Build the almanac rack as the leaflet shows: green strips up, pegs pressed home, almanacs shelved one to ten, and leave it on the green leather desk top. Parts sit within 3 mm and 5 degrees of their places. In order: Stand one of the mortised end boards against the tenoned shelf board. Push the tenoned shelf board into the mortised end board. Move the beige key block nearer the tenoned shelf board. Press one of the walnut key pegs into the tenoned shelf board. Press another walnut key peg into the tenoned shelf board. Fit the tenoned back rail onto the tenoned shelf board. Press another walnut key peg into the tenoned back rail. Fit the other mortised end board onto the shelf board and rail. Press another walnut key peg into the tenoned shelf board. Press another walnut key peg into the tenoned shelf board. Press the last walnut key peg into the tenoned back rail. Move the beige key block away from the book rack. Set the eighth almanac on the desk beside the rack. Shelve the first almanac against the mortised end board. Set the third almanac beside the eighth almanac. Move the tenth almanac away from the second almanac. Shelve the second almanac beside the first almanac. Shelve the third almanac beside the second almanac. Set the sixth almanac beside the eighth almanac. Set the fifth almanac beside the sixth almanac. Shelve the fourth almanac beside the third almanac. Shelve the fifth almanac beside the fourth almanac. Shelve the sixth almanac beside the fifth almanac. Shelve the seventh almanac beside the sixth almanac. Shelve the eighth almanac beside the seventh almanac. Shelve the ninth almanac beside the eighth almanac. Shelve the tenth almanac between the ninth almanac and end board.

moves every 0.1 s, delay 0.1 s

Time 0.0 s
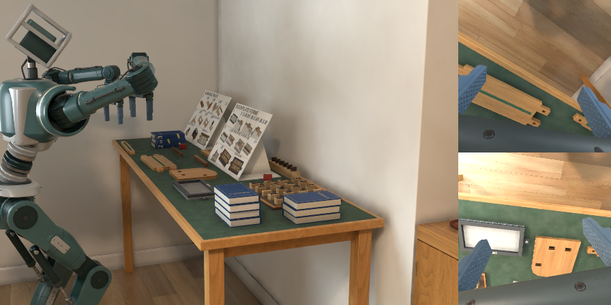C511 R415574820500600500438500578110e427532747 L373593907499600499437500578110e302546932

hold
L500494500
L500486500
L500485500
L500491500
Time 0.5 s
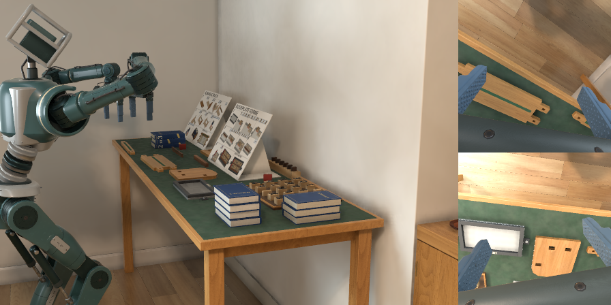C511 R415574820500600500438500578110e427532747 L373589907500600499437500578110e302545931

L500498500
hold
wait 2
L502500501501500499500
L506500504502501496500
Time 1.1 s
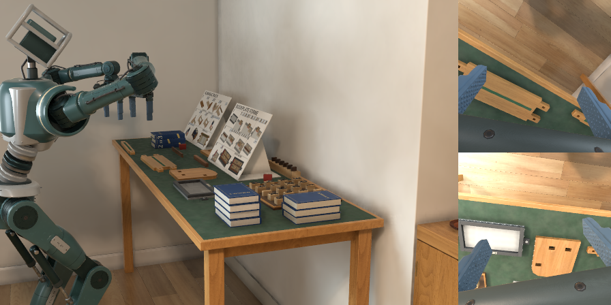C511 R415574820500600500438500578110e427532747 L373588907499600500437500578110e303544931

L510500506503502493500e497498500
L514500509504502491500e496497500
L518499512506503489500e495496500
L522497515508505486500e495496500
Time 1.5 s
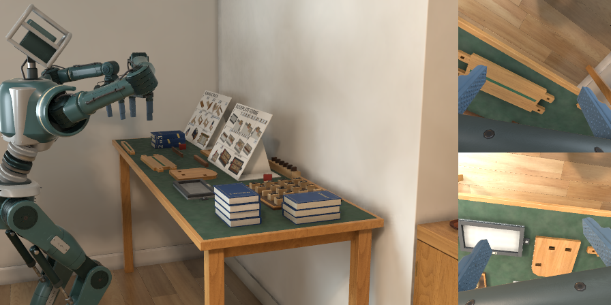C511 R415574820500600500438500578110e427532747 L378588910510599504439503580110e301544931

L525494517510506484500e492497501
L528490519512508482500e491497501
L531486520514510480500e491495500
L532481520516512479500e490495500
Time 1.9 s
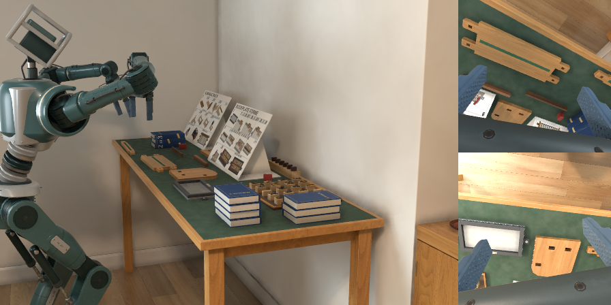C511 R415575820500600500438500578110e427532747 L390584918538591518451503587110e298542931

L532476518518514478500e489495500
L532470515520517478500e489495500
L531465511523520477500e487495500
L528461505525522477500e486496500
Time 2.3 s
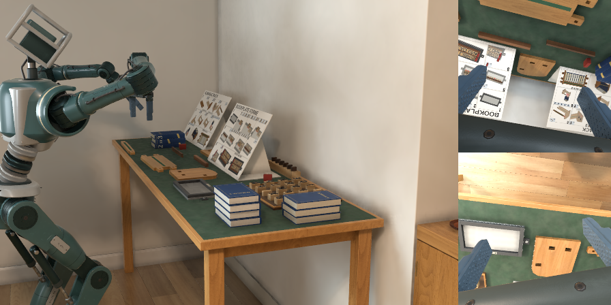C511 R415574820500600500438500578110e427532747 L402575924565571527469493595110e294540931

L523457498528524478500e486497500
L518455491531525479500e485497500
L513455483533527480500e486496499
L506457477536528481500e484498499
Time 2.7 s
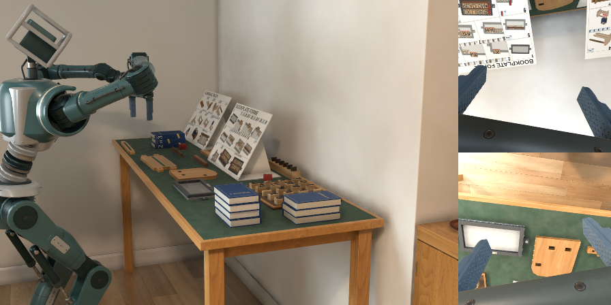C511 R415574820500600500438500578110e427532747 L411557922591536521495459591110e288538931

L499460472539529482500e482498499
L491466469542529483500e481499499
L484473467545528484500
L477482468548527485500
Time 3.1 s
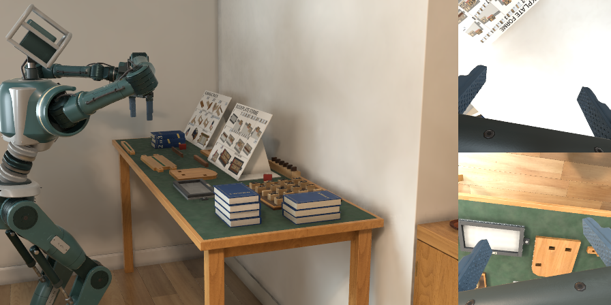C511 R415574820500600501438500578110e427532747 L410541911599507491510415552110e280537931

L472491472550526485500
L468500477551525486500
L465511484551524488500
L462520490551524490500
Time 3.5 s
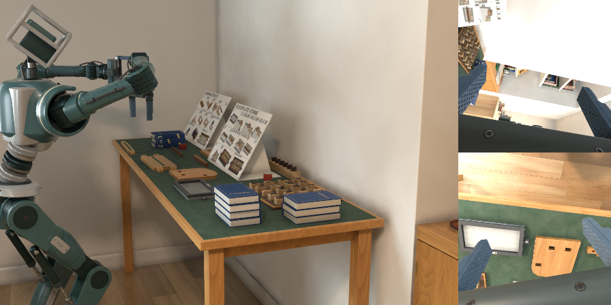C511 R415574820500600500438500578110e427532747 L398539900591505458496402481110e272538930

L461528497550523492500
L460535505548522494500
L459539512545522496500
L458541518541521499500
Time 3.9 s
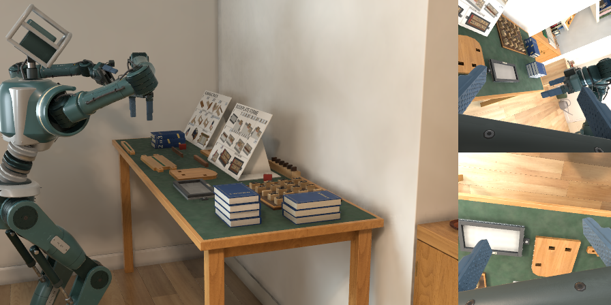C511 R415574820500600500438500578110e427532747 L379553901573535442467444424110e263541929

L458540523538520502500
L458538527535520505500
L459536529531519507500
L459532530527517508500
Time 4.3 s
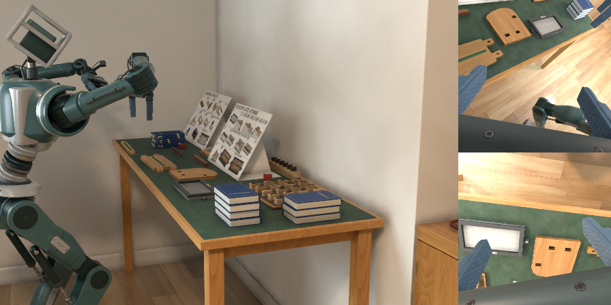C511 R415574820500600501438500578110e427532747 L361569911555566449445483419110e258545927

L460527529523515508500
L463523527520514509500e490502496
L466519525517512509500
L470515522514510509500
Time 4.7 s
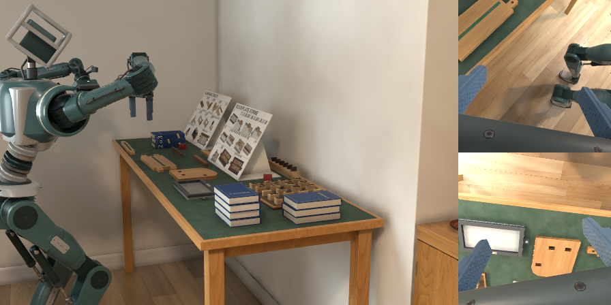C511 R415574820500600500438500578110e427532747 L347578922539583460431498428110e253547926

L474512518510508508500
L479509515508506506500
L483506511506505505500
L489504507504503504500
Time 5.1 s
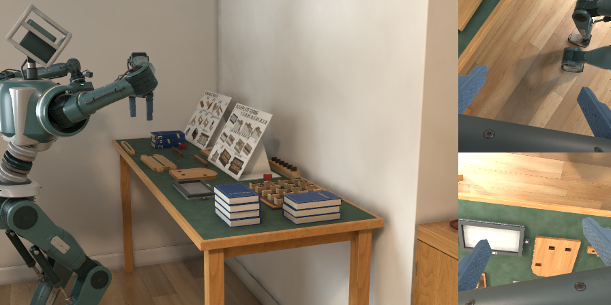C511 R415574820500600500438500578110e427532747 L337583929527591469423500436110e251549925

L494502504
hold
L500500500
hold
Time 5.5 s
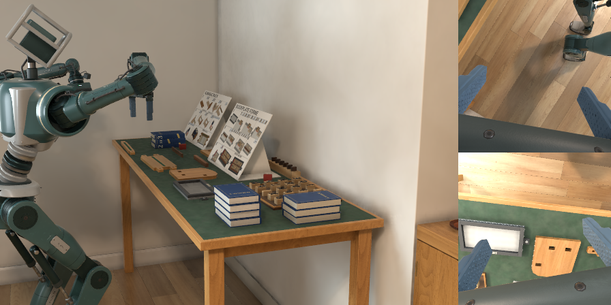C511 R415574820500600500438500578110e427532747 L335584931524593471422500437110e251549925

hold
hold
R504506504500507500460
R508514508500514500460
R513523514500523500460
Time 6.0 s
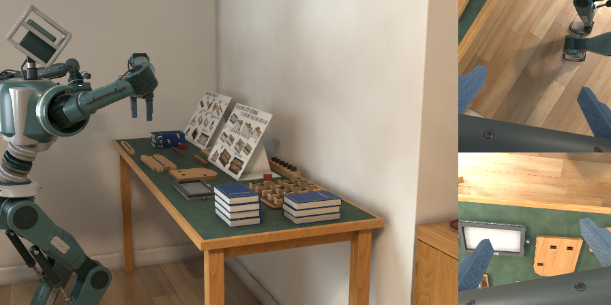C511 R417577822500600500445500584096e428533748 L335584931524593471422500437110e251549925

R517528518500530500460
R519531519500533500460e505504516
R519531519500533500460e504503517
R519531519500533499465
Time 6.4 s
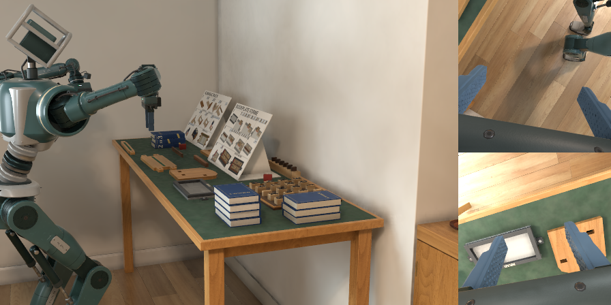C511 R424589829500600500487500599061e430535754 L335584931524593471422500437110e251549925

R519531520500533499500
R519531520500533499500
R518531519501533500500
R519531519501533500500
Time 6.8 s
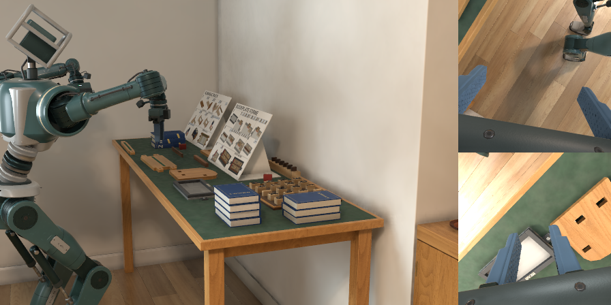C511 R432602837500600500534500594035e432538763 L335584931524593471422500437110e251549925

R519531519501533499500e503509522
R519531520500533499500e502509524
R518531520500533500500e501510525
R518531519500533500500
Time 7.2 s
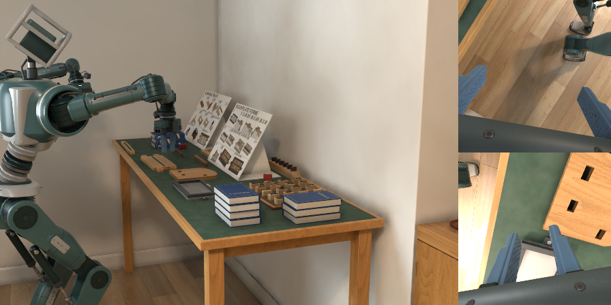C511 R440615846500600500574501568035e433543773 L335584931524593471422500437110e251549925

R518530519501532499500
R515525516501526499500
R511518511500519500500
R506509506500510500500
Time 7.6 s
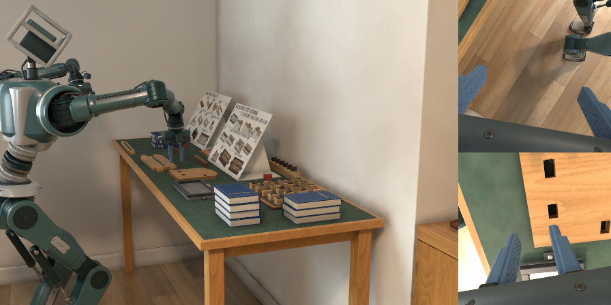C511 R447626852500600500594501535035e433548782 L335584931524593471422500437110e251549925

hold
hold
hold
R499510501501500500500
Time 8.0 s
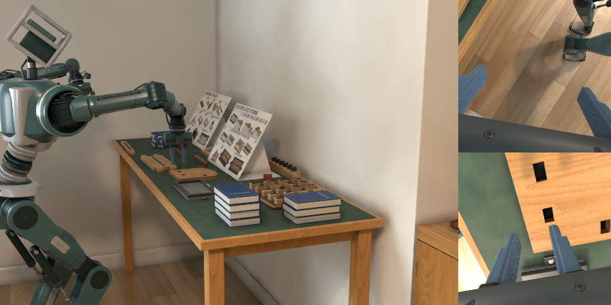C511 R447627853500600500595500532035e433549783 L335584931524593471422500437110e251549925

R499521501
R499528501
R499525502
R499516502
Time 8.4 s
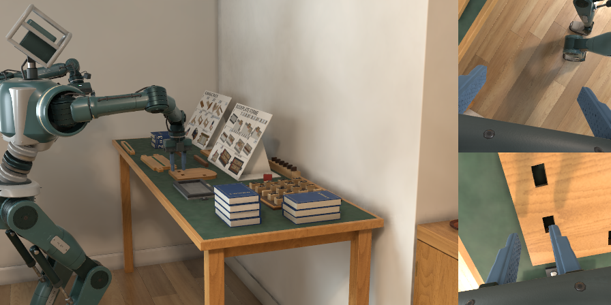C511 R447637853500600500595500532035e433554784 L335584931524593471422500437110e251549925

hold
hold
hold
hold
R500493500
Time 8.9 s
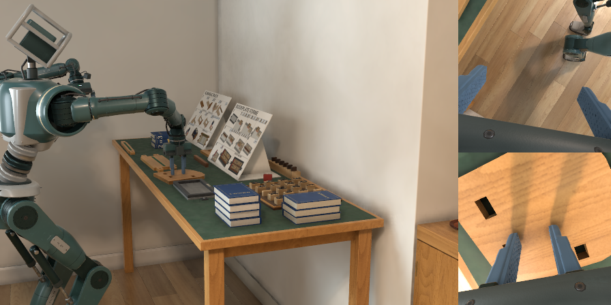C511 R447638853500600501595500532035e433555785 L335584931524593471422500437110e251549925

R498486498
R487479489500495500500
R475477479500489500500
R472479477500487500500e501480475
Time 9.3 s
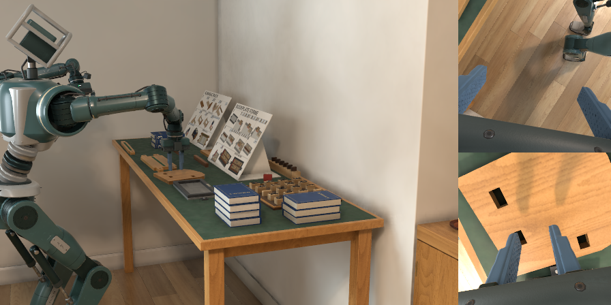C511 R442630849500600501592500539035e434550779 L335584931524593470422500437110e251549925

R476485481500489501500
R486493489
hold
hold
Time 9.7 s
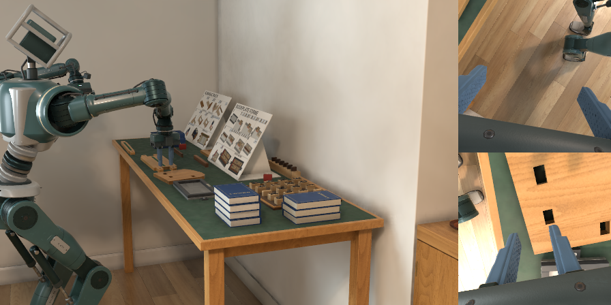C511 R435626844500600501588500548035e434546773 L335584931524593470422500437110e251549925

R500500500
R500502500
R500511500500499500500
R500521501
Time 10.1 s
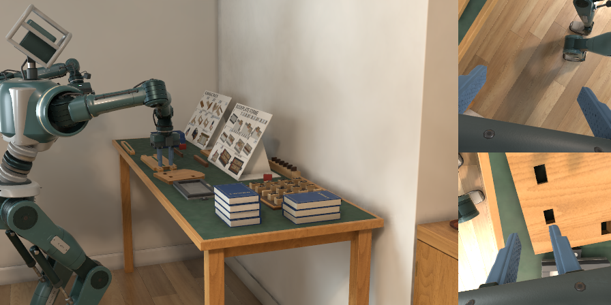C511 R435629844499600501587500548035e434547773 L335584931524593471422500437110e251549925

R499527501
R499526501
R499517500
hold
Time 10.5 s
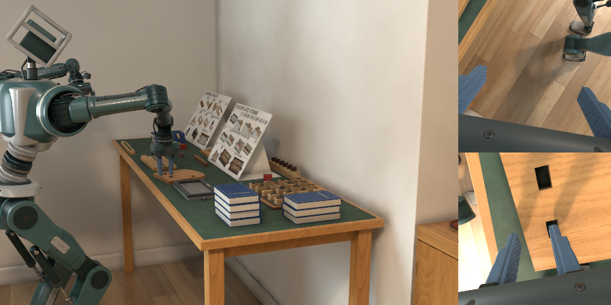C511 R435638844499600501587500549035e435552776 L335584931524593471422500437110e251549925

hold
R500500500
hold
R501501500
R501502500
R501505500
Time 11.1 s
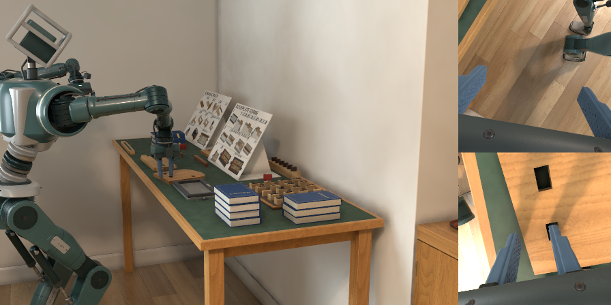C511 R435638844499600501587500549035e435552776 L335584931524593471422500437110e251549925

R500507500
R500508500
R500508500
hold
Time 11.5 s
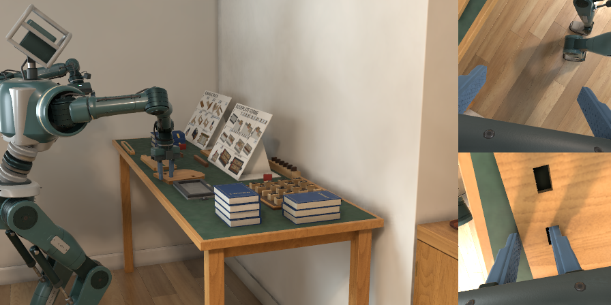C511 R435641844499600501587500549035e435554777 L335584931524593471422500437110e251549925

hold
R500500500
hold
R500500500500500500465
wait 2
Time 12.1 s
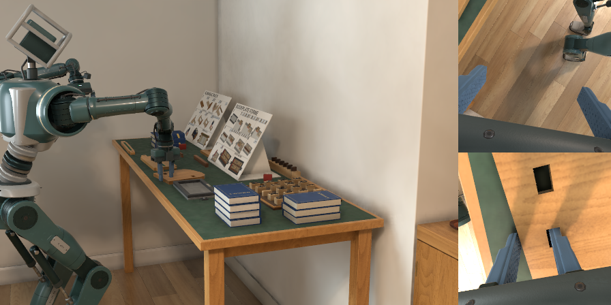C511 R435642844499600501587500549029e435554777 L335584931524593471422500437110e251549925

hold
hold
hold
R500488500 L511499492499497503460
R501476499500499499500 L523497482498493506460
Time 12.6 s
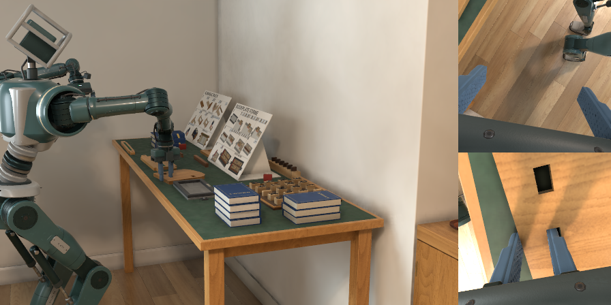C511 R435639844499600500587500549029e435553776 L337583929522593470424497435106e252548926

R504470497503490495500 L538495470495488510460e536468508
R505473493506480491500 L547494463493484512460e548461507
R507473492510473489500 L554493459492482513460e558462505
R507474491512471489500 L555493458491482512463e561469501
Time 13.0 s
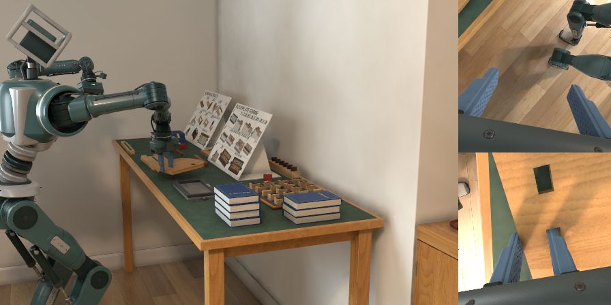C511 R437627841510599512568485571029e434547767 L357581913513593466443479421070e271533928

R507475491513470490500 L555493457489482511500e562475496
R506475491514470492500 L554493457489482511500e561481492
R505474492515470493500 L555492457488482511500e560486489
R504473492515470494500 L556492457487482510500e558492487
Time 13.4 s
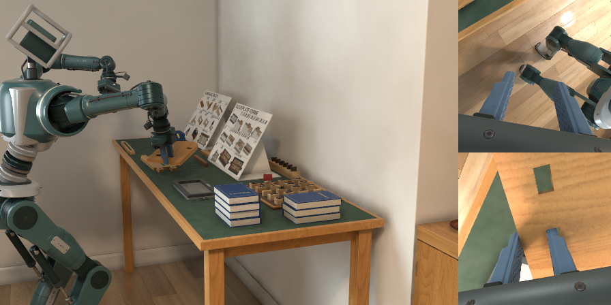C511 R440618838512594533535465587029e432547748 L376578898507590456466461414046e297525925

R503473492516470496500 L557492457487481508500e554497485
R503473491516470498500 L557492457486481508500e552501483
R502473491516471500500 L557491457486482507500e549504481
R501474491516471501500 L557490458485482506500e546507479
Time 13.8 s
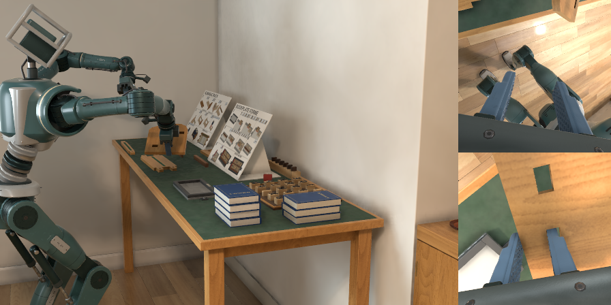C511 R440607834496583555496445583029e426551732 L400575880510581443494443418046e319524917

R501479492513476502500 L558490458485481505500
R500485493510482502500 L557490460485482504500
R499492497505490502500 L547492467487485503500
L534494477490489501500
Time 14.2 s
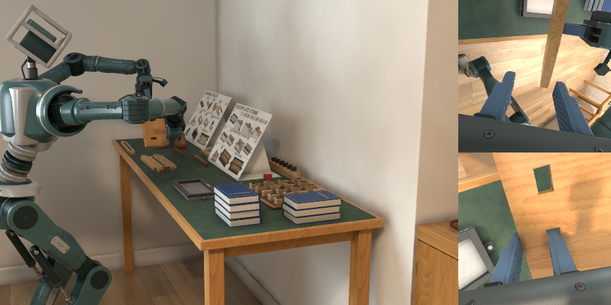C511 R441601831478574563476433571029e424554727 L423572862521569431519428434046e336529908

L518496488495494500500
R500499500 L507498496
R500499500501500500500
hold
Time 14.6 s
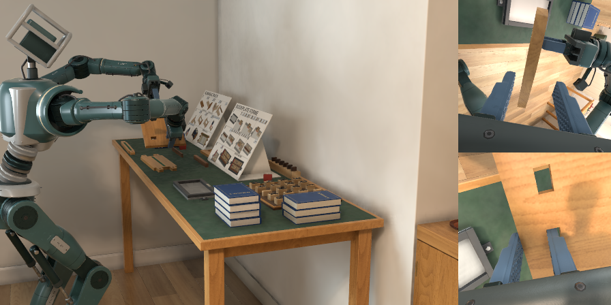C511 R441601832478574563476433571029e424554728 L426571860523567429521426436046e339531906

hold
L501506499500498499500
L503512497500497499500
L505517491
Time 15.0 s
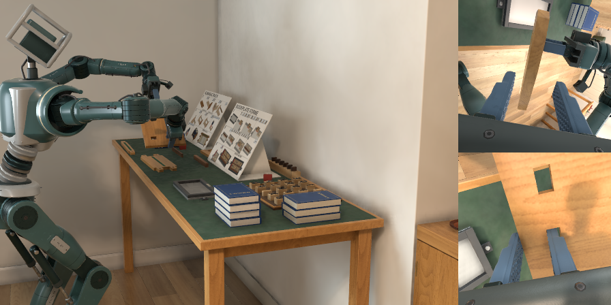C511 R441601832478574563476433571029e424554728 L427574859525567430522426437046e339531906

L507519485500499500500
L508520481
L507518481
L506515485
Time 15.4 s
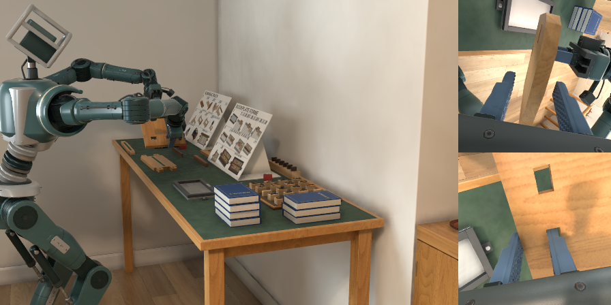C511 R441601832478574563476433571029e424554728 L430581852526567430522426437046e342535904

L504511489
L502506494
hold
hold
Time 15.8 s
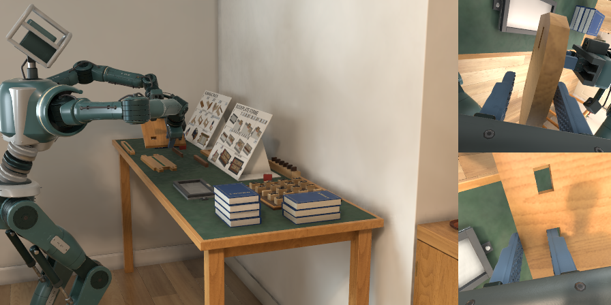C511 R441601832478574563476433571029e424554728 L431584849525567430522426437046e344536903

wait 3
L500499500500500500460
L500500500500500500460
L500500500500500500460
L500500500500500500467
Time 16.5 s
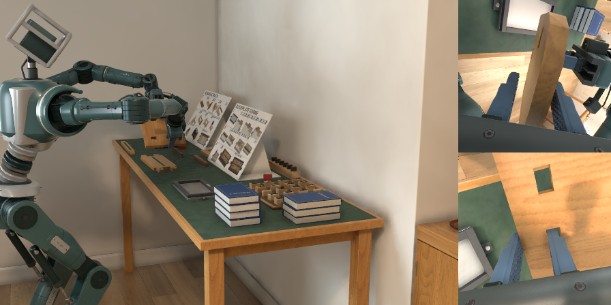C511 R441601832478574563476433571029e424554728 L431584849526567430522426437029e344536903

hold
hold
hold
hold
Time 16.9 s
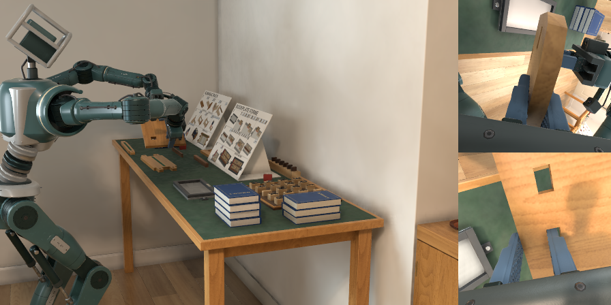C511 R441601832478575563476433571029e424554728 L431584849526567430522426437014e344536903

hold
hold
R500499500500500500510
R500499500500500500506
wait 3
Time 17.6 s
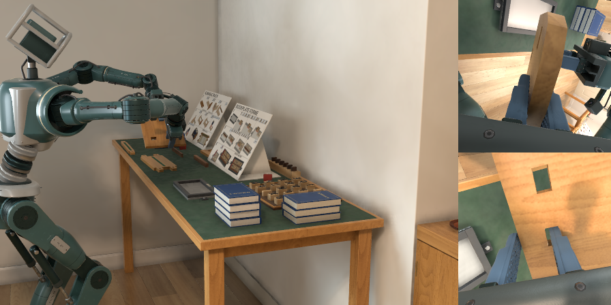C511 R441601832478575563476433571035e424554728 L431584849525567431522426437014e344536903

hold
R501495495
R503490491
R504486489
R503487489
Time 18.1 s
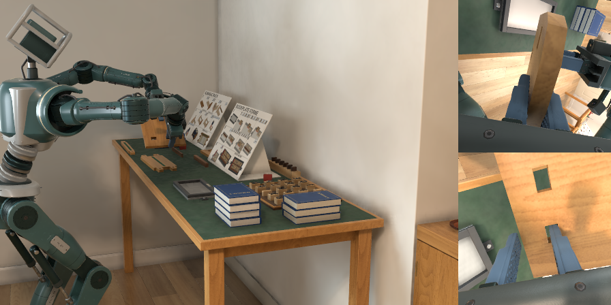C511 R441598829478575563476433571035e423554726 L431584849525567430522426437014e344536903

R502492493
hold
R500500500
hold
B501500501
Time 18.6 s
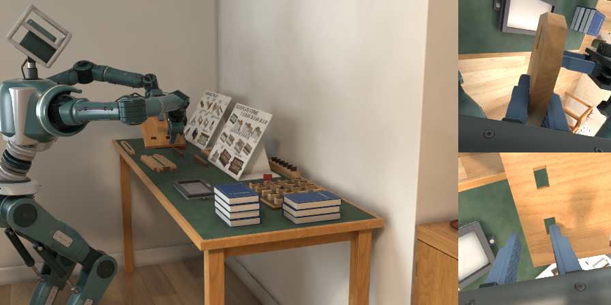C511 R442595827478575563476433571035e422554724 L431584849526567430522426437014e344536903

B506497508
B517493522
B530489539
L502501502499500500500 B542486554
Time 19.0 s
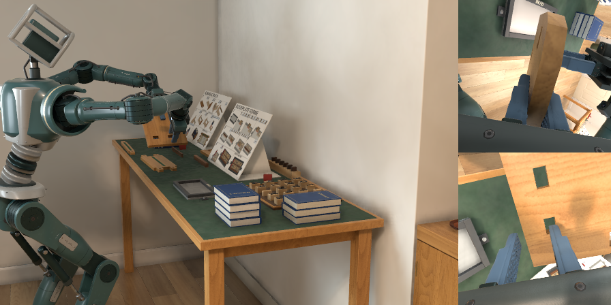C511 R448595839474574561471433568035e433554733 L436584861531567433527426438014e345536906

B550483565
B555482571
B557482573
B556482571
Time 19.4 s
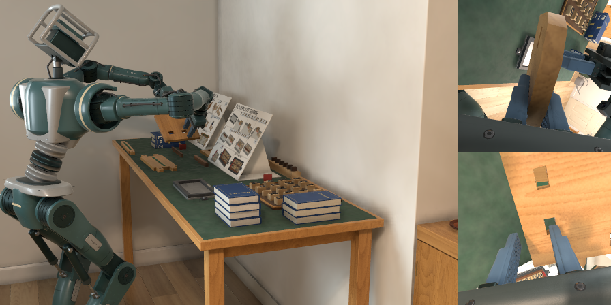C511 R460595871463575555459433562035e466554767 L443584890542567439538426445014e345536920

B551483565
B542486555
B531489541
B519493525
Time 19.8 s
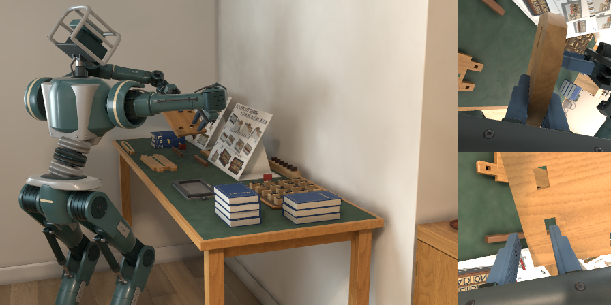C511 R465595902454575548449433555035e488554800 L445584918552567447546426452014e344536931

hold
hold
L499498498
hold
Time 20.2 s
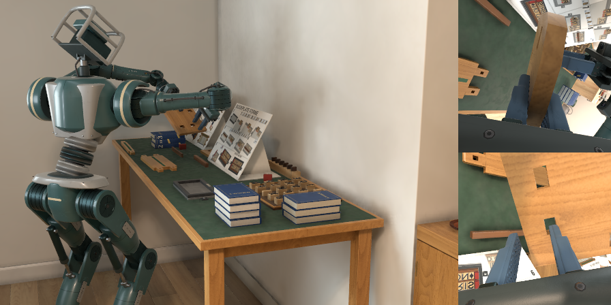C511 R465595904454575548449433554035e490554803 L445584919553567448547426452014e344536932

hold
hold
hold
R496504503499506498540 L488501505500500500500
R491508507497514496540 L474502512
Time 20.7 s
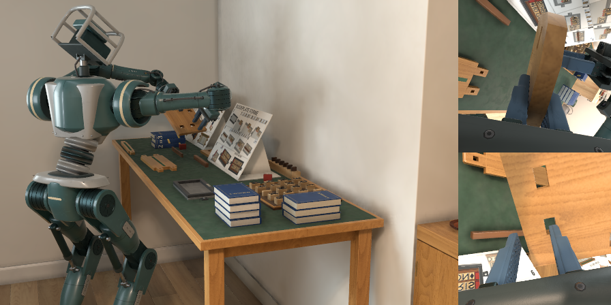C511 R465595904454575548449434554035e490554803 L445584920553567448547426452014e342536932

R484512511495521493540 L458501520
R480515513493526492540 L447502524
R478517513492529492540 L442503526
R479516513492531493540 L442503526e449499507
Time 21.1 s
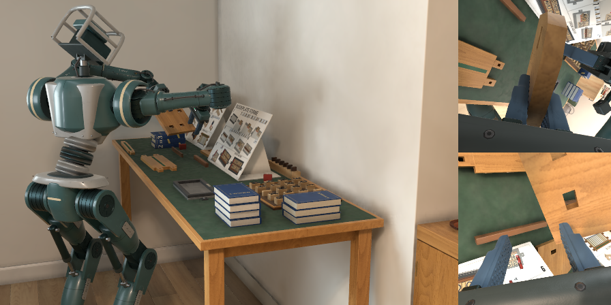C511 R458601909478582552463443574067e490550810 L427586928553567448547426452014e324535938

R479516512491532494538 L442502526e451498503
R479516512491532495500 L441502527
R478517511490532496500e483480565 L440503528
R477518511489532497500 L440504528500500500500
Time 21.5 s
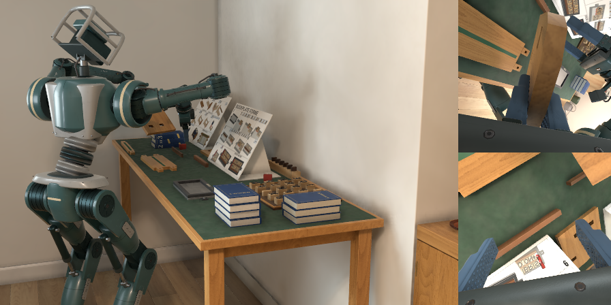C511 R448609915510590542501458591108e487543834 L400587941553567448547426452014e303536939

R476517510488532498500 L440503527
R475517509488532500500 L439503527
R474516509489532501500 L439503528
R473517509489532502500 L440503528e470507491
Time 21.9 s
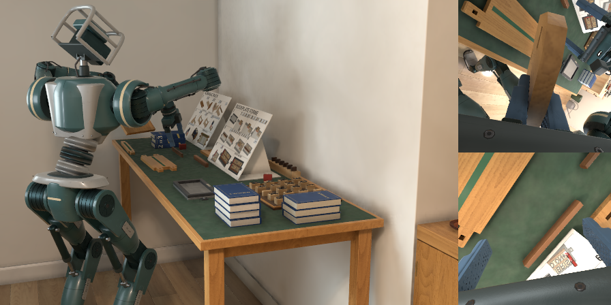C511 R439615919523595521537472589110e475541859 L378588951553567448547426452014e286540937

R472517509490531503500 L450503523
R471516510490531505500 L462502518
R471516510491531506500e472515529 L479501510
R470516510492531507500 L492499504
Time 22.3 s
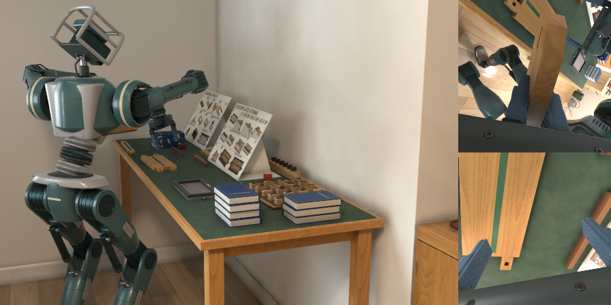C511 R427622923521598495574487566110e462547874 L359589960553567448547426452014e279542934

R474514509494526507500
R481510507495520506500
R489505504497511503500
R496502501499504501500
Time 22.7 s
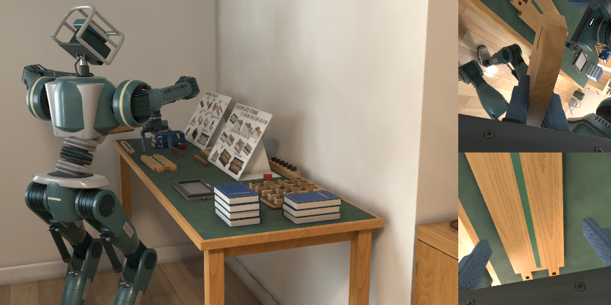C511 R417627926508598480593500538110e456553880 L358589961553567448547426452014e279542934

hold
L500500500500500500500
L500500500
R501506499501500500500
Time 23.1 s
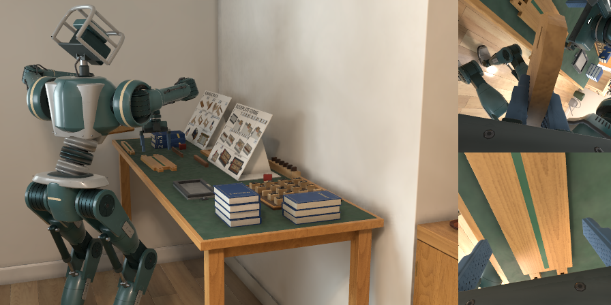C511 R417628926508598480593500536110e456553880 L358590961552567448547426452014e279542934

R502514496
R502521493
R502525493501500501500
R502524494
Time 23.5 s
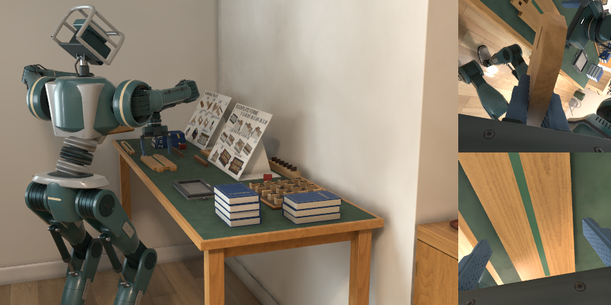C511 R418637924507598482593500536110e457557879 L358590961552567448547426452014e279542934

R502521495
R501513497 L500499500
hold
R500501500
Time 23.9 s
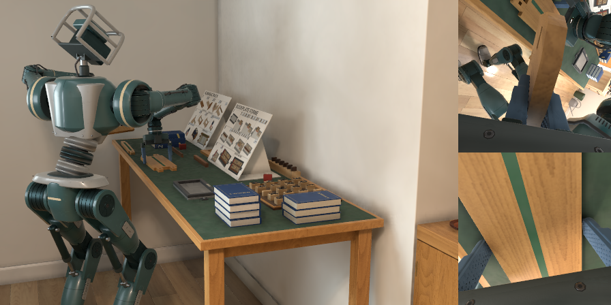C511 R418641923507598482593500536110e458560878 L358589961552567448547426452014e279542934

hold
R500500500500500500460
R500499500500500500460
R500499500500500500460
R500499500500500500490
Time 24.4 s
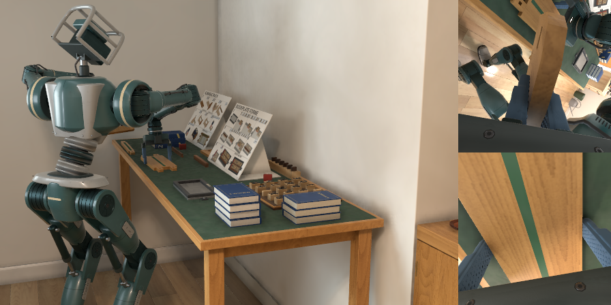C511 R418641923507598482593500536105e458560878 L358589961552567448547426452014e279542934

R500499500500500500490
R500499500500500500490
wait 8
R499486499
R500475499500498500500
R502473496500489500500
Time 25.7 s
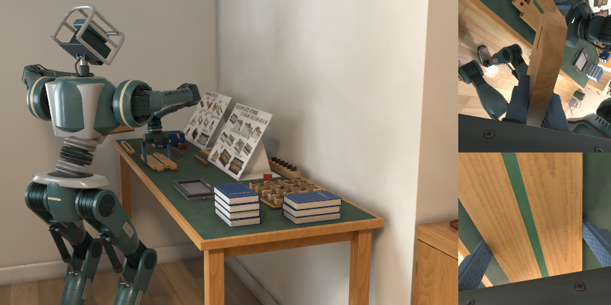C511 R418636923507598482593500537104e459557878 L358589961552567448547426452014e279542934

R505478493500478499500
R507483490500470499500
R507487489499466500500 L502499499500501500500
R507490489499465500500e508489492 L512502497503503503500
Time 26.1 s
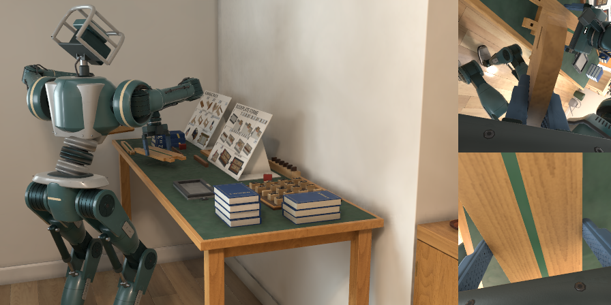C511 R420629919514598486571500570104e462552875 L358589961552567448547426452014e279542934

R507491489499465500500e508487491 L525505493507505507500
R507492489500465500500 L541508489512509511500
R507493489499465500500 L552510486516511513500e552477509
R507493490499465500500 L559511486518512514500e563475506
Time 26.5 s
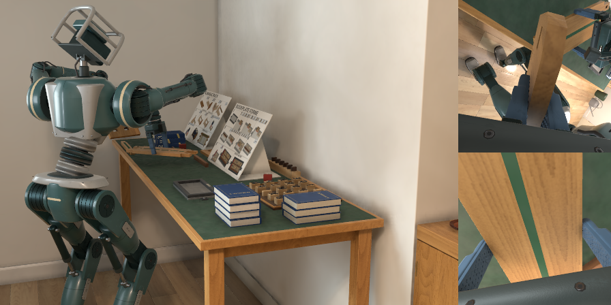C511 R423626915519598495528500596104e466548871 L373593957536581454550442436014e294536937

R507493489499465500500 L559512486519512513500e568478501
R506493489500465500500 L559511487520513512500
R505494489500466500500 L559510487521513511500
R505495489500466500500 L560510487521512511500
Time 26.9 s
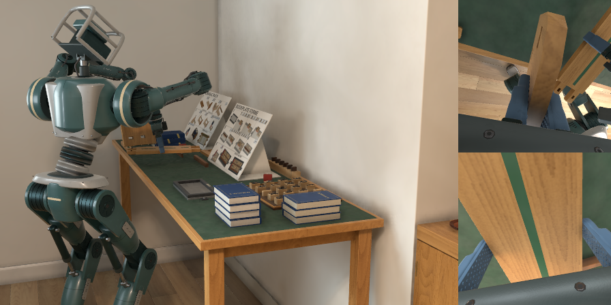C511 R426624910520598505477500597104e471545865 L398598951512596476543473414014e323528935

R505495489499465500500 L558511488520512509500
R505495490499465500500 L545515491516510507500
R504496489500465500500 L529519495511506504500
R504497489500465500500e514497478 L513524499
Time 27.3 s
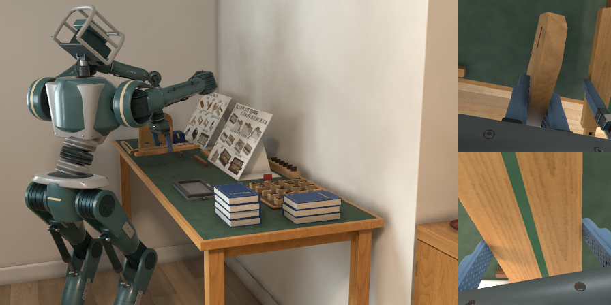C511 R428622906515598513433500574104e477545856 L417604947500600499532499405014e347529927

R504497489500465500500e514498477 L504525500
R504498489499465500500e514500477 L500516500500500500500
R504499488499465500500e512499477 L499505500
R504499488500465500500 L500499500
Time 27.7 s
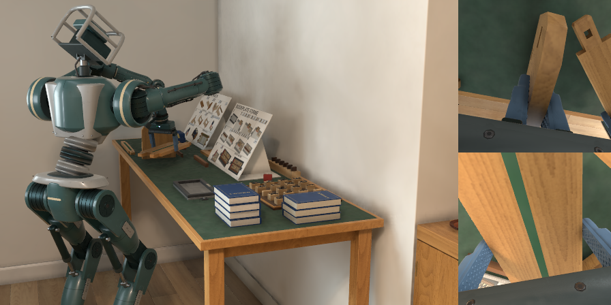C511 R430622901506598518405500531104e482545847 L418611947500600500532500405014e349533928

R504499488500465500500
R504501488500465500500
R504504489500466500500
R501512495500475500500
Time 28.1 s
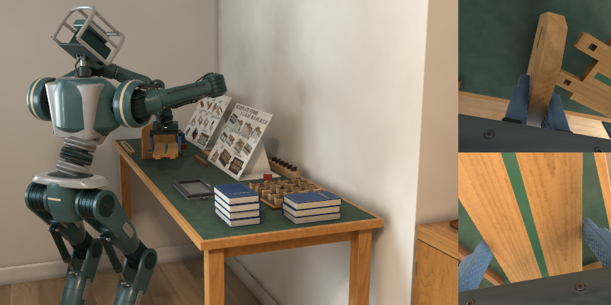C511 R431623896495598519403500477104e486547837 L418611947500600500532500405014e349533928

R498520502500486500500
R497521507500494500500e498507511
R498516507e497506511
R499508504e497502508
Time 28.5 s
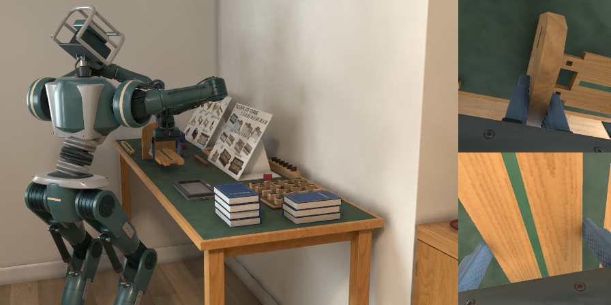C511 R431631898494598519405500469104e486550841 L418611947500600500532500405014e349533928

hold
hold
hold
hold
hold
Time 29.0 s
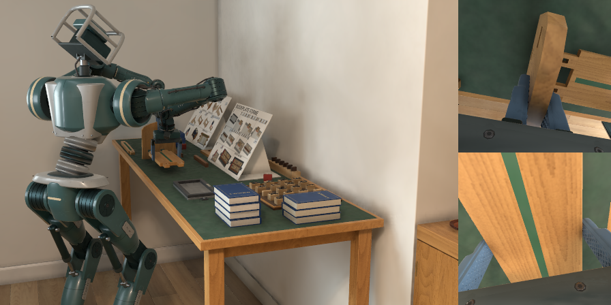C511 R431631898494598519405500469104e486550841 L418611947500600500532500405014e349533928

hold
L499498499
R500499500501499500500
hold
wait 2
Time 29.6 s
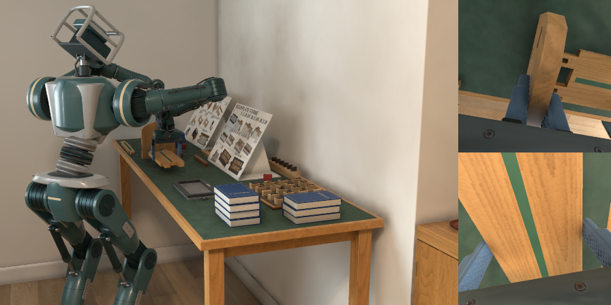C511 R431631899494598519405500468104e486550841 L418611946500600500532500405014e349532928

L500501500
L500504500
L500506500
L500505500
L500505500
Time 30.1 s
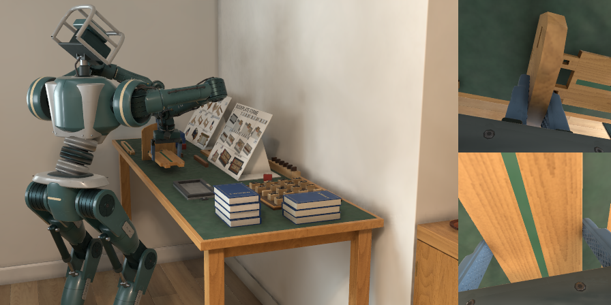C511 R431631898494598519405500468104e486550841 L418613947500600500532500405014e349533928

L500506499
L500500500
hold
hold
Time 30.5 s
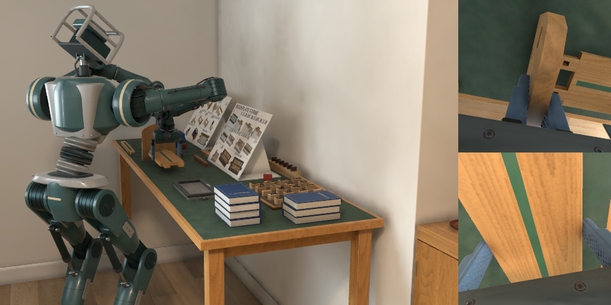C511 R431632899494598519405500468104e486550841 L418613947500600500532500405014e349534928

hold
hold
hold
R498501505 L499500499
R496504510500500501500
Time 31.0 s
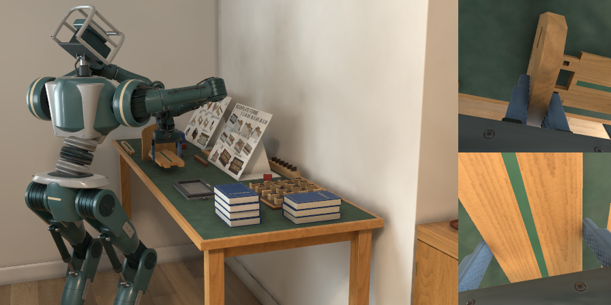C511 R430632899494598519405500468104e486550842 L418613947500600500532500405014e349533928

R495505512
R496503512
R496501511
R496500510
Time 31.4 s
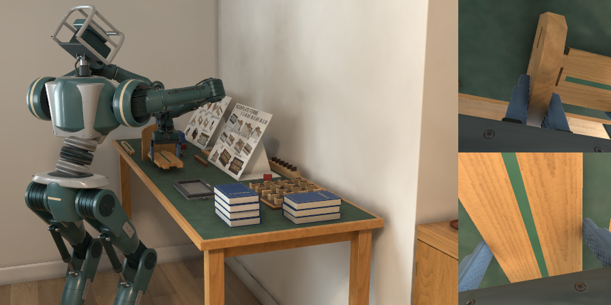C511 R428634905493598519405499468104e484551847 L418613947501600500532500405014e349533928

R498499506
hold
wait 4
R501500501
hold
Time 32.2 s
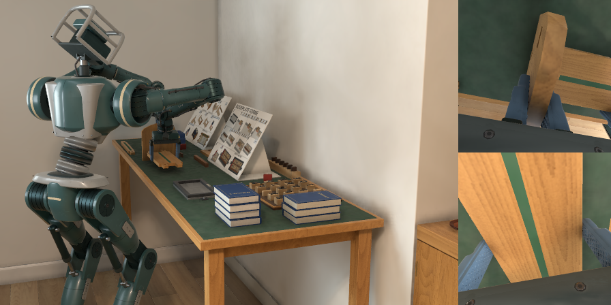C511 R428634906493598519405499468104e483551848 L418613947501600500532500405014e349533928

R501499500500501500500
hold
hold
R498499505
R497499511
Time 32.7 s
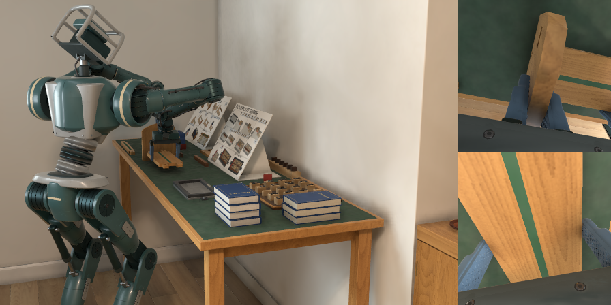C511 R428634906493598519405499468104e483552849 L418613946501600500532500405014e349533928

R496499514
R496499514
R496499513
R496499512
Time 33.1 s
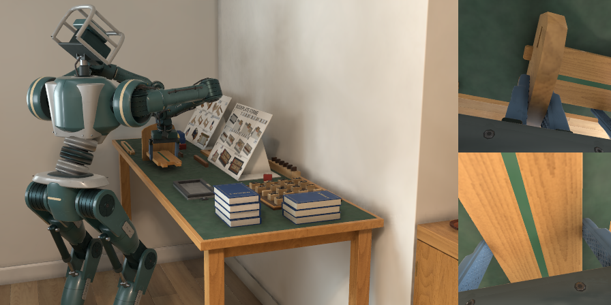C511 R426634912493598519405499468104e480552853 L418613947501600500532500405014e349533928

R498499508
hold
R500499501
hold
L500499498499500501532
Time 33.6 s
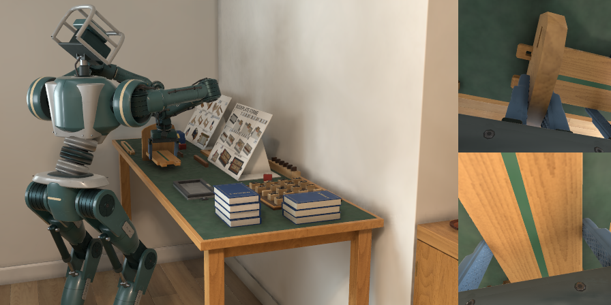C511 R425634914493598519405499468104e480552855 L418613947501600501532501405014e349533928

hold
R500499500
hold
hold
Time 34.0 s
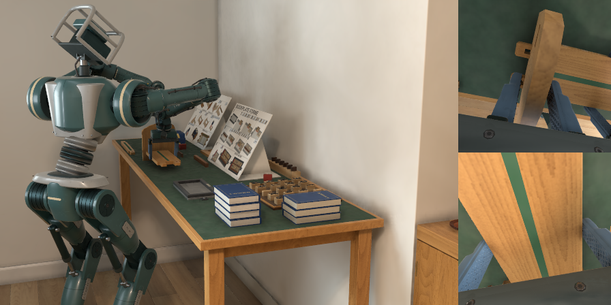C511 R425634914493598519405499468104e479552855 L418613946500600500532500405041e349533928

hold
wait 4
L500501500
hold
hold
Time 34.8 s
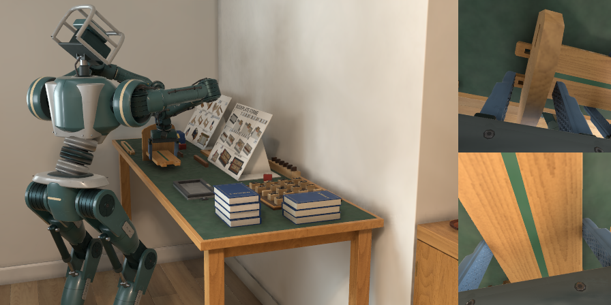C511 R425634914493598519405499469104e479552855 L418613946500600500532500405046e349534928

hold
L500493500
L500484500
R500502499503500501500 L500473500
R500504499505500501500 L499467500
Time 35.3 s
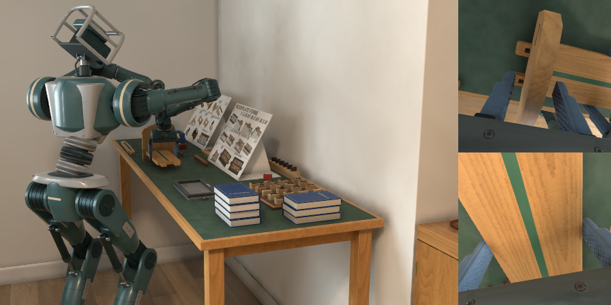C511 R425634914493598520405499468104e480552855 L418607946500600500532500405046e348531927

R500504498505500501500 L499470500
R500504499504500501500 L500478500
R499504499504500502500 L500489501
R500504499504500502500
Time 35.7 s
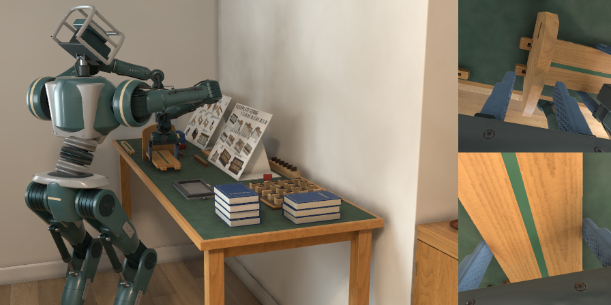C511 R425636913492596526405500469104e481554852 L418598947500600500532500405046e347527926

hold
hold
hold
hold
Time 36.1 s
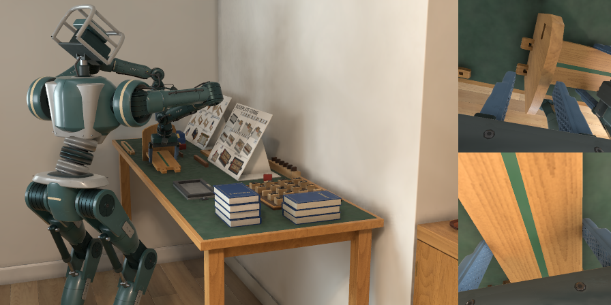C511 R426637913490595528405500468104e482555851 L418598947500600500532500405046e347527926

R500500500500500500510
hold
R500500499
hold
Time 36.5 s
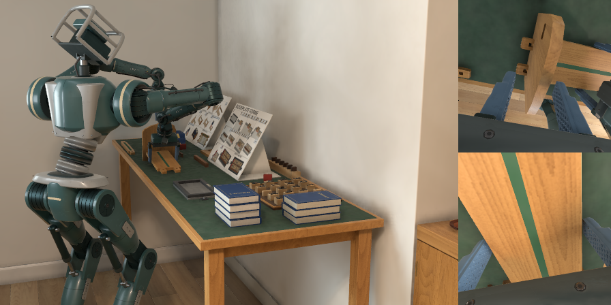C511 R426637913490595528405500468110e482555851 L418598947500600500532500405046e347527926

hold
hold
R501494498 L500492500
R501487496 L500485500
R502480495e503486492 L500481500
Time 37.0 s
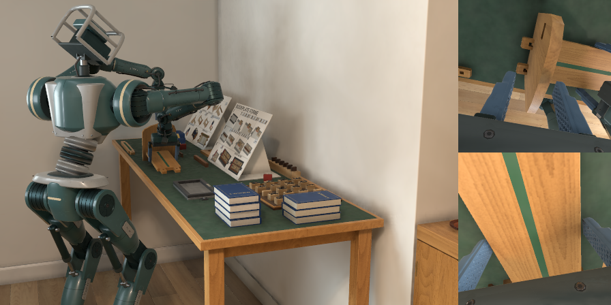C511 R426633912490595529405500468110e483554850 L418594946500600500532500405046e347526926

R502477494 L500483500
R502478494 L500489500
R502483495
R502491497
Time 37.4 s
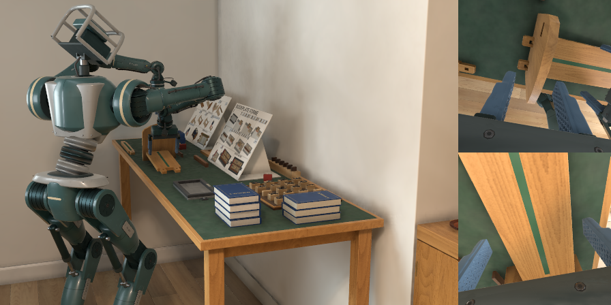C511 R427626910490595529405500468110e484549846 L418590946500600500532500405046e347524925

hold
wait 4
R499500500
hold
hold
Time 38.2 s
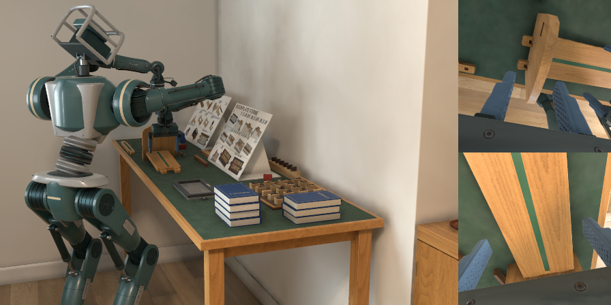C511 R427625910490595528405500468110e484548846 L418590946500600500532500405046e347524925

hold
B498499502
B491494509
R500500500 B482488518
B472481528
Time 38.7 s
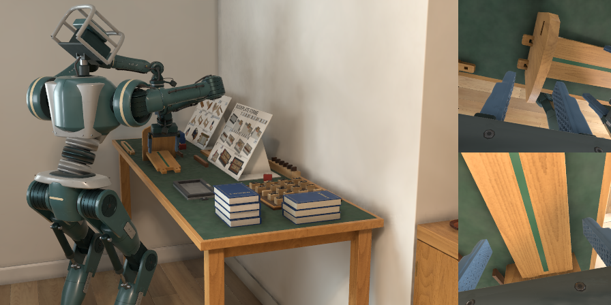C511 R426625908490595528406500467110e484548845 L416591945500600500534500406046e345524921

B464474537
B457469545
B452465551
B448462554
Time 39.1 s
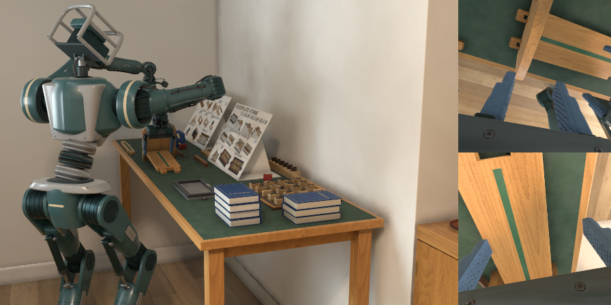C511 R420625897487595527410500457110e485548840 L406590932500600500544500410046e337524898

B446460556
B446460557
B448462556
B451465552
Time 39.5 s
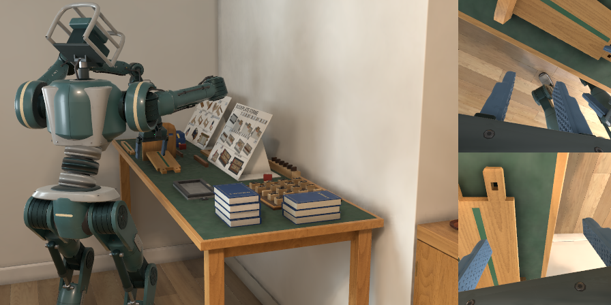C511 R413625879482595524418500443110e487548833 L395590912500600500558500418046e332524867

B456468546
B463473539
B471479531
B479486522
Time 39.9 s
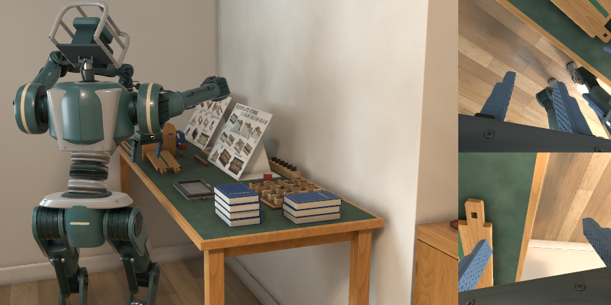C511 R411625863479595522427500432110e489548829 L387590893500600500569500427046e331524844

B488492512
hold
hold
hold
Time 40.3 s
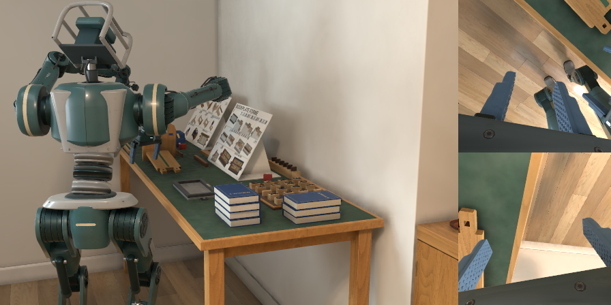C511 R410625861479595521428500430110e490548828 L387590890500600500570500429046e332524840

hold
hold
hold
hold
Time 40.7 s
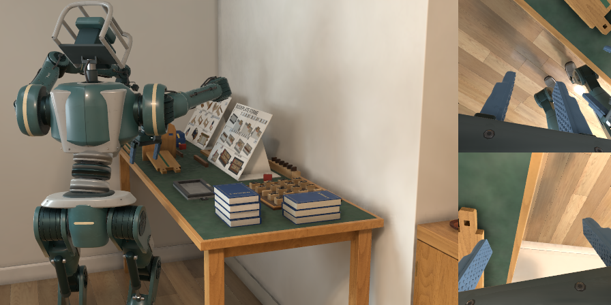C511 R410625861479595521428500430110e490548828 L386590891500600500570500429046e332524840

R508498489499505499460 L488499495501503499500
R517497476497512498460 L474498490502507498500
R529495463495520497460 L456495484504511496500
R539495456494527496460 L446494479505514494500
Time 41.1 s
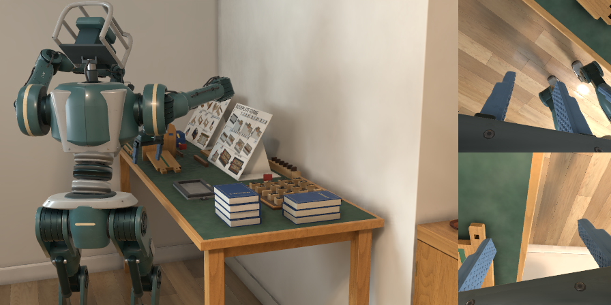C511 R417624852484597520418499442090e495548824 L376590887503600502563500423046e318520838

R545495457493531495500 L441494476505515494500
R547496461491533496500 L440495475504516494500e428497469
R548497466490534497500 L440496476503516494500e431505464
R548497470490535498500 L439496476503516494500e434513460
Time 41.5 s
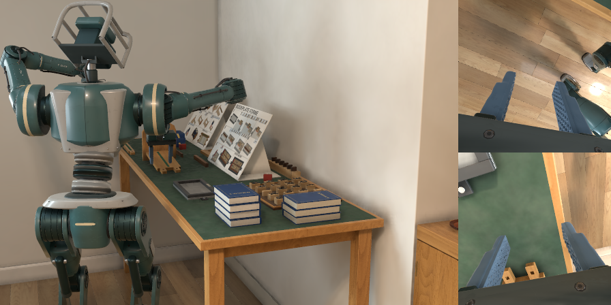C511 R436622836497599514401499485059e507550807 L352588877514599507545500411046e288519826

R547497473490535500500 L439495475503515494500e437521457
R547498476490534501500 L439495475502515494500e443527455
R546499479490534502500 L439495475501516494500e450532453
R545499482490534503500 L439496475501516493500e456543454
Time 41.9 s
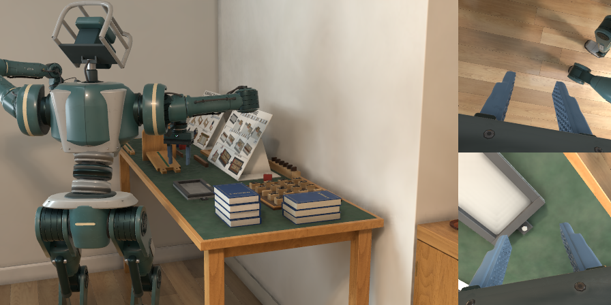C511 R455621825499600501406498533059e516557782 L327585867525597507524500403046e263529807

R545498485491534504500 L439496474501515493500
R545499487492534504500 L440496475500515494500
R545500490492534506500 L450496479500513495500
R545500493493534507500e492521459 L463497485499509497500
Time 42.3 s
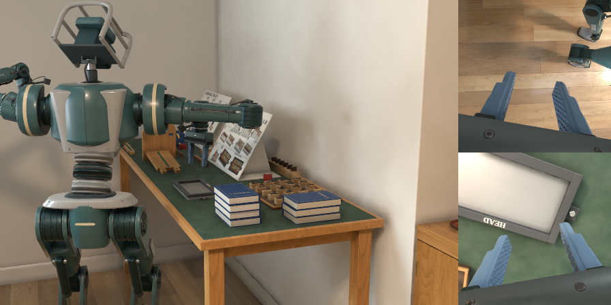C511 R475621819487599491437498578059e516567759 L302584856537593502502501400046e251546790

R544500495494534507500e491519466 L480498492499505499500
R543500498495534507500e491516474
R543500501496534508500
R543500503498533509500
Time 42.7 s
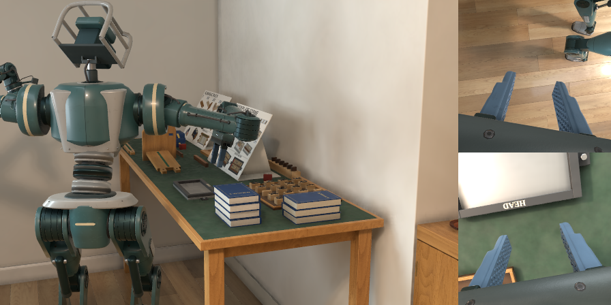C511 R491621818473596494476499597059e512573747 L299583855537593500499500400046e250548787

R544501505499533509500
R544501508500534509500e496508492
R544501511501534508500e497508496
R544502514502534508500e498507499
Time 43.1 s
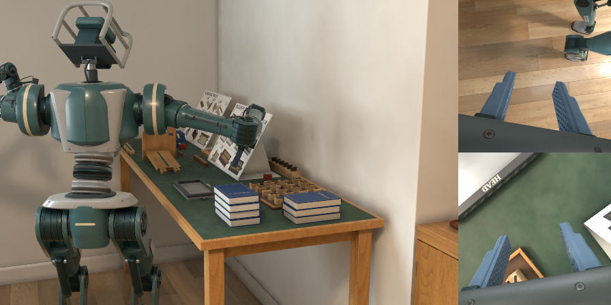C511 R512621821460591513530499595059e510576743 L299583855537593500499500400046e250548787

R545502517503533508500e500504503
R546502520505533508500e501504505
R546502523506534507500e502503507
R547502526506534506500e502503509
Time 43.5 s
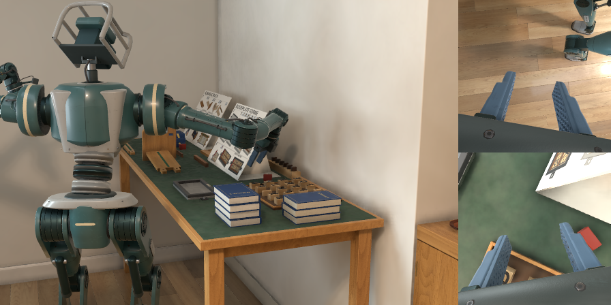C511 R528622828461585535567500574059e511578745 L299583855537593499499500400046e250548787

R548503530507534505500e504502513
R549503535508533504500e505499516
R547504543508532503500e507496523
R543506548508530502500e508491528
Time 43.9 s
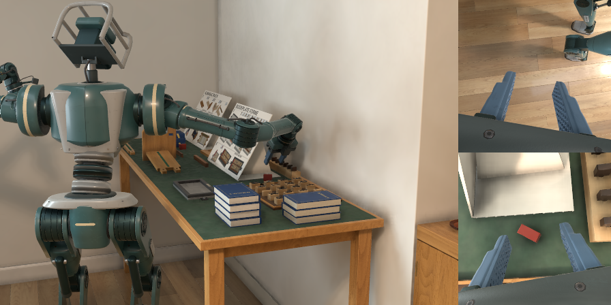C511 R549623842477578559594501535059e513577752 L299583855537593500499500400046e250548787

R529509538506521501500e507492525
R515511524503511499500e504494517
R505508511
hold
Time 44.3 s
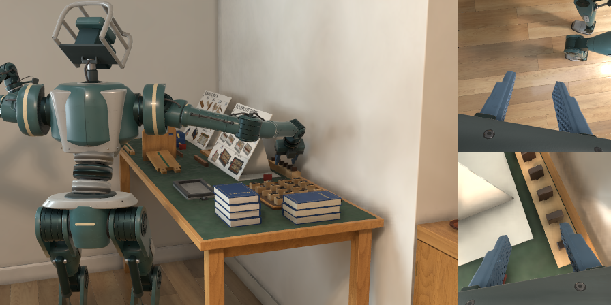C511 R557627853489574566599500516059e515575760 L299583855537593500499500400046e250548787

hold
hold
R508502502500500500500
R516503504500501500500e505483518
R516506507e506469525
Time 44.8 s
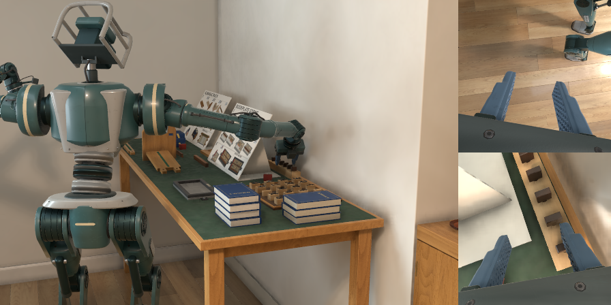C511 R560628854490574566599500515059e516572763 L299583855537593499499500400046e250548787

R509511510e504466532
R503515513e501475535
R500517515e499487533
R498516514
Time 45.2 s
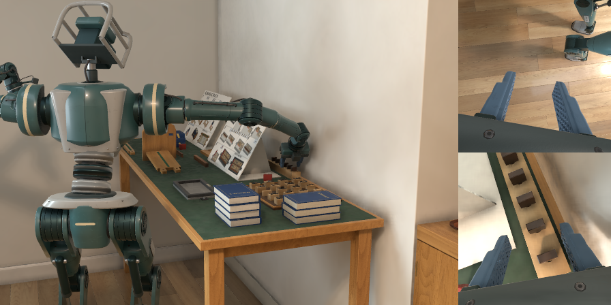C511 R562632858490574566599500515059e517561777 L299583855537593500499500400046e250548787

R498513512
R499510511
R499510509
R498506506
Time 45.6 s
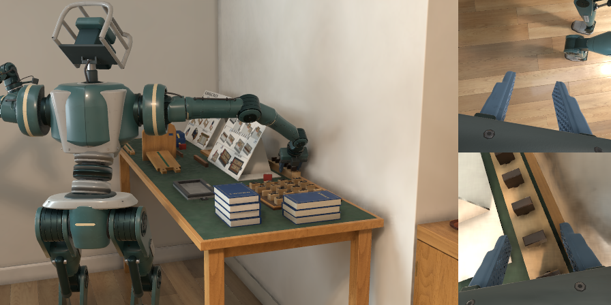C511 R562638863490574566599500515059e516562786 L299583855537593500499500400046e250548787

R499502502
hold
hold
R500500500500500500460
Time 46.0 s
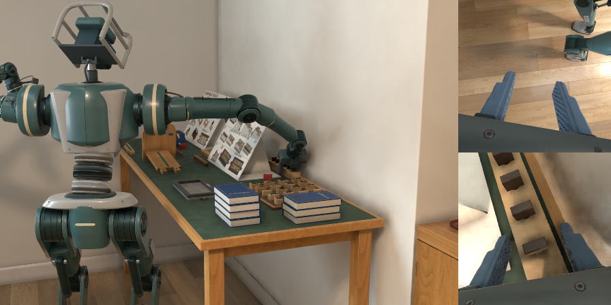C511 R562639864490574566599500515059e516562786 L299583855537593500499500400046e250548787

R500500500500500500460
R500500500500500500460
R500501499500500500460
R501501500500501500460
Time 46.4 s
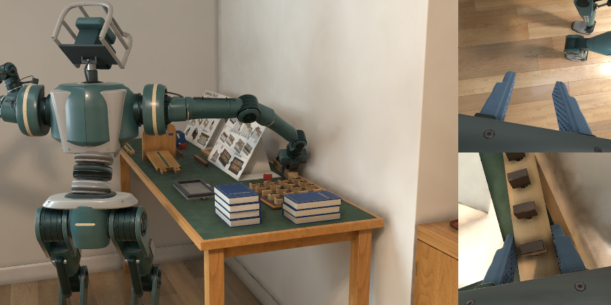C511 R561639864490574566599500515040e516562786 L299583855537593500499500400046e250548788

hold
L500500500
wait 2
R500493498e501500490
R500486496e504499481
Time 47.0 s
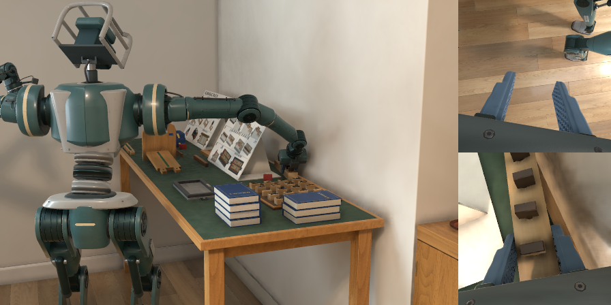C511 R562639864490574566599500515040e516562785 L299583855537593500499500400046e250548787

R500480491
R500478486
R501478480
R502480476e501504467 Le501500500
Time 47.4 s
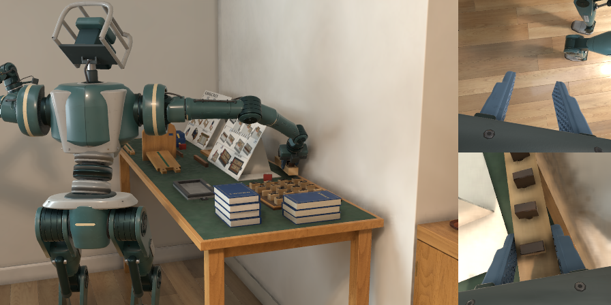C511 R562631859491575566599500514040e517563772 L299583855537593499499500400046e250548787

R502483478500499500500
R502488484
R501493493
hold
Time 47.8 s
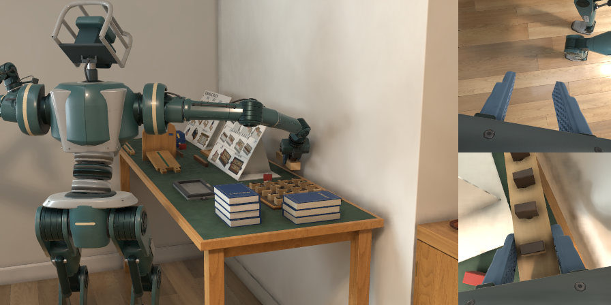C511 R563625851490575565599500515040e517563764 L299583855537593499499500400046e250548787

hold
hold
hold
R500498489
R501497476501499501500
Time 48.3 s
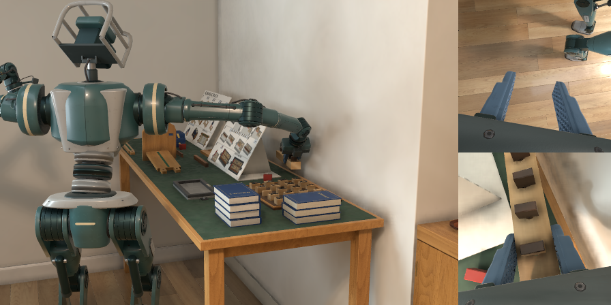C511 R563625851490575565599500515040e517563763 L299583855537593499499500400046e250548787

R503496459501498501500
R503495449501496500500
R501496443500496500500
R498495444500496500500
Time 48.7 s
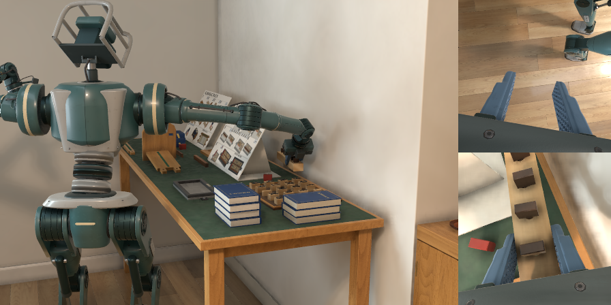C511 R563623830487575565598500520040e514565748 L299583855537593499499500400046e250548788

R491496445500495500500
R484496445501494501500
R475497447501493501500e477503456
R468497451501493501500e475502457
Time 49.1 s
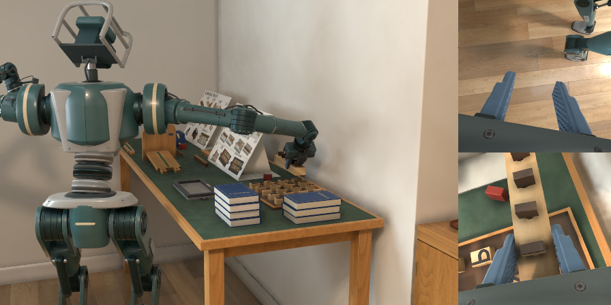C511 R559622810483574564597500526040e506566731 L299583855537593499499500400046e250548788

R460498458500493500500e472498458
R453498466500494500500e469496460 Le500498499
R447498475501495501500
R444500483501497501500
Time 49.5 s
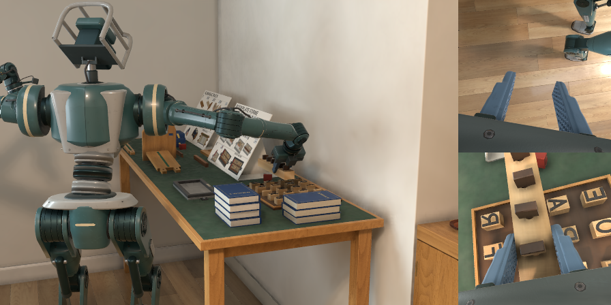C511 R538621793477575562593499536040e493564714 L299583855537593500499500400046e250548787

R446501494e473482475
R449501504500499501500e486457490
R453502517e501446506
R457504528500501501500e509460514
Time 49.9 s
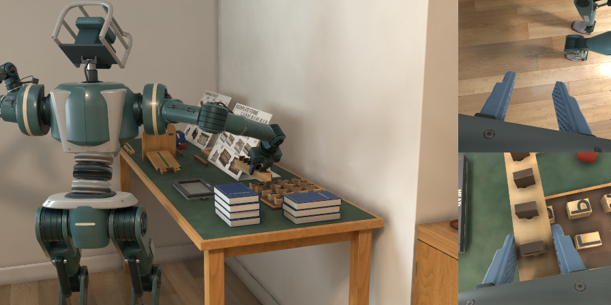C511 R520622793476575562593500537040e486549709 L299583855537593500499500400046e250548787

R462505539e516480518
R465505546501502501500e523489524
R469505550501502500500e530490535
R472505552e533489543
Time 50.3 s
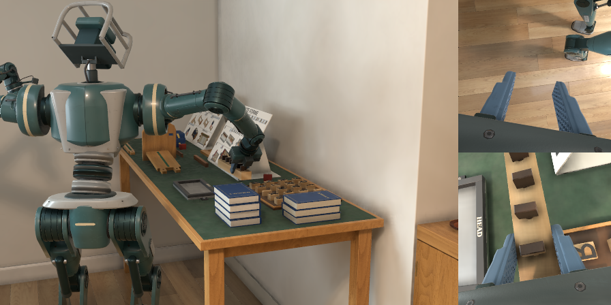C511 R504624810477575562594500535040e495542719 L299583855537593500499500400046e250548787

R476505552500501500500e534489552
R479506551
R483505545501501500500
R487505539
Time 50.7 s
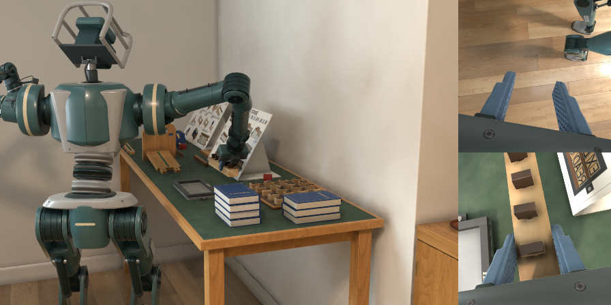C511 R495627831478575562594500534040e508537742 L299583855537593500499500400046e250548787

R490503534501501500500
R491504532
R491504529
R491505528
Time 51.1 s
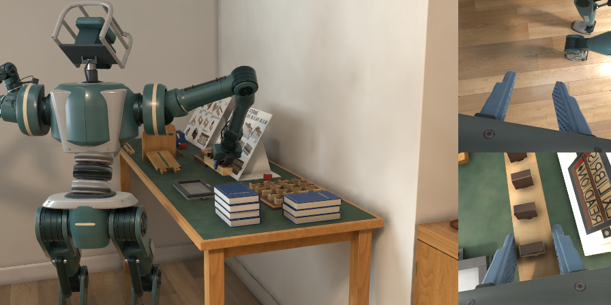C511 R490629847478575563595500532040e512533762 L299583855537593500499500400046e250548787

R491508524501501500500
R494516516
R497518508
R499511503
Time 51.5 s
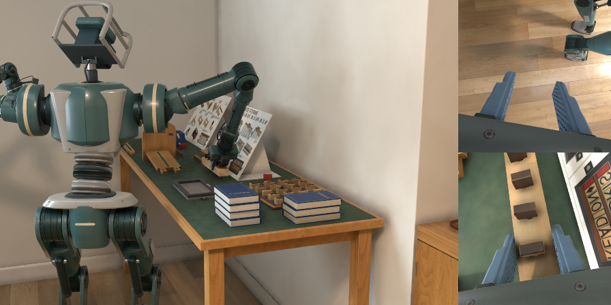C511 R488635854479575563595500532040e513534775 L299583855537593499499500400046e250548787

R499503501
hold
hold
hold
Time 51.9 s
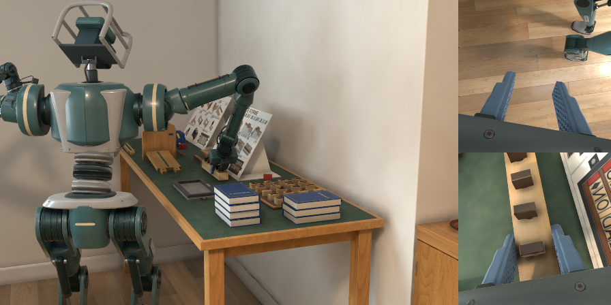C511 R487636854479574563595500532040e513535776 L299583855537593499499500400046e250548787

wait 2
R499499501
hold
R500499500
R500499500
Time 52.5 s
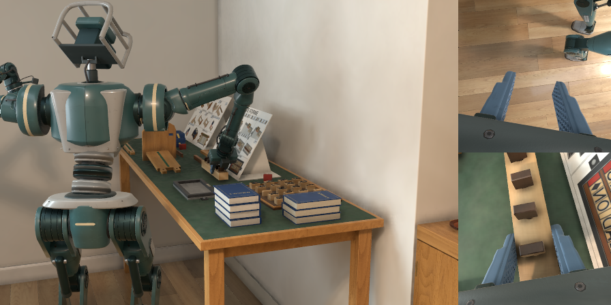C511 R487636854479575563595500532040e513535777 L299583855537593499499500400046e250548787

hold
R500501500
R500504500
R500505500
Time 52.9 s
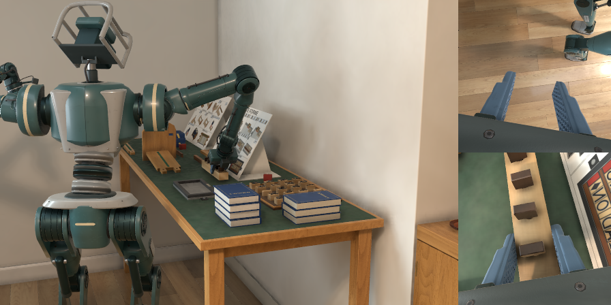C511 R487637854479575563595500532040e513536777 L299583855537593500499500400046e250548787

R500505500
R499505500
R499506500
R500506500
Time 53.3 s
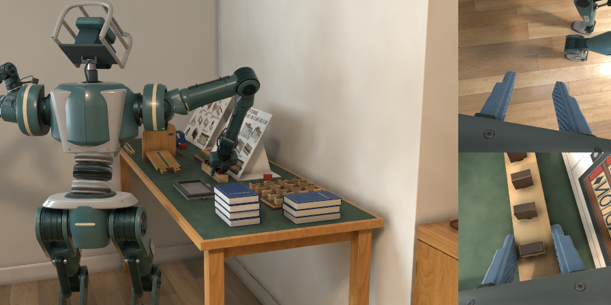C511 R487639855479574564595500532040e514537778 L299583855537593500499500400046e250548787

R500499500
hold
hold
hold
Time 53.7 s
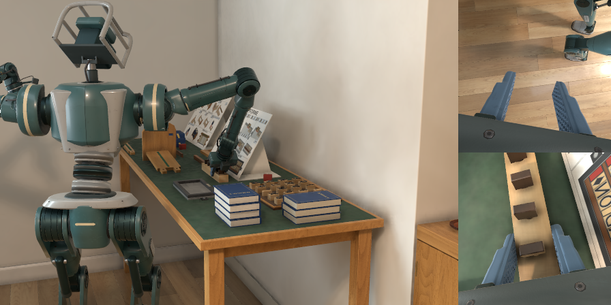C511 R487639855479574563595500532040e514537777 L299583855537593499499500400046e250548787

hold
hold
R499500500500500500516
hold
hold
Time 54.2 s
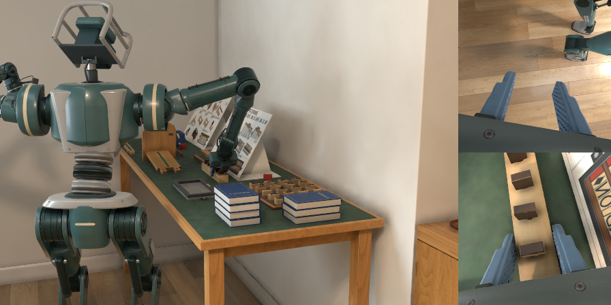C511 R487639855479574563595500532055e514537778 L299583855537593500499500400046e250548787

hold
hold
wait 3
R501501499
hold
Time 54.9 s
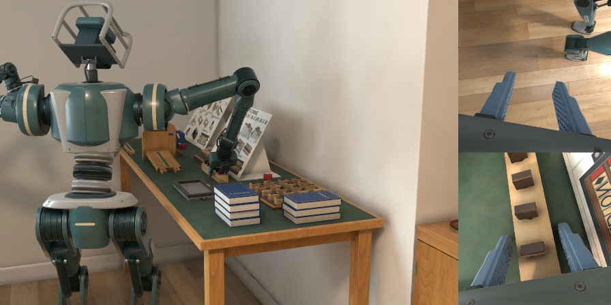C511 R487639855479574563595500532056e514537778 L299583855537593500499500400046e250548787

hold
hold
R502491493
R505480486
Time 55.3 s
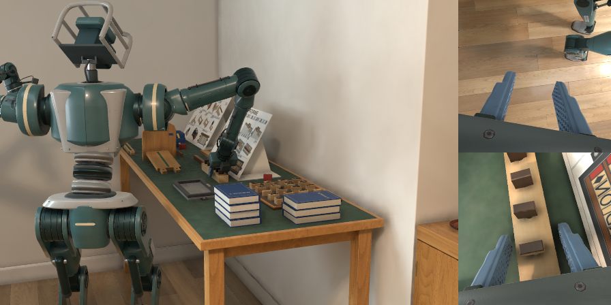C511 R488638853479575563595500532056e514537776 L299583855537593499499500400046e250548787

R506469483500499500500
R504465484499498500500
R498462490498492498500
R491461497497484496500e495498469
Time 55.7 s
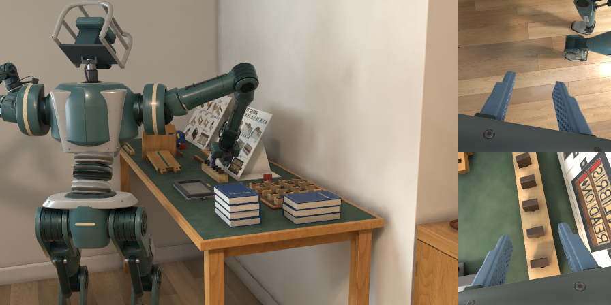C511 R488622847476576560592499539056e511532759 L299583855537593499499500400046e250548787

R484462503496475494500e499505483
R480463506495470493500
R478464508495467493500
R478464508494467493500
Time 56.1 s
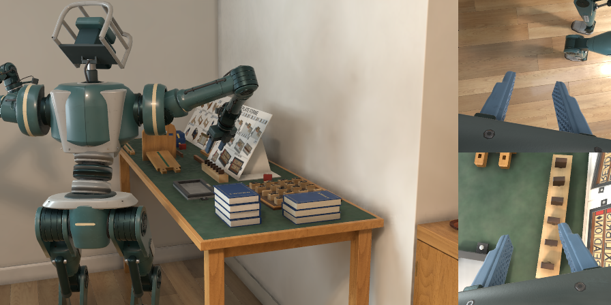C511 R481608849463582544572495570056e512535756 L299583855537593499499500400046e250548787

R478464507494467492500
R479465506494467492500
R482469505494470493500
R486473505495474494500e503573556
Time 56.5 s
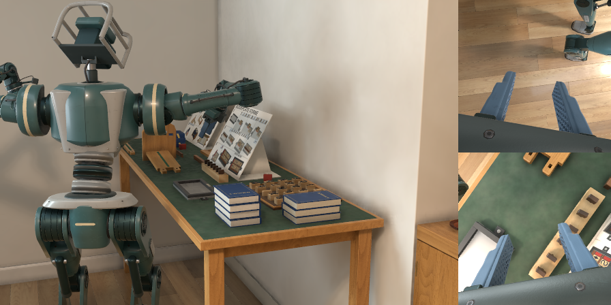C511 R473593852458589518532496595056e517553770 L299583855537593500499500400046e250548787

R488475504496477494500e492566561
R488477504497480494500e487540555
R490482503497484495500e487517543
R495490502498491497500e492503525
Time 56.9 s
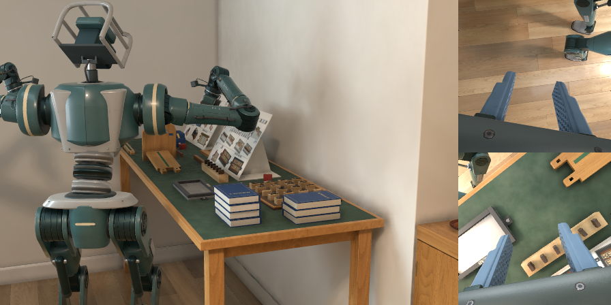C511 R468584853462592502504499600056e513571792 L299583855537593500499500400046e250548787

R498497501499496499500
R500500499
hold
R500499500 L500499500
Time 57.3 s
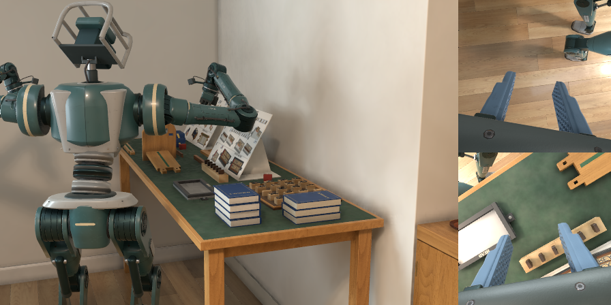C511 R468583853463593500500500600056e513571794 L299583855537593500499500400046e250548787

R500494500e500494500 L500494500e500494500
R500486500e500485500 L500486500e500485500
R500478500e500479500 L500478500e500478500
R500475500e499477502 L500475500e500477501
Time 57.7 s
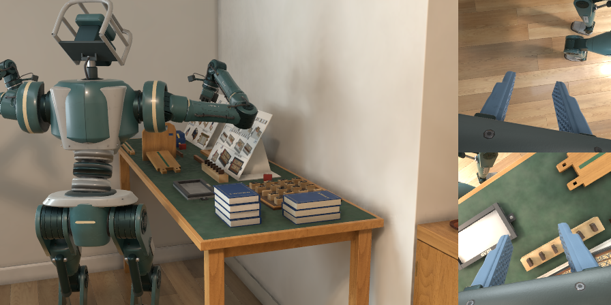C511 R468576853463593500500500600056e513566794 L299576855537593500499500400046e250543787

R500475500e500477501 L500475500e500477500
R500479500e500478500 L500479500e500479500
R500487500e501482497 L500487500e500483499
hold
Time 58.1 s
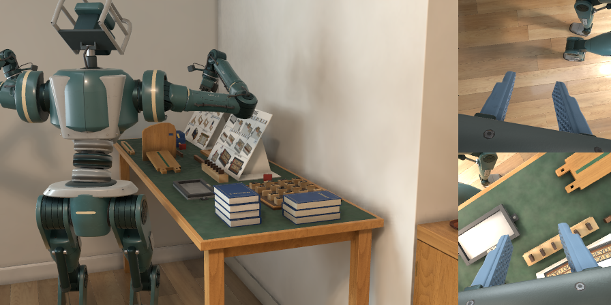C511 R468569853463593500500500600056e513557794 L299569855537593500499500400046e250534788

hold
L500500500
hold
hold
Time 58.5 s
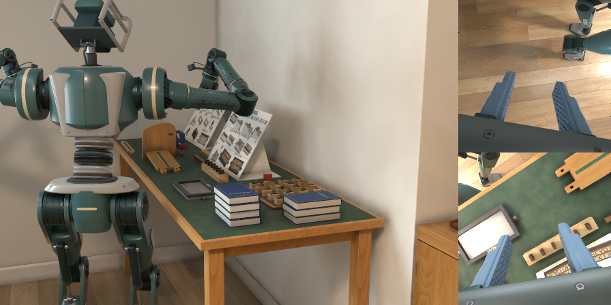C511 R468569853463593500500500600056e513557794 L299569855537593499499500400046e250534787

B501501498
B503503492
B507507483
B511511472
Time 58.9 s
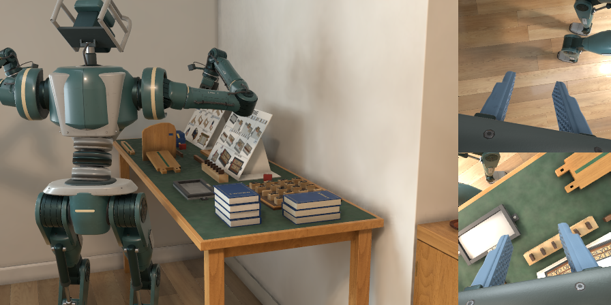C511 R469569853463593501503500600056e512557792 L300569858537593499497500400046e250533792

B516515462
B519518453
B523520445
B526523437
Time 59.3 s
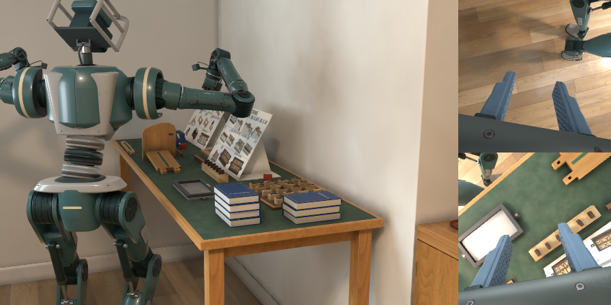C511 R473569849463593506516500599056e509557783 L306569876537593494484500401046e248533816

B529526430
B531528425
B533529421
B534529418
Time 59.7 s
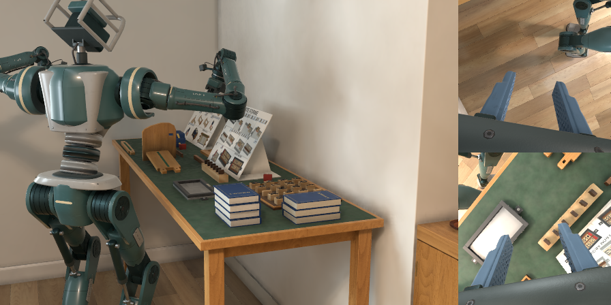C511 R480569840465593514536500593056e500557769 L322569903535593486463500407046e253533857

B535530416
B535530416
B535531416
B534530418
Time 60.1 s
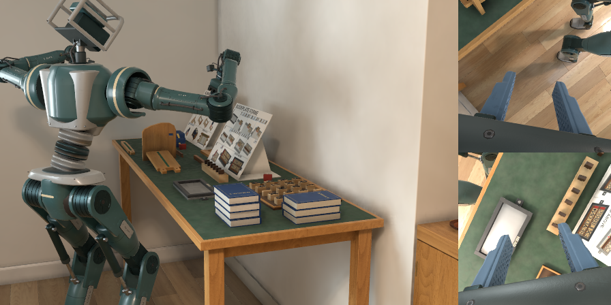C511 R485569830470593522558500582056e488557755 L347569928530593478442500419046e269533900

B533528421
B531526426
B528525432
B525523439
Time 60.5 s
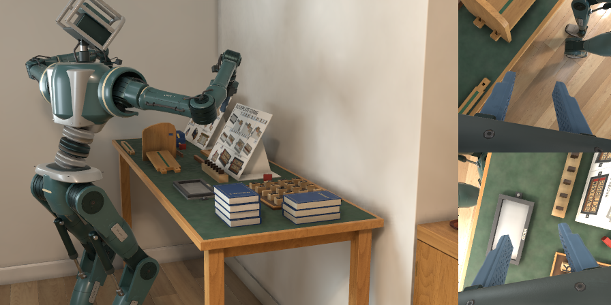C511 R488569819475593528574500567056e474557746 L375569945525593472425500433046e292533935

B522520447
B519517455
B515514464
B510510474
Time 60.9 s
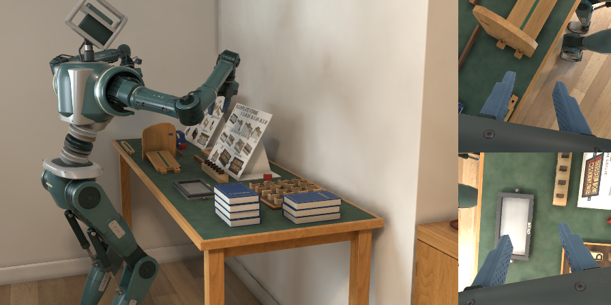C511 R488569812479593531583500556056e464557742 L394569953520593469417500445046e310533954

B506506484
hold
hold
hold
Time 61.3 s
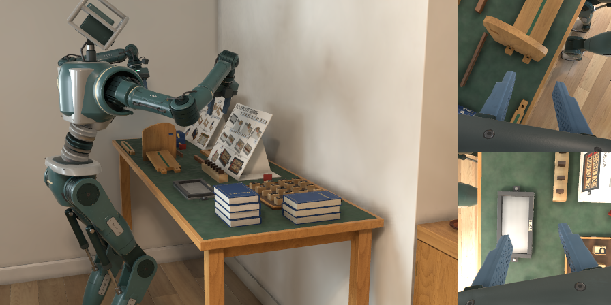C511 R488569811480593531584500554056e462557741 L397569954520593468416500446046e314533957

hold
hold
L502501499500500500492
L509506493499501499500
L520514485498502499500
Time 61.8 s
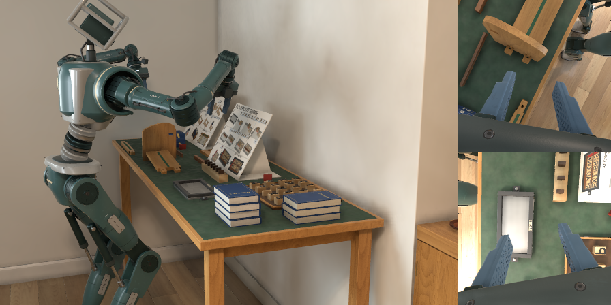C511 R488569811480593531584500554056e462557741 L397569954520593468416500446038e314533958

L533523476497503498500
L542528470496504498500
L546531466495505497500e541487507
L547532465495505497500
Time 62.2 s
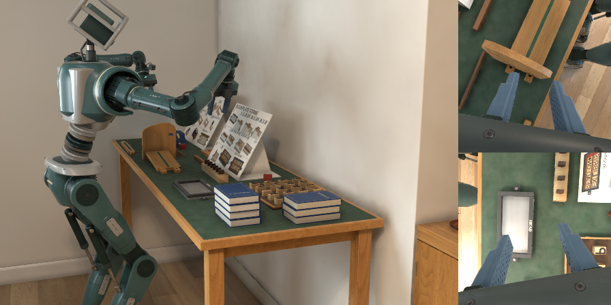C511 R488569811480593531584500554056e462557741 L414581941521590462413500452038e327529960

L547532465495504497500
L548532465495504497500
L548532466495504496500
L548532466494504497500e556509496
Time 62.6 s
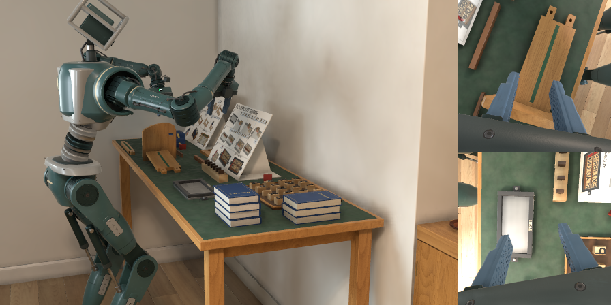C511 R488569811480593531584500554056e462557741 L431593929521587456410499457038e349529961

L547532466494504497500
L547532466495505497500
L547531466495505497500
L548531466495504497500
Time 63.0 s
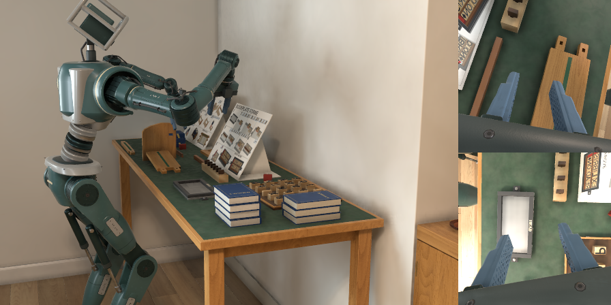C511 R488569811480593531584500554056e462557741 L449606914520583448407499463038e371537957

L548532466495504497500
L546531467495504497500
L538525472496503498500
L527518480497502499500
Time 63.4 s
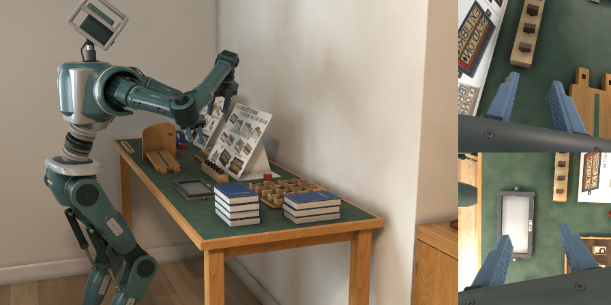C511 R488569811480593531584500554056e462557741 L470620899519578440405499469038e390551946

L515509490
L505504497
L501500500500500499500
hold
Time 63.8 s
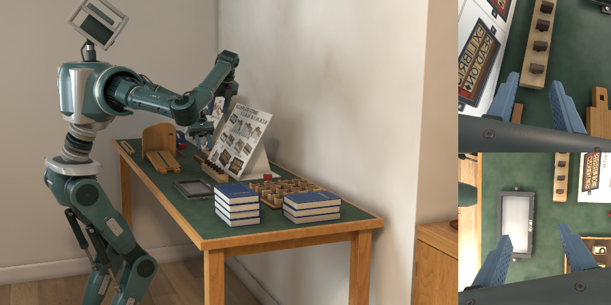C511 R488569811480593531584500554056e462557741 L473623896519577439405499470038e394554942

hold
L500507497500499500500e503500498
L500515493
L501521488500498500500
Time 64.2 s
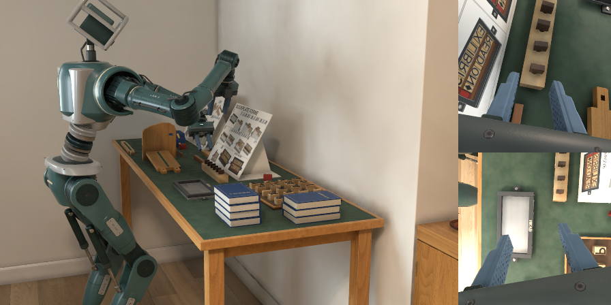C511 R488569811480593531584500554056e462557741 L473625895519577439405500470038e394554942

L502523486
L503521486
L504517488
L503509493
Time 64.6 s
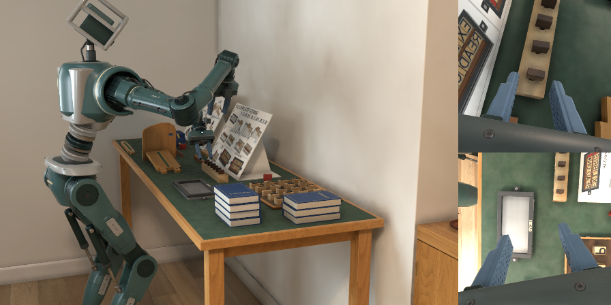C511 R488569811480593531584500554056e462557741 L474634889520577439405500468038e397560938

hold
hold
hold
L500500500500500500462
hold
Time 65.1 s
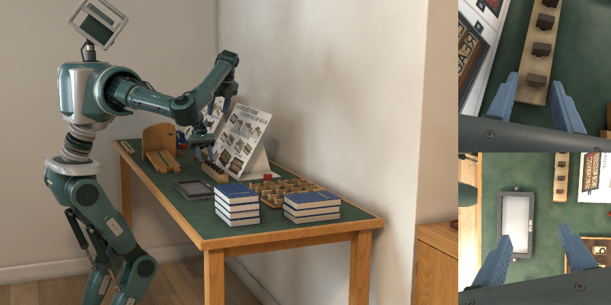C511 R488569811480593531584500554056e462557741 L475635889520577439405500468038e397560937

hold
hold
hold
hold
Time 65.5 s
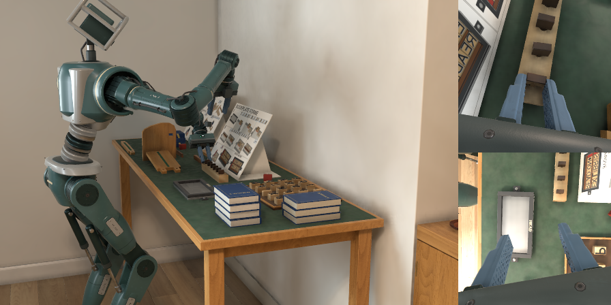C511 R488569811480593531584500554056e462557741 L475635889520577439405500468021e397560937

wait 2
L500487500
L500474500
L500462502
L498459505500500500500
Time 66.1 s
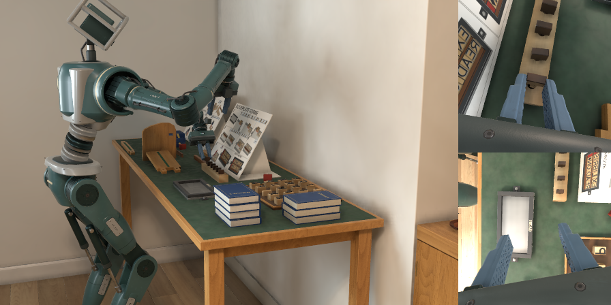C511 R488569811480593531584500554056e462557741 L475628889520577439405500468021e396555940

L497458522501500500500
Re500500500 L495459540e485475515
L490460551501500501500
L485461553
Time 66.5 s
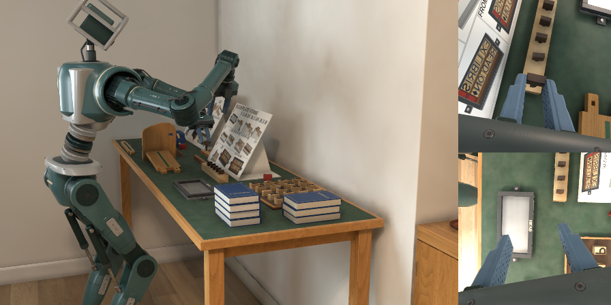C511 R488569811480593531584500554056e462557741 L473608903521578440405500468021e390544946

L479462552502501501500
L473462550
L467463546502501501500
L461466544502500501500e462481517
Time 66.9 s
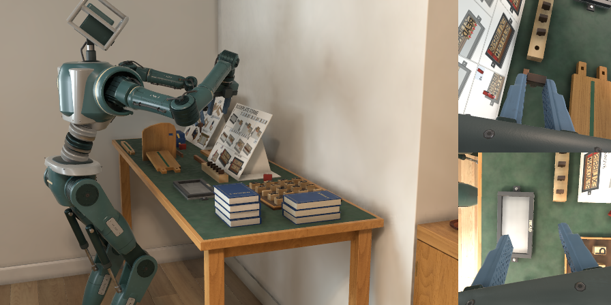C511 R488569811480593531584500554056e462557741 L462592924519579442405500468021e377537954

L456469542502500501500e458481515
L453473540502501501500e455487513
L448481538502501501500e452494512
L444491535502501501500e450497510
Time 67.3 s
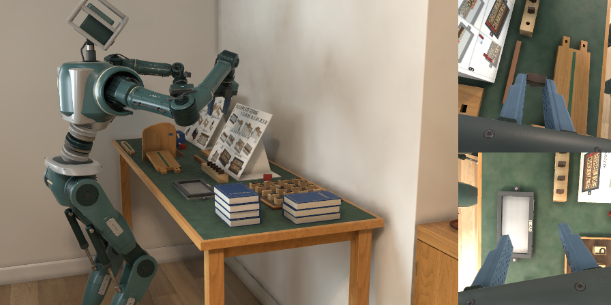C511 R488569811480593531584500554056e462557741 L446582939519581444405500469021e358531960

L443507530502501501500
L444521525
L449537519501500501500
L454547513501500501500
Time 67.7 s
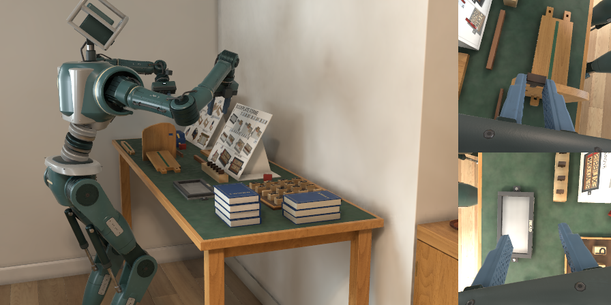C511 R488569811480593531584500554056e462557741 L423586951518582445405501469021e338535963

L460554508501500501500
L466555503501500501500e477516498
L477551495e486510498
L490541488
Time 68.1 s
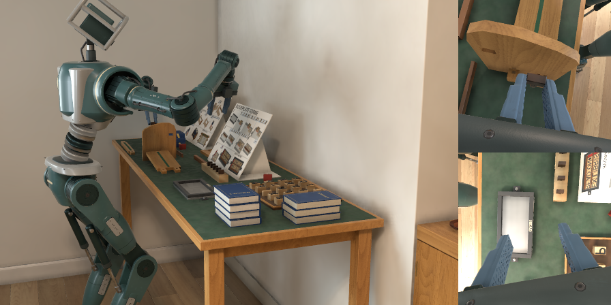C511 R488569811480593531584500554056e462557741 L406610953517583446405500469021e327542962

L499529485
L503519487
L503509492
L501503497
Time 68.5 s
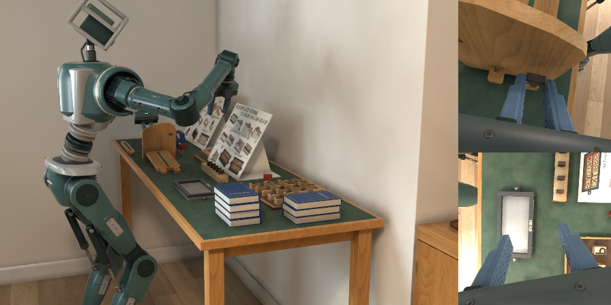C511 R488569811480593531584500554056e462557741 L406619948517583447405500469021e329544963

hold
hold
L500503496
L501507492
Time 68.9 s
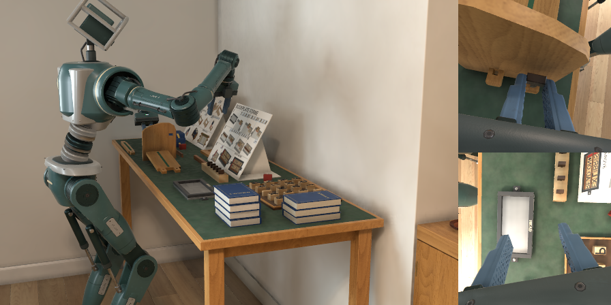C511 R488569811480593531584500554056e462557741 L406620947517583447405500469021e329544963

L500509493500499501500
L500509496
L500509499
L500509500
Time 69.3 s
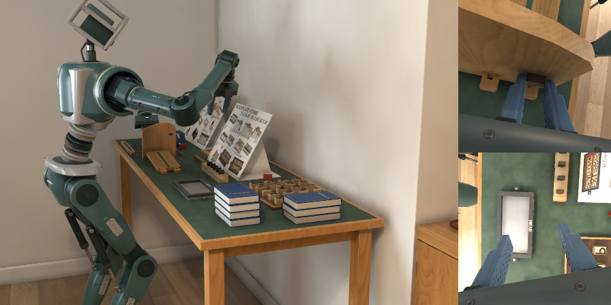C511 R488569811480593531584500554056e462557741 L406624945517583447405499468021e330545963

hold
L500502500
hold
hold
L500506501
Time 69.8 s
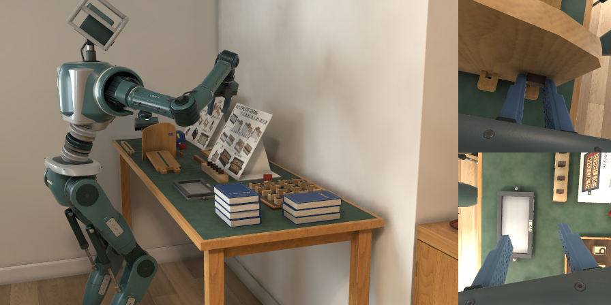C511 R488569811480593531584500554056e462557741 L406625945517583447405499468021e330546963

L500512501
L499514501
L499512501
L500510501
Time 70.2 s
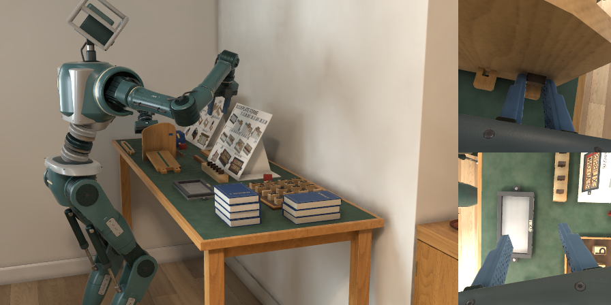C511 R488569811480593531584500554056e462557741 L406630946517583446405499468021e332547963

L500508501
L499508502
hold
hold
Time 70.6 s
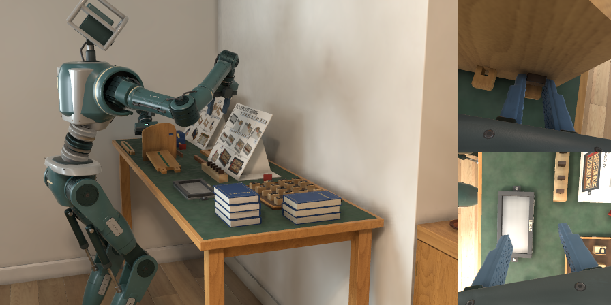C511 R488569811480593531584500554056e462557741 L406630946517582446405499469021e332548963

L499504501
L500501501501500501515
L500500500
L500500500
hold
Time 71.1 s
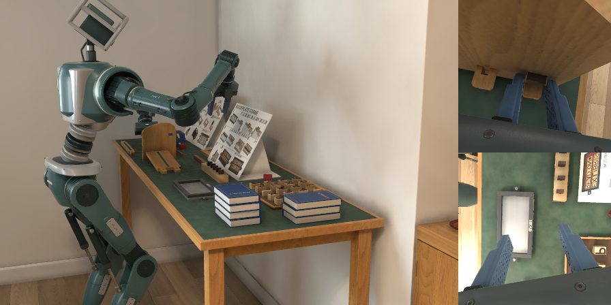C511 R488569811480593531584500554056e462557741 L406631946517583446405498469035e332548963

hold
hold
L498493505
L497484509
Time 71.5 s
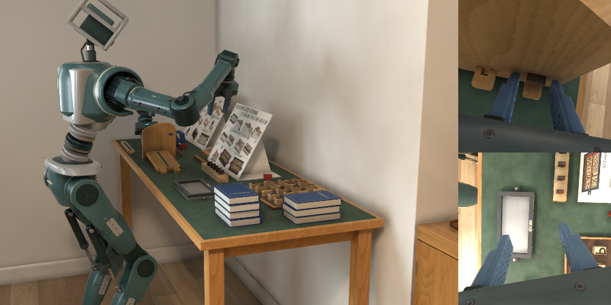C511 R488569811480593531584500554056e462557741 L405629947517583446405499469036e332547963

L497471511
L499459509500500500503e487487497
L504446503e490485498
L509438494499500500500e494483498
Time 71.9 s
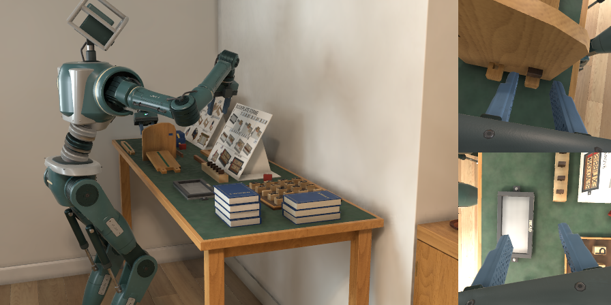C511 R488569811480593531584500554056e462557741 L406610950517583446405499468039e327543962

L517438484498500499500
L524445477
L535462468498501499500
L545480461497501499500
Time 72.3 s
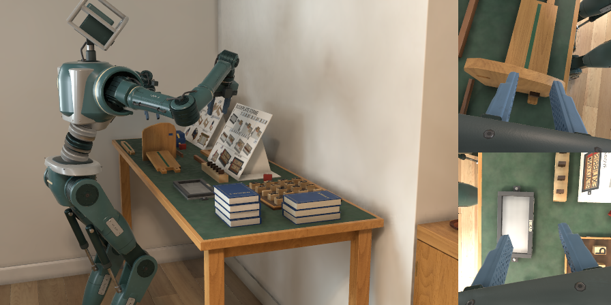C511 R488569811480593531584500554056e462557741 L415591941518582445405500468039e331537962

L550500456497500499500e547492502
L551512456497500499500e551495499
L550521457497500499500e554501496
L549526458497500499500e554508493
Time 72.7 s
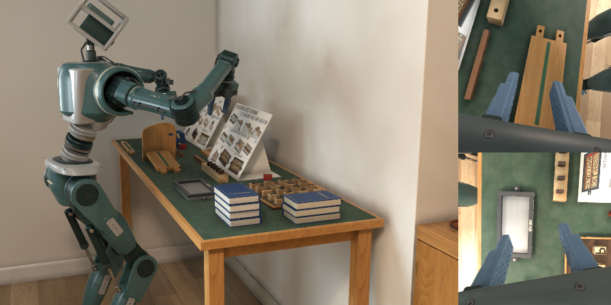C511 R488569811480593531584500554056e462557741 L436594923518579442405499469039e352535962

L548530459e554512489
L547532459498500498500e554516485
L547534460e552520481
L546536462e552523476
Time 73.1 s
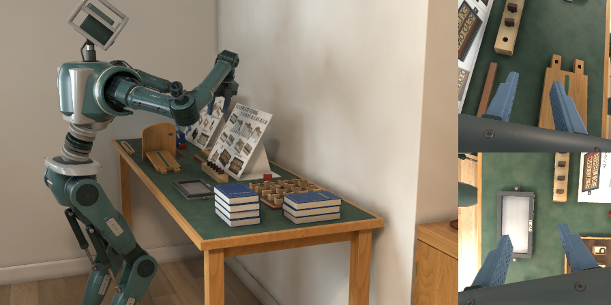C511 R488569811480593531584500554056e462557741 L455606905518577439405499470039e375541956

Re500501500 L546538462499499499500e550526471
L544537464
L536532470
L526524479
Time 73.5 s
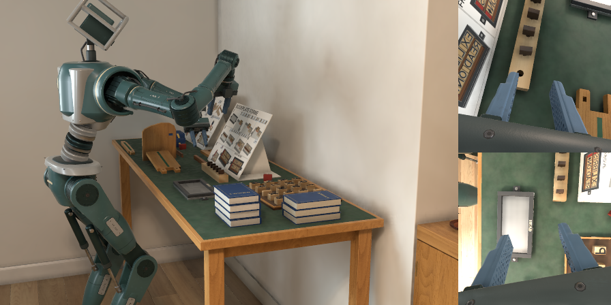C511 R488569811480593531584500554056e462557741 L472621890519577439405499470039e394551943

L514513490
L505505497
hold
hold
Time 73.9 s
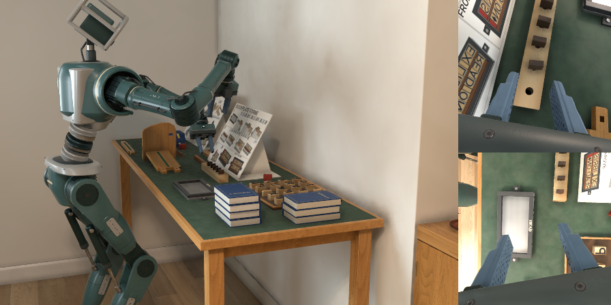C511 R488569811480593531584500554056e462557741 L475624887520577439405500469039e397554939

hold
L501504497500497500500
L501508494500495500500
L501513490499493500500
L502516488499492500500
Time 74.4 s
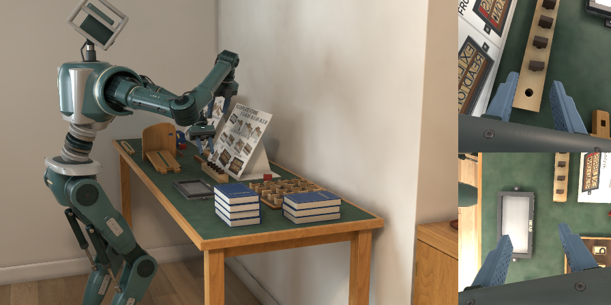C511 R488569811480593531584500554056e462557741 L476626886522577440406500465039e397555939

L503516488500493500500
L504514489
L504512491
L504511492
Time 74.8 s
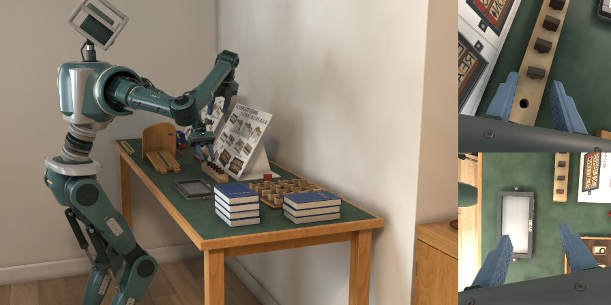C511 R488569811480593531584500554056e462557741 L477633880527577442409500458039e399558936

L503506495
hold
hold
hold
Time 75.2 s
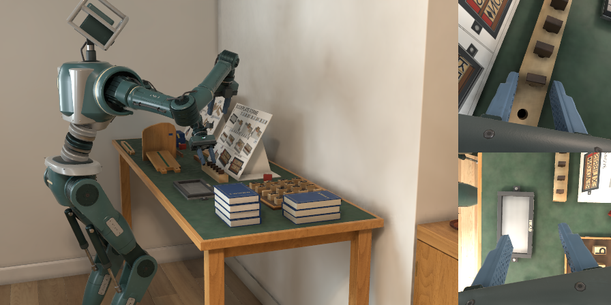C511 R488569811480593531584500554056e462557741 L478635879527577442409500458039e399559935

L500500500500499500461
hold
hold
hold
hold
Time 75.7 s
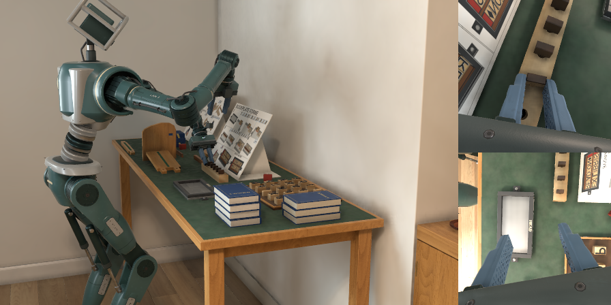C511 R488569811480593531584500554056e462557741 L478635879527577442410500457021e399559935

hold
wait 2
L500490500
L500479500
L500470500
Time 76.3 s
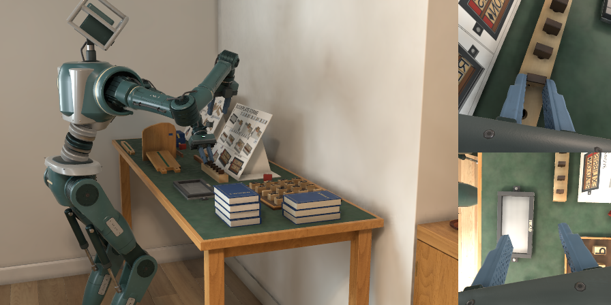C511 R488569811480593531584500554056e462557741 L478631879528577442410500457021e399556936

L500466500e498476506
L500458501e498471506
L500450500e495467506
L499445499500501500500e494466505
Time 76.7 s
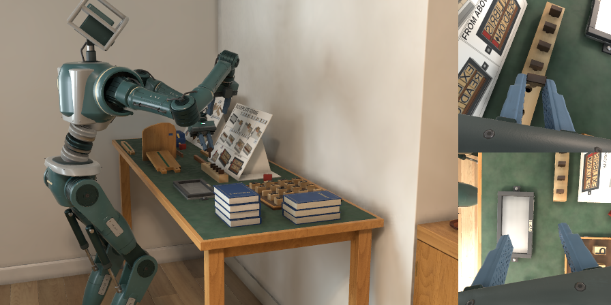C511 R488569811480593531584500554056e462557741 L478611879528577442410500457021e398545939

L499443500e492465504
L500442500e492467502
L500443500e493469500
L500453499e495475498
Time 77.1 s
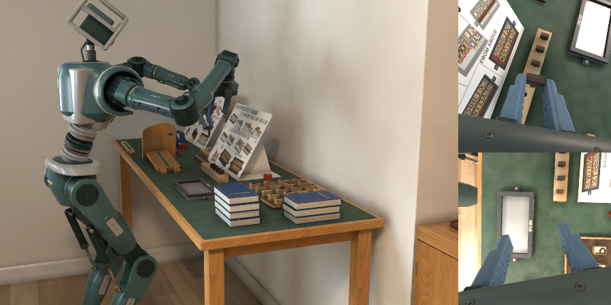C511 R488569811480593531584500554056e462557741 L478587879527577442410500457021e395531940

L500466500
L500483500
hold
L500500500
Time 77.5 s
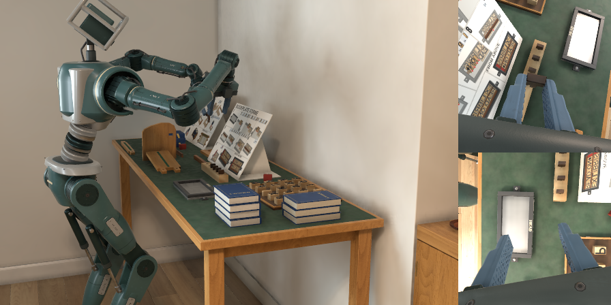C511 R488569811480593531584500554056e462557741 L478581879527577442410500457021e394526939

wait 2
B500501501
B499505502
B499509504
B499512505
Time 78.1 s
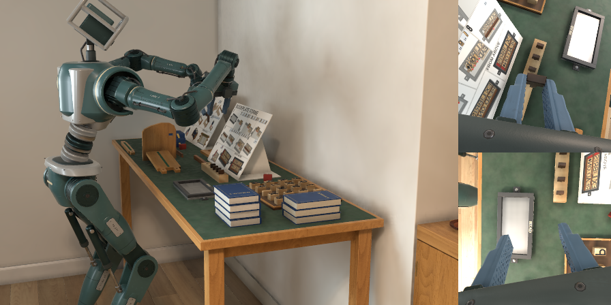C511 R487569813479593531584500555056e462557743 L476581881528577442410500457021e392526941

B499515506
B499519508
B498522509
B498525511
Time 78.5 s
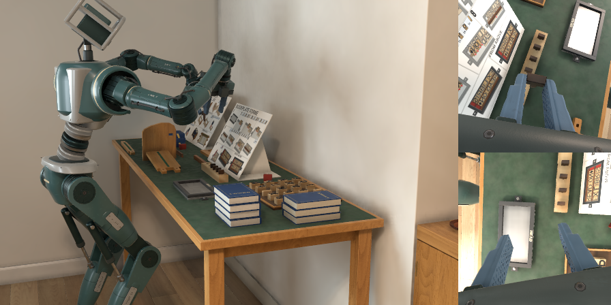C511 R483569822479593531582500557056e459557751 L471581890529577443411500455021e385526947

B498528512
B498531513
B497533513
B497534514
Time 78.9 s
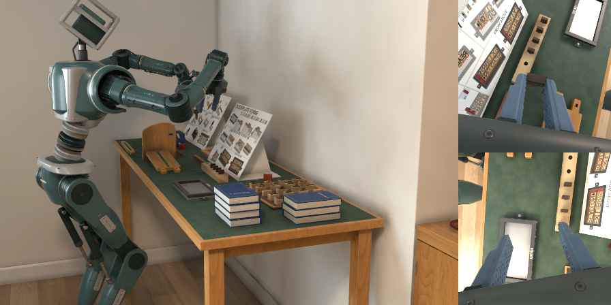C511 R474569838478593530580500560056e454557765 L459581906531577444413500451021e373526958

B497536515
B497538516
B497540517
B497540517
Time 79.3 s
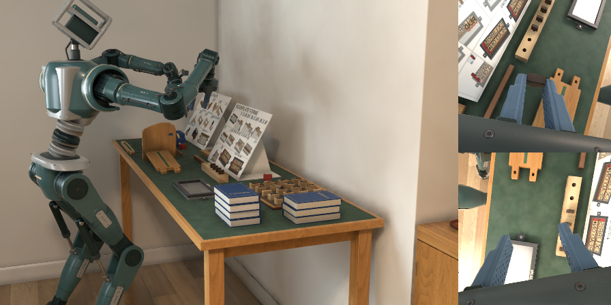C511 R464569856476593529577500564056e448557782 L446581923534577445415500447021e358526971

B496540517
B496541517
B497541517
B497541517
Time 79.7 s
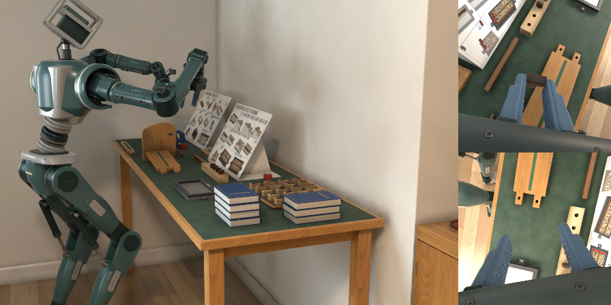C511 R452569875475593527574500567056e440557799 L431581940537577447418500443021e340526984

B497540517
L500500499 B496539516
B497537515
B497535515
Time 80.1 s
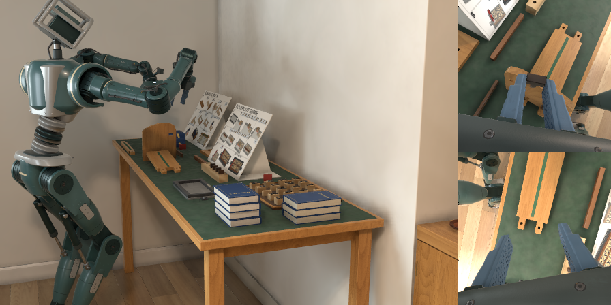C511 R441569890474593526571500570056e431557816 L417581954539577449420500440021e323526996

B497533514
B497532513
B498530512
B498527512
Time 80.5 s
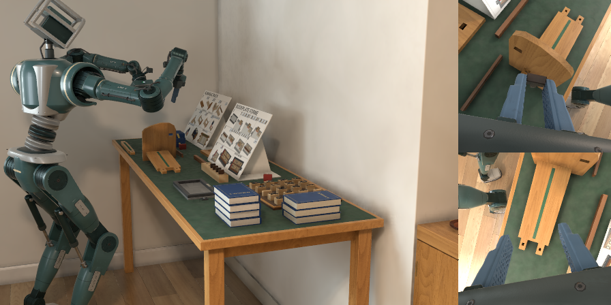C511 R431569903473593525568500573056e423557829 L404581967541577450423500437021e308526999

B498523510
B498520509
B499517507
B499514506
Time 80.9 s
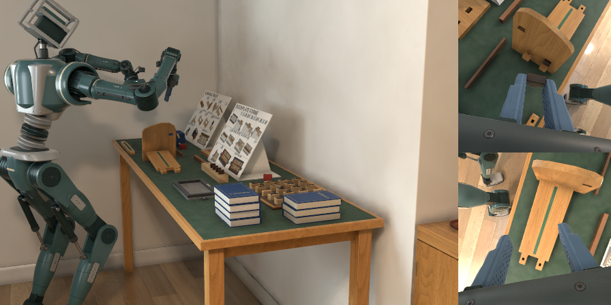C511 R423569913472593525566500575056e418557838 L395581976542577451424500434021e299526999

B500511504
B500507503
B500504502
hold
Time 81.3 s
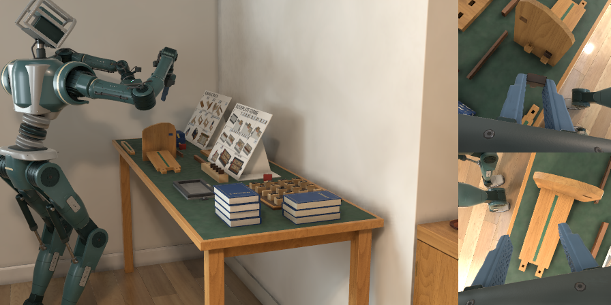C511 R421569916472593524566500576056e416557841 L392581978542577452425500434021e295526999

hold
hold
R494506511501502501496e501498502 L488503506
R487513524502503502500e503500508 L474507513
R479521539503505503500e505509518 L458512522
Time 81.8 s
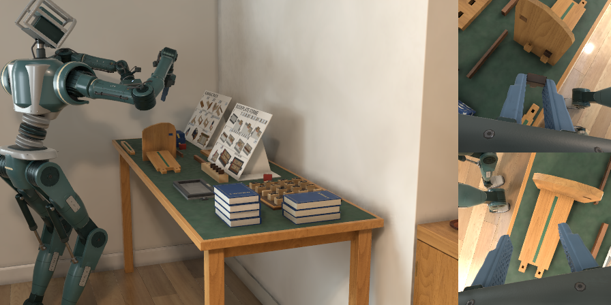C511 R419571918471592526567500574052e416557843 L389582980542577452425500434021e290526999

R474526548503507503500e505519526 L448515527
R471530554504508504500 L442517530
R471530555505507504500 L441517530
R471530554505507504500 L441518529
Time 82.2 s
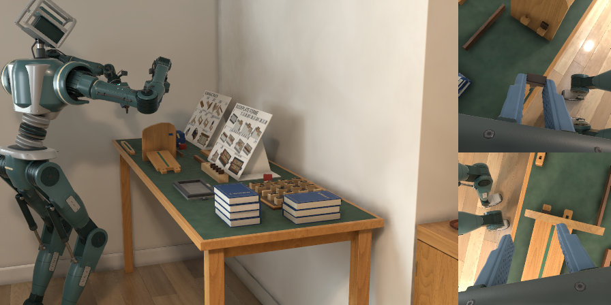C511 R409582939469589533573500568052e418566855 L367588991543576452425500434021e267530999

R472529554505508504500 L442517529e444510502
R472529555505508503500 L441517530
R472530554505508503500 L442516530
R472529554505508503500 L441517530
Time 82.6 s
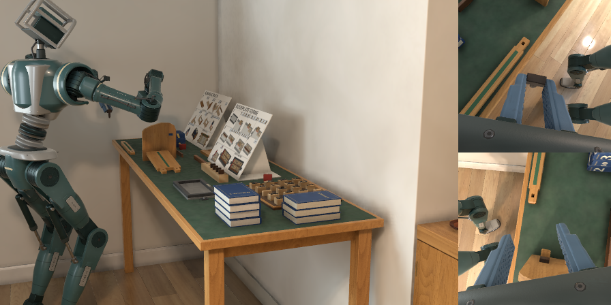C511 R398594962469585542580500560052e416576871 L343595999543576451425500434021e244535999

R472530554505508503500 L443517529501500501500e453510488
R473530555506508503500 L453514524
R473530555506508503500 L467510517
R473530555506508503500 L482506509
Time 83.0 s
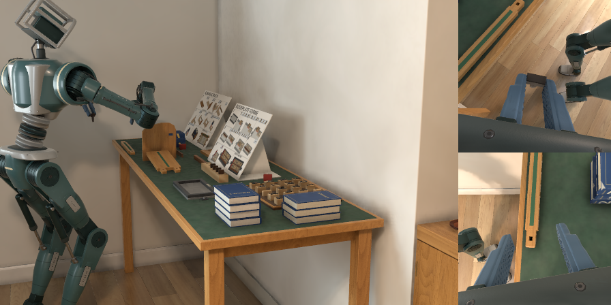C511 R385608987470580552587501549052e410585887 L321601999543577452425500434021e228539999

R473530555506508502500
R474530555506508502500
R474530554505508502500
R474530555505508502500
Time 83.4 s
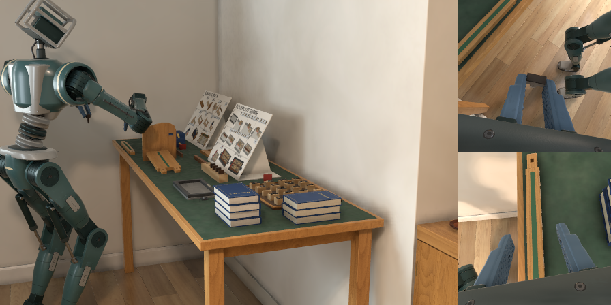C511 R375619999473575560591500541052e398592903 L319602999542577452425500434021e227540999

R475529553506508501500
R479524543505507501500
R486517531504505501500
R494509517
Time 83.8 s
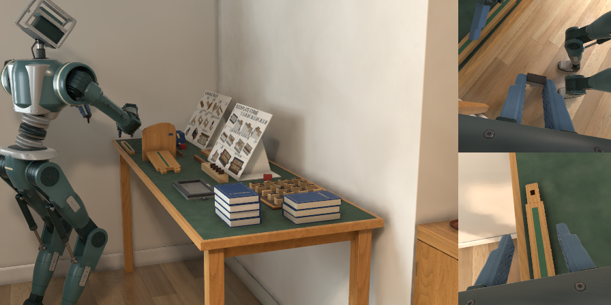C511 R364630999477570568595501531052e385594917 L319602999542577452425500434021e227540999

hold
hold
hold
R501501500
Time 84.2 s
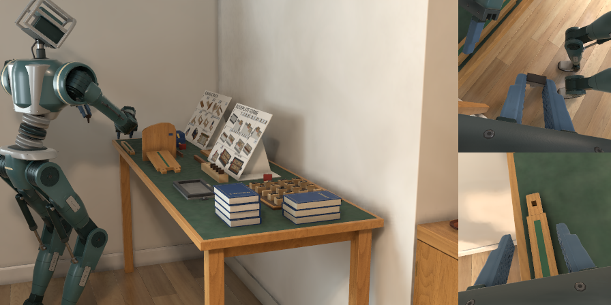C511 R364631999478569568595500531052e384594918 L319602999542577452425500434021e228540999

hold
R500506503
R500514508500501500500
R499519511
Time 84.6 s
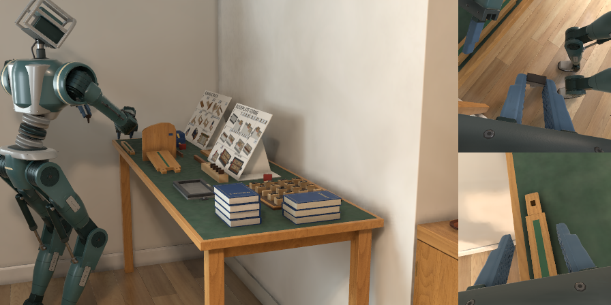C511 R364633999478569568595500531052e383594919 L319602999542577452425500434021e228540999

R497516511
R497512511
R497510511
R498508508
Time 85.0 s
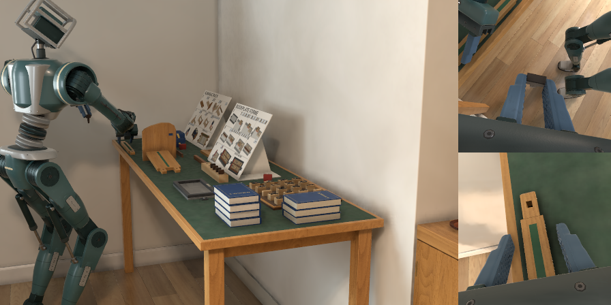C511 R363640999478570568595500530052e378593924 L319602999542577452425500434021e228540999

hold
hold
hold
R500500500500500499460
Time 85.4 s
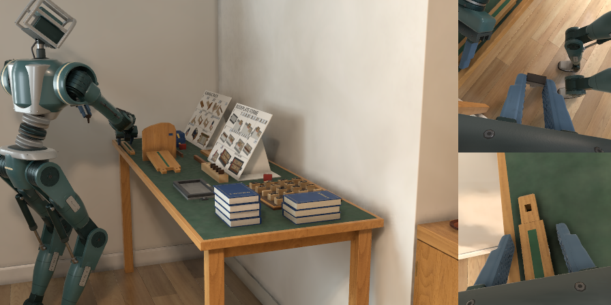C511 R363641999478569569595500530052e376592925 L319602999542577452425500434021e228540999

R500501500500500499460
R500500500500500500460
R500500500500500500461
hold
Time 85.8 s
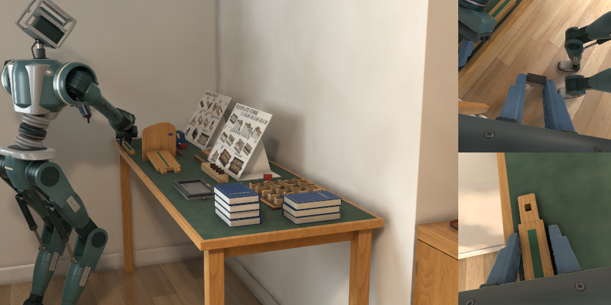C511 R363641999479570569595500530029e376592925 L319602999542577452425500434021e228540999

hold
hold
hold
R500488500
R500474500
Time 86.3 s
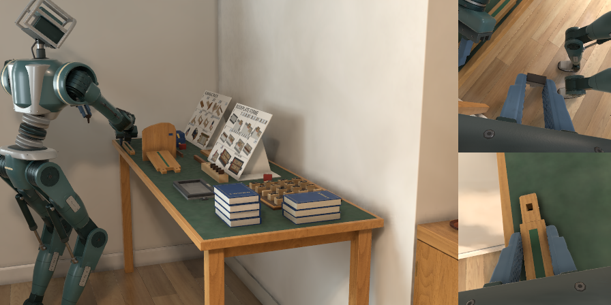C511 R363639999479570569595500530029e377592925 L319602999542577452425500434021e227540999

R500458500
R500448500
R499439500
R500436500e512480506
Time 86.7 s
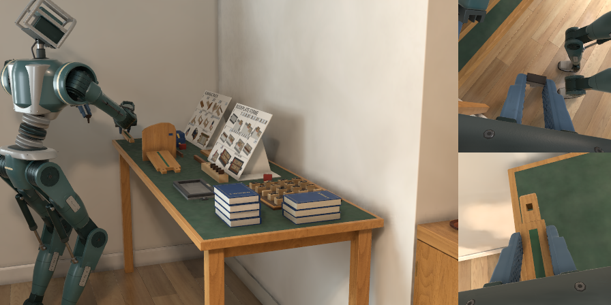C511 R363615999479569569595499530029e383587925 L319602999542577452425500434021e228540999

R500434500
R500436500
R500448500
R500462500
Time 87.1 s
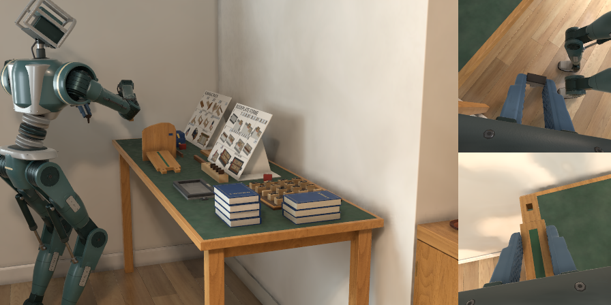C511 R363593999479569569595499530029e387577928 L319602999542577452425500434021e228540999

R500480500
hold
hold
hold
hold
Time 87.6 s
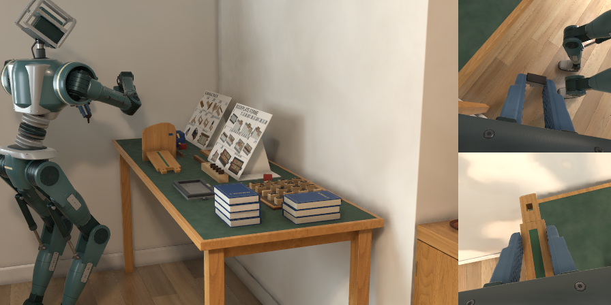C511 R363588999479569569595500530029e388574929 L319602999542577452425500434021e228540999

hold
R500500500 B504497493
B511491481
B519483466
B525476453
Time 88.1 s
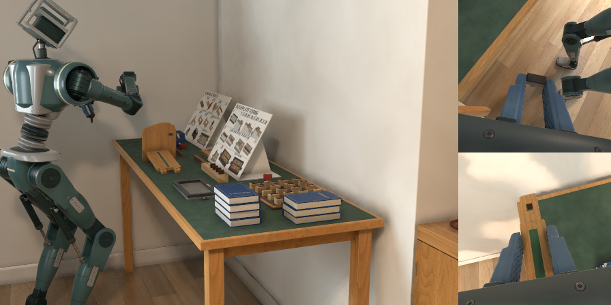C511 R379588999484570570597499523029e394574925 L333602999539577449421500439021e238540999

B531470443
B535466435
B538463429
B539461426
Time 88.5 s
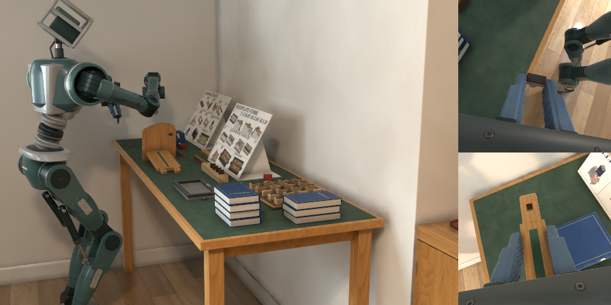C511 R417588999495569572600500507029e417574907 L370602999530577443412500453021e281540999

B538461427
B536464431
B533468437
B529473446
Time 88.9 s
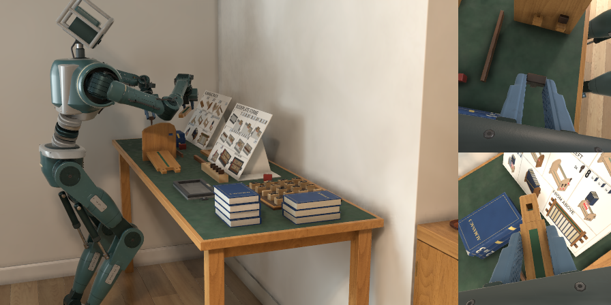C511 R464588988511569571599500485029e437574883 L416602989516577438404499474021e329539999

B523478457
B516485471
B508492485
hold
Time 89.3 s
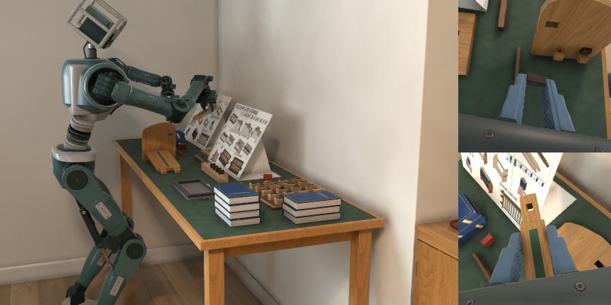C511 R478588976516569570598500478029e445574870 L430602980512577437402499481021e352539999

hold
hold
hold
hold
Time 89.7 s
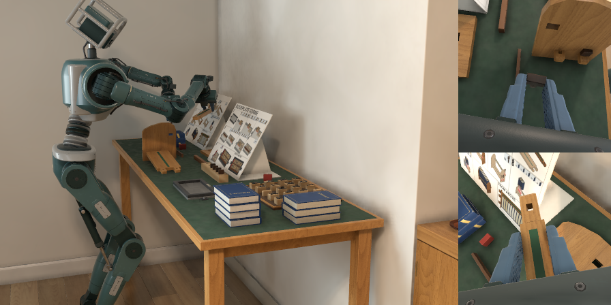C511 R478588976516569570598500478029e445574871 L429602980512577437402500481021e351540999

hold
R499500498 L499501498
R498502487 L495505489501498500500
R497504473 L490511477502497501500
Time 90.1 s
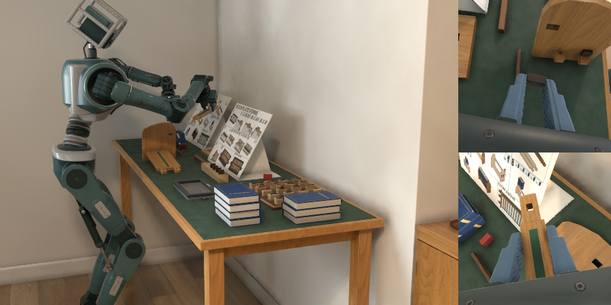C511 R477588974516569570597499478029e445575869 L429603979513577438402500480021e351540999

R495505456 L484518463504495501500
R493507444 L481524453505493502500
R492508437 L482527453505493502500
R491509437 L487526460503495502500e518505498
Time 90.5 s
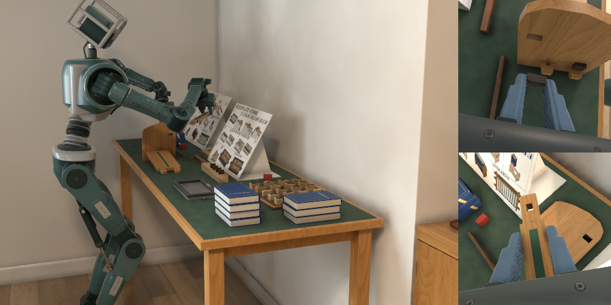C511 R475591953517569570597499477029e447583848 L422612961516582444404499472021e352540999

R491509437 L494523473
R492509437 L500518484500499500500
R492508437e483508440 L502510494
R492508437
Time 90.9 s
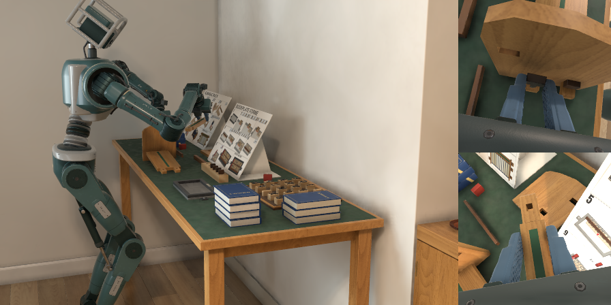C511 R470595924517569570597499478029e442587823 L420619953517582446405499469021e358542999

R492508437
R492508437500500501500
R492508436
R492508436 L500500500
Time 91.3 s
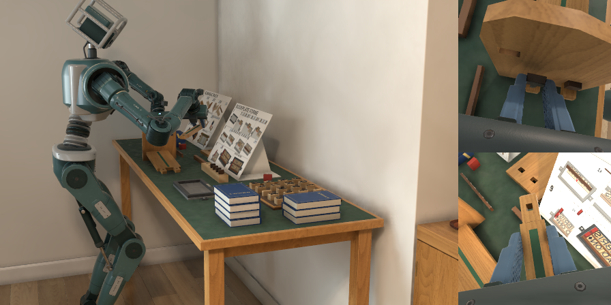C511 R467598901517569570597499477029e429584797 L420619954517582446405499469021e358542999

R492508436
R492509437
R493508442
R493507447500500501500
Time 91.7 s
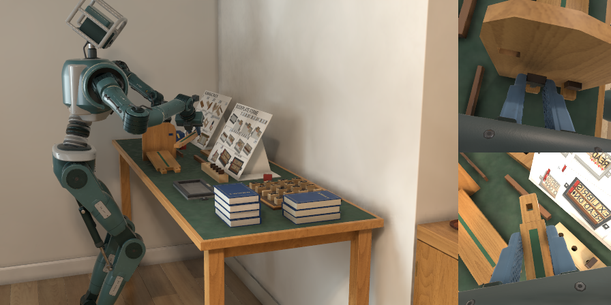C511 R463601873516569571598499478029e412563774 L420619953517582446405499469021e358542999

R493506449e477411481
R494506448499500500500e479418493
R496505444
R494508441499500500500
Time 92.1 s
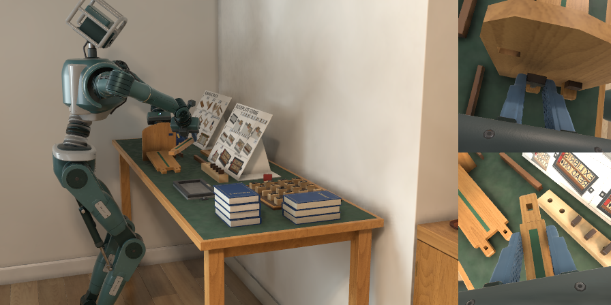C511 R460604851516569570597499478029e402532769 L420619954517582446405499469021e358543999

R494506438
R491508438
R491508441
R493507452
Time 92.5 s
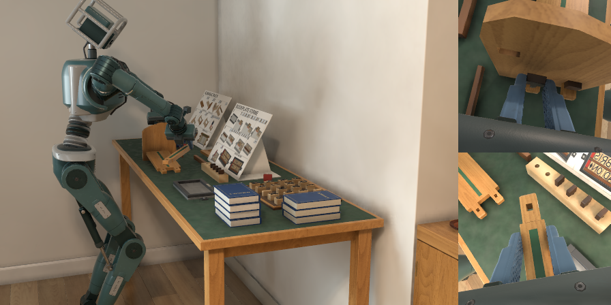C511 R456607826517569570597499477029e391524768 L420619954517582446405499469021e358543999

R495505466
R497503482
hold
hold
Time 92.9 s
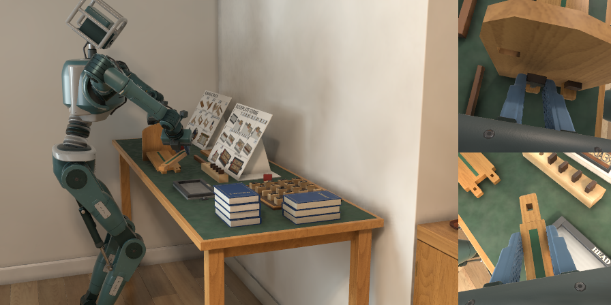C511 R455608819517569570598499478029e388524768 L420619954517582446405499469021e358543999

hold
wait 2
R499500501
hold
hold
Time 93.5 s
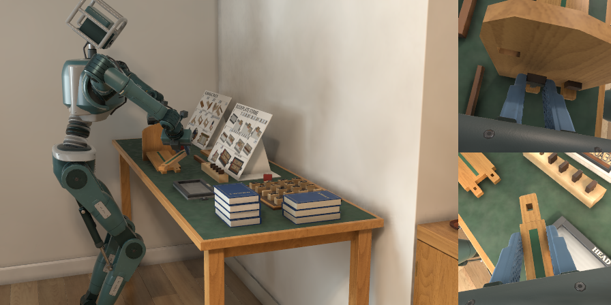C511 R455608820516569570598499478029e388524768 L420619954517582446405499469021e358543999

L500501499
L500504495
L500507491501499500500
L499509492
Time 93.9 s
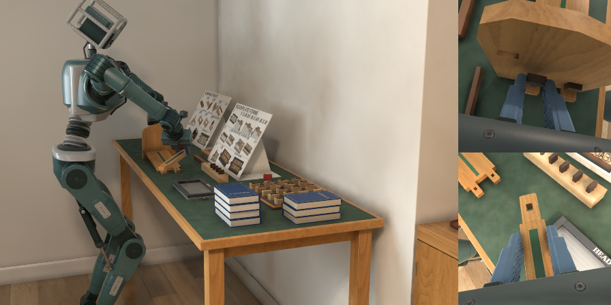C511 R455608820516569570598499478029e388524768 L420621951517583447405499469021e360543999

L499509495
L500509498e503507500
L500509500e500510501
hold
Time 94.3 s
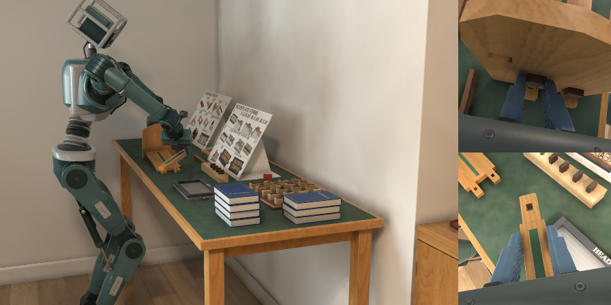C511 R455608820516569570598499478029e389523768 L420625950517583447405499469021e362545999

hold
hold
L500500500
L500501500
L500507501
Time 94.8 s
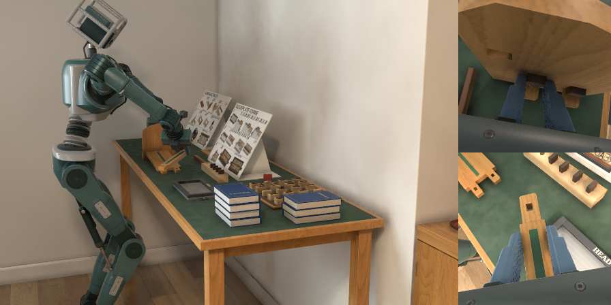C511 R455608820516569570598499478029e389524768 L420625950517583447405499468021e361546999

L500512501
L499514501
L499512501
L500510501
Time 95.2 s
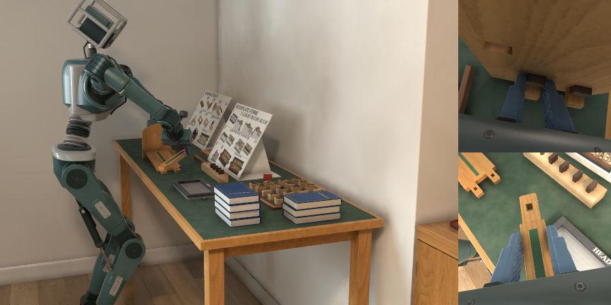C511 R455608820516569570598499478029e389524768 L420630951517583447405499468021e363548999

L500508501
hold
hold
L500504501
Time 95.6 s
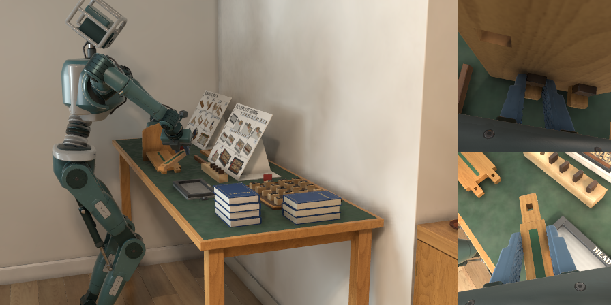C511 R455608819516569570598499478029e389524768 L420631951518582446405500469021e362549999

L500502501
L500501501501500501500
hold
hold
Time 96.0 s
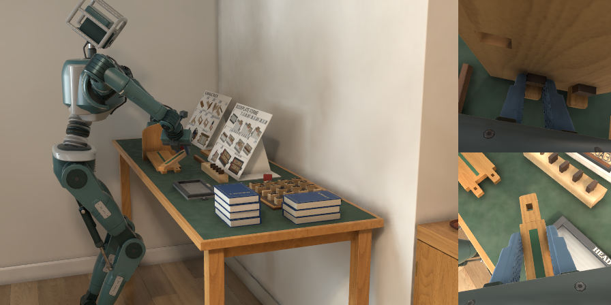C511 R455608819516569570598499478029e389524768 L420631951517583446405499469021e363548999

R498500513500498500500
R496500529501496500500
R493501547501493501500
R491501558501492501500
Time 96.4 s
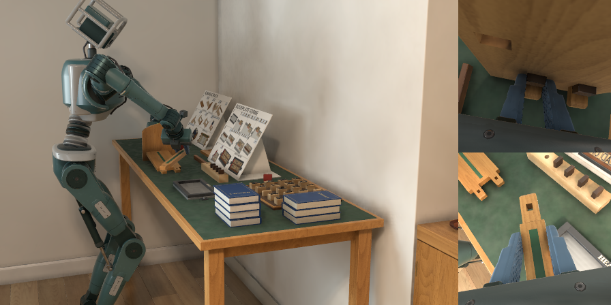C511 R454608827514569571598499482029e392525768 L420631951517583446405499469021e363548999

R489501564501491500500
R489500565502490500500
R489500565502490500500
R489501565502490500500
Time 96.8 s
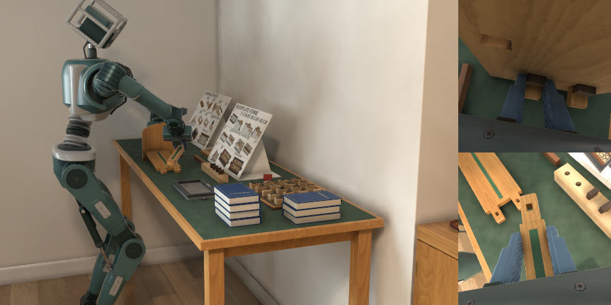C511 R450609854503567574600500496029e403537769 L420631951517583446405499469021e363548999

R489501565502491500500
R490500565501491500500
R491500564501491500500e534571532
R490501564501490500500e536561541
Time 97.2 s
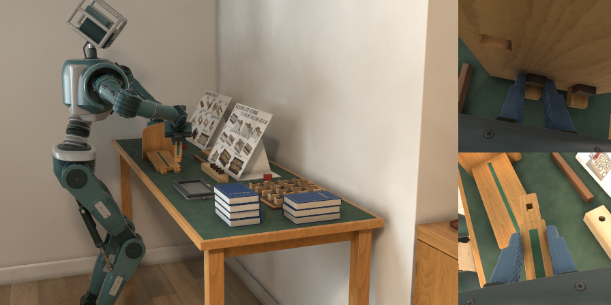C511 R446609881493566575600500509029e416566777 L420631951517583446405499469021e363548999

R489502565501490501500e537552550
R489501565501490501500
R489501564501491500500
R489502562501491500500
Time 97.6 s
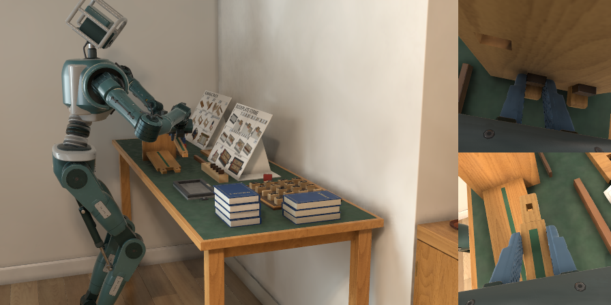C511 R442610908481564574597501524029e430585799 L420631951517583446405499469021e363548999

R489507552501493500500
R490512539
R492514525500499500500
R495512515
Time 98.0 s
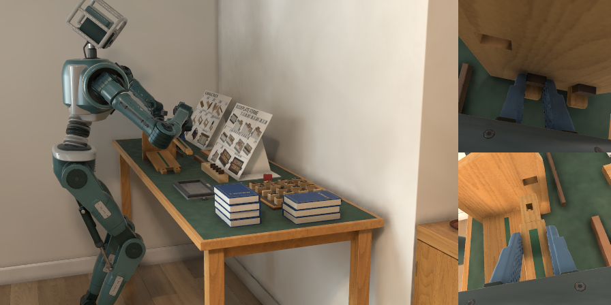C511 R438613928475563573595501531029e436592816 L420631951517583446405499469021e363548999

R497507507
hold
hold
hold
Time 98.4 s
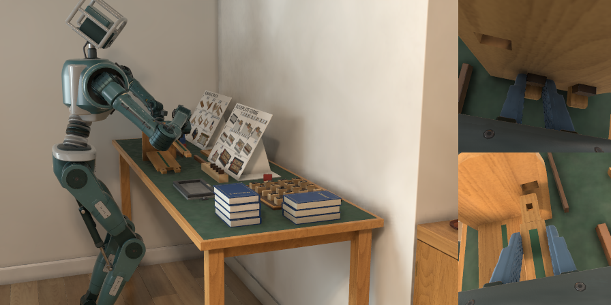C511 R437616930475563573595501531029e435593818 L420631951517583446405499469021e363548999

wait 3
R501500499
R501500499500500500500
hold
hold
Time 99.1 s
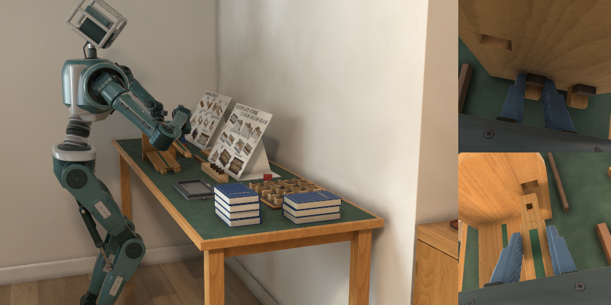C511 R437616930475563573595501532029e435593818 L420631951517583446405499469021e363548999

R501496505500500499500
R502493509500500498500
R500494512
R498497511
R498499507
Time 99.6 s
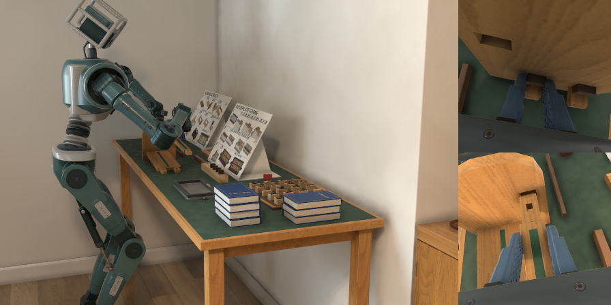C511 R437614934476563573595500532029e437593822 L420631951517583446405499469021e363548999

hold
hold
hold
R499499505
R497499510
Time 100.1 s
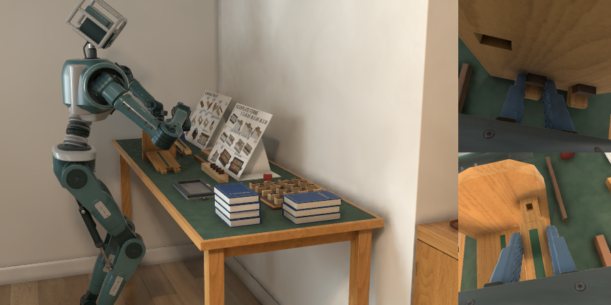C511 R437613935476563573595500532029e437593823 L420631951517583446405499469021e363548999

R495499514
R495499514
R495498513
R496498512
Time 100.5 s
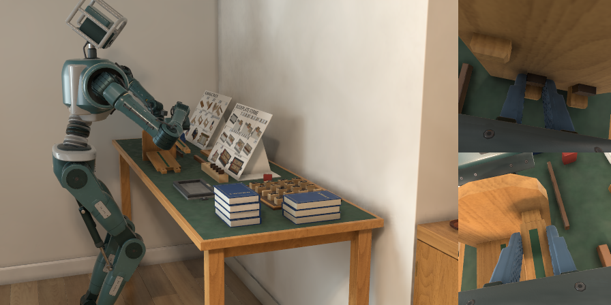C511 R435613940476563573595500532029e438594828 L420631951517583446405499469021e363548999

R498499508
hold
hold
R500500500503500500500
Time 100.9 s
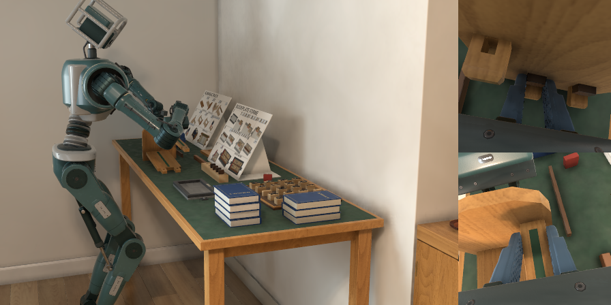C511 R434613943476564573595500532029e438594830 L420631951517583446405499468021e363548999

R500501500504500501500
R501501499505500502500
R501501498505500502500
R501501498505500501500
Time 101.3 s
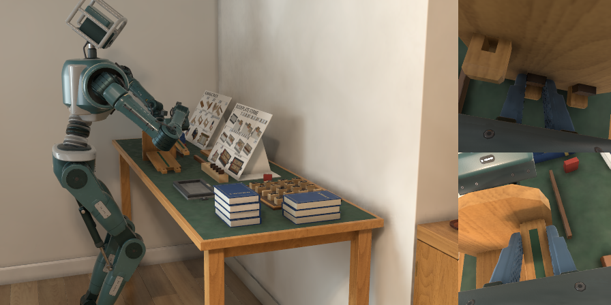C511 R435613942474558577595499532029e436596828 L420631951517583446405499468021e363548999

R501501499504500501500
hold
R500501500502500500500
hold
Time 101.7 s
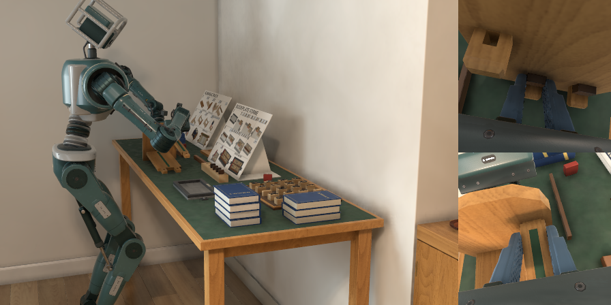C511 R435614942474556579595499532029e435597826 L420631951517583446405499468021e363548999

hold
L500500500
hold
hold
hold
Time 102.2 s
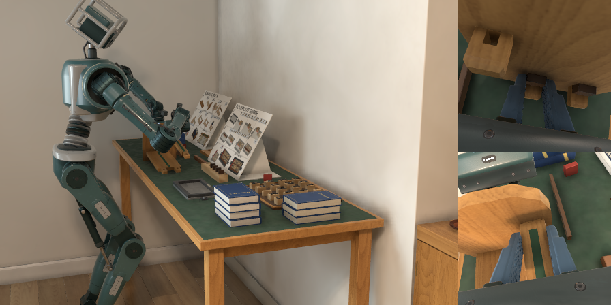C511 R435614942474555579595499532029e435597826 L420631951517583447405499468021e363548999

R500501502501500500521 L500500500500500500517
hold
R500500501
L500500500
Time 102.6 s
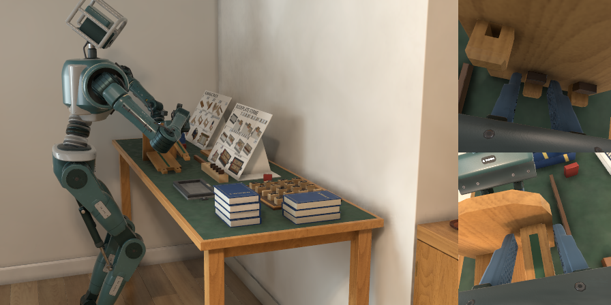C511 R435614942474555579595499532050e435597826 L420631951517583447405499468038e363548999

hold
hold
R502496493
R504491485
R509485474498500499500
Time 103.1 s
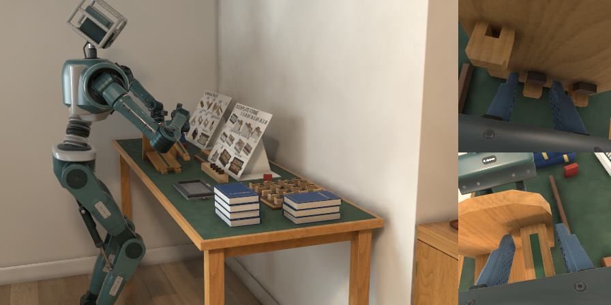C511 R435613940474555580595499532050e435596823 L420631951517583447405499468038e363548999

R513482463496500499500
R518481450493500498500
R520483441490500497500
R521483437489500496500
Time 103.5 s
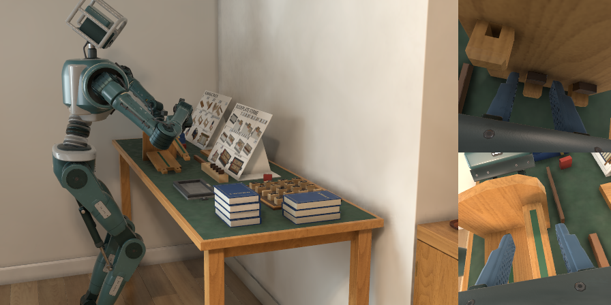C511 R441605923476561575595499531050e436587808 L420631951517583446405499468038e363548999

R522484436488500496500
R522483436488500497500
R522483436488500497500
R523483436488499496500
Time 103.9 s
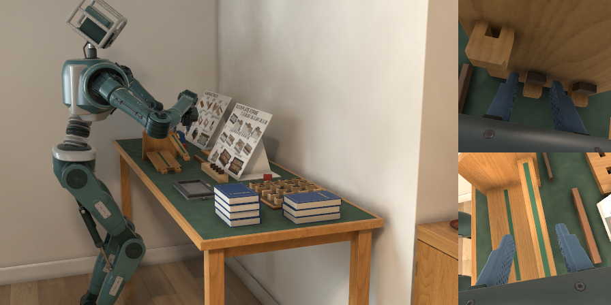C511 R449598896480574564595499531050e432573792 L420631951517583446405499468038e363548999

R523484435488499496500
R523483435488500496500
R523483435488500497500
R523483435488500497500
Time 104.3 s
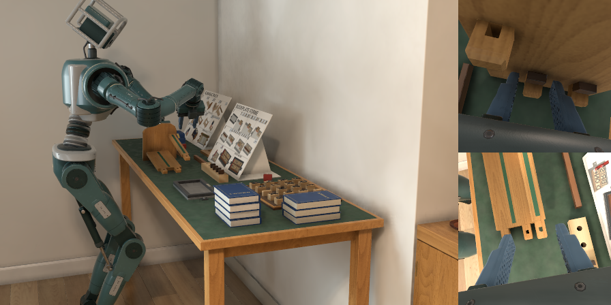C511 R459590866484586549595499532050e424561781 L420631951517583446405499468038e363548999

R522483437488500496500
R518486447490500497500
R514490461492500498500
R508495479
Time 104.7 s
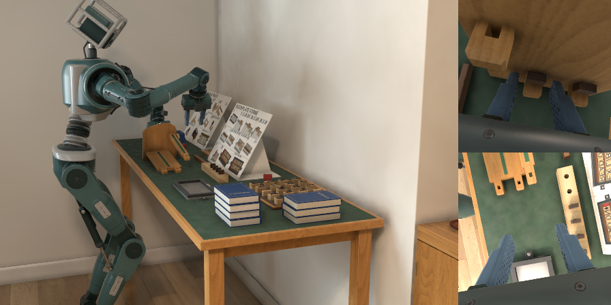C511 R466584844488592537595500532050e419554776 L420631951517583447405499468038e363548999

hold
hold
hold
hold
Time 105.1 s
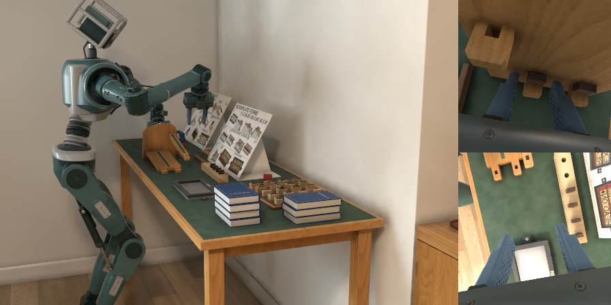C511 R467583843488593536595500532050e419554776 L420631951517583447405499468038e363548999

L498494505
R500500500 L495487509
L488480510
L479477508
L464474498
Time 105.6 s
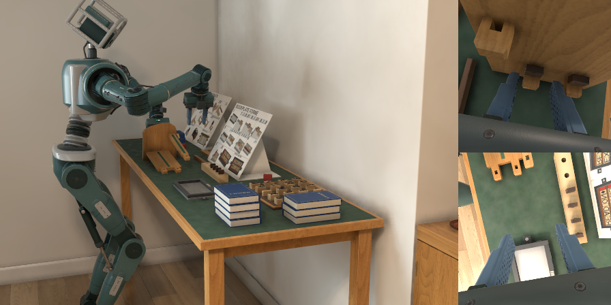C511 R467583843488593536595500532050e419554776 L415623955517583446405499468038e353546999

L457472489
L479466493499500500500
L512461503
L537463508499501500500e522486499
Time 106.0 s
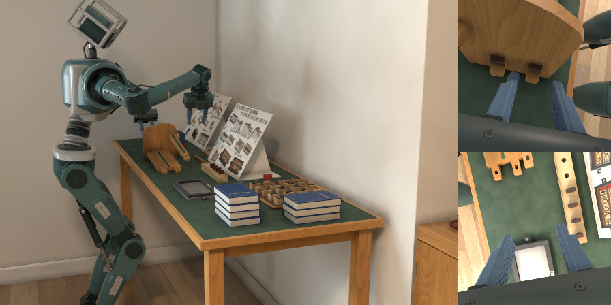C511 R466583843488593536595500532050e419554776 L406612952518582446405499468038e341544999

L545467504499501500500e535483498
L541463489498500499500e539480495
L534458472
L532461460499500499500
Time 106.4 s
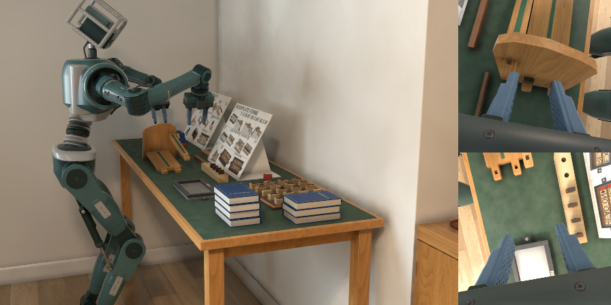C511 R467583843488593536595500532050e419554776 L422596951518581444405499469038e357536999

L535469454
L539479450498500499500e559480474
L541488448497500499500e558484469
L541498448
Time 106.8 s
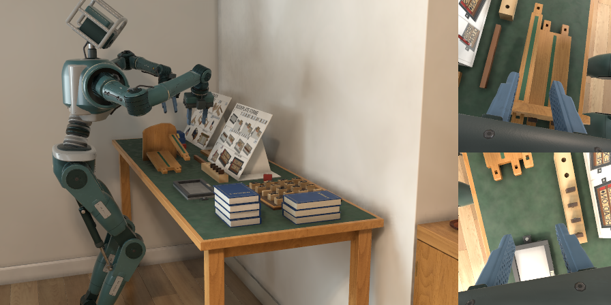C511 R467583843488593536595500532050e419554776 L437585931518580443405499469038e380527999

L541506448498500499500
L541514449498500499500
L540521451498500499500
L538528453
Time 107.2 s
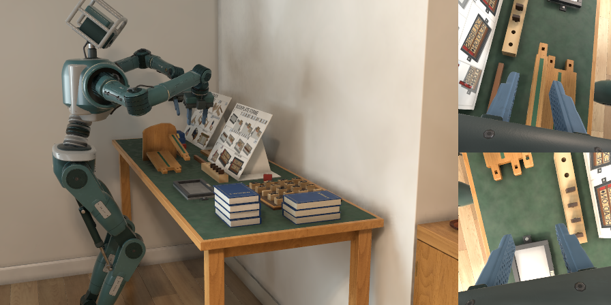C511 R467583843488593535595500532050e419554776 L454588910518579441405499469038e402530998

L537533455498499499500e535522455
L535539458
L533545462499500498500
L530551467499500498500
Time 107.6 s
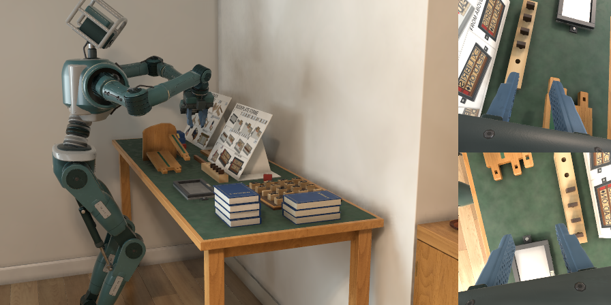C511 R467583843488593536595500532050e419554776 L470604888519577440405499469038e415541979

L526554471
L519547479
L512536488
L507521496
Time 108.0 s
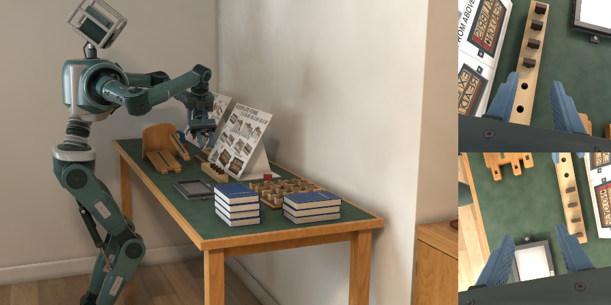C511 R467583843488593536595500532050e419554776 L477620879519577439405499469038e418557964

R500500500
hold
hold
L500501501
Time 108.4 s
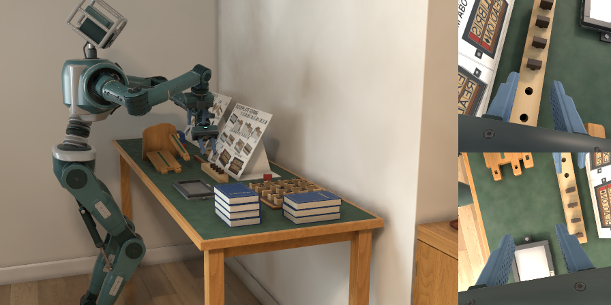C511 R467583843488593536595500532050e419554776 L478624878520577439405500469038e418558963

hold
L500501501
L500501501
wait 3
L502506495499499500500
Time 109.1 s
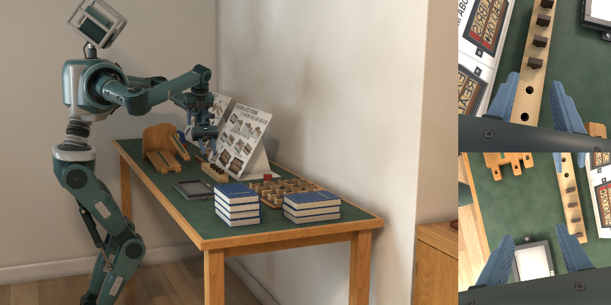C511 R467583843488593536595500532050e419554776 L479624878520577439405500469038e418558964

L504513490
L504518485500499500500
L506519484500498500500
L505519485
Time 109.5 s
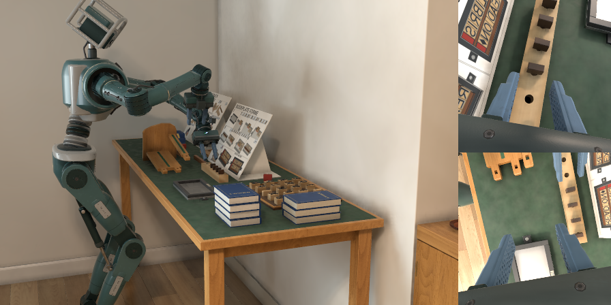C511 R467583842488593536595500532050e419554776 L480631873521576439405500467038e418564956

L505516488
L503509493
hold
hold
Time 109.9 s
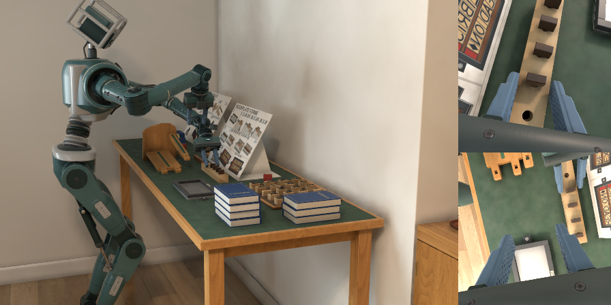C511 R467583843488593536595500532050e419554776 L481635870521576439406500467038e417567951

hold
hold
L500501500500500500462
hold
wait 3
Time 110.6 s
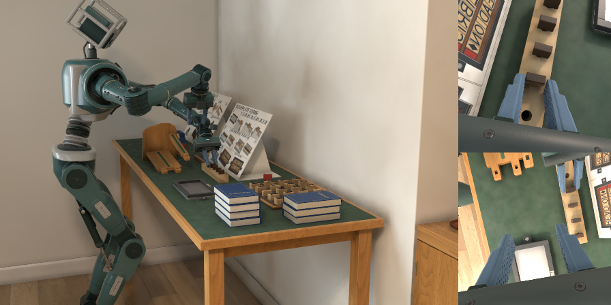C511 R467583843488593536595500532050e419554776 L481635870521576439406500467021e417567951

hold
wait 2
L500489500
L500475500
L500462501
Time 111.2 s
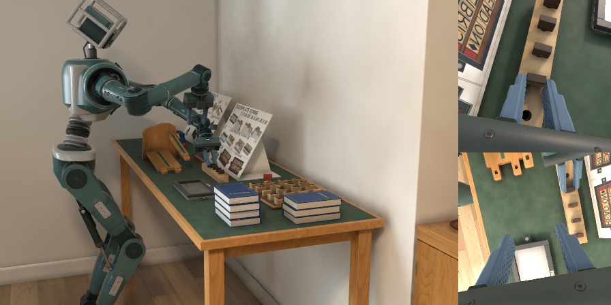C511 R467583843488593536595500532050e419554776 L481632870521576439406500467021e418564953

L498456504
L492449513501501500500
L485446524e499453538
L478448535501501501500
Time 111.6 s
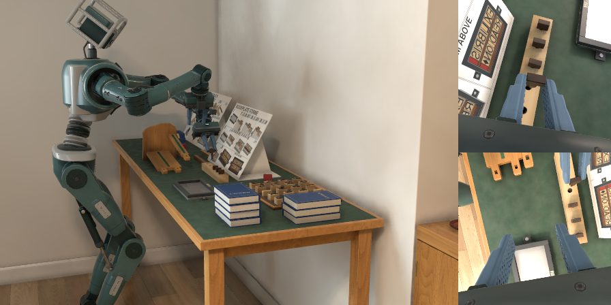C511 R467583842488593536595500532050e419554776 L479610875522577440406501467021e419548963

L473452543502501502500
L471457547
L469462550502501501500
L467467553503500501500
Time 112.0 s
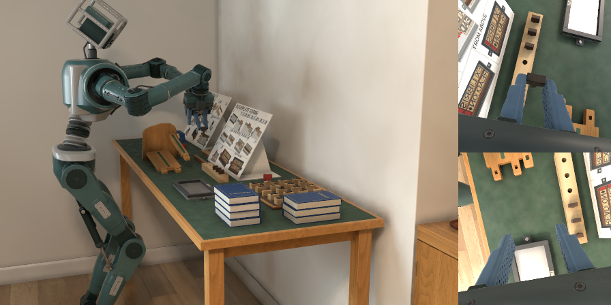C511 R467583842488593536595500532050e419554776 L469594891520578441406500467021e411532984

L467471555503500501500
L466476556503501501500e459483547
L465481557503501502500
L464487559503501502500
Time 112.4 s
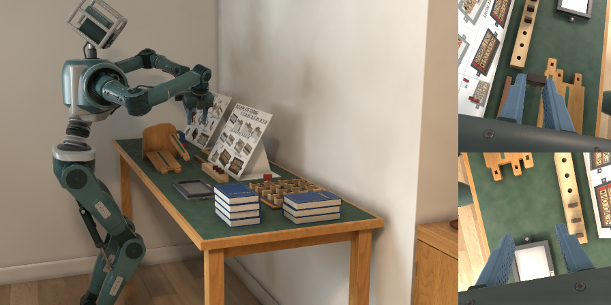C511 R467583843488593536595500532050e419554776 L455582914520581444405501467021e395525999

L464493560503501502500
L465500561503501501500
L465508560503500501500e443510532
L466519558503500501500
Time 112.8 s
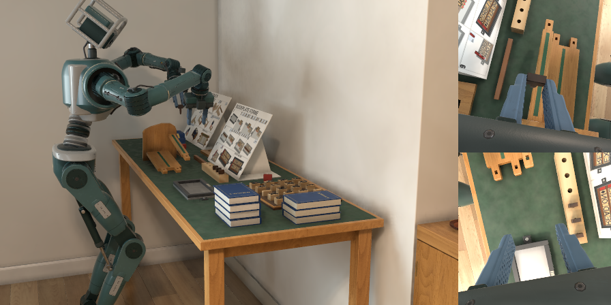C511 R467583843488593536595500532050e419554776 L441580939518583447405501468021e372528999

L469528551503501502500
L480535531
L492537508
L501530493
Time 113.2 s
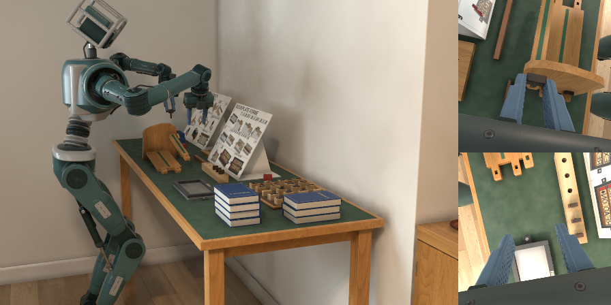C511 R467583843488593536595500532050e419554776 L430591955517585449405500468021e360535999

L504521490
L503510494
hold
hold
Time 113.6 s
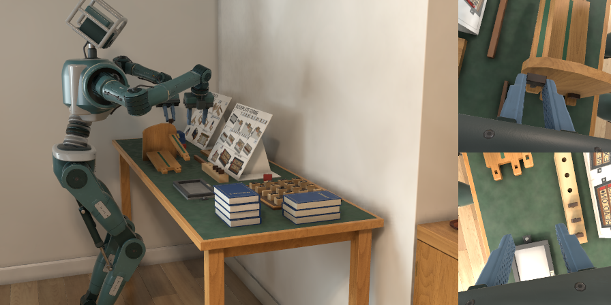C511 R467583843488593536595500532050e419554776 L431599952516585450405500469021e364537999

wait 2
L500499499
hold
L500499499
hold
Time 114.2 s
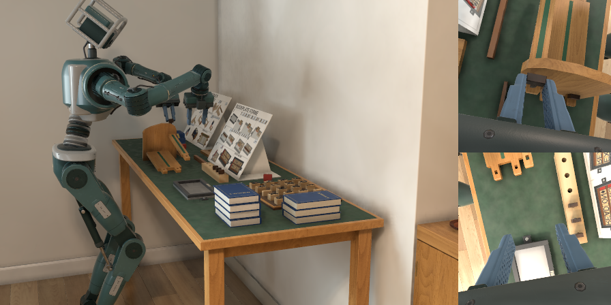C511 R467583843488593536595500532050e419554776 L431598952516585450405500469021e364537999

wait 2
L500504496501500500500
L500508492
L499510492
L499510495e504499499
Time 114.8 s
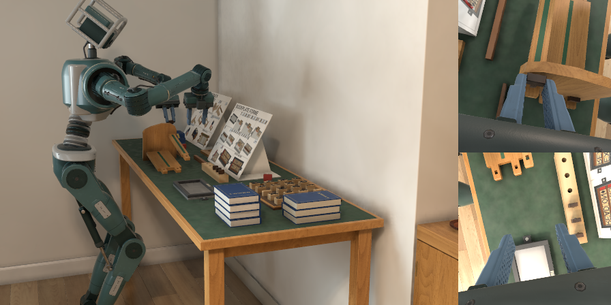C511 R467583842488593536595500532050e419554776 L431601950516585450405500469021e366537999

L499510499
L500508500
L500505501
hold
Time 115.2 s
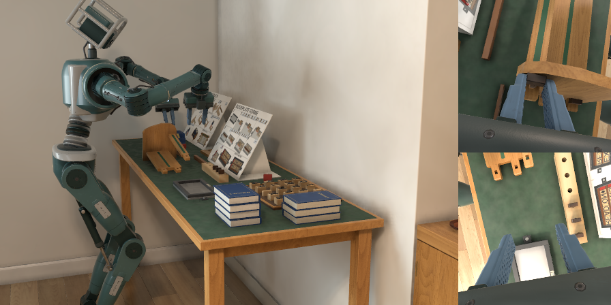C511 R467583843488593536595500532050e419554776 L431604950516585450405500469021e367537999

hold
hold
L500506501
L499512502
L499515502
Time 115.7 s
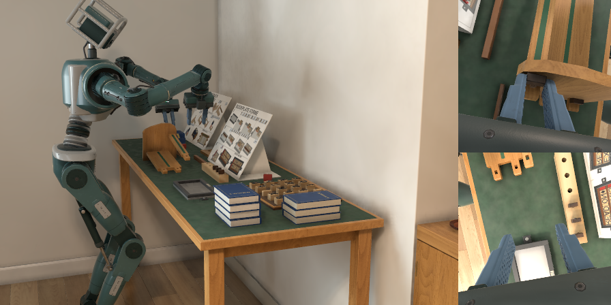C511 R467583843488593536595500532050e419554776 L431607950516585450405500469021e367538999

L500512502
L500510502
L500508501
hold
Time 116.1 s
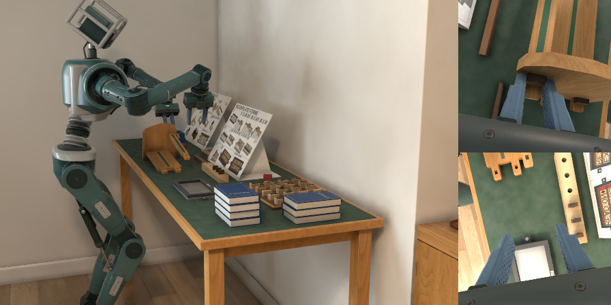C511 R466583842488593536595500532050e419554776 L431610950517585450405500469021e367540999

L499506501
hold
hold
hold
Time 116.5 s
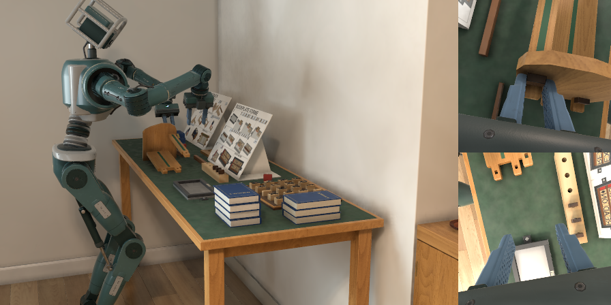C511 R467583842488593536595500532050e419554776 L431610950517585450405500469021e367540999

L500503500
L500501500501500501515
L500500500
hold
hold
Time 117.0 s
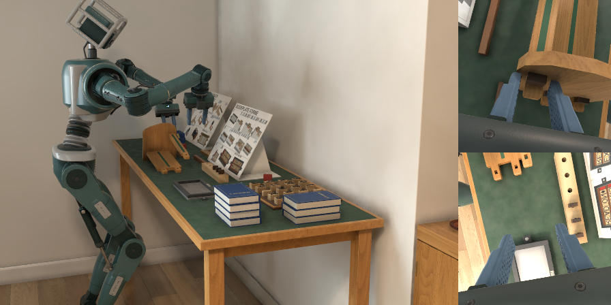C511 R467583842488593536595500532050e419554776 L431610950516585450405500469036e367540999

hold
hold
L499493504
L498485508501499500500
L499475512501495500500
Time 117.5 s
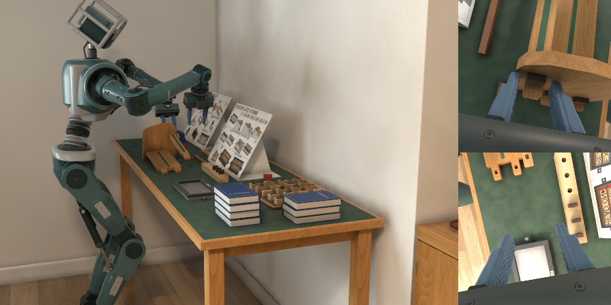C511 R467583843488593536595500532050e419554776 L430609951516585451405500469036e365539999

L502469512501490501500
L510468510503480502500e492480500
L517472506504471503500e504476495
L521479504504467503500e512476492
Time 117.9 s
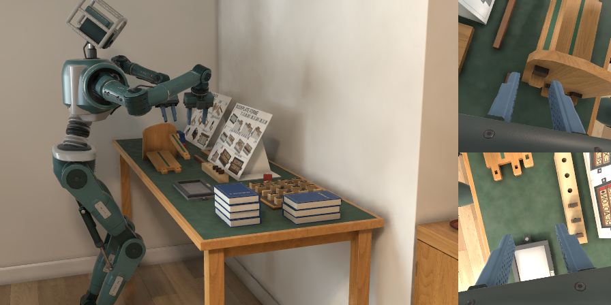C511 R467583843488593536595500532050e419554776 L434595956526588460417500444036e362532999

L520486504504466504500e517478490
L520491505503466505500e521479488
L520494505502465505500e523480486
L519496505502465506500
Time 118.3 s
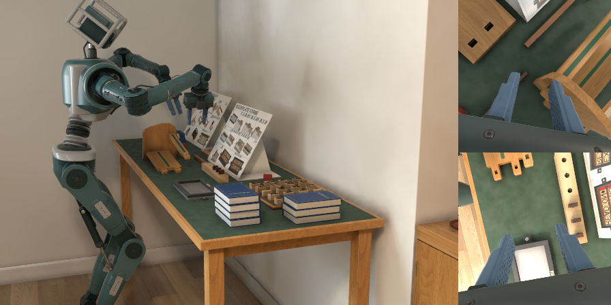C511 R467583843488593536595500532050e419554776 L441591958535591478447500415036e370523999

L518499504502465506500
L518501504501466506500
L517503504500466506500
L516505504499466506500e526491480
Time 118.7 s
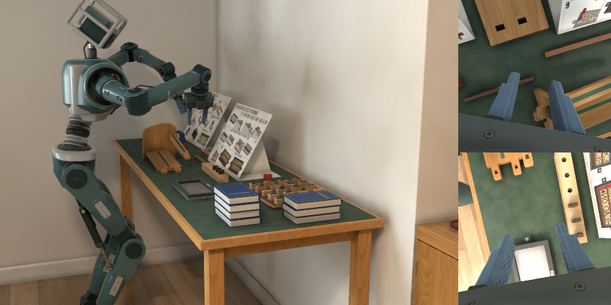C511 R467583842488593536595500532050e419554776 L449590960533594498494500400036e381518999

L516507503498465506500e526493479
L516508503498466505500
L516510503497466505500
L516513503497466505500
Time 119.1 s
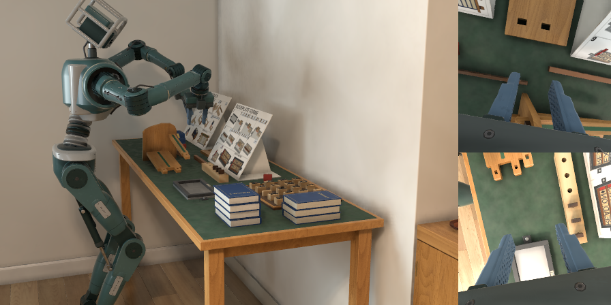C511 R467583843488593536595500532050e419553776 L457594961522597511548499412036e392517999

L516514502496466505500
L516516501496466505500
L516518501495466504500
L516520501495466503500
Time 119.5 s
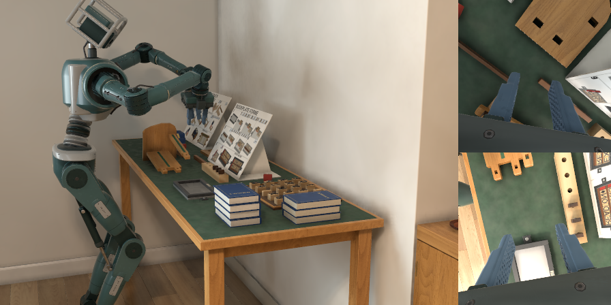C511 R467583843488593536595500532050e419553776 L463599962510599514580500440036e401522996

L517522500494466502500e517516485
L518525500494466502500
L518528500494466501500
L517534500494466500500
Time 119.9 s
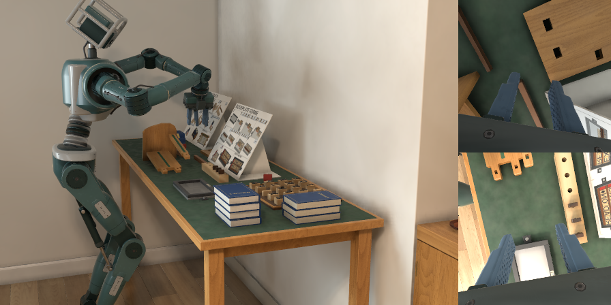C511 R467583842488593536595500532050e419554776 L470609962501600508599500485036e407530990

L517537500494467499500
L515536500495473499500
L511530500497481499500
L506518500498490499500
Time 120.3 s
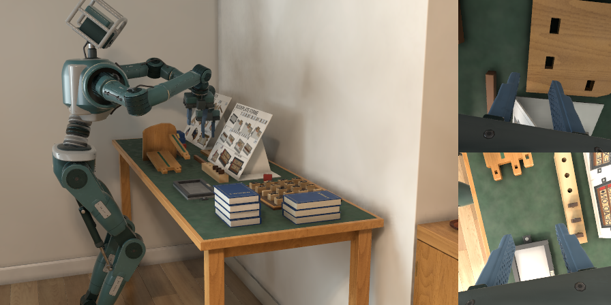C511 R467583843488593536595500532050e419554776 L476624961499600501596500528036e412541986

L502506500
hold
hold
L499512501501500500500
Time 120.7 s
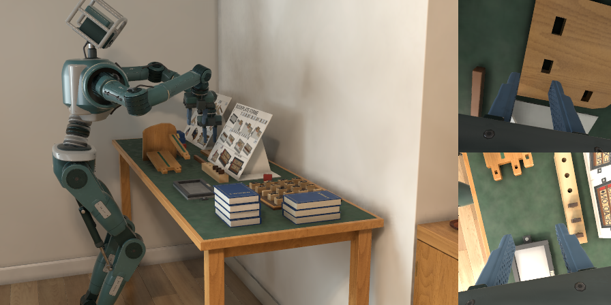C511 R467583843488593536595500532050e419554776 L477626961500600500594500533036e412542986

L498524501
L496532501500499501500
L497528502500499501500
L498518501
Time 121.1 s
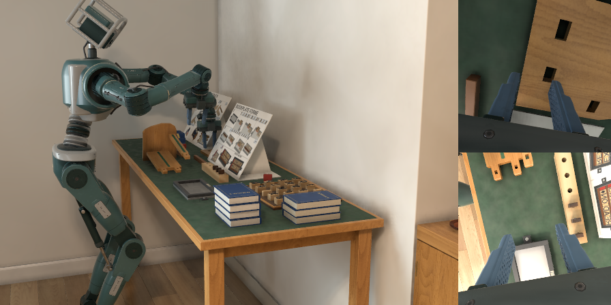C511 R467583843488593536595500532050e419554776 L476636962499600500594501534036e413549984

hold
L500501500
hold
hold
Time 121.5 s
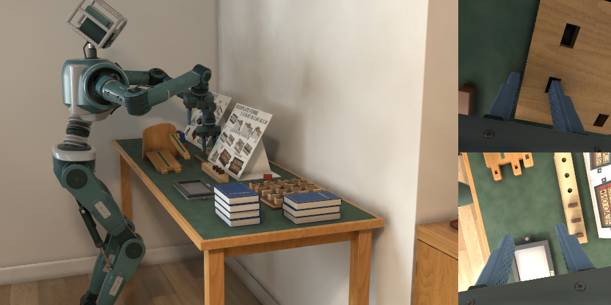C511 R467583843488593536595500532050e419554776 L476639962499600501594501534036e413550984

hold
L500503500
L500507500
L500509500501501500500
L501508501
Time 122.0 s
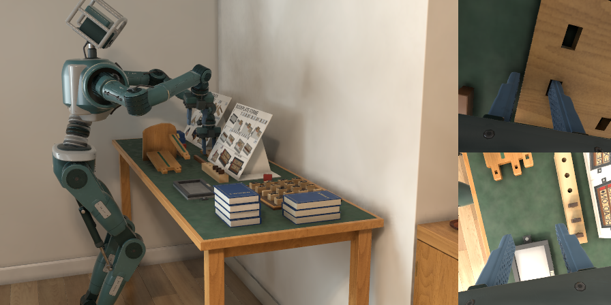C511 R467583843488593536595500532050e419554776 L476642962499600501594500534036e413552983

L501505500
hold
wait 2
L500500500500500500464
hold
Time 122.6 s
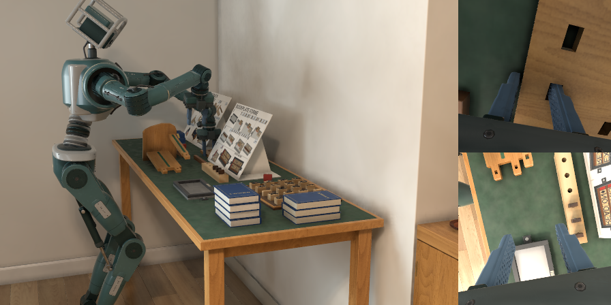C511 R467583843488593536595500532050e419554776 L476643962499600501594500533036e413553982

hold
hold
hold
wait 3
R502494510497503503496 L498487501
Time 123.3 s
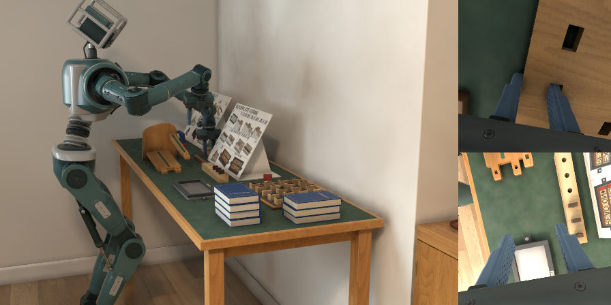C511 R467583843488593536595500532050e419554776 L476643962499600501594500533029e413553982

R504488522494508508500 L495474502
R507483538491513514500e548512542 L489462501
R509482549489517519500e552497550 L480458498500500500500
R510482557488518521500e549481554 L473455495
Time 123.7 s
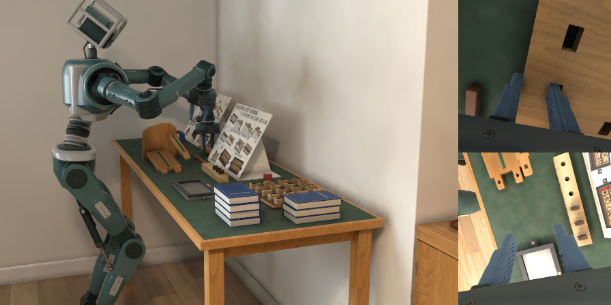C511 R470577856476593529597521514046e436557791 L471630962499600501594501534029e410542989

R509485558489519523500e541473554 L468454493
R509487558491520523500e532470552 L466452490e479458517
R510490559493521524500e525475553 L465450489e477459515
R511493560495521524500e521488556 L465450488500501500500e476463513
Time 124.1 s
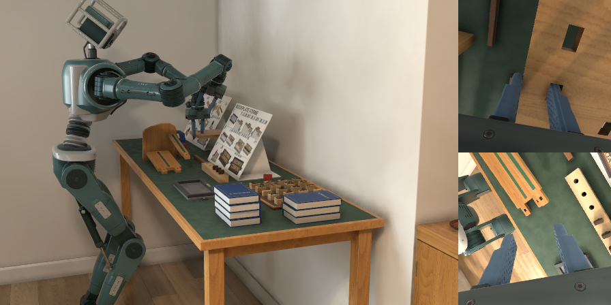C511 R474572881452584526584552484046e451545813 L457610959499600501594501534029e401525997

R511496560497520524500e516500556 L468454486501503498500e476467510
R509500549499516520500 L481472477503512491500e485475502
R506504536501512514500 L495491468504521483500e496483494
R504504519501507507500 L503502463503526478500
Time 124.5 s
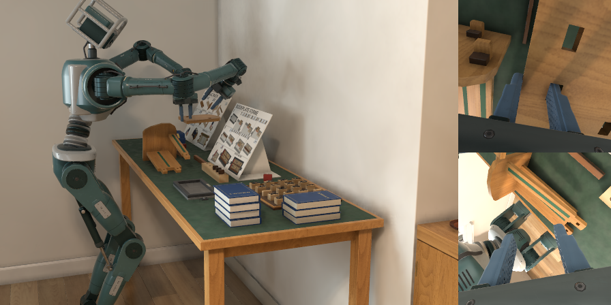C511 R477571900438570535561571467046e456546833 L449598952508600503597492523029e395514998

L505503462502527477500
L505503461499527477500
R499501499501500500500 L504503459497527477500e505517506
R500501500 L503502459495527478500e504539518
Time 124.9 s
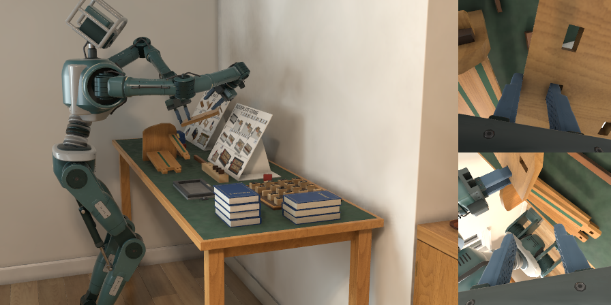C511 R478571903437567539557574465046e456547834 L451600934542590492588457481029e397515997

L503500460493526479500e502552522
L502499468493521483500e499548519
L501499477494515487500e498537512
R500500499 L501499488496508492500e498521506
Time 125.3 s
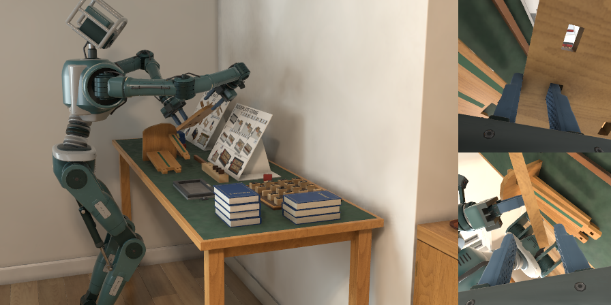C511 R478571903437567539557574465046e456547834 L451601920556576468566436462029e397534999

Le498509504
L501499500
hold
hold
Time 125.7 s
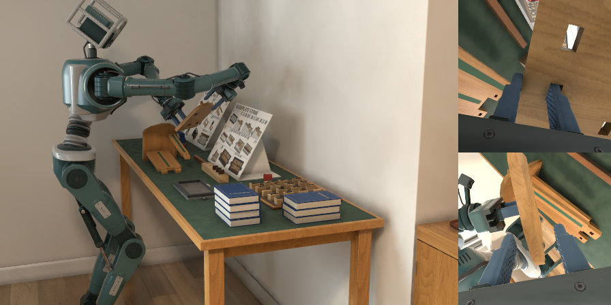C511 R478572903437567539557574465046e456547834 L452601919557575466564433461029e397536999

hold
R495502502
R490505505
R486510508
R485514509
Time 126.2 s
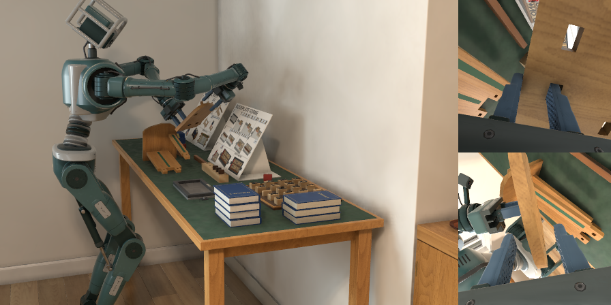C511 R474575905437567539557574465046e456548833 L452601919557575466564433461029e397536999

R484517510
R484517510
R486514508
R490510505
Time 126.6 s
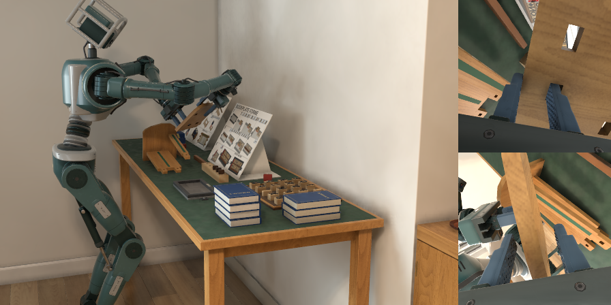C511 R468581909437567539557574465046e455552831 L452601919557575466564433461029e397536999

R495505503
hold
hold
hold
R500500500500500500460
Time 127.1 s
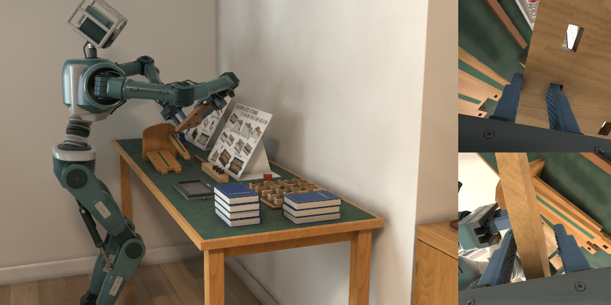C511 R467582910437567539557574465046e455553830 L452601919557575466564433461029e397536999

R500500500500500500460
R500500500500500500460
R500500500500500500466
hold
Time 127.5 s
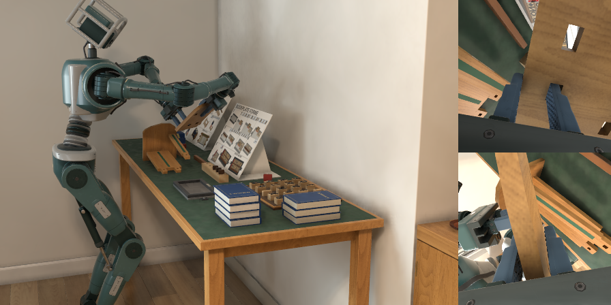C511 R467582910437567539557574465016e455553830 L452601919557575466564433461029e397536999

hold
hold
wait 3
L500500500500501500510
L500500500500501500506
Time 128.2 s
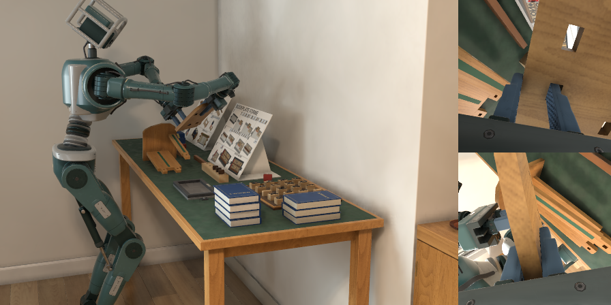C511 R468582910437567539557574465014e455553830 L452601919557574466564433461030e397536999

hold
hold
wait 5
L500501500
hold
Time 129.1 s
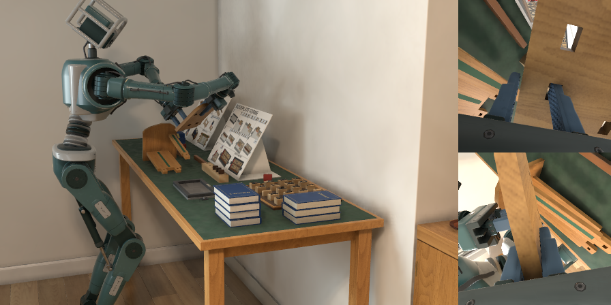C511 R467582910437567539557574465014e455553830 L452601919557574465563433461035e397536999

hold
hold
L496495502e496504504
R499498499500499500500 L491489504e491505509
R498493496499495499500 L485483508502502503500e487493511
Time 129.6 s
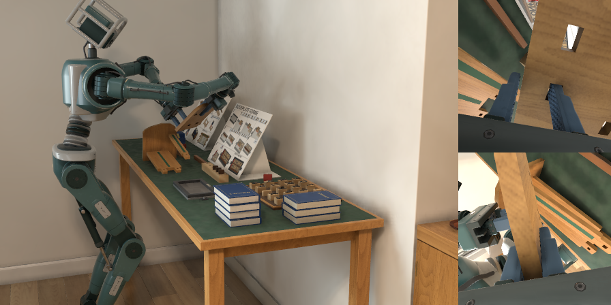C511 R467582909437567538557574465014e455553830 L450599920557575465563433461035e395537999

R496488491499489497500 L480481511505506507513e485475508
R493485484498479493500 L476484514510512512500e485463504
R490485479497472491500e502479510 L473490515514517517500e489467500
R489488477498468490500e501470508 L472494516516519519500e495474495
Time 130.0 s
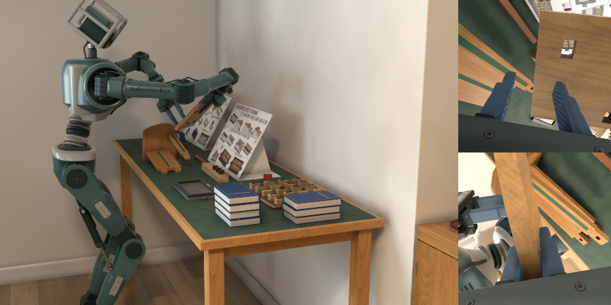C511 R465577905435573523569569476014e456547834 L442593924543584467565446447048e389525999

R490493476499467490500e499466503 L471498516517520519500e501483492
R492497476500468489500e497465498 L471501517519520518500
R492499478501468489500e495466495 L472504518521520517500
R492502478503468490500e494467493 L473506520522520514500
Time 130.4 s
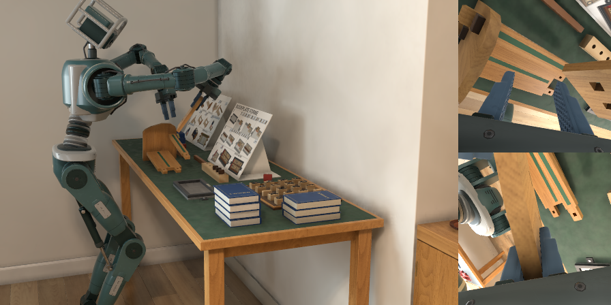C511 R461575895444583493582556511014e455533834 L430592931512598483556479420048e391519999

R493504478504468490500e492468490 L474509519522520513500
R493506479505468491500e492475487 L479510516518516510500
R493508480506467492500e494487484 L486510512514511506500
R493511481507468493500e495497479 L493507507508506503500
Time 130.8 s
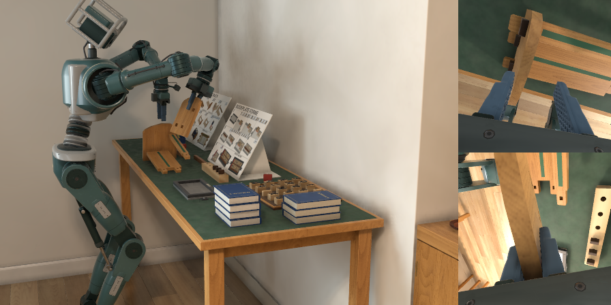C511 R457578885468591475572541556014e452523828 L420596939494599512533514407048e396516998

R492512483508468493500
R492513484509468494500
R492515484509468495500 L500500500
R491518484510468497500
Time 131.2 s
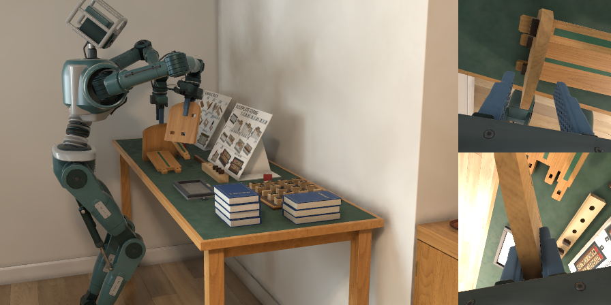C511 R454583879487596476546527585014e449526817 L420597940493599515531517406048e397516997

R490521484510468498500
R490524485511468499500
R490527485511468500500
R489533485511468502500
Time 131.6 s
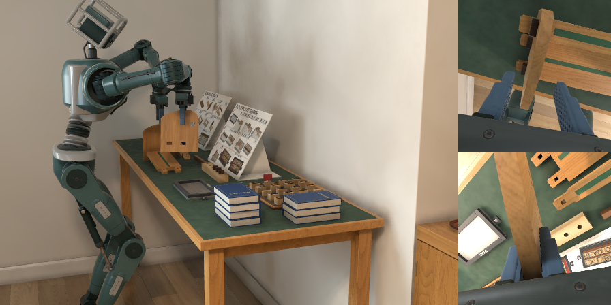C511 R450594872500600490497510599014e445533803 L420597940493599515532516407048e397516997

R489538487510471502500
R492537491506481502500
R496530496502491501500
R499517499
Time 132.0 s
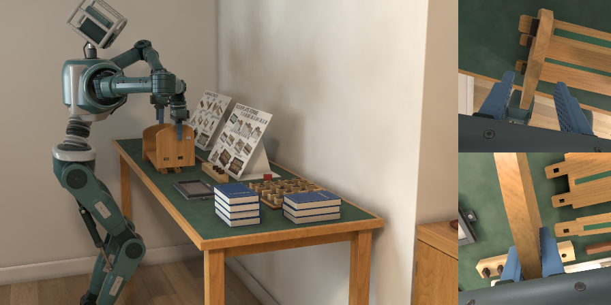C511 R447608868500600500469500595014e440542795 L420597940493599515532516407048e397516997

hold
hold
hold
hold
hold
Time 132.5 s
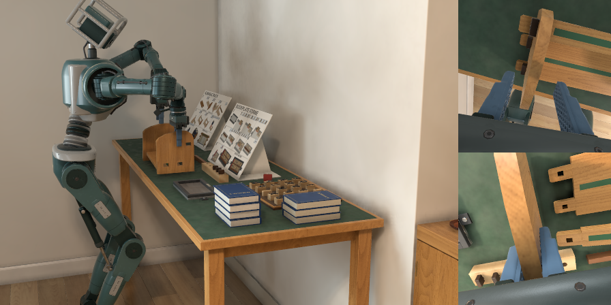C511 R447611868500600499468500595014e440543795 L420597940493599515532516407048e397516997

hold
R501499501
hold
R500499500
hold
L499501500
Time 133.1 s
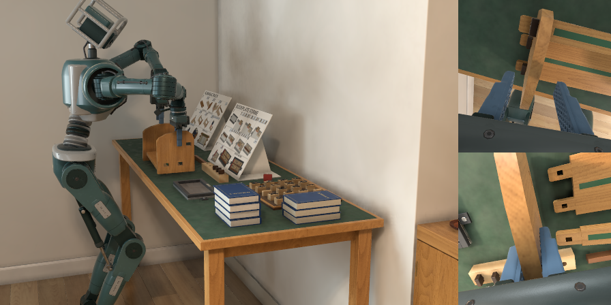C511 R447611868500600500468500595014e440543795 L420597940493599515532516407048e397516997

L499506501
L499513503
L498520504
L498525505500500499500
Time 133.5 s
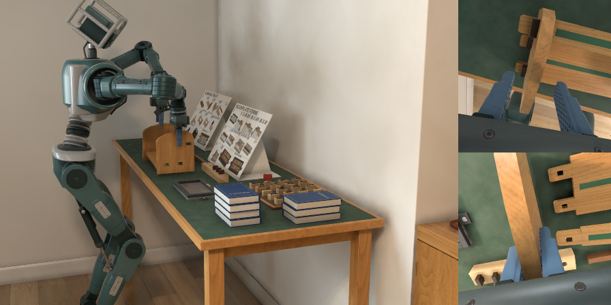C511 R447611868500600499468500595014e440543795 L419602941493599515531516407048e398519998

L498528504
L498527504
L498522503
L499517503
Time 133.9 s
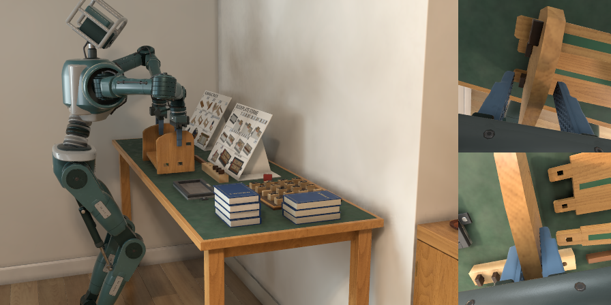C511 R447611868500600499468500595014e440543795 L418613943494599515532516407048e400524998

hold
L500503501
L500500500
hold
L500500500500500500460
L500500500500500500460
L500500500500500500460
hold
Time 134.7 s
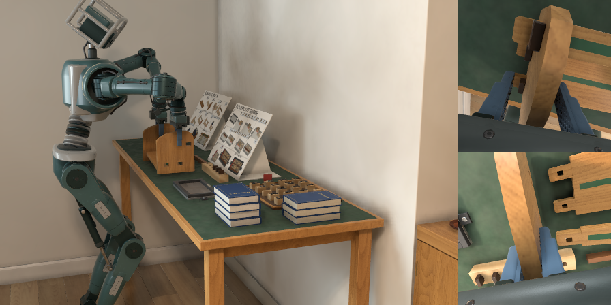C511 R447611868500600499468500595014e440543795 L418615943494599515532516407048e400526998

hold
L500499500500500500461
hold
hold
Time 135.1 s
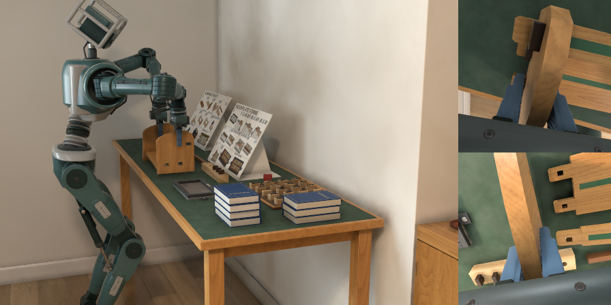C511 R447611868500600499468500595014e440543795 L418615943494599515532516407014e400526998

hold
hold
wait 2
L499500502498500499500
R500499501 L498500504495500498500
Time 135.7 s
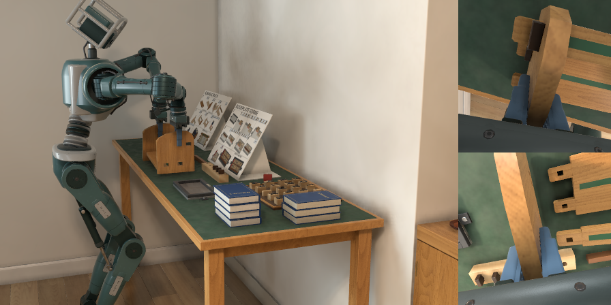C511 R447611868500600500468500595014e440543795 L418615944495599514532515406014e400526999

R499500506 L498500506494500498500
R498500512499500499500 L498500506494500498500
R498501515 L498500506494500498500
R498501515498500499500 L498500506494500498500
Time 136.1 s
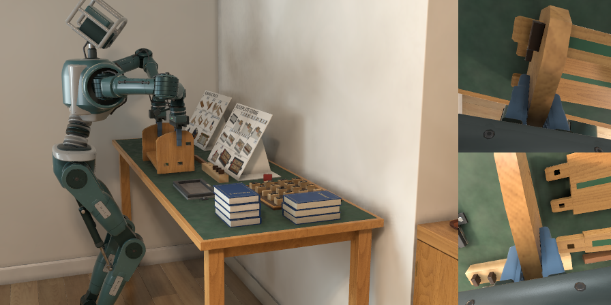C511 R446611873501600498468502595014e444543799 L417615946498600505532506405014e394527999

R498500509499500500500 L498500506494500498500
L498500507494500497500
L498500507494499497500
L498499506494500498500
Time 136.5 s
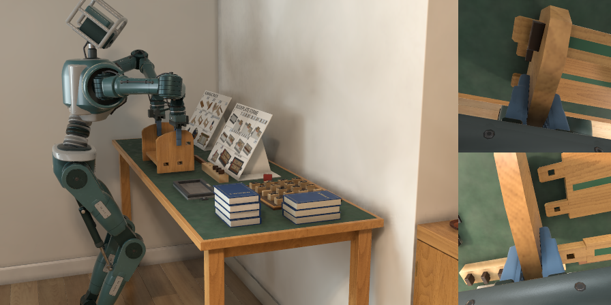C511 R446611874501600498468502595014e445543802 L417615949500600497532497405014e387529999

L499500504496500498500e489499507
Le495498503
hold
hold
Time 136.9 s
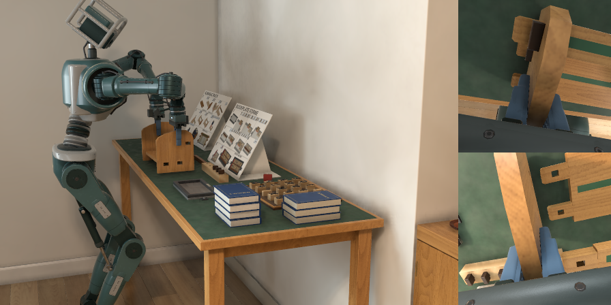C511 R446611874501600498468502595014e445543802 L416615949501600495532495405014e385529999

L500500500
R499500504
R497500509499500500500
R496500512
R496499511e506496512
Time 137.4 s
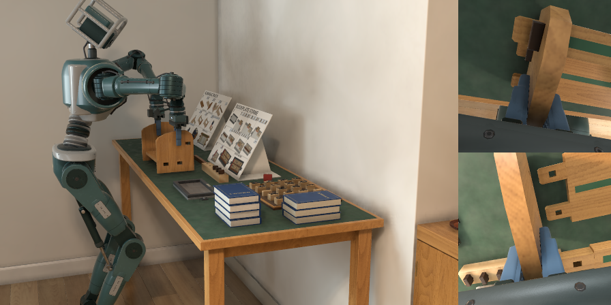C511 R445612877501600497468503595014e447543805 L416615949501600495532495405014e385529999

R497500509
R497499508
R498499507
hold
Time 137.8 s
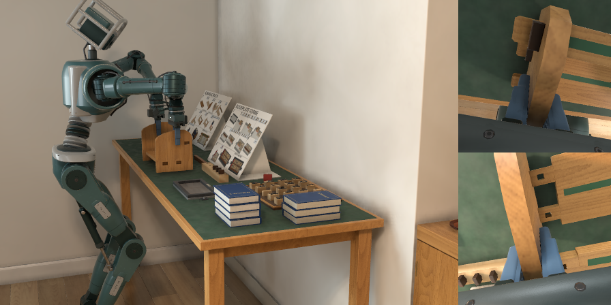C511 R444612881501600497468503595014e449542809 L416615949501600495532495405014e384529999

hold
hold
R498500506
R496500511
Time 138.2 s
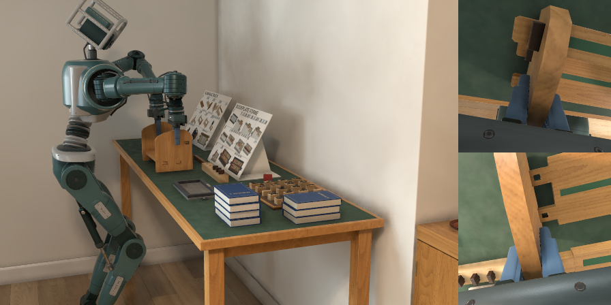C511 R444612882501600497468503595014e449542810 L416615949501600495532495405014e384529999

R495501512501500500500
R496503510 L500500499500500500500
R496505509502500501500 L501500497501500500500
R497505508502500501500 L501500497502500500500
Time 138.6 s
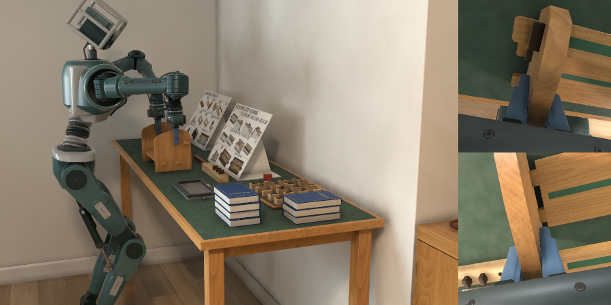C511 R442613886501600499468502595014e451543814 L416615949500600497532497405014e386529999

L501500497502500500500
L501500497502500500500
R500499501 L501500497501500500500
hold
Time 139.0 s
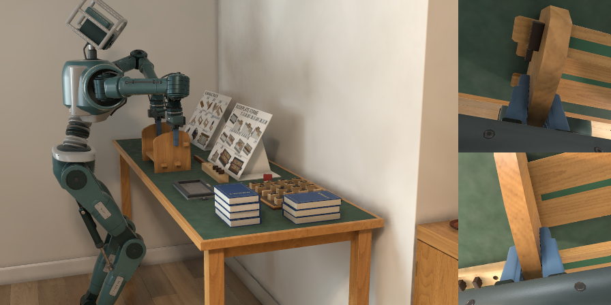C511 R442614887500600499468501595014e451544815 L417615948499600500533501405014e389528999

hold
hold
R499500501501500500530 L500500499499501500530
hold
hold
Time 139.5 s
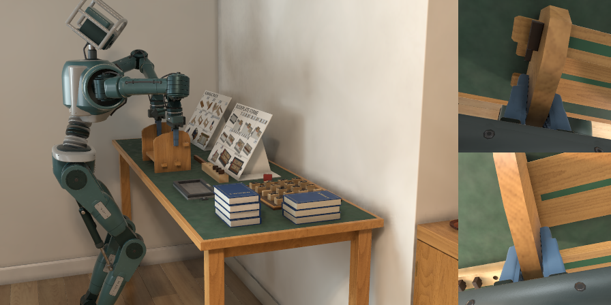C511 R442614888500600500468500595029e451544815 L417615948499600500532500405030e389528999

hold
L500500500
hold
hold
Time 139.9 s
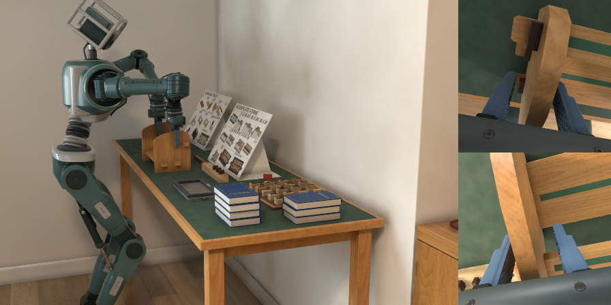C511 R442614888500600500468500595044e451544815 L417615948499600499532500405044e389528999

hold
R500489500 L500492500
R501477500 L500482500
R501462500 L500470500
R502454497499502501494 L500464500
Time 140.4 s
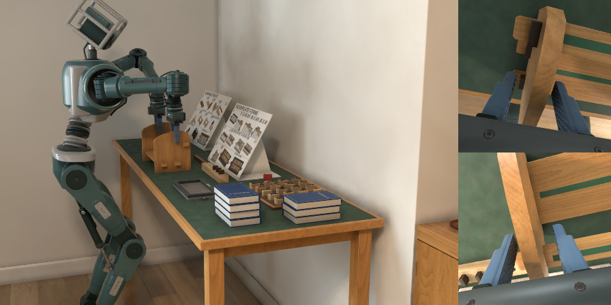C511 R442605887500600500468500595044e451540814 L417608948499600499532500405044e386525999

R511451486498510504500 L500466501
R522455474498520508500e485483473 L500475500
R530468464499527512500e481491466 L500487500
R534482460499531514500
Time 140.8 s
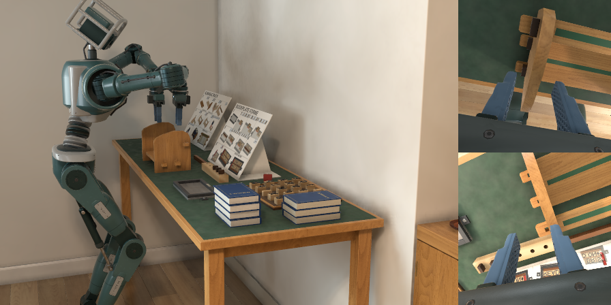C511 R450587878490600500492499600038e445533804 L417597948499600499532499405044e383520999

R536495458500533515500
R537503459502533515500
R537511459504533514500
R538518460505533513500
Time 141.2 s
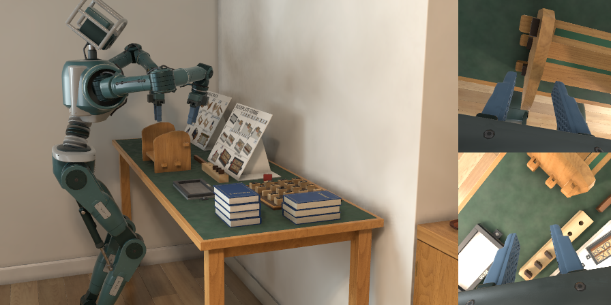C511 R464587861471595513539499592038e438539792 L417597948499600499532500405044e383521999

R538526461507533512500
R538532462508532511500
R538537463509531510500
R537542466509529508500e498515497
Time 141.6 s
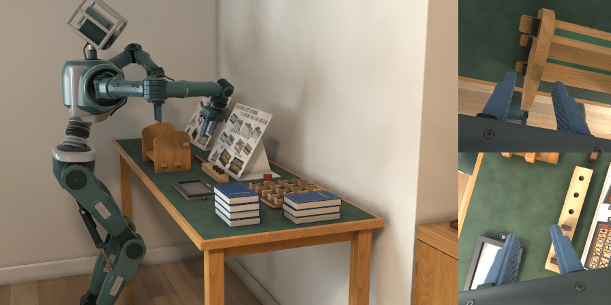C511 R480600844467586539576500565038e433546787 L417597948499600499532500405044e383521999

R535548469509527506500e500516501
R531550473509524504500e504520505
R523545480507517503500e507519509
R515535488504511501500
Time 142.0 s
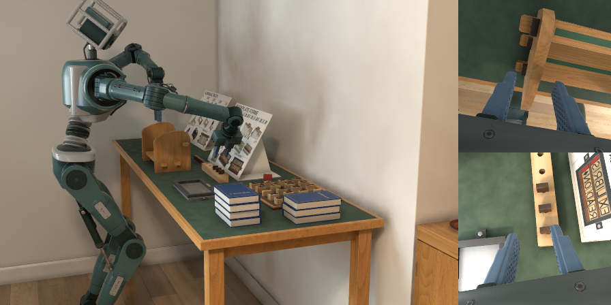C511 R492619832477578559593501536038e435553789 L417597948499600499532500405044e383521999

R507519495502505500500
hold
R500500501
hold
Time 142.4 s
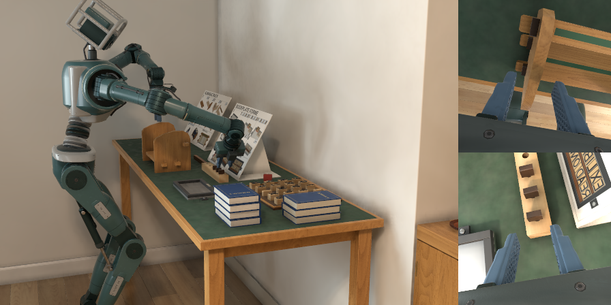C511 R494624831479576561595500532038e436556790 L417597948499600499532500405044e383521999

R500501501e501496502 Le503495499
R499505505
R498510510
R496515514499500500500
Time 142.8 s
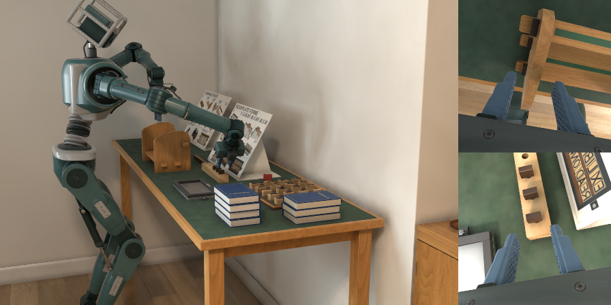C511 R494627834479577561595500532038e436555791 L417597948499600499532500405044e383519999

R496515515
R495515514
R496513511
R498508507
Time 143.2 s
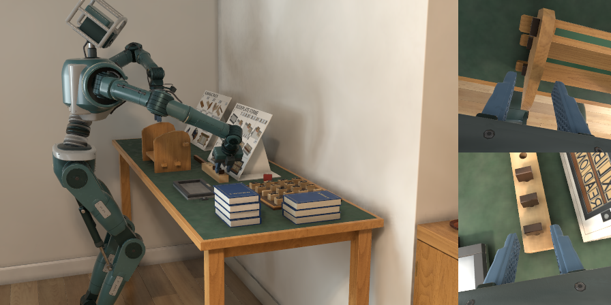C511 R492632839480577560595500532038e437557792 L417597948499600499532500405044e383519999

hold
hold
hold
R500500500500500500462
hold
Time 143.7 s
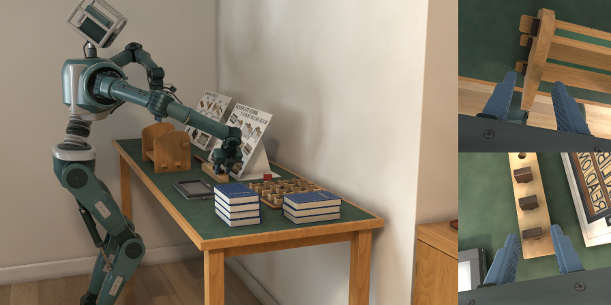C511 R492633839480577560595500532032e437558792 L417597948499600499532500405044e383519999

hold
hold
hold
hold
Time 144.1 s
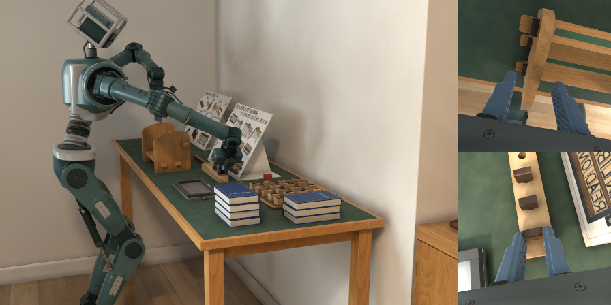C511 R492633839480577560595500532021e437558792 L417597948499600499532500405044e383519999

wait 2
R500487500
R500474500
R499463499
R493462499
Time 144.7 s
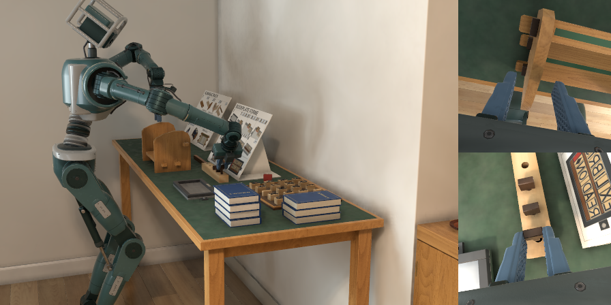C511 R492622839480577560595500532021e435554789 L417597948499600499532500405044e383519999

R473471500
R450485501
R436494505
R432496510501500500500
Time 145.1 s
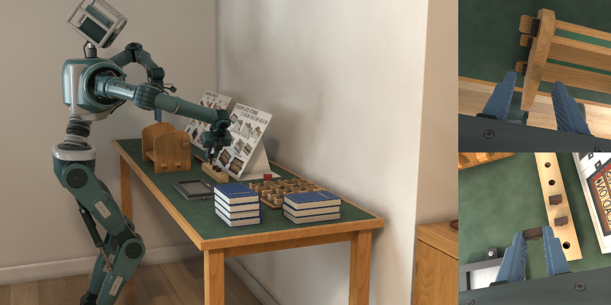C511 R471616841480577560595500532021e421549777 L417597948499600499532500405044e383519999

R432497516
R433497520
R435497526
R439496532
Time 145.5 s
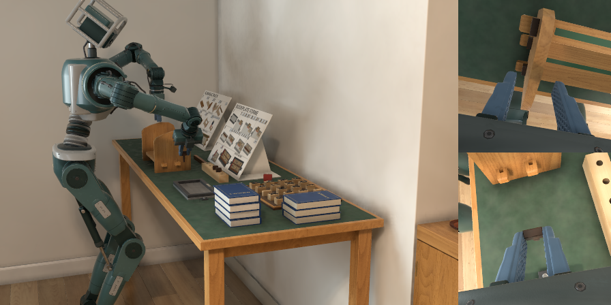C511 R447615849481577560595499531021e405547769 L417597948499600499532500405044e383519999

R450495543
R463496550
R480504548501499501500
R494513540e540510519
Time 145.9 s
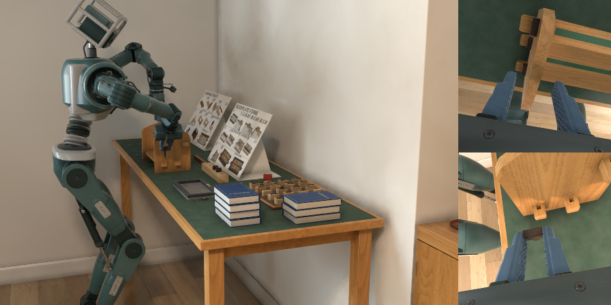C511 R432614868480577560595500532021e410548771 L417597948499600499532500405044e383519999

R499516528e533507518
R498514518
R497508508
hold
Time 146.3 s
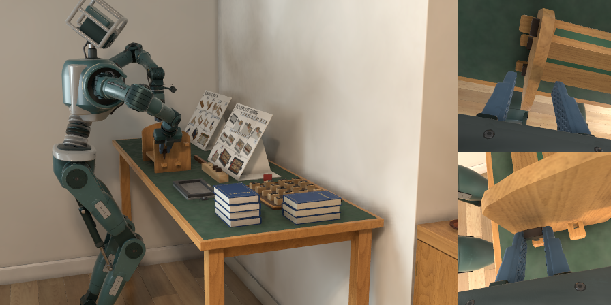C511 R431620876479577561595500532021e420550777 L417597948499600499532500405044e383520999

hold
R499505504499500499500
R498509508
R498511506
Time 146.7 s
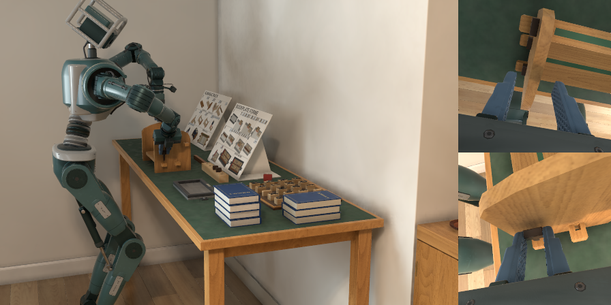C511 R430622878480577560595500532021e422551778 L417597948499600499532500405044e383520999

R500510502
R500507500
hold
hold
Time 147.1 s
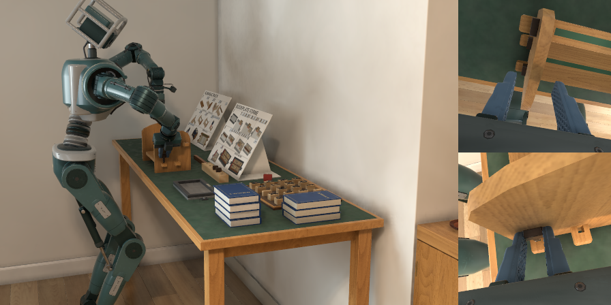C511 R430624879480577560595499532021e424552779 L417597948499600499532500405044e383520999

hold
R500506500
R500512500
R500514500
R500512500
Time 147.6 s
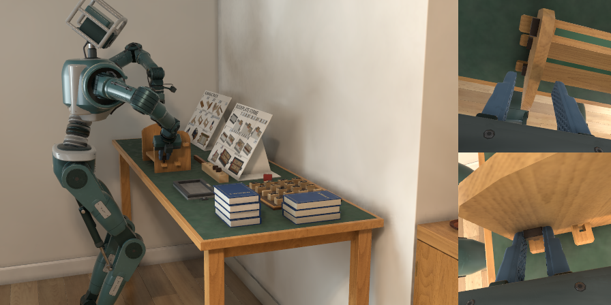C511 R430628879480577560595499532021e425553780 L417597948499600499532500405044e383520999

R500510500
R500509500
hold
hold
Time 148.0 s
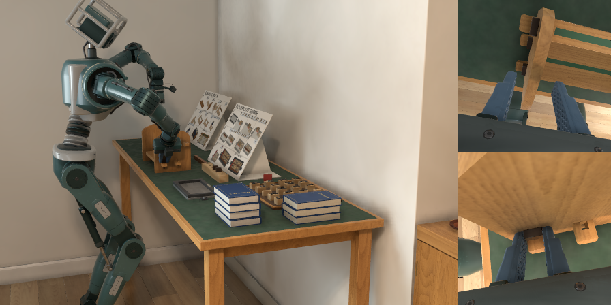C511 R430630879480577561595499532021e425554780 L417597948499600499532500405044e383520999

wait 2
R500503499
R500500499498500500515
R500499499
hold
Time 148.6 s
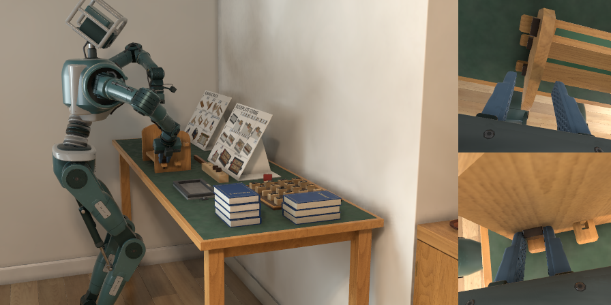C511 R430630879480578560595500532035e425554780 L417597948499600499532500405044e383520999

hold
hold
hold
R502494496
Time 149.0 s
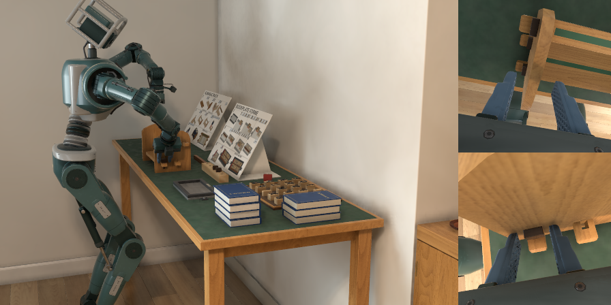C511 R430630878480578560595500532036e425554780 L417597948499600499532500405044e383520999

R505487490
R513483482
R523482477500500500503
R540488473
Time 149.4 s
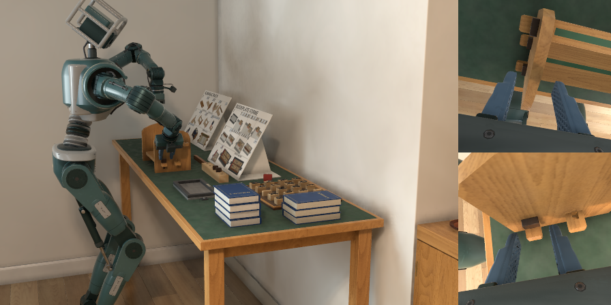C511 R435623872480578560595500532039e419551776 L417597948499600499532500405044e383520999

R553496471
R559500469
R560501469501501500500
R560501469
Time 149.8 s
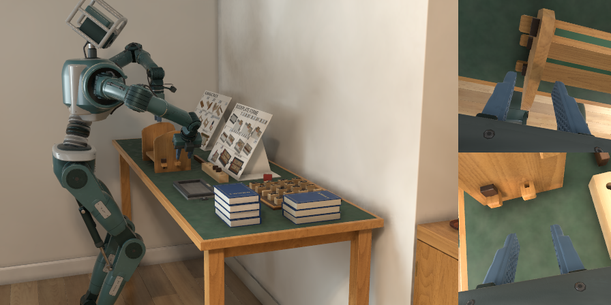C511 R461622857480577561595500531039e420551777 L417597948499600499532500405044e383520999

R560501469500500500500e521501515
R561500469
R559500470
R548501475500501500500
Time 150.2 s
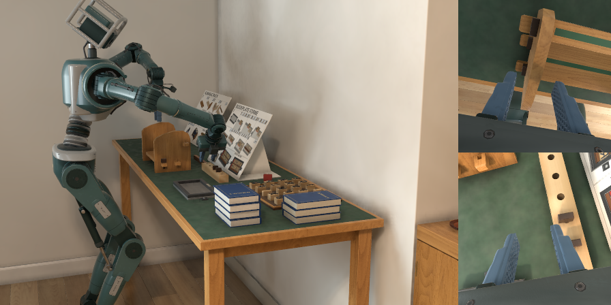C511 R485622844480576561595500532039e430552784 L417597948499600499532500405044e383520999

R535501482
R519501490
hold
hold
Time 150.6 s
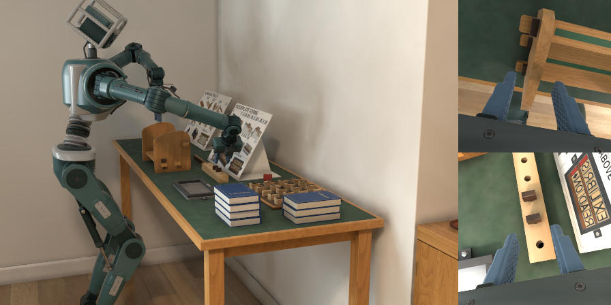C511 R492622841480576561595500531039e435554789 L417597948499600499532500405044e383520999

hold
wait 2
R500500499
R500501499
hold
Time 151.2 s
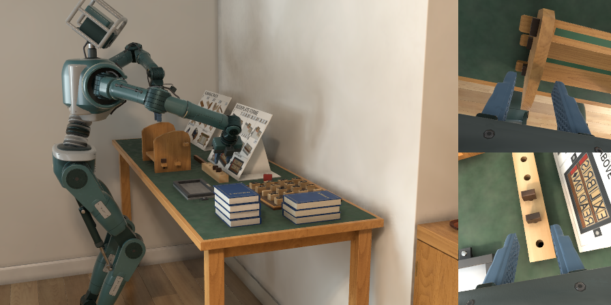C511 R492622841480577561595500531039e435554789 L417597948499600499532500405044e383520999

hold
hold
R498506505500499500500
R496513510
R495518514500499500500
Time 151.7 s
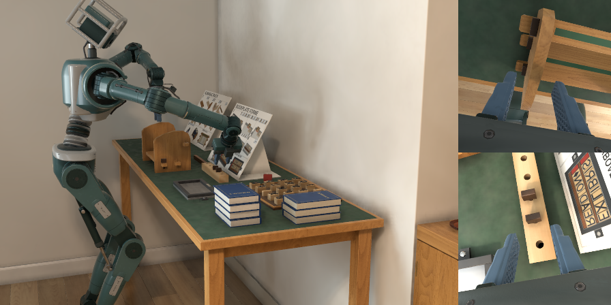C511 R491625843479577561595500532039e436555790 L417597948499600499532500405044e383520999

R495520514500499500500
R495519514
R495516512
R497509507
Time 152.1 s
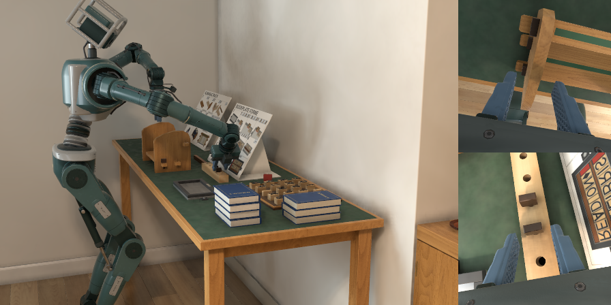C511 R489632848479577561594500533039e437558792 L417597948499600499532500405044e383520999

hold
hold
R500500500500500500461
hold
hold
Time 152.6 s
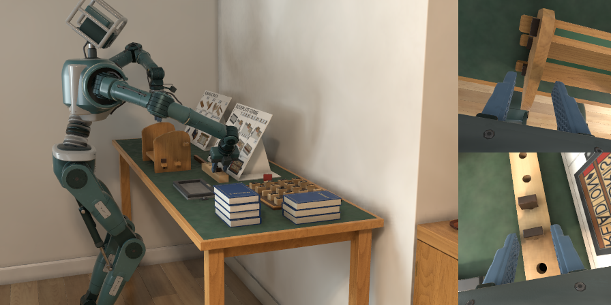C511 R489633849479577561594500533034e437558792 L417597948499600499532500405044e383520999

hold
hold
hold
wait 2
R501489500
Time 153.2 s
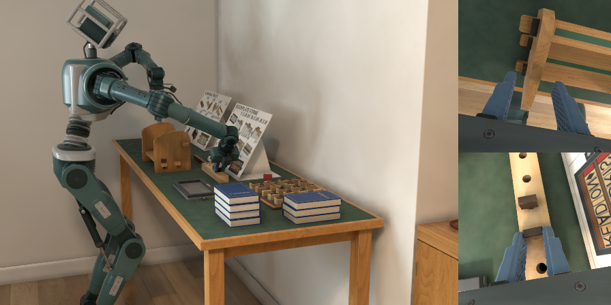C511 R489633849479577561594500533021e437558792 L417597948499600499532500405044e383520999

R501477500
R500468500e496484492
R497466501
R486471509
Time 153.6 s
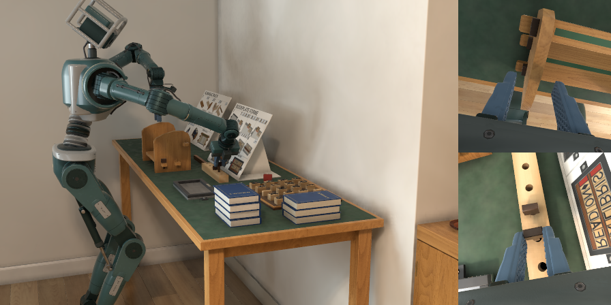C511 R489622849479577561595500533021e435553789 L417597948499600499532500405044e383520999

R471478517
R458487524
R451492528
R447495530
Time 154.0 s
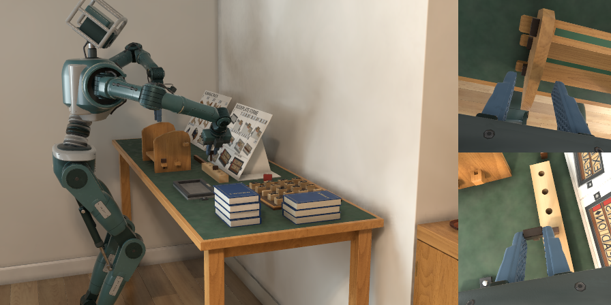C511 R474615858479577560595500533021e428550782 L417597948499600499532500405044e383520999

R446495531501500500500
R446495531
R449497530
R462506528e504499502
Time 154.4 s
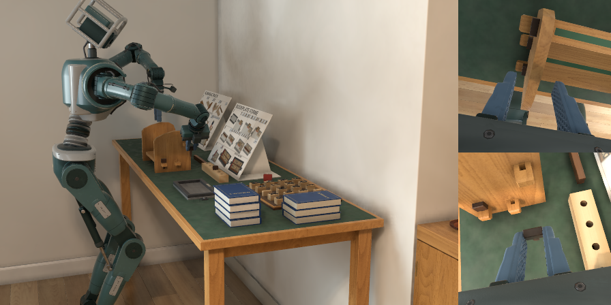C511 R452614871480577561595499532021e423549778 L417597948499600499532500405044e383520999

R477515525
R489516520
R494513514
R497507508
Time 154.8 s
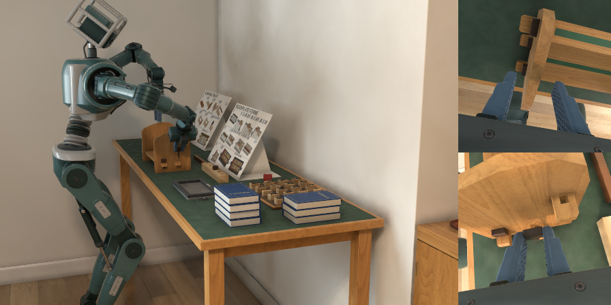C511 R445619880479577561595500533021e428551782 L417597948499600499532500405044e383519999

hold
hold
hold
R499503505500501500500
R498507509
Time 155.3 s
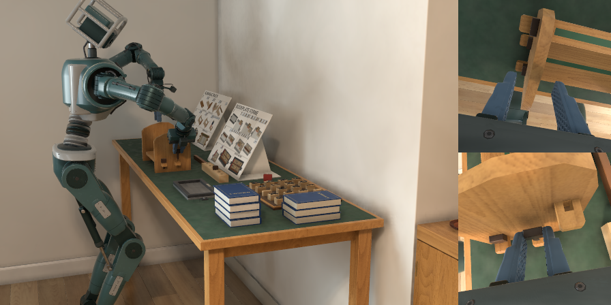C511 R445620881480577561595499532021e429551783 L417597948499600499532500405044e383519999

R498510508
R499511503
R500508500
hold
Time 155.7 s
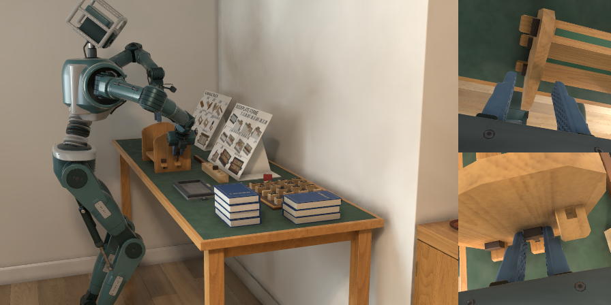C511 R445624883480577561595500532021e431553785 L417597948499600499532500405044e383519999

hold
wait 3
R500499500
hold
hold
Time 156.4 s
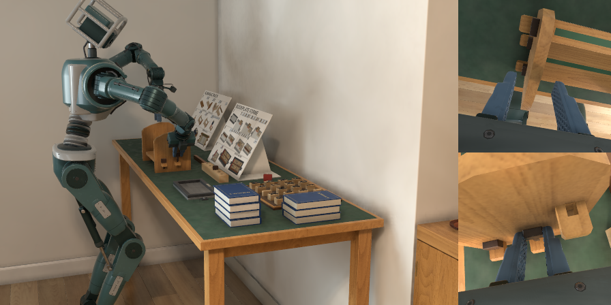C511 R445624883480577561595500532021e431553785 L417597948499600499532500405044e383519999

hold
R500506500
R500512500
R500515500
R500512500
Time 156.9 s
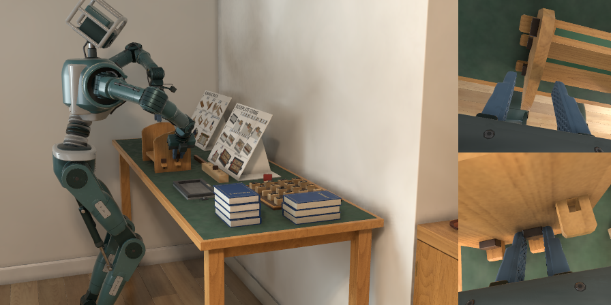C511 R445629883480576561595500532021e432554786 L417597948499600499532500405044e383519999

R500510500
R500508500
hold
R500506499
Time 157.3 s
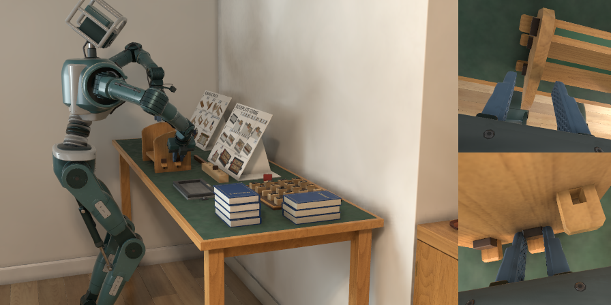C511 R445630883480576562595499532021e432555787 L417597948499600499532500405044e383519999

hold
hold
R500503500
R500500500499500500515
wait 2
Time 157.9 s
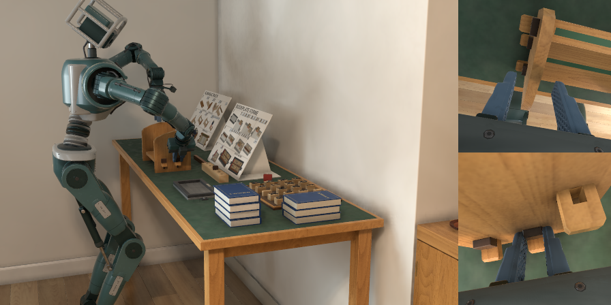C511 R445630883480576561595500532027e432555787 L417597948499600499532500405044e383520999

hold
hold
hold
R502494495
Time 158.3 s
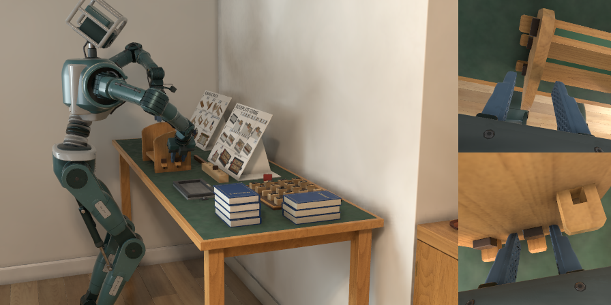C511 R445630883480577561595500532036e432555787 L417597948499600499532500405044e383519999

R505488490
R511482483
R519482477500500500503
R535488471
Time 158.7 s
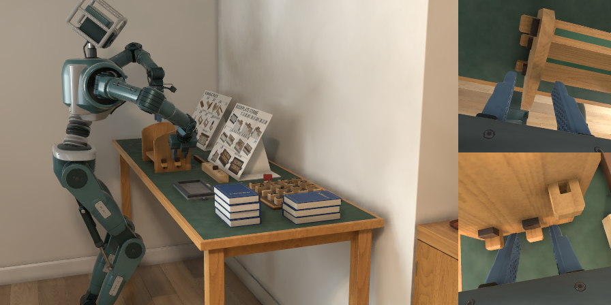C511 R450623875480577561595500532039e428552782 L417597948499600499532500405044e383519999

R547496467
R554500466e505499504
R555500466e511497509
R555500466e515500513
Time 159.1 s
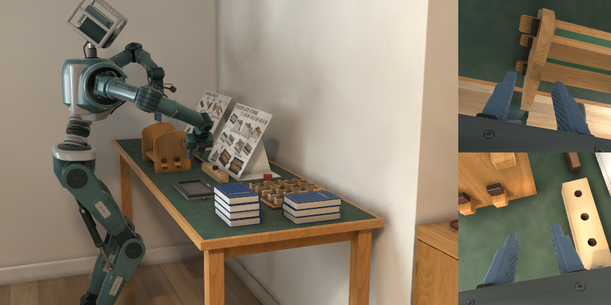C511 R470622863480576561595500532039e429551783 L417597948499600499532500405044e383519999

R553500467e514504514
R543500473499501500500
R532500480
R517501490
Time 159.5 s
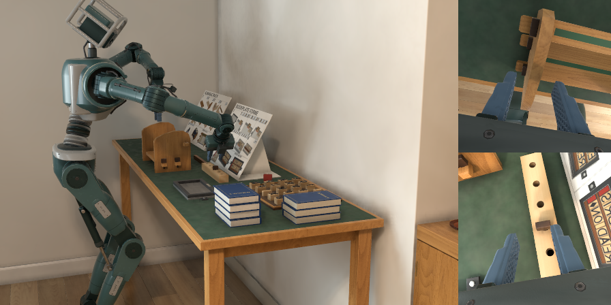C511 R487622851480576561595500531039e435553789 L417597948499600499532500405044e383519999

hold
R501500500
hold
R500501500
R498507504
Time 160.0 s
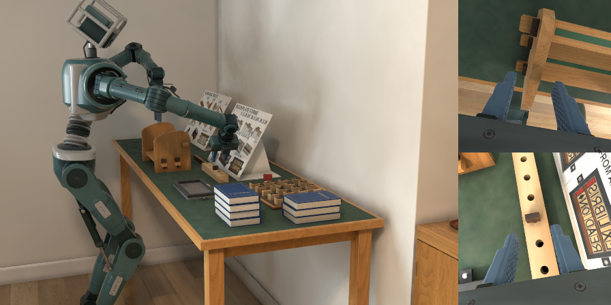C511 R489622850480577561595500531039e435554789 L417597948499600499532500405044e383519999

R495513508500502500500
R494518513
R493521514500502500500
R494519514
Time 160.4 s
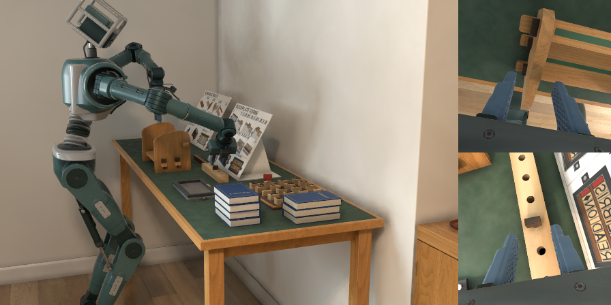C511 R487629855481576562596500529039e436556791 L417597948499600499532500405044e383519999

R496516512
R498509508
hold
hold
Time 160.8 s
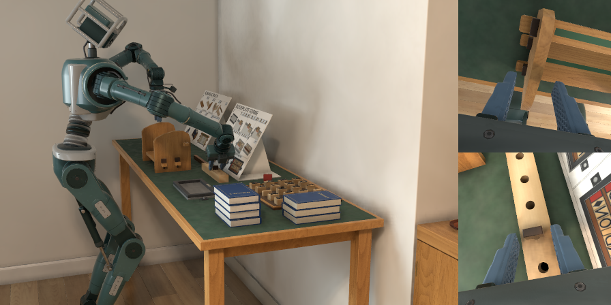C511 R486633858482577562596500528039e437558792 L417597948499600499532500405044e383519999

hold
R500500500500500500461
hold
hold
hold
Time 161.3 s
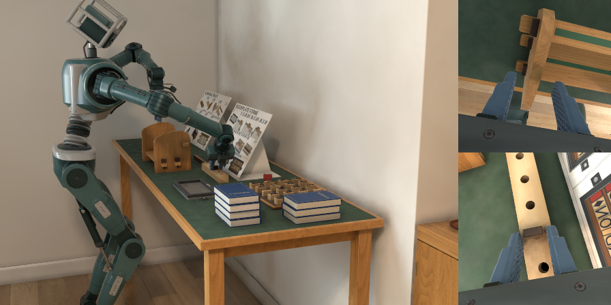C511 R486633858482577562596500528021e437558792 L417597948499600499532500405044e383519999

hold
hold
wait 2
R500488500
R501475500
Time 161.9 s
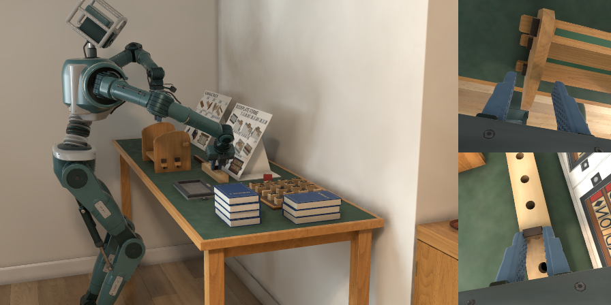C511 R486632858482577562596500528021e437557792 L417597948499600499532500405044e383519999

R501464500
R498459501500500500500
R487453508e491480487
R474451516500499500500
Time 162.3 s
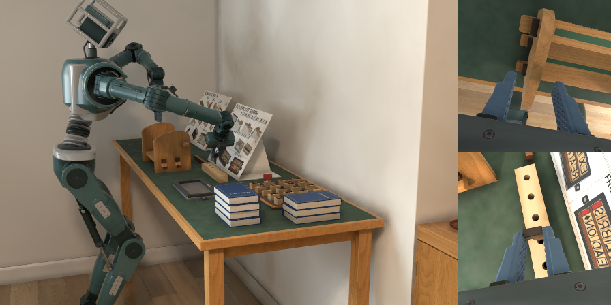C511 R482612860482577561596500528021e433551787 L417597948499600499532500405044e383520999

R463452523500498500500
R458456526
R453463529501498500500
R452471530501498501500
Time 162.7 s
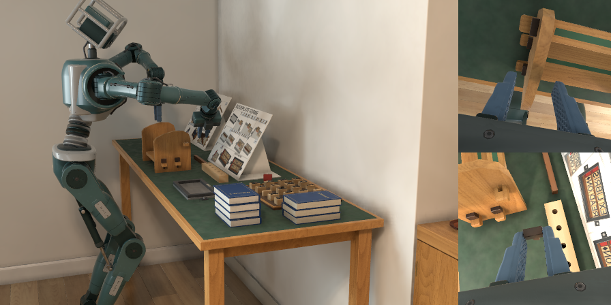C511 R467597870481577561595499530021e427545781 L417597948499600499532500405044e383520999

R461490530501498501500
R473509528
R484517523
R492515516
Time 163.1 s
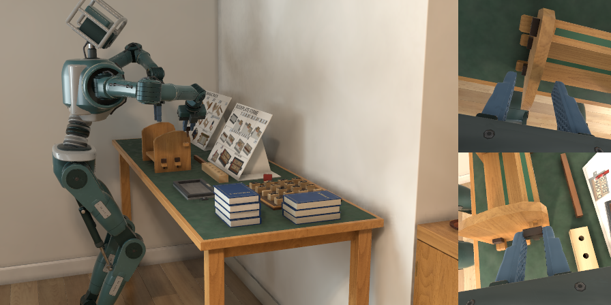C511 R455597881480576561595500532021e429546783 L417597948499600499532500405044e383520999

R497508509
Re504498503
hold
hold
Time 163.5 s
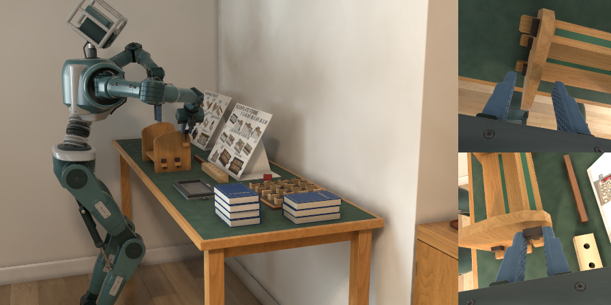C511 R454599884480576561595500532021e431545784 L417597948499600499532500405044e383519999

hold
hold
R498504505500499499500
R497508509499499499500
R498511508
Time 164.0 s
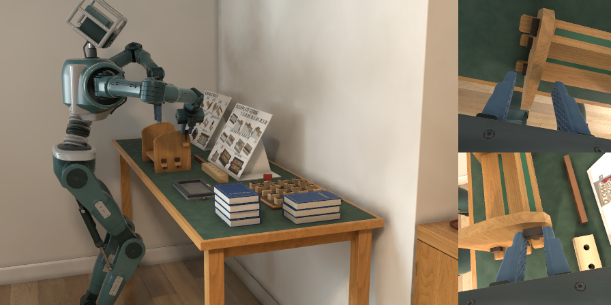C511 R454601886480577561594499533021e432546786 L417597948499600499532500405044e383519999

R500510503
R500507500
hold
hold
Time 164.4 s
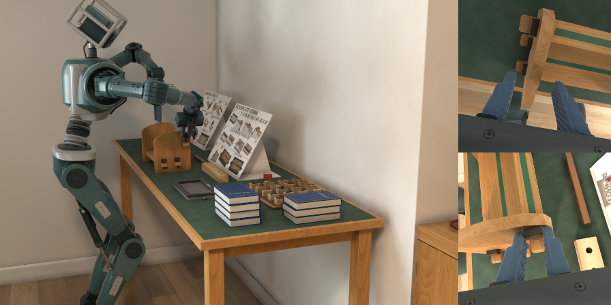C511 R454604886480577560595499533021e433547787 L417597948499600499532500405044e383519999

hold
R500506500
R500512500
R500514500
R500512499
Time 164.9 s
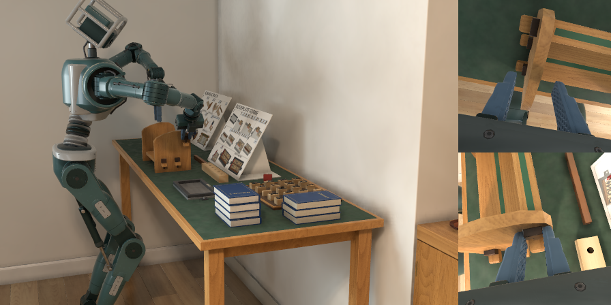C511 R454608886480577560594499533021e434548787 L417597948499600499532500405044e383519999

R500510500
R500508500
R500507500
R500507499
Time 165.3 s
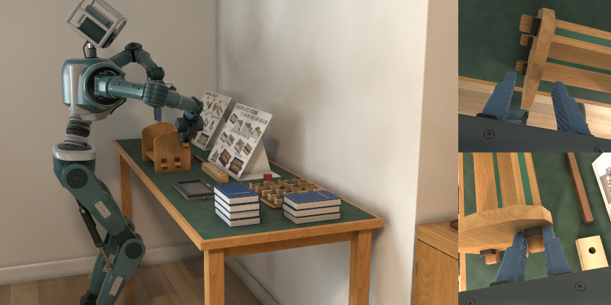C511 R454609886480576561594499533021e434549787 L417597948499600499532500405044e383519999

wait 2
R500503500
R500501500499500500515
hold
R500500500
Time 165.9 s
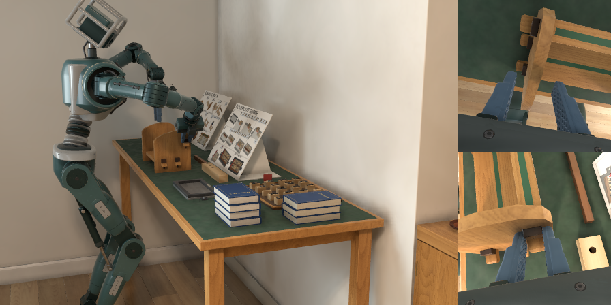C511 R454610886479577561595499533028e434549787 L417597948499600499532500405044e383520999

hold
hold
hold
R502494495
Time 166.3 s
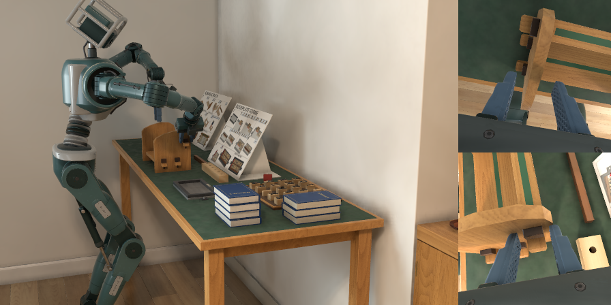C511 R454609886480577561594499533036e434549787 L417597948499600499532500405044e383519999

R504488490
R509485482
R516489475500500500520
R528502467
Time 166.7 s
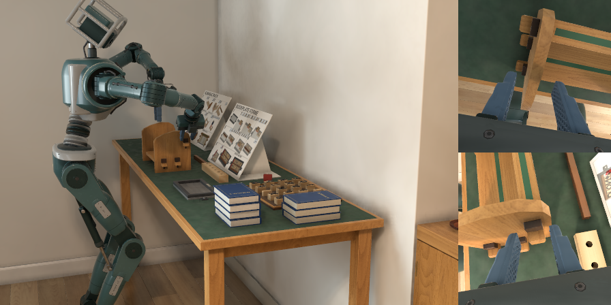C511 R456605881480577561595499533037e430547783 L417597948499600499532500405044e383519999

R536516462501500501500e495501495
R541524459501501501500
R542525458501501501500
R541526458
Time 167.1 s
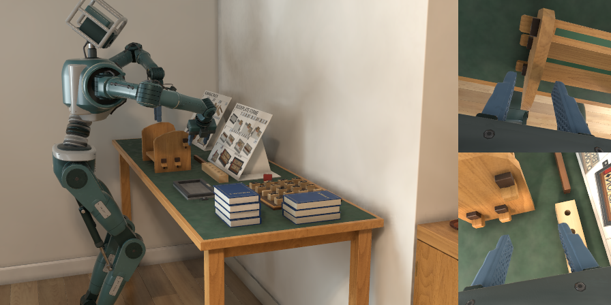C511 R473612863479576562595500532056e429549783 L417597948499600499532500405044e383520999

R541526458501500500500
R540525460501501500500
R536525465
R522523481
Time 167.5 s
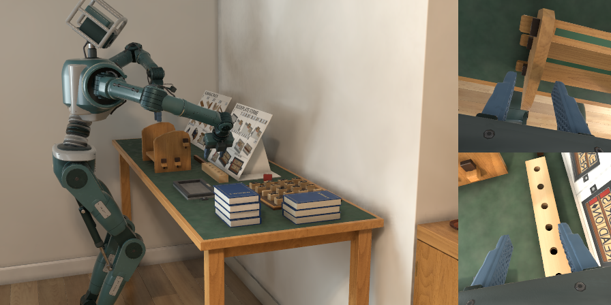C511 R489623846479574564595500531056e434554788 L417597948499600499532500405044e383520999

R508520496500500500500
R500512503 L500500500
R499505502
hold
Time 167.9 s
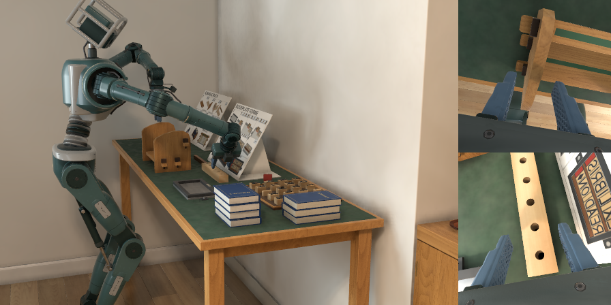C511 R491628845479574564595500531056e436557791 L417597948499600499532500405044e383520999

hold
R498506504
R497512509
R495518514
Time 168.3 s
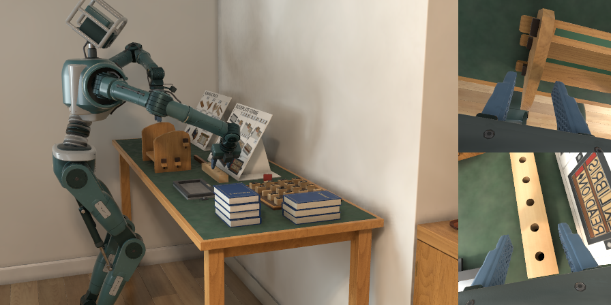C511 R490631847479574564595500531056e437558792 L417597948499600499532500405044e383520999

R494519516e503504506
R494518515
R496514512
R498509507
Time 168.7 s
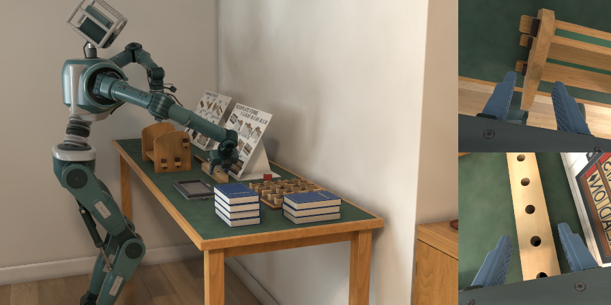C511 R488638853479574564595500531056e438561794 L417597948499600499532500405044e383520999

hold
hold
hold
R500500500500501500460
R500500500500500500460
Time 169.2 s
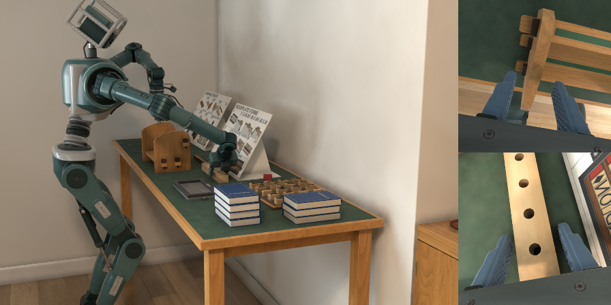C511 R488639854479574564595500531056e438561795 L417597948499600499532500405044e383520999

R500500500500500500460
R500500500500500500460
R500500500500500500490
R500500500500500500490
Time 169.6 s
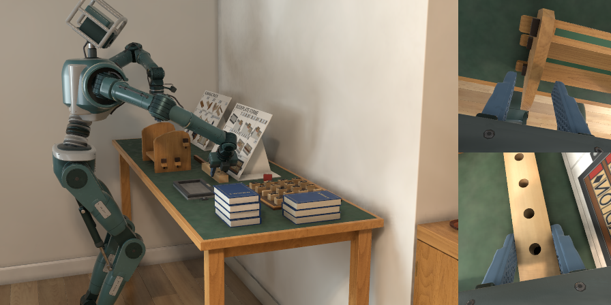C511 R488639854479574564595500531040e438561795 L417597948499600499532500405044e383520999

R500500500500500500490
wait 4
R500490499 L500493500
R499480497500501500500 L500485500
R498471490500503499500 L500481500
R495468481500505500500 L499483500
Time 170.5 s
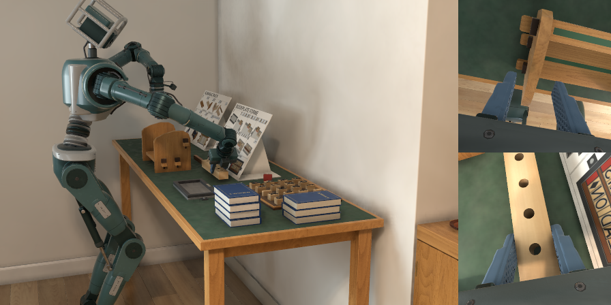C511 R487630851482575564596500528040e436558791 L417592948499600499532499405044e382518999

R492466472501507500500 L499490500
R489467466501509501500 L500496500
R486470460501512501500
R484473457500515500500
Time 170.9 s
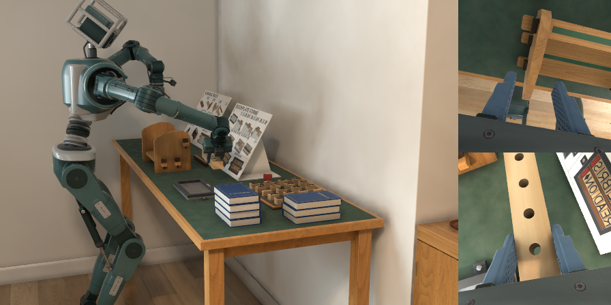C511 R482618836491575566599500513040e423551778 L417590948499600499532500405044e381517999

R481477453500517500500
R478480451501518500500
R476482450501519500500
R474484451501519501500
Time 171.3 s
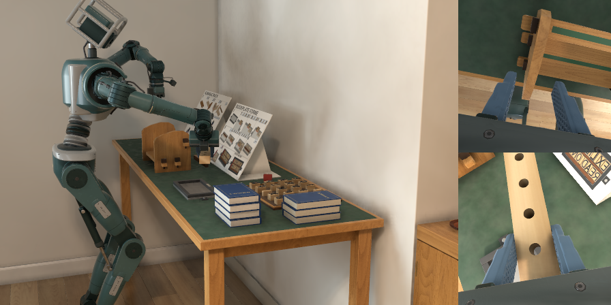C511 R472609816510575566599499486040e400546767 L417590948499600499532500405044e381517999

R472486452500519501500e441492488
R470488452500519500500e440495493
R468489452501520500500
R467490454501519500500
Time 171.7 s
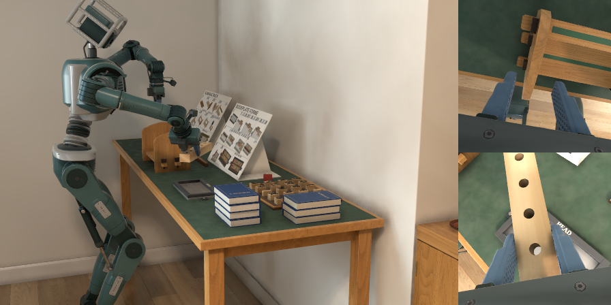C511 R461605798525575562593500462040e375542764 L417590948499600499532500405044e381517999

R473492462500516500500
R481494473500511500500
R490497486500506500500
R496499495
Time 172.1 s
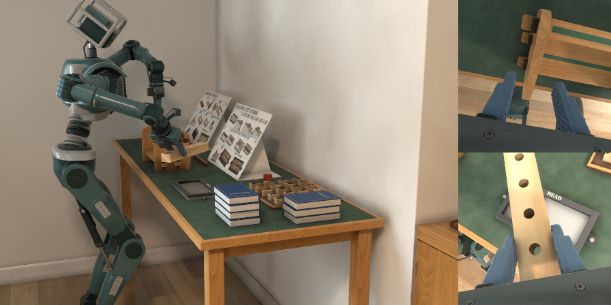C511 R452603786536575556585500447040e362540766 L417590948499600499532500405044e381517999

hold
hold
R500500500501500500500 B499499501
B498497504
B495495508
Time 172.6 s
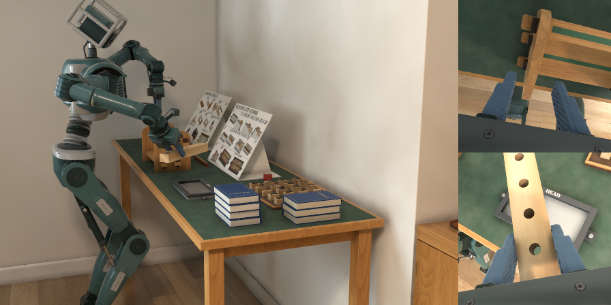C511 R453603786535575557585500447040e362540766 L416590947499600499533500405044e380517999

B493492512
R500499500 B490488517
B487485522
B485482526
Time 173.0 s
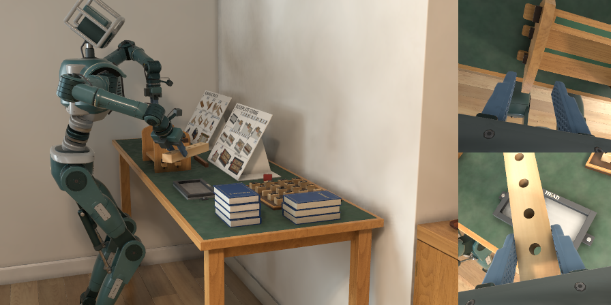C511 R456603785532575558588500452040e366540761 L411590944499600499538500407044e373517999

B483479529
B481476533
B479474537
B477472541
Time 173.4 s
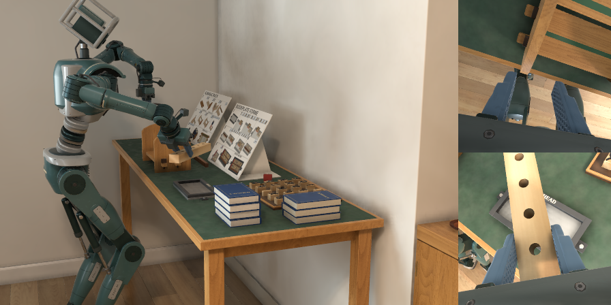C511 R461603784527575561591500459040e374540752 L402590939499600499545500411044e358517997

B475470544
B473467547
B472465550
B471463552
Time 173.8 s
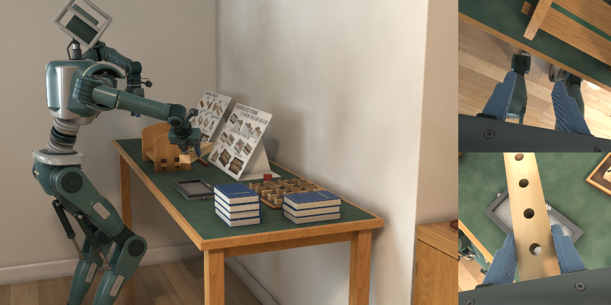C511 R468603784519575564596500472040e387540740 L390590929499600499557499418044e338517981

B469461554
B468460556
B468459558
B467458559
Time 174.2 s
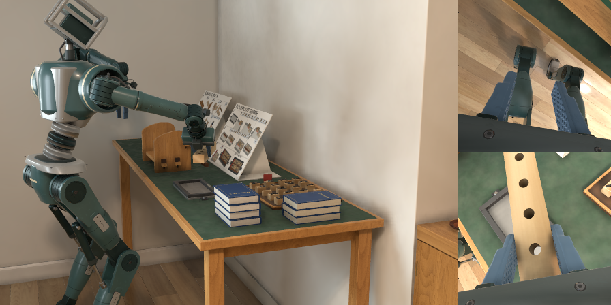C511 R479603785507575566600500490040e404540728 L375590914500600499571499430044e317517958

B467457560
B466457561
B466457561
B466457561
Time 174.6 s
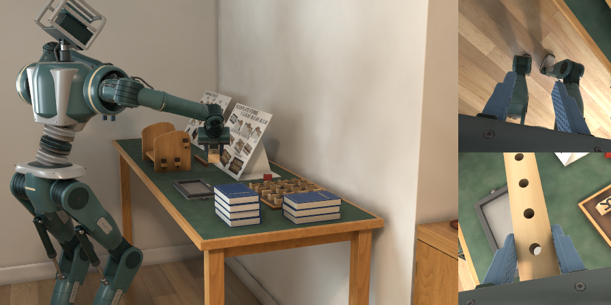C511 R489603787495575566600500508040e425540719 L364590896500600499582499443044e299517930

B466457561
B467457560
B467458559
B468459558
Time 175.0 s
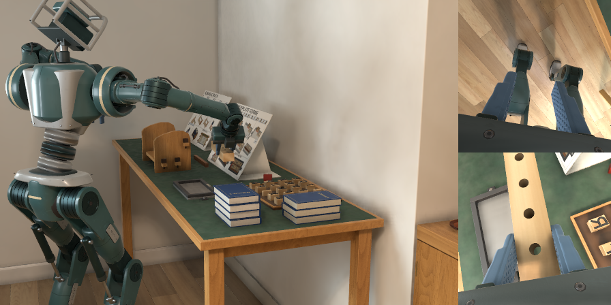C511 R497603791485575565597500523040e448540713 L357590880500600499590499456044e286517899

B468460556
B469461554
B470463552
B472465550
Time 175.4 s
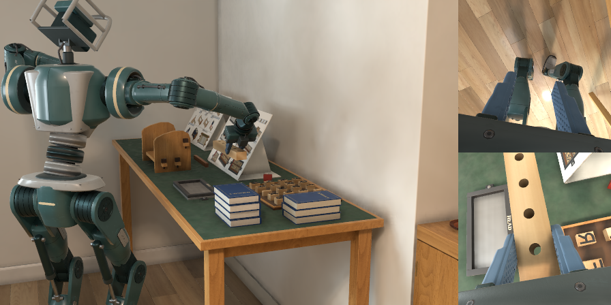C511 R506603797474575561592500540040e468540711 L352590859500600499596500473044e280517869

B474467547
B476469544
B477472541
B479474537
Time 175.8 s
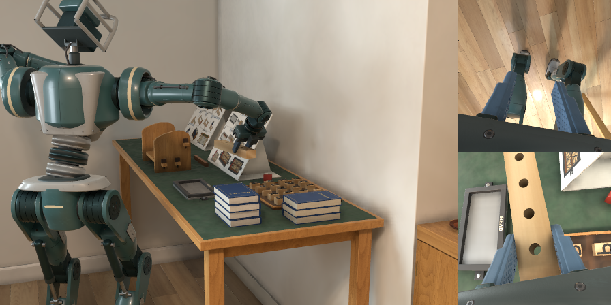C511 R511603802466575557586500551040e485540713 L351590845500600499599500485044e278517845

B481477533
B483479529
B485482526
B487485522
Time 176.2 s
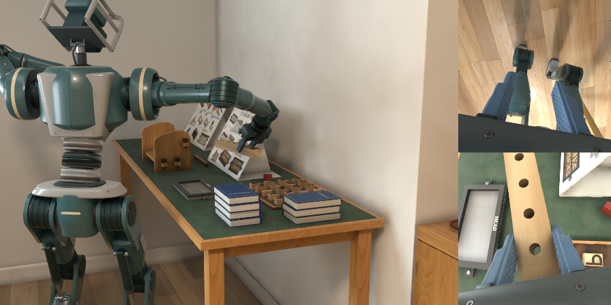C511 R514603805462575555582500557040e497540715 L351590836500600499600500493044e278517828

B490489517
B493492512
B495494508
B497497504
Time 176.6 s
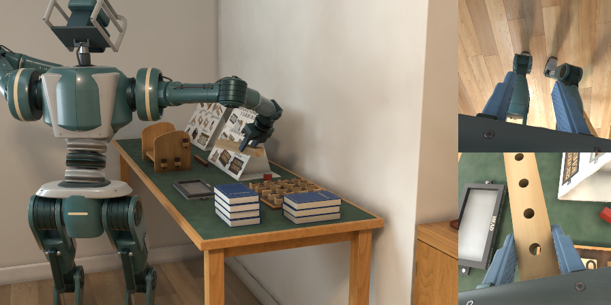C511 R515603807460575553580500560040e502540716 L352590831500600499600500497044e279517820

hold
hold
hold
hold
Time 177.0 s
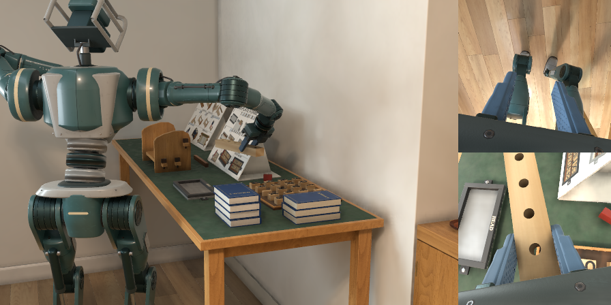C511 R515603807460575553580500560040e502540716 L351590831500600499600500497044e279517820

hold
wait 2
R500503500e500504500 L500504500e500504500
R500511500e500511500 L500511500e500511500
R500519500e500519500 L500520500e500519500
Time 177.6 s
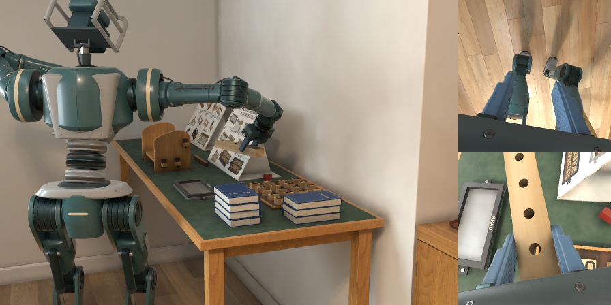C511 R515605807460575553580500560040e502542716 L351592831500600499600500497044e279518820

R500525500e500524500 L500525500e500524501
R500527500e501524501 L500527500e500525502
R500522500e500521500 L500523500e500521501
R500518500e500519500 L500519500e500519499
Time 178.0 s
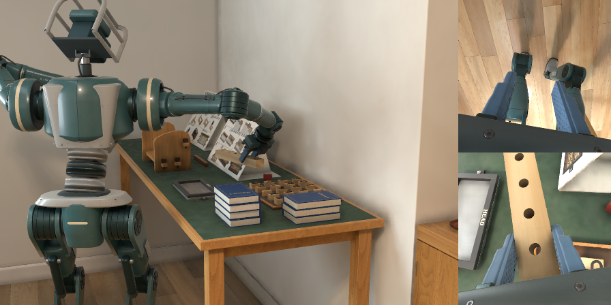C511 R515616807460575553580500560040e502551716 L352603831500600499600500497044e279528820

R500512500e499519498 L499513500e499517497
Re498512497 L499506500
hold
hold
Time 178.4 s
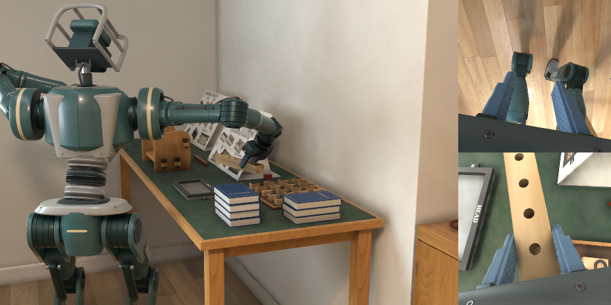C511 R515618807460575553580500560040e502556716 L351606831500600499600500497044e279533819

hold
hold
R500500500 B501499502
B504494513
B509487527
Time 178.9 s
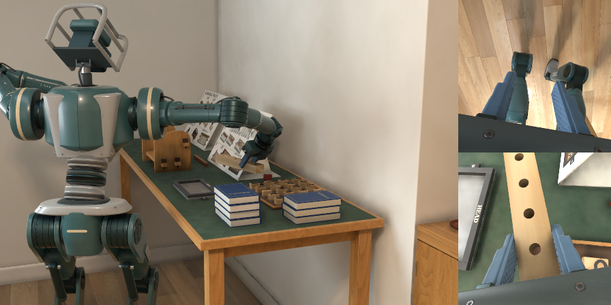C511 R515618808460575553579500561040e503556718 L351606831500600499600500497044e279533819

B512483535
B510486528
hold
hold
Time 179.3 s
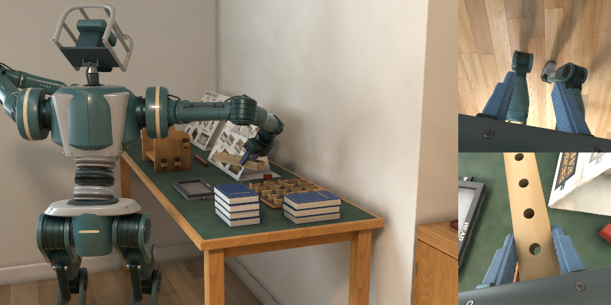C511 R516619823455575549574500567040e511556731 L351606833500600499600500505044e279533815

hold
hold
hold
hold
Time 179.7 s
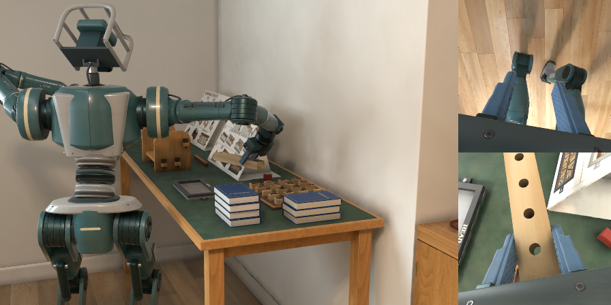C511 R516619823455575549574500567040e510556730 L350606832500600499600500505044e279533815

R506500490
R513500479500502500500
R521501466500503500500
R526502459500504500500
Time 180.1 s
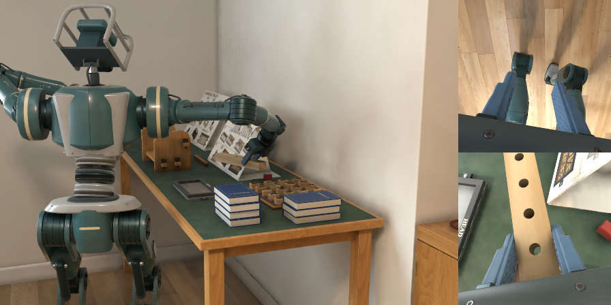C511 R520619815457575550576500565040e507555726 L350606832500600499600500505044e279533815

R533502458501505501500
R538502461500506501500
R543503467500507500500
R546503474500508500500
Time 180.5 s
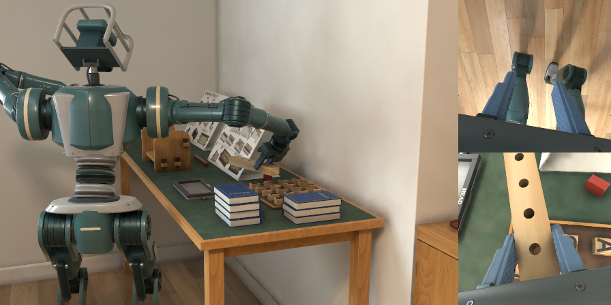C511 R533620800459574553580501560040e504557721 L350606832501600499600500505044e279533815

R547503486500510500500e507510510
R547503498500511500500e511510517
R543503514500513499500e515509523
R538503527500514499500e515506526
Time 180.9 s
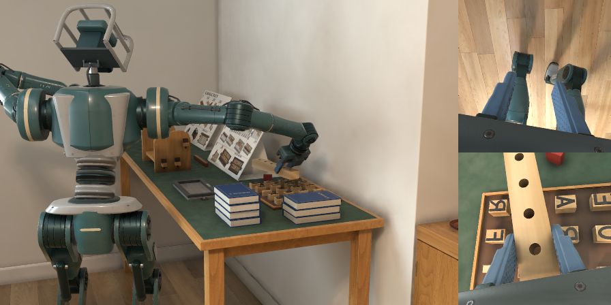C511 R552621795468574559588500548040e509561727 L350606832501600499600500505044e279533815

R532503540500514500500e516505530
R526502547500513500500e515504534
R518502551500511500500e513503533
R510501552500510499500e511501529
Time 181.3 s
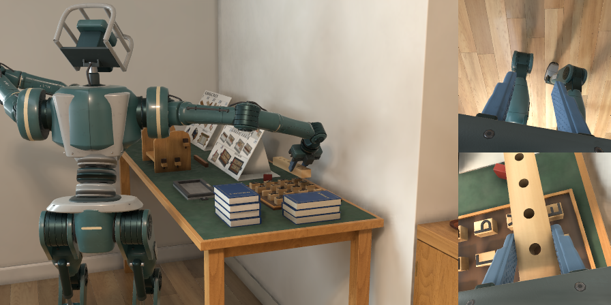C511 R565623811479575563595501530040e515562740 L350606832500600499600500505044e279533815

R502501553501507499500
R496500552501505500500
R493500551501504500500
R492501551500504500500
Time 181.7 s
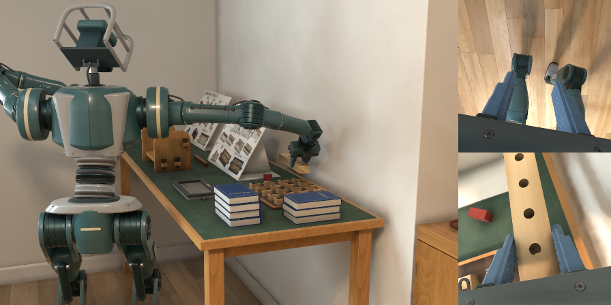C511 R566623832486574565598500521040e518562752 L350606832500600499600500505044e279533815

R491503548500503500500
R492504545501502500500
R493507539
R494510533
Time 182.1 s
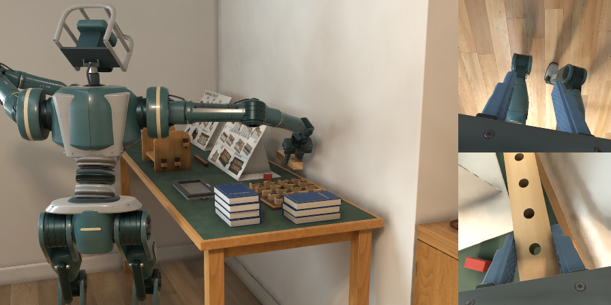C511 R563625852488575566599500517040e520563766 L350606832500600499600500505044e279533815

R496513524
R497516516
R499520508
R499520502
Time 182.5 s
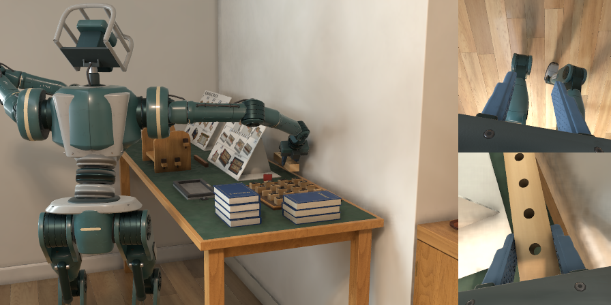C511 R562632861488574566598501517040e519564775 L350606832500600499600500505044e279533815

R501513499
R500504499
hold
R499499500500501500500
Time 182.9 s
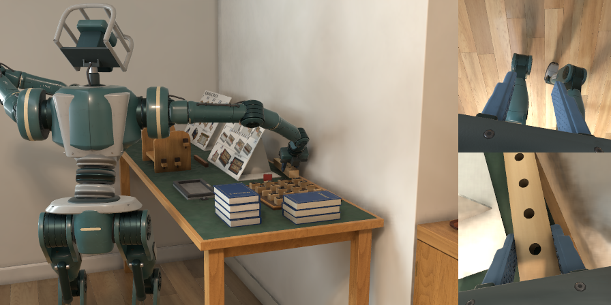C511 R562636861488574566599500517040e519565777 L350606832500600499600500505044e279533815

hold
hold
hold
R500501500
R500504500
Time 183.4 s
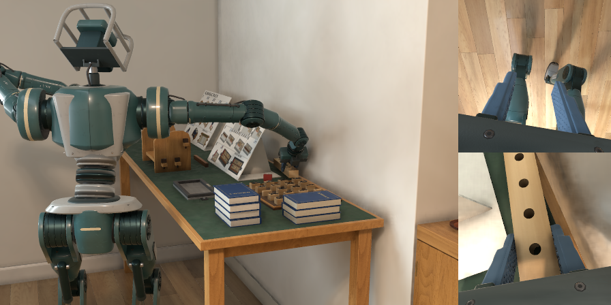C511 R562636861489575566599500516040e519565777 L350606832500600499600500505044e279533815

R500506500
R500506500
R500505500
R500505500
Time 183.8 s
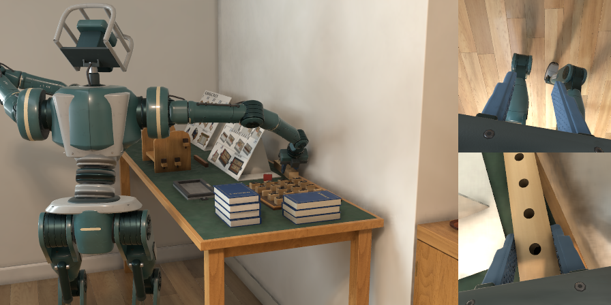C511 R562638861489574566599500516040e519566778 L350606832500600499600500505044e279533815

R500506499
R500500500
hold
hold
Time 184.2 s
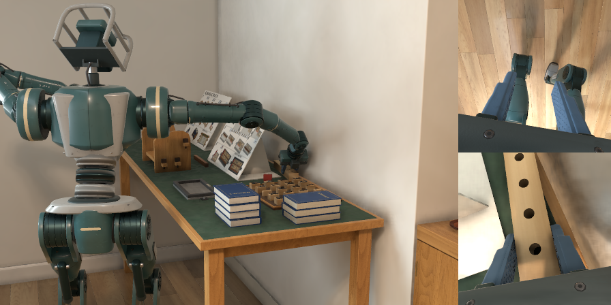C511 R562639862489574566599500516040e519566778 L350606832500600499600500505044e279533815

hold
hold
hold
R500500499499499500513
hold
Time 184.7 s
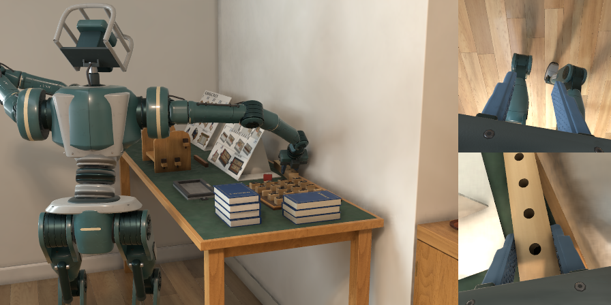C511 R562639861488574566599500517046e519566778 L350606832500600499600500505044e279533815

hold
R500500500
hold
hold
R501492493
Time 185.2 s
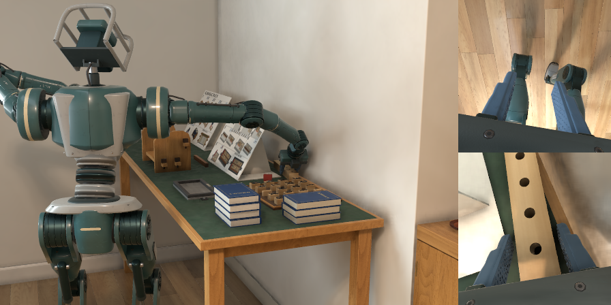C511 R562639861488575565599500517053e519566779 L350606832500600499600500505044e279533815

R502484487
R501477482
R497475480
R493471477
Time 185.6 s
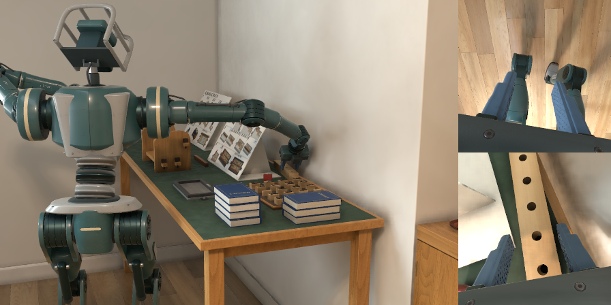C511 R562630855489575565599500517053e520563768 L350606832500600499600500505044e279533815

R489469473
R485468467
R482469462
R480469459
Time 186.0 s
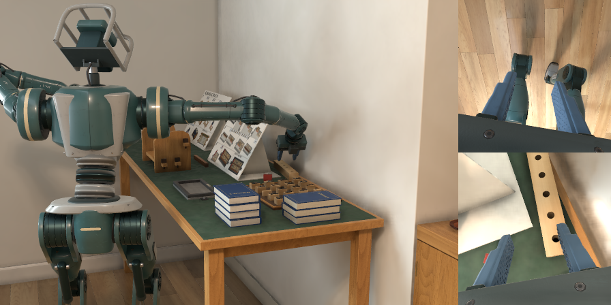C511 R555616839489575565599500517053e517558748 L350606832500600499600500505044e279533815

R480470459
R483475466
R488483475
R493492488
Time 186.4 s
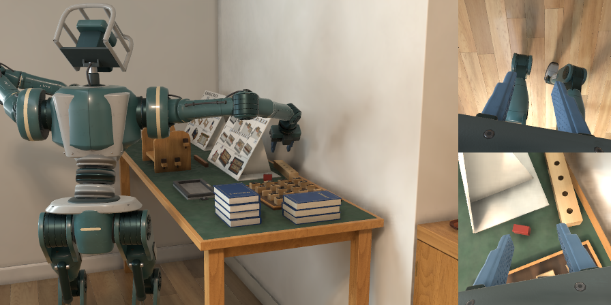C511 R549607827489575565599499517053e511552732 L350606832500600499600500505044e279533815

R498497496
hold
hold
hold
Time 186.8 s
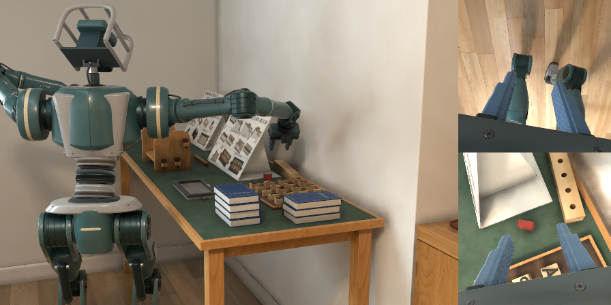C511 R548606826489575565599500517053e510551731 L350606832500600499600500505044e279533815

hold
R500501500
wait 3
R500498500 L500498500
R500492500e500495499 L500491500e500491500
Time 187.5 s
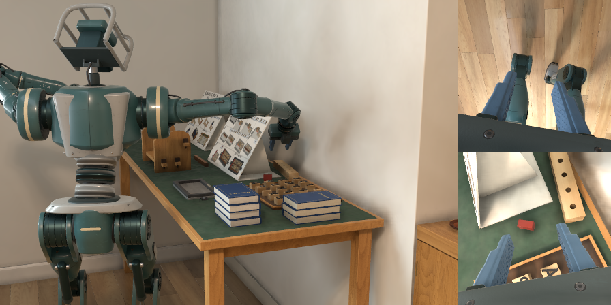C511 R548606826489575565599500517053e510551731 L350606832500600499600500505044e279533815

R500483500e500486499 L500483500e500482500
R500476500e500478499 L500476500e500477500
R500473500e499476499 L500474500e500476499
R500475500e499477499 L500475500e500477499
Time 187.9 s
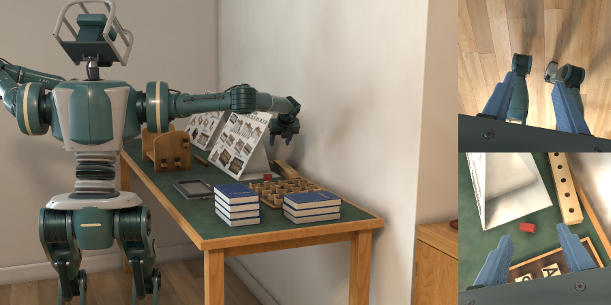C511 R548598826489575565599500517053e510544731 L350598832501600499600499505044e279524814

R500478500e500478499 L500478500e500479500
R500483500e500480500 L500483500e500480501
R500491500501500500500e500486500 L500491500e500487502
Re501495501
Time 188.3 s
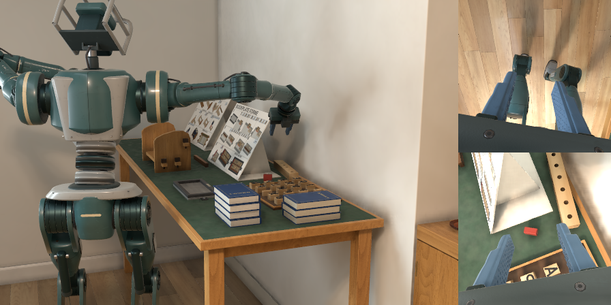C511 R548590826489575566599500517053e510536731 L350589832501600499600500505044e279516815

hold
hold
hold
hold
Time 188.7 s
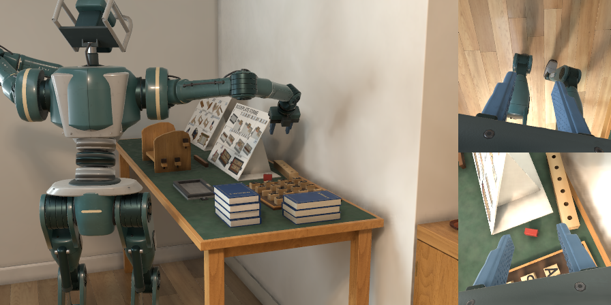C511 R548590826489574566599500517053e510536731 L350589832500600499600500505044e279517815

B499501494
B497502482
B495504467
B492505453
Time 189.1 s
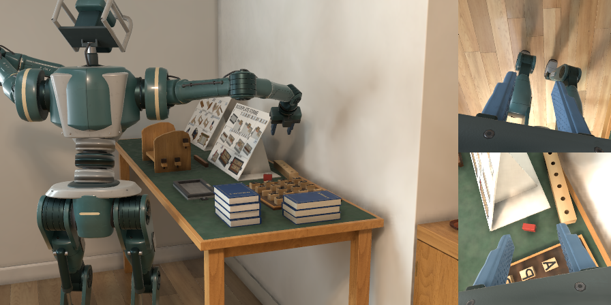C511 R552590814493574566599500511053e508536724 L355589833500600499600500499044e281517819

B490507441
B489508431
B489509426
B489509424
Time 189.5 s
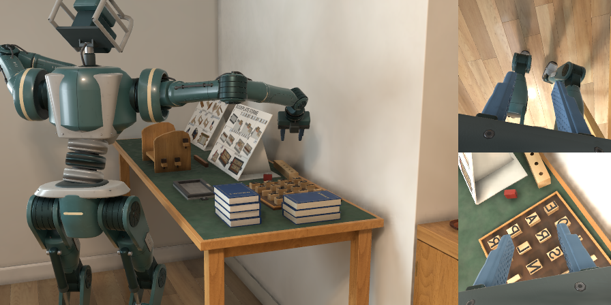C511 R558590775506574567600500491053e498536697 L368589833500600499598500479044e293517833

B489508426
B489508431
B490507439
B492506450
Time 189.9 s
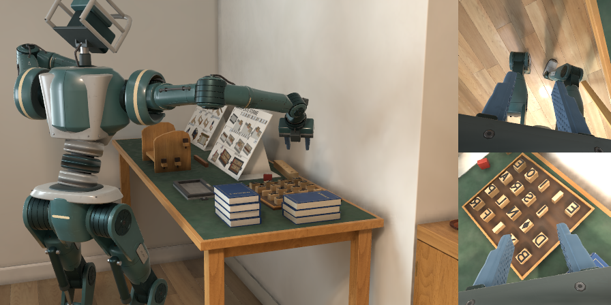C511 R556590741518574565596500474053e481536671 L380589830500600499593500462044e308517845

B494504463
B497502478
hold
hold
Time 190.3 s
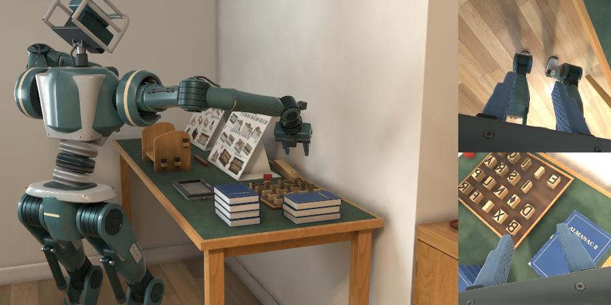C511 R554590726523574563594500466053e474536662 L385589829500600499590500455044e314517849

hold
hold
hold
hold
R503505498496505501540
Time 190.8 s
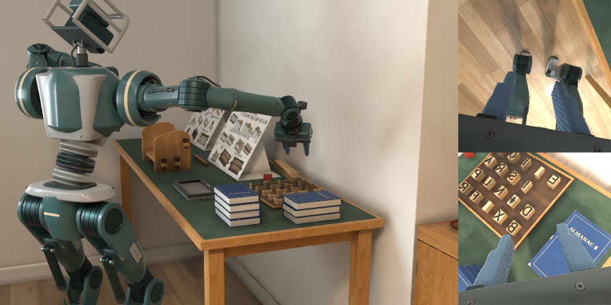C511 R554590727522574563594500467053e474536663 L384589829500600499590500456044e314517849

R506511495492511503540
R510518493487518506540
R512523491484523509540
R513525490483525511537
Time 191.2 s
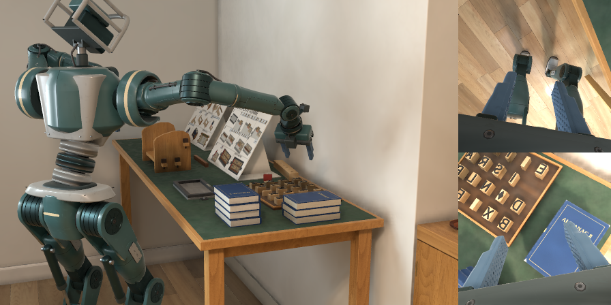C511 R558596724528585544584500446082e479527668 L384589829500600499590500456044e314517849

R512525489484525513500
R511525489486525514500
R510525490487526515500
R510524491488526516500
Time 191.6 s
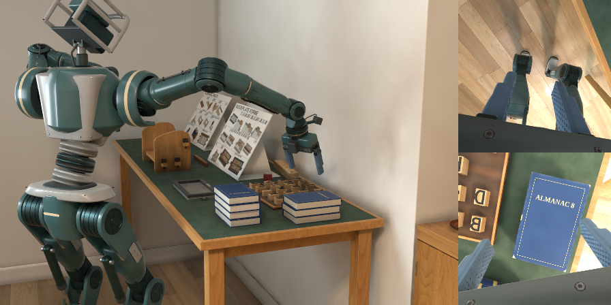C511 R562606720522596519563501423110e490524680 L384589829500600499590500456044e314517849

R509522492489525516500
R507518493492520514500
R504513495495515511500
R502507498497508506500
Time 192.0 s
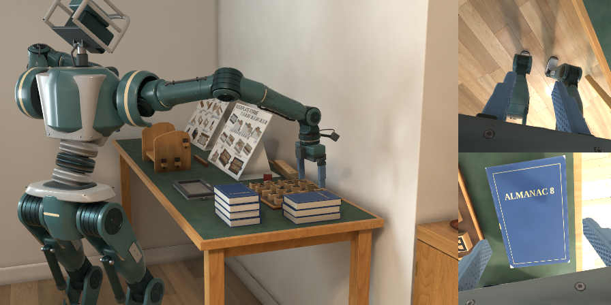C511 R565614717503600502535501406110e499535689 L384589829500600499590500456044e314517849

hold
hold
hold
hold
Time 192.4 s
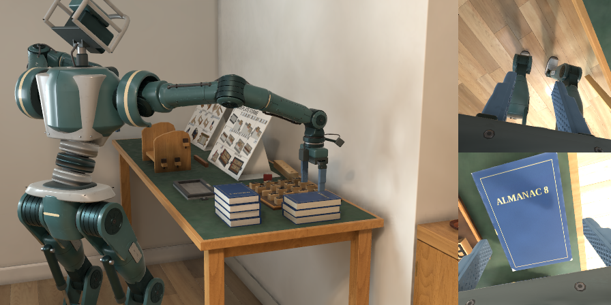C511 R565615717500600500531500405110e500536690 L384589829500600499590500456044e314517849

R500507502
R500514504500499499500
R500521505
R500523504
R500523503
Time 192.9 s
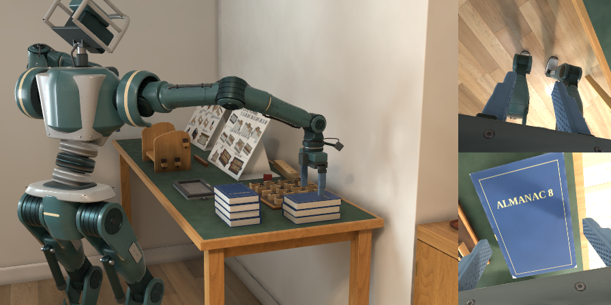C511 R565622719500600500531500405110e501539692 L384589829500600499590500456044e314517849

R500519501
R499511500
R500504499
R500500500
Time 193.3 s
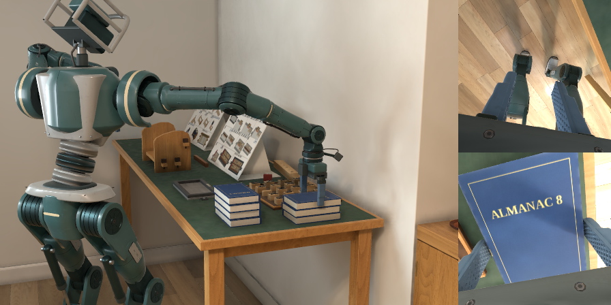C511 R565628719500600500531500405110e502542693 L384589829500600499590500456044e314517849

hold
hold
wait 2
R500499500
hold
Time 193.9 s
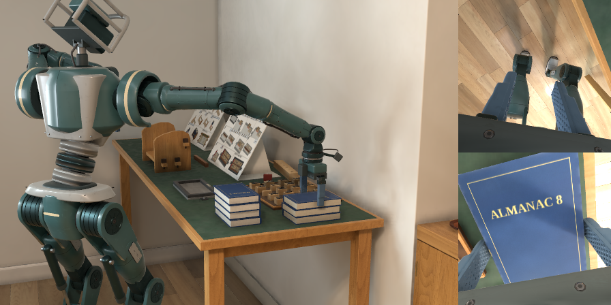C511 R565628719501600500531500405110e502542693 L384589829500600499590500456044e314517849

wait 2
R500500501500500500460
R500500500500500500460
R500500500500500500460
R500500500500500500490
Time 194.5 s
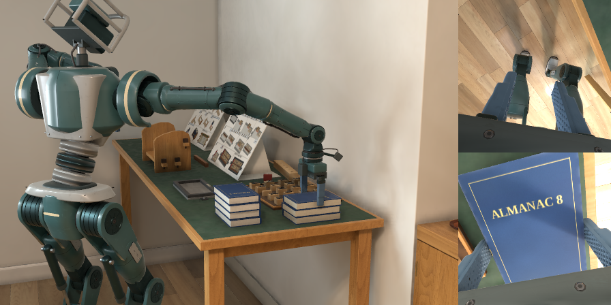C511 R565628719501600500531500405105e502542693 L384589829500600499590500456044e314517849

R500500500500500500490
R500500500500500500490
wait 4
R499488501500499500500 L494499505501506499500
R496476505500496500500 L487498512503513498500
R484468520501487500500 L478497520505522497500
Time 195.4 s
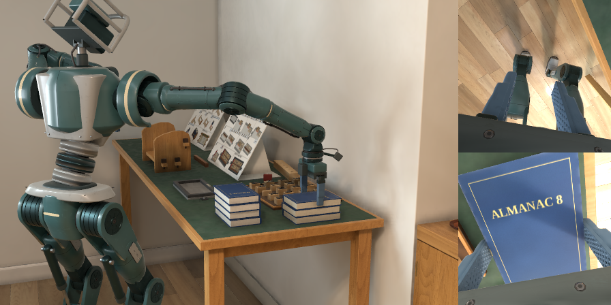C511 R565625720500600500533500405104e501539692 L383589830501600500587499451044e310518848

R470469535501477500500e493484489 L473497525506528496500
R461475546500470500500 L471496527506530495500
R458481550500467500500 L471496527506531494500
R457486552500466501500 L471496526506531494500
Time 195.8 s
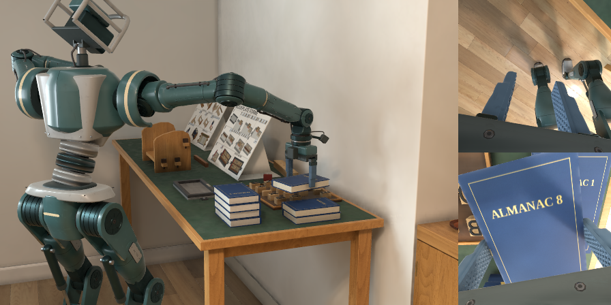C511 R553614734501600500563499422104e498534688 L372588841509599505562499421044e290525842

R457489553501466501500 L471496525505532494500
R456492553501466501500 L471496525504532494500
R456493553500465501500 L471496525503532493500
R456495553500465500500 L471495525502531493500
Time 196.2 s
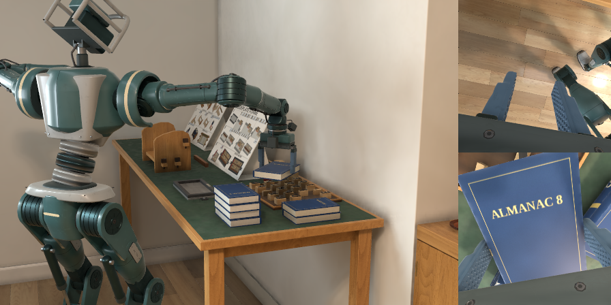C511 R533610759500600500594500467104e501540693 L359586852523597503515499401044e274536831

R456496553501466500500 L471495524501531493500
R456498553501466500500 L471496523500532493500
R456499553500465501500 L472496522499531493500
R456501553500465500500e507538550 L477497518499526495500
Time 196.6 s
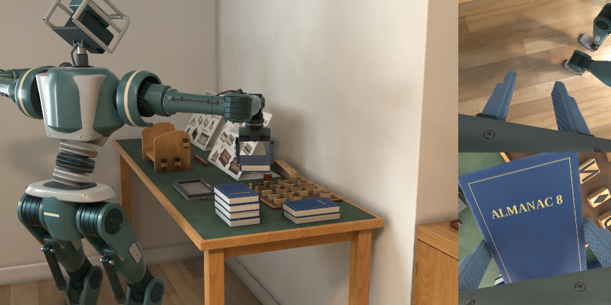C511 R517609778500600501599500511104e506556707 L349584861532595492477499403044e268540825

R456502553500466500500 L483498513499519496500
R456504553500466500500 L491499507500510498500
R456505553500466501500
R457506552501466500500 L500500500
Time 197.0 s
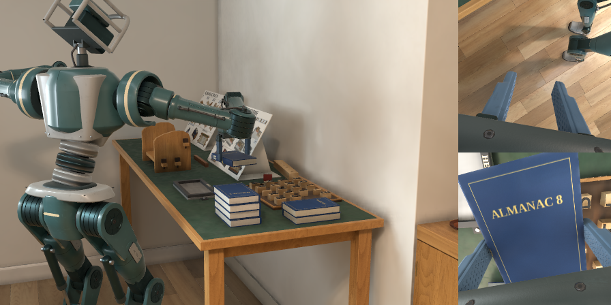C511 R497611804500600500578501562104e506569731 L343583866534593483456500410044e268541825

R457508551501466500500
R456510551500466500500
R456511552500466500500
R457512552501466500500
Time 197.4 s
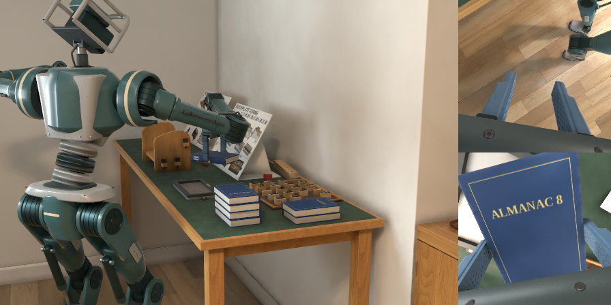C511 R479615825500600499539501592104e499574755 L343583866533593483456500410044e268541825

R458514551501466500500
R458518550501467500500
R459521549501468500500
R463526544501471500500
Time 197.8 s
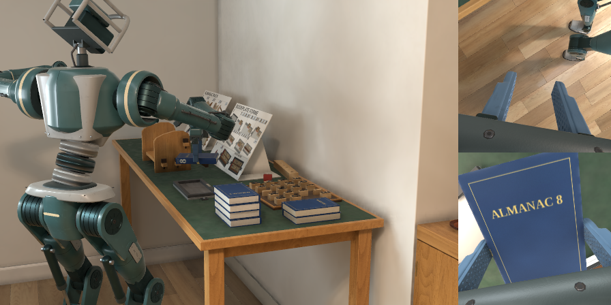C511 R462622846500600499492501600104e485575776 L343583866533593483456500410044e268541825

R470529538501475500500
R482531523501485500500
R494529509
R500519500
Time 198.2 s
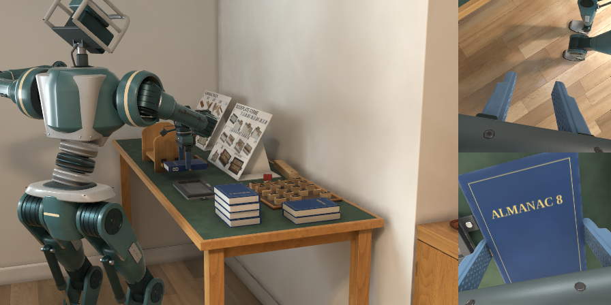C511 R453633857501600500468500595104e474576785 L343583866533593483456500410044e268541825

R501507499
R501500500500500500500
hold
hold
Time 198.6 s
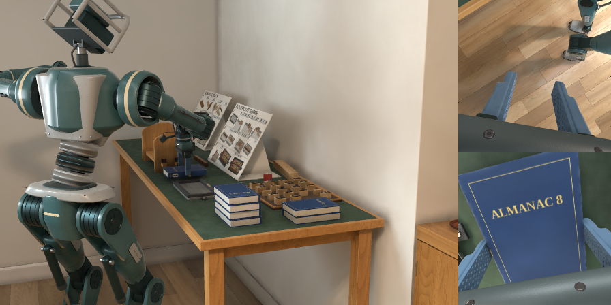C511 R454637857500600500468500595104e474577785 L343583866534593483456500410044e268541825

hold
R500501500
R500504500
R500506499
R500505500
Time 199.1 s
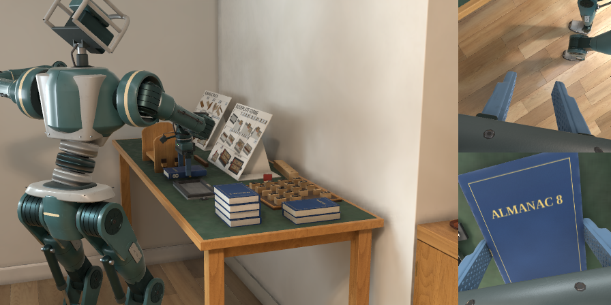C511 R454638857500600500469500595104e473578785 L343583866534593483456500410044e268541825

R500505500
R500505500
R500505500
R500499500
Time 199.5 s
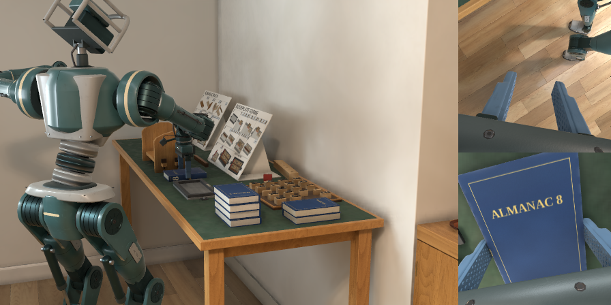C511 R454640857500600500468500595104e473578785 L343583866534593483456500410044e268541825

hold
hold
hold
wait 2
R500500500500500500510
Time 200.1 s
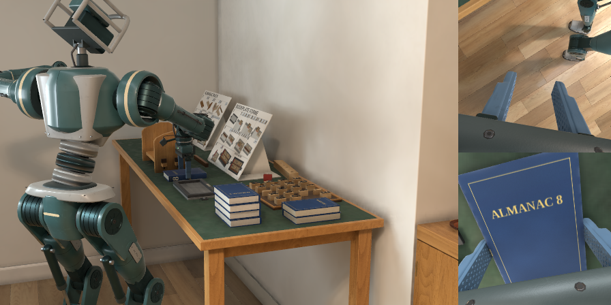C511 R454640857500600500469500595104e473578785 L343583866534593483456500410044e268541825

hold
hold
R500500500
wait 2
R500494500
R500486499
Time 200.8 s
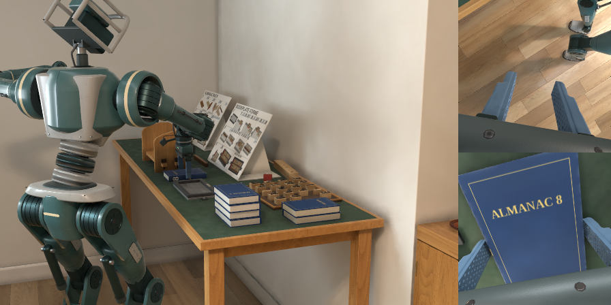C511 R453639857500600500468500595110e473578785 L343583866534593483456500410044e268541825

R498475495
R494468488
R485468471
R481472461
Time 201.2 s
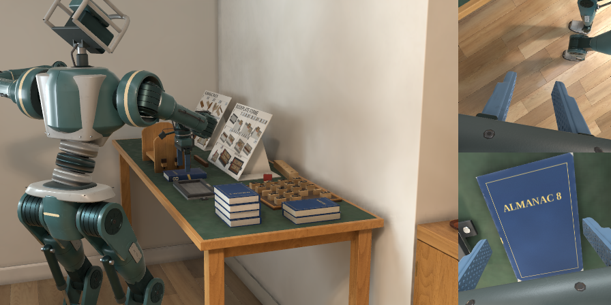C511 R452629854500600501469500595110e479575782 L343583866534593483456500410044e268541825

R493480482
R508487515
R514496533
R513503531
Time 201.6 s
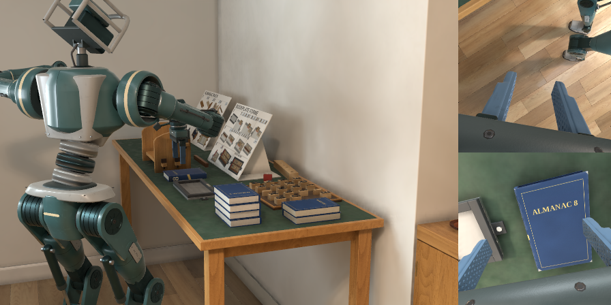C511 R451621851500600500469500595110e479572783 L343583866534593483456500410044e268541825

R509504518
R504502506500500500500
hold
R500500500
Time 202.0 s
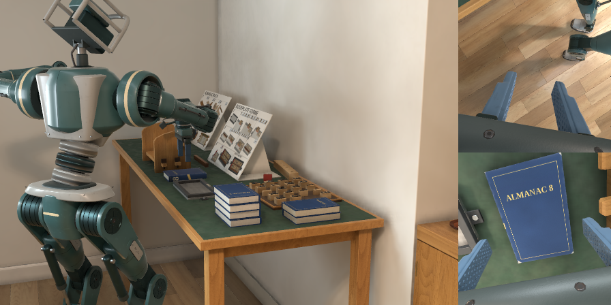C511 R453623857500600500468500595110e477571786 L343583866534593483456500410044e268541825

hold
B497496505
B491489513
B485481523
B479474531
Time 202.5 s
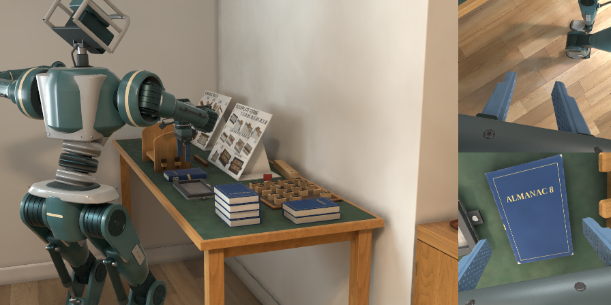C511 R452623855500600500465500594110e477571785 L341583860534593484459500409044e267541817

B476469537
B473466540
B473465542
B474466541
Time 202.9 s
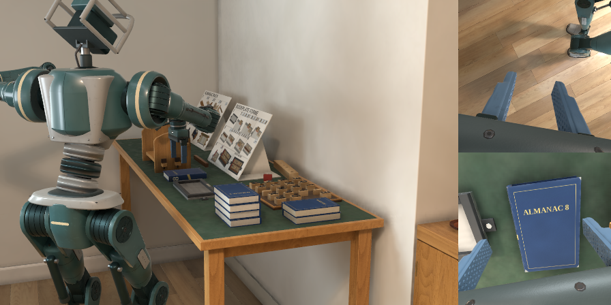C511 R446623847500600500455500589110e480571780 L335583840536593488469500405044e267541789

B476470537
B480475531
B485481523
B491489514
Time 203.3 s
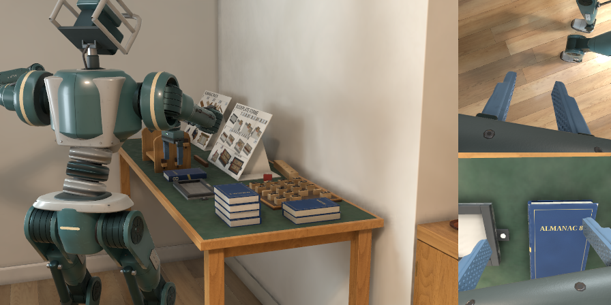C511 R442622841500600500447500585110e482571777 L333583824537593492478500403044e270541766

hold
hold
hold
hold
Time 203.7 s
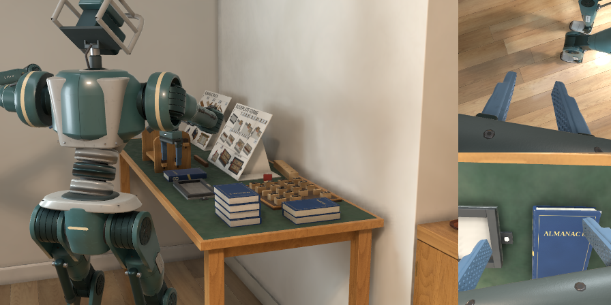C511 R442623840500600500446500584110e482571777 L332583822537593492479500402044e270541764

hold
hold
hold
R510500492500507499500
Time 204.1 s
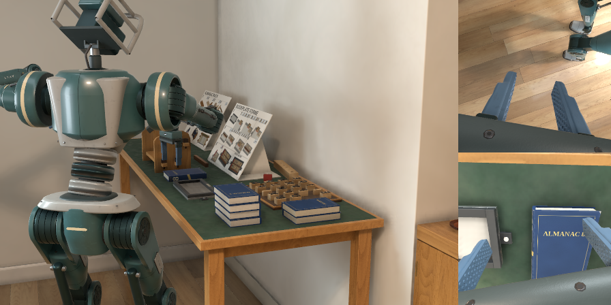C511 R442623840500600500447500585110e482571777 L332583822537593492479500402044e270541764

R521500483501515499500
R535500472501523498500
R543501464501529497500
R548501461500533497500
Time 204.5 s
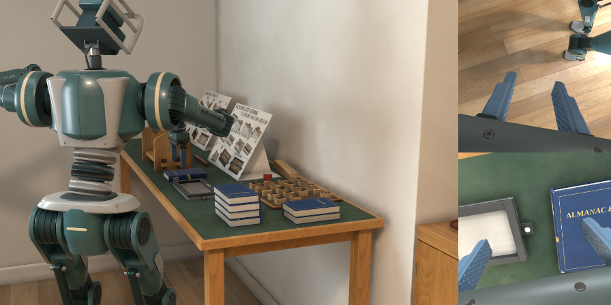C511 R454623830503600501474500596110e496573768 L332583822537593492479500402044e270541764

R548501460500534497500
R549500460499534497500
R548500459499534497500
R548500459499534497500
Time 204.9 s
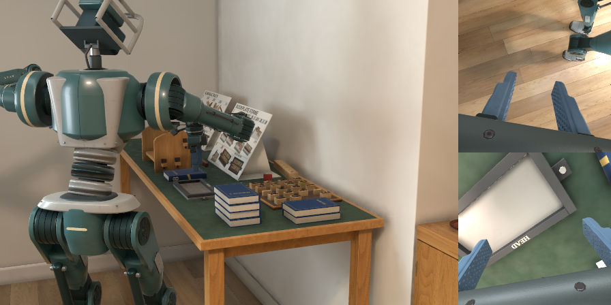C511 R474623813508600498522500598110e512574752 L332583822537593492479500402044e270541764

R548500460498533497500
R548500460497533497500
R548500459497534497500
R548500459497534497500
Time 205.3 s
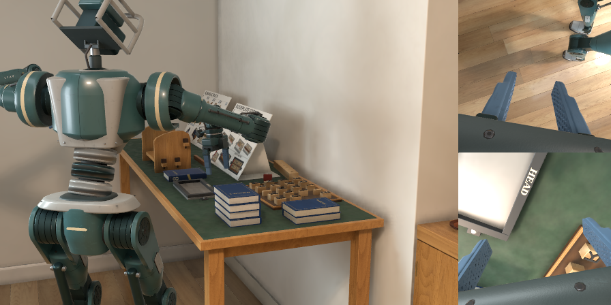C511 R494623796509599491565500576110e523571734 L332583822537593492479500402044e270541764

R547500459497533497500
R546501459497533498500
R546500459497533498500
R547500460496534499500
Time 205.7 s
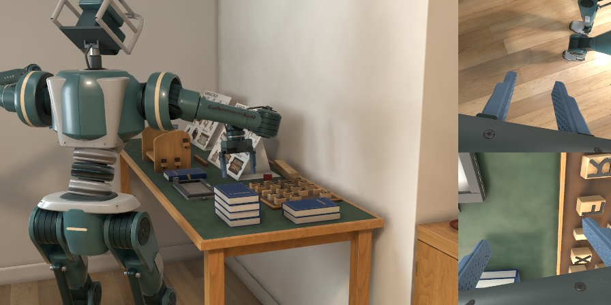C511 R516622776506598483595500531110e529562715 L332583822537593492479500402044e270541764

R546500460496534499500
R546500460496533500500
R546500460496533500500
R546500460496533500500
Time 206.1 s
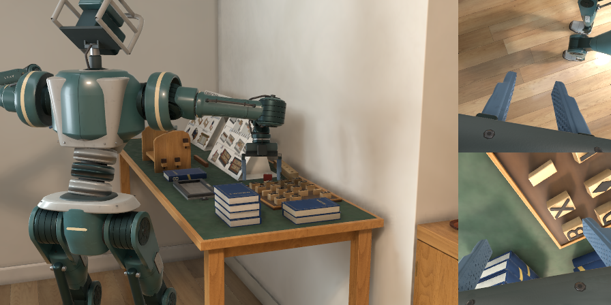C511 R532622761497597477599501489110e530551701 L332583822537593492479500402044e270541764

R545500460496533500500
R545500460497533501500
R545500461497533501500
R545500461497533501500
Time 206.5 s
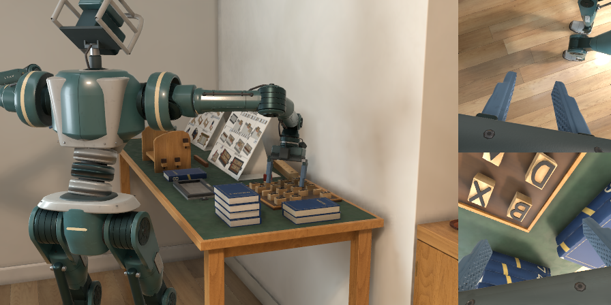C511 R551622745484596477583501444110e529543694 L332583822537593492479500402044e270541764

R545500461497533502500
R546499462497533502500
R544500464497532502500
R536500471498526502500
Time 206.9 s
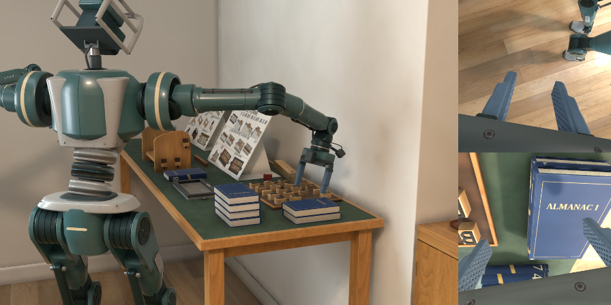C511 R569622729471594485548500412110e529544695 L332583822537593492479500402044e270541764

R526500478499519501500
R514500488499510500500
hold
R501500500500500500500
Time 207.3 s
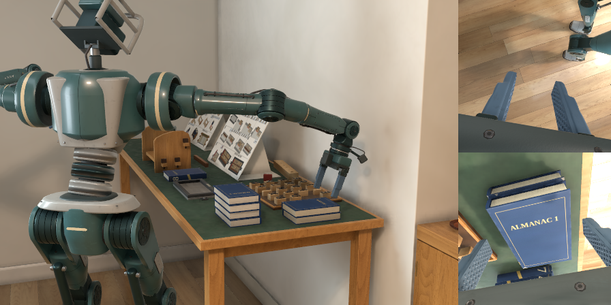C511 R576622723467594489531500405110e530548697 L332583822537593492479500402044e270541764

R500500501
hold
hold
hold
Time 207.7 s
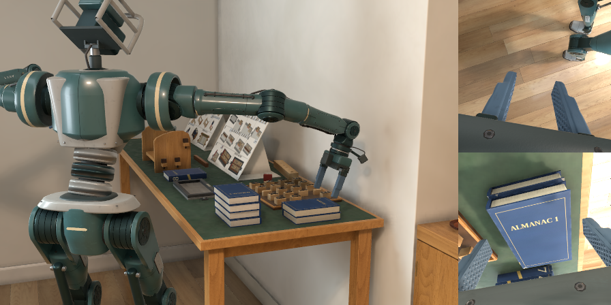C511 R576622723467594490531500405110e530548698 L332583822537593492479500402044e270541764

R497507499
R493514498500500499500
R490520497
R489521496
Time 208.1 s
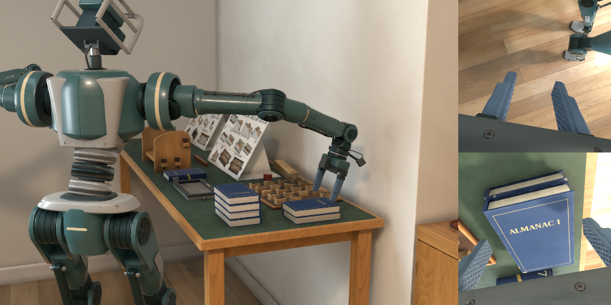C511 R574627722468594489531500405110e530547696 L332583822537593492479500402044e270541764

R491521497
R493518498
R496511499
hold
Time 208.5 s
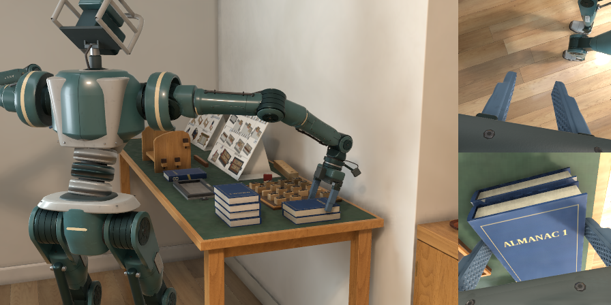C511 R571634721468594489531500405110e530548696 L332583822537593492479500402044e270541764

hold
R500500500
R500500500500500500460
R500500500500500500460
R500500500500500500460
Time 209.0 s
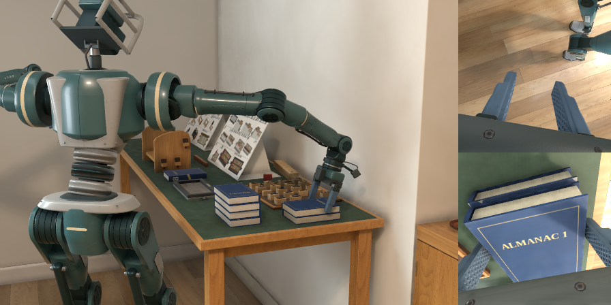C511 R571634721468594489531500405105e530548696 L332583822537593492479500402044e270541764

R500500500500500500490
R500500500500500500490
R500500500500500500490
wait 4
R498488502500499500500
R495475505500498499500
R486465515502493496500
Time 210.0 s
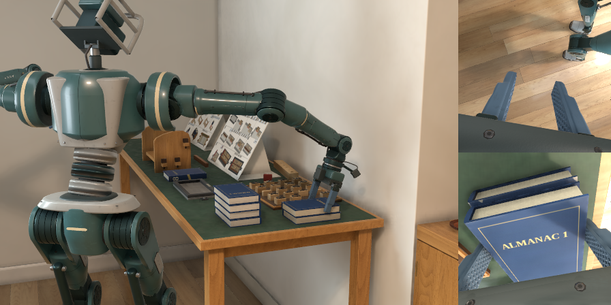C511 R570632722468594489532500405104e529544694 L332583822536593492479500402044e270541764

R475462526503488494500
R465463533504484493500
R459466536505482493500e490474481
R454469536506480493500
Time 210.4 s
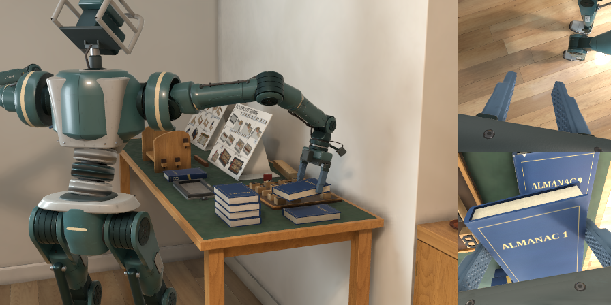C511 R560617733480597488549499413104e526530687 L332583822536593492479500402044e270541764

R452470535507480492500
R450472534508479492500
R449473534509478493500
R448475533509478494500
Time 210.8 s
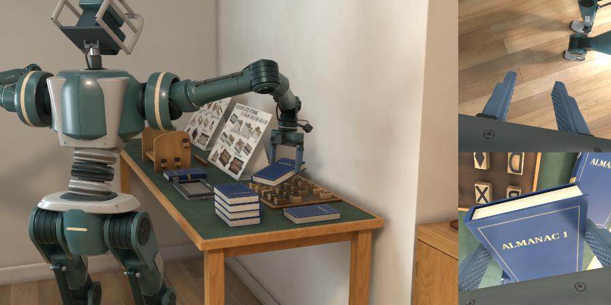C511 R537604749497600496575500434104e522524683 L332583822537593492479500402044e270541764

R447476533510478495500
R445477532510478495500
R444477532511477496500
R443479531511477497500
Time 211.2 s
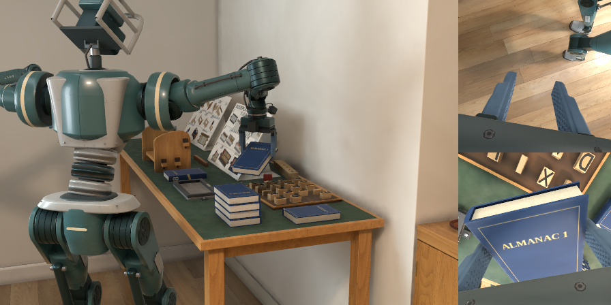C511 R518595761505600509590499457104e524526684 L332583822536593492479500402044e270541764

R442480531512477497500
R441480530513477498500
R440481530513476499500
R439482529513477501500e509567555
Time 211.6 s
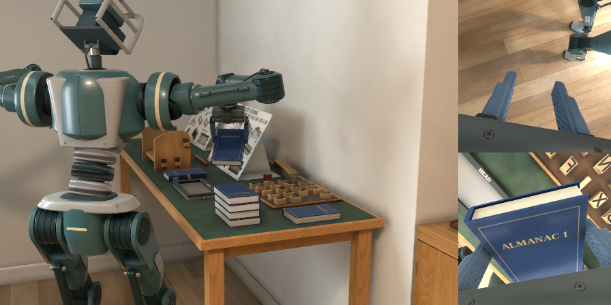C511 R494587774503596528599500490104e529542696 L332583822537593492479500402044e270541764

R438483528513477502500e500564564
R437483527513476502500e491551568
R435484526512476503500e484539569
R434485525512476504500
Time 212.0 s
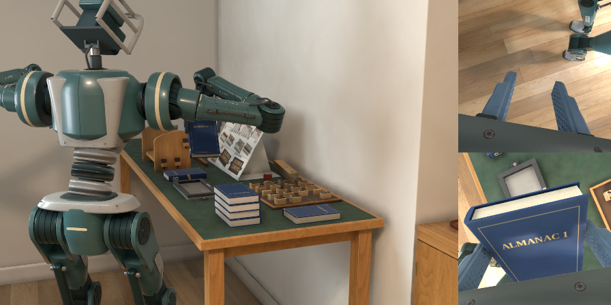C511 R465579787487588545596500527104e527565724 L332583822536593492479500402044e270541764

R434485523512475505500
R433486521512475507500
R432488520511475508500
R432490519510476509500
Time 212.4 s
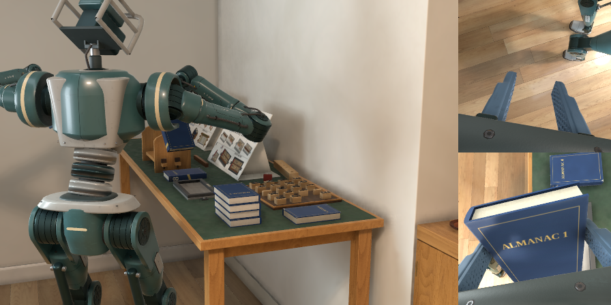C511 R441574796466579551583500556104e515573747 L332583822536593492479500402044e270541764

R431490517510476510500
R431491515509475511500
R431492513508475512500
R431495512507475512500
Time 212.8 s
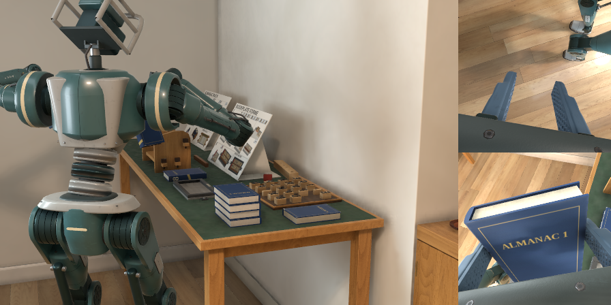C511 R413571803440567544558500581104e500580761 L332583822536593492479500402044e270541764

R431497510506475513500
R431498508505475514500
R432501506504476514500
R433505502502476514500
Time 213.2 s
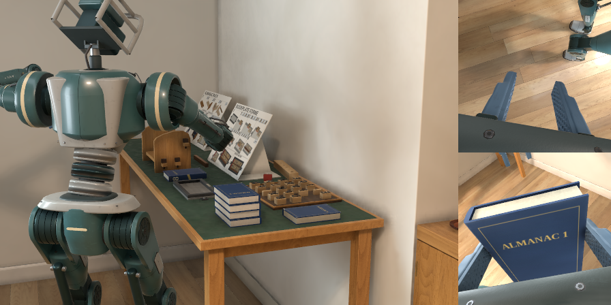C511 R384569807417551522526500597104e482586770 L332583822536593492479500402044e270541764

R437509498501478513500
R449511496500482511500
R464511496500488509500
R482507498500494505500
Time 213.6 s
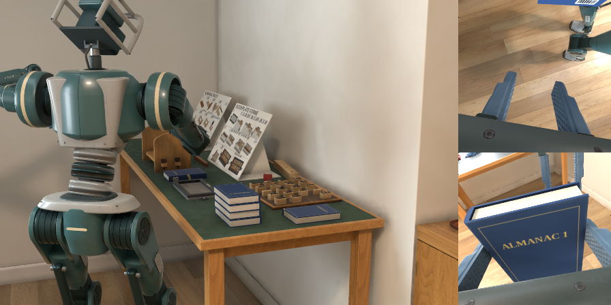C511 R360573807407536497496499600104e464590772 L332583822537593492479500402044e270541764

hold
R501500501
R501500500499500501500
hold
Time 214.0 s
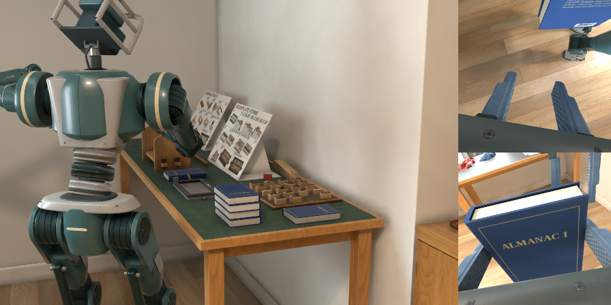C511 R357574806406534494493499600104e463591772 L332583822537593492479500402044e270541764

hold
hold
B501501499
B501503497
B502505495
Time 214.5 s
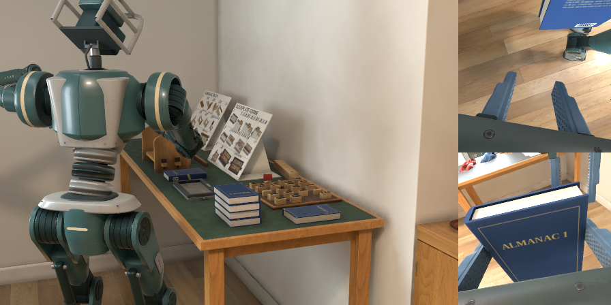C511 R357574807406533494493499600104e463591772 L332583822537593492479500402044e270541765

B502507493
B503509491
B504512488
B505514486
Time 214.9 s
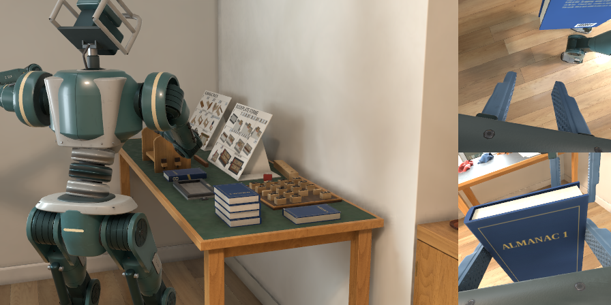C511 R356574810406533496496499600104e461591772 L332583826536593491476500403044e268541770

B505515484
B506517483
B507519481
B508521479
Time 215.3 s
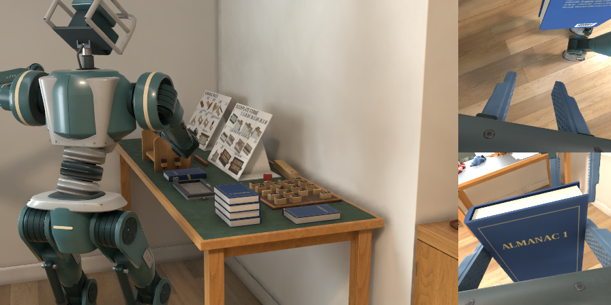C511 R355574815406533501501499600104e458591773 L331583832536593489472500404044e265541780

B508522476
B509524474
B509526473
B510528472
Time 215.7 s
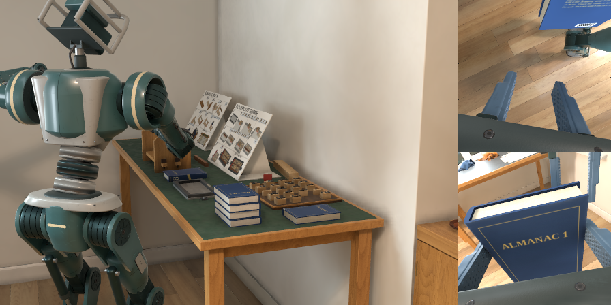C511 R354574824406533508508499600104e453591774 L332583843535593487465500406044e261541795

B511530470
B512531468
B512532467
B512533466
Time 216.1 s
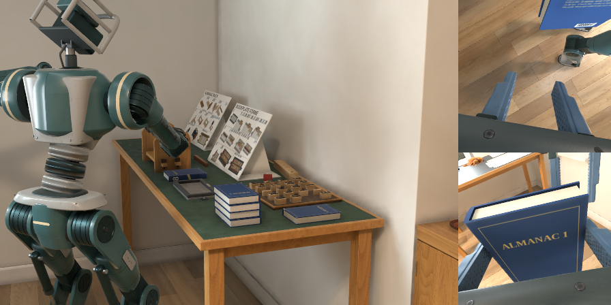C511 R353574833407533515516500599104e448591776 L332583854534593484457500409044e258541814

B513535464
B513536463
B514537462
B514537461
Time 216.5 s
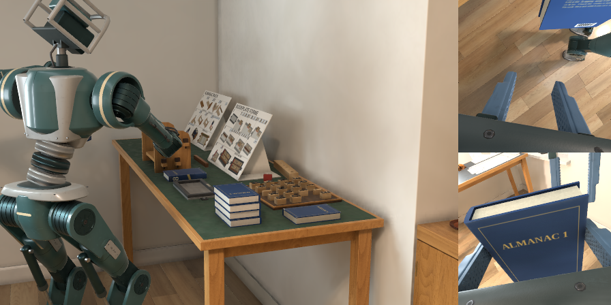C511 R353574847409533526527500596104e441591778 L335583870532593480447500415044e257541837

B515538460
B515539459
B515541459
B515541458
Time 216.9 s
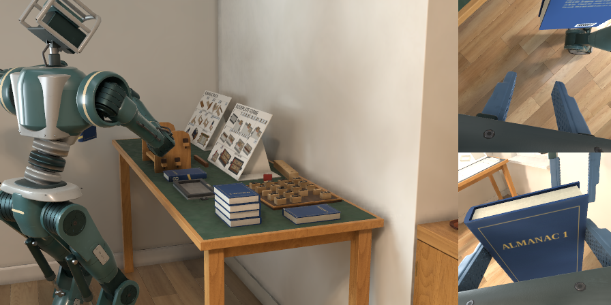C511 R355574859413533535537500593104e435591782 L340583883529593477439500421044e259541862

B516541458
B516541457
B516542457
B516542456
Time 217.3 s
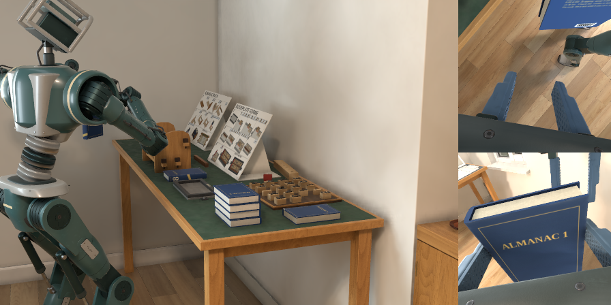C511 R359574873418533546548500588104e428591787 L346583899526593473429500429044e263541888

B516542457
B516542457
B516542457
B516542457
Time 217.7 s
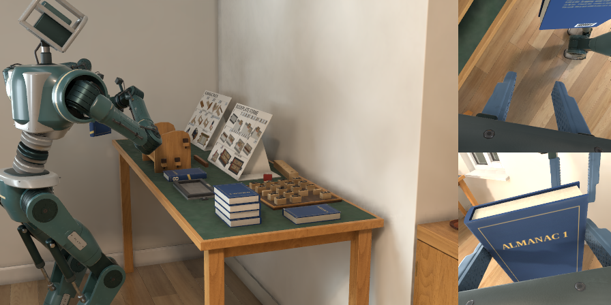C511 R364574887424533556559500581104e422591793 L355583915523593470421500439044e271541914

B516541457
B515541457
B515540458
B515540459
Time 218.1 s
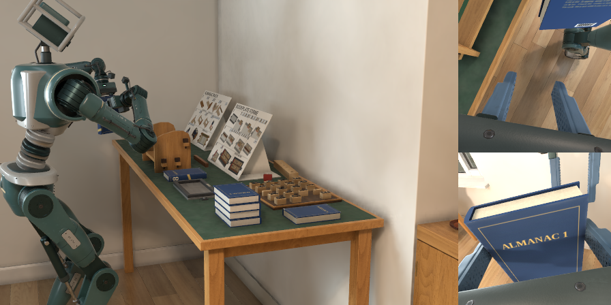C511 R371574900432533565569500573104e417591799 L366583928519593468414500449044e282541938

B515539460
B514538461
B514537462
B514536463
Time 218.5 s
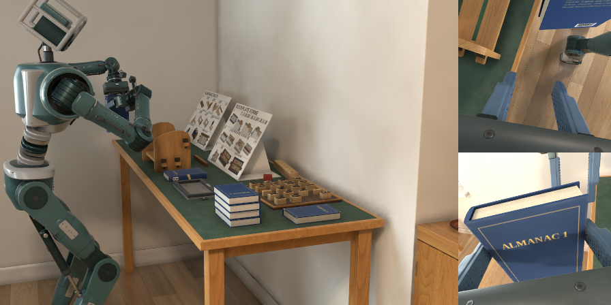C511 R380574912440533573577499563104e413591806 L378583941515593466408500461044e295541959

B513535464
B513534465
B512533466
B511531468
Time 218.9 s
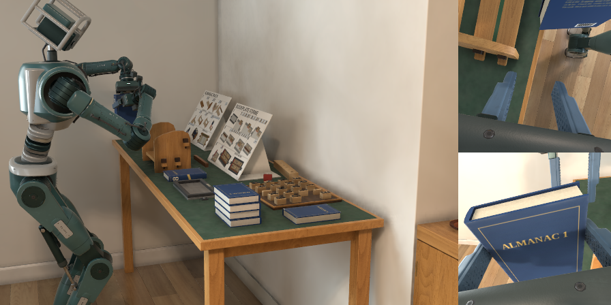C511 R388574921448533579584500555104e410591812 L389583950511593464405500470044e309541976

B511529469
B511528471
B510527472
B509526474
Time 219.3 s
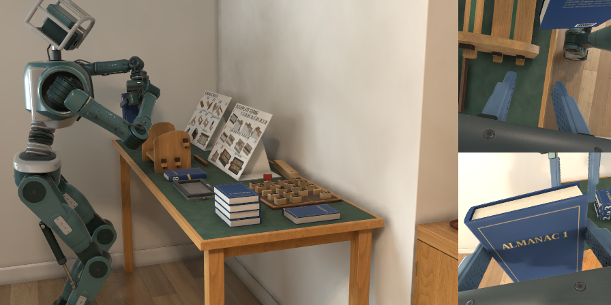C511 R396574928455533583588500548104e408591817 L400583957508593463402500478044e321541989

B508524476
B508521478
B507519480
B506518482
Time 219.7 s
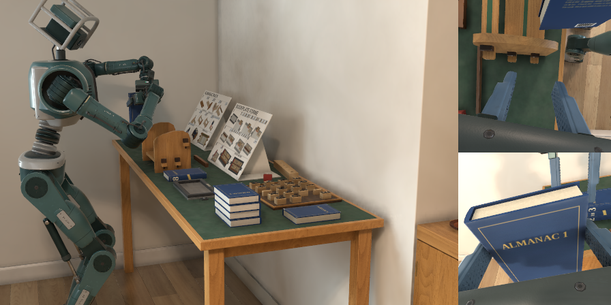C511 R402574933461533586591500542104e407591821 L408583961505593463401500485044e332541999

B505516483
B505514485
B505512488
B504510490
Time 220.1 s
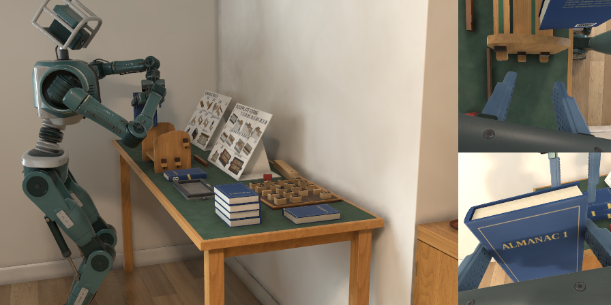C511 R406574935464533587592500538104e407591824 L412583963504593463401500489044e339541999

B503508492
B502506494
B501504496
hold
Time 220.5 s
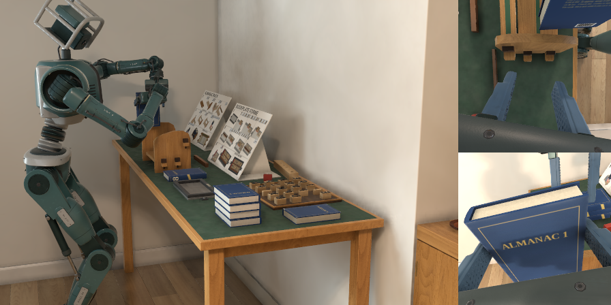C511 R408574937466533588593500536104e406591825 L415583965503593463400500491044e342541999

hold
hold
hold
hold
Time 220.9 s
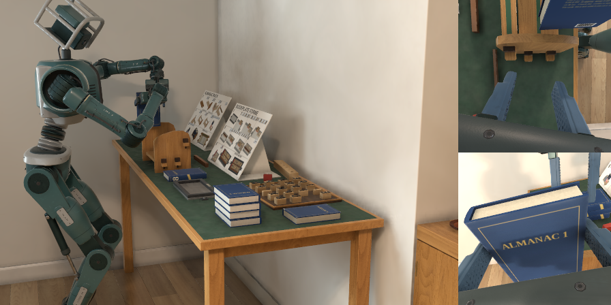C511 R408574937466533588593500536104e406591825 L415583965503593463400500491044e342541999

R498505496500501500500
R496513493500502500500
R495528491500503500500
R496540492
R503541497500502500500
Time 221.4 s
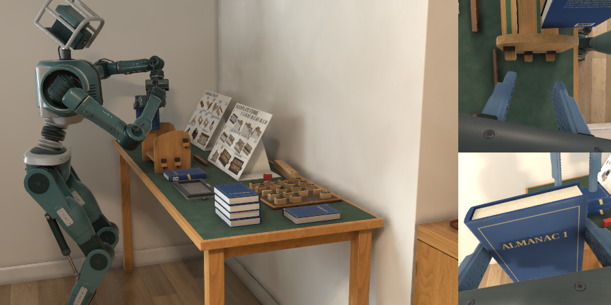C511 R406585934469534589594499533104e402597820 L415583965503593463400500491044e342541999

R509534502
R512524504
R511515503
R507506502
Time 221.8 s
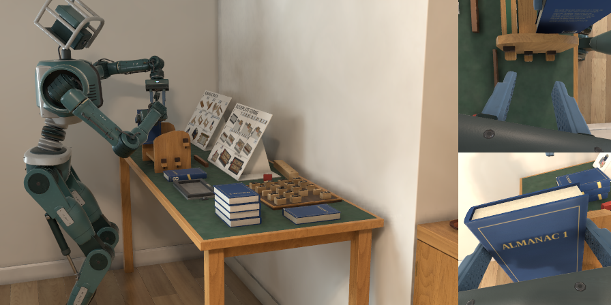C511 R411596935470534589595499532104e399600820 L415583965503593463400500491044e342541999

R502502501
hold
hold
R505506506
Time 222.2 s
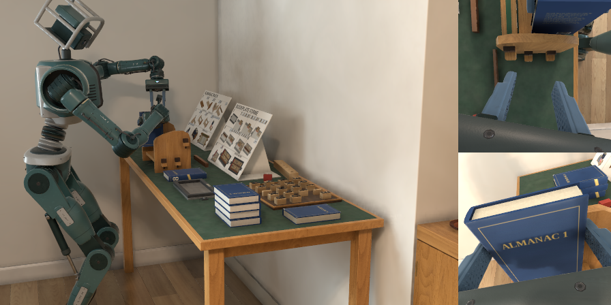C511 R411597935470534589595499532104e399600820 L415583965503593463400500491044e342541999

R510513513
R512515516500501500500
R510513514
R507510510
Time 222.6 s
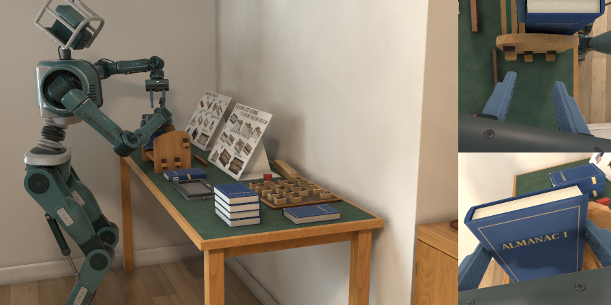C511 R415602940471534589595499531104e399600826 L415583965503593463400500491044e342541999

R504507506
R502505503
R500504501
hold
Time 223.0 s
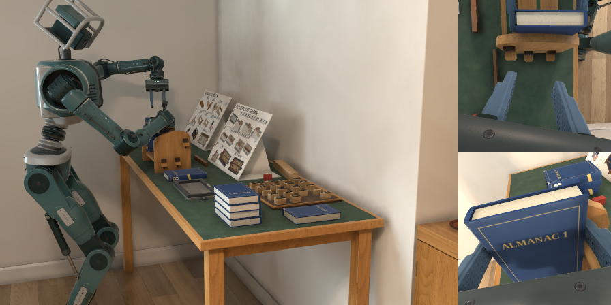C511 R416605942471534590595499531104e398600828 L415583965503593463400500491044e342541999

hold
R500502500500500500510
hold
hold
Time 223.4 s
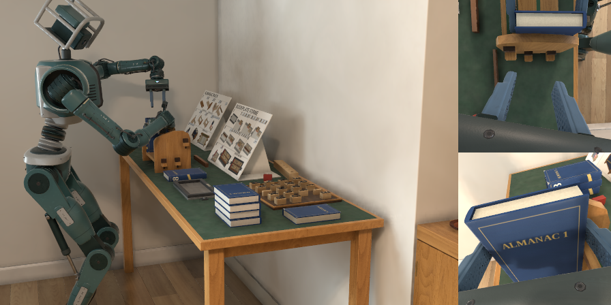C511 R416605942471534590595499531110e398600828 L415583965503593463400500491044e342541999

hold
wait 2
R502489495 L501504508501494500540
R504478488 L503509518503487500540
R505467481499500500500 L504514529504479501540
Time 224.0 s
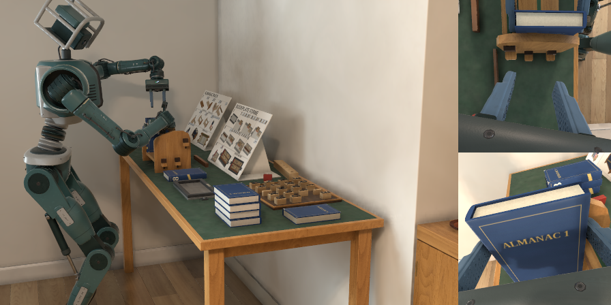C511 R417601940471534590595499531110e400599826 L416585968506593465402500483059e340542999

R506465475498500500500 L506517536505472502540
R507475458494501499500e510491467 L506519540506469503540
R507488442491503497500 L505519540506469503533
R507496432489503496500 L505519539505469504500
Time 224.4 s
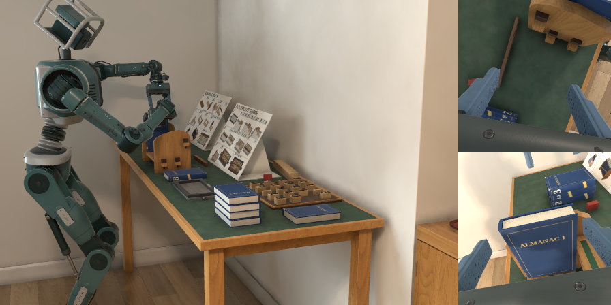C511 R420591924474541587596500529110e404595812 L418593983515596477417499444095e336544999

R506497430489503497500 L505519540505469504500
R507497431488503497500 L504520540505469505500
R507497431488503497500 L503519540504469505500
R507497430488503497500 L503519540503469506500
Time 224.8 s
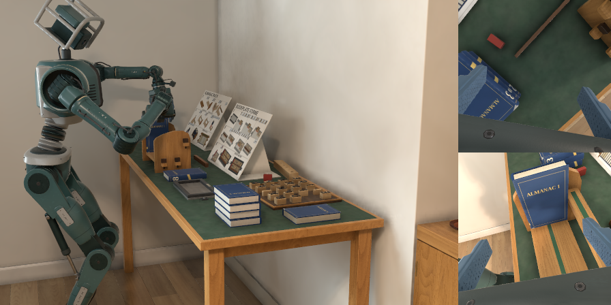C511 R422589898480554581597499524110e402589789 L420600998516598489445500417110e336545999

R507497430488503498500 L503519539502469506500
R507497430488503498500 L503519538502469506500
R507497430488502498500 L503519538501469506500
R507497429488502498500 L503519538500469507500e524496497
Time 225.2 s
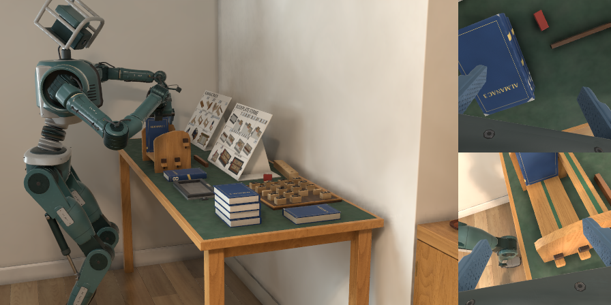C511 R424588866486569571598500519110e395580769 L421609999508600499492499400110e343544999

R507497429488503498500e474477462 L503518537500471507500e526495496
R507497429487503498500 L502515530500476505500
R507497429487503498500 L501511522500482503500
R507495428488503498500 L500506511500490502500
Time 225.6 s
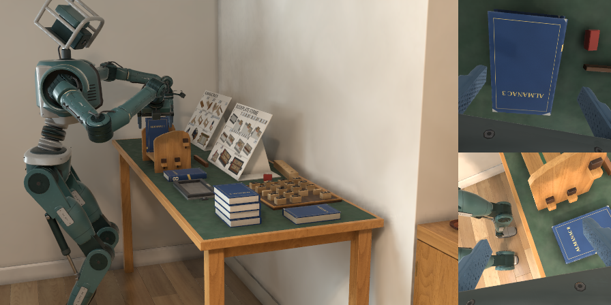C511 R426586840491580559599500515110e384570754 L422614999501600500525500403110e352543999

R506496428488503499500
R507496429488503499500
R507496431488503499500
R505497443490502499500
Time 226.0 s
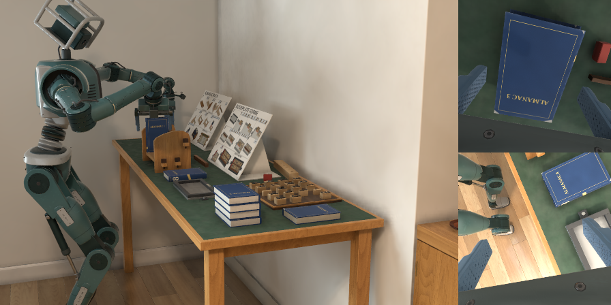C511 R429584807496590544599500510110e371559745 L422615999500600500531500405110e353543999

R504498458492502499500
R503499478
R501500492
hold
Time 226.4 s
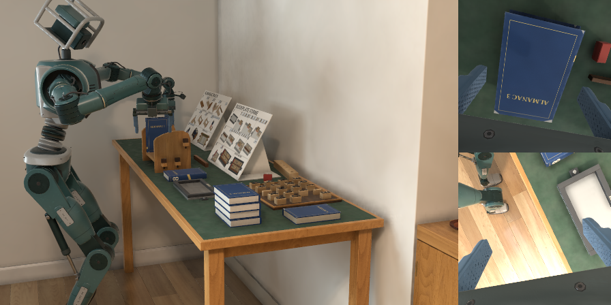C511 R429583796497593538600500508110e367556743 L422615999500600500531500405110e353543999

hold
hold
hold
L498506500
L496512499
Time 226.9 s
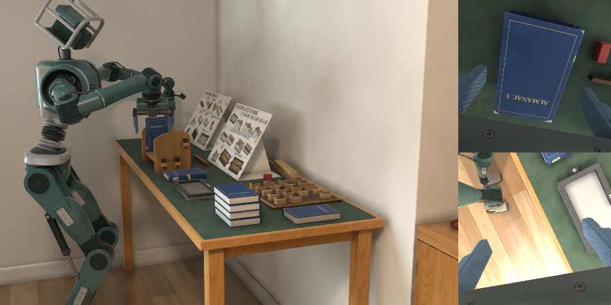C511 R429583796497593537600500508110e367556743 L422617999500600500530500405110e353544999

L493518497499499501500
L493521496
L495521498
L497518499
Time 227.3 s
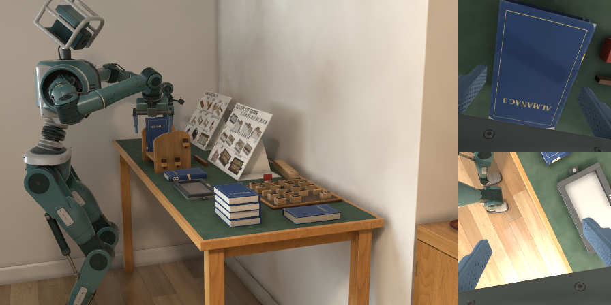C511 R429583796497593537600500508110e367556743 L420624999499600500531500405110e353545999

L499516500
L500514500
L500508500
hold
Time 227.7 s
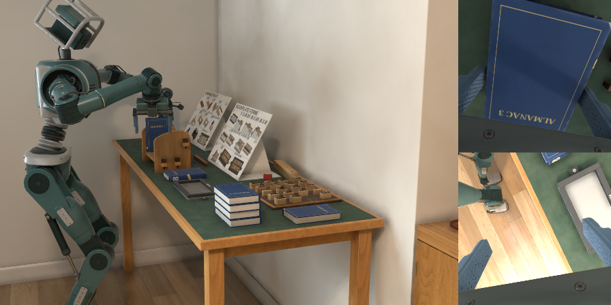C511 R429583796497593537600500508110e367556743 L419630999499600500531500405110e354547999

L500500500
L500500500
L500500500500499500460
L500500500500499500460
L500500500500500500460
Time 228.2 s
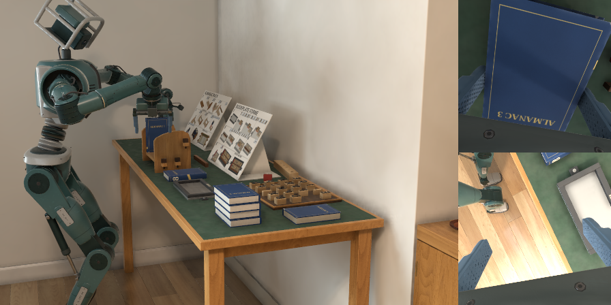C511 R429583796497593537600500508110e367556743 L419630999499600500532500405105e354547999

L500500500500500500490
L500500500500500500490
L500500500500500500490
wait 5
L501487497
L502473492
L505460477
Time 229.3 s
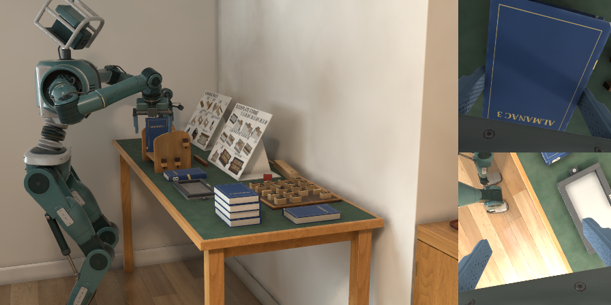C511 R429583796497593537600500508110e367556743 L419627999499600500532500405105e352546999

L507456462
L510455452
L511456448e500488499
L511458444e506487498
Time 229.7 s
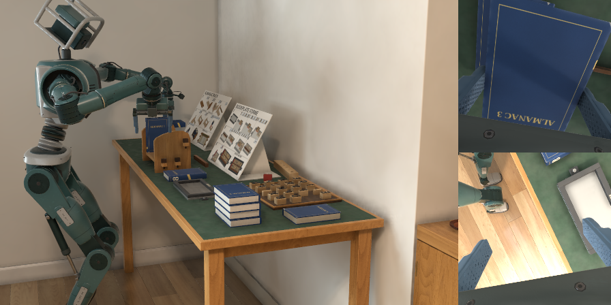C511 R429583796497593537600500508110e367556743 L423607999499600500532500405105e349542999

L512459442e511488497
L512461442e517487495
L512462441499501500500e521484493
L512465440e526482490
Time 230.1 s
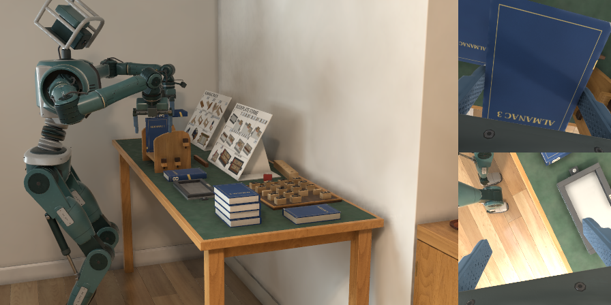C511 R429583796497593537600500508110e367556743 L427593989499600500532500405105e355536999

L512468439e530481487
L513472437e533481484
L513477435e534481481
L514483433e538482476
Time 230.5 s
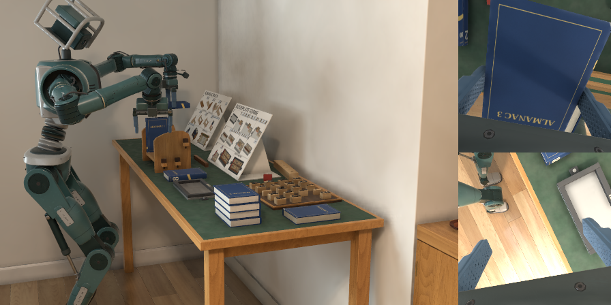C511 R429583796497593537600500508110e367556743 L432580963499600500531500405105e368528998

L514489433e539483472
L514495433e539485468
L514498432e539487463
L514501431
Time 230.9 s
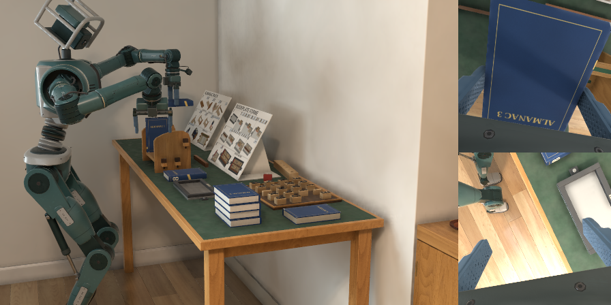C511 R429583796497593537600500508110e367556743 L438577932499600500532501405105e385522984

L514503431
L514505432
L514506433500501499500
L514508433
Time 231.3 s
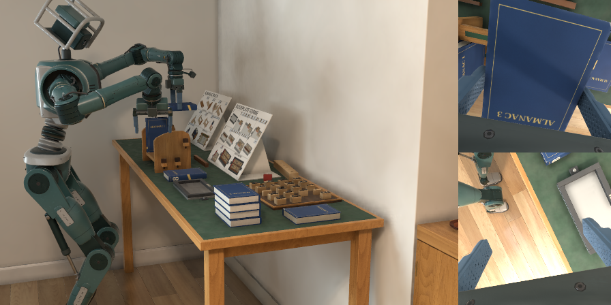C511 R429583796497593537600500508110e368556743 L443578907499600500531501405105e400521964

L514512434
L514518436499500500500
L513526439
L512537446
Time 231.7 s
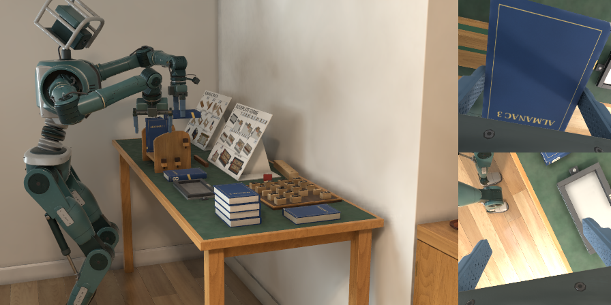C511 R429583796497593537600500508110e368556743 L448585879499600500531501405105e409525939

L511547455
L509556466
L507562476
L505564485
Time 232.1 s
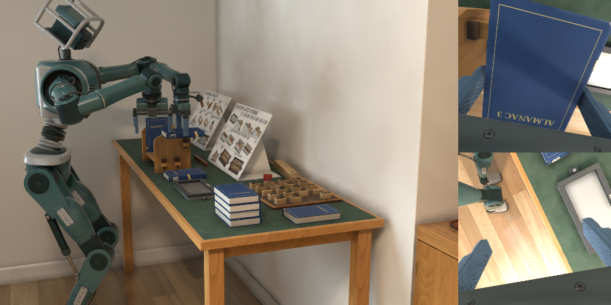C511 R429583796497593537600500508110e368556743 L452608860499600500531500405105e411539922

L504561491
L503550497
L502538501
L501520502
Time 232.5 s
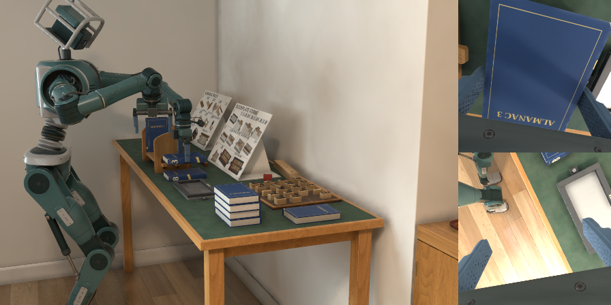C511 R429583796497593537600500508110e367556743 L452628857500600500531500405105e410552915

hold
L501499501
hold
L500500501
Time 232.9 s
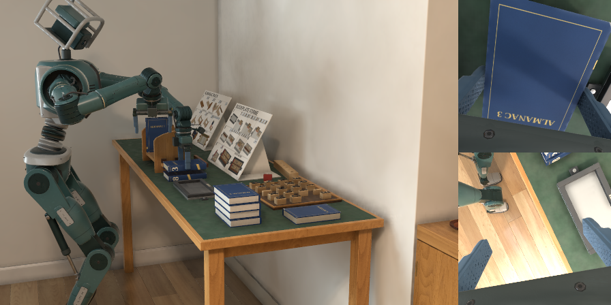C511 R429583796497593537600500508110e367556743 L453631857500600500530500405105e410553915

L500502500
L500504500
L500505500
L500505500
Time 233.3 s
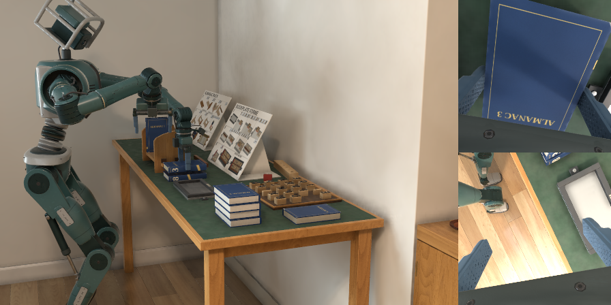C511 R429583796497593537600500508110e367556743 L453633858500600500531500405105e410554915

L500505500
L500505500
L500505500
L500505500
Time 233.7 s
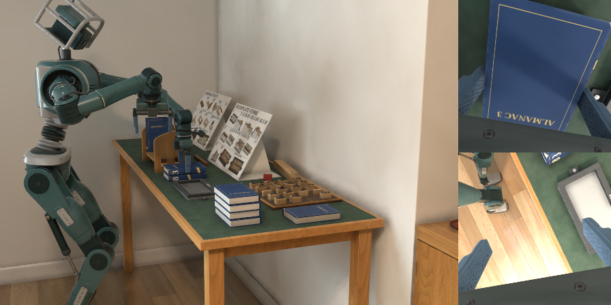C511 R429583796497593537600500508110e367556743 L453636857500600500530500405105e409556914

L500505500
L500499500
hold
hold
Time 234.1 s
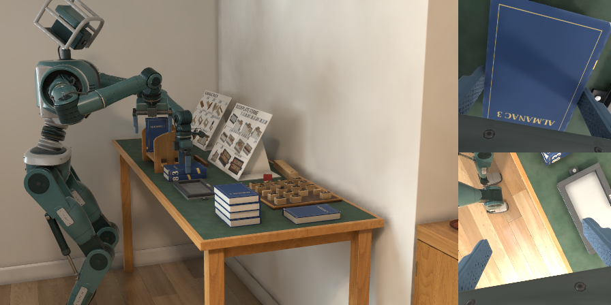C511 R429583796497593537600500508110e367556743 L453636857500600500530500405105e409556914

hold
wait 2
L500500500500500500510
hold
hold
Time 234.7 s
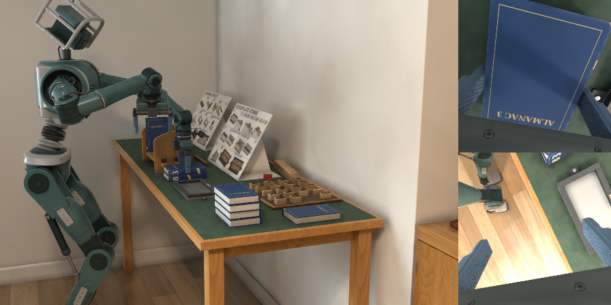C511 R429583796497593537600500508110e367556743 L453636857500600500531500405109e409556914

hold
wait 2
L500494501
L500486501
L500473501
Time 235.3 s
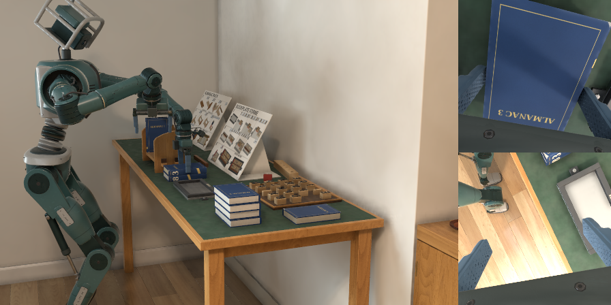C511 R429583796497593537600500508110e367556743 L453633858500600500531500405110e410554915

L499460501
L498447505
L498440509
L497437514
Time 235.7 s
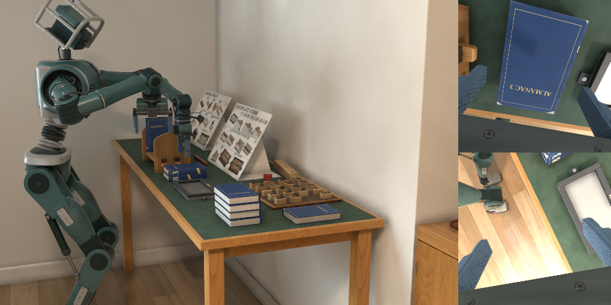C511 R429583796497593537600500508110e367556743 L452613860500600500531500405110e411542921

L496439520
L494444529
L492451538
L490462548
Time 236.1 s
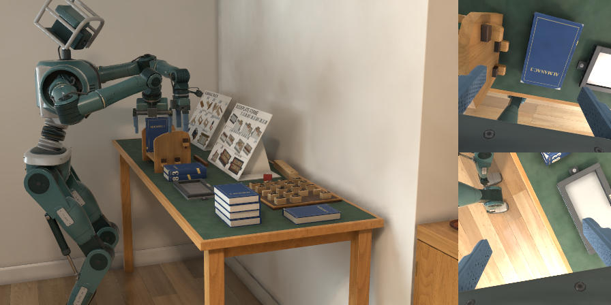C511 R429583796497593538600500508110e367556743 L450587873500600500531500405110e410528934

L488472556
L487482561
L487488563
L487492564501500500500
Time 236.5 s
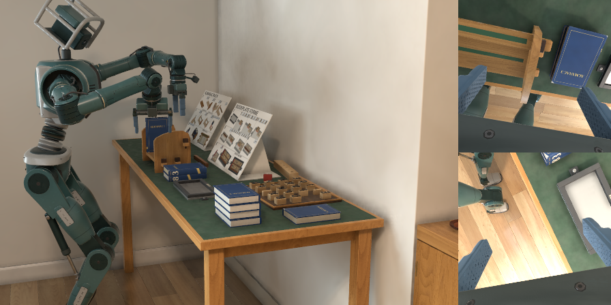C511 R429583796497593538600500508110e367556743 L444580899500600500531500405110e403523958

L487495565e471497552
L487497565e468500549
L487499565e466504546
L487501565e464508543
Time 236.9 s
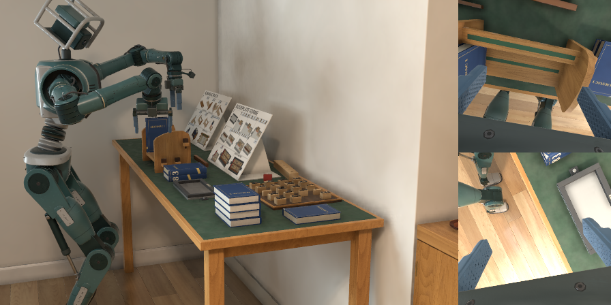C511 R429583796497593538600500508110e367556743 L439578926500600500531500405110e390523979

L487503565e463511539
L487507564e462513535
L487510563e462512530
L487513563
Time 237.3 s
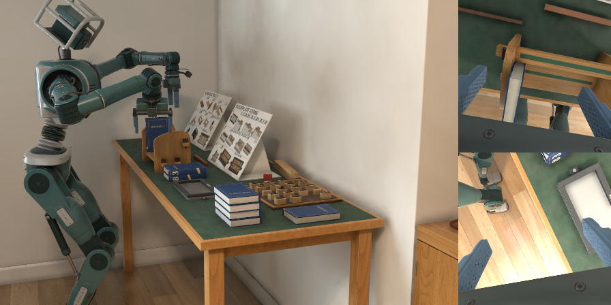C511 R429583796497593537600500508110e367556743 L435581949500600500531500405110e374528994

L488516563
L488521561501500500500
L488524560
L488527559
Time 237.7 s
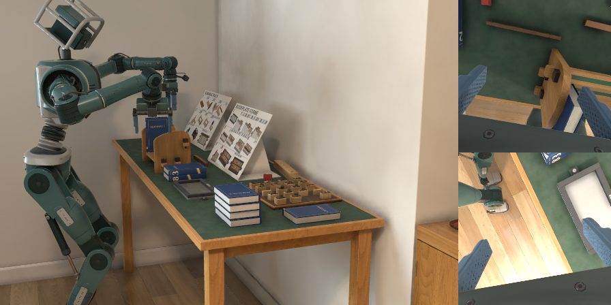C511 R429583796497593537600500508110e367556743 L429590978500600500530500405110e360535999

L489528558
L489531557
L489532555
L489534555
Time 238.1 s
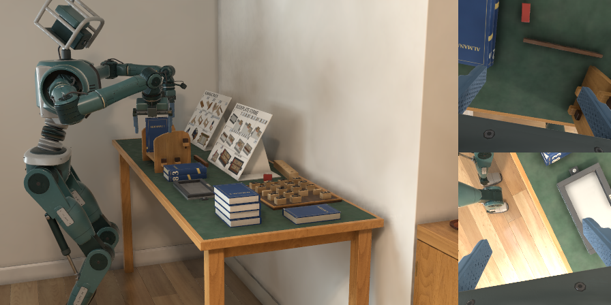C511 R429583796497593537600500508110e367556743 L425602998500600500530500405110e350541999

L489535554
L489537554e497506500
L490537551e502505500
L492530541e506504499
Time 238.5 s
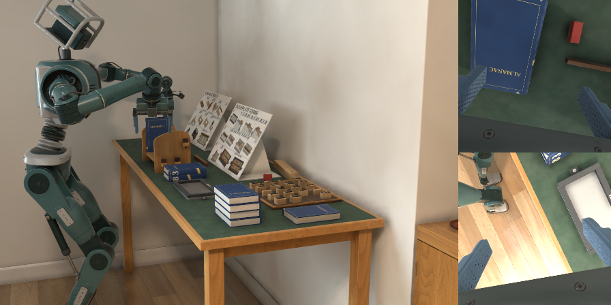C511 R429583796497593537600500508110e367556743 L420619999500600500531500405110e349544999

L494522530
L498511516
hold
hold
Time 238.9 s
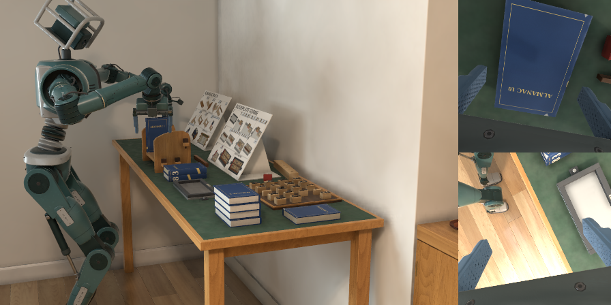C511 R429583796497593537600500508110e367556743 L419623999500600500530500405110e351545999

hold
hold
hold
L501508500
L502516500500499501500
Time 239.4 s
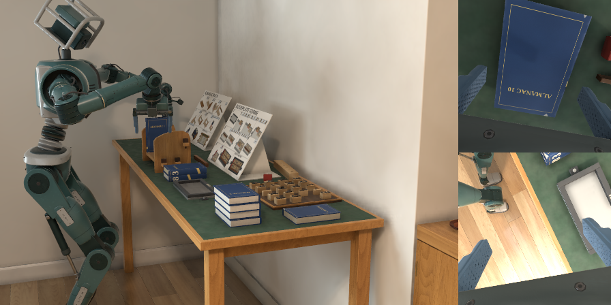C511 R429583796497593537600500508110e367556743 L419624999500600500530500405110e351546999

L502522500
L502523499500499501500
L501523500
L501519500
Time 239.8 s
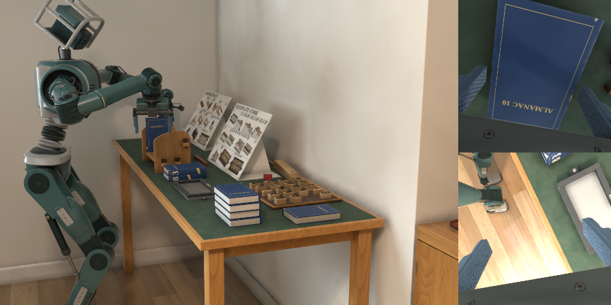C511 R429583796497593537600500508110e367556743 L420633999499600500532500405110e356548999

L500511500
L500504499
hold
hold
L500500501500500500460
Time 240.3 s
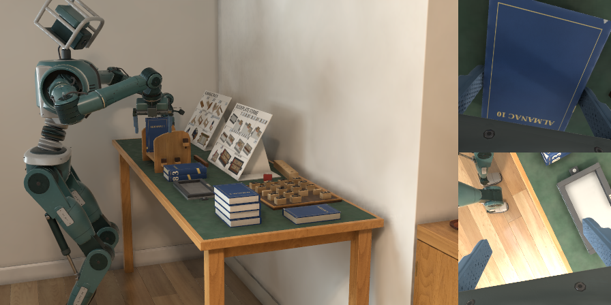C511 R429583796497593537600500508110e367556743 L420636999499600500532501405110e357549999

L500500500500500500460
L500500500500500500460
L500500500500500500490
L500500500500500500490
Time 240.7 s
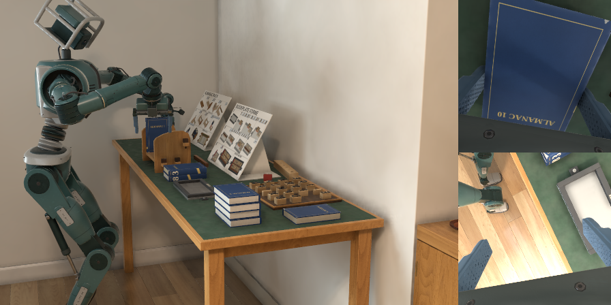C511 R429583796497593537600500508110e367556743 L420636999499600500532501405105e357549999

L500500500500500500490
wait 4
L500488500
L498478500500498500500
L489474502500488499500
L477479504500477499500
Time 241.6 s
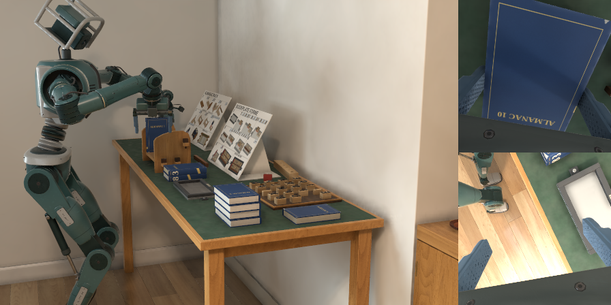C511 R429583796497593537600500508110e367556743 L418629999499600500538501407105e352547999

L470485505500471500500
L469491505499469500500
L469495505499468500500
L467497506500467500500
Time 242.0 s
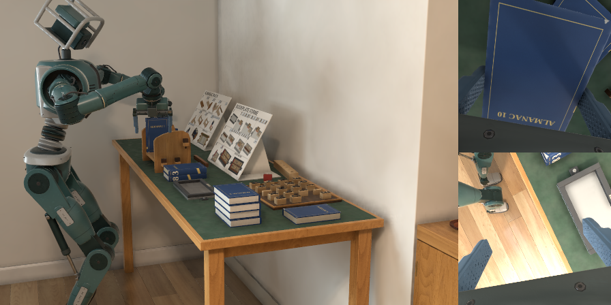C511 R429583796497593537600500508110e367556743 L406625999499600500574500432105e338547999

L467498505500467500500
L468499505500467500500
L468501505499468500500e470504496
L468503505499468500500e472507495
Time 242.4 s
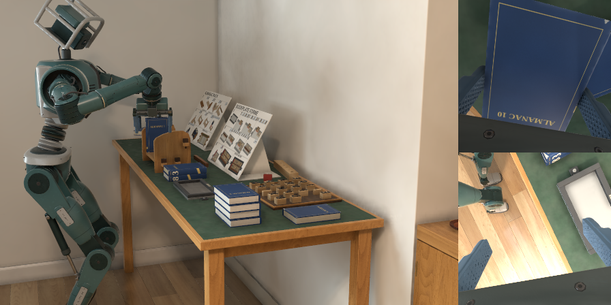C511 R429583796497593537600500508110e367556743 L392625999500600500596500474105e325548999

L468505505500468500500
L469507505500468500500
L471512505500471500500
L476517505500476500500
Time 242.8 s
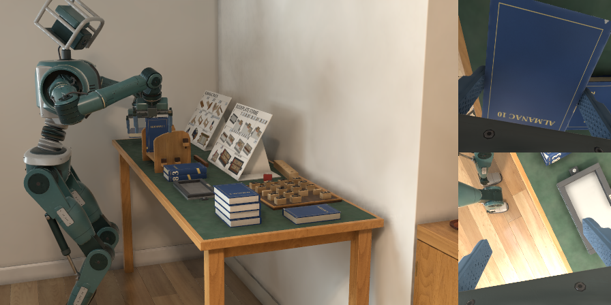C511 R429583796497593537600500508110e368556743 L378629999500600500597500523105e315550999

L486523502500487500500
L495524501500495500500
L500515500
L501505500
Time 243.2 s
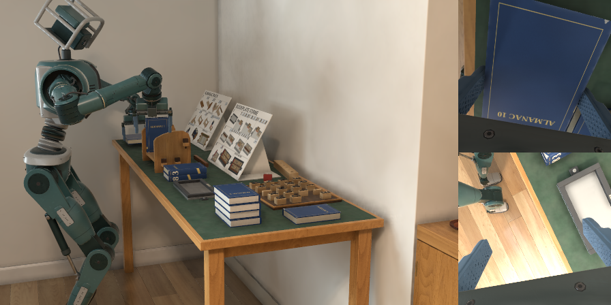C511 R429583796497593537600500508110e368556743 L375637999500600500595500531105e315549999

hold
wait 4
L500498500
hold
hold
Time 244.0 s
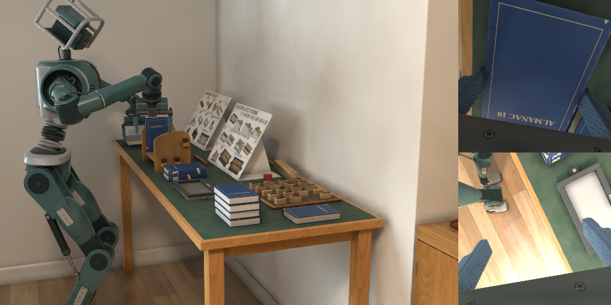C511 R429583796497593537600500508110e368556743 L376637999500600500595500530105e315549999

hold
L500500499
L500503499
L500505500
L500505500
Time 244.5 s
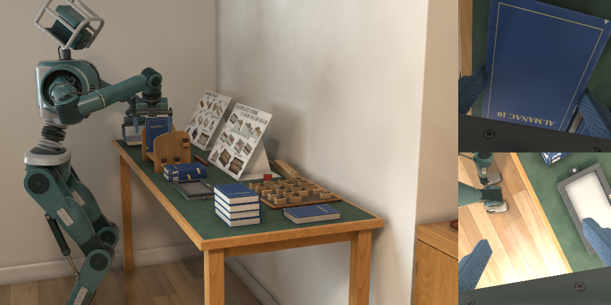C511 R429583796497593537600500508110e368556743 L376639999500600500595500530105e316549999

L500505500
L500505500
L500505500
L500505500
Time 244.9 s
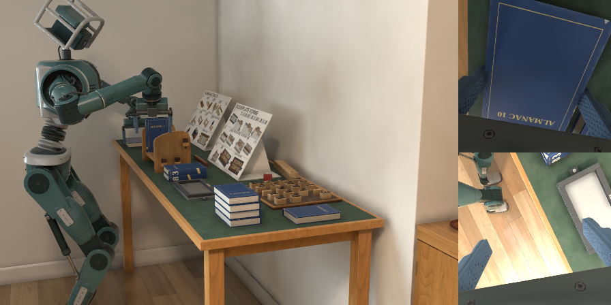C511 R429583796497593537600500508110e368556743 L376641999500600500595500530105e317549999

L500505500
L500499500
hold
hold
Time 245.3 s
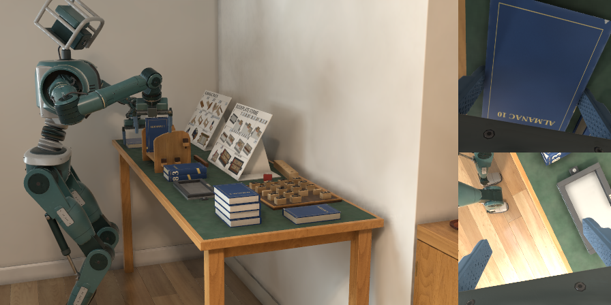C511 R429583796497593537600500508110e368556743 L376642999500600500595500530105e318549999

hold
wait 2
L500499500500500500510
L501500500
hold
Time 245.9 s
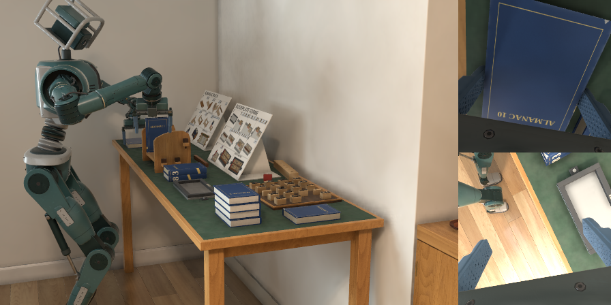C511 R429583796497593537600500508110e368556743 L376641999500600500595500530110e318549999

hold
L499500500
hold
hold
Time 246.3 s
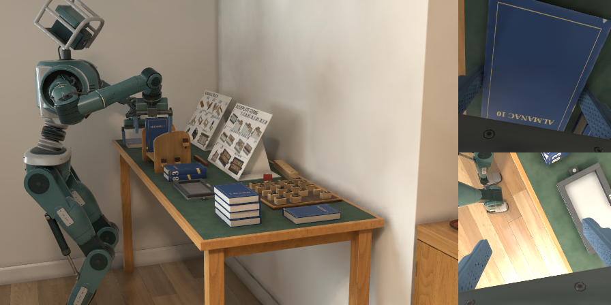C511 R429583796497593537600500508110e368556743 L376642999500600500595500530110e318549999

L500499500
L500494500
L500487499
L501477498500502500500
L502470496501507500500
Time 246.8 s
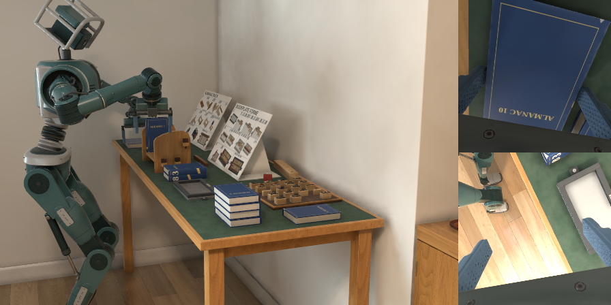C511 R429583796497593537600500508110e368556743 L376636999500600500596500529110e315549999

L507472489502517500500
L511478481503527501500
L514483477504533501500e497500499
L515484477505534500500e497501499
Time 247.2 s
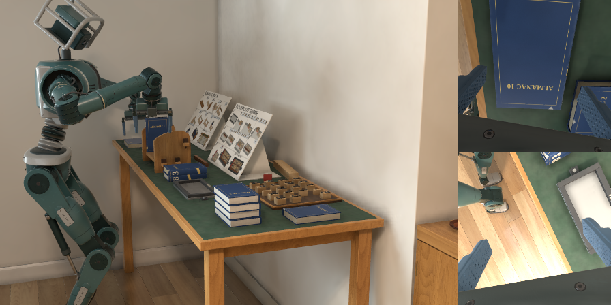C511 R429583796497593537600500508110e368556743 L380626999500600504600500496110e312548999

L515483477504534499500e497501499
L515483477504534499500e497501499
L515483477504534498500
L515483476503534498500
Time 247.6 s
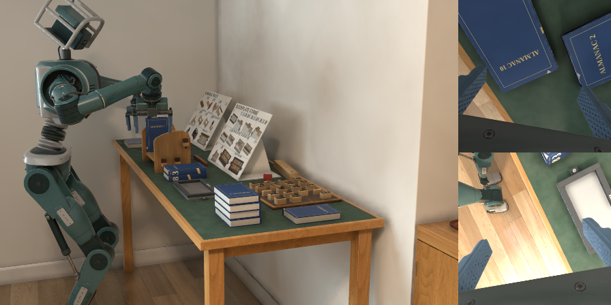C511 R429583796497593537600500508110e368556743 L386619999505600508586500449110e310549999

L515483476503534498500
L516484475503534498500
L516484475503534497500
L515483475502534497500e501503500
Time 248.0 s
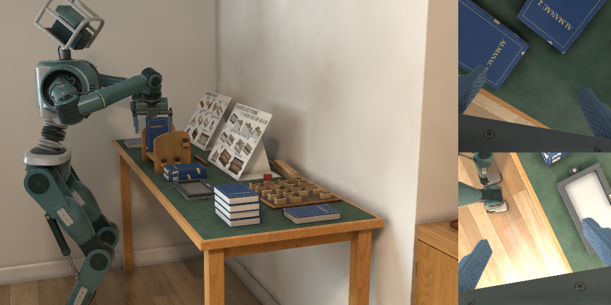C511 R429583796497593537600500508110e368556743 L392613999512599508556500417110e311548999

L515483475501534496500e503503501
L516483475501534496500e504502501
L515484474501534496500e507500502
L515483474500534496500e508500502
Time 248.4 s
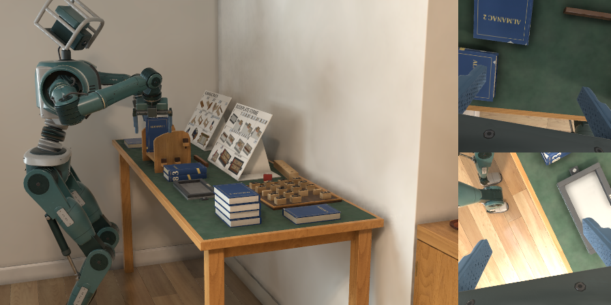C511 R429583796497593537600500508110e368556743 L398606999520598502511500401110e312549999

L514484474500534497500e511501503
L515482474500534496500
L514483474499534496500
L514483474498534497500
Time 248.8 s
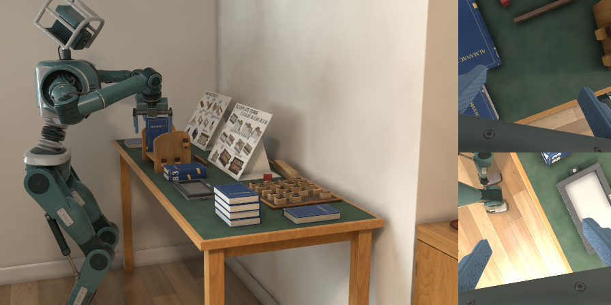C511 R429583796497593537600500508110e368556743 L405598988524597489457500410110e317549999

L514483474498534497500
L514483473498534497500
L512483474497533497500
L512483473497534498500
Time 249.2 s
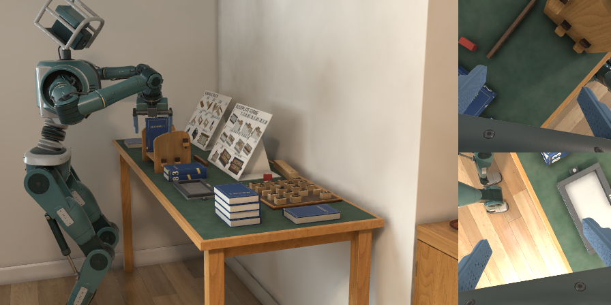C511 R429583796497593537600500508110e368556743 L410591977519595475420500441110e327546999

L512483474497534498500
L512484475497533499500
L509487479497527499500
L506491485498520499500
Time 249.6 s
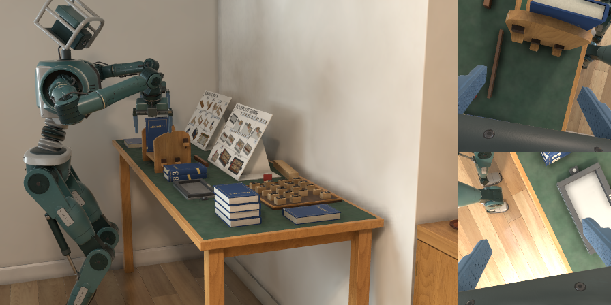C511 R429583796497593537600500508110e368556743 L415584967506593464402500482110e340544999

L503495492499511499500
hold
hold
hold
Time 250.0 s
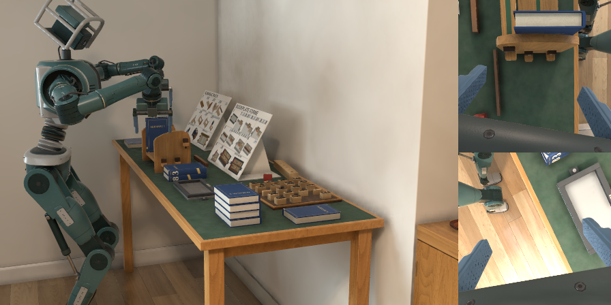C511 R429583796497593537600500508110e368556743 L415583965503593463400500492110e343543999

hold
hold
L499500501
hold
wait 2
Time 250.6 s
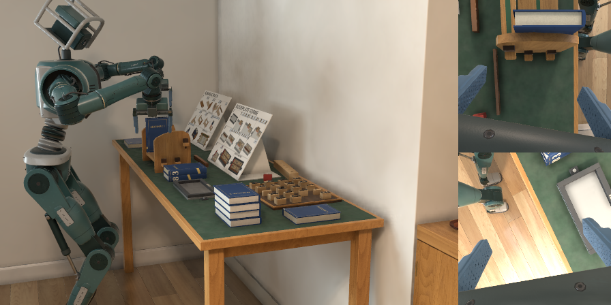C511 R429583796497593537600500508110e368556743 L415583965503593463400500492110e342543999

B500501502
B499503509
B498506519
L500501501 B496509529
B495512538
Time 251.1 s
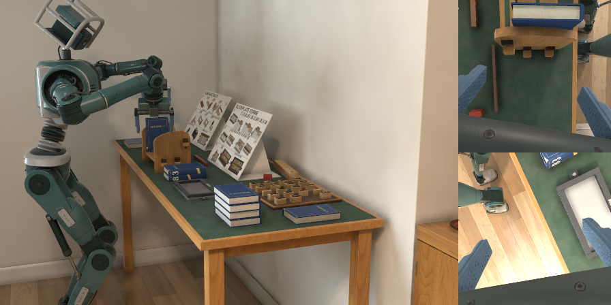C511 R431583801496593537599500512110e373556747 L411583969505593463401500488110e335543999

B494516548
B493518556
B492520564
B491522570
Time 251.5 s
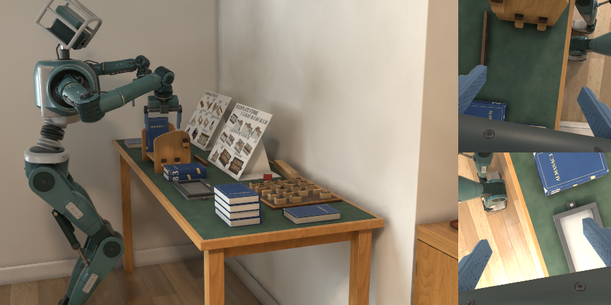C511 R437583823490593536597500526110e388556763 L393583987510593464403500474110e309543999

B491524575
B490525579
B489526582
B488527584
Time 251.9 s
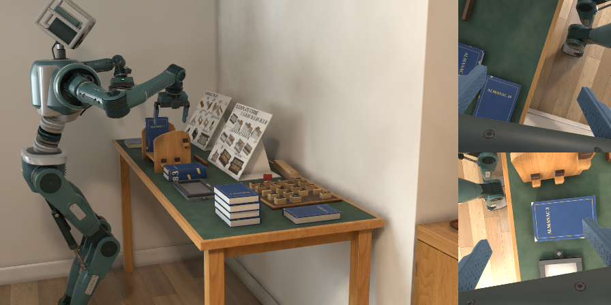C511 R440583863481593533587500549110e406556789 L356583999519593468413500451110e272543999

B489527585
B489526584
B489525582
B490525578
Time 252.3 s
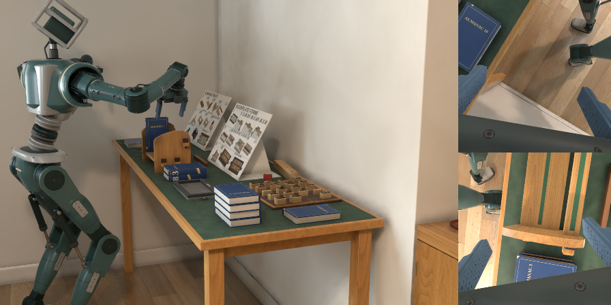C511 R432583901474593527573500569110e417556821 L316583999526593473427500431110e232543999

B491524574
B491522568
B492519562
B493517555
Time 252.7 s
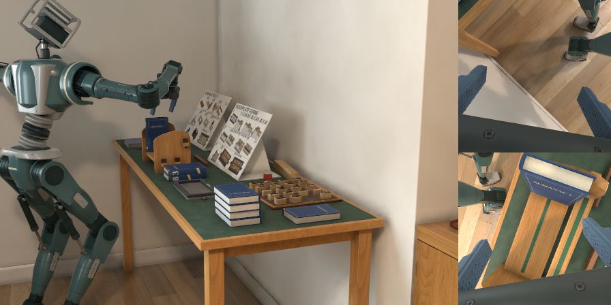C511 R421583928470593522559500581110e421556849 L284583999530593478441500419110e201543998

B495515546
B496512537
B497509527
B498505517
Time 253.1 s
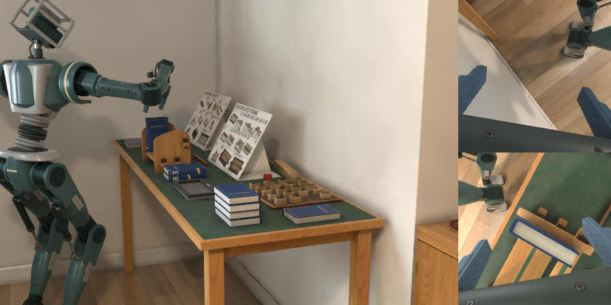C511 R411583945467593518548500588110e421556865 L262583999533593482452501412110e185543988

hold
hold
hold
hold
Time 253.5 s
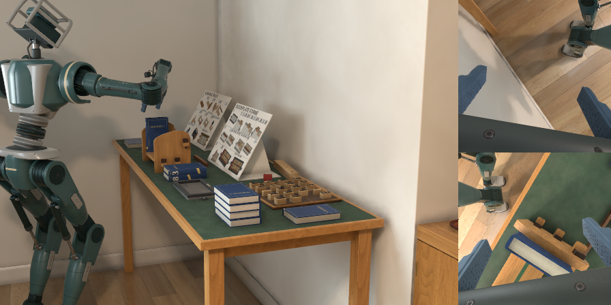C511 R409583947467593518547500588110e420556867 L259583999533593483453500412110e184543987

hold
R499500512498496496500
R498502526496492491500
R496509543494487485500e504513565
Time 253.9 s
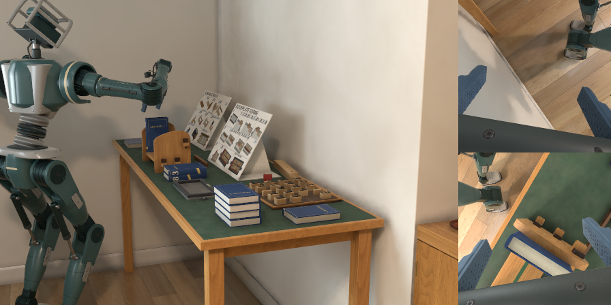C511 R409583950470594515543500590110e422560875 L259583999533593483453501412110e184543987

R495517554493484481500e501498570
R495523558494482478500e497486569
R496527558496482478500e491489564
R497530557498483478500
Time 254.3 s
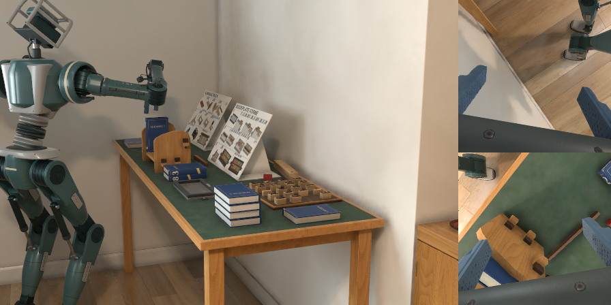C511 R407591972494600501522500598110e421558903 L259583999533593483453500412110e184543987

R497533557499483479500
R496535557500483479500
R496537555501484480500
R497538554502484481500
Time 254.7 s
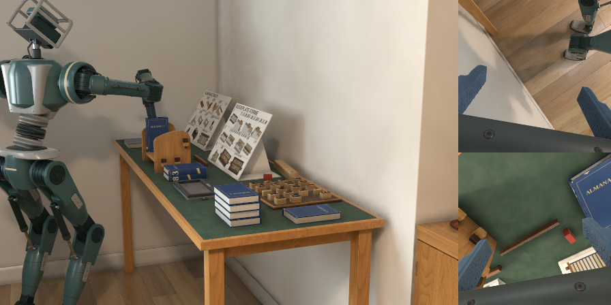C511 R406606998526596501495500600110e411560925 L259583999533593483453500412110e184543987

R497540553503485481500
R496543552504485482500
R496543548505486484500
R497538538504488487500
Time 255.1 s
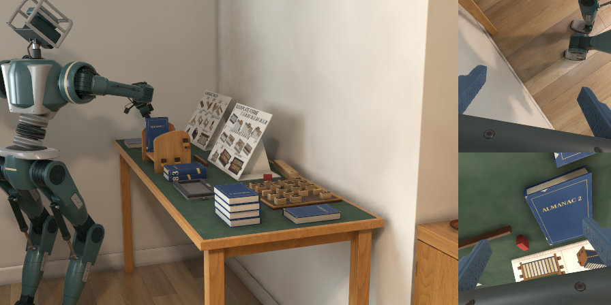C511 R405621999546588510477501597110e397566941 L259583999533593483453500412110e184544987

R498529526503492491500
R499517513502496496500
R500508504
R500502501
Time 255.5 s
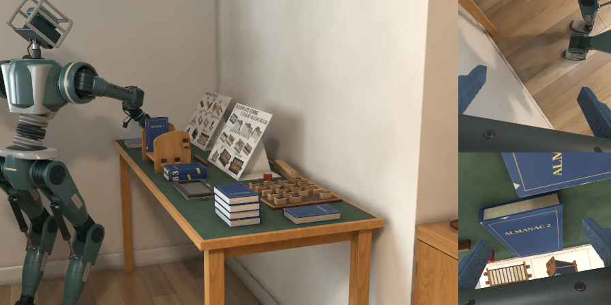C511 R404631999555582518468501595110e391569945 L259583999533593483453500412110e184543987

hold
R500501500
R505504498
R510507497
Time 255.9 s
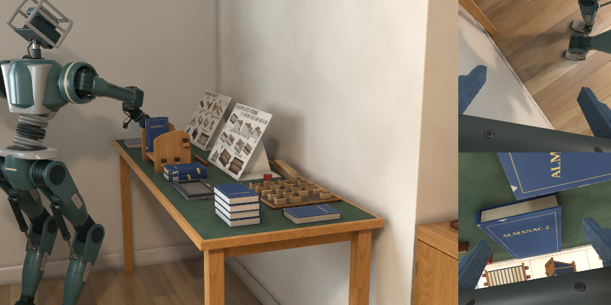C511 R405631999554582518468500595110e391569945 L259583999533593483453500412110e184544987

R515511496
R517514497
R516515498501501501500
R512513500
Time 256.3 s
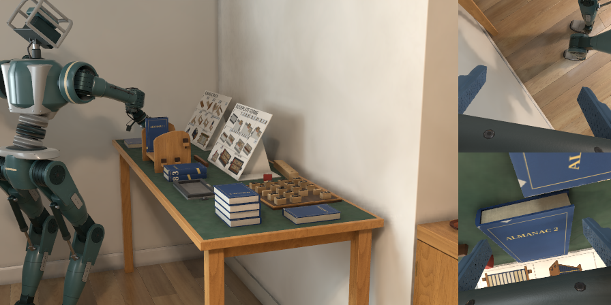C511 R411635999554582518469500595110e392571944 L259583999533593483453501412110e184543987

R510518501
R512522502
R510522501501499501500
R508522500
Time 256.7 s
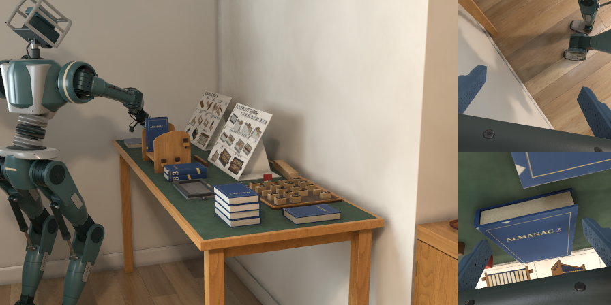C511 R412636999555582516470502595110e388571946 L258583999534593483453501412110e184543987

hold
hold
R504514499
R499508497
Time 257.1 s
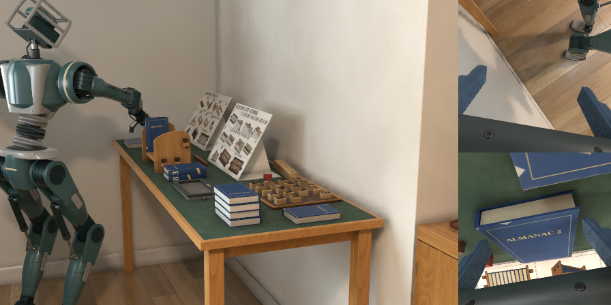C511 R412636999556581514470504595109e388571946 L258583999534593483453501412110e184544987

R495502496
R492497495
R493496497
hold
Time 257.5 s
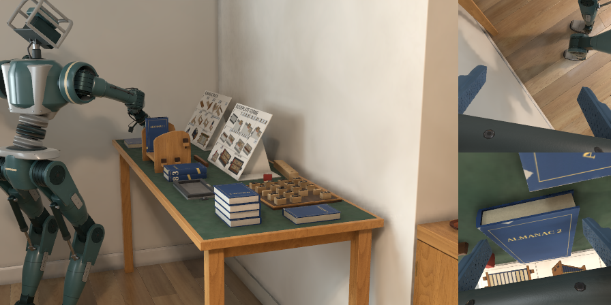C511 R410635999555582517469501595110e393570943 L259583999533593483453500412110e184544987

hold
hold
R507506501
R514511502500501501500
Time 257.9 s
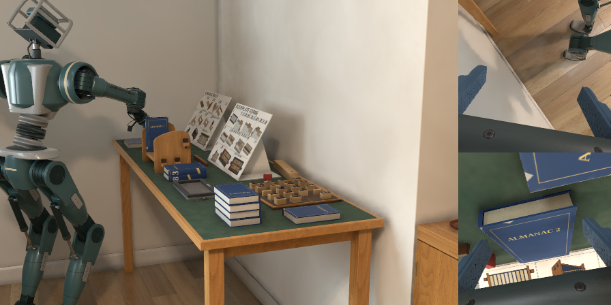C511 R410635999554582518468500595110e393570943 L259583999533593483453500412110e184544987

R516515503
R513520503501500501500
R509521502
hold
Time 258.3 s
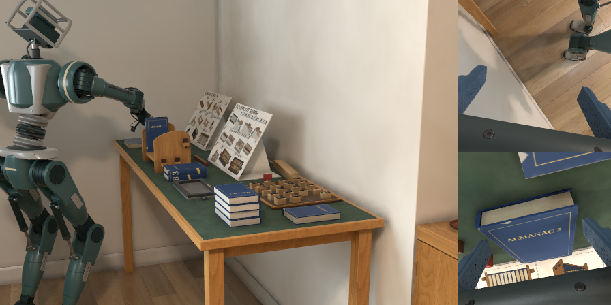C511 R414636999555582516470502595110e390571945 L258583999534593483453501412110e184543987

hold
hold
R502513499
R498507497
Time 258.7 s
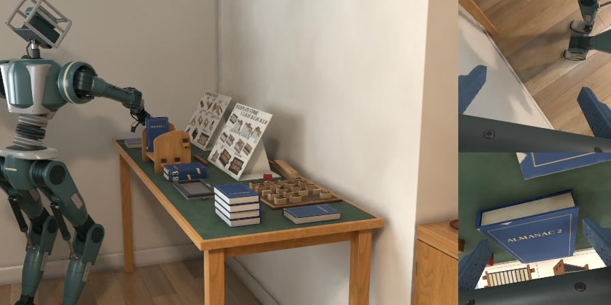C511 R414636999556582515470503595110e389571945 L258583999533593483453501412110e184544987

R494501496
R491496495
R493492498
hold
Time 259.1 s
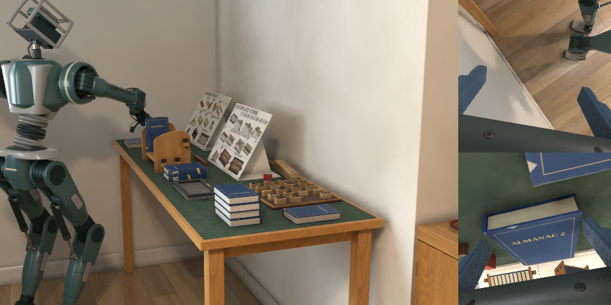C511 R412635999554582518469500595110e394570942 L259583999533593483453500412110e184544987

hold
hold
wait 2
R500501500
hold
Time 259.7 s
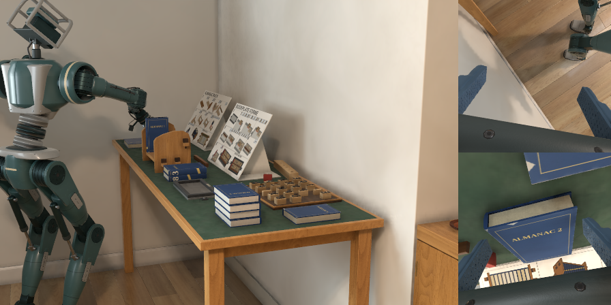C511 R412634999554582519469499595110e394570942 L259583999533593483453500412110e184543987

hold
hold
R508504503499499500500
R515508505499498499500
R516510505499498499500
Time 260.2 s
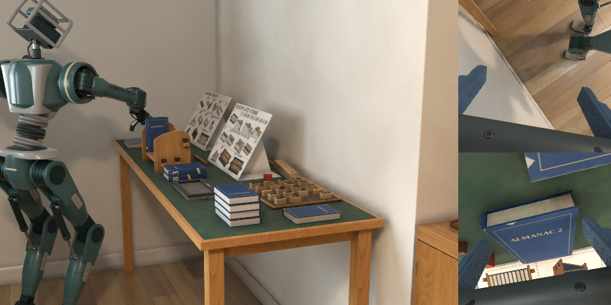C511 R415636999554582518468500595110e393570943 L259583999533593483453500412110e184544987

R511511503
R507511503
R506510503
R504506502
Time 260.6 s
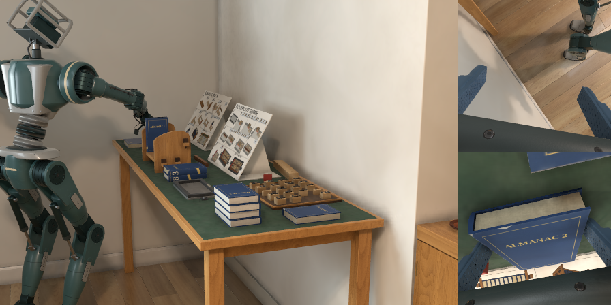C511 R419641999554582518467500594110e390572944 L259583999533593483453500412110e184544987

hold
R500501500
hold
R500500500500500500460
R500500500500500500460
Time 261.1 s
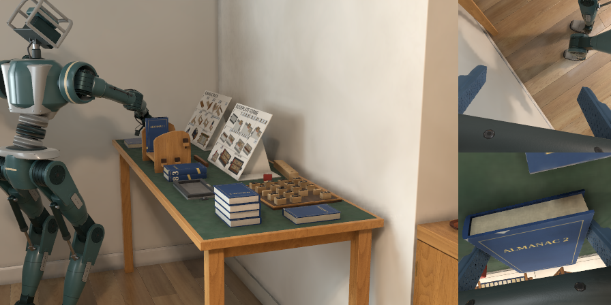C511 R419641999554582519467500594110e389572945 L259583999533593483453500412110e184544987

R500500500500500500460
R501500500500500500490
R501500500500500500490
R500500500500500500490
hold
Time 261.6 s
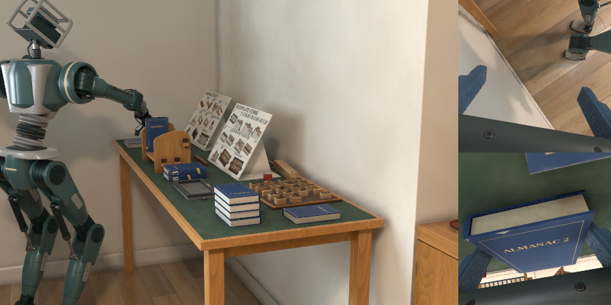C511 R419641999554582519467500594105e389572945 L259583999533593483453500412110e184544987

R500500500
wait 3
R500489500 L497493495
R500477499 L494487488
R498460495 L488489476
R495450490 L484498468
R493443487e525478484 L485507472
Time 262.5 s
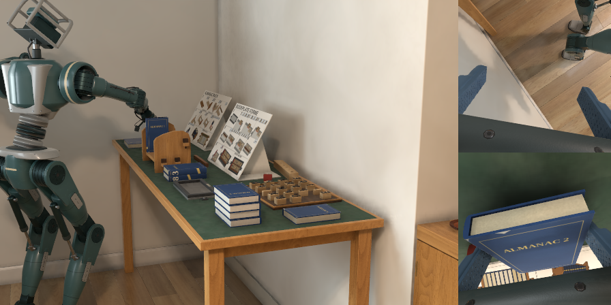C511 R418627999554582519467500594105e397566941 L255580999533593483453501412110e179545981

R492442486 L491512482
R493441486 L496510492
R493440485
R493440485
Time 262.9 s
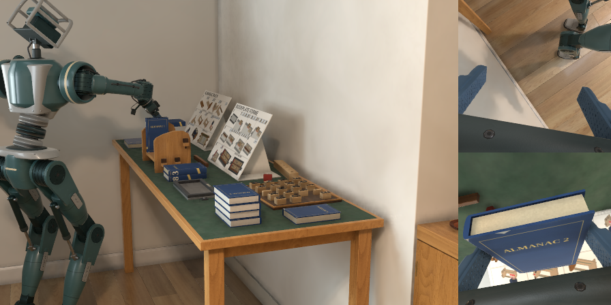C511 R415603999553582519467500594105e405556935 L252583999533593483453500412110e176546976

R493443486 L500500500
R494453488
R495464491
R497481495
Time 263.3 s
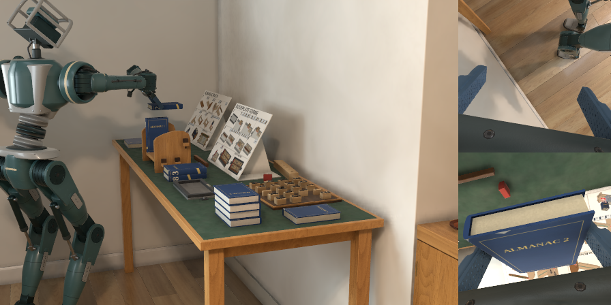C511 R412585999553582519467500594105e408547933 L252583999533593483453500412110e176546976

R499493499
hold
hold
hold
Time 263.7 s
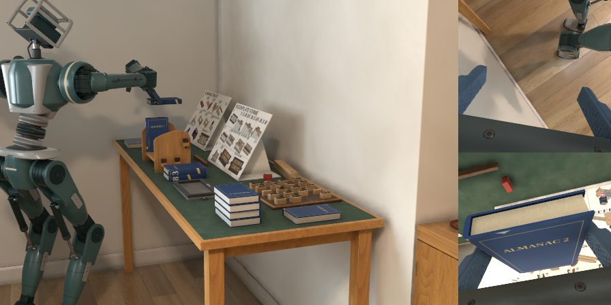C511 R412582999553582519467500594105e408546933 L252583999533593483453500412110e176546976

B499498499
B497495498
B494490496
B491486495
B488483493
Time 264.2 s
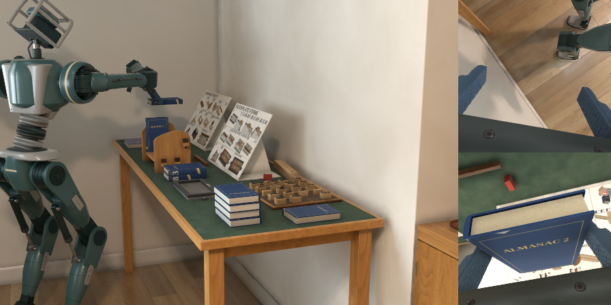C511 R415582999554582518468500595105e410546928 L255583999533593482452500412110e179546973

B486480492
B484476491
B482473490
B480470488
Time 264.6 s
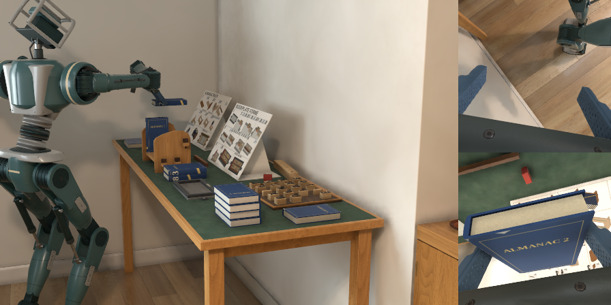C511 R423582995554582517470500595105e416546915 L264583999533593482450500413110e186546966

B479468487
B477466486
B476464486
B474462485
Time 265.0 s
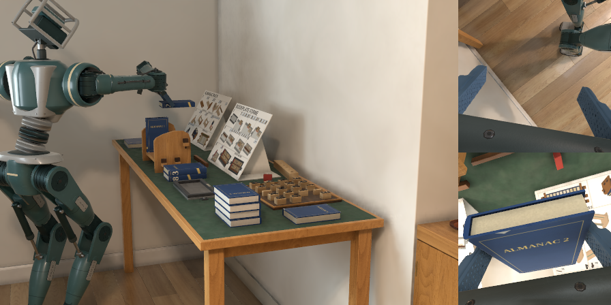C511 R433582977555582515473500596105e425546895 L274583988532593480447500415110e197546955

B474461484
B473461484
B473460484
B473460484
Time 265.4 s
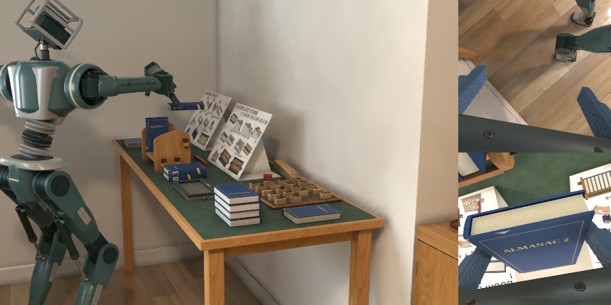C511 R446582953555582512478500597105e433546871 L287583972531593479443500418110e209546942

B473460484
B473461485
B474462485
B476464485
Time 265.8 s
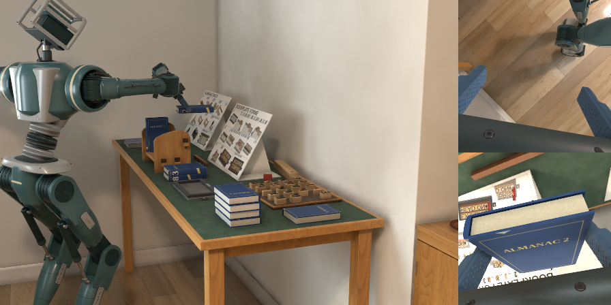C511 R457582928556582510482500598105e441546847 L299583954530593478440500420110e220546928

B477466486
B478468487
B480470489
B482473489
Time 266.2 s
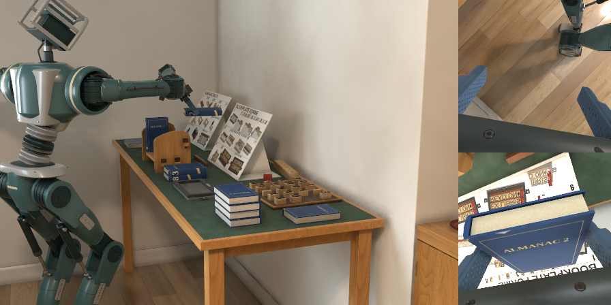C511 R466582906556582508486500599105e447546827 L309583938529593477437500423110e228546916

B484476491
B486479492
B489483493
B491487494
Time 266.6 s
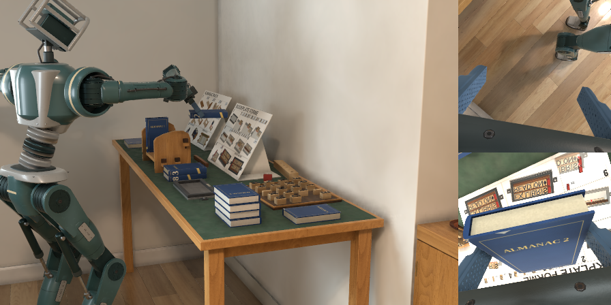C511 R472582890556582506489500599105e450546813 L316583926528593476434500424110e234546908

B494490496
B496494498
hold
hold
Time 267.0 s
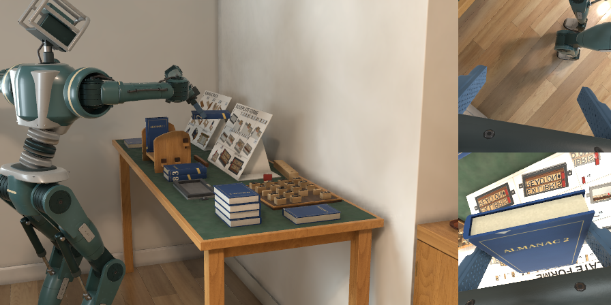C511 R474582886556582506490500599105e451546809 L318583923528593476434500425110e235546905

hold
hold
hold
R494489502500504504500
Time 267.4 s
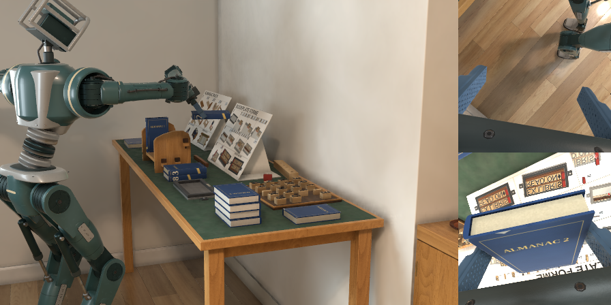C511 R473582886556582506490500599105e451546809 L318583924528593476434500425110e235546906

R487478505500508508500
R476470510500513515500e486479526
R468471513500518520500e480470531
R464474517502521523500e477468530
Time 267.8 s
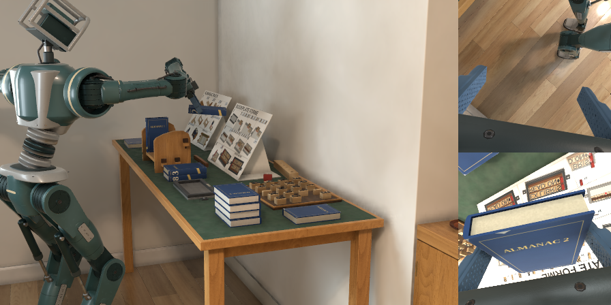C511 R467574889542591499504500600105e445538818 L318583924528593476434500425110e235546905

R464480518504521524500e479477524
R464487518507521524500e485490517
R464492519508521523500
R464498520510521522500
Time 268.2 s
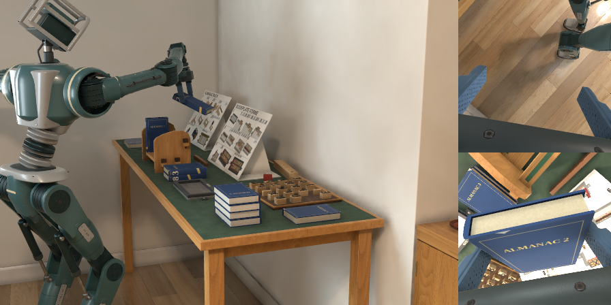C511 R450566898503600499538500593105e438533827 L318583924528593476434500425110e235546905

R464500521511521521500
R465504521513521521500
R465507522515521520500
R466512523516521519500
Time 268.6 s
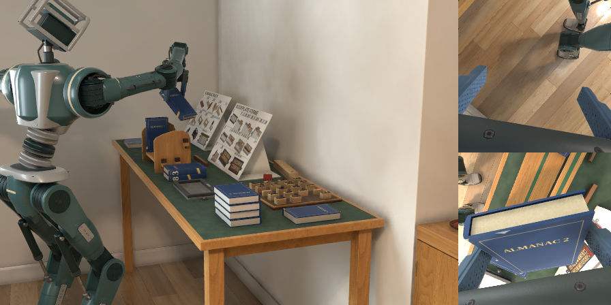C511 R435568907476595521564499577105e441540825 L318583924528593476434500425110e235546905

R467515523518521518500
R468520523519521516500
R469524523520521515500
R469531523521521513500
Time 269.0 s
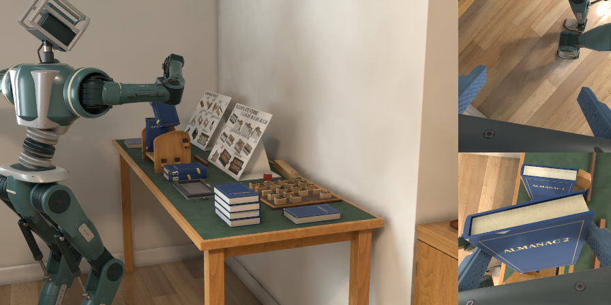C511 R422576917467578553585500553105e446556817 L318583924528593476434500425110e235546905

R472537522521519511500
R482540517517514508500
R494540513512509505500
R505532509507505502500
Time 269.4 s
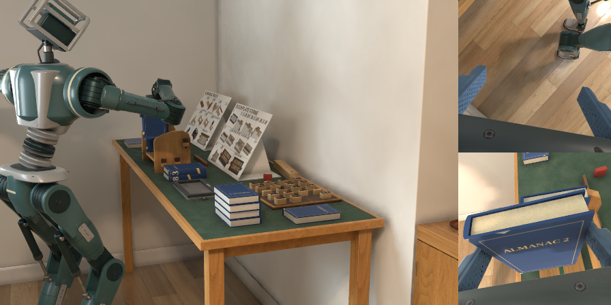C511 R415592925473559576594500533105e444573811 L318583924528593476434500425110e235546905

R510521505
R508509502
hold
hold
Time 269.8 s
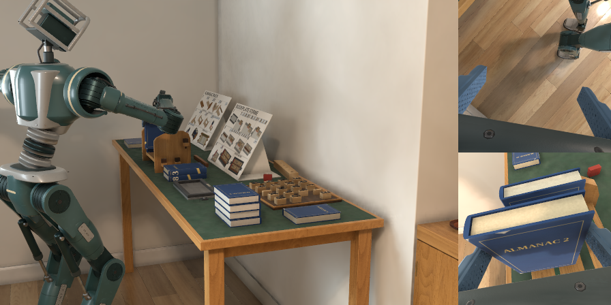C511 R418598926474557578595500532105e443576810 L318583924528593476434500425110e235546905

hold
R500499500500500500500
R500500502
R500505509
R500509518
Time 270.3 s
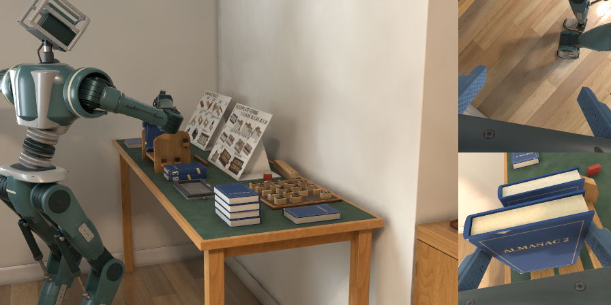C511 R418598927474557578595500532105e443576812 L318583924528593476434500425110e235546905

R501512521
R501510520
R501508514
R501505509
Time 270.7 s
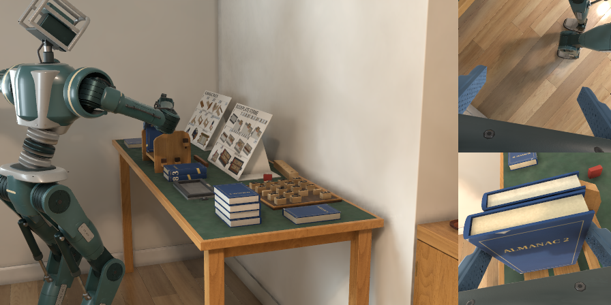C511 R418603935474557578595500532105e438577819 L318583924528593476434500425110e235546905

R502504504
R501504501
hold
hold
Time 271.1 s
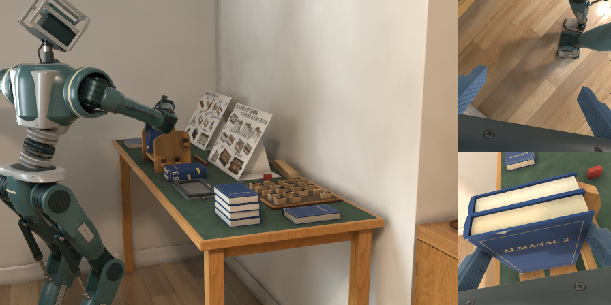C511 R419605937474557578595500532105e437577819 L318583924528593476434500425110e235546905

R500501500
R500502500
hold
hold
R500500500
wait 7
R500500500500500500510
hold
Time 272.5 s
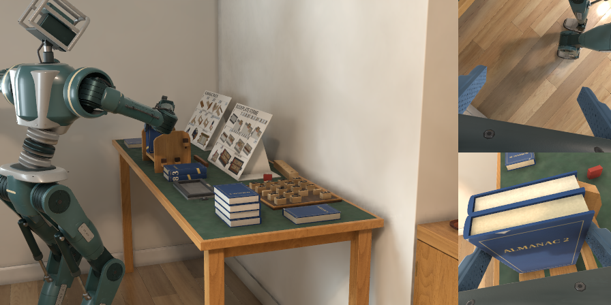C511 R419605937474557578595500532110e437577819 L318583924528593476434500425110e235546905

hold
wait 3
R502491495
R503480489
R505467485
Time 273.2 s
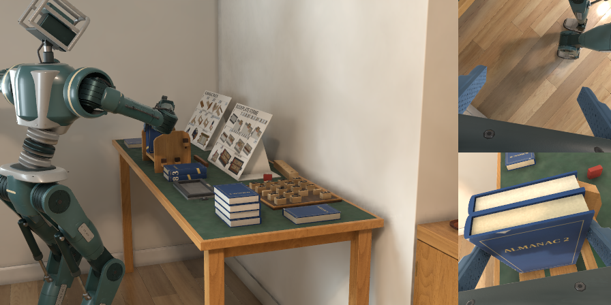C511 R419602936474557578595500532110e439576818 L318583924528593476434500425110e235546905

R504460481499499500500
R497459470495495498500
R489465457490489495500
R486475445484483492500
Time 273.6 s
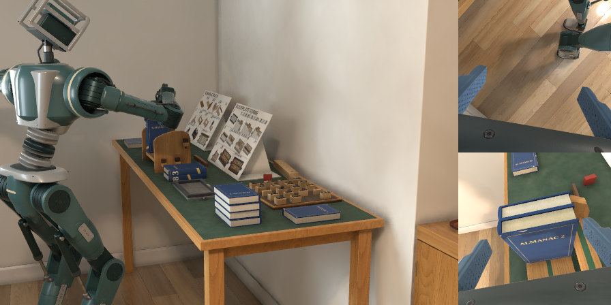C511 R418585923471563572592499538110e446568811 L318583924528593476434500425110e235546905

R488485438480478489500
R492494436479475487500
R496500438480475485500
R500506441481475483500
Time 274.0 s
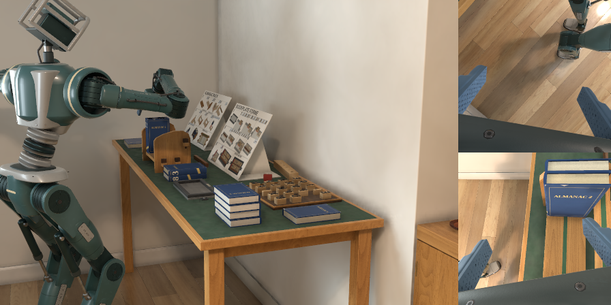C511 R414581900465582545578499563110e451558806 L318583924528593476434500425110e235546905

R503510444482474481500
R507514448484474480500
R510517452486475479500
R513521455488475477500
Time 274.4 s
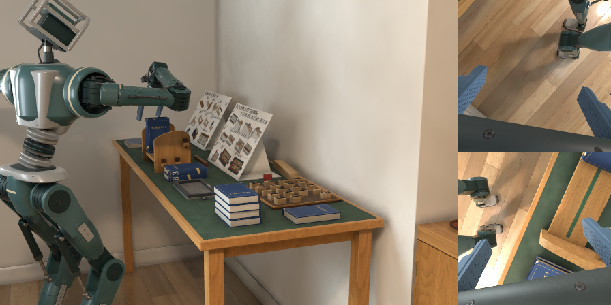C511 R415585878480597514551498586110e453552803 L318583924528593476434500425110e235546905

R515525457490475476500
R518528462492475476500
R520531465495476476500e505490484
R523536470497476475500e506493481
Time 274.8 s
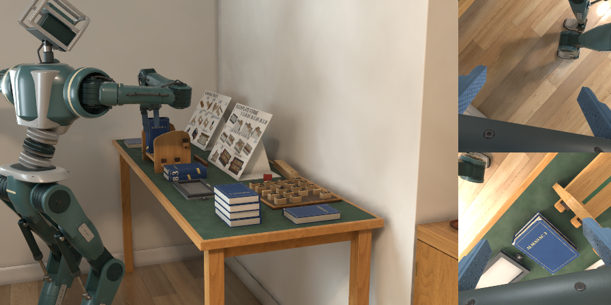C511 R423598859517599499513499599110e455550797 L318583924528593476434500425110e235546905

R525539474499476475500e504502482
R527546481501476477500
R528550487503478479500
R525544494504483484500
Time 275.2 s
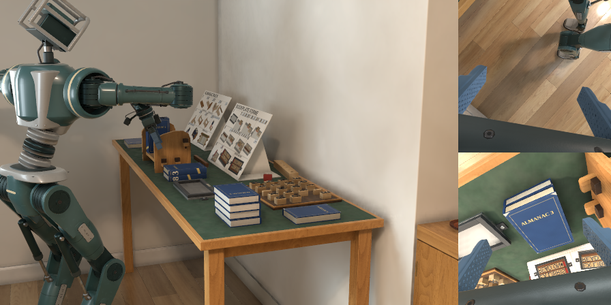C511 R433613851544589508482500598110e456554789 L318583924528593476434500425110e235546905

R518532500503489489500
R510517502
R503506502501498498500
hold
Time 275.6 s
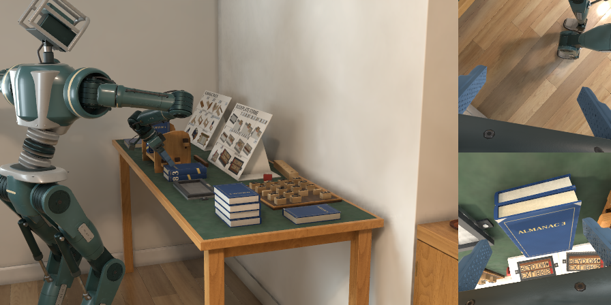C511 R439625850554582518469500595110e456558786 L318583924528593476434500425110e235546905

R500500500500500500500
R501500501
R505504504500501500500
R510509507
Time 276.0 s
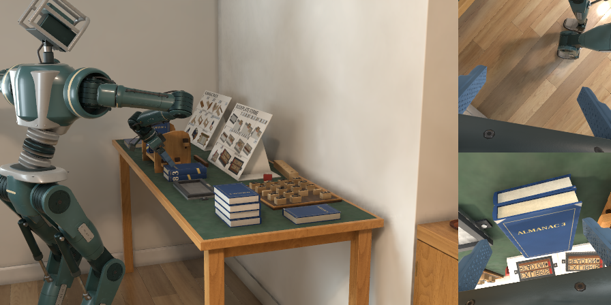C511 R439625851555582518469500595110e456558787 L318583924528593476434500425110e235546905

R514514509500501500500
R515517509
R513518507
R511516504
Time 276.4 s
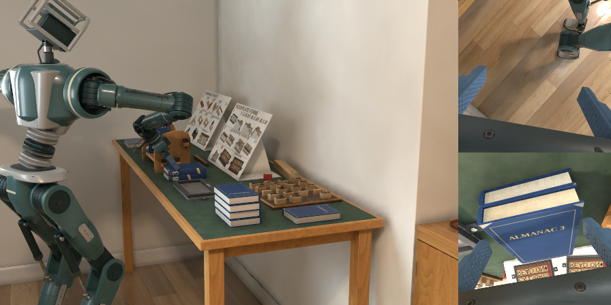C511 R445631854555582517470500595110e455560788 L318583924528593476434500425110e235546905

R506509502
R502503500
R500500500
hold
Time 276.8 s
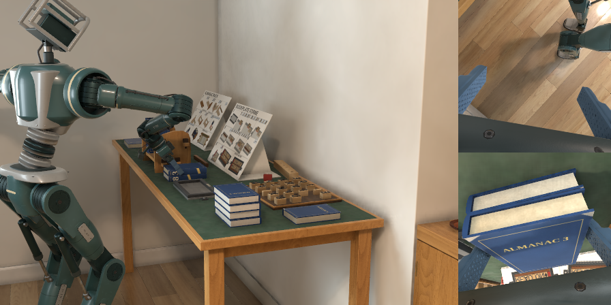C511 R447634855555582517470500595110e455561788 L318583924528593476434500425110e235546905

R500500500500500501460
R500500500500500501460
R500500500500500500460
R500500500500500500490
R500500500500500500490
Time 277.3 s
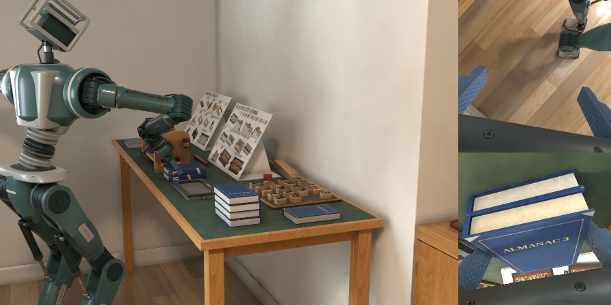C511 R447635855554582517470500595105e455561787 L318583924528593476434500425110e235546905

R500500500500501499490
hold
R500500500500500500500
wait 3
R500486501
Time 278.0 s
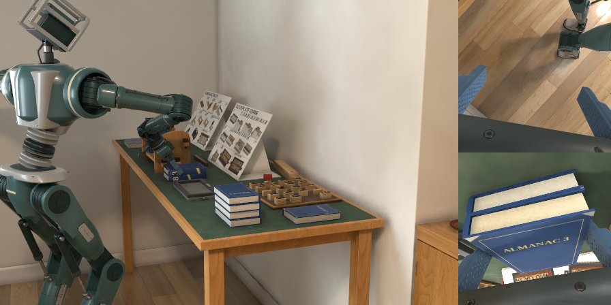C511 R447635855554582517470500596105e455561787 L318583924528593476434500425110e235546905

R499470502500501501500
R498452506500504503500
R495442509498508506500
R492436514497511509500
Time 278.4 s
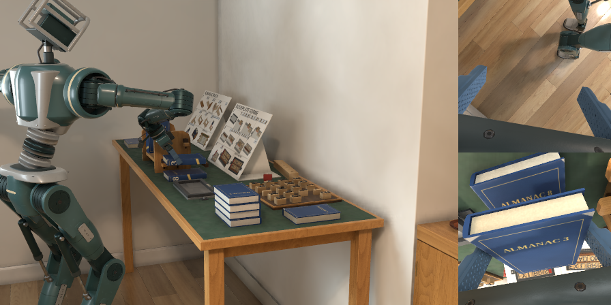C511 R446618857551585513476500597105e456553787 L318583924528593476434500425110e235546905

R489435517498513512500
R487436520498515515500
R485437523499517517500e493472527
R482441528500520519500e491470528
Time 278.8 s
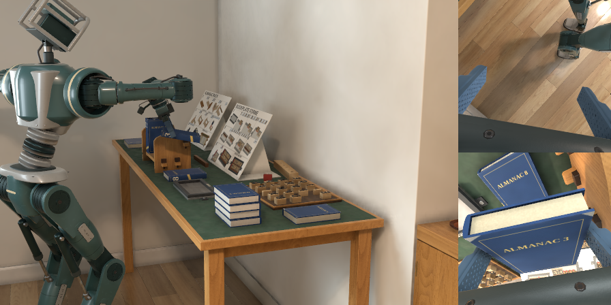C511 R441592865532595501497500600105e455542796 L318583924528593476434500425110e235546905

R480443532502522522500e488468529
R478450534504524523500e488478526
R478456536506524524500e489487523
R478466537508524523500e491496519
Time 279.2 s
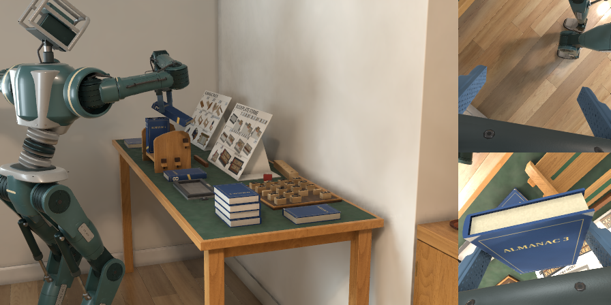C511 R432571878499600501530499595105e450533807 L318583924528593476434500425110e235546905

R478473539510525523500e493500515
R478483539512525522500
R480490540514525521500
R481500541517525519500e503524501
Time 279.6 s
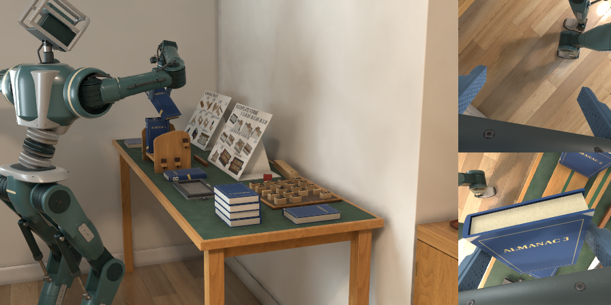C511 R423562895472593523562500578105e448535812 L318583924528593476434500425110e235546905

R482509542518525518500
R483521541520525516500
R484531540521524514500
R486544535520522512500
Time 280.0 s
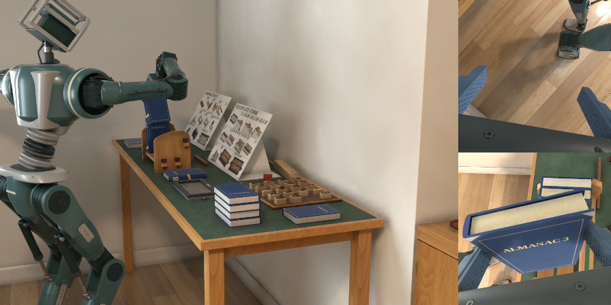C511 R417570912466574558586499551105e450548810 L318583924528593476434500425110e235546906

R489552530517518509500
R495556522513513506500
R501552516509508503500
R509539509505504501500
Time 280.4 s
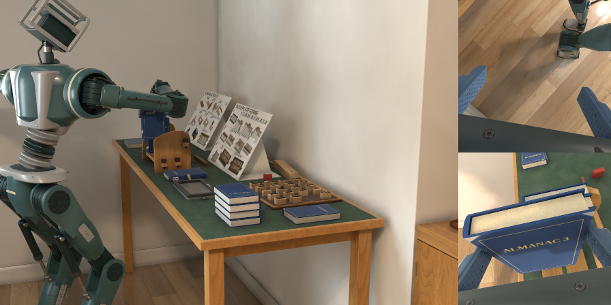C511 R415591923474558577595501532105e449564809 L318583924528593476434500425110e235546906

R511525505
R508511502
hold
hold
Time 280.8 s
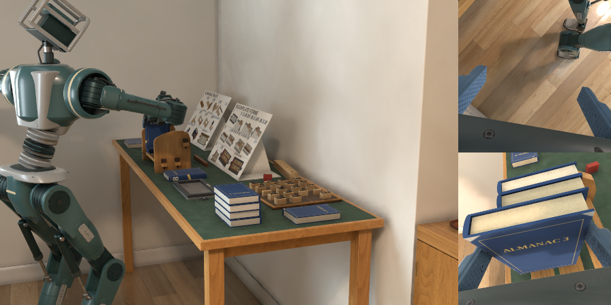C511 R418598925475557578595500531105e448568808 L318583924528593476434500425110e235546906

hold
hold
R502505506501500500500
R504511513
R505514515501500501500
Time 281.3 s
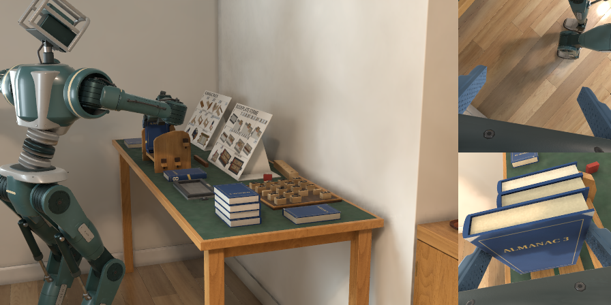C511 R419599926475557578595500531105e446569810 L318583924528593476434500425110e235546906

R504511512502500500500
R503508508
R502504505
R501503502
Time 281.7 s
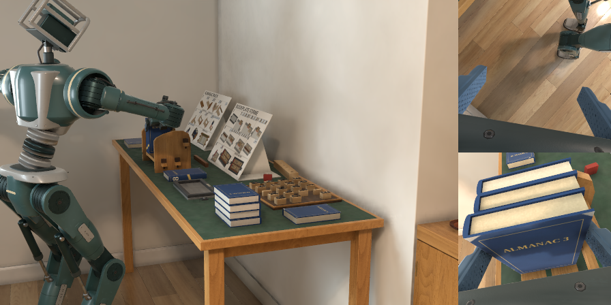C511 R420604931474556579595499531105e444571813 L318583924528593476434500425110e235546906

R499503500
hold
R500501500
hold
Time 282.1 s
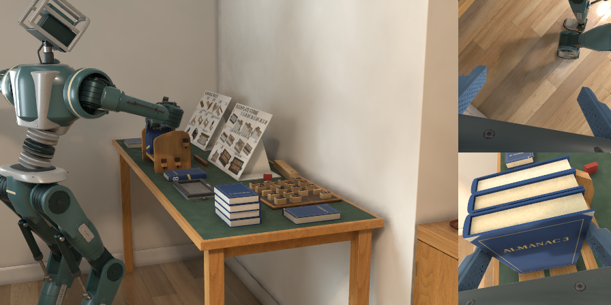C511 R420605931474556579595499531105e444572813 L318583924528593476434500425110e235546906

hold
R500502500500500500510
hold
hold
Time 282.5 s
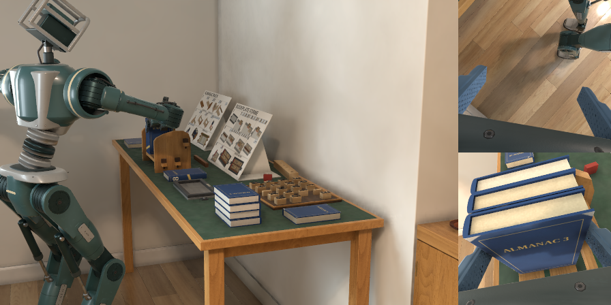C511 R420605931474556579595500531110e444572813 L318583924528593476434500425110e235546906

hold
hold
hold
R502489494
R504477489
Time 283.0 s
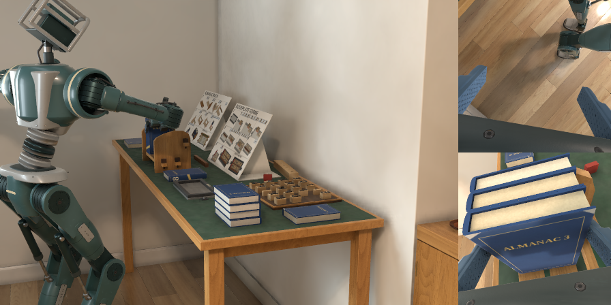C511 R421604930474556579595500531110e445571813 L318583924528593476434500425110e235546906

R505465485
R506462481499500500500
R513471466496500499500
R521486449494500498500e519483457
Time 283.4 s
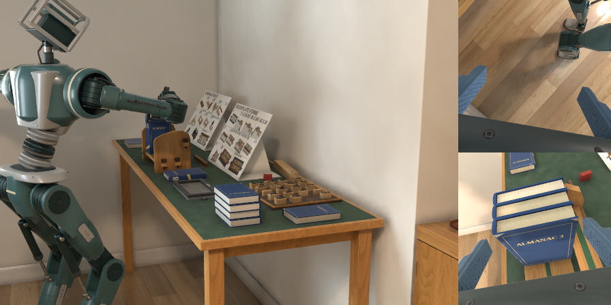C511 R425589918475558577595500531110e450564805 L318583924528593475434500425110e235546906

R525497439492500498500e518485447
R525502436491500498500
R525504436491499497500
R526504436491499497500
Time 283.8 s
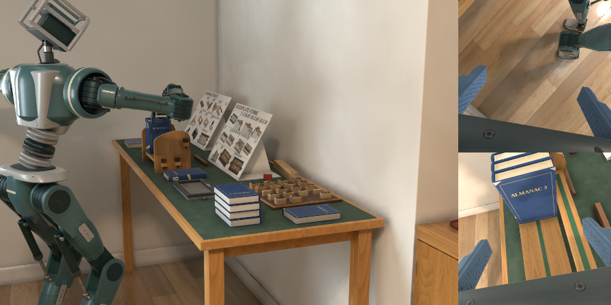C511 R434589895477567571595500531110e456559782 L318583924528593475434500425110e235546905

R526505435491500497500
R526505435491500497500
R526505435491500497500
R526505436491499498500
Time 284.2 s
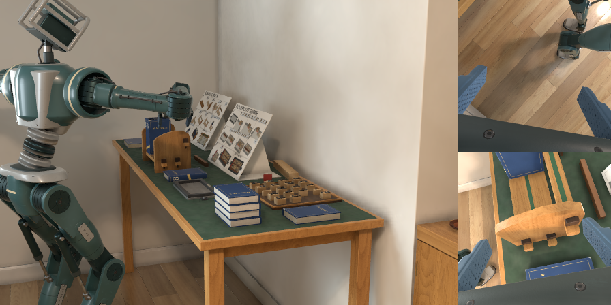C511 R444591868481576562595499531110e454555759 L318583924528593475434500425110e235546905

R526506436491499498500
R526506435491500498500
R526506435492500497500
R526506435492500497500
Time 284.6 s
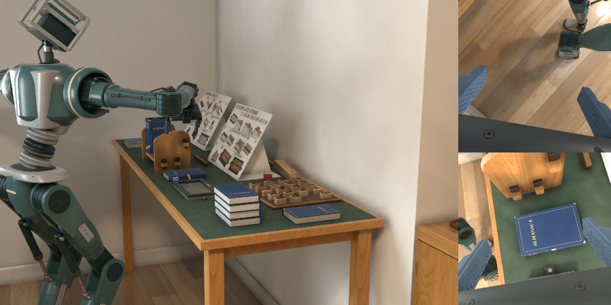C511 R456593838484584552595499531110e447549739 L318583924528593476434500425110e235546905

R526507436491500497500
R526507436491500497500
R527507436491500497500
R526507436491500498500
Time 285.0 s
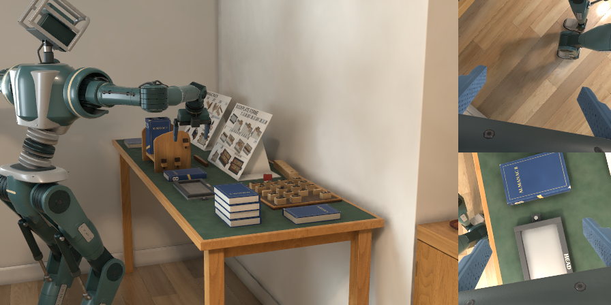C511 R465596815487590543595499531110e436543725 L318583924528593476434500425110e235546905

R526507436491500498500e479491479
R526507436491500497500e480493482
R526507436491500497500e482494485
R526508436491500497500e485495488
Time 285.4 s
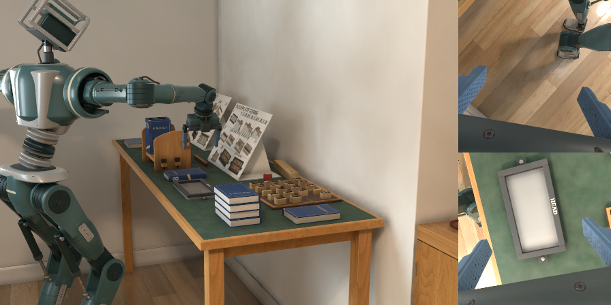C511 R475599788490595531595500531110e428540718 L318583924528593476434500425110e235546905

R526508436492500497500
R526508436492500497500
R525509435491500497500
R526508436491500497500
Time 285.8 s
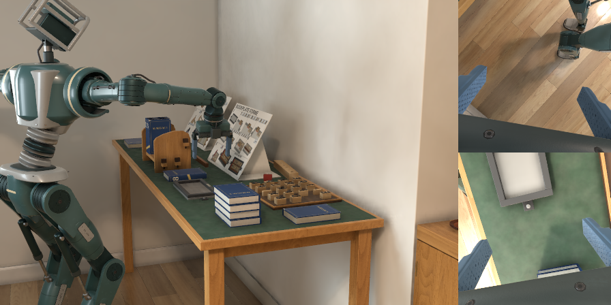C511 R485602761494598520595500531110e423538715 L318583924528593476434500425110e235545905

R526509436491501497500
R526510436491501497500
R526510437491500497500e506505504
R525510439491500497500e509508506
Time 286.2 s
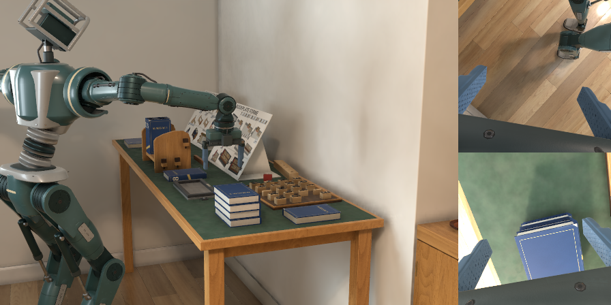C511 R497606731498600507595500530110e425538716 L318583924528593476434500425110e235545905

R520510450493500497500
R515508464495500498500
R509504482497500499500
R504502494498500499500
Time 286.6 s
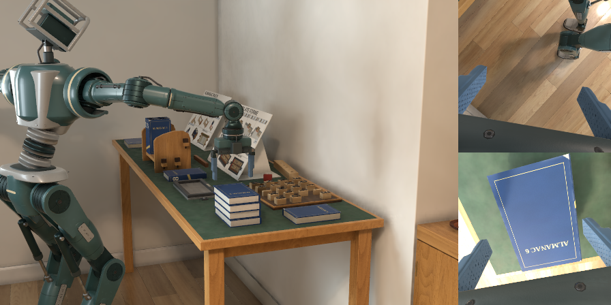C511 R502609718500600501595500530110e428540718 L318583924528593476434500425110e235546905

hold
hold
R502508502
R503516503500499500500
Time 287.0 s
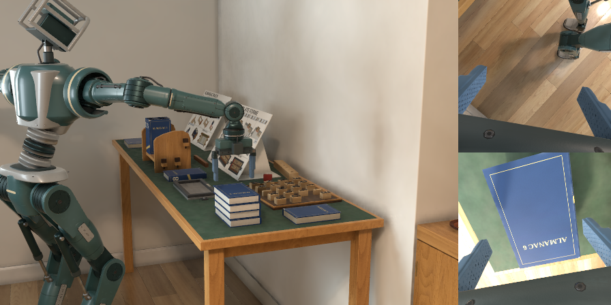C511 R502610718500600500595500530110e428540718 L318583924528593476434500425110e235546905

R504522504
R504523503
R502523502
R500519500
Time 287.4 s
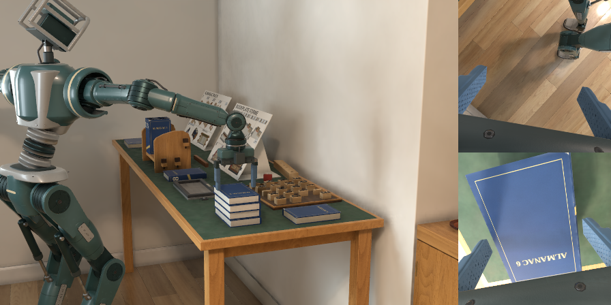C511 R504619719500600500595500531110e432542721 L318583924528593476434500425110e235546905

R500512500
R500504500
hold
hold
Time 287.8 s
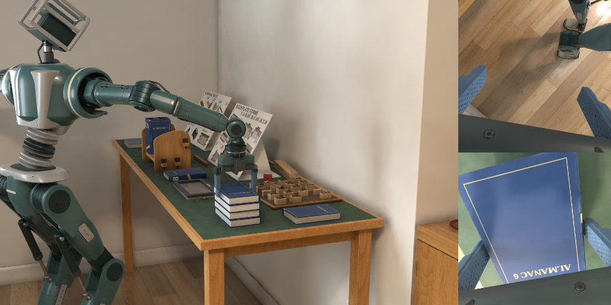C511 R503622719500600500595500531110e433543722 L318583924528593476434500425110e235546905

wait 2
R500500500501500500460
R500500500501500500460
R500500500500500500460
R500500500500500500490
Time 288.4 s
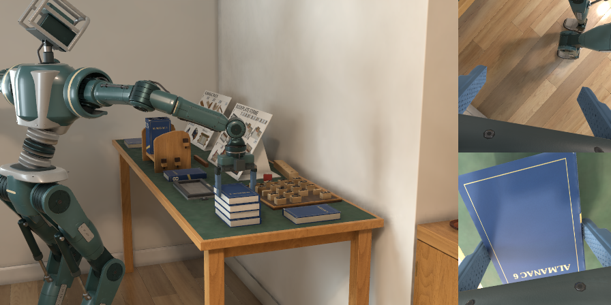C511 R503622719500600501595500531104e433543722 L318583924528593476434500425110e235546905

R500500500500500500490
R500500500499500500490
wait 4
R500488501
R498478506500501500500
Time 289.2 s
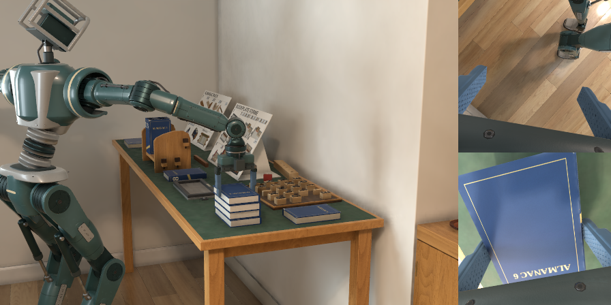C511 R503621719500600500595500531104e432542721 L318583924528593476434500425110e235546905

R491477524500508500500
R483484545500515500500
R479491558500519500500e490495492
R477495561501520500500
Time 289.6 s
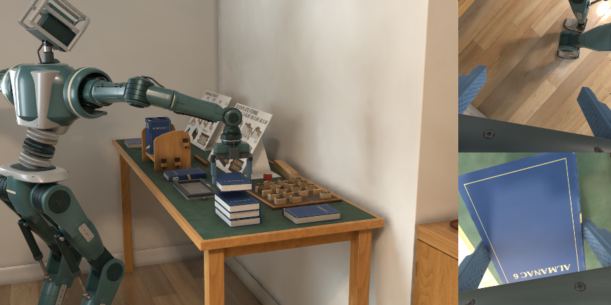C511 R498614735500600500599500514104e428539718 L318583924528593476434500425110e235546905

R476497562501520500500
R476498562500520500500
R476499563500521501500
R477500563500521501500
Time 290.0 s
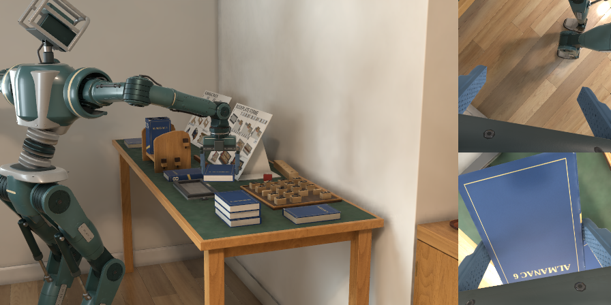C511 R487613764500600500598500481104e429539719 L318583924528593476434500425110e235546905

R476501563501521500500
R476501563501521500500
R477501562500521500500
R477502562500520500500
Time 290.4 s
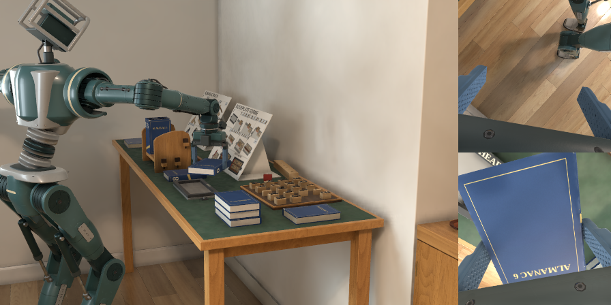C511 R478614790501600499589499454104e437544727 L318583924528593476434500425110e235546905

R477503562500520500500
R477503562500521500500e526517538
R477504562500521500500e524517543
R477504562501521500500
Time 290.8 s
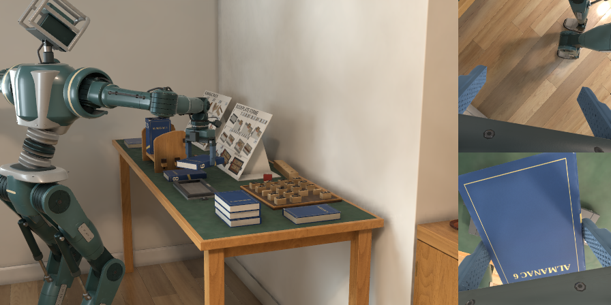C511 R470616813500600499574499433104e448552742 L318583924528593476434500425110e235546905

R476506561501520500500
R477506561500520500500
R477507562500520500500
R477508561500520500500
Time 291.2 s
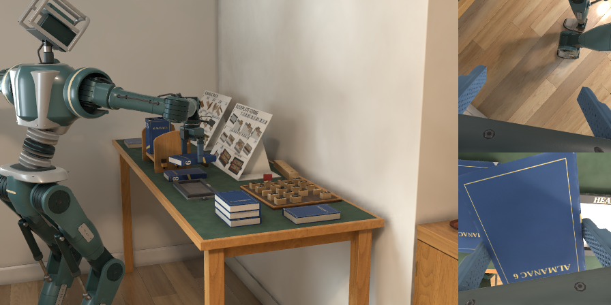C511 R460619842500600499548499412104e455560764 L318583924528593476434500425110e235546905

R479511555501519500500
R482515547501516500500
R489522528500510500500
R496525510
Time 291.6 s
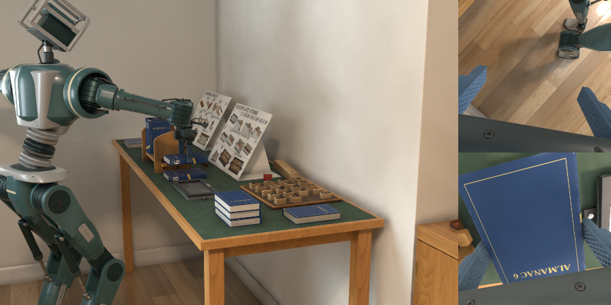C511 R454626858500600499531500405104e454566783 L318583924528593476434500425110e235546905

R500517499
hold
R500499500
R500499500
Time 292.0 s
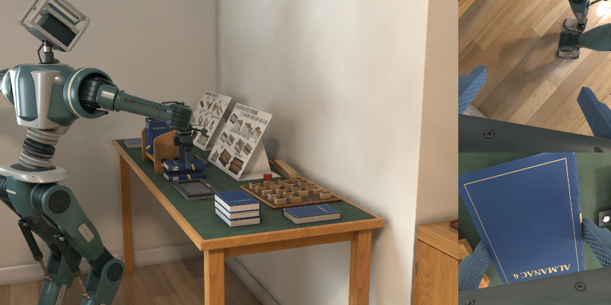C511 R454630858500600499531499405104e454568784 L318583924528593476434500425110e235546905

hold
R500501500
R500504500
R500506500
R500505500
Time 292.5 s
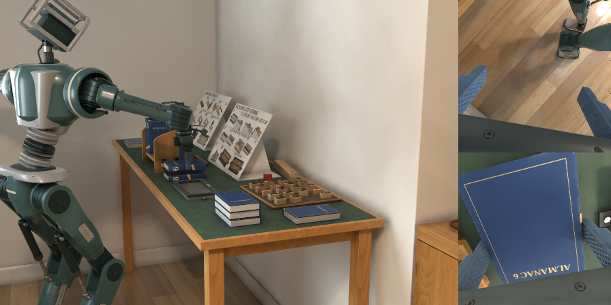C511 R454631858500600499531499405104e454569784 L318583924528593476434500425110e235546905

R500505500
R500505500
R500505500
R500505500
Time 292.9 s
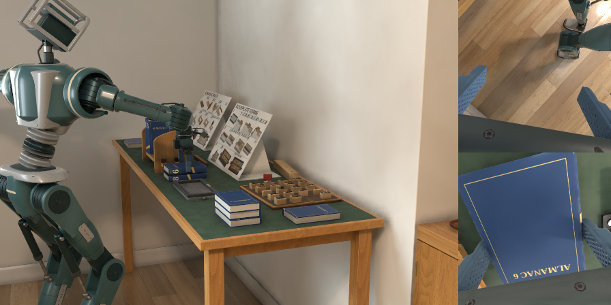C511 R454634858500600499531500405104e453570784 L318583924528593476434500425110e235546905

R500505500
R500498499
hold
hold
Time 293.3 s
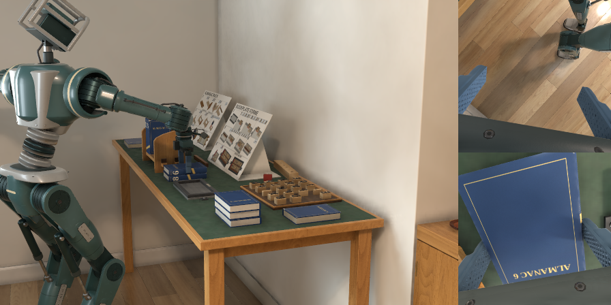C511 R454634858500600499531500405104e453570784 L318583924528593476434500425110e235546905

hold
hold
hold
R499500500500500500510
hold
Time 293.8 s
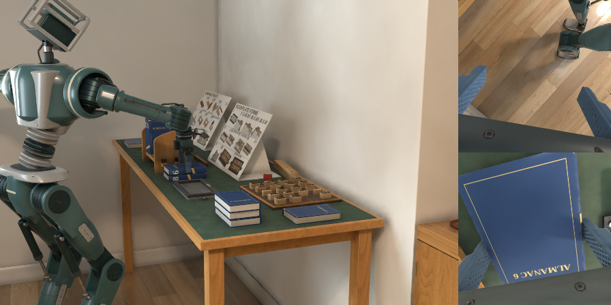C511 R454634858500600499531500405109e453570784 L318583924528593476434500425110e235546905

hold
hold
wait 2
R500494500
R500486499
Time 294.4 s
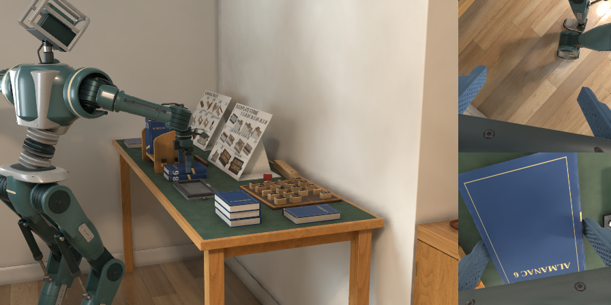C511 R454634858500600499531499405110e453569784 L318583924528593476434500425110e235546905

R500476494501499500500
R500470485500497500500
R499475464500492500500
R500484444500487500500
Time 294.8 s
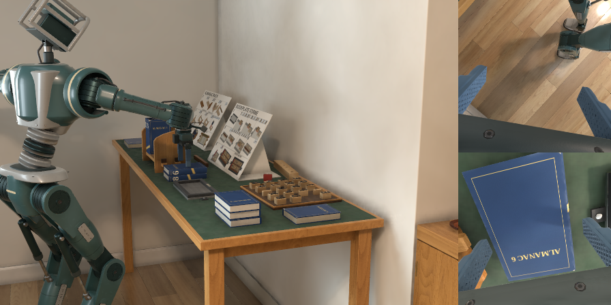C511 R453624854500600500534500406110e455565776 L318583924528593476434500425110e235546905

R503490432500484501500
R506491432500483501500
R508492432500482501500
R511492432500482500500
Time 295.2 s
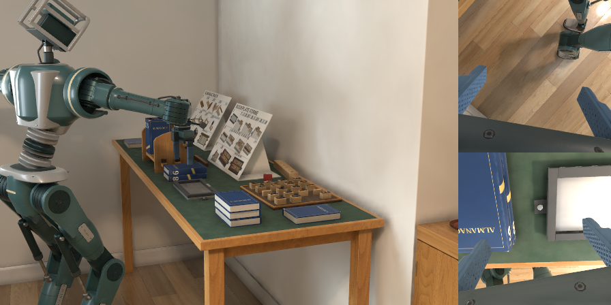C511 R455619826500600500554500416110e450556748 L318583924528593475434500425110e235546905

R514493433500481500500
R516494434499481500500
R518495434499480500500
R519495433500480500500
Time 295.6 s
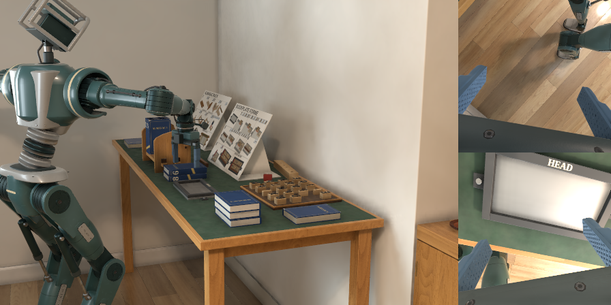C511 R460617799500600500575500434110e437544726 L318583924528593475434500425110e235546905

R521495434500479500500e463476466
R523495436500479500500e466482473
R525496437500478500500e472486481
R527497436499478500500e477488486
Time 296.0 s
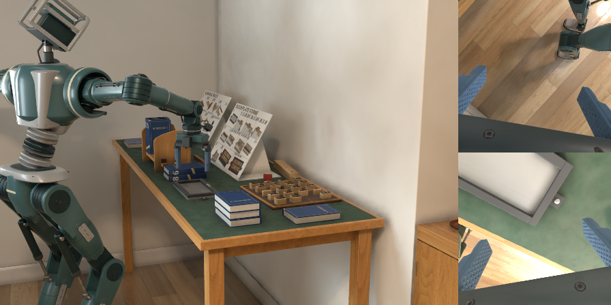C511 R470614768500600501593500462110e423535715 L318583924528593476434500425110e235546905

R529498437500478500500e484493491
R531498439500477500500e491497495
R534499440500477500500e500504499
R537500442499476500500
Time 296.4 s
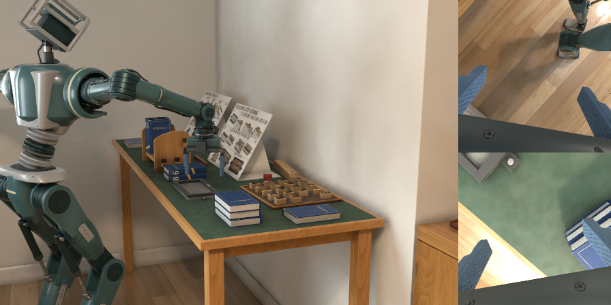C511 R481613745500600501599500489110e418534712 L318583924528593476434500425110e235546905

R540502445499476500500
R542503450499476500500
R539504464500481500500
R532505479500486499500
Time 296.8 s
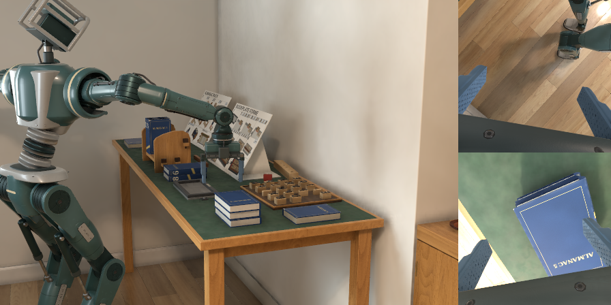C511 R499614721499600501597501524110e427539717 L318583924528593476434500425110e235546905

R519504492499492499500
R507502498
hold
hold
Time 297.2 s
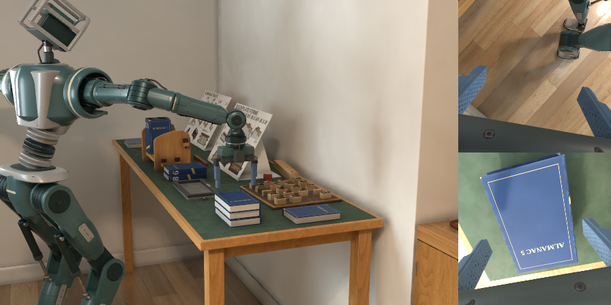C511 R503615719500600500595500530110e431541720 L318583924528593476434500425110e235546905

R502507500500499500500
R503515499
R502522498
R502524498
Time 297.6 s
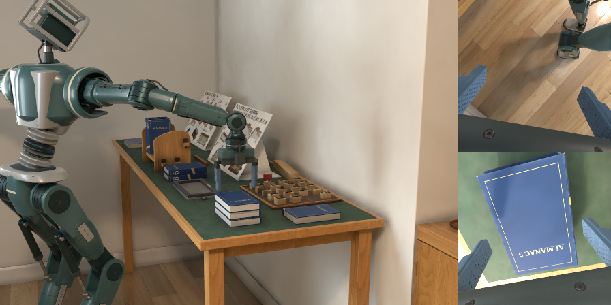C511 R504619719500600500595500531110e433543722 L318583924528593476434500425110e235546905

R501522499
R501519500
R500511500
hold
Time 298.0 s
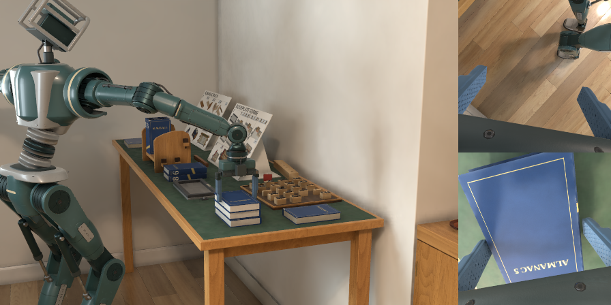C511 R504628718500600500595500531110e435545724 L318583924528593476434500425110e235546905

hold
hold
R500500500500500499460
R500500500500500499460
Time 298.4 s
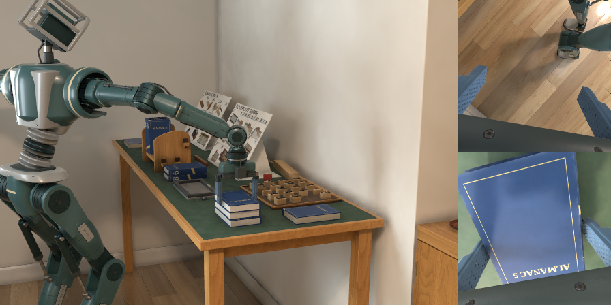C511 R504628718500600500595500531106e435545724 L318583924528593476434500425110e235546905

R500500500500500500460
R500500500500500500490
R500500500500500500490
R500500500500500500490
hold
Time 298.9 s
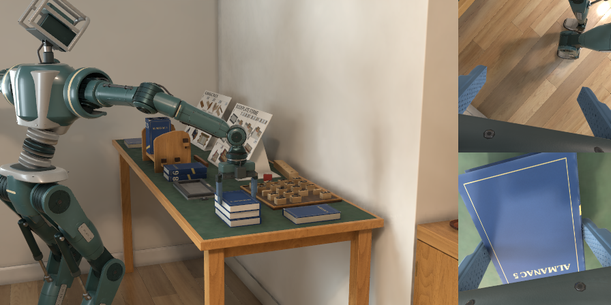C511 R504628718500600500595500531104e435545724 L318583924528593476434500425110e235546905

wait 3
R500492500
R500484500
R500476499
R500473500
R500474500
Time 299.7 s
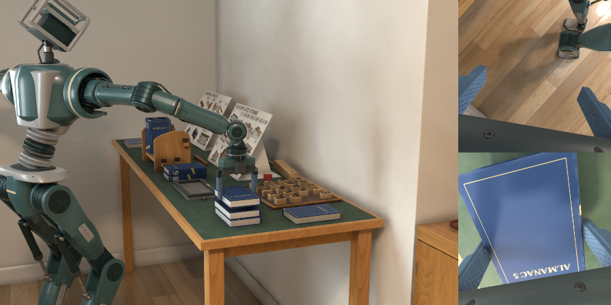C511 R504622718500600500595500531104e433542722 L318583924528593476434500425110e235546905

R500478501e495500494
R500486500
hold
hold
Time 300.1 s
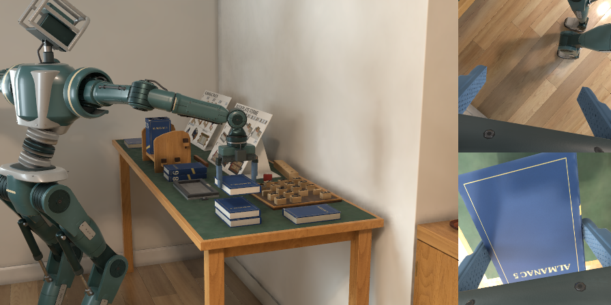C511 R504614718500600500595500531104e431542720 L318583924528593476434500425110e235546905

hold
hold
B499497500
B498491500
B497484499
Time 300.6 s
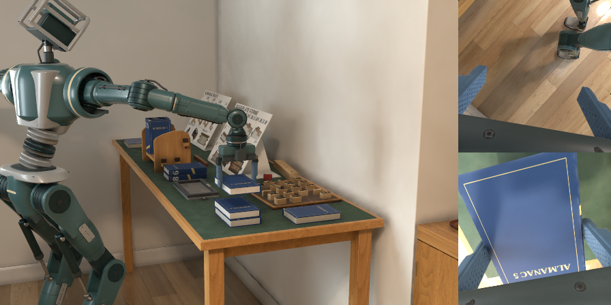C511 R505614718500600500595500531104e432542719 L318583923528593475434500425110e236546904

B496477498
B495472498
B494468499
B494466499
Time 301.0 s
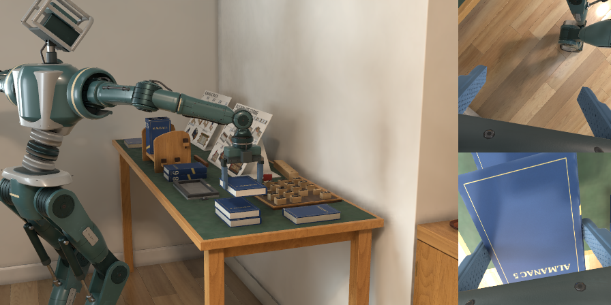C511 R511614709500600500595500531104e438542710 L325583915528593475434500425110e244546896

B494464498
B493464498
B493465498
B494468498
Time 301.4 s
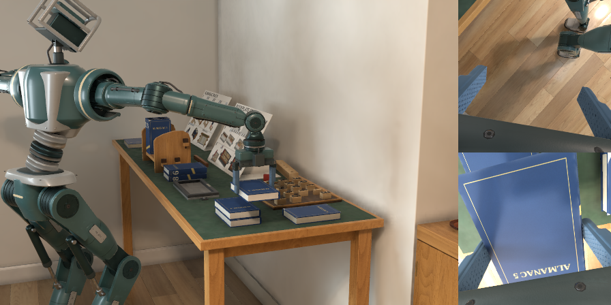C511 R520614696500600500595500530104e447542697 L335583903528593475433500426110e253546884

B495472498
B496477499
B497482499
B498489499
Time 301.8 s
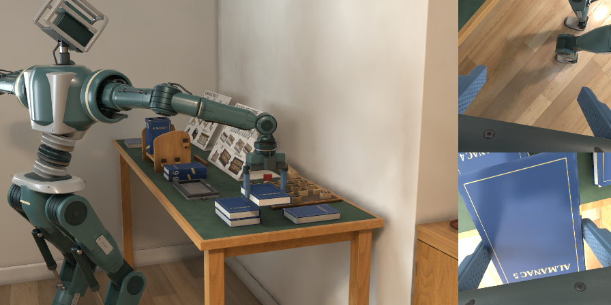C511 R526614686500600500595500530104e453542689 L343583894528593475433500426110e260546877

B499495500
hold
hold
hold
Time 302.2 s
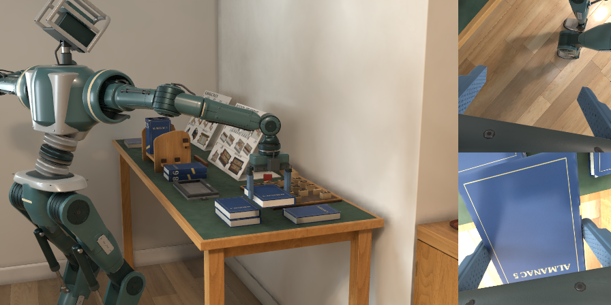C511 R527614685500600500595500530104e454542688 L344583893528593475433500426110e261546876

hold
R494499513500503500500
R488499527500507500500
R480500544500511500500
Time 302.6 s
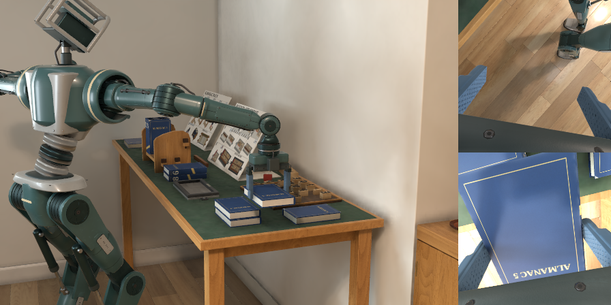C511 R525614690500600500597500526104e452541686 L344583893528593475433500426110e261546876

R475500555500515500500
R473500562501516500500
R472500563501516500500
R473500563501516500500e503502502
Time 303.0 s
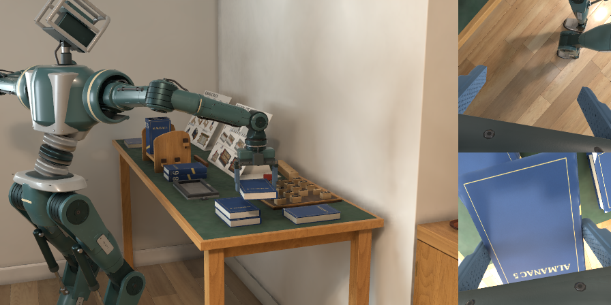C511 R515615714501600500600499504104e449538684 L344583893528593475433500426110e261546876

R472501563500517501500e508508505
R473500563500517501500
R473500562500516500500
R472501562501516500500
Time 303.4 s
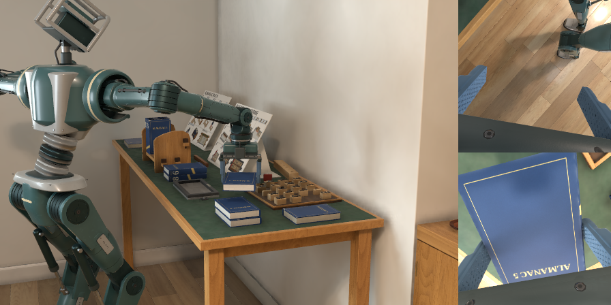C511 R504615740500600499598499481104e454541688 L344583893528593475433500426110e261545876

R472500562501517500500
R473500562500517500500
R473500562500517500500
R473500562500516501500
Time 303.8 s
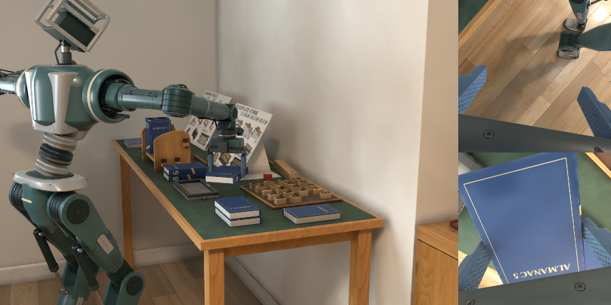C511 R493616766501600499591499458104e464547698 L344583893528593475433500426110e261545876

R473500561500516501500
R473500562501516500500
R472500562501517499500
R473500562500517500500
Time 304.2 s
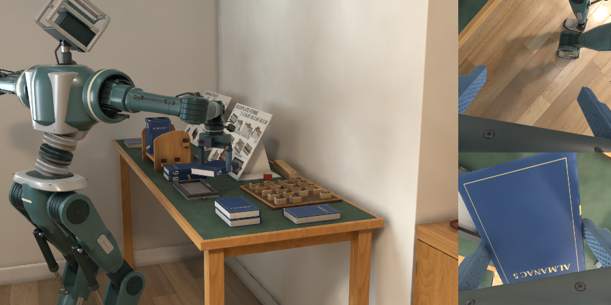C511 R482616792500600500579500438104e475555718 L344583893528593475433500426110e261545876

R473500562500516500500e515514561
R473501562501516500500
R473500562501516500500
R473500562500517500500
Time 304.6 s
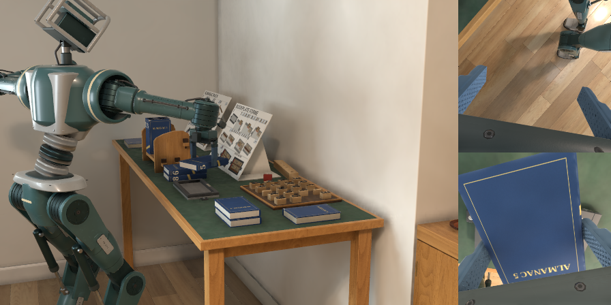C511 R471617818500600500562500422104e479561743 L344583893528593475433500426110e261546876

R473500562500516500500
R472500562501516499500
R473500561501516499500
R475502557501515500500
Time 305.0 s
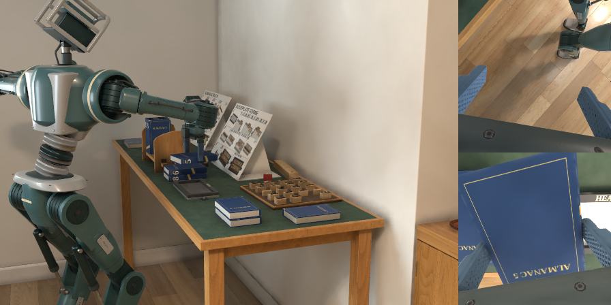C511 R461617841500600500545500411104e475564771 L344583893528593475433500426110e261546876

R479507549501513500500
R487516530501508500500
R495522511
R501517500
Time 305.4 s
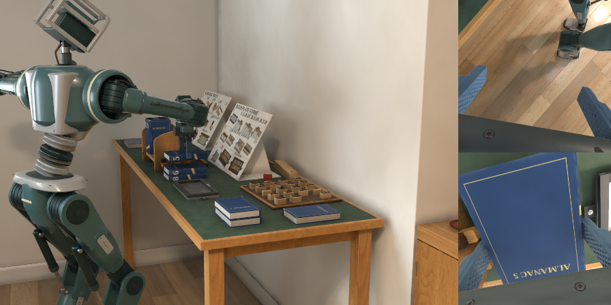C511 R454622858500600500530500405104e468567784 L344583893528593475433500426110e261546876

R501507499
hold
hold
hold
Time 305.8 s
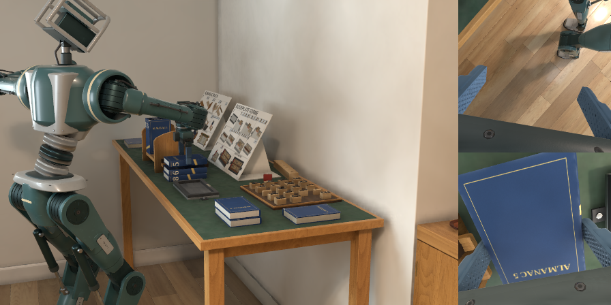C511 R454625857500600500531500405104e468568784 L344583893528593475433500426110e261546876

R500501500
R500503500
R500505500
R500505500
R500505500
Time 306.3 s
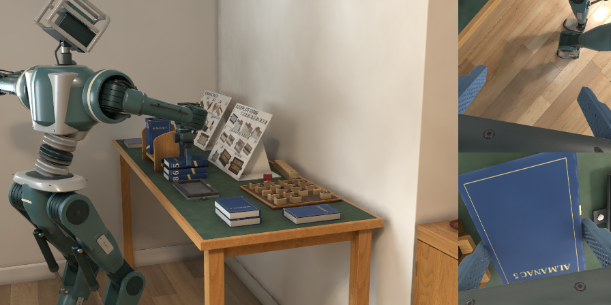C511 R454627857500600500531500405104e467569783 L344583893528593475433500426110e261546876

R500505500
R500505500
R500499500
hold
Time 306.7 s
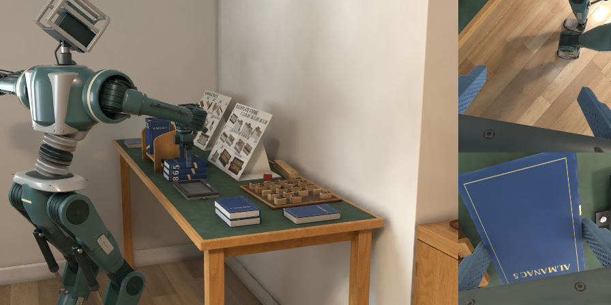C511 R454629858500600500531500405104e467570784 L344583893528593475433500426110e261546876

hold
hold
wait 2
R500499500500500500510
R499500500
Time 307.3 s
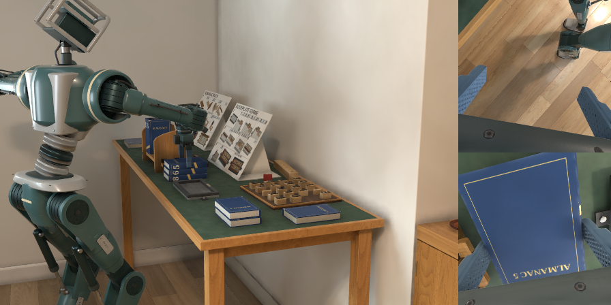C511 R454628858500600500531500405108e467570784 L344583893528593475433500426110e261546876

hold
hold
hold
R500494500
R501486499
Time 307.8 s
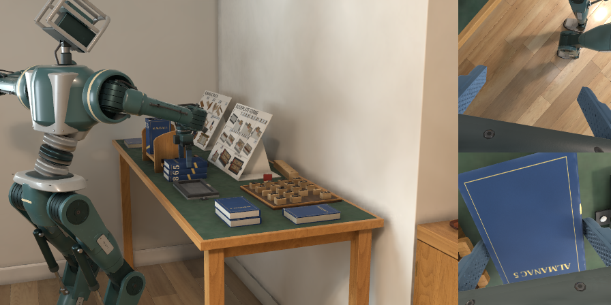C511 R454628858500600500531500405110e467569784 L344583893528593475433500426110e261546876

R503476494499502500500
R505471485499505501500
R511477465499510504500
R519488446499515506500
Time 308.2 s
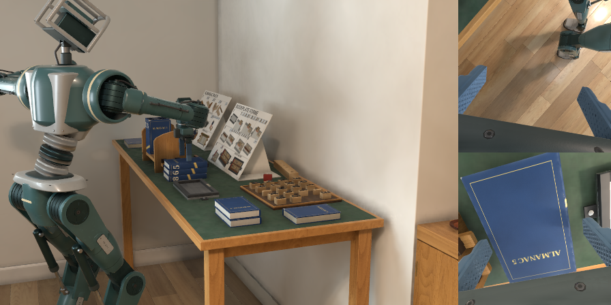C511 R456618851498600500524500403110e472566777 L344583893528593475433500426110e261546876

R522495436499518508500
R522498435498519508500
R522499435499519508500
R522500435499519508500
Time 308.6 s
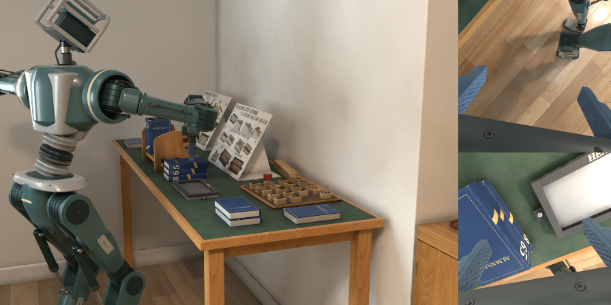C511 R465616824487599501498501400110e478565749 L344583893528593475433500426110e261546876

R522500435500519508500
R521500437501518508500
R522501437501518507500
R522502437501518507500
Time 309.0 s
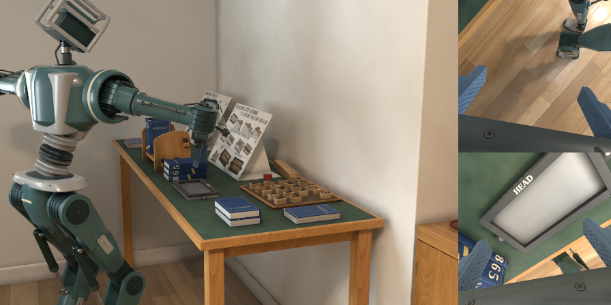C511 R474616797478597507471501404110e475560720 L344583893528593475433500426110e261546876

R523502437502519507500
R523502438503519507500
R523502438503519507500
R523503437503518506500
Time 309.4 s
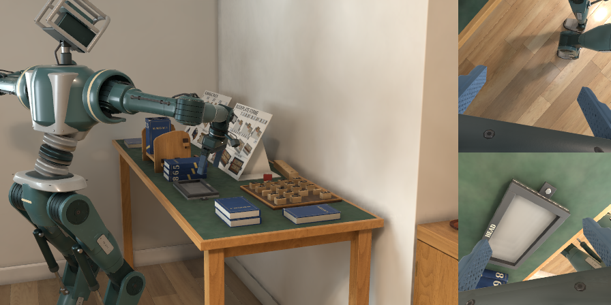C511 R482617775472595517449500414110e464547698 L344583893528593475433500426110e261546876

R524504438503518506500
R524504438504518506500e477480478
R524505438505519505500
R524505438505519504500
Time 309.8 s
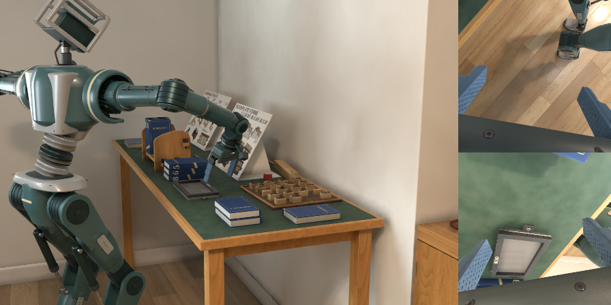C511 R491618749470591530429500430110e454537688 L344583893528593475433500426110e261545876

R524506438505518505500
R524506439505518505500
R525508439505518504500
R524509441505518503500
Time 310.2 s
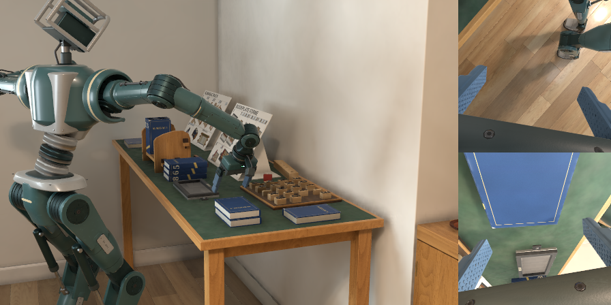C511 R501620723475586545413499452110e452536686 L344583893528593475433500426110e261545876

R520508452505515502500
R515507465503511501500
R509504482
R503502494500502500500
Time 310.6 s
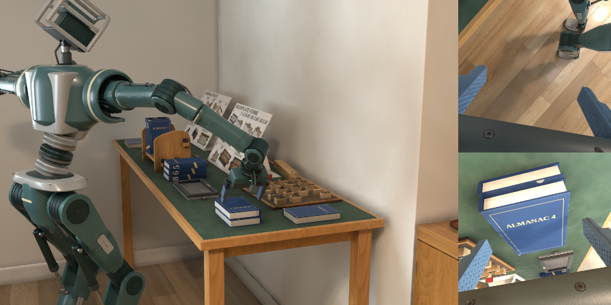C511 R508624704482582554405499469110e455541689 L344583893528593475433500426110e261545876

hold
hold
R499506505500499500500
R497512511
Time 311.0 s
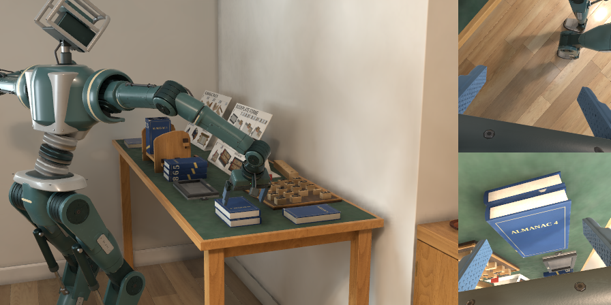C511 R509624705482582555405500469110e456541689 L344583893528593475433500426110e261545876

R496517516500499499500
R496518517
R496518516
R496516512
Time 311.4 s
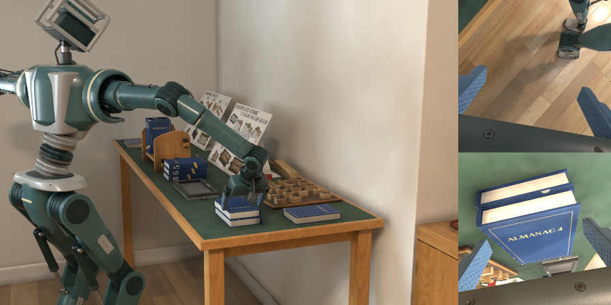C511 R507631710482582554405501468110e457542690 L344583893528593475433500426110e261545876

R497510506
R499504502
hold
hold
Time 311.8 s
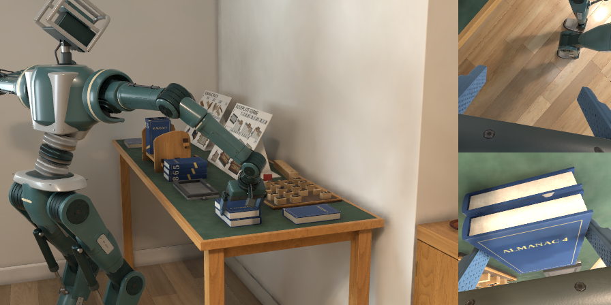C511 R506634713482582554405500469110e457543691 L344583893528593475433500426110e261545876

R500500500500500500460
R500500500500500500460
R500500500500500500460
R500500500500500500490
R500500500500500500490
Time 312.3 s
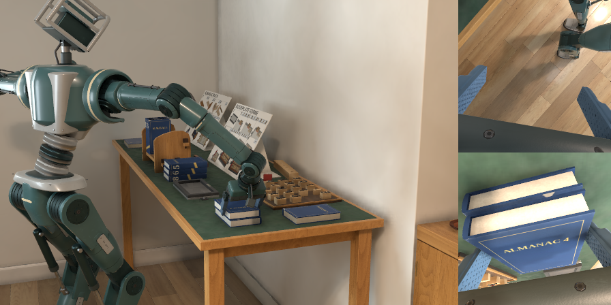C511 R506634713482582554405501469105e458543691 L344583893528593475433500426110e261545876

R500500500500500500490
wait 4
R499487502500499500500 L505500505
R497474507499496499500e486490487 L510499512
R489466521496490498500e482483485 L516499519
R481465536494483496500e482481487 L520499523
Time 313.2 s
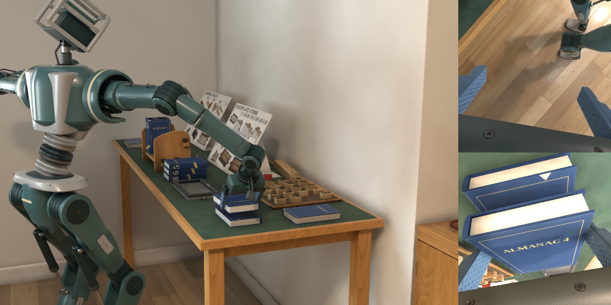C511 R504626717480584551407501462105e453539687 L348583897528593475433500426110e265545880

R476466546492478494500 L519500521
R474468551491476493500 L514500516
R473471553491476493500 L507500509500500500500
R473472554492475492500
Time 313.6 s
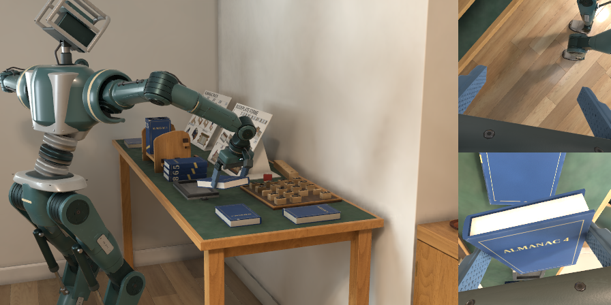C511 R494613737475592530425501434105e449532685 L354583904528593475433500426110e272543885

R474474554493475491500 L500500500
R474474555494474490500
R475475556495474490500
R475475556495474489500
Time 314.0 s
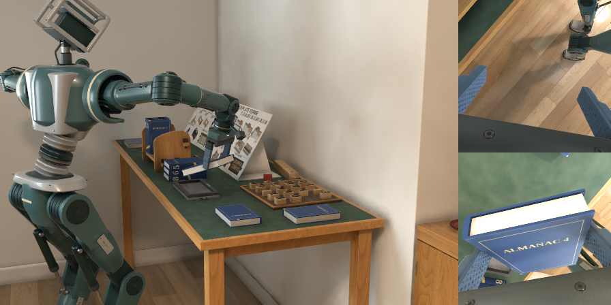C511 R484603760482598511454502411105e456537690 L354583904528593475433500426110e272543885

R475476557496475489500
R475476557498475488500
R476477558499474488500e535538557
R476477559499474487500e533530570
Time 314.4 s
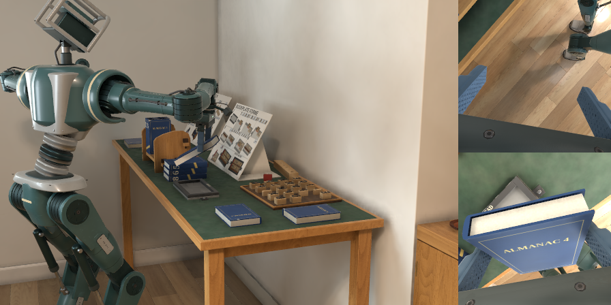C511 R474593783497600502490502401105e471553708 L354583904528593475433500426110e272543885

R475477560501474487500e527515573
R474478561502474488500e521496569
R475478561503474488500e514478566
R475478561504474488500e508465561
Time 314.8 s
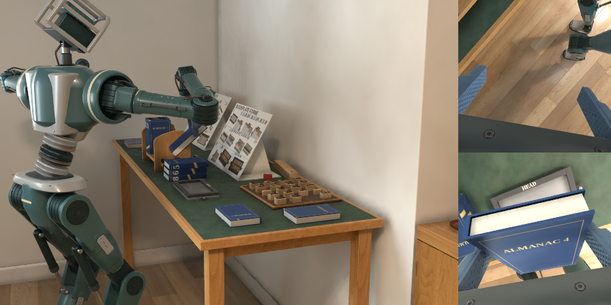C511 R464584808515599506527501404105e480553738 L354583904528593475433500426110e272544885

R475477562506473488500e501467557
R474477562507473489500e496477555
R473478563508474490500e492486553
R473478563509474490500e489487548
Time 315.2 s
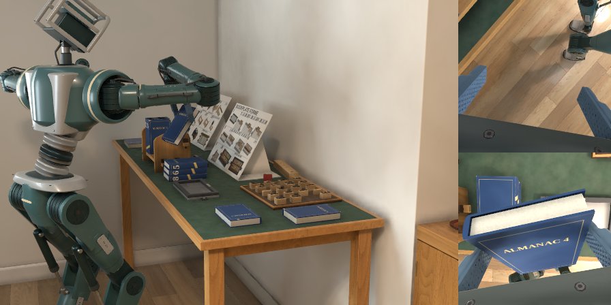C511 R452574838527593524565501424105e479542762 L354583904528593475433500426110e272543885

R473478564510474491500
R472477564511473492500
R471478564512473494500
R470478564513473495500
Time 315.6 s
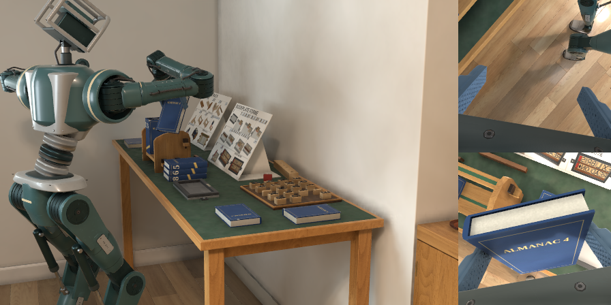C511 R442566861525586545586501450105e473538779 L354583904528593475433500426110e272543885

R469481565513473496500e483508532
R469487565514473496500e483511529
R469499564514473498500
R470511561514474499500
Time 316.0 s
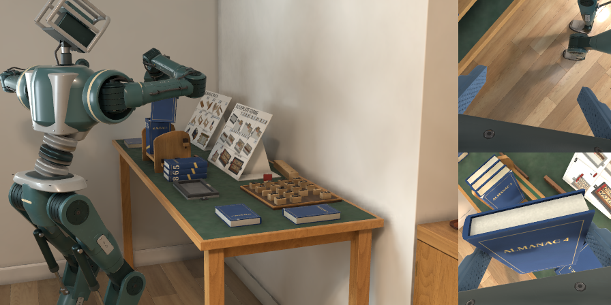C511 R428562891506573568600501491105e466541792 L354583904528593475433500426110e272544885

R472526556513476500500
R476539549512479501500
R479549542510482502500
R483553536509484502500
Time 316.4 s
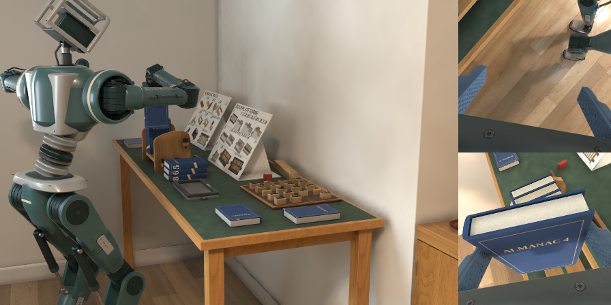C511 R418578911484562577598500520105e458554801 L354583904528593475433500426110e272544885

R490552530507487502500
R499549524505491502500
R508537516503496501500
R513524508
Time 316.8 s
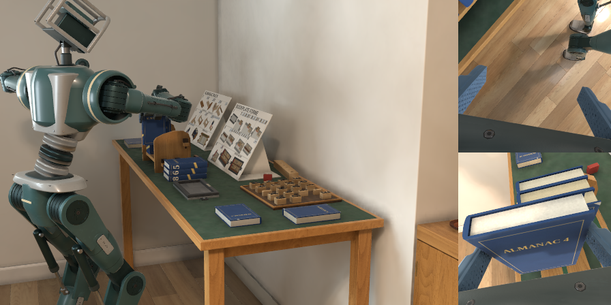C511 R417596920475557578595499531105e451566804 L354583904528593475433500426110e272544885

R511511503501500501500
R506504500
hold
hold
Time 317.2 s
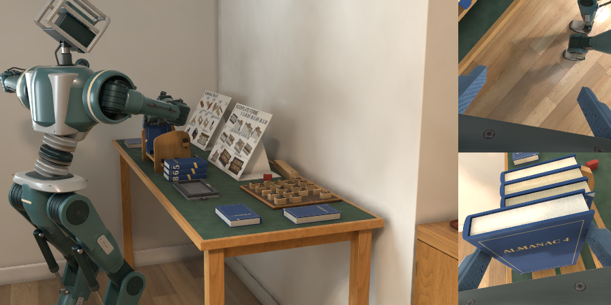C511 R419598920474557578595500531105e451568804 L354583904528593475433500426110e272544885

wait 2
R504506505
R507512510
R507514512501501500500
R505511510
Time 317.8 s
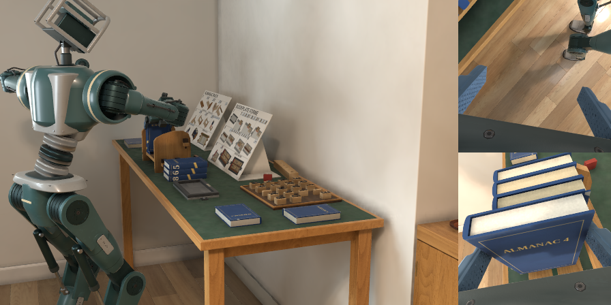C511 R421601923474557578595500531105e447569806 L354583904528593475433500426110e272544885

R504508507
R502505504
R501503502
R500502501
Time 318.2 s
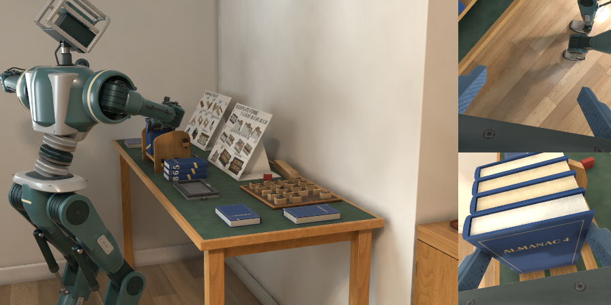C511 R423605925475556579595500531105e445570808 L354583904528593475433500426110e272544885

R500501500
hold
hold
R500502500500500500510
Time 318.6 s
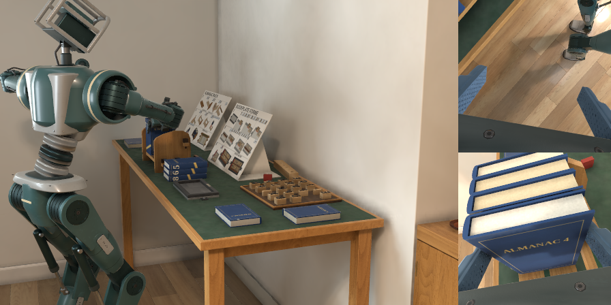C511 R423605926475556579595500531105e445570808 L354583904528593475433500426110e272544885

hold
hold
hold
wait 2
R502490495
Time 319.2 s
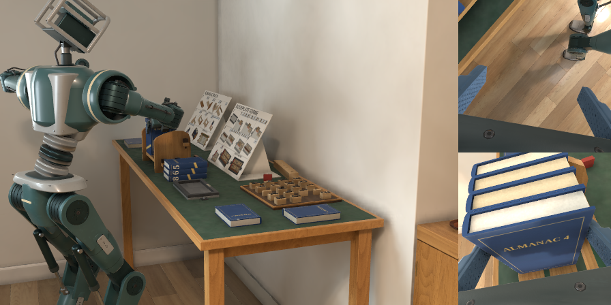C511 R423605926475556579595500531110e444571808 L354583904528593475433500426110e272544885

R504479489
R506467485
R504462481498499499500
R495465468493493497500
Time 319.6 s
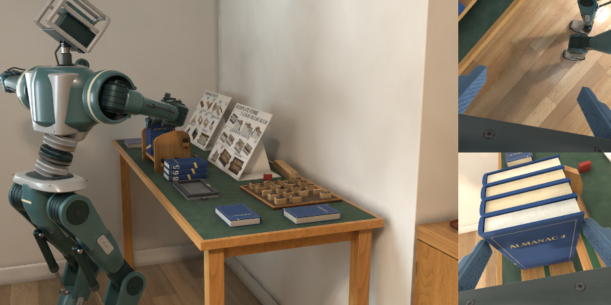C511 R424593920475557578595500531110e453565803 L354583904528593475433500426110e272544885

R486473454487487495500
R484483446483481492500
R486492444480477489500
R490499446479476486500 L500500500
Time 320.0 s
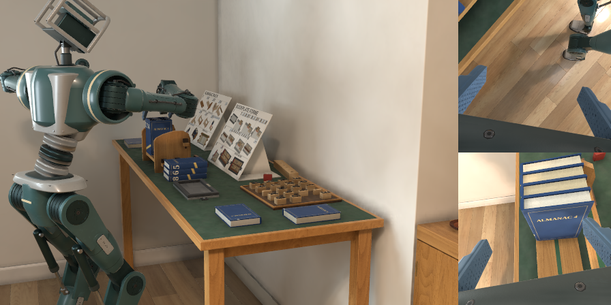C511 R419585902467572561587499549110e461556798 L354583904528593475433500426110e272544885

R494503448480475485500
R499506452482475483500
R502509455483475482500
R505512458485476480500
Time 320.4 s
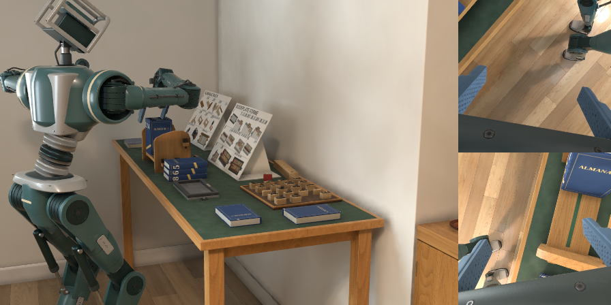C511 R417587879472593524562498578110e461548798 L354583904528593475433500426110e272544885

R507514460486476479500
R511516464488476478500
R513517467490476478500
R515519471493476477500
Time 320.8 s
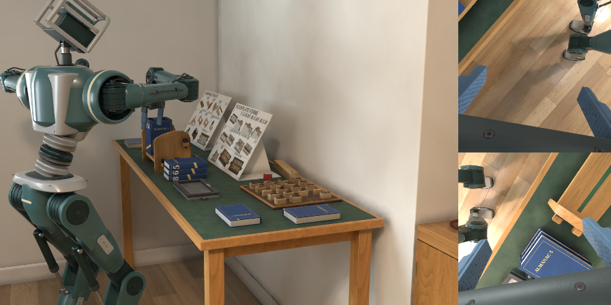C511 R421593864498600502531499595110e461543799 L354583904528593475433500426110e272544885

R517521474495476476500
R520524478497476476500
R523528482499476476500
R526533487501477476500
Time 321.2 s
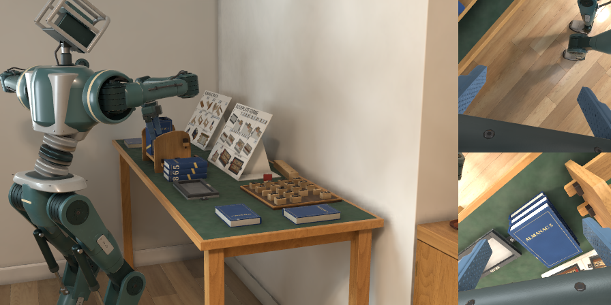C511 R428602855528596501501498600110e461541798 L354583904528593475433500426110e272544885

R527535492502478478500
R524532498503483483500
R519526503503488488500
R511515503502494494500
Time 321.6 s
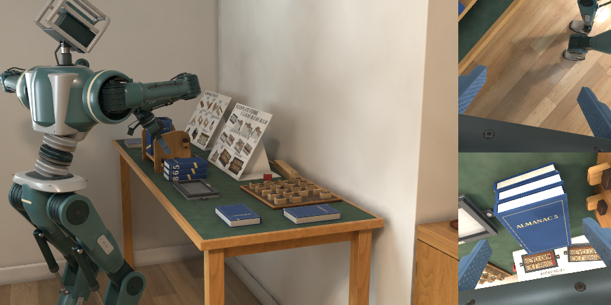C511 R439617853553583517471500596110e462544797 L354583904528593475433500426110e272544885

R504505502
R501500501500500500500
hold
R500501500
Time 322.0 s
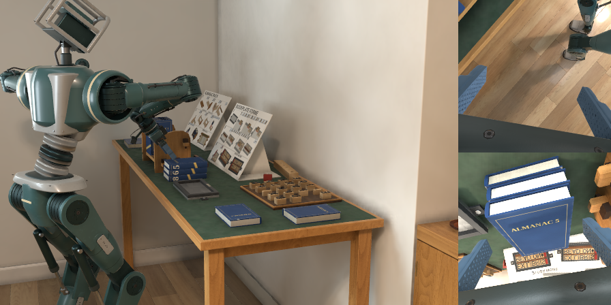C511 R440618853554582518469500595110e462545797 L354583904528593475433500426110e272544885

R504506501
R509512503
R513517504
R514519504
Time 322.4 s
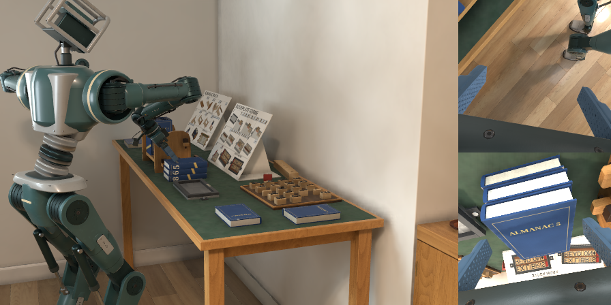C511 R444623855554582518469500595110e462547797 L354583904528593475433500426110e272544885

R512518504
R510515503
R506509502
hold
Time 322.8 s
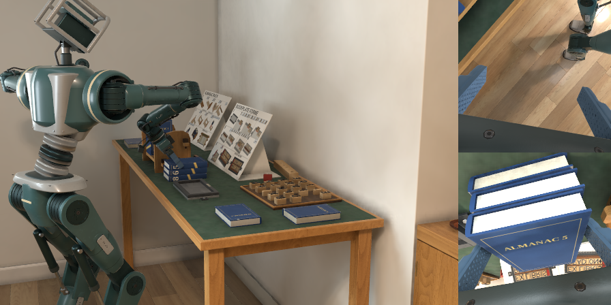C511 R448628856554582518469500595110e463550796 L354583904528593475433500426110e272544885

hold
R500500500
R500500500500500500460
R500500500500500500460
R500500500500500500460
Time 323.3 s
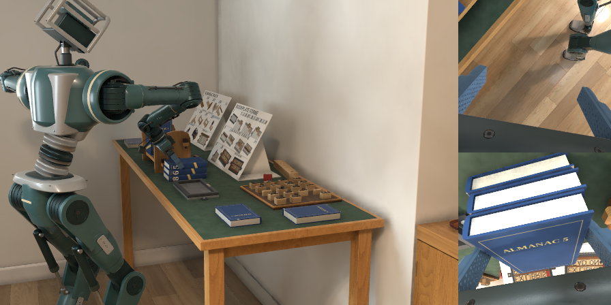C511 R448629856554582518469500595105e463550796 L354583904528593475433500426110e272544885

R500500500500500500490
R500500500500500500490
R500500500500500500490
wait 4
R500486500
R499470501500501501500
R497453505499504504500
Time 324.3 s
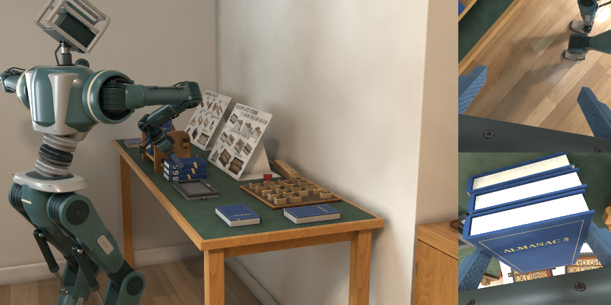C511 R448625856554582518469500595105e464547795 L354583904528593475433500426110e272544885

R495443507498507507500
R492437511498511509500
R490435514498514512500
R487437517498516515500
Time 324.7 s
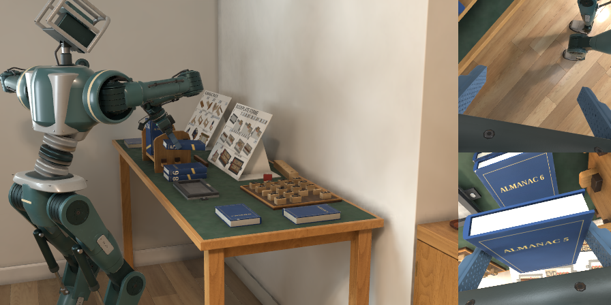C511 R444599860543590508484499599105e463536795 L354583904528593475433500426110e272544885

R485438520498519518500
R483442523500521521500
R481446526502523523500
R480454528504524523500
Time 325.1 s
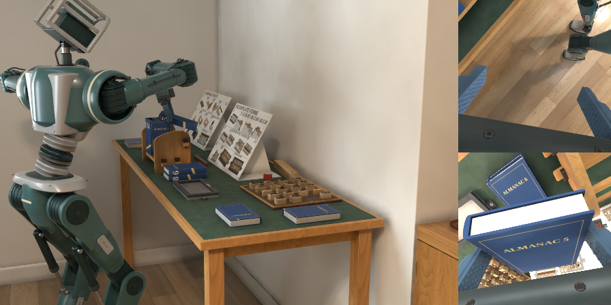C511 R439577868519598499510500600105e456529800 L354583904528593475433500426110e272544885

R480462530506525523500
R481471531509525523500
R481478532511525523500
R481488532513524521500
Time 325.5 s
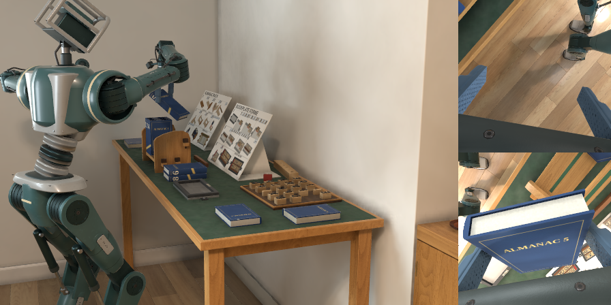C511 R429561882482598510548500588105e451528805 L354583904528593475433500426110e272544885

R482495533514524520500
R483504533516525519500
R485513534518525518500
R486525534519525516500
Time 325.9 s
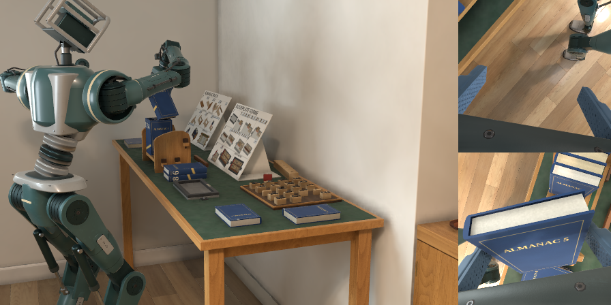C511 R423561894466587536573500568105e456536803 L354583904528593475433500426110e272544885

R487536533520524514500
R488548529519521511500
R490555523517517509500
R496556517513512506500e500535496
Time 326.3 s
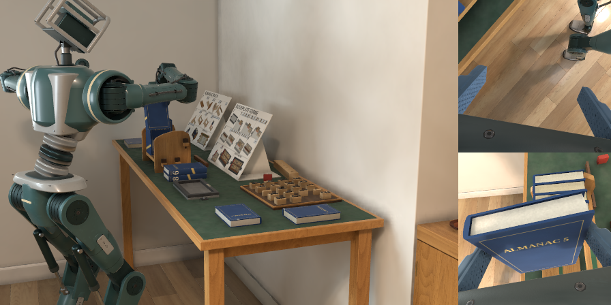C511 R419577908470566568591500541105e460552799 L354583904528593475433500426110e272544885

R503552512509508503500e497530498
R509538508505504501500
R511525505
R508511502
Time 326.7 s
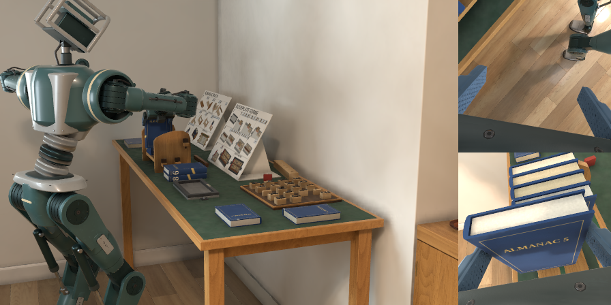C511 R421596913475557578595501531105e459562799 L354583904528593475433500426110e272544885

hold
hold
hold
R502505506
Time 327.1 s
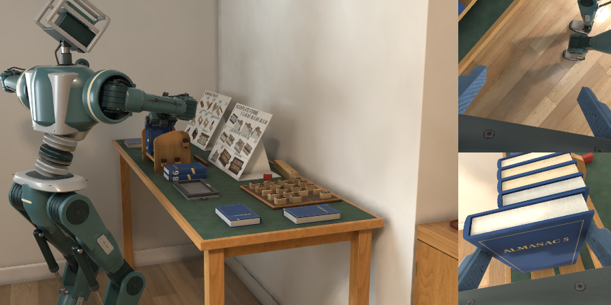C511 R422598913475557578595500531105e458562799 L354583904528593475433500426110e272544885

R504511513
R504513515
R504510512
R503507508
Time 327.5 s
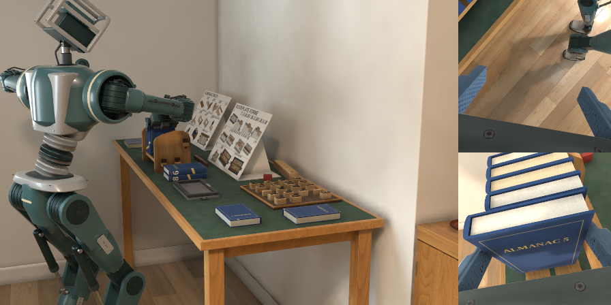C511 R424603918474557578595500531105e454565802 L354583904528593475433500426110e272544885

R502505505
R500503502
R500502500
R500502500
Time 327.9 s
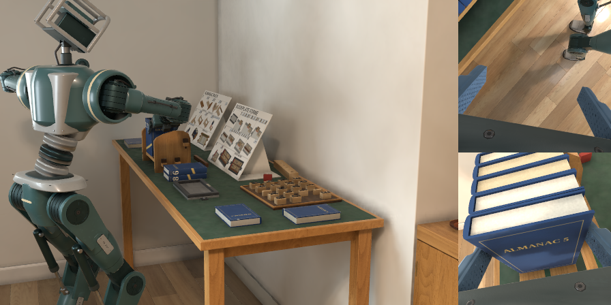C511 R424605920475557578595500531105e452566803 L354583904528593475433500426110e272544885

hold
hold
R500501500500500500510
hold
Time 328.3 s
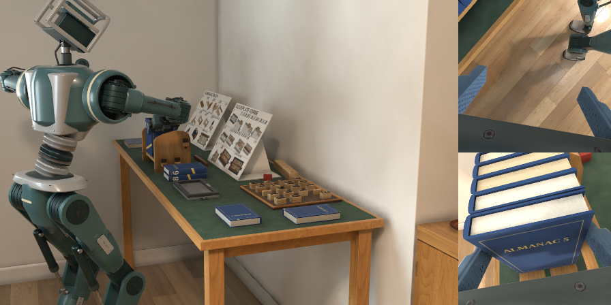C511 R424605920475557578595500531107e452566803 L354583904528593475433500426110e272543885

hold
hold
R500500500
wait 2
R502490495
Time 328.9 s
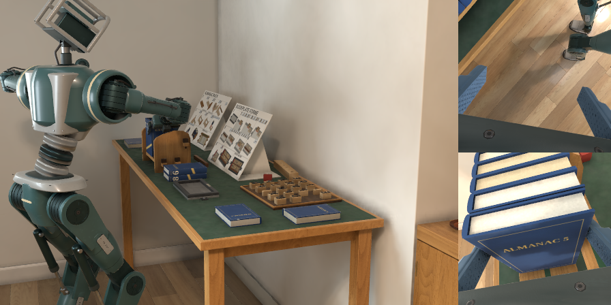C511 R424605920474557578595500531110e452566803 L354583904528593475433500426110e272544885

R504479489
R505466483499499499500
R501461477497497499500
R492462465491491496500
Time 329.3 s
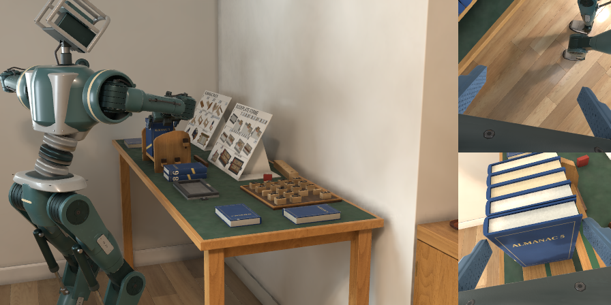C511 R425591911473560576594500534110e459559799 L354583904528593475433500426110e272544885

R484470453484485493500
R483480447480480490500
R486489446478477487500
R491497449478476485500
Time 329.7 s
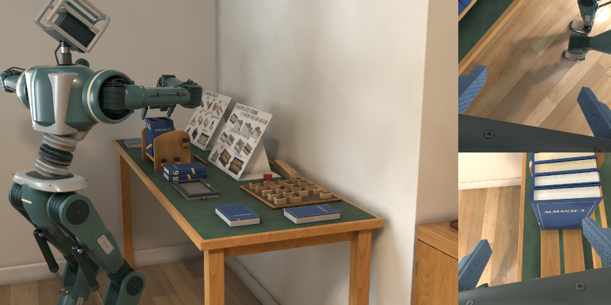C511 R419583893467579552583499555110e464547795 L354583904528593475433500426110e272544885

R494502452479476483500
R498507455481476481500
R501510458483476480500
R505513461484476478500
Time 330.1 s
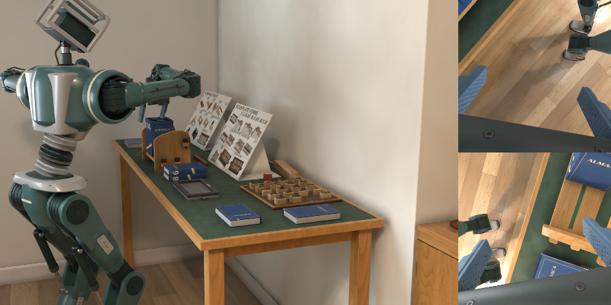C511 R418586872481597515557499582110e462539797 L354583904528593475433500426110e272544885

R507516464486476477500
R509519468488476476500
R512522471490477476500
R515525474493477475500
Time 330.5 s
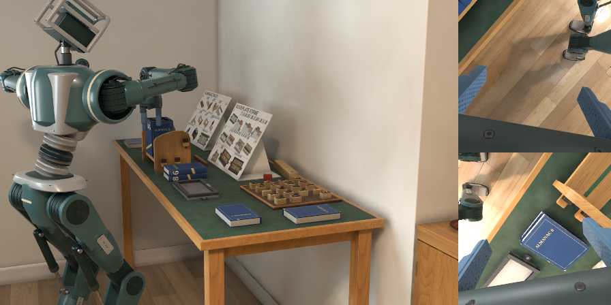C511 R422594859514599498525499597110e459535800 L354583904528593475433500426110e272544885

R517528477495476475500e493491505
R519533481497476474500e493495506
R521537486499477474500
R523543492502478475500
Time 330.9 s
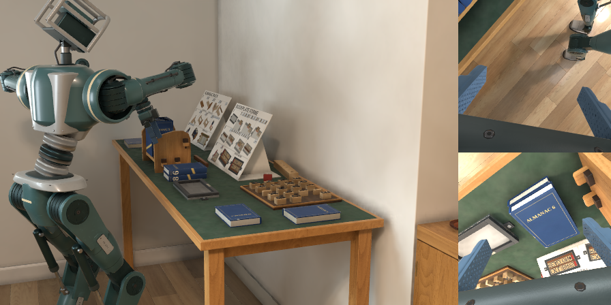C511 R430609852549587505491499600110e456533802 L354583904528593475433500426110e272543885

R525546497503479477500
R522541501503483483500
R516532504503489489500
R509517504502495495500
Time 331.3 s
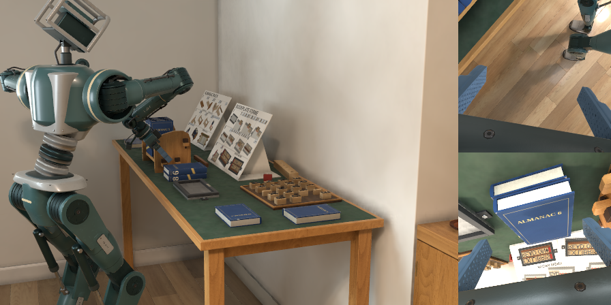C511 R438623852564574520471500596110e453540806 L354583904528593475433500426110e272543885

R503506502
hold
hold
R504506502
R509512505
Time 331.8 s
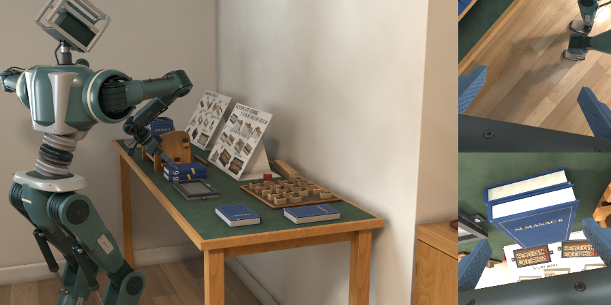C511 R439626853565573521470500595110e453541806 L354583904528593475433500426110e272543885

R513516507500499500500
R515517507
R514516506
R512514504
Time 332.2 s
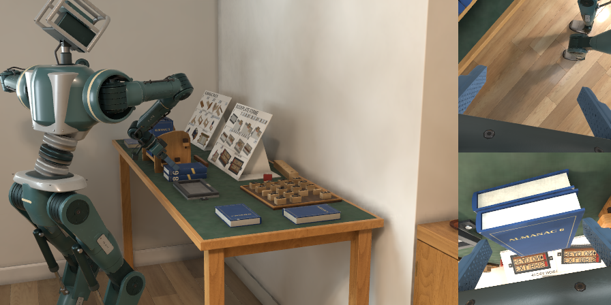C511 R445632855565573521469500595110e454545806 L354583904528593475433500426110e272543885

R507508503
hold
hold
hold
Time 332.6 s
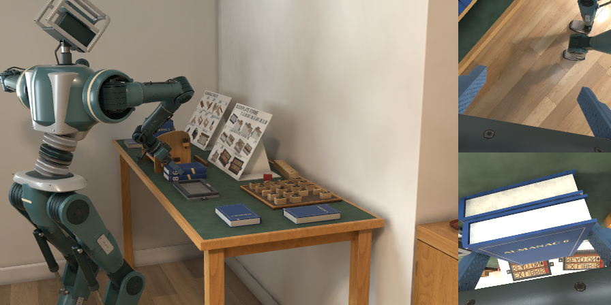C511 R447635856565573521469500595110e454547805 L354583904528593475433500426110e272543885

hold
R500500500500500500460
R500500500500500500460
R500500500500500500460
R500500500500500500490
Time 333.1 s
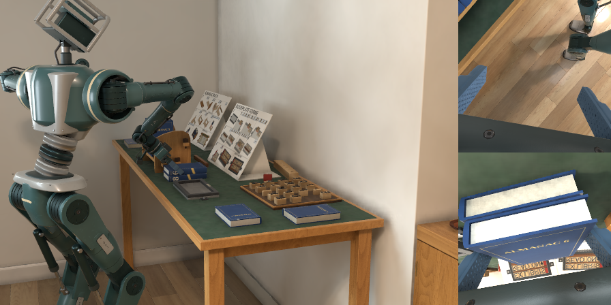C511 R447635856565573521469500595105e454546805 L354583904528593475433500426110e272543885

R500500500500500500490
R500500500500500500490
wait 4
R499486500500501501500
R499471501500502502500
R498453504499504503500
R496443506498507505500
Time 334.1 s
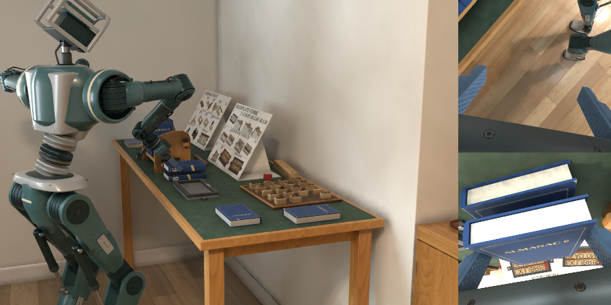C511 R447627856563575520471499596105e456540803 L354583904528593475433500426110e272543885

R494436509498510509500
R492435511498513512500
R490436514498516515500
R487437517498518517500
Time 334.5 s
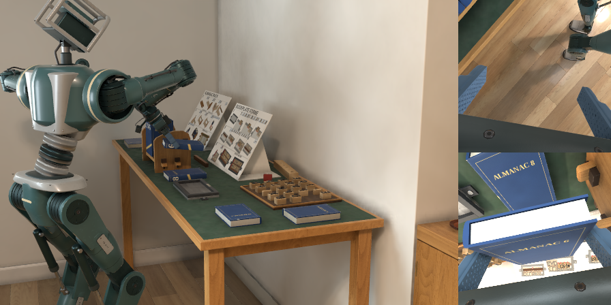C511 R443598861551586506490499599105e457527800 L354583904528593475433500426110e272543885

R485439520500521520500
R483443522502523522500
R482450524504524523500
R482457525506524523500
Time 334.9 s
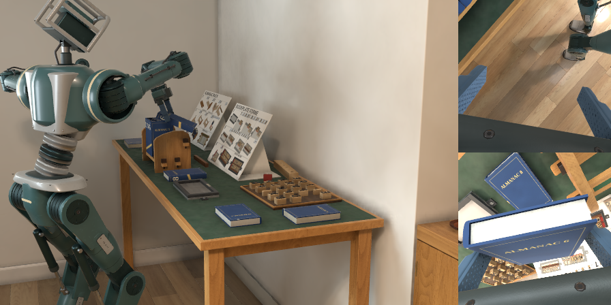C511 R437577868525597496518499598105e452522802 L354583904528593475433500426110e272543885

R482466527508524523500
R482474528510524522500
R482484529512525521500
R483491529514525521500
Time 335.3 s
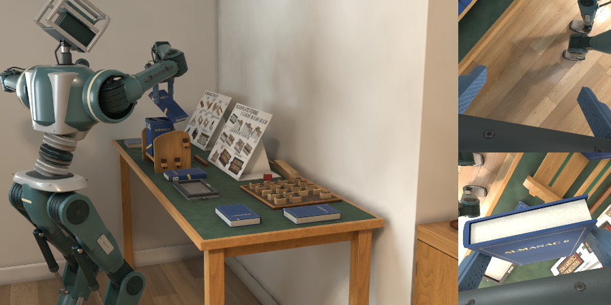C511 R430564880492600505551500586105e450523805 L354583904528593475433500426110e272543885

R484500530516525520500
R486508531518525518500
R486520531519524516500
R487530530520524514500
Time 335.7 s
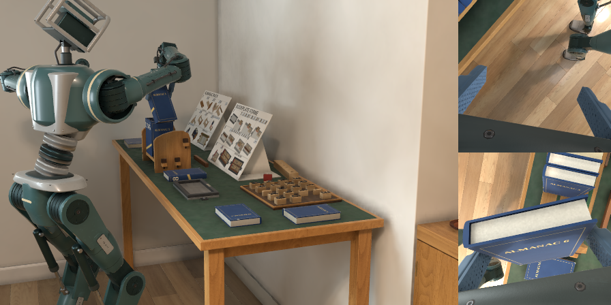C511 R423566894472588539581500559105e456531801 L354583904528593475433500426110e272543885

R489544528519522512500
R491553524518519509500
R497557517514513506500e505528498
R503552512509508504500
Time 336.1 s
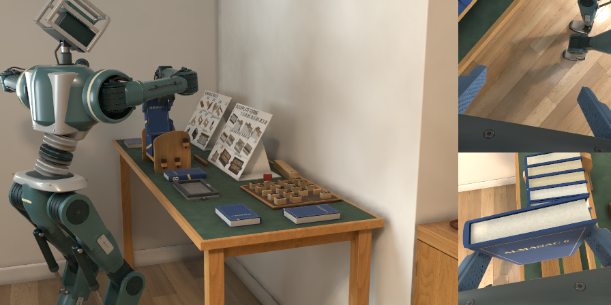C511 R420583904475572564593500536105e461543799 L354583904528593475433500426110e272544885

R510538508504504501500
R511524505
R507511502
hold
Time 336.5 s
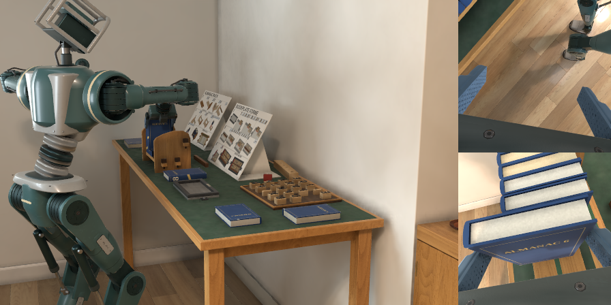C511 R424598907478568569595500531105e460550799 L354583904528593475433500426110e272544885

hold
R500499499
hold
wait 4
R503505506
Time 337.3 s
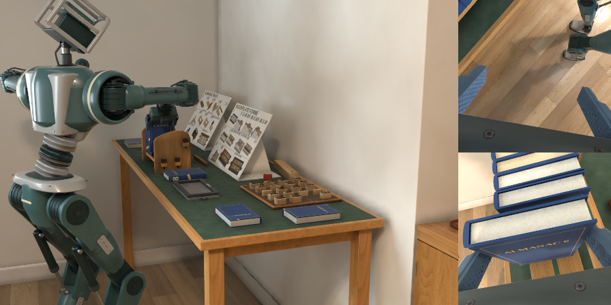C511 R424598907478569569595500531105e460550799 L354583904528593475433500426110e272544885

R505511513
R504513514501500501500
R504510512
R503506508
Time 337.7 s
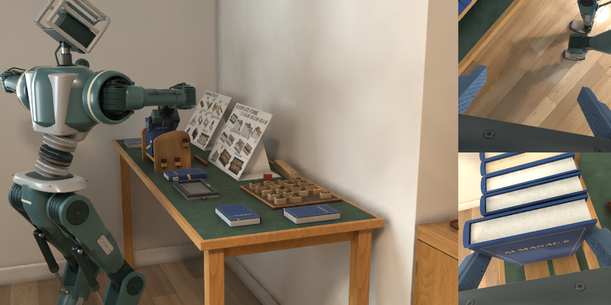C511 R426603912477568570595501531105e457554802 L354583904528593475433500426110e272544885

R502504505
R500503502
R500503500
R500502500
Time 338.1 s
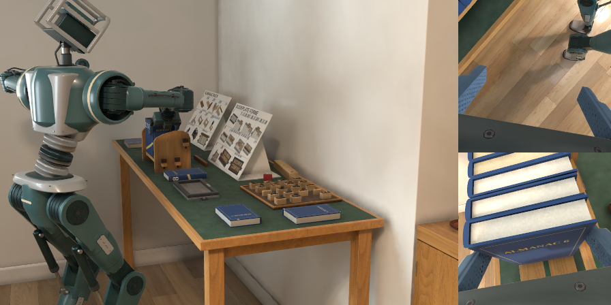C511 R426605914477568570595500531105e456556803 L354583904528593475433500426110e272544885

hold
hold
hold
R500501500500500500510
hold
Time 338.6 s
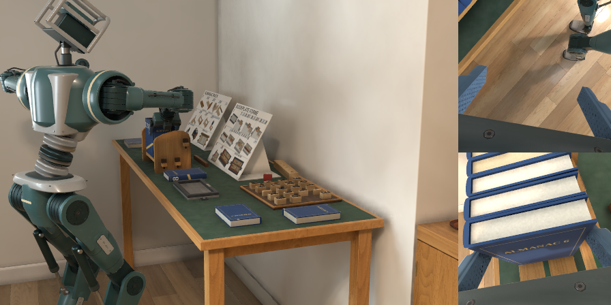C511 R426605914477568570595500531105e455556803 L354583904528593475433500426110e272544885

hold
hold
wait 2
R502489494
R504477488
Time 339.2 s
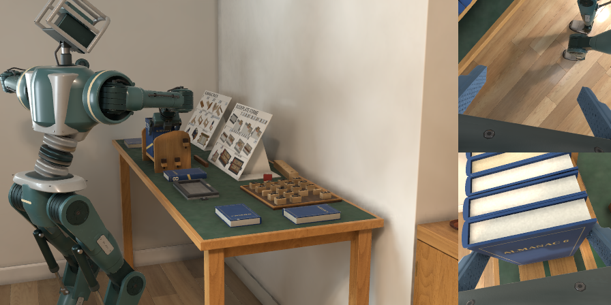C511 R426604913477568570595500531110e456555803 L354583904528593475433500426110e272544885

R507464484
R508462480499502500500
R516475464494511499500
R524494447490520498500
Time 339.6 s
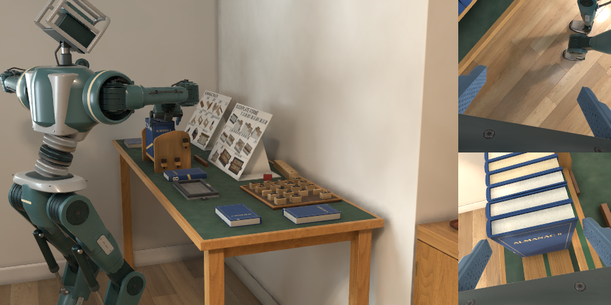C511 R429591906479569570596500528110e464545795 L354583904528593475433500426110e272544885

R530505437488526498500
R532509434487528500500
R531511433486529501500e517483465
R530512432486529502500
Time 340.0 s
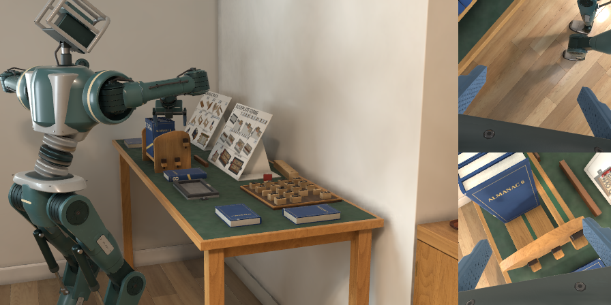C511 R442593876507581558599501486110e473536779 L354583904528593475433500426110e272544885

R529512432486529503500
R529513432487529504500
R528513431487529506500e511497461
R527513431488529507500e510497457
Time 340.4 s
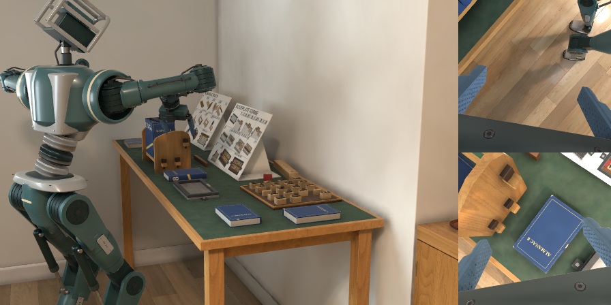C511 R452597852521589540588501452110e478533764 L354583904528593475433500426110e272544885

R527512431489528508500
R526513432489528509500
R525513432490529510500
R524513432491529511500
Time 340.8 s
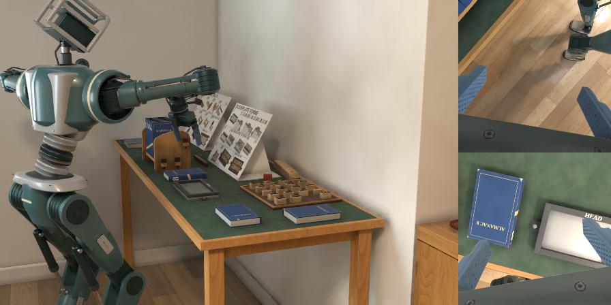C511 R464602820520597515557501418110e480536743 L354583904528593475433500426110e272543885

R523513432493528512500
R523514433494528513500
R523514435495528513500
R523513436497528512500
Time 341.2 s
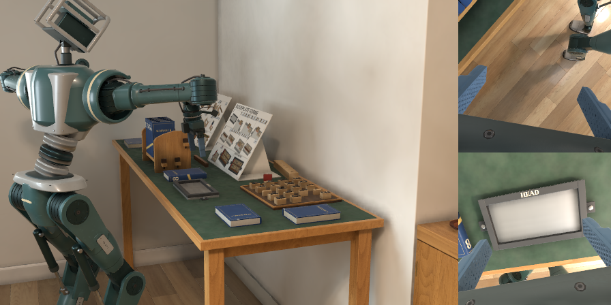C511 R472607796507600503525501403110e475542717 L354583904528593475433500426110e272543885

R523513437498528512500
R522513437499528513500
R522513438501528513500
R523513439502528512500e465511462
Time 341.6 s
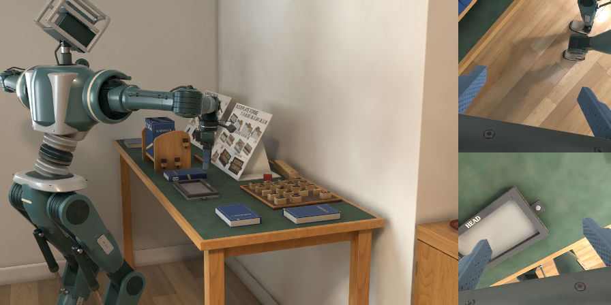C511 R481612769489599502485501401110e461547695 L354583904528593475433500426110e272543885

R523513439503527512500e467512468
R524513440504527512500e471512475
R524514440505528511500
R524515441506528510500
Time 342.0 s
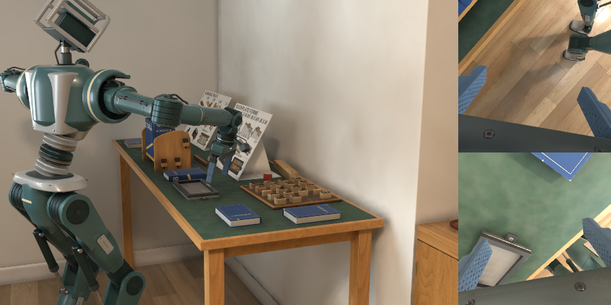C511 R491618743475596516447500415110e449552684 L354583904528593475433500426110e272543885

R525515441508527509500
R526515442509527508500e491506495
R526515443509527507500e498508500
R526516444509527507500e509508507
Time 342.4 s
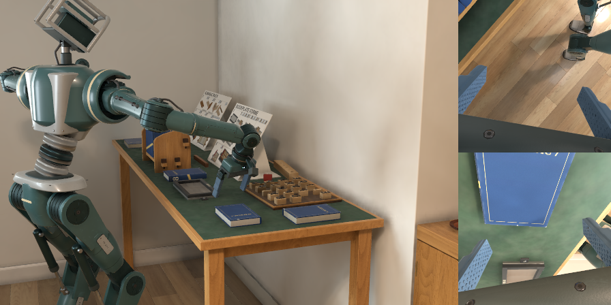C511 R500624719474589538418500442110e445554682 L354583904528593475433500426110e272543885

R523514453507522505500e514505511
R518511464505517503500
R511506479503510501500
hold
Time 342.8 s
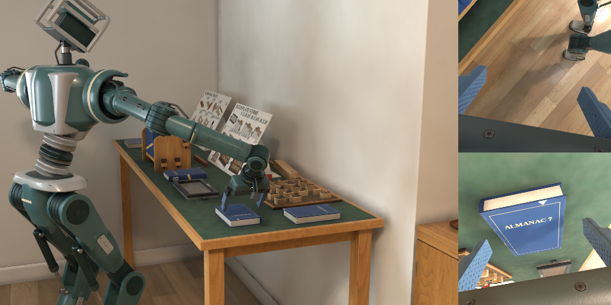C511 R508629701481582554405499468110e451556686 L354583904528593475433500426110e272543885

hold
R500500500
R500501500
R500505503
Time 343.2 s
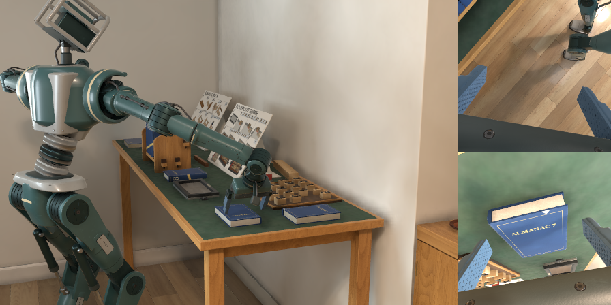C511 R509629700482582555405499470110e451556686 L354583904528593475433500426110e272543885

R500511508500499499500
R500512511e509493505
R499513511e516483512
R498515510e519482514
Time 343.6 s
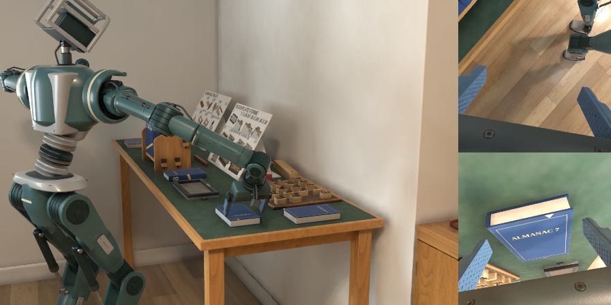C511 R509633704482582555405500469110e455553689 L354583904528593475433500426110e272543885

R498516510e516489514
R497516510e512497512
R498512507e508499508
R498506503
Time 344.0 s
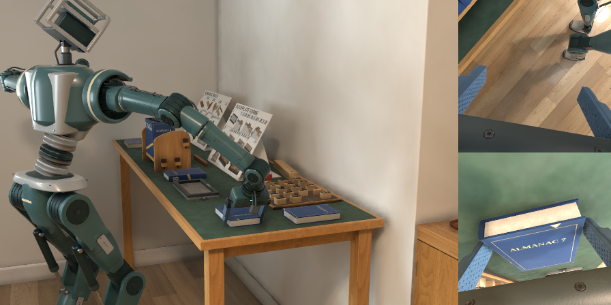C511 R508640708482582554405500469110e460550694 L354583904528593475433500426110e272543885

hold
hold
R500500500500500500460
R500500500500500500460
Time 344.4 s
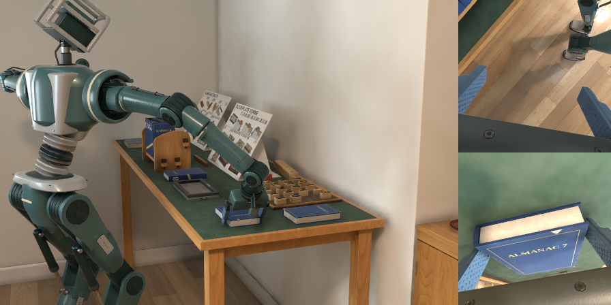C511 R508641708483582554405500469105e460550693 L354583904528593475433500426110e272543885

R500500500500500500460
R500500500500500500490
R500500500500500500490
R500500500500500500490
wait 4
R499487502500499500500
R497474506500497500500e480493479
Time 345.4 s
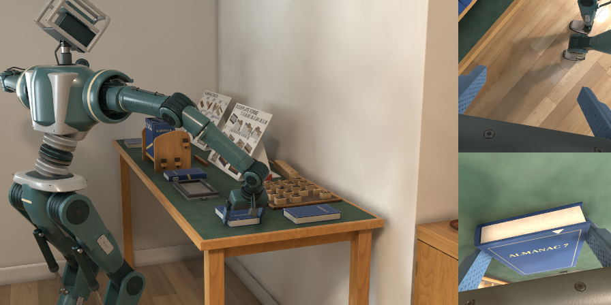C511 R508639709482582554405500468105e458550692 L354583904528593475433500426110e272543885

R492462515498493499500
R487457523496488498500
R485454533494484495500
R480455539493480494500
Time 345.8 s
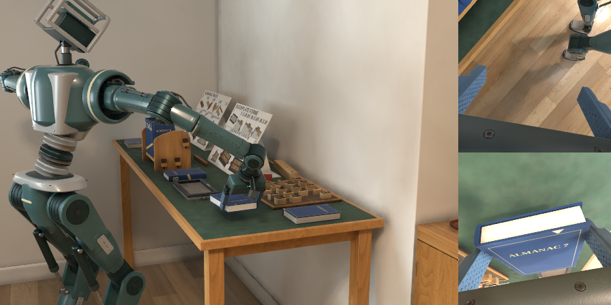C511 R504625715478586547410500457105e447545683 L354583904528593475433500426110e272543885

R477458546492477493500
R475462550492475493500
R475466552492475492500
R474469553493474491500
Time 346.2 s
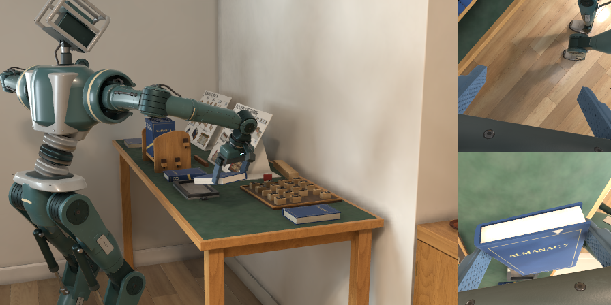C511 R494607737476594524432501426105e446542682 L354583904528593475433500426110e272543885

R474471554494473490500
R475473555495473489500
R475474556495473488500
R475474556496473488500
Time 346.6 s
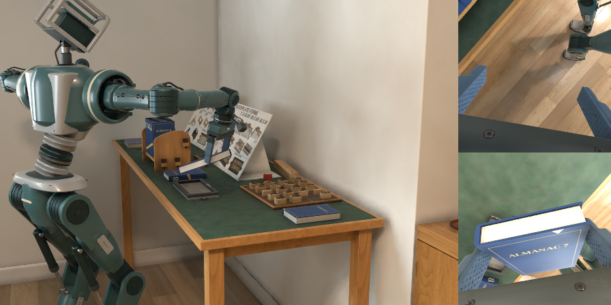C511 R483596759486599507465501406105e456543689 L354583904528593475433500426110e272543885

R475475557498472487500
R476476558499472487500
R476476559501472487500e535500554 Le500500499
R476476559502473487500e529494558
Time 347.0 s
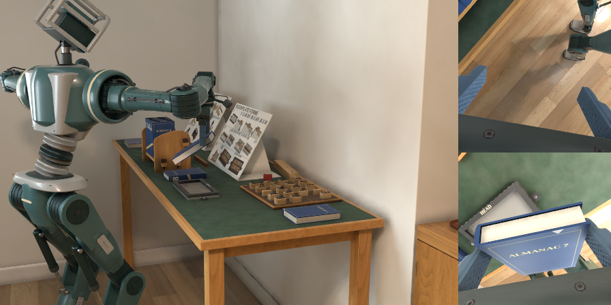C511 R475587780503600501500501400105e471546709 L354583904528593475433500426110e272543885

R476477560503473487500e525491561
R475478561504472487500
R474477562506472488500
R474477562507472488500
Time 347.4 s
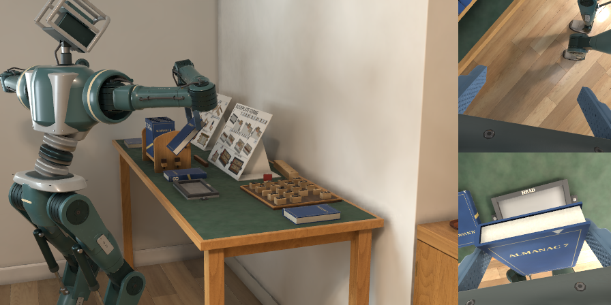C511 R464577809521597512544502410105e480542735 L354583904528593475433500426110e272544885

R473477562508472489500
R473477563509472490500e498487550
R472476563511472491500
R472476563512472491500
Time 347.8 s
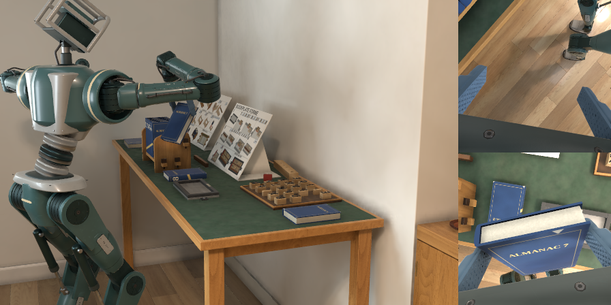C511 R453567835527590534576501435105e480537757 L354583904528593475433500426110e272544885

R471476564513472493500
R470476564513472494500
R469477564514472495500
R468479564514472496500
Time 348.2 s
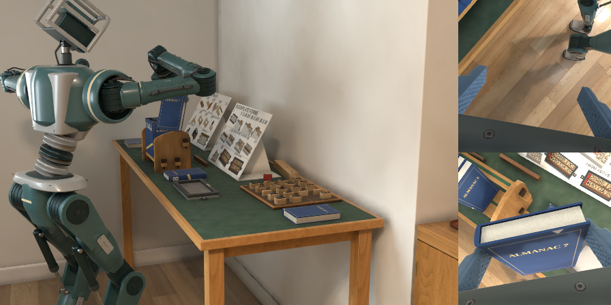C511 R442559858519581555594501466105e475536773 L354583904528593475433500426110e272544885

R468487563515472498500
R469497562515472499500
R472517554513474500500
R477536545511479501500
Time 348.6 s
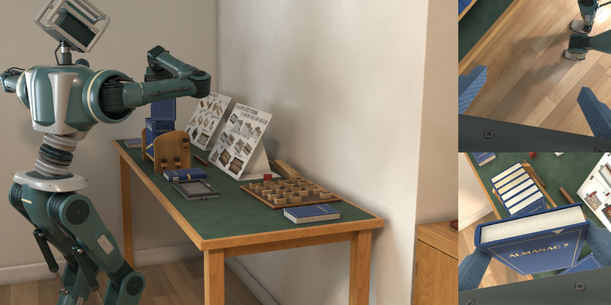C511 R429555884496567574600500505105e470543786 L354583904528593475433500426110e272544885

R483553533509484502500
R488560524507489502500
R496561517504492501500
R502557514503494501500
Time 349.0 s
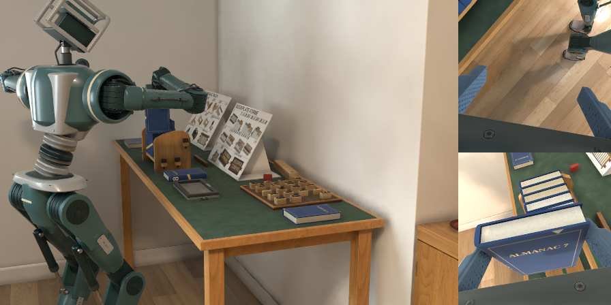C511 R421579899477558578596500528105e466560789 L354583904528593475433500426110e272544885

R510545510
R514531506
R512515503
hold
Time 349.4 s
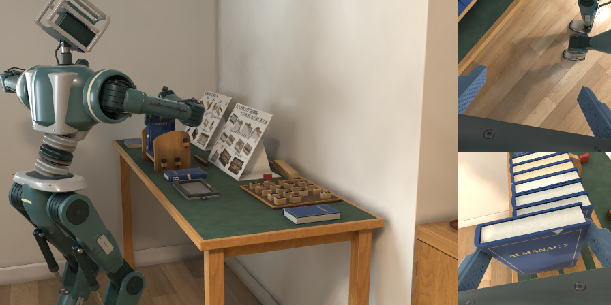C511 R425593902475557578595500531105e465567789 L354583904528593475433500426110e272544885

hold
R501499499
hold
R503504504
R505510511501499500500
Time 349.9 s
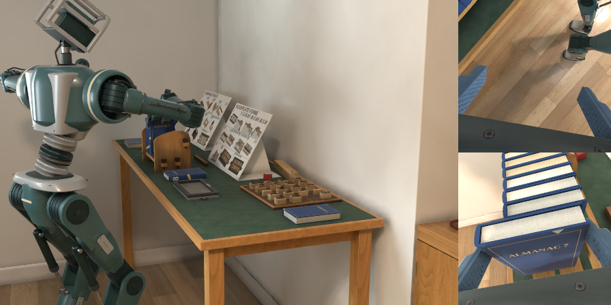C511 R426594902475557578595500530105e465567789 L354583904528593475433500426110e272544885

R506513514
R505512513
R504509509
R502506505
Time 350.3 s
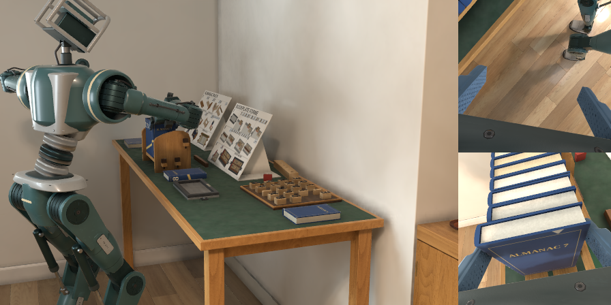C511 R428599907474557578595500531105e462569792 L354583904528593475433500426110e272544885

R501504502
R500503501500500501500
R500502500
R500501500
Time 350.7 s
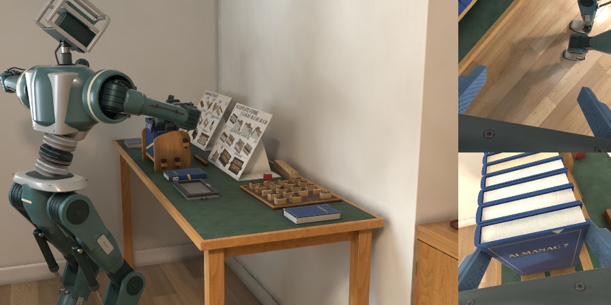C511 R429601908474557578595500531105e461570793 L354583904528593475433500426110e272544885

hold
hold
R500501500500500500510
hold
hold
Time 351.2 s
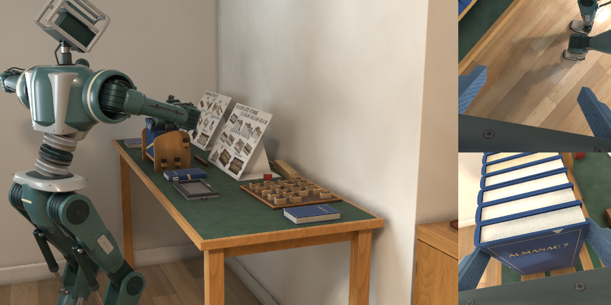C511 R429601908474557578595500531110e461570793 L354583904528593475433500426110e272544885

hold
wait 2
R502491495
R504480490
R505468485
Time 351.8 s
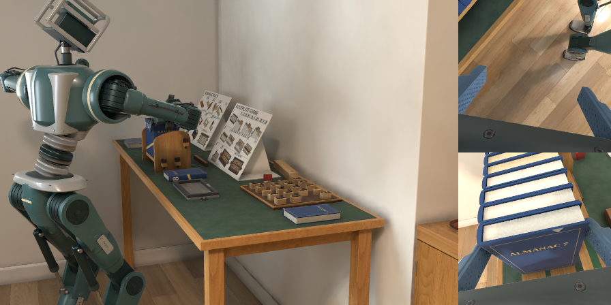C511 R429597906474557578595500531110e463568791 L354583904528593475433500426110e272544885

R502464480498498499500
R492470468492492497500
R482480457486485494500
R480492452482479490500
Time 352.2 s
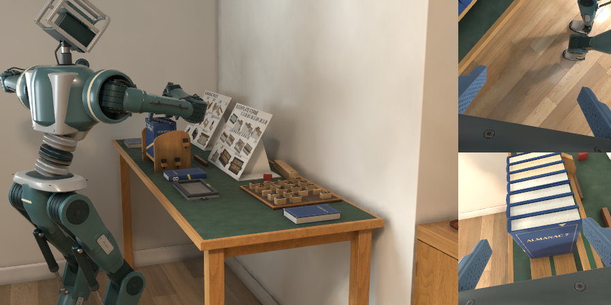C511 R426585894469565569591500541110e469560786 L354583904528593475433500426110e272544885

R483500453480477488500
R488507456480476486500
R491511459481476484500
R495515462482476483500
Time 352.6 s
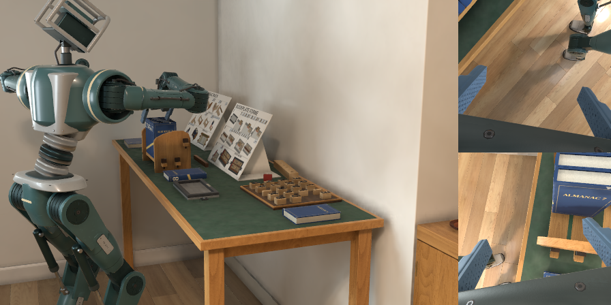C511 R421587876466586538573498568110e469552787 L354583904528593475433500426110e272544885

R498517465483476482500
R502519469485476480500
R504520472488477479500
R507522474490477478500
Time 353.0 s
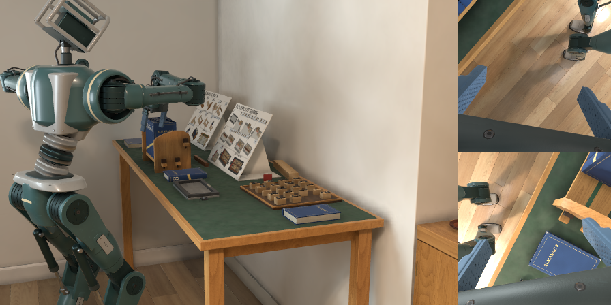C511 R421594862485598509545499589110e466546792 L354583904528593475433500426110e272544885

R509525477491477477500
R511527481493477477500
R513529484495477477500e493494508
R516531487498477476500 Le501499500
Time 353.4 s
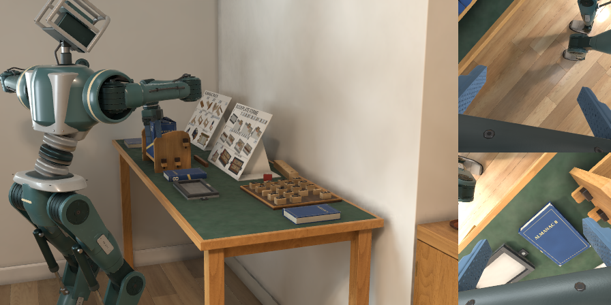C511 R426607853521598499509499600110e463544796 L354583904528593475433500426110e272544885

R518534491500477476500
R521538498502477477500
R523542502502478479500
R521537506503483483500
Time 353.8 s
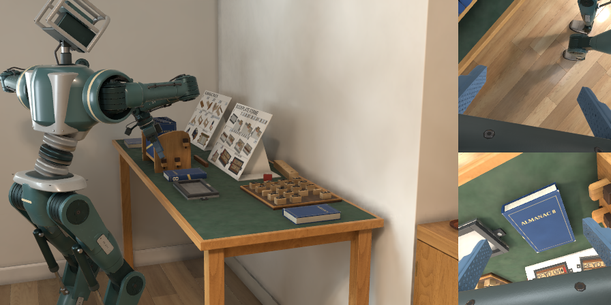C511 R433621852547588510480499598110e460546800 L354583904528593475433500426110e272544885

R516529507503488489500
R509516505502494495500
hold
hold
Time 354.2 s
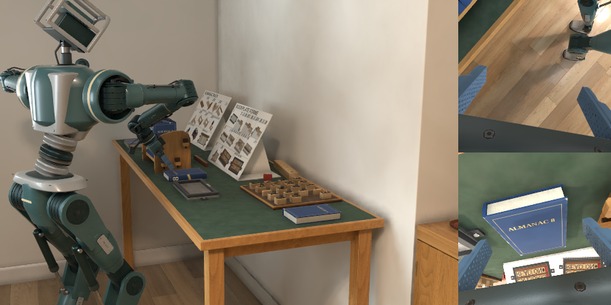C511 R438629854554582518469500595110e458549801 L354583904528593475433500426110e272544885

R500499500
R501501500
R505509499500500500500
R508517497
R507513497500499500500
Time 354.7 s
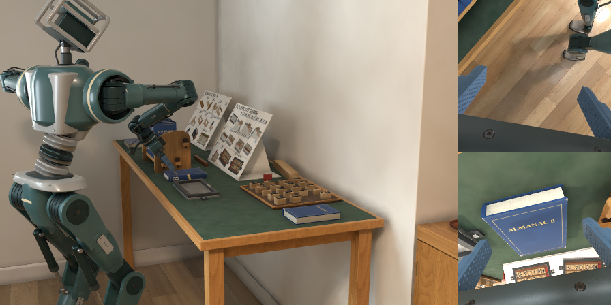C511 R440632854554582518469500595110e459551800 L354583904528593475433500426110e272544885

hold
R500500500
hold
hold
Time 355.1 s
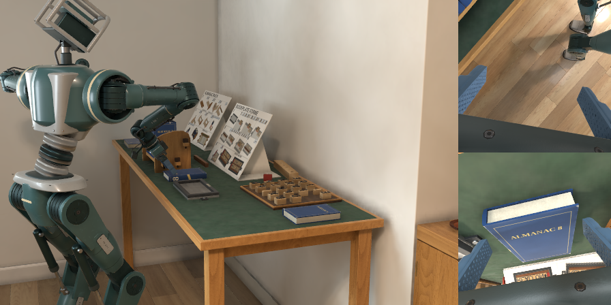C511 R440634853554582518468499595110e459551800 L354583904528593475433500426110e272544885

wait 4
R504508502
R509515503
R511517504
R510515503
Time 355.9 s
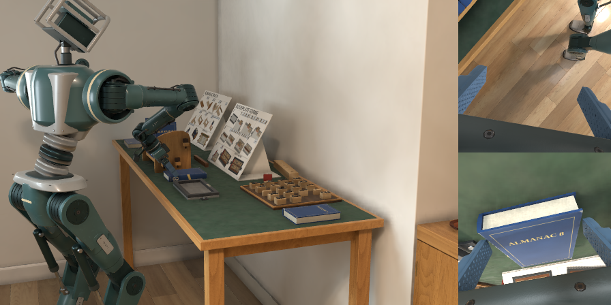C511 R444639854554582518469500595110e459554800 L354583904528593475433500426110e272544885

R505509502
hold
R500500500
hold
R500500500500500500460
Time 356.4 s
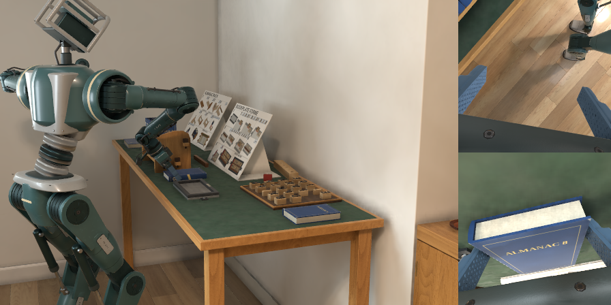C511 R445641855554582518468499595110e459555799 L354583904528593475433500426110e272544885

R500500500500500500460
R500500500500500500460
R500500500500500500490
R500500500500500500490
R500500500500500500490
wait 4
R500486500500501500500
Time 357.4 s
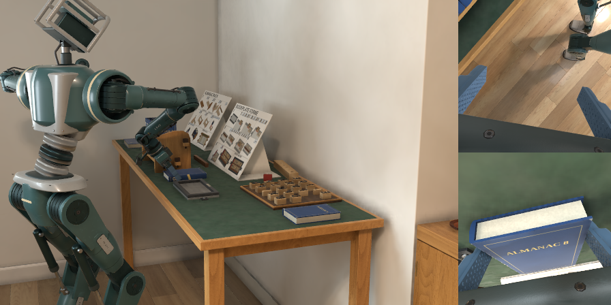C511 R445641855554582518469500595105e459555800 L354583904528593475433500426110e272544885

R499471501499503502500
R497454504499510509500
R494445505498516516500
R491440508498521521500
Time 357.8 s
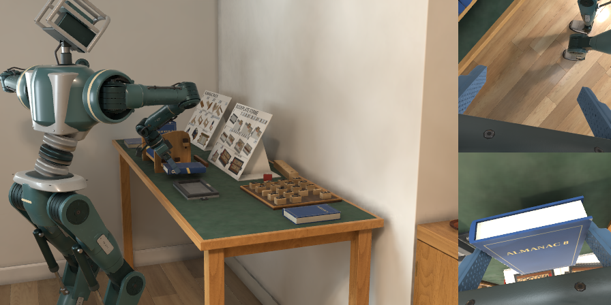C511 R443624856545589510481498598105e463546797 L354583904528593475433500426110e272544885

R489440509498523523500
R488443511500524524500
R488446513503524524500
R488449514505525524500
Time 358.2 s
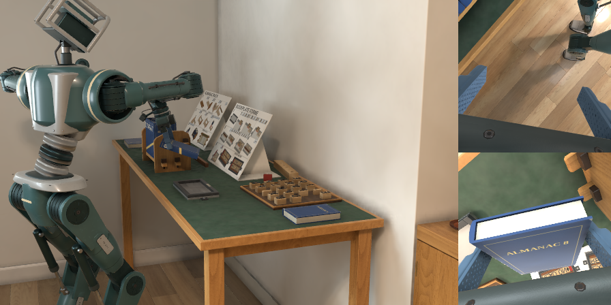C511 R439604859517598500511498599105e465540793 L354583904528593475433500426110e272544885

R488450515506525523500
R488452517509524523500
R488453519511524522500
R488454520513524521500
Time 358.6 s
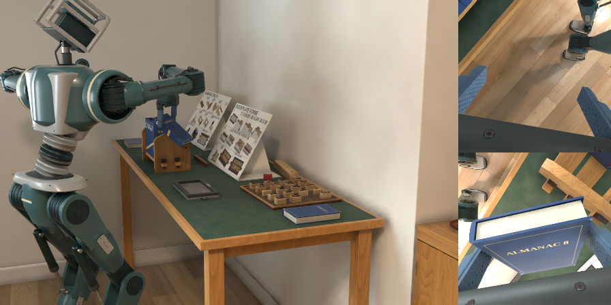C511 R434581867481597514550497586105e468538789 L354583904528593475433500426110e272544885

R488454522514524520500
R488457525516524519500
R488461527518524518500
R488471530520524516500
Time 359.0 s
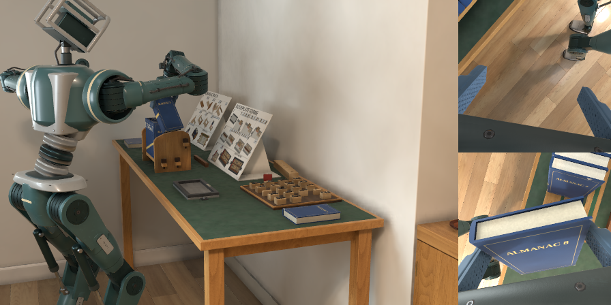C511 R429563877466583545578498563105e471538784 L354583904528593475433500426110e272544885

R488484532520524514500
R488509533518521512500
R489533530515517509500
R491554521510511505500
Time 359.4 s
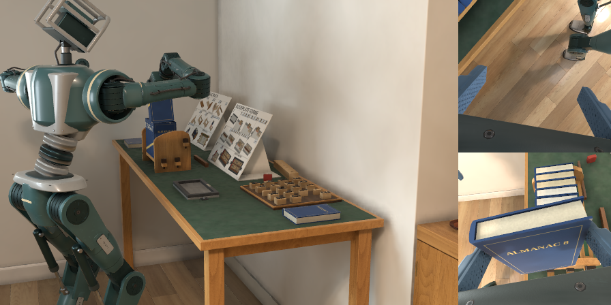C511 R425562889471564571592499539105e472544783 L354583904528593475433500426110e272544885

R494561513506505502500e497533503
R500561508502502501500e497532500
R507555506e496527501
R511541505e497521499
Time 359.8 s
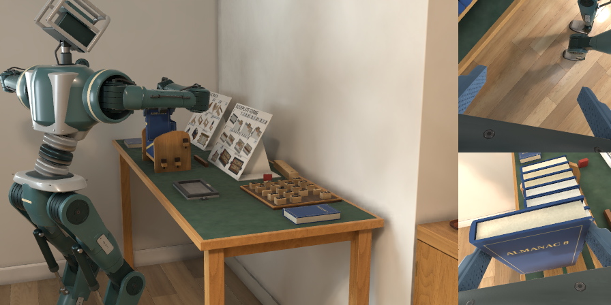C511 R425589895475557578595501531105e470557784 L354583904528593475433500426110e272544885

R512525504e499511498
R508510502e500503499
R503503500e501500498
Re500500500
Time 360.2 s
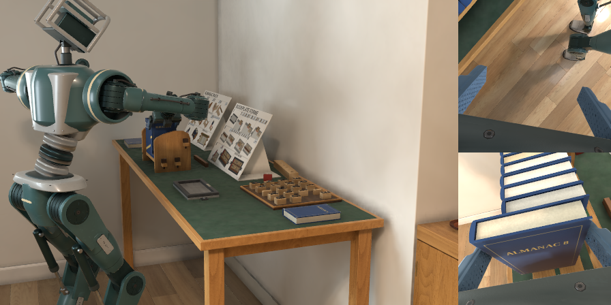C511 R428595896475558578595500531105e470560784 L354583904528593475433500426110e272544885

hold
R500501501501500500500
R502506507
R504511512501500500500
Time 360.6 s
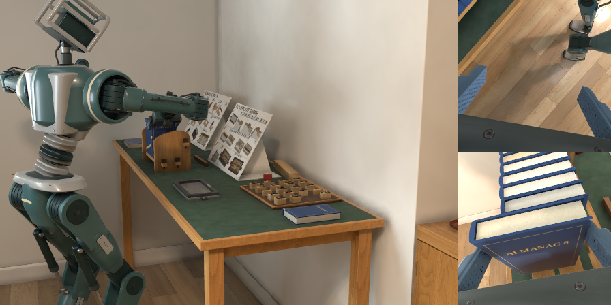C511 R428597897475557578595500531105e469561784 L354583904528593475433500426110e272544885

R504513514
R504512511501500500500
R503508508
R503505505
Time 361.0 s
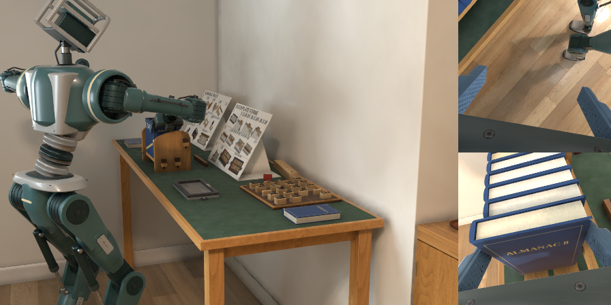C511 R430602902475556579595500531105e467564788 L354583904528593475433500426110e272544885

R501503502
R499503501
hold
hold
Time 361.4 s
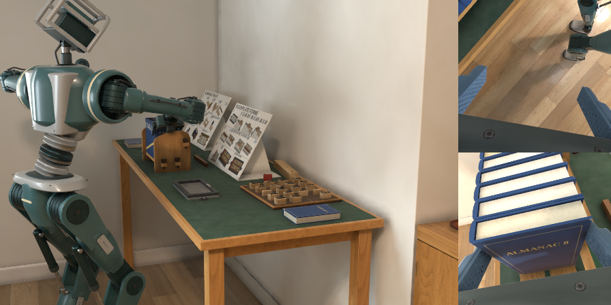C511 R430603903475557578595500531105e466564788 L354583904528593475433500426110e272544885

hold
R500500500
hold
hold
hold
R500499500
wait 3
R500500500500500500510
hold
hold
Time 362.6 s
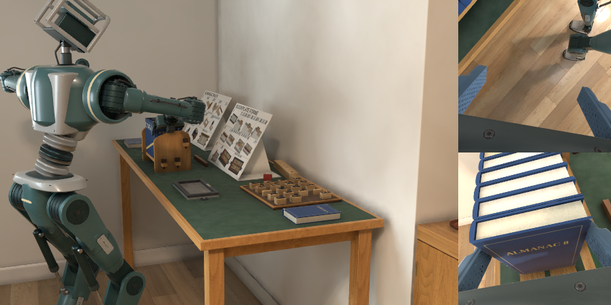C511 R430602903475556579595500531110e466564788 L354583904528593475433500426110e272544885

hold
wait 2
R501491495
R503481490
R505468485
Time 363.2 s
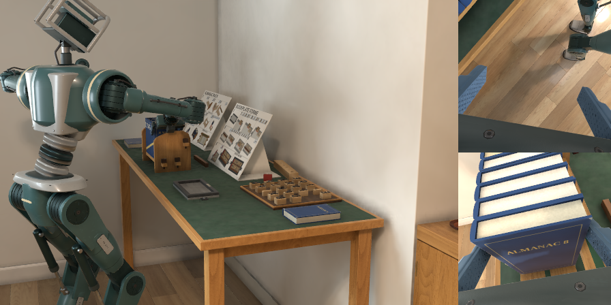C511 R431600901475556579595500531110e468562786 L354583904528593475433500426110e272544885

R505461485
R503460490
R501466496
R500480500
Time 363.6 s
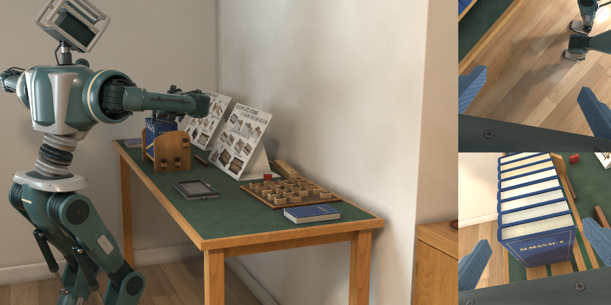C511 R432585896475556579595500531110e471555783 L354583904528593475433500426110e272544885

hold
hold
hold
R500500500 B499498502
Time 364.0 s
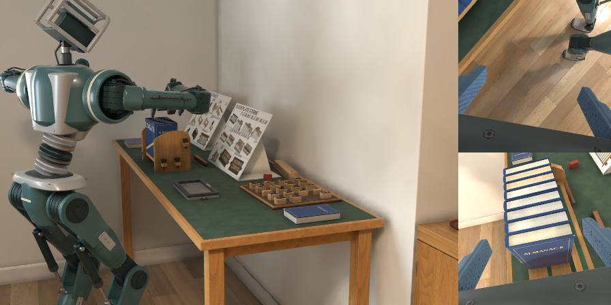C511 R432582896475556579595500531110e471554783 L354583904528593475433500426110e272544885

B497494505
B494490510
B491486513
B489482517
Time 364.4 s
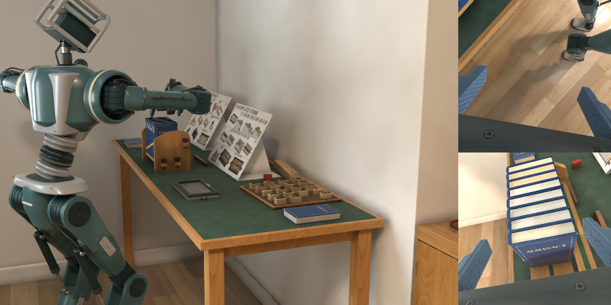C511 R431582894473556578594500533110e472554782 L352583900528593476435500424110e270544879

B487477521
B485474524
B483471527
B482468530
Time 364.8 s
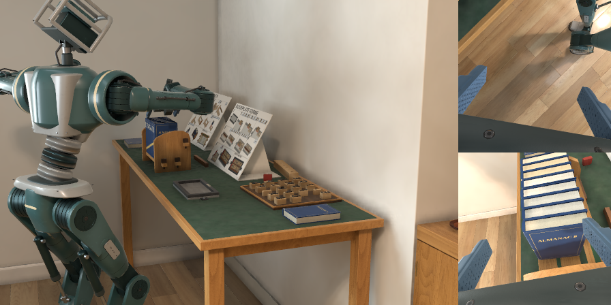C511 R425582887467556576591500540110e476554778 L347583886530593478441500419110e267544862

B480465532
B479463534
B478462535
B478461537
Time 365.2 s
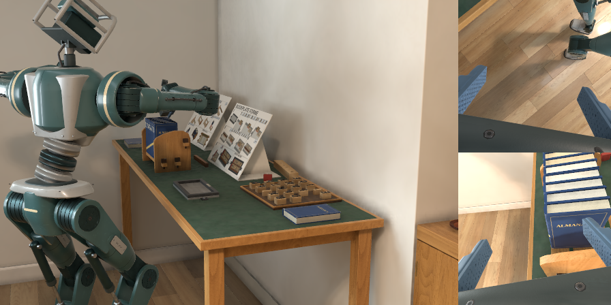C511 R421581878460556572588500548110e480554774 L342583871532593481448500415110e265544837

B477460537
B477459538
B477459538
B478460537
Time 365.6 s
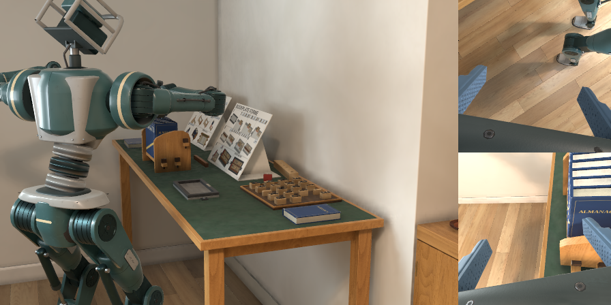C511 R415582865452556567581500559110e486554770 L338583848534593485459500409110e265544809

B478461536
B479462535
B480464533
B481467530
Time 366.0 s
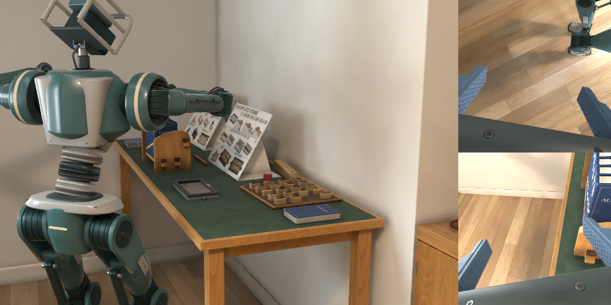C511 R412581854445556562575500566110e493554766 L337583830535593488468500405110e269544783

B483470528
B485473525
B486477522
B488480519
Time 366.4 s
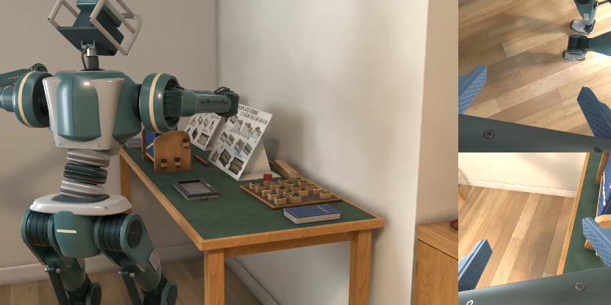C511 R410582847441556558570500571110e497554764 L337583818536593491474500403110e273544764

B491484515
B493488511
B495493507
hold
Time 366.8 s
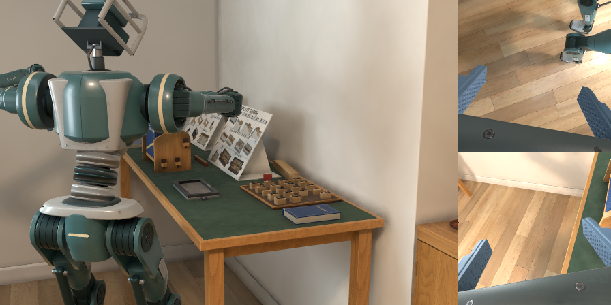C511 R410582843439556556568500573110e499554763 L338583811536593492478500403110e275544755

hold
hold
hold
hold
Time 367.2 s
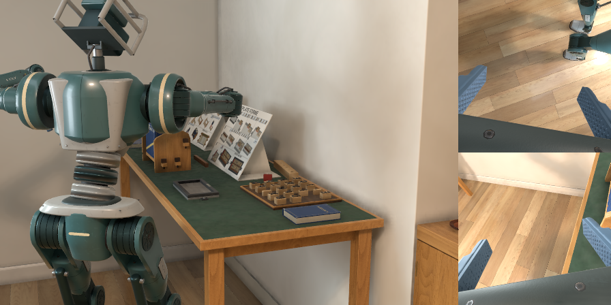C511 R409582843439556556568500573110e499554763 L338583811536593492478500403110e275544755

hold
R500505500e500504500 L500505500e500504500
R500512500e500512500 L500512500e500512500
R500521500e500520500 L500521500e500520500
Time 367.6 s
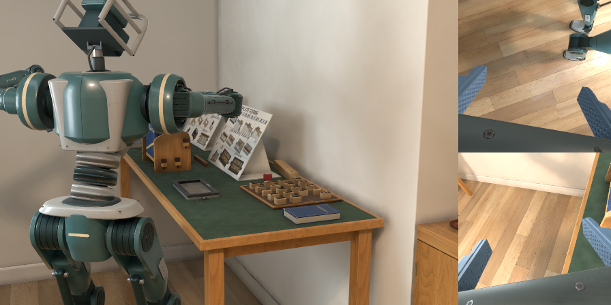C511 R410585843439556556568500573110e499556763 L338586811536593492478500403110e275546755

R500526500e500525500 L500526500e500523500
R500528500e500526500 L500527500e500524499
R500525500e500524500 L500524500e500524500
R500518500e500521500 L500519500e500523500
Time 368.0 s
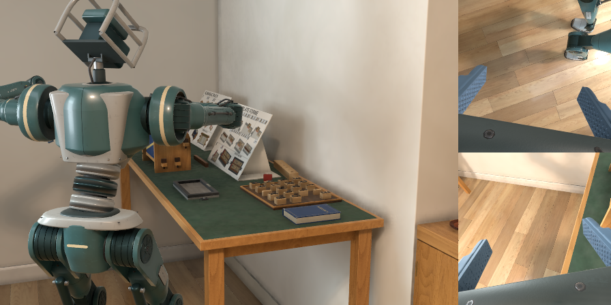C511 R409595843439556556568500573110e499567763 L338596811536593492478500403110e275555755

R500509500e500513500 L500510500e500515501
L500503500
hold
R500501500
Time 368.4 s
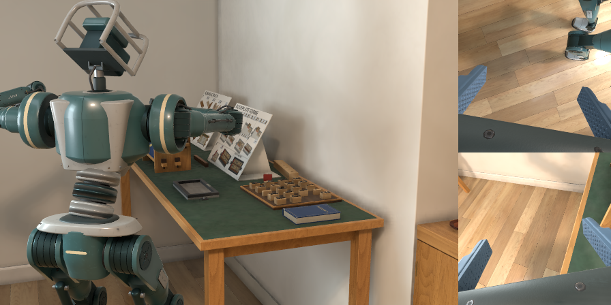C511 R410597843439556556568500573110e499570763 L338598811536593492478500403110e275559755

hold
hold
R509502494499503499500
R521504487497507497500
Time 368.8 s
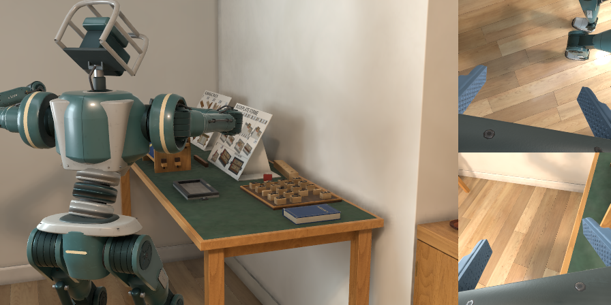C511 R410598842440557557569500573110e500570763 L338599811536593492478500403110e275559755

R538507477494513494500
R551511468491517493500
R558513462490520493500
R561513460489521493500e534490467
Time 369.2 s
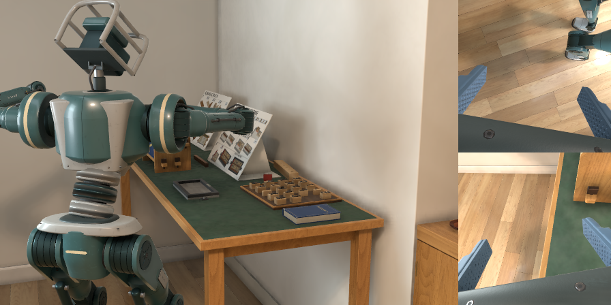C511 R429601830459568561583500555110e513568752 L338599811536593492478500403110e275559755

R561512460488521493500
R560512460487520494500
R560512459486520495500
R561513458486521496500
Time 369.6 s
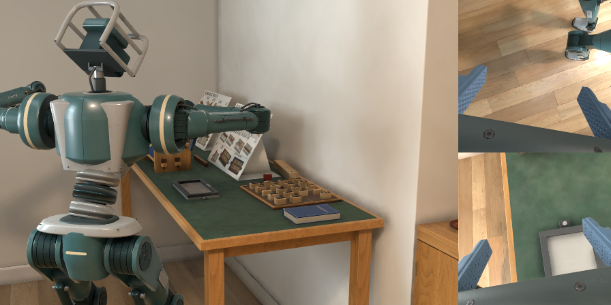C511 R454606813482580557596500529110e524565738 L338599811536593492478500403110e275560755

R560512457486521497500e522493458
R560512457486521498500e519492456
R559512457486521499500
R559512457486521500500
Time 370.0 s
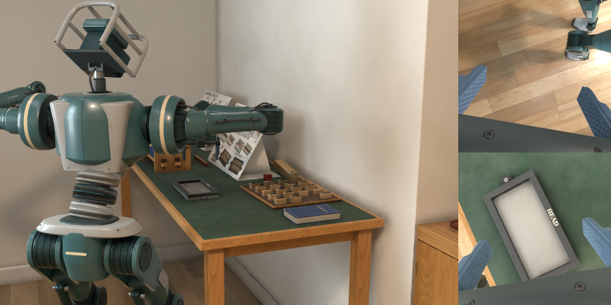C511 R478611795500590544600501499110e532563719 L338599811537593492478500403110e275560755

R558512456486520501500
R558512456486520502500
R557511456486520503500
R556511457487521503500
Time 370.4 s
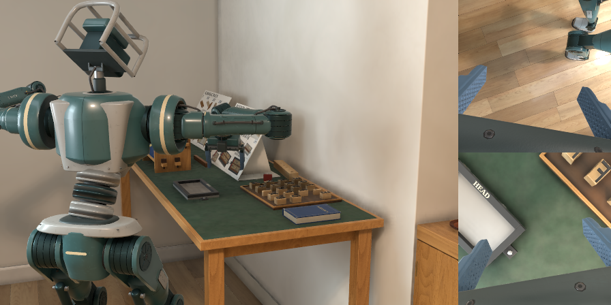C511 R505616774507597522594501467110e535563698 L338599811536593492478500403110e275560755

R556510457487521504500
R555511457488521505500
R555510458488520506500
R554510458489520507500
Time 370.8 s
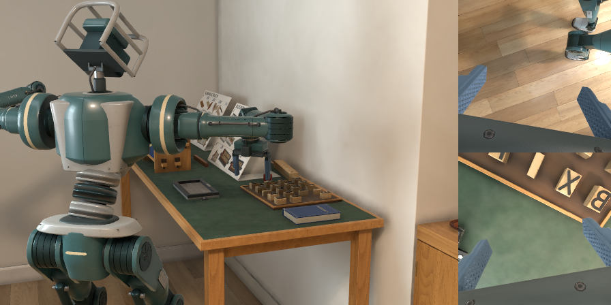C511 R525620758503600506582501443110e533562681 L338599811536593492478500403110e275560755

R554510458490520508500
R553510458490521509500
R553509458490521509500
R553509459491520509500e499502496 Le499500500
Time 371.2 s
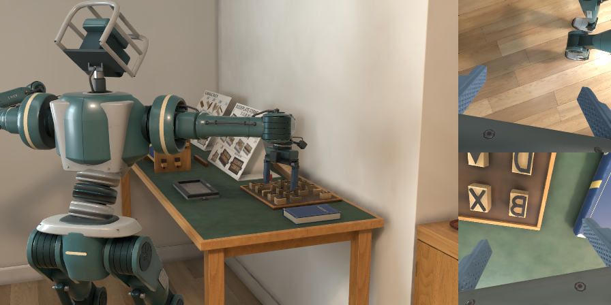C511 R549624738487599491559500419110e531560673 L338599811536593492478500403110e275560755

R553509459492520510500
R552509461493520511500
R545508466495518509500
R535506474496514506500
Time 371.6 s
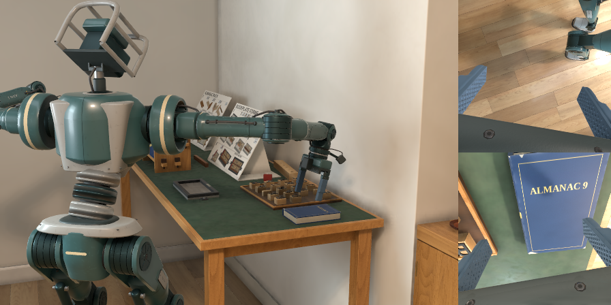C511 R567628724471595489537501407110e532561677 L338599811536593492478500403110e275560755

R520503485498508503500
R508501494
R502500500500500500500
hold
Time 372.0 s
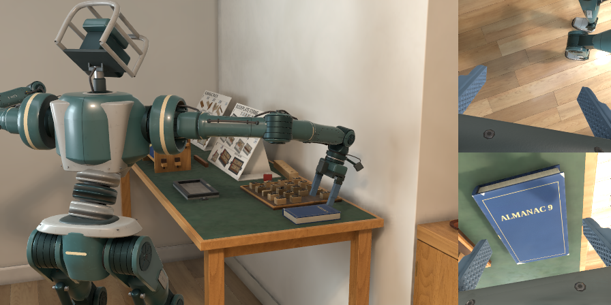C511 R572628720467594490531500405110e533562680 L338599811536593492478500403110e275560755

hold
R506505504
R511510508
R514513510
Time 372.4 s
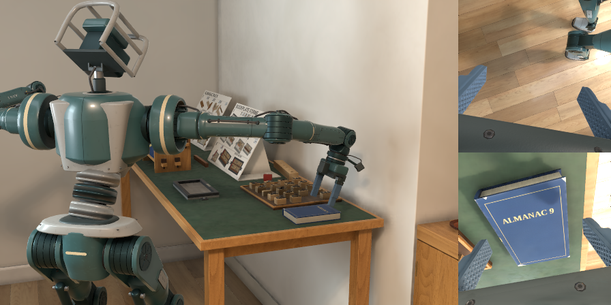C511 R575630722467594490531501405110e534563684 L338599811536593492478500403110e275560755

R514512508499499499500
R509507505
hold
hold
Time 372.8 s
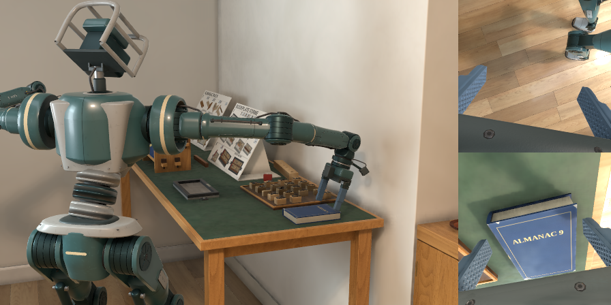C511 R578633724468594489532500405110e535565690 L338599811536593492478500403110e275560755

hold
R500505500
R500509500
R500512500501500501500
R500511500
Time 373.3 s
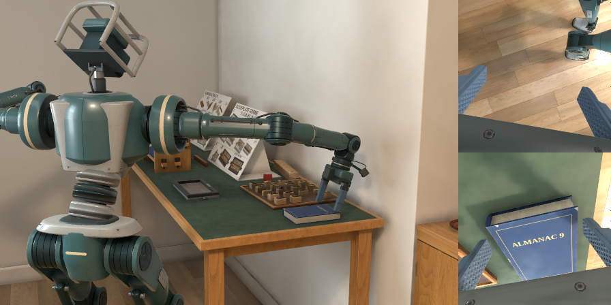C511 R578636724468594489532500405110e535566691 L338599811536593492478500403110e275560755

R499511499
R500511499
R500507500
hold
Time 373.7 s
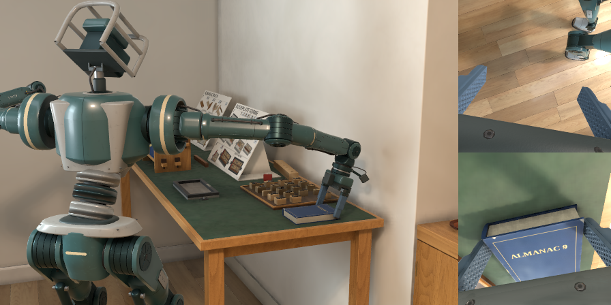C511 R578641724467594490532501405110e535567693 L338599811536593492478500403110e275560755

hold
R500500500500501500460
R500500500500501500460
R500500500500500500460
hold
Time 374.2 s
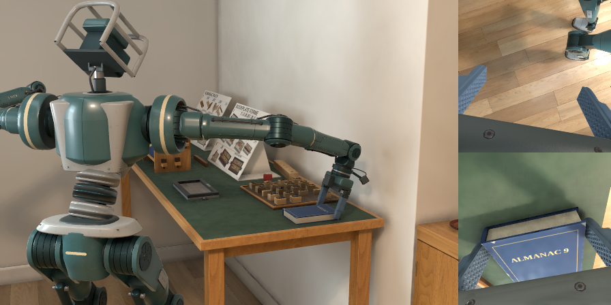C511 R578641724467594490531501405110e535567693 L338599811536593492478500403110e275560755

hold
R500500500500500500460
R500500500500500500490
R500500500500500500490
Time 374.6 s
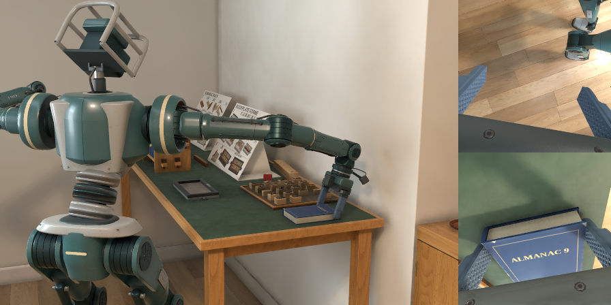C511 R578641724467594490531501405104e535567693 L338599811536593492478500403110e275560755

R500500500500500500490
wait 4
R496488499
R491476497
R482466494
R474463492500500500500
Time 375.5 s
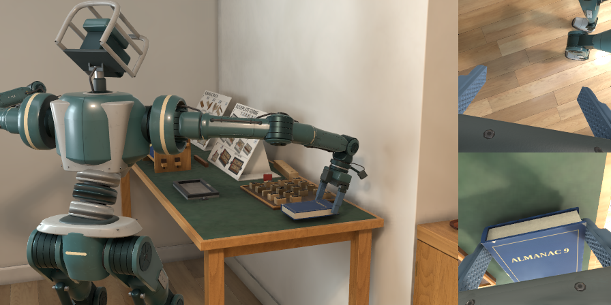C511 R573631722468594490531500405104e534563685 L338599811536593492478500403110e275560755

R472464492501497498500
R475465494503492495500e489496462 Le499500500
R483468501506485490500
R491472508509479485500
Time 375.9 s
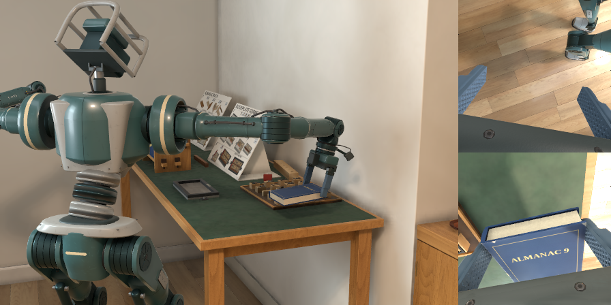C511 R565617721482598492546501411104e529561668 L338599811536593492478500403110e275560755

R495473512511475483500
R495473513513474484500
R495472513515475485500e488504476
R495471514516475486500e486507476
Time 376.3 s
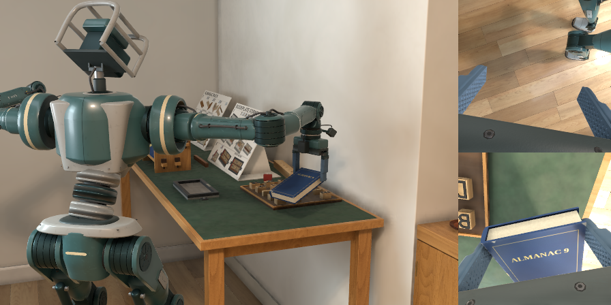C511 R563606727507599509575501434104e524561658 L338599811536593492478500403110e275560755

R493471515517475488500e485509477
R492472515518475490500e486511480
R491471515520475491500
R491470515520475492500
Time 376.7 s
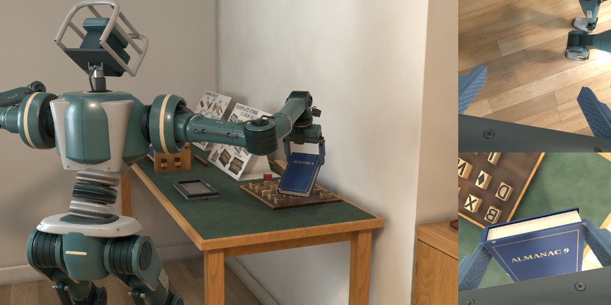C511 R560594733514591539594501465104e518565649 L338599811536593492478500403110e275560755

R490469515521475494500
R489469515521475496500e495519497
R488469514522475499500
R487469513522474500500
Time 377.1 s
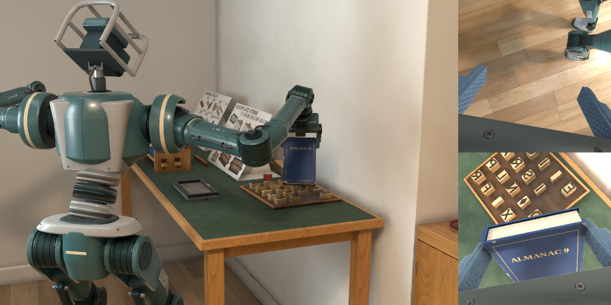C511 R556583738501576565600501497104e515572647 L338599811536593492478500403110e275559755

R487468512522475502500
R486467512521475504500
R485468511521475506500e513509520
R485468510520475507500e514507522
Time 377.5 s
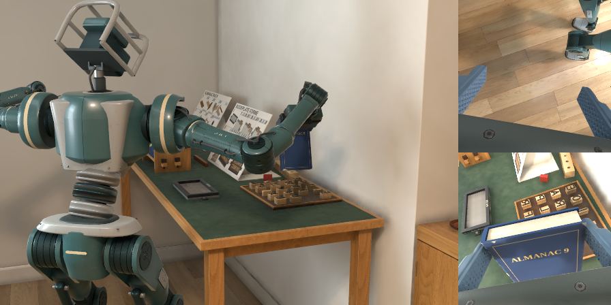C511 R549568744467548581593501537104e519577653 L338599811536593492478500403110e275559755

R488473507516480506500
R491480505511485505500
R495489503506492503500
R498496501
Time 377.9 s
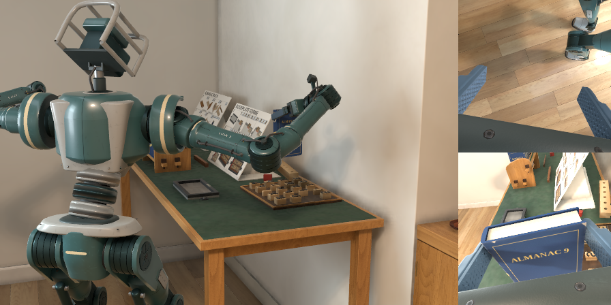C511 R546561746450535579584500554104e523577659 L338599811536593492478500403110e275560755

hold
hold
R500499500
R500495500e500496500 L500495500e500494500
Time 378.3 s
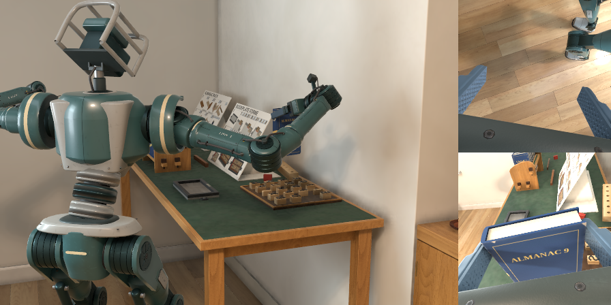C511 R546561746450535579584500554104e523577659 L338599811536593492478500403110e275560755

R500487500501500501500e500488500 L500487500e500486500
R500478500e500481501 L500479500e500480500
R500473500500500500500e501476501 L499474500e500477500
R500474500e501477501 L499475500e500478500
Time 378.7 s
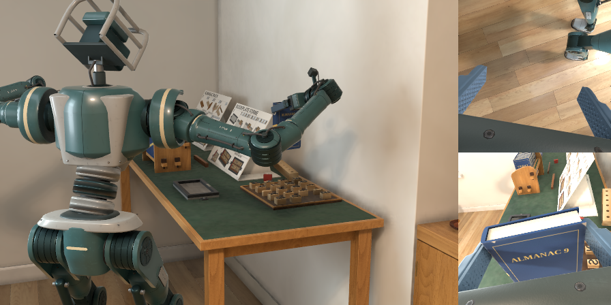C511 R546553746450534579584500554104e523570659 L338591811536593492478500403110e275552755

R500479500e500480500 L500479500e500480500
R500480499e499481500 L500481500e500481500
R500484499e498481498 L500484500e500480499
R500491500e498488498 Le500486499
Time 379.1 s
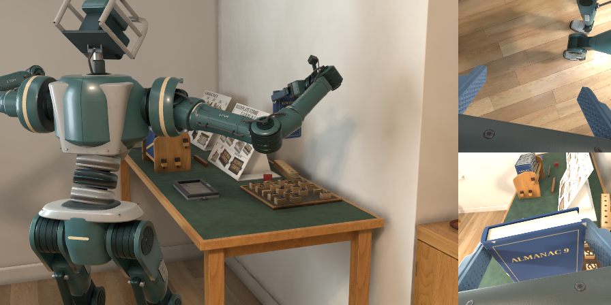C511 R546545745450535579584500554104e523561659 L338582811536593492478500403110e275544755

hold
L500500500
hold
hold
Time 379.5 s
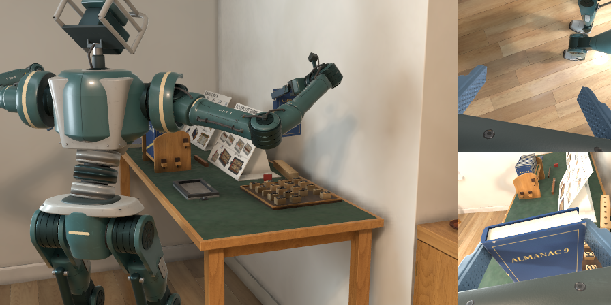C511 R546545746450535579584500554104e523560659 L338582811536593492478500403110e275543755

hold
B501501500
B502503499
R499499500 B503505499
B504507499
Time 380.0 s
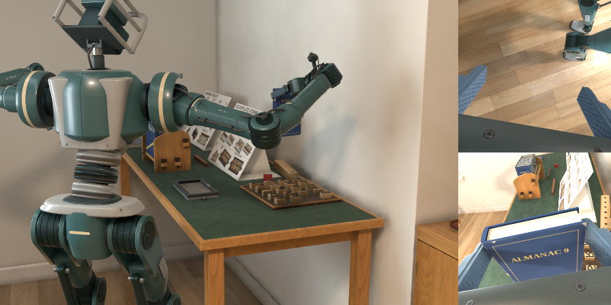C511 R545545746450535579584500554104e522560660 L337582813536593492477500403110e274543756

B506509499
B508510498
B509512497
B510514497
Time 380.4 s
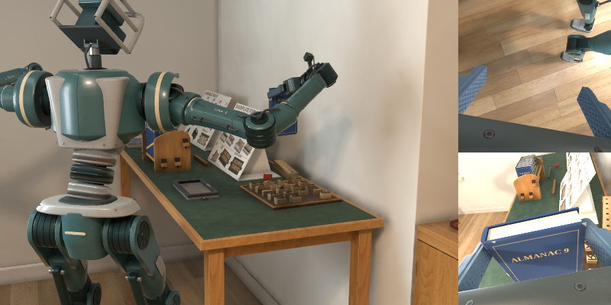C511 R542545750450535580585500553104e518560663 L334582817536593491477500403110e271543761

B511517497
B513519497
B514521497
B515522496
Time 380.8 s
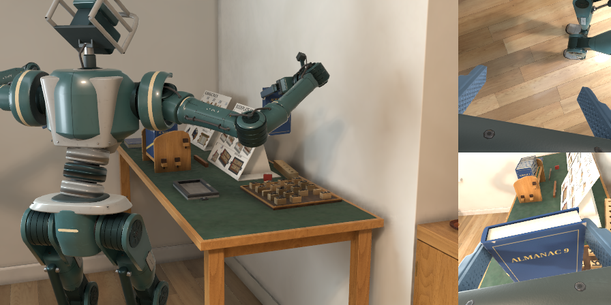C511 R536545755451535580585500552104e512560669 L329582824536593491476500403110e265543768

B516523495
B518525495
B519527495
B520529495
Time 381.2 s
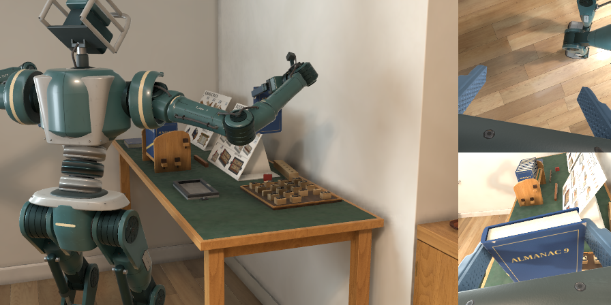C511 R529545762452535581586500551104e503560676 L322582834536593491475500403110e258543780

B521530495
B522531495
B522532494
B523534493
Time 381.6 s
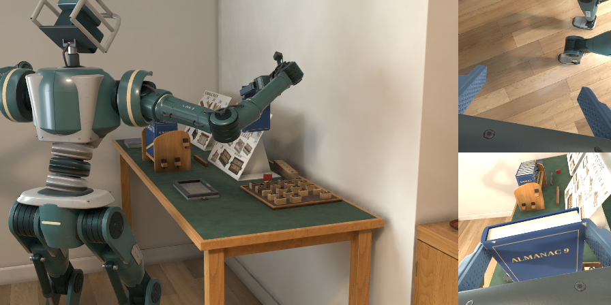C511 R518545773453535581587500550104e492560686 L313582849536593490473500404110e249543793

B524536493
B526537494
B526537494
B527538493
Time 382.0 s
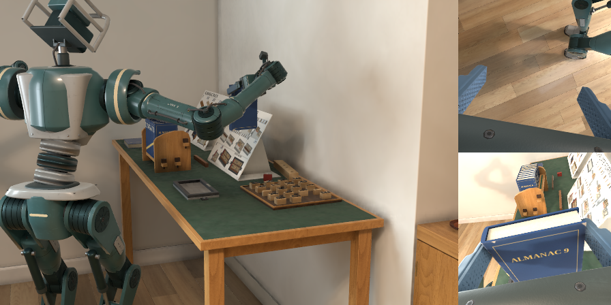C511 R508545783455535582588500548104e479560698 L304582862536593489471500404110e238543810

B527539492
B528540492
B528540493
B529541493
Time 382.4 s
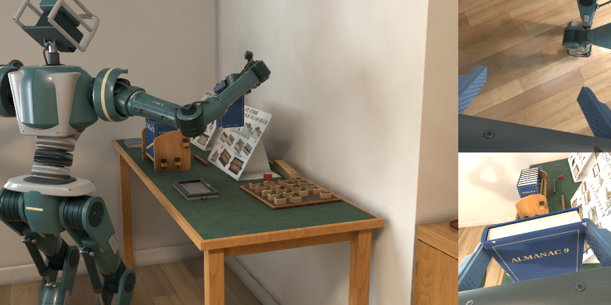C511 R495545797457535583589500546104e466560711 L293582881535593489469500405110e227543828

B529542493
B529542492
B529542492
B530542492
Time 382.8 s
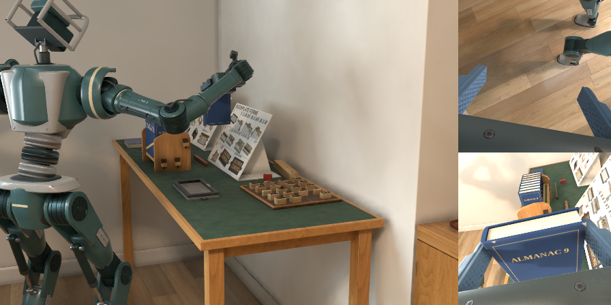C511 R483545811459535584590500544104e452560726 L283582899535593488467500406110e216543848

B530543492
B530543492
B529542492
B529542493
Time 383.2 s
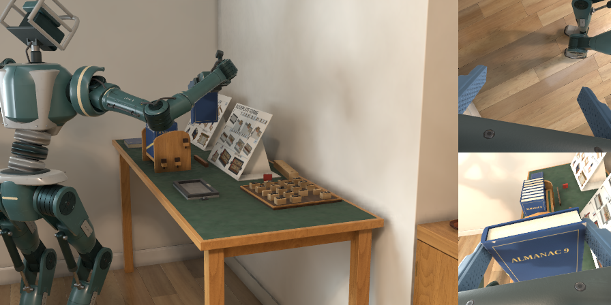C511 R471545825461535585591500542104e438560741 L273582918535593487465500406110e205543868

B529542493
B529542493
B529541492
B528540492
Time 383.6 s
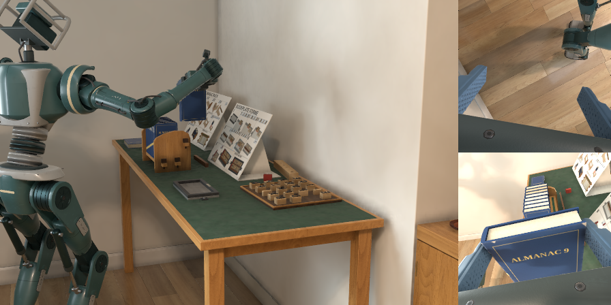C511 R459545839463535586592500540104e425560756 L264582937535593486463500407110e194543888

B528539492
B527539493
B526539493
B525537494
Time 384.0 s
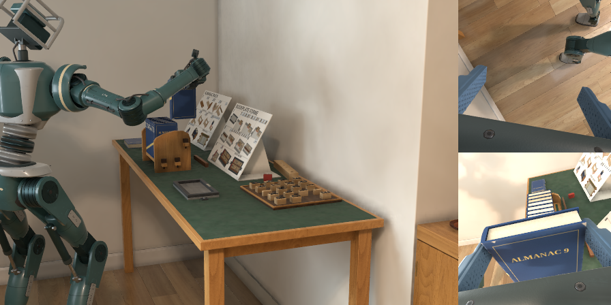C511 R450545851464535587592500538104e412560770 L256582952534593485461500408110e185543907

B525536494
B525535494
B524534493
B523532494
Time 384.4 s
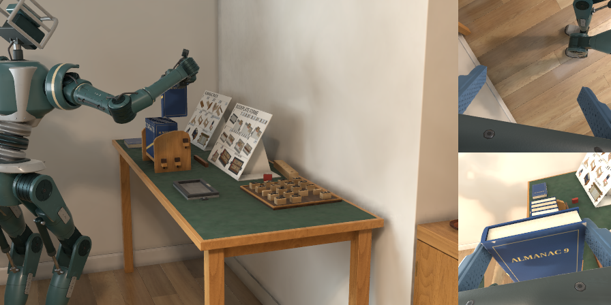C511 R441545863466535587593500537104e402560783 L249582968534593485459500409110e177543924

B521531494
B520530495
B519528495
B519527495
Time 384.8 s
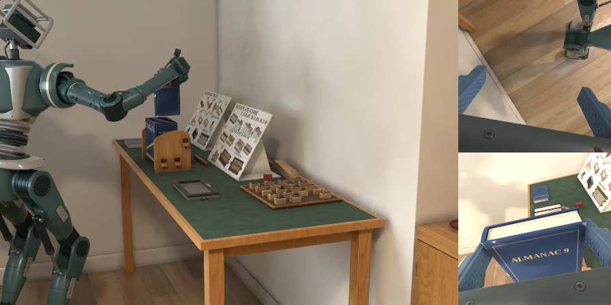C511 R433545874467535588594500535104e393560794 L243582981534593484458500409110e170543939

B518525495
B516523496
B515521496
B514520496
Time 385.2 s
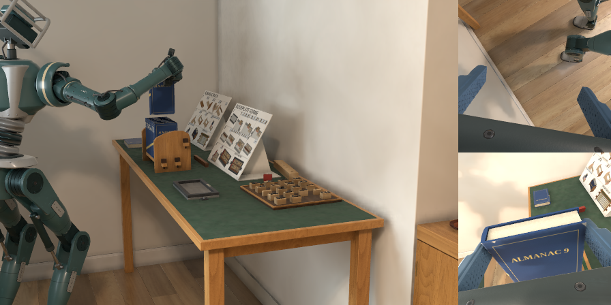C511 R428545882468535588594500534104e386560803 L239582992534593484457500410110e165543951

B513518497
B511516497
B509514498
B508513498
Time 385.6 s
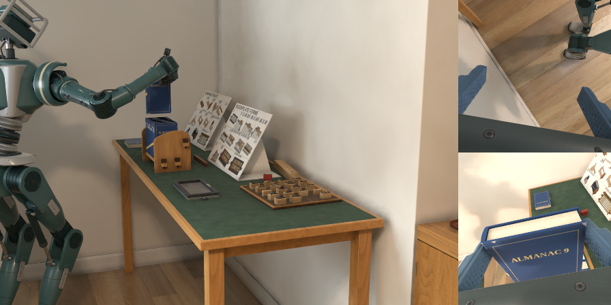C511 R423545889469535589594500533104e381560809 L235582999534593484456500410110e162543959

B507511498
B506508498
B504506499
B503504499
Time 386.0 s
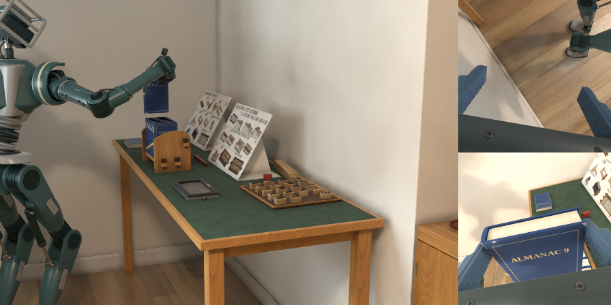C511 R421545891469535589595500533104e379560813 L234582999533593483456500410110e160543963

hold
hold
hold
hold
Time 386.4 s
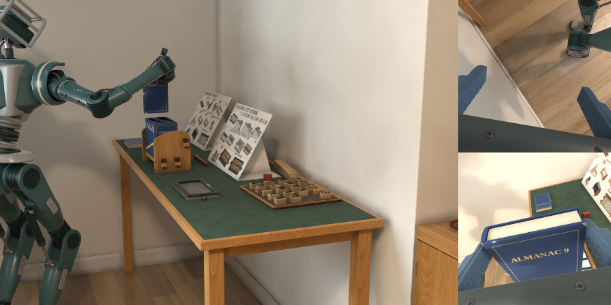C511 R421545891470535589595500532104e378560813 L234582999533593483455500410110e160543964

hold
R500501500
R502510497
R505521495
R509530497
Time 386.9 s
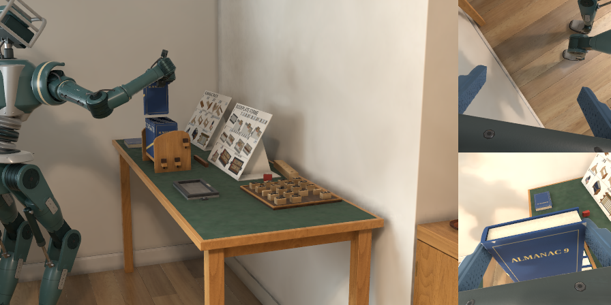C511 R422549891470535589595500533104e377561812 L234582999533593483455500410110e160543964

R513532501500501500500
R513524506
R510512510
R505504508
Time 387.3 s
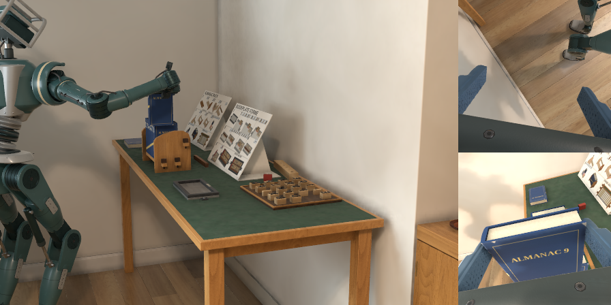C511 R427559893470534589595500532104e378561813 L234582999533593483455500410110e160543964

hold
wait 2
R500499500
R500500500
R503504500
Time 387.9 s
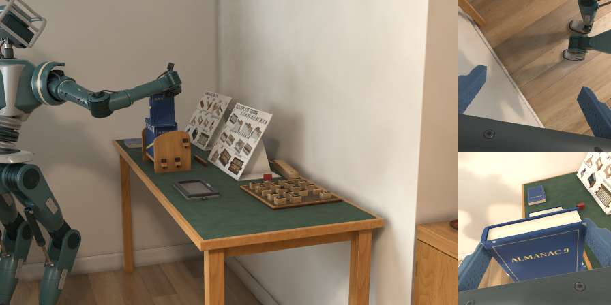C511 R428560893470535589595500532104e379560813 L234582999533593483455500410110e160543964

R505511500501500500500e502504503
R507521501e501506503
R508529501
R506534501
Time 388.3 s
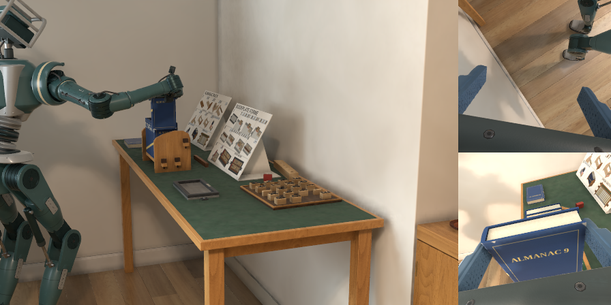C511 R430568894470534589595499532104e379562814 L234582999533593483455500410110e160543964

R503537502
R500539502
R500538502e499508502
R501531501e499509503
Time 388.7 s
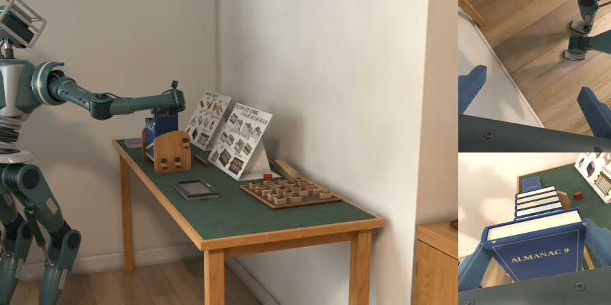C511 R431584895470534589595500532104e379564815 L234582999533593483455500410110e160543964

R501522501e500506503
R500511501e500502501
hold
hold
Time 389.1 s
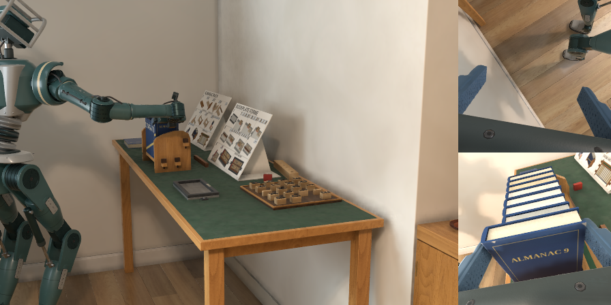C511 R431590895470534589595500532104e379566816 L234582999533593483455500410110e160543964

hold
R500509500501500500500
R501519501
R502518502
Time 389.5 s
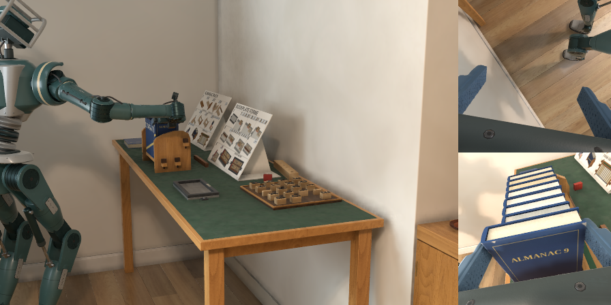C511 R431594895470533590595499532104e379566816 L234582999533593483455500410110e160543964

R501511503
R500506502
R500505501
hold
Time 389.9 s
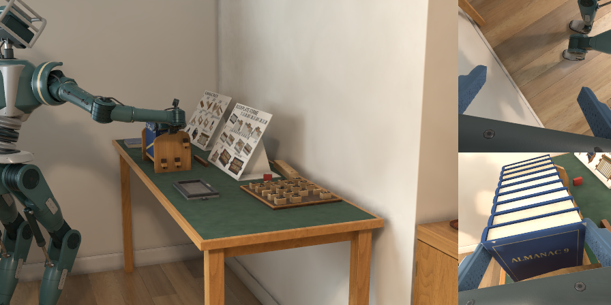C511 R432597896470533590595499532104e380566817 L234582999533593483455500410110e160543964

hold
hold
R500501500500500500510
hold
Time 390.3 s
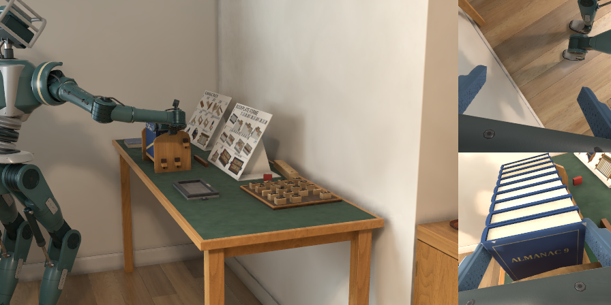C511 R432598896470533590595500532110e380566817 L234582999533593483455500410110e160543964

hold
hold
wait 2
R502490494
R503478489
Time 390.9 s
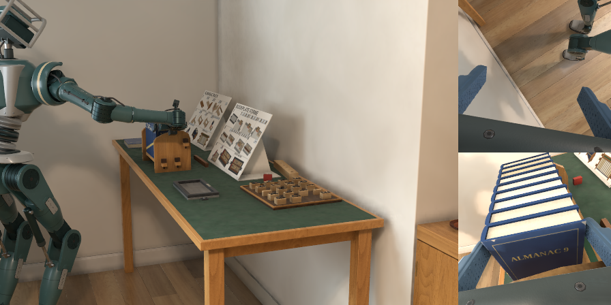C511 R432597896470533590595499532110e380566817 L234582999533593483455500410110e160543964

R504466488499502500500
R503460494497505500500
R498461510492513499500e486495484
R493466528486523498500e483492481
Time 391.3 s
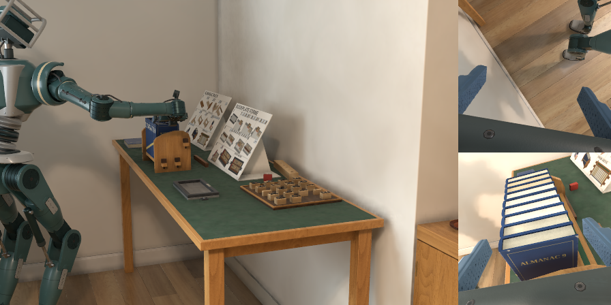C511 R433582894478539590597501523110e377563813 L234582999533593483455500410110e160543964

R490474537484528498500
R488483537484529499500
R488492535485527501500
R488495533486525503500
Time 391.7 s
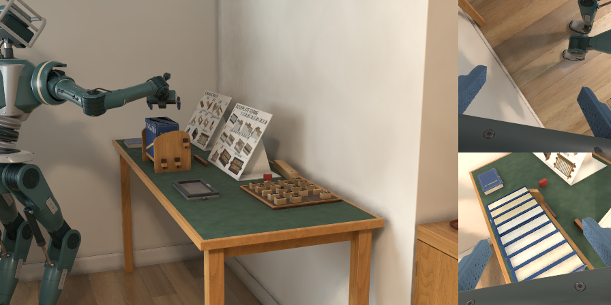C511 R429574907510557582599500488110e374553808 L234582999533593483455500410110e160542964

R488498532486525504500
R488501531486525506500
R488503532486527507500
R487504533486529509500
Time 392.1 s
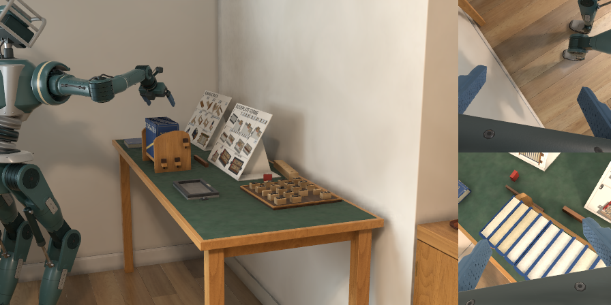C511 R424574922533575557587500450110e386545820 L234582999533593483455500410110e160542964

R485505535487531510500
R483508535488531512500
R482510536489531513500
R481512536490531514500
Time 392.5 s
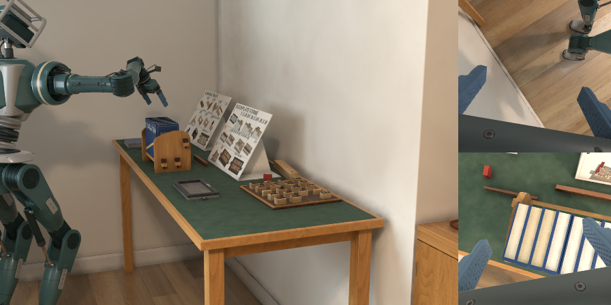C511 R417577937537589527557501418110e400544849 L234582999533593484455500410110e160542964

R479514537491531515500
R478516537493531517500
R478517538495530517500e495500560 Le501500500
R477518539498530517500e491500554
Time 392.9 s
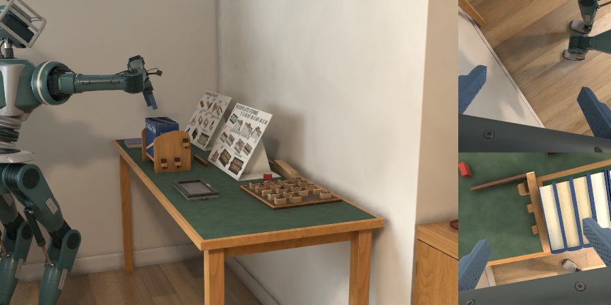C511 R410582951524597506521500402110e401544877 L234582999533593484455500410110e160542964

R477519541500530517500e489504547
R477522542502530518500e487512543
R478524543504530517500e487514535
R478527543506530517500
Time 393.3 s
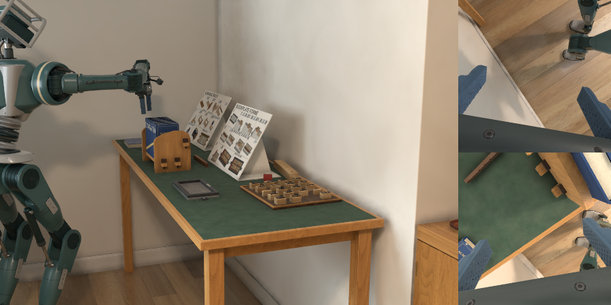C511 R400591968499600500478500402110e396547895 L234582999533593484455500410110e160542964

R478528544507530516500
R478530545509530515500
R479533546511531514500e488526515
R480537547513531513500e488530510
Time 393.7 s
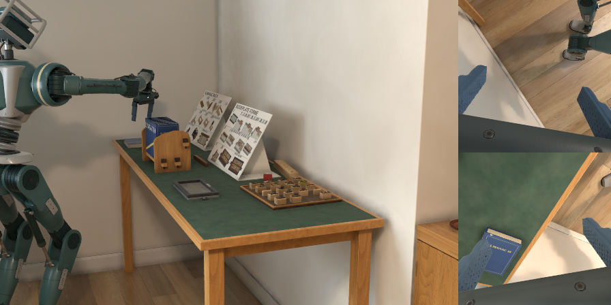C511 R390605989478596519434500425110e390556905 L234582999533593483455500410110e160543964

R482540547514530512500
R484545545515528510500
R485546541515526508500
R489540531512520505500
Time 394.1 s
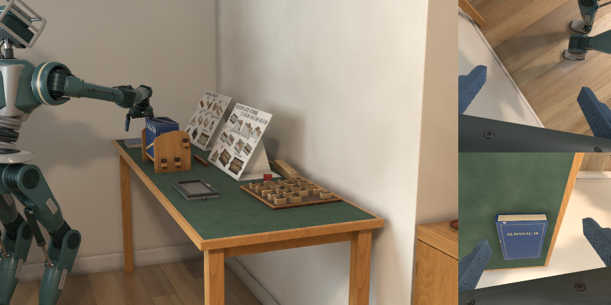C511 R384620999477588542412499453110e384569909 L234582999533593483455500410110e160542964

R494529521508514502500
R498515510505507501500
R499505503502502500500
R501500500
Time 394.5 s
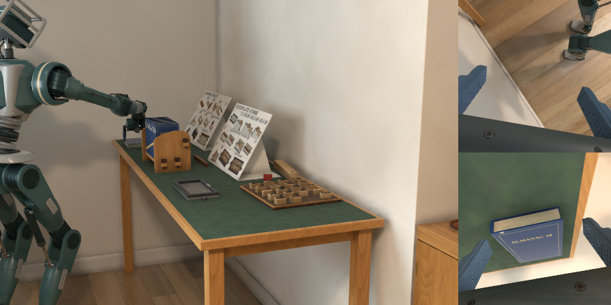C511 R381631999482582554405499469110e381574910 L234582999533593483455500410110e160542964

hold
R501501502
R504506510
R506510516501501500500
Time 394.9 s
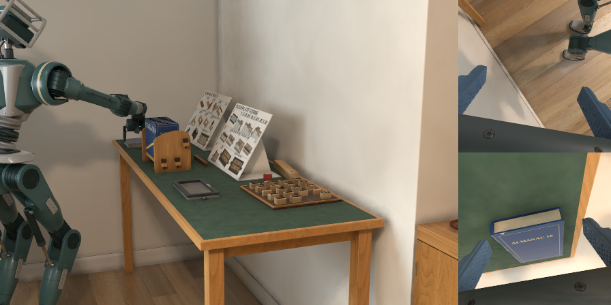C511 R382631999482582554405500469110e380574912 L234582999533593483455500410110e160542964

R504508512
hold
R501499500500500499500
hold
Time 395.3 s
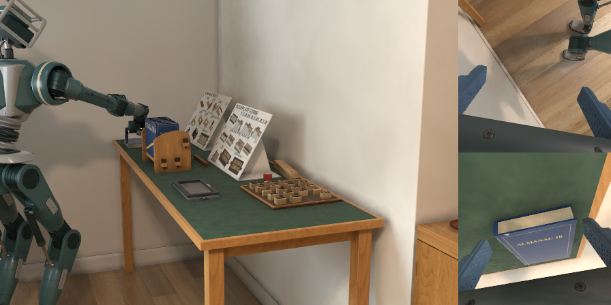C511 R383634999482582555405500470110e376574916 L234582999533593483455500410110e160542964

hold
R499508505
R497515510499501501500
R495517512
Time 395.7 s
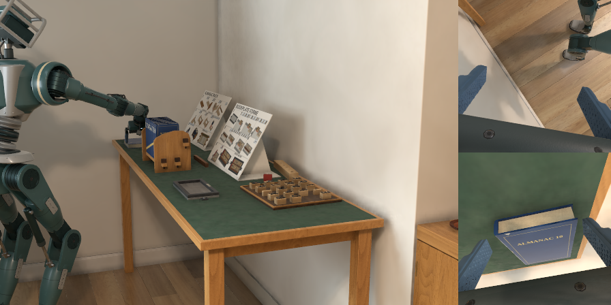C511 R383636999483582555405500470110e372575919 L234582999533593484455500410110e160542964

R497514511500500500500
R499508506
R499503502
hold
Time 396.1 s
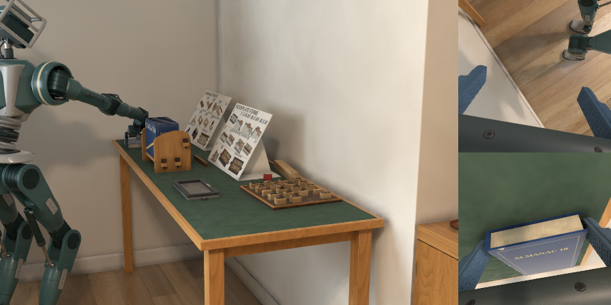C511 R382641999482582555405499470110e365574925 L234582999533593483455500410110e160542964

hold
R500500500500500500460
R500500500500500500460
R500500500500500500460
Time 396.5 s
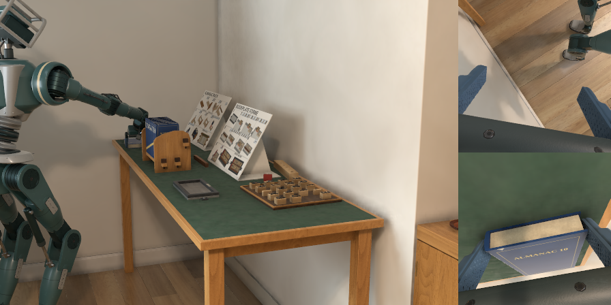C511 R382641999482582555405499470105e365574925 L234582999533593483455500410110e160542964

R501500500500500500490
R501500500500500500490
R500500500500500500490
hold
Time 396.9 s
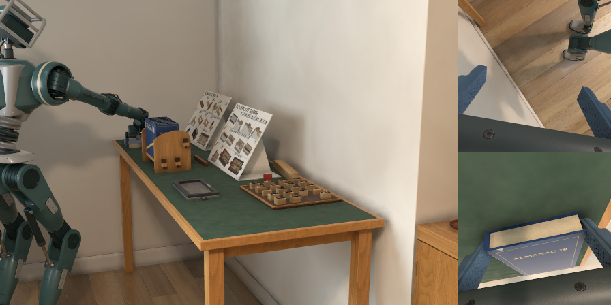C511 R382641999482582555405499470104e365574926 L234582999533593483455500410110e160542964

hold
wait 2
R501487499499499499500
R501471495498498499500
R504454487497493499500
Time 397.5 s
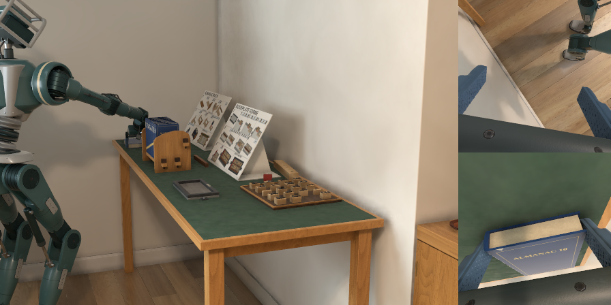C511 R382636999483583553405500469104e369573923 L234582999533593483455500410110e160543964

R506447476495487498500
R509442468493482497500
R510442463491478495500
R512444459491475494500
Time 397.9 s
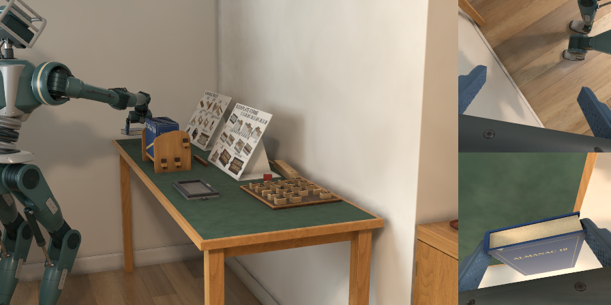C511 R385613999476589538415500447104e382562915 L234582999533593483455500410110e160542964

R514446455491474492500
R516448452491473491500
R517450451491471490500
R518452450492470489500
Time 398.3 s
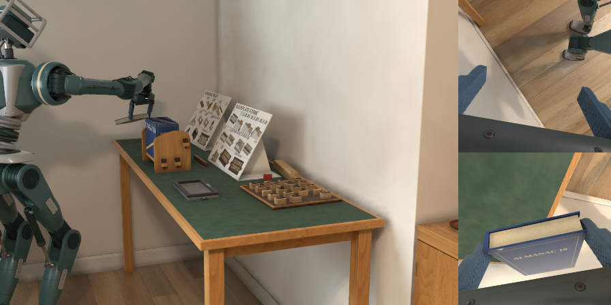C511 R391592990478596516442500419104e389551908 L234582999533593483455500410110e160542964

R519454449493469487500
R520456448495469486500
R520458448496468486500
R521460448497468485500e515474458
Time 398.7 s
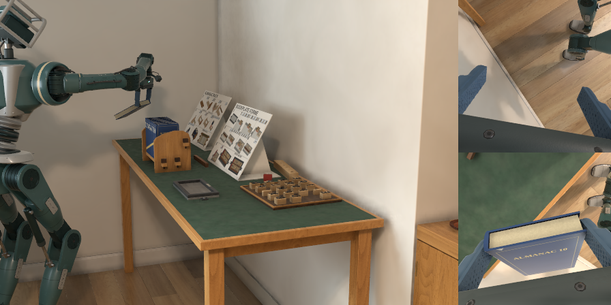C511 R398577971492600503477501403104e395541896 L234582999533593483455500410110e160542964

R522463449499468485500e514473451
R521466450501468485500e512482446
R521469451503467486500e509492445
R520472452505467486500
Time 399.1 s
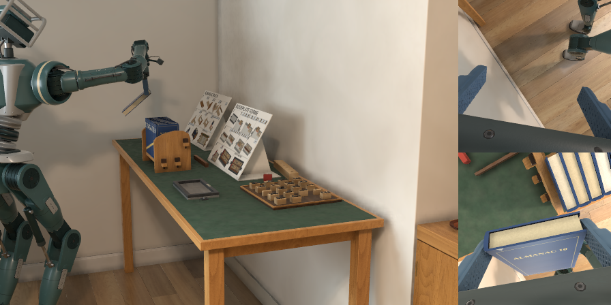C511 R406562950514599504523500403104e400534875 L234582999533593483455500411110e160542964

R519473453506468487500
R518476454508469487500
R518479455510468488500
R517482455511468490500
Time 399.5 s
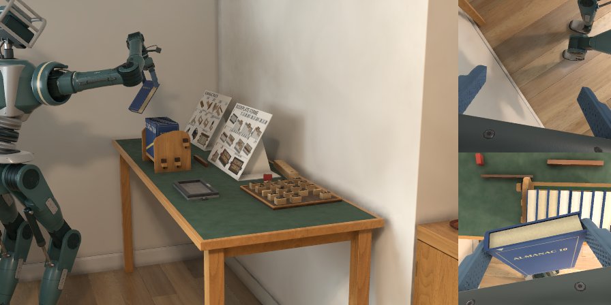C511 R414552931528593523564500423104e399538848 L234582999534593483455500410110e160543964

R516484455512468491500
R515488455513468492500
R515491455514468493500
R514495455514469496500
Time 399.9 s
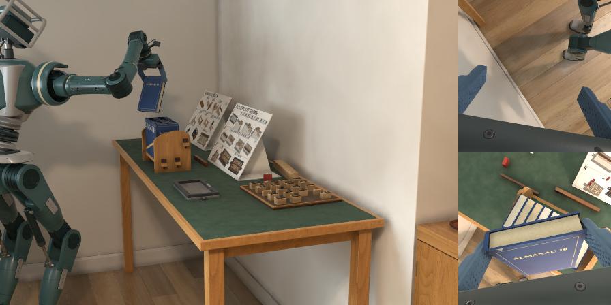C511 R420546912523583552591500459104e389547823 L234582999534593483455500410110e160543964

R513499454514468497500
R512506453515468498500
R512512454516469499500e486517487
R512522461514472501500e494513496
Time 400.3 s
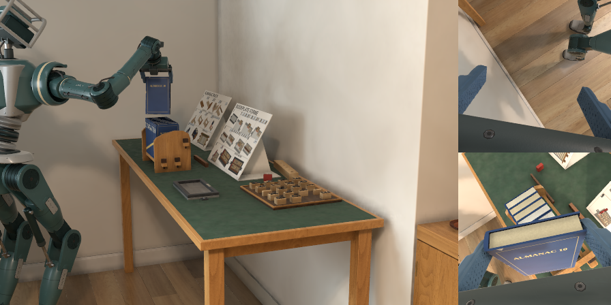C511 R426548890493566575600501509104e380554813 L234582999534593483455500410110e160542964

R511529472511476502500e501508503
R511525490506485501500
R511514505
R506505509500499499500
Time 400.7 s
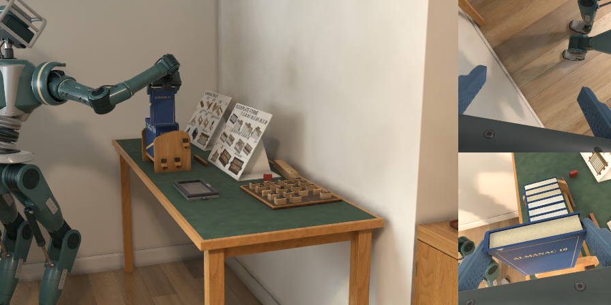C511 R430557883474557578595500531104e381556815 L234582999533593483455500410110e160542964

hold
R500499500
hold
R500499501
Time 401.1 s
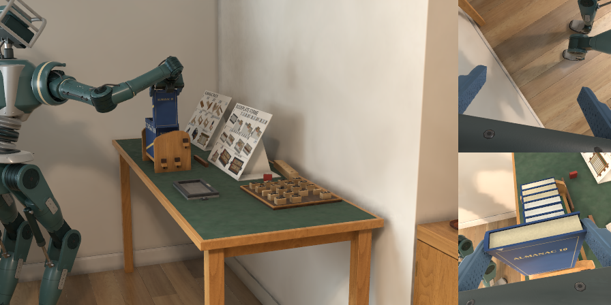C511 R432558885474557578595499532104e382555815 L234582999533593483455500410110e160542964

R500502506501500500500
R501504510
R502506511
R502506509
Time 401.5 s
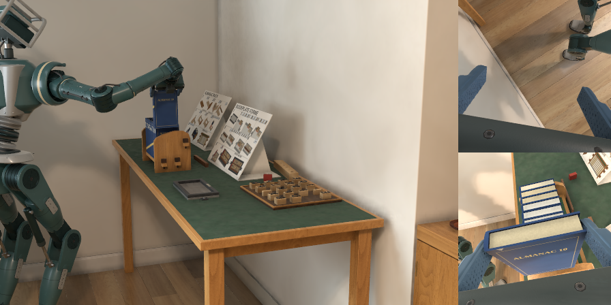C511 R432560888474557578595499532104e382555816 L234582999533593483455500410110e160542964

R501506506501500501500
R500507503
R500508500
R500509500
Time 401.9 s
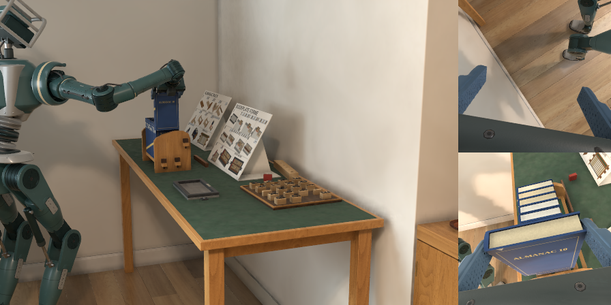C511 R432563890474556579595500531104e382555816 L234582999533593483455500410110e160542964

hold
hold
hold
hold
R500511500
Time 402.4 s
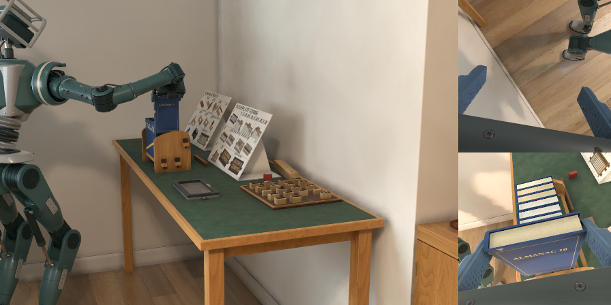C511 R432565890474556579595500532104e382555816 L234582999533593483455500410110e160542964

R500524500
R501531499
R501530499e497507498
R501531500
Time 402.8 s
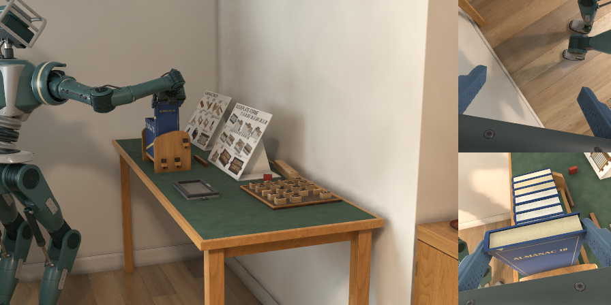C511 R433574890474556579595500532104e380557814 L234582999533593483455500410110e160542964

R502533501
R502534500
R502531500
R501524500
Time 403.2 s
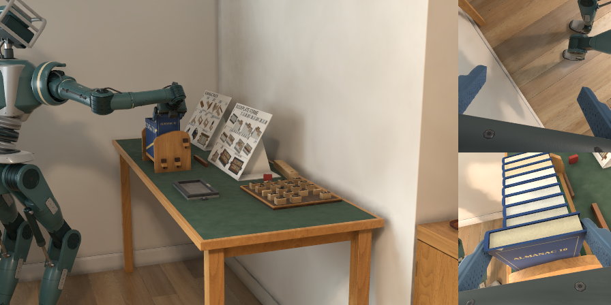C511 R434588890474556579595500532104e380558814 L234582999533593483455500410110e160543964

R500516500
R500510500e500503501
R500507500e500503501
R500505500e500503501
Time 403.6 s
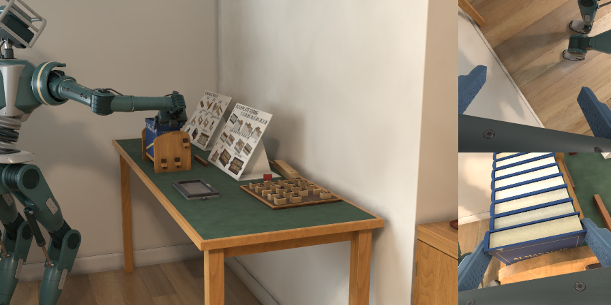C511 R434595890474556579595500532104e381559815 L234582999533593483455500410110e160542964

R500504500
R500502500
hold
hold
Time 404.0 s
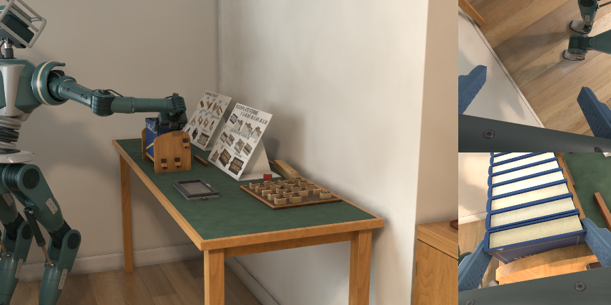C511 R434596890474556579595500532104e381559815 L234582999533593483455500410110e160542964

R500501500500500500510
hold
hold
hold
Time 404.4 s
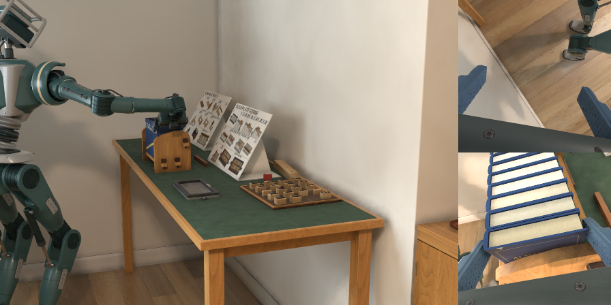C511 R434597890474556579595500531110e381559815 L234582999533593483455500410110e160542964

hold
hold
R502491495
R503480490
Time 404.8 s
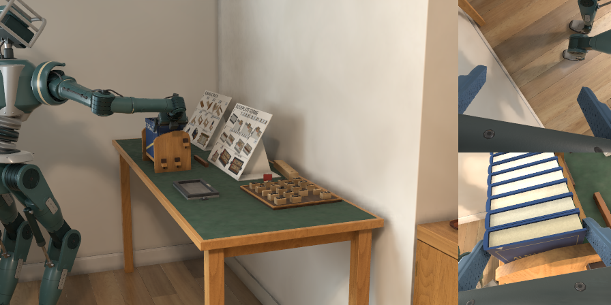C511 R434594889474556579595500532110e381559815 L234582999533593483455500410110e160542964

R504469485
R503461484
R500452482e497496496
R495449480e497499496
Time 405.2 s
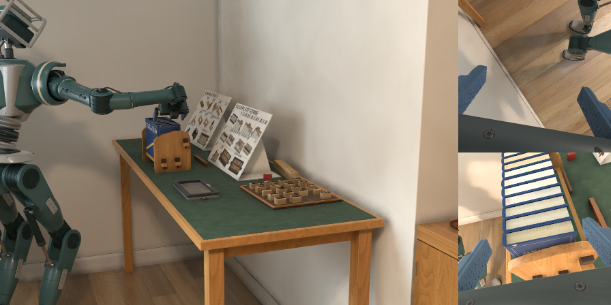C511 R435580883474556579595500531110e380557814 L234582999533593483455500410110e160542964

R493455483
R494467488
R497482494
hold
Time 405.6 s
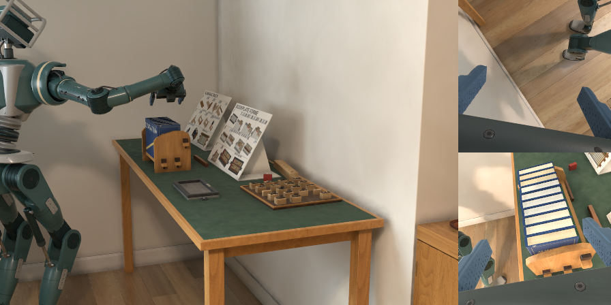C511 R433565877474556579595500531110e379557812 L234582999533593483455500410110e160542964

hold
hold
hold
R500500500
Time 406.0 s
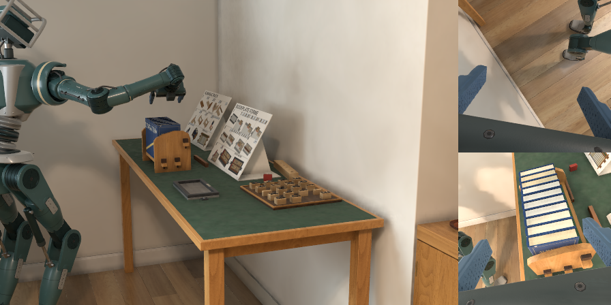C511 R433565877474556579595500532110e379557812 L234582999533593483455500410110e160542964

hold
hold
hold
hold
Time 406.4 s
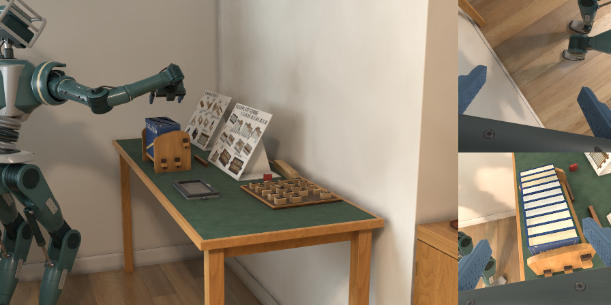C511 R433565877474556579595500532110e379557812 L234582999533593483455500410110e160542964

done
